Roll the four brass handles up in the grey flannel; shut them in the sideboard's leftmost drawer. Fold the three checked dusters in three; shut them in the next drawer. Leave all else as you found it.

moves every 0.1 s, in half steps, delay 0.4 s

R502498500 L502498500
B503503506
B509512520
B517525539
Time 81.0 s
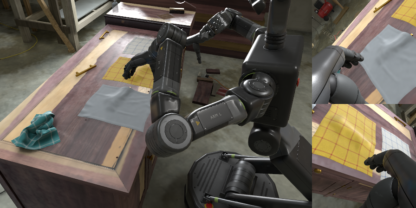C540 R547646512500600500413500550096t515488623i521606624m504606625r487607622l472604602e606616567 L493625433500600500587500450096t515512623i521394624m504394625r487393622l472396602e511610349

B524535554
B528540561
B528540562
B523534554
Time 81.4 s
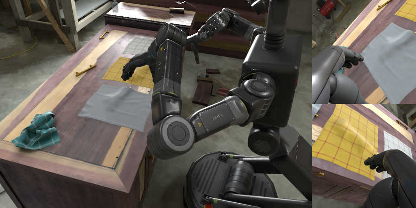C540 R542646509500600500412500547096t515488623i521606624m504606625r487607622l472604602e601616566 L491624428500600499589500453096t515512623i521394624m504394625r487393622l472396602e510610346

B516523538
B508512519
hold
hold
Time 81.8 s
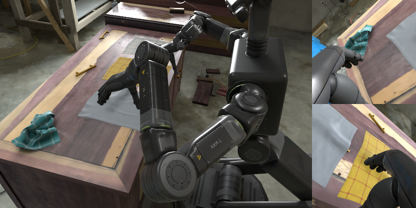C540 R511647484501600500405501531096t515488623i521606624m504606625r487607622l472604602e563616552 L474626396501600500595499469096t515512623i521394624m504394625r487393622l472396602e510610320

hold
hold
hold
hold
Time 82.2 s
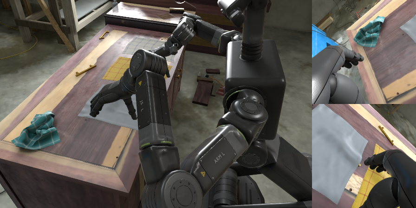C540 R505646476500600500404500526096t515488623i521606624m504606625r487607622l472604602e549615545 L473625386500600500597500474096t515512623i521394624m504394625r487393622l472396602e511609310

hold
hold
L498510522500516500500t500498500i500501500m500501500r500502500l500501501
L493522543500530500500t500491502i500505501m500503500r500505500l500503502
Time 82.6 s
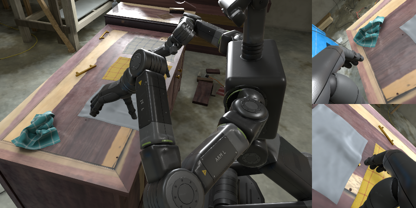C540 R505646476501600500404500526096t515488623i521606624m504606625r487607622l472604602e548616544 L472625386500600500597500474096t515512623i521394624m504394625r487393622l472396602e511610310

L490532557500540500500t500496501i500504501m500505500
L492532558500540500500t500490502i500506501m500503500r500505500l500504502
L493530554500538500500t500499500i500503500m500502500r500502500l500501500
L493530552500538502500t500498500i500504500m500505500r500504500l500503501
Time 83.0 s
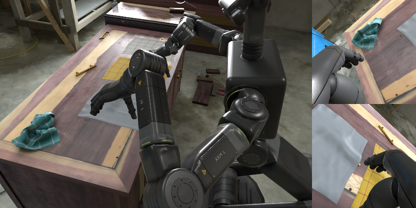C540 R505646476500600500404500526096t515488623i521606624m504606625r487607622l472604602e548616544 L472627390500600500594500465096t515509624i521397625m504395625r488396622l472397603e510611311

L493530552502538502500l500499500
L492530549502538500500t500496500i500503500m500501500r500505500l500501501
L492532547500536500500t500483501i500509501m500503500l500504502
L492532547500536500500t500497500i500504500m500505500r500504500l500499500
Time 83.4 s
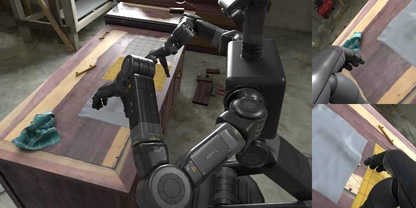C540 R505646476500600500404500526096t515488623i521606624m504606625r487607622l472604602e548616544 L470633399501600499583499445088t515503625i521402625m504398625r488400622l472400604e507613314

L492532545500536500500t500500499r500503500l500502501
L493532543502534500500t500503499i500501499m500505500r500505500l501504502
L493532539502534502500i500501500m500501500l501507503e486514522
L494532537502534502500t500488500i500507500m500504500r500504500l500507503
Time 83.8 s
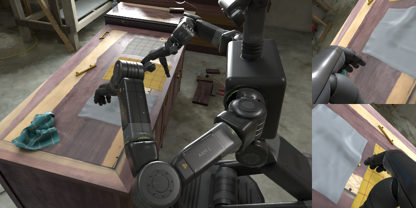C540 R505646476500600500404500526096t515488623i521606624m504606625r487607622l472604602e548615544 L468639409500600499567499426073t515494625i521409626m504403625r488405622l472403606e503618319

L492530537500532500500t500498500i500503500m500504500l500502501
L492532537500532500500t500493500i500505500m500503500r500503500l500504501
L492532535500532500500t500502500i500501500m500502500
L494532534500532500500t500498500i500502500r500503500l500504500
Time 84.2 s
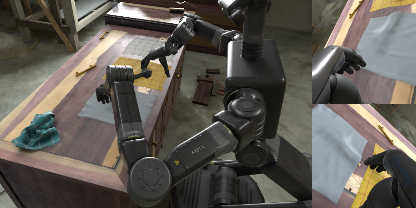C540 R505646476500600500404500526096t515488623i521606624m504606625r487607622l472604602e548615544 L466646417500600500547500412072t515496625i521410625m504408625r488410622l473407608e499621324

L493532531502530500500t500490499i500506500m500504500
L495534532502530500500t500498500i500502500m500505500r500504500l500502500
L493534531500530500500t500499500i500501500m500501500
L493532529500530500500i500501500m500502500l500503500
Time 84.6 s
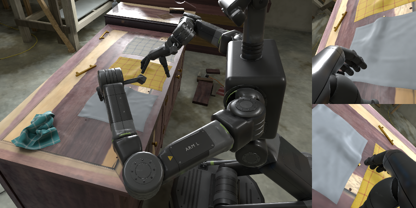C540 R505646476500600500404500526096t515488623i521606624m504606625r487607622l472604602e548615544 L465653424500600499527499404062t515490625i521415625m504412625r488413621l473412609e496625330

L493534529500530500500t500499500r500502500
L493532527500528502500t500492499i500504500m500503500r500503500l500503500
L494534525500528502500t500499500i500502500m500504500
L494534523500528500500t500495500i500504500m500503500r500504500l500503500
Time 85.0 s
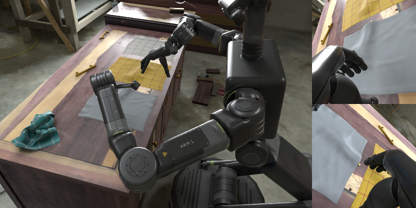C540 R505646476500600500404500526096t515488623i521606624m504606625r487607622l472604602e548615544 L463660431501600500504500400055t515487625i521418625m504415625r488417622l473415609e492630339

L494536521500526500500t501487498i500509499m500505499
L495530519502524500500t500501500i500501500m500503500
L498520512500516500500
hold
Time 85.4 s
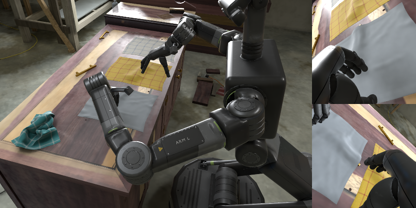C540 R505646476500600500404500526096t515488623i521606624m504606625r487607622l472604602e548615544 L461667436500600500487500401048t515483624i521421625m504419625r488420622l473418609e491632345

L502498500
L502498500
hold
hold
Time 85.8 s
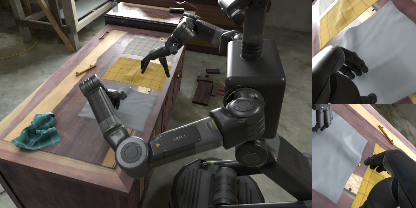C540 R505646476500600500404500526096t515488623i521606624m504606625r487607622l472604602e548615544 L460672439500600500474500404044t515482624i521423625m504422625r488422622l472420609e490635351

hold
L502496498
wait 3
L500502498
L502508498
L502514498
L502514500
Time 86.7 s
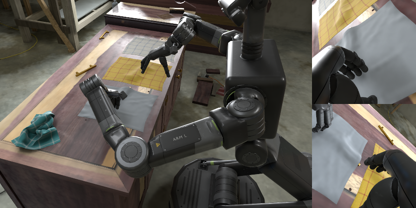C540 R505646476500600500404500526096t515488623i521606624m504606625r487607622l472604602e548615545 L460672439500600500474500404046t515484624i521423625m504422625r488422622l472420609e490635351

L500512500
L502512500
L502512498
L502512498
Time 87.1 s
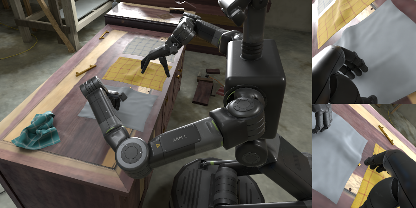C540 R505646476500600500404500526096t515488623i521606624m504606625r487607622l472604602e548615545 L460674439500600500474500404046t515484624i521423625m504422625r488422622l472420609e490636351

hold
hold
hold
L502500500r500501500l500502500
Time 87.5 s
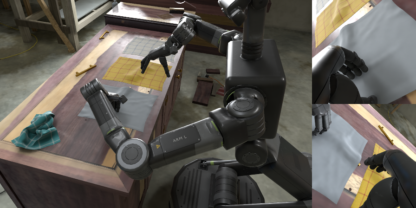C540 R505646476500600500404500526096t515488623i521606624m504606625r487607622l472604602e548615545 L460677439500600500474500404046t515484624i521423625m504422625r488422622l472420609e490637351

L502502500t500494500i500504500m500502500r500506500l500506500
Lt501483497i500509499m500505499
Lt502471493i500515497m500508498l500504500
Lt502475493i500514497m500509498r500504500l500504500
L500500498t501489497m500506499r500506500l500506500
Lt499503502i500502501m500504501r500507500l500507500
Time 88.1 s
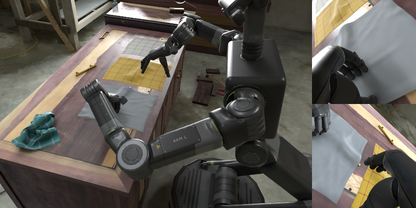C540 R505646476500600500404500526096t515488623i521606624m504606625r487607622l472604602e548615545 L460677439500600500474500404042t515481624i521425625m504423625r488426622l472424609e491638351

Lt499508503i500499501
Lt499509503i500497501m500500501r500501500l500501500
Lt499512503i500494501m500498501r500497500l500497500
Lt499513503i500493502m500496501r500495500l500495500
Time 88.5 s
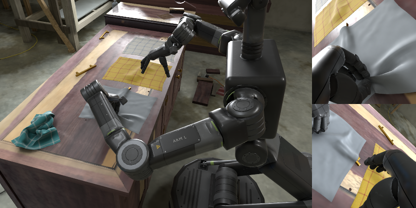C540 R505646476500600500404500526096t515488623i521606624m504606625r487607622l472604602e548615545 L460678439500600500474500404005t517456618i521439623m504433623r488432622l472430609e491638352

Li500493501
Li500494501m499496501l500497500
Lt500500501i500498501m500500501r500501500l500501500
Lt500495499i500502500r500506500l500506500
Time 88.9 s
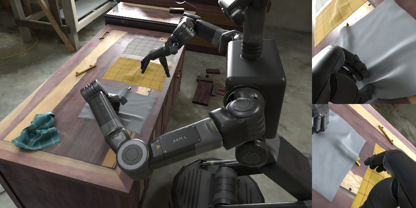C540 R505646476500600500404500526096t515488623i521606624m504606625r487607622l472604602e548615545 L460678439500600500474500404019t515468623i521436624m504434624r488433622l472431609e491638351

Lt501488497i500506499m500502499
Lt502483496i500509498m500504499
Lt501485496i500508498m500504499
Lt502483494i500509498m500506499r500501500l500501500
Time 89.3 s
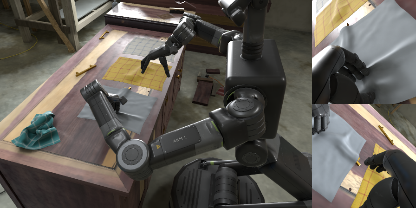C540 R505646476500600500404500526096t515488623i521606624m504606625r487607622l472604602e548615544 L460677439500600500474500404028t515475624i521432625m504431625r488431622l472429609e491638351

Lt501486494i500509497m500506498r500503500l500503500
Lt501490496m500505499
Lt501488495i499510497m500505499r500503500l500504500
Lt501487495r500503500
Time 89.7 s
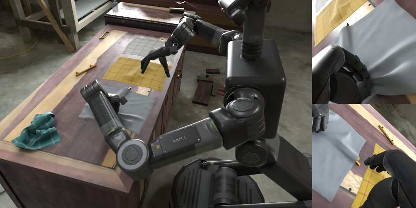C540 R505646476500600500404500526096t515488623i521606624m504606625r487607622l472604602e548615545 L460678439500600500474500404004t516457620i521441623m504435624r488436622l472434609e491638351

Lt502484492i499513496m500504499l500503500
Lt502482491i500515495m500504499r500503500
Lt503481490i500516494m500505499l501502500
Lt503479489i499517494m500505499r500502500l501502500
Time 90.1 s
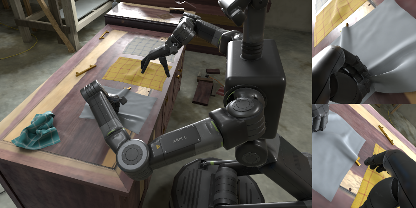C540 R505646476500600500404500526096t515488623i521606624m504606625r487607622l472604602e548615545 L460678439500600500474500404000t516454619i521441624m504441623r488440622l472438609e491638351

Lt502478488i498518493m501505498r500502500l500502500
Lm501505498r500502500l500502500
Lt503477488i499519493r500502500l500502500
Lm500505498
Lm500506498r500502500l500502500
Lt502476487i497520492
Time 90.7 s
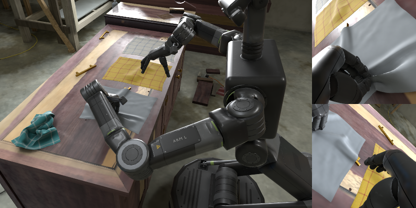C540 R505646476500600500404500526096t515488623i521606624m504606625r487607622l472604602e548615544 L460677439500600500474500404000t517454620i521441625m504444623r488444622l473442609e491638351

Lr500502500l500502500
Li497521491m500505498
Lt502476486
Lr500501500l500501500
Lt502479488i491515494m501506498r500501500
Ll500501500
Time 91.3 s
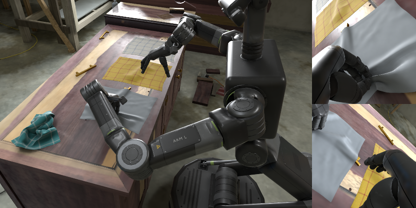C540 R505646476500600500404500526096t515488623i521606624m504606625r487607622l472604602e548615545 L460677439500600500474500404000t518453621i523441626m504447623r488447622l472445609e491638351

Li492515493
Li495519491r500501500l500501500
hold
Lt504480488
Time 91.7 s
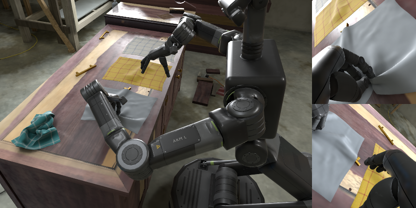C540 R505646476500600500404500526096t515488623i521606624m504606625r487607622l472604602e548615545 L460678439500600500474500404000t516448619i528446624m504447623r488448622l472446609e491638352

Li492516493m500509496
hold
Lr500501500
Ll500501500
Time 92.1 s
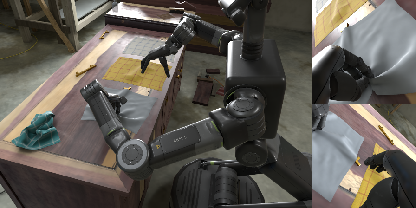C540 R505646476500600500404500526096t515488623i521606624m504606625r487607622l472604602e548615545 L460678439500600500474500404000t516447619i528447625m504445624r488449622l472447609e491638352

hold
hold
L499494494
L498488488e500490488
L497484481i493516492
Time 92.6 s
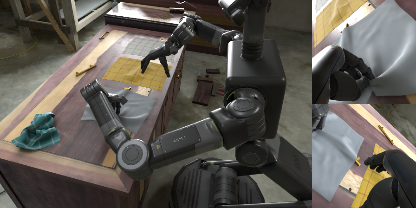C540 R505646476500600500404500526096t515488623i521606624m504606625r487607622l472604602e548615545 L460678439500600500474500404000t515447619i527447625m503445624r488450622l472448609e491638351

L498482477
L496486475
L496488475i492515493
L494494473i492514493
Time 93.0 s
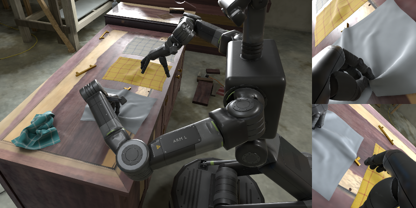C540 R505646476500600500404500526096t515488623i521606624m504606625r487607622l472604602e548615545 L460677438500600499474500404000t515447619i527447625m503445624r488450622l472449609e491637351

L495496469
L494498463i493516492
L493498458
L492498452
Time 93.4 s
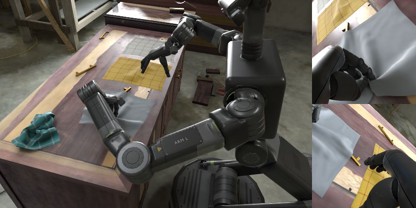C540 R505646476500600500404500526096t515488623i521606624m504606625r487607622l472604602e548615544 L459674433500600500474500404000t515447619i527448625m503445625r488450622l472449609e491636347

L492498450
L491498448
L491498448
L489498445e514492468
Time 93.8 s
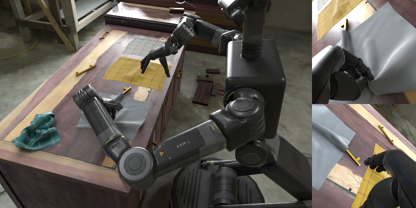C540 R505646476500600500404500526096t515488623i521606624m504606625r487607622l472604602e548615544 L457674426500600500474500404000t514446619i525447625m503445625r488450622l472449609e493636343

L491498446e514490468
L489498445
L491498448
L491498448
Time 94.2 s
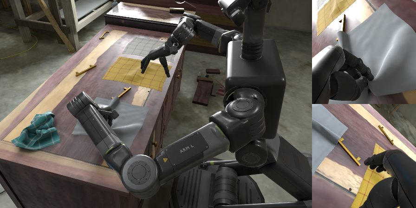C540 R505646476500600500404500526096t515488623i521606624m504606625r487607622l472604602e548615544 L455674416500600500474500404000t514446619i525447625m503444625r488450622l472449609e495636337

L492498450
L493498456
L492498460
L494498464
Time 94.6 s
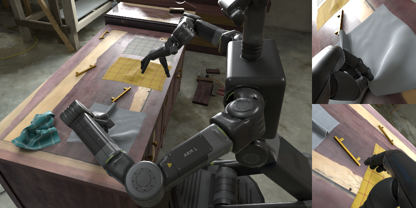C540 R505646476500600500404500526096t515488623i521606624m504606625r487607622l472604602e548616544 L453674405500600500474500404000t514446619i525447625m503444625r488450622l472449609e498634331

L495498469
L498498475
L497500479
L497504483
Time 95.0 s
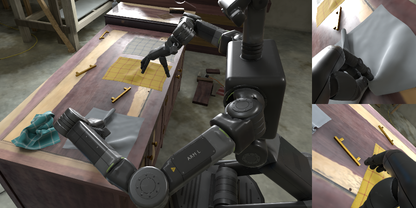C540 R505646476500600500404500526096t515488623i521606624m504606625r487607622l472604602e548615544 L451674396500600500474500404000t514446619i525447625m503444625r488450622l472449609e500634326

L499508484
L500510488
L500508490
L499504494
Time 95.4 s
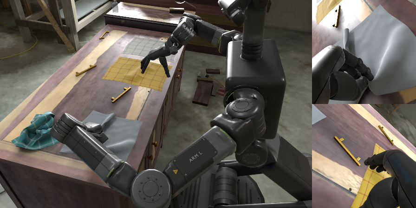C540 R505646476500600500404500526096t515488623i521606624m504606625r487607622l472604602e548615544 L450675391500600500474500404000t514446619i525447625m503444625r488450622l472449609e502634324

hold
hold
hold
L502500500t504484491i495516492m501509496l500499500
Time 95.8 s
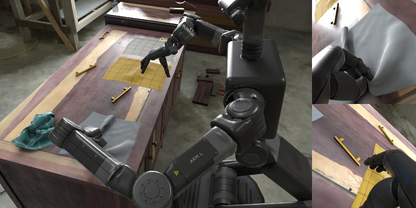C540 R505646476500600500404500526096t515488623i521606624m504606625r487607622l472604602e548615544 L450677389500600500474500404000t514446619i525447625m503444625r488450622l472449609e502634323

L502502500t503497498i495508496m501505498r500496500l500496500
Lt501513504i494499499m501499500r500492500l500494500
Lt500519505i494493501m501497500l501494500
Lt502522507i497494501m501497501r500494500l500494500
Lt503526508i497494501
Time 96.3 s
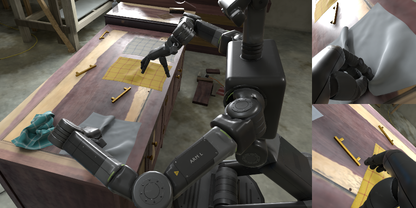C540 R505646476500600500404500526096t515488623i521606624m504606625r487607622l472604602e548615544 L449677389500600500474500404000t515446619i528449624m503444625r488450622l472448609e502634323

Lt503518504i497497500m501498500
Lt502515502i499497500m501497500r500497500l500497500
Lt501512501i501498500r500497500l500496500
Lt500509500m500497500r500496500l500496500
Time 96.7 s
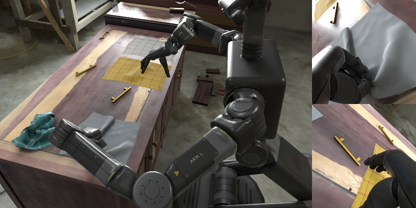C540 R505646476500600500404500526096t515488623i521606624m504606625r487607622l472604602e548615544 L449677389500600500474500403005t515461623i522442625m503441625r488442622l473440609e502634323

Lt500508500i501497500m500497500r500496500l500496500
hold
Lt499503500
Lt499504500i500496500m500496500r500496500l500496500
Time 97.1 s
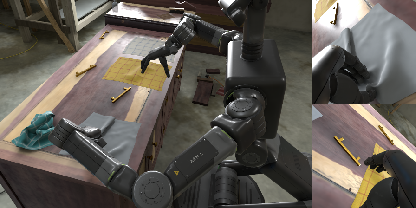C540 R505646476500600500404500526096t515488623i521606624m504606625r487607622l472604602e548616544 L449677389500600500474500404021t516475625i521438626m504438626r488439622l472436609e502634324

Lt499503500i500497500
Lt499504500i500496500m500496500r500496500l500496500
Lt499504500i500496500m500496500r500496500l500496500
Lt499504500i500496500m500496500l500496500
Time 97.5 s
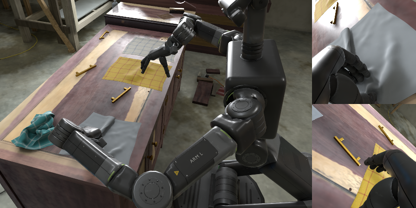C540 R505646476500600500404500526096t515488623i521606624m504606625r487607622l472604602e548616544 L450677389500600499474499404028t516478625i521435625m504435625r488434622l472433609e502634324

Lt499506500i500496500m500495500r500496500l500495500
Li500497500r500497500
Lt499504500
Lt500505500i500497500m500497500r500496500l500497500
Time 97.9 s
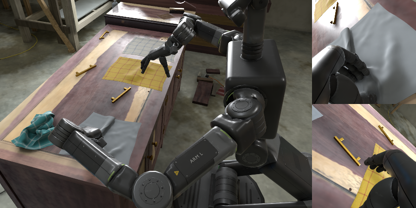C540 R505646476500600500404500526096t515488623i521606624m504606625r487607622l472604602e548616544 L450677389500600499474499404036t515480624i521430625m504430625r488429622l472427609e502634323

Li500497500
Lt500505500i500496500m500497500r500496500l500497500
Lt500506500i500496500m500496500r500496500l500496500
hold
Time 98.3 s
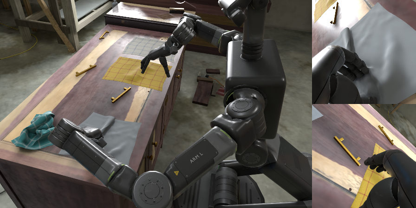C540 R505646476500600500404500526096t515488623i521606624m504606625r487607622l472604602e548616544 L450677389500600499474499404042t515483624i521427625m504426625r488426622l472424609e502634323

hold
hold
Lt501502500i500498500
L502498500t501501500i500499500
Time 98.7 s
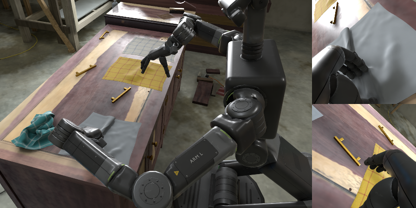C540 R505646476500600500404500526096t515488623i521606624m504606625r487607622l472604602e548616544 L449677389500600499474499404051t514488624i521422625m504422625r488421622l472419609e502634323

L502494500502498500500t501500500
L504488501502496500500t501499500
L504478503500490500500
R502498500 L503468505500486500500t500497500
L503460507500482500500e504480487
L503454507500478500500
L505446507500474500500
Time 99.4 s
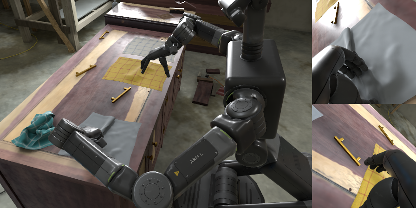C540 R505646476500600500404500526096t515488623i521606624m504606625r487607622l472604602e548616545 L450677389500600500475500403053t515489624i521421625m504421625r488420622l472418609e503634323

L505444509500472502500
L503460505500480502500
hold
L502496500
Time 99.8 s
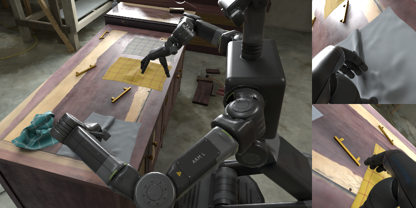C540 R505646476500600500404500526096t515488623i521606624m504606625r487607622l472604602e548616544 L450670390500600500486500401050t515486624i521421625m504421625r488420622l472418609e503631320

hold
hold
hold
hold
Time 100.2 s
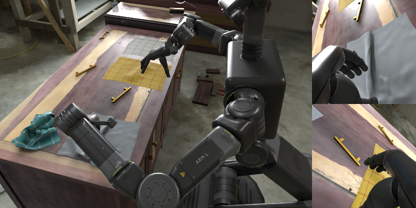C540 R505646476500600500404500526096t515488623i521606624m504606625r487607622l472604602e548616544 L450663391500600500500500400050t515486624i521421625m504421625r488420622l472418609e504628318

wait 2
L508496524500488500500
L512496547500474500500
L514498561500466500500t500499500
L512500561500466500500
L510500559502466500500
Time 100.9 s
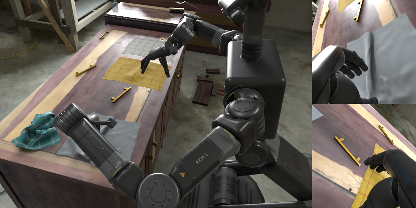C540 R505646476500600500404500526096t515488623i521606624m504606625r487607622l472604602e548616544 L450663391500600500499500400050t515486624i521421625m504421625r488420622l472418609e505628318

L511500555502466500500i500501500l500501500
L512500549500468502500e489496514
L512500549500468500500e487494518
L510502546500468500500
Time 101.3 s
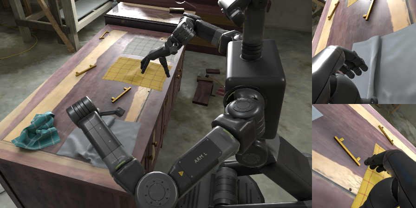C540 R505646476500600500404500526096t515488623i521606624m504606625r487607622l472604602e548616544 L452663402500600499521499402050t515486624i521421625m504421625r488420622l472418609e503629320

L509504542500468500500r500501500
L510502538500470502500m500501500
L508502536500470502500
L509502532502470500500
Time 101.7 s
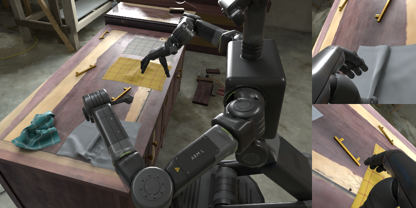C540 R505646476500600500404500526096t515488623i521606624m504606625r487607622l472604602e548615544 L454663411500600500539500408049t515485624i521421625m504421625r488420622l472419609e501628323

L507504530500470500500
L508506526500470500500
L506506525500468500500
L506508523500466500500
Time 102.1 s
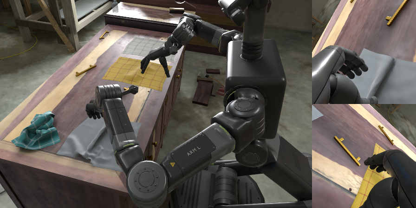C540 R505646476500600500404500526096t515488623i521606624m504606625r487607622l472604602e548615544 L455664419500600500559500420049t515485624i521421625m504422625r488421622l472419609e498629328

L507510521500464500500
L507512519500466500500
L507514519500468502500
L506514515500470502500
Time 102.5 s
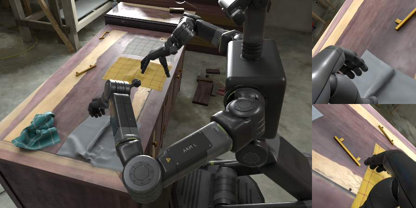C540 R505646476500600500404500526096t515488623i521606624m504606625r487607622l472604602e548615544 L456666424500600500575500434049t515485624i521421625m504422625r488421622l472419609e495631334

L506516513500474500500e489506529
L503514509500482500500
L501514506500488500500
L502516502
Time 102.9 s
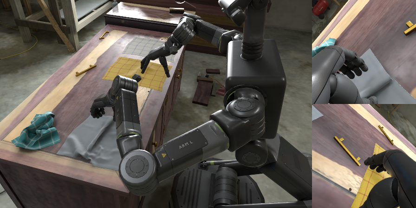C540 R505646476500600500404500526096t515488623i521606624m504606625r487607622l472604602e548615544 L457668428500600500587500450049t515485624i521421625m504422625r488421622l472419609e494633338

L504516501
L502516500
L502516500
L500518498
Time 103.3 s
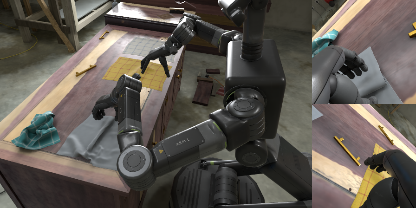C540 R505646476500600500404500526096t515488623i521606624m504606625r487607622l472604602e548616544 L458671430500600500593500462049t515485624i521421625m504422625r488421622l472419609e492634342

L502518498
hold
L502504500
hold
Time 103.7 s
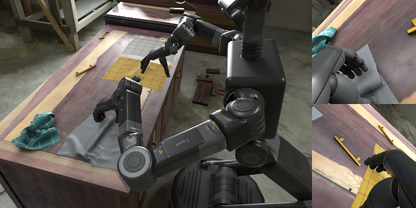C540 R505646476500600500404500526096t515488623i521606624m504606625r487607622l472604602e548616544 L458675430500600500593500463049t515485624i521421625m504422625r488421622l472419609e493637343

hold
Lt500502500i500497500m500496500r500497500l501497500
Li500496500
Li500496500m499495500
Li500497500
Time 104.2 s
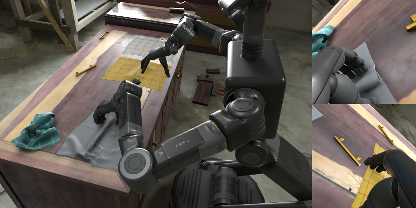C540 R505646476500600500404500526096t515488623i521606624m504606625r487607622l472604602e548616544 L458677430500600500593500463048t515485624i521422625m504422625r488421622l472419609e493638342

L500500500t500504500i500495500m500495500r500497500l500498500
Lt500505500i500495500m500495500
Li500495500l500498500
hold
Lt500505501i500496500m500495501r500497500
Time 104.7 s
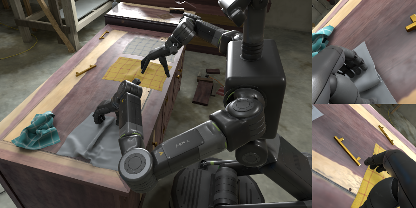C540 R505646476500600500404500526096t515488623i521606624m504606625r487607622l472604602e548616544 L458677430500600500593500463053t515487624i521418625m504418625r488418622l473416609e493638342

L500500498l500499500
Lt500507500i500494500m500493501r500495500l500495499
Lt500506499i500499500
Lt500508499i500498500m500492500r500495500l500494498
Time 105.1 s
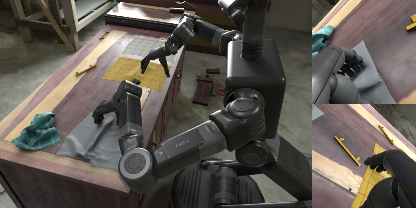C540 R505646476500600500404500526096t515488623i521606624m504606625r487607622l472604602e548616544 L458677430500600500593500463063t515491624i521413625m504414625r488416622l473413609e493638343

L500502500t500502500l500497499
Lt500502500i500496500m500492499r500495500l500496499
Lm500494499r500496500
Lt500503500i500495500m501492500r500494500l500496498
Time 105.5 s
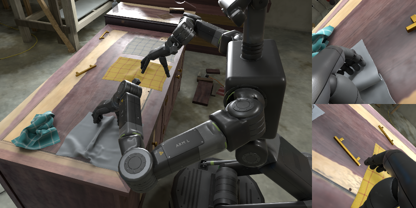C540 R505646476500600500404500526096t515488623i521606624m504606625r487607622l472604602e548616544 L457677430500600500593501463075t515499624i521409625m504408625r488410622l473409608e493638343

L500500498t500503500r500496500
Lt500503500
Lm500499500
Lt500504500i500497500m500498500r500497500l499495498
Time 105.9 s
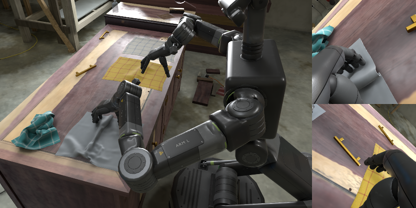C540 R505646476500600500404500526096t515488623i521606624m504606625r487607622l472604602e548616544 L457678430500600500593500463084t515502624i521405625m504400624r488405622l473405607e493638343

Lt500504500m499499500
Lt501506498i500496499m499496500r500495500l499494497
Lt501505498m499497500
Lt501506497i500495499m500495500r500495500l500496498
Lt500502499l500497498
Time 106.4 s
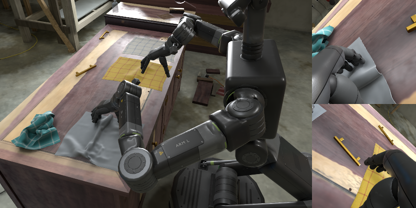C540 R505646476500600500404500526096t515488623i521606624m504606625r487607622l472604602e548616544 L457678430500600500593500463092t515506624i521401625m505396625r488401622l473403606e493638343

Lt499500501i500498500
hold
Lt500499501m500501501
hold
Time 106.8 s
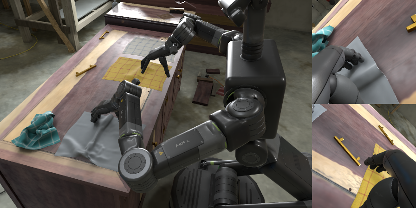C540 R505646476500600500404500526096t515488623i521606624m504606625r487607622l472604602e548616544 L457678430500600500593500463096t516513622i521396624m504392625r487395622l472398603e493638343

Lm500502501
Lm500503501
hold
Lm500503500
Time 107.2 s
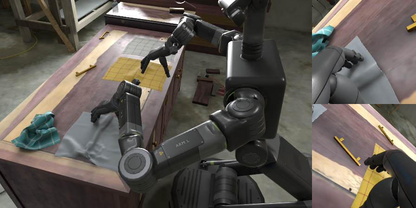C540 R505646476500600500404500526096t515488623i521606624m504606625r487607622l472604602e548616544 L457678430500600500593500463096t515513623i521394624m504390625r487393622l472398604e493638343

Lm500504500
hold
hold
Lm500503501
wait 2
R485498516500492500500t500502500i500499500m500499500r500498500l500499501 L502486500t500498500i500501500m500504500r500501500l500498499
R470498532500484500500t500509502i500495501m500497500r500495500l500497502 L502472502t500497501i500503501r500503500l500499500
R461498542500478500500t500504501i500496501m500495500r500496500 L501462504t500494502i500507502m500503500r500507500l500503502
R461498542500478502500t500510502i500494501m500497500r500495500l500496502 L503462505t500497501i500503501m500502500r500503500l500501501
R461500542500478502500t500501500i500497500r500498500l500499500 L503466505
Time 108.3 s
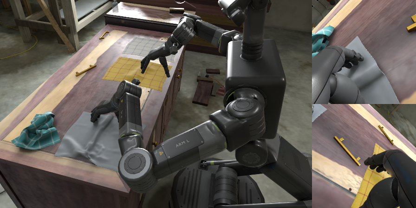C540 R505646476500600500403500526096t515488623i521606624m504606625r487607622l472604602e548616544 L457678430499600500593501463096t515512623i521394624m504393625r487393622l472398604e493638343

R463500540500480502500t500502500i500496500m500495500r500496500l500497501 L503470507t500498500i500502500m500503500r500502500l500501500
R463500540500480502500r500497500l500501500 L504476511t500497501i500502500m500501500l500502501
R461500538500480502500t500503500i500496500m500495500r500495500l500499501 L506482515t500488502i500506501m500504500r500506500l500503502
R462500536500480502500t500501500i500499500m500499500l500496502 L507482521t500496500i500503500m500505500r500503500
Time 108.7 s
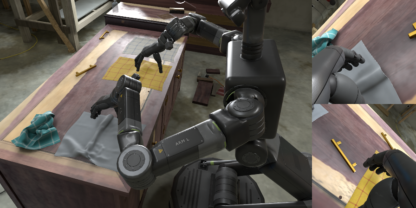C540 R497646484501600500401501512089t515497625i521599626m504602625r488601622l472600605e556617549 L457671431500600500593500463094t515507624i521399626m504398625r487398622l472399604e492635343

R462500534500480500500t500509501i500495501m500498500r500495500l501494503 L506482527500502500500t500499499i500503499m500505500r500505500l500503501
R464502533500480500500t500500499i500498500m500498500r500498500l501500500 L508482536t499502498i500501499m500505500r500505500e488488535
R464502533500480500500t500502499i500496500m500495500r500496500l500499501 L508484540500504500500t499499499i500503499m500505500
R464502531500480502500t500501499m500495500r500497500l500497501 L511486544500504500500t500496500i500505500m500505500r500505500l500504502
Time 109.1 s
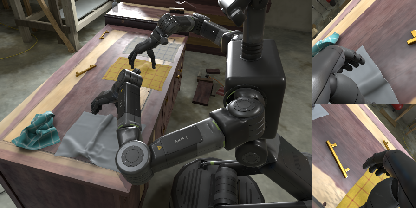C540 R489647492500600500400500498083t515498625i521595625m504597625r488596622l472599605e562619552 L458667433500600500593500463083t515500626i521403626m504401625r488403622l473403606e491634346

R465500529500482502500t500505500i500496500m500495500r500495500 L510488546500504500500t500495500i500506500m500505500r500505500l500506502
R465502527500482502500t500505500i500496500m500495500 L510490548500504500500t500495500i500506500m500505500r500505500l500506502
R465502527500482500500t500509500m500498500r500496500l500495502e488498496 L510490548500504500500t500493500i500506500m500505500r500505500l500506501
R465504525500482500500t501521499i500491500m500495500r500497500 L511492544500506502500t500495500i500506500m500505500r500505500l500504500
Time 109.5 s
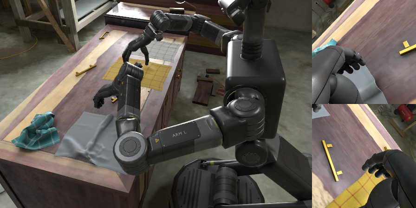C540 R482648499501600500401501485076t515501624i521591626m504593625r488592622l472596607e563620553 L459664440500600500592500461077t515500624i521407625m504408625r488408622l473406607e489632352

R465504525502482500500t500503500i500497500r500496500l500493501 L509494544t500495500i500506500m500505500r500505500l500504500
R466506523500482502500t499498500i500497500m500495500l500496500 L510496540500504500500t500496500i500505500m500505500r500505500l500503500
R466508523500482502500t499499500i500499500m500498500r500496500l500496499 L510498538502504500500t500496500i500505500m500505500r500505500l500504500e498494534
R466510523500482502500t500499500m500498500r500498500l500500499 L510502538502506500500t500496500m500505500r500504500
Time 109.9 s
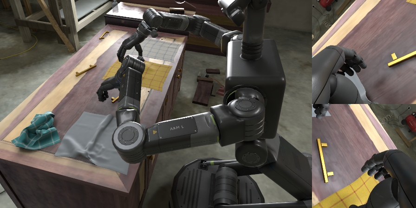C540 R474649505501600500404500471059t516513624i521585626m504588625r488586622l472590609e562620552 L461663451500600499591499459062t515492624i521416625m504414625r488415622l473415609e487631363

R466510523502482500500t500503500r500496500l500496500 L508502538502506500500t500496500i500504500m500505500r500505500l500504500
R468510521502482500500t501513498i500492499m500495499 L508506538500506500500t500496500m500504500
R468512519500482500500t500503500i500495500m500495500r500496500l500495500 L508506538500506500500t500496500i500504500m500505500r500504500l500504500
R468512519500484500500m500495500r500497500l500497500 L510508538500506500500t500496500i500503500
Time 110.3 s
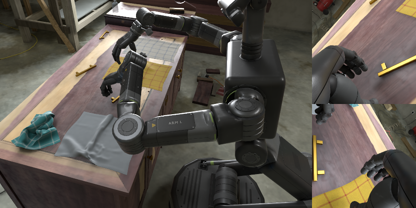C540 R468650509500600499408500461054t515514624i521582626m504584625r488583622l473584609e559621551 L462663458500600500590500456052t515488624i521421625m504420625r488421622l473419609e486631369

R468512519500484500500t499498501i500498500m500496500r500495500l500496500 L510508536500506500500t500495500i500504500m500504500r500504500l500504500
R469512517502484502500i500498500m499500500 L510512536500506500500t500495500i500503500l500503500
R471514515502484502500t501509499i500494499m500499500r500495500l500496500 L510514536502506500500t500495500i500504500m500504500r500505500l500504500
R471516515502484500500t500501500i500498500m500498500r500498500 L510516538502506500500t500496500i500503500r500503500l500503500
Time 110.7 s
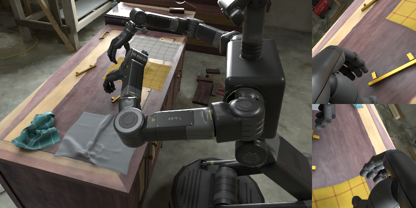C540 R461653514500600499414500450042t515521624i521576625m504579625r488579622l472579609e554622548 L464664466500600500588500453043t515483624i521426625m504426625r488425622l473423609e486631375

R471514513500484500500t500501500i500498500m500495500r500498500 L508514536502506500500t500496499m500501500
R481508507i500501500m500498500 L506510523500506500500t501486497i500506499m500503499
Rt501512498i500494499m500498500 Lt500498500i500501500m500501500
Rt500499500i500499500m500498500 Lt500492498i500504499m500503499
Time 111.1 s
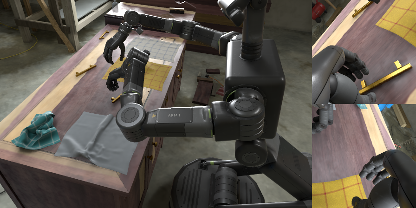C540 R455656518500600500419500441037t515523624i521572625m504577625r488573622l472575609e549624544 L465667474500600500586500449033t515478624i521430625m504430625r488430622l473427609e487632382

Rt500497500i500501500 Lt499506502i500498501m500499501
hold
Li500497501
Lt500502500
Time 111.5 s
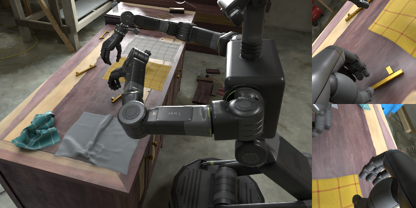C540 R452658519500600499423500436029t516527623i521570625m504573625r488572622l472574609e544624541 L466669478500600500584499446022t516470623i521434625m504432625r488431622l473429609e488633386

R502494498 L499498496
hold
R503494496
hold
hold
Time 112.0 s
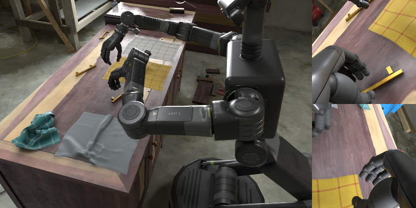C540 R452658519500600500423500436035t515522624i521572625m504572625r488572622l472574609e544624541 L466669478500600500584499446028t515474625i521432626m504432626r488431622l473429609e488633386

hold
L502504498
L502510498l500501500
L502516498e500502498
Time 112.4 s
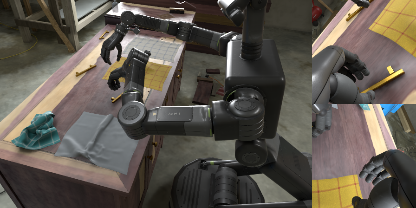C540 R452658519500600500423500436035t515522624i521572625m504572625r488572622l472574609e545624541 L466669477500600500584499446028t515474624i521432626m504432626r488431622l473429609e488633385

L500516498e500502498
L501514496
L501516496i500501500m500501500r500501500
L501516496
L500516498
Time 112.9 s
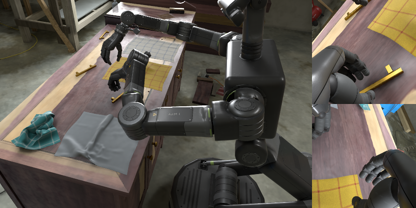C540 R452658519500600500423500436035t515522624i521572625m504572625r488572622l472574609e545624541 L466671478500600500584499446028t515474624i521432626m504432626r488431622l473429609e488634385

L502514498
L502514498
hold
hold
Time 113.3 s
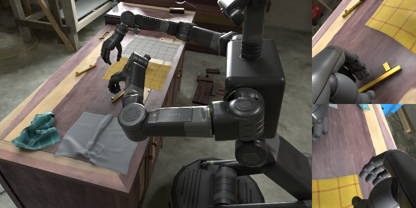C540 R452658519500600500423500436035t515522624i521572625m504572625r488572622l472574609e545624541 L466675477500600500584499446027t515474624i521432626m504432626r488432622l473429609e489635385

hold
Lt500499500i500502500m500501500r500502500l500503500
L500500498t501494499i500504499m500502499
Lt501488497i500507498m500504498r500502500
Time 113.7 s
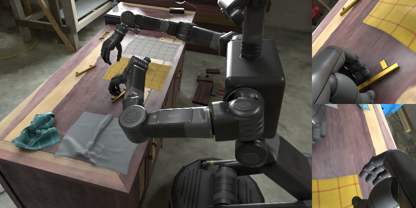C540 R452658519500600500423500436035t515522624i521572625m504572625r488572622l472574609e545624541 L466677477500600500584500446027t515474624i521433626m504433626r488432622l473429609e489636385

Lt502483495i500509497m500505498
Lt501488496
Lt500496499i500503500m500502500r500506500l500506500
Lt500495499i499504499m500501500
hold
Lt501493498i500506498m500503500r500503500l500503500
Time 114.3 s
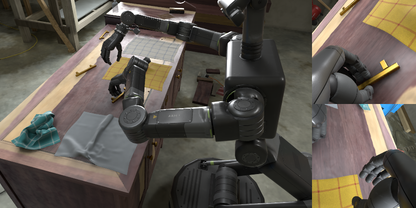C540 R452658519500600500423500436035t515522624i521572625m504572625r488572622l472574609e545624541 L466678477500600500584499446011t516464622i521439624m504436624r488434622l473432609e489637385

Lr500503499
Lt501493498i500506499l500502500
Lt501492498i499507499r500503499
Lt501491497m500502499r500502499l500502500
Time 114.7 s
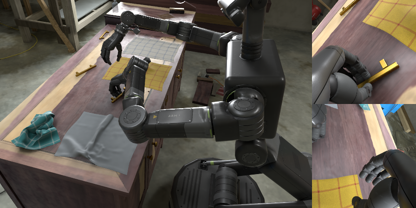C540 R452658519500600500423500436035t515522624i521572625m504572625r488572622l472574609e545624541 L466678477500600500584500446007t516461622i520440624m504438624r488439622l472438609e489637385

Li500507498m500503500
Lt501490496i500508497m500503499l500502500
Lr500501500
Lm500503499
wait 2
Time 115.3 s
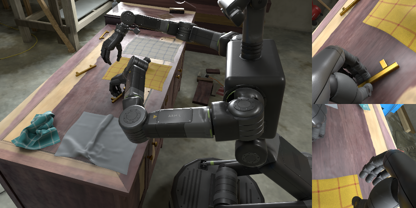C540 R452658519500600500423500436035t515522624i521572625m504572625r488572622l472574609e545624541 L466678477500600500584500446005t516462622i521441625m504441624r487441621l472442609e489637385

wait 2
L503490496
L503482494
L501474494
L501472494
L501472494
L501472494
L501472494
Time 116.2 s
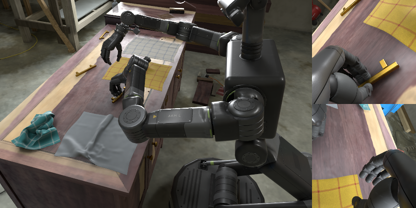C540 R452658519500600500423500436035t515522624i521572625m504572625r488572622l472574609e545624541 L466676477500600500584499446005t516462622i521441625m504441625r487441622l472443609e489636384

L501476494
L503482496
hold
hold
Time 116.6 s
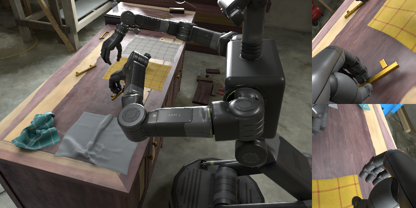C540 R452658519500600500423500436035t515522624i521572625m504572625r488572622l472574609e545624541 L466671476500600500584500446005t516462622i521441625m504441625r487441622l472443609e488634384

hold
L499492469500496502500
L500486441500494502500
L499484423500492500500e493496432
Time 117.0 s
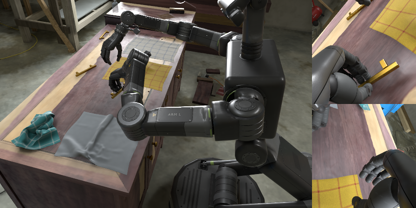C540 R452658519500600500423500436035t515522624i521572625m504572625r488572622l472574609e545624541 L466669476500600500584499446005t516462622i521441625m504441625r487441622l472443609e488633384

L501486423500492498500e495494434
L498486425500492500500
L500488427500492500500
L500490429500492500500
L500492429500492500500
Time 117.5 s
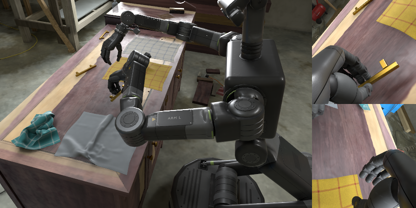C540 R452658519500600500423500436035t515522624i521572625m504572625r488572622l472574609e545624541 L466667467500600500586500449005t516462622i521441625m504441625r487441622l472443609e487633376

L500496429500494500500t500489497i500509497m500504498
L502496429500492500500
L501496431500492500500e512494441
L501496433498492500500
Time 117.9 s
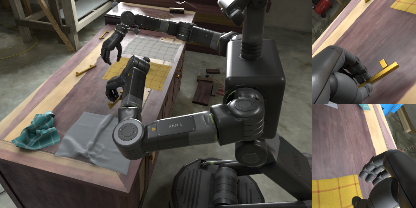C540 R452658519500600500423500436035t515522624i521572625m504572625r488572622l472574609e545624541 L465665454500600500589500454005t516462622i521441625m504441625r487441622l472443609e487632364

L499498433498492500500t500487495i499509497r500500501l500502500
L500502427500490498500
L501504423500490500500
L503508421500490500500m500505499r500502499
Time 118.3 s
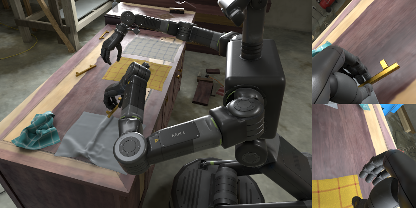C540 R452658519500600500423500436035t515522624i521572625m504572625r488572622l472574609e545624541 L465665440499600500591501459005t516462623i521442625m504441624r487441622l472443609e489633351

L503510423500490500500
L502516425500488500500t502495498i500504499m500502500r500504498
L501518433500490500500t502495498e532494444
L501518443498492500500t500506504i500500502m500501502r500504500l500503500
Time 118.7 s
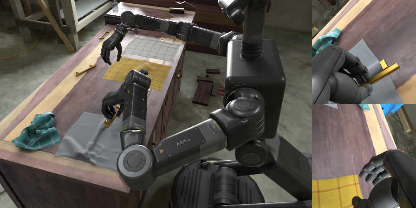C540 R452658519500600500423500436035t515522624i521572625m504572625r488572622l472574609e545624541 L465666427500600500593500464005t515462623i521442625m504441624r487441623l472444609e493633339

L501516458498494500500t500505504m500502502r500503501
L503514472500496500500t500503503i500502501m500503501r500503501
L502512486t500497501i500504500m500504500r500503500
L501508494t501494498i500504498m500502499
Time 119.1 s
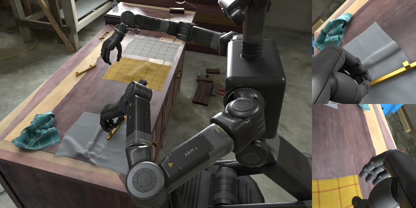C540 R452658519500600500423500436035t515522624i521572625m504572625r488572622l472574609e545624541 L465669412500600500596501471000t515455621i521446624m504445623r487444621l472445609e499633327

Lt502487495i499508497m500504498
Lt502485494i499509497m500504498
L502498500t501496499i500504499m500501500
Lt501498500i500503499r500499500l500499500
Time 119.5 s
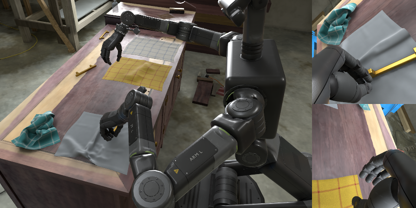C540 R452658519500600500423500436035t515522624i521572625m504572625r488572622l472574609e545624541 L465672406500600500596500474000t515459625i521447626m504448625r487448622l472447609e503632322

Lt501504500i500497500m500495500r500495501l500495500
Lt500509500i500488501m500492500r500492500l500493500
Lt500511500m500489500r500489500l500491500
Li500493500
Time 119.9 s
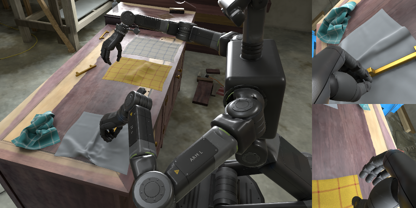C540 R452658519500600500423500436035t515522624i521572625m504572625r488572622l472574609e544624541 L465673406500600500596500474000t514457624i521448626m504450625r487449621l472447609e503633321

Li500498499l500494500
hold
hold
Lt500503500i500497500m500497500r500498500l500497500
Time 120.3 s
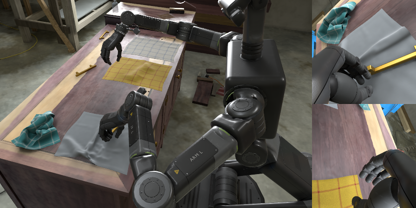C540 R452658519500600500423500436035t515522624i521572625m504572625r488572622l472574609e544624541 L465673406500600500596500474012t515466624i521438626m504440625r487440621l472439609e503633321

hold
Li500498500r500498500
hold
Lt500502500i500498500m500498500r500497500l500498500
hold
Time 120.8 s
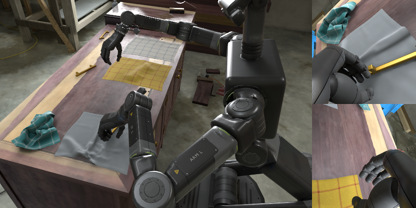C540 R452658519500600500423500436035t515522624i521572625m504572625r488572622l472574609e544624541 L465673406500600500596500474017t515469624i521437625m504437625r487436622l472434609e503633321

hold
hold
Lt501501500i500499500m500499500l500499500
L502496500
L502492500
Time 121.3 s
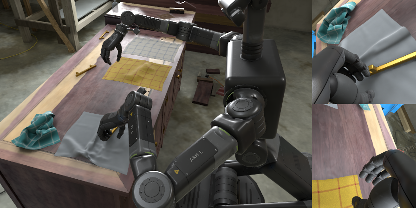C540 R452658519500600500423500436035t515522624i521572625m504572625r488572622l472574609e545624541 L465673406500600500596500474025t514473624i521433625m504433625r487432622l472431609e503633321

L502488500
L504484503
L506482503
L505478505t500501500m500499500r500499500l500499500
L505476505
L505478505
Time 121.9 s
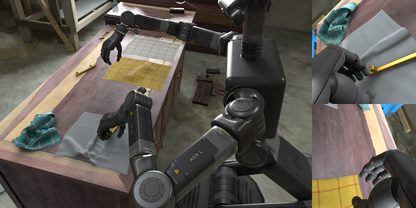C540 R452658519500600500423500436035t515522624i521572625m504572625r488572622l472574609e545624541 L465672406500600500596500474026t515474624i521432625m504432625r487432622l472430609e503632322

L504486503
hold
hold
hold
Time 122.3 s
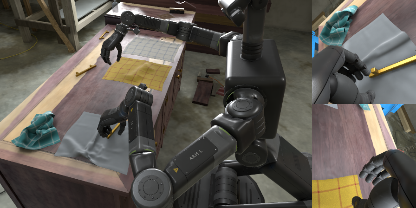C540 R452658519500600500423500436035t515522624i521572625m504572625r488572622l472574609e545624541 L466668407500600500596500474027t515474624i521432625m504432625r487431622l472429609e502631323

hold
hold
L502498500
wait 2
L502498500
hold
L504498503
L505498521502506502500m500501500
L505498541503514507500t500499500r500501500l500501500
L507500556503518509500t500497500i500502500
L507502556504518511500t500499500i500501500m500501500
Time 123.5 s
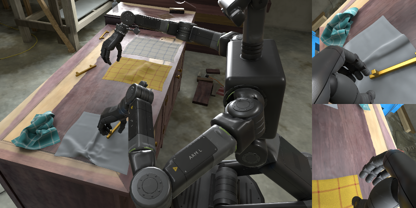C540 R452658519500600500423500436035t515522624i521572625m504572625r488572622l472574609e545624541 L466667408500600500596500474027t515474624i521432625m504431625r487431622l472429609e501631323

L506502550503516509500t500497500i500502500r500501500
L505504541503514509500t500500501i499500500l501501500
L503504531503510507500t500498500i500502500
L504506523503508505500t500501500i500499500
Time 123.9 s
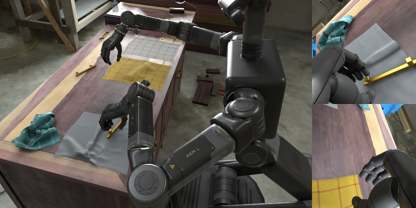C540 R452658519500600500423500436035t515522624i521572625m504572625r488572622l472574609e544624541 L467667414497600501594504467026t515473624i521433625m504432625r487432622l472430609e499632327

L502504512502504502500i500499500e497500508
L503506507i500499500e497498506
L502508502
L502512502i500501500m500501500r500501500
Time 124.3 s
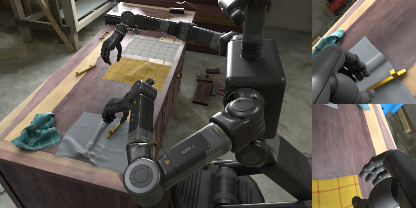C540 R452658519500600500423500436035t515522624i521572625m504572625r488572622l472574609e545624541 L467668423492600504590509458023t515472625i521434625m504433625r487433622l473431609e497635332

L500514500
L500516500
L502520500
L502520500
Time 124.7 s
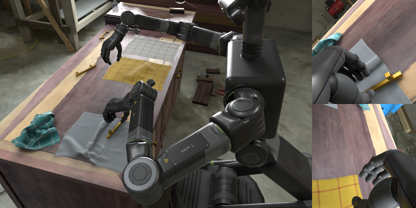C540 R452658519500600500423500436035t515522624i521572625m504572625r488572622l472574609e545624541 L467670425491599504590510457024t515473624i521433625m504433625r487433622l473431609e497635333

L502522500
L502522500
L502516500
hold
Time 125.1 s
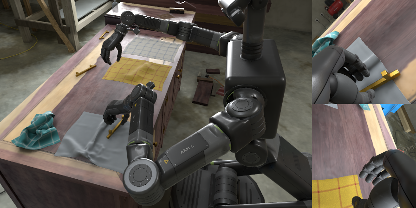C540 R452658519500600500423500436035t515522624i521572625m504572625r488572622l472574609e545624541 L467673425491599504590510457023t515473624i521434625m504434625r487434622l473431609e497637333

L502502498
hold
hold
L500504498r500503500l500504500
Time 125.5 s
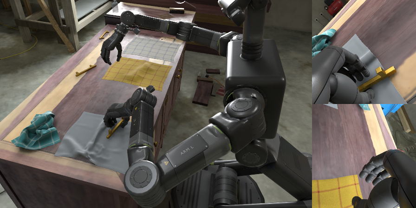C540 R452658519500600500423500436035t515522624i521572625m504572625r488572622l472574609e545624541 L467677426491599504590510457023t515473624i521434625m504434625r487434622l473431609e498639333

Lt500497499i500502499r500506500l500506500
L500506498t501493499i500504499m500502500r500505500
Lt500494499i500503499m500501500
L500506498t501495499i500502500m500501500
Lt500496499i500502500m500501500r500501500l500501500
hold
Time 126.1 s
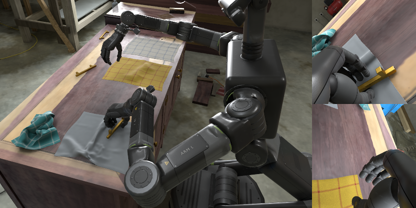C540 R452658519500600500423500436035t515522624i521572625m504572625r488572622l472574609e544624541 L467677426491599504590510457023t515472624i521435625m504434625r487436622l473434609e498639333

Lt500497500i500502500m500502500r500501500l500501500
Lr500501500l500501500
Lt500498500i500502500r500501500l500502500
Lt500497500m500502500r500502500
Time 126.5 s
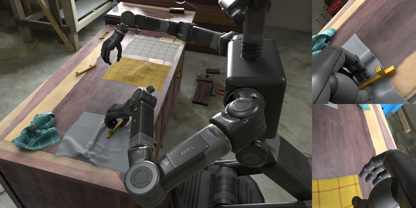C540 R452658519500600500423500436035t515522624i521572625m504572625r488572622l472574609e544624541 L467677426491599505590510457013t515466622i521439624m504436625r487440622l473437609e498639333

Li500502500l500502500
hold
Lt501496499i500502499m500502499r500502499l500502500
Li500502499
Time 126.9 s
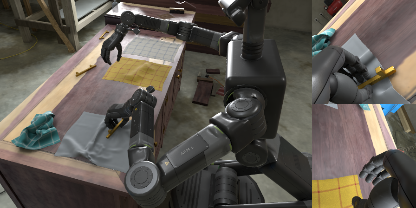C540 R452658519500600500423500436035t515522624i521572625m504572625r488572622l472574609e544624541 L467677426491599505590510457010t515464623i521441625m504438625r487440622l473439609e498639333

hold
hold
hold
hold
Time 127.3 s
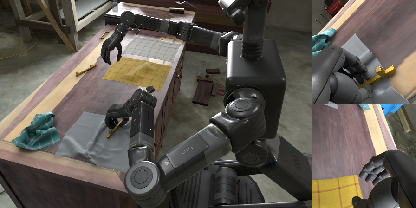C540 R452658519500600500423500436035t515522624i521572625m504572625r488572622l472574609e544624541 L467677426491599505590510457008t515464623i521442624m504440624r487441622l473441609e498639333

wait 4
L500500498
L499494496
L499490496
L499486496
L499484496
L499484496
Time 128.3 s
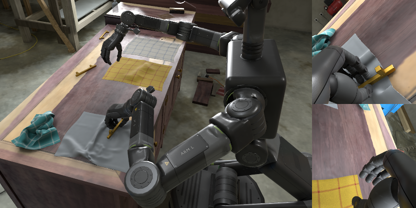C540 R452658519500600500423500436035t515522624i521572625m504572625r488572622l472574609e544624541 L467677426491599504590510457008t516463623i521441624m504440624r487442621l473442609e498639333

L499484496
L499486496
L501490496
L500494498
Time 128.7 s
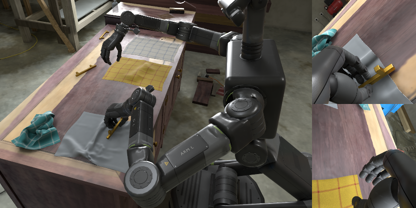C540 R452658519500600500423500436035t515522624i521572625m504572625r488572622l472574609e545624541 L467676425491599504590510457008t516463623i521441624m504440624r487442621l473442609e498639333

hold
hold
hold
L502500500
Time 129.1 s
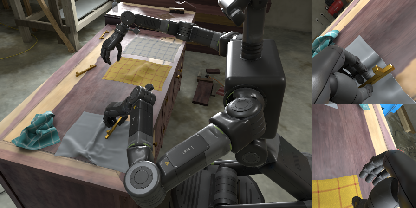C540 R452658519500600500423500436035t515522624i521572625m504572625r488572622l472574609e545624541 L466674424491599504590510457007t516463623i521441624m504440624r487443621l473442609e498637332

L502504498
L502508498
L502508498
L502506500
L502508500
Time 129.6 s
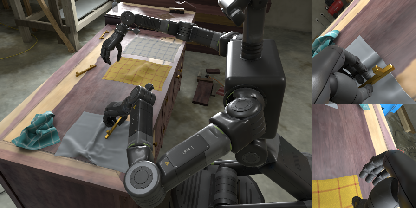C540 R452658519500600500423500436035t515522624i521572625m504572625r488572622l472574609e545624541 L466674424491599504590510457007t516463623i521441624m504440624r487443621l473442609e498638332

L502508498
L502508498t499502502i500500501m500503501r500504501l500505500
L500508498t499503503i500500502
Li500496501m500503501r500505500
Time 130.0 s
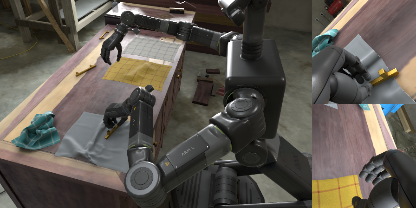C540 R452658519500600500423500436035t515522624i521572625m504572625r488572622l472574609e545624541 L466675424491599504590510457004t516461622i521443624m504440624r487443621l473442609e498638332

Lt499500501m500505500r500500499
Lt500499501m500501500
Lt500499501m500500499
Lt500499501m500500499
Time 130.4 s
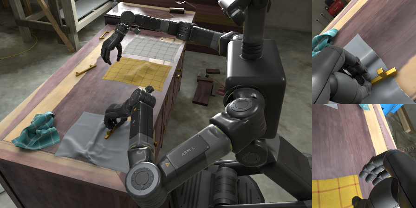C540 R452658519500600500423500436035t515522624i521572625m504572625r488572622l472574609e545624541 L466676424490599505590511457003t516460623i521442625m504442625r487445622l472445609e498639332

L503508496t500513501i500498500m500494499r500492500l500491500
Lt499517500m500493499r500491500
L502506498i500499501m500495500r500494500l500492500
L502496498t500508500i500497500m500496500r500495500l500492500
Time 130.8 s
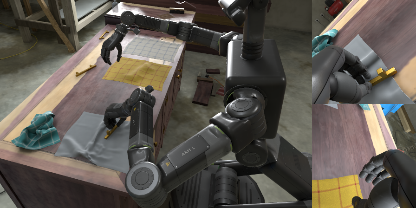C540 R452658519500600500423500436035t515522624i521572625m504572625r488572622l472574609e544624541 L466676424490599505589511457002t515458624i521439625m504442626r487445621l473447609e498639332

Lt500505501
L502496498l500495500
Lt500499500
Lt500497500m500501500
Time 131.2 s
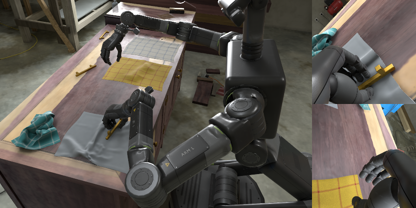C540 R452658519500600500423500436035t515522624i521572625m504572625r488572622l472574609e544624541 L466677424491599504590510457019t515470624i521437625m504436625r487437621l473438609e498639332

L500498498
L499498496
L498498489
L496498485e504490488
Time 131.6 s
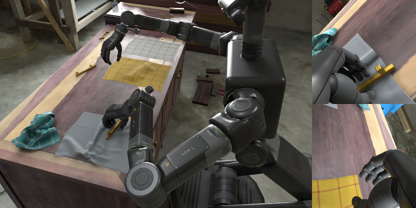C540 R452658519500600500423500436035t515522624i521572625m504572625r488572622l472574609e545624541 L466677424491599504590510457025t515474624i521435625m504433625r487434621l472432609e498639332

L496498487
hold
hold
hold
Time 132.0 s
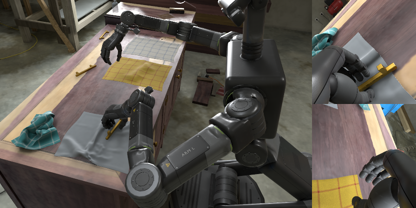C540 R452658519500600500423500436035t515522624i521572625m504572625r488572622l472574609e545624541 L466677423491599504590510457022t515472624i521434625m504435625r487434621l472431609e499639331

L502500500500496500500t500499500i500499500m500499500r501501500l500501500
L502502502500492500500i500501500m500501500l500502500
L502504502500492500500t500495499m500501500r500505500l500505500
L500504502t501491498i500504499m500502500l500505500
L500506500500498500500t502487496i500506498m500503499r500504500
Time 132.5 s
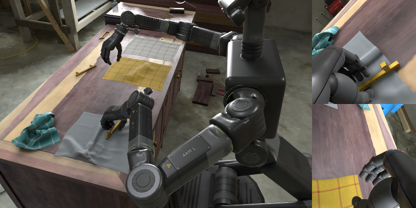C540 R452658519500600500423500436035t515522624i521572625m504572625r488572622l472574609e545624541 L465677422491599504590510457022t515472624i521434625m504435625r487434621l472431609e499638330

Lt502489496i500506498l500502500
Lm500502499r500501500
Lt501495499
hold
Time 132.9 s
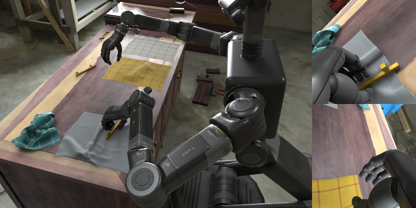C540 R452658519500600500423500436035t515522624i521572625m504572625r488572622l472574609e545624541 L465677422491599504591510461017t515468624i521436625m504435625r487438621l472436609e499638331

L502500498
Li500504499m500501500r500502500l500501500
Lt500495498
hold
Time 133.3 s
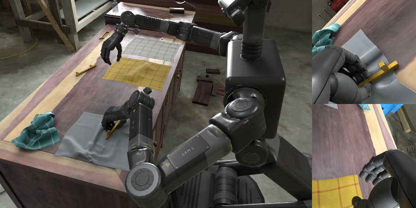C540 R452658519500600500423500436035t515522624i521572625m504572625r488572622l472574609e544624541 L465678422491599504591510461007t516461621i521439624m504438624r487439621l472438609e499639331

Lm500501500
Lr500502499
hold
Lm500501500l500501500
hold
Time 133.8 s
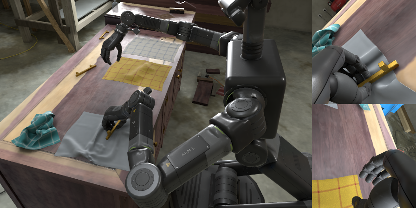C540 R452658519500600500423500436035t515522624i521572625m504572625r488572622l472574609e545624541 L465678422491599504591510461006t516460622i521439624m504438624r487440622l472439609e499639331

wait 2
L500498498
L500494498
L499490496
L499486496
L499484496
L500484498
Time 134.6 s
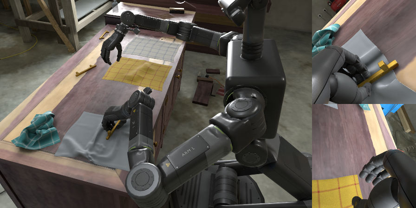C540 R452658519500600500423500436035t515522624i521572625m504572625r488572622l472574609e545624541 L465678422491599504591510461006t516460622i521439624m504439624r487440621l472439609e499639331

L498484498
L498486498
hold
hold
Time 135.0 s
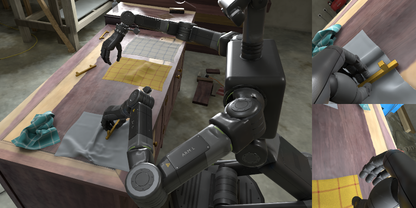C540 R452658519500600500423500436035t515522624i521572625m504572625r488572622l472574609e545624541 L464676422491599504591510461007t516461622i521439624m504439624r487440621l472439609e499638331

L502496498
hold
hold
L499494496500498500500
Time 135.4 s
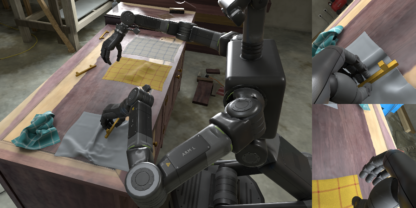C540 R452658519500600500423500436035t515522624i521572625m504572625r488572622l472574609e545624541 L464674421491599504591510461007t516461622i521439624m504439624r487440621l472439609e499637331

L496492489500496500500
L490490484
L490490484500496500500
L490492484500494502500
L491494482500494502500
L489498478500494500500
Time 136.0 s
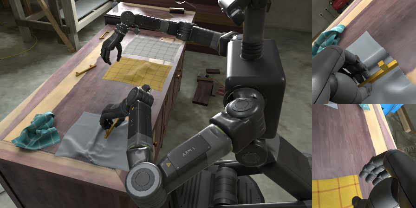C540 R452658519500600500423500436035t515522624i521572625m504572625r488572622l472574609e545624541 L463673420491599504592510462007t516461622i521439624m504439624r487440621l472439609e499637330

L488498476500494500500
L487500471500492500500
L485500469500490500500
L485500469500490500500
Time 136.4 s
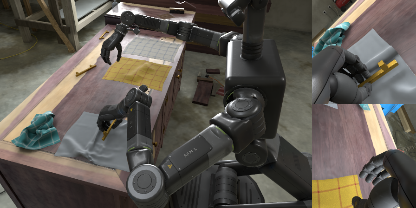C540 R452658519500600500423500436035t515522624i521572625m504572625r488572622l472574609e545624541 L461673417490599503593511465007t516461622i521439624m504439624r487440621l472439609e500636328

L487500471500492500500
L491500478
L495502483500496500500e504492490
L497502491t501494499
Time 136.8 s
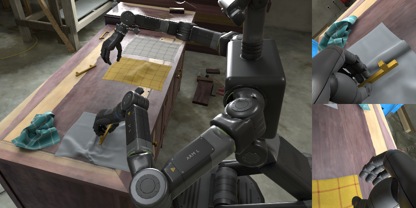C540 R452658519500600500423500436035t515522624i521572625m504572625r488572622l472574609e545624541 L458673412490599503595510471007t516461622i521439624m504439624r487440621l472439609e501635325

L499502496
L502504498i499505499
L502506498t500493497m500502499l500501500
L502508498i499506499
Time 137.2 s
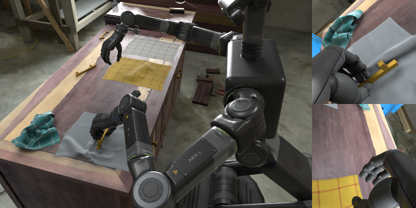C540 R452658519500600500423500436035t515522624i521572625m504572625r488572622l472574609e545624541 L456674408490599503596510474007t516461622i521439624m504439624r487440621l472439609e503635323

L500508500i500506499m500503500
L502510500t500493498
L502508500
Lt500491497i500506498l500501500
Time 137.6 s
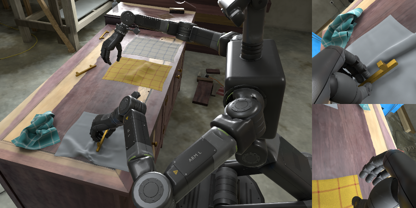C540 R452658519500600500423500436035t515522624i521572625m504572625r488572622l472574609e545624541 L456675407490599503596510474006t516460622i521439624m504439624r487441621l472440609e503635322

L502500498i500506498l500502500
hold
hold
hold
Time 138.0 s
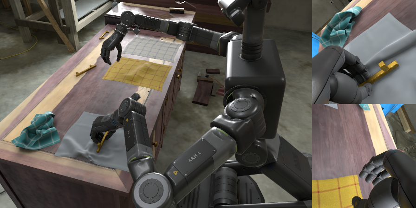C540 R452658519500600500423500436035t515522624i521572625m504572625r488572622l472574609e545624541 L456677407490599503596510474006t516461623i521440625m504440625r487441621l472440609e504636322

L502500498t500495498i500503499
L504500499t500500501i499500500m500500501
Lt500501500i500499500m500499500r500499500l500499500
L506500499
Lr500499500l500498500
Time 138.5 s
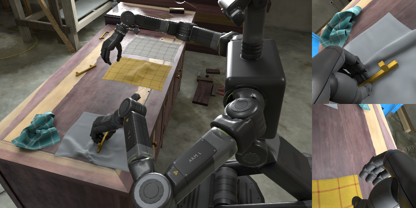C540 R452658519500600500423500436035t515522624i521572625m504572625r488572622l472574609e545624541 L456677407490599503596510474006t516461623i521440625m504440625r487441621l472442610e504636322

L506498499l500499500
L504498499t500507501i500495500m500494500r500494500l500494500
L504498499t499517502i500488500m500489500r500490500l500489500
Lt499520501i500488500m500489500r500489501l501490500
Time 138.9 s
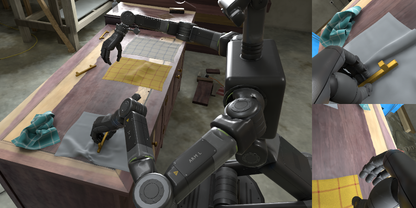C540 R452658519500600500423500436035t515522624i521572625m504572625r488572622l472574609e544624541 L456678407490599503596510474008t516461622i521438625m504439625r487440621l472441610e504636322

Lt499521501i500495500m500494500l500491500
Lt499518501m500499500
Lt500516500i500499500m500498500r500496500l499495500
Lt500514500l500496500
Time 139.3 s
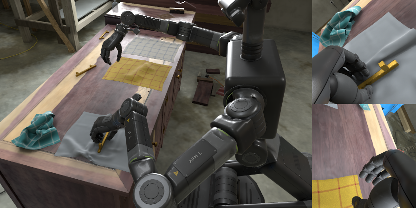C540 R452658519500600500423500436035t515522624i521572625m504572625r488572622l472574609e544624541 L457677407490599503596510474022t516468623i521430625m504431625r487433621l472432610e504636322

L504502499t500513500i500496500m500496500r500496500l500495500
Lt500511501i500497500m500496500r500497500
hold
Lt501506501
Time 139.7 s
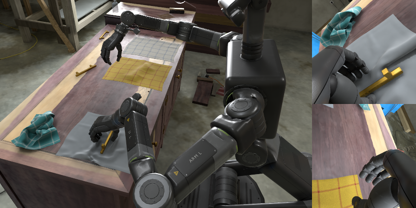C540 R452658519500600500423500436035t515522624i521572625m504572625r488572622l472574609e544624541 L457677407490599503596510474043t515485623i521426625m504426625r487426622l472424610e504636322

Lt500502501
L504502499t500495500m500501500
L504498499t500494500
L504488501t500498500m501500500r500501500l500501500
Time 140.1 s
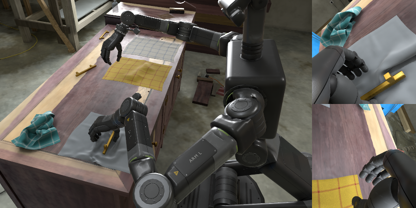C540 R452658519500600500423500436035t515522624i521572625m504572625r488572622l472574609e544624541 L457677407490599503596510474052t515490624i521423625m504422625r487423622l472421610e504635322

L506478503t501494500i500504500m500502500r500506500l500506500
L507466505t501490499i499506499m500503499l500507500
L508460503t500498500i499500500m500501500r500499500l500499500
L507452505t500501500i500497500
L509454506
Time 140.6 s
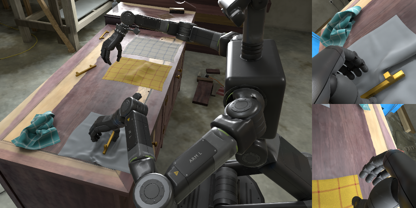C540 R452658519500600500423500436035t515522624i521572625m504572625r488572622l472574609e544624541 L457676407491600502596510474048t515486624i521423625m504423625r487423622l473421610e504635322

L507466505
Lm500499500
hold
hold
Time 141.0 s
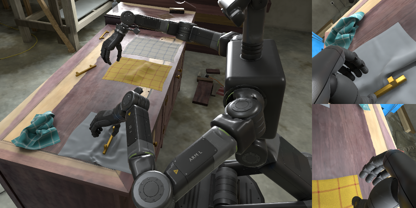C540 R452658519500600500423500436035t515522624i521572625m504572625r488572622l472574609e545624541 L459669408490599503596510474042t515482624i521425625m504425625r487425622l473423610e503633322

L505490505500502500500i500499500
Ri500499500 L510480514500506498500t500495500i500502500m500501500r500501500l500501500
Rt500503500 L514476525498510498500t500499500i500501500l500500499
Rt500501500 L517478529498510498500t500496500l500501499e482488521
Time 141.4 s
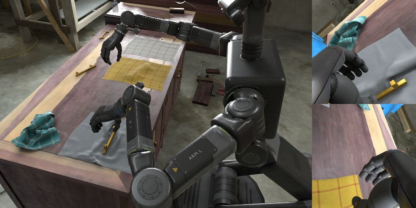C540 R452658519500600500423500436035t515522624i521572625m504572625r488572622l472574609e545624541 L459665408490599503596510474044t515483624i521424625m504424625r487424622l473422610e502632323

Rt500503500i500499500m500499500 L520484536499512496500t500501500i500501500m500501500
Rt500499500l500499500 L524486540499514496500t500497500r500501500l500501500
Rt500503500 L528490549499516496500t499500500m500502500
Rt500499500 L531490558498518498500t500497500m500501500r500502500l500502500
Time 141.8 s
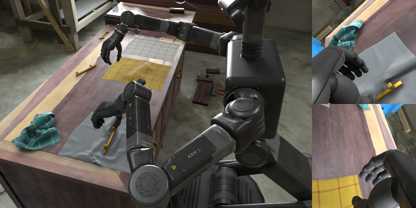C540 R452658519500600500423500436034t515523624i521571625m504572625r488572622l472574609e545624541 L461662412492600502595509470041t515481624i521425625m504424625r487424622l473422609e500631325

Ri500501500m500501500 L539494571498522498500t500493499i500503500m500502500
Rr500499500 L545496585499526496500t500501500i500499500m500499500
Ri500500501m500500501 L551496596499528496500t500497500i500502500m500501500e468500582
L554494604499530496500t500503501m500502501r500501500l500501500e469496590
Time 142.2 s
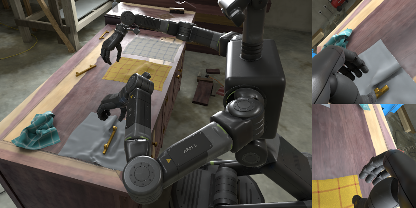C540 R452658519500600500423500436031t515524624i521571625m504571625r488572622l472574609e544624541 L466660420494600502592506461038t515479624i521426625m504426625r487425622l473423609e497630330

Ri500499500m500499500 L557494609498532498500t500498500i500501500m500501500e474496597
Rt500499500 L558496611498532498500t500493499i500503500m500502500r500502500l500502500e481500602
Rt500500501 L557496609498532498500t500499500i500499501m500501500e487498601
L555496605498530498500t500502500i500501500m500502500e492498598
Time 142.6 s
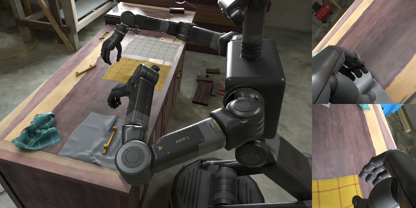C540 R452658519500600500423500436033t515523624i521571626m504571626r488571622l472574609e545624541 L474660437497600502584503446034t515476624i521427625m504426625r487427622l473425609e491631343

Rt500501500 L549498593500528498500i500501500e497498589
L546498587500526498500
R501500496 L542500578502524500500
R501506496 L541504572502524500500
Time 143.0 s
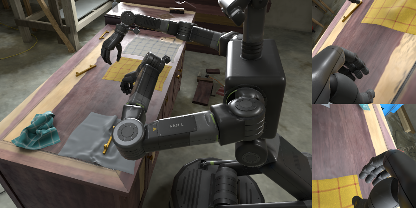C540 R452658519500600500423500436033t515522624i521570625m504570625r488571622l472574609e545624541 L485659458499600500570501429030t515473624i521428626m504429625r487428622l473426609e487630363

R499516496 L539514569502524500500
R499522496 L537522569500524500500
R497528493 L537526569500522500500
R497532493 L534528562502520500500
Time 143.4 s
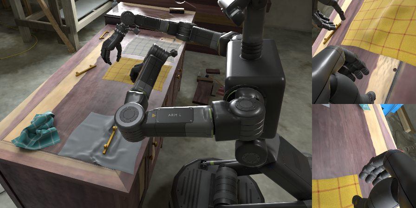C540 R452658519500600500423500436032t515523624i521570625m504570625r488571622l472574609e545624541 L495660477500600500555500417032t515477624i521430625m504430625r487429622l473427609e487630382

R495534493 L531530556502518500500e517508545
R497534493 L527532547502516500500e512496537
R497530493 L520528536502512500500e506482527
R501526496 L514526523502508500500e501480516
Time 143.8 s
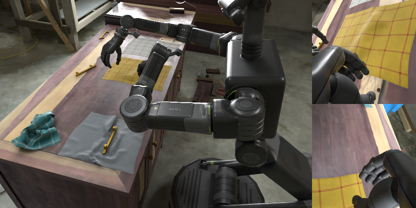C540 R451664519500600500423500436032t515523624i521570625m504570625r488571622l472574609e544627540 L502665491500600499542499409032t515477624i521430625m504430625r487429622l473427609e490632394

R501522496 L506520511e499482508
R502520498 L504518503e499488504
R500516498 L502516498
R502516498 L502516498
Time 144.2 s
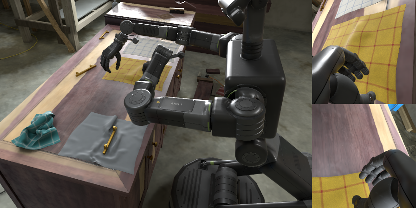C540 R450670518500600500423500436032t515523624i521570625m504570625r488571622l472574609e544629539 L505670498500600500535500406032t515477624i521430625m504430625r487429622l473427609e492631399

R503514496 L502514500
R502514498 L500514500
R500512498 L500512498
R500510498 L502512498
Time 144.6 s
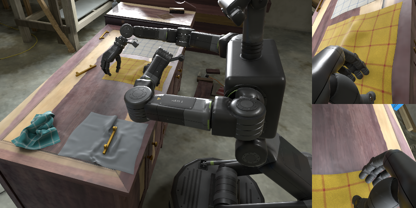C540 R450674518500600500423500436032t515523624i521570625m504570625r488571622l472574609e544631539 L506674499500600500534500406032t515477624i521430625m504430625r487429622l473427609e492628400

hold
R502502498
hold
L501504496t501500501
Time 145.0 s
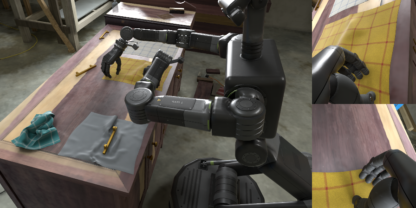C540 R450677518500600500423500436032t515523624i521570625m504570625r488571622l472574609e544633538 L506677500500600500534500406032t515477624i521430625m504430625r487429622l473427609e492630400

hold
R501502496
R499502494 L501506494
R499502492 L500506490
R498502489t500500501i501501501 L498506488
R498502486 L496506485t500502500
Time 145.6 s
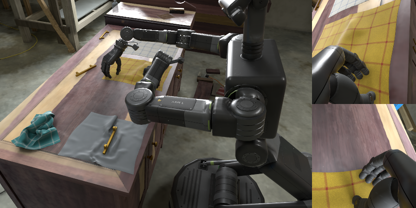C540 R450677518500600500423499436032t515523624i521570625m504570625r488571622l472574609e544633538 L506677499500600500534500406031t515476624i521430625m504430625r487429622l473427609e492630400

R497504481 L495506481t500504500
R496504477i500502500 L494506477t499505501
R494504473 L494506473t499506501
R493504470t502503499 L493506470t498506501
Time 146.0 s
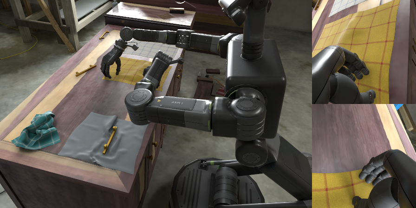C540 R450677517500600500423500436033t514522625i521570626m504570625r488571622l472574609e543633538 L506677498500600500533500406028t516473624i521430625m504430625r487429622l473427609e492631399

R493504468 L490506466
R492504464 L488506463t498507501
R490504462 L489506460t498507501e490498464
R489502460t501501500 L489506458
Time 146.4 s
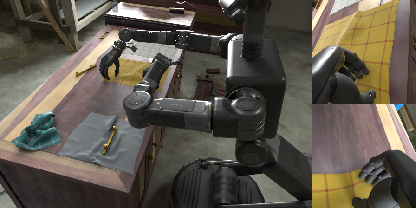C540 R449677513500600500423500436034t514521625i521570625m504570625r488571622l472574609e542633537 L505677495500600501534501406029t516474624i521429625m504430625r487429622l473427609e491631396

R489502458 L487506455t497506501
R490502454i500502501e483496483 L486506453t497506501
R488502453t501501500e483496483 L486506451
R488502451i500503500 L488506449
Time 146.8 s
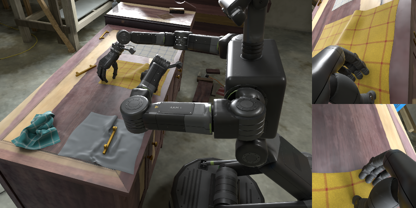C540 R447677507500600500423500436032t515523624i521570625m504570625r488571622l472574609e540634534 L503677489500600500534500406031t516476624i521430625m504430625r487429622l473427609e489631390

R488504451t500499500i500503500 L486506449
R488502451 L486506451
R486502451 L486506451
R486502451 L486506449t499504500
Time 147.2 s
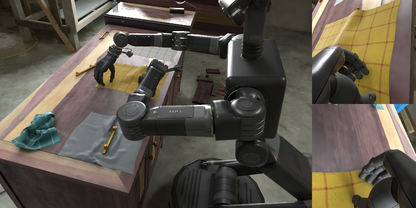C540 R444677499500600500423499436031t516524624i521570626m504570625r488571622l472574609e537633532 L500677481500600500534500406033t515478625i521430625m504430625r487429622l473427609e487630382

R486502451 L486506449e500496449
R488502451 L486506451
R488502453t500501500 L486506453
R489502456 L488506453t500503500
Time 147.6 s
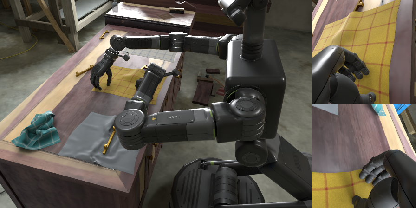C540 R441677490500600500423499436033t515523624i521571625m504570625r488571622l472574609e533633526 L497677471500600500534500406033t514478625i521430625m504430625r487429622l473427609e486630371

R489502458 L489506456t500503501
R489502460 L489506458t500498500i500501500m500501500r500505500l500505500
R490502462 L489506460t501493499i500504499m500502499r500506500l500506500
R490502464t499500500 L488506462t501491498i500506499m500503499
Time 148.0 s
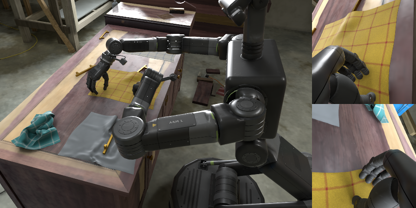C540 R438677482500600500423500436033t515523624i521571625m504570625r488571622l472574609e530633522 L495677464500600500534500406033t514478624i521430625m504430625r487429622l473427609e486629364

R491502468 L491506466t500496499i500504499r500503500l500503500
R492502472i500501501 L493504470t499501500i500502500m500501500
R494502477 L494504475t499503501r500502500l500502500
R495502481 L495504479t499504502i500500501m500500501
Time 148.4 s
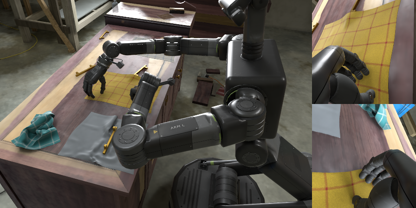C540 R436677475500600500423500436032t515523624i521571625m504570625r488571622l472574609e527633517 L492677457500600500534500406025t516472623i521431625m504431625r487433622l473431609e487629356

R497502483 L495504481
R496502485i501503500 L497504483r500501500l500501500
R498502488t501500500i501504500 L496506485i500502500m500502500r500502500l499502500
R500502490 L498506488l499503500
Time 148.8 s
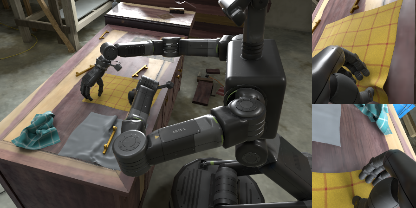C540 R434677470500600500423499436032t515523624i521569626m504570625r488571622l472574609e525632513 L491678452500600501534501406022t516470623i521433625m504432624r487436622l473434609e489629350

R501502494 Lr500502500
Lm500501500
hold
Lr500501500
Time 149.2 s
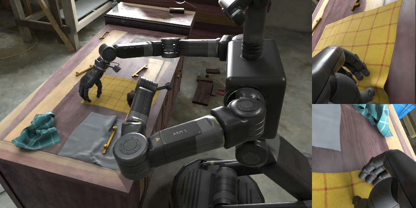C540 R433677468500600500423499436032t515523624i521570625m504570625r488571622l472574609e523632511 L490677449500600501534501406022t516470624i521433625m504433625r487438622l472436609e489629348

hold
R502498498 L501502496t499504500i499500500m500499500r500498500l500498501
R502494498 L501498494i500499500m500498500r500494500l500494501
R502486498i499502501e498488502 L499490492t499507501i500496500m500495500r500490500l500490500
R502478500i499501500r500499500l500498500 L500482490t500506501i500495500m500495500r500491500l500491500
R505468505500504502500t500504500i499497500m500499500r500494500l500494500 L498470489500498500500e499476492
R510464514500508502500t499500500i500498499m500501500r500499500l500498500 L494464489500496500500t500502500
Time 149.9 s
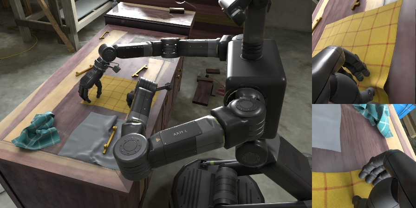C540 R433677467500600500423500436032t515523624i522571625m504570625r488571622l472574609e523632511 L490677449500600501534501406021t516470624i521433625m504434625r487439622l472437609e489629347

R514454525498516502500t500504499i500496499m500499500r500495500l500496500 L490454488502494502500
R519450534498522502500t500499500i500499500m500500501r500502500l500502500 L486450487504492503500
R522450538497526504500m500499500 L483452483504490503500
R524458540497526504500 L479458480504488501500t500498500l500501500
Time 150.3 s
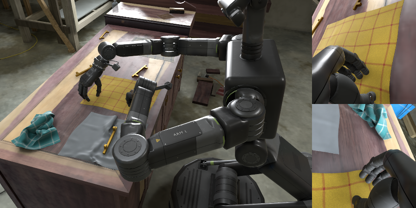C540 R433674467500600500423500437032t515524624i521572626m504570625r488570622l472571609e523630512 L489675447500600500534500406033t515477625i521429625m504429625r487429622l472427610e489627345

R521468542497526504500i500499500 L477466478504488501500t500499500i500501500m500501500
R519476542497526504500 L473470477506486503500t500499500i500502500m500502500r500501500l500502500
R521480542497526504500t500501500m500499500e526490539 L470476475506486503500t500495499m500501500
R523482544497526504500t500499500m500501500r500499500 L466478470506484503500t500499500i500502500m500502500r500502500
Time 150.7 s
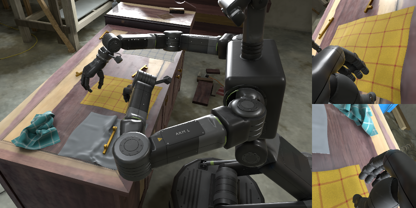C540 R436665473498600499415497448030t515525624i521570625m504570626r488569622l472571609e527627520 L486666444499600502539503408034t515478624i521428625m504429625r487428622l472426610e490622342

R522482548499528504500t500501500m500499500 L463478465505482505500t500496500i500502500m500501500
R524484549499528504500t500499500m500501500l500499500 L460480463505480505500t500501500m500502500r500502500l500501500
R524486551499530506500t500504500i500497500m500499500 L456484460507480505500t500497500i500502500m500501500
R526488553499530506500t500501500i500499500m500499500 L452488458507478505500t499500500m500501500r500502500l500502500e520496465
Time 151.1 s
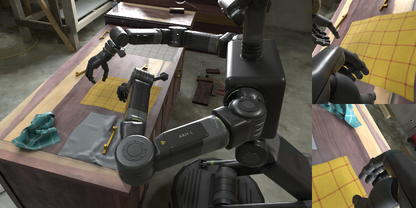C540 R440660481495600498407494463030t515525624i521569625m504569625r488570622l472571609e533625528 L481660440497600505547506412031t515476624i521430625m504430625r487429622l472428610e492620337

R525488555501532506500t500504500i500498500 L449490455509476508500t500496500i500502500r500501500e522496465
R527488557501534506500t500499500i501500500m500501500 L449492455507476507500t500501500i501500500m500501500
R529492560501534506500t500499500m500499500 L466496470505484505500
R528494563499536506500t500499500r500499500 L486498487i500499500
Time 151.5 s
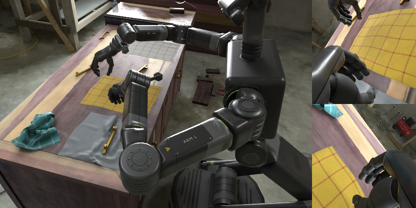C540 R444657490491600498402491482029t515525624i521568625m504569625r488569622l472571609e539624536 L472657433494599509557511419027t515474624i521432625m504432625r487431622l472429610e495619331

R529496568499536506500
R528496563499536506500e531498521
R519496542501524504500e518496513
hold
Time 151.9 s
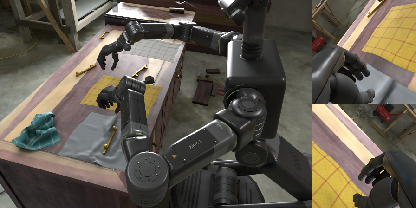C540 R448656501486599501401486504026t515526624i521567625m504569625r488569622l472571609e546624542 L463655426488599512568517428025t515473624i521433625m504433625r487432622l472430610e499619324

hold
hold
hold
B500498500
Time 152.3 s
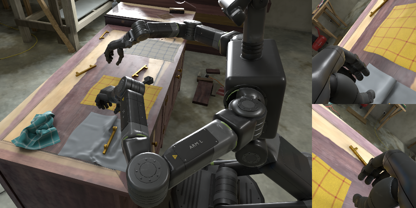C540 R453655513483598504405482526026t515526624i522567625m504567625r488568622l472571609e552624546 L463655426488598513568518429026t515474624i521432625m504433625r487432622l472430610e499619324

B501492502
B503482504
B504472507
B505463508
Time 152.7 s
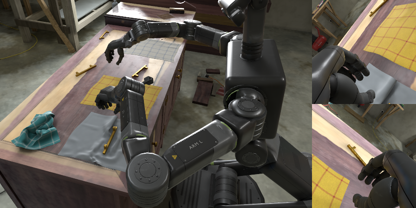C540 R453655513483598504405482526026t515526624i522567625m504567625r488568622l472571609e552624546 L463656426488598512568517429026t515474624i521432625m504433625r487432622l472430610e499619324

B507454510
B508446512
B509441514
B509436515
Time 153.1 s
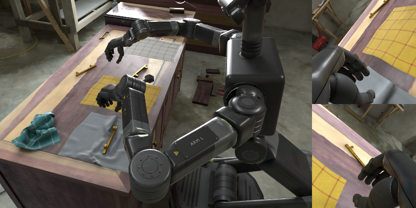C540 R453655518483598505405482525026t515526624i522567625m504567625r488568622l472571609e551624552 L463656430488598513569518430026t515474624i521432625m504433625r487432622l472430610e500619330

B510431516
B511428517
B511428517
B511428516
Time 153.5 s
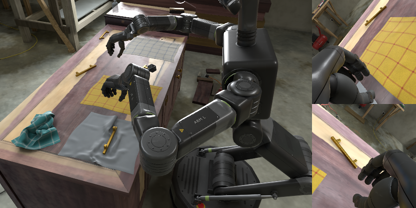C540 R452655534483598504404482522026t515526624i522567625m504567625r488568622l472571609e549624571 L465656447487598512571517432026t515474624i521432625m504433625r487432622l472430610e506619347

B511429516
B511431516
B510436515
B508442513
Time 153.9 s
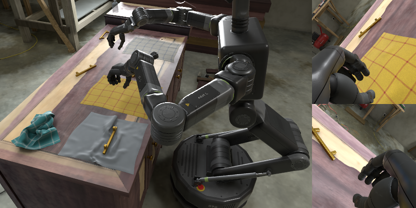C540 R450655557483598503403482517026t515526624i522567625m504567625r488568622l472571609e545624598 L467655470487598511574518435026t515474624i521432625m504433625r487432622l472430610e513619372

B507449512
B506455511
B505464508
L501498496 B504473506
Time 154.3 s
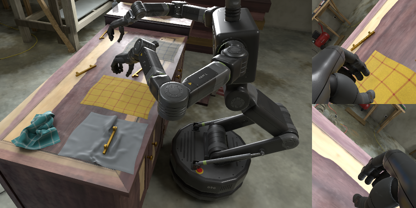C540 R447655578483598502402482513026t515526624i522567625m504567625r488568622l472571609e540624624 L468655493486598510577517439026t515474624i521432625m504433625r487432622l472430610e518619397

B503483504
hold
hold
hold
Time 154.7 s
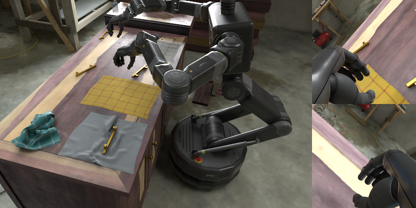C540 R444655592483598501402482510026t515526624i522567625m504567625r488568622l472571609e536624641 L468655507486598510579517441026t515474624i521432625m504433625r487432622l472430610e521619413

hold
hold
hold
hold
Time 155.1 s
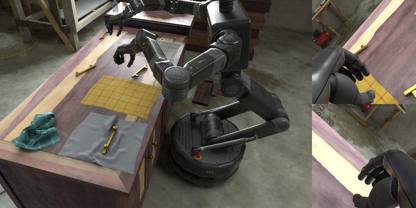C540 R444655595483598502402482509026t515526624i522567625m504567625r488568622l472571609e535624644 L468655510486598510579517442026t515474624i521432625m504433625r487432622l472430610e521619417

hold
R487498516500504500500 L479498507
R474502532500506500500 L453498512
R464504545500508500500 L438500518
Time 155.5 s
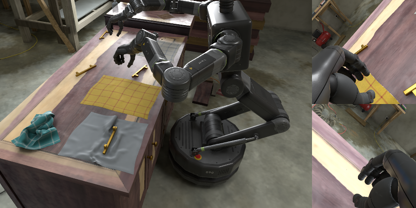C540 R444655595482598501402482509026t515526624i522567625m504567625r488568622l472571609e535624644 L468655510486598510579517442026t515474624i521432625m504433625r487432622l472430610e521619417

R466506545500506500500 L438502518
R468504543500506500500 L440502518
R470504544500506502500 L442502517
R470506544500506502500 L444504517
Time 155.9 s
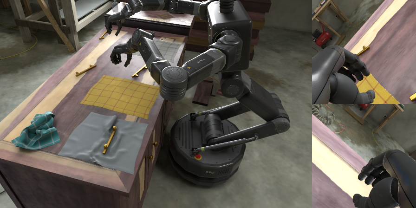C540 R439656600483599502402483513026t515526624i522567625m504567625r488568622l472571609e535624644 L461656512486599510579517442026t515474624i521432625m504433625r487432622l472430610e518620421

R472508546502506500500 L445506515502502500500e476498535
R472508544502506500500 L447506515
R474508544 L447506515
R477508543500504502500 L451508516
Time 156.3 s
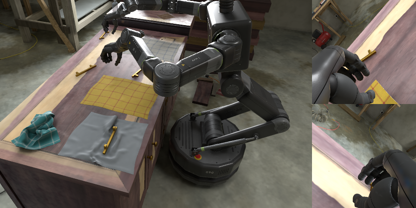C540 R434657608483599502403483516026t515526624i522567625m504567625r488568622l472571609e534624643 L451656516486599510579517441026t515474624i521432625m504433625r487432622l472430610e514620426

R480510545 L451508516
R481510543 L451508514
R483510544e493496493 L453510514
R483512544 L455512515
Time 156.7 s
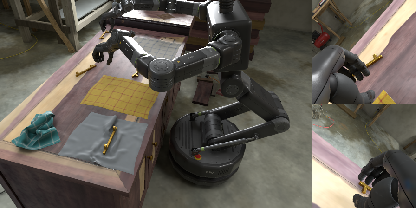C540 R428659617483599504403483519026t515526624i522567625m504567625r488568622l472571609e533625642 L440658519487599511579517441026t515474624i521432625m504433625r487432622l472430610e510620432

R485512544 L457514515
R485516544 L457518517
R486516544 L459520517
R486516544 L461520518
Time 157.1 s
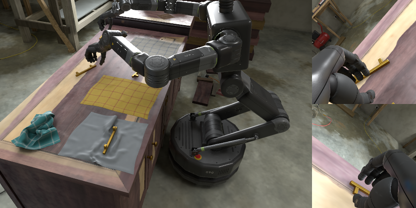C540 R424662625483599503404483520026t515526624i522567625m504567625r488568622l472571609e532625641 L430660522487599511579517441026t515474624i521432625m504433625r487432622l472430610e506621440

R490518545 L461522516
R490518545 L463522516
R493518543 L467524515
R496510526 L480514509
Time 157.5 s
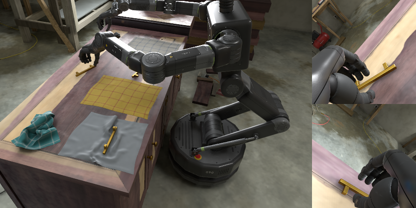C540 R421665634483598503404483520026t515526624i522567625m504567625r488568622l472571609e531626640 L421664525487599511579517441026t515474624i521432625m504433625r487432622l472430610e503623449

L491506503
hold
hold
hold
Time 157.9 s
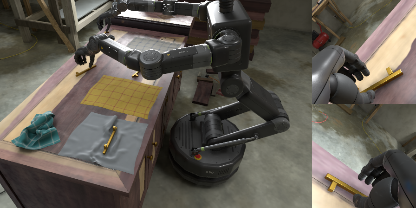C540 R419669643483598503404483520026t515526624i522567625m504567625r488568622l472571609e530627638 L414669529487599511579517441026t515474624i521432625m504433625r487432622l472430610e501625459

hold
hold
R502496498 L503496496
hold
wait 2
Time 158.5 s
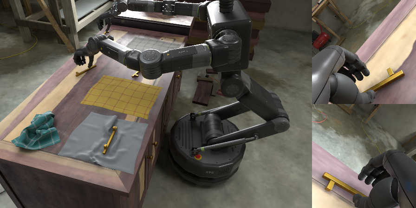C540 R418670644483598503404482520026t515526624i522567625m504567625r488568622l472571609e529627637 L413670529486598511579518441026t515474624i521432625m504433625r487432622l472430610e500626460

R500504498 L502506498
R500512498i499499500l500499500 L500514498
R500520498i499500500 L500520498i500501500
R500518498 L500516498
R498514498 L500514498
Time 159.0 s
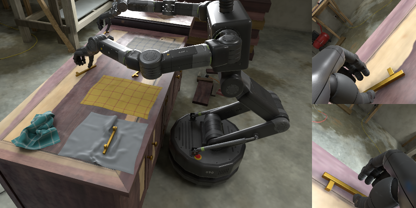C540 R418670644483598503404482520026t515526624i522567625m504567625r488568622l472571609e529627637 L413670529486598511579518441026t515474624i521432625m504433625r487432622l472430610e500626460

R500512498r500499500 L500514498r500501500l500501500
R500512498t500504499i500497499m500499500 L500514498t500499500m500501500
R502510500t500501500i501500500 L502512498
R500508498t500503500i500498500 L502508498
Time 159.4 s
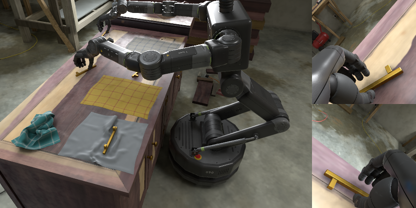C540 R418673644483598503404483520026t515526624i521567625m504567625r488568622l472570609e529629636 L413673529486598511579517441026t515474624i521433625m504433625r487432622l472430610e501628461

R502506498t500500501m500498500r500498500l501497500 L502506498t500498500i500503500m500502500r500502500l500503500
R503506496t500501500i500499500m500499500 L502506498t500497500i500502500m500501500
R502508498t501506498i500497499m500498499r500496500l500495500 L502508498t500493498i500504499m500501499r500504500l500504500
R500510498t501510497i500494498m500497499 L500510498t501488497i500506498m500503499
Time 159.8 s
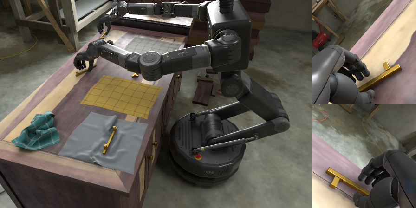C540 R417676644483598503404482520023t515528624i521565625m504567625r488567622l472570609e528630635 L412676529486598511579517441025t515473624i521433625m504433625r487433622l472431610e501629462

R500510498t501512497i500493498m500496499 L500512500t501487496i500506498
Lm500503500
Rr500497500l500497500 Lt500496499i500503499r500503500l500503500
Rt501504499i500496499m500499500r500496500l500496500
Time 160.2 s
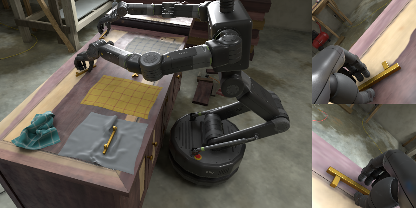C540 R418677644483598503404482520017t515532623i521563625m504565625r488564622l472566609e528630634 L413677528486598511579518441017t515469623i521437625m504435624r487436622l472434610e501630462

Rm500498500 Li500504500m500501500r500503500l500503500
R502504498t501505499i500495499r500498499 L502504498t501496499i500504499
Rr500498499 Lm500502499r501503499
Rl500499500 Lt501495499i499505499l500501500
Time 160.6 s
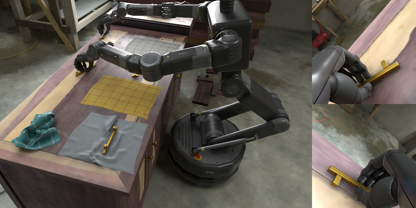C540 R417678644483598503404482520007t516539621i521560624m504562624r488562622l472564609e528631634 L412678529486598511579518441007t516461621i521440624m504438624r487438622l472436610e501630463

R502506498t501506498i499494498m500498499r500499500
Lm500501500r500502499
Lt501494499i500505498m500502500l500501500
Ri500494499 Li500506498l500502500
Lr500501500
Lt501493498m500503499
hold
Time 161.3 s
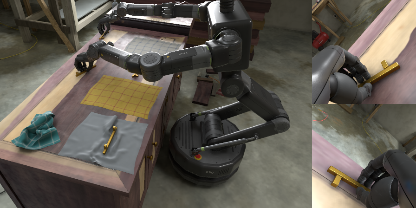C540 R417678644482598503404482520006t516539622i521560624m504561624r488560622l472559609e528631634 L412677529486598511579518441006t516461622i521440624m504439625r488440621l473440610e501630463

Li500507498
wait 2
R502500498 L502500498e498494500
R504494499 L504494499
R507488497 L505488497
R507482497 L507482497
R509476497 L507478497t501491497m500502500r500502499l500501500
R507474497t500507498i500494498m500498500r500498499l500499500 L507478497t501493498i500504499m500502500
R507480497t500501501i500499500 L505482497t500498499m500501500l500501500
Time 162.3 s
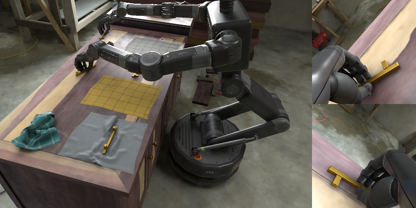C540 R417678644483598503404482520006t516539622i521559625m504561624r488560622l472559609e528631635 L412677529486598511579518441006t516461622i521441625m504440625r488440622l473441610e501629462

R505484497t500501500r500499500l501498500 L502482498t500497499i500503499m500502499l500501500
R505488497t499494504i500500502m500499502r500497501l501495500 L502488498t499505503i500500501m500503501r500503501l500505500
R503492496500498500500t499496503i500499501m500498501r500497501 Li500500502
Ri500497501m500497501r500496500l500496500e494492497 Lt499503502m500503501r500504501
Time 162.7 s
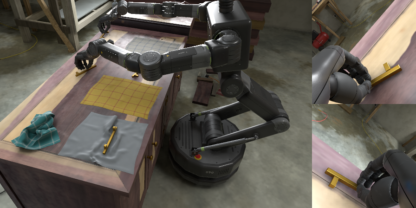C540 R418674644482598504404482520000t516543620i521555624m504559624r488559621l472559609e529630637 L413674528486598511579518441000t516456621i521445623m504442624r488442621l473442610e501628460

R502496498t500503501i500495500m500495500r500495500 Lt500499501i500504500m500504500r500505500
Rt500504500m500495500 Lt500497501i500505500m500504500
Rt500502500i500498500m500499500 Lm500503500
R502496498t501507497i500495498m500498499 Lt500499499i500501499m500499500
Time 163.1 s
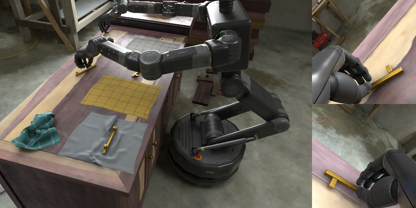C540 R419672644483598503404482520002t515539624i521555625m504558625r488556622l473555609e530629637 L413672528486598511579518441000t515460623i521444625m504445625r488444622l473446610e501627460

Rt501513495i499492497m500497498 Lt500505500i500492501m500501497r500501499
Rt501515494i499491496m500496498 Lt500517502i499477503m501510485r502509491l501502499
Lt500533503i497465503m502513466r503517472l508514485
Lt501541500i497459498m502506458r502512455l509518465
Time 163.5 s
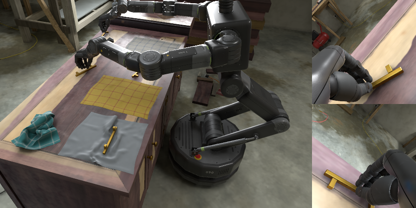C540 R418672644483598503403482519000t515541625i521552626m504553625r488551622l472553609e529628638 L413672528486598511579518441000t515459625i521447626m504449625r488449622l473447610e500627460

Rt502512495i500492497 Lt500536496i495470495m501498468r501502459l505510457
Rt502511495 Lt500523495i496483495r500495478l499499469
Lm500498495r500497493l498495485
Ri499492497 Lt500504499m500499498l499498495
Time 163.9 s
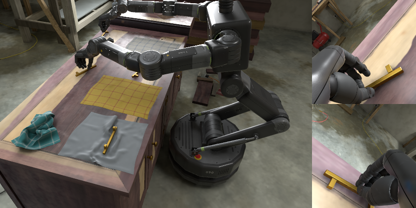C540 R418672644483598503403482519000t514544623i521552626m504551624r488551622l472553609e529628638 L413672528486598511579518441018t515475627i520425629m505459607r490460610l476453606e500627460

Lr499498497l500500497
Rt500501499i499497499m500500501
Rt500499500i499498500m500501501 Lr500499499l500500499
Ri500499500 Lr500500499
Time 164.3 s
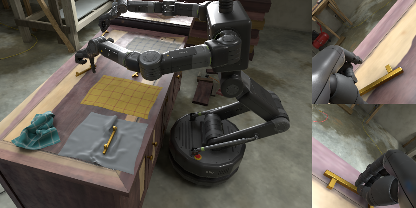C540 R418672644483598503403482519000t514545623i522552626m504551624r488551622l472553609e529628638 L413672528486598511579518441069t515512623i515398625m506457575r491462569l479461562e500627460

Rt500493502i500509503m501496496r500499499
Rt499475504i499528503m502488481r502489488l503494496
Rt498462503i496546500m502488463r503483467l509484481
Rt501458499i497544496m502495461r502490453l508484463
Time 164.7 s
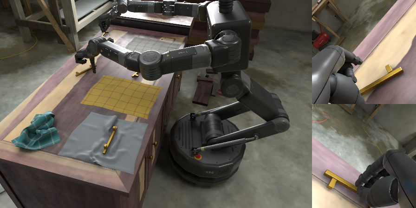C540 R418672644483598503403482519000t514542623i522552626m504552625r488551622l472553609e529628638 L413672528486598511579518441069t515512623i515399625m506457574r490460567l479461559e500627460

Rt502469496i496529494m500504471r500503461l503493461
Rt502481496i497515496r500507480l499502471
Rr500503494l499504488
Rt500497499i498504498m500501498r500500498l500501496
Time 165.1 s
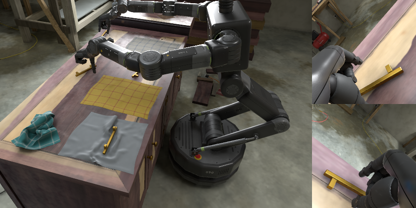C540 R418672644483598503403482519034t513513628i520585629m506538595r490535597l479540597e529628638 L413672528486598511579518441069t515512623i515399625m506457574r490460566l479461559e500627460

R503494496l500500498 L502494498
Ri499500500e498504502 Le496504499
R502492498r500500499e499512508 L502492498e493510495
Re498522514 Le488518488
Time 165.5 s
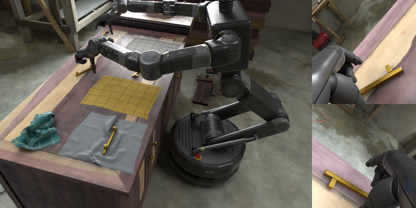C540 R418672644483598503403482519071t515488623i516605624m506543575r490540567l479539561e529628638 L413672528486598511579518441069t515512623i515399625m506457574r490460566l479461559e500627460

R502492498e497526518 Le486522486
Re497530520 Le483526483
Re494532521 Le483530483
R502494498e493534517 Le480530485
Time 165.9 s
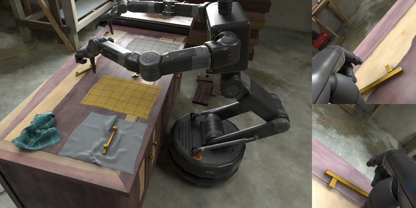C540 R419672644483598503403482519072t515488623i515606624m506544574r490540566l479539560e529628639 L413672528486598511579517441069t515512623i515399625m506457574r490460566l479461559e500628459

R502496498e491532515 L502496498e482528487
R502496498e492528511 L502498498e485524491
R502498498e491522505 Le488520496
L502498498
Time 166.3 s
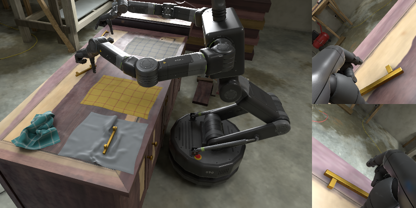C540 R419672644483598503403482519072t515488623i515606624m506544574r490540566l479539560e529636644 L413672528486598511579518441069t515512623i515399625m506457574r490460566l479461559e496634455

hold
hold
hold
hold
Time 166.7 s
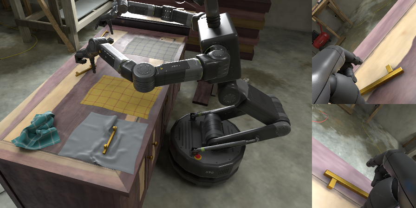C540 R419672644483598503403482519072t515488623i515606624m506544574r490540566l479539560e529640646 L413672528486598511579518441069t515512623i515399625m506457574r490460566l479461559e494637452

L502500498
Rt500503501i500497501 Lt500497501i500499500
R500498498499500496500t500507502 L502498498498500498500t500496501i500502501
R498500500499500492500t500512503i500493502m500500498r500501498l500501498 L500500500495500493500t500492502i500507502m500500497r500499498l500499498
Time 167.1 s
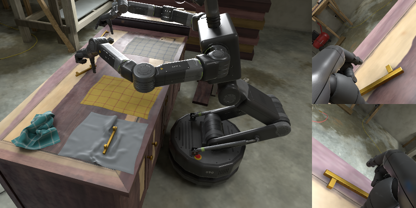C540 R419672644483598503403482519072t515488623i515606624m506544574r490540566l479539560e529640646 L413672528486598511579518441069t515512623i515399625m506457574r490460566l479461559e494637453

R496500499500500490500t500504501i500497501m501500500r499500500l500501500 L498502500493500491500t500497501i500502500m499500500r500499500l501500500
R498502500499500492500t500501500i500496501 L498502500493500493500t500497501m500500501l500500501
R500500500497500491500t500504501i500493502m500500499r500500499l500500499 L498502498495500493500t500493501i500501500m500500499r500500499l501500500
R500500500497500491500t500502499i500497500m500500501r500500501l500499500 L500500500495500493500t500495500i500498499m500500501r500500501l500500501
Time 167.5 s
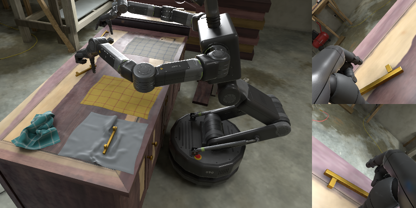C540 R419672644484599503403484519066t515492624i515603625m506544574r490540566l479539559e528640646 L413672528487599510579516441065t515509624i515401626m506457574r490460566l479461559e494637453

R498500498499500492500t500501499i500498499 L500502498495500493500t500494499i500502498
R498502498499500492500t500502499i500498499m500500501r500500501 L500502498495500495500t500502500i500496499m500500501r500500501l500501500
R498500498499500494500t500505499i500493496 L500502498495500495500t500502499i500493498
R500498500499500494500i500494497 L500500498495500495500t500497499i500499499
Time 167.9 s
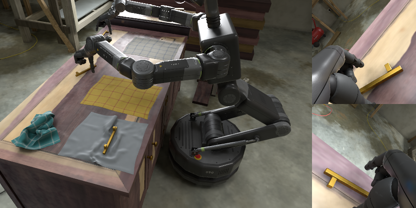C540 R418673644491600501402491519055t515499626i515595627m506544573r490540565l478539558e524638642 L413673528493600506580509440053t515501626i515408627m506457573r490460565l479461559e492636458

R500498500499500494500t500506495i500495495 L500500498497500495500t500492496i500508497
R500500498t500505493i500496492 L500500500497500495500t500490490i500511494l500499500
R502500498501502496500t500504493i500496492 L500500498t500491488i500511487
R502502498t500505491i500496492 L502500498498500498500
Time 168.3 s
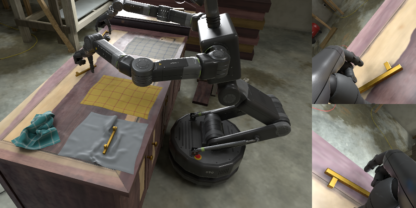C540 R417674644496600500402496520049t515502625i515589624m506544574r490540566l478539559e522637640 L412674528497600502580504440057t515502625i515402626m506457574r490460566l479461559e492635460

R502500498500500498500t500505491i500496493 L502500498t500495491i500503492
Rt500505492i500495494 L502500498t501494493i501504493
R502500498t501505494i501495496 L502500498i501504495
Rt501504497i501496498 L502502498t500496498i501504497
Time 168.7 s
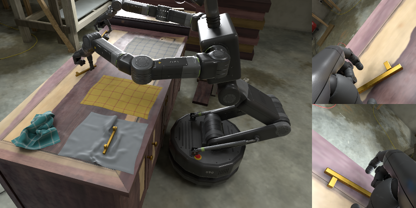C540 R417674645499600500402499520040t515509617i515583615m506544574r490540566l478539559e520637638 L412674528499600500580501440037t516489614i515418616m506457574r490460566l479461559e491634463

R502500498t501505498i501496499 Lt500495500i500504500
Rt500505499i500496500 L502500498t500499500i500501500
Rt500502499i500498499 Lt500497499i500503499m500500499r500500499
Rt500501500i500498500 Lt500499500i500503500m501500500r500500499
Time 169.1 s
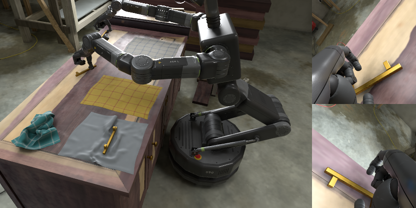C540 R417675645500600500402500520028t516517607i516576608m506544574r490540566l478539559e520637637 L412675528500600500580500440027t517482606i516423607m506457574r490460566l478461559e491634463

R502498498t500502500i500497500 Lt500497500i500505500m500500501r500501500
L502500498i500504501m500500501r500500501
Rt500503500 Li500502500
R505498497i500499500 Lt500501500
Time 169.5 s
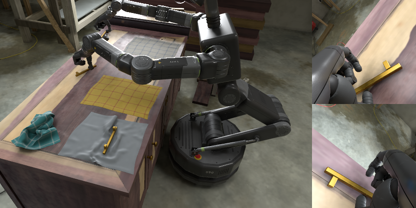C540 R417675645500600500402500520023t516520606i517573607m506544574r490540566l478539559e520637637 L412675528500600500580500440023t516479606i516426607m506457574r490460566l478461559e491635463

Rt501504499i501496499m500500498r500500498l501501499 Lt500498500i500503499m500500498r500500498l500500499
Rt500499500i500499500m499500500r500501500l501500500 Lt500499500i500501500m500500499r500500499l500500501
Rt501502499i501497499m500500499r500500499l501500499 Li500502500l501500500
Rt501501501i500500501m500500501r500500501l500500501 Lt501498500m500500501r500500501l501500501
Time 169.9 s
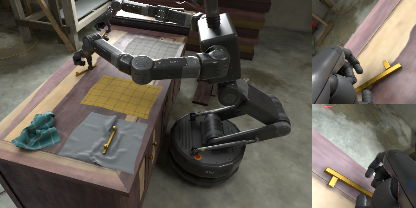C540 R417676645500600500402500520019t516523606i517570607m506544574r490540566l478539559e519637637 L412676528500600500580500440018t516477606i517430608m506457575r490460567l478461559e491635463

Rt500501500i500499500 Li500502500
R502498498t500503500i500496500m500500498r500500498l500500499 Lt501496499i501504499m500500498r500500498l500500498
Rt500502500i499500500m500500501r500500501l500500501 L502500498t500496500i500502500m500500501r499500500l500501500
Rt500503500i500498500m500499500r500500499l501500500 Lt500498499i500502499m500499500r500500499
Ri500500501m500500502r500500501l500500501 Lt500500501i500500501m500500501r500500501l500500501
Rt500501500i500498500 Lt500501500i500502500
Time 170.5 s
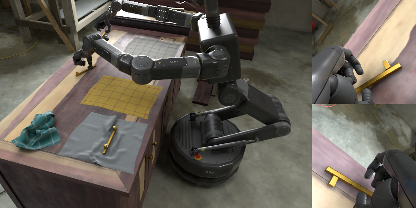C540 R417676645500600500402500520015t517526606i518568607m506544574r490540566l479539559e520637637 L412676528500600500580500440015t517475606i517433607m506457574r490460566l479461560e491635463

R503496496t501504498i501495498m500500498r500500498l500500498 Lt501497499i501505499m500500498r500499498l500499498
Rt501500500i500499500m500500501r500500501l501500500 Lt500499500i500499500m500500501r500500501l501500500
Rt500499501i500501501m500500501r500500501 Li500498501m500500501r500500501l500500501
Rl500500501
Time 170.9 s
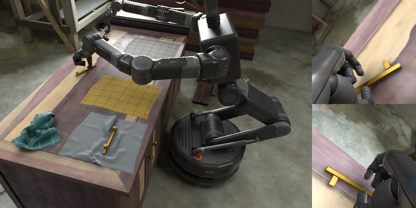C540 R417676645500600500402500520011t517529606i517566608m506543574r490540566l479539559e520637637 L412676528500600500580500440011t517472606i518435607m506456574r490460565l479461559e491635463

hold
hold
hold
hold
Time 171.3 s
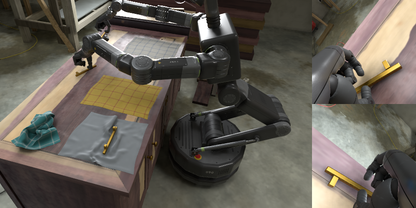C540 R417676645500600500402500520010t518529606i518565608m506543574r490540566l479539559e520637637 L412676528500600500580500440010t517471606i518435608m506457574r490460566l478461560e491635463

hold
hold
R505496497
hold
R504496499
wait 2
R503500496 L503502496
R502506498 L502506498
R500510498 L502510498
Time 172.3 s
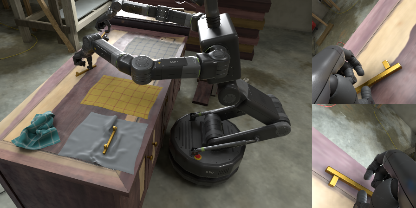C540 R417676645500600500402500520010t517529607i518565608m506543575r490540566l478539559e520637638 L412676528500600500580500440010t517471606i518435608m506457574r490460566l478461560e491635463

R500510498 L502510498
R500508498 L502512498
R502510498 L502512498
R502510498 L502510498
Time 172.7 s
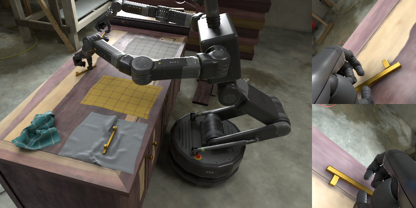C540 R417677645500600500402500520010t517529607i518565608m506543575r490540566l478539559e520637637 L412677528500600500580500440010t517471606i518435608m506457574r490460566l478461560e491635463

R502510498 L502510498
R502508498 L500510498
R502508498 L500510498
hold
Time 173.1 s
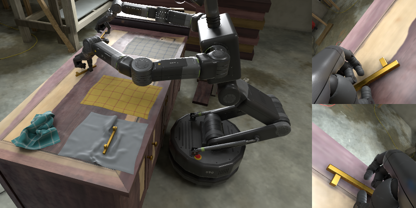C540 R417679645500600500402500520010t517529607i518565608m506543575r490540566l478539559e520639637 L412680528500600500580500440010t517471606i518435608m506457574r490460566l478461560e492637463

R502500498
R502496498500500500500
hold
hold
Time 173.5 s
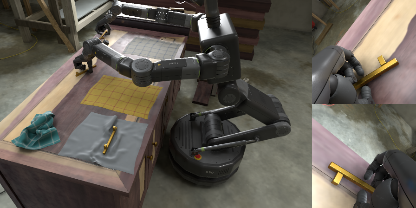C540 R417682645500600500402500520010t517529607i518565608m506543575r490540566l478539559e520640637 L412682528500600500580500440010t517471606i518435608m506457574r490460566l478461560e492638464

R503498496 L502500498
R503500496t500503500i500497500 L502502498t500497500i500503500
Rt500505500i500495500 Lt500495500i500505500
R502500498i500495500 Li500505500
Ri501495500 Li500505500
Rt500502500i501495500 Li500505500
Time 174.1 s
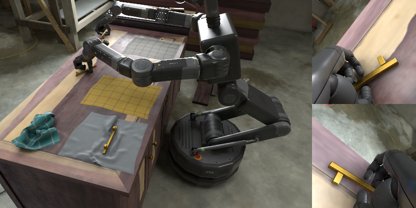C540 R417682645500600500402500520010t517529607i518565608m506543575r490540566l478539559e519640637 L412682528500600500580500440010t517471606i518435608m506457574r490460566l478461560e492638464

Ri501495500 Lt500499500
Rt500502500i499500500 Lt500498500i500499500
Rt500499500i500499500 Lt500497500
Rt500501498i500497498m500500499r500500499 Lt500500499i500501500
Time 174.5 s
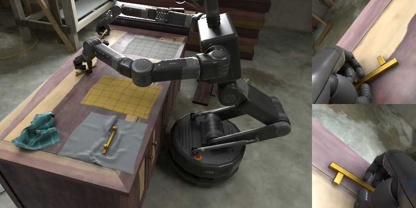C540 R417682645500600500402500520003t517533607i518560608m506543575r490540566l478539559e519640636 L412682529500600500580500440003t517466606i518440607m506457574r490460566l478461560e492638464

Rt501504497i501494497m500500497r500500497l501500497 Lt501498499i501505499m500500498r500500498l501500498
Rt501506497i501494497 Lt501496497i501507497m500500497r500500497
Rm500500497r500500497 Lt501495497i501507497m500500497l501500497
Rt501506498i501494498m500500497r500500497l501500498 L505500497t500494497m500500497r500500497
Rm500500497r500500497l501501498 Lm500500497r500500497l501500497
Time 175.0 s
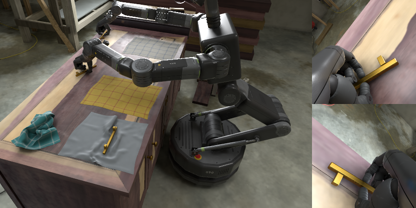C540 R417682645500600500402500520001t517534606i519557607m506543574r490540566l478539559e519640636 L412682529500600500580500440001t517465606i518442607m506457574r490460566l478461560e492638464

Ri501493497m500500497r500500497l500500498 Lm500500497r500500497
Rm500500497r500500497l500500498 Lm500500497r500500497l500500498
Lm500500497r500500497l500500498
Rt500507497m500500497r500501498l500501498
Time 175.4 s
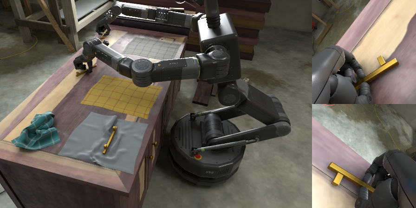C540 R417682645500600500402500520000t518535606i519556607m506544570r490540562l479539556e519640636 L412682529500600500580500440000t518465606i519443607m507456570r490460562l479461557e492638464

Lm500500497r500499498l500499498
hold
Rm500501498r499501498l500501499
Lm500499498r499499499l500499499
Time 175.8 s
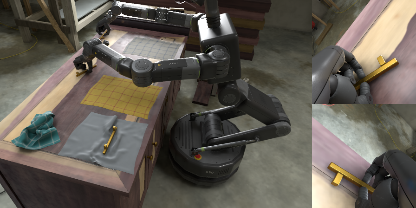C540 R417682645500600500402500520000t518535606i519556607m507544567r490540559l479539553e519640636 L412682529500600500580501440000t518465606i519443607m507456566r490460559l479461554e492638464

hold
Rm500501499r500502499l500501499
Lr500499499l500499499
hold
R502496498 L502496498
R502490498 L502492498
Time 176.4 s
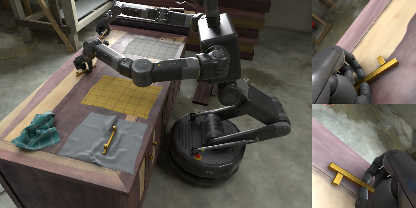C540 R417682645500600500402500520001t517535606i519556607m507545563r490543556l478542551e519640636 L412682529500600500580501440000t518465606i519443607m507455562r490458556l478458551e492638464

R504484499 L502486498
R504478499 L502480498
R505476497 L502476498500500500500
R503478496 L504478499
R503480496 L504480499
R503480496 L502480498
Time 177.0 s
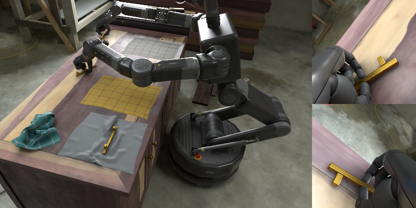C540 R417682645500600500402500520001t517535606i519556608m507545563r490543556l478542551e519640636 L412682528500600500580500440000t518465606i519443607m507455562r490458556l478458551e492638464

R503482496
L502490498
hold
Li502507497r500499500
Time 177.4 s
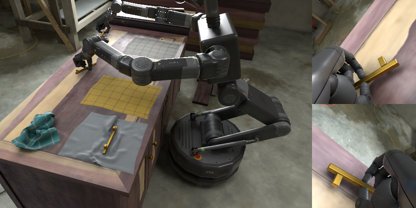C540 R417678645500600500402500520001t517535606i519556608m507545563r490543556l478542551e519638637 L412678529500600500580500440000t517465606i519443607m507455562r490458556l478458551e491636464

hold
L505496497
R505490495 L507492497
R509486493 L509486495
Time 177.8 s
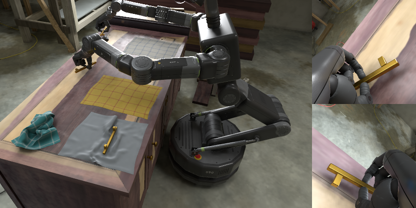C540 R417676645500600500402500520001t517535606i519556608m507545563r490543556l478542551e519637636 L412677529500600500580500440000t517465606i519443607m507455562r490458556l478458551e491636464

R512482490 L513482494
R513482486 L515482492
R513484480 L517486493
R515486480 L517488493
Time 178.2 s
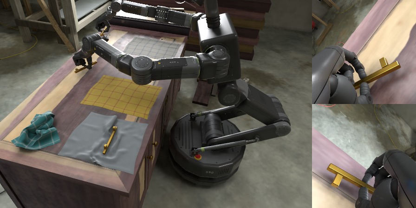C540 R417676644500600500402500520001t517535606i519556608m507545563r490543556l478542551e519637637 L412676528500600500580500440000t517465606i520444608m507455562r490457556l478458551e491635463

R518490479 L520488491e501494484
R518490477e507496509 L522488491e503492482
R521490471 L524490490500498500500
R523486469 L528492490500496500500t502494498i500507496
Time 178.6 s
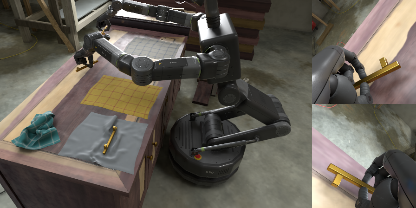C540 R418674642500600500402500520001t517535606i519556608m507545563r490543556l478542551e521637639 L414674528500600500580500440000t517465606i520444608m507455562r490457556l478458551e492635461

R526492466500498498500 L533494487500494498500
R529492462 L535494488500492498500
R530492456 L535492486500492500500
R532490453500498500500 L537490486500490500500
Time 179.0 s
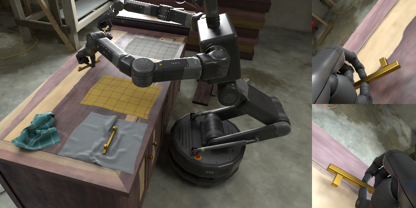C540 R421672638500600500402499520001t517535606i519556608m507545563r490543556l478542551e524637642 L418672526500600500580500440000t517465606i520444608m507455562r490457556l478458551e493633456

R535492449 L541492485500488500500
R538492445498496500500 L543492483500488500500
R540492442 L545494483500486500500
R542492440500496500500 L548492482500484500500e511492469
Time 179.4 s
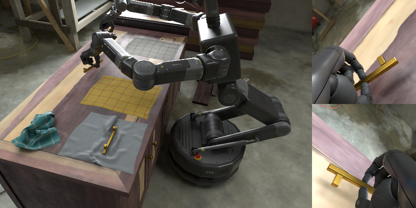C540 R426671631500600500402500519001t517535606i519556608m507545563r490543556l478542551e526637645 L424672524500600500583500444000t518465606i519444608m507455562r490457556l478458551e494633450

R543492434e505498505 L552492482500484500500e513490470
R546494433500496500500e503496505 L554492481500484500500e513492470
R548490429 L558494481500482498500e513496474
R551496425498496498500 L559496477500480498500e513498474
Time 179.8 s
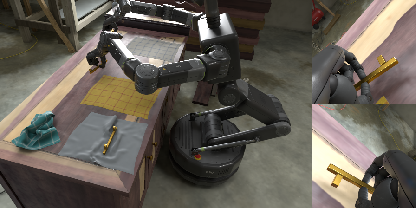C540 R433670621500600500401500517001t517535606i519556608m507545563r490543556l478542551e529638647 L432671521500600500587500451000t518465607i519444608m507455562r490457556l478458551e497633444

R552494421500496498500 L561494478500478498500e514496476
R554494420500496500500 L562494478500478500500e514496478
R557494416500494500500 L566494479500478500500e511494482
R559498413 L569498477498478500500
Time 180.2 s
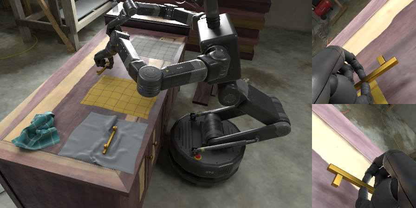C540 R442670609499600500401499515001t517535606i519556608m507545563r490543556l478542551e531638649 L442670518500600500592500461000t518465607i519444608m507455562r490457556l478458551e499631437

R560498409500494498500t501506497i501492495 L569496475498476500500
R559494413 L567496477500476498500
R542494442 L547496484500484498500
hold
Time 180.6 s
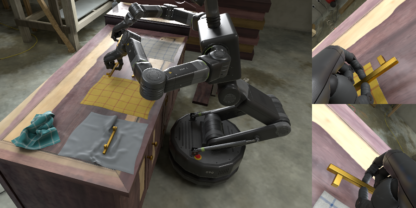C540 R452669593499600500401499512001t517535606i519556608m507545562r490543556l478542551e530638647 L454669514500600501597500475000t518465607i519444608m507455562r490457556l478458551e502630432

hold
hold
R500496500498498500500 L502496500
hold
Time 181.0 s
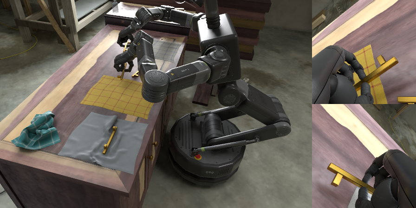C540 R462669578500600501400500510001t517535606i519556608m507545562r490543556l478542551e525639643 L465669509500600501599500490000t519465607i519444608m507455562r490457556l478458551e504630429

hold
R502498500
hold
hold
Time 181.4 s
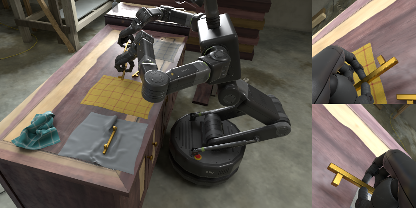C540 R462669577500600500400500509001t517535606i519556608m507545562r490543556l478542551e525639643 L466669509500600500600500490000t519465607i519444608m507455562r490457556l478458551e504630429

R502498500
L502498500
hold
R502498500
L502496500
hold
B500502500
B500507499
B499514497
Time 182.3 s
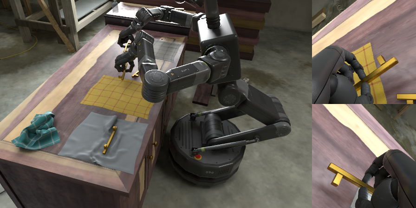C540 R462670577500600500400500509001t517535606i519556608m507545562r490543556l478542551e525639643 L466669509501600500600499490000t519465607i519444608m507455562r490457556l478458551e504630429

R501496496502500500500 B498523496
B498531495
B498539494
B498545492
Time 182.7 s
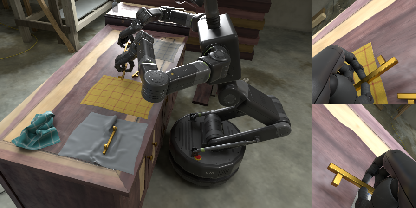C540 R462670577500600499400500509001t517535606i519556608m507545562r490543556l478542551e525639642 L466669509501600500599499490000t519465607i519444608m507455562r490457556l478458551e504630428

B497552491
B497558490
B496562489
B496567488
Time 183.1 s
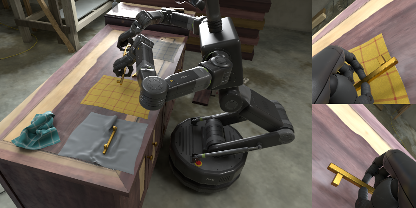C540 R462670565500600500401500511001t517535606i519556608m507545562r490543556l478542551e526639631 L465669497500600500599500488000t519465607i519444608m507455562r490457556l478458551e502630417

B496571488
B497573488
B496575487
B496575487
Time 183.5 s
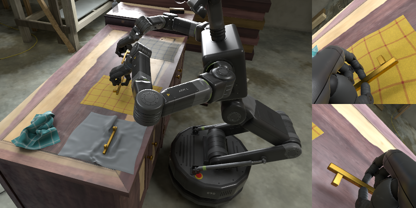C540 R463670542500600500401500514001t517535606i519556608m507545562r490543556l478542551e529639604 L463669474501600500599499485000t519465607i519444608m507455562r490457556l478458551e497630391

B496575487
B496575487
B496573487
B497571488
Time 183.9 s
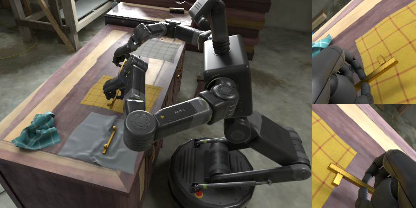C540 R462670520500600500402500517001t517535606i519556608m507545562r490543556l478542551e530639583 L460669452501600500598499482000t519465607i519444608m507455562r490457556l478458551e492630372

B497567488
B497563489
B497558490
B497553491
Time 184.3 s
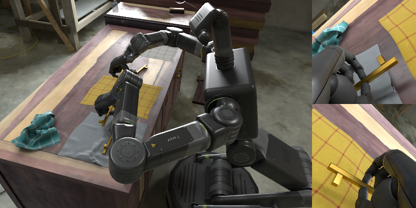C540 R460670494500600500402500521001t517535606i519556608m507545562r490543556l478542551e530639555 L456669426501600500598500478000t519465607i519444608m507455562r490457556l478458551e485630345

B497546492
B497539493
B498531495
Lt500494497i501507495 B499524496
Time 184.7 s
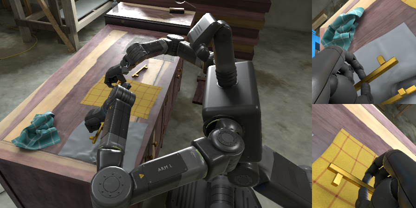C540 R458670473500600500403500524001t517535606i519556608m507545562r490543556l478542551e530639531 L451669405501600500597499475000t519465607i519444608m507455562r490457556l478458551e478630323

B499516497
B499508498
L504496503
hold
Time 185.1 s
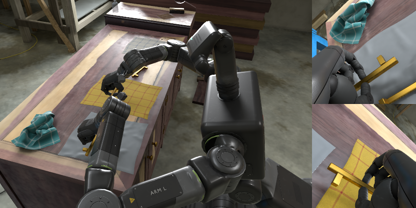C540 R457669460500600500403500526001t517535606i519556608m507545562r490543556l478542551e530639516 L449669393501600500596500473000t518465607i519444608m507455562r490457556l478458551e473630308

hold
Rt501506498i502492495
hold
hold
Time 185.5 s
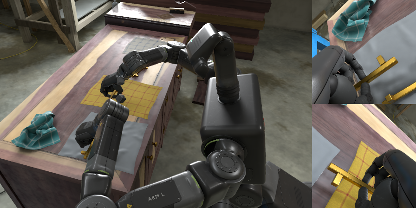C540 R457670458500600500404500526001t517535606i519556608m507545562r490543556l478542551e530639512 L448669391501600500596500473000t518465606i519444608m507455562r490457556l478458551e472630305

hold
L521496510
L539498519
L553498525
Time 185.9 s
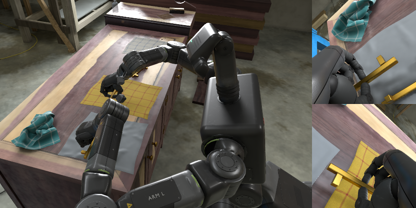C540 R457670458500600500404500526001t518535607i519555608m507545562r490543556l478542551e530639512 L448669391501600500596499473000t518465606i519444608m507455562r490457556l478458551e472630305

L551498523
L547498522
L543498519
L539498519
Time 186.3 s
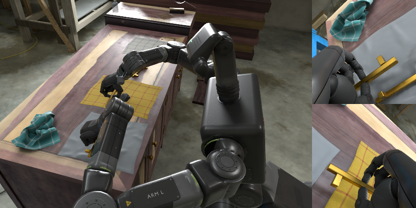C540 R457670458500600500403500526001t518535607i520555608m507545562r490543556l478542551e530639512 L453669393500600500596500473000t518465606i519444608m507455562r490457556l478458551e471630307

L538498516
L532500515
L526500513
L521500510
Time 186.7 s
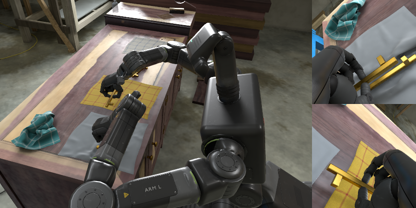C540 R457670458500600500404500526001t518535607i520555608m507545562r490543556l478542551e530639512 L461670397500600500596500473000t518465606i519444608m507455562r490457556l478458551e469630312

L515500509
L511502506
L508506503
L506510503e499500506
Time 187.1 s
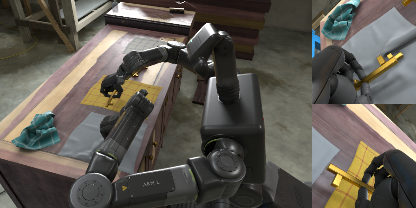C540 R457670458500600500404500526001t518535607i520555608m507545562r490543556l478542551e530639512 L467670400500600500596500473000t518465606i519444608m507455562r490457556l478458551e468630318

L506514503
L504516503500500502500
L504518503
L504518503
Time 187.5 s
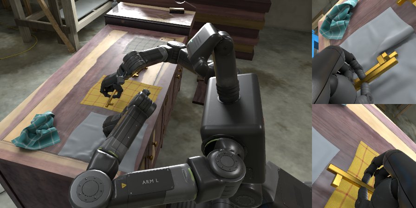C540 R457670458500600500404500526001t518535607i520555608m507545562r490543556l478542551e530639512 L469671401501600500596499473000t518465606i519444608m507455562r490457556l478458551e467630320

L504518501
L504516501
L502514500
L500510500
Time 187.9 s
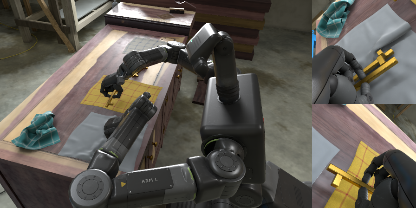C540 R457670458500600500404500526001t518535607i520555608m507545562r490543556l478542551e529639512 L469675402500600500596500473000t518465606i519444608m507455562r490457556l478458551e467631321

L500508498
L500506498
L498504500t500492496i501507496
L498504500
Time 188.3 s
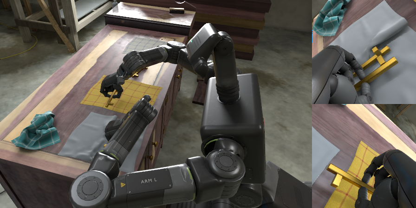C540 R457670458500600500404500526001t518535607i520555608m507545562r490543556l478542551e529639512 L470679403500600500596500473000t518465606i519444608m507455562r490457556l478458551e467634321

L498502500
L498502500
hold
hold
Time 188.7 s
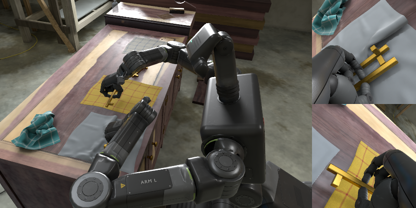C540 R457670458500600500404500526001t518535607i520555608m507545562r490543556l478542551e529639512 L469680403500600500596500473000t518465606i519444608m507455562r490457556l478458551e467635321

hold
hold
hold
hold
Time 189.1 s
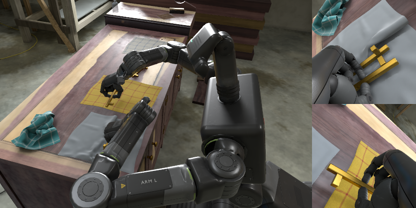C540 R457670458500600500404500526001t518535607i520555608m507545562r490543556l478542551e529639512 L469680403499600500596501473000t518465606i519444608m507455562r490457556l478458551e467635321

hold
L502498498
L504498499t500494497i501504497m500500503r500501502l500501501
Lt500501500i500497499m500501506r500502506l501502505
L504496499t500505501i499492500m500503509l501503506
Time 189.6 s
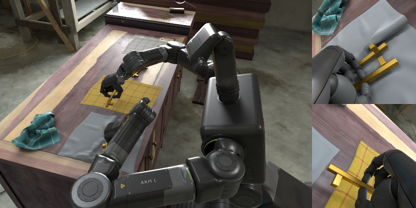C540 R457670458500600500403500526001t518535607i520555608m507545562r490543556l478542551e529639512 L469681403500600500596500473000t518465606i519444608m507455562r490457556l478458551e467635321

Lt500506501i499492500m500501505r500501507l501502506
Li499493500m500500503
Lt500502499i499496500m500499504r500501503
Lt500500499i499497500l500500502
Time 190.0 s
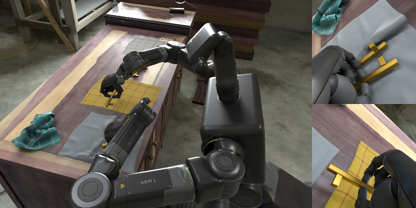C540 R457670458500600500404500526001t518535607i520555608m507545562r490543556l478542551e529639512 L469681403500600500596500473001t518465606i519442607m507456567r490459560l478460554e467635321

L502498498r500500501
Li500499500
Lt500497499i500503499m500500499r500500499l500500499
L502496498t500494498i501506498m500500497r500500497l501500497
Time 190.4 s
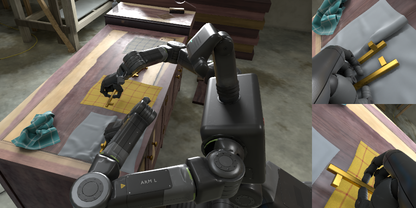C540 R457670458500600500404500526001t518535607i520555608m507545562r490543556l478542551e529639512 L469681403500600500596500473009t517471606i517435607m507457573r490460565l479461558e467635321

L503492496t500493498i501507498
L503484496t500503501i500499501m500500501r500500501l500500501
L503476496l500500502
L503468496
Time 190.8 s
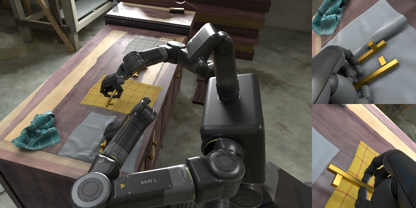C540 R457670458500600500404500526001t518535607i520555608m507545562r490543556l478542551e529639512 L469681403500600500596500473008t517469606i518435607m507457574r490460565l479461559e467635321

L503464496
L501466494e501476494
L500470490
L498472486500502500500
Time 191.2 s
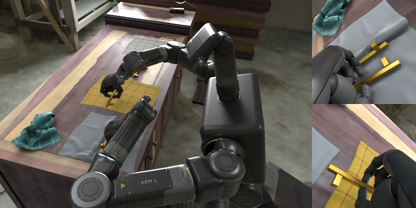C540 R457670458500600500404500526001t518535607i520555608m507545562r490543556l478542551e529639512 L469677402500600500596500473008t517470606i518436607m507457574r490460566l479461559e467633321

L498474477500506500500
L495476467500508500500
L493478458500510500500
L492478450500514500500
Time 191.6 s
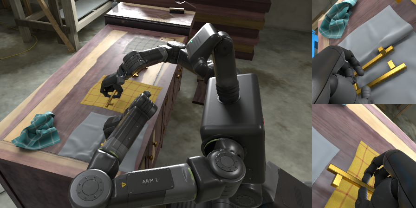C540 R457670458500600500404500526001t518535607i520555608m507545562r490543556l478542551e529639512 L469672401500600500596500473009t517470606i518435608m507457574r490460566l479461559e467630320

L490478441500518500500
L487478433500518500500
L486480427500520500500
L485480420500522500500e566504395
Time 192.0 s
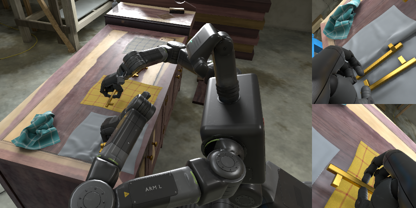C540 R457670458500600500403500526001t518535607i520555608m507545562r490543556l478542551e529639512 L468668395500600500595500468009t517470606i518435608m507457574r490460566l479461559e469628312

L484482414500526500500e581502392
L483482410500526500500
L480484403500528500500
L481484406500528500500
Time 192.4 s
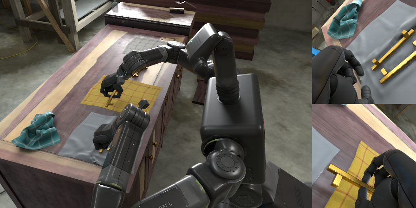C540 R457670458500600500403500526001t518535607i520555608m507545562r490543556l478542551e529639512 L465664382500600500590500455009t517470606i518435608m507457574r490460566l479461559e477629295

L487488435500520500500
hold
L500498498500502500500
Rt502506497
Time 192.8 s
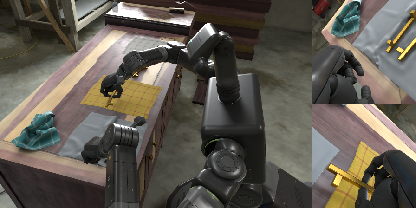C540 R457670458500600500404500526001t518535607i520555608m507545562r490543556l478542551e530639512 L461661364500600500580500440009t517470606i518435608m507457574r490460566l479461559e494630275

hold
R507496481
R515496448
R520496418
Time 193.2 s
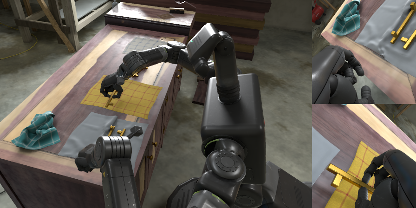C540 R456670458500600500404500526001t518535607i520555608m507545562r490543556l478542551e529639512 L460660358500600500576500435009t517471606i518435608m507457574r490460566l479461559e502630269

R521496408500502500500
R523498411
R522498417e450496449
R521496422e454494450
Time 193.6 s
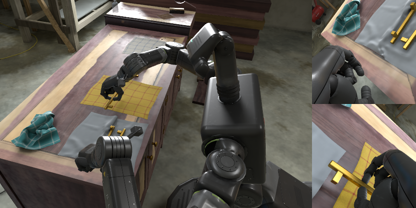C540 R458670452500600500403500526001t519535607i520555608m507545562r490543556l478542551e527639510 L460660358500600500576500435009t517471606i518435608m507457574r490460566l479461559e502630269

R518496428e456494448
R515498434e462490451
R515498438e465476456
R512494443498502500500e470464459
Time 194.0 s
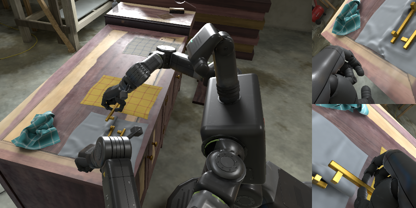C540 R462669433500600500404500527001t519534607i520555608m507545562r490543556l478542551e515639499 L460660358500600500576500435009t517471606i518435608m507457574r490460566l479461559e502630269

R513498449e476460463
R508496455e480464464
R507498461
R504498466
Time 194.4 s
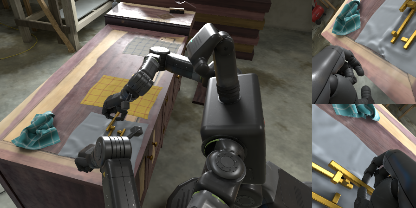C540 R464670422500600500404500527001t519534607i520555608m507545562r490543556l478542551e509637492 L460660358500600500576500435009t517471606i518435608m507457574r490460566l479461559e502630269

R503500470e486488473
R502502474e488482476
R502504476500500502500e489480478
R502508478e491490480
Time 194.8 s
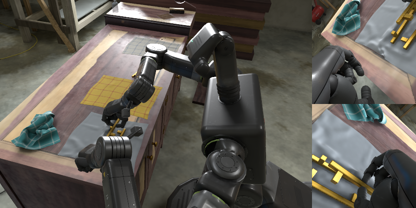C540 R465670413500600500404500528001t519534607i520555608m507545562r490543556l478542551e505630485 L460660358500600500576500435009t517471606i518435608m507457574r490460566l479461559e502630269

R501508482
R500510486
R502510490
R501510494
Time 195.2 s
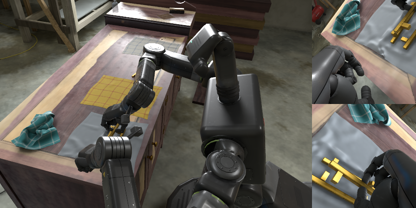C540 R466671408500600500404500528001t519534607i520555608m507545562r490543556l478542551e502628480 L460661358500600500576500435009t517471606i518435608m507457574r490460566l479461559e502631269

R502510498
R502510500
R504508501
R502506502
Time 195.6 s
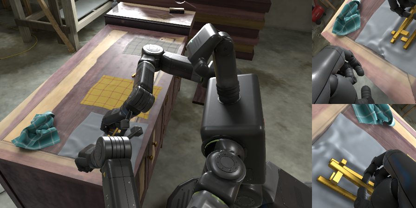C540 R465673405500600500404500528001t519534607i520555608m507545562r490543556l478542551e501628477 L460660358500600500576500435009t517471606i518435608m507457574r490460566l479461559e502630269

R502508500
R502508502
R504508501
R502506500
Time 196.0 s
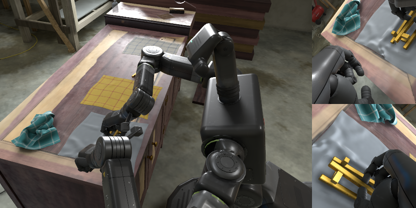C540 R465676405500600500404500528001t519534607i520555608m507545562r490543556l478542551e501629477 L460660358500600500576500435009t517471606i518435608m507457574r490460566l479461559e502630269

R502502500
hold
hold
hold
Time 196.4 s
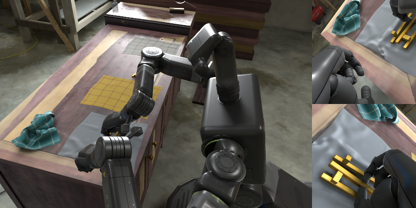C540 R465678405500600500404500528001t519534607i520555608m507545562r490543556l478542551e501631477 L460660358500600500576500435009t517471606i518435608m507457574r490460566l479461559e502630269

hold
hold
R504496503
Rt500507497
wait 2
R500498500500498500500
R500498500500496500500
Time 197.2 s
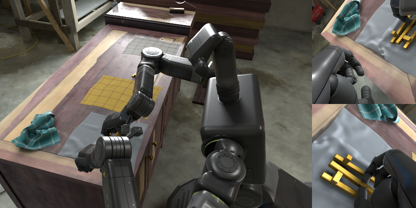C540 R465678405500600500404500528001t519534607i520555608m507545562r490543556l478542551e501631477 L460660358500600500576500435009t517471606i518435608m507457574r490460566l479461559e502630269

R502500502500494500500
R502500502500494500500
hold
R502498500500498500500
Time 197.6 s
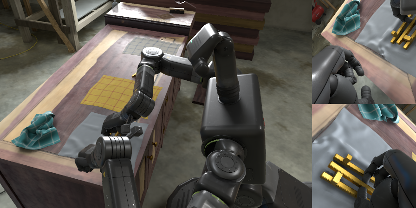C540 R465678405500600500404500527001t519535607i520555608m507545562r490543556l478542551e501631477 L460660358500600500576500435009t517471606i518435608m507457574r490460566l479461559e502630269

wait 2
Rt500503499i500496498
Rt500501500i500499500
Rt500499500i500501500
Rt500498500i500502500
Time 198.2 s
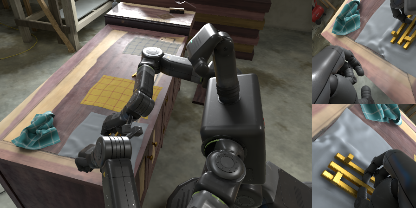C540 R465679405500600500403500524001t519535607i520555608m507545562r490543556l478542551e501631478 L460660358500600500576500435009t517471606i518435608m507457574r490460566l479461559e502630269

Rt500498499i500502499
Rt500497500i500503500
Rt500499500i500503500m500500501r500500501l500500501
Rt499501500i499503500m500499505r500498504l500498504
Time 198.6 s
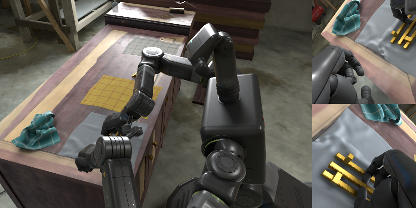C540 R465679405500600500403500524002t519534607i519556608m507545562r490543556l478542551e501631478 L460660358500600500576500435009t517471606i518435608m507457574r490460566l479461559e502630269

Rt499499500i499505500m500498507r500499503l500499503
Ri499504500m500498508r500498506l500499504
Rm500500506r500499505
Rm500500504r500500504l501498504
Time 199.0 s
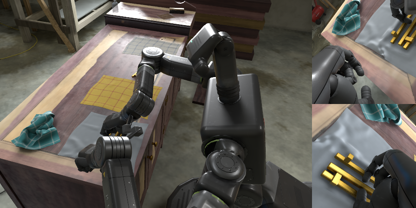C540 R465679405500600500403500524007t519531607i519559608m507545563r490543556l478542551e501631478 L460660358500600500576500435009t517471606i518435608m507457574r490460566l479461559e502630269

Rr500500502
Rm500500501r500500502l501499503
R502496500m500500501
Rr500500502
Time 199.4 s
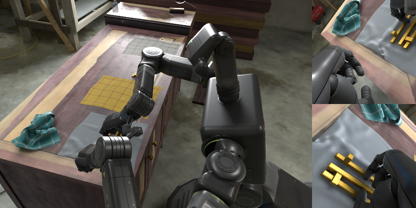C540 R465679405500600500403500524009t518530607i518564608m507543572r490540562l478541555e501631478 L460660358500600500576500435009t517471606i518435608m507457574r490460566l479461559e502630269

R502492502
R501486504
R503476507
R503466507
R505464509t500499500i500501500e505476507
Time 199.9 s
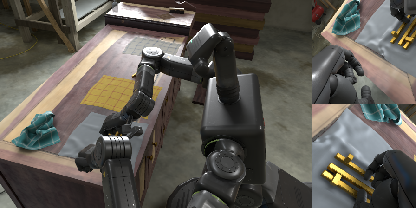C540 R465678405500600500403500524009t518530607i518564608m507543574r490541565l479539559e501631478 L460660358500600500576500435009t517471606i518435608m507457574r490460566l479461559e502630269

R504466511
R504472515
R505482521
R507488532
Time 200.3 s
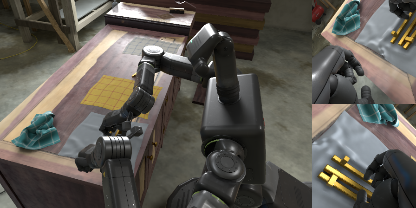C540 R465675406500600500403500524009t518530607i518564608m507543574r490541566l479539559e502630479 L460660358500600500576500435009t517471606i518435608m507457574r490460566l479461559e502630269

R509490542500502500500
R513490553500504500500
R514492563500506500500
R514492571500506500500
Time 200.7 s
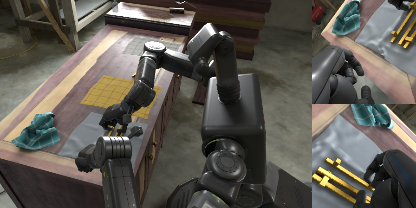C540 R466670408500600500403500524010t518529607i518565608m507543574r490541566l479539559e503626481 L460660358500600500576500435009t517471606i518435608m507457574r490460566l479461559e502630269

R515494580500506500500e546498564
R518494586500506500500e556496568
R519494590500506500500
R521492595500506500500
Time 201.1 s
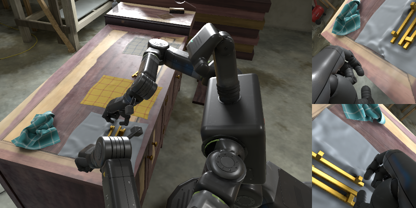C540 R468668418500600500403500526010t518529607i518565608m507543574r490541566l479539559e508626489 L460660358500600500576500435009t517471606i518435608m507457574r490460566l479461559e502630269

R520494599500506500500
R520494601500508500500
R518496598500508500500e583504559
R518496596500508500500e585502551
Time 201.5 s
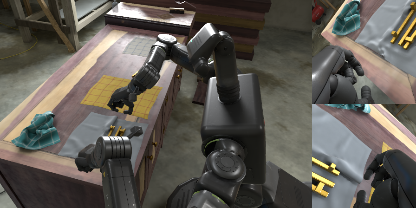C540 R470667434500600500405500530010t518529607i518565608m507543574r490541566l479539559e518626502 L460660358500600500576500435009t517471606i518435608m507457574r490460566l479461559e502630269

R518496596502506500500e586504545
R517496592502506500500e583506538
R518498588500506500500
R514498584500506500500
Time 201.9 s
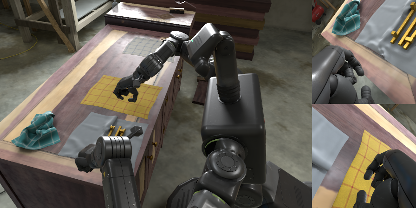C540 R474667453500600499406500534010t518529607i518565608m507543574r490541566l479539559e534628515 L460660358500600500576500435009t517471606i518435608m507457574r490460566l479461559e502630269

R513498581500506500500
R513500577500506500500
R514502575
R512504573500504500500
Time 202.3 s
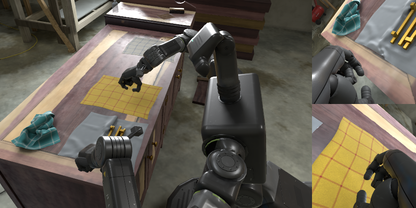C540 R477666471500600500408500538010t518529607i518565608m507543574r490541566l479539559e550629523 L460660358500600500576500435009t517471606i518435608m507457574r490460566l479461559e502630269

R512506573500504500500
R512506575502506500500
R512506575
R510508575500504500500
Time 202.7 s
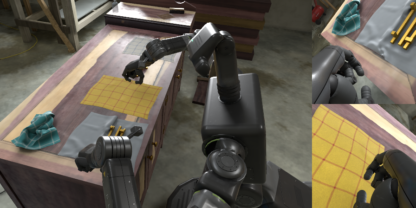C540 R480667488500600500409500542010t518529607i518565608m507543574r490541566l479539559e566631526 L460660358500600500576500435009t517471606i518435608m507457574r490460566l479461559e502630269

R510510573500504500500
R510512573500506500500
R510512573
R510514573500504502500
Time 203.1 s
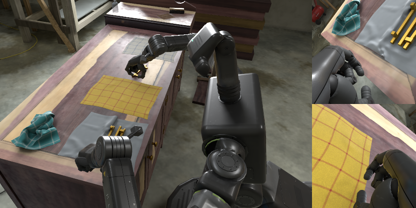C540 R482668500500600500410500544010t518529607i518565608m507543574r490541566l479539559e573631527 L460660358500600500576500435009t517471606i518435608m507457574r490460566l479461559e502630269

R510514573502504502500
R510516573502506500500
R508514572
R507512556500504500500
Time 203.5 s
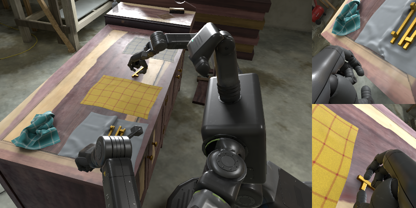C540 R483671515501600500412501547010t518529607i518565608m507543574r490541566l479539559e580632527 L460660358500600500576500435009t517471606i518435608m507457574r490460566l479461559e502630269

R505504531
hold
hold
hold
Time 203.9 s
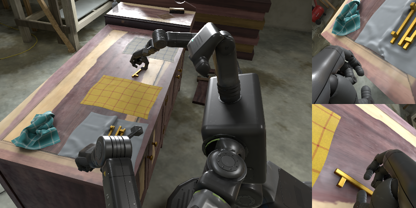C540 R485675531500600500413500549010t518529607i518565608m507543574r490541566l479539559e585633527 L460660358500600500576500435009t517471606i518435608m507457574r490460566l479461559e502630269

hold
hold
R501498496
hold
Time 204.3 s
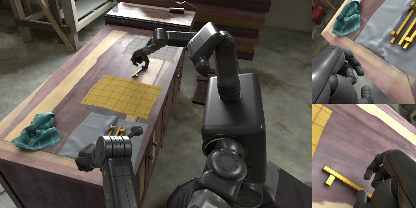C540 R485675533500600500413500550010t518529607i518565608m507543574r490541566l479539559e586633527 L460660358500600500576500435009t517471606i518435608m507457574r490460566l479461559e502630269

R501498496
hold
hold
hold
R500506498
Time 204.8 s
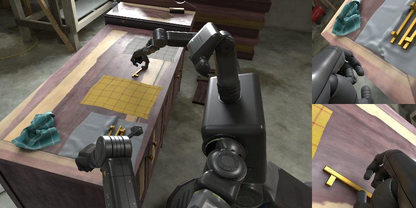C540 R485675533500600500414500550010t518529607i518565608m507543574r490541566l479539559e585633527 L460660358500600500576500435009t517471606i518435608m507457574r490460566l479461559e502630269

R500512498
R501518496
R501516496
R502514498
R502510500
R500510498
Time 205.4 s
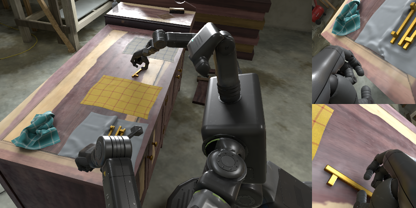C540 R485678532500600500413500550010t518529607i518565608m507543574r490541566l479539559e585633527 L460660358500600500576500435009t517471606i518435608m507457574r490460566l479461559e502630269

R500508498
R500508498
R502504498
R502504498
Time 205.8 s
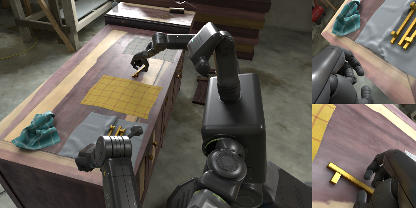C540 R485680532500600500413500550010t518529607i518565608m507543574r490541566l479539559e585633527 L460660358500600500576500435009t517471606i518435608m507457574r490460566l479461559e502630269

hold
hold
Rt500503499i500497500
Rt500505499i500495500
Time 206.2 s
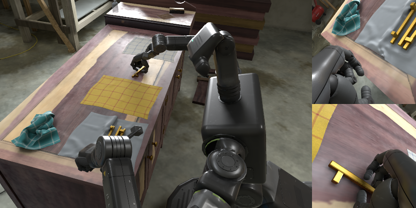C540 R485682532500600500414500550010t518529607i518565608m507543574r490541566l479539559e585633527 L460660358500600500576500435009t517471606i518435608m507457574r490460566l479461559e502630269

Rt500505500
Rt500503500i500495500
Ri500495500
Rt500501500
Rt500502500i500501500
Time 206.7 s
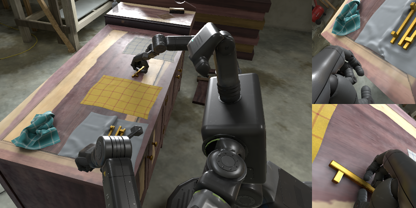C540 R485682532500600500414500550005t518532606i518562608m507543574r490541566l479539559e585634527 L460660358500600500576500435009t517471606i518435608m507457574r490460566l479461559e502630269

Rt500503500
Rt500500499i500498499r500500499
R500500500t501502498i501494498m500500498r500500498l500500498
Rt501505497i502492497m500500497r500500497l501500497
Rm500500497r500500497
Rt500506497i501494498m500500497r500500497l501501497
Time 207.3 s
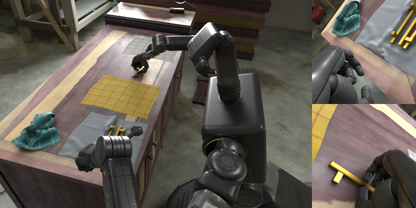C540 R485682532500600500413500550001t517536607i518559607m507543574r490541566l479539559e585634527 L460660358500600500576500435009t517471606i518435608m507457574r490460566l479461559e502630269

Rm500500497r500500497
Rt500506497m500500497r500500497l500500498
Rm500500497r500500497l500500498
hold
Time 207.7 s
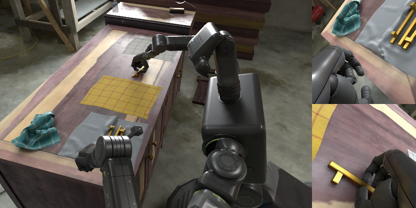C540 R485682532500600500414500550000t518535606i520556607m507543571r490540563l479539557e585634527 L460660358500600500576500435009t517471606i518435608m507457574r490460566l479461559e502630269

Rm500500497r500501497l500501498
hold
hold
Rm500501498r499501499l500501499
hold
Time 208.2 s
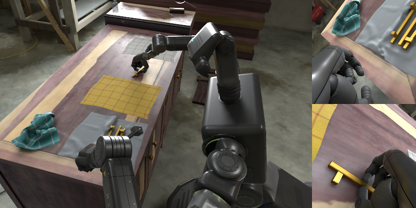C540 R485682532500600500414500550000t518535606i519556607m507543567r490540559l479540553e585634527 L460660358500600500576500435009t517471606i518435608m507457574r490460566l479461559e502630269

hold
R502494498m500501499r500501499
R502488498
R502482498
R502478500t501507497i501493496
R502478500
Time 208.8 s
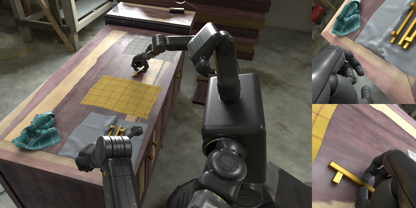C540 R485682532500600500413500550000t518535606i519556607m507544563r490542557l478541551e585634527 L460660358500600500576500435009t517471606i518435608m507457574r490460566l479461559e502630269

R500478500
R500478498
R500480498
hold
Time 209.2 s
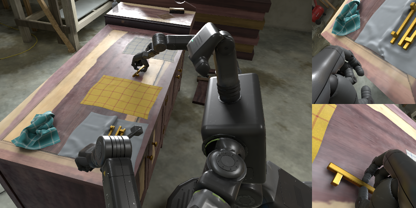C540 R485680532500600500413500550000t518535606i519556608m507545563r490543556l478541551e585633527 L460660358500600500576500435009t517471606i518435608m507457574r490460566l479461559e502630269

hold
hold
R498490486
R497482471
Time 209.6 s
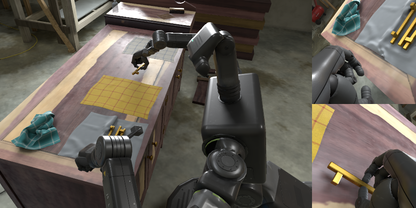C540 R485677532500600500414500550000t518535606i519556608m507545563r490543556l478541551e585633527 L460660358500600500576500435009t517471606i518435608m507457574r490460566l479461559e502630269

R496476461500498500500
R497478459
R495480457500498500500e485490504
R493484454500496500500e484492501
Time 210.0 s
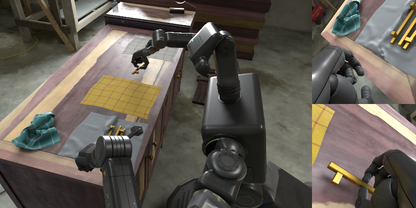C540 R485676531500600500413500550000t518535606i519556608m507545563r490543556l478541551e585633527 L460660358500600500576500435009t517471606i518435608m507457574r490460566l479461559e502630269

R494484452
R494488448500496500500
R493490442500496500500
R492492436500496500500
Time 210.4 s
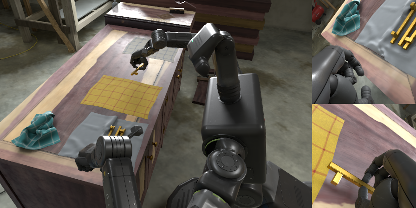C540 R484672523500600500413500549000t518535606i519556608m507545563r490543556l478541551e583632527 L460660358500600500576500435009t517471606i518435608m507457574r490460566l479461559e502630269

R492494430500496500500
R490494425500496500500
R490494417500494500500
R488494413498494500500
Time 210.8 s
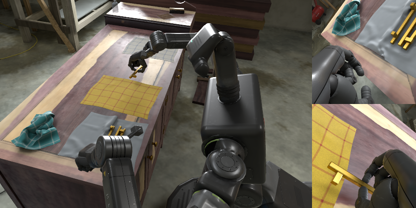C540 R482670511500600500411500547000t518535606i519556608m507545563r490543556l478541551e578632527 L460660358500600500576500435009t517471606i518435608m507457574r490460566l479461559e502631269

R487496407498494500500
R486494402500494500500e429494490
R487494398500492500500e420488483
R487494398500492500500
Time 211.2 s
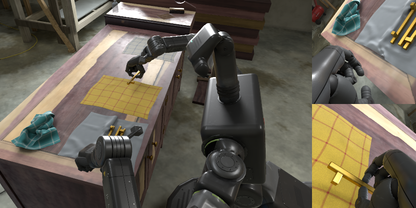C540 R480670498500600500410500544000t518535606i519556608m507545563r490543556l478541551e572632527 L460660358500600500576500435009t517471606i518435608m507457574r490460566l479461559e502631269

R487498394500494500500
R488496392500494500500
R487494394500492500500
R487494396500492500500e409490452
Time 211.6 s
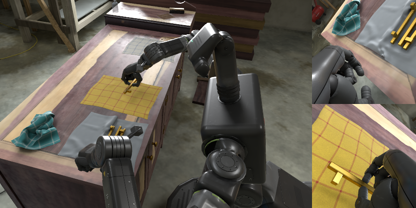C540 R477669479500600500408500540000t518535606i519556608m507545563r490543556l478541551e558631525 L460660358500600500576500435009t517471606i518435608m507457574r490460566l479461559e502630269

R487496396500494500500e410488446
R486496400498494500500e415488441
R488496405498494500500
R489496409500494500500
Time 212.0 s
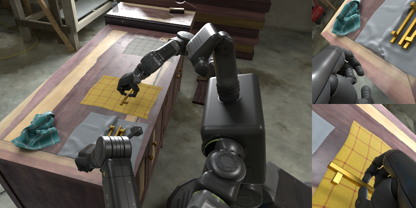C540 R474669459500600500407500536000t518535606i519556608m507545563r490543556l478541551e541630519 L460660358500600500576500435009t517471606i518435608m507457574r490460566l479461559e502630269

R490496413500494500500
R490496417500494502500
R491496423500494502500e451494441
R491496432500494500500e459492444
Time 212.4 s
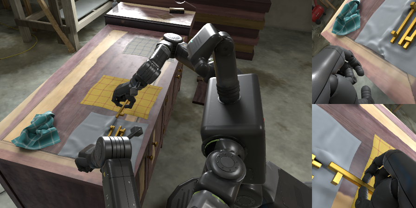C540 R471669440500600500405500532000t518535606i519556608m507545563r490543556l478541551e524628508 L460661358500600500576500435009t517471606i518435608m507457574r490460566l479461559e502631269

R493496442e466492450
R494498450498496500500
R493498456
R494500461t501506498i501492495
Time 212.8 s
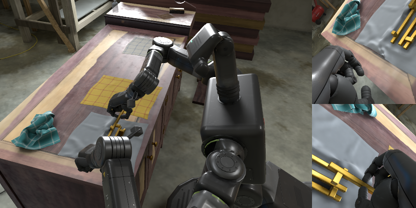C540 R469669424500600500404500528000t518535606i519556608m507545563r490543556l478541551e512627495 L460660358500600500576500435009t517471606i518435608m507457574r490460566l479461559e502630269

R496502463500498502500
R496504465
R495506469500496500500
R496508473
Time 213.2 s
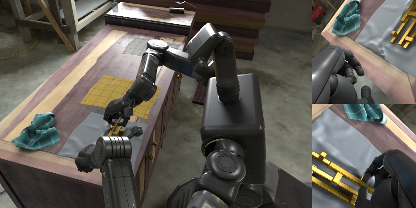C540 R467669414500600500403500526000t518535606i519556608m507545563r490543556l478541551e506627486 L460660358500600500576500435009t517471606i518435608m507457574r490460566l479461559e502630269

R499508482
R500508486
R501506494
R502506498
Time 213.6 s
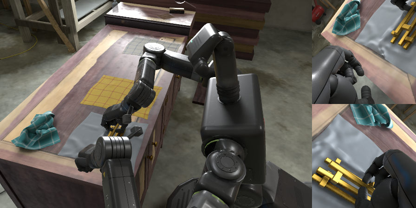C540 R466671407500600500403500524001t518535607i519556608m507545563r490543556l478541551e503627480 L460660358500600500576500435009t517471606i518435608m507457574r490460566l479461559e502630269

R502506502
R502506502
R502506502
R502506500
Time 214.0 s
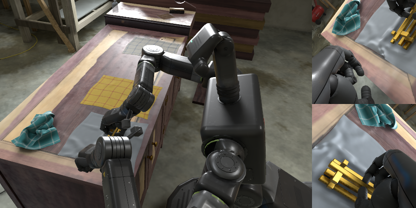C540 R465673405500600500403500524001t518535607i519556608m507545563r490543556l478541551e501629477 L460660358500600500576500435009t517471606i518435608m507457574r490460566l479461559e502630269

R502506500
R502506500
hold
hold
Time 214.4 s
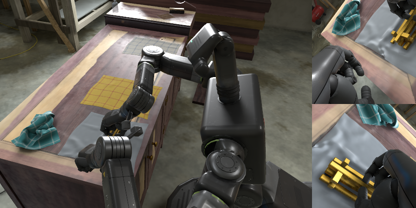C540 R465674405500600500403500524001t518535607i519556608m507545563r490543556l478541551e501630477 L460660358500600500576500435009t517471606i518435608m507457574r490460566l479461559e502630269

R504498503
Re500494500
hold
R502496500
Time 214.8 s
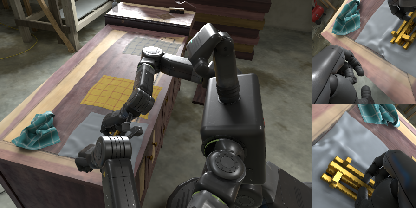C540 R465676405500600500403500524001t518535607i519556608m507545563r490543556l478541551e501631477 L460660358500600500576500435009t517471606i518435608m507457574r490460566l479461559e502630269

hold
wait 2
R502496502
R503496505
hold
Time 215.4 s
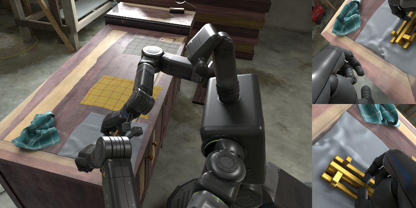C540 R465676405500600500403500524001t518535607i519556608m507545563r490543556l478541551e501630477 L460660358500600500576500435009t517471606i518435608m507457574r490460566l479461559e502631269

hold
hold
R502498500t500505498i501494497
Rt500502499i500498499
Rt500499500i500501500
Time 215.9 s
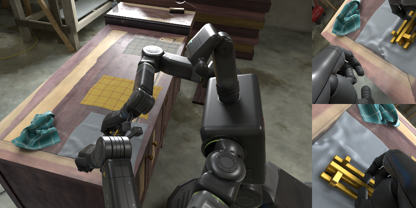C540 R465676405500600500403500524001t518535607i519556608m507545563r490543556l478541551e501630478 L460660358500600500576500435009t517471606i518435608m507457574r490460566l479461559e502631269

Rt500498500
Rt500498500i500502499
Rt500497501i499503500
Rt500498500
Rt500500499i500503500m500499505r500500503l500499502
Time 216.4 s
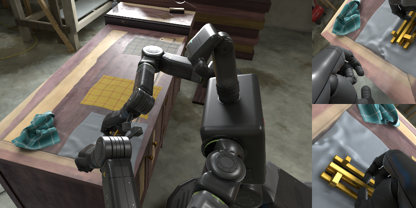C540 R465676405500600500403500524002t518534607i518557608m507545563r490543556l478541551e501630478 L460660358500600500576500435009t517471606i518435608m507457574r490460566l479461559e502631269

Rt500499499i500503500m500498507r500499504l500498505
Rt500498500i500504500m500498507r500498507l500499504
Rm500500506
Rm500500505r500501503l501500502
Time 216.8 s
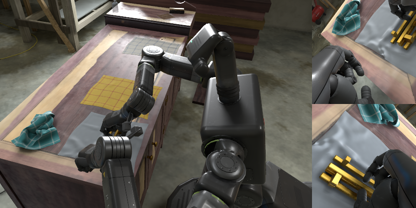C540 R465676405500600500403500524006t518531607i518560608m507545563r490543556l478541551e501630478 L460660358500600500576500435009t517471606i518435608m507457574r490460566l479461559e502631269

Rr500500502
Rr500500502
Rl500500502
hold
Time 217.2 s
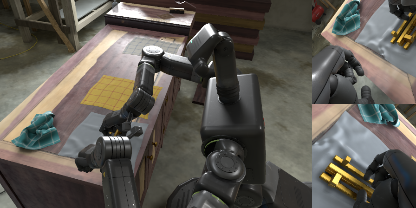C540 R465676405500600500403500524009t518530607i518564608m507543572r490541563l478540556e501630478 L460660358500600500576500435009t517471606i518435608m507457574r490460566l479461559e502631269

Rt499499500i499501500r500499501
R502494500l500500501
R500490500t500499500i500502500
R500484500
R500480500t500498500l501499501
R500474500
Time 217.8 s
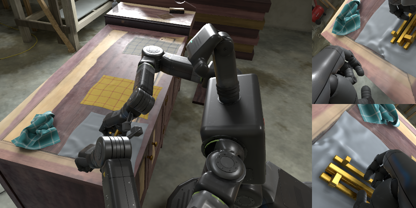C540 R465676405500600500403500524010t517529607i518565608m507543574r490540566l478540559e501630478 L460660358500600500576500435009t517471606i518435608m507457574r490460566l479461559e502631269

R498468498i500501500
R498464498i499501500
R496464497
R498474498
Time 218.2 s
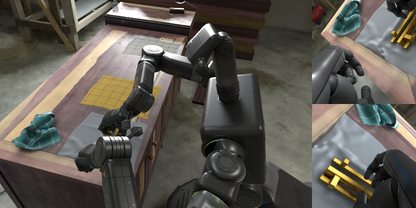C540 R465673405500600500403500524012t517528607i518566608m507543574r490540566l479539560e501629478 L460660358500600500576500435009t517471606i518435608m507457574r490460566l479461559e502631269

hold
R504498501500502500500
R502498502
hold
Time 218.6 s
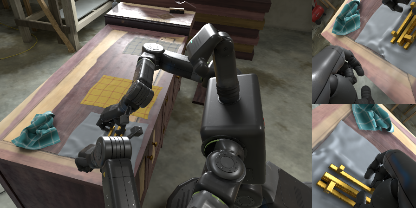C540 R464667404500600500403500524014t517527607i517567608m507543574r490540566l479539560e501626477 L460660358500600500576500435009t517471606i518435608m507457574r490460566l479461559e502631269

Rt500499501i500502502m500500501
Rt501493508i499509510m499501511r500499505l500500501
Rt502481516i500523517m498511532r499501524l501498514
Rt501470515i502529513m498540546r497527550l499510538
Rt499472508i504524505m498559537r498558549l494542546
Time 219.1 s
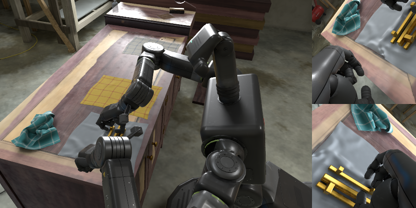C540 R464666404500600500403500525014t517527607i517567608m507543574r490540566l479539560e501625476 L460660358500600500576500435009t517471606i518435608m507457574r490460566l479461559e502631269

Rt498480500i504512500m499551517r499559529l491562528
Rt497491499i503505500m500524502r500541505l494551505
Rt498495499i501504499m500509499r500518498l499524494
Rm500503500l500511495
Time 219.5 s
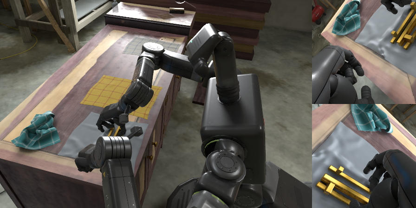C540 R464666404500600500403500525050t519508622i517591625m505555608r489542594l480537578e501625476 L460660358500600500576500435009t517471606i518435608m507457574r490460566l479461559e502631269

hold
hold
Rt500503501i500497501m500497500r500498500l500501500
R502500500i500497501
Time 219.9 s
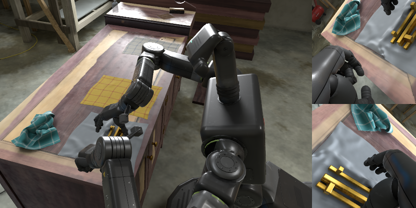C540 R464666404500600500403500525096t515488623i521605624m504605625r488605622l472599605e501625476 L460660358500600500576500435009t517471606i518435608m507457574r490460566l479461559e502631269

R502502500t500505501i500495501l500498501
R502504500t500505501i500496501r500497500
R502504502t500508502i500495501m500498500r500494500l500497502
R504504503t499503500i500497500m500495500r500497499l500500501
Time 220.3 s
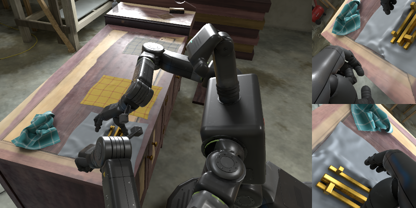C540 R464666404500600500403500525096t515488623i521605624m504606625r488606622l472603603e501625476 L460660358500600500576500435009t517471606i518435608m507457574r490460566l479461559e502631269

R504504503t499503500i500499500m500499500r500495500l500496502
R502504500t500498499i500500499m500498500r500499500l500499500
R502506500t500503499i500496500m500495500r500495500l500498501
R502508500r500496500
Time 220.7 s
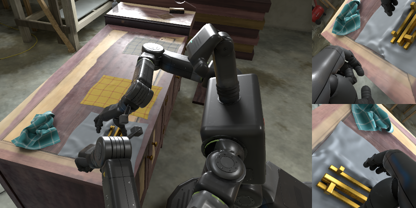C540 R464667404500600500403500525092t516495625i521600626m504603625r488601622l472601604e501626476 L460660358500600500576500435009t517471606i518435608m507457574r490460566l479461559e502631269

R502508500t500505500i500495500m500495500r500496500l501496502
R502508502t500505500i500495500m500495500r500495500l501494503
R502508502t500506500i500495500m500495500l500493503
R502508502t500505500i500495500m500495500r500495500l500497501e500500500
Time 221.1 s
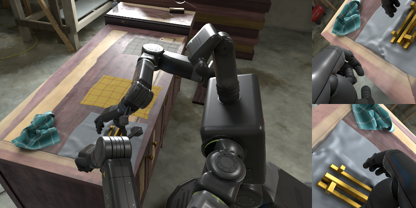C540 R464669404500600500403500525086t515497624i521597625m504599625r488597622l472598605e501626476 L460660358500600500576500435009t517471606i518435608m507457574r490460566l479461559e502631269

R502510500t500501500i501500500m500499500r500496500l500497501
R502512500t500505500i500498500m500498500l500499500
R502514500t500501500m500498500
R502516500t500503500i500498500m500499500
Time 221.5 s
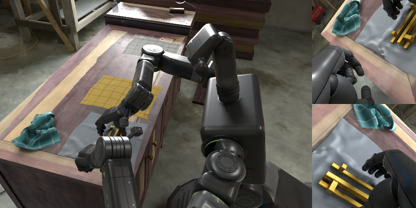C540 R464671404500600500403500525072t515504624i521590625m504592625r488591622l473592608e501628476 L460660358500600500576500435009t517471606i518435608m507457574r490460566l479461559e502631269

R504516501t500499500m500498500l500502499
R504514501l500502500
R502510502t500501500i500498500m500497500r500498500l499503499
Rt500504500m500499500l499501499
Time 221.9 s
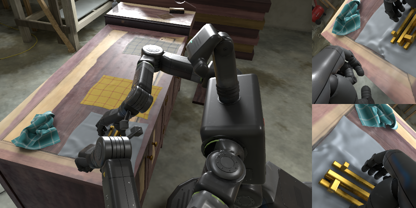C540 R464673404500600500403500525065t515508624i521587625m504589625r488587622l473586610e501628476 L460660358500600500576500435009t517471606i518435608m507457574r490460566l479461559e502631269

R502500500t500508500i500497500m500499500r500495500l499497499
R504498501t500501500i500499500r500497500l500498500
R506498499t500504500i500497500m500498500r500495500l500496500
Rt500507500i500495500m500496500r500496500l500496500
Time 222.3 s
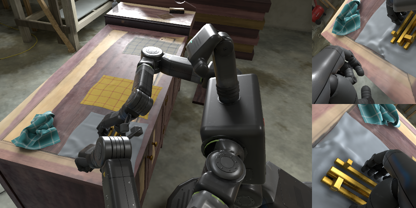C540 R464676404500600500403500525064t515507624i521586625m504587625r488587622l473587610e501630476 L460660358500600500576500435009t517471606i518435608m507457574r490460566l479461559e502631269

R506498499
R506498501500502500500t500507500i500495500m500496500r500496500l500497500
R506498501i500496500m500496500r500496500l500497500
R506498501t500506499i500495500m500496500r500495500l500496500
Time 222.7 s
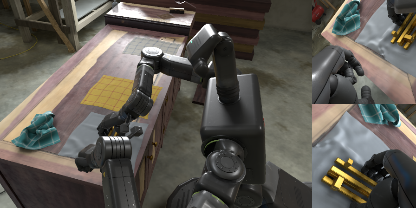C540 R464677404500600500403500525056t515513624i521583625m504585625r488582622l473583609e501631476 L460660358500600500576500435009t517471606i518435608m507457574r490460566l479461559e502631269

Rm500496500r500495500l500496500
R506496499t500506499i500495500m500496500r500496500l500496500
Rt500497500i500498500m500498500r499500500l501500500
Rt500499500r500498500l500498500
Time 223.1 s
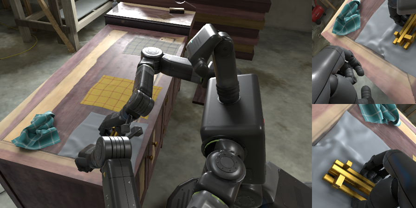C540 R465677404500600500403500526046t515519625i521578625m504581625r488578622l472579609e501631476 L460660358500600500576500435009t517471606i518435608m507457574r490460566l479461559e502631269

R504498501t500497501m500498500r500501500l500502500
Rl500501500
R504498501500502500500
hold
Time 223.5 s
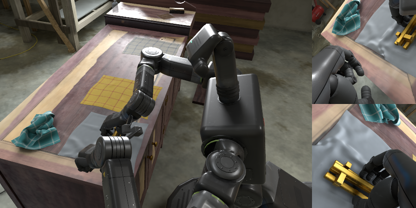C540 R466677404500600500403500526038t515523624i521574626m504576625r488573622l473575609e501631476 L460660358500600500576500435009t517471606i518435608m507457574r490460566l479461559e502631269

hold
R502498502
hold
hold
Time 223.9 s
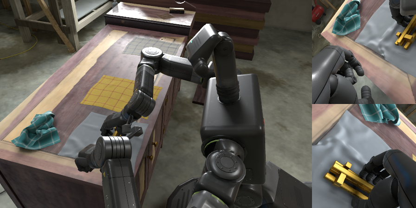C540 R466677403500600500403500526040t515520625i521574626m504574625r488574622l473576609e500631476 L460660358500600500576500435009t517471606i518435608m507457574r490460566l479461559e502631269

hold
R500498502
hold
R498500502
R498500502
R495498503
R495496503
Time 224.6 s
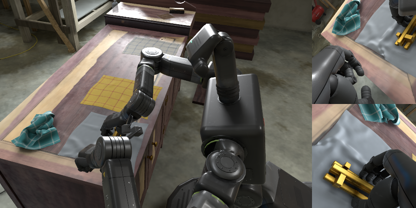C540 R466677404500600500404500527039t515520625i521574626m504574625r488574622l473576609e500631476 L460660358500600500576500435009t517471606i518435608m507457574r490460566l479461559e502631269

R493496503500500502500
R493498503t500502499
R493498505t500503499
R493498505
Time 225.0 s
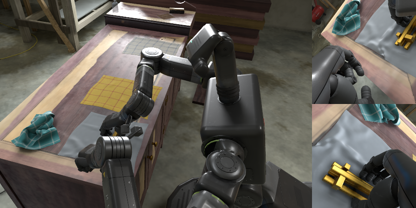C540 R465677404501600500404501527041t515518625i521574626m504574625r488574622l473576609e500631476 L460660358500600500576500435009t517471606i518435608m507457574r490460566l479461559e502631269

R491498505t500504499
R491498503
R489496504t500504500
R489496504
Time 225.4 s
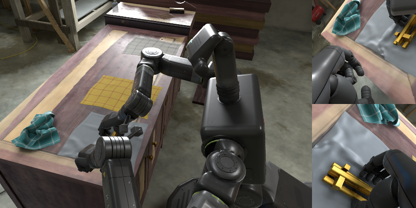C540 R463677404500600500404500526041t515518624i521574626m504574625r488574622l473576609e501631476 L460660358500600500576500435009t517471606i518435608m507457574r490460566l479461559e502631269

R489496504
R491498505
R493498503
Re500494500
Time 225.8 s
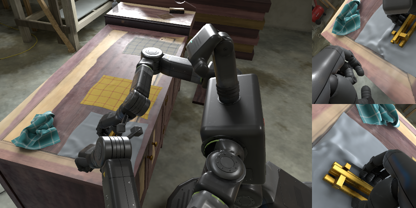C540 R461677405500600500404500526040t515519624i521574626m504574625r488574622l473576609e501631476 L460660358500600500576500435009t517471606i518435608m507457574r490460566l479461559e502631269

Rt499502500
hold
hold
R502498502500494500500m500499500
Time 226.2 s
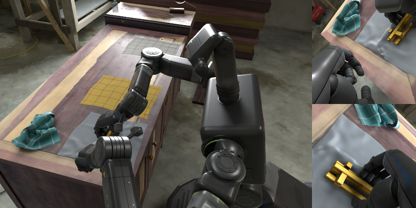C540 R459677405500600500404500526039t515520624i521574626m504574625r488574622l473576609e501631477 L460660358500600500576500435009t517471606i518435608m507457574r490460566l479461559e502631269

R502498502500488500500t500503499i500499500r500499500l500499500
R502496502500488500500
R502496502500490500500t500500499i500502500m500502500r500502500l500502500
Rt499499500
Rt499498500i500503500m500503500r500503500l500503500
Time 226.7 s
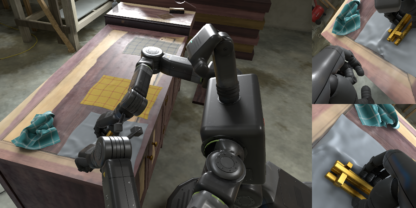C540 R459677405500600500403500526038t515520625i521574626m504574625r488574622l473576609e501630477 L460660358500600500576500435009t517471606i518435608m507457574r490460566l479461559e502631269

Rt500496501i500503500m500503500r500503500l500503500
R504496501i500502500
R504496501500502500500t501494500i500504500m500504500r500504500l500504500
R502494500i500503500
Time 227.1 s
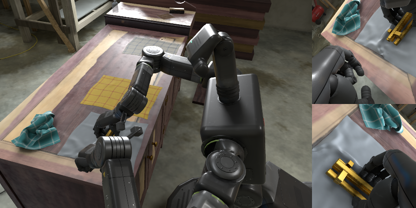C540 R459677405500600500402500519039t515521624i521575626m504575625r488575622l473577609e502630478 L460660358500600500576500435009t517471606i518435608m507457574r490460566l479461559e502631269

R502492500t500497500
R502490500
R502492500
hold
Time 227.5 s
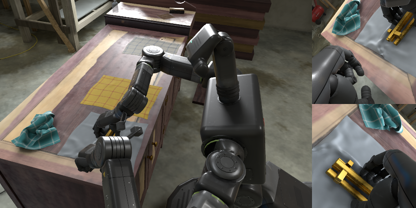C540 R459677405500600500402500519049t515515624i521579626m504579625r488579622l472581609e502630478 L460660358500600500576500435009t517471606i518435608m507457574r490460566l479461559e502631269

hold
R502494502 L502496500
R504482501500500502500e505520497 L504482501e500498502
R504460501e514534490 L506462501500500502500e501492506
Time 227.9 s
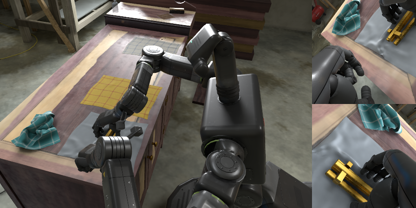C540 R459675405500600500402500520052t515513625i521580626m504580625r488580622l472583609e501630478 L460660358500600500576500435009t517471606i518435608m507457574r490460566l479461559e502631269

R506444501500500502500e523536482 L506444501e503484509
R504438503e528526476 L506438501500500502500e502480512
R502446500e529524472 L502444502e500480514
R500456500e530524468 L499454504e500484514
R500474502e534528467 L498472502500500498500e504488513
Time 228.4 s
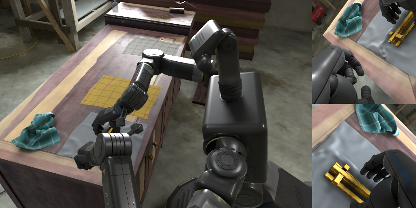C540 R459670405499600500402499519052t515513625i521580626m504580625r488580622l472583609e502633477 L460656358499600500576501435009t517471606i518435608m507457574r490460566l479461559e502630270

R500492502500500498500e528540468 L498488502e502506512
Re516534478 L500500502498500498500
R502504502
hold
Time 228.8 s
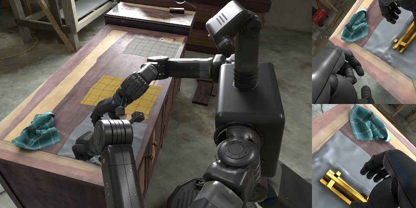C540 R460660405499600500402499519052t515513625i521580626m504580625r488580622l472583609e508637472 L460646358499600500576501435009t517471606i518435608m507457574r490460566l479461559e502626272

hold
hold
R502496500 Lt500501501i499499502m499500501
Lt501506508i499491511m499499510r500500503l500500501
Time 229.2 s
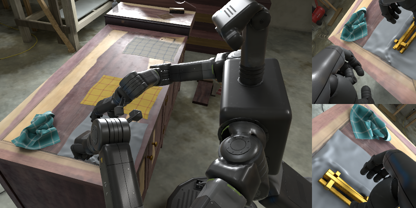C540 R459661405501600500402501519052t515513625i521580626m504580625r488580622l472583609e512643468 L460646358500600500576500435009t517471606i518435608m507457574r490460566l479461559e502627274

Lt500520517i498476517m498485535r499500523l502504512
Lt499531516i502466513m498463546r497473551l499490538
Lt499532508i503474505m498443537r495443551l494460547
Lt498520501m500451516r498436529l491438530
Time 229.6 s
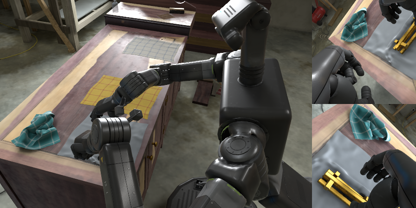C540 R459660405500600500402500519052t515513625i521580626m504580625r488580622l472583609e512643468 L460645358500600500576500435010t517471607i517434609m506457575r490460566l479461559e502627274

Lt498510499i503497500m500477504l494449506
Li502498500m500490499l499474495
Lt499503499i502497499r501494499l501490496
Ll500495498
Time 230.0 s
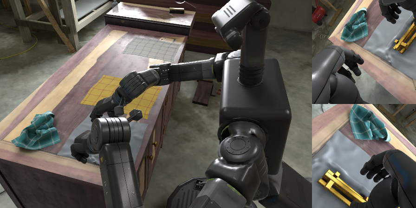C540 R459660405500600500402500519052t515513625i521580626m504580625r488580622l472583609e512642468 L460646358500600500576500435084t517505624i519399625m504412625r486422622l476439607e502627274

Lm500498500l500496498
hold
Ll500498499
hold
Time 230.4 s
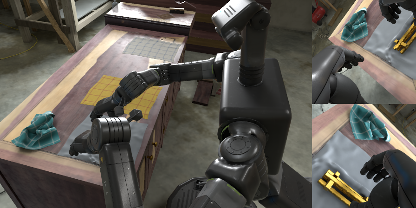C540 R459660405500600500402500519052t515513625i521580626m504580625r488580622l472583609e512642468 L460645358500600500576500435096t515511623i521397625m504395625r488394622l472399604e502627274

R505498505t500502500i500499500r500499500l500499500 L504498501t500497501i500498499m500503500r500503500l500502501
R520498515500496502500t500501500m500499500e506492525 L507504505500498502500
R534498526500490502500t500502500i500498500m500498500r500498500l500498500e512486549 L513512508500496502500t500495501i500500499m500503500r500503500
R543498534500488500500t500505500i500498500m500499500e517490556 L516516511500496500500t500495501i500496499m500501500r500504500l500502501
R543498534500488500500t500502500i500498500m500498500r500498500l500498500 L516516511500496500500t500491502i500498500m500502501r500505500l500503502
R539500531500488500500t500503500i500498500 L514514511500494500500t500497500i500497499m500503500r500501500l500499500
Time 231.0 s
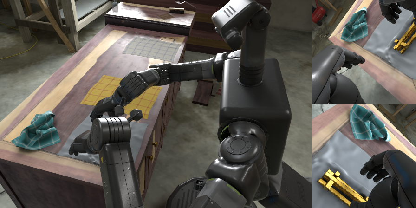C540 R460660406500600500402500519051t515514625i521580626m504580625r488580622l472582609e512642468 L460646358500600500576500435096t515511623i521400626m504395625r488395622l472397603e503627274

R538500529500488500500t500506499i500496500m500497500r500498500l500498500 L516516513t500496500i500502500m500505500r500504500l500502501
R536502526500490500500t500501500i500499500m500499500 L516516513i500504500l500503502
R536500524500490500500t500505499i500497499m500498499r500498500l500498500 L518516513500498500500t500496500m500505500l500505502
R535502520500490500500t500498500i500499500m500498500 L516516513i500503500m500505500r500504500l500504502
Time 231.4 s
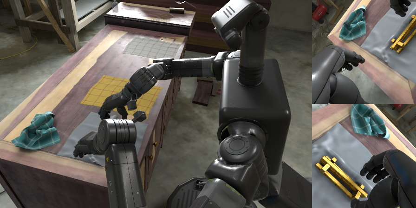C540 R468661412499600500401499511045t515517625i521577626m504578625r488578622l472580609e516642480 L463649360500600500579500438089t515503625i521399626m504398626r488400622l472399604e503628274

R533502520500492500500t499500500i500498500m500497500r500497500l500498500 L516516513t500496500i500503500m500505500l500501501
R530502515500492500500t500501500m500500501l500498500 L516516513t500496500m500505500r500504500l500504502
R528502513500492500500t500507499i500497499m500499500l500498500 L518516515t500496500i500505500m500505500r500504500
R527504509500492498500t500501500i500499500 L518516515t500496500i500502500m500505500r500504500l500505502
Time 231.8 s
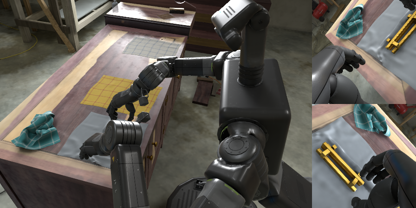C540 R474661416499600500400499504039t515521624i521574625m504576625r488576622l472578609e519643485 L465652362500600500580500439081t515500625i521403626m504403625r488403622l472404606e502629274

R527504507500494498500t500504500i500497500m500498500r500499500l500499500 L518516515t500497500i500505500m500505500r500504500l500505501
R527506507500494500500t500497501i500500501m500498500 L516516515t500497500i500502500m500505500r500504500
R525508506500494500500t500502500i500499500m500499500r500498500l500499500 L518516515t500497500i500505500m500505500r499504500l500504500
R523510506500494500500t500498500m500498500r500499500l500499500 L518514515t500497500i500507500m500505500r499504500l500503500
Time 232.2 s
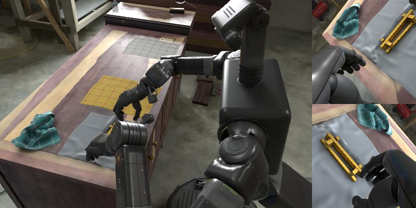C540 R479662419499600500400499499034t515524624i521572625m504574625r488574622l472576609e523644490 L468656364500600500580500440071t515495625i521408626m504410625r488408622l472408608e502631275

R523512506500494500500m499500500r500499500l500498500 L518514515t500497500i500509500m500505500r500504500l500505500
R523512506500494500500t500499500m500498500 L515516517t500497500i500502500m500504500r500505500l500503500
R522514504t500499500m500501500r500499500 L517516517t500496500i500504500m500505500r500505500l500504500
R520516501500496500500t500504500i500498500m500499500 L519516517t500496500i500505500r500505500
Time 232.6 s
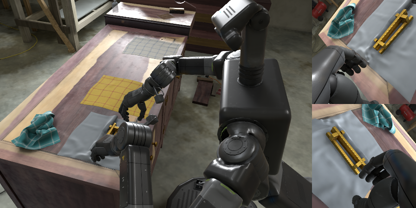C540 R484664420499600500400499495033t515524624i521571625m504573625r488572622l472575609e526646492 L471660367500600500580500440063t515492625i521413626m504416625r487413622l472414609e501634277

R520518499498496500500t500501500m500498500r500498500l500499500 L519516517t500496500i500504500m500505500r500505500l500504500
R518516499500496500500t500503500i500499500m500499500 L517516519t500496500i500505500r500505500l500503500
R516514501500496500500t500507499i500497500m500497500 L517516519t500496500i500506500m500505500r500506500l500504500
R512510500t500499500i501500500m500499500 L519516519t500496500i500505499l500503500
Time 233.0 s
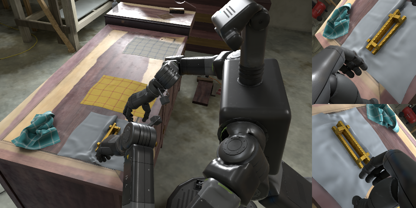C540 R488666421499600500400499492034t515523624i521571625m504572625r488571622l472573609e529647494 L474663370500600500580500440052t515488625i521419626m504422625r487419622l472419609e500636279

Ri500501500 L519516517t500495500i500506499m500505500r500506500l500504500
R502498500t500496501 L519516519t500495500m500503500l500504500
Re499492504 L517514517t500495500
L512508512t500497499m500501500
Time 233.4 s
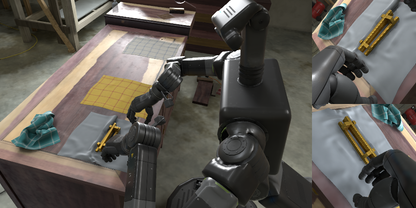C540 R491670420499600500401499489026t515528624i521568625m504569625r488570622l472572609e532649495 L477667374500600500580500440041t515483625i521426626m504427625r487426622l472424609e498639282

Lt500493499i500503500m500502500
Lt500498500i501500500m500501500
Lt500495499i500502499m500501499
Lt500502500i500498500m500499500
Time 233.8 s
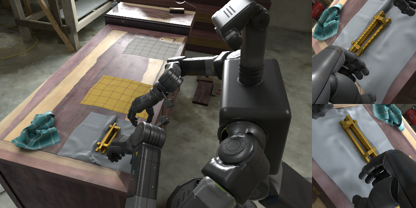C540 R491670420499600500401499489030t515524625i521570625m504569625r488570622l472572609e532650496 L480670377500600500580500440032t515478625i521431625m504430625r487430622l472428609e497643285

R500504500 L500502500
R494512501 L502512502t500503501i500498501
R491520503 L502520502
R491520503 L502520502
R493518503 L500518500
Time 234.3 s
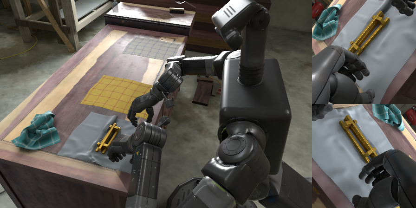C540 R491670420499600500401499489030t515524625i521570625m504569625r488570622l472572609e532649496 L481670377500600500580500440025t515473624i521433624m504432625r487431622l472428609e496643286

R496514501 L502516500
R500514502 L502514500
R500512500 L502512502
R502510500 L500510500
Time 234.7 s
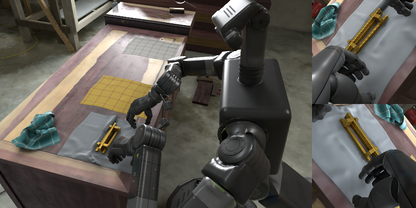C540 R490674421499600500401499488030t515524625i521570625m504569625r488570622l472572609e533650496 L480673377500600500580500440030t515476625i521430625m504431625r487431622l472428609e497645286

R502506500 L502506500
R502504500 L502504500
Rt500502500r500499500l501499500 L502502500t500499500i500501500r500501500
Rt501504499i500499500r500496500l501495500 Lt500496500i500502500m500501500r500505500l500506500
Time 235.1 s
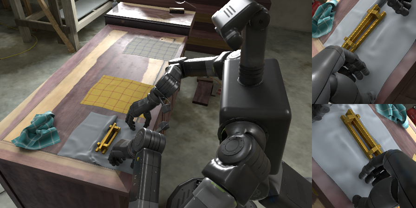C540 R489677421499600500401499488030t515524625i521570625m504569625r488570622l472572609e535652497 L480677377500600500580500440030t515476625i521431625m504431625r487431622l472428609e499646285

R498504500t501509498i500496499m500498499r500495500l500494500 L500502502t501491498i500505499m500502499
Rt501514497i500494499m500497499 L497502504t501485496i500507498m500504499r500505500
R496502501t501513497i500494499m500497499 L497502504t501486496i500507498m500504499l501503500
Rt501509498m500497500r500499500 L498500502
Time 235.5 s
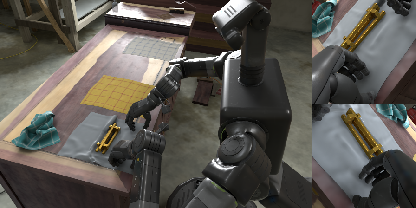C540 R489677421499600500401499488030t515525625i521570625m504569625r488569622l472572609e535652497 L480677377500600500580500440029t515475624i521431625m504431625r487431622l472428609e499647285

R498500500t501505499i500496499m500497500r500498500l500498500 L500500502i500504500m500502500r500501500
R498500500t500503499i500497499m500497500r500497500 L500500502r500502500l500501500
R498500500t500503500i500496500l500497500 L499500504t499510504i500497502m500500502r500501500
R498500500i500497500m500498500r500498500 L499500504t499507504i500501501m500502501r500502500l500502500
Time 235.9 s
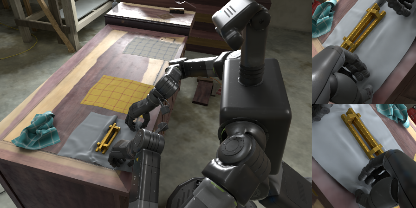C540 R488678421499600500401499489014t516537622i521565624m504567624r488565622l472566609e535652496 L480678378500600500580500440012t516462621i521436624m504435624r487437622l472434609e499647286

R498500500t500502500i500497500m500498500r500498500l501498500 L497500504i500501501m500503501
R498500500t500503499i500497499m500497500r500497500l501497500 Lt500499501i500503501m500504501r500503500l500503500
R498500500i500497499 L497502504t500497499i500501500m500501500r500504500l500504500
R496500499m500498500r500498500l500498500 L497502504t501490497i500504499m500502499r500505500l500505500
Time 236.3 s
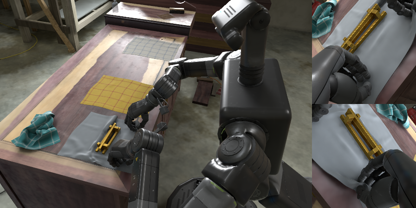C540 R487678421499600500401499489004t516542621i521561624m504563624r488562622l472564609e535652496 L479678378500600500580500440010t515464623i521439624m504437625r487438622l473436609e498647286

R496500499t500503499i500497500 L497502504t501485495i500506497m500503498r500505500l500504500
R496500499l500499500 Li500505498m500503499
Rr500499500 L500500502
R498500500t500504499i500497499m500499500l500499500 L500500502
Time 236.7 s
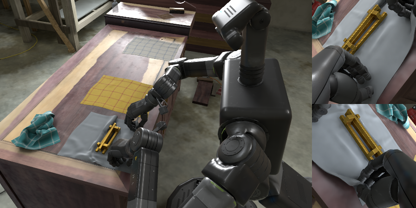C540 R487678421499600500401499489001t516544621i521559624m504560624r488559622l473561609e534652496 L479677379500600500580500440009t515465624i521442625m504441625r487441622l473439609e498647287

hold
Rr500499500l500499500
Rt500505498m500499500 Ll500501500
hold
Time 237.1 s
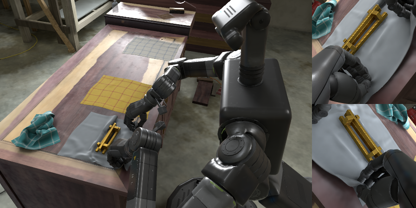C540 R486678420499600500401499488000t516543621i521558624m504559624r488558622l473560609e534652496 L478678379500600500580500440000t515454621i521445623m504444624r487446622l472443609e498647287

hold
R500492502498500498500m500499500 L498492500498500498500
R497486504497500493500 L494482501499500494500
R495480507497500491500t500505499 L490476500497500491500
R495480505498500489500 L490474500497500491500
R495480505498500489500i499496499r500499500l500499500 L492476501497500491500
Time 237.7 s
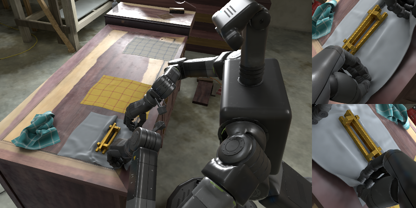C540 R485678420499600500401499488000t516543621i521558624m504558624r488557622l473558609e534652496 L478678379500600500580500439000t515454621i521445623m504444624r487446622l472444609e498647287

R493482505498500489500t500505498m500498499 L489478502498500489500t500508504i500497502m500499502r500503500l500503500
R491482507498500489500i500494499 L488480502496500487500t500505504i500500502m500502502r500506500l500506500
R489482506496500487500r500499500l500499500 L485478504496500487500i500502501r500504500l500505500
R489484506496500487500 L485480504496500487500t500498501i500505500m500505500r500500499l501500500
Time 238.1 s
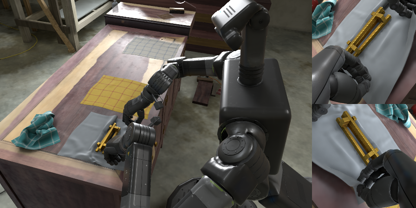C540 R484675421506600498401505489000t516544622i521559624m504558624r488557622l473558609e533650496 L476674379505600498579495440000t515454621i521445624m504444624r487446622l472444609e495646289

R489484506496500485500t501506498m500498500 L483480503496500487500t500498499i500503499m500501499e481482515
R491488505498500489500i499495498 L488486502498500489500t501492498i500504499m500502499
Rr500499500 Lt502487495i499506497m500503498
Ri499494498l500499500 Lt502485494i499508497
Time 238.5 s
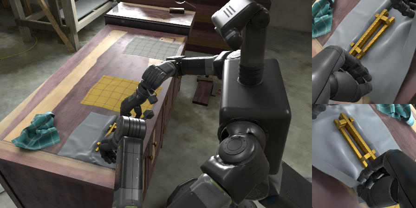C540 R482671422515599496402514488000t516544622i521558625m504557624r488555622l472557609e530648495 L473670380515599496579486440000t515459625i521446626m504446626r487451622l472449610e492643292

Lt501495498i499504499m500501500
Lt501498499i500503499
Rt501507498 Lt501499499i500502499
Rm500498500
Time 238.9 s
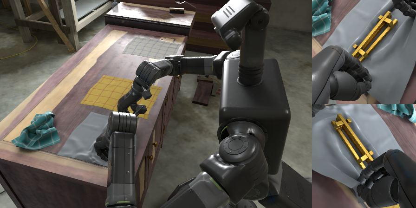C540 R481670423519598495402519488000t516544622i521558625m504557624r488555622l472557609e529646495 L471668380519598495578481440000t515455624i521447625m504448625r487449621l473447610e490641293

L506502501499498504500t501500500i500501500m500499500r500499500l499499500
Ri500493498r500499500l500499500 L510504500501496508500t500503500i500499500m500498500r500497500l499497500
Rt501507497m501497499 L512506500502496511500t500510501i500494500m500492500r500491500l499490500
L512506500502496511500t500504501i500498500m500497501r500496500l500496500
Rt501508497r500499500 L512508500502496511500t500508500i500494500m500493500r500493500l501494500
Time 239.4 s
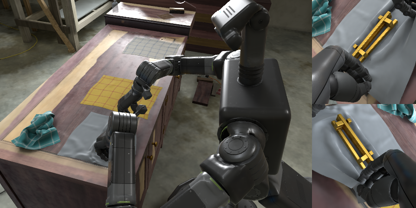C540 R481670423519598495402518488000t515544622i521558625m504557625r488554622l472556609e529646495 L471668380519598495578482440000t515457623i521446625m504448625r487449621l473447610e490641293

L512508500502496511500t500503500i500498500m500498500r500497500l501498500
L512506500502496511500t500508500i500493500m500493500r500492500l501493500
L512506500502496511500t500502500i500498500m500498500r500498500l500497500
Ri499493498l500499500 L514506500502496511500t500506500i500493500m500493500r500494500l500493500
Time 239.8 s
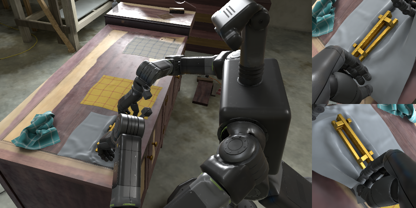C540 R481670423519598495402518488000t516544622i521558625m504556625r488553622l472555609e529646495 L473670380513599497581488442005t515463624i521443625m504443625r487443621l472440610e491642292

L512506500502496511500t500501500i500498500m500498500r500499500l500498500
L512506500502496511500t500507500i500493500m500493500r500493500l500493499
Ri500492497 L512508500502496511500t501502500i500498500m500499500r500498500l500498499
L512508500502496511500t501507500i500494500m500494500r500493500l500493500
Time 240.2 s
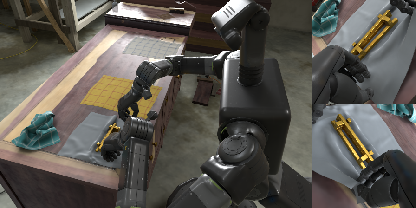C540 R481670423519598495402518488000t516544622i521558625m505556625r488553622l472555609e529646495 L475671380506600498583494444016t515469624i521437625m504437625r487437621l473435610e493644291

L512506500502496511500t500508500i500492500m500492500r500492500l500492500
L508504499t500508500i500493500
hold
hold
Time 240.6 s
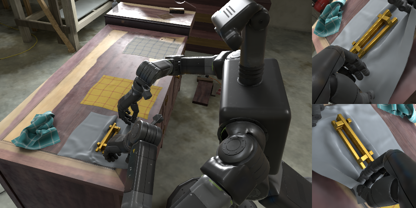C540 R481670423519598495402518488000t516544622i521558625m505556625r488553622l472554609e529646495 L476673380499600500584501446027t515474624i521432625m504432625r487431621l473429609e494646290

L502498500
hold
L502500500
L502504500
L504508501
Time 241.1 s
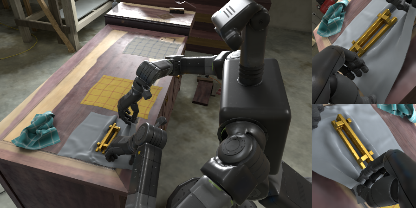C540 R481670423519598495402518488000t516544622i521558625m505556625r488553622l472554609e529646495 L477674380495600501585505448043t515482624i521424625m504424625r487423621l473422609e495647290

L504508501
L504508501
L502510500
L500510500
L502508500
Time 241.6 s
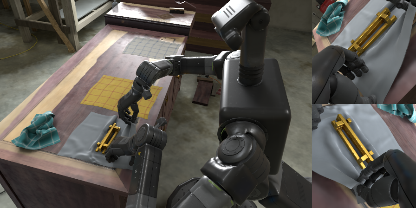C540 R481670423519598495402518488000t516544622i521558625m505556625r488553622l472554609e529646495 L478675380495600501585505448043t515482624i521424625m504424625r487423621l473422609e496647289

L502508500
hold
Lt500497500i500501500r500504500l500504500
L500506502t501489499i500505499m500502499r500506500l500506500
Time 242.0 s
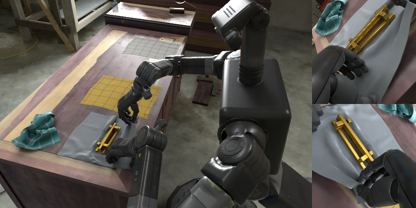C540 R481670423519598495402518488000t516544622i521558625m505556625r488553622l472554609e529646495 L478677380495600501585505448043t515483624i521424625m504424625r487423621l473422609e496648289

L498506502t502482497i499509498m500505499
L495506503t502479496i499510498m500505499
L495506503t502484497i500508499m500505500r500503500l500503500
R502496500 L497502504t501491498i500506500m500505500r500504500l500504500
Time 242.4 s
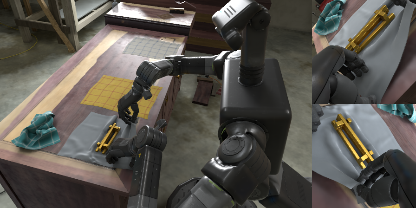C540 R481670423519598495402518488000t516544622i521558625m505556625r488553622l472554609e529647495 L478677380496600501585504448041t514481624i521426625m504424625r487427621l472425609e496648289

L498500502t499511504i501497502m500501501r500502500l500502500
L498500502t499509503i500496501m500499501r500504500l500504500
L498502502t499500501i500501500m500501500r500504500l500504500
L498504502500500500500t500489497i500507498m500504499
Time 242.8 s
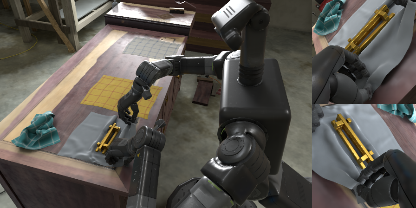C540 R481670423519598495402519488000t516544622i521558625m505556625r488553622l472554609e529647495 L477678380495600501585505448012t517461620i521436623m504431624r487431621l472429609e496649290

L498504502t501488496i500508498
L497502504t501490497i500506499m500504499r500502500l500502500
L497500504m500503500l500502500
Li500503500r500502500l500502500
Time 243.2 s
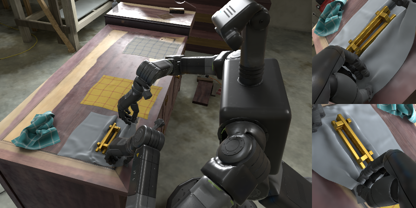C540 R481670423519598495402518488000t516544622i521558625m505556625r488553622l472554609e529646495 L476678381495600501585505448015t516464622i521436624m504432625r487435621l472433609e496649290

L497500504t500495499i500504500m500502500r500502500l500502500
L497500504i500504499m500502500r500503500l500502500
L497500504t501494498i500504499m500503500l500503500
L497502504t501494498i500504499m500503500r500503500
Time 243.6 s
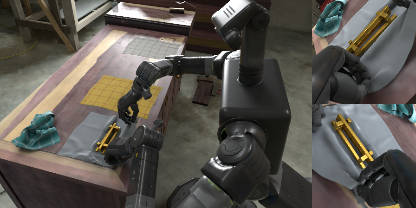C540 R481670423519598495402518488000t516544622i521558625m505556625r488553622l472554609e529646495 L475678381495600502585505448000t516454620i521442623m504437624r487438621l472436609e496649290

L497500504l500502500
L497502504i499505499m500502500r500502500l500502500
L497502504t501493498r500502500
Lt501493497m500502499l501502500
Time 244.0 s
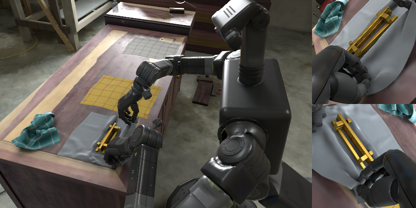C540 R481670423519598495402518488000t516544622i521558625m505556625r488553622l472554609e529646495 L474678382495600502585505448000t516453620i521444623m504440624r487441621l472439609e496649291

Lt502492497i500505499
Li500506498r500501500
Lt502492497m500502500l500501500
Lr500501500
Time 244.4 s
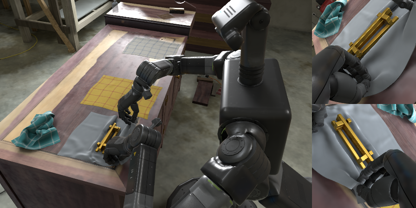C540 R481670423519598495402518488000t516544622i521558625m505556625r488553622l472554609e529646495 L473678382495600502585505448000t515453621i520445624m504442624r487443621l472441609e495649291

L502502500t502491496
Lr500501500l500501500
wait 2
L498496500499500496500
L496490499497502491500
L494484501496504487500i499507498
L494482501496504487500t502492497
L494480501496504487500
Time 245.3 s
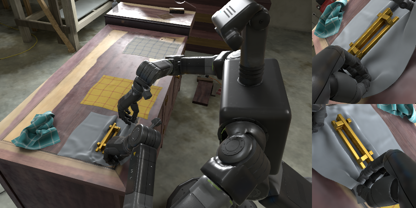C540 R481670423519598495402518488000t516544622i521558625m505556625r488553622l472554609e529646495 L473678382495600502585505448000t515453620i521445624m504443624r487445621l472444609e495649291

L494480501496504487500m500502500r500501500
L494480501498504488500t502491497
L494480501498504489500i500509497l500501500
L498486500497502493500t502491496m500502499
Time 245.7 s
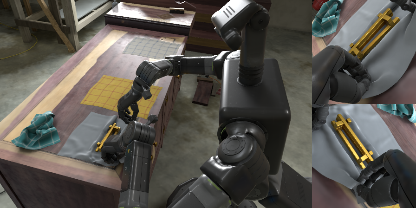C540 R481670423519598495402519488000t516544622i521558625m505556625r488553622l472554609e529646495 L472676382502600500584498446000t515452620i521444625m504443624r487445621l472444609e493647292

L500492500t502491496i500510497r500501500l500502500
L502498500t502491496m500502499
Lt502491496i499510496
Lt500506504i499504500m500501502r500504500l500504500
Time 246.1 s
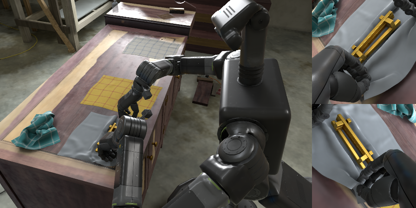C540 R481670423519598495402518488000t516544622i521558625m505556625r488553622l472554609e529646495 L471673382510599498582490444000t515451621i521443625m504444624r487446621l472444609e491645294

Li500505500m500502501r500502500l500501500
Li500505500m500503501l500501500
L504498501502500502500t501508500i500497499m500497500r500493500l500494500
L508498499503498507500
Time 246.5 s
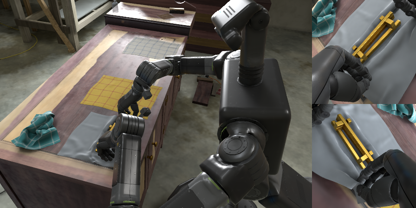C540 R481670423519598495402518488000t516544622i521558625m505556625r488553622l472554609e529646495 L471672382511599496582489444000t515451621i522444625m504445624r487447621l472446609e490644295

L515500496502498511500i500497499m500497500l500495500e506498489
L517500497502496512500t500506500i500495500m500496500r500495500l500494500
L517500497502496511500t500505500i500495500m500495500r500495500l500494500
L514500498504496511500t500506500i500494500m500494500r500494500l500493500
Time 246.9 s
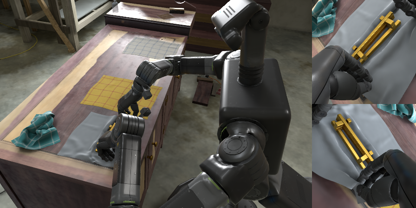C540 R481670423519598495402518488000t516544622i521558625m505556625r488553622l472554609e529646495 L471672382511599497582489444000t514458625i521447626m504446625r487448621l472446609e491644294

L512502498502498511500
L512502498502498511500t500506500i500495500m500495500r500494500l500494500
L512502498503498509500i500496500m500496500
L511502498503498507500t500506500i500494500m500494500r500494500l500494500
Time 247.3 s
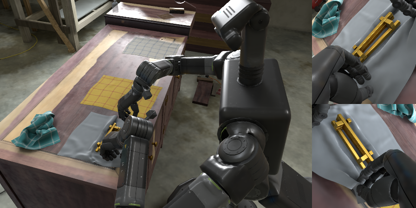C540 R481670423519598495402518488000t516544622i521558625m505556625r488553622l472554609e529647495 L473672382504600499584496446011t515466624i521440625m504440625r487440621l472438609e492645293

L508504499501498506500
L508504499t500506500i500494500m500494500r500494500l501494500
L506504499501500504500r500496500
L504504499t500506500i500494500m500494500r500494500l500494500
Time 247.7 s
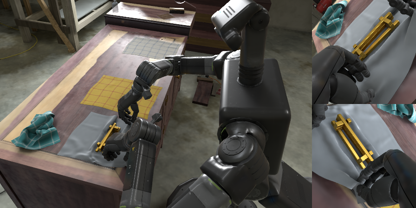C540 R481670423519598495402518488000t516544622i521558625m505556625r488553622l472554609e529646495 L475673381497600501585504447024t515473624i521434625m504434625r487433621l472431609e494646291

L504506501
L504508501
L502512500
L500514500
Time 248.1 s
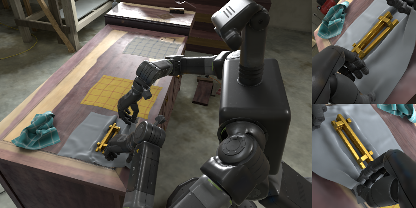C540 R481670423519598495402518488000t516544622i521558625m505556625r488553622l472554609e529646495 L476674381494600502585506448035t515478624i521428625m504428625r487427621l473425609e494647291

L502512500
L502510500
L502508500
hold
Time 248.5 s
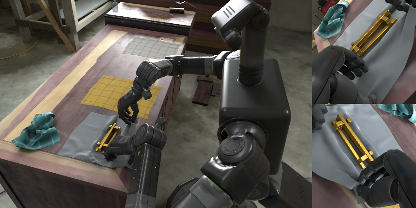C540 R481670423519598495402518488000t516544622i521558625m505556625r488553622l472554609e529647495 L476676381493600502585507448043t515482624i521424625m504424625r487423621l472421609e495648290

L500508500t501501501
L500508500500498502500
hold
Lt502501501
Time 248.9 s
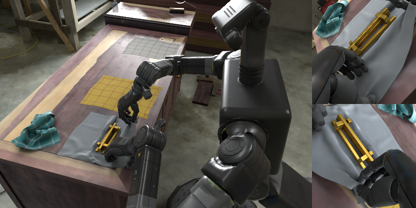C540 R481670423519598495402518488000t516544622i521558625m505556625r488553622l472554609e529646495 L476677381493600502585507448043t514482624i521424625m504424625r487423621l472421609e496649290

hold
Lt502499500i500501500m500502500r500502500l500502500
L502510498t501495500i500502500m500501500r500506500l500506500
L505510497t502487498i499506499m500503499
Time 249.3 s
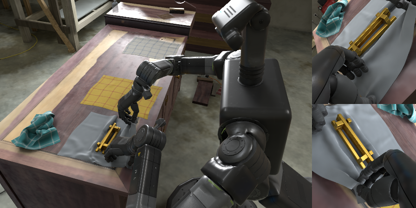C540 R481670423519598495402518488000t516544622i521558625m505556625r488553622l472554609e529647495 L476677381493600502585507448044t514483624i521424625m504424625r487423621l472421609e496649290

Lt503476495i499511499m500505499
L505510497t503472492i499513497m500507498r500502500l501502500
L504506499t503475491i500514497m500509498r500504500l501504500
L507502497t501484494i500511497m500509498r500506500l500506500
L507500497t500495499i500506499m500506500r500506500l500506500
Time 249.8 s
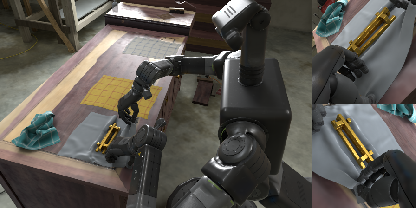C540 R481670423519598495402518488000t516544622i521558625m505556625r488553622l472554609e529647495 L477677381494600502585506448035t514477623i521428624m504426625r487428621l472426609e496649290

L507500497t500498501m500504501r500505500l500505500
L507500497t500500502i500506500r500505500l500505500
L507500497m500502500l500504500
L507502497t499501501m500502500r500504500l500504500
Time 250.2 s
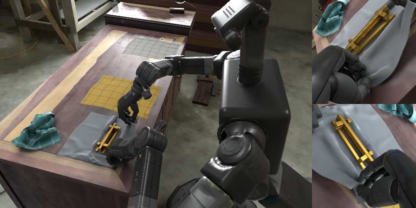C540 R481670423519598495402518488000t516544622i521558625m505556625r488553622l472554609e529647495 L477678381493600502585507448000t517452617i521439623m504437622r487433621l472432609e497649290

L507504497i500506499r500504500l500503500
L507504497m500502501l500503500
L507504497t500500501
L506504499t500501501i500504499r500501500
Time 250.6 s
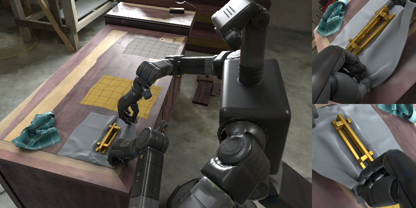C540 R481670423519598495402518488000t516544622i521558625m505556625r488553622l472554609e529646495 L478678380492600502585508448000t517453619i521440624m504440623r487439621l472437609e497649289

Lt499502502i500503499r500502500l500502500
Lt499504502i500502500
Lt499505502i500501500m500499500
Lt500505502r500501500
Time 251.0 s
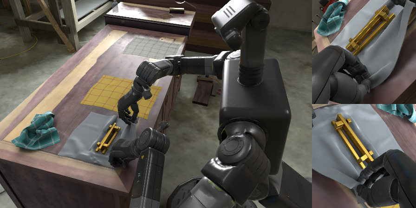C540 R481670423519598495402518488000t516544622i521558625m505556625r488553622l472554609e529647495 L478678380492600503585508448000t516455620i521441624m504442624r487443621l472441609e497649288

Lt500505502i500500501m500499501l500501500
Lt500502501i500501500m500501500
Lt500497499i500504499m500502500
Lt501490497i500508498m500504499r500501500
Lt502483493i499511496m501506498
Lt503477488i499516494m501507497r500501500l500501500
Lt504474486i499517493m501507497r500502500l500502500
Li499518493m500507497
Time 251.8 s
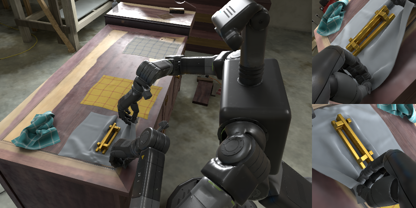C540 R481670423519598495402518488000t516544622i521558625m505556625r488553622l472554609e529647495 L478678380492600503585508448000t516457622i521442624m504442624r487445621l472443609e497649288

Lt504474486
Li499519492m500508496r500501500l501501500
Lr500501500l501501500
Lt505473485m501508497
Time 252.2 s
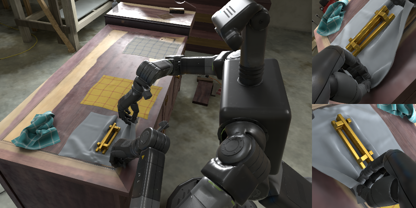C540 R481670423519598495402518488000t516544622i521558625m505556625r488553622l472554609e529647495 L478678380492600503585508448000t515455622i521443625m505445624r487446621l472444609e497649288

Li503520492l500501500
hold
Lr500501500
hold
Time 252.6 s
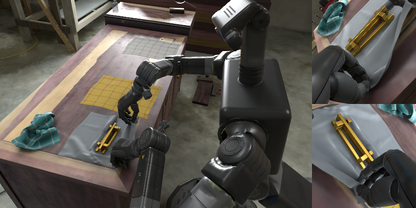C540 R481670423519598495402518488000t516544622i521558625m505556625r488553622l472554609e529647495 L478678380492600503585508448000t514455622i516443625m504446624r487448621l472447609e497649289

Lm500508496
hold
L500500498497502495500
L498494500497502493500l500501500
L496490499497502491500i503521491
L496484501497502491500
L493480503497504491500
L491480505497504491500m501508497r500501500
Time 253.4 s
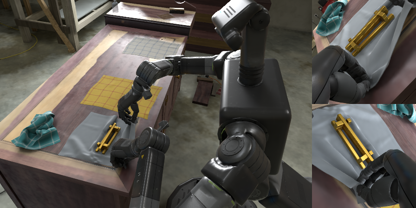C540 R481670423519598495402518488000t516544622i521558625m505556625r488553622l472554609e529647495 L478677380494600502585506448000t514455622i516442625m503446624r487449621l472447609e497649289

L489482504496504489500t502474485
L489480502496504487500
L488480502496504485500l500501500
L486480502497504483500m501507496
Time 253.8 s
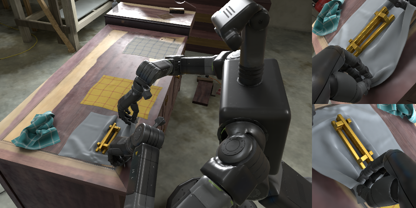C540 R481670423519598495402518488000t516544622i521558625m505556625r488553622l472554609e529646495 L477675380499600500584501446000t517453621i523442626m503447624r487449621l472448609e495647289

L483482503495504483500
L483480503495504483500
L489486502498502488500e488484508
hold
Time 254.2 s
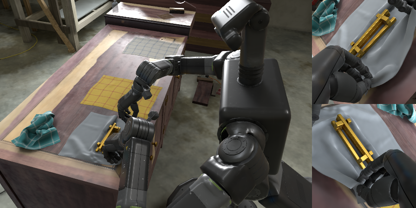C540 R481670423519598495402518488000t516544622i521558625m505556625r488553622l472554609e529646495 L475672380508600498582492444000t518453621i523442626m503448624r487450621l472448609e493644291

hold
L502496500
hold
hold
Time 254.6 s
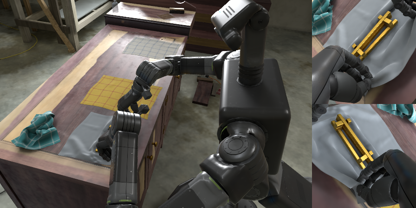C540 R481670423519598495402518488000t516544622i521558625m505556625r488553622l472554609e529646495 L472669381519598495580482443000t517453621i523442626m503448624r487450621l472449609e490641294

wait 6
R495492503499500494500 L492492499497502495500
R491488505498500489500 L482486499496502489500
R485484508496500485500 L474482500496502485500
R485484508494500485500 L476482500497502483500
R485484508494500485500 L478484500497500483500t502474485
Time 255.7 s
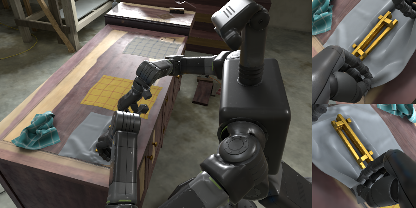C540 R481670423519598495402518488000t516544622i521558625m505556625r488553622l472554609e529646495 L472669381518598495580482443000t517453621i523442626m503448624r487450621l472449609e490641294

R487488506494500485500 L478486500497500483500
R485492506496500485500 L477490502495500483500
R485494508496500485500 L477492502495502483500
R483498507497500483500 L477496504494500485500
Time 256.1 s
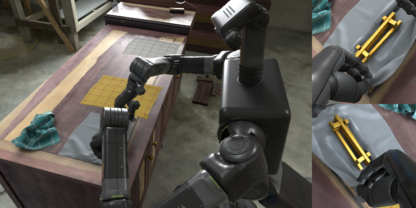C540 R479668424528596492404527488000t516544622i521558625m505556625r488553622l472554609e527645494 L468666380527596493577474442000t517453621i523442626m503448624r487450621l472449609e487639296

R483498507495500483500 L479498505496500485500
R483498505495500483500 L479500505495500483500
R483498507495500483500 L479500505495500483500
R483500507495500483500 L477500506495500483500
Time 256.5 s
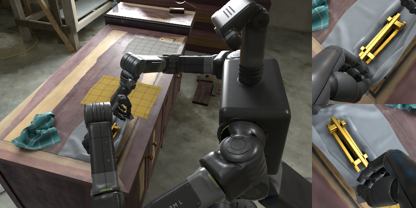C540 R476666425537592490408536487000t516544622i521558625m505556625r488553622l472554609e524643492 L464664380538592490573463443000t517453621i523442626m503448624r487450621l472449609e485638300

R483500507495500483500 L479502507495500483500
R483500505495500483500 L479502507495500483500
R483500505496500485500 L481502505495500483500
R483502505496500485500e484484485 L481504505496500485500
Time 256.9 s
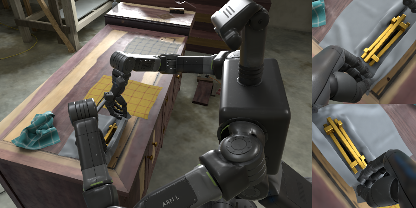C540 R473666426548587487413546485000t516544622i521558625m505556625r488553622l472554609e522642489 L460664381548587487569453444000t517453621i523442626m503448624r487450621l472449609e482637305

R485502506496500485500e486480487 L481506505496500485500
R485504506496500487500e486478489 L483506507496500487500
R487504506496500487500e486482487 L483506507496500487500e489484527
R485506506496500487500 L483508505496500489500e488480524
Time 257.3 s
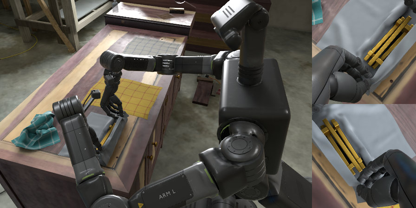C540 R469666427559579484419556483000t516544622i521558625m505556625r488553622l472554609e518640485 L455665382559579484562443446000t517453621i523442626m503448624r487450621l472449609e479636313

R487506504498500489500 L483508503498500489500e490482523
R493504503499500494500 L491506503e493492517
hold
hold
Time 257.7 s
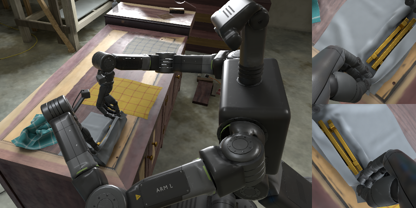C540 R466667428565574482424563482000t516544622i521558625m505556625r488553622l472554609e516637484 L452666383566573482557436447000t517453621i523442626m503448624r487450621l472449609e478635317

R502496500 L502496500
hold
R498498500 L498498502498500498500
R496500501498500498500 L495500503
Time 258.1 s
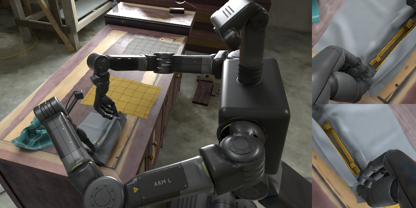C540 R464668428569570481428567481000t516544622i521558625m505556625r488553622l472554609e515636481 L450668384569570481553433448000t517453621i523442626m503448624r487450621l472449609e477633319

R493502503499500496500 L491502503499500496500
R491502503499500494500 L491502503499500496500
R491502503499500494500 L489502502499500494500
R491502503499500496500 L491502505499500496500
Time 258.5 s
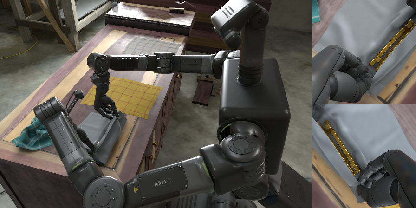C540 R464668428569570481428566481000t516544622i521558625m505556625r488553622l472554609e515636481 L450668384569570481553433448000t517453621i523442626m503448624r487450621l472449609e476632319

R493502503499500496500 L491504505499500496500
R493502503499500496500e492488488 L491502505499500496500
R493502503499500496500e489484490 L489502504499500496500
R491502503499500496500e489482490 L491502505499500496500
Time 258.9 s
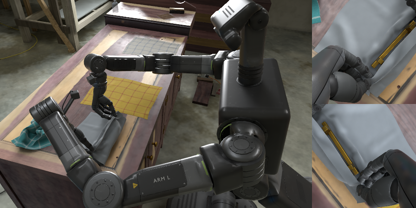C540 R462668429572567480430569480000t516544622i521558625m505556625r488553622l472554609e513635479 L448668384572567481551431449000t517453621i523442626m503448624r487450621l472449609e476632323

R491502503499500496500e490484486 L491502505499500496500
R491500503499500496500e490484484 L489502504499500496500
R493500503e492486487
Re495494493 L498500500498500498500
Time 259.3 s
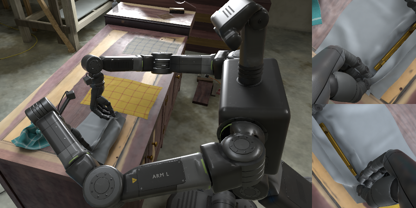C540 R461669429574564480433571480000t516544622i521557625m505556625r488553622l472554609e512633477 L445669385574565480549429449000t517453621i523442626m503448624r487450621l472449609e475631326

R502498500
R504496501500500500500
R502496500
hold
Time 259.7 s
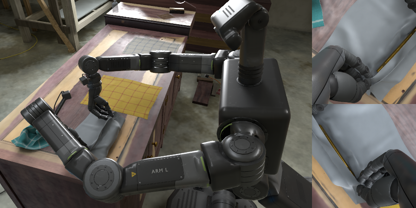C540 R459670430576562479435573479000t516544622i521557625m505555625r488553622l472554609e510631475 L443670386576562480546427450000t517453621i523442626m503448624r487450621l472449609e475630330

L502498500
hold
hold
hold
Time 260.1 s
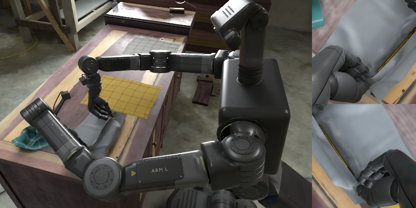C540 R459670430576562479435573479000t516544622i521557625m505555625r488553622l472554609e510630475 L443670386576561479546426450000t518453621i523442626m503448624r487450621l472449609e475630331

hold
Li496522491
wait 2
Lt502474485m501507497r500501500
L502498500
R500502502 L500500500
R498504502 L498504502t501473485l500501500
R496506501 L496506501
R496506501 L496506501
R495506503 L496504501
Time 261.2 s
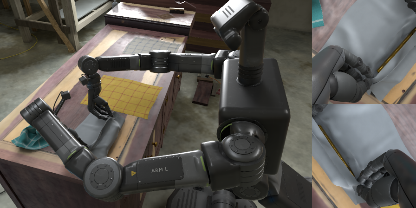C540 R459670430576562479435573479000t516544622i521557625m505555625r488553622l472554609e510630475 L443670386576562479546426450000t519453621i526443626m504450623r487451621l472449609e475630331

R497504504 L498504502r500501500
R498502502 L500502502i494523490
hold
R502498500
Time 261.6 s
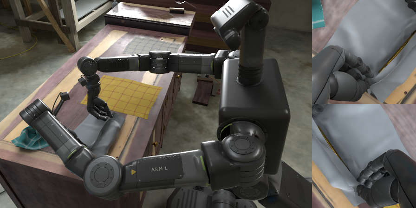C540 R457671430576562479435573479000t516544622i521557625m505555625r488553622l472554609e510630474 L442671386576561479546426450000t519452622i526442626m504452623r487451621l472450609e474630332

hold
hold
hold
hold
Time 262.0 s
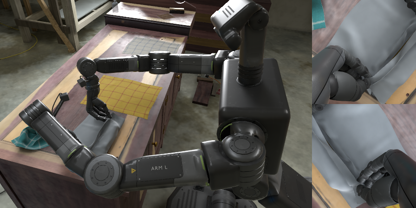C540 R457672430576562479435573479000t516544622i521557625m505555625r488553622l472554609e509631473 L441672386576562479546426450000t517451621i520441627m504452623r487452621l472450609e474631333

hold
Rt500506498i499494498l500501500 Lt503480489i501522491m501503499r500498500l500499500
Rt499500500i499497499m499500500r499503500l500503500 Lt501494497i501513495m501498500r500494500l500495500
Rt499494502i500499500m499502501r500505500l500505500 Lt498509502i500505498m501493502r500492500l500492500
Rt500492502i501500500r500505500l500505500 Lt496513503i497502498m500491502r500492500
Rt500493501 Lt496515503i499503498m500491502l500495500
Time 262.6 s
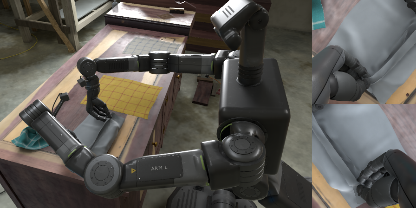C540 R457672430576562479435573479000t516544622i521557625m505555625r488553622l472554609e509631473 L441672386576562479546426450000t516451621i519441627m503451623r487452621l472450609e474631333

Rt500497500i500501500 Lt497511502i499502499m500495501
R502496500t500496500i499504500m500504500r500504500l500504500 Li500497500m500496500r500496500l500495500
Lt500502500
L502496500
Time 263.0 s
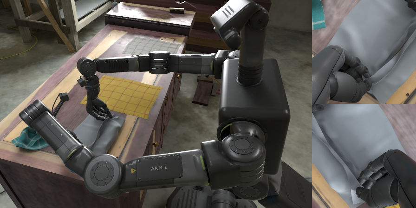C540 R457672430576562479435573479003t515539624i521557625m504557625r488557622l472558609e509631473 L441672386576562479546426450000t517457623i521442626m504446624r487444621l472443609e474631333

Li500498501
Rt500496500i500503500m500503500r500503500l501503500 Lt500503500i500496500m500497500r500496500l500496500
L504496501
R504496499
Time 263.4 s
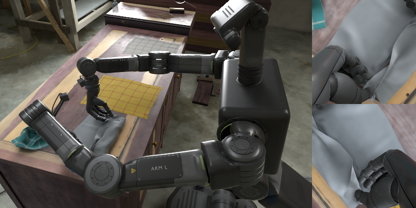C540 R457672430576562479435573479011t515534624i521560625m504560625r488561622l472562609e509630473 L441672386576562479546426450012t514468625i521441625m504440625r487440621l472438609e474631333

Rt500499500l500501500
R502496500t500497500i500504500m500504500r500504500l500504500 Lt501503500i500496500m500496500r500497500l501497500
L502496498
R502496500 Ll500498500
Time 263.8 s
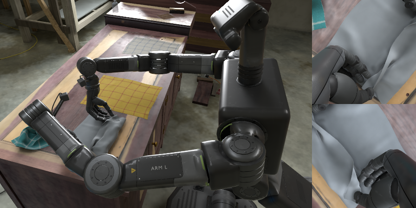C540 R457672430576562479435573479018t515530624i521563625m504563625r488564622l473565609e509630473 L441672386576562479546426450017t515470624i521437625m504437625r487436621l472434609e474630333

hold
R502496500t500498500i500501500m500501500r500501500l500501500 L502496502t500502500i500499500m500499500r500499500l500499500
R500494502t500499500 L500494502
R497490504500500502500t500498500i500501500m500502500r500502500l500502500 L496490501502500502500t500502500i500499500m500498500r500498500l500498500
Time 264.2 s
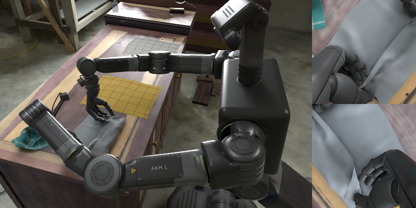C540 R457672430576562479435573479024t515527624i521567625m504566625r488567622l473569609e509630473 L441672386576562479546426450024t515472624i521433625m504433625r487433621l473431609e474630333

R495486503501500504500m500501500r500501500l500501500 L494486501501500506500i500499500
R491480507502500511500t500498500i500502500m500502500r500502500l500502500 L490480500502500512500t500502500i500498500r500498500l500498500
R488476508505500517500i500501500m500501500r500501500l500501500 L488476502503500517500
R488474510506500523500t500498500i500502500m500502500r500502500l500502500 L486472502507500521500t500502500i500498500m500499500r500498500l500498500
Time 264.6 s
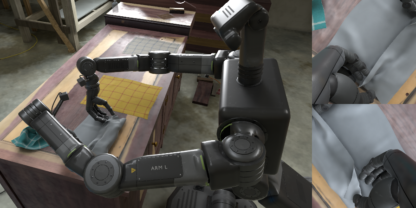C540 R456671430576562479435573479027t515526624i521568625m504568626r488569622l473570609e509630473 L441671386576562479546426450027t515474624i521432625m504432625r487432621l473430609e474630333

R488474510508500526500r500501500 L486472502508500526500
R487476508508500528500t501498500i500502500m500502500r500502500l500502500 L486476502508500528500t500502500i500499500m500498500l500498500
R487478508508500528500i500501500m500501500r500501500l500501500 L486480502508500528500i500499500
R489484506508500528500t500498500i500502500m500502500r500502500l500502500 L488484502508500528500t500502500i500498500m500498500r500498500l500498500
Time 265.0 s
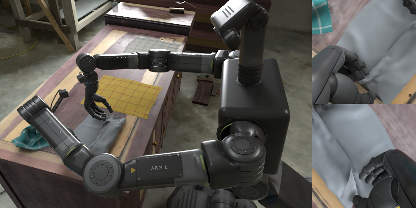C540 R454668431572567480430569480031t515524624i521570625m504570626r488570622l473572609e509628474 L439669387572567480551430449031t515476624i521430625m504430625r487430621l472428609e474628332

R491488507508500528500t500499500i500501500m501501500r500501500l500501500 L489488502507500530500
R493490505507502530500t500498500i500502500m501502500r500502500l500503500 L493490503509500530500t500502500i500498500m500498500r500498500l500498500
R493492505507502532500t500499500i500501500m500501500r500501500l500501500e519498534 L495490503509498530500
R493492505509502532500t500497500i500502500m500502500r500502500l500503500e519498532 L495490503509498532500t500503500i500498500m500498500r500498500l500498500e509504461
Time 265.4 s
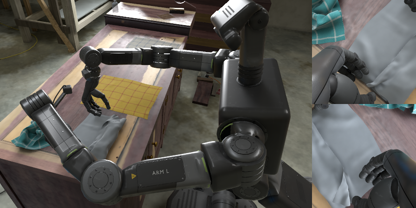C540 R451665433559579484419557483034t515522624i521571625m503572626r488572622l473574609e512627479 L435665387559579484562443446034t515478624i521429625m504429625r487428621l472426609e474627326

R493492505510504534500t500499500i500501500m500501500r500501500l500501500 L495492505508498536500t500501500i500499500l500499500e511504461
R495494503512504537500t500497500i500503500m500502500r500502500l500503500 L495494503510498538500t500503500i500498500m500498500r500498500l500498500
R495496503510504538500i500502500 L497496504510498538500m500498500
R498496502508502528500l500501500 L499496504508498528500
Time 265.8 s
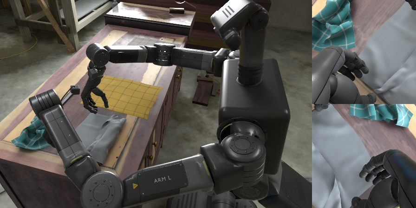C540 R448663434542590488410540487038t515521624i521573625m504574626r488574622l472576609e515627485 L432663388542590488572459443038t515480624i521426625m504427625r487426621l472424609e476629319

hold
hold
R500500500500500500500
hold
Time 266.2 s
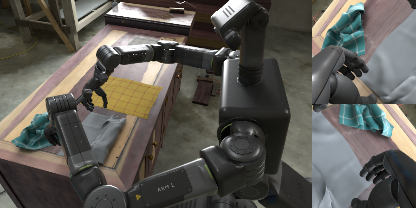C540 R445663435516599495402516491043t515518624i521576625m504576626r488576622l472579609e520628492 L430663389516599495580484442043t515482624i521424625m504424625r487424621l472422609e479631310

hold
hold
R498510500501500506500 L499510504501500506500t500499500m500501500
R492522499504502513500t500501500i500499500l500499500 L494524509504498513500m500499500
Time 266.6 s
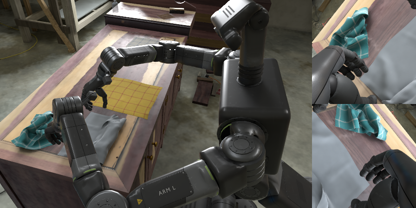C540 R445663436514599496401513492044t515517624i521576625m504576626r488576622l472579609e520628492 L429663389513599496581487443044t515483624i521424625m504424625r487424621l472422609e479631309

R490532500504504515500 L492532511504498515500i500501500m500501500
R488528500504504515500i501500500m500499500r500499500l500499500 L490530511504496515500i500499500m500499500r500501500l500501500
R490526500504502513500i500499500 L492526509504498515500t501495500i500502500m500501500
R492526501504502513500i500499500l500499500 L495526507504498513500t500499500m500502500
R494522501502502511500t500505500i500497500m500498500 L495522505502498511500t500496500m500501500
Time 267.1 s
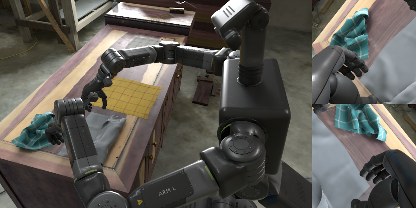C540 R444665435510599497401510492044t515518624i521576625m504576626r488576622l472579609e520629492 L429665390510599497581490443043t515482624i521424625m504424625r487424621l472422609e479632309

R496522501501502508500t500501500i499500500m500499500r500499500l500499500 L497522506501498506500t500501500m500501500r500501500l500501500
R498518500501502506500t500504500i500498500m500498500 L499520506501498506500m500501500
R500518500t500499500i500501500m500500499 L499518504
R502516500i501500500 L502516500
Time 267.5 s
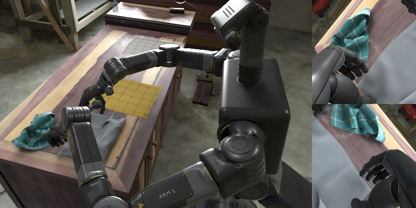C540 R441671435501600500400501494042t515518624i521575625m504575626r488576622l472578609e521633492 L427671392501600500583499444039t515479624i521425625m504424625r487425621l472422609e481636308

R500514500m500501500 L500514500
R502512500 L502510500
R502508500 L502508500
R502506500i499500500
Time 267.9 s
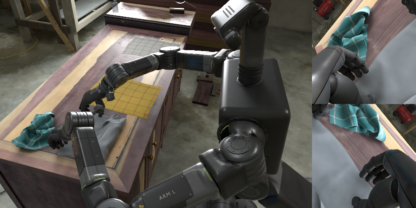C540 R440675436497600501400497495037t515521624i521573625m504573625r488575622l472577609e522636492 L426675393497600500583503445039t515480624i521426625m504426625r487425621l472423609e482639308

Rt500502500i499498500m500497500r500498500l500498500 Lt500498500i500502500m500502500r500502500l500502500
R504506501t501505500i499497500m500498500r500494500l500494500 L502506498t501491499i500504500r500506500l500506500
Rt502513498i500493499m500497499 L504506499t502480496i500510498m500505499
R506506501t503524494i500488497m500494498r500495500l500495500 L505506497t503468490i499515496m500508498l501504500
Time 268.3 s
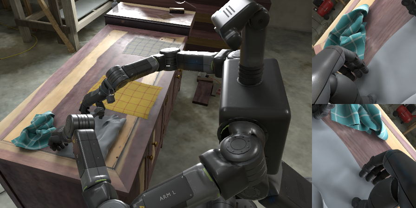C540 R440677436496600501400497495039t515520624i522574625m504574625r488575622l472577609e523637492 L426677393496600501583503445039t515480624i521426625m504426625r487425621l472423609e482640308

R506506501t503525493i500487497m500493498r500497500l500497500 L505504497t504469488i499517495m500510497r500504500l501504500
R508502501t502522492i500488497m500492498r500496500l500496500 L505500497t502481492m500508498r500505500l500505500
Rt501513495i500491498m500493499r500495500l500495500 L507498497t501494499i500506499m500506500r500506500l500506500
R508498501t498482507i500507503m500503502r500499500l501499500 L507498497t500498501r500505500l500505500
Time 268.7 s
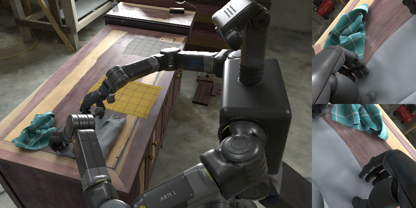C540 R440677435497600501400497495033t515524624i521570625m504572625r488570622l472572609e523637492 L426677393497600501583503445028t515473623i521431625m504429625r487430621l472428609e482640308

R506500501t498484507i500506503m500504503r500498500l501498500 L507498497t500499501i500507499r500505500l500505500
R508500501t499494503i500501501m500501501r500496500l500496500 L507500497t500500501i500506499m500502501r500505500l500504500
Rt499495502i500500501m500497501r500497500l500497500 L507500497t500500501i500506499l500504500
R508504501m500496501 Lr500503500
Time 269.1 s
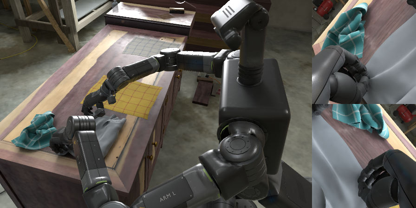C540 R441678436497600501400497495000t517549617i521558623m504563623r488565622l472567609e523638493 L426678392497600501583503445000t517449616i520441622m504439622r487436621l472434609e482641308

Rt499497502i500497501m500496501r500498500l500498500 L505502497t500497499i500507498m500502499l500502500
R508504501t500497501i500501500m500499500r500496500l500496500 L507502497t501493497i499509497m500503499r500502500l500502500
R508506501t501510497i500494498m500496498r500495500l500495500 L507502497t501489495i499511496m500504499
R508506501t502523490i499487495m500492497l500496500 L507502497t502484491i499515494m500505498
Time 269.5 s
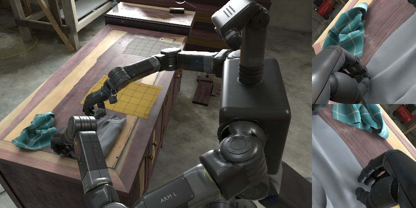C540 R442678436496600500400496496010t516537623i521561625m504564625r488561622l472563609e524638493 L427678392496600501584504445000t516452619i521442624m504442624r487442621l472440609e483641307

R508504501t504530485i499482493m500490496 L505502497t503483491i499516494m500505498r500501500l500501500
R508502501 L505502495r500502500l500502500e501494494
Rt504518490r500498500l500499500 L505504495t503485492i499517494m501504499
Ri499484494m500496499l500498500 Lt503484491i500518493m501504499r500502500
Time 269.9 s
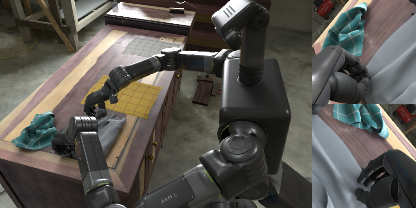C540 R443678436496600500400496495007t516539623i521559625m504561625r488558622l472560609e524638494 L428678392496600501583504445000t516450618i521442624m504445623r487444622l472442609e483641306

R504504503t504517491i499483493r500498500 L503504496i500519493m501505499l501502500
Rt500487506i500501501m500503503r500497500l500497500 Lt503483491i499519492r500502500
R504504503t500490507i501497501m500499503r500494500l500494500 Lm500505498
Rt500492505r500494500 Lt503482490i498519492l500501500
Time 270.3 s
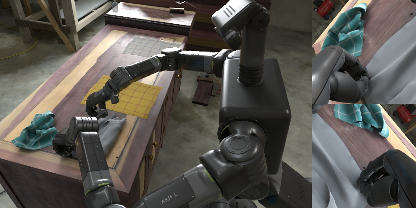C540 R443678436496600500400496495000t515552618i521557624m504554622r488556622l472557609e524638494 L429678391496600501583504445000t516448618i520442625m504447622r487446622l472444609e483640305

Rt501499502i500495500m500495500r500495499l501495500 Lm500505498r500501500l500501500
Rt501503500i500493499m500494499
Ri500493499m500494500 Lm500506498r500501500l500501500
Ri500494499 Lt503482489i497519492
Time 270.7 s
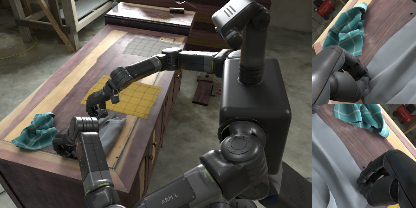C540 R444677436496600500400496495000t514544624i521556626m504554625r488551622l472552610e525638494 L429678391496600501583504445000t516448619i520443625m504448623r487448622l473446609e483640305

Rt502513496i498492497m501496498 Ll500501500
Rt504527488i497484493m501492495 Lt503481489r500501500
Rt506538480i497479490m501490494 Lm501505497l500501500
Rt506536480i499478489 Lr500501500
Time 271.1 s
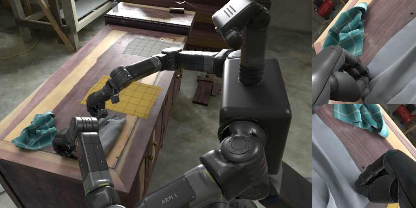C540 R444677436496600500400496495000t514544625i522552626m503550626r488547621l473549610e524638494 L429678391496600501584504445000t516447619i523444625m504448623r487449622l473447609e483640305

Li495517492r500501500l500501500
Rt507532482
Li495513494
Lt503490494i496505497
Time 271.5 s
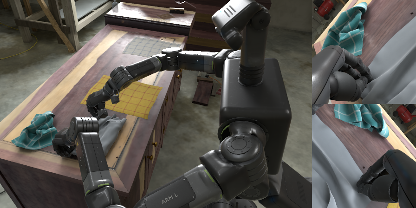C540 R444677436496600501400496495000t512548624i520552626m502548625r488547621l473549610e525638494 L429678391496600501584504445000t515445618i524447625m504449623r487450622l472448609e483640305

hold
Li496507497
Li497508496
R504502499t506528485i498481491m503492495r500501500l500501500 Li498510495
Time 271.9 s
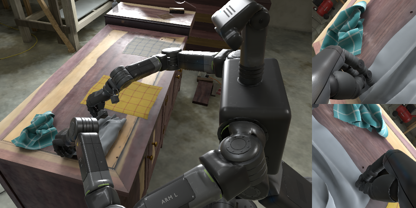C540 R443677436496600501400496496000t513550623i521551626m502548625r488547621l473549610e525638494 L429678391497600501584503445000t516439615i524456621m504451622r487451622l472449609e483640305

R502494498500504498500t504513493i499490495m502497497r500504500l500504500 Lm501505498
R502486498501506496500t503496500i500500499m501502499r500507500l500506500e490486496
R500480498t502487501i500505499m500508500r500508500l500507500
R502478498498502498500t501490501i499502499m501505500
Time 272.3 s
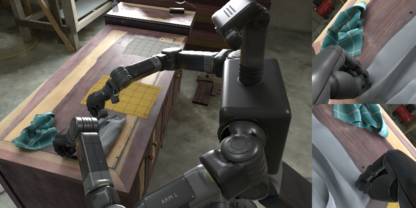C540 R444677436496600501400496496000t513550623i521551626m502548625r488547621l473549610e525638494 L429678391497600501583503445000t513438615i520453622m503450623r487451622l472449609e483640305

R504480499t501487502i500506500m500508501r500508500l500505499
R504484501t500494500i500503500m501504500r500504500l500505500
R504490499t500492500i500506500m500507500r500507500l500509500
R504494499t500496500m500504500r500504500l500506500
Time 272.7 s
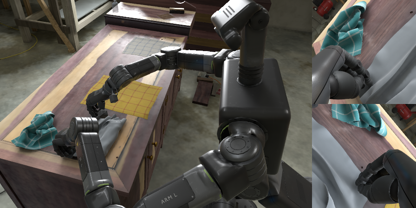C540 R444676436498600501400498498000t514546623i522555626m503551624r488553621l473554609e523636494 L429678391497600501584503445000t514438614i521454622m503450622r487451622l472449609e483640305

R506498499t500494500i499506500m500507500r500506500l500507500
R506498499m500504500
R506498499t500494500i500506500m500506500r500506500l500506500
R506498499
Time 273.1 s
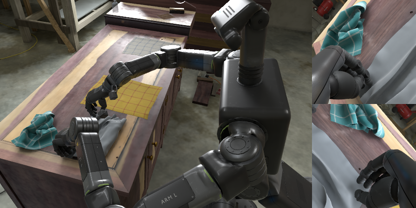C540 R444673436498600500400498499011t515534624i522560625m504559625r488560621l473561609e523635494 L429678391496600501584503445000t514438614i521454622m503450623r487451622l472449609e483640305

R506498499t500494500i500506500m500506500r500505500l500506500
Rr500504500
R504498499t500494500i500505500m500505500r500505500l500505500
R504498499i500504500m500504500l500504500
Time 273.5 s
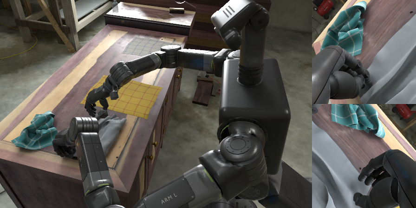C540 R445673435498600500400498499023t515528624i521566625m504566625r488567621l473569609e523635494 L429678391496600501584503445000t514438614i521454622m503450623r487451622l472449609e483640305

Rt500494500i500505500m500505500r500505500l500505500
Rt500496500
hold
hold
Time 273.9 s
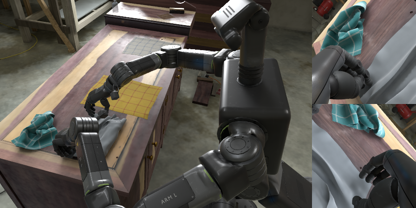C540 R446673435498600500400498499035t515522624i521572625m504572625r487573621l472575609e523635494 L429678391497600501584503445000t514438614i521454622m503450623r487451622l472449609e483640305

hold
hold
hold
hold
hold
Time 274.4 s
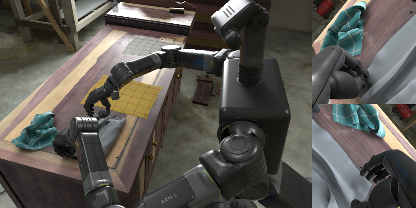C540 R446673435498600500400498499046t515516624i521577625m504577625r487578621l472580609e523635494 L429678391497600501583503445000t514438614i521454622m503450623r487451622l472449609e483640305

R498502498502502502500
R497506495501502504500
R495508493
R495508495500502502500
R494508497500502502500
R498510498
R500510500
R502510500
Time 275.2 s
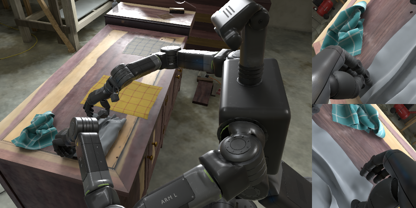C540 R445674434497600501400497499046t515516624i521577625m504577625r487578621l472580609e523636494 L429678391497600501583503445000t514438614i521454622m503450623r487451622l472449609e483640305

R502510500
R502510500
hold
hold
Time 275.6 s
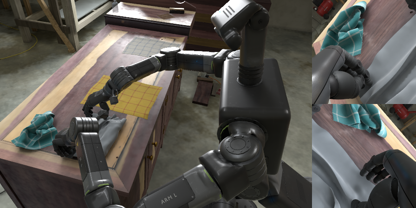C540 R444676434496600501400496500046t515516624i521577625m504577625r487578621l472580609e523637493 L429678391497600501583503445000t514438614i521454622m503450623r487451622l472449609e483640305

hold
Rt501500501
hold
Rt501503500i500499500r500495500l500495500
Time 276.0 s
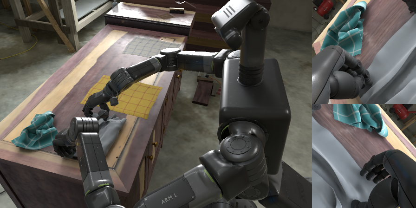C540 R444677433496600501400496500046t514516624i521577625m504577625r487578621l472580609e523638493 L429678391496600501584503445000t514438614i521454622m503450623r487451622l472449609e483640305

Rt501509499i500496500m500498500
Rt502517497i500492499m500496499
Rt502521496i500491499m500495499r500498500l500498500
Rt502517496i500491498m500494499r500497500l500497500
Rt499489502i500503501m500500501r500501500l500501500
Ri500507502m500501501
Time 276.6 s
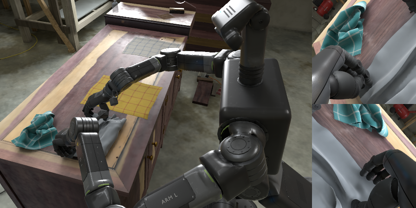C540 R444677433496600500400496500044t514518624i521576625m504577625r487574621l472576609e523638493 L429678391496600501583503445000t514438614i521454622m503450623r487451622l472449609e483640305

Ri500509502m500502501
Rt499489502i500503500
Rt500497501i500497499r500495500l500496500
Rt501504500i500494499m500498500r500494500l500494500
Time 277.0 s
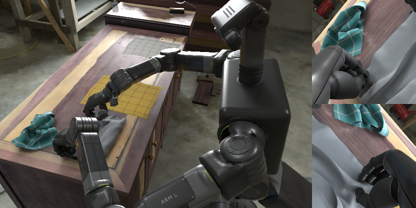C540 R444678434496600501400496500019t516535621i521567624m504571624r487571621l472573609e523638493 L429678391497600501583503445000t514438614i521454622m504450622r487451622l472449609e483640305

Rt500500501i500495500m500496500r500497500l500497500
Rt501507499m500497499r500498500l500498500
Rt502520495i500491498m500495498r500498500l500498500
Rt503526491i500487496m500493498r500497500l500497500
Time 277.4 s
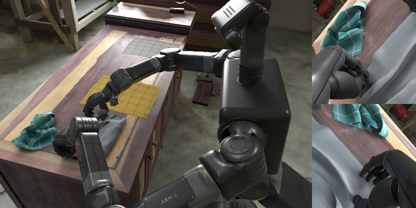C540 R444677433496600500400496500034t515524623i521574625m504573625r487573621l472575609e523638493 L429678391497600501583503445000t514438614i521454622m503450622r487451622l472449609e483640305

Rt502517494i500491497r500497500l500497500
R502500500t500504499i500497499m500496500r500496500l500496500
Rt499496503i500500501m500499501
Rt499493504i500501502r500497500l501496500
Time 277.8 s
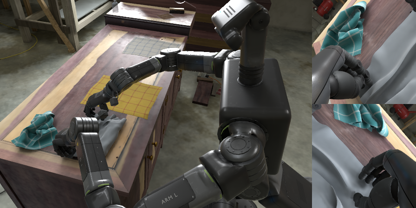C540 R444678434496600501400496500021t516532622i521567625m504569624r487568621l472570609e523638493 L429678391496600501583503445000t514438614i521454622m503450622r487451622l472449609e483640305

Rt499495503r500497500
Rt499496502m500499501r500497500l500497500
Rt500501500i500499500m500498500r500497500l500497500
Rt500501500m500498500
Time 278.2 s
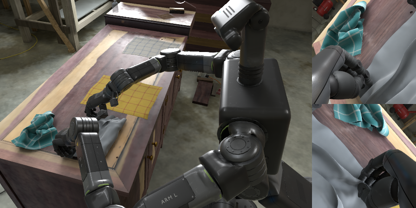C540 R444678434496600501400496500001t517545619i521560623m504563623r487563621l472566609e523638493 L429678391497600501584503445000t514438614i521454622m503450622r487451622l472449609e483640305

Rt501507498i500496499m500497500r500498500
Rt501511496i500494498m500496499l500499500
Rt502519491i499489496m500493498l500499500
Rt502519491i499488496r500498500l500498500
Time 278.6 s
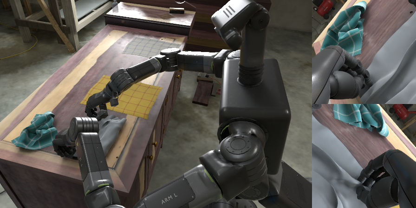C540 R444678434496600501400496500004t516541621i521559624m504561624r487559621l472561609e523638493 L429678391497600501584503445000t514438614i521454622m503450622r487451622l472449609e483640305

Rt503521489i499486495m501494498
Rt503522488i499485494m501494498r500498500l500498500
Rt504523488i499484494m501493498r500498500l500498500
hold
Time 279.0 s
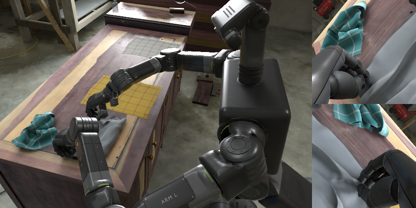C540 R444678434496600501400496500000t516545620i521558624m504557623r487558621l472560609e523638493 L429678391497600501584503445000t514438614i521454622m503450622r487451622l472449609e483640305

R502502502t504524487m500493497r500498500l500498500
Ri500482493m500493497
Rt504524487
Rr500499500
Rm500493497l500499500
hold
R502504502r500499500
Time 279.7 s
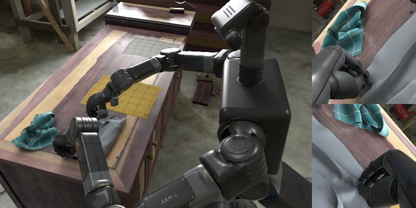C540 R444678433496600500400496500000t515546621i519558625m504556624r487554621l472556609e523638493 L429678391497600501583503445000t514438614i521454622m503450622r487451622l472449609e483640305

Rt505525486
hold
Rt504522488i501483493 L502498500t505492495
Rt503518492i502486495m501495498 L502490500500496500500t504499499i499505498m501502499r500499500l500499500
Rt503514494i502488496m501496498 L502482500500492498500t502514506i500496501m501497501r500495500l500495500
Rt502512495i501489497m501496499 L502476502500492500500t501524509i500490503m500493502r500492500l501494500
Rt501511496i499490497l500499500 L504476503500494500500t501525509i500490503
Rt501510496m500497499 L504478501t501527510i500487504m500490503r500493500l500494500
Rt501509496i499491497r500499500 L506480499t501525510i500489504m500492503r500497500
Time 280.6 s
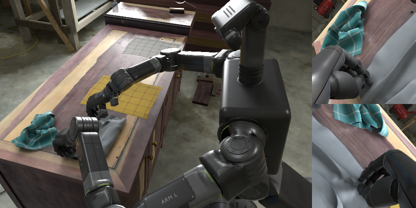C540 R444678434496600501400496500000t516546621i521558625m504556624r487553621l472555609e523638493 L429678391497600500584503446000t514438615i521454622m504450623r487450622l472448609e483640305

L506486499t500530511i501484503m500490503r500494500l500493500
Rt501508497 L506492499t500526511i501488502m500492503r501500500l500498500
Ri499492497 L508496499t500532510i502483503m499486503r500495500l500494500
L508496499t499528510i502487505m499491503r500501500l500501500
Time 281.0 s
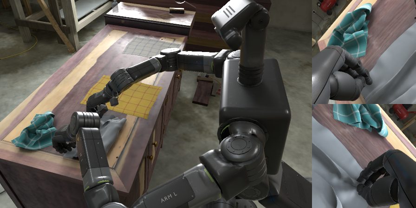C540 R444678434495600500400495500000t516546622i521557625m504555625r487552621l472554609e523638493 L429674391497600500586503449000t514441615i521452622m504449623r487441621l473441609e482639306

L510498500t499533509i502482505m500487503r500495500l500496500
Rt501508497 L508498499t499527508i502487505m501495502r500501500l500501500
L508498499t498532508i503482505m500490502r500495500l500495500
L508496499t500510502i500496501m500498500r500500501l500499500
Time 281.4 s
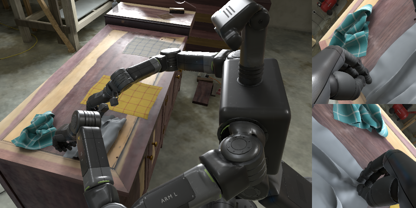C540 R444678433495600500400495500000t516545622i521557625m504555625r487552621l472554609e523638493 L431672391497600501586503449000t514443615i522450621m503444624r487437621l473435609e482638305

L508496501t500509501i499494500m500493500r500494500l500494500
L506498501t501501500i498499499m501499500r500499500l500499500
Rt501507497 L506498501t501506500i499494499m501494500r500494499l500494500
Lt501507500i499492500m500492500r500492500l500492500
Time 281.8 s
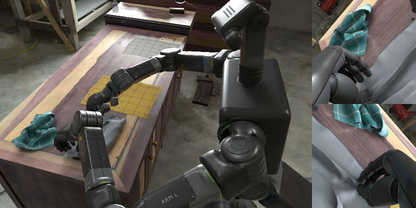C540 R444678433495600500400495500000t516545622i521557625m504555625r487552621l472554609e523638493 L432672390497600501586503449021t512471623i524434627m503436626r487435622l473433609e483638305

Li499493500
Lt501504500
hold
Lt501500501i499500500
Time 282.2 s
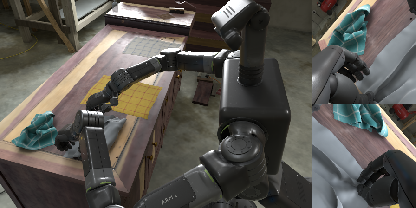C540 R444678433495600500400495500000t516545622i521557625m504555625r487552621l472554609e523638493 L433672390497600500586503449031t513477624i523429626m504431626r487430621l472428610e483638305

hold
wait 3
L499504506i500501500m500501500
L496512510t501499500r500501500l500501500
L496518512i500501500
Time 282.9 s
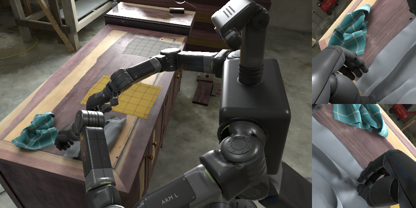C540 R444678433495600500400495500000t516545622i521557625m504555625r487552621l472554609e523638493 L433672390497600500586503449042t514482625i521424626m504425626r487424622l472422609e483638304

L499516508
L499514504
L502514502
L502512500
L502508500
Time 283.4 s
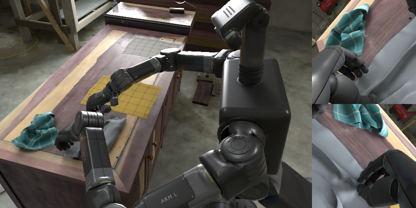C540 R444678433495600500400495500000t516545622i521557625m504555625r487552621l472554609e523638493 L432675392497600500586503449040t515481625i521425626m504425626r487425622l472423609e483639306

L502506500
hold
hold
Lt500496499i500503499m500502499r500506500l500505500
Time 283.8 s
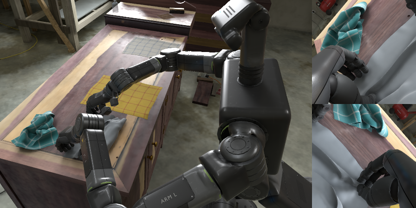C540 R444678433495600500400495500000t516545622i521557625m504555625r487552621l472554609e523638493 L432677392497600501586503449040t515481625i521425626m504425626r487425622l472423609e483641306

Lt501491498i500506499m500503499r500507500l500507500
Lt501485497i500508499m500504499
Lt501486497i500506499
Lt501489498i500505499m500504499r500502500l500502500
L502502498i500504499r500503500l500503500
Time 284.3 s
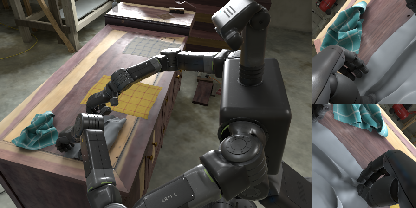C540 R444678433495600500400495500000t516545622i521557625m504555625r487552621l472554609e523638493 L432677392497600500586502449038t515480624i521427625m504426625r487428622l472426610e483641306

L502502498t500498500i500503500m500503500
Lt500502501i500501500r500503500l500503500
Lt499504502i500499501m500501501
Lt500502501i500500501m500501501r500502500l500502500
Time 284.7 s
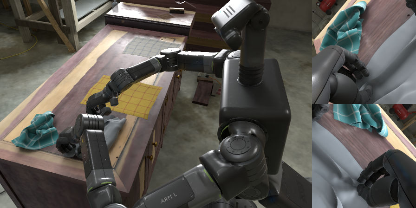C540 R444678433495600500400495500000t516545622i521557625m504555625r487552621l472554609e523638493 L432678392497600501586503449017t516465621i521434624m504431624r487433622l472431610e483641306

Lr500502500l500502500
Lt500497500i500503500m500503500r500502500l500502500
Lt500494499i500504499m500504499r500502500l500502500
Lt500493498i500505499r500502500l500502500
Lt500493498i500505499m500503499r500502500l501502500
Lr500502500l501502500
Lm500502500
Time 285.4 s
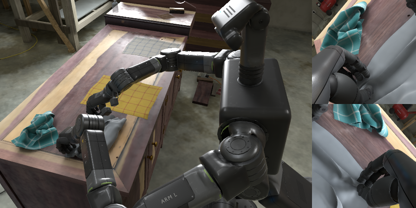C540 R444678433495600500400495500000t516545622i521557625m504555625r487552621l472554609e523638493 L432678392497600501586503449014t516465623i521437625m504435625r487438622l472436610e483641306

Lt500497499i500502499m500502500r500502500l500502500
hold
Li500502500
Lt500498500m500501500
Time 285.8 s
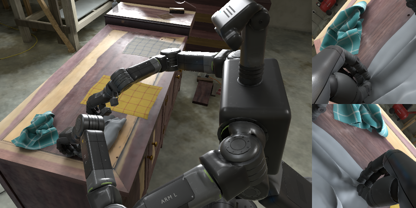C540 R444678433495600500400495500000t516545622i521557625m504555625r487552621l472554609e523638493 L432678392497600501586503449003t516458621i521442624m504438624r487440622l473438610e483641306

Lr500501500l500501500
Lt500497499i500503499m500502500
Lt500496499r500502500l500502500
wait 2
Li500504499m500501500
hold
Lt500496499r500501500l500501500
hold
Lm500501500
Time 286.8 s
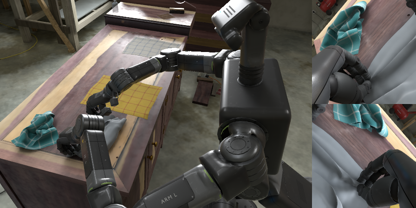C540 R444678433495600500400495500000t516545622i521557625m504555625r487552621l472554609e523638493 L432678392497600501586503449000t516457621i521443624m504443624r487445622l472443610e483641306

L502504500t500495498r500501500
L502502500i499505499l500501500
R504500501502500500500 L502498498500500500500
R504494501502500502500 L504494499m500501500
R504490501 L505488497502500502500
R504484501501500504500 L505484497501500504500r500501500
R506480499501500506500 L505480497501500506500t501494498i500505498m500501500l500501500
R506480499501500506500 L507482497501500506500
R508482499501500506500 L507482497501502508500
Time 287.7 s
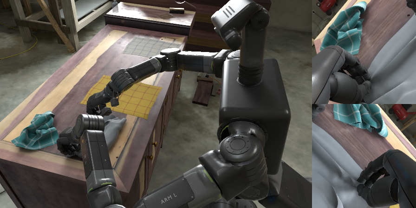C540 R444677434495600501400495500000t516545622i521557625m504555625r487552621l472554609e523638493 L432677392497600501586503449000t516457621i520443624m504444624r487446622l472444609e483641306

R508482499503498507500 L509484497503502509500
R511482498503498507500 L508484499503502509500
R512482498503496509500 L511482498503502509500e504492487
R514482498503496509500 L511482496502504511500
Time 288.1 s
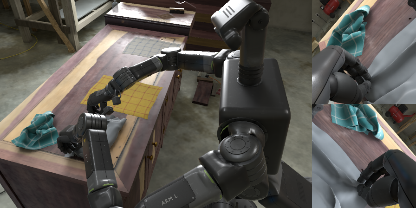C540 R445674434491600502400491500000t516545622i521557625m504555625r487552621l472554609e524637494 L433674391493600502586507449000t516456621i521443624m504445624r487447622l472445609e484640305

R514482500503496509500 L511482496502504511500
R510488500
hold
R502498500 L502498500
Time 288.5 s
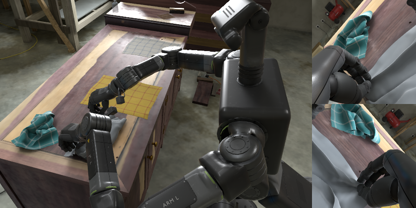C540 R446671433486599503401486498000t516545622i521557625m504555625r487552621l472554609e525637495 L434671391487599504585513448000t516456621i521443624m504445624r487447622l472445609e484640302

hold
hold
hold
R510486500501498504500e501490506 L509488497501502504500
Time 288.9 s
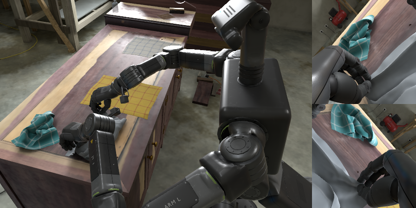C540 R448669433483599504401484497000t516545622i521557625m504555625r487552621l472554609e526636496 L435670391484599505583516447000t516456621i521443624m504445624r487447622l472445609e485639300

R517476497503498509500 L513480494501502508500
R523468496504498511500 L517474493502504512500
R523472494504498511500 L517474493502502512500
R523476496503496509500 L519478493502502511500
R523480496503496509500 L519482493503502509500
R525484496503498509500 L521486493503504509500
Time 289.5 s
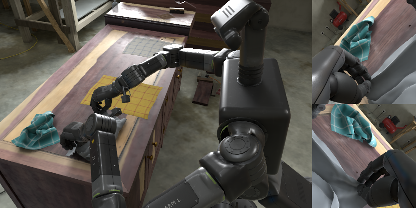C540 R449667433481598505402481496000t516545622i521557625m504555625r487552621l472554609e526635497 L436668390481598505582519446000t516456621i521443624m504445624r487447622l472445609e486639299

R525488494504498511500 L522490491502502511500
R527494494504498511500 L522494491502502511500
R527498494504498511500 L522498491500502510500
R527500494503498509500 L524500492500502510500
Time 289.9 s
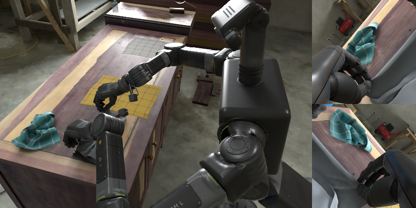C540 R453663432475596507403475493000t516545622i521557625m504555625r487552621l472554609e528634499 L439664389474596507580525446000t516456621i521443624m504445624r487447622l472445609e487639296

R529502495503500509500 L526500492502502511500i500506498
R529502495504500511500e509506506 L526498492502500511500
R530502493504498511500e507506505 L528498492502500511500
R529500495502498511500e507506505 L527498494502500511500
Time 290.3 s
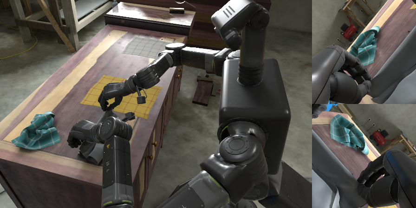C540 R458661431467594509406467491000t516545622i521557625m504555625r487552621l472554609e530636501 L443663387467594509577532444000t516456621i521443624m504445624r487447622l472445609e491640291

R529502495503500509500e506512503 L526502492503502509500
R527504494503500509500 L521502493501502508500
R525506494503500507500 L521502493501500508500
R525512494501500506500 L523506496501500506500
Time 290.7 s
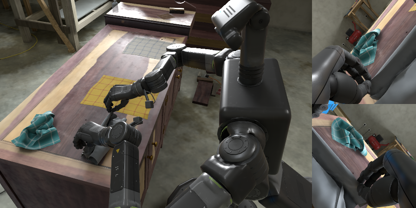C540 R463662429460591511408461490000t516545622i521557625m504555625r487552621l472554609e531638502 L447663386460591511574539445000t516456621i521443625m504445624r487447622l472445609e493641288

R523516496501500506500 L521508495503500507500
R523518496503500507500 L521514495501500506500e512506490
R521518495503500507500 L519512495501500506500
R515512496 L513508496501500504500
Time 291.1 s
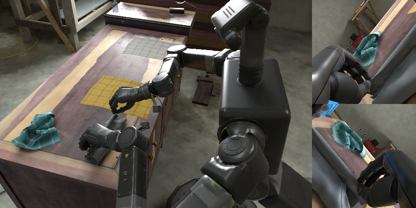C540 R467663428456589512410457489000t516545622i521557625m504555625r487552621l472554609e532639502 L451664385456589512571543445000t516456621i521443625m504445624r487447622l472445609e495642287

hold
hold
hold
R506500499 L506500499
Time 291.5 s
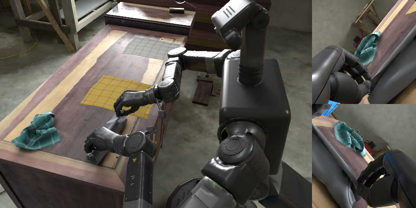C540 R471666427452587513412453488000t516545622i521557625m504555625r487552621l472554609e534643501 L454666384452587513570546445000t516456621i521443625m504445624r487447622l472445609e498644285

R511504498500500502500 L511504498500500502500
R515508496 L515508496
R514510498 L513508496
R512510498502500502500 L512506498500500502500
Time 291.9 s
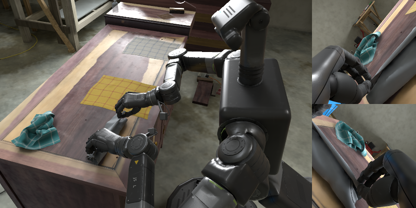C540 R472667427452587513413453488000t516545622i521557625m504555625r487552621l472554609e534644501 L455666383452586514569547445000t516456621i521443625m504445624r487447622l472445609e498644284

R512508498 L512506498
R514508498 L514508498502500502500
R514508498500500502500 L513508496502500502500
R514510498 L513506496
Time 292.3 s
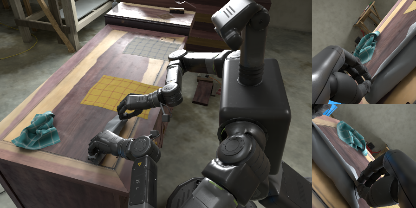C540 R474669426451586513413452488000t516545622i521557625m504555625r487552621l472554609e535645501 L457668383451586514569548445000t516456621i521443625m504445624r487447622l472445609e499645284

R512508498500500502500 L513506496500500502500
R508504499e500500500
Re498496500
hold
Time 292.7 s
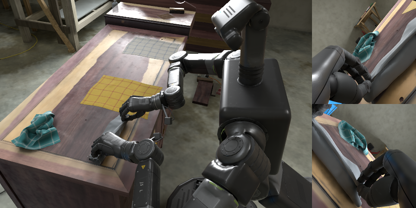C540 R476671426450585514414451488000t516545622i521558625m504555625r487552621l472554609e536647501 L459670382450585514568549446000t516456621i521443625m504445624r487447622l472445609e501647283

hold
hold
hold
R502498500500500502500 Li499506498
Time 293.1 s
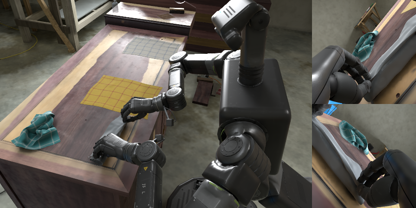C540 R477672426449585514414451488000t516545622i521558625m504555625r487552621l472554609e536648500 L460671382449585514568550446000t516456621i521443625m504445624r487447622l472445609e502647282

Rt500505498i500493498m500498499r500501500l500501500 Lt500497499
Rt500498501i500497499m500501500r500504500l500504500 Li500505498
R504498501t499489502i500502500m500505500r500509500l501506500 Lt500499500i500504499m500499500r500499500l500499500
Rt499488502i500503500m500506501r500509500l501506500 L504498501t500505502i500501500m500497501r500495500l500495500
Rt499489502l500506500 Lt499510503i500497501m500495502r500493500l500494500
Rt500496500 Lt499510502i500496501r500493500l500494500
Rt500499500 Lr500496500l500496500
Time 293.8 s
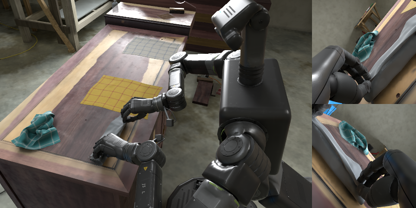C540 R477672426449585513414450488000t516544622i521558625m504555625r488553621l472555609e536648500 L460671382449585514568550446000t516456622i521443625m504445624r487447622l472445609e502647282

Lm500499500
hold
Rt500499500i500502500m500502500r500501500l500502500 Lt500501500i500499500m500499500l500499500
Rt500497500i500503500m500503500r500503500l500503500 L502496500t500503500i500496500m500496500r500497500l500496500
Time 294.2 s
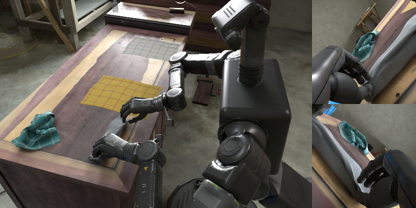C540 R477672426449585513414450488014t515532624i521561625m504561626r487562621l472563609e536648500 L460671382449585514568550446008t515464624i521441625m504440625r487440622l472439609e502647282

R504496501t500498500i500502500m500501500r500501500l500502500 Lt500501500i500499500m500499500r500499500l500499500
Rt500495500i500505500m500505500r500505500l500505500 L504496499t500506500i500494500m500494500r500494500l500494500
R506496501t500499500i500501500m500501500r500502500l500502500 Lt500502500i500499500m500499500r500499500l501499500
R506496499t500496500i500504500m500504500r500505500l500504500 L507496497t500505500i500495500m500495500r500495500l501495500
R508494499t500499500i500501500m500501500r500501500l500501500 L509494497t500501500i500499500m500499500r500499500l500499500
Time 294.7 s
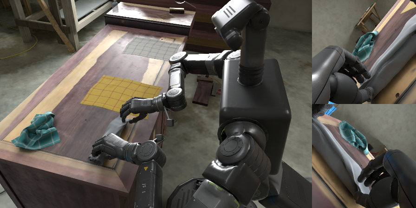C540 R477672426449585513414450488017t515531624i521563625m504563626r487564621l472565609e536648500 L461671382449585514568550446016t515469624i521437626m504437625r487437622l472435610e502647282

R508492499500500498500t500496500i500503500m500503500r500503500l501503500 L509492495t500504500i500496500m500496500r500496500l500496500
R510488502t501499500i500501500m500501500r500501500l501501500 L507490493t500501500i500499500m500499500r500499500l500499500
R508486503499500496500t501497500i500503500m500503500r500502500l500502500 L506486491499500496500t500503500i500497500m500497500r500497500l500498500
R507484505497502493500t500499500i500501500m500501500 L506482489497500493500i500499500m500499500r500499500
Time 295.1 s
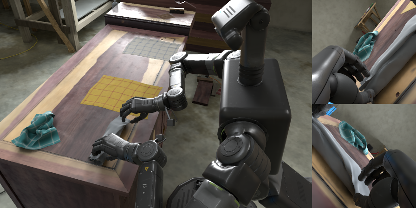C540 R478672426449585513414450488024t514527624i521566625m504566626r487568621l472569609e536648501 L461670382449585514568550446024t515473624i521434626m504434626r487433622l473431610e502647282

R505480505498502489500t500498500i500502500m500502500r500502500l500502500 L504480487496502489500i500498500m500498500r500498500l500498500
R505476505496502487500 L505478485496502487500
R503472505494502485500t500498500i500502500m500502500l500502500 L501476482494502485500t501502500i500498500m500498500l500498500
R503470507493502483500r500501500 L501472482495502483500r500499500
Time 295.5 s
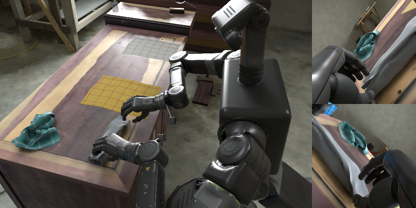C540 R479670426450586513413452488029t515525624i521569625m504569626r487569621l473571609e536648501 L462669380451586514569548446029t514475624i521431626m504431626r487430622l472429610e503646281

R503466509493502481500t500498500m500502500r500501500l500502500e487466504 L499470480493504481500r500499500l500498500
R503466509493504479500i500501500l500501500 L500468478493504479500t500501500r500499500
R503474507494502485500r500501500 L501476482494502485500
R504486503497500491500 L501486492497500491500
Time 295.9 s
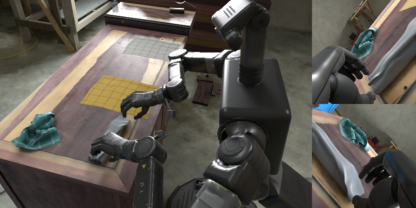C540 R480666427459590511409459491032t515523624i521571625m504571626r487571621l472573609e535645501 L463665377458590511572540443033t515477624i521429626m504429626r487429622l472427610e502641279

hold
hold
L502498500
R496498499499500496500t500499500i500501500r500501500l500501500 L499498504499502496500t500501500i500499500m500499500r500499500
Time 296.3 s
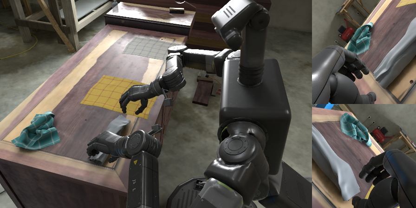C540 R481661428470595508405470494035t515522624i521572625m504572626r487572621l472574609e532639502 L463660373470595509575529441034t515478624i521429626m504428626r487428622l472425610e502633276

R483498495496494485500 L491498519494504485500
R469498491494490475500t500498500i500502500m500502500r500502500l500502500 L483498532492508476500t500502501i500498500m500498500r500498500l500498500e457492539
R463498490493488470500i500501500r500501500 L480498537490508472500t500502501
R467498490492488472500t500498500i500502500r500502500l500502500 L482498535492508472500t500502500i500498500m500498500r500498500l500498500
R471496489492488474500i500501500r500501500 L484496534492508472500
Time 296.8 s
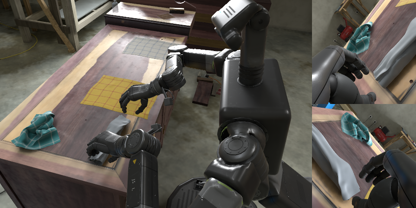C540 R481660428471595508404471494036t515522624i521572625m504572626r487573621l472574609e532639502 L463660373471595508575528440035t515478624i521428626m504428626r487428622l472425610e502633276

R473498489492488476500t500498501i500502500m500502500r500502500l500502500 L486496532494508475500t500502500i500498500m500498500r500498500l500498500
R475498490494490477500 L487498528494506477500t500501500
R477500492495490479500t500498500i500502500r500502500l500502500 L489500527493506479500t500502500i500498500m500498500r500498500l500498500
R479500492495492481500 L490502523493506481500
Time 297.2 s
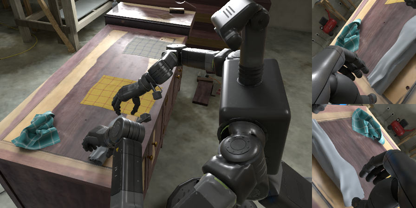C540 R475661426488599502401488488039t515520624i521574626m504574626r487574621l472576609e529636500 L460661379488599504576512436039t515480625i521426626m504426626r487426622l472424610e493632284

R481502493495492483500t500498500i500502500m500502500r500502500l500502500 L490500521495504483500t500502500i500498500m500498500r500498500l500498500
R485502493494494485500i500501500r500501500 L493502519496504485500
R489502494496494487500t501498500i500502500r500502500l500502500 L495502517496504487500t500502500i500498500m500498500r500498500
R490502496498496489500i500501500 L496502513498504489500
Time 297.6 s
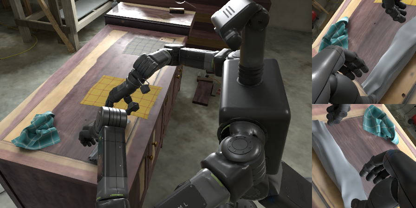C540 R470661423504600498402504481043t515518625i521576626m504576626r487576621l472578609e526634498 L458661384505600499573496432043t515482625i521424626m504424626r487424622l472422610e487631293

R494502497499498492500t500498500i500502500m500502500r500502500 L496502510497502491500t500502500r500498500l500498500
R496502497499498496500t500499500 L499502506i500499500
R498504498498498498500 L501504504498500498500
R500508500 L502506502
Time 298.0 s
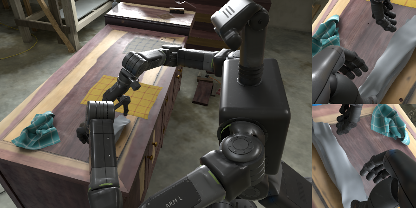C540 R467662422515599495404514476047t515516625i521578626m504578626r487578621l472580609e523634495 L456662388516599496570486430047t515484625i521422626m504422626r487422622l472420610e483631299

R504512501 L504512501
R506516501e506502503 L506516499
R508516499 L509516497
R508514499 L509514497
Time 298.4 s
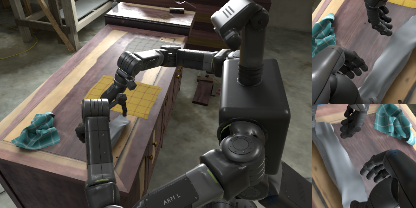C540 R466663421520598494405518474050t515514625i521579626m504580626r487580621l472581609e522634493 L456663389520598494569482429049t515486625i521421626m504421626r487420622l472418610e482631301

R511510498 L511510498
R512504498 L512504498
R517498495 L517498497
R519496495 L519496495
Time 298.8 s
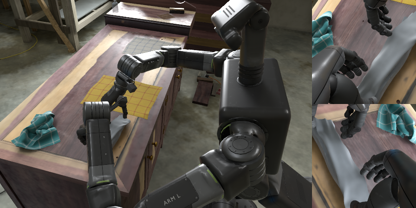C540 R466665421520598494405518474050t515514625i521579626m504580626r487580621l472581609e523635494 L456665389520598494569482429049t515486625i521421626m504421626r487420622l472418610e483633301

R521496495 L521496495
R521498495 L521498495
R521498495 L521498495
R521498495 L521498495
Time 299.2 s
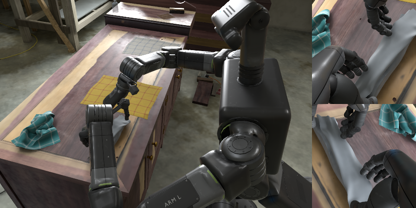C540 R469667421520598494405518474050t515514625i521579626m504580626r487580621l472581609e524636494 L458667389520598494569482429049t515486625i521421626m504421626r487420622l472418610e484633300

R521498495 L521498495
R523498496 L521498495
R521498495 L519496495
hold
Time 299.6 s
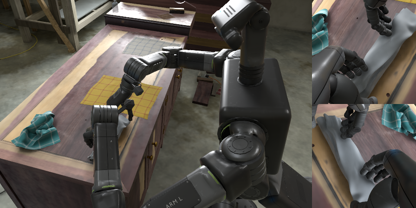C540 R472667420520598494405518474050t515514625i521579626m504580626r487580621l472581609e525636495 L462667388520598494569482429049t515486625i521421626m504421626r487420622l472418610e485634298

hold
L502498500
hold
hold
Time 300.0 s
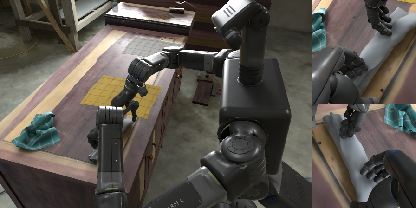C540 R476667419520598494405518474050t515514625i521579626m504580626r487580621l472581609e525637496 L466667387520598494569482429049t515486625i521421626m504421626r487420622l472418610e486634296

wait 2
L497494504
L494490509
L490488511
L486492510
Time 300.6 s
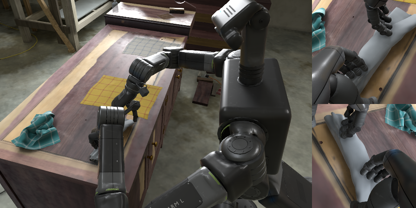C540 R476667418520598494405518474050t515514625i521579626m504580626r487580621l472581609e525637496 L466667387520598494569482429049t515486625i521421626m504421626r487420622l472418610e486634296

L478496509
L472498510
L470498509
L474500508
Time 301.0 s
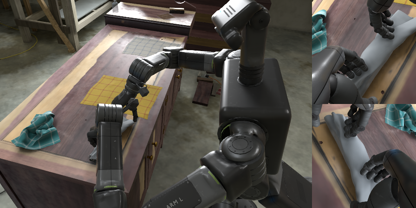C540 R476667418520598494405518474050t515514625i521579626m504580626r487580621l472581609e525637496 L465666388520598494569482430049t515486625i521421626m504421626r487420622l472418610e485633298

L483504505
L491510503
L498514502e500500498
L502512500
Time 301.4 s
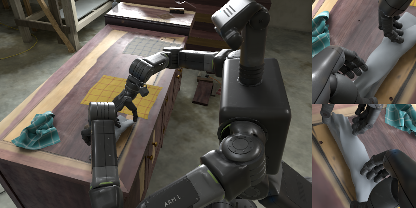C540 R476667418520598494405518474050t515514625i521579626m504580626r487580621l472581609e525637496 L459666390520598494568482429049t515486625i521421626m504421626r487420622l472418610e483633300

L506506499
L511498498
L517494497
L519494495
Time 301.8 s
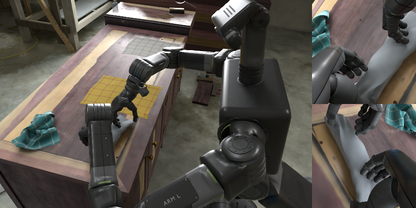C540 R476667418520598494405518474050t515514625i521579626m504580626r487580621l472581609e525637496 L457668390520598494568482429049t515486625i521421626m504421626r487420622l472418610e483634301

L521496495
L521498495
L521498495
L521498495
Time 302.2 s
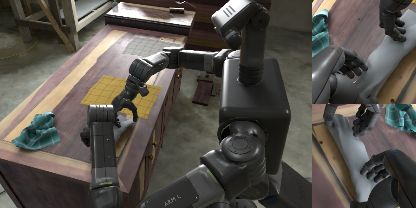C540 R476667418520598494405518474050t515514625i521579626m504580626r487580621l472581609e525637496 L459668390520598494569482430050t515486625i521420626m504421626r487420622l472418610e484633300

L519498495i499502500
L519498495i499502499
L519500495m501500499
L519500495
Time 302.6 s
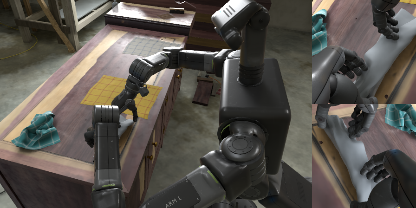C540 R476667418520598494405518474050t515514625i521579626m504580626r487580621l472581609e525637496 L462668389520598495569482430050t515486625i521420626m504421626r487420622l472418610e484634299

L515500496i501500500
Li501499501
hold
Lm500500501
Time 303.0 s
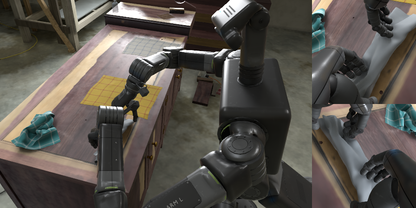C540 R476667418520598494405518474050t515514625i521579626m504580626r487580621l472581609e525637496 L466668388520598495569482429049t515486625i520422625m504421625r487420622l472418610e485634297

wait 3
R504500499 L506500499
R508502499 L511500498
R512504498 L515500496
R514504498 L517500497
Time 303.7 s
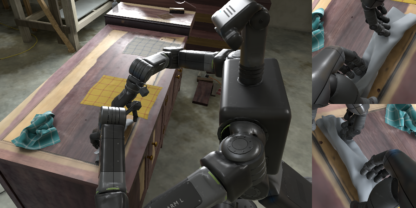C540 R476667418520598494405518474050t515514625i521579626m504580626r487580621l472581609e525637496 L467668387520598494569482429050t515486625i521421626m504421625r487420622l472418610e485634297

R515504496 L519502497m499500501
R517502497 L519502497
R519504495 L519504495i500500499m499500500
R519504495m501500500 L519506495
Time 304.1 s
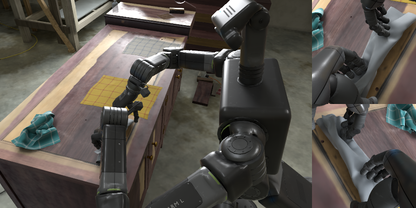C540 R478668418520598494405518474050t515514625i521579626m504580626r487580621l472581609e526637496 L468668387519598495569482429050t515486625i521420626m504420625r487420622l472418610e486634296

R515504496m501500499 L517508497
R513504496 L515510496m501500501
R512506498 L513512496i500500501
R511508498 L515514496m501499501
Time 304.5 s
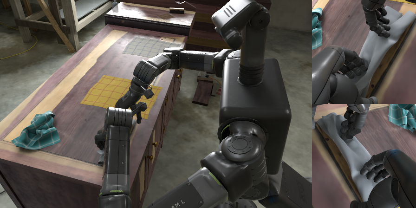C540 R481668417520598494405517474050t515514625i521579626m504579626r487580621l472581609e526638496 L471668386519598495569483429050t515486625i521421625m503421625r487420622l472418610e486634295

R509508497m500500501 L515518496
R509508497 L515522496
R509510497 L513526494
R508514499 L513530494m500498502
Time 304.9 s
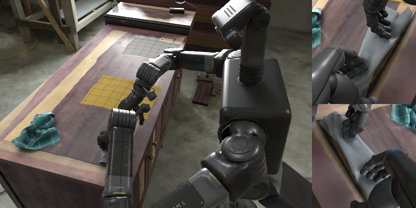C540 R483670417520598494405518474050t515514625i521579626m504579625r487580621l472581609e527639496 L473668386518598495569484429050t515486625i521420625m504422625r487420622l472418610e487634294

R506514499m499500500 L511532494r500498500
R506512499 L511534494m500495503
R507508497 L511536494i499497500r500496501
R507506497m500501500 L513538492m500493502r500495502
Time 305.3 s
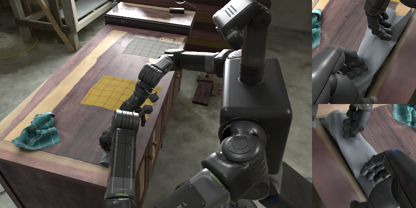C540 R485672416519598494405517474049t515514625i521579626m505578625r487580621l472581609e528640496 L475669386517598496569486429048t515486625i521422625m504423624r488423621l472418610e488635293

R511504498 L518538491i499496501m500492502r500494502
R515502496 L524538488
R519500495 L524526492m500493502r499495501
R521496495 L523508496m499497500
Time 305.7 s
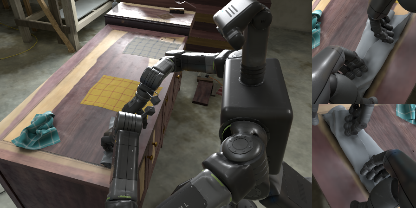C540 R486674416520598494405517474050t515514625i521579626m504579625r487580621l472581609e529642497 L476670386515599498569488429047t515486625i521423625m504424625r488423620l472418610e489636292

R521494497 L519498495i501501500
R516490501 L515492492m499500500
R513482506e499486508 L510484489m500502499r500502500
R512476510e500480512 L506476487m500504499r500503499
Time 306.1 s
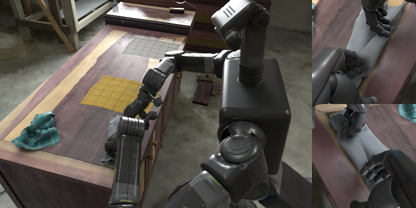C540 R489675415520598494405518474050t515514625i521579626m504580625r487580621l472581609e529643497 L479674384519598495569484429052t515486625i520419626m504417627r488418622l472418610e490637291

R513468516e504478515 L503468482
R513462518 L502460478
R512456522 L500456476m500501500
R511456522 L500454476e508468479
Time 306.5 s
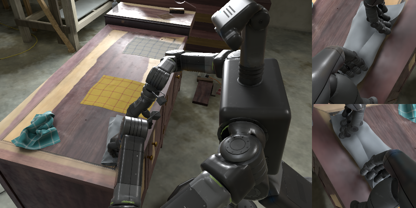C540 R492673415520598494405518474050t515514625i521579626m504580625r487580621l472581609e529642497 L482673382520598494569482429052t515486625i521420626m503417626r487418622l472418610e490637290

R507470517 L498468486
hold
hold
R502498500
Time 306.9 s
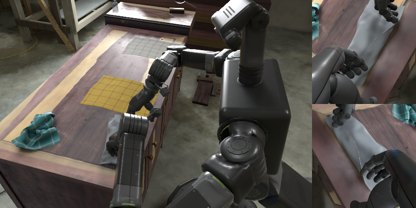C540 R494665419520598494405518474050t515514625i521579626m504580625r487580621l472581609e530638500 L482665378520598494569482429051t515486625i521420626m504420626r487420621l472418610e491633287

hold
hold
hold
hold
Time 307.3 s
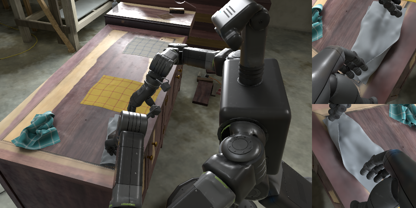C540 R494663421520598494405518474050t515514625i521579626m504580625r487580621l472581609e531635502 L482663377520598494569482429051t515486625i521420626m504420626r487420621l472418610e492630285

hold
B494498500
B482495500
L506496499 B467491500
B454488500
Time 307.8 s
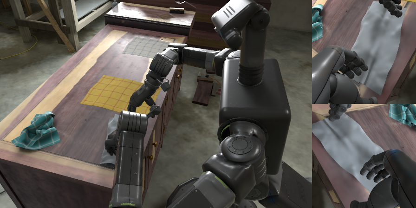C540 R494663421520598494405518474050t515514625i521579626m504580625r487580621l472581609e531635502 L482663377520598494569482429051t515486625i521420626m504420626r487420621l472418610e492630285

B445485500
B439484500
B438484500
B441484500
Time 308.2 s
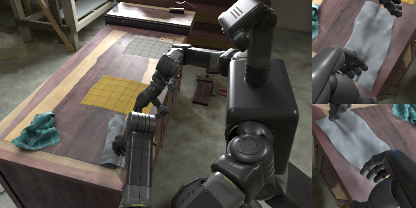C540 R503663421520598494405518474050t515514625i521579626m504580625r487580621l472581609e538635502 L490663376520598494568482429051t515486625i521420626m504420626r487420621l472418610e499630285

B447485500
B457488500
B469492500
B483496500
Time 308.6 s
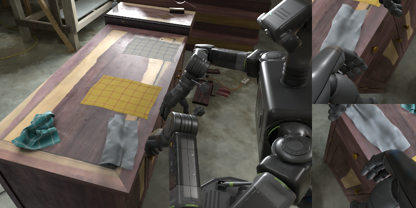C540 R529662420520598494405518474050t515514625i521579626m504580625r487580621l472581609e562635502 L517662376520598494569482429051t515486625i521420626m504420626r487420621l472418610e524630285

hold
hold
hold
hold
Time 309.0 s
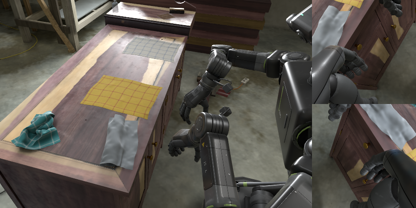C540 R547662421519598494405517474050t515514625i521579626m504580625r487580621l472581609e582635502 L534662376519598494569482429051t515486625i521420626m504420626r487420621l472418610e543630285

hold
hold
hold
hold
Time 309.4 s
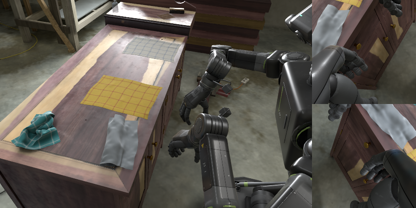C540 R546663420520598494405518474050t515514625i521579626m504580625r487580621l472581609e583635502 L533663376520598494569482429051t515486625i521420626m504420626r487420621l472418610e544630285

R486496500500502502500t500499500i500501500m500501500r500501500l500502500 L499508506507496509500i500501500m500501500
R470492499502504502500t500497500i500502500m500502500r500502500l500503500 L496516510513492518500t500499500r500501500l500501500
R460490499501504504500 L496522512516492525500
R458490499501504504500i500502500m500502500r500502500l501502500 L494522511516492525500
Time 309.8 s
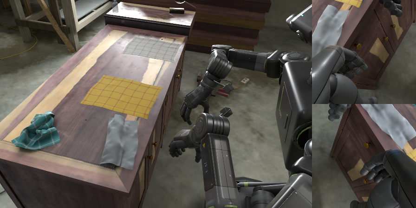C540 R546663420520598494405518474050t515514625i521579626m504580625r487580621l472581609e583635502 L534663376520598494569482429051t515486625i521420626m504420626r487420621l472418610e544630285

R457492501501506504500t500498500i500502500m500502500r500502500 L496522513516492525500
R458492499501506504500t500498500i500503500m500502500r500503500l500502500 L494522513516490525500i500501500
R460492499501506504500t500498500m500502500 L494522513516490527500
R460490499501504506500t500498500i500502500m500502500r500502500l500502500 L493524515516492527500m500501500
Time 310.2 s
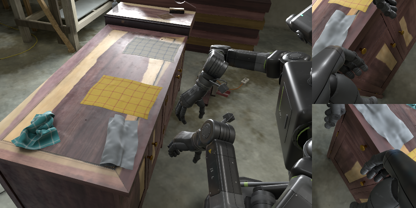C540 R539661420518598494404516476055t515512625i521581626m504582625r487582621l472584609e581635500 L532666379506600504573498432049t515485625i521421626m504421626r487421621l472419610e548633282

R460490499503504507500t500498500 L491524517516492525500
R460492499503504505500t500497500i500502500m500502500r500502500l500502500 L489526516516492525500t500499500r500501500
R459492501501506504500t500498500 L491526515516490525500
R457492501501506504500t500498500i500502500m500503500r500503500l500502500 L494524513516490527500l500501500
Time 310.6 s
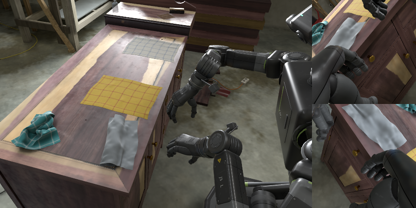C540 R532660420516599495403514480059t515510625i521584626m504584625r487585621l472586609e578634498 L530671381491599513576516437049t515485625i521421626m504421626r487421621l472419610e550637281

R459490501501506504500i500502500 L493522515516490527500
R460490499501504504500t500497500i500502500m500503500r500502500l500502499 L491524515516492527500i500501500m500501500
R460490499501504504500t500498500 L491526515514492527500e525544508
R460492499501504504500t500497500i500502500m500502500r500502500l500504499 L491526515514492527500e524544512
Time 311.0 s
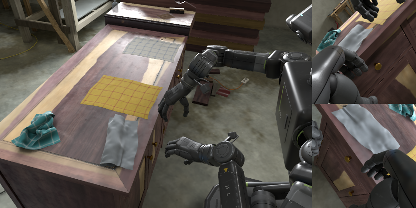C540 R523659420513599496402512483063t515508625i521586626m504586625r487586621l472589609e575633495 L527676384474594523575534444047t515484625i521422626m504422626r487421621l472419610e555645280

R460492499501506504500 L489526516514492527500e526546516
R460492499501506506500t500498500i500503500m500502500r500503500l500505498 L489528516514492527500t500499500r500501500e530548517
R458490499501506506500 L489526516514492527500e527546521
R459490501501504504500t500498500i500503500m500502500r500502500l499503499 L489528518514492527500i500501500l501501500e527546523
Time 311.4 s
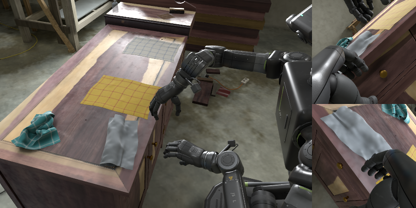C540 R515658420510599496401510486068t515505625i521588626m504589625r487589621l473588610e572631491 L525680387457585530571552452047t515484625i521422626m504423626r487422621l472420610e560654281

R459490501501504504500l499504499 L487526518514492527500e526544527
R460490499501504504500t500497500i500502500m501503500r501502500l499505498 L487528518514492527500e524542528
R458492499503506505500 L487528516514490527500
R458492499503506505500t500497500i500502500r500503500l500502499 L487528518512490526500t500499500m500501500r500501500
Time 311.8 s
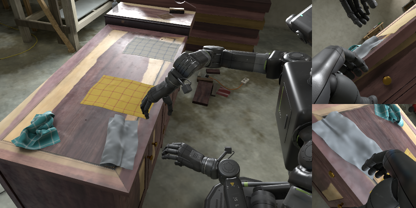C540 R506657420507600497401507490072t515503625i521591626m503591625r487592621l473590609e569630488 L522685391442573534563568462046t515484625i521422626m504423626r487422621l472420610e565663284

R460490499501506506500m500501500r500502500 L485528518512492526500
R460490499501504506500t500498500i500502500m500502500r500502500l500502499e489486482 L487528520512492526500
R459490501501504506500l500501500 L485528518512492524500
R459492501501506504500t500498500i499502500m500503500r500502500l500501500 L485528520512492524500i500501500l500501500
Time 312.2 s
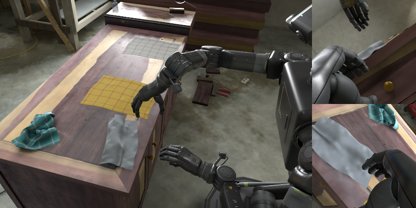C540 R498655420505600498400505493078t515500625i521593626m504593625r488594621l472595607e566628484 L518691394428559537552581472045t515483625i521423626m504423626r487422621l473421610e570671290

R460492499501506504500l500501500 L483530517512492526500
R462492498501504504500 L485530520512492526500
R476492500 L483528519512492526500
L483530519510490524500t500499500m500501500r500501500
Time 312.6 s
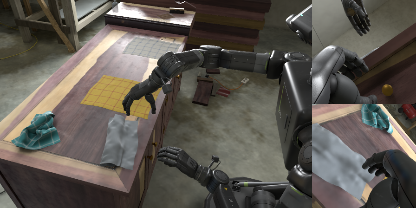C540 R489654420502600499400502496082t515498625i522595626m504595625r488596621l472597606e564626480 L515696398417543537538590481044t515483625i521423626m504424626r487423621l473421610e572678298

L480530521510490526500
L483528519510492524500
R502498500 L489516514
R502498500500502500500 L497506506503498507500
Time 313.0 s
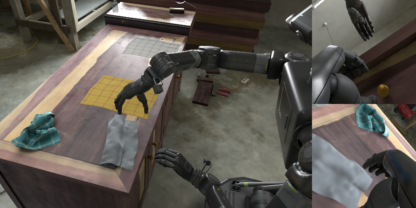C540 R483653419500600500400500498085t515497625i521597626m504597625r488597621l472597606e561624475 L511701401409524535523597491043t515483625i521424626m504424626r487423621l473422610e573684308

hold
hold
hold
L483498503
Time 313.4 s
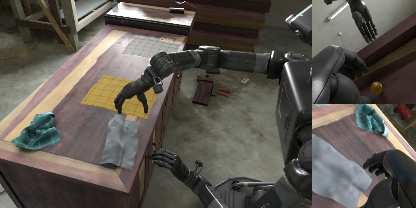C540 R483653419500600500400500499085t515497625i521597626m504597625r488597621l472597606e561624475 L508706404406510532510599497042t515482625i521424626m504425626r487424621l473422610e572687322

L468500509
L458498511
L462500512
L464498508
L468498509
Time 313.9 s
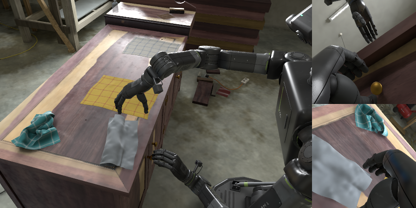C540 R483653419500600500400500499085t515497625i521597626m504597625r488597621l472597606e561624475 L507706404406510531509599497042t515482625i521424626m504425626r487424621l473422610e572687322

L474498508
L479498507
L483498505
L485498504
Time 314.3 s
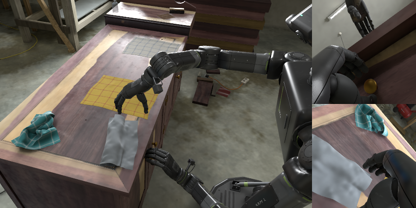C540 R483653419500600500400500499085t515497625i521597626m504597625r488597621l472597606e561624475 L499706406406510531509600497042t515482625i521424626m504425626r487424621l473422610e569686327

L489498502
L494498501
hold
hold
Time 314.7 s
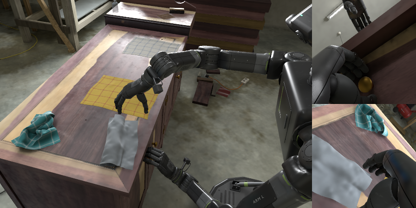C540 R483653419500600500400500499085t515497625i521597626m504597625r488597621l472597606e561624475 L494706408406510531509600497042t515482625i521424626m504425626r487424621l473422610e567685330

Lt500497500i500504500m500503500r500503500
Lt500495499i500505499m500502499l500504500
Lt501487498i500509498m500504499
Lt500499500i500500499m500501500
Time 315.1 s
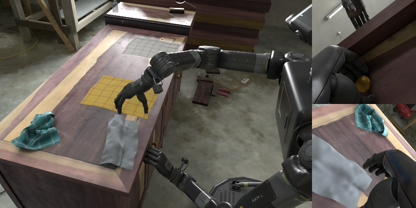C540 R483653419500600500400500499085t515497625i521597626m504597625r488597621l472597606e561624475 L493706408406510531509600497042t515482625i521424626m504425626r487424621l473422610e566685331

Lt500501500i500501500m500502500r500502500l500500499
Lt499502500m501500500r500503500l500503500
Lt500492499i500504500m500502500l500503500
Lt500500501i500500501l500502500
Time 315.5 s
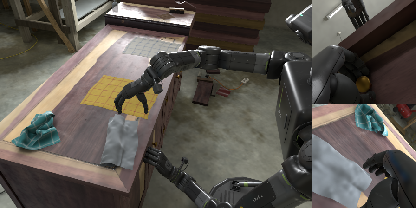C540 R483653419500600500400500499085t515497625i521597626m504597625r488597621l472597606e561624475 L493706408406510531510599497029t516474623i521431625m504428625r487427621l473425610e566685331

Lt500497500i500502500l500501500
Lt500503500i500499500
Lt500499500i500502500m500502500r500502500l500503500
Lt500498500i500501500m500501500r500503500
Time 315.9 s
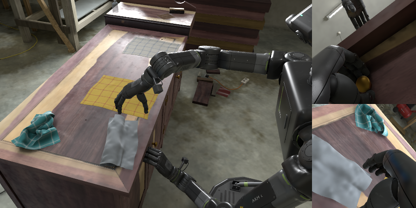C540 R483653419500600500400500499085t515497625i521597626m504597625r488597621l472597606e561624475 L493706408406510531510599497027t515473624i521432625m504429625r487430621l473428609e566685331

Lt501491498i500505499m500502499
Lt500499500i500501500m500502500
Lt500497500i500501500m500501500r500505500l500504500
L502496500500500500500t500491498i500503499m500502500
Lt501483495i500508498m500503499
Lt502481494i500509498m500504499
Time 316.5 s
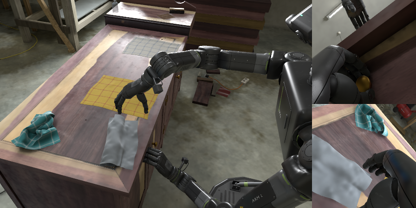C540 R483653419500600500400500499085t515497625i521597626m504597625r488597621l472597606e561624475 L493707408406510531510599497022t516471624i521435625m504432624r487433621l473431609e566685331

Lt502481494i499507498m500504499r500501500l500502500
Li499506498m500504499r500502500l500503500
Li499506498r500503500l500503500
Lt501482494
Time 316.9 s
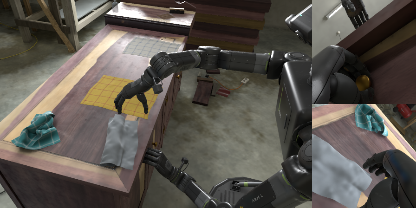C540 R483653419500600500400500499085t515497625i521597626m504597625r488597621l472597606e561624475 L492707408406511531510599497016t516468623i521439624m504435624r488437621l472435609e566685331

hold
hold
hold
hold
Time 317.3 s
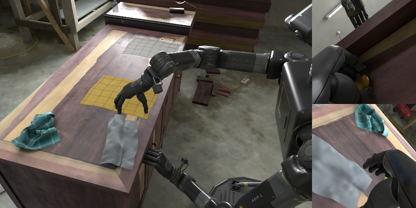C540 R483653419500600500400500499085t515497625i521597626m504597625r488597621l472597606e561624475 L492707408406511531510599496012t516468623i520441624m504439623r488440621l472438609e566685331

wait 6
L509492497
L515492496
L519492495
L521492493
L521492493
L521492495
L519492495
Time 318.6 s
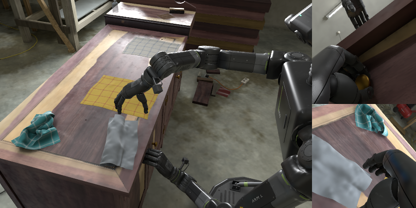C540 R483653420500600500400500499085t515497625i521597626m504597625r488597621l472597606e561624475 L493707408406511531510599496012t515468623i520441624m504439623r488440621l472438609e566685331

L519492495
L521492493
L521492493
hold
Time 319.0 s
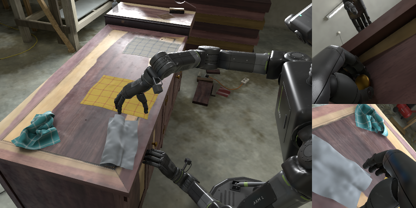C540 R483653419500600500400500499085t515497625i521597626m504597625r488597621l472597606e561624475 L496707407406511531510599497012t515468623i520441624m504439623r488440621l472438609e568686329

hold
L506492499
hold
hold
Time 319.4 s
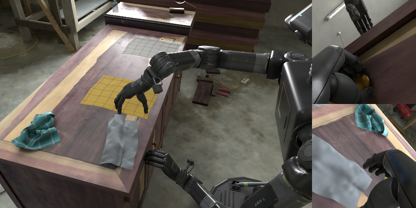C540 R483653420500600500400500499085t515497625i521597626m504597625r488597621l472597606e561624475 L499707406406511531510599496013t515468623i520441624m504439623r488440621l472438609e569686327

L515494496
L523494494
L530496493
L532496491t501482494i500506498
L532496491
L534496491
L534496491t501483494i500507498
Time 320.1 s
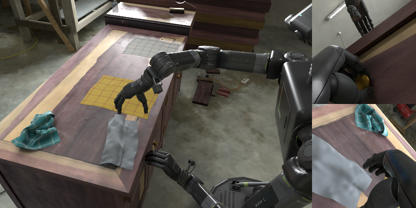C540 R483653420500600500400500499085t515497625i521597626m504597625r488597621l472597606e561624475 L501707406406511531510599497012t515467623i520440624m504439623r488440621l472438609e570687326

L536496490e507500485
L536496490
L536496490
L536496490
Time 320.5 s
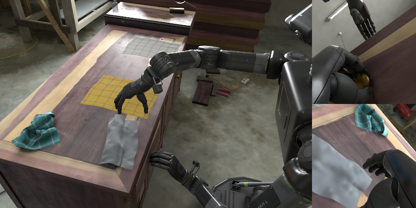C540 R483653419500600500400500499085t515497625i521597626m504597625r488597621l472597606e561624475 L506707405406511531510599497012t515467623i521440624m504439623r488440621l472438609e572687324

L538496490
L540496490
L540496489
L542496489
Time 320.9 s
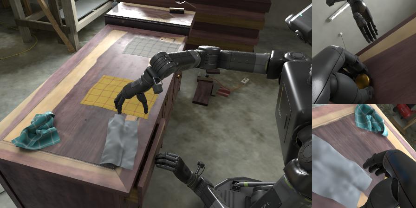C540 R483653419500600500400500499085t515497625i521597626m504597625r488597621l472597606e561624475 L511707403406510531510599497012t515467623i521440624m504439623r488440621l472438609e574688321

L542496489t501484494
L542496489
L542496489
L542496489
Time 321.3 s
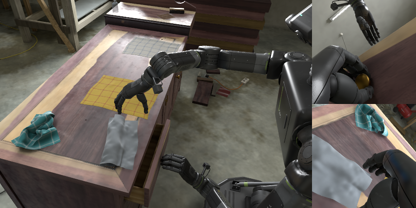C540 R483653419500600500400500499085t515497625i521597626m504597625r488597621l472597606e561624475 L517707401406510531510599497012t515466623i521440624m504439623r488440621l472438609e576688318

L544496489
L547496488
L547496488
L549496488
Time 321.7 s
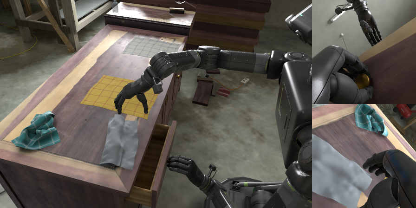C540 R483653419500600500400500499085t515497625i521597626m504597625r488597621l472597606e561624475 L524707400406510531510599497012t516466623i521440624m504439623r488440621l472438609e580689316

L549496488
L549496488
L549496486
L551496486
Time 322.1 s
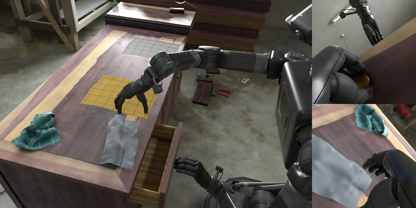C540 R483653419500600500400500499085t515497625i521597626m504597625r488597621l472597606e561624475 L531707398406510531510599497012t516466623i521440624m504439623r488440621l472438609e583689313

L551496486
L536496490
hold
hold
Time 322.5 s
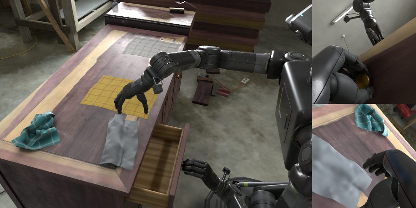C540 R483653419500600500400500499085t515497625i521597626m504597625r488597621l472597606e561624475 L540707395406510531510599497012t516466623i521440624m504439623r488440621l472438609e588690310

hold
L512496498i499508497
L519496495
L525496494
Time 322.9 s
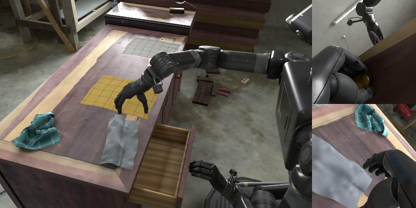C540 R483653419500600500400500499085t515497625i521597626m504597625r488597621l472597606e561624475 L545707394406510531510599497012t516466623i521440624m504439623r488440621l472438609e589690309

L528496492t501485495
L528496492
L528496492
L525496494
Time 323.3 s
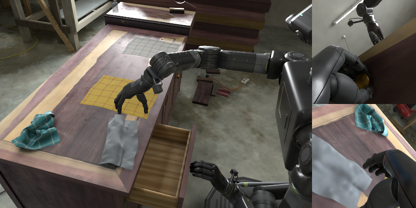C540 R483653419500600500400500499085t515497625i521597626m504597625r488597621l472597606e561624475 L546707393406510531510599497011t516466623i521440624m504439623r488440621l472438609e590690309

L525496494
L525496494t501483494i500509497m500503499r500501500l500502500
L526496492
L526496492
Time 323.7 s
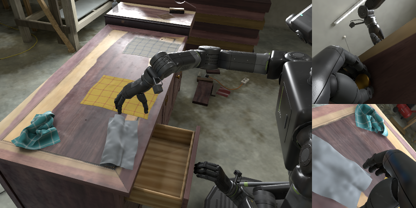C540 R483653419500600500400500499085t515497625i521597626m504597625r488597621l472597606e561624475 L551707392406510531510599497012t516466623i521440624m504439623r488440621l472438609e592690308

L525496494
L519496495m501501500
hold
hold
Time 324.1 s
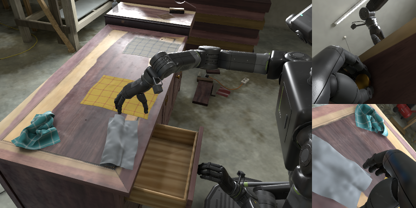C540 R483653419500600500400500499085t515497625i521597626m504597625r488597621l472597606e561624475 L554707391406510531510599497011t516466623i521440624m504440623r488441621l472440609e593690307

hold
L515496496
L521496495
L525496494
L525496494
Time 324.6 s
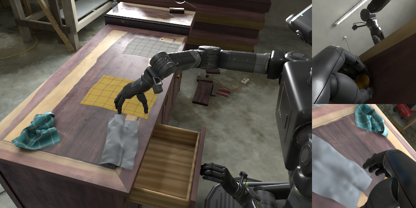C540 R483653419500600500400500499085t515497625i521597626m504597625r488597621l472597606e561624475 L556707391406510531510599497011t516466623i521440624m504440623r488441621l472440609e595690306

L525496494
L525496494
L525496494
L525496494
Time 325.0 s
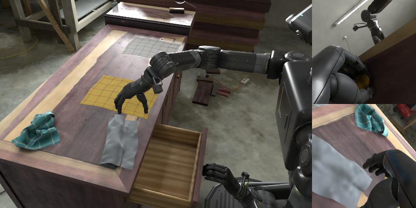C540 R483653419500600500400500499085t515497625i521597626m504597625r488597621l472597606e561624475 L558707390406510531510599497011t516466623i521440624m504440623r488441621l472440609e596690306

L525496494e503500496
L523496494
L519496495
hold
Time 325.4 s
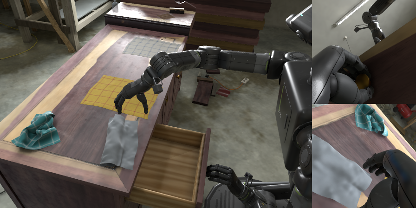C540 R483653419500600500400500499085t515497625i521597626m504597625r488597621l472597606e561624475 L561707389405510531510599497011t516466623i521440624m504440623r488441621l472440609e597690306

hold
L506496499
hold
R491502492
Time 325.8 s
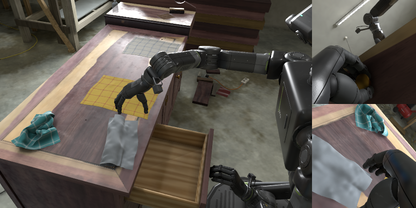C540 R483653419500600500400500499085t515497625i521597626m504597625r488597621l472597606e561624475 L564707389406510531510599497011t516466623i521440624m505440623r488441621l472440609e598690305

R471510477
R456518462500502500500
R450520459
R454520462502504502500
R457520466e484490439
R463522467500502502500e487482443
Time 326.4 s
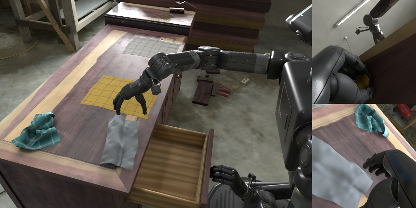C540 R481654418500600500400500499085t515497625i521597626m504597625r488597621l472597606e560624472 L564707389405510531510599497011t516467623i521440624m504440623r488441621l472440609e598690305

R468520474500502502500e490478452
R475520480e493486458
R482522485500502502500e495492467
R488522490e498498475
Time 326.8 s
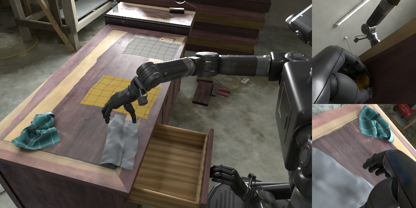C540 R471659410500600500400500501085t515497625i521597626m504597625r488597621l472597606e556623459 L564707389405510531510599497011t516466623i521440624m505440623r488441621l472440609e598690305

R493524493e499502484
R498526498e499504492
R500528498e499506492
R500528498e500508490
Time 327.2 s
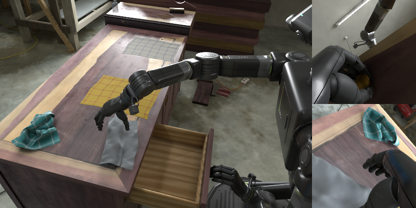C540 R465663406500600500400500502085t515497625i521597626m504597625r488597621l472597606e555620451 L564707389406510531510599497011t516466623i521440624m505440623r488441621l472440609e598690305

R500532498e500514488
R500528498e500516490
R500524500
R502518500
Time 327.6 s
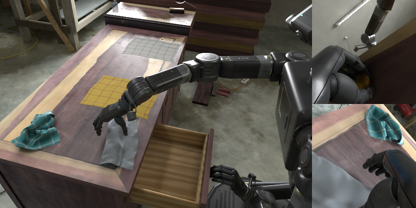C540 R464669405500600500400500502085t515497625i521597626m504597625r488597621l472597606e555620449 L564707389406510531510599497011t516467623i521440624m505440623r488441621l472440609e598690305

R502512500
R502506500
hold
hold
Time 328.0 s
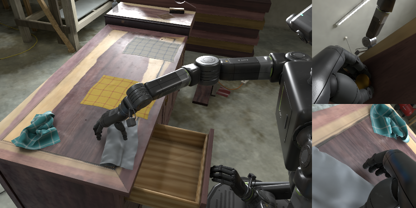C540 R463675404500600500400500502085t515497625i521597626m504597625r488597621l472597606e555623447 L564707389406510531510599497011t516466623i521440624m505440623r488441621l472440609e598690305

hold
Rt500504500i500497500m500496500r500497500l500498501
Rt501506501m500498500r500495500l500497501
Rt501500500i500499500r500498500l500499501
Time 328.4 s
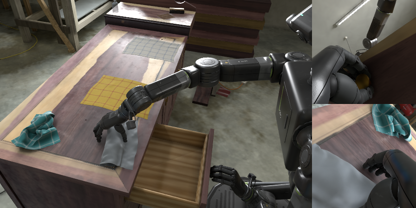C540 R463677404500600500400500502085t515497625i521597626m504597625r488597621l472597606e555624446 L564707389406510531510599497011t516466623i521440624m505440623r488441621l472440609e598690305

Rt500503500i500499500m500499500r500497500l500498501
Rt500513501i500494501m500496500r500496500l500497501
Rt500499500i501500500m500499500r500499500l501500500
Rt500507500i500496500m500497500r500497500l500497501
Rt500493499i500503499m500501500r500503500l500503499
Rt500499499i500498499m500497500r500499500l500499500
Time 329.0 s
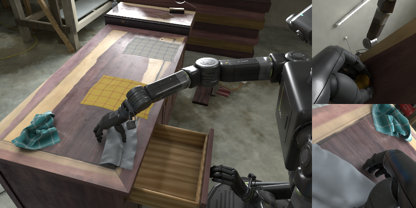C540 R463677404500600500400500502080t515500625i521594626m504595625r488593621l472594607e555624446 L564707389406510531510599497011t516466623i521440624m505440623r488441621l472440609e598690305

Ri500500499m500498500r500496500l500497501
Rt500510500i500494501m500496500
Rt500499500i500498500m499500500r500499500l500500501 Lt502483494m499502499
Rt500506500i500494500m500497500r500496500l500496500
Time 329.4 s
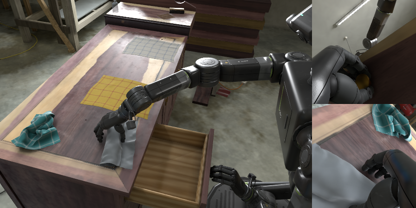C540 R463677404500600500400500502070t515506625i521590626m504592625r488591621l472592608e555624446 L564707389406510531510599497011t516466623i521440624m505440623r488441621l472440609e598690305

Rt500499500i500500499m500498500r500499500l500498500
Rt500504500i500498500r500496500l500496500
Rt501515499i500492500m500495500r500495500l500498499
Rt500502499i500496500r500497500l499502499
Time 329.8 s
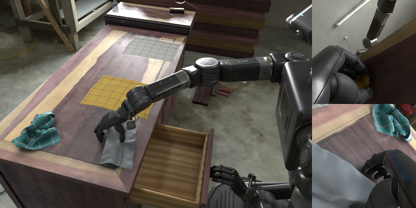C540 R463677404500600500400500502065t515508625i521587626m504589625r488587621l472590609e555624446 L564707388406510531510599497011t516466623i521440624m504440623r488441621l472440609e598690305

Ri500499500m500499500r500498500l499503498
Rt500496500i500502500m500498500r500501500l499504498
Rt500499500
Rt500504500i500496500m500495500r500497500l499504498
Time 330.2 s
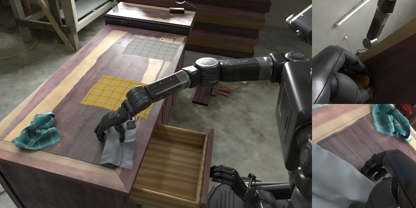C540 R463677404500600500400500502058t515512625i521583625m504586625r488583621l473582611e555624446 L564707388406510531510599497011t516466623i521440624m503441623r488441621l472440609e598690305

Ri500498500m500499500r500495500l499498498
Rt500513499i500493500m500497500r500494500l499497498
Rt500503500i500499500m500499500r500497500l499504498
Rt501511498i500494499m500495499r500496500l500501499
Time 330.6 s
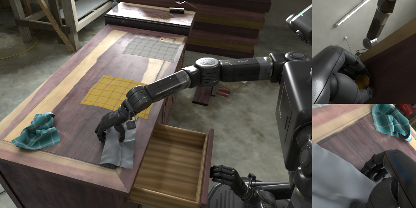C540 R463677404500600500400500502056t515511624i521582625m504583625r488582621l473581611e555624447 L564707388406510531510599497011t516466623i521440624m503441623r488441621l472440609e598690305

Rt500497500i500501500m500499500r500502500l500501500
Rt500501500i500498500m500496500r500499500l500496500
Rt500508500i500496500m500498500r500496500l500493500
Rt501519497i500490499m500495499
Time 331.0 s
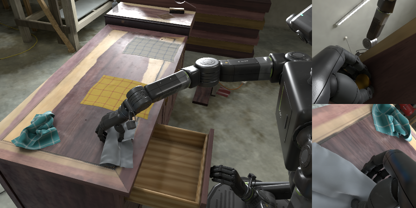C540 R463677404500600500400500502045t515518624i521577625m504580625r488577622l472580610e555624446 L564707388406510531510599497011t516466623i521440624m503441623r488441621l472440609e598690305

Rt502525494i500487498m500494499r500496500l500495500
Rt502527492i500485497m500493498r500497500l500497500
Rt502528491i500484496r500496500l500497500
Rm500492498
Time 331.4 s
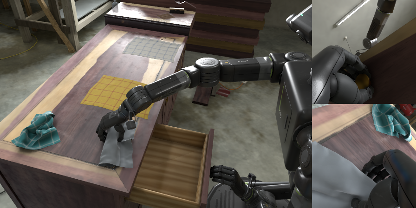C540 R463677404500600500400500502040t515520624i521575625m504576625r488575622l472578609e555624447 L564707388406510531510599497011t516466623i521440624m503441623r488441621l472440609e598690305

Rt502529491i499483496r500496500l500498500
Rr500496499
Rm500492498r500495499l500498500
Ri500482496 Lt500483495m501501500
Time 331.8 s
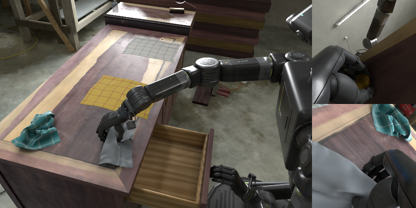C540 R463677404500600500400500502038t515522624i521575625m504575625r488573622l472573609e555624447 L564707388406510531510599497011t516466623i521440624m503441623r488441621l472440609e598690305

hold
Rt502530490m500492498
hold
hold
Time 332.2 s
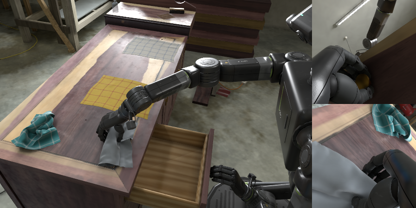C540 R463677404500600500400500502038t515521624i520574625m504574625r487572622l472571609e555624447 L564707388406510531510599497011t516466623i521440624m503441623r488441621l472440609e598690305

hold
Rl500499500
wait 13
R504492501
R504490501
R502486500
R502484500
R502480500
R504484503t502523493m500493499r500496500l500498500
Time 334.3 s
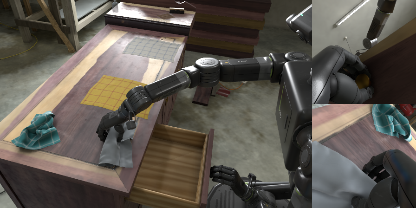C540 R463677404500600500400500502038t516521624i521574625m504574625r487572622l472570609e555624447 L564707388406510531510599497011t516466624i521440624m504440623r488441621l472440609e598690305

R502486502t501515496i500489498m500495500r500496500l500497500
R504482501t502514495r500496500l500496500
R506478501t502516494i500487497m500494499r500496500l500496500
R506476501500502500500t502517493i499486496m500494498r500495500l500496500
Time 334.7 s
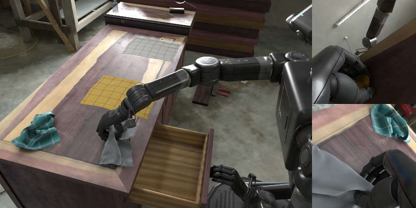C540 R463675404500600500400500502013t516538620i521565623m504568623r488568621l472570609e555623447 L565707388406510531510599497011t516467624i521440624m504440623r488441621l472440609e598690305

R508472503m500494498
R508470501500502500500t502518492i499485495m501493498r500496500l500497500
R510468502500502500500
R510468502500504500500t501519492i500484495r500497499
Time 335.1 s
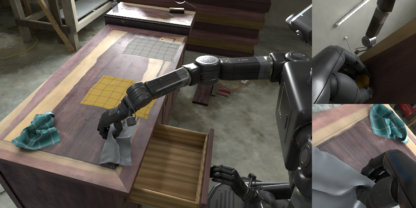C540 R464673404500600500400500502011t516539621i521565625m504565624r488565622l472566609e555622447 L564707388406510531510599497011t516466624i521440624m504440624r488441621l472440609e598690305

R510464500
R510464500m500494498l500499500
R508472501500502500500t501521491i499484495r500497500
Rl500499500 Lt501482493
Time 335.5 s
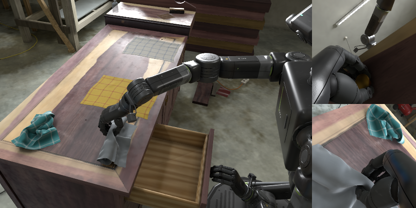C540 R465668404500600500400500504010t517539622i520564625m504563624r487561622l473562609e555620449 L564707388406510531510599497011t516466624i521440624m504440624r488441621l472440609e598690305

Rm500494498l500499500
R504494501t501519492l500499500
Rt501517493i500485495m500495498r500498499l500499500
hold
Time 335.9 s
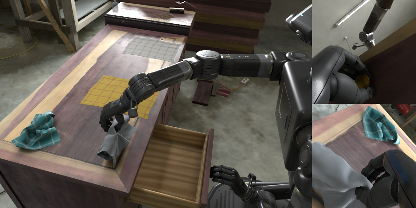C540 R466663404500600500400500505009t517538622i521563625m504562624r487560622l473561609e555618450 L565707388406510531510599497011t516466624i521440624m504440624r488441621l472440609e598690305

Ri500486496l500499500
Rt501515494i500487496
hold
Rt500513496i500489497m500496499
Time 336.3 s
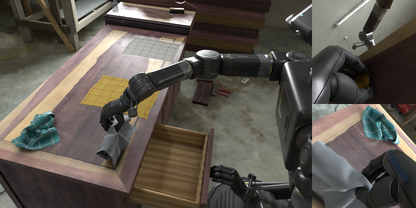C540 R466663404500600500400500506009t516538623i520563625m504561625r487559622l473560609e555618450 L564707388406510531510599497011t516466623i521440624m504440624r488441621l472440609e598690305

hold
Rt499496502i501499500m500500501r500502500l500503500
Rt499500500i500497499r500499500l500501500
Rt500504499i500496499m500499500r500498500l500498500
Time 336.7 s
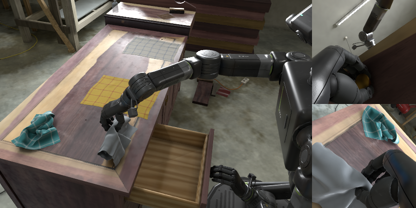C540 R466663404500600500400500506010t516538623i520563626m504561625r487558622l473559609e555618450 L564707388406510531510599497011t516466623i521440624m504440624r488441621l472440609e598690305

Rt500504499r500497500
R502504500t500497501i500500501r500503500l500502500
R502502500i500501501m500499500
hold
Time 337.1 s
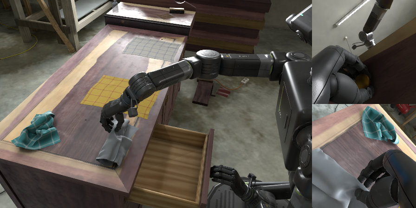C540 R466663404500600500400500506010t515536624i521561625m504561625r487558622l473560609e555617450 L564707388406510531510599497011t516466623i521440624m504440624r488441621l472440609e598690305

hold
Rt500497500i500502500m500502500r500502500l500503500 Lt500490497i500505499
Lt500498500i500501500m500501500
Lt500501500i500499500m500499500r500499500l500499500
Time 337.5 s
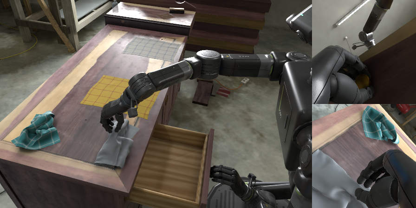C540 R466663404500600500400500506009t515536624i521559626m504560625r487559622l473560609e555618450 L564707388406510531510599497011t516466623i521440624m504440624r488441621l472440609e598690305

Lt500501500i500499500m500498500r500498500l500498500
Lt500501499i500498500m500497500r500497500l500497500
Li500498500m500497500r500497500l500497500
hold
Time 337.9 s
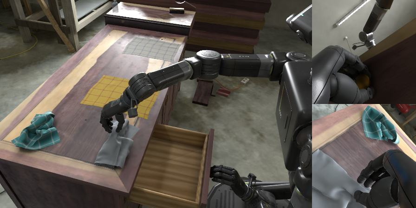C540 R466663404500600500400500506014t515532625i521561626m504561625r487562622l473564609e555618450 L565707388405510531510599497013t516468624i522440624m504440624r488441621l472440609e598690305

hold
Lt500504500i500496500m500496500r500495500l500495500
Lt499506500i500494500m500495501r500492500l500491500
Lt499506501i500494501m500495502
Lt499503501m500497501
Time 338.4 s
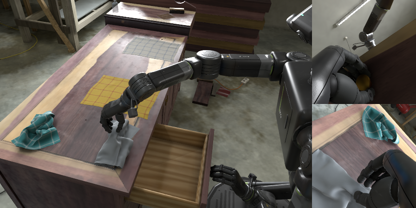C540 R466663404500600500400500506015t515532625i521561626m504561625r487562622l473564609e555618450 L565707388406510531510599497019t516470624i522437624m504437624r488438621l472436609e598690305

Lt500505501i499495501m500495501r500495500l500495500
Lm500495500
hold
Li500499500
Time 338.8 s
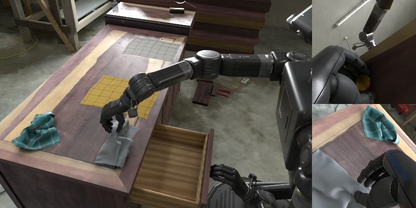C540 R466663404500600500400500506015t515532625i521561626m504561625r487562622l473564609e555618450 L565707388406510531510599497030t515476624i522431625m504431625r487430621l472428609e598690305

hold
hold
Lt500503500i500496500m500497500r500497500l500497500
Lr500496500l500496500
Lm500497500
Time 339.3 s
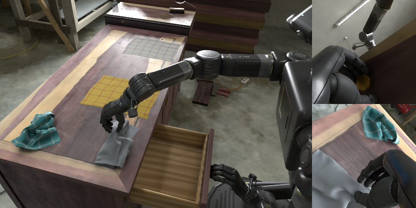C540 R466663404500600500400500506015t515532625i521561626m504561625r487562622l473564609e555618450 L565707388406510531510599497039t515480625i521427626m504426625r487426621l472424609e598690305

hold
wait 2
L502498498t500501500i500499500m500499500
L507498493
L513498484t500502500m500499500r500499500l500499500
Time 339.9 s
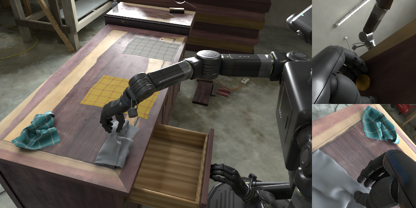C540 R466663404500600500400500506015t515532625i521561626m504561625r487562622l473564609e555618450 L565707388406510531510599497045t515483625i521423626m504423625r487422621l472420609e598690305

L521496473
L520494467t500502500i500499500m500499500r500498500l501498500
L518494465
L510492465t500502500i500498500m500498500r500498500l500498500
L501482468
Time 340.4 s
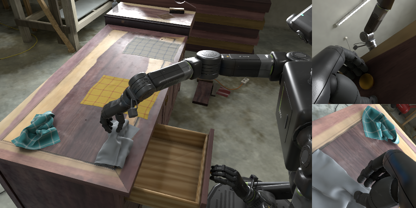C540 R466663404500600500400500506015t515532625i521561626m504561625r487562622l473564609e555618450 L567707385406510531510599497048t515485625i521422626m504422625r487421621l472419609e599689303

L493468468500500500500t500502500i500498500m500498500r500498500l500499500
L491452466498500498500l500499500
L490438464498502498500t500502500i500498500m500498500r500498500l500498500
L490428466498502498500
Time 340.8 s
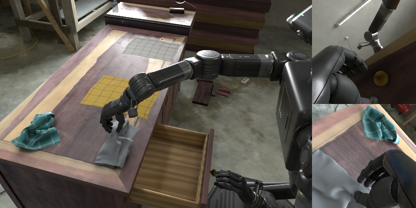C540 R466663404500600500400500506015t515532625i521561626m504561625r487562622l473564609e555618450 L569706379406510531510599497051t515486625i521421626m504420625r487420621l472417609e600687298

L490422466498502498500t500502500i500498500m500498500r500498500l500498500
L490420466499502496500
L489424468499504496500t500502500i500498500m500498500r500498500l500499500
L489432470499502496500
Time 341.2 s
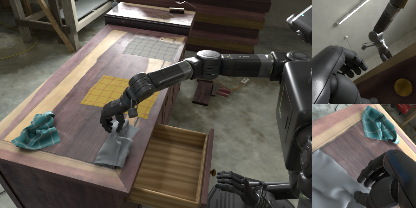C540 R466663404500600500400500506015t515532625i521561626m504561625r487562622l473564609e555618450 L567697372406512532512599496054t515488625i521419626m504418625r487418621l472415609e597681290

L486444473499502496500t500502500i500498500m500498500r500498500l500498500
L477454478499504494500
L464462484497506491500t500502500i500498500m500498500r500498500l501498500
L445466489496504489500e462450471
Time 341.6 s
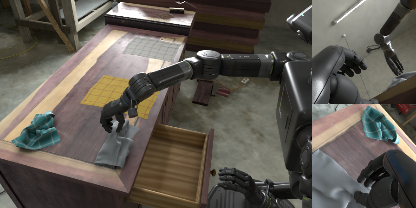C540 R466663404500600500400500506015t515532625i521561626m504561625r487562622l473564609e555618450 L564682366407516534515599494058t515490625i521417626m504416625r487416621l472414609e595672279

Rt500497500i500503500m500503500r501504500l500503500 L428470494494504487500t500502500i500498500m500498500r500498500l500499500
R503498505 L415470500492506485500
R503498507t500497500i500503500m500503500r500503500 L408472503491506482500t500502500i500498500m500498500r500498500l500499500
R504496511t500495500i500505500m500505500r500504500l499504500 L404472504491506480500
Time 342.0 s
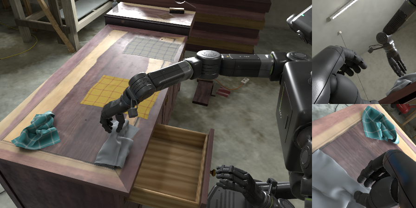C540 R466663404500600500400500506015t515532625i521561626m504561625r487562622l473564609e555618450 L559674362409522536520598492062t515492625i521415626m504414625r487414621l472411609e591663271

R504496515500498502500t500497500i500503500m500503500r500503500 L403474508491506478500t500503500i500498500m500498500r500498500l500498499
R505496521t500494500i500506500m500506500r500506500l500506500 L409476509491504478500
R506498523t500498500i500502500m500502500r500502500l500503500 L417478512491504480500t500503500i500497500m500497500r500497500l500496499
R506496525t500493500i500507500m500507500r500507500l500507500 L425478512491502480500
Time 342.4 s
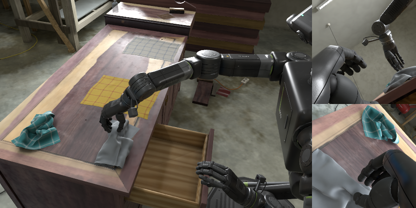C540 R466663405500600500400500506021t515529625i521565626m504565625r488566622l473567610e555618451 L542669362414534537531594486066t515493625i521413626m504412625r487412621l472411609e583652267

R506496525500498500500t500498500i500502500m500502500r500502500l500502500e502494523 L429478512489502480500t500504500i500496500m500496500r500496500l499494498
R505496529t500493500i500507500m500507500r500507500l500506500 L431478515488502478500
R505496531500498500500t500498500i500502500m500502500r500501500l500501500 L431478515488502476500t500504500i500497500m500497500r500497500l500497499
R507496532498498500500t500493500i500507500m500507500r500506500l500506500 L431478515488502476500m500498500e464476510
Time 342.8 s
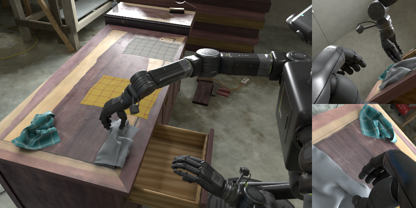C540 R466663409499600500400499505031t515524625i521570626m504570625r488571622l473573610e555618455 L525666364421547538543588480071t515496625i521410626m504410625r487409621l473409609e577643265

R507496532t500498500i500501500m500502500r500502500l500502500 L433480515488502476500t500503500i500497500m500497500r500497500l500497499
R507498532500498500500t500493500i500506500m500506500r500507500l500506500 L435480515486502475500
R505498529t500498500i500502500m500502500r500502500l500502499 L435480515486502475500t500503500i500496500m500496500r500496500l500497499
R505498529500498500500t500493500i500507500m500507500r500507500l500507499 L437482516488502476500
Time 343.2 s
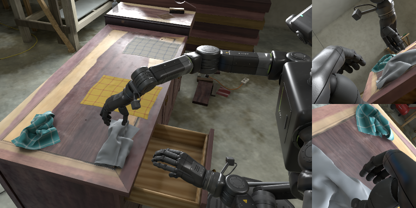C540 R467663414499600500400499504042t515519625i521576626m504576625r488576622l473578610e556618460 L511663366430562535555579473079t515501625i521406626m504406625r487406621l472405607e572639265

R506496527500498500500t500497500i500502500m500502500r500502500l500502500 L439484516488502474500t501503500i500497500m500496500r500496500l500497498
R506496525500498500500t500493500i500507500m500507500r500507500l500504500 L443486515488502476500
R504496523500498500500t500497500i500503500m500503500r500503500l500502500 L445486515488502476500t500503499i500497500m500497500r500497500l500497498
R505498519t501492500i500508500m500508500r500508500l500505499 L451490514488500478500
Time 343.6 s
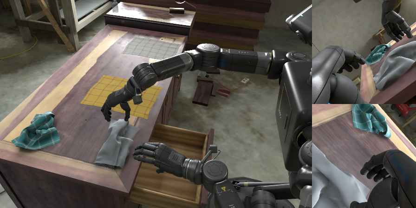C540 R468663420499600500400499503053t515513625i521581626m504581625r488581622l473583609e557618465 L498660369442576530567565465087t514504625i521402626m504402625r487402621l472402606e564635269

R504498515500498500500t501496500i500504500m500504500r500504500l500504499 L453492514489500478500e456480535
R504496511t500491500i500508500m500508500r500508500l500508497 L457496515489502480500t500501500
Rt500495500i500504500m500504500r500504500l500505498 L457496513489502482500
Rt500492500i500508500m500508500r500508500l499507497 L459498513489502482500
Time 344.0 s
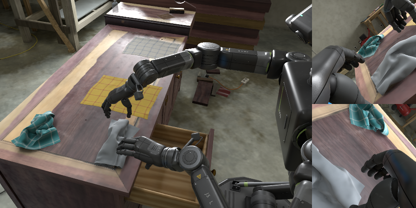C540 R468663424500600500400500501065t514507625i521587626m504587625r487588622l473589609e558619469 L487658371455586524576551459093t515507624i521398625m504399625r487398622l472399604e556633274

Rm500505500r500505500 L459498513491500482500
R502498502t500496500i500504499m500505500r500505500l500504498 L461500516491500482500
Rt500497500l500502499 L463502514491502482500
R504500503 L465504514491502482500
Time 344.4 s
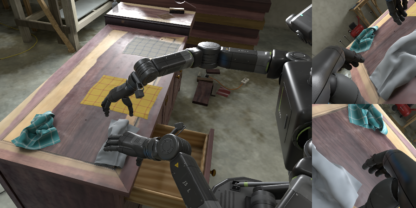C540 R469663426500600500400500500082t515498625i521595626m504595626r487595622l473596606e559619471 L479658374468593517582536455096t515509624i521398625m504398625r487398622l472398603e547629281

R504500501i500502500m501502500r500502499 L467504515490502484500
R504500501 L469506515490500484500
R502500500t500499500i500501500l500501499 L471508515490500486500
Rm500501500r500501500 L473510514490502486500
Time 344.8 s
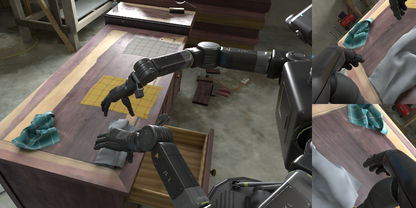C540 R468663426500600500400500501093t515492624i521600625m503601626r487601622l472601604e559619471 L470659376482598511585521452095t515508624i521398625m504398625r487398622l472398603e539627291

R502500500t500499500i500501500 L475512514490502486500
R504500503t500499500l500500501 L478512512492502487500e478488545
R504502503 L484512513494500489500
Rl500500501 L490504509
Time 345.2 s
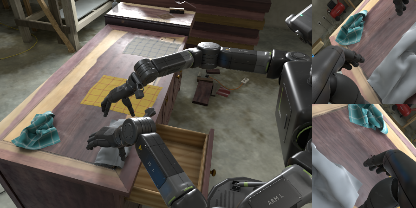C540 R468664426500600500400500501096t515491624i521601626m504602626r487603621l472601604e559619471 L465662379492600504586509450095t515508624i521398625m504398625r487398622l472398603e534626300

Rl500501499 L499500504498500498500
Rl500502499
Rl500501500 L502496500
L502498500
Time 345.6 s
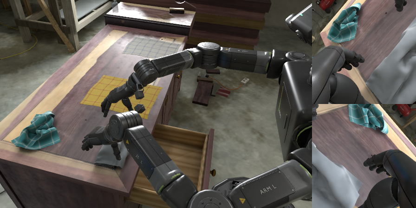C540 R469664426500600500400500501096t515491624i521603625m504603626r487604621l472601604e559619471 L461664381500600500586501450095t515508624i521398625m504398625r487398622l472398603e531624305

R502508500 L504508501
R500522500 L504522501
R500532500 L506532503
R500532502t500501500 L504532503
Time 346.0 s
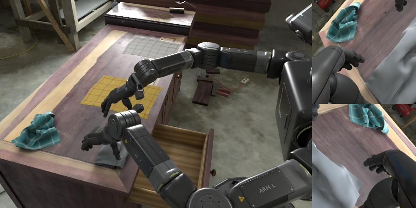C540 R469664426500600500400500501096t515490624i521603625m504603626r487604621l472603603e559619471 L461664381500600500586500450095t515508624i521398625m504398625r487398622l472398603e531624306

R502528500 L506528503
R502526500i500499500r500499500 L506526501
R502522500 L504522501
R502520500 L504520501
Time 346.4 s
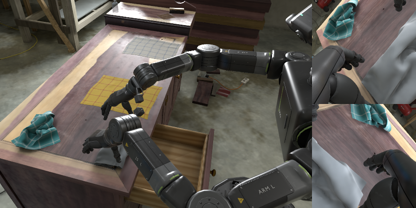C540 R468669426500600500400500501096t515490624i521603625m504603626r487604621l472602603e559621470 L461669381500600500586500450095t515508624i521398625m504398625r487398622l472398603e531626306

R502518500 L502518500
R504516501 L504514503
R502512502 L502510502
R504508501e498500498 L502508502
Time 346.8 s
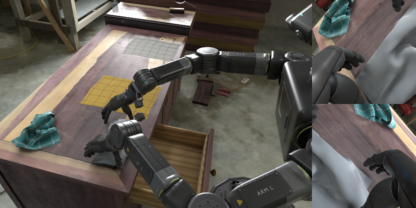C540 R468674426500600500400500501096t515491624i521602625m504603626r487603621l472602603e559624470 L462674381500600500586500450095t515508624i521398625m504398625r487398622l472398603e532628306

R502504500 L502504500
hold
Rm500499500
Rt500503501i500498500m500499500r500498500 L502502500t500498500i500501500m501502500r500502500l500502501
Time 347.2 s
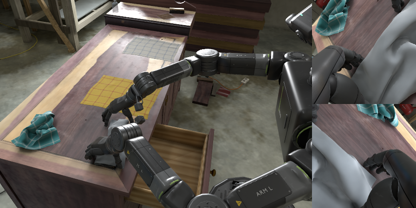C540 R468677426500600500400500501096t515492624i521602625m504603626r487603621l472602603e560626469 L462677381500600500586500450095t515509624i521398625m504398625r487398622l472398603e532630306

Rt500505501r500495500l500496502 Lt500496501m500501500r500506500l500504503
Rt500509502i500496501m500499500r500494500l500495503 Lt500488502i500505501m500504500
Rt500514502i500495501m500497500 Lt501479503i499510502m500507501r500504500l500504502
Rt501500500i500501500r500502500l500501500 Lt501481503i499508502
Rt501497499i500502499 Lt501489501i500504500m500503500r500502500l500502501
Rt501494499 Lt500498500i500499499
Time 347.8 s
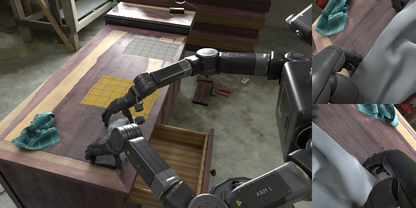C540 R468678426499600500400499501094t515492624i521600625m504603625r487600621l472601604e559626469 L462678381500600500586500450094t515508624i521399626m504398625r487400622l472400604e532630307

Rt501495499 Lt500502500i500497499m500499500r500502500
Rt500500499i500498500m500498500r500498500l500501500 Lt500500499i500498499r500502500l500502501
Rt500505501i500497501m500499500r500494500l500496502 Lt501496500i500501500m500501500
Rt500513502i500494501m500497500r500493500l500494503 Lt501492500i500504501m500503500
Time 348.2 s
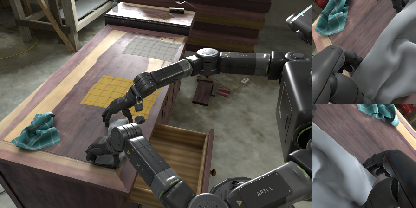C540 R468678426500600500400500501088t515497625i521599626m504600625r487599621l472599605e559626469 L462677381501600500586499450074t515495627i520408627m504405626r487404621l472404606e532630307

R504500503t500503500i500499500r500500501l500499501 Li500503500r500502500
Rt500501500i500502499m500499500r500502500 Lt501496500i500501500m500501500l500501500
Rt500503500i500499500m500498500r500497500l500498501 Lt501500500i500498499
Rt500510501i500495501m500497500r500494500l500496502 Lt501496500i500501500m500501500r500502500l500501500
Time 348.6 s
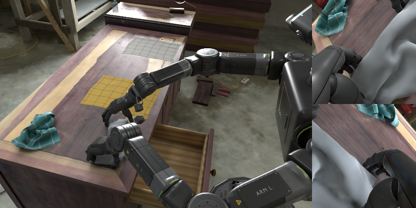C540 R468678426499600500400499500089t515494624i521598625m504599625r487597621l472599605e559626469 L462677381501600500586499450077t515497626i521406626m504404626r487407621l472406607e532630307

Rt500517501i500491501m500495500l500497501 Lt501491500i500504500m500502500l500501501
Rt501522500i500490500m500494500l500498501 Lt501486500i500506501m500504500
Rt501519499i500491500m500494500r500498500l500498501 Lt501484499i500507500m500505500r500501500
Ri500493500m500494500r500495500l500496501 Li500506500m500505500r500503500l501503501
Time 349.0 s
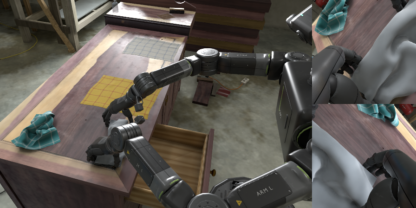C540 R468678426500600500400500500083t515498625i521595626m504596625r487594622l473595607e559626469 L462677381501600500586499450073t515496626i521408626m504407626r487408621l472407608e532630307

Ri500494499m500493500r500492500l499494501 Li500505499m500505500r500505500l501505501
Rt500501499i500497499m500496500r500495500l499497500 Lt500494498i500506498m500508499r500510500l500510501
Rt500493500i500504499m500501500r500501500l500501500 Lt500497499i500505499m500507499r500510500l500510500
Rt500486500i500508500m500504500r500505500l500504500 Li500504499m500507499r500510500l500509500
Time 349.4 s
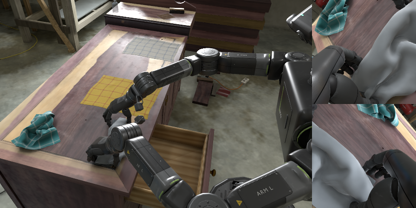C540 R468677426500600500400500501057t515516625i521585626m504590625r487590622l473592608e559626469 L462677381501600500586499450060t515487625i521414627m504410626r487410621l472408608e532630307

Rt500485500i500508500m500504500r500505500l501501500 Lt500501500m500504500r500507500l500506500
Rt500486500l500502499 Lr500505500l500504500
Rt500490500 Lm500502500r500503500
Rt500493500 Lt500501501r500502500l500502500
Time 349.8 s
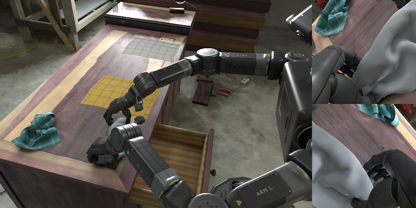C540 R468677426500600500400500501049t515519624i521581625m504585625r487584622l472587609e559626469 L462677381500600500586500450045t515480624i520421625m504419625r487419621l473419610e532630307

Rt500501500i500498500m500498500r500499500l499502499
Rt500508500i500497500m500499500r500494500l499497500 Lt500503501i500499501m500499501r500498500l500498500
Rt501517500i500493500m500496500l499498499 Lt500508501i501495501m500494501r500492500l500493501
Rt501524499i500489500m500494500r500495500l499499499 Lt500512500i501492500m500491500r500487500l500487500
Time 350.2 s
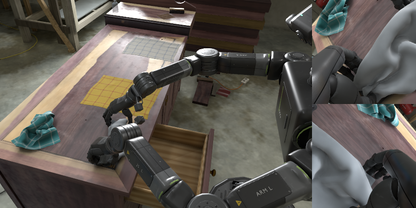C540 R468678426500600500400500501070t515503624i521589625m504588625r487589622l473587610e559626469 L462677381500600500586500450042t515480624i520423625m504423625r487427621l473425609e532630307

Rt501519499m500494500r500496500l500499498 Lt500512500i500493500m500492500r500488500l501491500
Rt500510499i500494500m500494500r500493500l500495499 Lt500510500l501495499
Ri500495500m500494500r500491500l500492500 Lt500508500l500497499
R502502500t500499501m500495500r500492500l500492500
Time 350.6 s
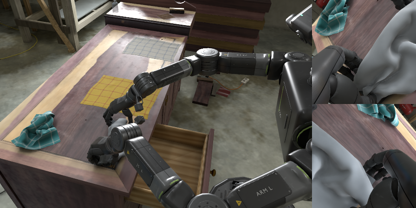C540 R468678426500600500400500501065t515506624i521585625m504587625r487584622l473584611e559626469 L462677381500600500586500450045t515481624i521421626m504422625r487425622l472423610e532630307

Ri500497500m500496500r500494500l500494500
Lt500501500i500501500m500501500r500502500l500502500
Rt500497500i500501500m500500501r500501500l500501500 Lt500496500i500502500r500503500
Rt500492500i500505500m500505500r500507500l499507501 Lt500495500m500502500
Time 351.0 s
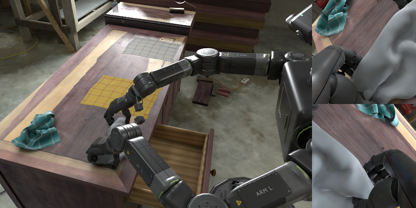C540 R468678426500600500400500501040t515523623i521577625m504579625r487577622l473579609e559626469 L462677381500600500586500450064t515493625i521414626m504415625r487413622l473413609e532630307

Rt500488501i500508500m500508500r500512500l500511500
Rt500488501i500507500r500510500l500507500 Lt500495500i500503500r500504500l500504500
Rt500489501l500506500 Lt501487500i500507500m500504500r500505500l500506500
Rt500491500l500503500 Lt501479498i500511499m500506499r500505500
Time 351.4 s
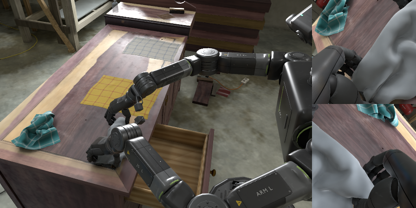C540 R468677426500600500400500501037t515523624i521575625m504576625r487572622l473573609e559626469 L462677381500600500586500450065t515495624i521415626m504415625r487415622l473413609e532630307

Rt500493500 L502504500t501483498m500506499r500505500l500504500
Rt500499500i500498500m500498500r500498500 L502504500i500506499m500506499r500506500l500505500
Rt500505500m500499500r500494500l500494500 Lt500499500i500502500m500503500r500503500l500503500
Rt500501500i500499500r500499500l500499500 Lt500507502i500498501m500499501r500498500l500498500
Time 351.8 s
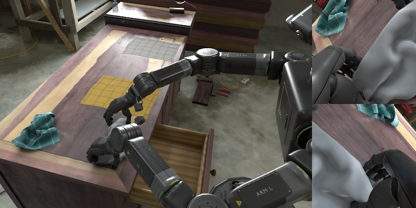C540 R468677426500600500400500501055t515513625i521583625m504583625r487583622l473584609e559626469 L462677381500600500586500450058t515490624i521418626m504417625r487419622l473418609e532630307

Rt500503500i500499500m500499500r500498500l500497500 Lt499512502i500494501m500495501r500494500l500495500
Rt501511500i500494500m500497500r500496500l500496500 Lt499512501r500494500l500495500
Rt501519498i500490499m500495499 Lt500512500i501494500l500496500
Rt501520498i500490499m500494499r500496500l500496500 Lt500510500i500498500l500498500
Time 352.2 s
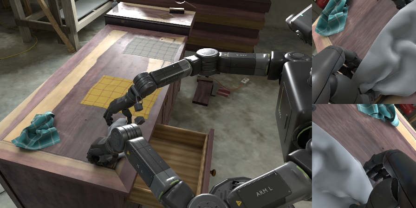C540 R468677426500600500400500501058t515509624i521582625m504582625r487581622l473584610e559626469 L462678381500600500586500450035t516474623i521425625m504424624r487425622l473423609e532630307

Rt501512498i500493499m500494499r500495500l500495500
Rt500503500m500494500r500493500l500493500 Lt500505500
Rm500496500 Lt500498500i500501500r500504500l500504500
Rt500496501i500500501m500500501r500500499l499500500 Lt501488500i500505500m500502500r500506500l500506500
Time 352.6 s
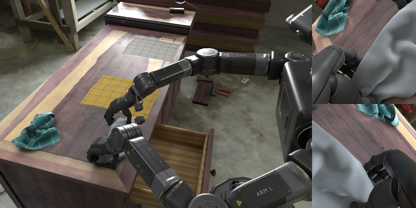C540 R468677426500600500400500501047t515517624i521577625m504579625r487577622l473579610e559626469 L462677381500600500586500450050t515485624i521420626m504419625r487419622l472417609e532630307

Rt500491501i500505501m500505501r500507500l499507500 Lt501480498i500509499m500504499
Rt500489501i500506500m500506500r500509500l500509500 Lt502477497i500511499m500505499r500503500
Rt500489501i500507500m500504500 Lt501484497i500509498m500506499r500504500l500504500
Rt500491501 Lt500495499i500505499m500505500r500506500l500506500
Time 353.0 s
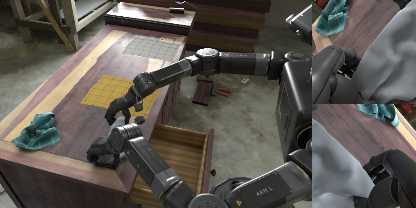C540 R468678426500600500400500501030t515527623i521572625m504572624r487570622l473572610e559626469 L462677381500600500586500449055t515490624i521420626m504419625r487420622l472419609e532630307

Rt500492501i500501500 Lt499503501i500503500r500507500l500507500
Rt499493501 Lt499506502m500502501r500505500
Rt500499500r500497500l500497500 Li500501501
Rt500509499i500497500m500499500r500495500l500495500 Lt500506501i500499500m500499500r500498500l500498500
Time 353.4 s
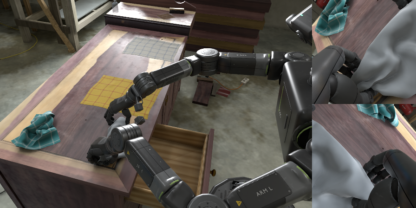C540 R468677426500600500400500501045t515519624i521578625m504578625r487579622l473581610e559626469 L462678381500600500586500450025t516467621i521429624m504425624r487426622l472424609e532631307

Rt501517497i500493499m500496499r500495500 Lt500509501i500496500m500497500r500494500l500494500
Rt502523496i500490499m500495499 Lt500510501i500495500r500492500l500492500
Ri500492499m500495499r500497500l500497500 Lt500509502i500495501m500498501
Rt500506499m500496500r500496500l500495500 Lt500508502i500496501
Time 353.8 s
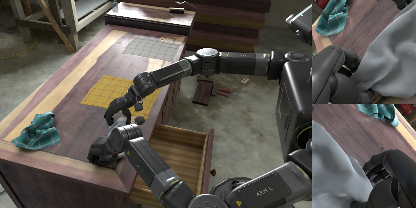C540 R468677426500600500400500501049t515514624i521579625m504578625r487577622l473579610e559626469 L462678381500600500586501450028t515472623i521430625m504428625r487432622l472430609e532630306

Rt500499501i500496500r500495500l500495500 Lt500507501m500499500
Rt499497501i500497500l499496500 Lt500506500i500499500
Ri500498500r500497500 Lt500501500i500503500m500502500r500502500l500502500
Rt500497501m500500501r500500499l499500500 Lt500495500m500501500r500506500l500506500
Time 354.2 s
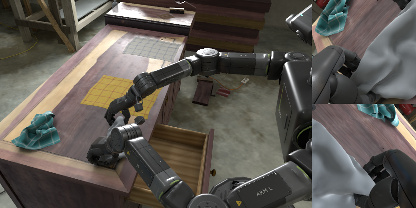C540 R468678426500600500400500501025t516533622i521572625m504573624r487573622l473576610e559626469 L462678381500600500586500450038t515478624i521426625m504425625r487424622l472422609e532630307

Rt500494501i499500500m500501501r500503500l500503500 Lt501487498i500507499m500503499
Rt500491502i500501501m500502501r500505500l500505500 Lt501480496i500509498m500504499
Rt500491501r500505500 Lt501483496i500508498m500505499r500503500l500502500
Rt499491501i500501500 Lt500493499i500505499m500503500r500503500l500503500
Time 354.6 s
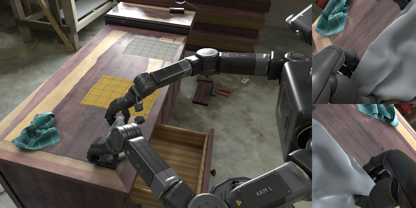C540 R468678426499600500400499501026t516530623i521572625m504571624r487568622l472570610e559626469 L462677381500600500586500450043t515483624i521423626m504425625r487424622l472422609e532630307

Rt499492501 Lt500502501i500502500m500502500r500504500l500504500
Rt500499501i500498500m500499500r500496500l500496500
Rt500507499i500495499m500498499r500493500l500494500 Lt500506502i500500501r501500500l501500500
Rt501514498i500491499m500496499 Lt499509502i500499501m500499501r500497500l501497500
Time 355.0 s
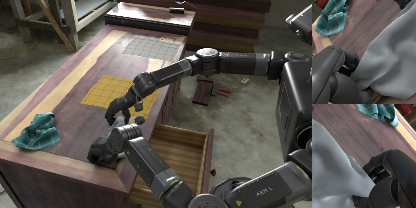C540 R468677426499600500400499501032t515525624i521572626m504573625r487572622l472574610e559626469 L462678381500600500586500450020t516465621i521431624m504429624r487430622l472428609e532630307

Rt502518496i500490498m500495499 Lt499510502i500498501r500496500l500496500
Rt502516496i500491498m500495499r500498500l500498500 Lt499504501r499500500l499500500
Rt501515496i500490498m500495499r500497500l500497500 Lt500497500i500501500m500501500r500504500l500504500
Rt501513496l500497500 Lt501491498i500505499m500502499
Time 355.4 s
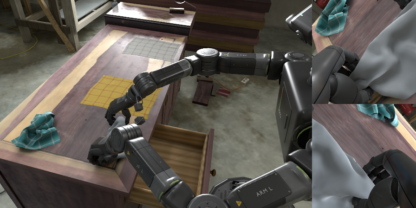C540 R468677426500600500400500501034t515523624i521571625m504572625r487570621l472571610e559626469 L462678381500600500586500450021t516467622i521432625m504431624r487433622l472431609e532631306

Rt501510497i499491498r500497500l500497500 Lt501487497i500507499m500503499
Rt501501500i499495499r500497500l500497500 Lt501490498r500502500l500502500
Rt501502500i500495499m500499500 Lt501490497i500507498m500504499l500502500
Rr500498500l500498500 Lt501491497i500508498m500504499r500502500l500502500
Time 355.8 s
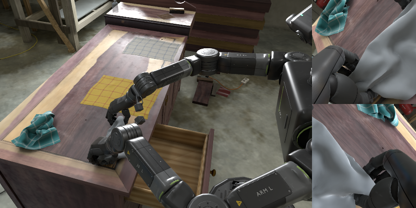C540 R468678426500600500400500501021t515532623i521568625m504566624r487566621l472568610e559626469 L462677381500600500586500450026t515472624i521431625m504430625r487432622l472430609e532630307

Rt501507498i500493499m500497500l500498500 Lt501492497i500508498m500504499r500502500l500502500
Rt501508497i500492498m500497500r500499500 Lr500502500l500502500
Rt501508497m500497500r500498500l500498500 Lt500495499i500506499m500503500r500502500l500502500
Rt501508498i499492498m500497500r500498500 Li500507498r500502500l500502500
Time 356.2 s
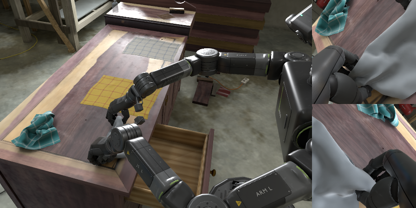C540 R468678426499600500400499501009t516539621i521562624m504564624r487562621l472564610e559626469 L462678381500600500586500450010t516460621i521435625m504433624r487436622l472434609e532630306

Rt501508498i499492498r500498500l500498500 Lt500494498
Ri499491497m500497499r500498500 Lt500493497i499508498m500503499r500502500l500502500
Rt501509497i500490497m500497499r500498500l500498500
Rr500498500
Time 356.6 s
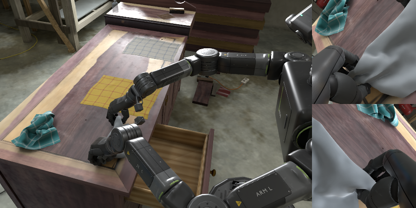C540 R468678426499600500400499501005t516542620i521561624m504562624r487560621l472562610e559626469 L462678381500600500586500450003t517456620i521438624m504437624r487438622l472436609e532631306

Rm500497499l500498500 Lm500503500r500501500l500501500
R504502501t501510496r500499500 Li500508498
Ri499490497m500497499 Lt500492497r500501500
Li500509498m500503499r500501500l500501500
Lt500491497r500501500
Ri500489497m500497499r500499500 Li500509497r500501500
Lm500504499r500501500l500501500
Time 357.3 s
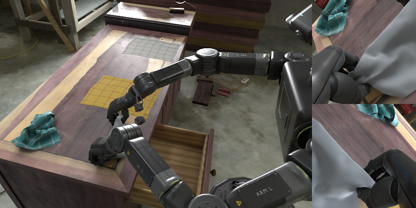C540 R468678426499600500400499501003t515543621i521560625m504560624r487556621l473558610e559626469 L462678381500600501586501450002t517456621i521439625m504439624r487442622l472440609e532630306

Rm500496499l500499500 Lt501490496r500501500
Rt502511496
Rr500499500 Li499510497r500501500
Ri499489496l500499500
Rm501496499 Ll500501500
Li500510497
Ri499488496
Lt500489496
R504502501
R504500501t501512495m500496498r500499500 L504502499
R504498501l500499500 L504500501m501504499r500501500
R502496500 L502496500
R502494500 L502494500i500511496l501501500
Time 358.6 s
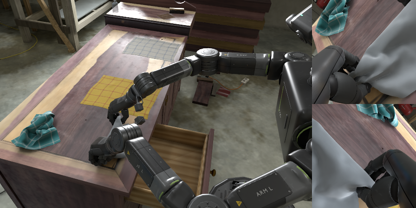C540 R468677426499600500400499501002t515542622i521560625m504559625r487554621l473556610e559626469 L462677381500600501586501450001t517456622i521439625m504440625r487443622l472442609e532630306

R502490498 L504492501t500489495
R504488499 L504490501m500505498
R504488501 L504488503
R502488500 L504486503
R502488500 L504486503
R502486500 L502486502
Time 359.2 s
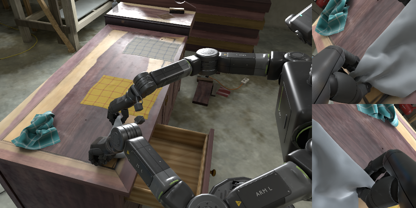C540 R468677426500600500400500501002t515542622i521560625m504559625r487554621l473556610e559626469 L462677381500600500586500450001t517456622i521439625m505440625r488444622l473442609e532630306

R504486501 L502486502
R504486503 L504486503
R504486501 L504486501
R504484501 L504486501
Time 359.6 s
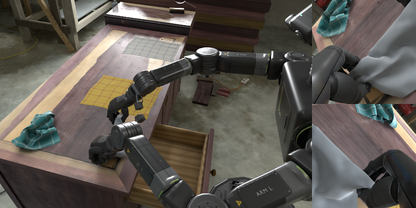C540 R468675426500600500400500501002t515542622i521559625m504559625r487554621l473556610e559625469 L462675381500600500586500450001t517456622i522439625m504440625r488444622l473443609e532629306

R506484499 L504484501
R506484501 L504482503
R506484501 L504482501
R506480501 L504482501
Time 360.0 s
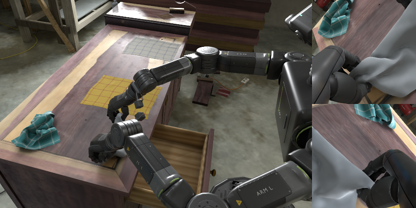C540 R468673426500600500400500501002t515542622i521559625m504558625r487554621l473556610e559624470 L462673381500600500586500450001t517456622i522439625m504440625r488444622l473443609e532629306

R506480501 L504482501e498488502
R506480501 L504480501
R506480501 L504480501
R506482501 L504482501
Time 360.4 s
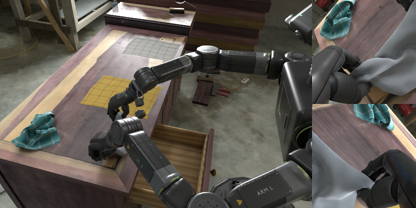C540 R469671425500600500400500500002t515542622i521559625m504558625r487554621l473556610e559623470 L462671381500600500586500450001t517456622i522439625m504440625r488444622l473443609e531628306

R506486501
hold
hold
hold
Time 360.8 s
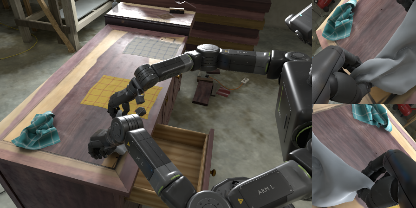C540 R469668425500600500400500501002t515542622i521559625m504558624r487554621l473556610e559621471 L463668381500600500586500450001t517456622i522439625m504440625r488444622l473443609e531626306

L504494501
hold
R508492501 L506490501
R512488502 L508486501
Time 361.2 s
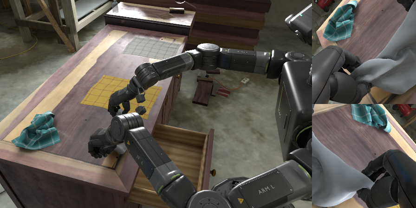C540 R469667425500600500400500501002t515542622i521559625m504558624r487554621l473556610e559621471 L463667381500600500586500450001t517456622i522439625m504440625r488444622l473443609e531625306

R514484502 L510484502
R512484502 L510484502
R512484502 L510486502
R512486502 L510486502
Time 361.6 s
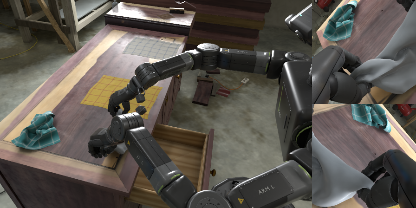C540 R470667425500600500400500501002t515542622i521559625m504558624r487554621l473556610e559621471 L463667381500600500586500450001t517456622i522439625m504440625r488444622l473443609e531625306

R514486502 L510486502
R514486502 L510484502
R514484502 L510484502
R512484502 L510486502
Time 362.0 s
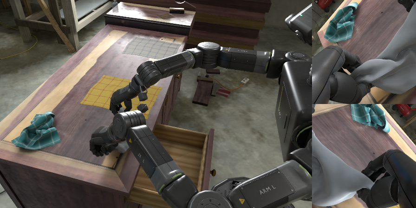C540 R472665425500600500400500501002t515542622i521559625m504558624r487554621l473556610e560620473 L464665382500600500586500450001t517456622i522439625m504440625r488444622l473443609e531624305

R512484502 L508486501
R512486502 L508486501
R512486502 L510484502
R514484502e501490506 L510484502
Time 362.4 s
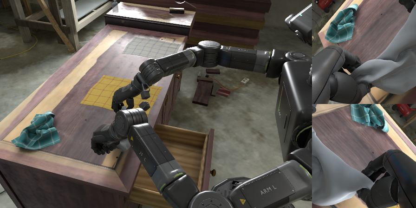C540 R474663425500600500400500501002t515542622i521559625m504558624r487554621l473556610e561619475 L466663382500600500586500450001t517456622i522439625m504440625r488444622l473443609e531624305

R514484502e501488506 L510484502
R514484502 L510484502
R512486502 L510484502
R512486504 L508486501
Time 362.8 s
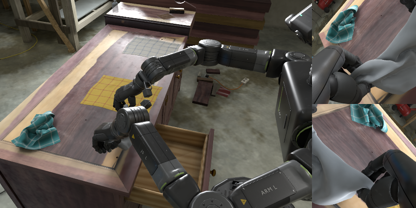C540 R475661425500600500400500501002t515542622i521559625m504558624r487554621l473556610e561618476 L467661382500600500586500450001t517456622i522439625m504440625r488444622l473443609e532623304

R508490503
hold
hold
hold
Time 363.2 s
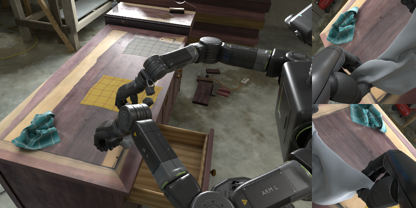C540 R477659425500600500400500500002t515542622i521559625m504558624r487554621l473556610e562617478 L468659382500600500586500450001t517456622i522439625m504440625r488444622l473443609e532622304

hold
hold
R518494501500500502500 L516492501500500502500
R531492499499500504500 L528492501501500504500
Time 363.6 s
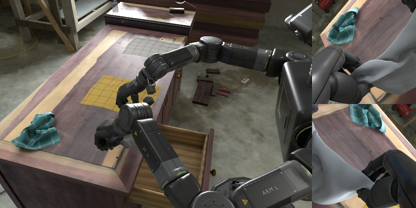C540 R478658425500600500400500501002t515542622i521559625m504558624r487554621l473556610e562616478 L469658382500600500586500450001t517456622i522439625m504440625r488444622l473443609e532622304

R539492498501500504500 L536490500501500504500
R539492498501500504500 L535492498501500504500
R539494498501500504500 L533492497501500504500
R536494500501500504500 L533494499501500504500e509496481
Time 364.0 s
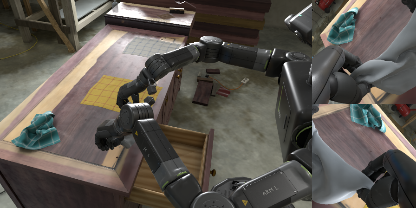C540 R480658425499600500400499501002t515542622i521559625m504558624r487554621l473556610e563616480 L471658382499600500586501450001t517456622i522439625m504440625r488444622l473443609e532622302

R536494500501500504500 L533492499501500506500
R536494500501500504500 L531492499501500506500
R536496500501500504500 L533494499501500504500
R535496498501500506500 L531496499501500504500
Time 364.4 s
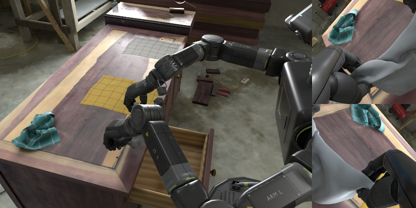C540 R486657425496600501400496501002t515542622i521559625m504558624r487554621l473556610e565617484 L476657382496600501586504450001t517456622i522439625m504440625r488444622l473443609e534623299

R533496499e510496516 L531496499501500504500
R533496499501500504500 L531496499501500504500
R531494499501500504500 L531494499501500504500
R533494499501500506500 L530494501501500506500
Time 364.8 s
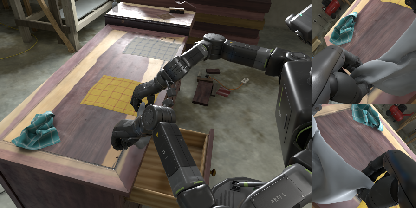C540 R492657424493600502400493500002t515542622i521559625m504558624r487554621l473556610e567617487 L482657382493600502586507450001t517456622i522439625m504440625r488444622l473443609e535622296

R531494499501500506500 L529496499501500506500
R530496501501500504500 L529496499503500505500
R530496501501500504500 L529496499503500505500
R531498499501500504500 L528498501501500506500
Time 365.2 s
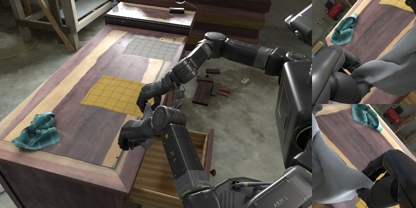C540 R498657424489599503401489501002t515542622i521559625m504558624r487554621l473556610e569617490 L487657381489599503586510450001t517456622i522439625m504440625r488444622l473443609e537623293

R533500499501500506500 L531500499501500506500
R533502499501500506500 L531502499501500506500
R532506501501500506500 L533504499501500506500
R533506499501500506500 L532506501501500506500
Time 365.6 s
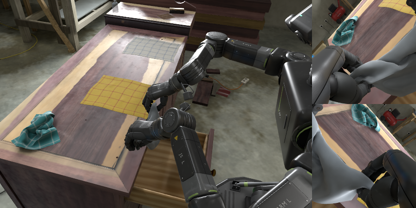C540 R503657424486599504401486500002t515542622i521559625m504558624r487554621l473556610e571617493 L492657381486599504585514450001t517456622i522439625m504440625r488444622l473443609e539624291

R530508501501500506500e509502510 L531508499501500504500e508502491
R530506501501500506500 L529508499501500504500
R528508501501500506500 L527508498503500507500
R526510500501500506500 L526510500503500507500
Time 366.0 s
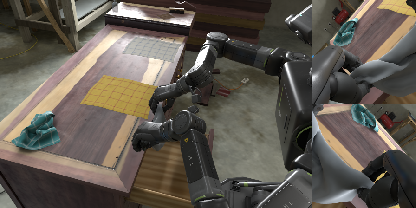C540 R510658423481598505402481500001t515542622i521559625m504558624r487554621l473556610e573620495 L498658381481598505585519450001t517456622i522439625m504440625r488444622l473443609e540626289

R522512500501500504500 L522512500501500506500
R518512501503500505500 L520510499501500506500
R514512500503500505500 L516512499
R512512500501500506500 L512512500501500504500
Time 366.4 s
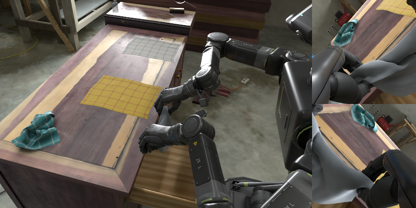C540 R514660423477597506403477500001t515542622i521559625m504558624r487554621l473556610e574620496 L502661381478597506584522451001t517456622i522439625m504440625r488444622l473443609e542626287

R508512499 L506512501501500504500
R506514501501500504500 L504512501501500506500
R504512501501500504500 L504514499
R504514501501500504500 L504514499501502504500
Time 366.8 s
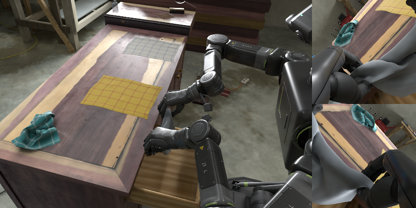C540 R517663423474596507403474500001t515542622i521559625m504558624r487554621l473556610e575622497 L505664381475596507583525451001t517456622i522439625m504440625r488444622l473443609e543629286

R504514501501500506500 L504514499501502504500
R504518501 L504516501501500504500
R504518501501500504500 L504518501501500504500
R504520501501500504500e502510500 L502520500501500504500
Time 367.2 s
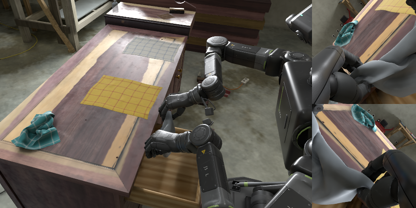C540 R517667423471596508404471500001t515543622i521559625m504558624r487554621l473556610e575626497 L506667381471596507582528451001t517456622i522439625m504440625r488444622l473443609e544631286

R504520501e502510500 L502520498501500504500
R504520501501500504500e502512500 L504520501501500504500
R504522501501500504500e502516498 L504522501501500504500
R504522501501500506500e502516498 L504522501501500504500
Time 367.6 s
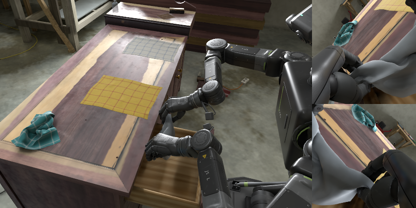C540 R518671423469595509405469499001t515543622i521559625m504558624r487554621l473556610e576628497 L506671381469595508581531451001t517456622i522439625m504440625r488444622l473443609e545633285

R504524501 L504524499501500504500
R502524500499500504500 L504524501501500504500
R502528500499500504500 L502526500501500504500e504510501
R502528500501500504500 L502526500501500504500
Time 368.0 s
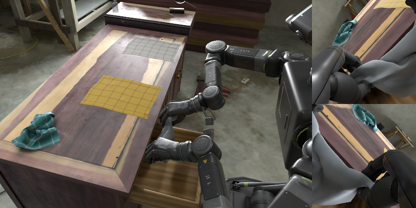C540 R518676423466594510406466499001t515543622i521559625m504558624r487554621l473556610e576630496 L506676381467594509580533451001t517456622i522439625m504440625r488444622l473443609e546636285

R504528501501500504500 L502528498501500504500
R504528501 L504530501501500504500
R504528501499500504500 L502530500
R502530502e503516496 L502530500501500504500
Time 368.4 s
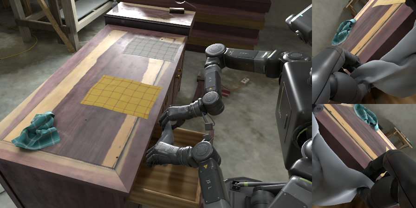C540 R518681423464593510407464499001t515543622i521559625m504558624r487554621l473556610e577634496 L506681381464593510580536451001t517456622i522439625m504440625r488444622l473443609e547639285

R504532501501500504500e503516494 L502530498
R502532500e503516494 L504530501502500502500
R504532501e505520495 L502532500502500502500
R502534502500500502500e505520495 L504534501501500504500
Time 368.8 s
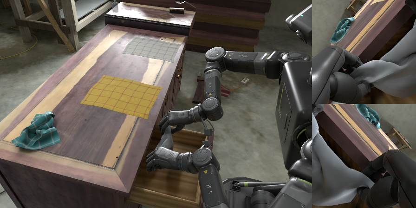C540 R518688423462592510408462499001t515543622i521559625m504558624r487554621l473556610e578639495 L506688381462592510579538451001t517456622i522439625m504440625r488444622l473443609e549642285

R504536503499500504500e505522495 L502536500
R502532500e505520493 L502532500
R504520501 L502520498
L502506498
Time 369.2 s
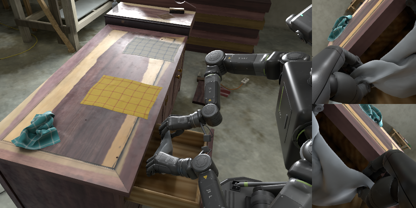C540 R518694423461591511408461498001t515543622i521559625m504558624r487554621l473556610e578642494 L506695381461591511578539451001t517456622i522439625m504440625r488444622l473443609e550646285

hold
hold
hold
hold
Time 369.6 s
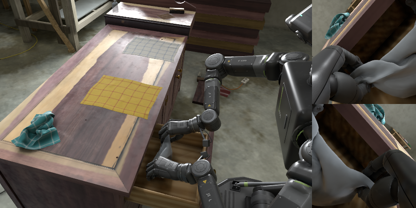C540 R518701423459591511409459498001t515543622i521559625m504558624r487554621l473556610e579646493 L506701381460591511578540452001t517456622i522439625m504440625r488444622l473443609e551649286

R502502500 L502500500
R502508500 L502508500
R504514501 L504512501
R504512501 L504512501
R504510501 L504510501
R504508501 L504510499
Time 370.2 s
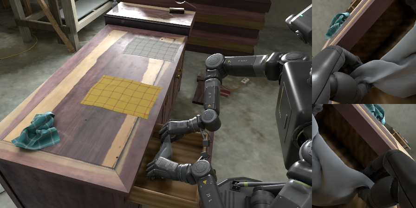C540 R518701423459591511409459498001t515543622i521559625m504558624r487554621l473556610e579646493 L506701381460591511578540452001t517456622i522439625m504440625r488444622l473443609e551649286

R504506501 L504506499
R504504501 L504504501
R504502501 L504500501
R506502499 L504500499
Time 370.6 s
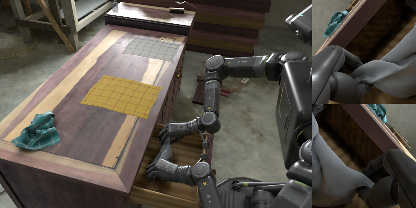C540 R518704423459591511409459498001t515543622i521559625m504558624r487554621l473556610e580648492 L506704381460591511578540452001t517456622i522439625m504440625r488444622l473443609e552651286

R508500499 L507498497
R508498499500500500500 L509498497
R510498500500500498500 L511498498500500498500
R512498498 L511498498
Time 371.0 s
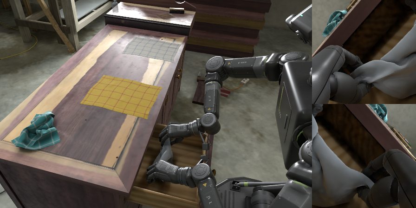C540 R518705423459591511409459498001t515543622i521559625m504558624r487554621l473556610e580649492 L507706381460591511578540452001t517456622i522439625m504440625r488444622l473443609e553652287

R512498498498500498500 L512498498499500496500e496494499
R512496498499500496500e498494500 L514498498e496492499
R514496498e496494499 L515496496499500496500
R515496496499500496500 L515496496
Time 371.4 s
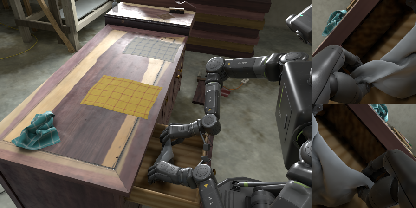C540 R520706423460591511408460498001t515543622i521559625m504558624r487554621l473556610e581649492 L508706380460591511578540452001t517456622i522439625m504440625r488444622l473443609e553652286

R517498497499500496500 L515496496499500496500
R514498498499500496500 L515498496499500496500
R516498499499500496500 L515496496499500496500
R515498496499500496500 L515498496499500496500
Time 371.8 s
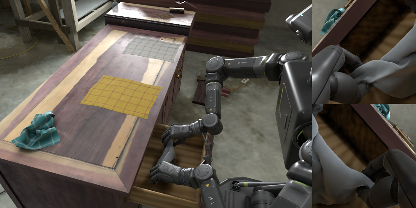C540 R522706422462592510407462498001t515543622i521559625m504558624r487554621l473556610e580649492 L510707380462592510579538451001t517456622i522439625m504440625r488444622l473443609e553651286

R515496496499500496500 L515496496499500494500
R514498498499500494500 L515498496499500494500
R514498498497500493500 L513496496499500496500
R512498498497500493500 L512498498499500496500
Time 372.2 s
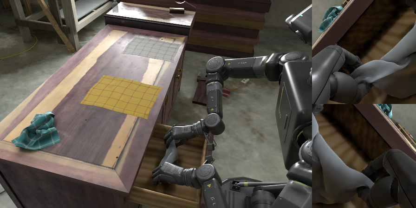C540 R525707421465593510406465499001t515543622i521559625m504558624r487554621l473556610e581649492 L513707379465593510580535451001t517456622i522439625m504440625r488444622l473443609e553651285

R511498498 L511498498497500493500
R510500500499500496500 L511498498497500493500
R510500500499500494500 L509498497499500494500
R510500500499500494500 L508500499499500494500
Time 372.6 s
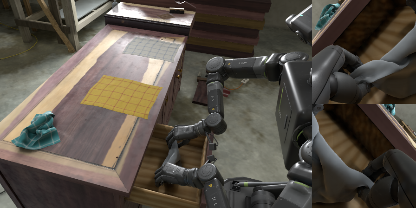C540 R527707421469595509405469499001t515543622i521559625m504558624r487554621l473556610e581649493 L516707378468594509581532451001t517456622i522439625m504440625r488444622l473443609e553650284

R508500499497500493500 L508500499499500494500
R508502499497500493500 L508500499497500493500
R508504499497500491500e496492499 L509502497497500491500
R508504499497500491500 L508502499497500491500
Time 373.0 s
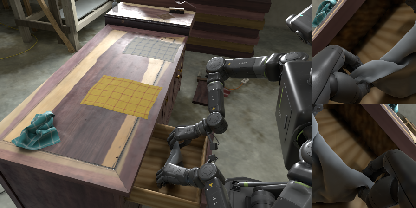C540 R529708420472596508404472499001t515543622i521559625m504558624r487554621l473556610e581650493 L517708378472596507582528450001t517456622i522439625m504440625r488444622l473443609e553650284

R506502499497500491500 L508504499497500491500
R506504499497500491500 L508504499497500491500
R506504501498500489500 L506504499497500491500
R506506501498500489500 L504502499497500491500
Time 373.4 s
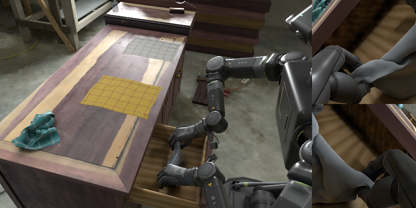C540 R530709420477597506403477500001t515543622i521559625m504558624r487554621l473556610e581649493 L519709377477597506584523450001t517456622i522439625m504440625r488444622l473443609e553649284

R504506501497500491500 L502502500499500492500
R504506501497500491500 L502504500499500492500
R502506500497500493500 L502506500497500491500
R502504500497500493500 L502506500497500491500
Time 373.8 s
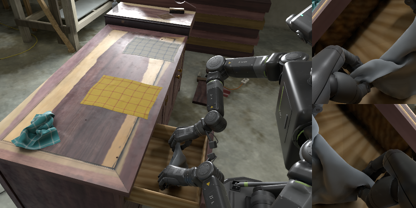C540 R531710419483598505402483500001t515543622i521559625m504558624r487554621l473556610e581648493 L520710377483598504585517450001t517456622i522440625m504440625r488444622l473443609e552649285

R500506500497500493500 L500504500497500491500
R500506500499500492500 L500504500499500494500
R500506502499500492500 L500504502497500493500
R502506500497500493500 L502506502497500493500
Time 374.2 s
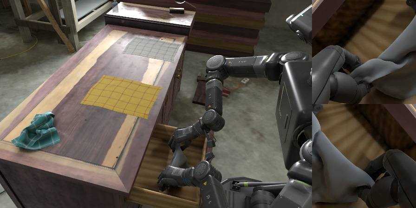C540 R532711419489599503401489501001t515543622i521559625m504558624r487554621l473556610e581648493 L520712377488599503586512450001t517456622i522440625m504440625r488444622l473443609e551648285

R502506502497500493500 L500506502497500493500
R502508500499500494500 L502508500499500494500
R500508502499500494500 L500508500499500494500
R500508500499500494500 L500506500499500494500i499510497
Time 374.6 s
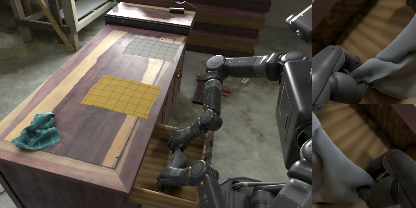C540 R532713419494600502400494501001t515543622i521559625m504558624r487554621l473556610e581648493 L520713377493600502586507449001t517456622i522440625m504441625r488444622l473443609e550648286

R500504500499500496500 L500502500499500496500
hold
hold
hold
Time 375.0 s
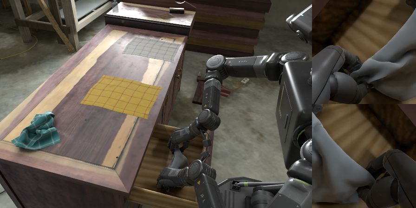C540 R532714419498600501400498501001t515543622i521559625m504558624r487554621l473556610e581648493 L521715377498600501586502449001t517456622i522440625m504441625r488444622l473443609e550648287

R495500503 L496500501e493494505
R489502504 L489502502
R487502508 L485502504
R487502506 L487502504
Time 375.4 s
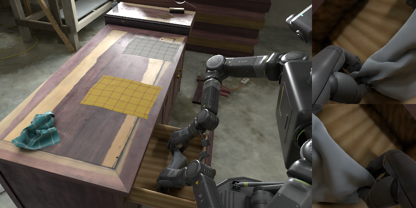C540 R532715419500600500400500501001t515543622i521559625m504558624r487554621l473556610e580648493 L521715377500600500586500449001t517457622i521440625m504441625r488444622l473443609e549647287

R489502504e496494499 L489502502
R491500503e494494499 L492502501
R495500503e496494499 L494500501
L496500501
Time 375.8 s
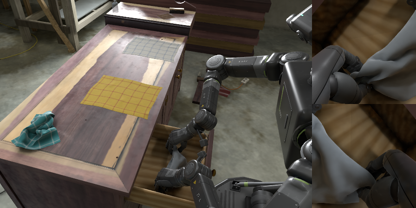C540 R530716420500600500400500501001t515543622i521559625m504558624r487554621l473556610e580648493 L518716377500600500586500449001t517457622i521441625m504441625r488444622l473443609e548647288

R500500502t501507498i500492497m500498499r500502500l500502500 Lt500493498i499507498m500503499r500499500l500499500
Rt500497501i500498499m500501500r500506500l500506500 Lt499503501i499502499m500499500r500495500l500495500
Rt500488503i500504500m500506501r500509500 Lt499512502i500496500m500496500r500492500l500493500
Rt500487502i500505500r500509500l500506500 Lt499513502i500495500m500495500r500493500l500493500
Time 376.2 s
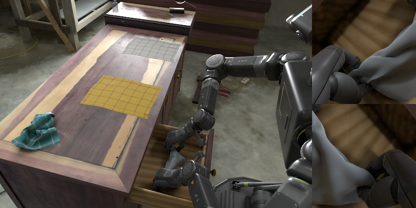C540 R528716421500600500400500501001t515543622i521559625m504558624r487554621l473556610e580647493 L517716377500600500586500449001t517457622i521441625m504441625r488444622l473443609e548647289

Rt500488502i500506501l500506500 Lt499512502
Rt500496500i500502500 Lt499505501m500499501
Lt500501500l500499500
Rt500499500i500502500m500502500r500502500l500503500 Lt500501499i500498500m500498500r500497500l500497500
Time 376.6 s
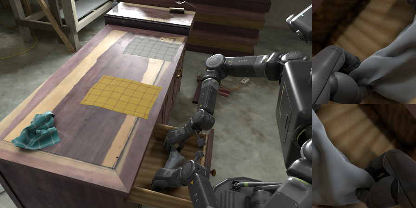C540 R528717421500600500400500501010t515536624i521560625m504561625r487561621l473561610e580647493 L516717377500600500586500449010t516464624i521439625m504438625r488438622l473437609e548647289

Rt500497500i500503500m500503500r500503500l500504500 Lt500502500i500497501m500497500r500496500l500496500
Ri500503500m500503500 Lt500502500i500497500
hold
Rt500498500i500503500m500503500r500502500l499502500 Lt500502500i500498500m500498500r500498500l500498500
Rt500497500i500504500m500504500r500504500l499503500 Lt500504500i500496500m500496500r500497500l500496500
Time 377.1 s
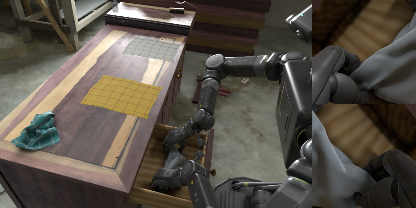C540 R528717421500600500400500501020t515529624i521564625m504564625r487565621l473567610e580647493 L516717377500600500586500449021t515471624i521436625m504436626r487435622l473433609e548647289

Ri500503500 Li500497500r500497500
Ll500498500
Rt500497500i500502500m500502500r500502500l500503500 Lt500502500i500498500m500498500r500498500l500498500
Rt500496500i500503500m500503500r500503500l500504500 Lt500504500i500496500m500497500r500496500l500497500
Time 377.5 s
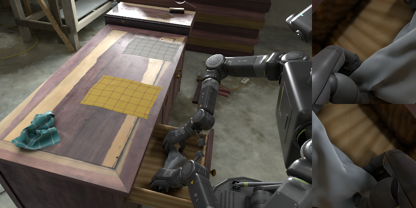C540 R528717421500600500400500501028t515526624i521568625m504568625r487568621l473571610e580647493 L516717377500600500586500449027t515474624i521432625m504432626r487431622l473430609e548647289

Ri500503500m500503500 Li500497500l500497500
Lr500498500
Rt500497500i500502500m500502500r500502500l500502500 Lt500502500i500499500m500498500r500499500l500498500
Rt500496500i500504500m500504500r500504500l500504500 Lt501504500i500496500m500496500r500497500l500496500
hold
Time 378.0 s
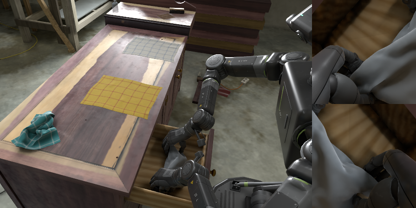C540 R528717421500600500400500501035t515522624i521572625m504572625r487573621l472575610e580647493 L516717377500600500586500449035t515478624i521428625m504428626r487427622l473425609e548647289

Rm500502500
Rt501497500i500502500m500502500r500502500l500502500 Lt500502500i500498500m500498500r500498500l500498500
Rt501496500i500503500m500503500r500504500l500503500 Lt500504500i500497500m500496500r500496500l500496500
Ri500503500m500503500 Li500497500
Ll500498500
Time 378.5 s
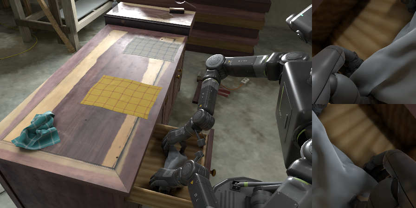C540 R528717421500600500400500501045t514517624i521577625m504577625r487577621l472580610e580647493 L516717377500600500586500449045t515483624i521423625m504423626r487423622l472421609e548647289

Rt500498500i500502500m500502500r500502500l500502500 Lt500502500i500498500m500499500r500498500l500499500
Rt500496500i500504500m500504500r500503500l500504500 Lt500504500i500496500m500497500r500496500l500497500
Rr500503500 Lt500503500l500497500
hold
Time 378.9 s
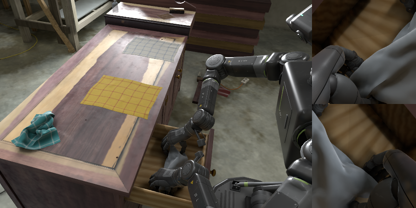C540 R528717421500600500400500501052t515513624i521580625m504581625r487582621l472583610e580647493 L516717377500600500586500449053t515487624i521420625m504419626r487419622l472416609e548647289

hold
R502496500 L502496500
R502494500 L502494500
R502490500 L502490500
R504486501 L502486500
R504482501 L502480500
R504478501 L504478501
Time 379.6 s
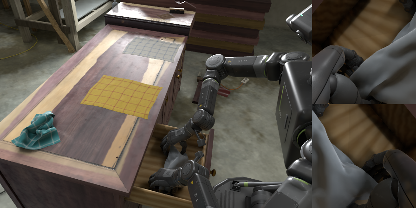C540 R528716421500600500400500501060t515510624i521584625m504584625r487585621l472587610e580646493 L517717377500600500586500449059t515490624i521416625m504416626r487415622l472413609e548647289

R502474500 L504474499
R502472500 L504472499
R504470501 L504468499
R504468501 L504468501
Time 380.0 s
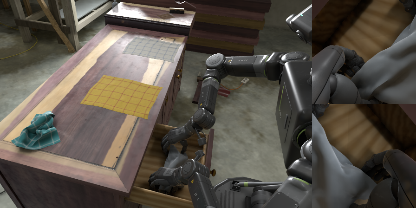C540 R529714421500600500400500501060t515510624i521584625m504584625r487585621l472587610e580645493 L517714377500600500586500449059t515490624i521416625m504416626r487415622l472413609e548646288

R504466499 L504466501
R504464499e493478505 L504464501
R504462501 L504464499
R506464499 L504464501
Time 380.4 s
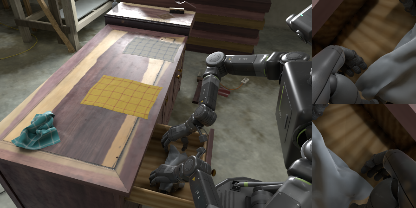C540 R529710421500600500400500501060t515510624i521584625m504584625r487585621l472587610e579644494 L517710377500600500586500449059t515490624i521416625m504416626r487415622l472413609e548644287

R504476499 L504476501
L504488501
hold
hold
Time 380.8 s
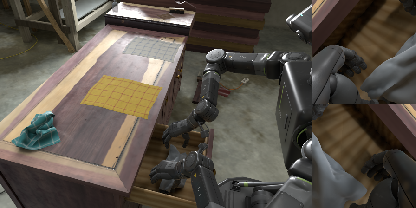C540 R530702421500600500400500501060t515510624i521584625m504584625r487585621l472587610e578639495 L518702377500600500586500449059t515490624i521416625m504416626r487415622l472413609e547641286

R502498500
R504502501500502502500t500503500i500499500m500499500r500498500l500497500 L502502500t500497500i500501500m500501500r500502500l500502500
R506510501500504502500t500509500i500496500m500498500 L504510499500500502500t500491499i500504500m500502499
R510518500501508504500t500504500i500495500m500495500r500495500l500497500 L507518497501500504500t500496500i500505500m500505500r500505500l500504500
R508520499501508504500t500506500i500497500m500498500l500497500 L509522495501500504500t500495500m500503500l500503500
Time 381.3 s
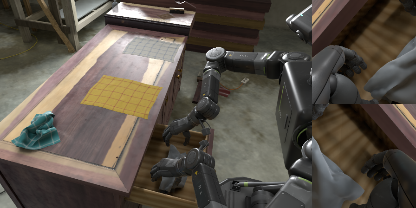C540 R530700420500600500400500501060t515510624i521584625m504584625r487585621l472587610e578639495 L518700377500600500586500449059t515490624i521416625m504416626r487415622l472413609e547640286

R508520499501508504500t500501500i500498500m500498500r500498500l500500499 L509522495501500504500t500500501r500502500l500501500e505506497
R508520501501508504500t500499500r500497500l500496500 L507520497501500504500m500501500r500503500l500503500
R508520501501508504500t500504500i500496500m500497500r500495500l500494500 L505518497501500504500t500494500i500504500m500503500r500506500l500506500
R506518501499506504500t500501500i500498500m500498500r500498500l500498500 L505518497t500498500i500502500r500502500l500501500
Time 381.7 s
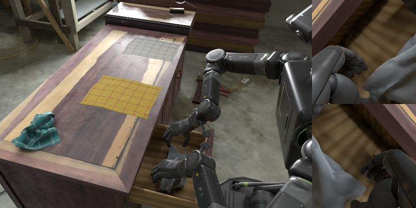C540 R531703420498600500400498504050t515515624i521580625m504581625r487581621l473583610e579641495 L518703377498600501586502449050t515485624i521420625m504420625r487419622l472417609e548641286

R504518501500504502500t500504500i500495500m500495500r500495500l500496500 L504518499500500502500t500495500i500505500m500505500r500505500l500504500
R504518501t500503500i500495500m500495500r500496500l500496500e499506494 L504516501500500502500i500505500m500505500r500504500l500504500
R504518501t500504500i500495500m500495500r500496500 L504516501i500505500m500505500l500504500
R502516500t500501500i500499500m500499500r500496500l500496500 L502516500t500495499i500502500m500501500r500505500l500505500
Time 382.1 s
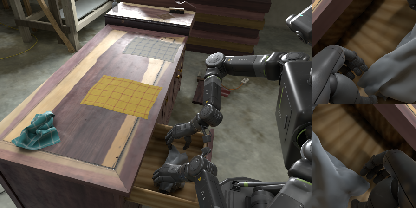C540 R532708420495600501401495510045t515518624i521577625m504579625r487576621l473578609e579646493 L519708376496600501586504449043t515481625i521423625m504423625r487424622l472422609e549643285

R502516500t500507499i500496499m500498499r500495500l500496500 L500516500t500488497i500504499m500503499r500505500l500505500
R502516500t500501500i500499500m500499500r500498500l500499500 L502516500t500500499i500501500m500501500r500499500l501500500
R502514500t500507499i500495500m500497500r500497500l500497500 L502516500
R502514500t500498501i500501501m500499501r500503500l500502500 L502514500t500506501r500497500
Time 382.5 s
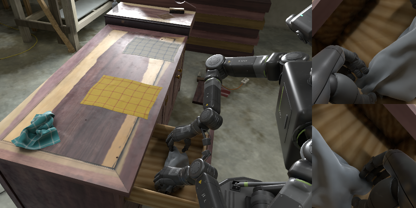C540 R532711420495600501401495511037t515521624i521572625m504574625r487572621l473574609e579647492 L520711375495600501586505449035t515478625i521428625m504428625r487428622l472425610e550645285

R502512500i500501500m500499500 L500512500t500503501l500499500
R502512500 L502510500
R502508500i500501500 L502508500
R502506500 L502506500
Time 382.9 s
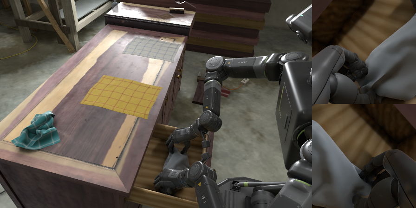C540 R532714420495600501401495511030t515526624i521569625m504572625r487568621l473571609e580649492 L520714376495600501586505449032t515476624i521429625m504429625r487428622l473427610e550647286

R500506500 L502504500
L502504500
R502506502t500499500
hold
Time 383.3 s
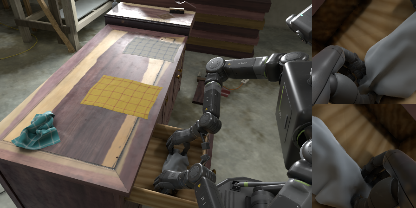C540 R532716420495600501401495511033t515523625i521571625m504571625r487572621l473573609e580650491 L520717376495600501586505449034t515478624i521429625m504429625r487428622l473426610e551648286

Rt500499500
Ri500501500 Li500499500
Rt500498500
hold
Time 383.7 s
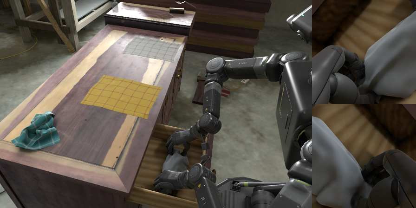C540 R532717420495600501401495510033t515523624i521571625m504571625r487572621l473573609e580650491 L520717376495600501586505449034t515478624i521429625m504429625r487428622l473426610e551648286

hold
Rt500501500i500498500m500498501r500498500l500498500 L500504500t501498500i500502500m500502500r500502500l500501500
R500504502t501505499i500497499m500499500r500494500l500495500 Lt501496500m500501500r500506500l500506500
R497504504t501513497i500493498m500497499 L498504502t501488498i500505499m500503499
Rt502518496i500491498m500496499l500496500 Lt502481495i500508498m500505498
R498504502r500498500 L496504501t502482495i500509498r500502500l500502500
R500502502t501509498i500494499m500497500r500498500l500497500 L498502502t501489497i500507499m500504500r500503500l500503500
Rt500505499i500495499m500497500r500497500l500497500 Lm500503500
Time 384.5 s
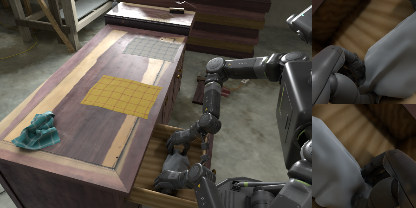C540 R532717420495600501401495511030t515525624i521569625m504570625r487568621l473570609e580650491 L520717376495600501586505449032t515477624i521430625m504430625r487432622l473430610e550648286

R502502502t500504499i499495499m500497500r500497500l500497500 Lt500496499i500505499m500503500r500503500l500503500
Rt500504499m500497500r500497500l500497500 L502500500t500495499m500503500r500503500l500503500
R500502502t500505498i500495499m500497500r500497500l499497500 L500500502i500505499m500503500
Lt500495499i499506499m500504500r500502500l500502500
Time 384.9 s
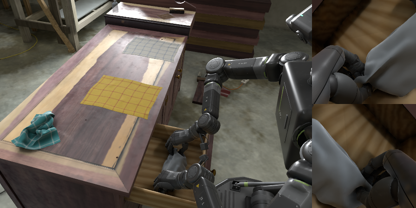C540 R531717420495600501401495511008t517540620i521562623m504565624r487565621l473567609e580650491 L519717376495600501586505449008t517459620i521437624m504435624r487436622l473434610e550648287

Ri500495499l500498500 Lt500494499r500502500l500502500
Rm500498500r500499500 Lt500494498m500503499r500502500l500502500
R500502502t501506499 Lt500493497i500507498m500504499r500503500l500503500
Ri500495499r500499500l500499500 L500502500
Rt501507498i500494499m500498500r500499500 Lt500493498
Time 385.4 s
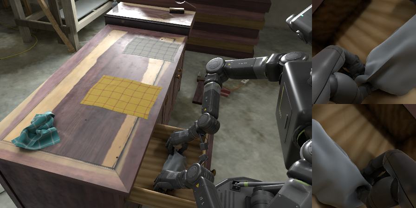C540 R531717420495600501401495511004t516542620i521560623m504562623r487560621l472562609e580650491 L518717376495600501586505449004t517458621i521439624m504438624r487439622l472437610e550648287

Rr500498500l500498500
Rt501508497i499493498m500497500
Rl500498500 Lt500492497i500507498m500503499r500501500l500501500
Rr500499500
Rt501509497i500493498
Rm500497500
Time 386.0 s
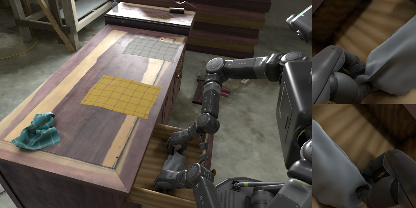C540 R530717420495600501401495511003t516541621i521559624m504560623r487558621l473560609e580650491 L518717376495600502586505449003t517458621i521440624m504440624r487443622l472441610e550648287

Ri500492498r500499500
Rl500499500 Li500508498m500503499
hold
Rt501510496m500497499r500499500 Lt500491497
Ri500492497l500499500 L502502500r500501500l500501500
Lm500504500
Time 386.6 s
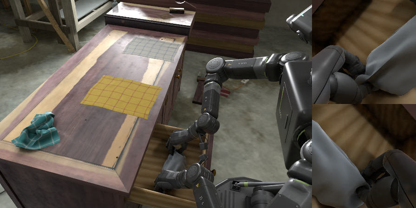C540 R530717420495600501401495511002t516541622i521558625m504559624r487556621l473558609e580650491 L518717376495600502586505449003t517458621i521440625m504441624r487443622l472442610e550648287

Lm500504499
hold
Lt500490496i499508497r500501500
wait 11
R502500502 L500498500
R502496500 L500494500
R502492500498502498500 L500492500498500498500
R502490500499502496500e494488501 L500488500
R500488502 L500486502499500496500
R500486500 L502486502
R500488500498498498500 L500488502
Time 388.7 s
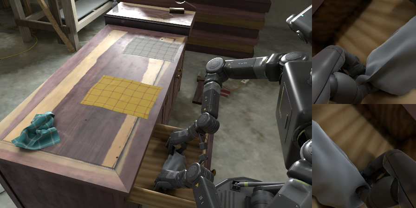C540 R530717420495600501401495511002t516541622i521558625m504558624r487555621l473557609e580650491 L518717376495600501586505449002t517458622i520440625m504442624r487445622l472443610e550648287

R500488502499498496500 L500488502498500498500
R498486502499500496500 L500486502499500496500
R500486500 L500486502
R498486500498500498500 L500486502499500496500
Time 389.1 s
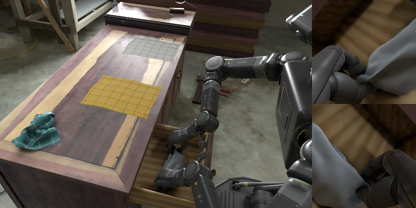C540 R530715420497600501401497511002t516541622i521558625m504558624r487555621l473557609e579648491 L518715377498600501586502449002t517458622i520440625m504442624r487445622l472443610e549647287

R500488500499500496500 L500488502
R498486502499500496500 L498486502499500496500
R498486502499500496500 L498486502
R496486501499500496500 L496484501499500496500e489486504
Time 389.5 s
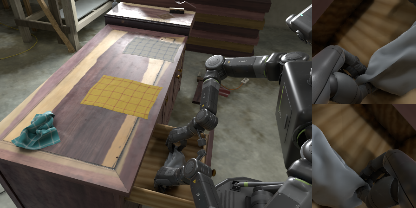C540 R530713420499600500401499511002t516541622i521558625m504558624r487555621l473557609e579647492 L518713377500600500586500449002t517458622i520440625m504442624r487445622l472443610e548646287

R496486501499500496500 L497486504499500496500e489486504
R496486501499500496500 L497486504499500496500
R498486502499500496500 L497484504499500496500
R498486502499500496500 L498484502499500496500
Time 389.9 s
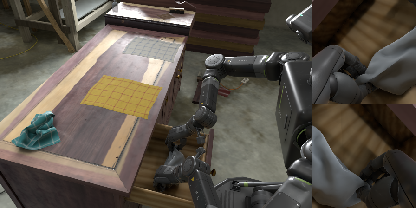C540 R529711420502600499401502511002t516541622i522558625m504558624r487555621l473557609e578645492 L517711377502600499586498449002t517458622i520440625m504442624r487445622l472443610e547644288

R496486501499500496500 L495484503499500496500
R493484503499500496500 L493486503499500496500
R494484501499500496500t501510496 L493484503499500494500
R494484501499500496500 L496484501499500494500l500501500
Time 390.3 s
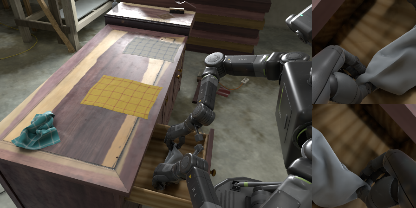C540 R528709420505600498401505511002t516541622i522558625m504558624r487555621l473557609e578644492 L517709377505600498586495449002t517458622i520440625m504442624r487445622l472443610e546642289

R496484501499500496500 L495484503499500496500
R493484503499500494500r500499500 L495484503499500496500
R493484503499500494500m500497499 L493484503499500494500
R491482503497500493500e494482501 L493482503499500494500
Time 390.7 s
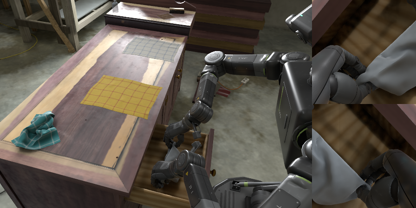C540 R527706421509600497401509511002t516542622i522558625m504558624r487555621l473557609e577642492 L515706378509600498586491449002t517458622i520440625m504442624r487445622l472443610e544640289

R493482503 L491482505499500496500
R493482505499500496500 L493482505497500495500
R493484505499500494500i499491497 L493484503497500493500
hold
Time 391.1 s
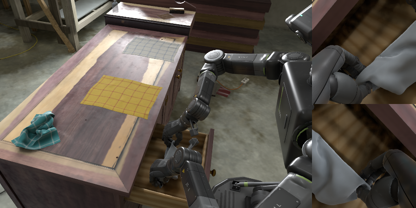C540 R526704421512599497401512511001t516542622i522558625m504558624r487554621l473557609e576640492 L514704378512599497585488449002t517458622i520440625m504442624r487445622l472443610e543639290

Rt501510496
Rt501511496 L502496500
Rl500499500 Li500509497
hold
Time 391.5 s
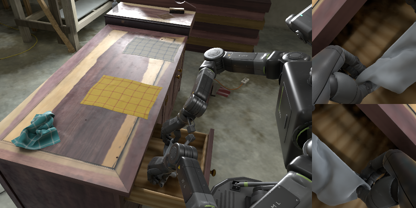C540 R524701421516599496402516511001t516542622i522558625m504557624r487554621l473557609e575637492 L513701379516599495585484450001t517458622i520440625m504443624r487445622l472443610e541637292

hold
hold
Rm500497499
R506494499500500502500 L504494499502500502500
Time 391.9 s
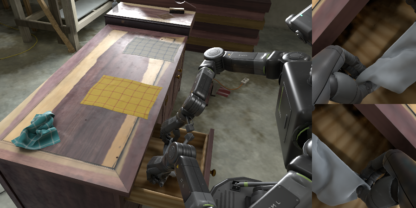C540 R524701421517599495402517510001t516542622i521558625m504557624r487554621l473557609e575637492 L513701379517598495585483450001t517458622i520440625m504443624r487445622l472443610e541637292

R512488498501500506500 L511488498503500507500
R517486497503500509500r500499500 L517484497503500509500
R519486497503500509500 L521484497503500509500
R517488497501500508500 L519488497503500509500
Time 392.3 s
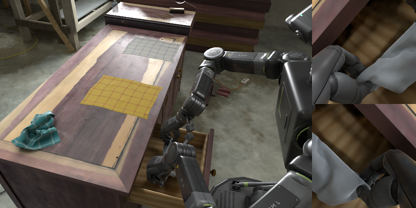C540 R524701421517599495402517510001t516542622i521558625m504557624r487554621l473556609e575637492 L513701379517598495585483450001t517458622i521440625m504443624r487445622l472443610e541637292

R514490498501500506500 L515490496
R512492498501500506500 L513492496501500506500
R511494498503500505500 L511492498501500506500
R510494500501500504500 L509494497
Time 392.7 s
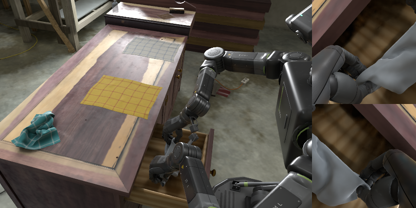C540 R526699421512599497401512511001t516542622i521558625m504557624r487553621l473556609e575637493 L515699379512599497585488449001t517457621i521440625m504443624r487445622l472443610e543637290

R506494499 L506494499
R504496501500500502500 L506498499500500502500
R502500500 L504500501
R502502500 L502504500
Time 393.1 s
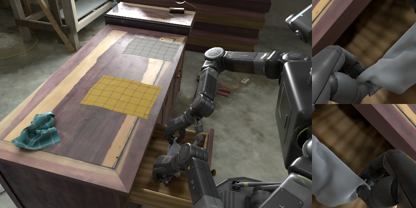C540 R528698420508600498401508511001t516542622i521558625m504557624r487553621l473556609e576638493 L517698378508600498586492450001t517457621i521440625m504442624r487445622l472443610e544638288

R500506502 L498506502
R500510502 L498508502
R500512502 L500510502
R500512502 L500512500
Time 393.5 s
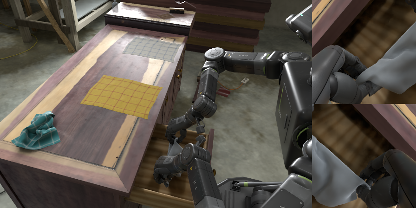C540 R529698420507600498401507511001t516542622i521558625m504557624r487553621l473556609e576638493 L518699378507600498586493450001t517457621i521440625m504442624r487445622l472443610e545638288

R498512502e498500498 L500512500
R498512502 L498512502
R498510502 L498512502
R497512504 L496512501
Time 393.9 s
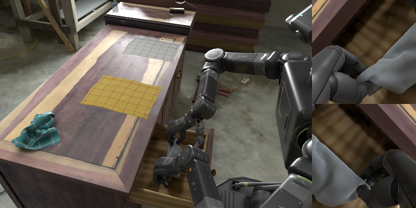C540 R529701420507600498401507511001t516542622i521558625m504557624r487553621l473556609e576640493 L517701378507600498586493449001t517457621i521440625m504442624r487445622l472443610e545639288

R495512503 L494512501e495498503
R493512505 L494512501500500498500
R493512503 L492512501
R493512505500500498500 L492512501
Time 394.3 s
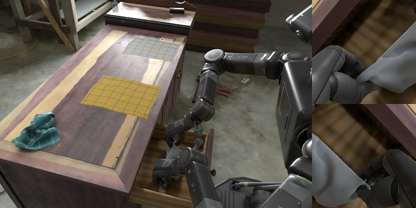C540 R528704420507600498401507511001t516542622i521558625m504557624r487553621l473556609e576640493 L516704378507600498586493449001t517457621i521440625m504442624r487445622l472443610e545640289

R493514505 L491514503
R491514505498500498500t501511496 L491514503500500498500
R491516505 L489514502
R491514505i499490497 L489512502
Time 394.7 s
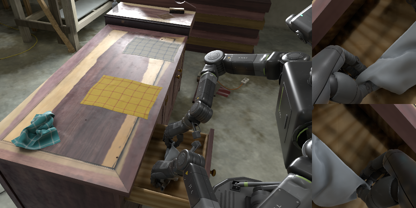C540 R526706421507600498401507511001t516542622i521558625m504557624r487553621l473556609e577641492 L515707378508600498586492449001t517457621i521440625m504442624r487445622l472443610e544640289

R493512507500500500500 L491512503
R493510505m501497499l499499500 L492510501498500500500
R493508505500500498500m501496499 L492510501
R493508503 L492508501
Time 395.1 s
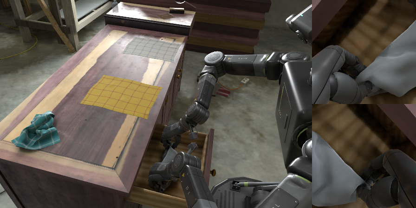C540 R525710422508600497401509511001t516542622i521559625m504557624r487553621l473556609e577643492 L513710378509600498586491450001t517457621i521440625m504442624r487445622l472443610e544642291

R493506505 L496506501500500498500
R497504504t501512496r500499500 L496504499
R497502504
Rt501510496i499491497m500497499r500500501 L498500500t499492498i500508498l500499500
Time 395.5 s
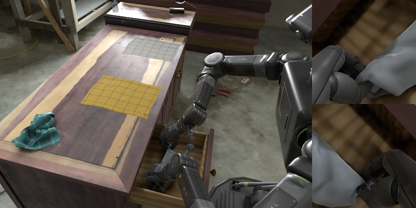C540 R523712422509600498401509511001t516542622i521558625m504557624r487553621l472555609e577644491 L511712379509600497586491450001t517457621i521440625m504442624r487445622l472443610e543643292

Rt500503499i500495499m500499500r500504501l500503500 Lt499499500i500505499m501500500r500497500l500497500
R502498500t500494501i500500499m500502500r500507500l500506500 Lt498506502i500501500m500498501r500495500l500495500
Rt500492502i500502500m500503500r500507500l501506500 Lt498508502i500499500m500497501r500494500l500495500
Rt500492502m500503500l500505500 Lt498508502
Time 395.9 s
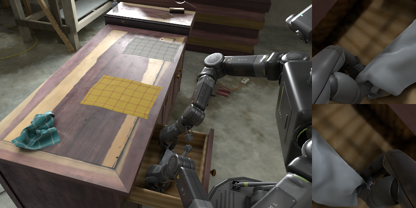C540 R522714423509600498401510511001t516542622i521558625m504557625r487553621l472555609e577644491 L510714379510599497586490449001t517457621i521440625m504442624r487445622l472443610e543643292

Rr500502500
Rt500496500i500503500m500503500r500504500l500504500 Lt499505500i500497500m500497500r500497500l500496500
Ri500503500 Lt500503500
Rt500496500i500504500m500504500r500504500l500504500 Lt500504500i500495500m500495500r500495500l501495500
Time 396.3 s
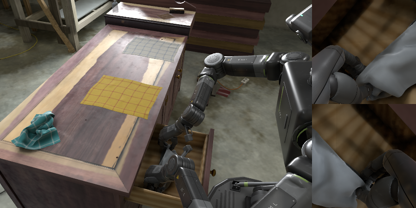C540 R522714423509600498401510511007t515537624i521558625m504559625r487559622l473560609e577644491 L510714379510599497586490450007t516463623i521441625m504441625r487441622l472439610e543643292

R502498500i500504500m500504500r500503500l500504500 L504498501500500502500
R504498501500500502500t500496500i500505500m500505500r500504500l500505500 Lt500505500i500495500m500495500r500495500l500495500
Rt500496500i500504500m500504500r500504500l500504500 L504498499501500504500
R504500503499500504500t500496500i500504500m500504500r500504500l500503500 Lt500505500i500496500m500496500r500496500l500496500
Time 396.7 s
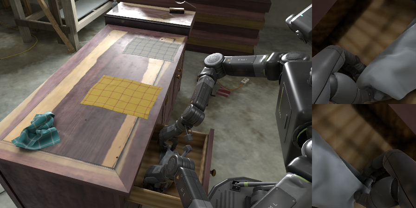C540 R522714423509600498401510511016t515531624i521562625m504562625r487563622l473565609e577644491 L510714379510599497586490450017t515469624i521438625m504438625r487437622l472435610e543643292

R504500503t500495500i500504500m500504500r500504500l500504500 L502498498501500504500t500504500i500496500m500496500r500496500l500496500
R504500501501500504500i500504500m500504500r500504500l500504500 Lt500505500i500496500m500496500r500496500l500496500
R504498501t500495500i500504500m500504500r500505500l500505500 L504498499499500504500t500504500i500496500m500496500r500496500l500496500
R504498501501500504500t500496500i500503500m500503500 L504498499501500504500t500504500i500496500m500496500r500496500l500496500
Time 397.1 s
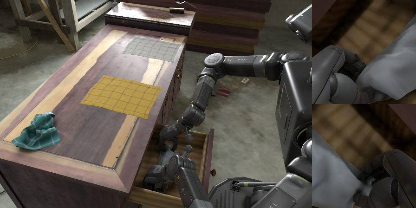C540 R522714423509600498401509511025t515527624i521567625m504567625r487568622l473570609e577644491 L510714378509600497586491450026t515474624i521432625m504432625r487432622l472430610e544643292

R504498501t500495500i500505500m500505500r500505500l500505500 Lt500504500i500496500m500496500r500496500l500496500
R504496501e498496500 L504498499502500502500
R504494499502500502500e496494499 L504494501500500502500
R504490499e498494500 L506492499500500502500
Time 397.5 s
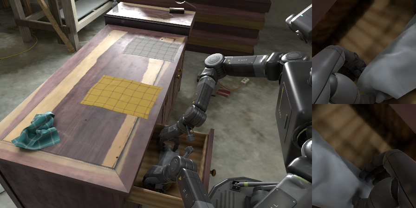C540 R522714423506600498401507511035t515522624i521572625m504572625r487573622l473575609e578645491 L510714378507600498586493449036t515479624i521428625m504427625r487427622l472425610e544644291

R506488499e500496502 L506486499500500502500
R508484499500500502500e501494504 L506482499501500504500
R508480499499500504500 L506478499
R508474499 L508476499
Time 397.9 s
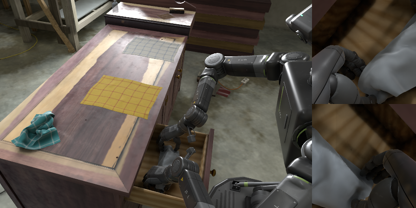C540 R523714423505600499401505511045t515517624i521577626m504577625r487577622l473580610e578644492 L511714378505600499586495449044t514483624i521424625m504424625r487423622l472421610e545644291

R508470499502500502500 L509472497500500502500
R509468497502500502500 L510470500
R511466498 L511466498
R511466498500500502500 L511464498502500502500
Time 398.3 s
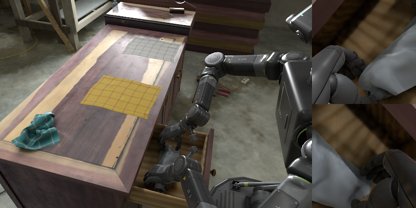C540 R524711423503600499401503511045t515517624i521577626m504577625r487578622l473580609e578644492 L511711378503600499586497449044t514483624i521424625m504424625r487423622l472421610e545643290

R512464498500500502500 L511462498
R511462498e495480505 L512460500
R512458498502500502500 L512460498500500502500
R508466499 L509466497
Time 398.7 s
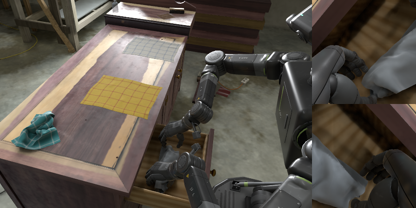C540 R525705423501600500401501511045t515517624i521577626m504577625r487578622l473580609e578641494 L513705377502600499586498449044t514483624i521424625m504424625r487423622l472421610e546641287

L506480499
hold
R502498500
hold
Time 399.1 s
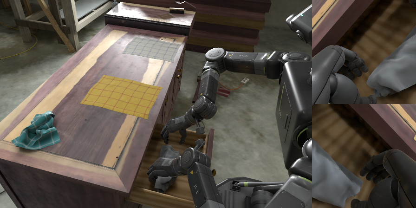C540 R527699422500600500401500511045t515517624i521577626m504577625r487578622l473580609e577638494 L515699377501600500586500449044t514483624i521424625m504424625r487423622l472421610e546639286

R502494500 L502494502t501499500i500501500m500501500r500501500l500501500
R502478502 L498480502502500502500e496486499
R502462502 L491462503503500507500i500502500r500502500
R499450504 L490450500503498509500t500495499r500501500
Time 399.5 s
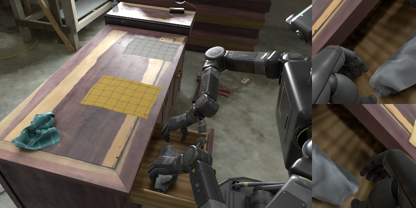C540 R528697422500600500401500511045t515517624i521577626m504577625r487578622l473580609e577637495 L515697377500600500586500449044t514483624i521424625m504424625r487423622l472421610e546638286

R499450504i500499500m500499500r500499500l499499500 L490450500505498509500t500498500m500502500r500502500
R497450504 L490452500505498509500t500497500i500501500m500501500r500501500l500502500
R497452504e495470505 L492458501506500511500t500493499i500504500m500502500r500502500l500503500
R497454506e495470505 L494460499506500511500t500499500i499500500m500500501
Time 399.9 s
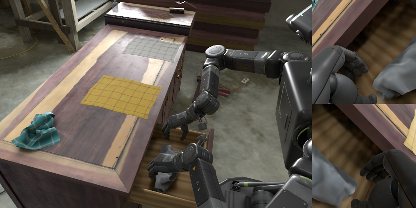C540 R528692422500600500401500511045t515517624i521577625m504577625r487578622l473580609e577636495 L514692377498600501586503449042t515482624i521425625m504424625r487424622l472422610e546636285

R497456508e499472506 L494464499508500513500t500495499i500503500m500502500r500502500l500502500
R497458508e501478506 L494466499508498513500t500503501i500501500m500502500
R496462510e501478506 L498472500508498515500t500499500m500501499r500503500l500503500
R496466510 L501478496510498516500t500501501i500501500m500502500l500501500
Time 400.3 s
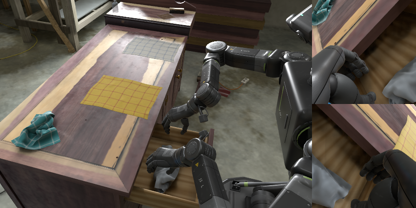C540 R527683423500600500401500511044t515517624i521576626m504576625r487577622l472579610e576631496 L512684377491600505586510450034t515476624i521428625m504426625r487426622l472424610e546633284

R496466512 L501482496511498518500t500498500m500501500r500503500l500503500
R494466511 L501482494511498520500t500492499i500504500m500502500
R496468513 L501484494512498524500t500497500m500504500r500503500l501504500
R493468517 L501486492514498527500i500504500m500505500
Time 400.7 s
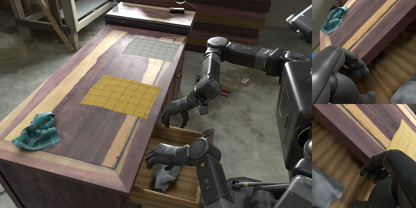C540 R526676424500600500401500511044t515517624i521576626m504576625r487577622l472579610e576626497 L510678377482598510585521452033t515476624i521429625m504428625r487429622l472427610e548632281

R494470521 L503486494515498529500t500500501i500504500m500504500r500504500l500504500
R494470523 L503486494515498531500t499500500i500500501m500499500
R494470523 L503488494517498533500t500494499i500502500m500501500r500504500l500504500e525516486
R494470525 L503490492517498533500t500497500i500503500m500504500
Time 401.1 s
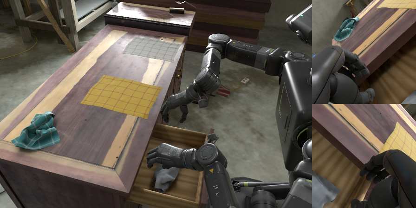C540 R524669427500600500401500511044t515517624i521576626m504576625r487577622l472579610e577622499 L509675376466592518581539456024t515472624i521433625m504432625r487432622l473430610e553634277

R491470527 L503492492517498533500t501496499i500504499m500502500r500503500l500503500
R491472531 L503492492517496533500t500501500i500502500m500501500
R490472533500502500500 L501494494517496533500t500497500i500504500m500505500r500503500l500503500
R492474535 L503494496515496531500t500498501m500505500r500503500
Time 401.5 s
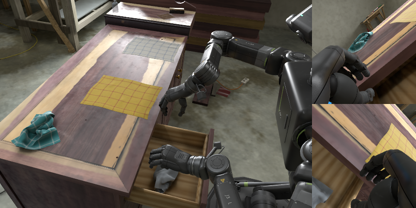C540 R523664431500600500401500511044t515517624i521576626m504576625r487577622l472579610e579620501 L509672375449582526573557462020t515469624i521435626m504433625r487436622l472434610e557637274

R492474537 L502496498513498529500i500505500m500505500r500504500l500504500
R491476539e521484518 L502498498514498527500t500497500m500504500
R489476541e521484518 L504500499512498524500t500496499m500501500
R489476541e523486518 L511500498511496522500t500498500i500501500m500502500
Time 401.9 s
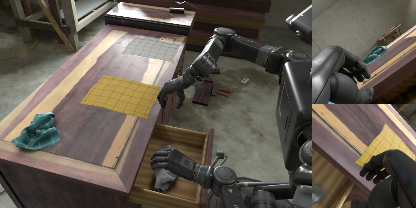C540 R521658438500600500401500512044t515517624i521576626m504576625r487577622l472579610e583617505 L509671374431564534557577472012t515467624i521440625m504439625r487440622l472438610e562643273

R491478543 L519500495509496520500t500497499i500502499r500501500l500501500
R490478545 L534502493509496520500t500492497i500505498m500503499
R488482547500502502500 L546506491509496520500t500499500i500501500m500501500
R488482547 L559506490509496520500t500497500i500502500m500501500e516524501
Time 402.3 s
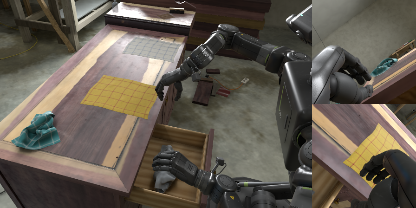C540 R519655444500600500401500512044t515517624i521576626m504576625r487577622l472579610e586614508 L509670373422551537546586478006t515463624i521443625m504442625r487443622l472441610e564646273

R487484551 L567506485507496519500t500504502i500499501r500501500e518522501
R487484551 L578508483507496519500t500501500m500501500e522522500
R487486553 L582508483507496517500t500495498i500503499m500503499r500506500l501506500e526526500
R487488553 L586510484508496515500t500497500i500504500m500504500r500505500e528528503
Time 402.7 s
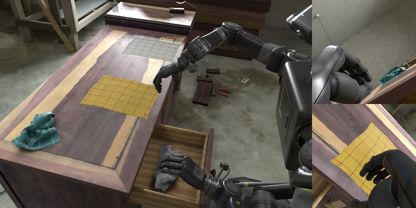C540 R516651453500600500401500512044t515517624i521576626m504576625r487577622l472579610e590613511 L515671372415538538535593485000t515460623i521446625m504444625r487443622l472441610e566651274

R487492553 L584510484506496513500m500504500
R492492535 L584512484504496513500
R498496514 L578512485502496511500t500501500m500499500
L571512488503496509500t501493498i499505499m500501500
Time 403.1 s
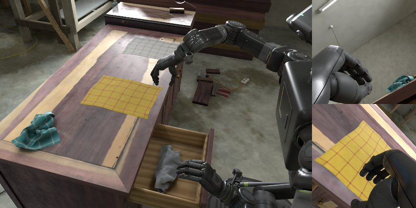C540 R514649463500600500401500512044t515517624i521576626m504576625r487577622l472579610e595613514 L530672368411525537523597490000t515459623i521447625m504446625r487447622l472444610e571655275

L562514490t501487495i499508497m500503499
L558518493502496502500t502482493i499511496m500505498
L554524495t501491497i500507497m500502499
L551530498500496500500t501499500i500503499m501500500e519530517
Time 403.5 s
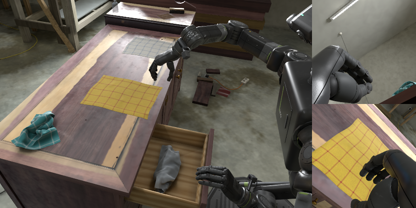C540 R512648469499600500401500512044t515517624i521576626m504576625r487577622l472579610e597613515 L545674365408517535516598494000t515460624i521448626m504448625r487449622l473447610e577661275

L546538502500496500500t501499500m501500500
L537542506500496500500t501499499i500502499
L529544509i500503499e529530521
L517542509e532526515
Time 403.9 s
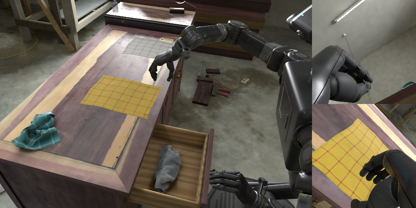C540 R512648469499600500401500512044t515517624i521576626m504576625r487577622l472579610e597613515 L556678364407516533515599495000t514457623i521449626m504450625r487449622l473447610e582665276

L511542510e526522516
L504542511498498498500e517522519
L502542512e519520519
L502544512t501497500i499503499m499500500e528520517
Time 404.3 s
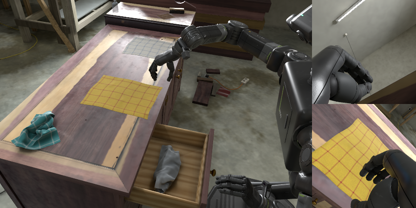C540 R512648469499600500401499512044t515517624i521576626m504576625r487577622l472579610e597613515 L563687365406515531515599495000t515458623i522449626m505449625r487449622l473447610e588673281

L502544512498500498500e526520516
L502544512499500496500
L500546514499500494500
L498546514499500496500t501497499
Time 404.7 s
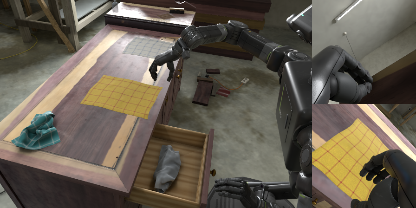C540 R512648469499600500401499512044t515517624i521576626m504576625r487577622l472579610e597613515 L563695367406516530516599495000t515459623i522449626m505449625r487449622l473447610e591676284

L498544512497500495500m500501500
L499530508
Lt500497499
hold
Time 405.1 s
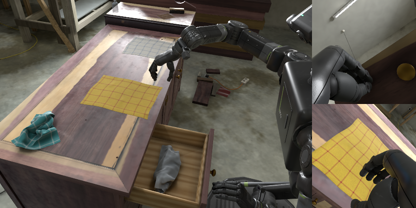C540 R512648469499600500401499512044t515517624i521576626m504576625r487577622l472579610e597613515 L563704370407519530518598494000t515458624i521448626m504449625r487449622l473447610e594680288

hold
hold
hold
hold
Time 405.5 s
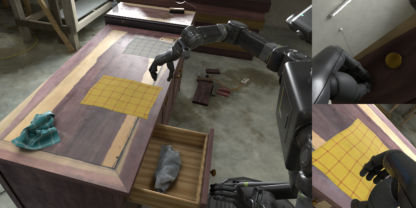C540 R512648469499600500401499512044t515517624i521576626m504576625r487577622l472579610e597613515 L563709371407521530519598493000t514458624i521448626m504450625r487449622l473447610e595682291

R500498498
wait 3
L498498500
L496498501
L491498503
L491498503
L489498502
L488498502
L485498504
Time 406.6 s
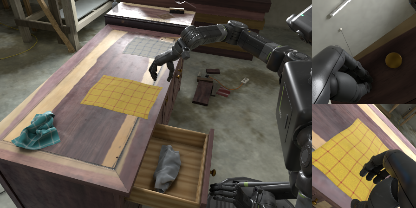C540 R512648468499600500401499512044t515517624i521576626m504576625r487577622l472579610e597613515 L563709372407521530520598493000t514458624i521448626m504450625r487449622l473447610e595682291

L485500504
L483500505i500503499
L477500506t501497499
L472500508
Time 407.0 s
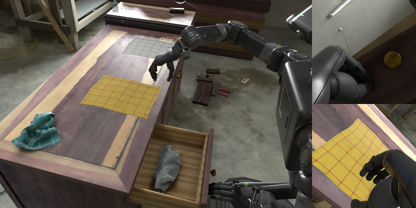C540 R512648468499600500401499512044t515517624i521576626m504576625r487577622l472579610e597613515 L560709372407521530520598493000t514458624i521448626m504450625r487449622l473447610e594682291

L470498507
L468498509
L468500509
L466500509t501497499
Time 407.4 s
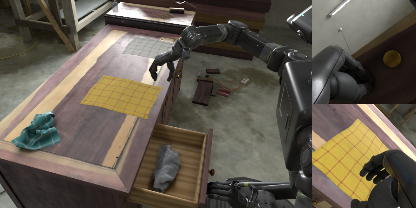C540 R512648468499600500401499512044t515517624i521576626m504576625r487577622l472579610e597613515 L558709373407521530519598493000t514458624i521449626m504450625r487449622l473447610e593682291

L464500510
L460500510
L460500510
L458500511
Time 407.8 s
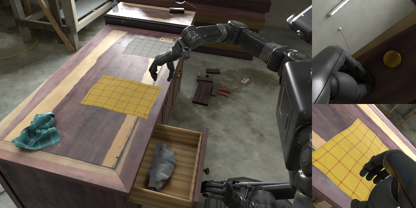C540 R512648468499600500401499512044t515517624i521576626m504576625r487577622l472579610e597613515 L553709374407521530520598493000t514459624i521450626m504450625r487449622l473447610e591682292

L453500512500500500500e472498511
L451498512
L449498514
L447498513i500501500
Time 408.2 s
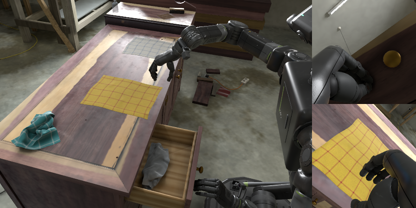C540 R512648468499600500401499512044t515517624i521576626m504576625r487577622l472579610e597613515 L546709376407521530519598493000t514459624i521450626m504450625r487449622l473447610e588682293

L443500515t501497499
L443498515
L443498515
L443498515
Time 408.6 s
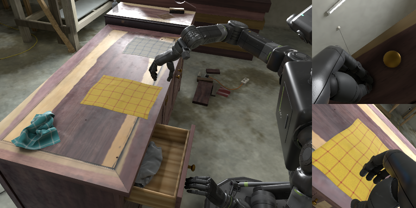C540 R512648468499600500401499512044t515517624i521576626m504576625r487577622l472579610e597613515 L538709378407520531519598493000t514459624i521450625m504450625r487449622l473447610e584682295

L443498515
L443498515
L443498515t500497499
L443498515i500499500
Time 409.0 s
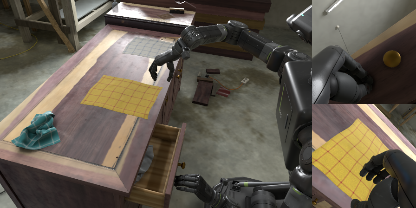C540 R512648468499600500401499512044t515517624i521576626m504576625r487577622l472579610e597613515 L528709381407521531519598493000t514459624i521450625m504450625r487449622l473447610e580682298

L445498515
L449498514
L451498512t501497498
L453498512i501498500
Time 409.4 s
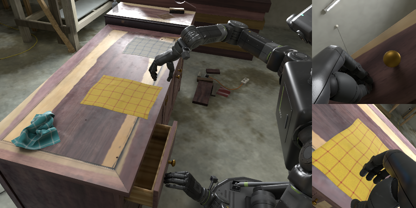C540 R512648468499600500401499512044t515517624i521576626m504576625r487577622l472579610e597613515 L518709384407520531519598493000t514460624i521451625m504450625r487449622l473447610e576682301

L456498511e474494520
L460500510
L464498508
L466498509
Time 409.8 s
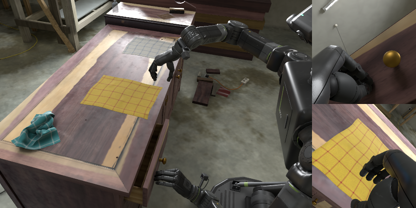C540 R512648468499600500401499512044t515517624i521576626m504576625r487577622l472579610e597613515 L509709386407520531519598493000t514460624i521452625m504451625r487449622l473447610e572682305

L468498509
L470498507
L472498508
L475498506
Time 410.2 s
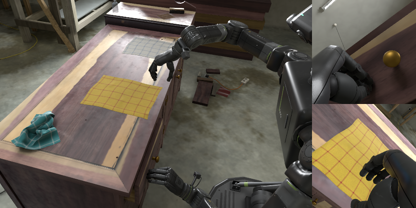C540 R512648468499600500401499512044t515517624i521576626m504576625r487577622l472579610e597613515 L501709388407520531519598493000t514461623i521452625m504451624r487449622l473447610e568681308

L475498506
L477498506
L479498505t500497499i501497501
L481498505
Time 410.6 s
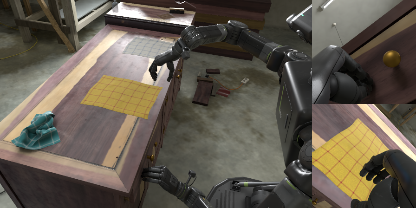C540 R512648468499600500401499512044t515517624i521576626m504576625r487577622l472579610e597613515 L496709390407521530519598493000t514461623i521452625m504451624r487449622l473447610e566681311

L483498505
L485498506
L485498504
L487498504
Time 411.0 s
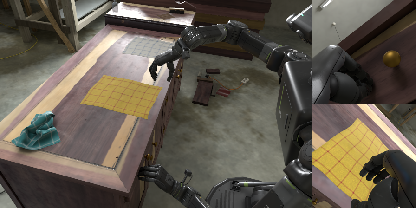C540 R512648468499600500401499512044t515517624i521576626m504576625r487577622l472579610e597613515 L492709391407521530519598493000t514461623i522452625m504451624r487449622l473447610e564681313

L488498502
L489498502
L489498502
L491498503
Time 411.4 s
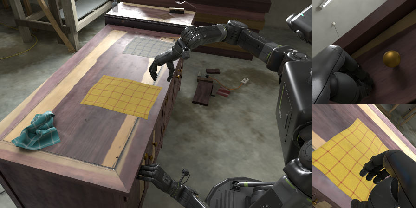C540 R512648468499600500401499512044t515517624i521576626m504576625r487577622l472579610e597613515 L490709392407521530519598493000t513461623i522452625m504451624r487449622l473447610e564681314

hold
L496498501t501497499
L496498501
hold
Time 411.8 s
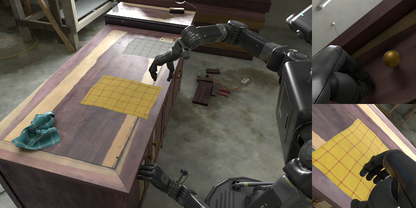C540 R512648468499600500401499512044t515517624i521576626m504576625r487577622l472579610e597613515 L488709392407521531519598493000t513461623i522452625m504451625r487449622l473447610e563680315

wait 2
L519496493i500498500
L541496487t501497499
R502498498 L556496481
L556496481
L550494482
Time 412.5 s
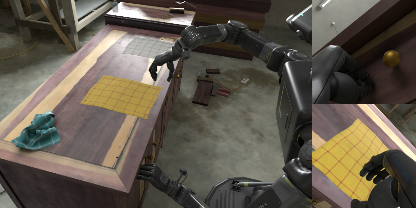C540 R512648468499600500401499512044t515517624i521576626m504576625r487577622l472579610e597613515 L487709392407521530520598493000t514461623i522452625m504451625r487449622l473447610e563680316

L545494483
L537492486
Rt500501500 L531490487
L522484489
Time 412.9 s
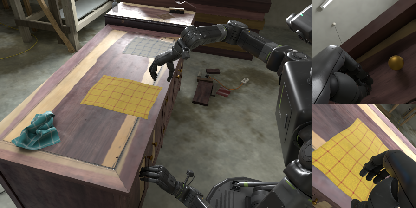C540 R512648468499600500401499512044t515517624i521576626m504576625r487577622l472579610e597613515 L496708389407521530520598493000t514461623i522452625m504450625r487449622l473447610e567681310

L520476489500502498500i501496501
L516462490499502496500t500498500i500496501m500498500r500499500l500498500e495482467
L514452488499502494500t500502500i500493501m500496500r500497500l499496500e494476463
L512442488497502493500t500505501i501489502m500493501r500494500l500495500e493472458
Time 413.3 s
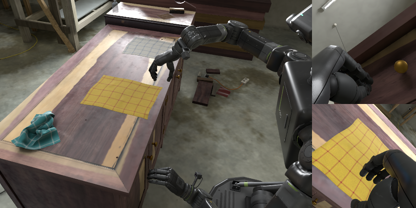C540 R512648468499600500401499512044t515517624i521576626m504576625r487577622l472579610e597613515 L503707387407521530520598493000t514461623i522452625m504450625r487449622l473447610e570681305

L512436488497502491500t501503501i501496500m500496501r500496500
L510430489498502489500t501503500i500490501m500496500r500496500l500496500
L508426491498502489500t501502500i500491501
R500498498 L506426491496502489500i500490501m500497500r500497500l500497500
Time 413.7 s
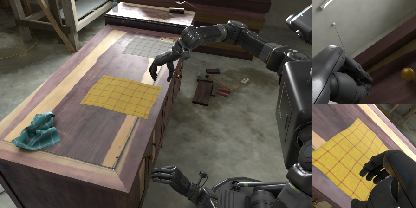C540 R512648468500600500401500512044t515518624i521576626m504576625r487577622l472579610e597613515 L507701385408523531522597492000t513461623i521451625m504449625r487448622l473446610e570678299

R498498498 L506432491494502489500i500495499
R496500497 L504438490494502487500m500498500r500498500l500498500e489466470
R495500495 L501444492496502485500i500496499e486468475
R493500493 L497450495496502485500t500501501i500497499m500498500r500498500l500498500e485470481
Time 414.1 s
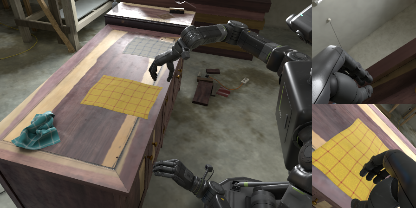C540 R512648468499600500401499512044t515518624i521576626m504576625r487577622l472579610e597613515 L509689383410530532529595490006t514465624i521445627m504443625r487443622l472441610e569672291

R489500492 L492456497495502483500t500503500i500498499m500497500r500497500l500497500
R487500492 L484460497493502481500
R486502489 L478460500491502478500i500498500m500498500r500498500l500498500
R482502489 L471458503490502476500t500502500i500498500m500498500r500498500l500498500
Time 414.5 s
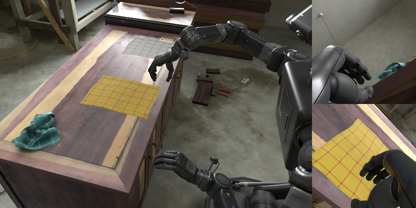C540 R511648468500600500401500512044t515518624i521576626m504576625r487577622l472579610e596613514 L509676381414541532538591486011t515466624i521439626m504441625r487440622l472438610e567664284

R480502487 L467458505490502474500t500503500i500497500m500497500r500497500l500497500
R478502486 L461460506489502472500
R476502484 L458464507489502472500t501503500i500497500m500497500r500497500l500497500
R474504484 L454466509489502470500
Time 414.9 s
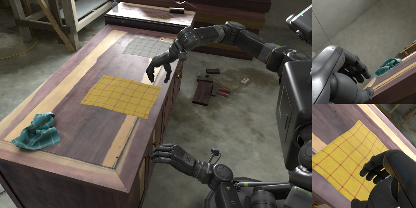C540 R508649466500600500401500512044t515518624i521576626m504576625r487577622l472579610e594613513 L506670381420552530548586482015t515468624i521438625m504438625r487437622l472435610e564660283

R472504483 L452470510489500470500t500503500i500497500m500497500r500497500l500497500e450454520
R471504481500502502500 L452472510489500470500
R469504481 L451476512489502470500t500503500i500497500m500497500r500497500l500497500
R467506478502500502500 L453484512489502472500
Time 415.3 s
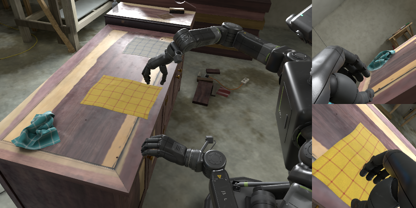C540 R504650464500600500401500512044t515518624i521576626m504576625r487577622l472579610e590613510 L499663382431567527562574475021t515471624i521435625m504435625r487434622l472432610e557653283

R465506480e470498475 L453486512488502474500t500503500i500498500m500498500r500498500l500498500
R465506478e468498472 L453492512490500476500
R463506478e468500470 L451492512492500476500i500498500m500498500r500498500l500498500
R462506475500500502500e467504466 L451496514491500478500
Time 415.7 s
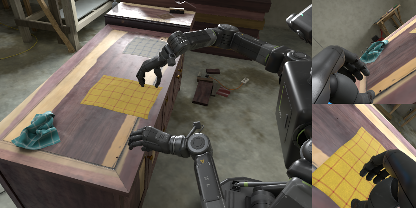C540 R498651460499600500401499513044t515518624i521576626m504576625r487577622l472579610e584614506 L490659384446582522576558470027t515474624i521432625m504432625r487431622l472429610e548645288

R460506475e467504464 L449494516491502478500t500502500i500498500m500498500r500498500l500498500
R458508475e468504462 L449496516491502478500
R458508475500500502500 L447496515491500480500t500503500i500498500m500498500r500498500l500498500
R456508472 L444496517491500480500
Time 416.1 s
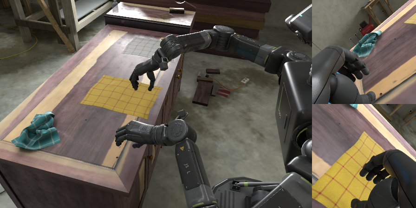C540 R490653456499600501401499513044t515518624i521576626m504576625r487577622l472579610e578614501 L481658386461591516584542466032t515477624i521430625m504429625r487429622l472427610e541640294

R456508472502500502500 L440496518491500480500t500502500i500498500m500498500r500498500l500498500
R454508472 L440496518491500480500
R454510472 L438498518491500482500t500502500i500498500m500498500r500498500l500498500
R452510472499500504500 L438498520491502482500
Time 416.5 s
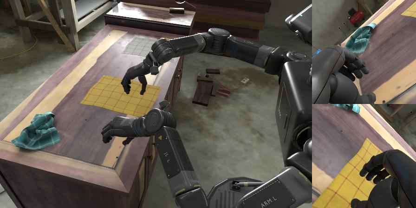C540 R481655451498600500401498513044t515518624i521576626m504576625r487577622l472579610e570615492 L470658389477597509589525463037t515479624i521427625m504427625r487426622l472425610e533634306

R456508472 L440498518492502485500e479466580
R473504481 L461496514495500491500
hold
R502498500
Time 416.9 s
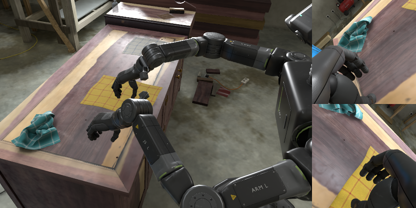C540 R472657446498600501401498512044t515518624i521576626m504576625r487577622l472579610e565615485 L459658392489599504591512461040t514481624i521425625m504425625r487425622l472423610e529631315

hold
L502498500500500500500
L500498500
hold
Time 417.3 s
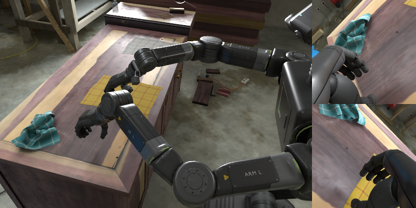C540 R466659442497600501401497513044t515518624i521576626m504576625r487577622l472579610e562616478 L451659395497600501592503460042t514482624i521425625m504424625r487424622l472422610e526626326

hold
hold
hold
R504496503 L504496501
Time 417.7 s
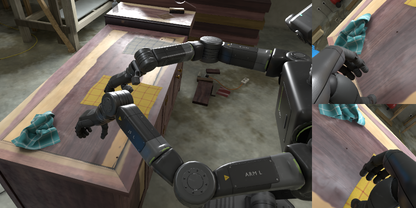C540 R466659442496600501401496513044t515518624i521576626m504576625r487577622l472579610e562616478 L451659395497600501592503460042t514482624i521425625m504424625r487424622l472422610e526626326

hold
hold
R502496500
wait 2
B501497500
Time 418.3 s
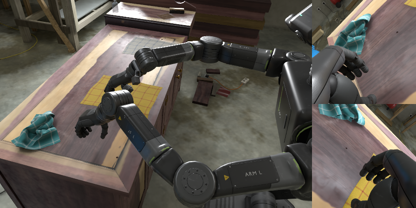C540 R466658442496600501401496513044t515518624i521576626m504576625r487577622l472579610e562616478 L451658395497600501592503461042t514482624i521425625m504424625r487424622l472422610e526626326

B504489500
B509477500
B514465500
B518454500
B521446500
B523440501
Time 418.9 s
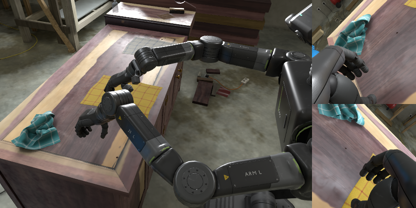C540 R466658443496600501401496513044t515518624i521576626m504576625r487577622l472579610e562616480 L451658395497600501592503461042t514482624i521425625m504424625r487424622l472422610e526626327

B524437501
B524438500
B523440500
B521444500
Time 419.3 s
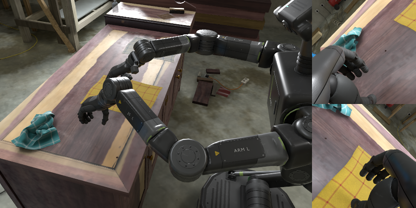C540 R464658463496600501401496513044t515518624i521576626m504576625r487577622l472579610e560616498 L449658415497600501592503460042t514482624i521425625m504424625r487424622l472422610e524626346

B518452500
B515462500
B510474500
B505486500
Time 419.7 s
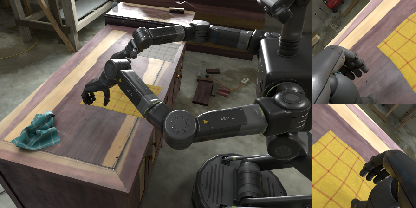C540 R461658490496600501401496513044t515518624i521576626m504576625r487577622l472579610e557616525 L446658442497600501592503461042t514482624i521425625m504424625r487424622l472422610e521626373

hold
hold
hold
hold
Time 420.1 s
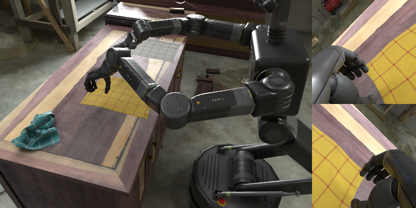C540 R459658508496600500401496512044t515518624i521576626m504576625r487577622l472579610e555616544 L445658461497600500592503461042t514482624i521425625m504424625r487424622l472422610e520626391

hold
hold
hold
hold
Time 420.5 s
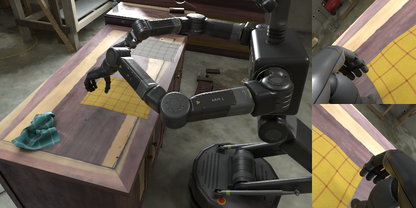C540 R460658508496600501401496512044t515518624i521576626m504576625r487577622l472579610e555616544 L445658460497600501592503461042t514482624i521425625m504424625r487424622l472422610e520626391

hold
hold
R504514501 L504512501
R506528501 L506528501
R506538501 L506540501
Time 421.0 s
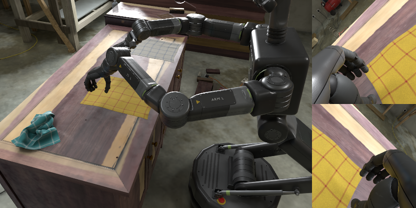C540 R459658508496600501401496512044t515518624i521576626m504576625r487577622l472579610e555616544 L445658460497600501592503461042t514482624i521425625m504424625r487424622l472422610e520626391

R506534501 L504536501
R506534501 L506532501
R506532501 L506530501
R506530501 L506528501
R504526501 L504526501
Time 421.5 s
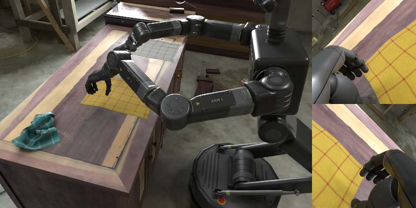C540 R460663508496600501401496513044t515518624i521576626m504576625r487577622l472579610e555618544 L445663460497600501592503461042t514482624i521425625m504424625r487424622l472422610e520629391

R504522501 L504526501
R504522501 L504524501
R504520501 L502520502
R502518500 L502516500
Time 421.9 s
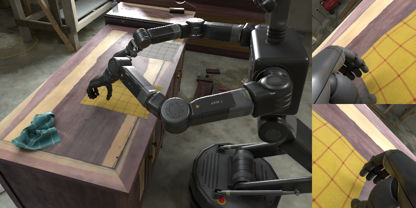C540 R460670508496600501401496512044t515518624i521576626m504576625r487577622l472579610e556622545 L446669460497600501592503461042t514482624i521425625m504424625r487424622l472422610e521632391

R502516500 L502516500
R502516498 L504514501
R502512500 L502512500
R502508500 L502506500
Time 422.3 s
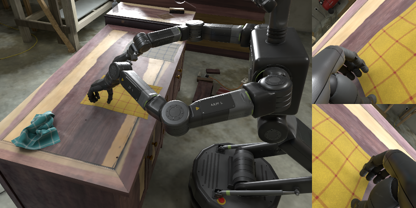C540 R461674508496600501401496512044t515518624i521576626m504576625r487577622l472579610e556625545 L446674461497600501592503461042t514482624i521425625m504424625r487424622l472422610e522634391

L502506500t501501501
hold
hold
Lt502501501
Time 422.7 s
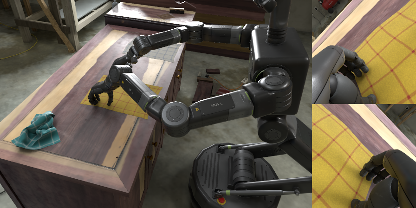C540 R461677508496600501401496512044t515518624i521576626m504576625r487577622l472579610e556626544 L446677461497600501592503461042t514482624i521425625m504424625r487424622l472422610e522636391

Rt501500500
Rt501501500i500499500r500496500l500496500 Lt502499500i499501500r500504500l500504500
Rt501506500i500497500m500499500r500494500l500494500 Lt502493499i499503500m501502500r500506500l500506500
Rt501502500m500498500r500498500l500499500 Lt502488498i500506499m501503499
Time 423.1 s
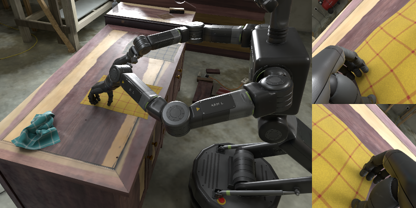C540 R461677508497600500401497512043t514518624i521576626m504576625r487577622l472579610e556626544 L446677461497600501592503460042t514482624i521425625m504424625r487424622l472422610e522636391

Rt501503500m500499500r500497500l500497500 Lt502485497i500507499m500504499r500503500
Rt501509499i500496499m500498500r500497500l500497500 Lt501502500i500499500m500501500r500497500l501497500
Rt501502500i500499500m499500500r500499500l500499500 Lt500509502
Rt501507500i500496500m500498500r500498500l500497500 Lt500512502i500495501m500499501
Rt501498500i500502500m500499500r500504500l500504500 Lt500511502m500499501
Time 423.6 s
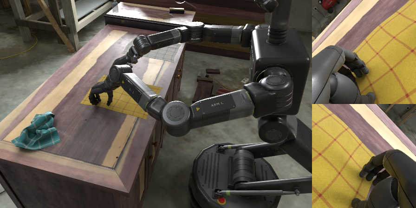C540 R461677508497600500401497512041t514519624i521574625m504575625r487573622l472575610e556626543 L446677461497600501592503461032t514475623i521429625m504427625r487429622l472428610e522636392

Rt501500500i500499500m501500500r500499500l500499500 L503506496500500500500t501502501i501500500r500504500l500504499
Rt501506500i500497500m500499500r500496500l500497500 Lt501494500i500504500m500502500r500506500l500505499
Rt501512498i500493499m500497499 Lt501488498i500507499m500503499
Rt502515497i500493498m500496499 Lt501486497i499507499m500504499
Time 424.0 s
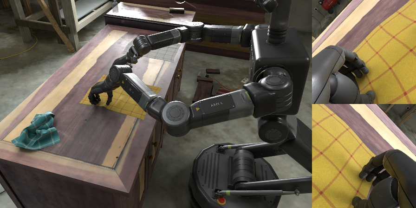C540 R461677508497600500401497512035t514522624i521570625m504574625r487570622l472572610e556626544 L446677461497600501592504460034t515476624i521426625m504427625r487426622l473425610e522636392

Rt501512498i500494499m500496500r500498500l500497500 Lt501489498i500506499m500504499r500502500l500502500
Rt501507499m500497500r500498500 Lt501493498i500504499m500504499r500503500l500503500
Ri500497500m500497500r500497500l500497500 Lt500497500m500503500r500503500l500503500
Rt500500501m500497500r500497500l500497500 Lt500501501i500502500r500503500l500503500
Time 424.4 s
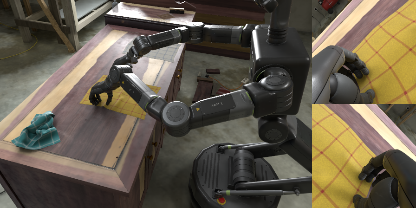C540 R461677508497600500401497512026t515528623i521566625m504571624r487567622l472570610e556626544 L446677461497600501592503460025t515470623i521431625m504429625r487432622l473429609e522636391

Rt500497501r500497500l500497500 Lt499505502i500500501
Rt499496502i500501501m500499501r500497500l500497500 Lt499505502i500499501r500502500l500502500
Rt499495502r500499500 Lt500503501i500501500m500501500r500502500l500502500
Rt499493502i500503501r500502500l500501500 Li500500501l500502500
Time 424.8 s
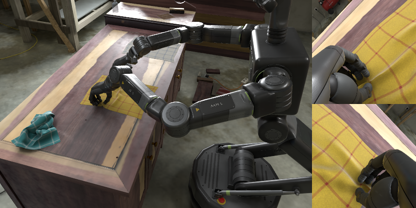C540 R460678508496600501401496512012t516537621i521562624m504568624r487564622l472567610e556627544 L446678461496600501592504460012t516462621i521435624m504433624r487435622l473432609e522636391

Lt500498500i500502500m500502500
Rt500499501i500499500r500498500l500499500 Lt500493498i500505499m500504500r500501500
Rt500505499i500496499m500498499 Lt501492498l500501500
Rt500508498i500494498 Li500505499m500503500r500502500l500502500
Rt501509497m500497499l500498500 Lt500496499i500504499m500503500r500502500l500502500
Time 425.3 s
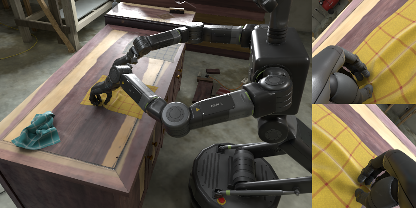C540 R460678508496600500401496512014t516535623i521563625m504566625r487563622l472564610e556627544 L446678461496600501592504460015t516464623i521435625m504434624r487438622l473436609e522636391

Ri500497499 Lr500502500l500502500
Rr500499500 L504504499t500497499i500503499r500502500l500502500
R504502501i500498500 Lt500496499m500502500
hold
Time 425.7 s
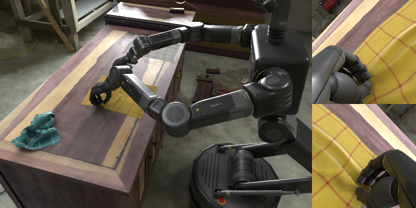C540 R461678508496600500401496512006t516540622i521559623m504565624r487560622l472563610e556627544 L446678461496600501592504460004t516457621i521440624m504437624r487439622l472437609e522636391

Rt500502500m500499501 Li500503500m500503500r500501500
Rr500499500l500499500 Ll500501500
Rm500498500 Li500504499r500501500
Rt500503499i500497499m500498500r500498500l500498500 Lt500496499i500504499m500503500r500501500l500502500
Lm500503499r500501500
Lt500495499i499504499r500501500
Rt500503499 Lt500495498m500503499r500501500
Lt500495498i499505498r500501500l500501500
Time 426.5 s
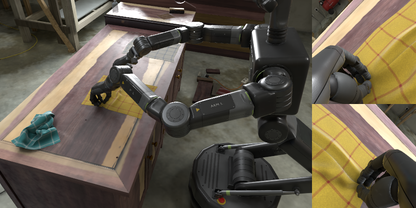C540 R461678508496600501401496512001t516543621i521557624m504561624r487558622l473560610e556627544 L446678461496600501592504460001t516457622i521441624m504440625r487443622l472441609e522636391

Lm500502500r500501500
Ri499496499
Li500505499
Rt500504499
Rm500499500 Lr500501500
L502504498t501495499
R504500503r500499500l500499500 L502502498l500501500
R504496503m500499500 L504498499i500506498
R504494503 L504496499t501495498m500502499r500501500
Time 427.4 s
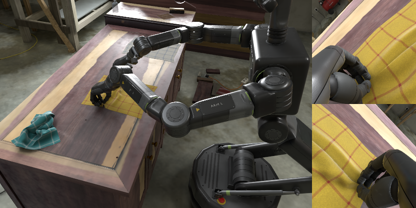C540 R461678508496600501401496512000t516544621i520557624m504560624r487557622l473559610e556627544 L446678461496600501592504460000t516455621i521442625m504443624r487445622l472443609e522636391

R504490501i500495499e498488500 L504492499l500501500
R504486499t500505498m500499500 L502488498m500502500
R504482499 L504484499
R506482501m500499500r500499500l500499500 L504482499
R504480503 L506480501
R504478503 L506478503t501496499i500505499
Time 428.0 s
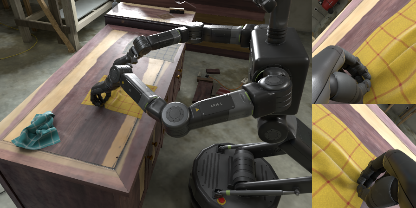C540 R461677508496600501401496512000t516544621i520557624m504560624r487556622l473558610e556626544 L446677461497600501592503460000t516454621i521442625m504444624r487446622l472444609e522636391

R506478503 L508476503t499508503i500499501m500500501r500503500l500501501
R508476503i500495498 L508474503t499505503i500502501m500503501r500506500l500504501
R507474505m500499500 L510472504i500503501l501505500e496484499
R507470505 L510470504t500499501i500504500m500504500r500501500l501502500
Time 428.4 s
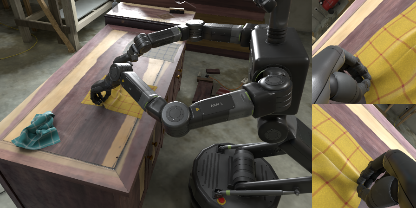C540 R461674508496600501401496512000t516543621i521557624m504559624r487556622l473558610e557624545 L446674460497600501592504461000t516453621i521444624m504445624r487446622l472444609e522635390

R505476505 L508476503t500501500i500502499m500501500r500498500
Lt501494498i500504498m500502499l500499500
Lt502488496i499507498m500503499
Lt502487496i499507498m500503499
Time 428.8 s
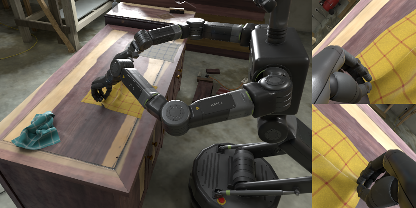C540 R462670509496600501401496512000t516544621i521557624m504559624r487555622l473557610e557622546 L448670461497600501592504460000t515458624i521445626m504447625r487451622l472447610e521633390

R502498500 Lt501498499i500503499m500501500
Lt501499500i500503499
R502500500
R502514500
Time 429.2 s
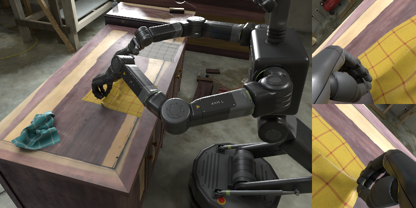C540 R462667510496600501401496513000t516544621i521557624m504558624r487555622l473557610e557621547 L448667462497600501592504461000t515456623i521447625m504449625r487449622l473447609e521631390

R500526500500500498500
R500532500
R500528500 Lt501497499
R500526500
R500522500500500500500
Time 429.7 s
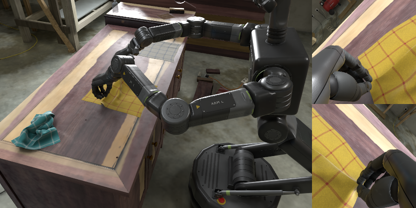C540 R462669510496600501401496512000t516544621i521557624m504558624r487555622l473557610e557622547 L448667462497600501592504460000t515457624i521447626m504449625r487449622l472447609e521631390

R500516500 Lt501500500i500501500m500499500r500498500l500498500
R502514500500500498500 Lt500503500i500499500m500496500r500496500l500496500
R502508500 Lt500508500i500494500m500492500r500492500l500493500
R502504498t501505499i500495499 Lt500504500i500498499m500496500r500496500l500496500
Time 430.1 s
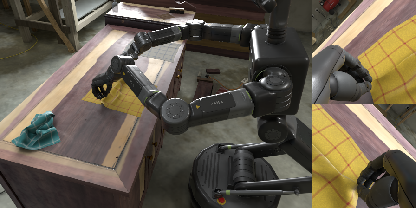C540 R462674510497600501401497512000t516544621i521557624m504558624r487555622l473557610e557624546 L448667462497600501592503461000t515457624i521447626m504449625r487449622l472447609e521631390

Rt501500500i500498499m500501500r500502500l500501500 L502498502t500508501i500494500m500494501r500493500l500493500
Rt500491502i500504501m500504501r500506500l500506500 Lt500504500i500497500m500497500r500497500l500496500
R502500500t500487503i500507501m500505502r500508500l500508500 L499498504t500506500i500494500m500494500r500494500l500494500
Rt500488502 Lt500502500i500497500m500498500r500498500l500498500
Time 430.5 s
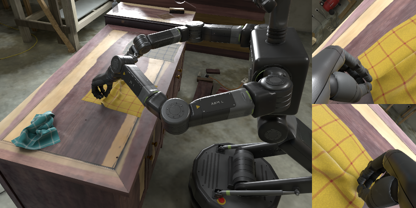C540 R461677510498600501401498512000t515544621i521557624m504558624r487555622l473557610e557626545 L448667462497600501592503460000t515460624i521445626m504445625r487445622l472443609e521631390

Rt500489501i500510501m500508501r500507500l500507500 L499498504t500505500i500494500m500495500r500495500l500495500
Rt500493501i500507501m499506501r500503500l500503500 L499500504i500497500m500497500r500497500l500497500
Rt500490500i500511500m499511500r500506500l500506500 L499500504t500506500i500495500m500495500r500495500l500495500
Rt500492501i500508501m499508501r500503500l500503500 L499500504t500503500i500498500m500497500r500498500
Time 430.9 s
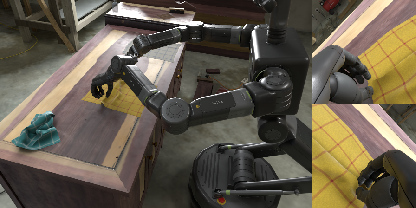C540 R461677509498600501401498512008t515537623i521559625m504560624r487561622l473563610e557626545 L448667462497600501592503461012t515467624i521440625m504439625r487439622l472437609e521631390

Rt500487500i499512500m500512500r500507500l500507500 L499500504t500505500i500495500m500495500r500495500l500495500
Rt500490500i500502500m500503500r500504500l500504500 L499500504500500498500t500503500i500497500m500497500r500497500l500497500
Rt500487500i500502500m501503500r500507500l499507500 L499500504t501505500i500495500m500495500r500495500l500495500
Rt500490500i500501500r500505500 L499498504m500497500l500497500
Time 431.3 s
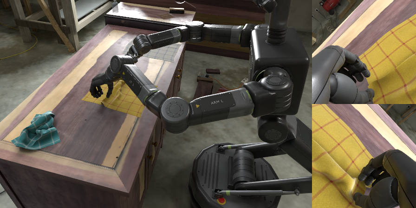C540 R461677509498600501401498512024t515528624i521567625m504566625r487567622l473569610e556626545 L447668462497600501592503460022t515472624i521435625m504434625r487434622l472432609e521631391

Rt500489500i500504500m500504500r500506500l500506499 L497498504t500505500i500496500m500496500r500496500l500495500
L497500504t500503500l500497500
R504496501 L497500506t500505500i500496500m500496500r500496500l500496500
R502492500t500498500m500501500l500501500 L499500506498500500500t500503500
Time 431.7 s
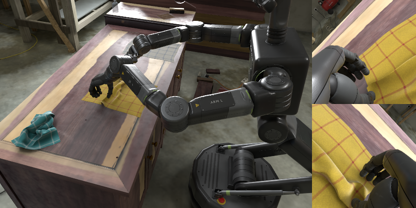C540 R461677509498600501401498512045t515515624i521576626m504576625r487575622l473577610e556626544 L447668463498600501592502460033t515477624i521429625m504429625r487428622l472426609e521631393

R500484502t500503500i500498500m500499500r500498500l500498500 L499500506t500505500i500495500m500495500r500495500l500496500
R500478502t501511500i500496500m500498500r500494500l500494500 L499500504t500503500
R499472504t500503501i500501500m500501500r500498500l500498500
R499470504t500503500i500502500m500501500r500503500l500503500
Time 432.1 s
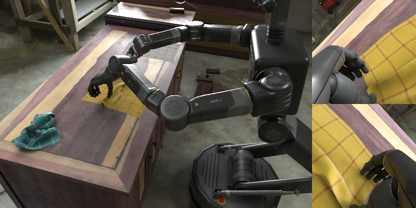C540 R461677509499600501401499512056t515508624i521579626m504579625r487579622l473581609e556626545 L446669464498600501592503460041t515481624i521425625m504425625r487425622l472422609e520631394

R497466504l500504500 L502498500
R498470502t500502500
R500480502
hold
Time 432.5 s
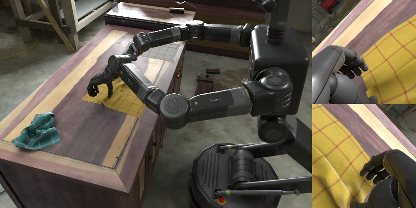C540 R461674510498600501401498512049t515514624i521577626m504578625r487575622l473578609e556624545 L445669465498600500592502461049t515485624i521421625m504420625r487420622l472419610e520631395

R502498500
hold
hold
hold
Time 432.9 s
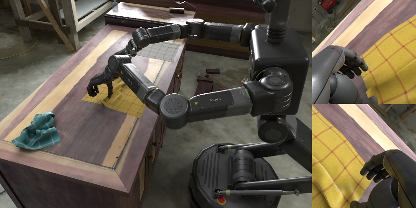C540 R460669510498600501401498512050t515514624i521579626m504579625r487580622l473581609e556622544 L445669465498600500592502461050t515485624i521421625m504420625r487420622l472419609e520631395

R511506498499498496500 L502506498499502496500
R517516497497498493500 L502516498499504492500
R521522495497496491500 L502522498499504492500
R519520497497496493500e502504502 L502520498499504494500
R515516496499496494500 L502516498497504495500
R511514498499498496500 L502514498499502496500
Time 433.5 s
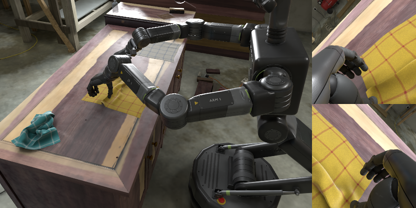C540 R461670510499600501401499512050t515514624i521579626m504579625r487580622l473581609e556622544 L445670465499600500592501460050t515485624i521421625m504420625r487420622l472419609e520631395

R507516497 L504516499
R504516501 L502516498
R502510500 L502512500
R502508500 L502508500
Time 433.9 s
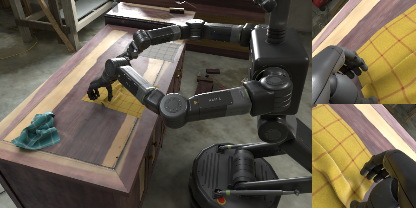C540 R464674509504600499401504510050t515514624i521579626m504579625r487580622l473581609e557623545 L446674464504600499591496458050t515485624i521421625m504420625r487420622l472419609e520632397

hold
hold
R500504502
R497504504 L500504500i499500500
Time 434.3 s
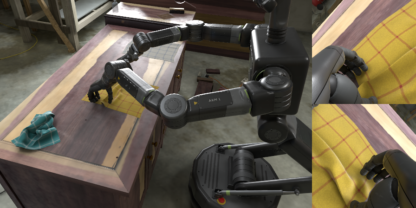C540 R464677509505600499401505509050t515514624i521579626m504579625r487580622l473581609e557625545 L446677464505600499590495457049t515485624i521421625m504421625r487420622l472419609e521633398

R491504505 L496504499m501499501
R487504506i500501500m500501501 L492504501
R483504507i500502500 L490504500
R480504509m501502501 L488504500
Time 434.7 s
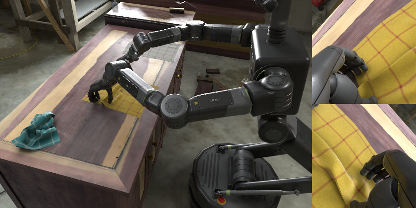C540 R464677509505600499401505509049t515514624i521579625m504579625r487580622l473581609e557625545 L446677464504600499590496457049t515485624i521421625m504421625r487420622l472419609e521633398

R478504509m501503501 L488504500i500498500m500497501
R476504508i500503500m500504501 L486504500m499496501
R476504510 L486504500i500498501m499496502
R478504511m500505501 L486504500i501498501m499495502
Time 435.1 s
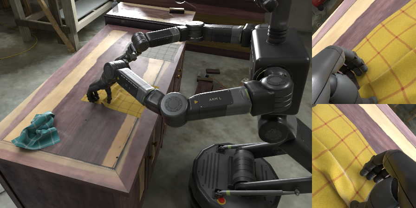C540 R462677510505600498401505509048t515514624i521578625m504577625r487580622l473581609e556625543 L444677465504600499590496457048t515486624i520422625m505423625r487420622l472419609e521633400

R480504509m500505501 L490504500
R485504508 L492506499
R489504506m499504501 L494506499m500495501
R493504505i501501500 L494506497
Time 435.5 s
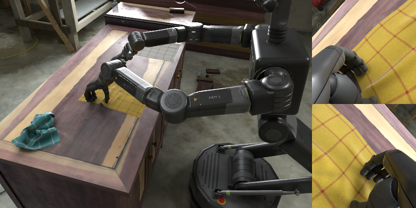C540 R457677511505600498401505509049t515514624i521579625m504578625r487580622l473581609e553625537 L441677465504600499590496457049t515486624i521421625m504422625r487420622l472419609e520632403

R497504504500500500500 L498506498
R502506502502500502500 L500506498498500500500m500495501
Ri500501500 L502508498500500502500i499499499
R506506501501502504500 L505508497501500504500
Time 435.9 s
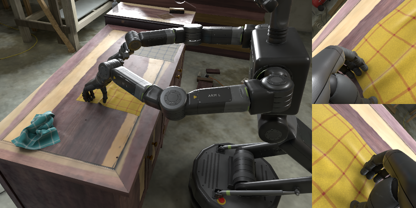C540 R453677513505600499401505509050t515514624i521580625m504579625r487580622l473581609e552624532 L439677465504600499590496457049t515486624i522421626m504422625r487420622l472419609e520631406

R506506501501500504500 L505508497501500506500
R504508501501500506500i499500501m500504502 L505508497
L504508499500500502500i500501500m499497501
Ri500499500m500503501
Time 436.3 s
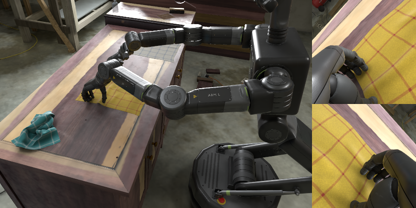C540 R453677513503600499400503509050t515514625i522580625m504579625r487580622l473581609e552625532 L438677465503600499590497457050t515486624i521420626m504420625r487420622l472419609e520631406

R504508503m500502501
Lm500498501
hold
Rt500503500i500498500m500499500r500495500l500496500 Lt501499500m500499500r500504500l500503500
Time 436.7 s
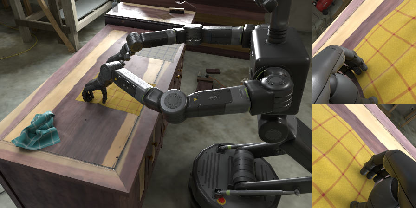C540 R453677513499600500400499509051t515514624i521581626m504580626r487580622l473581609e553625535 L439677465499600500590501457051t515485624i521420625m504419625r487420622l472419609e520633403

Rt500508499i500496499m500497499r500494500l500495500 Lt501493500i500503500m500502500r500505500l500505500
Rt500514498i499493499m500495499 Lt501488499i500506500m500503500
Rt501515498i499493499m500495499r500497500l500497500 Lt501485498i500507499m500505499
Rt501510499i500495500m500495500r500497500l499497500 Lt501488498i500506499m500505499r500503500l501502500
Rt500503500r500497500l499496500 Lt500494499i500504500m500505500r500504500l501504500
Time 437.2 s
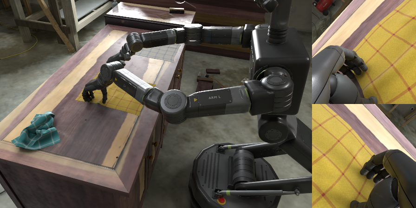C540 R453677513499600500400499509050t515515624i521579625m504580626r487578622l473579609e553625535 L439677465499600500590501457050t515485624i521421625m504419625r487422622l472420609e520633403

Rt500498500i500500501m500498500r500499500l500499500 Lt500500501r500505500l500504500
Rt499493501i500503500m500500501r500502500l500502500 L503504496500498500500t500503501i500500501l500504500
Rt499490502i500505501m500501501r500504500l500505500 Lm500502500r500504500l500503500
Rt499491502r500504500 L503506496t500503501i500501500m500502500l500503500
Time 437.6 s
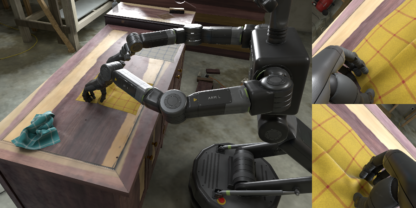C540 R453678513499600500400499509030t516528623i521571625m504575624r487573622l472575609e553626535 L439678465499600500590501457030t516471622i521428624m504424624r487426622l472424609e520633403

Rt500491501 L503506496498500500500t500503501
Rt500494501i500499500m500499500r500499500l500499500 Lt500504501i501500500
Rt500495501 Lt500506501i500498500m500500501r500497500l500497500
Rt500496501 Lt499508501i500497500r500494500l500494500
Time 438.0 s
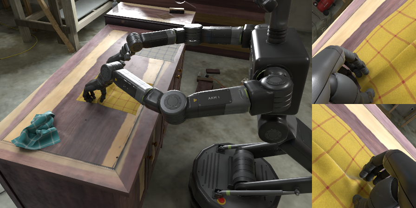C540 R453677513499600500400499509036t515524624i521574625m504575625r487575622l472577609e553626536 L439677465499600501590501457029t515472623i521429625m504426625r487431622l473429610e521633402

Rm499499500 Lr500494500l500494500
Lt499507501m500499500
Rm499499500 Lt500507501
Rt500501500i500498500m500499500r500496500l500495500 Lt500503501i500502500m500501500r500501500l500501500
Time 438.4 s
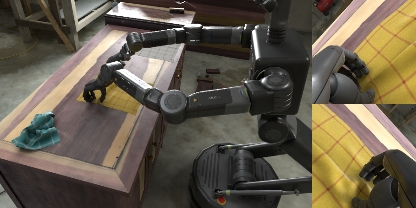C540 R453677513499600500400499509039t515520624i521574626m504575625r487575622l472577609e553625535 L439677465499600501590501457030t516473623i521429625m504427625r487431622l472429610e521633403

Rt501507499i500496500m501498500r500494500l500493500 Lt500498500i500501500m500501500r500506500l500504500
R504506501t501513497i500493498m501497499 Lt500493499i500503500m500502500l500505500
Rt501515497i500493498m500496499r500496500l500497500 Lt501489498i500505499m500503499
Ri500494499m500496500l500498500 Lt501489497l500503500
Rt500506499m500497500r500498500l500498500 Lt501490498i500505499m500504500r500501500
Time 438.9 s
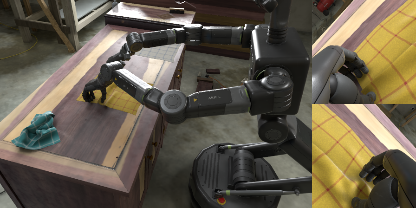C540 R453677513500600500400500509038t515520624i521573625m503574625r487573622l472576609e553625535 L439677465499600501590501457035t515477624i521427625m504427625r487426622l472424610e520633403

Rt500502500i500498500m500497500r500497500l500497500 Lt500495499r500502500l500502500
Rt500498501i500499500r500497500l500497500 Lt500499500i500502500l500502500
Rt500496502i500500501m500499501r500497500l500497500 Lt500503501r500503500l500503500
Rt499496502i500501501m500499501 Lt500504502i500500501
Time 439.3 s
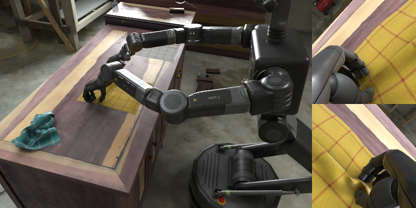C540 R453678513499600500400499509018t516534622i521565624m504570624r487567622l472570609e553626535 L439678465499600501590501457022t516468622i521431624m504430624r487432622l472429610e521633403

Rt499495502i500502501r500500499l500500501
Rt499495501r500502500l500502500 Lt500500501m500501500r500501500l501501500
Rt499494501r500503500l500503500 Lt500495499i500504500m500503500r500502500l501502500
Rt499494501i500502500r500503500 Li500504499
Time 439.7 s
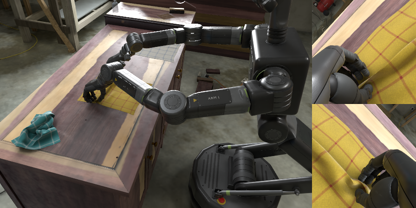C540 R453678513499600500400499509016t516535622i521563624m504568624r487564622l473566609e553626536 L439678465499600501590502457016t516464622i521434624m504432624r487434622l472432610e521633402

Rt500494501m500499500 Lt500498499i500503499r500502500l500502500
Rt500494502i500502501m500498501 Lt500502501i500501500r500502500l500502500
Rt500494502 Lt499504502i500499501
R504506501502500500500t500494501 Lt499504502
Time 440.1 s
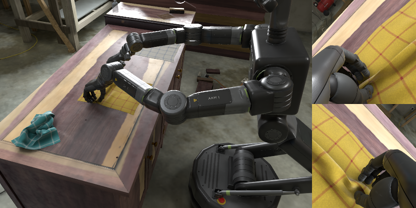C540 R453677513499600500400499509020t515531623i521565625m504567625r487566622l473568609e553625536 L439677465499600501590502457014t516464623i521435625m504434624r487437622l473435610e521633402

Rt500494501 Lm500500501r500501500l500501500
Rm499499500 Lm500501501r500501500l500502500
Ri500500499 Lr500502500
Rt500501500i500497499m500498499r500495500l500495500 Lt500503500r500501500
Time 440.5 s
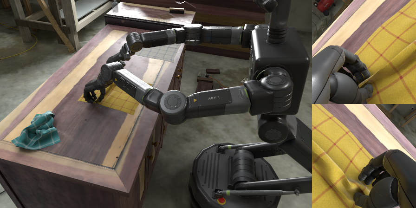C540 R453677513499600500400499509023t515528624i521567626m504566626r487567621l473569609e553625535 L439677465499600501590502457013t516464623i521436625m504435624r487439622l473437610e521633402

Rt500507499i500495499m500497499r500492500l500493500 Lt500504501r500498500l500498500
Rt501512497i500493499m501497499 Lt500502501r500498500
R504506503t501514496i500493498m500497499 Lt500497500i500501500m500501500r500501500l500500499
R504504503500500502500i500495499m500497499r500498500l500498500 Lt501492498i500504499m500502499l500501500
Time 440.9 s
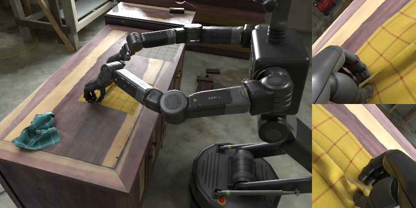C540 R453677513499600501400499509023t515528624i521566625m504565626r487566621l473568609e553625535 L439677465499600501590502457013t515465623i521436625m504436625r487441622l473439610e521633403

Ri500496499l500498500 L503506496500500500500t501488496i499506498m500504499l500502500
R504502501m500498500r500499500 Li499506498
Rt500502500r500499500l500498500
Rt500503500i500497500m500498500r500499500
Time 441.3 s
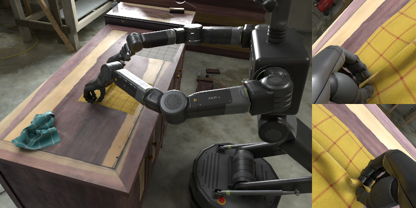C540 R453678513499600501400499509006t516540621i521559624m504562624r487559621l473562609e553626535 L439677465499600501590501457013t515465624i521437625m504436625r487440622l473438609e521633403

Rr500498500 Lr500501500
Rt500504499i500496499m500498500l500499500 Ll500501500
Rt500505499i500495499m500497500r500498500l500498500 L504502499498500502500
Rr500498500
R504502501500502500500l500498500
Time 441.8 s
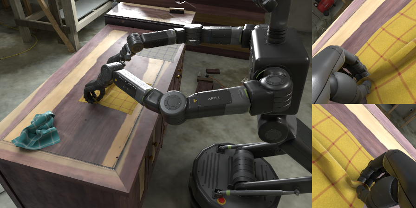C540 R453678513498600500400498509002t516542621i521557624m504559624r487557621l473559609e553626536 L439678465498600501590502457001t516456621i520440624m504439624r487441622l473439609e521633402

Rt500506498i500494498m500497499r500498500l500498500
hold
R504502501500500500500m500497499 L503502496
Rt500507498i499494498r500499500
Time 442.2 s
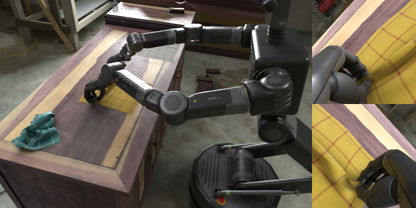C540 R453678513498600500400498509001t516542622i521557625m504558625r487555621l473557609e553626536 L439678465497600500590503457001t516456621i520440624m504439624r487442622l472440609e521633402

L503502496500498500500
Rm500497499l500499500
Ri500493498
Rm500496499 L502502498500500500500
Rr500499500 Lt500497499
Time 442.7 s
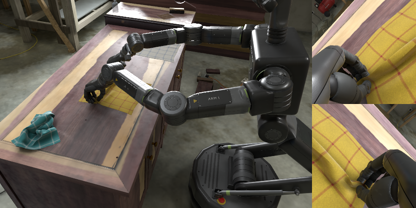C540 R453678513498600500400498509000t516542622i521557625m504558625r487553622l473555609e553626537 L439678465497600500590503457001t516456621i520440624m504439624r487442622l472440609e521633402

Rt500508497 Lm500501500
R504500501i499493498l500499500 L502498498
R504496501 L504494499
R504492503 L504490499
R504488503i500492497r500499500 L506486499m500501500
R504484501m501496499 L508482499
R506482501 L508482499t500496499
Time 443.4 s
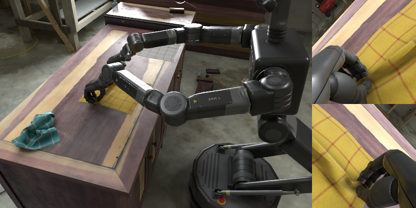C540 R453677513498600500400498509000t516542622i521557625m504557625r487552622l473554609e553626537 L439678465497600501590503457001t516456621i520440624m504440624r487442622l472440609e521633401

R506480501 L508480501i500504500
R506480501 L508480501r500501500
R508478501 L510478504i500505499m500501500l500501500
R509476506502500502500e502486511 L512476504t501495499m500502500r500502500l500502500
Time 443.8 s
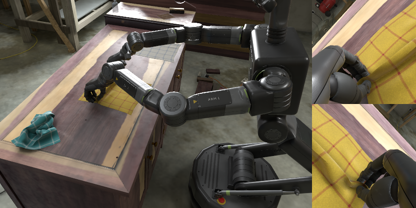C540 R453676513498600501400498509000t516542623i521556625m504557625r487551622l473554609e553625537 L439676465497600501590503457000t516456621i520440624m504441624r487442622l472440609e521633400

R513472508e505484517 L515472507
R515468509 L517468507500500502500i500505498e497486493
R519466509500500502500 L518466511501500504500t500494498i500506498m500502499r500501500l500501500e497486491
R520464513501500504500 L520464512501500504500
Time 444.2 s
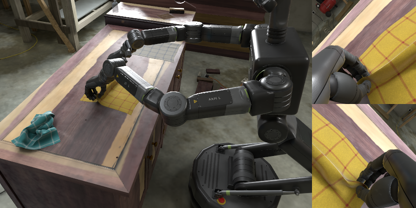C540 R454673513498600500400498509000t516541623i521556625m504556625r487551622l473554609e554624539 L440672465497600501590503458000t516456621i520441625m504441624r487443622l472440609e520632399

R524462514501500504500 L524462514501500504500l500501500
R526460516501500504500 L526460516501500504500
R526458516501500504500 L525460518501500504500
R525458518501500504500 L525458518501500504500r500501500
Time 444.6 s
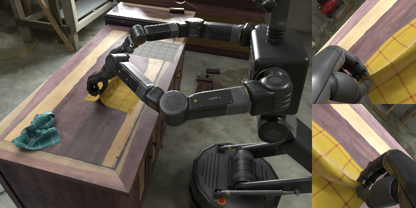C540 R456667515496600501401496510000t516541623i521556625m504556625r487551622l473554609e555620543 L443667467496600501590504458000t516455622i521440625m504442624r487444622l472442609e520630397

R528458517501498506500 L525458518501500504500
R527456519 L525456518501502506500
R527458519501500504500 L526458516501500504500
R525458518501500504500e518480525 L526458516501500504500
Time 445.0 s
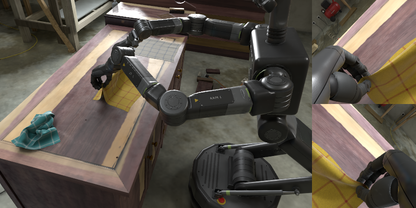C540 R461659518493600503401492509000t516541623i521556625m504556625r487551622l473554609e560617552 L448659470492600502590508458000t516455622i521440625m504442624r487445622l472443609e519627396

R526462516501500504500 L524460516501500504500
R524462516501500504500 L523460518
R522462516501500504500 L521462518501500504500i500507498
R520464515501500504500 L520464515501500504500
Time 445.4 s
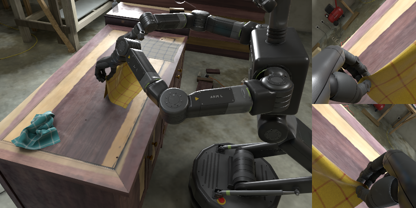C540 R465652522490599503401489509000t516541623i521556625m504556625r487551622l473554609e563615557 L452652473489599503590511457000t516455622i521440625m504442624r487445622l472443609e519625396

R520464515 L520466515501500504500
R520464515501500504500 L520464515501500504500
R520464515 L520464515501500504500e498480510
R520466515501500504500 L520466515501500504500
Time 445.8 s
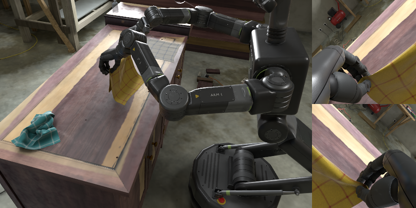C540 R469645525486599504401486509000t516541623i521556625m504556625r487551622l473554609e567612562 L456645477487599504590514458000t516455622i521440625m504442624r487445622l472443609e519623397

R518464515 L520466515
R518466515501500504500 L520466515501500504500
R517466517 L518464515
R520466515501500504500 L518466515501500504500
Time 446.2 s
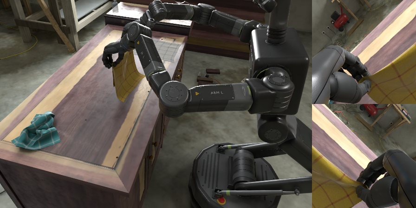C540 R472638528484599505402483509000t516541623i521556625m504556625r487551622l473554609e570610566 L459638480484599504589517458000t516455622i521441625m504443624r487445622l472443609e518620398

R520466515 L518466515
R520466515501500504500e516484513 L520468515501500504500
R517466517 L519466517501500504500
R517466517501500504500 L517466517501500504500
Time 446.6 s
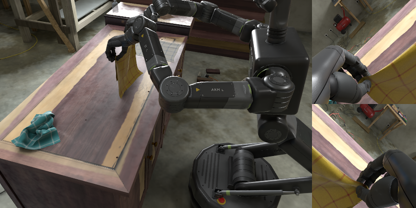C540 R475632532481598505402481509000t516541623i521556625m504556625r487551622l473554609e574608569 L462632483481598505589519458000t516455622i521441625m504443624r487445622l472443609e518617400

R518466515 L517466517501500504500
R518468515501500504500 L516470515
R511478508 L512478510
R506490503
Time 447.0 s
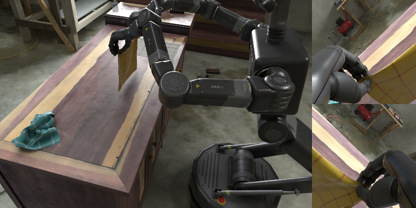C540 R479626535479598506403478509000t516541623i521556625m504556625r487551622l473554609e577605571 L465626487479598506588522458000t516455622i521441625m504443624r487445622l472443609e518614403

hold
hold
hold
hold
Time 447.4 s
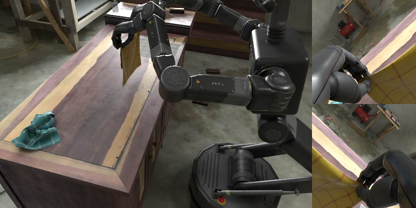C540 R481621538477597507403476508000t516541623i521556625m504556625r487551622l473554609e580604574 L468620490477597506588524458000t516455622i521441625m504443624r487445622l472443609e518611406

R503496496 L503498496
L501498494
R501498496
hold
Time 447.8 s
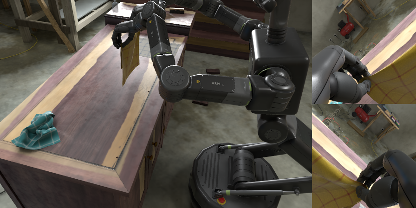C540 R481621538477597506403476508000t516541623i521556625m504556625r487551622l473554609e580604574 L468621490477597506588523458000t516455622i521441625m504443624r487445622l472443609e518611406

hold
hold
hold
hold
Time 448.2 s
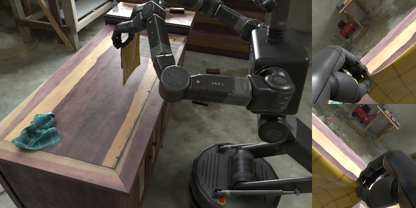C540 R481620538477597507403476508000t516541623i521556625m504556625r487551622l473554609e580603573 L468621490477597506588523458000t516455622i521441625m504443624r487445622l472443609e518611406

hold
hold
hold
hold
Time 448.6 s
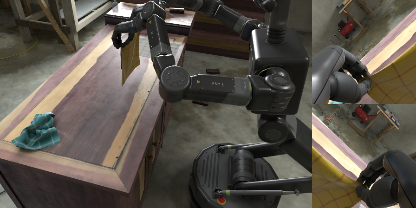C540 R481621538477597507403476508000t516541623i521556625m504556625r487551622l473554609e580604573 L468621490477597506588523458000t516455622i521441625m504443624r487445622l472443609e518611406

hold
R509502497 L509504497
R515508496 L515510496
R519514495 L519514495
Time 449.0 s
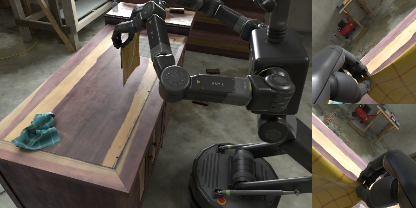C540 R481621538477597507403476508000t516541623i521556625m504556625r487551622l473554609e580604573 L468621490477597506588523458000t516455622i521441625m504443624r487445622l472443609e518611406

R519514493 L519512495
R521514493 L521514495e500506490
R521514495 L521516495
R523514496 L523516494
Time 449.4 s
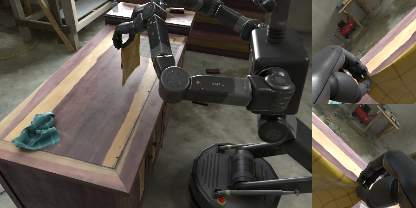C540 R482621538477597507403476509000t516541623i521556625m504556625r487551622l473554609e581604574 L469622490477597506588523458000t516455622i521441625m504443624r487445622l472443609e518612405

R523516494 L523516494
R525516494 L524516492
R526516492 L525516494
R528516492 L528516492
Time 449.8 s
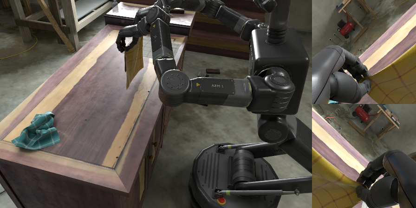C540 R486625537477597507403476509000t516541623i521556625m504556625r487551622l473554609e583606576 L473625489477597506588524458000t516455622i521441625m504443624r487445622l472443609e518613403

R528518492500500498500 L530518493
R530520491 L530518491
R530520491e515504509 L530520491
R530518491e518502511 L530520491498500498500
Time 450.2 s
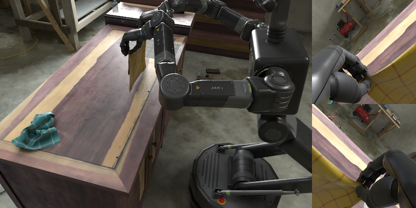C540 R490628536476597507403476508000t516541623i521556625m504556625r487551622l473554609e586608578 L477628488477597506588524458000t516455622i521441625m504443624r487445622l472443609e518616401

R530518491498500498500 L530520491
R530520491 L530520491
R530520491 L528520492
R528518490500500498500 L528520490500500498500
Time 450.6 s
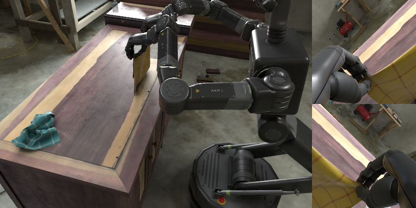C540 R496633535477597507403477509000t516541623i521556625m504556625r487551622l473554609e589609580 L482632487477597506588524458000t516455622i521441625m504443624r487445622l472443609e518619399

R528520490 L528520490499500496500e502508490
R528520490499500496500 L528520490
R528522490499500496500 L528520490499500496500
R528520492499500496500 L530522491499500496500
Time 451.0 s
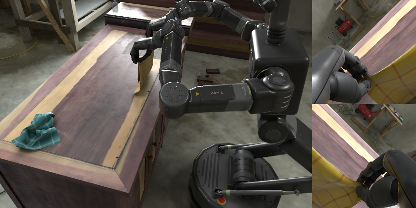C540 R501637534478597506403478509000t516541623i521556625m504556625r487551622l473554609e593610582 L488637486478597506588523458000t516455622i521441625m504443624r487445622l472443609e519622397

R528520490499500494500 L528522490499500494500
R526520492499500494500 L526522492499500494500
R524522492499500494500 L522520491499500494500
R519520493499500494500 L519520493497500493500
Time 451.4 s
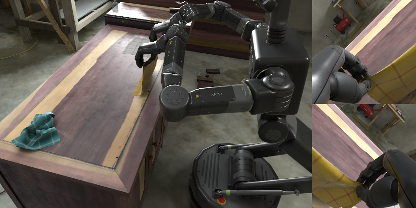C540 R506641532480598505402480509000t516541623i521556625m504556625r487551622l473554609e595612583 L493641484480598505588520458000t516455622i521441625m504443624r487445622l472443609e519624396

R517518493499500494500 L517518495497500493500
R515518494497500491500 L515518496497500491500
R513518496497500491500 L513518496499500492500
R509516495497500491500 L509516495499500492500
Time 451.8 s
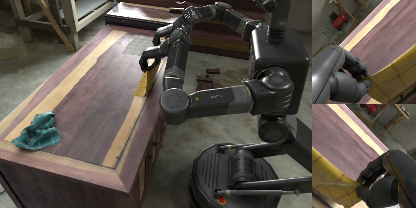C540 R511645531484599505402483509000t516541623i521556625m504556625r487551622l473554609e597613584 L498646483484599505589517458000t516455622i521441625m504443624r487445622l472443609e519626395

R507516495497500491500 L507516495497500491500
R505514497498500489500 L505514497498500489500
R505512497498500489500 L505514497498500489500
R502506498
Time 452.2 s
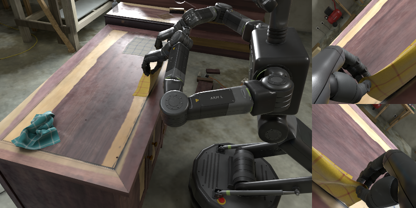C540 R515650530489599503401489509000t516541623i521556625m504556625r487551622l473554609e598615584 L501650482489599503590511458000t516455622i521441625m504443624r487445622l472443609e520629395

R502502498
L502498498
hold
hold
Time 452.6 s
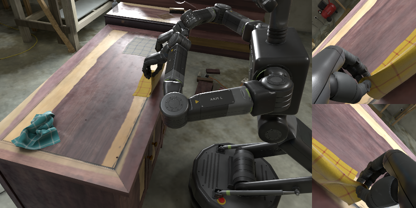C540 R515653530495600501401495510000t516541623i521556625m504556625r487551622l473554609e597615584 L502653482495600501590505458000t516455622i521441625m504443624r487445622l472443609e520630395

hold
hold
R498498500500500498500 L500500498498500498500
R492500499499500496500 L498500498499500496500
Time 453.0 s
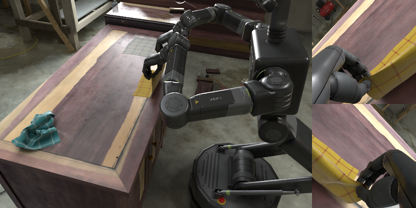C540 R516653530496600501401496510000t516541623i521556625m504556625r487551622l473554609e597615584 L502654482496600501590504458000t516455622i521441625m504443624r487445622l472443609e520630395

R488502500499500494500 L496502499499500494500
R488504500499498494500 L494504499499500494500
R488506500499498492500 L494506499497500491500
R486506502497500491500 L492506499497500491500
R486508502497500491500e483496491 L490508500497500491500
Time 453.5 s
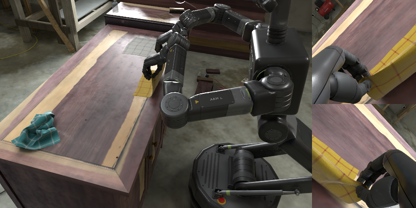C540 R515654530498600501401497510000t516541623i521556625m504556625r487551622l473554609e596615584 L502654482498600500591502458000t516455622i521441625m504443624r487445622l472443609e520630395

R484510501497500491500e483496491 L488510502499500492500
R482512501498500489500 L484514501498500489500
R482516501498500489500 L480516501498500488500
R482518501496500487500 L480516501498500488500
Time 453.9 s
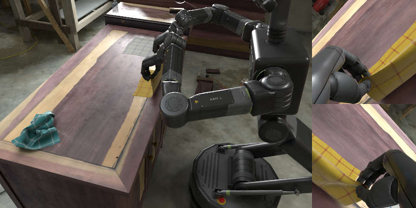C540 R512655530503600500400503509000t516541623i521556625m504556625r487551622l473554609e593616582 L501655482503600499591497458000t516455622i521441625m504443624r487445622l472443609e520630396

R481516503496500489500 L479516503498500489500
R481514503498500489500 L481516503498500489500
R481514503498500489500 L482516501498500489500e498496512
R482516501498500489500 L482516501498500489500
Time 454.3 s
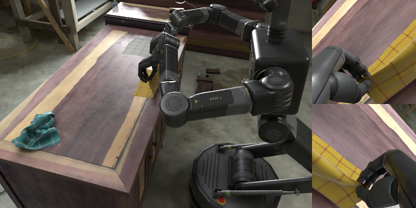C540 R509658531510599498401510509000t516541623i521556625m504556625r487551622l473554609e590615581 L498658482510599497590490458000t516455622i521441625m504443624r487445622l472443609e520631397

R482516501498500489500 L480514501497500491500
R482516501497500491500 L481516503497500491500
R481516503497500491500 L481516503497500491500
R481516503497502491500 L483516503498500489500
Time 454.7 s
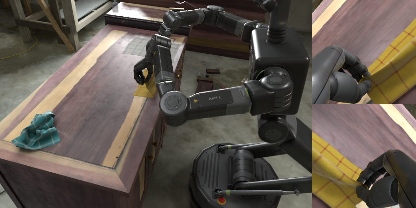C540 R505662532519598495402519508000t516541623i521556625m504556625r487551622l473554609e584617577 L494662483519598495589481458000t516455622i521441625m504443624r487445622l472443609e520631400

R481514503498500489500 L484514501498500489500
R484514501499500492500 L484514501497500491500
R484514499499500492500 L484516501497500491500
R486516502499500492500 L484516501499500492500
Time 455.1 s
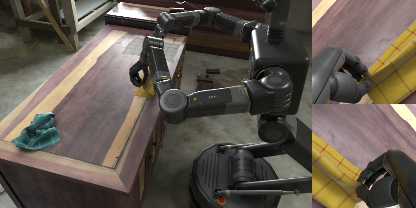C540 R501666532525597493404526508000t516541623i521556625m504556625r487551622l473554609e580618574 L490666484525597493587475458000t516455622i521441625m504443624r487445622l472443609e520632403

R486516502497500491500 L484516499499500492500
R486518502497500491500 L486516502497500491500
R486516502497500491500 L486516502497500491500
R486514502497500491500 L486514502497500491500
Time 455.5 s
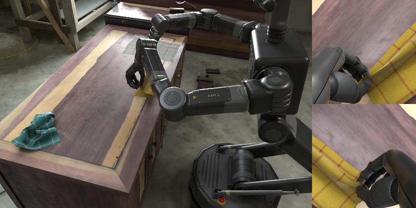C540 R498668533530595492405531508000t516541623i521556625m504556625r487551622l473554609e577619572 L487669484531595491586469459000t516455622i521441625m504443624r487445622l472443609e520632405

R486512500497500491500 L488514500499500494500
R488510500499500494500 L490510500499500496500
R494506501501500496500 L492506499499500496500
R496502499t500505499i499496499m500499499r500502500l499502500 L496500499t500498499i499505499m500501500r500498500l500499500
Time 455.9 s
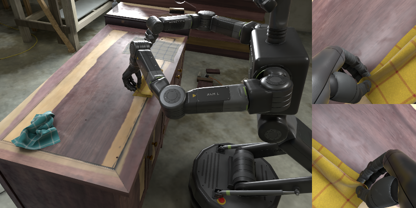C540 R495673534537592490408538507000t516541623i521556625m504556625r487551622l473554609e572621567 L484673485537592490583462459000t516455622i521441625m504443624r487445622l472443609e521632410

Rt499498501i499500500m500502500r500506500l499506500 L498498500t499506501i500501500m500498501r500495500l500496500
R498498500t499490501i500506500m500507500r501508499l498510500 Lt499513502i500497500m500494501r500492500l500493500
R500496500t499493501i500503500m500503500r500507500l500506500 L498498500i500498500m500496501r500495500l500495500
R498494500t500489501i501508500m500507500r500510500l500508500 L498496498t500512502i500493501m500493501r500493500l500492500
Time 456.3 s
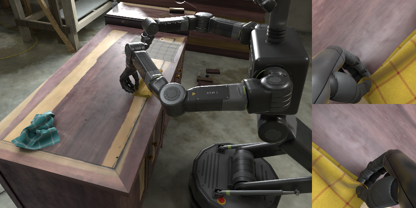C540 R493675534541591489409541507000t516541623i521556625m504556625r487551622l473554609e570621565 L482675485540591489582459460000t516455622i521441625m504443624r487445622l472443609e521632412

Rt500496500i500503500m500502500r500505501l501503500 L498494498t500505501i500497501m500498501r500497500l500497500
R498492498t500493500i500507500m500507500r500508500l500508500 L498492498t500507500i500493500m500494500r500493500l500493500
R498492498t500498500i500502500m500502500r500502500l500502500 L498494500t500501500i500499500m500499500r500499500l500499500
R498490500t500493500i500507500m500507500r500507500l500507500 L500492500t500506500i500494500m500494500r500494500l500494500
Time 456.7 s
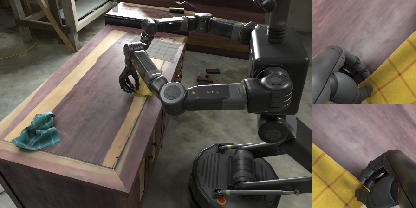C540 R492675534541591489409542507011t515534624i521560625m504561625r488558621l472562609e570621564 L481675485541591489582458460012t515466624i521439625m504438625r487439622l472437609e521632413

R498492500t500498500i500502500m500502500r500502500l500502500 L500492500t500502500i500498500m500498500r500499500l500498500
R498488500t500495500i500506500m500505500r500505500l500506500 L498488500t500505500i500495500m500495500r500495500l500495500
R498486498500500502500i500502500m500502500r500502500l500502500 L498486500502500502500t500501500i500499500m500499500r500499500l500499500
R498480498501500504500t500496500i500504500m500504500r500504500l500504500e498488500 L498482500501500506500t500504500i500496500m500496500r500496500l500496500
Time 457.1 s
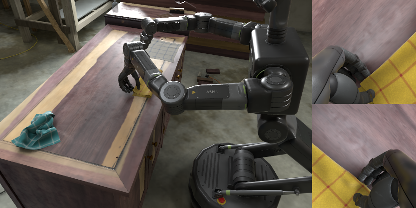C540 R492674534541591489409541507024t515528624i521566625m504566625r488567621l472569609e569621564 L480674485541591489582458460024t515473624i521433625m504433625r487433622l472431609e521631413

R500478498503500507500e503486505 L500478498503500509500t500502500i500499500m500499500r500498500l501498500
R500472500502500511500t500497500i500503500 L500472498503500509500t500503500i500497500m500497500r500497500l501497500
R502470500502500512500i500502500m500502500r500502500l500502500 L500470498502500511500
R500466500504500513500t500498500 L500466498504500513500t500503500i500497500m500497500r500498500l500498500
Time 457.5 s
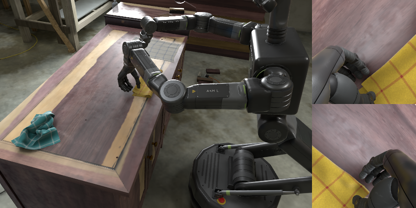C540 R491672534540591489409541507033t515523624i521571625m504571625r488572621l472574609e569620564 L480673486541591489582459460032t515477624i521429626m504429626r487429622l472427609e521630414

R500464498504500515500t500498500i500502500m500502500r500502500l500502500 L500464498504500515500
R500460498506500515500 L500460498505500517500i500498500r500498500l500498500
R500456498505500517500t500498500i500502500m500502500r500502500l500502500 L500456498505500517500t500502500m500499500l500498500
R500452498505500519500 L500454498505500519500i500499500m500498500r500498500l500498500e495480483
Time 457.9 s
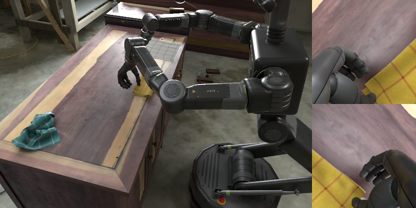C540 R491668535535593490407536507039t515520624i521574625m504574625r488574621l472576609e571618566 L479668486535593490584464459038t515479624i521427626m504427626r487426622l473424609e520629412

R500454500505500519500 L500454498505500517500i500499500
R502470498 L500470498504500513500
R502486498501500504500 L502486498
L502498498500500500500
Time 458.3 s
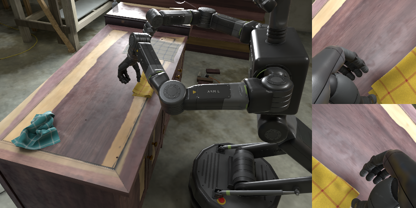C540 R490661535525597494404526508043t515518624i521576625m504576625r488576621l472578609e573615569 L479661486525597493587475458042t514482624i521424626m504425626r487424622l473422609e520627408

hold
hold
L502496498 B501502500
B502508500
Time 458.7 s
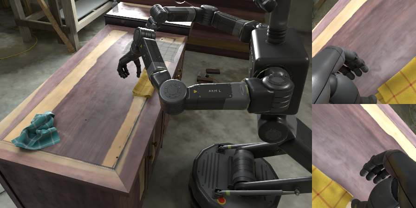C540 R490655535517598496402517509045t514517624i521577625m504577625r488577621l473579609e576614571 L478655486516599496589484458044t514483624i521423626m504423626r487423622l473421609e519625406

B505518500
B508528500
B511537500
B513545501
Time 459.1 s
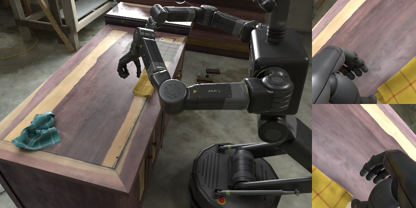C540 R489655535517598495402517509045t514517624i521577625m504577625r488577621l473579609e575614571 L478656486517598495589483458044t514483624i521423626m504423626r487423622l473421609e519625406

B516553501
B517558500
B519564500
B520567500
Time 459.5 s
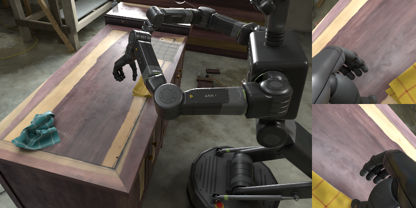C540 R484655526517598495402517509045t514517624i521577625m504577625r488577621l473579609e570614561 L473656477517598495589483458044t514483624i521423626m504423626r487423622l473421609e513625396

B520570501
B520570501
B520570501
B520567500
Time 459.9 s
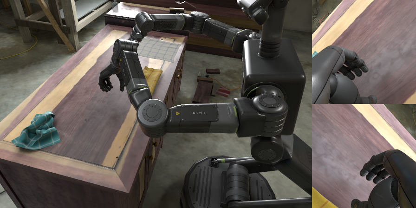C540 R471655505517598495402517509045t514517624i521577625m504577625r488577621l473579609e557614541 L460656456517598495589483458044t514483624i521423626m504423626r487423622l473421609e501625376

R500498498 B519563500
B518560500
B516554501
B513546501
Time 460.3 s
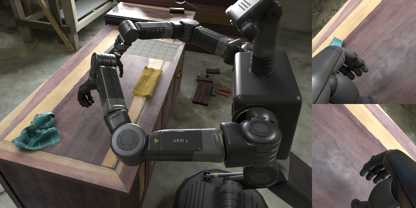C540 R456655479517598495402517508045t514517624i521577625m504577625r488577621l473579609e541614515 L444655430517598496589483458044t514483624i521423626m504423626r487423622l473421609e485625350

B511537500
B508529500
B506520500
L502498502 B503510500
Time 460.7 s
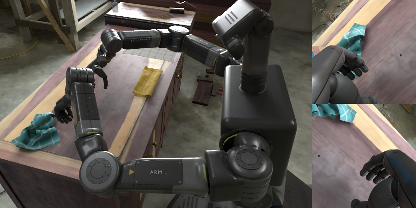C540 R442656457517598496402517508045t514517624i521577625m504577625r488577621l473579609e528614493 L431656408517598496589483458044t514483624i521423626m504423626r487423622l473421609e472625328

hold
hold
hold
hold
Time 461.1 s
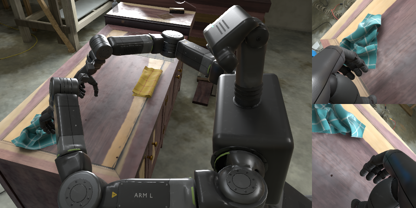C540 R435655445517598496402517508045t514517624i521577625m504577625r488577621l473579609e521614482 L424656396517598496589483458044t514483624i521423626m504423626r487423622l473421609e465625317

hold
R497498491502498502500 L499496482502502502500
R496496489501496504500 L499492467
R495496483501494506500 L499490457501504504500
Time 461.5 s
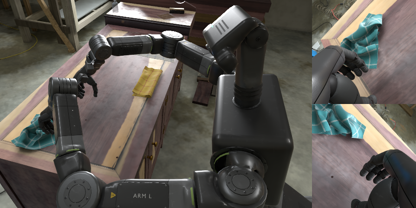C540 R435655445517598495402517508045t514517624i521577625m504577625r488577621l473579609e521614481 L424655396517598495589483458044t514483624i521423626m504423626r487423622l473421609e465624316

R493496483501494506500 L499490457501504504500
R491498480501494506500 L497492457501506504500
R491498480501494506500 L497492457501504504500
R489498480499494504500 L497492457502504502500
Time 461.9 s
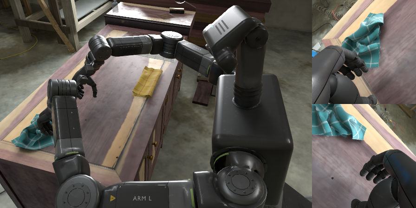C540 R434656444516599496402516507045t514517624i521577625m504577625r488577621l473579609e520614481 L423655394516599496589484457044t514483624i521423626m504423626r487423622l473421609e465625313

R489498478499494504500 L499492457501504504500
R488498476499494504500 L497492457501506504500
R488498476501492506500t501501500r500499500l500499500 L497490457501504504500
R486498475501492504500i500499500m500499500 L499490457502504502500
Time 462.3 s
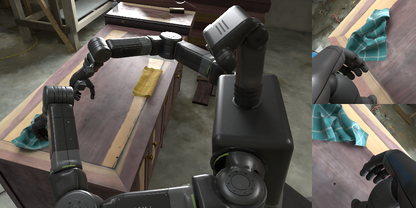C540 R432655441512599497401512503045t514517624i521577625m504577625r488577621l473579609e519614480 L422654386513599496588487454044t514483624i521423626m504423626r487423622l473421609e465626305

R486500475501492504500i500500501 L499492457501504504500
R484500473501492504500t500505500i500498500 L499492457501504504500
R484502473501490504500t500501500m500499500r500499500l500499500 L497492459501504504500
R483502471499490504500 L499490459502504502500e511496461
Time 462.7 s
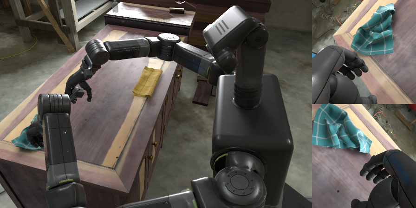C540 R429655437509600498400509499045t515517624i521577625m504577625r488577621l473579609e517615478 L421653378510599497587490452044t514483624i521423626m504423626r487423622l473421609e466627297

R483502471499490504500t500499500r500499500l500499500 L499492459501506504500e513496460
R481502466499490506500m500499500 L497490457501504504500
R481504468501490504500r500499500l500499500 L499492459501504504500
R479506466501490504500t500504500i500498500m500499500 L499492459501504504500
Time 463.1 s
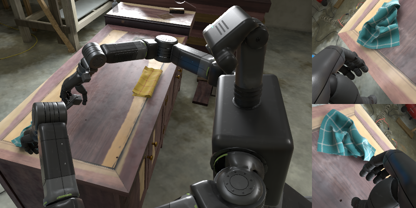C540 R426656432507600499400507493040t515520624i521575625m504576625r488576621l473578609e514616475 L421651369507600498586493449044t514483624i521423626m504423626r487423622l473421609e468627290

R477506466499490504500t500501500i500499500m500499500r500499500l500499500 L499492459501506504500
R478506464499488504500t500503500i500498500m500499500 L497490457501504504500
R478508464499488504500t500499500i500501500r500499500l500499500e477502468 L497490457502504502500
R476508463501488504500i500499500 L499490459501504504500
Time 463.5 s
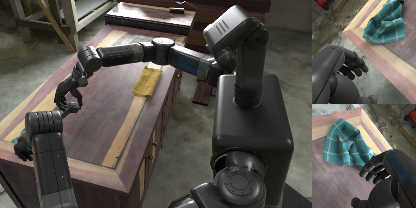C540 R421657425504600499401504485040t515519624i521575625m504575625r488575621l473577609e510617470 L420650361504600499584496446044t514483624i521423626m504423626r487423622l473421609e471627280

R474506461501488504500t500499500i500500501r500499500 L500492464501504504500
R474508459499488504500i500499500m500499500 L500494476
R474508459499488504500m499500500r500499500l500499500
R472510459500486502500m500499500
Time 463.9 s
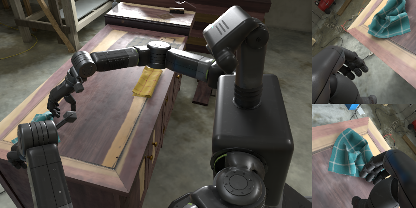C540 R416659418502600500403502478037t515521624i521574625m504574625r488574621l473576609e506617464 L419649352502600499583498444044t514483624i521423626m504423626r487423622l473421609e475627273

R474508461500486502500 L502498502500500500500
R484504473
hold
R502498500 L504496501
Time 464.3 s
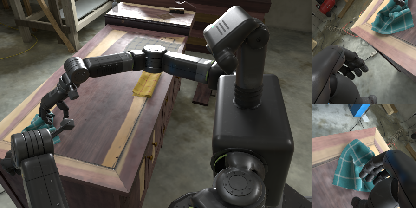C540 R411661411500600500404500471037t515521624i521573625m504573625r488573621l473576609e502619458 L418648348500600500582500443044t514483624i521423626m504423626r487423622l473421609e476627271

hold
hold
hold
hold
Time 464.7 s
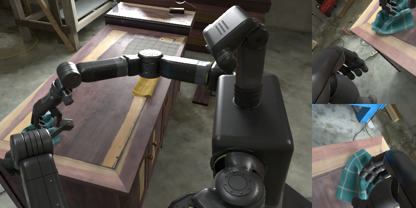C540 R407662405500600500406500465037t515521624i521573625m504572625r488573621l473575609e499620451 L418648348500600500582500443044t514483624i521423626m504423626r487423622l473421609e476627271

R501498504 L503498505
hold
hold
hold
R499514494
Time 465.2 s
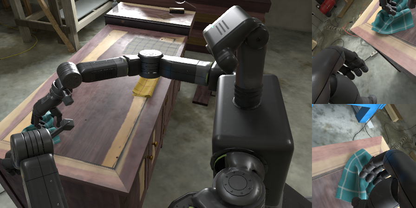C540 R407662405500600500406500465037t515521624i521573625m504572625r488573621l473575609e499620451 L418648348500600500582500443044t514483624i521423626m504423626r487423622l473421609e476627271

R496530489
R492542485
R492538485
R494534489
R495530491r500501500
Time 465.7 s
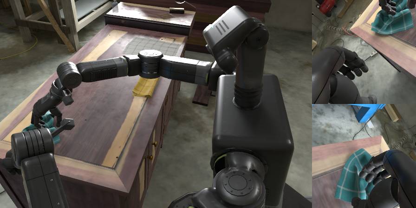C540 R407663406500600500406499465037t515521624i521573625m504572625r488573621l473575609e499620451 L419648349500600500582500443044t514483624i521423626m504423626r487423622l473421609e476627271

R497526493 L502496502
R501524496
R502520498
R502516500m500501500e497504493
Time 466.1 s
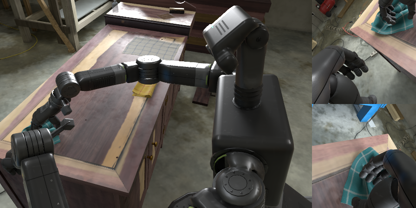C540 R405671403500600500406500465037t515521624i521573625m504572625r488573621l473575609e498624447 L418648349500600500582500443044t514483624i521423626m504423626r487423622l473421609e476627271

R502514500
R502508500
hold
R504508503
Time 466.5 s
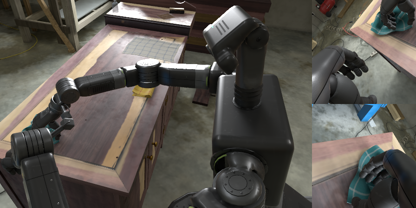C540 R404676402500600500406500465037t515521624i521573625m504572625r488574621l473575609e498627445 L418648349500600500582500443044t514483624i521423626m504423626r487423622l473421609e476627271

Rt500502500i500498500m500499500r500498500l500498500
Rt500503500i500499500r500494500l500494500
Rt501509499i500496500m500498500
Rt501515498i500494499m500497500
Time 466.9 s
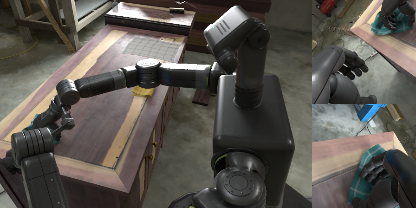C540 R404677401499600500406499465037t515520624i521572625m504572625r488574621l473575609e498627445 L419648349500600500582500443044t514483624i521423626m504423626r487423622l473421609e476627271

R502508502t501514497i500493498m500497499r500498500l500498500
Rt501511498i500493499m500496500r500497500l500497500
Ri500495500m500496500r500496500l500496500
Ri500496500
Rt500503499i500496499m500496500r500496500l500497500
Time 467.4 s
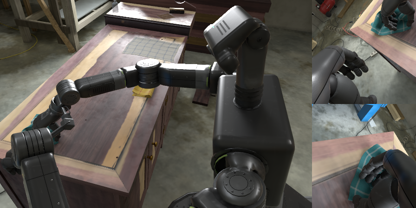C540 R404678401499600500406499465024t515530623i521568625m504570625r488568621l473569609e498627445 L418648349500600500582500443044t514483624i521423626m504423626r487423622l473421609e476627271

Rt500503499i500496499l500497500
R506504503t500503499m500497500r500497500
R506504503500500500500i500498500l499498500
Rt500502500i500498500r500498500l499498500
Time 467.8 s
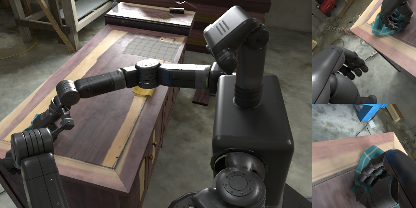C540 R404678401499600500406499465011t516538621i521562624m504565624r488564621l473566609e498627445 L418648349500600500582500443044t514483624i521423626m504423626r487423622l473421609e476627271

Rt500502500m500499500
Ri500498500r500498500
Rt500502500m500498501l500498500
Rt500502500i500497500r500498500
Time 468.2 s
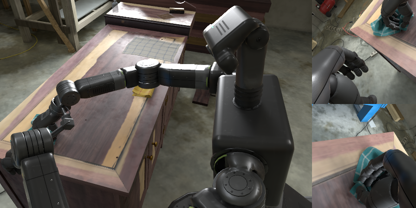C540 R404678401499600500406499465005t516541620i521559623m504562623r488561621l473563609e498627445 L418648349500600500582500443044t514483624i521423626m504423626r487423622l473421609e476627271

R506504503500500500500t500503499
R506504503t500504499i500496499m500498500r500498500l500498500
Rr500498500
Rm500498500
Rt500504499i500496499r500498500l500499500
Rm500498500
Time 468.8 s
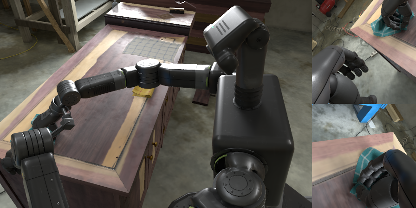C540 R404678401498600499406498465002t516542621i521558624m504560624r488558621l472560609e498627445 L418648349500600500582500443044t514483624i521423626m504423626r487423622l473421609e476627271

R504504503500500500500i499495499l500499500
Rt500505499
R506504503m500498500r500499500l500499500
Rt500506498i500495498l500499500
Rt500506498i500494498m500498499r500498500l500498500
R504504503m500498499
Rt500506498
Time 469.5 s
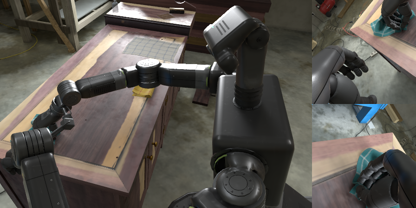C540 R404678401497600499407497465000t516542622i521557624m504558624r488555621l472557609e498627446 L418648349500600500582500443044t514483624i521423626m504423626r487423622l473421609e476627271

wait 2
R504498503i500493498 L500498502
R506492503 L499498504
R506486503 L497498506
R506480501500502502500m500498500 L497496506
R508478501 L499496504
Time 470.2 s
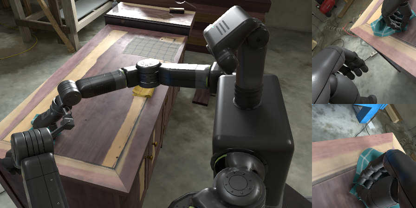C540 R404678401497600499407497465000t516543622i521558625m504557624r488553621l472555609e498627446 L418648349500600500582500443044t514483624i521423626m504423626r487423622l473421609e476627271

R510478500499502504500t500507498r500499500l500499500 L499496504
R510480500 L499498506
R510480500497502504500i499493498 L497498506
R512480500t500507497m500498499r500499500l500499500 L497498506
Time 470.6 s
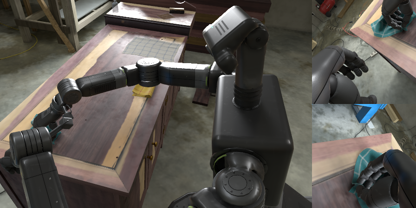C540 R405675401497600499406497465000t516543622i521557625m504555624r488553621l472555609e498626447 L417648349500600500582500443044t514483624i521423626m504423626r487423622l473421609e475627272

R516478501497504504500 L497498504
R521476497499504506500t500508497i500492497 L497498506
R527474498499506506500 L497498504
R533472497497504506500 L497496506
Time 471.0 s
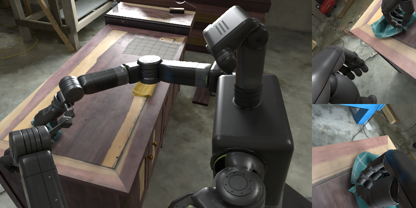C540 R406672401495600498406495467000t516543622i520557625m504555624r488552621l472554609e500625451 L417648350500600500582500443044t514483624i521423626m504423626r487423622l473421609e475627273

R535472498497506506500e515488533 L499496506
R537474496497506508500e517488533 L499498506
R539476496497508508500 L497498506
R543478497497508506500 L497498504
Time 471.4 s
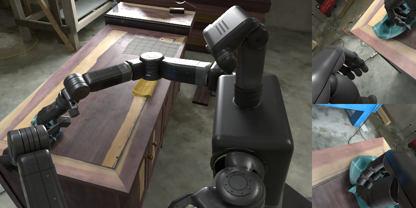C540 R410668401492600498405491469000t516543622i521557625m504555624r488552621l472554609e501624454 L416648351500600500582500443044t514483624i521423626m504423626r487423622l473421609e474627274

R543480497499506506500 L497498506
R541486495499506504500 L497498504
R539490496499506504500 L497498506
R539496496500506502500 L497498504
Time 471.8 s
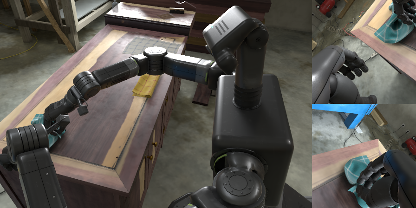C540 R416663400486599496404486474000t516543622i521557625m504555624r488552621l472554609e504622461 L415648352500600500582500443044t514483624i521423626m504423626r487423622l473421609e474627275

R539496498500506502500 L499496506
R539498496500506502500 L497496506
R539498498500506502500
R539500496498506502500 L497498504
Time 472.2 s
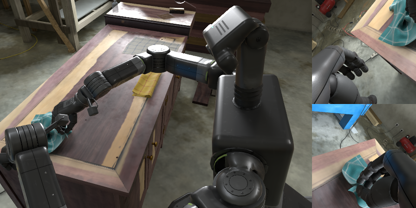C540 R425661399483598497404483479000t516543622i521557625m504555624r488552621l472554609e508622467 L414648352500600500582500443044t514483624i521423626m504423626r487423622l473421609e473627276

R539500496498506500500e508498512 L497498504
R541500497500506500500 L497498506
R543498497500506500500 L497498506
R543500497500506502500
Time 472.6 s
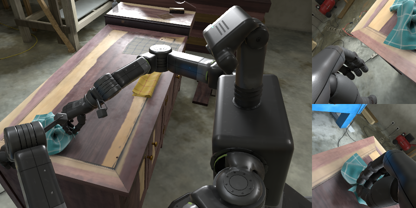C540 R431661398481598497403481482000t516543622i521557625m504555624r488552621l472554609e510623469 L413648353500600500582500443044t514483624i521423626m504423626r487423622l473421609e473627277

R543500499 L497498504
R543502499500504500500 L497498506
R545502497500506500500 L497498506
R545504497500506500500 L497496506
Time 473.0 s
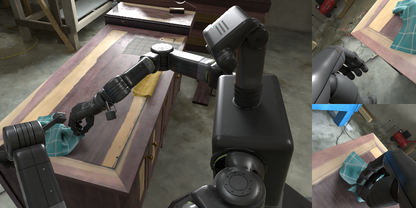C540 R440661398481598497403480487000t516543622i521557625m504555624r488552621l472554609e512623472 L412648354500600500582500443044t514483624i521423626m504423626r487423622l473421609e472627278

R545506497500506500500 L497496504
R545506499500506500500e505502505 L497496504
R545506497500506500500 L497498504
R547506498500506500500 L497498504
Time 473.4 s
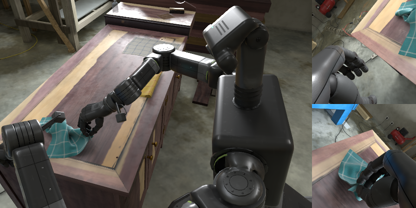C540 R448662397480598498403480490000t516543622i521557625m504555624r488552621l472554609e514625474 L411648355500600500582500443044t514483624i521423626m504423626r487423622l473421609e472627279

R545508497500504500500 L497498504
R531506499
R514502500
hold
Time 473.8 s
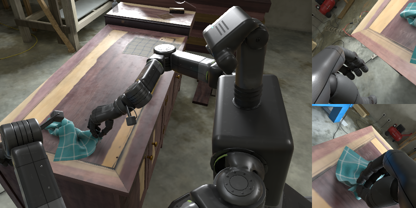C540 R455663397480598498402479494000t516543622i521557625m504555624r488552621l472554609e515626475 L410648355500600500582500443044t514483624i521423626m504423626r487423622l473421609e471627280

hold
hold
R502498500 L511502520500516500500m500501500
L518506537500530500500t501499500i500501500r500501500l500501500e495502515
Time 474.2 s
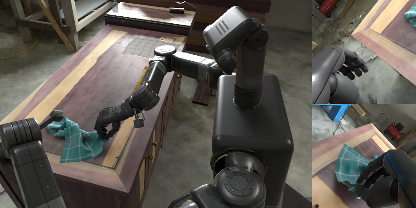C540 R460664397480598499402480495000t516543622i521557625m504555624r488552621l472554609e516627475 L410648356500600500582500443044t514483624i521423626m504423626r487423622l473421609e471627280

L522512548500538500500e492504521
L521512546500538500500t500498500m500501500
L521516544502536500500t500499500
L519518542502534500500i500501500r500501500l500501500
L520520540500532500500m500501500
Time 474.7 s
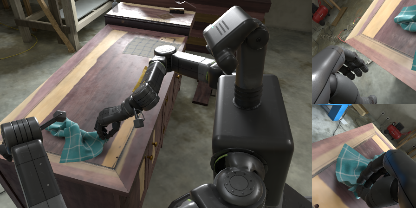C540 R460664396480598499402480495000t516543622i521557625m504555624r488552621l472554609e516627475 L412649360500600500574500433044t515482624i521424626m504424626r487423622l473421609e471627282

L520520540500532500500t500499500l500501500
L520522538500528500500i500501500
L520524536500526500500i500501500m500501500r500501500l500501500
L519526534500524500500
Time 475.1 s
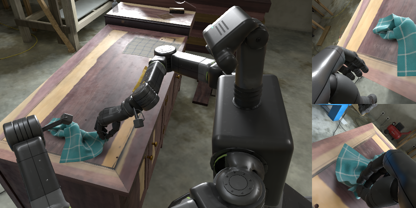C540 R460664397480598499402480495000t516543622i521557625m504555624r488552621l472554609e516627475 L415653368500600500556500417042t515481624i521425626m504424626r487424622l473422609e469629286

L519526534500524500500t500499500i500501500r500502500l500501500
L517528531502522500500m500501500
L517528531502520500500
L519532530500516500500
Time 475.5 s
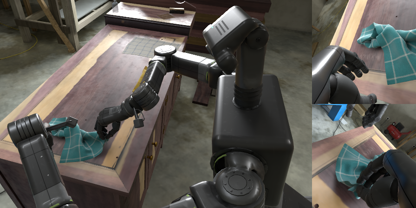C540 R460664397480598499402480495000t516543622i521557625m504555624r488552621l472554609e516627475 L419658376500600500539500408040t515481624i521426626m504425626r487425622l472423609e468631291

L521536530500516502500
L520542528500516502500
L520546526502514500500
L517542521502510500500
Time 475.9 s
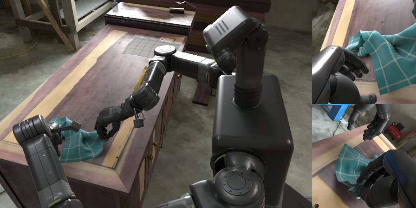C540 R460664397480598499402480495000t516543622i521557625m504555624r488552621l472554609e516627475 L422664382500600501526501403038t515480624i521427626m504426626r487426622l472424609e468635295

L512536514500506500500
L507526507500504500500e503506507
L504520503
L502512498
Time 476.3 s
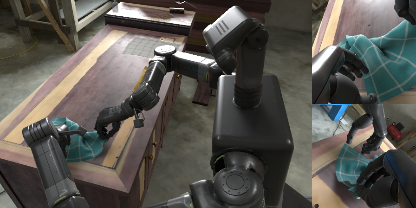C540 R460664397480598499402480495000t516543622i521557625m504555624r488552621l472554609e516627475 L425672387500600501516501401038t515480624i521427626m504427626r487426622l472424609e469639299

R502498500502502500500 L502510498
hold
hold
Lt500498500i500502500m500501500r500504500l500505500
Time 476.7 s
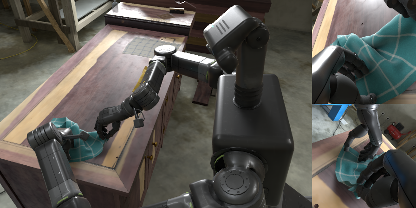C540 R460664397480598499402479495000t516543622i521557625m504555624r488552621l472554609e516627475 L426677389500600501514501401038t515480624i521427626m504427625r487427622l472424609e469641300

Lt501492499i500505499m500502499r500506500l500507500
Lt501487498i500507499m500504499
Lt501485497i500507498m500504499
Lt501488498i500506499m500504500r500502500l500502500
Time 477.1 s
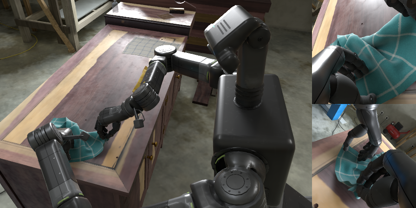C540 R460664397479598500402479496000t516543622i521557625m504555624r488552621l472554609e515627475 L426677389500600501514501401038t515480624i521427626m504427625r487427622l472424609e469641301

Lt501493498i500505499m500504500r500503500l500503500
R502498498 Lt500496499i500504500r500504500l500504500
L503504496t500496499i500504500m500503500r500504500l500504500
hold
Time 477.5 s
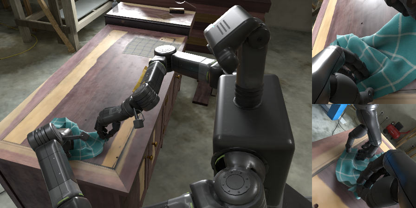C540 R460664397480598500402480496000t516543622i521557625m504555624r488552621l472554609e515627475 L426678389500600501514501401020t516468622i521434624m504431624r487432622l472430609e469641301

L503504496500500500500t500497500i500503500m500503500r500503500l500502500
Li500503500l500502500
Lt500498500m500502501r500502500l500502500
Lt500497499i500503499m500502500r500502500l500503500
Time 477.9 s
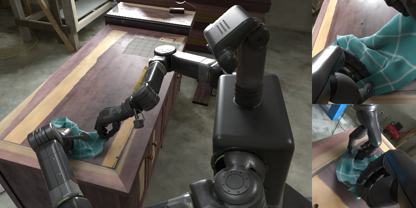C540 R460664397479598500402479496000t516543622i521557625m504555624r488552621l472554609e515627475 L426678389500600502514502401010t516462621i521439624m504435624r487437622l472435609e470641301

Lm500502500r500503500
Li500503499m500502500l500502500
Lt500498500i500502500
L503502496500500500500
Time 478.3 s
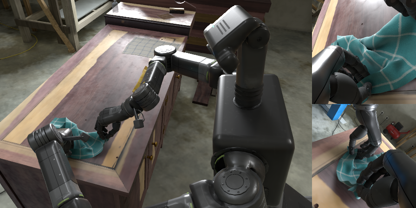C540 R460664397479598500402479496000t516543622i521557625m504555624r488552621l472554609e515627475 L426678389500600502513502401005t516460621i521441624m504438624r487439622l472437609e470642300

Lt500497500i500503500l501501500
Lm500501500r500501500l501502500
Lt500497499i499504499m500502500r500502500
Lt500496499l500502500
Li500504499m500502500r500502500
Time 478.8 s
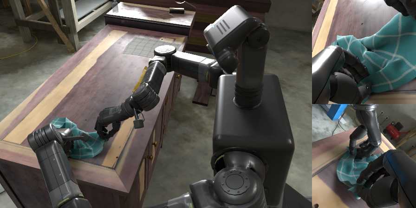C540 R460664397479598500402479496000t516543622i521557625m504555624r488552621l472554609e515627475 L426678389500600502513502401002t516458621i521442624m504440624r487442622l472440609e470642300

L502502498500500500500
Lt501496499i500505499m500502500l500501500
Lt501495499r500501500
Lt501495498m500502500l500501500
Lt501494498i500505499r500502500l500501500
Lm500502500l500502500
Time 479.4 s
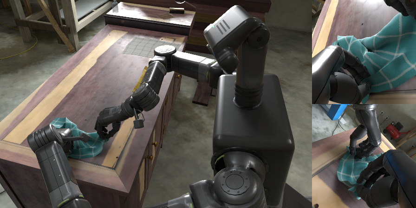C540 R460664397479598500402479496000t516543622i521557625m504555624r488552621l472554609e515627475 L426678389499600503513503401000t516458621i521443624m504442624r487445622l473443609e470642300

Li500506498
Lt501493498m500502499
Lm500502499r500501500
L502502498i499506498
R503496505 L502494498
R504492511498498500500 L504486499500498500500
R506488515 L504478499500496500500m500502500l500501500
R506486515500496502500 L506472499500494500500
R506484513 L506470499500494500500t501493497i500507498
R506484515500498500500 L506470499502494500500r500501500
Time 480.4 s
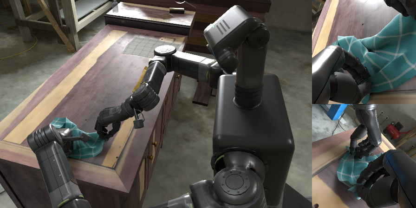C540 R460664397480598500402480495000t516543622i521557625m504555624r488552621l472554609e516627476 L426677389500600503513503401000t516457622i521444625m504445624r487448622l472445609e470642300

R506482515500498500500 L506470499502494500500
R507482517500496500500 L508468499502494500500
R507478517502496500500 L508464499500492500500
R507476519502496500500 L510460500500492500500
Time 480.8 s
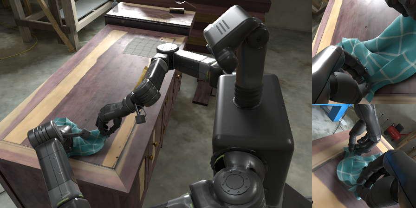C540 R461662400479598499402479494000t516543622i521557625m504555624r488552621l472554609e518626478 L427673389500600503517503401000t516457622i521444625m504446624r487448622l472446609e469640299

R507472519502496500500 L512460500502490502500
R509470522502496500500 L514458500501488504500
R509466522504496501500e517472517 L514456500501486504500
R509462522506496503500 L516452501501486504500
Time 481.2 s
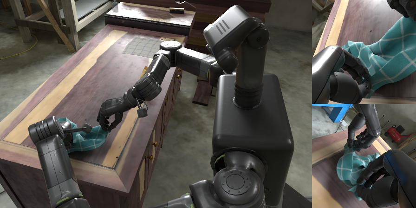C540 R462659403479598499403479492000t516543622i521557625m504555624r488552621l472554609e521624481 L428667388499600504521504402000t516457622i521444625m504446624r487449622l472446609e469638298

R508460524506496503500 L518452499501486504500
R509458522506494501500 L518448501501484506500
R508456524506494501500 L520450501501484506500e495472495
R509456522506494503500 L522450502501484506500
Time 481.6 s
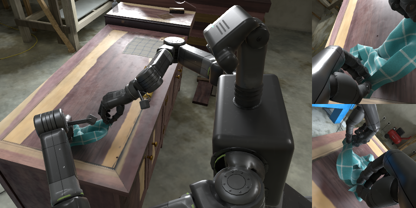C540 R463654407479598500403479489000t516543622i521557625m504555624r488552621l472554609e525620484 L430660389497600504528505404000t516457622i521444625m504446624r487449622l472446609e468635296

R508456524506496503500 L520450499501484506500
R509456522506496503500 L520448499501482508500
R507456521506496503500 L520450499503482507500
R507456517506494503500 L522450500503482507500
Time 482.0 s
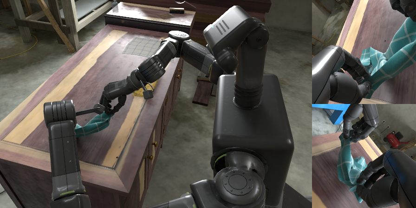C540 R464646412478597503404478484000t516543622i521557625m504555624r488552621l472554609e529615487 L433650389493600505538507408000t516457622i521444625m504446624r487449622l472446609e468631295

R507456517506494503500 L520452499503484507500
R508458515506496503500 L520452499501484506500
R506460515504496503500 L520454499501486504500
R506462513504496503500e515480507 L520456499503486505500
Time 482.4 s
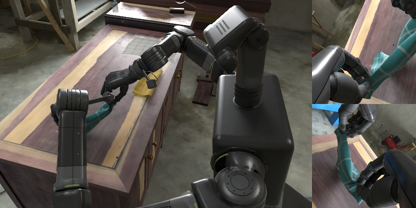C540 R465638416475597505405477481000t516543622i521557625m504555624r488552621l472554609e533611490 L437641389487599505548510413000t516457622i521444625m504446624r487449622l472446609e467626295

R506460513504496503500 L520458499503486505500
R506462511504496503500 L520458499503484507500
R506460513504496503500 L520456499505484507500
R506462513504496503500 L520456499505484505500
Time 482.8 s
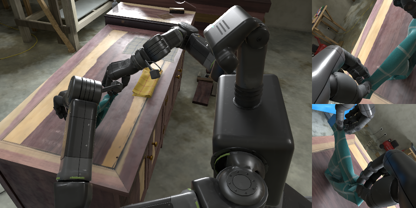C540 R466630420473596508406476477000t516543622i521557625m504555624r488552621l472554609e536608491 L440632389483598505557514419000t515457622i521444625m504446624r487449622l472446609e466622296

R506460513503496505500 L520458499505486505500
R506462511501496504500 L520458499505486505500
R506462511501496504500 L521460497505486507500
R507462509504496503500 L521458497505484507500
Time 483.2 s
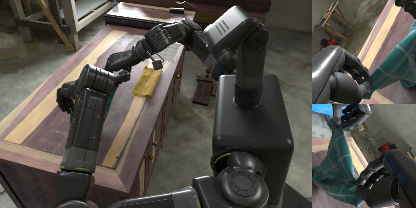C540 R467622423471595509407475473000t516543622i521557625m504555624r488552621l472554609e539604493 L444623389478597506565519426000t515457622i521444625m504446624r487449622l472446609e465616299

R505462509504496503500 L523460498505484507500e500468512
R505462509503496505500 L522460500507486505500
R505462509 L521460497507486505500
R505462509501496504500 L523460498507486505500
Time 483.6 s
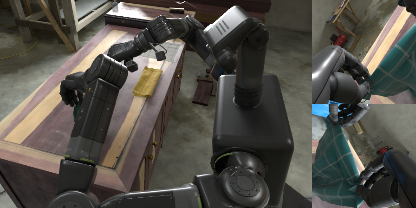C540 R468616425469594509408473471000t516543622i521557625m504555624r488552621l472554609e541602493 L447617389475597507570523433000t515457622i521444625m504446624r487449622l472446609e465613301

R505462509501496504500 L523460498507484507500
R505462507503496505500 L523462498507484507500e504458511
R505462505503496505500 L523462498507486507500e508446499
R505462505 L523462498507486505500e513436496
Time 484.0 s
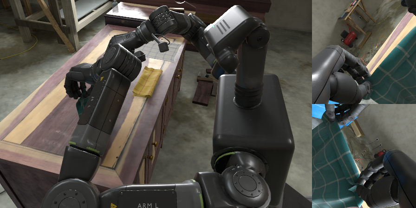C540 R469609427466593511410471468000t516543622i521557625m504555624r488552621l472554609e543600494 L451609389470595508575529441000t515457622i521444625m504446624r487449622l472446609e465607303

R505462505501496504500 L523460496509486506500e514440498
R503464505501498504500 L523464496507486505500e516442501
R502476502501498504500 L515476496505490505500e510466502
Lm500502499e506482501
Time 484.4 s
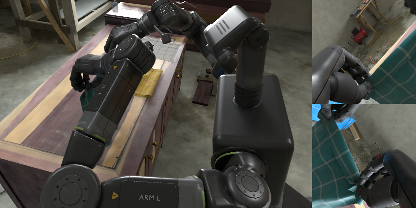C540 R469602429463592511412469465000t516543622i521557625m504555624r488552621l472554609e544598494 L454602390465593509580535450000t515457622i521444625m504446624r487449622l472446609e466599306

Re506494501
hold
hold
hold
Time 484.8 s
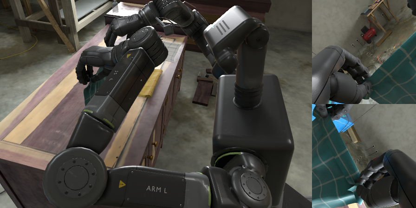C540 R469596430461591511413467463000t516543622i521557625m504555624r488552621l472554609e544597494 L458595389461591511582540459000t515457622i521444625m504446624r487449622l472446609e468588306

hold
hold
R501498496 L501498496
L501498494
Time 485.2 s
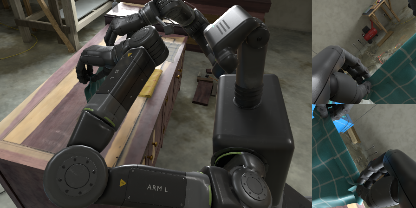C540 R469595430461591511413467463000t516543622i521557625m504555624r488552621l472554609e545596494 L458595389461591511582540460000t515457622i521444625m504446624r487449622l472446609e469588305

hold
L503498496
hold
hold
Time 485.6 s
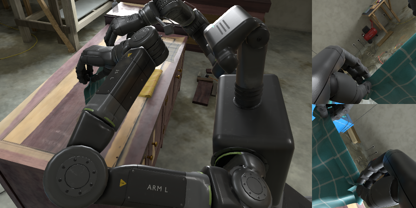C540 R469596430461591511413467463000t516543622i521557625m504555624r488552621l472554609e545596494 L458596389461591511582540460000t515457622i521444625m504446624r487449622l472446609e468588305

hold
hold
hold
hold
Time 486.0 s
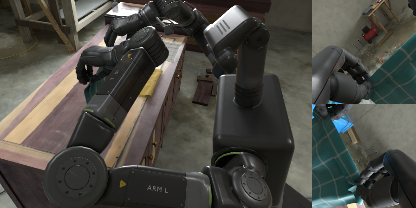C540 R469596430461591511413467463000t516543622i521557625m504555624r488552621l472554609e545596494 L458596389461591511582540460000t515457622i521444625m504446624r487449622l472446609e468588305

hold
hold
hold
hold
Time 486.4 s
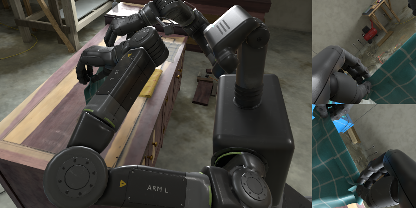C540 R469596430461591511413467463000t516543622i521557625m504555624r488552621l472554609e545596494 L458596389461591511582540460000t515457622i521444625m504446624r487449622l472446609e468588305

hold
hold
hold
R511502484502500502500 L511500484e504492478
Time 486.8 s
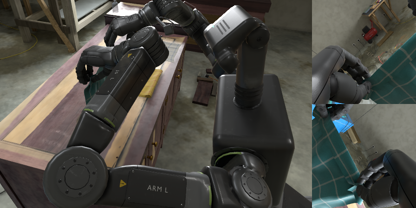C540 R469596430461591511413467463000t516543622i521557625m504555624r488552621l472554609e545596494 L458596389461591511582540460000t515457622i521444625m504446624r487449622l472446609e468588305

R521504471501500504500 L521504469501500504500e509482461
R525508462501500504500 L525506460e516474450
R520508463501500504500 L520510463501500504500e516478454
R513510470 L511512471e512488465
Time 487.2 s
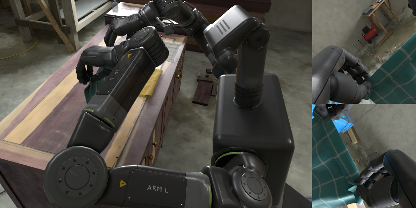C540 R469596430461591511413467463000t516543622i521557625m504555624r488552621l472554609e545596494 L458596389461591511582540460000t515457622i521444625m504446624r487449622l472446609e469588304

R508510477 L508512475
R505516483 L505516481500500500500
R500516486 L503514484
R496516489 L495516491
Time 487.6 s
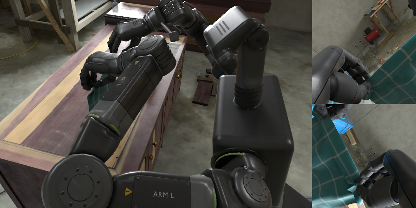C540 R473597424458590511414465462000t516543622i521557625m504555624r488552621l472554609e544595493 L462597383458590511581543460000t515457622i521444625m504446624r487449622l472446609e471584297

R489518494500500498500 L489516494498500498500
R480520499499500496500 L480520499499500494500
R473520504499500494500 L471520501499500492500
R469522505497500491500 L467524503497500491500
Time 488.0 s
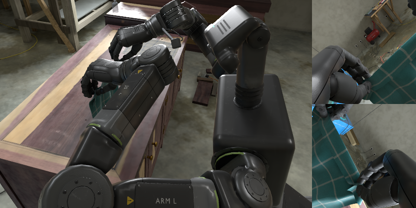C540 R473601420458590512414465462000t516543622i521557625m504555624r488552621l472554609e542595492 L462601379458590512581543460000t515457622i521444625m504446624r487449622l472446609e472585293

R467524505497500491500 L465524504497500491500
R467526505497500491500 L467524505497500491500
R464526506497502491500 L465524504499500492500
R462526508498502489500 L464526506497500491500
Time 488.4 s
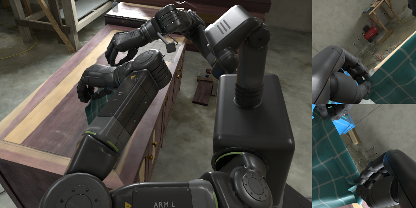C540 R470604420460591511413467463000t516543622i521557625m504555624r488552621l472554609e540597492 L459604379461591511582540460000t515457622i521444625m504446624r487449622l472446609e471588292

R462528508498502489500 L462530508498500489500
R462530508497502491500 L462530508498500489500
R462532510497502491500 L460532508497500491500
R462532510497502493500 L462532508499500494500
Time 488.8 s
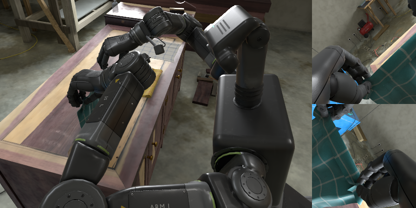C540 R462610422467594509411472464000t516543622i521557625m504555624r488552621l472554609e536600490 L451610381467594509585534459000t515457622i521444625m504446624r487449622l472446609e469593291

R462532510497502493500 L462532508499500494500
R464532510497502493500 L464532510499500494500
R462532510499502494500 L462534510499500494500
R462534510499502496500e485510491 L462536510499500494500
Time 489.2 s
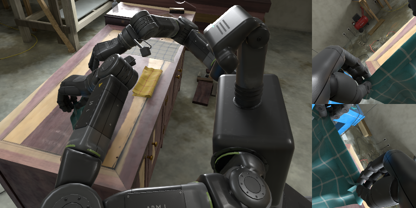C540 R456616423473596508409477465000t516543622i521557625m504555624r488552621l472554609e533602489 L444616382473596507587528459000t515457622i521444625m504446624r487449622l472446609e468597292

R462536510499502496500 L462536508499500496500
R462538510499504496500 L462536508499500496500
R462538510499504496500 L462538510499500496500
R462538510499502496500 L460538510499500496500
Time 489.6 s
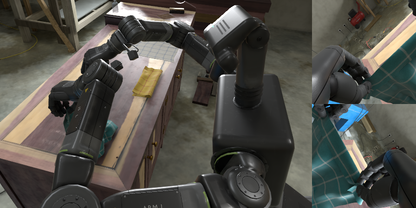C540 R448623425478597506408481466000t516543622i521557625m504555624r488552621l472554609e530605488 L437623385477597506588523458000t515457622i521444625m504446624r487449622l472446609e467601294

R462538512499502496500 L462538510499500496500
R462538510499502496500 L462538510499500496500
R462538510499502496500 L462538508501500496500
R462538510499502496500 L462536510501500496500
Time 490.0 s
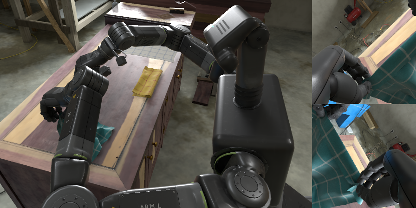C540 R440630427481598506406484468000t516543622i521557625m504555624r488552621l472554609e526608486 L429630386481598505589519458000t515457622i521444625m504446624r487449622l472446609e466606296

R462538510498502498500 L462538510499500496500
R464538510498504498500 L462538510499500496500
R464536510498502498500 L462538508
R464536510499502496500 L464538508500500498500
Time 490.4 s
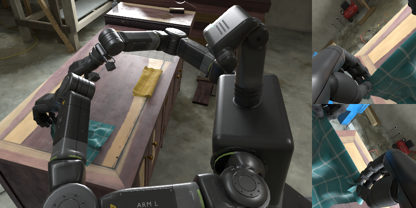C540 R433638430485599505406487470000t516543622i521557625m504555624r488552621l472554609e523612483 L421638389484599504589516458000t516457622i521444625m504446624r487449622l472446609e465610299

R464536508499502496500 L464536508499500496500e498512522
R466536509499504496500e477510478 L466536509
R466536509e476510476 L466534509499500496500
R468532511498502498500e480510476 L468534507
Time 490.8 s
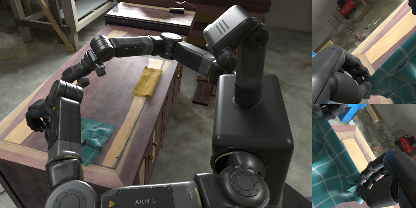C540 R425646432487599504405489471000t516543622i521557625m504555624r488552621l472554609e519615480 L414646391488599503590513458000t516457622i521444625m504446624r487449622l472446609e464614303

R468532509498502498500 L468532507500500498500
R470532509498502498500 L470530507500500498500
R470530507501504496500 L470530507499500496500
R472528508499504496500 L470528507499500496500
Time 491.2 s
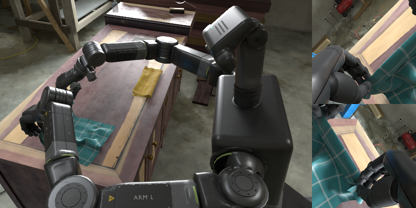C540 R418654434491600503404492473000t516543622i521557625m504555624r488552621l472554609e515617476 L407654393491600502590510457000t516457622i521444625m504446624r487449622l472446609e464616308

R473526506 L473528506
R475528506498502498500 L475528506501500496500
R475526506501502496500 L475526504
R476526508501502496500 L477524506499500496500
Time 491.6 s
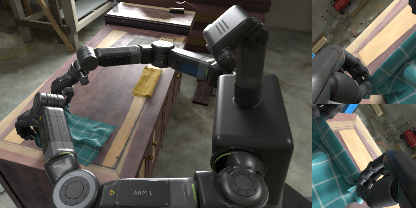C540 R411661436494600502403494475000t516543622i521557625m504555624r488552621l472554609e510620469 L400661395494600502590506457000t516457622i521444625m504446624r487449622l472446609e464619315

R477524506501502496500 L477524504
R479524507498502498500 L479524507498500498500
R479522507498502498500 L479524505500500498500
R479522507498502498500 L479522505499500496500
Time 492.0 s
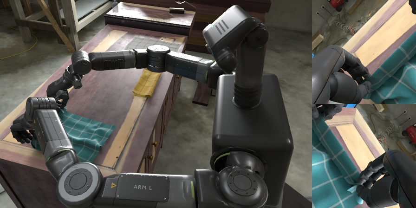C540 R406666437496600501403496476000t516543622i521557625m504555624r488552621l472554609e507622465 L395666396496600502590504457000t516457622i521444625m504446624r487449622l472446609e465621319

R479520505500502498500 L479520503
R488514502500502498500 L489512502
R498504500
L502496498
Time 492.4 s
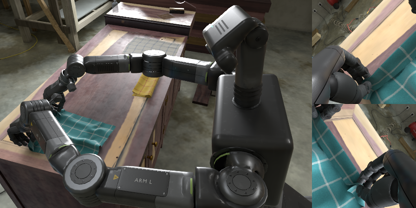C540 R401672439499600500403499477000t516543622i521557625m504555624r488552621l472554609e502624456 L390672397499600501590501457000t516457622i521444625m504446624r487449622l472446609e466623329

hold
hold
hold
hold
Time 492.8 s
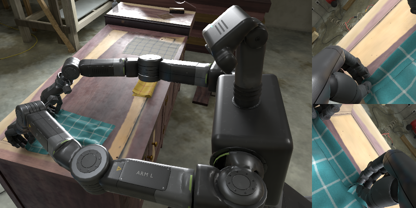C540 R398675439500600500402500478000t516543622i521557625m504555624r488552621l472554609e500624451 L387675398500600500590500457000t516457622i521444625m504446624r487449622l472446609e467624333

hold
R506496499 L507496497
hold
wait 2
R500500500501502504500 L498500500501498504500
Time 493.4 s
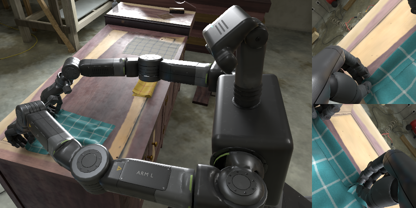C540 R398675439500600500402500478000t516543622i521557625m504555624r488552621l472554609e500624451 L387675398500600500590500457000t516457622i521444625m504446624r487449622l472446609e468624334

R496502501503502509500 L494502501503500509500
R493504503503502509500 L491504503504500511500
R493502503503502509500 L492502501504500511500
R496500501 L496502499
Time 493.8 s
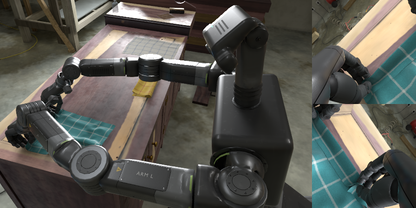C540 R399675439500600500402500478000t516543622i521557625m504555624r488552621l472554609e500624452 L388674398500600500590500457000t516457622i521444625m504446624r487449622l472446609e467624333

R498498500501502504500 L498500498501500504500m500501500
Rt500504499i500495499m500499500r500502500l500502500 Lt500496499i499504498m500499500r500498500l500498500
Rt499496501i500500499m500503501r500506500l500506500 Lt500504501i499499500m500496501r500494500l500494500
Rt499491502i500503500m500505501r500508500l500507500 Lt500509502i500496500m500494501r500492499
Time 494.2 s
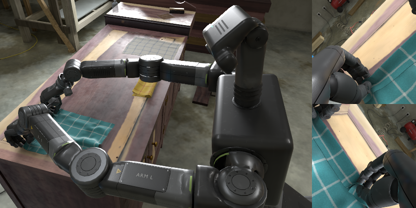C540 R397676440494600502402495479000t516543622i521557625m504555624r488552621l472554609e500625452 L385675399493600502590507458000t516457622i521444625m504446624r487449622l472446609e467625332

Rt499491501i500504500r500507500l500506500 Lt500510502i500496500r500493500l500494500
Rt500493501l500504500 Ll500496500
Ri500503501m500502500r500503500l500504500 Lt500504500i500497500m500497500r500496500l500495500
R502496498t500496500i500504500m500504499r500504500l500505500 L502496500500500502500t500504500i500496500m500497500r500496500l500495500
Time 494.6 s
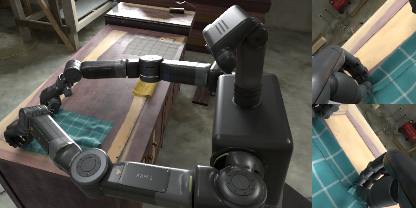C540 R396676440493600502402494480001t516541623i521556625m504557625r488555621l473557609e501626452 L385676399492600502590508457000t515459622i521443625m504443625r487445622l472443609e467625332

R500496500502502502500t500498500i500502500m500503500l500503500 L500496500501500504500m500497500
R496496499501502504500t500495500i500505500m500505500r500505500l500505500 L496496501501500506500t500505500i500495500m500495500r500495500l500495500
R494498501501504506500t500497500i500503500m500503500r500503500l500502500 L494498501503500507500i500497500m500497500l500497500
R492498501501506508500t500493500i500507500m500506500r500506500l500506500 L491498503503500507500t500506500i500494500m500494500r500494500l500494500
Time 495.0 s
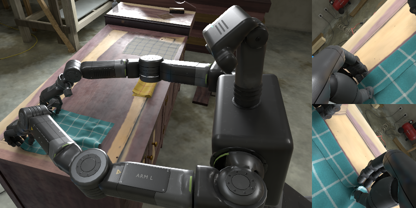C540 R396676440493600502402494480014t515533624i521561626m504561625r488561621l473563609e501626453 L385676399492600502590508457014t515468624i521439625m504439625r487439622l472436609e467625332

R491498503501508508500t500498500i500502500m500502500r500502500l500502500 L489498502503500509500t500503500i500497500m500497500r500497500l500497500
R491496503501506508500t500493500i500506500m500506500r500506500l500507500 L489496502503500509500t500506500i500494500m500493500r500494500l500493500
R491496503501506506500t500497500i500502500m500502500r500502500l500503500 L492498501503500509500t500503500i500497500m500497500r500497500l500497500
R496496501501506504500t500492500i500507500m500507500r500507500l500507500 L494498499t500507500i500493500m500493500r500493500l500493500
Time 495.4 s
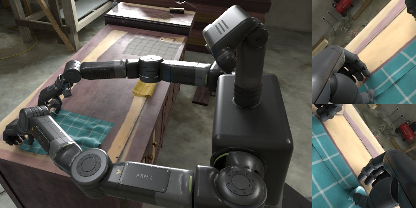C540 R394676440491600503402491482023t515528624i521566625m504566625r488566621l473568609e500626452 L383676399488599504590512457024t515473624i521434625m504434625r487433622l472431609e467626332

R498494500501506504500t500498500i500502500m500502500r500502500l500502500 L496496497501500504500t500503500i500497500m500498500r500497500l500498500
R502488500t500495500i500505500m500506500r500506500l500505500 L502490498t500505500i500496500m500496500r500495500l500496500
R504482501500504500500t500498500i500502500m500502500r500502500l500502500 L504482499r500498500
R506470499t500496500i500504500m500504500r500504500l500504500 L507470497t500504500i500497500m500497500r500497500l501497500
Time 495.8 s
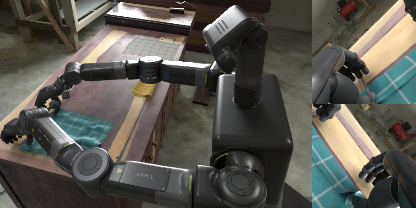C540 R392676441486599504402487487036t515521624i521572625m504572625r488572621l473575609e500626451 L380676400483598505589518458037t515479624i521427625m504427625r487427622l472424610e468627333

R509462497t500498500i500502500m500502500r500502500l500502500 L509460497m500498500
R512458500500502500500t500498500i500502500m500502500r500502500 L511456496498500498500m500498500l500498500
R514460500t500498500i500502500m500502500r500502500l500501500e500478514 L513458496499500496500i500499500r500499500
R514466502498504498500m500501500 L513464496499500496500m500499500
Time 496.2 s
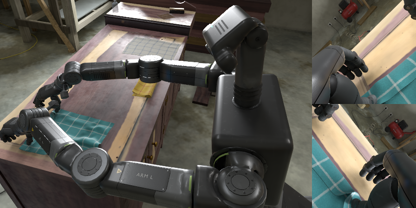C540 R391674441485599504402486489044t515518624i521576625m504576625r488577621l473579609e500626452 L380674400482598505589519458045t515483624i521423625m504423625r487423622l472421610e468626333

R514474500 L513474494499500496500e497482495
R514484498498504498500 L515486494499500496500
R518492499498504498500 L517492493499500496500
R523496498499504496500 L521496493499500494500
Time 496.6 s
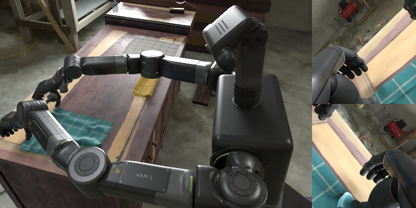C540 R393666442486599505401486490049t515515624i521579625m504579625r488579621l473581609e501622455 L381666400484599505589517458048t515485624i521422625m504421625r487421622l472419610e467623331

R529498497499504494500 L526498490499500492500
R533498497497506491500 L530496491497500491500
R537498494497506491500 L532498489497500491500
R539498494497506491500 L535498488498500489500
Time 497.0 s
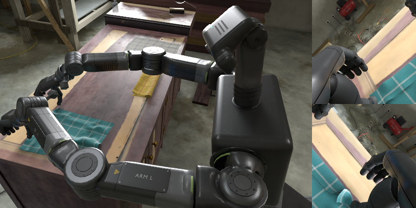C540 R396664442487599503401488493050t514515624i521579625m504579625r488580621l473581609e503620458 L384664399486599504589514457049t515485624i521421625m504421625r487421622l472419610e466620328

R542496493497506491500 L539498486498500489500
R546496493496508489500 L541498485496500489500
R546496493496508489500 L541496487496500489500
R531498495 L526496490497500491500
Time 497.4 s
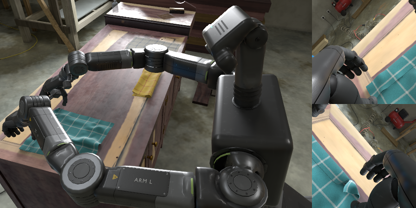C540 R402664441493600503400493497050t514515624i521579625m504579625r488580621l473581609e505620463 L389664397492600503590509457049t515485624i521421625m504421625r487421622l472419610e465620324

R515498496499502496500 L513496496
hold
hold
L502498498
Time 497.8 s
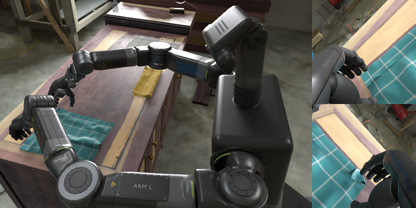C540 R411664440499600500400499502050t514515624i521579625m504579625r488580621l473581609e509619469 L397664395499600500590501457049t515485624i521421625m504421625r487421622l472419610e464620318

hold
hold
R500496498
hold
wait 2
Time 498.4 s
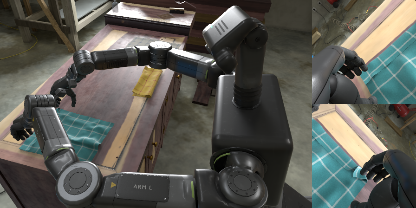C540 R411664440500600500400500502050t514515624i521579625m504579625r488580621l473581609e509619468 L397664395500600500590500457049t515485624i521421625m504421625r487421622l472419610e464620318

R500512498t501502500i500498500m500498500r500498500l500499500e497500495 L502510498500502500500t500499501i500502501m500502500r500502500l500501500
R498524498500502500500t501505500m500499500r500496500l500496500 L500524498t500495500i500502500m500501500r500504500l500504500
R498532498500504502500t500502500m500498500r500498500l499499500 L500534498502504500500t500498500i500502500m500502500r500502500l500500499
R497530495502504502500t500502500i500499500m500499500r500495500l499496500 L500530498t500498500i500502500r500504500l500505500
R499528496502504502500t500506500i500496500m500498500 L502526498t500494500i500504500m500503500e502510500
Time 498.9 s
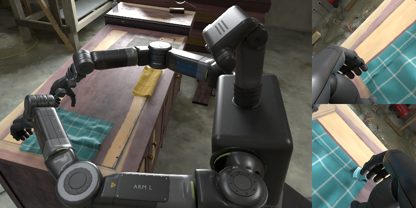C540 R411664440500600500400500502050t514515624i521579625m504579625r488580621l473581609e509619468 L397664395500600500590500457049t515485624i521421625m504421625r487421622l472419610e464620318

R499524496t500504500i500495500m500496500r500496500l500496500 L502524498500502502500t500496500i500504500m500505500r500505500
R502522500500502500500t500504500i500495500m500495500r500497500l500497500 L500522498t500496500i500504500m500505500l500503500
R502522500i500496500m500495500 L500522498t500499500i500501500m500501500
R502520498t500504500m500499500 L502520500t500494499i500503499m500501499
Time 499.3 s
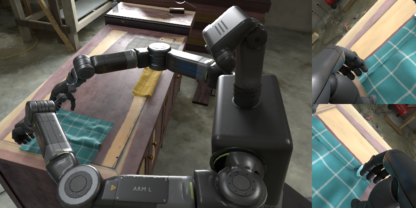C540 R410670439500600500400500504045t515518624i521578625m504577625r488577621l472579609e509621468 L397670395500600501590500456044t515482624i521424625m504423625r487424622l472421609e465623318

R500518498t500501500m500499500l500499500 L502518500t500499500i500501500m500501500
R502514498 L502514498t500495499i500503500m500503500
R502510498m500499500 L502510498t500501500i500499500m500499500
Rt500499500 Lt500503500m500501500
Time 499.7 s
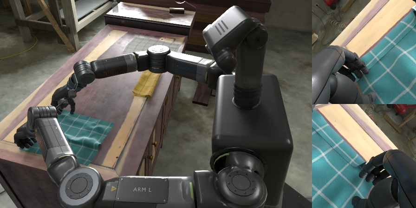C540 R410675439499600500400499506035t515522624i521572625m504572625r488572621l472574609e508623467 L397675394499600500589501455035t515478624i521428625m504428625r487429622l472426610e465625318

R502506500 Lt500504501i500499500
R502506502 L501506496t500505502m500501501
R503506505t500498501 L501506494t500500501r500504500l501505500
R505506507 L500506490t501495499i500503500m500501500r500505500
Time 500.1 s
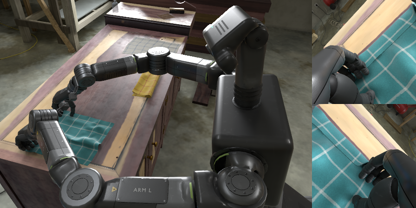C540 R409677439499600500400499506032t515524624i521570625m504571625r488571621l472573609e508625466 L397677395499600501589501455029t515474624i521430625m504429625r487429622l472426610e465626318

R505506509t499498501 L500506488t500494499i500504500m500502500r500505500l500505500
R505506509t498497500 L498506488t500497500i500503500
R505506507 L500506490i500501500r500502500l500502500
Rt497496500 Lr500502500l500502500
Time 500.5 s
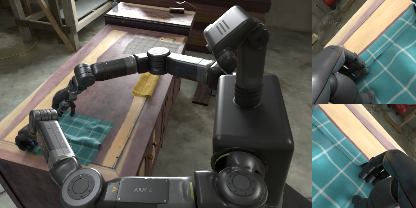C540 R409677439499600500400499506032t516524624i521570625m504571625r488571621l472573609e508625466 L397677395499600501589501455030t515474624i521429625m504429625r487430622l472427610e465627319

Lm500501500r500502500l500503500
R504506503t497497501 L501506494t499502500r500502500
Rt499500500i500499500r500496500l500496500 Lr500501500l500501500
Rt500506499i500496499m500498499r500494500l500494500 Lt499504500m500500501r500498500l500497500
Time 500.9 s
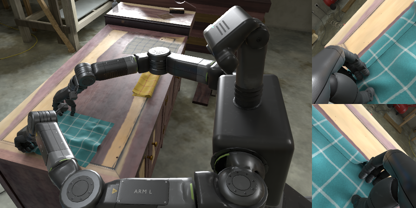C540 R410677440499600500400499505032t517524624i521570625m504571625r488571621l472573609e508625467 L396677393499600501589501454022t516469624i521433625m504432625r487435622l472432610e465627317

Rt500512497i499493498m500496499r500494500l500494500 Lt499505501i500499500m500499500r500495500l500494500
Rt500513497i499493498 Lt499505501r500494500l500494500
Rt500510498i500495499m500497500 Lt499501500m499500500r500501500l500501500
Rt500506499i500497500m500497500r500498500l500498500 Lt500496500i500502500m500501500r500504500l500505500
Ri500497500 L503506496500500500500t500491498i500505499m500503500
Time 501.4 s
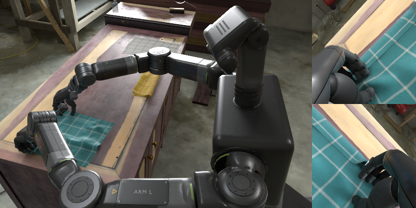C540 R410677440499600500400499505029t516525624i521568625m504570625r488567621l472569609e509625467 L396677393499600501589502454023t516471623i521433625m504432625r487436622l472433610e465627317

Rt500503500i500497500m500497500r500497500l500497500 Lt500489498i500506499
Rt500503500i500497500m500497500r500497500l500497500 Lt500491498i499506499m500504500r500502500
R504502503500502500500t500503499i500497499m500497500 L503504496t500494499m500503500l501502500
Rt500503499i500497499m500497500r500497500l500497500 Lt500496499i500504499m500503500r500503500l501503500
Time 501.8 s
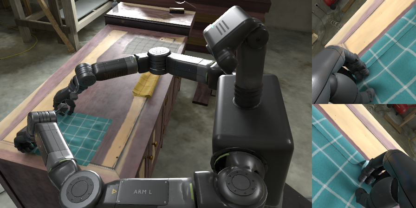C540 R410678441499600500400499505013t516537621i521562624m504567624r488564621l472566609e509625467 L396677393499600501589501454023t516471623i521433625m504432625r487435622l472432610e465627317

Ri500497500m500497500 Lt500497499i500504499m500503500r500503500
R504502503500500500500 L503502494500500500500t500497499r500503500l500503500
Rt500502500m500498500 Lm500502500
Rt500503500i500498500m500497500r500499500l500499500 Li500502500
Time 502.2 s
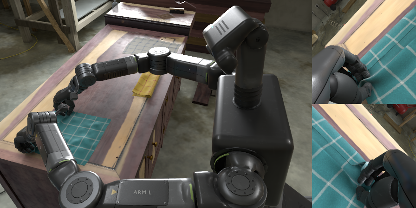C540 R410678440499600500400499506007t516540621i521559624m504564624r488561621l472563609e509625467 L396678393498600501589502454007t516460621i521438624m504437624r487437622l472435610e465627317

Ri500497499r500498500l500498500 Lt500498499r500501500
Rt500504499m500498500 Lr500501500l500501500
R504502501500500500500t500504499i500496499m500498500r500498500l500498500 Lt500497499i500503499m500501500
Rm500498500r500498500l500498500 Lr500501500
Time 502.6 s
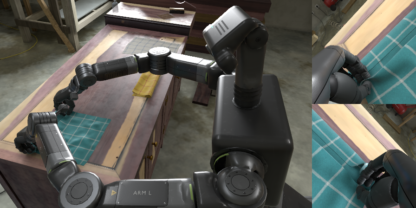C540 R410678441498600500400498506003t516541621i521557624m504562624r488559621l472561609e509625468 L396678393498600501589502454002t516457621i521441623m504440624r487441622l473439610e465627316

Rt500504499i499495499
Rt500505499m500498500r500498500 Li500503500
R504502503502500500500i499494499l500499500
R504502503l500498500 Lm500501500r500501500l500501500
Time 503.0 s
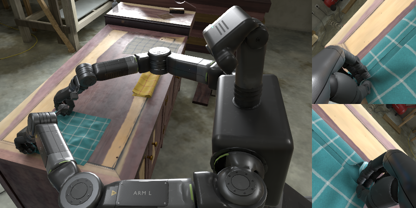C540 R410678441498600500400498506001t517542621i521557624m504559624r488557621l473559609e509625468 L396678393498600501589502454001t516457621i521442624m504440624r487442622l472440610e465627316

Rt500506498i500493498m500498500r500498500 L502502498500500500500t500496499m500502500
Rt500507498m500498500l500498500
Ri500493498 Li499503499r500501500l500501500
Rm500498500r500499500l500499500 Lm500502500
Rt500507497i500492497m500498499r500499500l500499500 Lt500495499i500504499
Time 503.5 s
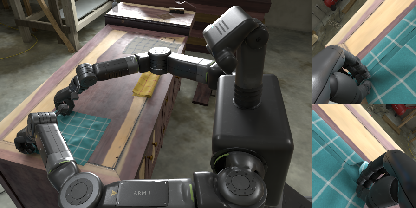C540 R410677440497600500400497505000t516542622i520557625m504557624r488554621l473557609e509625468 L396678393498600502589502454001t516457621i521442624m504441624r487443622l472440610e465627316

Rt500508497m500497499l500498500
Rr500499500 Lr500501500l500501500
L503502496t500494498i500505498m500503499
R502502500500500500500 Lr500502500l500501500
Lr500501500
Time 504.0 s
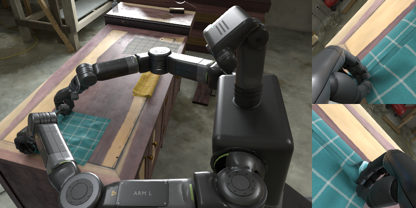C540 R410677441497600500400497506000t516543622i522556625m504554624r488552622l473553610e509625468 L396678393498600502589503454000t516457622i521442624m504441624r487444622l472442610e465627316

hold
R504500501 L502500498500498500500
R504498501500502500500 L502498498
R504494501 L502494498
R502492500 L504490499
R502488500502502500500i499492498 L504486499500498502500
R504484499 L506484499
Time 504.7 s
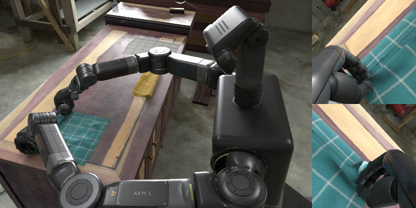C540 R410677441497600500400497505000t516543622i522556625m504554624r488551622l473553609e509625468 L396678393498600502589503454000t516457622i521442624m504442624r487445622l472443610e465627316

R504482499 L504482499
R504482499r500499500 L505480497
R502482498 L504480499
R502480498500500502500 L506482499
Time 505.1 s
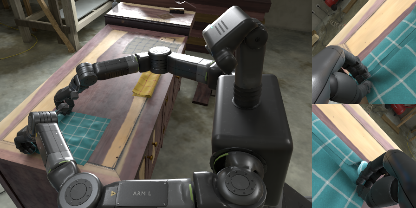C540 R410677441497600501400497507000t516544622i522556625m504554624r488551622l473553609e510625468 L397677393498600501589503455000t516457622i521442624m504442624r487445622l472443610e465627315

R504478499 L506480499500498502500
R506476499 L509478497
R507474497502500502500 L509474497500500502500
R509472495 L509470495
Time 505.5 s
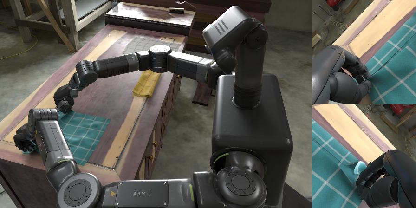C540 R410674441497600501400497507000t516544622i521555625m504554624r488551622l473553609e510624469 L397673392497600501589503455000t516457622i521442624m504442624r487445622l472443610e465625314

R509468495502500502500e501482504 L509466495502500502500
R509464495501500504500e503480507 L509464495501500504500e498480489
R511462496 L511464494501500504500
R513462494501500504500 L511462494501500504500
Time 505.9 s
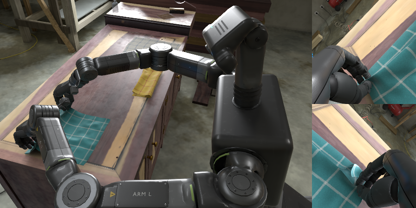C540 R411669441496600501400496507000t516544622i521555625m504554624r488550622l473553609e510622470 L398670392496600501590504456000t516457622i521442624m504442624r487445622l472443610e464624313

R513458496 L513460494501500504500
R511458494501500504500 L511458494501500504500
R511458494501500504500 L513456496501500504500
R513458494501500506500 L511458494501500504500
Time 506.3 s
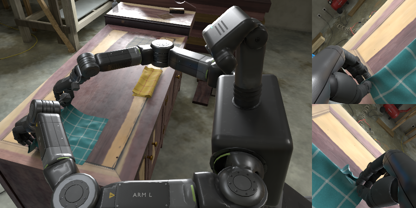C540 R412663440494600502400494507000t516544622i521555625m504554624r488550622l473553609e511619472 L399663392494600502590506456000t516457622i521442624m504442624r487445622l472443610e464620311

R513458494 L511460494501500504500
R513460494501500504500 L511460494501500504500
R511460494501500504500 L513460496501500504500
R511462496501500504500 L511462496501500504500
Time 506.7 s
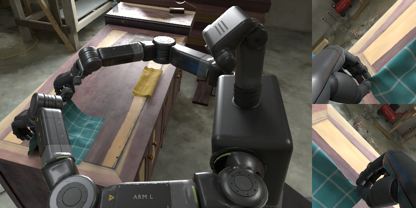C540 R414656439491600503401491507000t516544622i521555625m504554624r488550622l473553609e513616474 L401656391491600503589509456000t516457622i521442624m504442624r487445622l472443610e464617308

R511464496501500504500e504482503 L511464496501500504500
R511464494 L509464493
R511464494501500504500 L511464494501500504500
R511466494 L511466496
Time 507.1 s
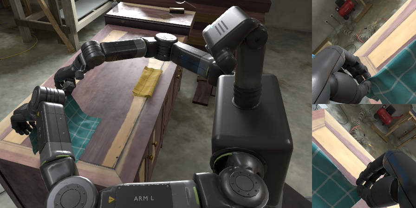C540 R416648438488599504401487507000t516544622i521555625m504554624r488550622l473553609e514613475 L403648390488599504589513456000t516457622i521442624m504442624r487445622l472443610e464614306

R509466495501500504500 L511466496501500504500e501480496
R509464495 L509464495
R509466495501500504500 L509464495501500504500
R511466496 L509466493
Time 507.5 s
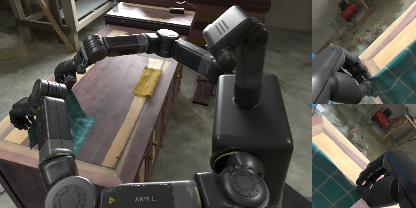C540 R418641437485599504401485507000t516544622i521555625m504554624r488550622l473553609e515610476 L405641389485599504589515456000t516457622i521442624m504442624r487445622l472443610e464612304

R511466496501500504500 L509466495501500504500i499505499
R509464495501500504500 L511466496501500504500
R509466495501500504500 L511466496501500504500
R509466495 L511464494501500504500i500506498l500501500
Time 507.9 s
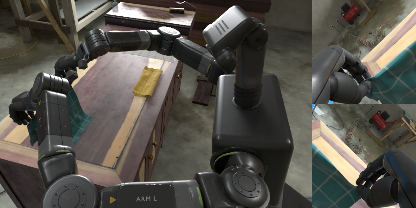C540 R419635437483598505402482507000t516544622i521555625m504554624r488550622l473553609e516607477 L406635389483598505588517456000t516457622i521442624m504442624r487445622l472443610e465608303

R511466494501500504500 L509466495r500501500
R511464494e504482501 L509466495499500504500
R511466496501500504500e504482501 L509468495499500504500
R509468497 L511468496501500504500
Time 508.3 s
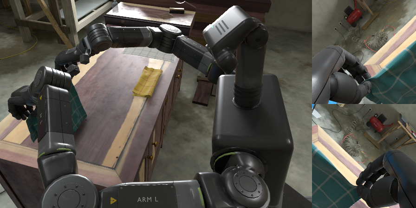C540 R420629436480598506402480507000t516544622i521555625m504554624r488550622l473553609e517605477 L408629388480598506588520457000t516457622i521442625m504442624r487445622l472443610e465606301

R507478497502500502500 L507478495
hold
hold
hold
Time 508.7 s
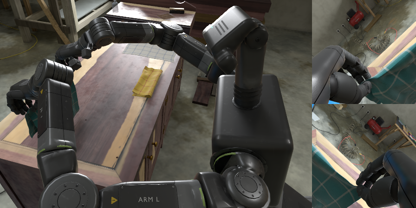C540 R422623435478597506403477507000t516544622i521555625m504554624r488550622l473553609e518602477 L409623387478597506587522457000t516457622i521442625m504442624r487446622l472444610e465603301

L502496500
hold
hold
L502498498
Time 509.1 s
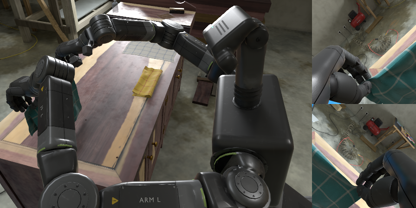C540 R423620435477597507403477507000t516544622i521555625m504554624r488550622l473553609e518601477 L410621387477597507587524457000t516457622i521442625m504442624r487446622l472444610e466602300

hold
hold
hold
hold
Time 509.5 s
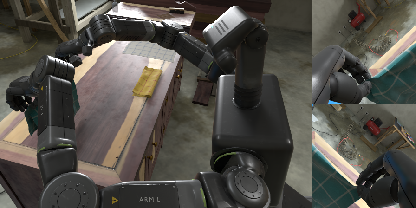C540 R423620435477597507403477507000t516544622i521555625m504554624r488550622l473553609e518601477 L410620387477597507587524457000t516457622i521442625m504442624r487446622l472444610e466602300

hold
hold
hold
hold
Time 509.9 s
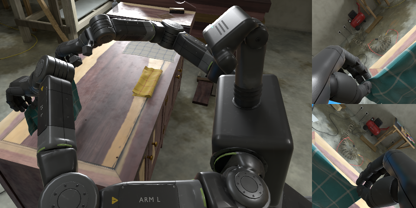C540 R423620435477597507403477507000t516544622i521555625m504554624r488550622l473553609e518601477 L410620387477597507587524457000t516457622i521442625m504442624r487446622l472444610e466602300

hold
hold
hold
hold
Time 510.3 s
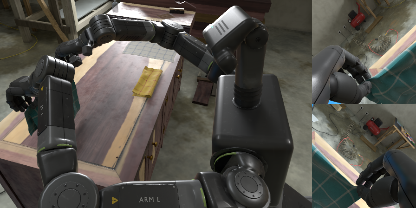C540 R423620435477597507403477507000t516544622i521555625m504554624r488550622l473553609e518601477 L410620387477597507587524457000t516457622i521442625m504442624r487446622l472444610e466602300

hold
hold
hold
hold
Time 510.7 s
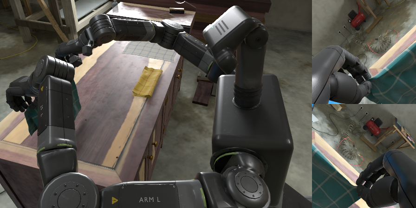C540 R423620435477597507403477507000t516544622i521555625m504554624r488550622l473553609e518601477 L410620387477597507587524457000t516457622i521442625m504442624r487446622l472444610e466602300

hold
hold
hold
hold
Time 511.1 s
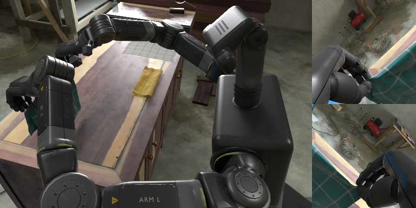C540 R423620435477597507403477507000t516544622i521555625m504554624r488550622l473553609e518601477 L410620387477597507587524457000t516457622i521442625m504442624r487446622l472444610e466602300

hold
B499499500
B494492500
B485481500
B476469499
B468460499
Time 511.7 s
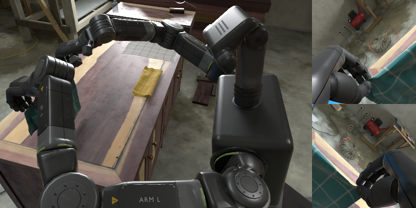C540 R423620435477597507403477507000t516544622i521555625m504554624r488550622l473553609e518601477 L410620387477597507587524457000t516457622i521442625m504442624r487446622l472444610e466602300

R509494506498500502500 B464453498
B461450499
R498500498 B462452499
L497502495500500500500 B465456499
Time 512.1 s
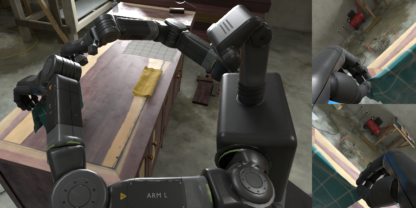C540 R429621439478597507403477507000t516544622i521555625m504554624r488550622l473553609e525601483 L415621391478597507587523457000t516457622i521442625m504442624r487446622l472444610e472602305

B472463499
B479472499
B488484500
hold
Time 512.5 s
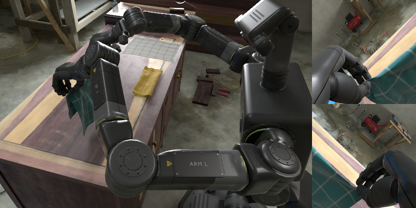C540 R450620456477597506403476507000t516544622i521555625m504554624r488550622l473553609e545601498 L437620408477597507587524457000t516457622i521442625m504442624r487446622l472444610e492602321

L497500493
hold
hold
hold
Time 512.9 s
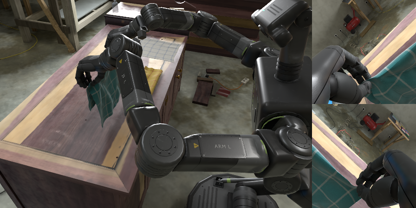C540 R462620466477597506403476507000t516544622i521555625m504554624r488550622l473553609e557601507 L449620418477597506587524456000t516457622i521442625m504442624r487446622l472444610e504602330

hold
hold
hold
hold
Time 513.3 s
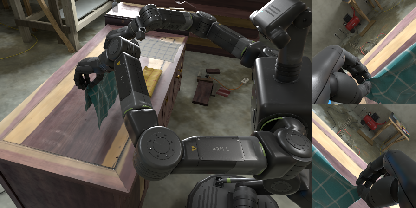C540 R461621465477597507403477507000t516544622i521555625m504554624r488550622l473553609e557601507 L448621417477597507587524456000t516457622i521442625m504442624r487446622l472444610e504602330

hold
hold
hold
hold
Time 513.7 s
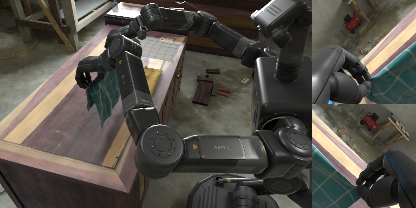C540 R462620465477597507403476507000t516544622i521555625m504554624r488550622l473553609e558601507 L448620417477597507587524456000t516457622i521442625m504442624r487446622l472444610e504602330

hold
hold
hold
hold
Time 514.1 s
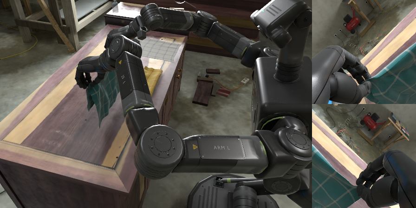C540 R462620465477597507403476507000t516544622i521555625m504554624r488550622l473553609e557601507 L449620417477597507587524456000t516457622i521442625m504442624r487446622l472444610e504602330

hold
hold
hold
hold
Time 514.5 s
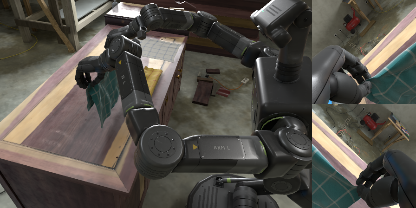C540 R462620465477597507403476507000t516544622i521555625m504554624r488550622l473553609e557601507 L448621417477597507587524456000t516457622i521442625m504442624r487446622l472444610e504602330

hold
hold
hold
hold
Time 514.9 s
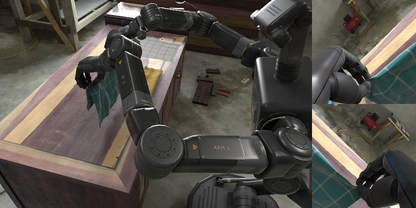C540 R462620465477597507403476507000t516544622i521555625m504554624r488550622l473553609e557601507 L448621417477597507587524456000t516457622i521442625m504442624r487446622l472444610e504602330

hold
R506504501 L511504498
R510510502 L519510497
R512516500 L525514496
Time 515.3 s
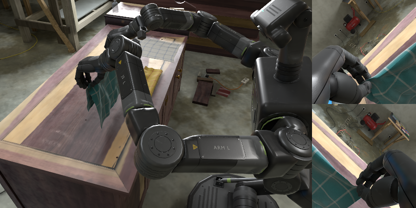C540 R462620465477597507403476507000t516544622i521555625m504554624r488550622l473553609e557601507 L448621417477597507587524456000t516457622i521442625m504442624r487446622l472444610e504602330

R512516498 L525514496
R514516498500498500500 L525516496
R516516499 L525518496
R518516499 L525516496
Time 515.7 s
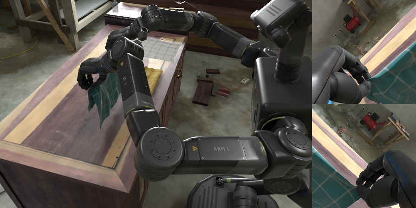C540 R463622466477597507403476507000t516544622i521555625m504554624r488550622l473553609e558601508 L450622417477597507587524456000t516457622i521442625m504442624r487446622l472444610e504603329

R519516497 L527516494
R521518497 L527518494
R521518495 L530518493
R525520494 L528518492
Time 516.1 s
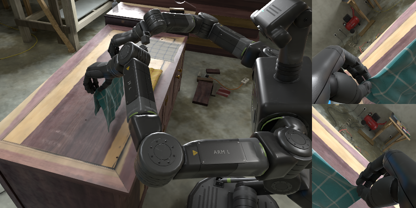C540 R466626465477597506403476506000t516544622i521555625m504554624r488550622l473553609e560604510 L455626416477597507587524456000t516457622i521442625m504442624r487446622l472444610e504605327

R527518494 L530518493
R532518493 L530520493498498498500
R532518491500500498500 L532520493
R532520491 L530518493e502504490
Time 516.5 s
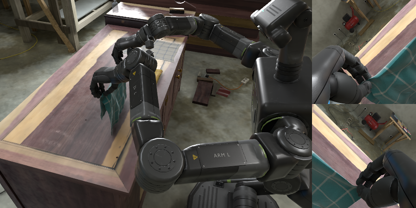C540 R469630465477597506403476506000t516544622i521555625m504554624r488550622l473553609e562606512 L461630415477597507587524456000t516457622i521442625m504442624r487446622l472444610e504607324

R532520491 L530518493e502504488
R530518491498500498500 L528518492500500498500e502506488
R530518493 L530520493
R530520493e513500508 L528520492499500496500
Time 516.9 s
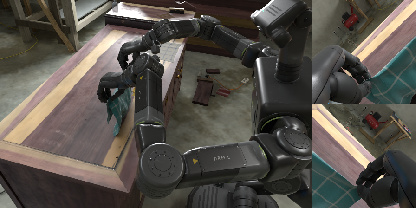C540 R475633464477597507403477506000t516544622i521555625m504554624r488550622l473553609e564608514 L466634414477597506587523457000t516457622i521442625m504442624r487446622l472444610e505609323

R530520491501500496500e511502508 L528520492
R528518490499500496500e507504505 L528520490499500496500
R528522492499500494500 L530522491499500496500
R528522492499500494500 L528522492499500494500
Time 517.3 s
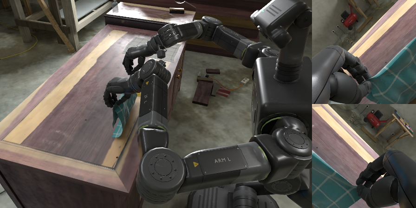C540 R480638462478597506403478507000t516544622i521555625m504554624r488550622l473553609e567609516 L471638413478597506587522457000t516457622i521442625m504442624r487446622l472444610e505610321

R526520492499500494500 L525520494497502493500
R524520492497500493500 L526520492497500491500
R523518494497500491500 L524518492497500491500
R519516495497500491500 L519516495499500494500
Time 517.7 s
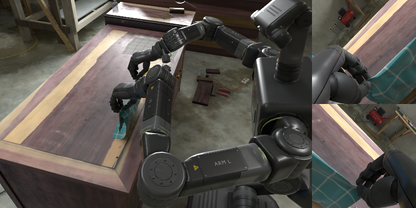C540 R485642461481598505402481507000t516544622i521555625m504554624r488550622l473553609e569610517 L476642411481598505588519457000t516457622i521442625m504442624r487446622l472444610e505612319

R515514496499500492500 L515514496499500494500
R511512496499500494500 L511512496497500493500
R509510497499500494500 L509510497497500491500
R507508497497500493500 L506508499497500491500
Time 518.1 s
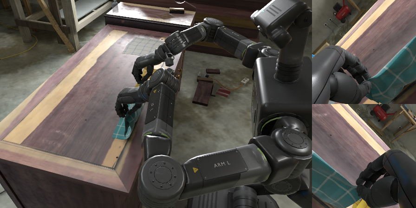C540 R490646459486599504401486507000t516544622i521555625m504554624r488550622l473553609e570612518 L481646410486599504589514456000t516457622i521442625m504442624r487446622l472444610e505614318

R504506499497500493500 L504506499499500494500
R502502498499500496500 L502504498
L502500498500500498500
hold
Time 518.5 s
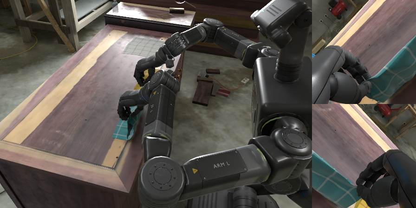C540 R492649459491600503401491507000t516544622i521555625m504554624r488550622l473553609e570613518 L483649409492600502590508456000t516457622i521442625m504442624r487446622l472444610e505615319

hold
hold
hold
hold
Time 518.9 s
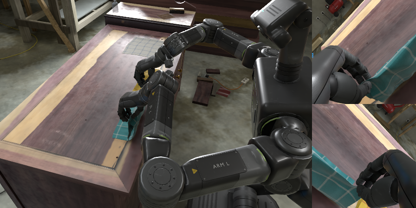C540 R492650459493600502401493507000t516544622i521555625m504554624r488550622l473553609e570613518 L483650409494600502590507456000t516457622i521442625m504442624r487446622l472444610e505615319

L500498500
hold
L500500500
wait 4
R502498498500500498500 L505504497500500498500
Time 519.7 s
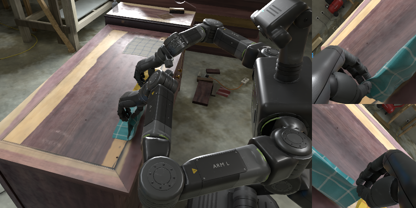C540 R492650459493600502401493507000t516544622i521555625m504554624r488550622l473553609e570613518 L483650410494600502590507456000t516457622i521442625m504442624r487446622l472444610e505615319

R500500498499500496500 L507510497499500496500
R500500498499500496500 L507514495497500493500
R500500500499500496500 L507512497497500493500
R500500500499500496500 L504512499499500494500
R498500500499500494500 L502512500499500494500
R496502499499500494500 L500510500499500494500
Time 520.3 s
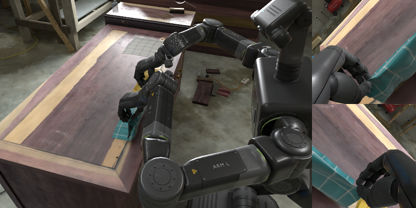C540 R492650459494600502400494507000t516544622i521555625m504554624r488550622l473553609e569613518 L483651409495600502590505456000t516457622i521442625m504442624r487446622l472444610e505616319

R494504501499500494500 L498510500499500494500e500498502
R489506502497500493500 L494508501499500494500
R488508502497500491500 L490508500497500493500
R488510502497500491500 L488508502497500493500
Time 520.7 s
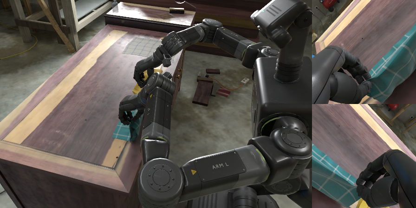C540 R492651459498600501400498508000t516544622i521555625m504554624r488550622l473553609e569613517 L484654409499600500590501456000t516457622i521442625m504442624r487446622l472444610e505617319

R487512504497500491500 L488508502499500494500
R489514502497500491500 L487510504499500492500
R491516503497500491500 L485512504499500492500
R494518501499500492500 L483514505497500491500
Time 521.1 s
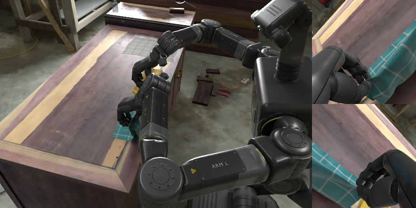C540 R490652459503600499400503507000t516544622i521555625m504554624r488550622l473553609e567613516 L483656409504600499590496456000t516457622i521442625m504442624r487446622l472444610e505617320

R494520501498500489500 L481514505497500491500
R492522501498500489500e488502490 L481514505498500489500
R491524503498500489500 L479516503498500489500
R491522503497500491500 L481516505498500489500
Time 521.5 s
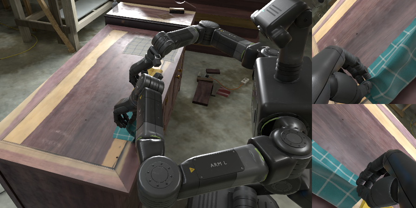C540 R488655460509600497401509507000t516544622i521555625m504554624r488550622l473553609e565614515 L480659410509600498589491456000t516457622i521442625m504442624r487446622l472444610e505618321

R491522503498500489500 L481518505498500489500
R488520502496500489500 L481516505498500489500
R487520504498500489500 L481516505498500489500
R485520504496500489500 L481516505496500489500
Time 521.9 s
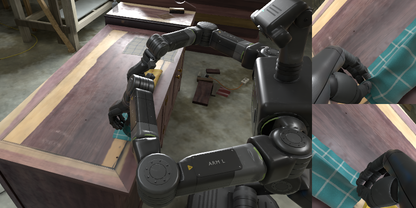C540 R486660460516599496402516507000t516544622i521555625m504554624r488550622l473553609e563615513 L476662411516599496589484456000t516457622i521442625m504442624r487446622l472444610e504619324

R487520504498500489500 L481516505496500489500
R488518502498500489500 L483516503498500489500
R488518502498500489500 L483516503498500489500
R486518502498500489500 L483514503497500491500
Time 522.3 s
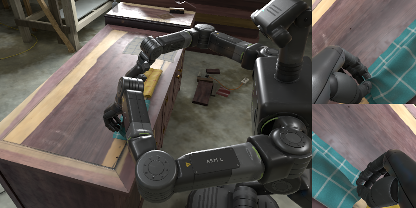C540 R484664461523597494403523507000t516544622i521555625m504554624r488550622l473553609e560617511 L473666412523597494587477457000t516457622i521443625m504442624r487446622l472444610e504621328

R485518504497500491500 L485514504497500491500
R487516504497500491500 L485516504497500491500
R487516504497500491500 L485516504497500491500
R488514502499500492500 L487514504497500491500
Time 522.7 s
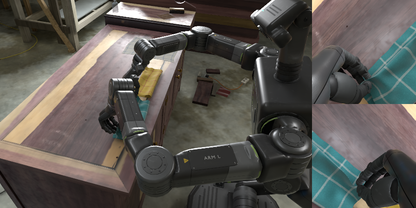C540 R482668462530595492405531506000t516544622i521555625m504554624r488550622l473553609e557618508 L469669413531595492585469457000t516457622i521443625m504442624r487446622l472444610e503622332

R488514502499500492500 L489512502499500494500
R489510502499500494500 L489508502499500496500
R493506503i499493497 L492504501499500496500
R496500501t500503499i499496498m500501500r500502500l499502500 L496500501t500497499i500503499m500501500r500498500l500498500
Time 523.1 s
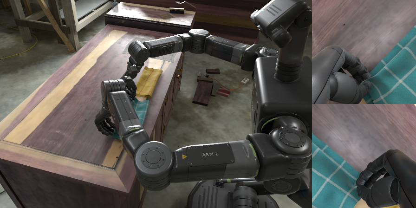C540 R479672462536593490407537505000t516544622i521555625m504554624r488550622l473553609e554620504 L466673414537593490583463458000t516457622i521443625m504442624r487446622l472444610e503623337

R498498502500500500500t500496501i500500499m500503501r500506500l500505500 Lt500505501i500499500m500498501r500494500l500495500
Rt500488502i500507500m500508501r500507499l500509500 L500498500t499511502i500495501m500495501r500492500l500494500
R500496500t500491502i500505501m500504501r500507500l500506500 L498498500i500496501m500496501l500494500
R500496498t500489502i500509501m500508501r500509500l500506500 L498496500t499511501i500493500m500494500r500492500l501493500
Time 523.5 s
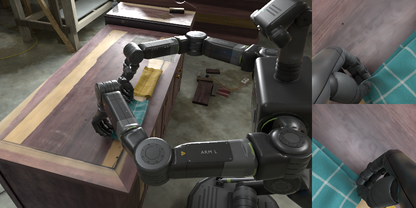C540 R477675463541591489409541505000t516544622i521555625m504554624r488550622l473553609e551621501 L464675415541591489581459458000t516457622i521443625m504442624r487446622l472444610e503624340

R498494500t500496500i500503500m500503500r500506501l500505500 L498494500t500504501i500498500m500498500r500497500l500496500
R498494500t500492500i500507500m500507500r500509500l500508500 Lt500507501i500494500m500494500r500494500l500493500
R498492500t500499500i500501500m500501500r500502500l500503500 L500494500t500503500i500497500m500498500r500498500l500497500
R498492500t500494500i500506500m500505500r500506500l500507500 L498492500t500506500i500493500m500494500r500493500l500493500
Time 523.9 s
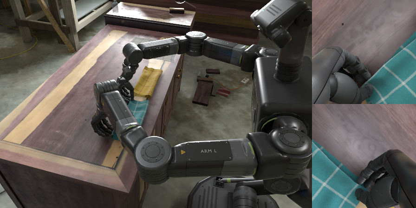C540 R476675463541591489409541505010t515535624i521560625m504560625r488557621l473560609e551621501 L463675415541591489581458458012t515466624i521439625m504438625r487439622l472438610e503624341

R498490500t500498500i500502500m500502500r500502500l500503500 L498490500t500501500i500499500m500499500r500499500l500499500
R500490500t500494500i500506500m500506500r500506500l500507500 L498488500502500502500t500505500i500496500m500495500r500495500l500495500
R500486498502500502500t500498500i500501500m500502500r500502500l500501500 L500486500t500502500i500498500m500498500r500498500l500498500
R500482500501500506500t500495500i500504500m500504500r500504500l500504500 L500482500501500506500t500504500i500496500m500496500r500496500l500496500
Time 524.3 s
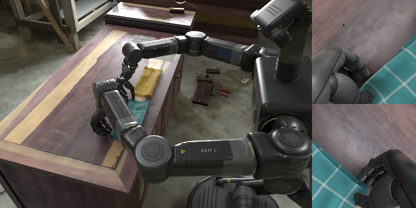C540 R475674463541591489409541505023t515528624i521566625m504566625r488566621l473568610e550621500 L463674415541591489581458458025t515473625i521433625m504433625r487433622l472431610e503624342

R500478500503500509500t500498500i500502500m500502500r500502500l500501500 L500478500501500508500i500498500m500498500r500499500l500499500
R500474500502502511500t500496500i500504500m500503500r500503500l500503500 L500472498502500511500t501503500i500498500m500498500r500498500l500498500e498484488
R500470498504502513500t500498500i500502500e508482512 L500470498504500513500i500498500m500498500r500498500e498482486
R500466500504502515500t500497500i500502500m500502500r500502500l500503500 L500466498504498515500t500502500i500498500l500498499
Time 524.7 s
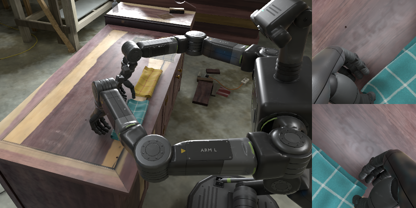C540 R475673464540591489409541505032t515524624i521570625m504570625r488571621l473573610e550620500 L462673415540591490581459458033t515477624i521429625m504429625r487428622l472426610e503623342

R500460500505500517500i500502500m500502500r500502500 L500462500505498517500t500502500i500498500m500498500r500498500l500498499
R502458500505500517500t500498500m500502500r500502500l500502500 L500460498505498517500l500498500
R500456500505502519500t500498500i500502500m500502500r500502500l500502500 L500458498505500519500t500502500i500498500m500498500r500498500l500497500
R500454498505502521500m500502500 L502454500505500521500
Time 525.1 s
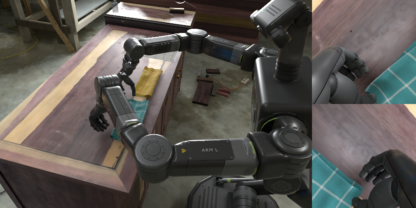C540 R474668464534594491406535506038t515520624i521574625m504573625r488574621l473576610e552618502 L461668415534593491584465458039t515480624i521426625m504426625r487426622l472424610e503620339

R502456498507502521500 L502454500505498521500
R502470498 L502468500504498515500
R502486500
R500498500500500500500
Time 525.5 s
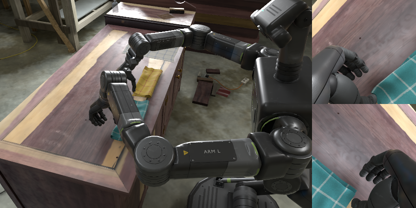C540 R473661464523597494403523508043t515518624i521576626m504576625r488576622l473578610e554614505 L461661415523597494587476458043t515482624i521424625m504424625r487424622l472421609e503617335

L500500498
hold
hold
R495498507500500502500 L493498507502500502500
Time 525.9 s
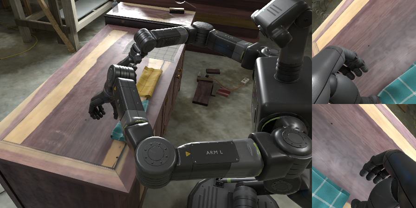C540 R473655464514599497401514509045t515517624i521576626m504577626r488577621l473579610e556613508 L460655416513599496590487458044t515483624i521423625m504423625r487423622l472420609e503615333

R485500516501500504500i500501500r500501500 L483500517t500501500r500499500
R478502525501500506500 L476502524501500504500
R478504523501500506500 L478502525501500506500
R480502523501500506500 L478502523501500506500
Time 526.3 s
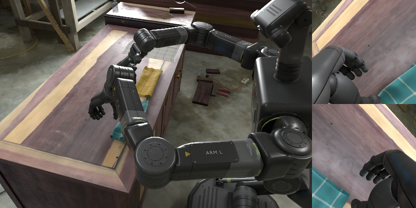C540 R473655464513599496401513509045t515517624i521576626m504577626r488577621l473579610e556613508 L460655416513599497590487458044t515483624i521423625m504423625r487423622l472420609e503615333

R480500521t500499500l500501500 L480502523503500507500i500499500m500499500
R478500523503500505500 L478502523503500507500
R478502523503500507500 L478502523
R478502523e496498497 L476502522501500504500e501496533
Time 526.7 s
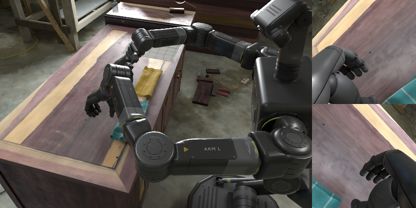C540 R469657469510599497401510509045t515517624i521577626m504577626r488578621l473579610e556614508 L455656420510599497590489458045t515484624i521423625m504423625r487422622l472420609e503616337

R480500523501500506500m500501500r500501500 L478500525501500506500t500501500l500499500
R480500521501500506500 L478500523501500506500
R480500521501500506500 L478502523503500507500
R480502523501500506500 L478502521503500507500
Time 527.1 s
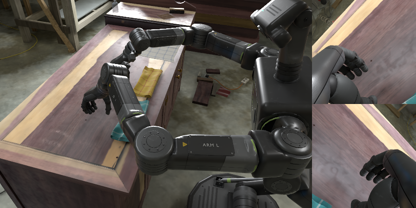C540 R464657473507600498401507509046t514516624i521577626m504577626r488578621l473580610e556615507 L451657425507600498590492458046t515484624i521423625m504422625r487422622l472420609e502616342

R478500523503500507500t501499500i500501500l500501500 L478502523503500507500i500499500m500499500r500499500
R478502523 L478500523501500506500
R481502519501500504500t500499500 L478502521501500506500
R488500512501500504500 L487500514
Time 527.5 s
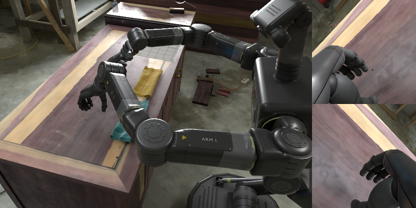C540 R459658478503600499400503509046t514516624i521577626m504578626r488579621l473580610e555615507 L445658430503600500590497457047t515484624i521422625m504422625r487422622l472419609e503616350

hold
hold
hold
hold
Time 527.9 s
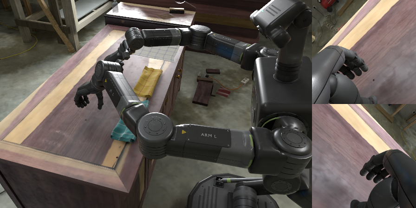C540 R455659482500600500400500509048t515516624i521578625m504578626r488579621l473581610e554616506 L441659434500600500590500457048t515484624i521422625m504421625r487421622l472419609e503616354

L500498498
hold
B500497500
B500491500
B500483500
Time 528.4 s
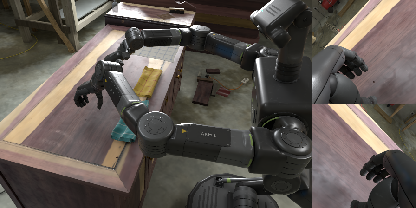C540 R455659483499600500400499509048t515515624i521578625m504578626r488579621l473581610e554616506 L441659435499600500590500457048t515484624i521422625m504421625r487421622l472419609e504616356

B500476500
B500469500
B500462500
B500457500
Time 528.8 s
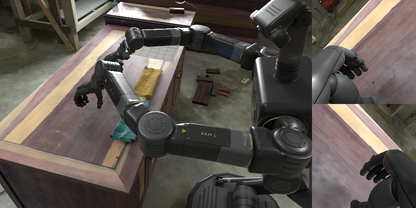C540 R455658483499600501400499509048t515515624i521578625m504578626r488579621l473581610e555616507 L441659435500600500590501457048t515484624i521422625m504421625r487421622l472419609e504616357

B501451500
B501446500
B501441500
B500438500
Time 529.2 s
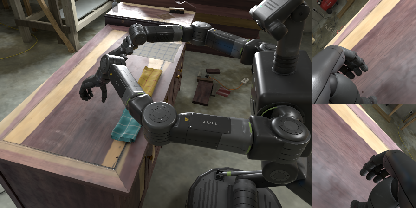C540 R458658495499600501400499509048t515515624i521578625m504578626r488579621l473581610e558616518 L444659447500600500590501457048t515484624i521422625m504421625r487421622l472419609e507616369

B500434500
B500431501
B501429501
B501428500
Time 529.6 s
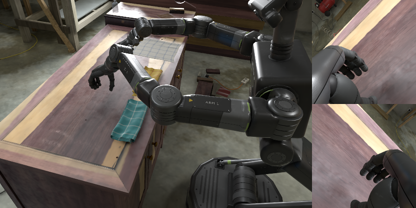C540 R463659516499600500400499509048t515515624i521578625m504578626r488579621l473581610e563616540 L449659468500600500591500457048t515484624i521422625m504421625r487421622l472419609e513616390

B500426500
B500426500
B500427501
B501429500
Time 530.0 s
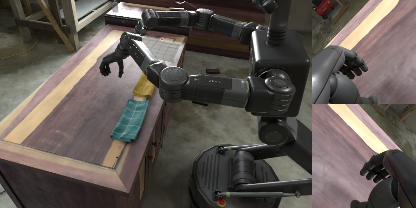C540 R471658543499600500400499509048t515515624i521578625m504578626r488579621l473581610e570616566 L457659495499600500591501458048t515484624i521422625m504421625r487421622l472419609e520616416

B501431500
B501435500
R501498496 B500438500
B500442500
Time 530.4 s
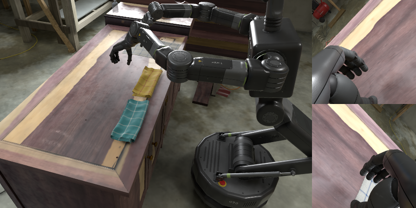C540 R479658576499600500400499509048t515515624i521578625m504578626r488579621l473581610e580616603 L465659528499600500591501458048t515484624i521422625m504421625r487421622l472419609e530616453

B500447500
B500452501
B500457501
B500463500
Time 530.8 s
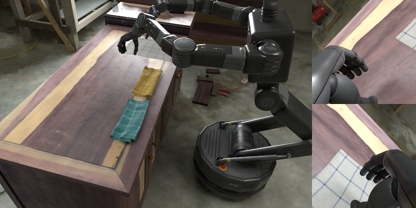C540 R486659602499600500400499509048t515515624i521578625m504578626r488579621l473581610e586616628 L472659554500600500591500458048t515484624i521422625m504421625r487421622l472419609e536616477

B501470500
B500476500
B500483500
B500491500
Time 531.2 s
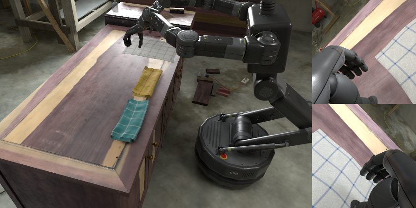C540 R490659618499600500400499509048t515515624i521578625m504578626r488579621l473581610e590616641 L476659570499600500591500458048t515484624i521422625m504421625r487421622l472419609e540616491

hold
hold
hold
hold
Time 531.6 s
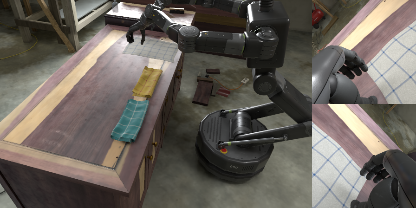C540 R493659629499600500400499509048t515515624i521578625m504578626r488579621l473581610e593616652 L479659581500600500591500458048t515484624i521422625m504421625r487421622l472419609e543616502

hold
R504512499 L504512499
R505526497 L505526497
R507536497 L505538497
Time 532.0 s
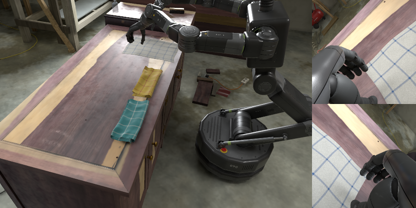C540 R493659629499600500400499509048t515515624i521578625m504578626r488579621l473581610e593616652 L479659581500600500591500458048t515484624i521422625m504421625r487421622l472419609e543616502

R504534499 L504534499
R506532499 L506530499
R506528499 L506528499
R506526499 L506528499
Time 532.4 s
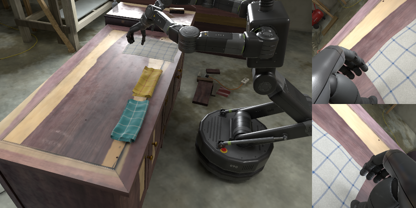C540 R493662629499600500400499509048t515515624i521578625m504578626r488579621l473581610e593618653 L479662581499600500591500458048t515484624i521422625m504421625r487421622l472419609e543619502

R504526499 L504526499
R502524498 L504524499
R502522498 L504522499
R502520498 L504520499
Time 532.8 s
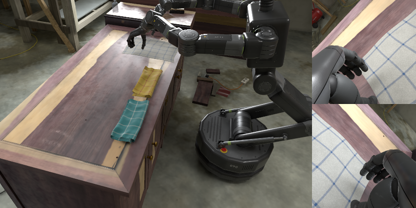C540 R494668629499600500400499509048t515515624i521578625m504578626r488579621l473581610e594620653 L480668581499600500591500458048t515484624i521422625m504421625r487421622l472419609e543621501

R502518498 L502518498
R502516498 L502518498
R502516498 L502516498
R502512498 L502512498
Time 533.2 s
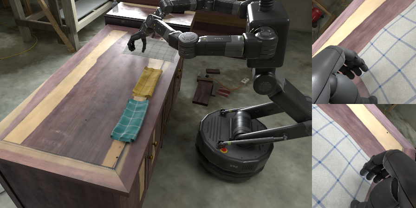C540 R494673629499600500400499509048t515515624i521578625m504578626r488579621l473581610e594623653 L480673581500600500591500458048t515484624i521422625m504421625r487421622l472419609e543624501

R502508498 L501508496
hold
hold
L500508498
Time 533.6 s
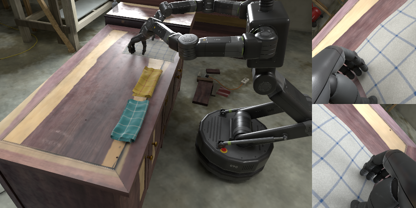C540 R495677629499600500400499509048t515515624i521578625m504578626r488579621l473581610e594625653 L481677581500600500591500458048t515484624i521422625m504421625r487421622l472419609e543626502

Rm500501500
hold
Rt501502500i500498500m500499500r500496500l500497500 Lt500497500i500501500m500501500r500505500l500505500
Rt501508500i500495500m500497500r500494500l500494500 Lt501492499i500504500m500502500r500506500
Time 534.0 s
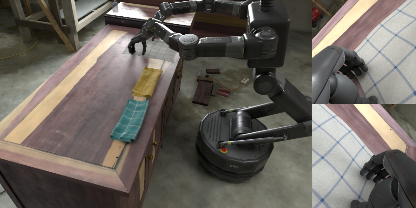C540 R495677629499600500400499509048t515516624i521578625m504578625r488579621l473581610e594625653 L481677581499600500591501458048t515484624i521422625m504421625r487421622l472419609e544627502

Rt501514498i500493499m500496499 Lt501486498i499507499m500503499
R500506498t501515498i500493499m500496499r500496500l499496500 Lt501484498i499507499m500504499l501502500
R500506498500500500500t501513498i500494499m500495499r500496500l499496500 Lt501488498i500507499m500505500r500502500l501503500
Rt500506499m500496500r500496500l500496500 Lt501493499i500506500m500504500r500504500l500504500
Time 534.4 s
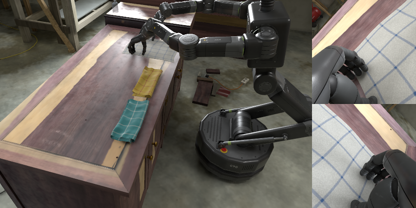C540 R495677629499600500400499509046t515516624i521576626m504577625r488575622l473578610e594625652 L481677581500600500591500458046t515484624i521423625m504422625r487425622l472423609e544627502

R504504499t500504499i500495499m500496500r500496500l500496500 L503504494t500495499i500506499m500504500r500505500l500505500
Rt500500501i500497500r500496500l500496500 Lt500498500i500504500m500504500r500505500l500505500
Rt500502500i500497500m500497500 Lt500497500i500504500
Rr500498500l500497500 Lt500499500m500503500r500503500l500503500
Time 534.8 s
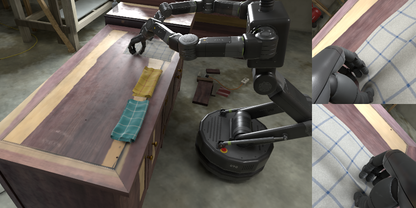C540 R494678629499600500400499509024t516531622i521569624m504572624r488570621l472572610e594626652 L480678582499600501591501458024t516468622i521430624m504427624r487429622l473427609e543627502

Rt500505499i499495499m500496500r500498500l500497500 Lt500496499i500505499m500503500l500503500
Rr500498500 Lm500503500r500503500
Rt500505499m500497500r500498500 Lt500496499i500505499m500503500l500502500
Rt500504499i500497500m500497500r500497500l500498499 Lt500497500r500502500l500502500
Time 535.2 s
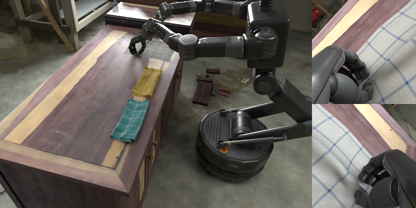C540 R494678629499600500400499509019t516533622i521566624m504569624r488566621l472568610e594626653 L480678582499600501591501458018t516465622i521433625m504432624r487434622l472432609e543627502

Ri500497500 Lt500497500i499503500m500502501r500502500
Rt500503500i500497500r500498500l500498500 Lt500497500i499503500l500502500
Ri500497500m500498500r500498500l500498500 Lt500497499i500504499m500502500r500502500l500502500
R504502501500502500500t500502500i500497500r500498500l500497500 Lt500497499m500502500r500502500l500503500
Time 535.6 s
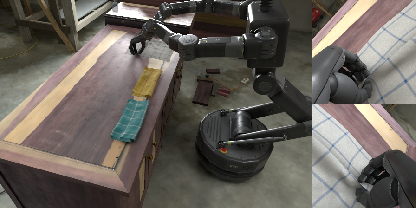C540 R494678629499600500400499509011t516538621i520562623m504565624r488564621l472566610e594626653 L480678582499600501591501458011t516462621i521437624m504435624r487437622l472434609e543627502

Rt500503499m500497500r500498500 L503502494500500500500i500503500m500502500r500503500
Ri500497499m500497500r500498500l500498500
Rt500503499i500497499r500498500l500498500 Lt500498500
Ri500497499m500498500r500498500 L501502496t500497500i500503499m500501500r500501500l500501500
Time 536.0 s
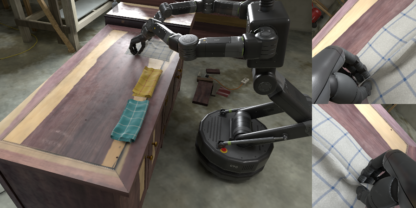C540 R494678629499600500400499509006t516541621i521560624m504563624r488561621l473563609e594626653 L481678581499600501591501458005t516459621i521440623m504438624r487439622l472437609e543627502

Lm500502500l500502500
R504502501500500500500 Lt500497499i500504499r500501500
Ri500497500l500499500 Lt500497499m500502500r500502500l500502500
L503502496500500500500
R502500500m500498500r500499500 Lt500496499
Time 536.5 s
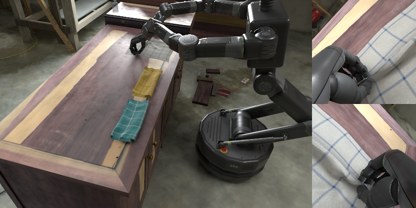C540 R494678629498600500400498509002t516542621i521558624m504560624r488558621l473560609e594626653 L481678581499600501590502457002t516458621i521441624m504439624r487442622l472439609e543627501

R502502500502500500500t501503499i500496499l500499500 Li499504499m500501500
hold
Rt501504499m500498500r500499500 Li500505499r500501500l500501500
Rl500499500 Lt500496499i500505499m500501500
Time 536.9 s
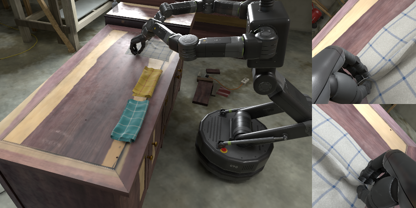C540 R495678629498600500400498509002t516542621i521558624m504560624r488557621l473559609e595626653 L481678581499600501590502457001t516457621i521442624m504441624r487443622l472441609e543627502

Rr500499500 L501502496500500502500m500502500
Rt500505499i499496499r500499500 Lt500495499i500505499r500501500
Rl500499500 Lt500494498i500506498l501501500
Rm500498500 Lm500502500r500502500
Ri500495498m500497499r500499500 Li499507498l500502500
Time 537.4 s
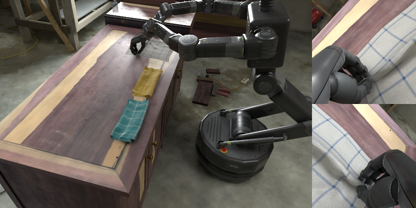C540 R494678629497600500400497509001t516542621i521557624m504559624r488556621l473558609e595626653 L481678582498600501590502457000t516457622i521442625m504442624r487444622l472442609e543627501

R502502500t501505498l500499500
Rr500499500 Lt500494498
hold
Lt500493498m500502499
R504498501 L503500494
R504496501e498492500 L503498494i500507498r500501500
R502492498 L503494494l500501500
R502486498 L503490494t500493497
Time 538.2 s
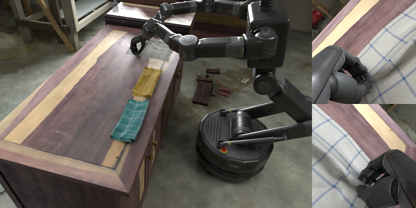C540 R494678629498600500400498509000t516543621i521557624m504557624r488554622l473556609e595626653 L481677582497600501590503457000t516457622i521442625m504444624r487447622l472445609e543627501

R503482496 L505484495i499508497
R503480496 L505480495e498486498
R503480496 L505478495
R503480496 L505480493
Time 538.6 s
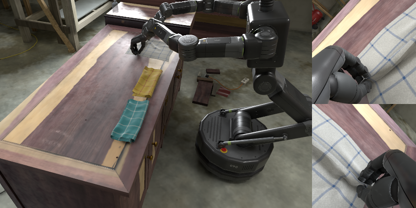C540 R495677629498600500400498509000t516543621i521557624m504557624r488554622l473556609e595625653 L481677581498600501590503457000t516457622i521442625m504444624r487447622l472445609e543627501

R503476496502500502500 L507478493
R503474494 L505474493500500502500
R505468493502500502500 L506468491
R506464489502500502500 L508464487499500504500
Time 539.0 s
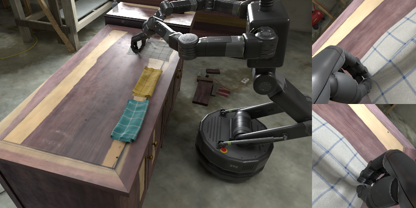C540 R495674629498600500400498509000t516543621i521557624m504557624r488554622l473556609e595623654 L481674581497600501590503457000t516457622i521442625m504444624r487447622l472446609e543625499

R508460487501500504500 L509460485501500504500
R509456483501500504500 L509458483501500504500
R509454483501500506500 L507454483501500504500
R509452481501500506500 L507452481501500504500
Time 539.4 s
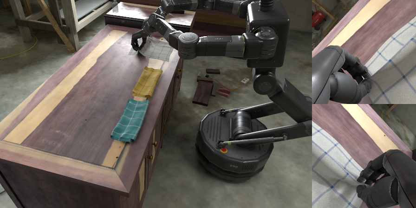C540 R495669628496600501400496509000t516543621i521557624m504557624r488554622l473556609e595621654 L482669579497600501590503457000t516457622i521442625m504444624r487447622l472446609e542623498

R509452483501500506500 L509452481503500507500e495476479
R509450481501500504500e502476502 L509452481
R509452481501500504500 L509452481501500506500
R509452481503500507500 L507452481501500504500
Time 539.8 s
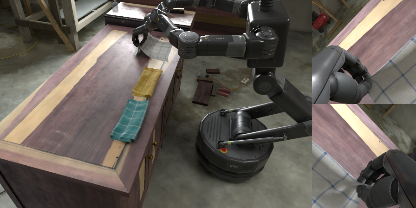C540 R496660625492600502401492509000t516543621i521557624m504557624r488554622l473556609e596618656 L484660576493600501590507457000t516457622i521442625m504444624r487447622l472446609e542619492

R509456481 L507454481501500506500
R509454483501500504500 L507454483501500504500
R507458483501500504500 L507458483501500504500
R507458485501500504500 L509460485501500504500
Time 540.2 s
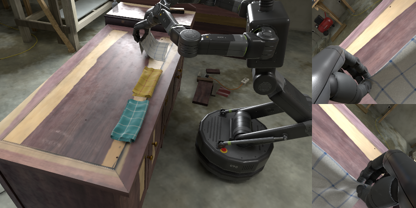C540 R498652622489599503401489509000t516543621i521557624m504557624r488554622l473556609e597615656 L485652573489599503590511458000t516457622i521442625m504444624r487447622l472446609e541615488

R507460485501500504500 L507460483501500504500
R509460485501500504500 L507458485501500504500
R509462485501500504500 L507460485501500504500
R507460485501500504500 L507462485501500504500
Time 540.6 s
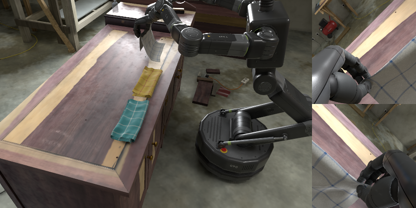C540 R499644619486599504401486509000t516543621i521557624m504557624r488554622l473556609e597612656 L486644571486599504589514458000t516457622i521442625m504444624r487447622l472446609e541612485

R507462485501500504500e497480495 L507462485501500504500e505480485
R507462485501500504500e499478496 L507462485501500504500
R507462485501500504500 L507462485501500504500
R507462485501500504500 L507464485501500504500
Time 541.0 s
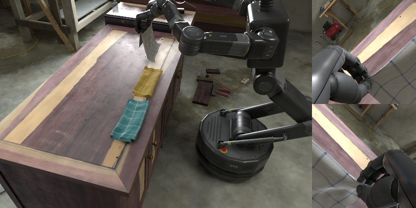C540 R500637616483598505402483509000t516543621i521557624m504557624r488554622l473556609e597609656 L487636568483598505589517458000t516457622i521442625m504444624r487447622l472446609e542609481

R507462485501500504500 L505464485501500504500
R506462487501500504500 L506464487501500504500
R506464487501500504500 L507462485501500504500
R506464487501500504500 L506464487499500504500
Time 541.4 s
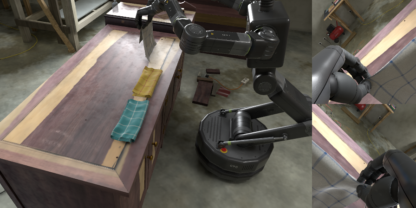C540 R500630613480598505402480509000t516543621i521557624m504557624r488554622l473556609e596605655 L487629565480598506589520458000t516457622i521442625m504444624r487447622l472446609e542605478

R506476491 L504476488
Li500508498
hold
L502498500
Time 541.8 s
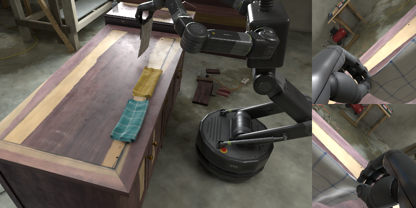C540 R501623611478597506403477508000t516543621i521557624m504557624r488554622l473556609e596602654 L488623563477597506588523458000t516457622i521442625m504444624r487447622l472446609e543603476

hold
R502498498 Lt501492497m500502499r500501500
hold
hold
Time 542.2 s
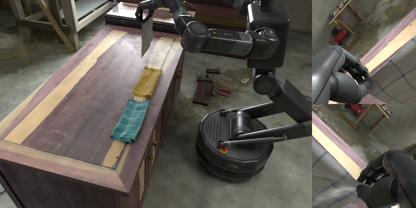C540 R501621610477597506403476508000t516543621i521557624m504557624r488554622l473556609e596601654 L488621562477597506588523458000t516457622i521443625m504444624r487447622l472446609e543602475

hold
hold
hold
hold
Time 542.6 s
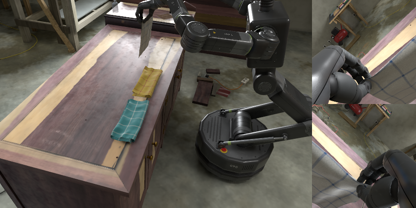C540 R501621610477597506403476508000t516543621i521557624m504557624r488554622l473556609e596601654 L488621562477597506588523458000t516457622i522443626m504444624r487448622l472446609e543602475

hold
hold
hold
hold
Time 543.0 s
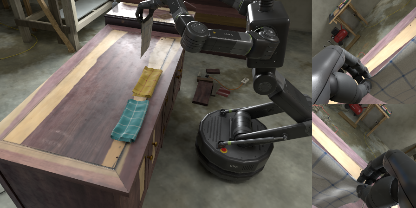C540 R501621610477597506403476508000t516543621i521557624m504557624r488554622l473556609e596601654 L488621562477597506588523458000t516457622i522443626m504444624r487448622l472446609e543602475

hold
hold
hold
hold
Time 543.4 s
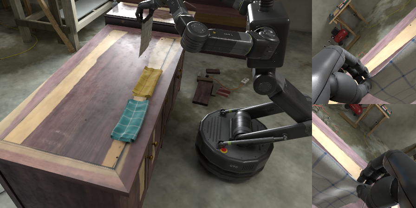C540 R501621610477597506403476508000t516543621i521557624m504557624r488554622l473556609e596601654 L488621562477597506588523458000t516457622i522443625m504444624r487448622l472446609e543602475

R507502497 L507502497
R513506496 L511508494
R517512493 L516512490
R517512493 L518512491
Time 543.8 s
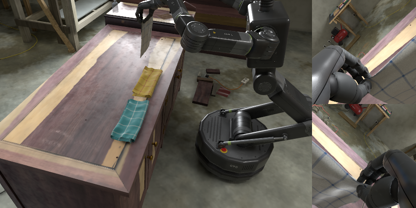C540 R501621610477597506403476508000t516543621i521557624m504557624r488554622l473556609e596601654 L488621562477597506588523458000t516457622i522443625m504444624r487448622l472446609e543602475

R517514493 L520512491
R519512493 L520514491
R521514493 L521514493
R521514493 L521514493
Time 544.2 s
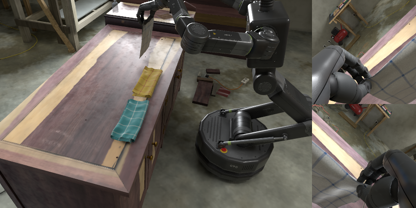C540 R503623609477597506403476508000t516543621i521557624m504557624r488554622l473556609e596602655 L490623561477597506588524458000t516457622i522443626m504444624r487448622l472446609e543603474

R524516492 L524514492
R526516492 L524516492e502506486
R528516492e512504510 L528518492e502504486
R528518492e512502510 L528518492
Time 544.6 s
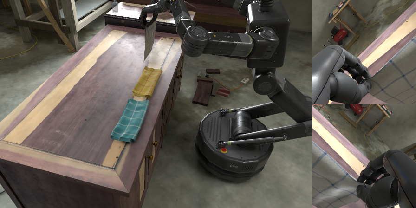C540 R507626608477597507403476508000t516543621i521557624m504557624r488554622l473556609e598603656 L494626560477597506588523458000t516457622i522443626m504444624r487448622l472446609e544604472

R530518493 L530518491
R530520491 L530520491500500498500
R530520493500500498500 L530520491
R530520491 L530520491
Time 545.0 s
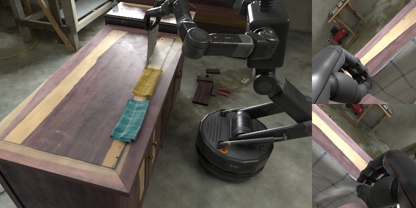C540 R511629607477597507403476508000t516543621i521557624m504557624r488554622l473556609e600605658 L498629558477597506588523458000t516457622i522443626m504444624r487448622l472446609e544606469

R532520493498500498500 L530520491
R532520491498500498500 L530520493498500498500
R530520493 L530520493
R528520492500500498500 L530520493498500498500
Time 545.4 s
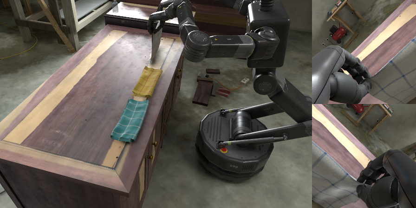C540 R517633605477597507403477508000t516543621i521557624m504557624r488554622l473556609e602606660 L504633557478597506588523458000t516457622i522443626m504444624r487448622l472446609e545607466

R528522492499500496500 L530522491499500496500
R530522491 L528522490
R530522491499500494500 L530524491499500494500
R530522491499500494500 L528522492
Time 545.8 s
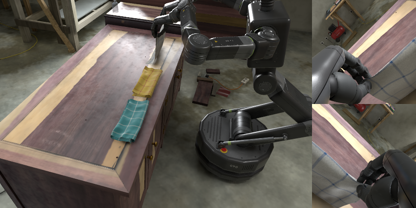C540 R522638604478597506403478509000t516543621i521557624m504557624r488554622l473556609e604608662 L509638555478597506588522458000t516457622i522443626m504444624r487448622l472446609e545609464

R526522492499500494500 L526522492499500494500
R525522494499500494500 L525522494497500493500e501502496
R521520495499500494500 L521520493497500493500
R519520495497500493500e504500503 L519518495497500493500
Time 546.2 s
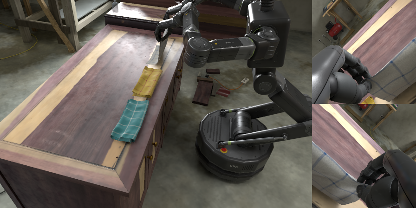C540 R528643602481598505402481509000t516543621i521557624m504557624r488554622l473556609e605610663 L515643554481598505589519458000t516457622i522443626m504444624r487448622l472446609e545612462

R517520495497500493500 L517520495499500492500
R515518496497500491500 L513520496499500492500
R511516496497500491500 L511516496497500491500
R509516497498500489500 L511516496497500491500
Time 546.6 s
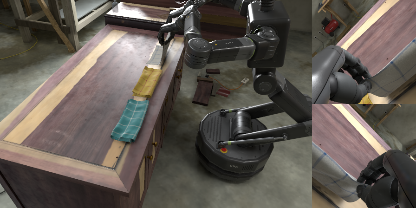C540 R532647601485599504402485509000t516543621i521557624m504557624r488554622l473556609e606612664 L519647553485599504589515458000t516457622i522443626m504444624r487448622l472446609e546613462

R509516497498500489500 L509516497496500489500
R506514499498500489500 L507514497498500489500
R504508499 L504508499
hold
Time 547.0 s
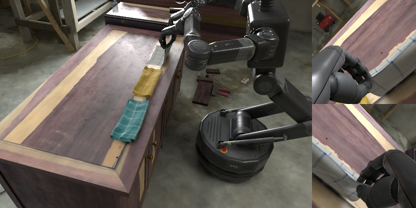C540 R535651600491600502401490509000t516543621i521557624m504557624r488554622l473556609e607612664 L522651552491600502590509458000t516457622i522443625m504444624r487448622l472446609e546614461

hold
hold
R496500501500500498500 L496500501498500498500
R489504502499500496500 L489504502499500496500
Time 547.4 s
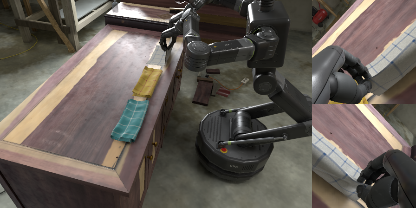C540 R536654600496600501401496509000t516543621i521557624m504557624r488554622l473556609e606613664 L523654552496600501590504458000t516457622i522443625m504444624r487448622l472446609e546616462

R485506504499500494500 L485506504499500494500
R485508504499500494500 L485508504499500494500
R485508504499500494500 L485508504497500493500
R485510504497500493500 L485508504497500493500
R485510504497500491500 L485510504497500491500
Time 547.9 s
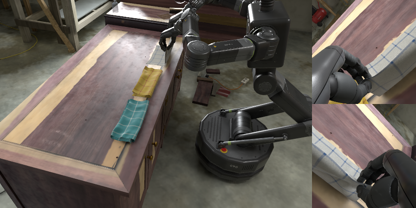C540 R535654600498600501400498509000t516543621i521557624m504557624r488554622l473556609e605613663 L522654552498600500591502458000t516457622i522443625m504444624r487448622l472446609e545616462

R483510505498500489500 L483512503498500489500
R481512505498500489500 L481514503498500489500
R479514505496500489500 L479514503498500489500m500502500
R481514503496500489500 L481514505498500488500
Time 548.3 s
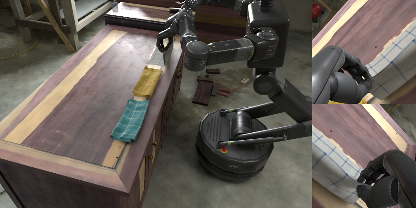C540 R532657601502600499400502509000t516543621i521557624m504557624r488554622l473556609e604614662 L519656553503600499591497458000t516457622i522443625m504445624r487448622l472446609e545616464

R481514505496500489500 L481514505498500488500l500501500
R481514505498500489500 L481514505498500489500m500502499e495500517
R479516505498500489500 L479514503498500489500t501491497
R479514505498500489500 L479514505496500489500
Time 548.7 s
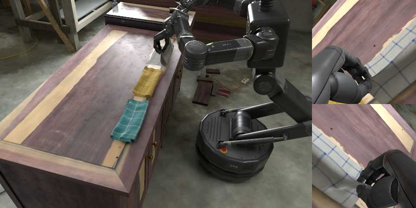C540 R528659602510599497401510509000t516543621i521557624m504557624r488554622l473556609e601615660 L515659554510599497590490458000t516457622i522443625m504445624r487448622l472446609e544618466

R479514505498500489500 L479516505498500489500
R481514505498500489500 L479516505497500491500i499508497
R481516505498500489500e481500481 L481514503497500491500
R481514505497500491500 L481514503497500491500
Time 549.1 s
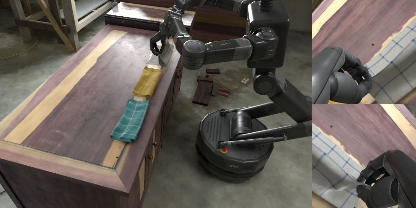C540 R524663603518598495402519509000t516543621i521557624m504557624r488554622l473556609e597617657 L511663555519598495589481458000t516457623i522443625m504445624r487448622l472447609e543618470

R481514505497500491500 L481514505497500491500
R483516505497500491500 L481516505497500491500
R481514505499500492500 L481514505497500491500
R483514505499500492500 L483514503497500491500
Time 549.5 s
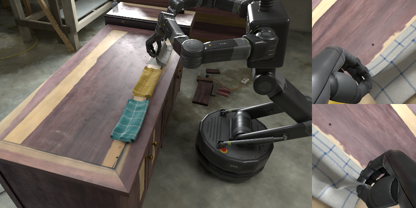C540 R520666604525597493404525508000t516543621i521557624m504557624r488554622l473556609e595617654 L507666555525597493587475458000t516457623i521443625m504445624r487448622l472447609e543619473

R483514503497500491500 L483514503497500491500
R483516505497500491500 L483514503497500491500
R483514505497500491500 L483514503497500491500
R483514505499500492500 L483514503497500491500
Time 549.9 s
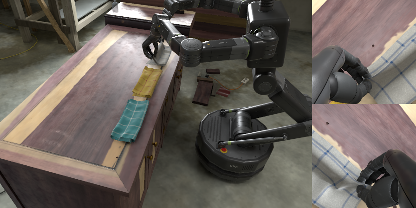C540 R517669605531595492405531508000t516543621i521557624m504557624r488554622l473556609e592618651 L504669557531595492586469459000t516457623i521443625m504445624r487448622l472447609e542620478

R485512504499500494500 L487514504499500492500
R489508502499500496500 L489510502499500494500
R494504501499500496500t500505499i499495499m500499500 L492506501
R496500501t500502500i499497499m500500501r500501500l500502500 Lt500495498i499505498m500501500r500498500l500498500
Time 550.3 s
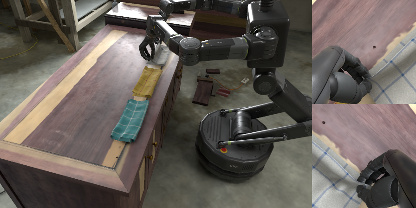C540 R513672606537593490407537507000t516543621i521557624m504557624r488554622l473556609e588619647 L500672557537593490583463459000t516457623i521443625m504445624r487448622l472447609e542622483

Rt499494502i500502501m500504501r500506500l499506500 L498498500t500502500i500501499m500498500r500495500l500495500
R500498500t499488503i500506501m500506501r500509500l500507500 Lt499511502i500494500m500492501r500489500l500490500
R500498500i500504501m500504500r500506500l500506500 L498496500t499508502i500498500m500496501r500494500l500494500
R498496500t500489501i500507500m500506500r500507500l500507500 Lt500512502i500492501m500492501r500491500l501492500
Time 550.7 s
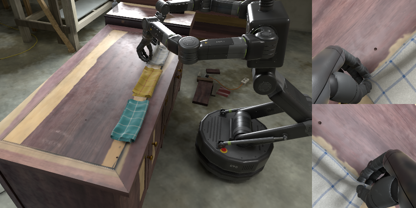C540 R511674606540591489409541506000t516543621i521557624m504557624r488554622l473556609e586620643 L498675558541591489582458460000t516457623i521443625m504445624r487448622l472447609e542623487

R498494500t500497500i500502500m500501500r500502500l500503500 L498494502t500504500i500498500m500498500r500497500l501497500
R498492500t500494500i500506500m500506500r500506500l500506500 Lt500507500i500493500m500493500r500493500l500492500
R500492500t500498500i500502500m500502500r500502500l500502500 L500492500t500501500i500499500m500499500r500499500l500499500
R500492500t500493500i500506500m500507500r500507500l500507500 L500492500t500506500i500495500m500495500r500495500l500494500
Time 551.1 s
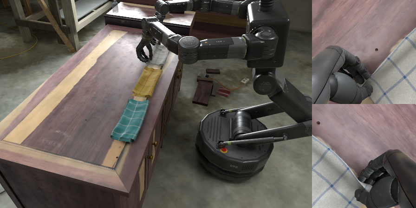C540 R510675607541591489409542506013t515533624i521561625m504562625r488562621l473563609e585621643 L497675558541591489582459460010t515465624i521440625m504440625r487440622l472438609e542623488

R498492500t500498500i500502500m500502500r500502500l500502500 L498490500t500502500i500499500m500499500r500498500l500498500
R498490500t500495500i500505500m500505500r500505500l500505500 L498488502t500507500i500494500m500494500r500493500l500493500
R498486500502500502500t500498500i500502500m500502500r500502500l500502500 L500486500500500502500t500501500i500499500m500499500r500499500l500499500
R500480500501500506500t500497500i500503500m500503500r500503500l500503500 L500482500501500506500t500505500i500495500m500495500r500496500l500496500
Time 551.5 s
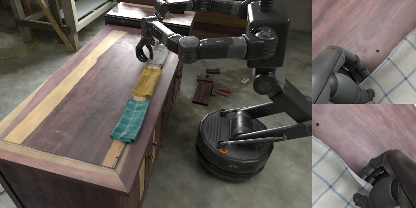C540 R509674607541591489409542506025t515527624i521567625m504567625r488567621l473569609e585620642 L496674558541591489582459460022t515472625i521434626m504434625r487434622l472432609e542622488

R500476500503500509500t500498500i500502500 L500478498503500509500t500501500i500499500m500499500r500499500l500499500
R502472500502500511500t500497500i500503500m500502500r500502500l500502500 L500472500504500511500t500504500i500496500m500496500r500496500l500496500
R500470498504500513500m500502500r500502500l500502500 L500468500504500513500t500501500i500499500m500499500r500499500l500498500
R500466500504502515500t500498500i500502500m500502500r500502500l500502500 L500466500504500515500t500503500i500497500m500497500r500497500l500497500e499482484
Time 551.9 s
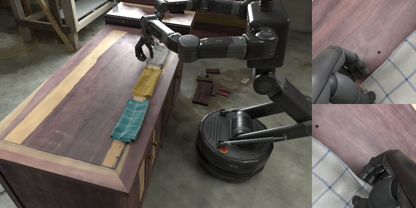C540 R509672607540591490409541507034t515522624i521571625m504572625r488572622l473574609e585619642 L496672559540591489582459460031t515476625i521430626m504430625r487429622l472427609e542621488

R500464500503500517500t500498500i500502500m500502500r500502500l500502500e511482516 L500464498503500517500r500499500l500499500
R502460500505500519500 L500460498505500517500t500503500i500497500m500497500r500497500l500498500
R502456500505500519500t500498500i500502500m500502500r500502500l500502500 L502456498505500519500r500499500
R502454498507500521500i500501500 L502454500507500521500t500502500i500498500m500498500r500498500l500498500
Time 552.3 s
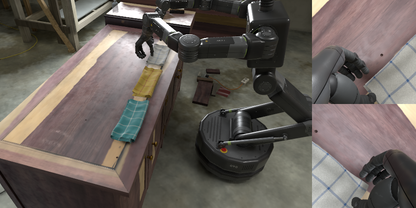C540 R508668607534594491407535507039t515520624i521574625m504574625r488574622l473576609e586618644 L495668559534594491584465459037t515479625i521427626m504427625r487426622l472424609e542620486

R500456500505500521500 L500456500507500521500
R502470498 L500470500504500513500
R502486500501500506500 L502486498
hold
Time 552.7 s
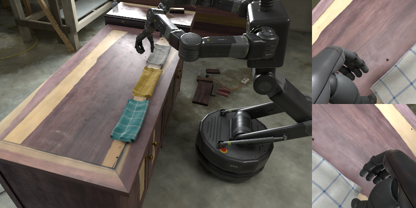C540 R507660607521598494403522508044t515518624i521576625m504576625r488577622l473579609e590613649 L495660559521598494588478458043t514482625i521424626m504424626r487424622l472422609e542615480

hold
R502498498
B499503500
B494512500
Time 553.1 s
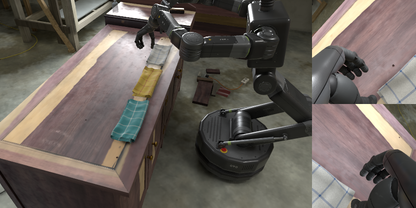C540 R507655607513599496401513509045t515517624i521577625m504577625r488577622l473579609e591612651 L494655559514599496590486458044t514483625i521423626m504423626r487423622l472421609e542614478

B488524500
B482537499
B477547499
B473554499
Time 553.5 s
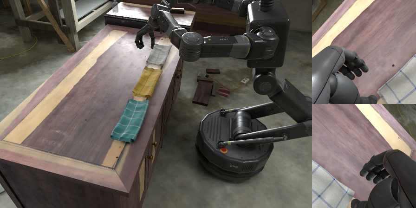C540 R507655607513599496401513509045t515517624i521577625m504577625r488577622l473579609e591612650 L494655559514599496589486458044t514483625i521423626m504423626r487423622l472421609e542614478

B471558500
B472558500
B473555499
B476549499
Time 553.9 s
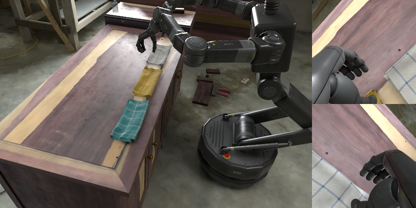C540 R510655593513599496401513509045t515517624i521577625m504577625r488577622l473579609e594612636 L497655544514599496589486458044t514483625i521423626m504423626r487423622l472421609e545614463

B480540499
B486529500
B492516500
hold
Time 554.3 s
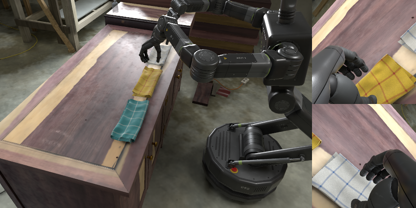C540 R515655567513599497401513509045t515517624i521577625m504577625r488577622l473579609e600612610 L502655518514599496589486457044t514483625i521423626m504423626r487423622l472421609e550614438

hold
hold
hold
hold
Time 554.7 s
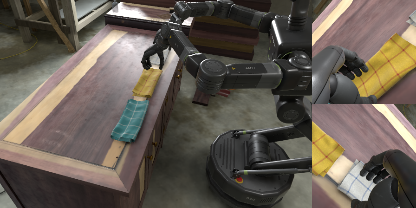C540 R518655552513599497401513509045t515517624i521577625m504577625r488577622l473579609e603612596 L505655504514599497589486457044t514483625i521423626m504423626r487423622l472421609e552614424

hold
hold
hold
hold
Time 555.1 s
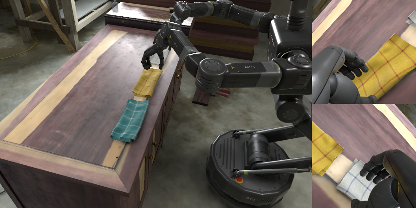C540 R518656554513599496401513509045t515517624i521577625m504577625r488577622l473579609e603612596 L505655505514599496589486457044t514483625i521423626m504423626r487423622l472421609e552614424

hold
R506498515 L526498492503498509500
R509498530502500502500 L551500486507498519500
R511496542501500504500 L568504483510496526500
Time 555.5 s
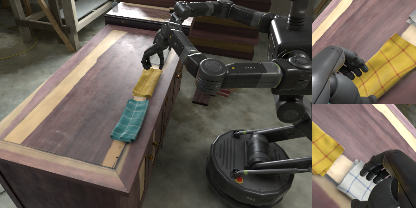C540 R518655553513599496401513509045t515517624i521577625m504577625r488577622l473579609e603612596 L505655505514599496589486457044t514483625i521423626m504423626r487423622l472421609e552614424

R511496540t500499500 L568506483510496524500
R511498542499500504500 L561510486510496524500
R510500540 L559512486508498524500i500501500m500501500
R509498542501500504500 L557514487510498526500e512516467
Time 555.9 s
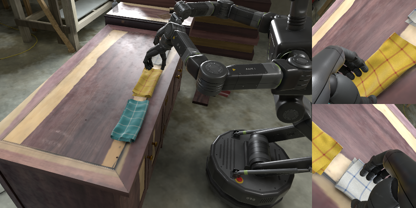C540 R519656556513599497401513509045t515517624i521577625m504577625r488577622l473579609e604613598 L509655504508600498590492458044t514483625i521423626m504423626r487423622l472421609e553615420

R510496540i500501500m500501500r500501500l499501500 L555514487510498526500
R511496542501500504500 L551516488510496526500
R511498540 L549518488510496526500t501499500r500501500l500501500
R510498540501500504500 L542518491510498526500
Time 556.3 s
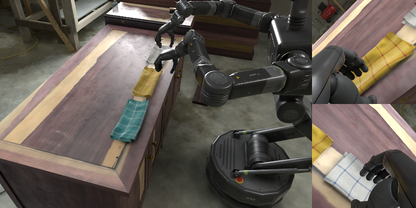C540 R520656564510599497401510509045t515517624i521577625m504577625r488577622l473579609e609614602 L520658501491599505591510460044t514483625i521423626m504423626r487423622l472421609e555618410

R510498540 L538520490510498526500
R510498540502500502500 L536522492510498528500
R511498540502500502500e522496516 L534524493511498530500e506540501
R511498540501500504500 L532530493511498530500e508544503
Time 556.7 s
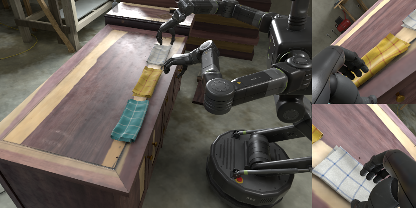C540 R522655572508600497401508509046t515517624i521577625m504578625r488578622l472580609e613614606 L529660499473596511588529463044t515483625i521424626m504424626r487423622l472421609e557623405

R511496542501500504500 L532532493513496533500e511550506
R510496540501500504500 L531536495512496535500
R510496540t500499500l500501500 L531538495512498535500
R510498540502500502500 L527544494512498535500
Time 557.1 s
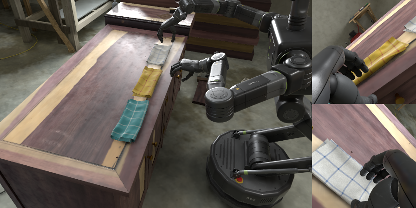C540 R524656581506600498401506509046t515517624i521577625m504578625r488578622l472580609e619614610 L536665498454587518580550468043t515482625i521424626m504424626r487424622l472422609e559632404

R509498542502500502500 L525544496512498535500
R510498540501500504500 L523546496512498535500e517554519
R511498540i500501500m500501500r500501500 L521544497513498533500
R510496540501500504500 L519544497513498533500e526554514
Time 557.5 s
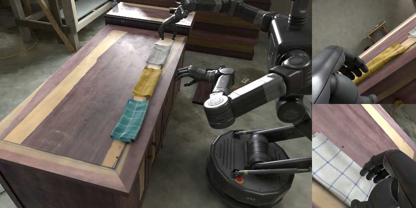C540 R525655588503600499400504509046t515516624i521577625m504578625r488578622l472580609e622614612 L541671497438575523570567473043t515482625i521424626m504424626r487424622l472422609e562641405

R510496538 L516542499511498528500e535560508
R506496523 L513542496510498526500e540560503
R505498509 L509540497508498524500e538554502
L504538499507500521500e529542509
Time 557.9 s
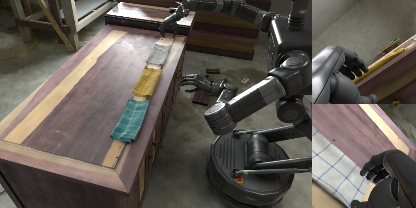C540 R527656597502600500400502509047t514516624i521578625m504578625r488578622l472581609e626615614 L544679497422557528553582481043t515482625i521424626m504424626r487424622l472422609e565652408

L500534500507500519500e520532513
L496534501507500517500e522530514
L493534503505498517500e528534513
L489534502506498515500
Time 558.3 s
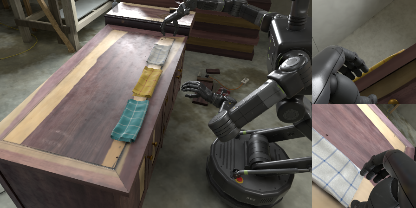C540 R528655602500600500400500509048t514516624i521578625m504579625r488579622l472581609e629616615 L547687497413540530538592487043t515482625i521424626m504424626r487424622l472422609e573663410

L487532504506498515500
L483530503506500513500
L481532505504500513500
L477532504502500511500
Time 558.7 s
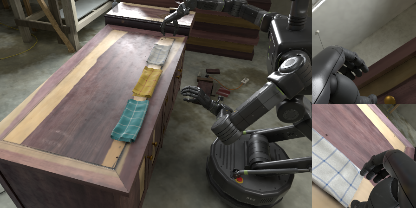C540 R528655602500600500400500509048t514516624i521578625m504579625r488579622l472581609e629616615 L546694497409527531526596491043t515482625i521424626m504424626r487424622l472422609e577670412

L475530506502498511500
L473528506503498509500
L473528506503498507500
L481518503
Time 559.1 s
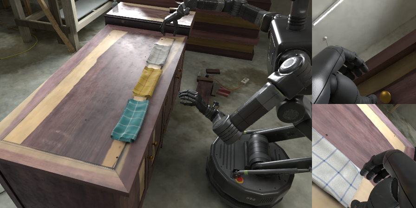C540 R528655602500600500400500509048t514516624i521578625m504579625r488579622l472581609e629616615 L542700498407517531516598495043t515482625i521424626m504424626r487424622l472422609e580674417

L492506501
hold
hold
L483498503
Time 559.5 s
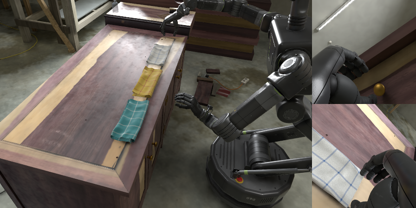C540 R528655602500600500400500509048t514516624i521578625m504579625r488579622l472581609e629616615 L537706500405511531510599496043t515482625i521424626m504424626r487424622l472422609e582677423

L464498508
L454498510
L458498509
L464498508
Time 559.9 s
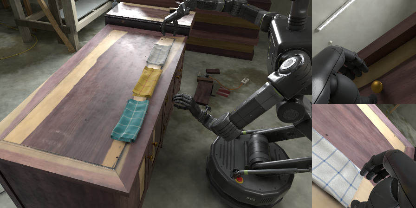C540 R528655602500600500400500509048t514516624i521578625m504579625r488579622l472581609e629616615 L535707500405511530510599497043t515482625i521424626m504424626r487424622l472422609e582677424

L468496507
L473498506e489492516
L477498504
L481498505
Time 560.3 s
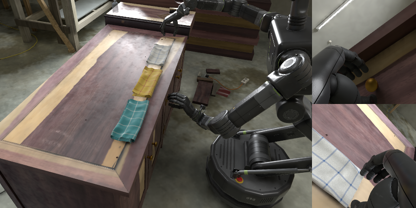C540 R528655602500600500400500509048t514516624i521578625m504579625r488579622l472581609e629616615 L527707503405511531510599497043t515482625i521424626m504424626r487424622l472422609e581676428

L483498503
L486496502
L492498501
L496498499
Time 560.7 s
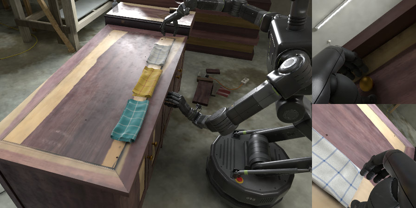C540 R528656602500600500400500509048t514516624i521578625m504579625r488579622l472581609e629616615 L522707504405511531510599497043t515482625i521424626m504424626r487424622l472422609e579675430

hold
hold
Lt500497500i500503500m500503500r500503500l500503500
Lt500496500m500502500
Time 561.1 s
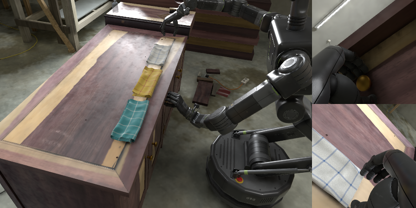C540 R528655602500600500400500509048t514516624i521578625m504579625r488579622l472581609e629616615 L520707505405511530510599497043t515482625i521424626m504424626r487424622l472422609e579675431

Lt500489498i500506499m500503499
Lt500498500i500502500m500501500
Lt500493498i500505499m500503499r500504500l501503500
Lt500502500i500501500m500502500r500503500
Lt500499500i500501500m500501500
Lt500493499i500504500m500502500l500501500
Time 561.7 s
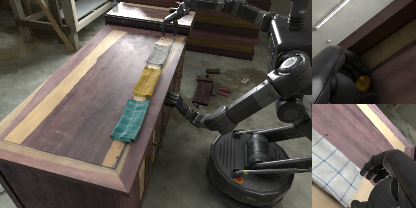C540 R528655602500600500400500509048t514516624i521578625m504579625r488579622l472581609e629616615 L519707505405511530510599497035t515477624i521428625m504426625r487427622l472425609e579675432

Lt500501500i499500500m501500500
Lt500494499i500504499m500503500
Lt500505501i500501500r500503500l500503500
Lt500502501i500499500m500499500
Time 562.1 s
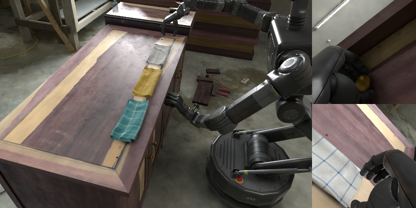C540 R528655602500600500400500509048t514516624i521578625m504579625r488579622l472581609e629616615 L519707504405511530510599497029t515474624i521431625m504429625r487430622l473428609e579675432

Lt500495500i500502500m500501500
Lt501485496i500507498m500503499l500501500
Lt500500501i500500501m500502500
Lt500501500i500498501m500499500r500504500l500504500
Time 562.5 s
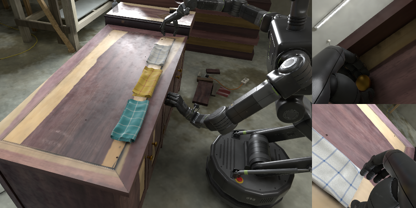C540 R528655602500600500400500509048t514516624i521578625m504579625r488579622l472581609e629616615 L519707504405511530510599497025t515473624i521434625m504431625r487431622l473429609e579675432

Lt500496499i500501500m500499500
Lt500502500i500499500m500501500r501500500l500499500
Li500502500r500501500l500501500
Lm500504501
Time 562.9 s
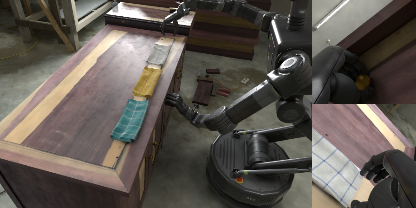C540 R528656602500600500400500509048t514516624i521578625m504579625r488579622l472581609e629616615 L519707505405511530510599497022t515471624i521434625m504432625r487433622l472432609e579675432

Lt500501500i500499500m500499500
Lt500492498i500503499m500501499
Lt500499500i500501500m500502500
Lt500497500m500501500r500503500l500503500
Lt501490498i500504499m500502500
Lt502482494i500509497m500503498
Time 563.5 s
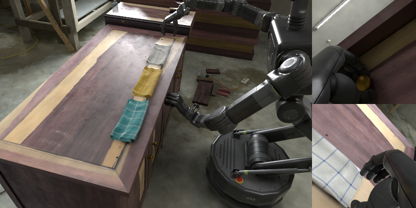C540 R528655602500600500400500509048t514516624i521578625m504579625r488579622l472581609e629616615 L520707505405511530510599497021t515471624i521436625m504434625r487436622l472434609e579675432

Lt502482494m500504499
Lt501482494i499510497m500505499r500502500l500502500
Li499510497
hold
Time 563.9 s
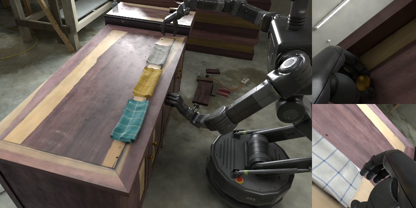C540 R528655602500600500400500509048t514516624i521578625m504579625r488579622l472581609e629616615 L519707504405511530510599497017t515469624i521437625m504436625r487439622l472437609e579675432

Lt501483494i499511497r500501500l500501500
Lt501482494
Lr500501500
hold
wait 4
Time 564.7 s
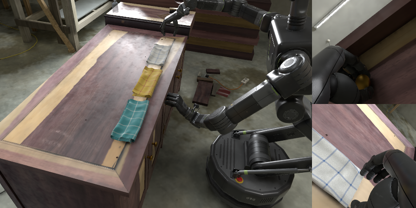C540 R528655602500600500400500509048t514516624i521578625m504579625r488579622l472581609e629616615 L519707505405511530510599496013t515467623i521439625m504438624r487442622l472440609e579675432

hold
L507494497
L509494495
L513494496
L515494494
L517494493
L519494493
L519494493
L522494491
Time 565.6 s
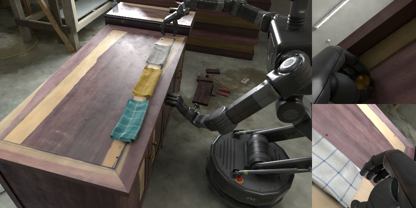C540 R528656602500600500400500509048t514516624i521578625m504579625r488579622l472581609e629616615 L520707504405511530511599496014t515467623i521439625m504438624r487442622l472440609e579675431

L524494492
L528494490
L532496489
L537496488
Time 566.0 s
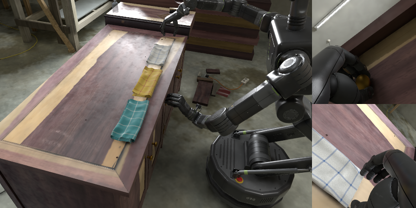C540 R528655602500600500400500509048t514516624i521578625m504579625r488579622l472581609e629616615 L523707504405511530511599496014t515467624i521439625m504438624r487442622l472440609e579675429

L541494487
L545494487
L549496486
L551496484
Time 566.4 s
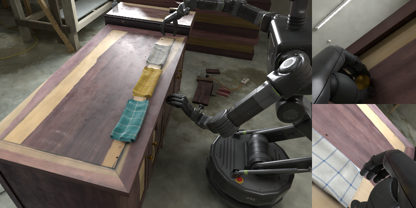C540 R528655602500600500400500509048t514516624i521578625m504579625r488579622l472581609e629616615 L528707502405511530511599496014t515467624i521439625m504438624r487442622l472440609e581676427

L556496483e522514475
L558494483e531518471
L560496482e538522468
L562496482e535518473
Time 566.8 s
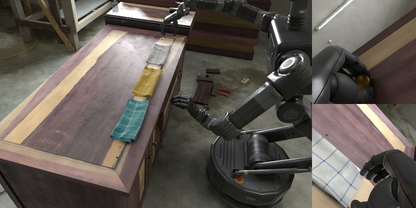C540 R528656602500600500400500509048t514516624i521578625m504579625r488579622l472581609e629616615 L535707500405511530511599496014t515467624i521439625m504438624r487442622l472440609e582677425

L562496482e535516473
L564494482m501504498e539516472
L564496482e545520471
L564496480e547518471
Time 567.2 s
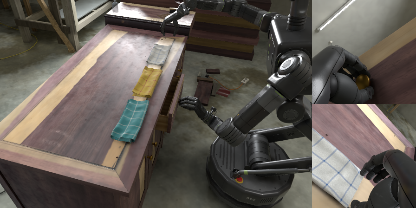C540 R528656602500600500400500509048t514516624i521578625m504579625r488579622l472581609e629616615 L545707498405511530511599496014t515467624i521438625m504438625r487442622l472440609e587680420

L564496482e542514477
L564496482e542512477
L562496482e544514477
L562496482e542512479
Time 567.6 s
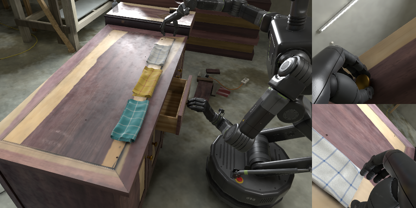C540 R528656602500600500400500509048t514516624i521578625m504579625r488579622l472581609e629616615 L557707494405511530511599496013t515467624i521438625m504438624r487442622l472440609e596684413

L560496484e542510481
L558496483e544508481
L553496485e539508484
L551496486
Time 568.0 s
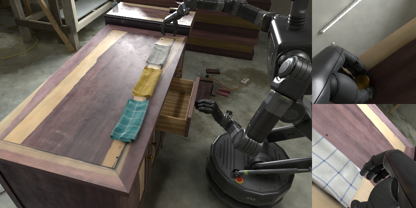C540 R528656602500600500400500509048t514516624i521578625m504579625r488579622l472581609e629616615 L566707492405511530511599496013t515467624i521438625m505438624r487442622l472440609e602686410

L547496488
L543496487e528504489
L538496488e533504487
L534496490e533504487
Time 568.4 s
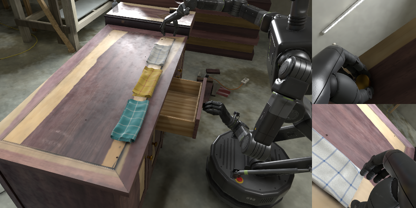C540 R528655602500600500400500509048t514516624i521578625m504579625r488579622l472581609e629616615 L576707489405511530511599496013t515467624i521439625m505438624r487442622l472440609e610688407

L530496491e524502492
L528496492
L526496492
L526496492
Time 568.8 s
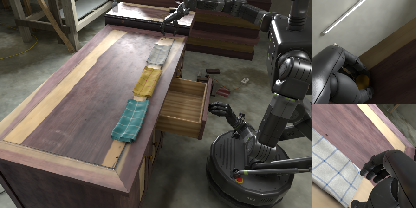C540 R528656602500600500400500509048t514516624i521578625m504579625r488579622l472581609e629616615 L582707488405511530510599496013t515467624i521439625m505438624r487442622l472440609e615689405

L524496492
L523496494
L521496493
L519496493e519500493
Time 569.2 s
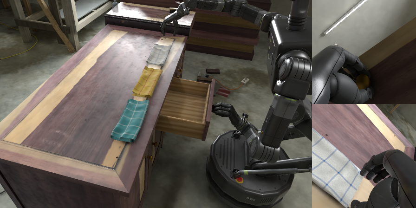C540 R528655602500600500400500509048t514516624i521578625m504579625r488579622l472581609e629616615 L587707486405511530510599496013t515467624i521439625m505438624r487442622l472440609e619689404

L517496495e524500492
L515496494e524500492
L513496496e515500494
hold
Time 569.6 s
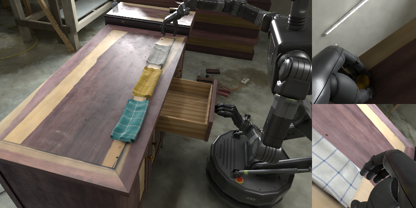C540 R528656602500600500400500509048t514516624i521578625m504579625r488579622l472581609e629616615 L590707486405511530510599496013t515467624i521439625m505438624r487442622l472440609e620689403

hold
hold
Lt501491497i500505498m500502499
Lt500499500i500501500m500501500
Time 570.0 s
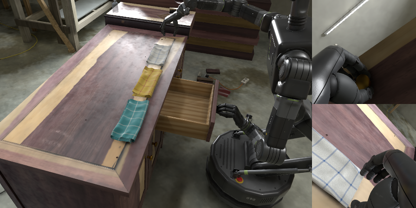C540 R528656602500600500400500509048t514516624i521578625m504579625r488579622l472581609e629616615 L591707485405511530510599496013t515467623i521439625m505438624r487442622l472440609e624689402

Lt500501500i500499500m500499500r500499500l500499500
Lt500501500i500498500m500498500r500498500l500498500
Lt500501500i500498500m500497500r500497500l500497500
Li500498500r500497500l500497500
hold
Lt500500499
Lt500504499i500496500m500496500r500494500l500494500
Lt500506500m500495500r500491500l500491500
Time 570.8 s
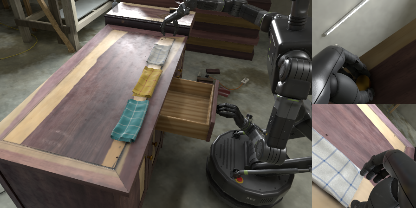C540 R528655602500600500400500509048t514516624i521578625m504579625r488579622l472581609e628616615 L592707485405511530510599497019t515470624i521436625m504436625r487440622l472438609e624689402

Li500496500
hold
Lt500504500i500495500m500496500r500495500l501496500
Li500496500
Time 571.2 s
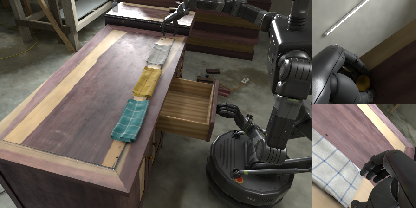C540 R528656602500600500400500509048t514516624i521578625m504579625r488579622l472581609e628616615 L592707485405511531510599497027t515474623i521432625m504432625r487433622l472431609e624689402

hold
Ll500499500
Lt500504500i500496500m500496500r500496500l500496500
hold
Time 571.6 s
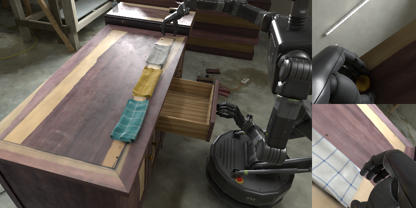C540 R528656602500600500400500509048t514516624i521578625m504579625r488579622l472581609e628616615 L592707485405511531510599497035t515478624i521428625m504428625r487427622l472426609e624689402

hold
hold
L503498494t500502500i500499500m500499500l500499500
L508498487
L514496476i500499500m500499500r500499500l500498500
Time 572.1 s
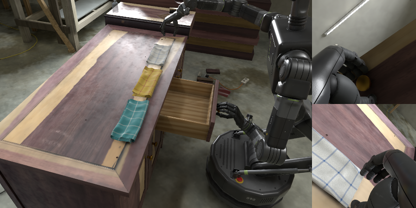C540 R528655602500600500400500509048t514516624i521578625m504579625r488579622l472581609e628616615 L592707485405511531510599497043t515482624i521424625m504424625r487423622l473421609e624689402

L518496466
L518496463t500501500i500499500m500499500r500498500
L514496464i500499500l500499500e521488469
L509490469e523486469
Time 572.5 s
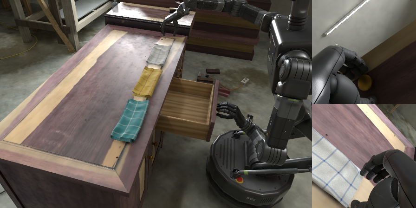C540 R528656602500600500400500509048t514516624i521578625m504579625r488579622l472581609e628616615 L593707483405511530510599497047t515484624i521422625m504422625r487422622l473420609e625689401

L502480476e513484470
L497464481500502500500
L495450483
L495434483498502498500
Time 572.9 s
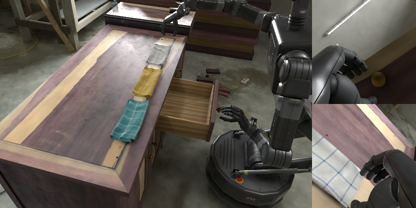C540 R528656602500600500400500509048t514516624i521578625m504579625r488579622l472581609e628616615 L596706476405511530510599497049t514485624i521421625m504421625r487420622l473418609e628686395

L496424485499502496500
L496420485499502496500
L496418487501502496500
L493424491499504496500
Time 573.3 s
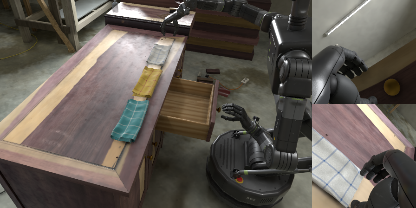C540 R528655602500600500400500509048t514516624i521578625m504579625r488579622l472581609e628616615 L595699474406511531511599496049t514485624i521421625m504421625r487420622l473418609e627683390

L495432493499504496500
L490444498499504496500
L483456505499504494500
L465464512497504491500
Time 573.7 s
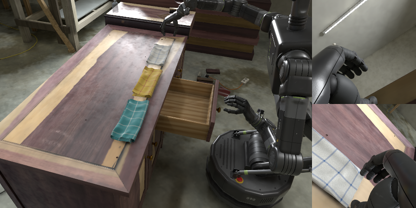C540 R528655602500600500400500509048t514516624i521578625m504579625r488579622l472581609e628616615 L594684471407515532515599495049t514485624i521421625m504421625r487420622l473418609e626678382

L450466520496504489500
L433468527494506485500
L421470533493506483500e454498509
L416472539493506481500e447500515
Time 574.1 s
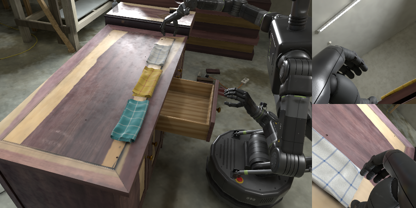C540 R528655602500600500400500509048t514516624i521578625m504579625r488579622l472581609e628616615 L591674472408520535519598493049t514485624i521421625m504421625r487420622l473418609e624673377

L414474542491506480500
L413474544491506480500
L420476543491504480500
L428476543491504478500e440508543
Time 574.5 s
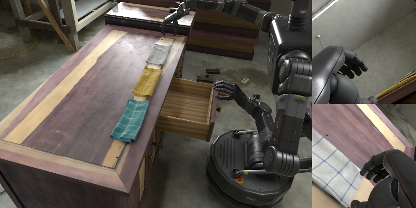C540 R528655602500600500400500509048t514516624i521578625m504579625r488579622l472581609e628616615 L578669478412531537528595488049t514485624i521421625m504421625r487420622l473418609e618672378

L436476544489504478500e437506548
L439476547489502478500e434506558
L442476553489502478500e434508570
L446478558490502476500e428504579
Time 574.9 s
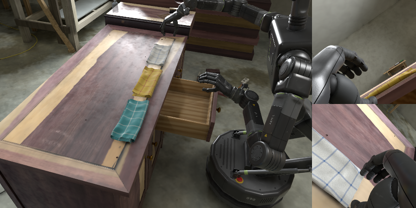C540 R528655602500600500400500509048t514516624i521578625m504579625r488579622l472581609e628616615 L562665486419544537540590481049t514485624i521421625m504421625r487420622l473418609e608673383

L449478564488502476500e427496587
L450478567488502474500r500501500l500501500e428488593
L450478569486502473500
L454480569486504473500
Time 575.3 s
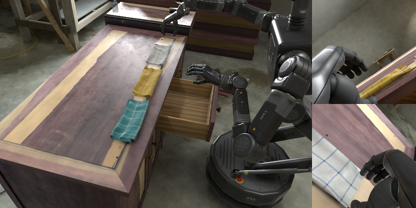C540 R528655602500600500400500509048t514516624i521578625m504579625r488579622l472581609e629616615 L550662496427558535553581474049t514485624i521421625m504421625r487420622l473418609e595675394

L456480570488504476500
L460482568488502476500i500501500m500501500
L461484564488502476500
R500498498 L463486561488502476500e460460579
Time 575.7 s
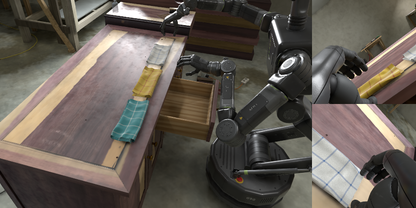C540 R528655602500600500400500509048t514516624i521578625m504579625r488579622l472581609e629616615 L541659509439573530565568467049t514485624i521421625m504421625r487421622l473419609e582673411

R500500498500498502500 L464490557489502478500e468460570
R501504496 L469492552491502480500e475462565
R503504496500498500500 L470494548491502480500
R503506496500498500500 L472496546491500480500
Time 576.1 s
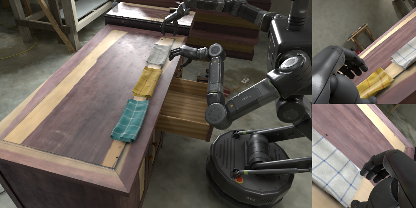C540 R528656602500600500400500509048t514516624i521578625m504579625r488579622l472581609e629616615 L533656522453585524575553460048t514485624i521422625m504422625r487421622l473419609e572668429

R500506498 L472500544491500482500
R500508498500496500500 L475504542491502482500
R500508498 L475504540491502482500
R501508496500496500500 L475506538491502482500
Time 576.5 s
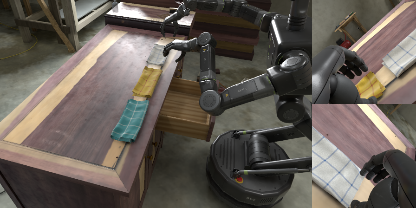C540 R528657602500600500400500508048t514516624i521578625m504579625r488579622l472581609e629616615 L527656533466592519581539456048t514485624i521422625m504422625r487421622l473419609e567660442

R501510496500496500500 L477508539490502484500e492460545
R501510496 L480510537492502485500e489452539
R501512496500496500500 L482512537492502485500e488446535
R501510496 L482514534492500485500e490444535
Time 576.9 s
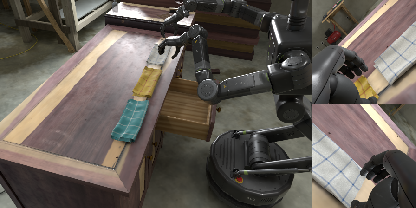C540 R528659602500600500400500506048t514516624i521578625m504579625r488579622l472581609e629617615 L522657541478597512585525453048t514485624i521422625m504422625r487421622l473419609e565654453

R502512498500496500500 L483516532492500487500e494446536
R500510498502496500500 L485516530492502487500e498450536
R500512498502496500500 L487520528492502487500e502452539
R501508496 L492516521496502489500e503464533
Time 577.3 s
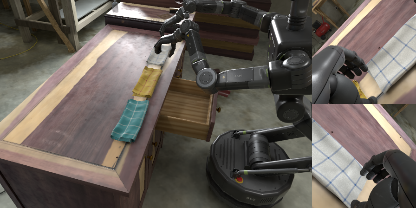C540 R527662602500600500400500503048t514516624i521578625m504579625r488579622l472581609e629618615 L518660549490599505586511451048t514485624i521422625m504422625r487421622l473419609e563643462

R503504496500498500500 L496506510
R503498496 L500498500
hold
hold
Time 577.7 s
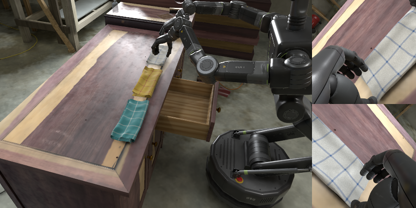C540 R527664602500600500400500501048t514516624i521578625m504579625r488579622l472581609e629619615 L516664555499600500587501450048t514485624i521422625m504422625r487421622l473419609e562635468

hold
L502498498
R502506498 L502506498
R502522498 L502524498e498498500
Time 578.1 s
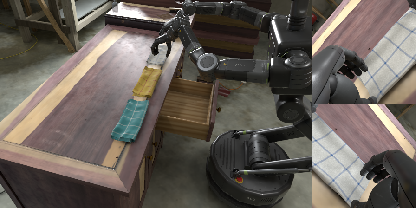C540 R527665602500600500400500500048t514516624i521578625m504579625r488579622l472581609e629619615 L516665555500600500586500450048t514485624i521422625m504422625r487421622l473419609e563633469

R502536498500500502500 L500536498e497496495
R500538498 L499538496e495494493
R500534498 L501534496e497498495
R500528498 L502528498e498500498
R502524498 L502524498
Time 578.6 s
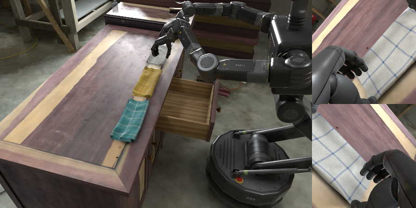C540 R527668602500600500400500500048t514516624i521578625m504579625r488579622l472581609e629620615 L516668556500600500586500450048t514485624i521422625m504422625r487421622l473419609e563634469

R502522498 L502520498e500500502
R502516498 L503516496e500496500
R500512498 L501510496e498490502
R503508496 L503508496e500494502
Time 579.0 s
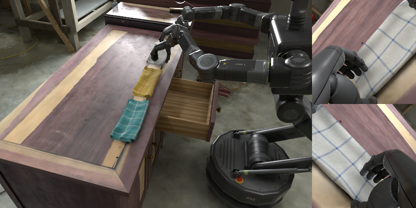C540 R527675602499600500400499500048t514516624i521578625m504579625r488579622l472581609e629623615 L515675556500600500586500450048t514485624i521422625m504422625r487421622l473419609e562633467

Lm500499501
R500506498t501502500i500499500r500496500l500496500 L500508498t501498500i500501500r500505500l500504500
R498506498t501507499i500497500m500499500r500494500l500494500 L498508498t501493500i500503500m500501500r500506500l500506500
R498506498t500503500i500497500m500496501r500497500l500497500 L498508500t500496500i500503500m500503500r500503500l500503500e501492506
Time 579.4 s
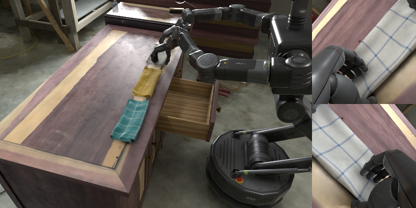C540 R527677602499600500400499500047t514516624i521578625m504578625r488579622l472581609e629624615 L516677556499600501586501450048t514485624i521422625m504422625r487421622l473419609e561632467

R498506498t500504500m500500501r500497500l500497500 L498508500t500497500i500502500m500500501r500503500l500503500e499486506
R498506498t500508499i500495499m500498500r500497500l500497500 L498506500498500500500m500500501l500501500e499486506
R498506498t501514498i500493499m500497500r500496500l500496500 L498506500r500503500l500503500e501490506
R496506497500500498500t501512498i500493499m500497500r500497500l500497500 L496506499t500494500i500502500m500500501e503492509
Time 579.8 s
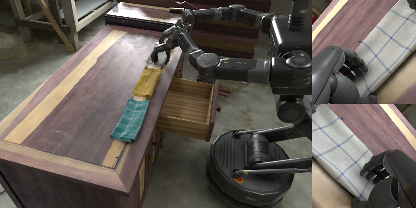C540 R527677602498600500400498500042t515520624i521576625m504577624r488575622l472576609e629625615 L515677556499600501586502450043t515482624i521424625m504423624r487425622l472424609e561632467

Rt501509498i500493499m500497500r500497500l500497500 L496506499t501489499i500505500m500501501r500502500l500503500
R498504498t500506498i500494499m500496500r500496500l500496500 L496506499t501486497i500506499m500502500r500502500
R498504498t500505499i500494500r500496500l500496500 Lt501488497i500506499m500502500r500503500l500503500
R498504498m500497501r500497500l500497500 L498506498t500492498i500506499m500503500r500504500l500504500
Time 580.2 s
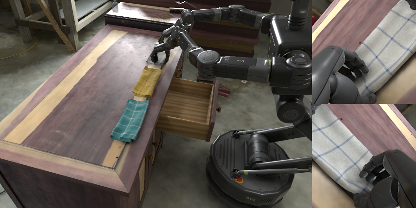C540 R526677602498600500400498500028t516530623i521571624m504573624r488571622l472573609e628625614 L514677556498600501586502450038t515480624i521427625m504427624r487428622l472426609e561629467

R498504498i500496500r500498500l500498500 L498504498
R498504498t500503499i500496499m500497500r500497500l500497500 L498504500t500497500i500504500m500502501r500503500l500503500
R498504498t500504499i500496499m500497500r500497500l500497500 L498504500t500497500i500504500r500503500l500503500
R498504498500500500500r500497500l500497500 L498504500500498500500m500501501
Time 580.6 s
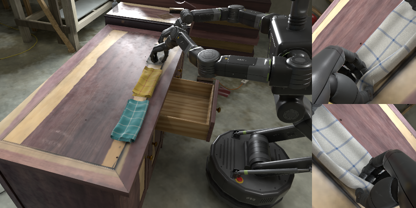C540 R525677602498600500400498500015t516537621i521565624m504568624r488567622l472568609e627625614 L513677557498600501586502449019t516466621i521432624m504431624r487431622l472429609e561628468

R498504498i500497500 L498504500t500496500i500504500m500502501r500503500l500503500
R498504498t500503500i500497500m500499500r500498500l500498500 L498504500m500502500r500503500l500503500
R496502497m500499501 L498504500t500496499i499504499m500502500r500503500l500503500
R496504497t500503500i500498500r500498500l500498500 L498504500t500495498i499504499m500502500r500503500l500503500
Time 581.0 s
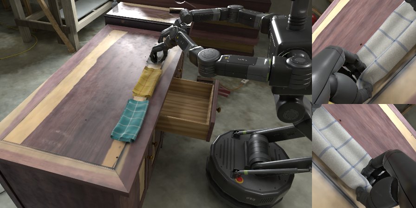C540 R524677602498600500400498500009t517539621i521562624m504565624r488563622l472565609e626625613 L512677557498600501586502450012t517463621i521436624m504434624r487435622l472433609e561628469

R496504497t499504499i500497499m500498500r500498500l500498500 L498504500
R496504497t499505499r500498500l500498500 L496504499i500503500
R496504497m500499500r500498500l500498500 L496504499r500501500
R496504499i500497500 L498504500t500497500i500502500m500500501l501501500
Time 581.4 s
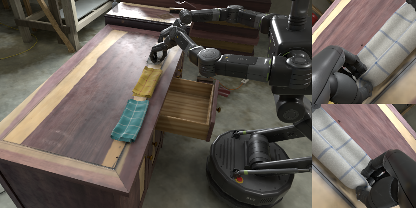C540 R523677602498600500400498500006t517540621i521559624m504563624r488561622l473563609e626625613 L512677558498600501587502450008t517461622i521439624m504437624r487439622l472437609e562628470

R496504499m500499500 L498504500m500500501r500501500
Rt500505498m500498500r500499500l500499500 L498504500t500496499i500502500m500501501r500501500l500502500
Ri500496499 L498504500500500500500t500495499r500502500
R500504498500500500500t500506498m500498500r500499500l500499500 L500504498i500503499m500501500l500502500
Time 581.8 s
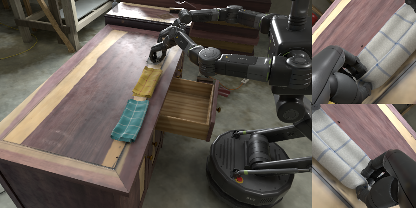C540 R522677601498600500400498500004t517541622i521559624m504561624r488559622l473561609e625625613 L511677558498600501587502450004t517460621i521442623m504439623r487441622l472438609e562628471

Rr500499500l500499500 Lt500494498i500503499m500501500r500502500
Li500504499
Rr500499500l500499500 Ll500501500
R502502498
Ri500496499 Lt500494498m500502500
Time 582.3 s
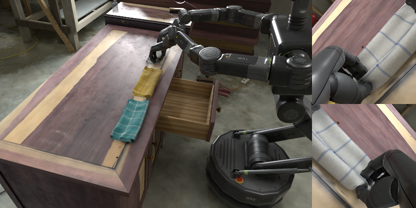C540 R521677602497600500400497500002t517541622i521557624m504559624r488557622l473559609e624625612 L510677559498600501587502450003t517459622i521442624m504441624r487443622l472441609e563627472

hold
Rm500499500 Lr500501500
L501504496500500500500t500493498
Li500504499
Rt500506498m500499500
Ri499495499 Ll500501500
R500496498r500499500l500499500 L498498498i500505499m500502500
R498490500t500507498 L496490499
R496482499i500495498m500498500 L496482499t500493498r500501500
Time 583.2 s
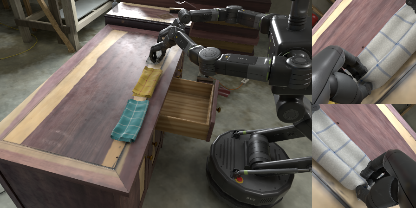C540 R521677602497600500400497500002t517542622i521558624m504559624r488556622l473558609e624625612 L510677559497600501587503450002t517459622i521443624m504441624r487445622l472442609e563627472

R496476499502500500500r500499500l500499500 L498476500t500492497i500505498m500502499l500501500e501480506
R499470496i500494498 L500472498i499506498r500502500e499474506
R501470496t500506498m500499500r500499500l500499500 L501472496l500501500e499474506
R500470498 L501472496
R500472498500500498500r500499500 L501472496498502498500i500506498
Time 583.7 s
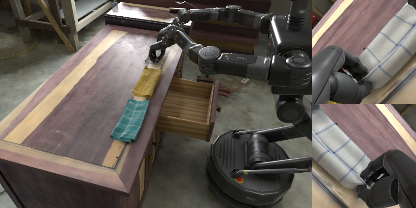C540 R521676602498600500400498500000t516543622i521557625m504558624r488555622l473557609e624625612 L509676559498600501587502450001t517459622i521443625m504442624r487445622l472443609e563627472

R501468496t500507498m500499500l500499500 L503468496
R503464494498500498500 L505464497498500498500
R505460493499500496500i500493498 L505460493500500498500
R508458491t500507497m500498499r500499500l500499500e492478499 L508458491499500496500
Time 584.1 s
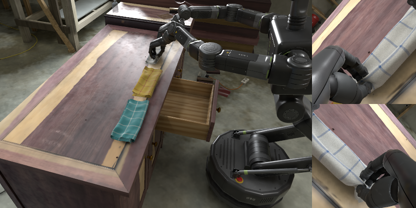C540 R520670602498600501400498500000t516543622i521557625m504557624r488554622l473556609e624623612 L509671559498600501587502450001t516459622i520443625m504443624r487447622l472444609e562622472

R506456489499500494500 L506458487499500494500e498470500
R508458487499500494500i499492497 L508458487499500494500e498464500
R509462485499500494500 L509462485499500494500e497468495
R511470484499500494500 L513468484499500494500
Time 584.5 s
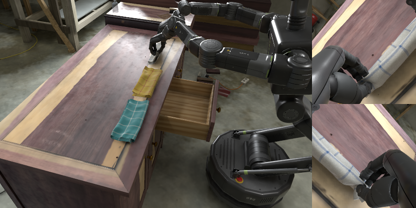C540 R521664601500600500400500500000t516544622i521558625m504557625r488554622l473555609e623620612 L510664558500600500586500450001t517459622i521443625m504443624r487447622l472444609e562619472

R512476480497500493500 L512476480497500493500
R514480476499500494500 L514482474499500494500
R518482466499500494500 L518484466499500494500
R521486459499500494500 L521484457499500494500
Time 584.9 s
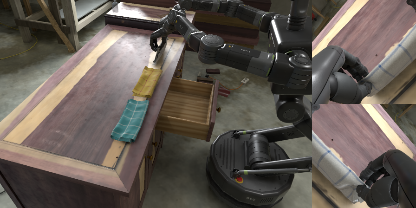C540 R522656599504600499400504501000t516543622i521557625m504556624r488553622l473555609e622615612 L511656556504600499586496450001t517459622i521443625m504443624r487447622l472444609e561612470

R524486451499500494500 L525486449497500493500
R527488448499500494500 L527488446497500493500
R530490440497500493500 L530492440497500493500
R530494440497500493500 L530494440499500492500
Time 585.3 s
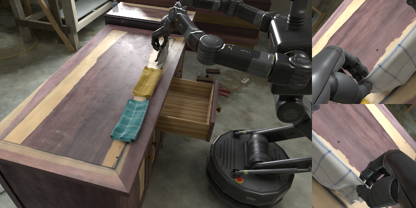C540 R525654594508600498400508500000t516543622i521557625m504556624r488553622l473555609e622614612 L514654551508600498586492450001t517459622i521443625m504443624r487447622l472444609e559611466

R521496459 L521498459
R509496481 L509498481
R503498496 L503498496
hold
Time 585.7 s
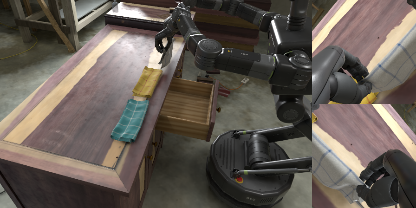C540 R530652584512599497401512500000t516543622i521557625m504556624r488553622l473555609e622613612 L519652541511599496586488450001t516459622i521443625m504443624r487447622l472444609e555610455

hold
hold
hold
R501498496 L501496496
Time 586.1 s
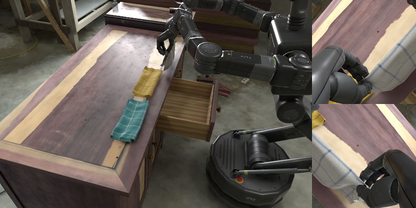C540 R532652581513599496401513500000t516543622i521557625m504556624r488553622l473555609e622613612 L521652537514599497586487450001t516459622i521443625m504443624r487447622l472444609e553611449

R501498496
hold
hold
hold
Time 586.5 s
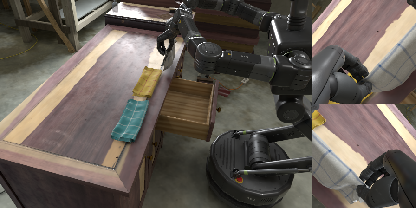C540 R532652580513599496401513500000t516543622i521557625m504556624r488553622l473555609e622613612 L521652537514599497586486450001t516459622i521443625m504443624r487447622l472444609e553611449

hold
hold
hold
hold
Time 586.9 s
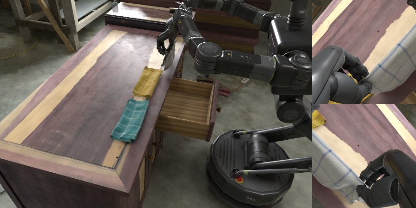C540 R532652580513599496401513500000t516543622i521557625m504556624r488553622l473555609e622613612 L521652537514599497586486450001t516459622i521443625m504443624r487447622l472444609e553611449

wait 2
R514496476 L516498476
R528498456500500498500e502492500 L528498454e493498454
R537498439 L537498439498500498500e492498438
R537496439501500496500 L535498437e496498440
R537500439499500496500 L537500439499500496500
R533498439 L534500441
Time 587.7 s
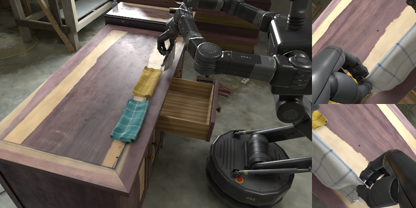C540 R533652578513599496401513500000t516543622i521557625m504556624r488553622l473555609e622613612 L522652535514599496586486450001t516459622i521443625m504443624r487447622l472444609e553611448

R535502435498498498500 L535502439499500496500
R533502435 L533502435
R534502433499500496500 L534502431499500496500
R532504428 L532504428499500496500
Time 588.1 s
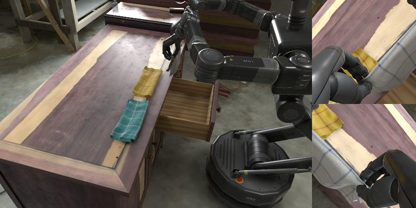C540 R540652567515599496401515500000t516543622i521557625m504556624r488553622l473555609e622611612 L529652523515599496585485450001t516459622i521443625m504443624r487447622l472444609e552611436

R533508422499500496500 L533508424499500496500
R532512420499500496500e467496478 L532512420499500496500e517506424
R532516420499500496500 L532516418499500496500
R532516420499500496500 L532518420499500496500
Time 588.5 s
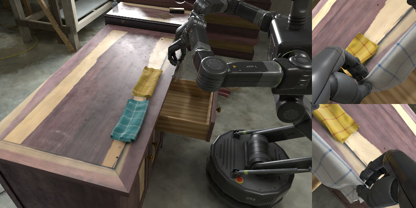C540 R546653554517598495401517500000t516543622i521557625m504556624r488553622l473555609e620612611 L535653511517599495585483450001t516459622i521443625m504443624r487447622l472444609e553612424

R531520424 L531520424499500496500
R530522428 L530522430
R528524440498500498500 L526522440498500498500
R527524448 L527524448498502498500
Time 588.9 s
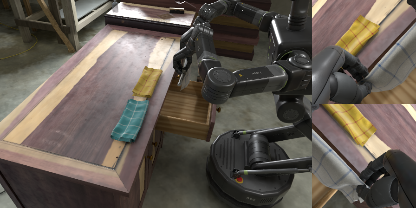C540 R552655539519598495402519500000t516543622i521557625m504556624r488553622l473555609e614611607 L541655496519598495585481451001t516459622i521443625m504443624r487447622l472444609e556614409

R527528458499500496500 L527526458499502496500
R527530462 L526530464
R526532468 L526534468
R525536470e485514483 L523536471498500498500
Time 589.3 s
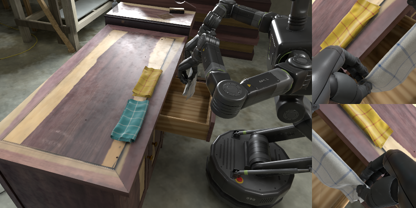C540 R558661525521598494402521500000t516543622i521557625m504556624r488553622l473555609e606614600 L547661482521598494584479451001t516459622i521443625m504443624r487447622l472444609e563617393

R522538475 L523538473e518510475
R520542477500500498500 L520542477
R517542485 L519542483
R516542489 L516542489
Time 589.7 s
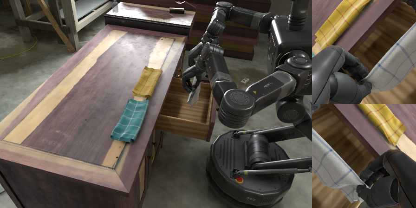C540 R562666519522597494403523500000t516543622i521557625m504556624r488553622l473555609e603616597 L551666476522597494584478450001t516459622i521443625m504443624r487447622l472444609e566619388

R513542494 L513540494
R513542496 L511542498
R510544500 L511544498
R510544500 L510544500
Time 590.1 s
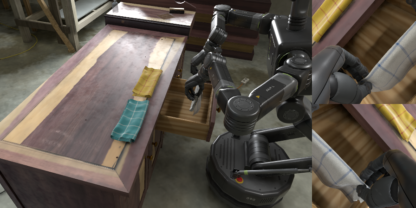C540 R566675514523597494403523500000t516543622i521557625m504556624r488553622l473555609e601620594 L555675471523597494584477450001t516459622i521443625m504443624r487447622l472444609e570622383

R508544499 L508544499
R506542499 L508542499
R506538499e502518498 L504538499
R504534501 L504534499
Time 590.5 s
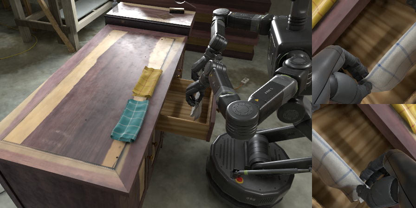C540 R568683514523597494403524500000t516543622i521557625m504556624r488553622l473555609e601625594 L557683471523597493584477450001t516459622i521443625m504443624r487447622l472444609e571626382

R502530502 L500530502
R498526502 L500526502e497506504
R493522503 L495522503
R491520503 L491518503
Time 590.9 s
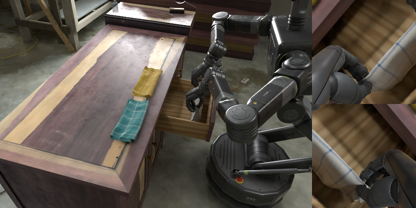C540 R569692513523597494403523500000t516543622i521557625m504556624r488553622l473555609e602631593 L558693470523597493584477450001t516459622i521443625m504443624r487447622l472444609e572631382

R489518504 L487518504
R487516504 L487518504
R485516506 L487516506
R487518506 L487516506
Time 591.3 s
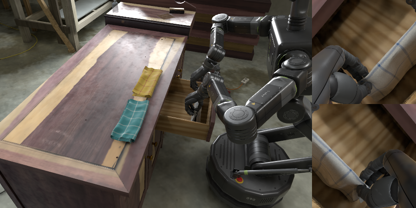C540 R568697514523597494403523500000t516543622i521557625m504556624r488553622l473555609e602633593 L557697470523597493584477450001t516459622i521443625m504443624r487447622l472444609e572632383

R487518504 L487516506
R487518504 L487518504
R485516506 L485518504
R485518506 L485518506
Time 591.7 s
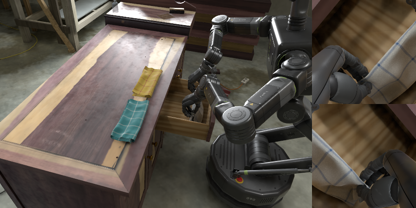C540 R565701514523597494403524500000t516543622i521557625m504556624r488553622l473555609e603635592 L554701471523597493584477450001t516459622i521443625m504443624r487447622l472444609e571634384

R483518505 L483516505
R485518506e499502496 L483516505
R485516506 L483516505
R485514504 L485514506
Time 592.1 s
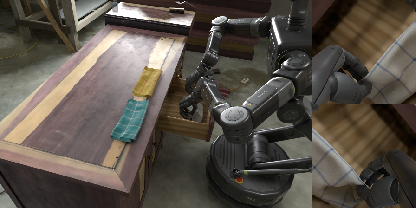C540 R562705515523597494403524500000t516543622i521557625m504556624r488553622l473555609e603637592 L551705472523597493584476450001t516459622i521443625m504443624r487447622l472444609e570636386

R485512504 L487512504
R487510504 L487512504
R489510506 L489510504
R489512504 L489510504
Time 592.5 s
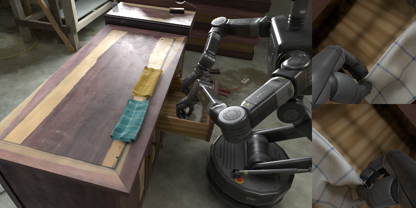C540 R559708516523597494403524500000t516543622i521557625m504556624r488553622l473555609e603638591 L548708473523597493583477450001t516459622i521443625m504443624r487447622l472444609e570637387

R489510504 L489510504
R489510502 L489510504
R489508504 L489508502
R489508504 L489508502
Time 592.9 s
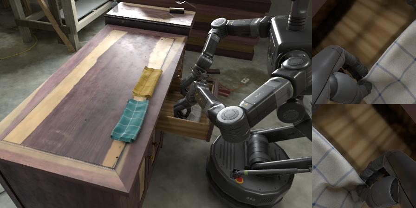C540 R556711517524597494403524500000t516543622i521557625m504556624r488553622l473555609e602639590 L545711474523597493584477450001t516459622i521443625m504443624r487447622l472444609e569638389

R491506503 L491506505
R491506503 L493506505
hold
L498500500
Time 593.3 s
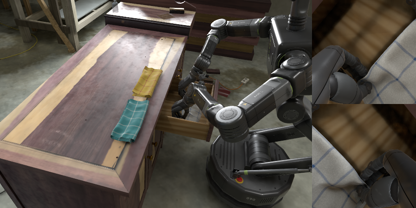C540 R554713518523597494403524500000t516543622i521557625m504556624r488553622l473555609e602640589 L543713474523597493584477450001t516459622i521443625m504443624r487447622l472444609e569639390

hold
hold
hold
R502500502
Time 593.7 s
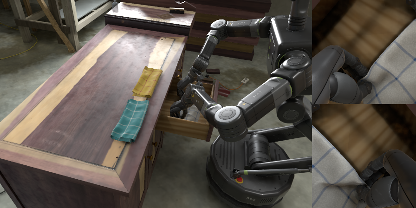C540 R552715518523597494403524500000t516543622i521557625m504556624r488553622l473555609e602641588 L541715475523597493584477450001t516459622i521443625m504443624r487447622l472444609e568640391

R501500504 L501498504
hold
R501498504 L503498505
hold
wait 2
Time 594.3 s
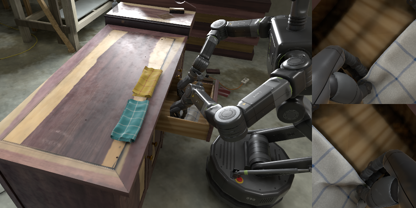C540 R552715518523597494403523500000t516543622i521557625m504556624r488553622l473555609e602641589 L541715475523597494584477450001t516459622i521443625m504443624r487447622l472444609e568640391

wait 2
Rt500507498i500493498 L500498500
R500498502t500506498 L498498500
R498498502t500502499i500495498m501500500r500501500l499501500 L498496502t500496499i500504499m500501500r500498500l500499500
R498498502500500502500t499495501i500500499m500502501r500505500l499505500 L498496502t499504501i500499500m500498501r500494500l500495500
R498496500t499489502i500504500m500506501r500508500l500506500 L498496502500498502500t499509502i500496500m500496501r500492500l500494500
R498496502m500504501l500507500 L498498502t499509502l500493500
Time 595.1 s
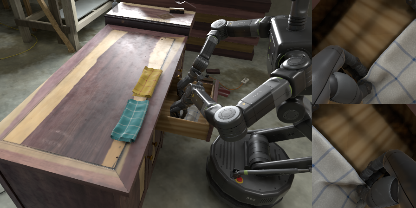C540 R552715519523597494403523500000t516543622i521557625m504556624r488553622l473555609e602641589 L541715475523597493584477450001t516459622i521443625m504443624r487447622l472444609e568640392

R498496502500500502500t500490502i500507501m500506501r500508500l500508500 L498496502502500502500t499509501i500494500m500495500r500494500l500493500
R498496502t500496500i500503500m500502500r500503500l500504500 Lt499504500i500497500m500497500r500497500l500496500
R498496502502500502500t500494500i500506500m500506500r500506500l500507500 L498496502502500502500t500506500i500494500m500494500r500494500l500494500
R498496502502500502500t500499500i500501500m500501500r500501500l500501500 L498496502t500502500i500497500m500497500r500497500l500498500
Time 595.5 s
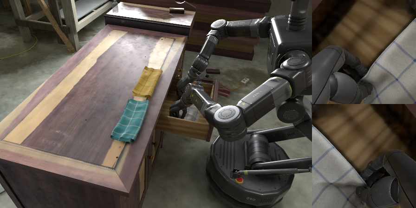C540 R551715519523597494403523500008t515536624i521559625m504560625r488559621l473560609e602641589 L540714476523597494584477451009t516464624i521441625m504440625r487440622l472439609e568640392

R498496502501500504500t500494500i500506500m500506500r500506500l500506500 L498494502499500504500t500506500i500494500m500494500r500494500l500494500
R498494502t500498500i500502500m500502500r500502500l500502500 L498494502499500504500t500503500i500498500m500498500r500497500l500497500
R498492502499500504500t500493500i500507500m500507500r500508500l500508500 L498492502501500504500t500507500i500494500m500494500r500493500l500493500
R498490502501500504500t500498500i500501500m500502500r500502500l500502500 L498492502501500504500t500503500i500497500m500498500r500497500l500497500
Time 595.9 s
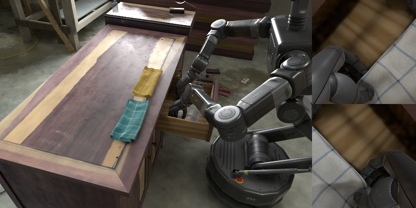C540 R550714519522597494402522500019t515530624i521564625m504564625r488564621l473566609e602641589 L540714476522597494584478451020t515471624i521436625m504436625r487436622l472433609e568640392

R500488500501500504500t500494500i500505500m500506500r500506500l500505500 L500488500501500504500t500505500i500495500m500495500r500496500l501496500
R502484500501500504500t500498500i500501500m500501500r500501500l500501500e498488502 L502484500501500504500m500498500
R502478500501500506500t500495500i500505500m500504500r500504500l500504500e497486506 L502476500501500506500t500504500i500497500m500496500r500497500l500497500
R502472500501500506500t500498500i500502500m500501500r500501500l500502500 L500470502501500506500i500498500r500497500l500497500e497484495
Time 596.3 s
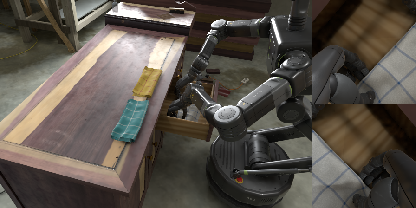C540 R550714519520598495402520500029t515525624i521569625m504569625r488569622l473571609e602640589 L539714476520598495585480451030t515476624i521431625m504430625r487430622l472428610e568640392

R500468500501500504500t500497500i500503500m500503500r500503500l500503500 L502466502501500506500t500502500i500498500
R500462502501500504500 L500464502501500504500m500499500
R500462502501500504500t500498500i500502500m500502500r500502500l500502500 L502464500501500504500m500499500
R500460502501500506500t500498500m500502500 L498460500501500504500t500501500i500499500m500499500r500499500l500499500
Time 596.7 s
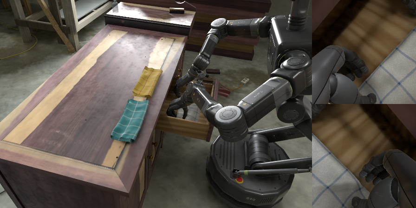C540 R549711519516599495401517500037t515521624i521573625m504573625r488574622l473576609e602639590 L538711476517599496585483450039t515481624i521426625m504426625r487425622l473424610e569639391

R500458500501500506500r500501500 L500456500501500506500
R500454500i500501500r500501500l500501500 L500452500m500499500
R498448500501500504500 L498448500501500504500
R498446500501500504500r500501500e495470503 L496446499501500504500t501501500i500499500r500499500l500499500
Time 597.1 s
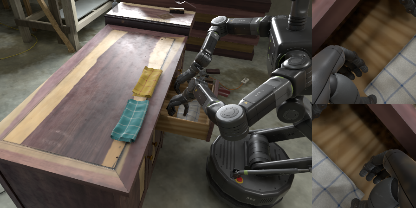C540 R549705519513599496401513500043t515518624i521576625m504576625r488576622l473578609e602636591 L538705476513599496586487450043t515482624i521424625m504424625r487423622l473421610e568636390

R500444500501500506500e495468503 L498444500501500506500
R498440500501498506500t500499500i500501500m500501500r500501500l500501500 L498438502501500506500t500501500m500499500
R498436500501498504500 L498436500501500504500
R496434499501500504500 L498432500501500504500t500501500e497468495
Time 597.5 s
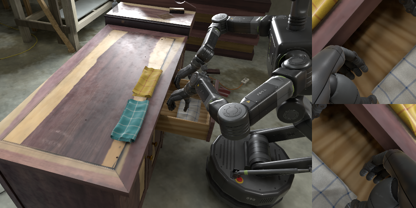C540 R548696519510599497400510501046t515517624i521577625m504577625r487577622l473580609e602632592 L537696476510599497586490450045t514483624i521423625m504423625r487423622l473421610e568633388

R496430499503500505500 L496430499501500504500
R496432499501500504500 L498432500501500506500
R498452500 L498454500
R500478500500500502500
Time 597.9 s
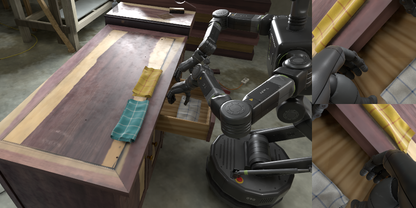C540 R547685519506600498400506500047t515516624i521578625m504578625r487578622l473580609e601626593 L536685476506600498586494450046t515484624i521422625m504422625r487422622l472420610e568629386

hold
L502498502
hold
hold
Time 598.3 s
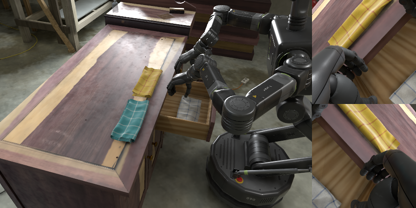C540 R546673519504600499400504500047t515516624i521578625m504578625r487578622l473581609e600620593 L535673476503600499587497450047t515484624i521422625m504422625r487422622l472420610e568623385

R485486506 L483486503
R466476510502500502500e495482495 L464476506500500502500
R453468514501500504500e493478493 L452468508501500504500
R453472512501500504500e491482490 L452472508
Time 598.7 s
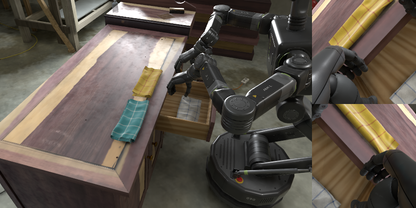C540 R546673519503600499400503500047t515516624i521578625m504578625r487578622l473581609e600620593 L535673476503600499587497450047t515484624i521422625m504422625r487422622l472420610e568623385

R454476510e491488490 L454474509
R456478511499500504500 L454478509500500502500
R455484513 L456484509
R455490515 L454490509501500504500
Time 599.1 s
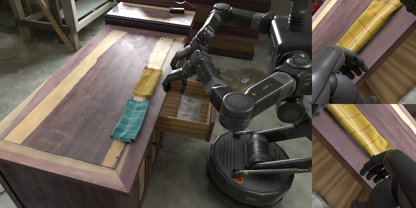C540 R538669521502600500400502500047t515516624i521578625m504578625r487578622l473581609e599617592 L527668477502600500587498450047t515484624i521422625m504422625r487422622l472420610e566622388

R453494514 L454494510
R453498512502500502500 L450496508
R451498514 L448498509e486496526
R449500514 L448500509e485494528
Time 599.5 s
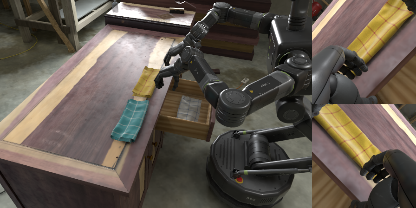C540 R530666523501600500400501500047t515516624i521578625m504578625r487578622l473581609e598616591 L519666478501600499587499450047t515484624i521422625m504422625r487422622l472420610e564621390

R449500514 L450500510
R455504513 L454502509
R466504510 L464504506
R474504508 L473506504
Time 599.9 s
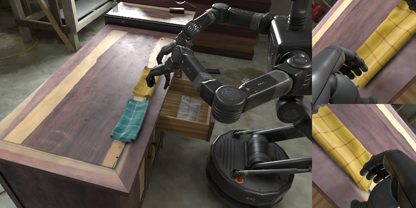C540 R519666526500600500400500500047t515516624i521578625m504578625r487578622l473581609e595616587 L508666480500600500587500450047t515484624i521422625m504422625r487422622l472420610e561620396

R485508506 L485510504
R491514503 L491514503
R495524503 L497524504
R498530502e499512496 L497530504
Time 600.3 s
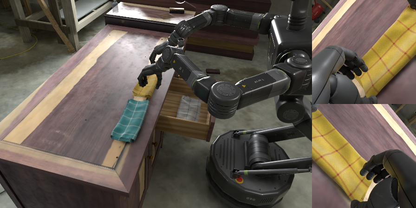C540 R512667528500600500400500500047t515516624i521578625m504578625r487578622l473581609e594617584 L500667482500600500587500450047t515484624i521422625m504422625r487422622l472420610e560621399

R500532502e498512498 L500532502
R500528502 L500528500
R502524502 L502522500
R502518500 L502518500
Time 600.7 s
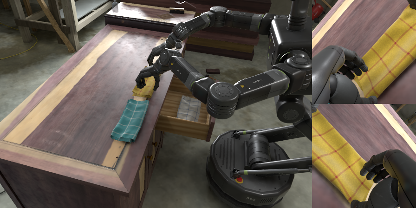C540 R510671528500600500400500500047t515516624i521578625m504578625r487578622l473581609e593619583 L498670482500600500587500450047t515484624i521422625m504422625r487422622l472420610e559622401

R502514500 L502514502
R502512500 L502510502
L502508500
Rt500501500i500499500m500499500r500498500l500498500 Lt500498500i500501500m500501500r500501500l500501500
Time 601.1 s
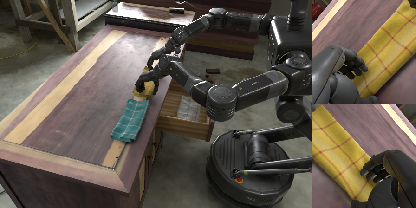C540 R509676528500600500400500500047t515516624i521578625m504578625r487578622l473581609e593621582 L498676482500600500587500450047t515484624i521422625m504422625r487422622l472420610e559625401

R502508500t501506499i500498500r500494500l500494500 L502508502t500495500r500505500l500505500
R500508500t501511499i500495500m500498500 L500506502t501489499i500504500m500502500
R498508500t501515498i500493499m500497500 L500506502t501485498i500507500m500503501r500504500l500504500
Rt501512498i500492499m500496500r500497500l500497500 L500506502i500507500m500504501r500503500l500503500
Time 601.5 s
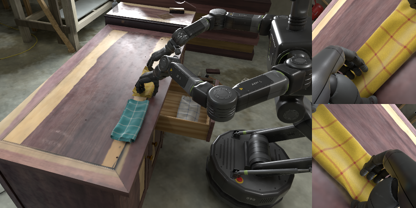C540 R509677528498600500400498500047t515516624i521577625m504578625r487578622l473581609e593622582 L498677482499600501587501450047t515484624i521423625m504422625r487422622l472420610e559626401

R500508500500500498500t500509498i500492499m500496500r500496500l500496500 L500506502t500491498i500508499m500504500r500504500l500504500
R500506500t500506498i500493499m501496500r500496500l500495500 L500506502t500494499i500508499m500505500r500505500l500505500
R500506502i499494499m501496500r500496500 L500506502t500495499m500504500r500505500l500505500
R500506502t500503500i499495500r500497500l500497500 L500506502500500500500i500505499m500503500r500504500
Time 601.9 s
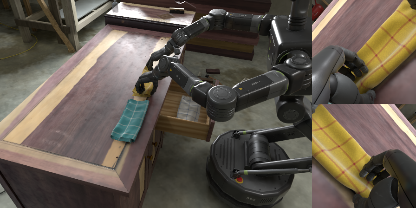C540 R508677528498600500400498500031t516528623i521573625m504574624r487573622l473575609e593622582 L497677483499600501587502450031t516472623i521427625m504426624r487427622l472425610e559626402

R500506500t500503500i500496500m500498501 L500506502t500496499i500505499m500503500r500504500l500503500
R500506500t500503500i500496500m500498501r500498500l500497500 L500504500l500503500
R500506502t500504499i500496499m500497500r500497500l500497500 L498504502t500497500i500504500m500502501r500502500
R498506502498500500500i500496499m500497500r500497500l500497500 Lt500497500i500503500m500502501r500502500l500502500
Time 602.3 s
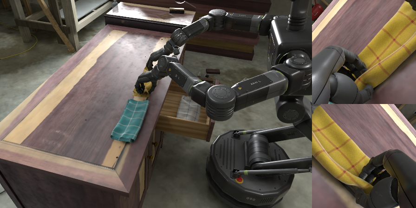C540 R507678528498600500400498500018t516535621i521567624m504570624r488568622l473570609e592623581 L496677483499600501587502450017t516465622i521433624m504431624r487433622l472431610e559626403

R498506502t500503499r500497500 L498504502i500503500l500502500
R498504502t500502500i500497500l499498500 L498504502t500496499i500503500m500502500r500503500l500503500
R500504500t500502500m500499501 L498504502i500503500
R498504500t500502500i500498500r500499500l500498500 L498504502i500503500m500501501r500502500l500502500
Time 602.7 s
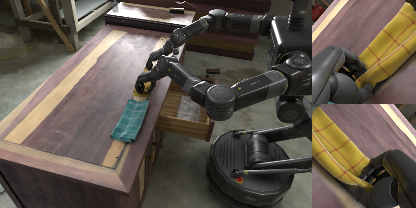C540 R507677528498600500400498500012t516538621i521563624m504566624r488565622l473566609e592623581 L495677484498600501587502450011t517462621i521437624m504435624r487436622l472434610e559627403

R498504502t500503500i500498500m500499501r500498500l500498500 L498504502t500496499m500501501r500502500l500502500e497494506
R498504502i500498500l500498500 L498504502t500495499i500502500m500501501
R498504502t500504499i500498500m500499501r500498500l500498500 L498504502i500503499m500501500r500502500l501502500
R496504501t500505499i500497500r500498500l500498500 L497504504t500494498m500502500
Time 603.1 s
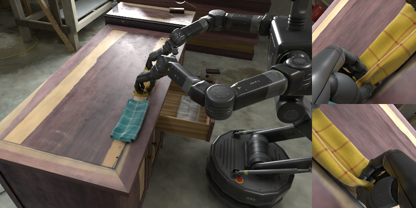C540 R506678528498600500400498500007t516540621i521560623m504563623r488562621l472564609e592623580 L494677484498600501587502450007t517461622i521440624m504438623r487439622l472437610e558627404

Rm500499501r500498500l500498500 L497504504r500502500l500502500
R496504501i500497499m500499500r500498500 L495504503
Rt500507498i500496499m500498500r500498500l500498500 Lt500494498
R496504501 L498504502
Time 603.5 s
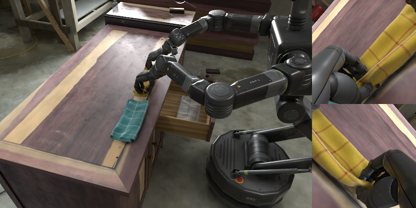C540 R505677528498600500400498500005t516540622i521559624m504561624r488560621l472561609e591623579 L494677485498600501587502450005t517461622i521442624m504439624r487441622l473439610e558626405

hold
R500504500502500500500i500495499r500499500l500499500 L500504500500500502500
hold
Rr500499500 Li499503499
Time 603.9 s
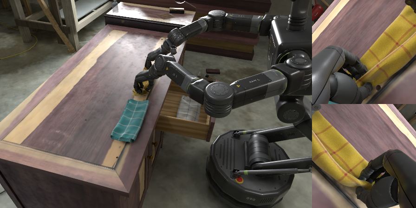C540 R504677528498600500400498500004t516540622i521559624m504560624r488558622l472560609e591623579 L493677485498600501587502450004t517460622i521442624m504441624r487443622l472441610e557626406

R502504502500500500500t500508498m500498500l500499500 L502502500
Rr500499500
Rt500508497i499495498
Rt500509497i499494498m500497499r500498500l500499500 Lt500494498
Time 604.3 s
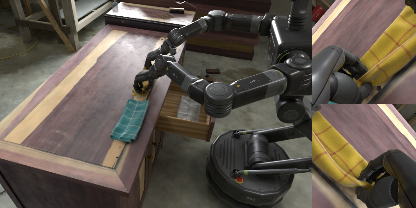C540 R503677528497600500400497500004t516540623i521558625m504559624r488556622l473558609e591623578 L493677485497600501587503450004t517460622i520442624m504440624r487443622l472441610e557626406

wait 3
R502498502 L498496500
R497490504 L496488501
R495484503 L493480503m500501500
R497476504 L497474504r500501500
R500472502 L500472502
R502472502l500499500 L502472500
R502474500 L500472500
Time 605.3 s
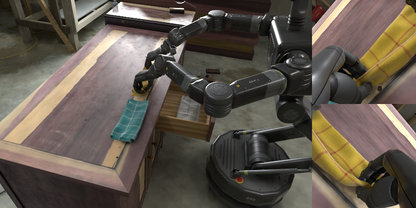C540 R503677528498600500400498500002t516541623i520558625m504558624r487555622l473557609e591623578 L492677485498600501587502450003t516459622i520442624m504440624r487443622l472441610e557626406

R502472500500500498500e497480495 L500472500498500498500
R502468500 L502468500
R502462500500500498500 L504464501498500498500i500504500
R506462501499500496500 L508460501498500498500
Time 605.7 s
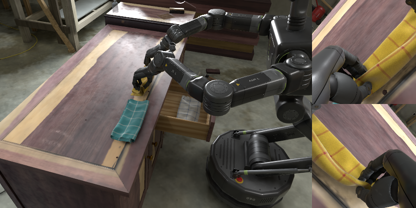C540 R502673529498600500400498500002t516541623i520558625m504558624r487555622l473557609e590621578 L491672486498600501587503450003t516459621i520442624m504441624r487443622l472441610e557624406

R508456501499500496500 L508458501499500496500t500495499m500501500l500501500
R510458502499500494500 L510456502499500494500t500494499i500505499m500502500r500501500
R512458500499500494500 L510458500499500494500i500505498l500502500
R512464500497500493500 L514464500497500493500t500493498i500506498m500503500r500502500
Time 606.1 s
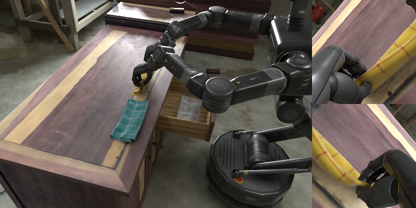C540 R502667529499600501400499500002t516541623i520558625m504558624r487555622l473556609e590617578 L491667485499600500587501450003t516459621i520442624m504441624r487443622l472441610e557621407

R514470498497500493500 L514468498497500493500t500492497m500503499l501502500
R518476499499500494500 L518476499499500494500e500482502
R525480498499500494500 L523482498499500494500i500507498r500501500
R531482497499500496500 L531484495499500494500
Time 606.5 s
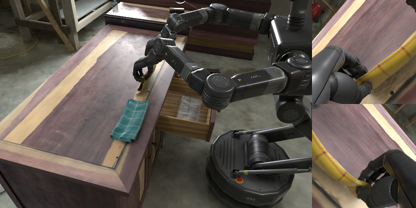C540 R504659529502600500400502500002t516541623i520558625m504558624r487555622l473556609e590613578 L493659485502600500587498450002t516459622i521442625m504441624r487444622l472442610e556618407

R537486494497500493500 L537486494497500493500
R544488493497500493500 L544486493497500493500
R550490492497500493500e509490518 L550488492499500494500
R556492491499500494500 L555490489499500494500m500503499
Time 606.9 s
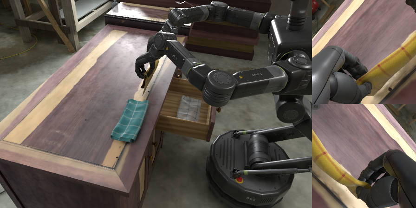C540 R507654528506600499400506500002t516541623i520558625m504558624r487555622l473556609e590610579 L496654485506600499586494450001t516458622i521442625m504442624r487446622l473444610e556614407

R555494489499500494500 L555492489497500493500
R538496492 L537494494
R516498499
R504498503500500498500
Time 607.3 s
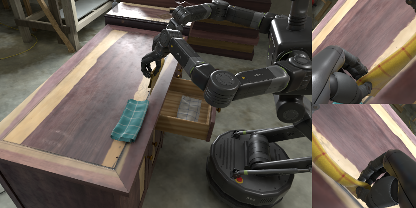C540 R516652527511599497401511500002t516541623i520558625m504558624r487555622l473556609e593608583 L505652483511599497586489450001t517459622i521442625m504442624r487446622l473444610e558613402

hold
Ll500501500
L504498501
hold
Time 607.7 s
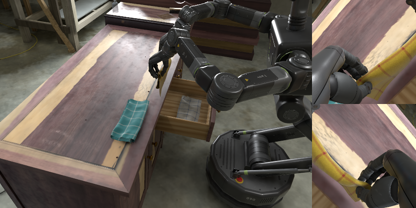C540 R522652525513599497401513500002t516541623i520558625m504558624r488555622l473556609e594608585 L511651482513599496586487450001t517459622i521442625m504442624r487446622l473444610e559613401

hold
hold
hold
hold
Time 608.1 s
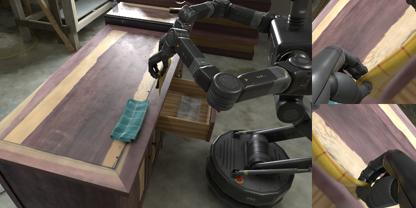C540 R522652525514599497401514500002t516541623i520558625m504558624r488555622l473556609e594608585 L511652482514599496586486450001t517459622i521442625m504442624r487446622l473445610e559613401

hold
hold
hold
hold
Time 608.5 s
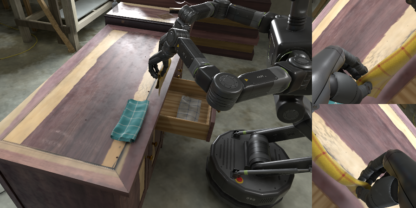C540 R522652525514599497401514500002t516541623i520558625m504558624r487555622l473556609e594608585 L511652482514599496586486450001t517459622i521442625m504442624r487446622l473445610e559613401

hold
hold
hold
hold
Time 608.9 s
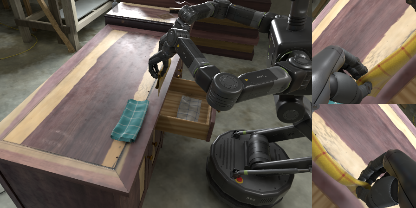C540 R522652525514599497401514500002t516541623i520558625m504558624r487555622l473556609e594608585 L511652482514599496586486450001t517459622i521442625m504442624r487446622l473445610e559613401

hold
hold
R506498499 L506496501
R521498497498500500500 L521498497
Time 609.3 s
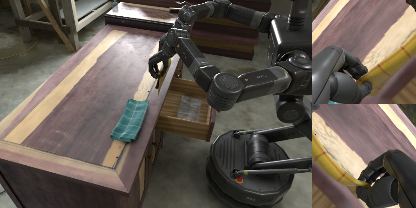C540 R522652525514599497401514500002t516541623i520558625m504558624r488555622l473556609e594608585 L511652482514599496586486450001t517459622i521442625m504442624r487446622l473445610e559613401

R539500494498500498500 L540498492500500498500
R552500492499500496500 L552500491499500496500
R557500489 L554498491e510494479
R552500491499500496500 L552500491499500496500
R552502491499500496500e510496514 L552502491499500496500
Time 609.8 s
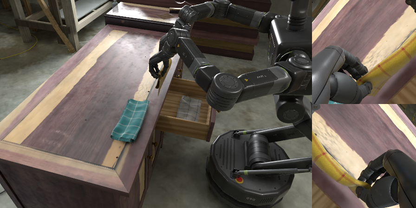C540 R524652525514599496401514500002t516541623i520558625m504558624r488555622l473556609e595608587 L513652482514599496586486450001t517459622i521442625m504442624r487446622l473445610e559613399

R550502490499500496500 L550502490499500496500
R550504490499500496500 L550504490499500496500
R550506490499500496500 L550504490499500496500
R550508490499500496500 L550508490499500494500
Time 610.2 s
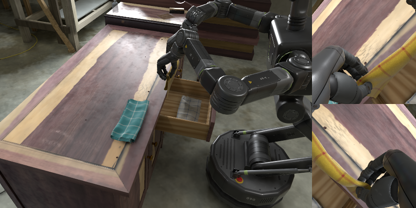C540 R533652523516599496401516500002t516541623i520558625m504558624r488555622l473556609e597609589 L522652480516599496585484451001t517459622i521442625m504442624r487446622l473445610e561612396

R553512489499500494500 L552512491
R551516488499500494500 L551516488499502496500
R551520488499500494500 L551520488499502496500
R550522490499500496500e507506507 L551522488499500494500
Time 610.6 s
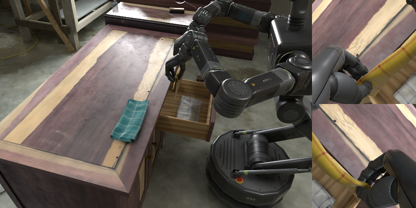C540 R544654521518598495402519500002t516541623i520558625m504558624r488555622l473556609e599609592 L533653477519598495585481451001t517459622i521442625m504442624r487446622l473445610e564613391

R548524490499500496500 L548526490499500494500
R544526489499500496500 L546526491499500496500
R540530490499500496500 L540528492499500496500
R536530492499500496500 L536528492
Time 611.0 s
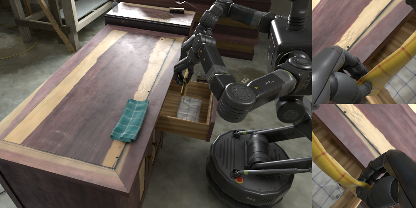C540 R552657519522597494402522500002t516541623i520558625m504558624r487555622l473556609e600610593 L541656475521598494584479450001t517459622i521442625m504442624r487446622l473445610e565614388

R534528493 L532528493498500498500
R532530493 L532532493498500498500e506506491
R530532493500500498500 L530534493
R527536494 L527534494
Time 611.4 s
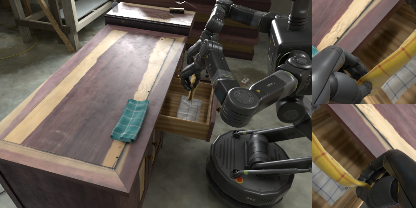C540 R561662516524597493403524500002t516541623i520558625m504558624r488555622l473556609e601612594 L550662473524597494584476451001t517459622i521442625m504442624r487446622l473445610e567617385

R523538494 L523536496500500498500
R521540495 L521540495
R517540497498500500500e502518498 L517540495
R512538498 L512538498
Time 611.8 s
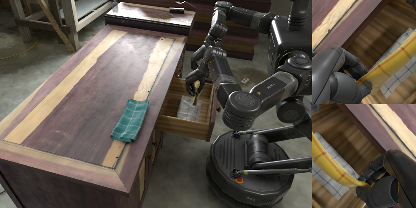C540 R567668515525596493403526500002t516541623i520558625m504558624r488555622l473556609e601616595 L556668472526596493583474451001t517459622i521442625m504442624r487446622l473445610e569618384

R508536499 L508536499
R506538499 L506538501
R504538501 L502536500
R502538500 L502538500
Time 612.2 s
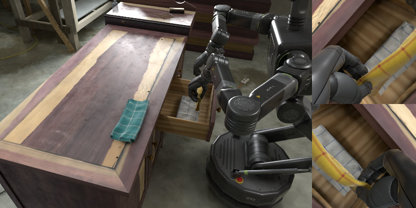C540 R571677514526596493404526500002t516541623i520558625m504558624r488555622l473556609e602621595 L560677471527596493583474451001t517459622i521442625m504442624r487446622l473445610e570623382

R500534500 L502534500
R502532500 L502530500
R500528502 L498526500
R495524503 L493524503
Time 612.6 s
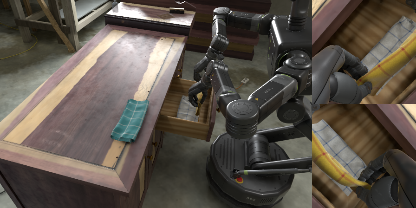C540 R571684514527596493404527500002t516541623i520558625m504558624r488555622l473556609e602625595 L560684471527596493583473451001t517459622i521442625m504442624r487446622l473445610e571626382

R487520504 L489522504
R483518507 L485520506
R481518507 L481518507
R481518507 L479518507
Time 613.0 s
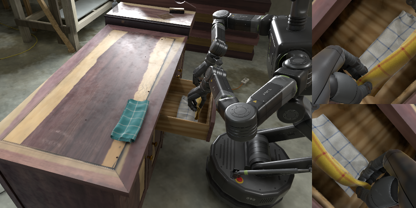C540 R571691514526596493404526500002t516541623i520558625m504558624r488555622l473556609e603629594 L560690470527596493583473451001t517459622i521442625m504442624r487446622l473445610e571629382

R481520505 L481518507
R481520507 L481520505500500502500
R481522505e497504495 L481520507e492504513
R481522507502500502500 L481522507
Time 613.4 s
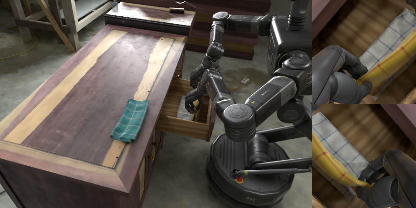C540 R568695515526596493404526500002t516541623i520558625m504558624r488555622l473556609e603631594 L557695471527596493583473451001t517459622i521442625m504442624r487446622l473445610e571631384

R481520507 L481520507500500502500
R483520507501500504500 L483520505501500504500
R483518505 L483518505
R485518506 L483518505
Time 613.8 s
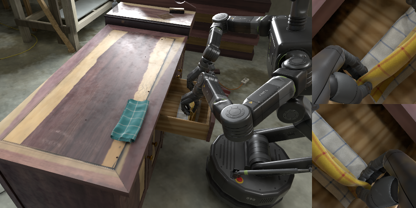C540 R564699516527596493404527500002t516541623i520558625m504558624r488555622l473556609e603633593 L553699472526596493583474451001t517459622i521442625m504442624r487446622l473445610e570632386

R483516505500500502500 L485516506500500502500
R485516506 L485516504
R485514504500500502500 L487514504
R487512504 L487512504502500502500
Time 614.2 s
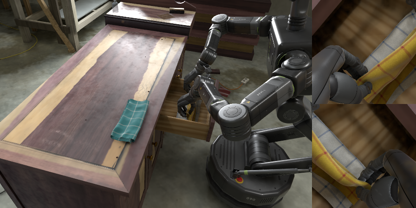C540 R560704517525597493403525500002t516541623i520558625m504558624r488555622l473556609e602634592 L549703474525597493583475451001t517459622i521442625m504442624r487446622l473445610e569634387

R487510504500500502500 L489510504
R489510504 L489510504
R491510505 L489508504
R491508503 L491508505
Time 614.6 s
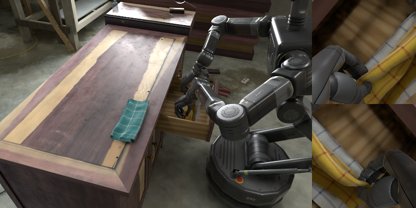C540 R557707518524597493403524499002t516541623i520558625m504558624r488555622l473556609e602636591 L546707474524597493584476451001t517459622i521442625m504442624r487446622l473445610e568636389

R491506503 L491506503
R491506503 L493506503
R493506503 L493506503
R496504501 L495504503
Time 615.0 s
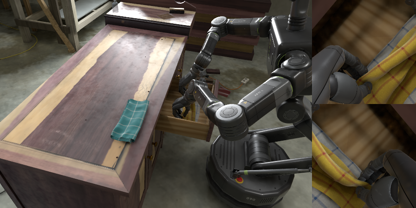C540 R554709518524597493403524499002t516541623i520558625m504558624r488555622l473556609e602637591 L543709475523597494584477450001t517459622i521442625m504442624r487446622l473445610e568637390

L498500502
L500498500
R502498502
hold
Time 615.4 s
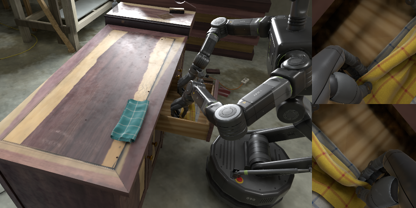C540 R552711519523597493403524499002t516541623i520558625m504558624r488555622l473556609e602638590 L541711476523597494584477451001t517459622i521442625m504442624r487446622l473445610e567638392

hold
R498498502502500502500 L500498500
R493498503 L498498502
R491498503501498504500 L496498501500498502500
R491498503 L496496501
R493498503501498504500 L496496501500498502500
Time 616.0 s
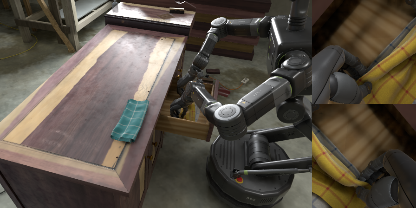C540 R552711519523597493403523499002t516541623i520558625m504558624r488555622l473556609e602638590 L541711476523597494584477450001t517459622i521442625m504442624r487446622l473445610e567638392

R493498503501500504500
R493498503501498504500 L496498501500498502500
R491498503499498504500e498494500 L496498501
R491498503499498504500 L496498501
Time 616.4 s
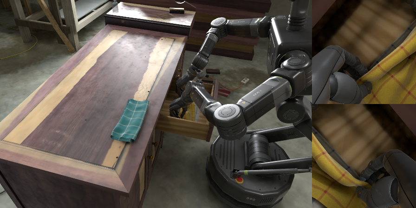C540 R550712520521598495402521499002t516541623i520558625m504558624r488555622l473556609e602638590 L540711476523597494584477451001t517459622i521442625m504442624r487446622l473445610e567638392

R491498505501500504500 L498498502500500502500
R493498503501500504500 L498498502500498502500
R491498503501498504500 L498498502
R491498503499498504500 L496496501500498502500
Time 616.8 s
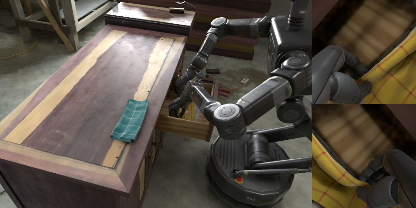C540 R548712520519598495402519498002t516541623i520558625m504558624r488555622l473556609e602638590 L539711476522597494585478452001t517459622i521442625m504442624r487446622l473445610e567638392

R491498505499498504500
R493498505501500504500 L496496501
R493498503501500504500 L498498502500500502500
R496498501 L498498502
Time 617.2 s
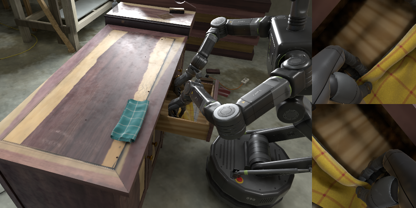C540 R546712521516599496401516497002t516541623i520558625m504558624r488555622l473556609e601637589 L538711476521598494586479453001t517459622i521442625m504442624r487446622l473445610e567638393

hold
hold
hold
R502498500500500502500 L500498500502500502500
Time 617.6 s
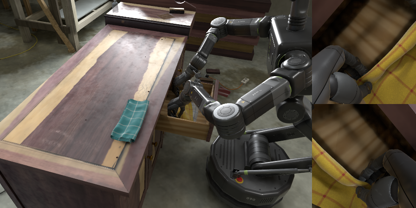C540 R544712521514599496401514497002t516541623i520558625m504558624r488555622l473556609e601638589 L537711476520598494586480453001t517459622i521442625m504442624r487446622l473445610e567638393

R500498500501500504500 L498496502
R500496500501500504500t500505498i500496499m500499500r500501500l500502500 L496496501501500504500t500495499i500505499m501501500r500499500l500498500
R498496500501500504500t499497500i500501500m500502500r500505500l500506500 L495496503t499503501i500500499m500498501r500495500l500495500
R500496502501500504500t499491502i501504501m500504501r500508500l500506500 L496498501501500504500t498509502i500496500m500495501r500492500l500492500
R500498502501500506500t499491502r500506500l500506500 L495496503i500497500m500497500r500494500l500494500
R500498502t499490502i500506501m500505501r500507500l500507500 L498496502501498504500t499511501i500493501m500494500r500493500l500494500
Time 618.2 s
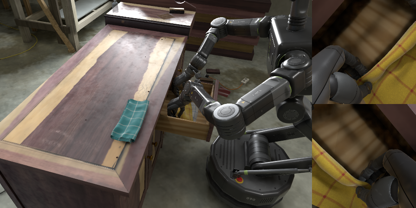C540 R544712521513599497401513497002t516541623i520558625m504558624r488555622l473556609e601638590 L537711476519598495586481453001t517459622i521442625m504442624r487446622l473445610e567638393

R500498500501502504500t500496500i500502500m500502500r500502500l500504500 L498496502t500504500i500498500m500499500r500497500l500497500
R498496500501502504500t500494500i500505500m500505500r500506500l500506500 L498498502499500504500t500506500i500494500m500494500r500494500l500493500
R498496500501502504500t500499500i500501500m500501500r500501500l500501500 L496496501501500504500t500501500i500498500m500499500r500498500l500497500
R498496500501500504500t500494500i500506500m500506500r500506500l500506500 L495496503501500504500t500506500i500494500m500494500r500494500l500493499
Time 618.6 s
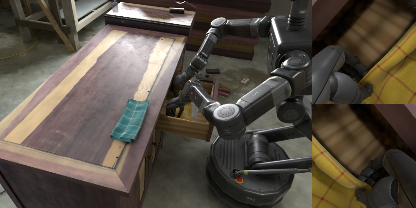C540 R543711521510599498401510497012t515534624i521561625m504561625r487562622l473562609e602638590 L535711477517598496587483453011t515466624i521439625m504439625r487439622l473438610e567639393

R498496500501500506500t500498500i500502500m500502500r500501500l500502500 L496496501501500504500t500502500i500498500m500498500r500498500l500498500e498494502
R500496500t500493500i500507500m500507500r500507500l500507500 L495498503t500507500i500494500m500493500r500493500l500493500
R500496502501500504500 L498496502501500504500i500495500
L500496502
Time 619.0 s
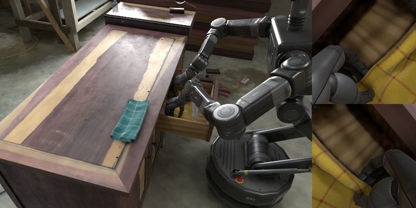C540 R543711521507600498400507498023t515527625i521566626m504566625r487567622l473569609e602639589 L534711477515599496587485453023t515472624i521434625m504434625r487434622l473431610e567639393

hold
hold
hold
hold
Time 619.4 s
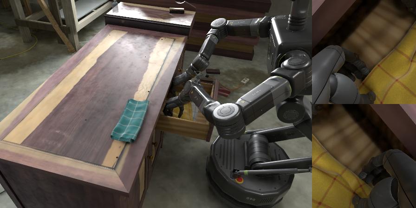C540 R542711521504600499400504498035t515522625i521572626m504572625r487573622l473575609e602639589 L533711478512599497587488453035t515478624i521428625m504428625r487427622l473425610e567638393

R506494499i500501500m500501500 L504494501t500501500
R511490498t501499500r500501500l499501500 L506490499500500502500i500499500m500499500r500499500l500499500
R512486498m500501500 L508486499499500504500
R512482498t500498500i500501500m500501500r500502500l500502500 L508482499501500504500t500502500i500498500m500498500r500498500l500498500
R512478498m500501500r500501500 L509478497501500504500
R512476498t500498500i500502500m500502500r500501500 L509476497
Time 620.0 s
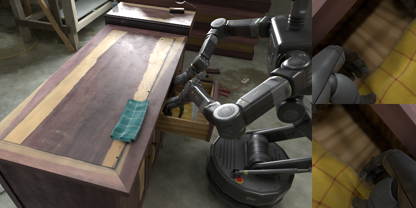C540 R542711521504600499400504498038t514520625i521573626m504574625r487574622l473576609e602639589 L533710478512599497588488453038t515480624i521427625m504427625r487426622l473424609e567638393

R514472498500502500500m500501500e497484506 L511472498499500504500m500499500
R515468496m500501500r500501500l500501500e497482506 L510468500501502504500t501501500i500499500m500499500r500499500l500499500
R515462494500502502500t500499500e497480506 L511462498
R513456496t500499500i500501500m500501500r500502500l500502500 L511458496502502502500t500502500i500498500m500499500r500498500l500498500
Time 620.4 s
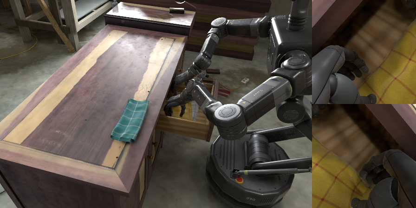C540 R544707521503600499400503498042t515518625i521575626m504575625r487576622l473578609e603638591 L535707477509600498588491453042t514481624i521425625m504425625r487424622l472422610e568637391

R511454496502502502500m500501500 L511454496500502502500i500499500
R507452497t500499500 L507452497499502504500t500501500
R505452495500502502500 L503452496
R503452496i500501500m500501500 L501452496502502502500m500499500
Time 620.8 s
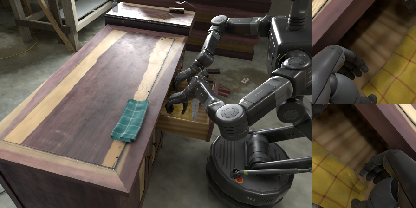C540 R547702520503600499400503499044t515518625i521576626m504576625r487577622l473579609e602635592 L536702477507600498588493453043t515482624i521424625m504424625r487423622l472421610e568635389

R501452496500500502500 L501452496502502502500t500501500
R499450496e492470499 L499450494e502474490
R499450494e490468496 L499450492500500502500e502472490
R497448493t500499500e490468496 L497450491499500504500i500499500e502472488
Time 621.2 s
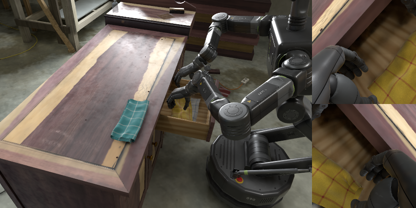C540 R548694519502600500400502500045t515517625i521577626m504577625r487578622l473580609e602631592 L537693476505600498587495452045t515483624i521423625m504423625r487422622l472420610e569632387

R497450493 L495450491
R495448493 L493448491502502502500
R493448491502500502500 L492446488502502502500
R493446491r500501500l500501500 L492446488r500499500l500499500
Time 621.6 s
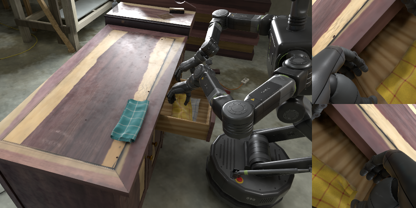C540 R547684518501600500400501500046t515516625i521578626m504578625r487578622l473580609e601626592 L536684475503600499587497451046t515484624i521423625m504422625r487422622l472420610e569627385

R491446490 L488444486500500502500
R489448494 L488448488500500502500
R492464497 L491464492
L498484498
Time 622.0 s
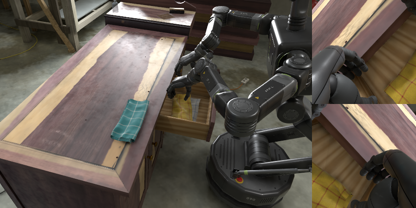C540 R546675517500600500400500500047t515516625i521578626m504578625r487578622l473580609e599621591 L535675473501600500587499450047t515484624i521422625m504422625r487422622l472420610e570623382

hold
hold
B500501500
B500508500
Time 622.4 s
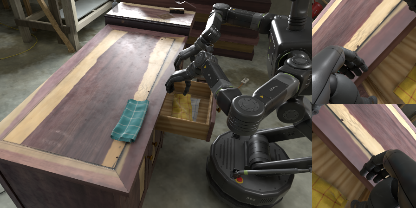C540 R544666515500600500400500500047t515516625i521578626m504578625r487579622l473581609e597617590 L532666470500600500587500450047t515484624i521422625m504422625r487421622l472419610e571619380

B500520500
B500535500
B500547500
B500556500
B500558500
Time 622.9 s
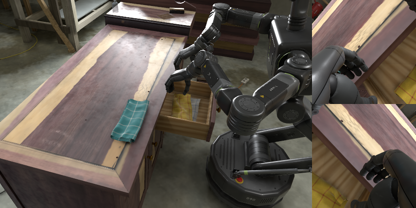C540 R544666515500600500400500500047t515516625i521578626m504578625r487579622l473581609e597616589 L532665470500600500587500450047t515484624i521422625m504422625r487421622l472419610e571619380

B500556500
B500550500
B500541499
B500528499
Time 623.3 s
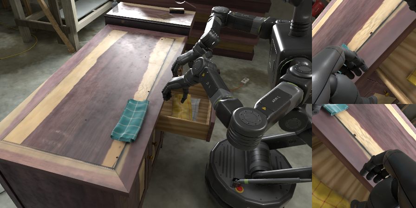C540 R539666497500600500400500500047t515516625i521578626m504578625r487579622l473581609e592616572 L528665452500600500587500450047t515484624i521422625m504422625r487421622l472419610e567619362

B500514500
hold
hold
hold
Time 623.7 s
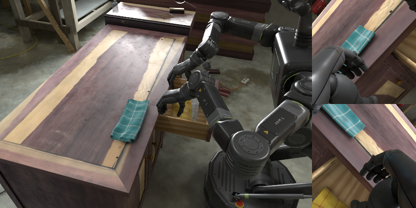C540 R534666477500600501400500500047t515516625i521578626m504578625r487579622l473581609e587616552 L522666432500600500587500450047t515484624i521422625m504422625r487421622l472419610e561619343

hold
hold
hold
hold
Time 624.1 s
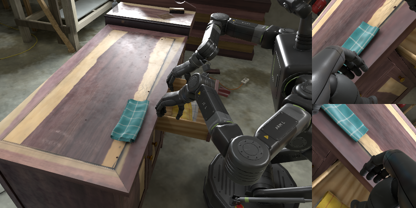C540 R533666475500600500400500501047t515516625i521578626m504578625r487579622l473581609e587616549 L521665430500600500587500450047t515484624i521422625m504422625r487421622l472419610e560619340

hold
R487496494 L487496494
R472496485 L472496485
R461496481 L463496478
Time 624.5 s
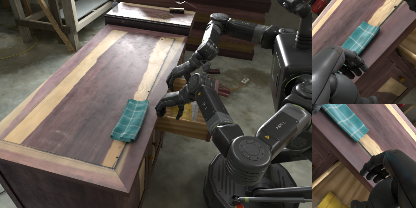C540 R533666474500600500400500500047t515516625i521578626m504578625r487579622l473581609e586616548 L521666429500600500587500450047t515484624i521422625m504422625r487421622l472419610e560619339

R461496481500498500500 L463496480
R463496482 L465494480
R463494482 L465494482
R463494482 L465494480500498502500
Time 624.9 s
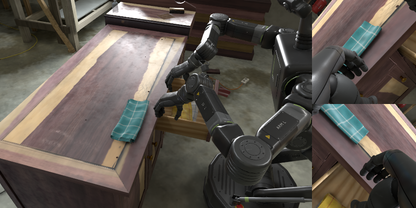C540 R530665473500600500400500501047t515516625i521578626m504578625r487579622l473581609e585616547 L519665428500600500587500450047t515484624i521422625m504422625r487421622l472419610e560619339

R460494483 L463496480
R463496482 L463496480
R462496484 L463494480
R463496482500498502500 L465494480
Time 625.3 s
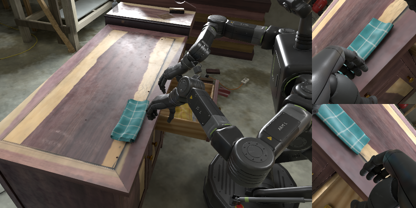C540 R522665469501600500400501500047t515516625i521578626m504578625r487579622l473581609e581617541 L511665424500600500587500450047t515484624i521422625m504422625r487421622l472419610e561619338

R461494481e485494467 L463494480500498500500
R463496482 L465496482
R462494484 L465494482
R462496484 L465494482
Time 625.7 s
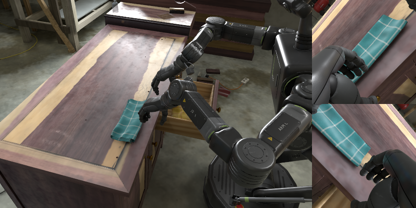C540 R514665465501600500400501500047t515516625i521578626m504578625r487579622l473581609e577617534 L503665419500600500587500451047t515484624i521422625m504422625r487421622l472419610e562619337

R464494484 L465494482
R478496488 L478496488
hold
hold
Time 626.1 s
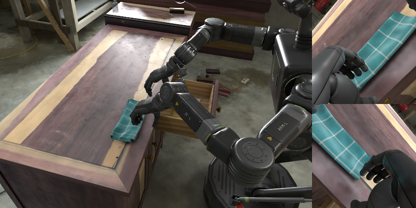C540 R507664461500600500400500499047t515516625i521578626m504578625r487579622l473581609e575616529 L496664416500600500587500451047t515484624i521422625m504422625r487421622l472419610e561619338

R504498503
hold
R496502501 L496500499
R484504499500498500500 L484506497500498502500
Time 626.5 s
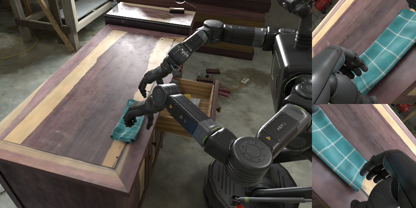C540 R501664459500600500400500499047t515516625i521578626m504578625r487579622l473581609e574616524 L491664413500600500587500451047t515484624i521422625m504422625r487421622l472419610e561619339

R476510498 L474510498e492498509
R472512497500498502500 L472512495
R476514498500498502500 L476512496500498500500
R482512497 L484514497
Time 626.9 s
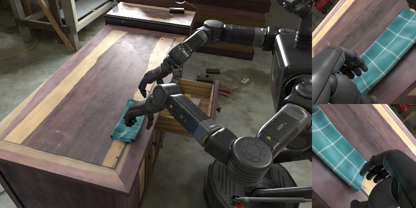C540 R501664459500600500400500499047t515516625i521578626m504578625r487579622l473581609e574616524 L491664413500600500587500451047t515484624i521422625m504422625r487421622l472419610e561619339

R488516498 L488516500
R492518499 L492518499
R496522499 L494520499
R496522499 L496522499
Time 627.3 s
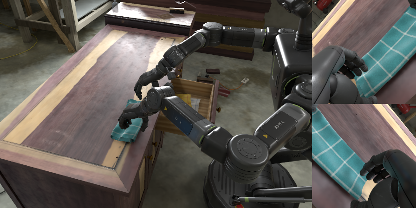C540 R496667458499600500400499497047t515516625i521578626m504578625r487579622l473581609e573618520 L486666412500600500588500452047t515484624i521422625m504422625r487421622l472419610e559619341

R498522502 L498522500
R498522502 L500522500
R500520500e501506494 L500520500
R502518500 L502518502
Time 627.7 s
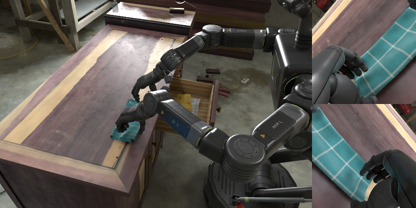C540 R494671458499600500400500497047t515516625i521578626m504578625r487579622l473581609e572620518 L483670411500600500588500453047t515484624i521422625m504422625r487421622l472419610e558621342

R504514501 L502516502
R504512503 L502512500
R502508502 L502508500m500499500
R502508502
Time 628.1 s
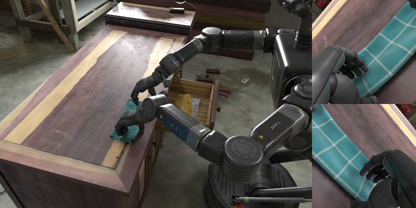C540 R493675458499600500400499497047t515516625i521578626m504578625r487579622l473581609e572623517 L483675411500600500588500453047t515484624i521422625m504422625r487421622l472419610e558623342

Rt500503499i500498499r500495500l499496500 Lt500497500i500501500m501500500r500505500l500504500
R500508502t501507499i500496499m500499500r500493500l499493500 L500506502t501492499i500503500m500502500r500506500l500506500
R498506502t500501500i499500500m500500501r500496500l500497500 L500506502t500499500i499500500m500500501r500504500l500503500
Rt500503500i500498500m500500501r500497500l500497500 L497506504500500500500t500496499i499502500m500501500r500504500l500504500
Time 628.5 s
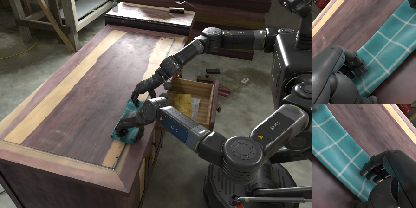C540 R493677458498600500400498497047t515516625i521578626m504578625r487579622l473581609e572623517 L482677411499600500588501453047t515484624i521422625m504423625r487421622l472419610e558623342

R500506502t500508499i500495500m500499501r500498500l500497500 Lt499500501m500501501r500501500l500501500
R498506502t501514497i500493499m500497500 L498506502t500499500m500499501r500502500l500503500
R498506502t501512498i500493499m500497500r500498500l500497500 L498504502t500493499i500502500m500501500r500502500l500503500
R498506502t501509498i500493499m500497500r500497500l500497500 L498506502t501487498i500506500m500502500r500503500
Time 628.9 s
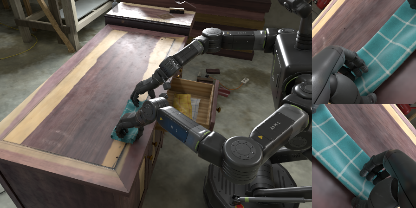C540 R492677458498600500400498497041t515519624i521575625m504575624r487573622l472576609e572623516 L482677412499600500588501453040t515480624i521425625m504425625r487426622l472424610e558624343

Ri500494499m500497500r500496500l500497500 L498504502t501486497i500506499m500503500
R500504502500500500500t500504500i500494500r500496500l500497500 L498504502t501490498i500506499m500503500r500503500l500503500
R500504502t499503500m500498501r500497500l500497500 L500504502t500493498i500506499m500503500r500503500l500504500
R498504502t499504500i500496500m500498501r500497500l500497500 L500504502r500503500
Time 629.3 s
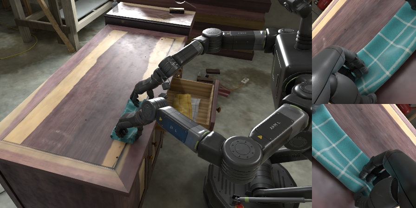C540 R491677458498600500400498497025t516531622i521570624m504572624r487571622l472573609e572623516 L481677412498600501588502453036t515479624i521427625m504427624r487429622l472427610e557624343

R498504502t499504499i500495499m500497500r500497500l500496500 L500504502t499496500i500504500m500502501r500503500l500503500
R498504502t500505499m500497500r500497500 L498504502i500503500
Ri499496499r500497500l500497500 Lt500497500i500504500m500502501r500503500l500502500
R500504502t500504499i499496500m500498501l500498500 L500504502t500496499i500504500m500502500r500503500l501503500
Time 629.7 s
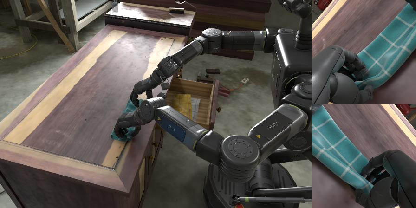C540 R490677458498600500400498497016t517535622i521565624m504568624r487567622l472569609e572624515 L480677413498600501588502453017t517465622i521433624m504432624r487432622l472430610e557624344

R498504502r500498500l500498500 L500502502t500496499i500504500m500502500r500503500l501504500
R498504502t499504499i500497500r500498500l500498500 L498504502t500496499m500502500r500503500
R498504502t500505499i500497499m500498500r500498500l500498500 L498504502i500503499m500502500l500502500
R498504502t500506498i500497499r500498500l500498500 L498504502t500497499i500503499m500502500r500502500l500502500
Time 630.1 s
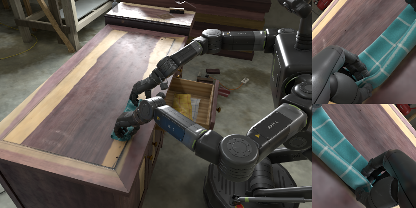C540 R489677458498600500400498497010t517538622i521562624m504565624r487563622l472565609e572624514 L479677413498600501588502453010t516461622i521437624m504435624r487436622l472433610e556624345

R498504502m500498500r500498500l500498500 L498502502500500500500t500496499i500503499m500502500r500502500
R498504502t500506498 L498502502
R498504502500500500500 L497502504
R496504501i500497499 L497502504l500501500
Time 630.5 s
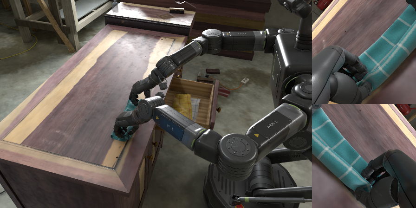C540 R488677458498600500400498497008t517538622i520559624m504563624r487560622l473562609e572624513 L479677414498600501588502453005t517459621i521440624m504438624r487439622l473437610e556624346

Lt500495499i500503500r500501500
hold
Li500504499m500502500
R502502502i500497500 Lt500494498i500504499m500503500r500501500l500501500
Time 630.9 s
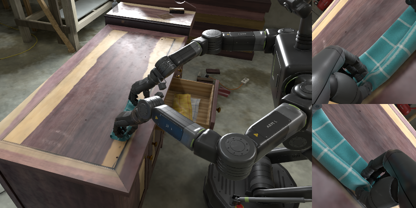C540 R488677457498600500400498497006t517539622i520559624m504561624r487559622l473560609e572624512 L478677414498600501588502453004t517459622i521441624m504439624r487441622l473439610e555624346

R502502502500500502500 Ll500502500
Rm500499500r500499500 L502502500500500500500i500504499r500501500
Rt500507498i500497499l500499500 Li499505499r500501500
hold
Ri500497499m500498500 Lt500493498r500501500
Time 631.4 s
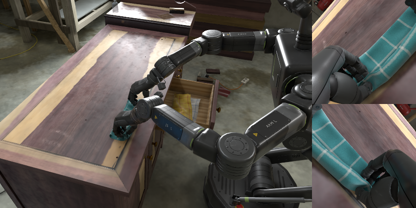C540 R487677457498600500400498497006t517539622i521558624m504561624r487558622l473560609e571624512 L477677414498600501588502453004t517459622i521441624m504439624r487442622l473440610e555624347

Rr500499500l500499500 Lm500503499l500501500
Rt500507498 Li500505498r500501500
R502502502i500496499 L502502500
R499496504t500508498 L500496502t500493497r500501500
R497490504m500498500 L496490501
R497482504r500499500l500499500 L495482503
R498476502i500495499m500498500 L497476504
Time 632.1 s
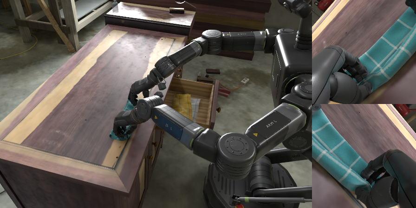C540 R487677457497600500400497497005t517539622i521558624m504560624r487557622l473559609e572624512 L477677414498600501588503453002t517459622i520442625m504441624r487444622l473442610e555624346

R500472502500500500500t500507498r500498500l500498500 L499470504
R501472504500500498500t500507497m500497499 L500470502t500494498
R501472504t500508497i499494498 L500472502498498500500
R502472502r500499500l500499500 L502472502
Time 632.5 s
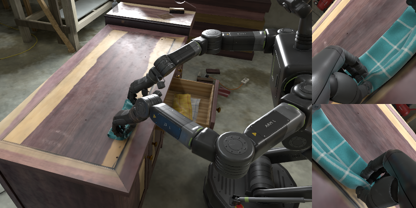C540 R486675458497600500400497497003t516541622i521558624m504559624r487556622l473558609e571623512 L476675414498600501588502453001t516458622i521442624m504441624r487445622l473443610e555624347

R504468503 L501468504498500500500
R505464505500500498500i500494498 L503464505498500498500
R507458507499500496500 L507460505499500496500e493478507
R509458508499500494500e500474500 L509458508499500496500
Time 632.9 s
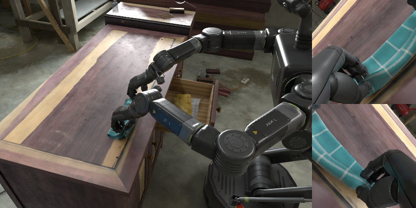C540 R486671458498600500400498497002t516541622i521557625m504558624r487555622l473557609e571621512 L476671415498600501588502453001t516458622i521442624m504441624r487445622l473443610e554622347

R511458510499500494500e500472502 L511456510499500496500
R512458512499500494500 L512458512499500494500
R514464514497500493500 L514462514499500494500
R516468515497500493500 L515468517499500494500
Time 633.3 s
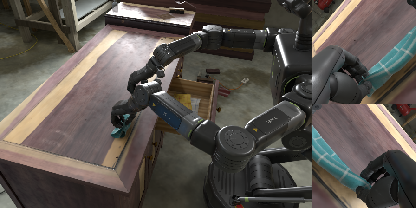C540 R486664459500600500400500497002t516541622i521557625m504558624r487554622l473556609e571618512 L476664415500600500588500453001t516458622i521442624m504441624r487445622l473443610e554619348

R519476519 L519476519499500494500
R525480522499500496500 L525480522497500493500
R531484532499500494500 L532484530497500493500
R538484537499500494500 L538484537499500496500
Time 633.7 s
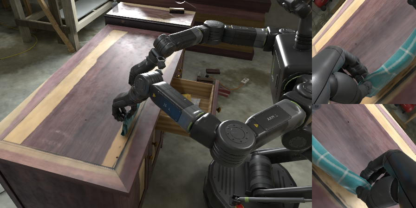C540 R488657461504600499400504497002t516541622i521557625m504558624r487554622l473556609e571613514 L478657417504600499588496453001t516458622i521442624m504441624r487445622l473443610e552616349

R545486544499498494500 L545486544499500494500
R551488549499498494500 L553486549499500494500
R556490556497498491500e527496567 L557488556499500494500
R561492561 L565492560499498494500
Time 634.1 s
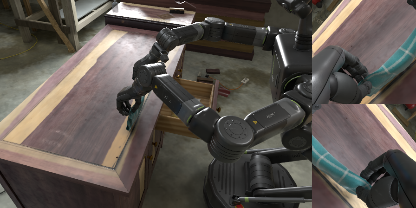C540 R493653465508600498400507497002t516541622i521557625m504558624r487554622l473556609e572611520 L483653422508600498588492454001t516458622i521442624m504441624r487445622l473443610e551614351

R566492564499498494500 L568494564497498493500e487488528
R567496562499498494500 L567494562497498493500e487488530
R545496544499500494500 L545494544
R521498520499500496500 L521498520
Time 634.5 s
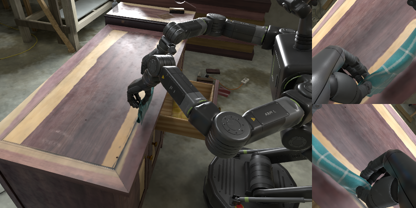C540 R503651475512599497401511495002t516541622i521557625m504558624r487554622l473556609e577611532 L493651432512599498588489454001t516458622i521442624m504441624r487445622l473443610e550613354

hold
hold
L502498498
hold
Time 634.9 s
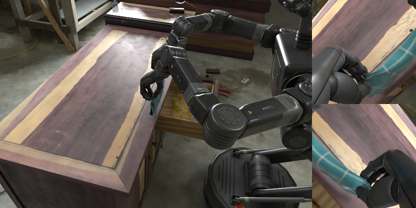C540 R513651485514599497401514495002t516541622i521557625m504558624r487554622l473556609e584610545 L504651442515599496588485455001t516458622i521442624m504441624r487445622l473443610e548610359

hold
hold
hold
hold
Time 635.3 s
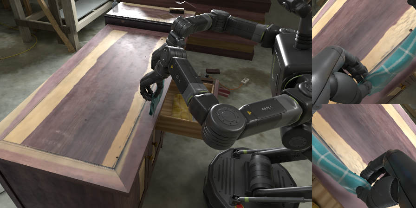C540 R513651485515599497401515495002t516541622i521557625m504558624r487554622l473556609e584611545 L504651441515599496588485455001t516458622i521442624m504441624r487445622l473443610e548611359

hold
hold
hold
hold
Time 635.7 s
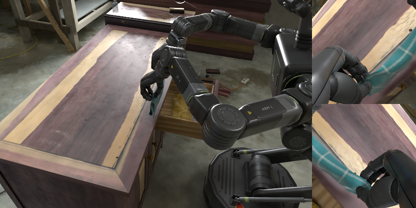C540 R513651485515599497401515495002t516541622i521557625m504558624r487554622l473556609e584611545 L504651441515599496588485455001t516458622i521442624m504441624r487445622l473443610e548611359

R523498522500500502500 L523496520502500502500
R542498541501498504500 L544496540501498504500
R554498556501498506500 L558498554
R552498553 L556498554499498504500
R548500551501498504500 L551500549501498504500
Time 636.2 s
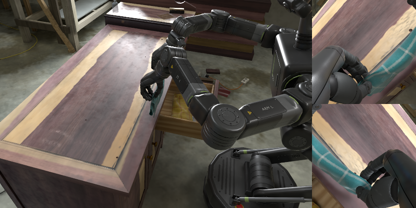C540 R513651485515599497401515495002t516541622i521557625m504558624r487554622l473556609e584611545 L504651441515599496588485455001t516458622i521442624m504441624r487445622l473443610e548611359

R547500546501498504500 L547500546501500506500e488492533
R545500544501500504500 L546500542501500506500
R541500543501500504500 L544500542501500506500
R540502541501500504500e547500536 L542502541
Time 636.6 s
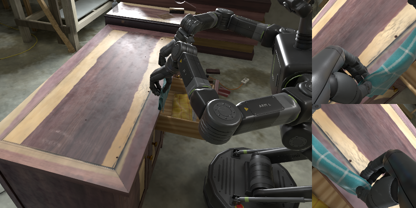C540 R522651495512599497401512494002t516541622i521557625m504558624r487554622l473556609e592612555 L514651451512599497589488456001t516458622i521442624m504441624r487445622l473443610e546610363

R538506541501500506500 L540506541501500504500
R540510541501500506500 L538510541501500506500
R540516541501500506500 L540514541503500509500
R538520539501500506500 L538520539503500509500
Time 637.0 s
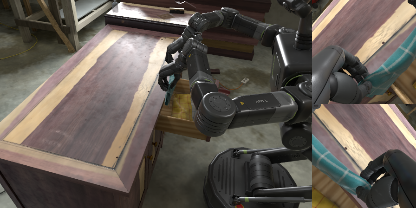C540 R530651503508600498401508493002t516541622i521557625m504558624r487554622l473556609e601613564 L522651459508600498589492456001t516458622i521442624m504441624r487445622l473443610e544609369

R534524536501500506500 L536524537501500506500
R531526534501500506500 L531528534501500506500
R528528529501500504500 L528528529501500506500e496508536
R523530522501500504500 L521530522501500506500
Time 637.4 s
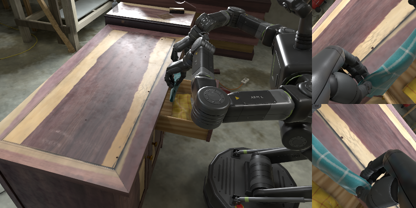C540 R539655513503600499400503493002t516541622i521557625m504558624r487554622l473556609e615615573 L530655469503600499590497456001t516458622i521442624m504441624r487445622l473443610e542611379

R516530515501500504500 L516528515501500504500
R511532510501500504500 L511532510501500504500
R507534507501500504500 L507534505
R505536505 L505538505501500504500
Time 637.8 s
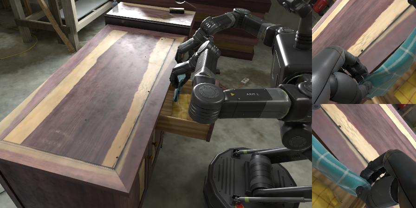C540 R543660518500600499400500493002t516541622i521557625m504558624r487554622l473556609e622618576 L535660474500600500590500456001t516458622i521442624m504441624r487445622l473443610e541613384

R506540503502500502500 L506540503
R504542503502500502500 L504542503
R504542501501500504500e506512501 L504544501502500502500
R502542500 L502542500e501520506
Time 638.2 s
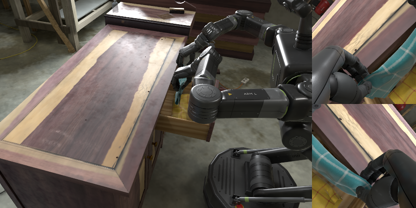C540 R545666521497600500400497493002t516541622i521557625m504558624r487554622l473556609e627620578 L536666476497600500590502456001t516458622i521442624m504441624r487445622l473443610e541616388

R502538498 L504540499
R502536498 L502536498500500502500
R502534498500500502500 L502536498500500502500
R502534498 L500534498
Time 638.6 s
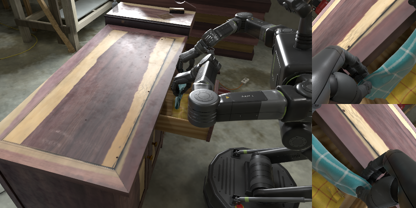C540 R545676521495600501400495493002t516541622i521557625m504558624r487554622l473556609e629624578 L537676477496600501590504456001t516458622i521442624m504441624r487445622l473443610e541622389

R502534498502500502500 L500534498502500502500
R503532496 L502532498
R503530496 L502530498
R502528498500500502500 L502528498500500502500
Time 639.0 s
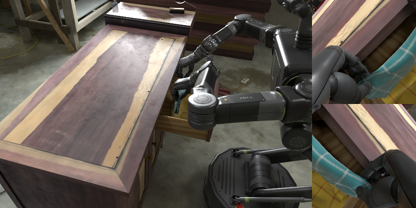C540 R545683522494600501400494493002t516541622i521557625m504558624r487554622l473556609e630627578 L537683477495600501590505456001t516458622i521442624m504441624r487445622l473443610e541626390

R502526498 L503526496
R504524499 L507524497e504510503
R507522497500500502500 L507522497502500502500e502508502
R509520495 L511522496
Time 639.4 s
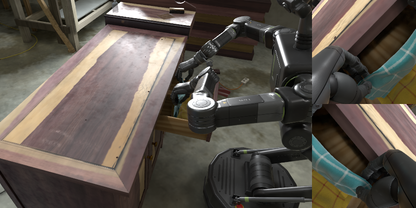C540 R546689521494600501400494493002t516541622i521557625m504558624r487554622l473556609e629629577 L537689478494600501590506456001t516458622i521442624m504441624r487445622l473443610e542629390

R513520496502500502500 L513520494
R513516494 L513516494500500502500
R515518494 L515518494
R515518494500500502500 L515520494502500502500
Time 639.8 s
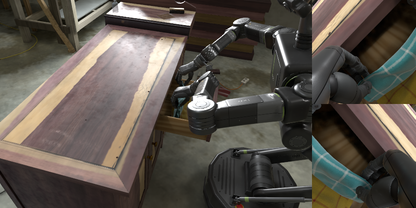C540 R546694521493600501401493493002t516541622i521557625m504558624r487554622l473556609e630632577 L538694477492600501590507456001t516458622i521442624m504441624r487445622l473443610e542631390

R517518495 L515518494502500502500
R517518495 L515518494
R517518493502500502500 L517518495500500502500
R515516494 L517518495
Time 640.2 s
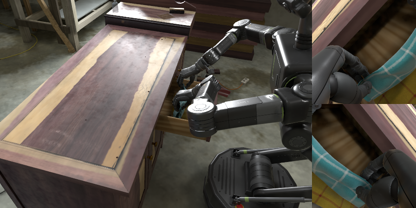C540 R549698521492600502401492493002t516541622i521557625m504558624r487554622l473556609e631634577 L540698476492600501589508456001t516458622i521442624m504441624r487445622l473443610e543634391

R515514494 L515514494
R515512494 L515512494
R513512494 L513512494
R513510496 L513510496
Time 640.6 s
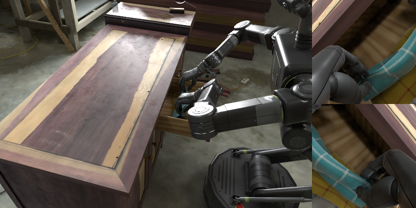C540 R552702520490599502401490493002t516541622i521557625m504558624r487554622l473556609e633636577 L543702476490600502589509456001t516458622i521442624m504441624r487445622l473443610e544638391

R511508496 L511510496
R511508496 L511508496e501502504
R511508496 L511508494
R511508496 L511506496
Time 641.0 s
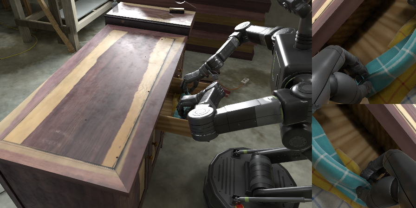C540 R554705519490599502401490493002t516541622i521557625m504558624r487554622l473556609e635638576 L546705475490600502589510456001t516458622i521442624m504441624r487445622l473443610e545640391

R511506496 L511506496
R509504495 L509504497
R507502497 L509504497
R504500499e500494502
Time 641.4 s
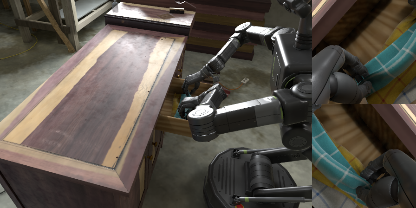C540 R556707519490599502401490493002t516541622i521557625m504558624r487554622l473556609e636639576 L548707474490599502589510456001t516458622i521442624m504441624r487445622l473443610e545641391

hold
hold
hold
hold
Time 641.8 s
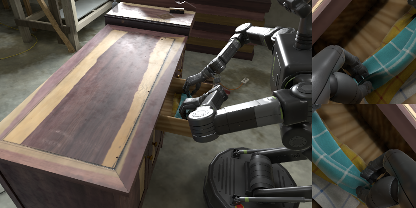C540 R558708518490599502401490493002t516541622i521557625m504558624r487554622l473556609e637639576 L549708474490600502589509456001t516458622i521442624m504441624r487445622l473443610e545643391

hold
R501496496 L501498496
R501496494
hold
L500498498
R500498498
hold
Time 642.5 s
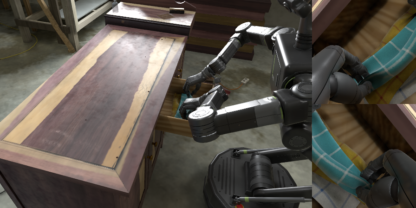C540 R558708518490599502401490493002t516541622i521557625m504558624r487554622l473556609e636639576 L549708474490600502589509456001t516458622i521442624m504441624r487445622l473443610e546643391

hold
R502498498 L502496498
R505498497 L505496497
R507498497498500498500t500504499i500496499m500499500r500501500l500502500 L507498497500500498500t500498499i500503499m501501500r500499500l500499500
R507496497t500497501i500501500m500502501r500505500l499506500 L505498497t499506501i500499500m500498500r500495500l500495500
Rt499490502i500506501m500505501r500508499l499509500 L505498497500500498500t499512502i500495501m500495501r500491500l500492500
R502496498500500498500i500504501m500503501r500507500l500506500 L505496497500500498500m500496501r500493500
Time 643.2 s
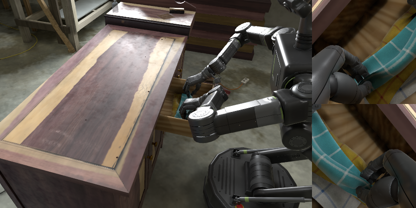C540 R558708518490599502401490493002t516541622i521557625m504558624r487554622l473556609e636639576 L549708474490600502589509456001t516458622i521442624m504441624r487445622l473443610e546643391

R502496498t499488501i500508500m500507500r500509500l500508500 Lt499511502i500492501m500494501r500492500l500493500
R504496499500500498500t500497500i500502500m500501500r500503500l500502500 L502496498498500498500t500504501i500497500m500497500r500497500l500497500
R505496497t500494500i500506500m500506500r500506500l500506500 L502496498t500507500i500493500m500494500r500494500l500493500
R502496498500500498500t500499500i500502500m500502500r500502500l500502500 Lt500502500i500498500m500498500r500499500l500498500
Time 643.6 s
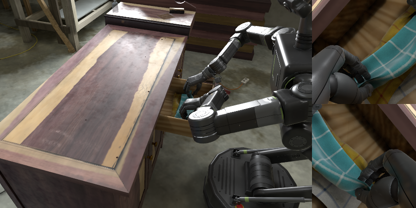C540 R559708517491600501401491493011t515535624i521561625m504562625r487560621l472563609e636638576 L550708473491600502589508456011t516465623i521439625m504438625r487438622l472437610e546643391

Rt500493500i500507500m500507500r500507500l500507500 L502496498t500507500i500494500m500494500r500494500l500494500
R500494498t500498500i500501500m500501500r500501500l500501500 L502494498t500502500i500498500m500498500r500498500l500498500
R502494498t500493500i500506500m500506500r500506500l500506500 L500492498t500506500i500495500m500494500r500494500l500494499
R500490498t500498500i500502500m500502500r500502500l500502500 L500492498t500502500i500498500m500498500r500498500l500498499
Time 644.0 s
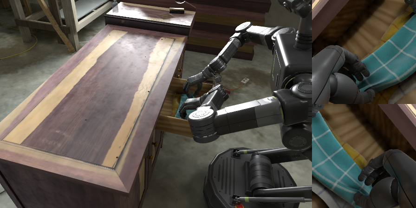C540 R559708517492600501401492493024t515527624i521566626m504567625r487567622l472569610e636638577 L551708473493600501590507456026t515474624i521432625m504432625r487432622l472430610e546642391

R500488500t500495500i500505500m500505500r500505500l500505500 L500490498t500504500i500496500m500496500r500496500l500496500
R498484498 L500486500
R498480500 L498480500500500498500
R496474499 L496474499
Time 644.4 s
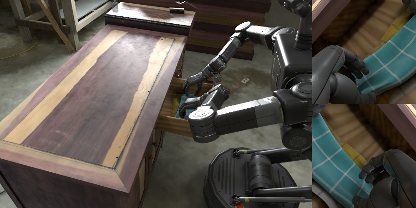C540 R559707517493600501400493493034t515522624i521571626m504572625r487572622l472574610e636638577 L551707473493600501590507456036t515479624i521428625m504427625r487427622l472425609e546642391

R496468501500502498500 L492468499500502498500e492476497
R494462499 L490462500500502498500e490470496
R492460501500502498500 L488460502500502498500
R490458500500502498500 L488458502500502498500
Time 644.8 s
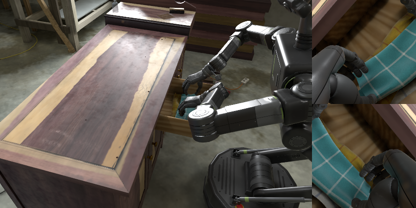C540 R559704518493600501400493493041t515519624i521575626m504575625r487576622l472577610e636637577 L550704474493600501590506456041t515481624i521425625m504425625r487424622l472422609e545641391

R490458500 L488458502
R492458501500502500500 L487458504500502500500
R489458502 L485460504
R489458502500504502500 L483460503500504502500
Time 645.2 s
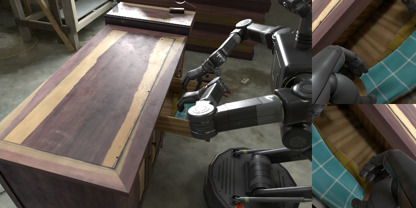C540 R557698518494600501400494494042t515519624i521575626m504575625r487576622l472578610e635634577 L548698474495600501589505455041t515481624i521425625m504425625r487424622l472422609e544636390

R488458502e489480502 L482458501e495468495
R488458500500504502500m500499500r500499500 L484456501502504502500i500501500m500501500r500501500l500501500e495468495
R486456502 L481454503e495468495
R486456502502504502500 L481456505502504502500
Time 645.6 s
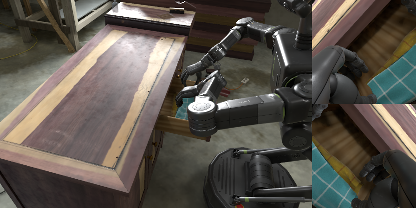C540 R555690519494600501400494496042t515519624i521575626m504575625r487576622l472578610e635631578 L545690475495600501589505454041t515481624i521425625m504425625r487424622l472422609e543632389

R483452503t500501500 L479454505501504504500
R486456502501504504500 L481456503
R492470501 L488470502t500499500
R498486500
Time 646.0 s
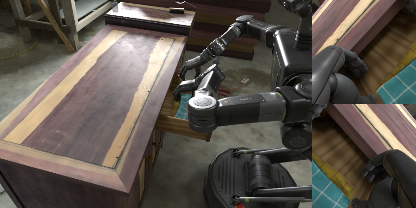C540 R552682519493600501400493498041t515518624i521575626m504574625r487575622l472578610e633628578 L542682476494600501587506452041t515481624i521426625m504425625r487425622l472423609e542626388

hold
hold
hold
R498492500500500510500t501503500i500498500m500499500r500499500l500498500 L496490487502502502500t500502500i500498500m500498500r500498500l500498500
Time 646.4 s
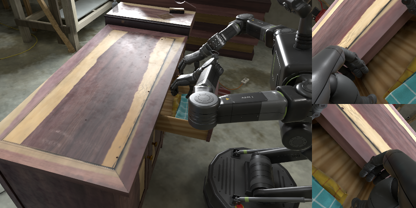C540 R550675520491600502400491500040t515519624i521575626m504574625r487575622l472578610e631626578 L538675477492600502586508450040t515481624i521426625m504426625r487425622l472423609e541622387

R494486501498502522500t501507499i500496499m500498499r500497500l500497500 L492484476504502503500t500503500i500497500m500497500r500497500l500497500
R494484501497504528500t500502500i500498500m500499500 L487478467t500504500i500497500m500497500r500496500l500497500
R494484501497504530500t500507499i500496500m500497500r500497500l500497500 L490478466504500503500i500498500m500498500
R496486499499504530500t500499500i500499500m500498500l500499500 L490478466504500503500t500503500i500497500m500497500r500497500l500497500e505484458
R498488500499504530500t500502500i500498500m500499500r500498500l500497500 L490478464504500503500
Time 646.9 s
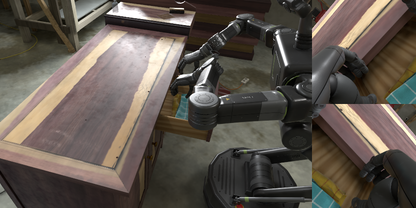C540 R549675520487599502401487500038t515521624i521574626m504574625r487574622l472577610e632626578 L537675476491600502586509450042t515481624i521425625m504425625r487424622l472422610e541622387

R503490496501502533500t501508498i500495499m500498499 L490478464504500503500t500503500i500496500m500496500r500497500l500496500
R505492497501502533500t500499500i500499500m500499500r500498500l500497500 L490480462504500503500i500498500m500498500l500498500
R507492495502504535500t500503500i500498500m500498500r500498500 L492480460503500505500t500505500i500496500m500496500r501496500l501496500
R507492497502506537500t499497502r500498500l500498500 L493480458t500502500i500498500m500498500r501498500l501499500
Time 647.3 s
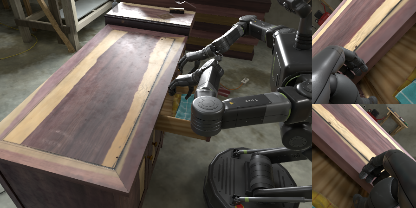C540 R547672521468595501405468503031t515525624i521570625m504571625r487571622l473574610e637628579 L535671470489599505586512450049t515485624i521421625m504421625r487420622l472418610e542620379

R507494497502504537500t500499500i500500501m501500500r500498500l500498500 L493480456503498505500t500505500i500495500m500495500r500495500l501496500
R505494497502504537500t500506499i500496500m500498500r500497500l500497500e513524494 L493482454503498505500t500502500i500498500m500498500r500498500l500499500
R505494497504504537500t500502500i500497500m500496500r500498500 L493482454503500505500t500506500i500495500m500495500r500495500l500498500
R505494495504506537500t500504500m500499500r500497500l500497500 L493482454501500504500t500502500i500498500m500498500r500498500l500498500
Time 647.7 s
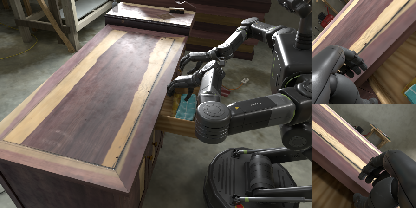C540 R547670520448585503415448505026t515528624i521568625m504570625r487569622l473571610e642632579 L533667463487599507585515450057t515489624i521417625m504417625r488417622l472414610e544618370

R505498495504506535500t500498501i500498500m500499500 L494482452503498505500t500506500i500494500m500494500r500494500l500495498e523488449
R505498495503504533500i500499500r500498500l500497500 L496482451503498505500t501502500i500498500m500498500r500498500l500497499
R505498495503504529500t500504499i500496499m500498500 L496482449503498505500t501506500i500494500m500494500r500494500l499494498
R505496495504504525500t500501500i500498500r500498500 L496482449503500507500t500503500i500498500m500498500r500498500l499495498
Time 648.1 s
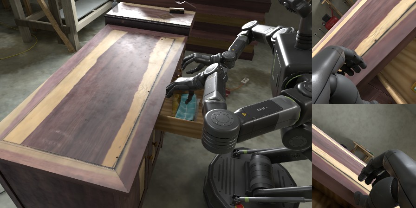C540 R547669520429570506430429506021t515530624i521565625m504567625r487566622l473568610e646637578 L531664454484598509585518451065t514493624i521413625m504413625r488412622l473411609e547617360

R509500495504504523500t500502500i500498500m500496500 L497482447503500507500t500506500i500494500m500494500r500494500l500494498
R513502492503504521500i500501500m500500501r500498500l500498500 L497484445503498507500t500503500i500498500m500498500r500498500l500497499
R524504490503504521500t500508498i500496499m500498499e500520490 L499484445t500505500i500495500m500494500r500494500l500496498
R535504486503504519500t500503500i500498500m500496500r500498500l500498500e502520490 L501484443503498505500t500503500i500497500m500497500r500497500l500498499
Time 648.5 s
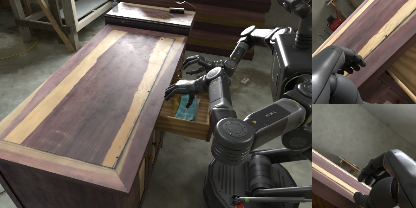C540 R548668520416554510446416506018t515531624i521562625m504566625r487563622l473565610e646643576 L530661445481598511585522452075t515498624i521408626m504408625r488407622l472407608e552615350

R545506485503504519500t500502500i500499500m500498500 L500482441503498507500t500505500i500495500m500495500r500495500l500496498
R552508482503504519500t501506498i500497499m500498499r500498500l500498500 L502484441503498507500t500503500
R558508481503504519500t500500501i500499501m500497500 L500484439503498507500t500504499i500496499m501495499r500495499l500496498
R564508480503504517500t500501500i500499500m500499500r500498500l500498500 L502484438503498507500m501497500
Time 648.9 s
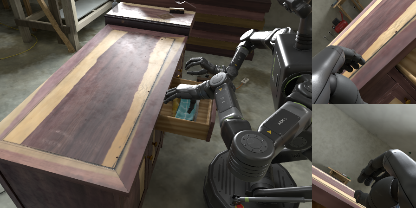C540 R550668518410541513459409506012t515535623i521560625m504564625r487561622l473563610e646648574 L529658435477597512585526453086t515504624i521403626m504403626r488402622l472402606e560615339

R568508479502504514500t499496502i500501501m500500501 L501486435503496507500t500505499i500496499m500495500r500495500l500497498
R570510479502504514500t500499500i500499500r500498500l500498500 L500486439503498505500
R568510479502504512500t500505498i500497499m500498499e514522486 L501490460502498502500r500498500
R568512479502504512500t500501500i500498500m500498500r500498500l500497500
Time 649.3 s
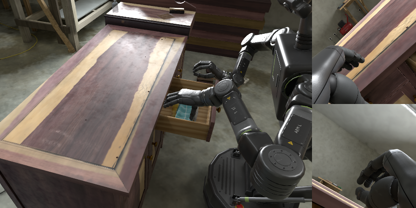C540 R562670514406528516472404505007t515537624i521558625m504560625r487559622l473561610e649654571 L529654422472595514584531456096t515509624i521397625m504397625r487397621l472398603e575615325

R564512480502504511500t500502501i500496500m500495500r500495500l500494500 L500498500
R562514482501502508500r500495500
R556512483t500503500i500495500m500495500r500495500
R552512482501500504500t500505500i500496500m500495500
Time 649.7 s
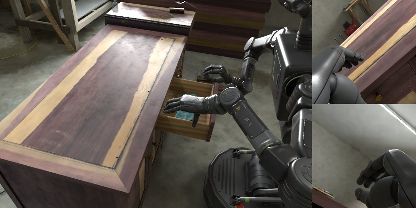C540 R574671511404521519479402504004t515539623i521556625m504559625r487557622l473559610e653657570 L529653413470594516584534457096t515513623i521394624m504394625r487393622l473399604e585615319

R545514483t500501500i500499500m500499500
R543518485t500507498i500496498m500499499
R543524487t501515494i499492497m500497498
R543528487t502522491i499488496m500494498e508514487
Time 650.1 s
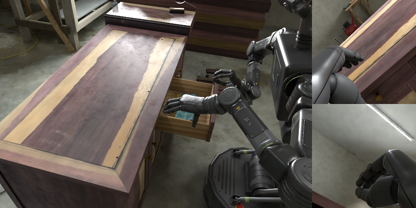C540 R587674507403516520484401503000t515540624i521552626m504553625r487551622l473553610e657662567 L529653413470594515584534457096t515513623i521394624m504394625r487393621l473399604e585615319

R538532488t502512495i499492497m500497499e509516485
R534534490t501502500i500496499m500500501e517518483
R526536492t501500500i500497499e528518480
R517536493e530518479
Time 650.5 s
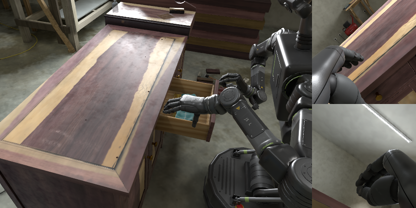C540 R594678504403515520485401503000t514544623i521552626m504552624r487551622l473553610e660664565 L529653413470594515584534457096t515513623i521394624m504394625r487393621l473399604e585615319

R509536495t501503499e526516480
R503538496498500498500m500499499e515516482
R498538500
R498540500
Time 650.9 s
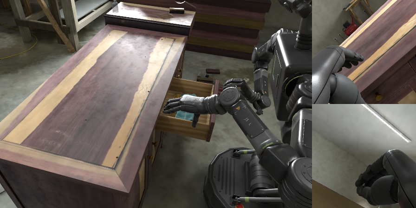C540 R600684502403515520485401503000t514543624i522552626m504552625r487551622l473553610e663667561 L529653413470594515584534457096t515513623i521394624m504394625r487393621l473399604e585614319

R498542500501500496500e507516483
R498546500e516516478
R496546499499500496500e513516480
R496548499499500496500
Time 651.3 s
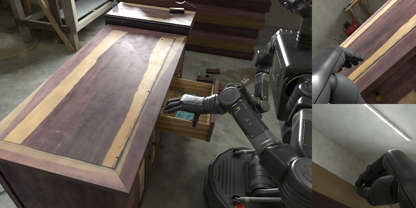C540 R601693501403516520485401504000t514543624i522552626m504551625r487551622l473553610e666671557 L529653413470594515584534457096t515513623i521394624m504394625r487393621l473399604e585614319

R494550501499500494500
R493548503499500494500
R495532503
hold
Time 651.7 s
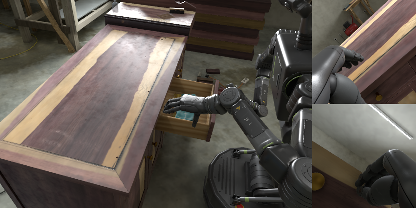C540 R600701501404517520483402504000t514543624i522552626m504551625r487551622l473553610e668673554 L529653413470594515584534457096t515513623i521394624m504394625r487393621l473399604e585614319

R500500500
hold
hold
hold
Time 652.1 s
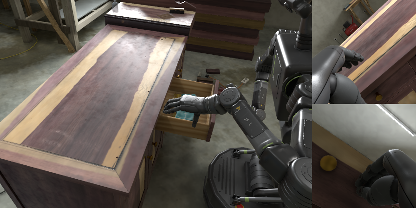C540 R599709501404520520480402504000t514543624i522552626m504551625r487551622l473553610e667676551 L529653413470594515584534457096t515513623i521394624m504394625r487393621l473399604e585614319

hold
R500502502 L502500502
R499502504
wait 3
R496498501
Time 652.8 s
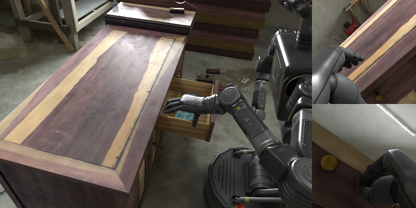C540 R599709501404521520480402504000t514543624i522552626m504551625r487551622l473553610e667676551 L529653413470594515584534457096t515513623i521394624m504394625r487393621l473399604e585614319

R491498503
R487498504
R487500504
R485500506
R485500506
R483498505
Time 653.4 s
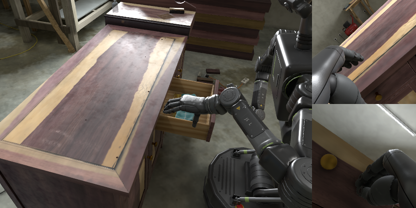C540 R598709502404520520480402504000t514543624i522552626m504551625r487551622l473553610e667676551 L529653414470594515584534457096t515513623i521394624m504394625r487393621l473399604e585614319

R483498505
R479498505
R474500508
R472500508 L498500502
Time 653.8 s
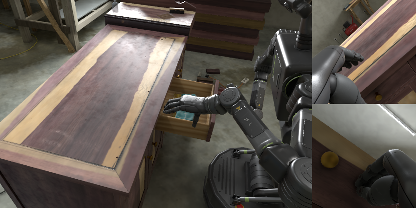C540 R596709503404521520480402504000t514543624i522552626m504551625r487551622l473553610e666676551 L529653414470594515584534457096t515513623i521394624m504394625r487393621l473399604e585614319

R472500508t501503498i500499499
R470500509
R470500509
R468500509i500499500
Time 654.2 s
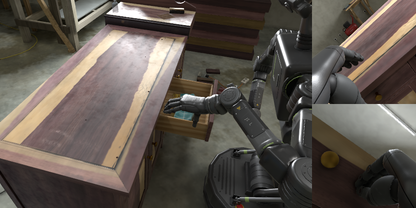C540 R593709503404520520480402504000t514542624i522551625m504551625r487551622l473553610e665676552 L529653414470594515584534457096t515513623i521394624m504394625r487393621l473399604e585614319

R468500509
R468500509
R468500509
R466500509t500503499
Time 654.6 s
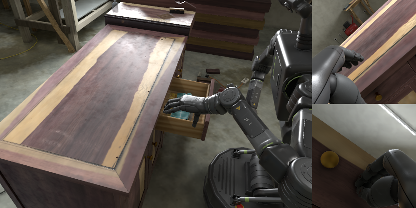C540 R588709505404520520480402504000t514542623i522551625m504551625r487551622l473553610e663677552 L529653414470594515584534457096t515513623i521394624m504394625r487393621l473399604e585614319

R464500510
R462500510
R460500510
R460500511
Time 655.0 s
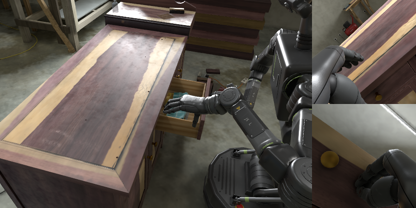C540 R583709506404520520480402504000t514542623i522551625m504551625r487551622l473553610e661677552 L529653414470594515584534457096t515513623i521394624m504394625r487393621l473399604e585614319

R460500511
R460500511e473500502
R458500511
R458500511
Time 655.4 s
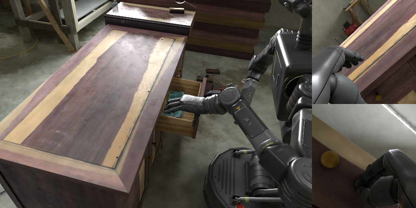C540 R577709508404520520480402504000t514542623i522551625m504551625r487551622l473553610e658677552 L529653414470594515584534457096t515513623i521394624m504394625r487393621l473399604e585614319

R458500511
R458500511
R456500511
R455500513
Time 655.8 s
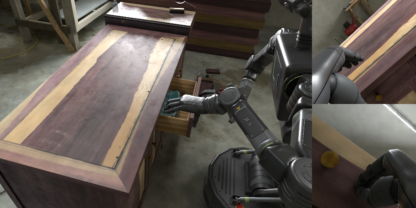C540 R570709510404520520480402504000t514542623i522551625m504551625r487551622l473553610e654677552 L529653414470594515584534457096t515513623i521394624m504394625r487393621l473399604e585614319

R455500513
R458498511
R458498511
R460498511
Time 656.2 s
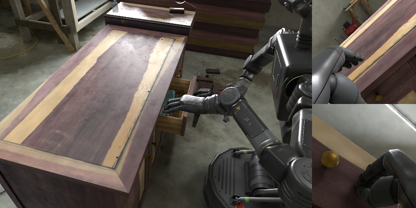C540 R563709512404520520480402504000t514542623i522551625m504551625r487551622l473553610e650677552 L529653414470594515584534457096t515513623i521394624m504394625r487393621l473399604e585614319

R460500511
R460500511
R460500511
R462500510
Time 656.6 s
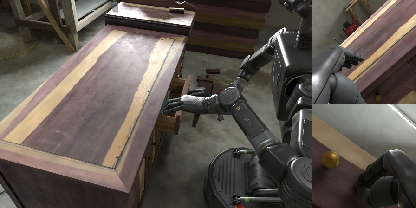C540 R555709514404520520480402504000t514542623i522551625m504551625r487551622l473553610e647678552 L529653414470594515584534457096t515513623i521394624m504394625r487393621l473399604e585614319

R464498510
R464498510
R466498510
R468500509
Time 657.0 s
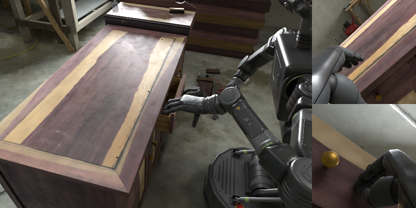C540 R548709515404520520480402504000t514542623i522551625m504551625r487551622l473553610e643678551 L529653414470594515584534457096t515513623i521394624m504394625r487393621l473399604e585614319

R470500509
R470500507
R470498507
R472498508
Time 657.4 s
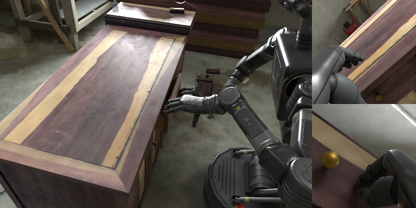C540 R542709517404520520480402504000t514542623i522550625m504551625r487551622l473553610e640678550 L529653414470594515584534457096t515513623i521394624m504394625r487393621l473399604e585614319

R472500508
R472500508
R474498508
R477498506
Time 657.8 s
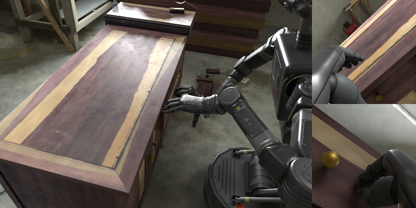C540 R537709518404520520480402504000t514542623i522551625m504551625r487551622l473553610e637678549 L529653414470594515584534457096t515513623i521394624m504394625r487393621l473399604e585614319

R477498506t501502499e478496496
R477500506
R479500505
R481500505i500501500
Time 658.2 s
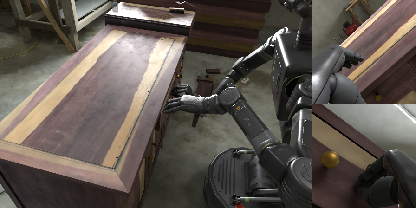C540 R533709520404520520480402504000t514542623i522551625m504551625r487551622l473553610e634678548 L529653414470594515584534457096t515513623i521394624m504394625r487393621l473399604e585614319

R483498503
R485498504
R487498504
R487498504
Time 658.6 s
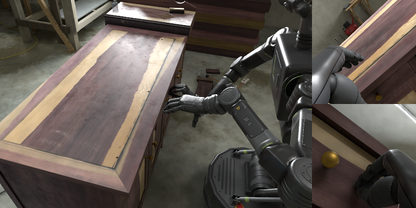C540 R529709521404520520480402504000t514542623i522551625m504551624r487551622l473553610e631678547 L529653414470594515584534457096t515513623i521394624m504394625r487393621l473399604e585614319

R487498504
R487500504
R489500504
R489498502
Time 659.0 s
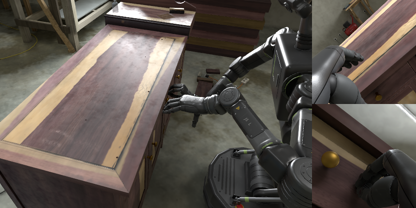C540 R527709521404520520480402504000t514542623i522551625m504551624r487551622l473553610e630678546 L529653414470594515584534457096t515513623i521394624m504394625r487393621l473399604e585614319

R491498503
hold
R494500501
R496498501
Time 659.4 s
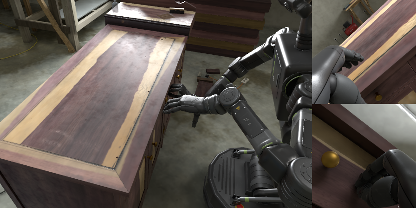C540 R525709522404520520480402504000t514542623i522551625m504551624r487551622l473553610e628678546 L529653414470594515584534457096t515513623i521394624m504394625r487393621l473399604e585614319

hold
Ri500499500
hold
hold
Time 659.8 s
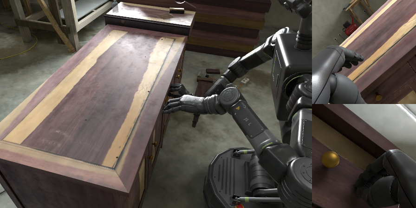C540 R524709522404520520480402504000t514542623i522551625m504551624r487551622l473553610e628678546 L529653414470594515584534457096t515513623i521394624m504394625r487393621l473399604e585614319

R496500501
R494500501
R493498503
R493498503
R491498503
hold
R491498503
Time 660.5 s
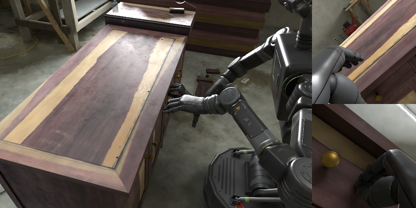C540 R523709522404520520480402504000t514542623i522551625m504551624r487551622l473553610e628678545 L529653414470594515584534457096t515513623i521394624m504394625r487393621l473399604e585614319

hold
hold
R494500501i500501500
hold
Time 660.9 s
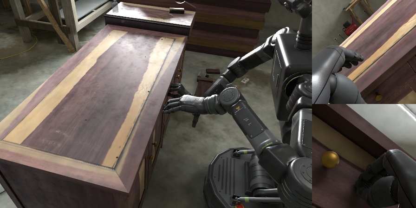C540 R523709522404520520480402504000t514542623i522550625m504551624r487551622l473553610e627678545 L529653414470594515584534457096t515513623i521394624m504394625r487393621l473399604e585614319

hold
R506500499
R519500495
R532500493
R538498490
R540498490t501503500
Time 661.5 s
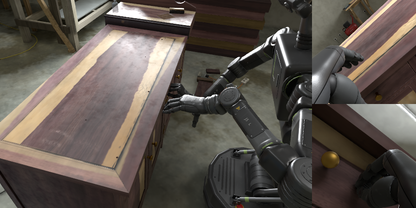C540 R522709522404520520480402504000t514541623i522550625m504551624r487551622l473553610e627678545 L529653414470594515584534457096t515513623i521394624m504394625r487393621l473399604e585614319

R538498490
R538498490i500498500
R542498491
R544496489t500499500i499500500m500502501r500502500l499502500
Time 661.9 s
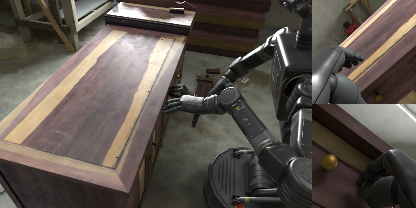C540 R529709521404521520480402504000t514542623i522552625m504551624r487551622l473553610e631678547 L529653414470594515584534457096t515513623i521394624m504394625r487393621l473399604e585614319

R548496490t500497500i500502500m500503501r500504500l499503500
R550494490t500489500i501511501m500508500r500508499l500508500
R552494491t501495501i500504500m500503500r500504500l500504500
R552490491t501492501i499507500m500507500r500507500l500506500
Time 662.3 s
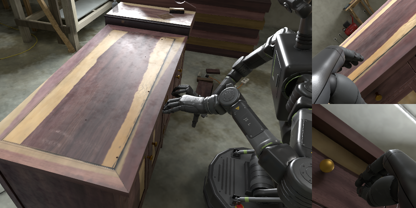C540 R535709519404521520480402504000t514543623i522552626m504551625r487551622l473553610e635678548 L529653414470594515584534457096t515513623i521394624m504394625r487393621l473399604e585614319

R552490491t500497500i499502499m500504500r500504501e524492514
R548490492t500492500i500508500m500509500r500509500l500507500
R542492493t500499500i500501499m500502500r500502500l500503500
R535492496t500495500i500505500m500506500r500506500l500507500
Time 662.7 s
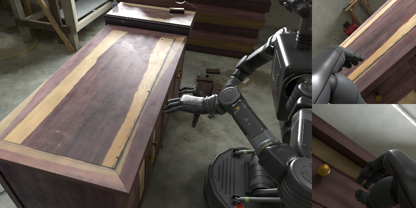C540 R545708517404521520480402504008t514535624i522559626m504557625r487557621l472559610e641678550 L529653414470594515584534457096t515513623i521394624m504394625r487393621l473399604e585614319

R533492495t501498500i500502500m500502500r500502500l500503500
R531492495t500492500i500508500m500508500r500508500l500508500
R529492497t500498500i500502500m500502500r500502500l500502500
R529492497t500494500i500506500m500506500r500506500l500506500
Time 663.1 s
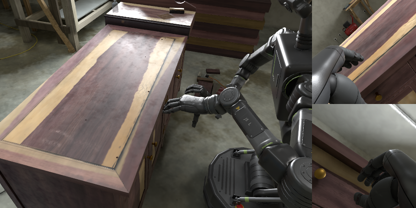C540 R554707515404521520480402504019t515530624i521563625m504564625r487564621l472565610e646676553 L529653414470594515584534457096t515513623i521394624m504394625r487393621l473399604e585614319

R529492497t500498500i500502500m500502500r500502500l500502500
R527492496t500492500i500508500m500507500r500508500l500507500
R525492496t500498500i500502500m500502500r500502500l500502499
R525494496t500493500i500506500m500506500r500506500l500506499
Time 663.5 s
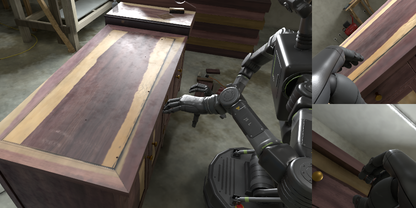C540 R560705514404521520480402504030t515525624i521569625m504569625r487570622l472572610e649675554 L529653414470594515584534457096t515513623i521394624m504394625r487393621l473399604e585614319

R525492496t500498500i500502500m500502500r500501500l500502500
R523492498t500493500i500507500m500507500r500507500l500505500
R520492499t500498500i500502500m500502500r500502500l500501500
R516494499t500493500i500506500m501506500r500507500l500506500
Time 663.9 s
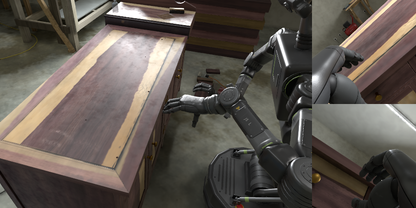C540 R565704513404521520480402504041t515519624i521575626m504575625r487576622l473577609e653674556 L529653414470594515584534457096t515513623i521394624m504394625r487393621l473399604e585614319

R514494500t501498500i500501500m501501500r500502500l500503500
R512492500t501493500i500507500m500507500r500507500l500507500
R512492500t500498500i499502500m500502500r500501500l500501500
R510492502t500493500i499507500m500507500r500506500l500505499
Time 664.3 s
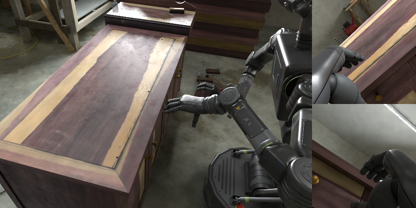C540 R569703513404521520480402504051t514514624i521580626m504580625r487580622l473581609e655673556 L529653414470594515584534457096t515513623i521394624m504394625r487393621l473399604e585614319

R506494503t500490500i500510500m500510500r500510500l500508497
Rt500485500i500514500m500515500r500513500l500513495
R502498500t500483499i500515499m500517500r500514500l500512495
Rl499509496
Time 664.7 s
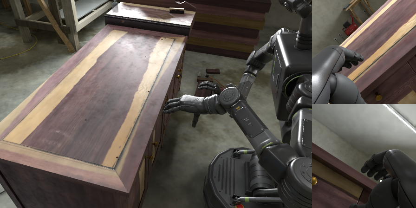C540 R571702513404521520480402504062t515509624i521585626m504585625r487586622l473587609e656672557 L529653414470594515584534457096t515513623i521394624m504394625r487393621l473399604e585614319

Ri500505499r500507500
R500498500r500504500
hold
hold
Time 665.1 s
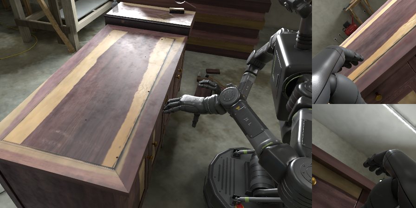C540 R572701513404521520480402504096t515489623i521604625m504605626r487603622l472602603e657672558 L529653414470594515584534457096t515513623i521394624m504394625r487393621l473399604e585614319

hold
hold
hold
hold
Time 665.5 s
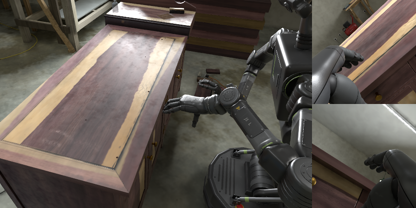C540 R572701513404521520480402504096t515488623i521606624m504606625r487607622l472604602e657672558 L529653414470594515584534457096t515513623i521394624m504394625r487393621l473399604e585614319

hold
hold
hold
hold
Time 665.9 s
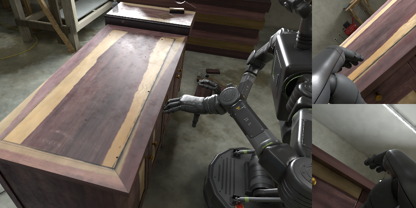C540 R572701513404521520480402504096t515488623i521606624m504606625r487607622l472604602e657672558 L529653414470594515584534457096t515513623i521394624m504394625r487393621l473399604e585614319

done
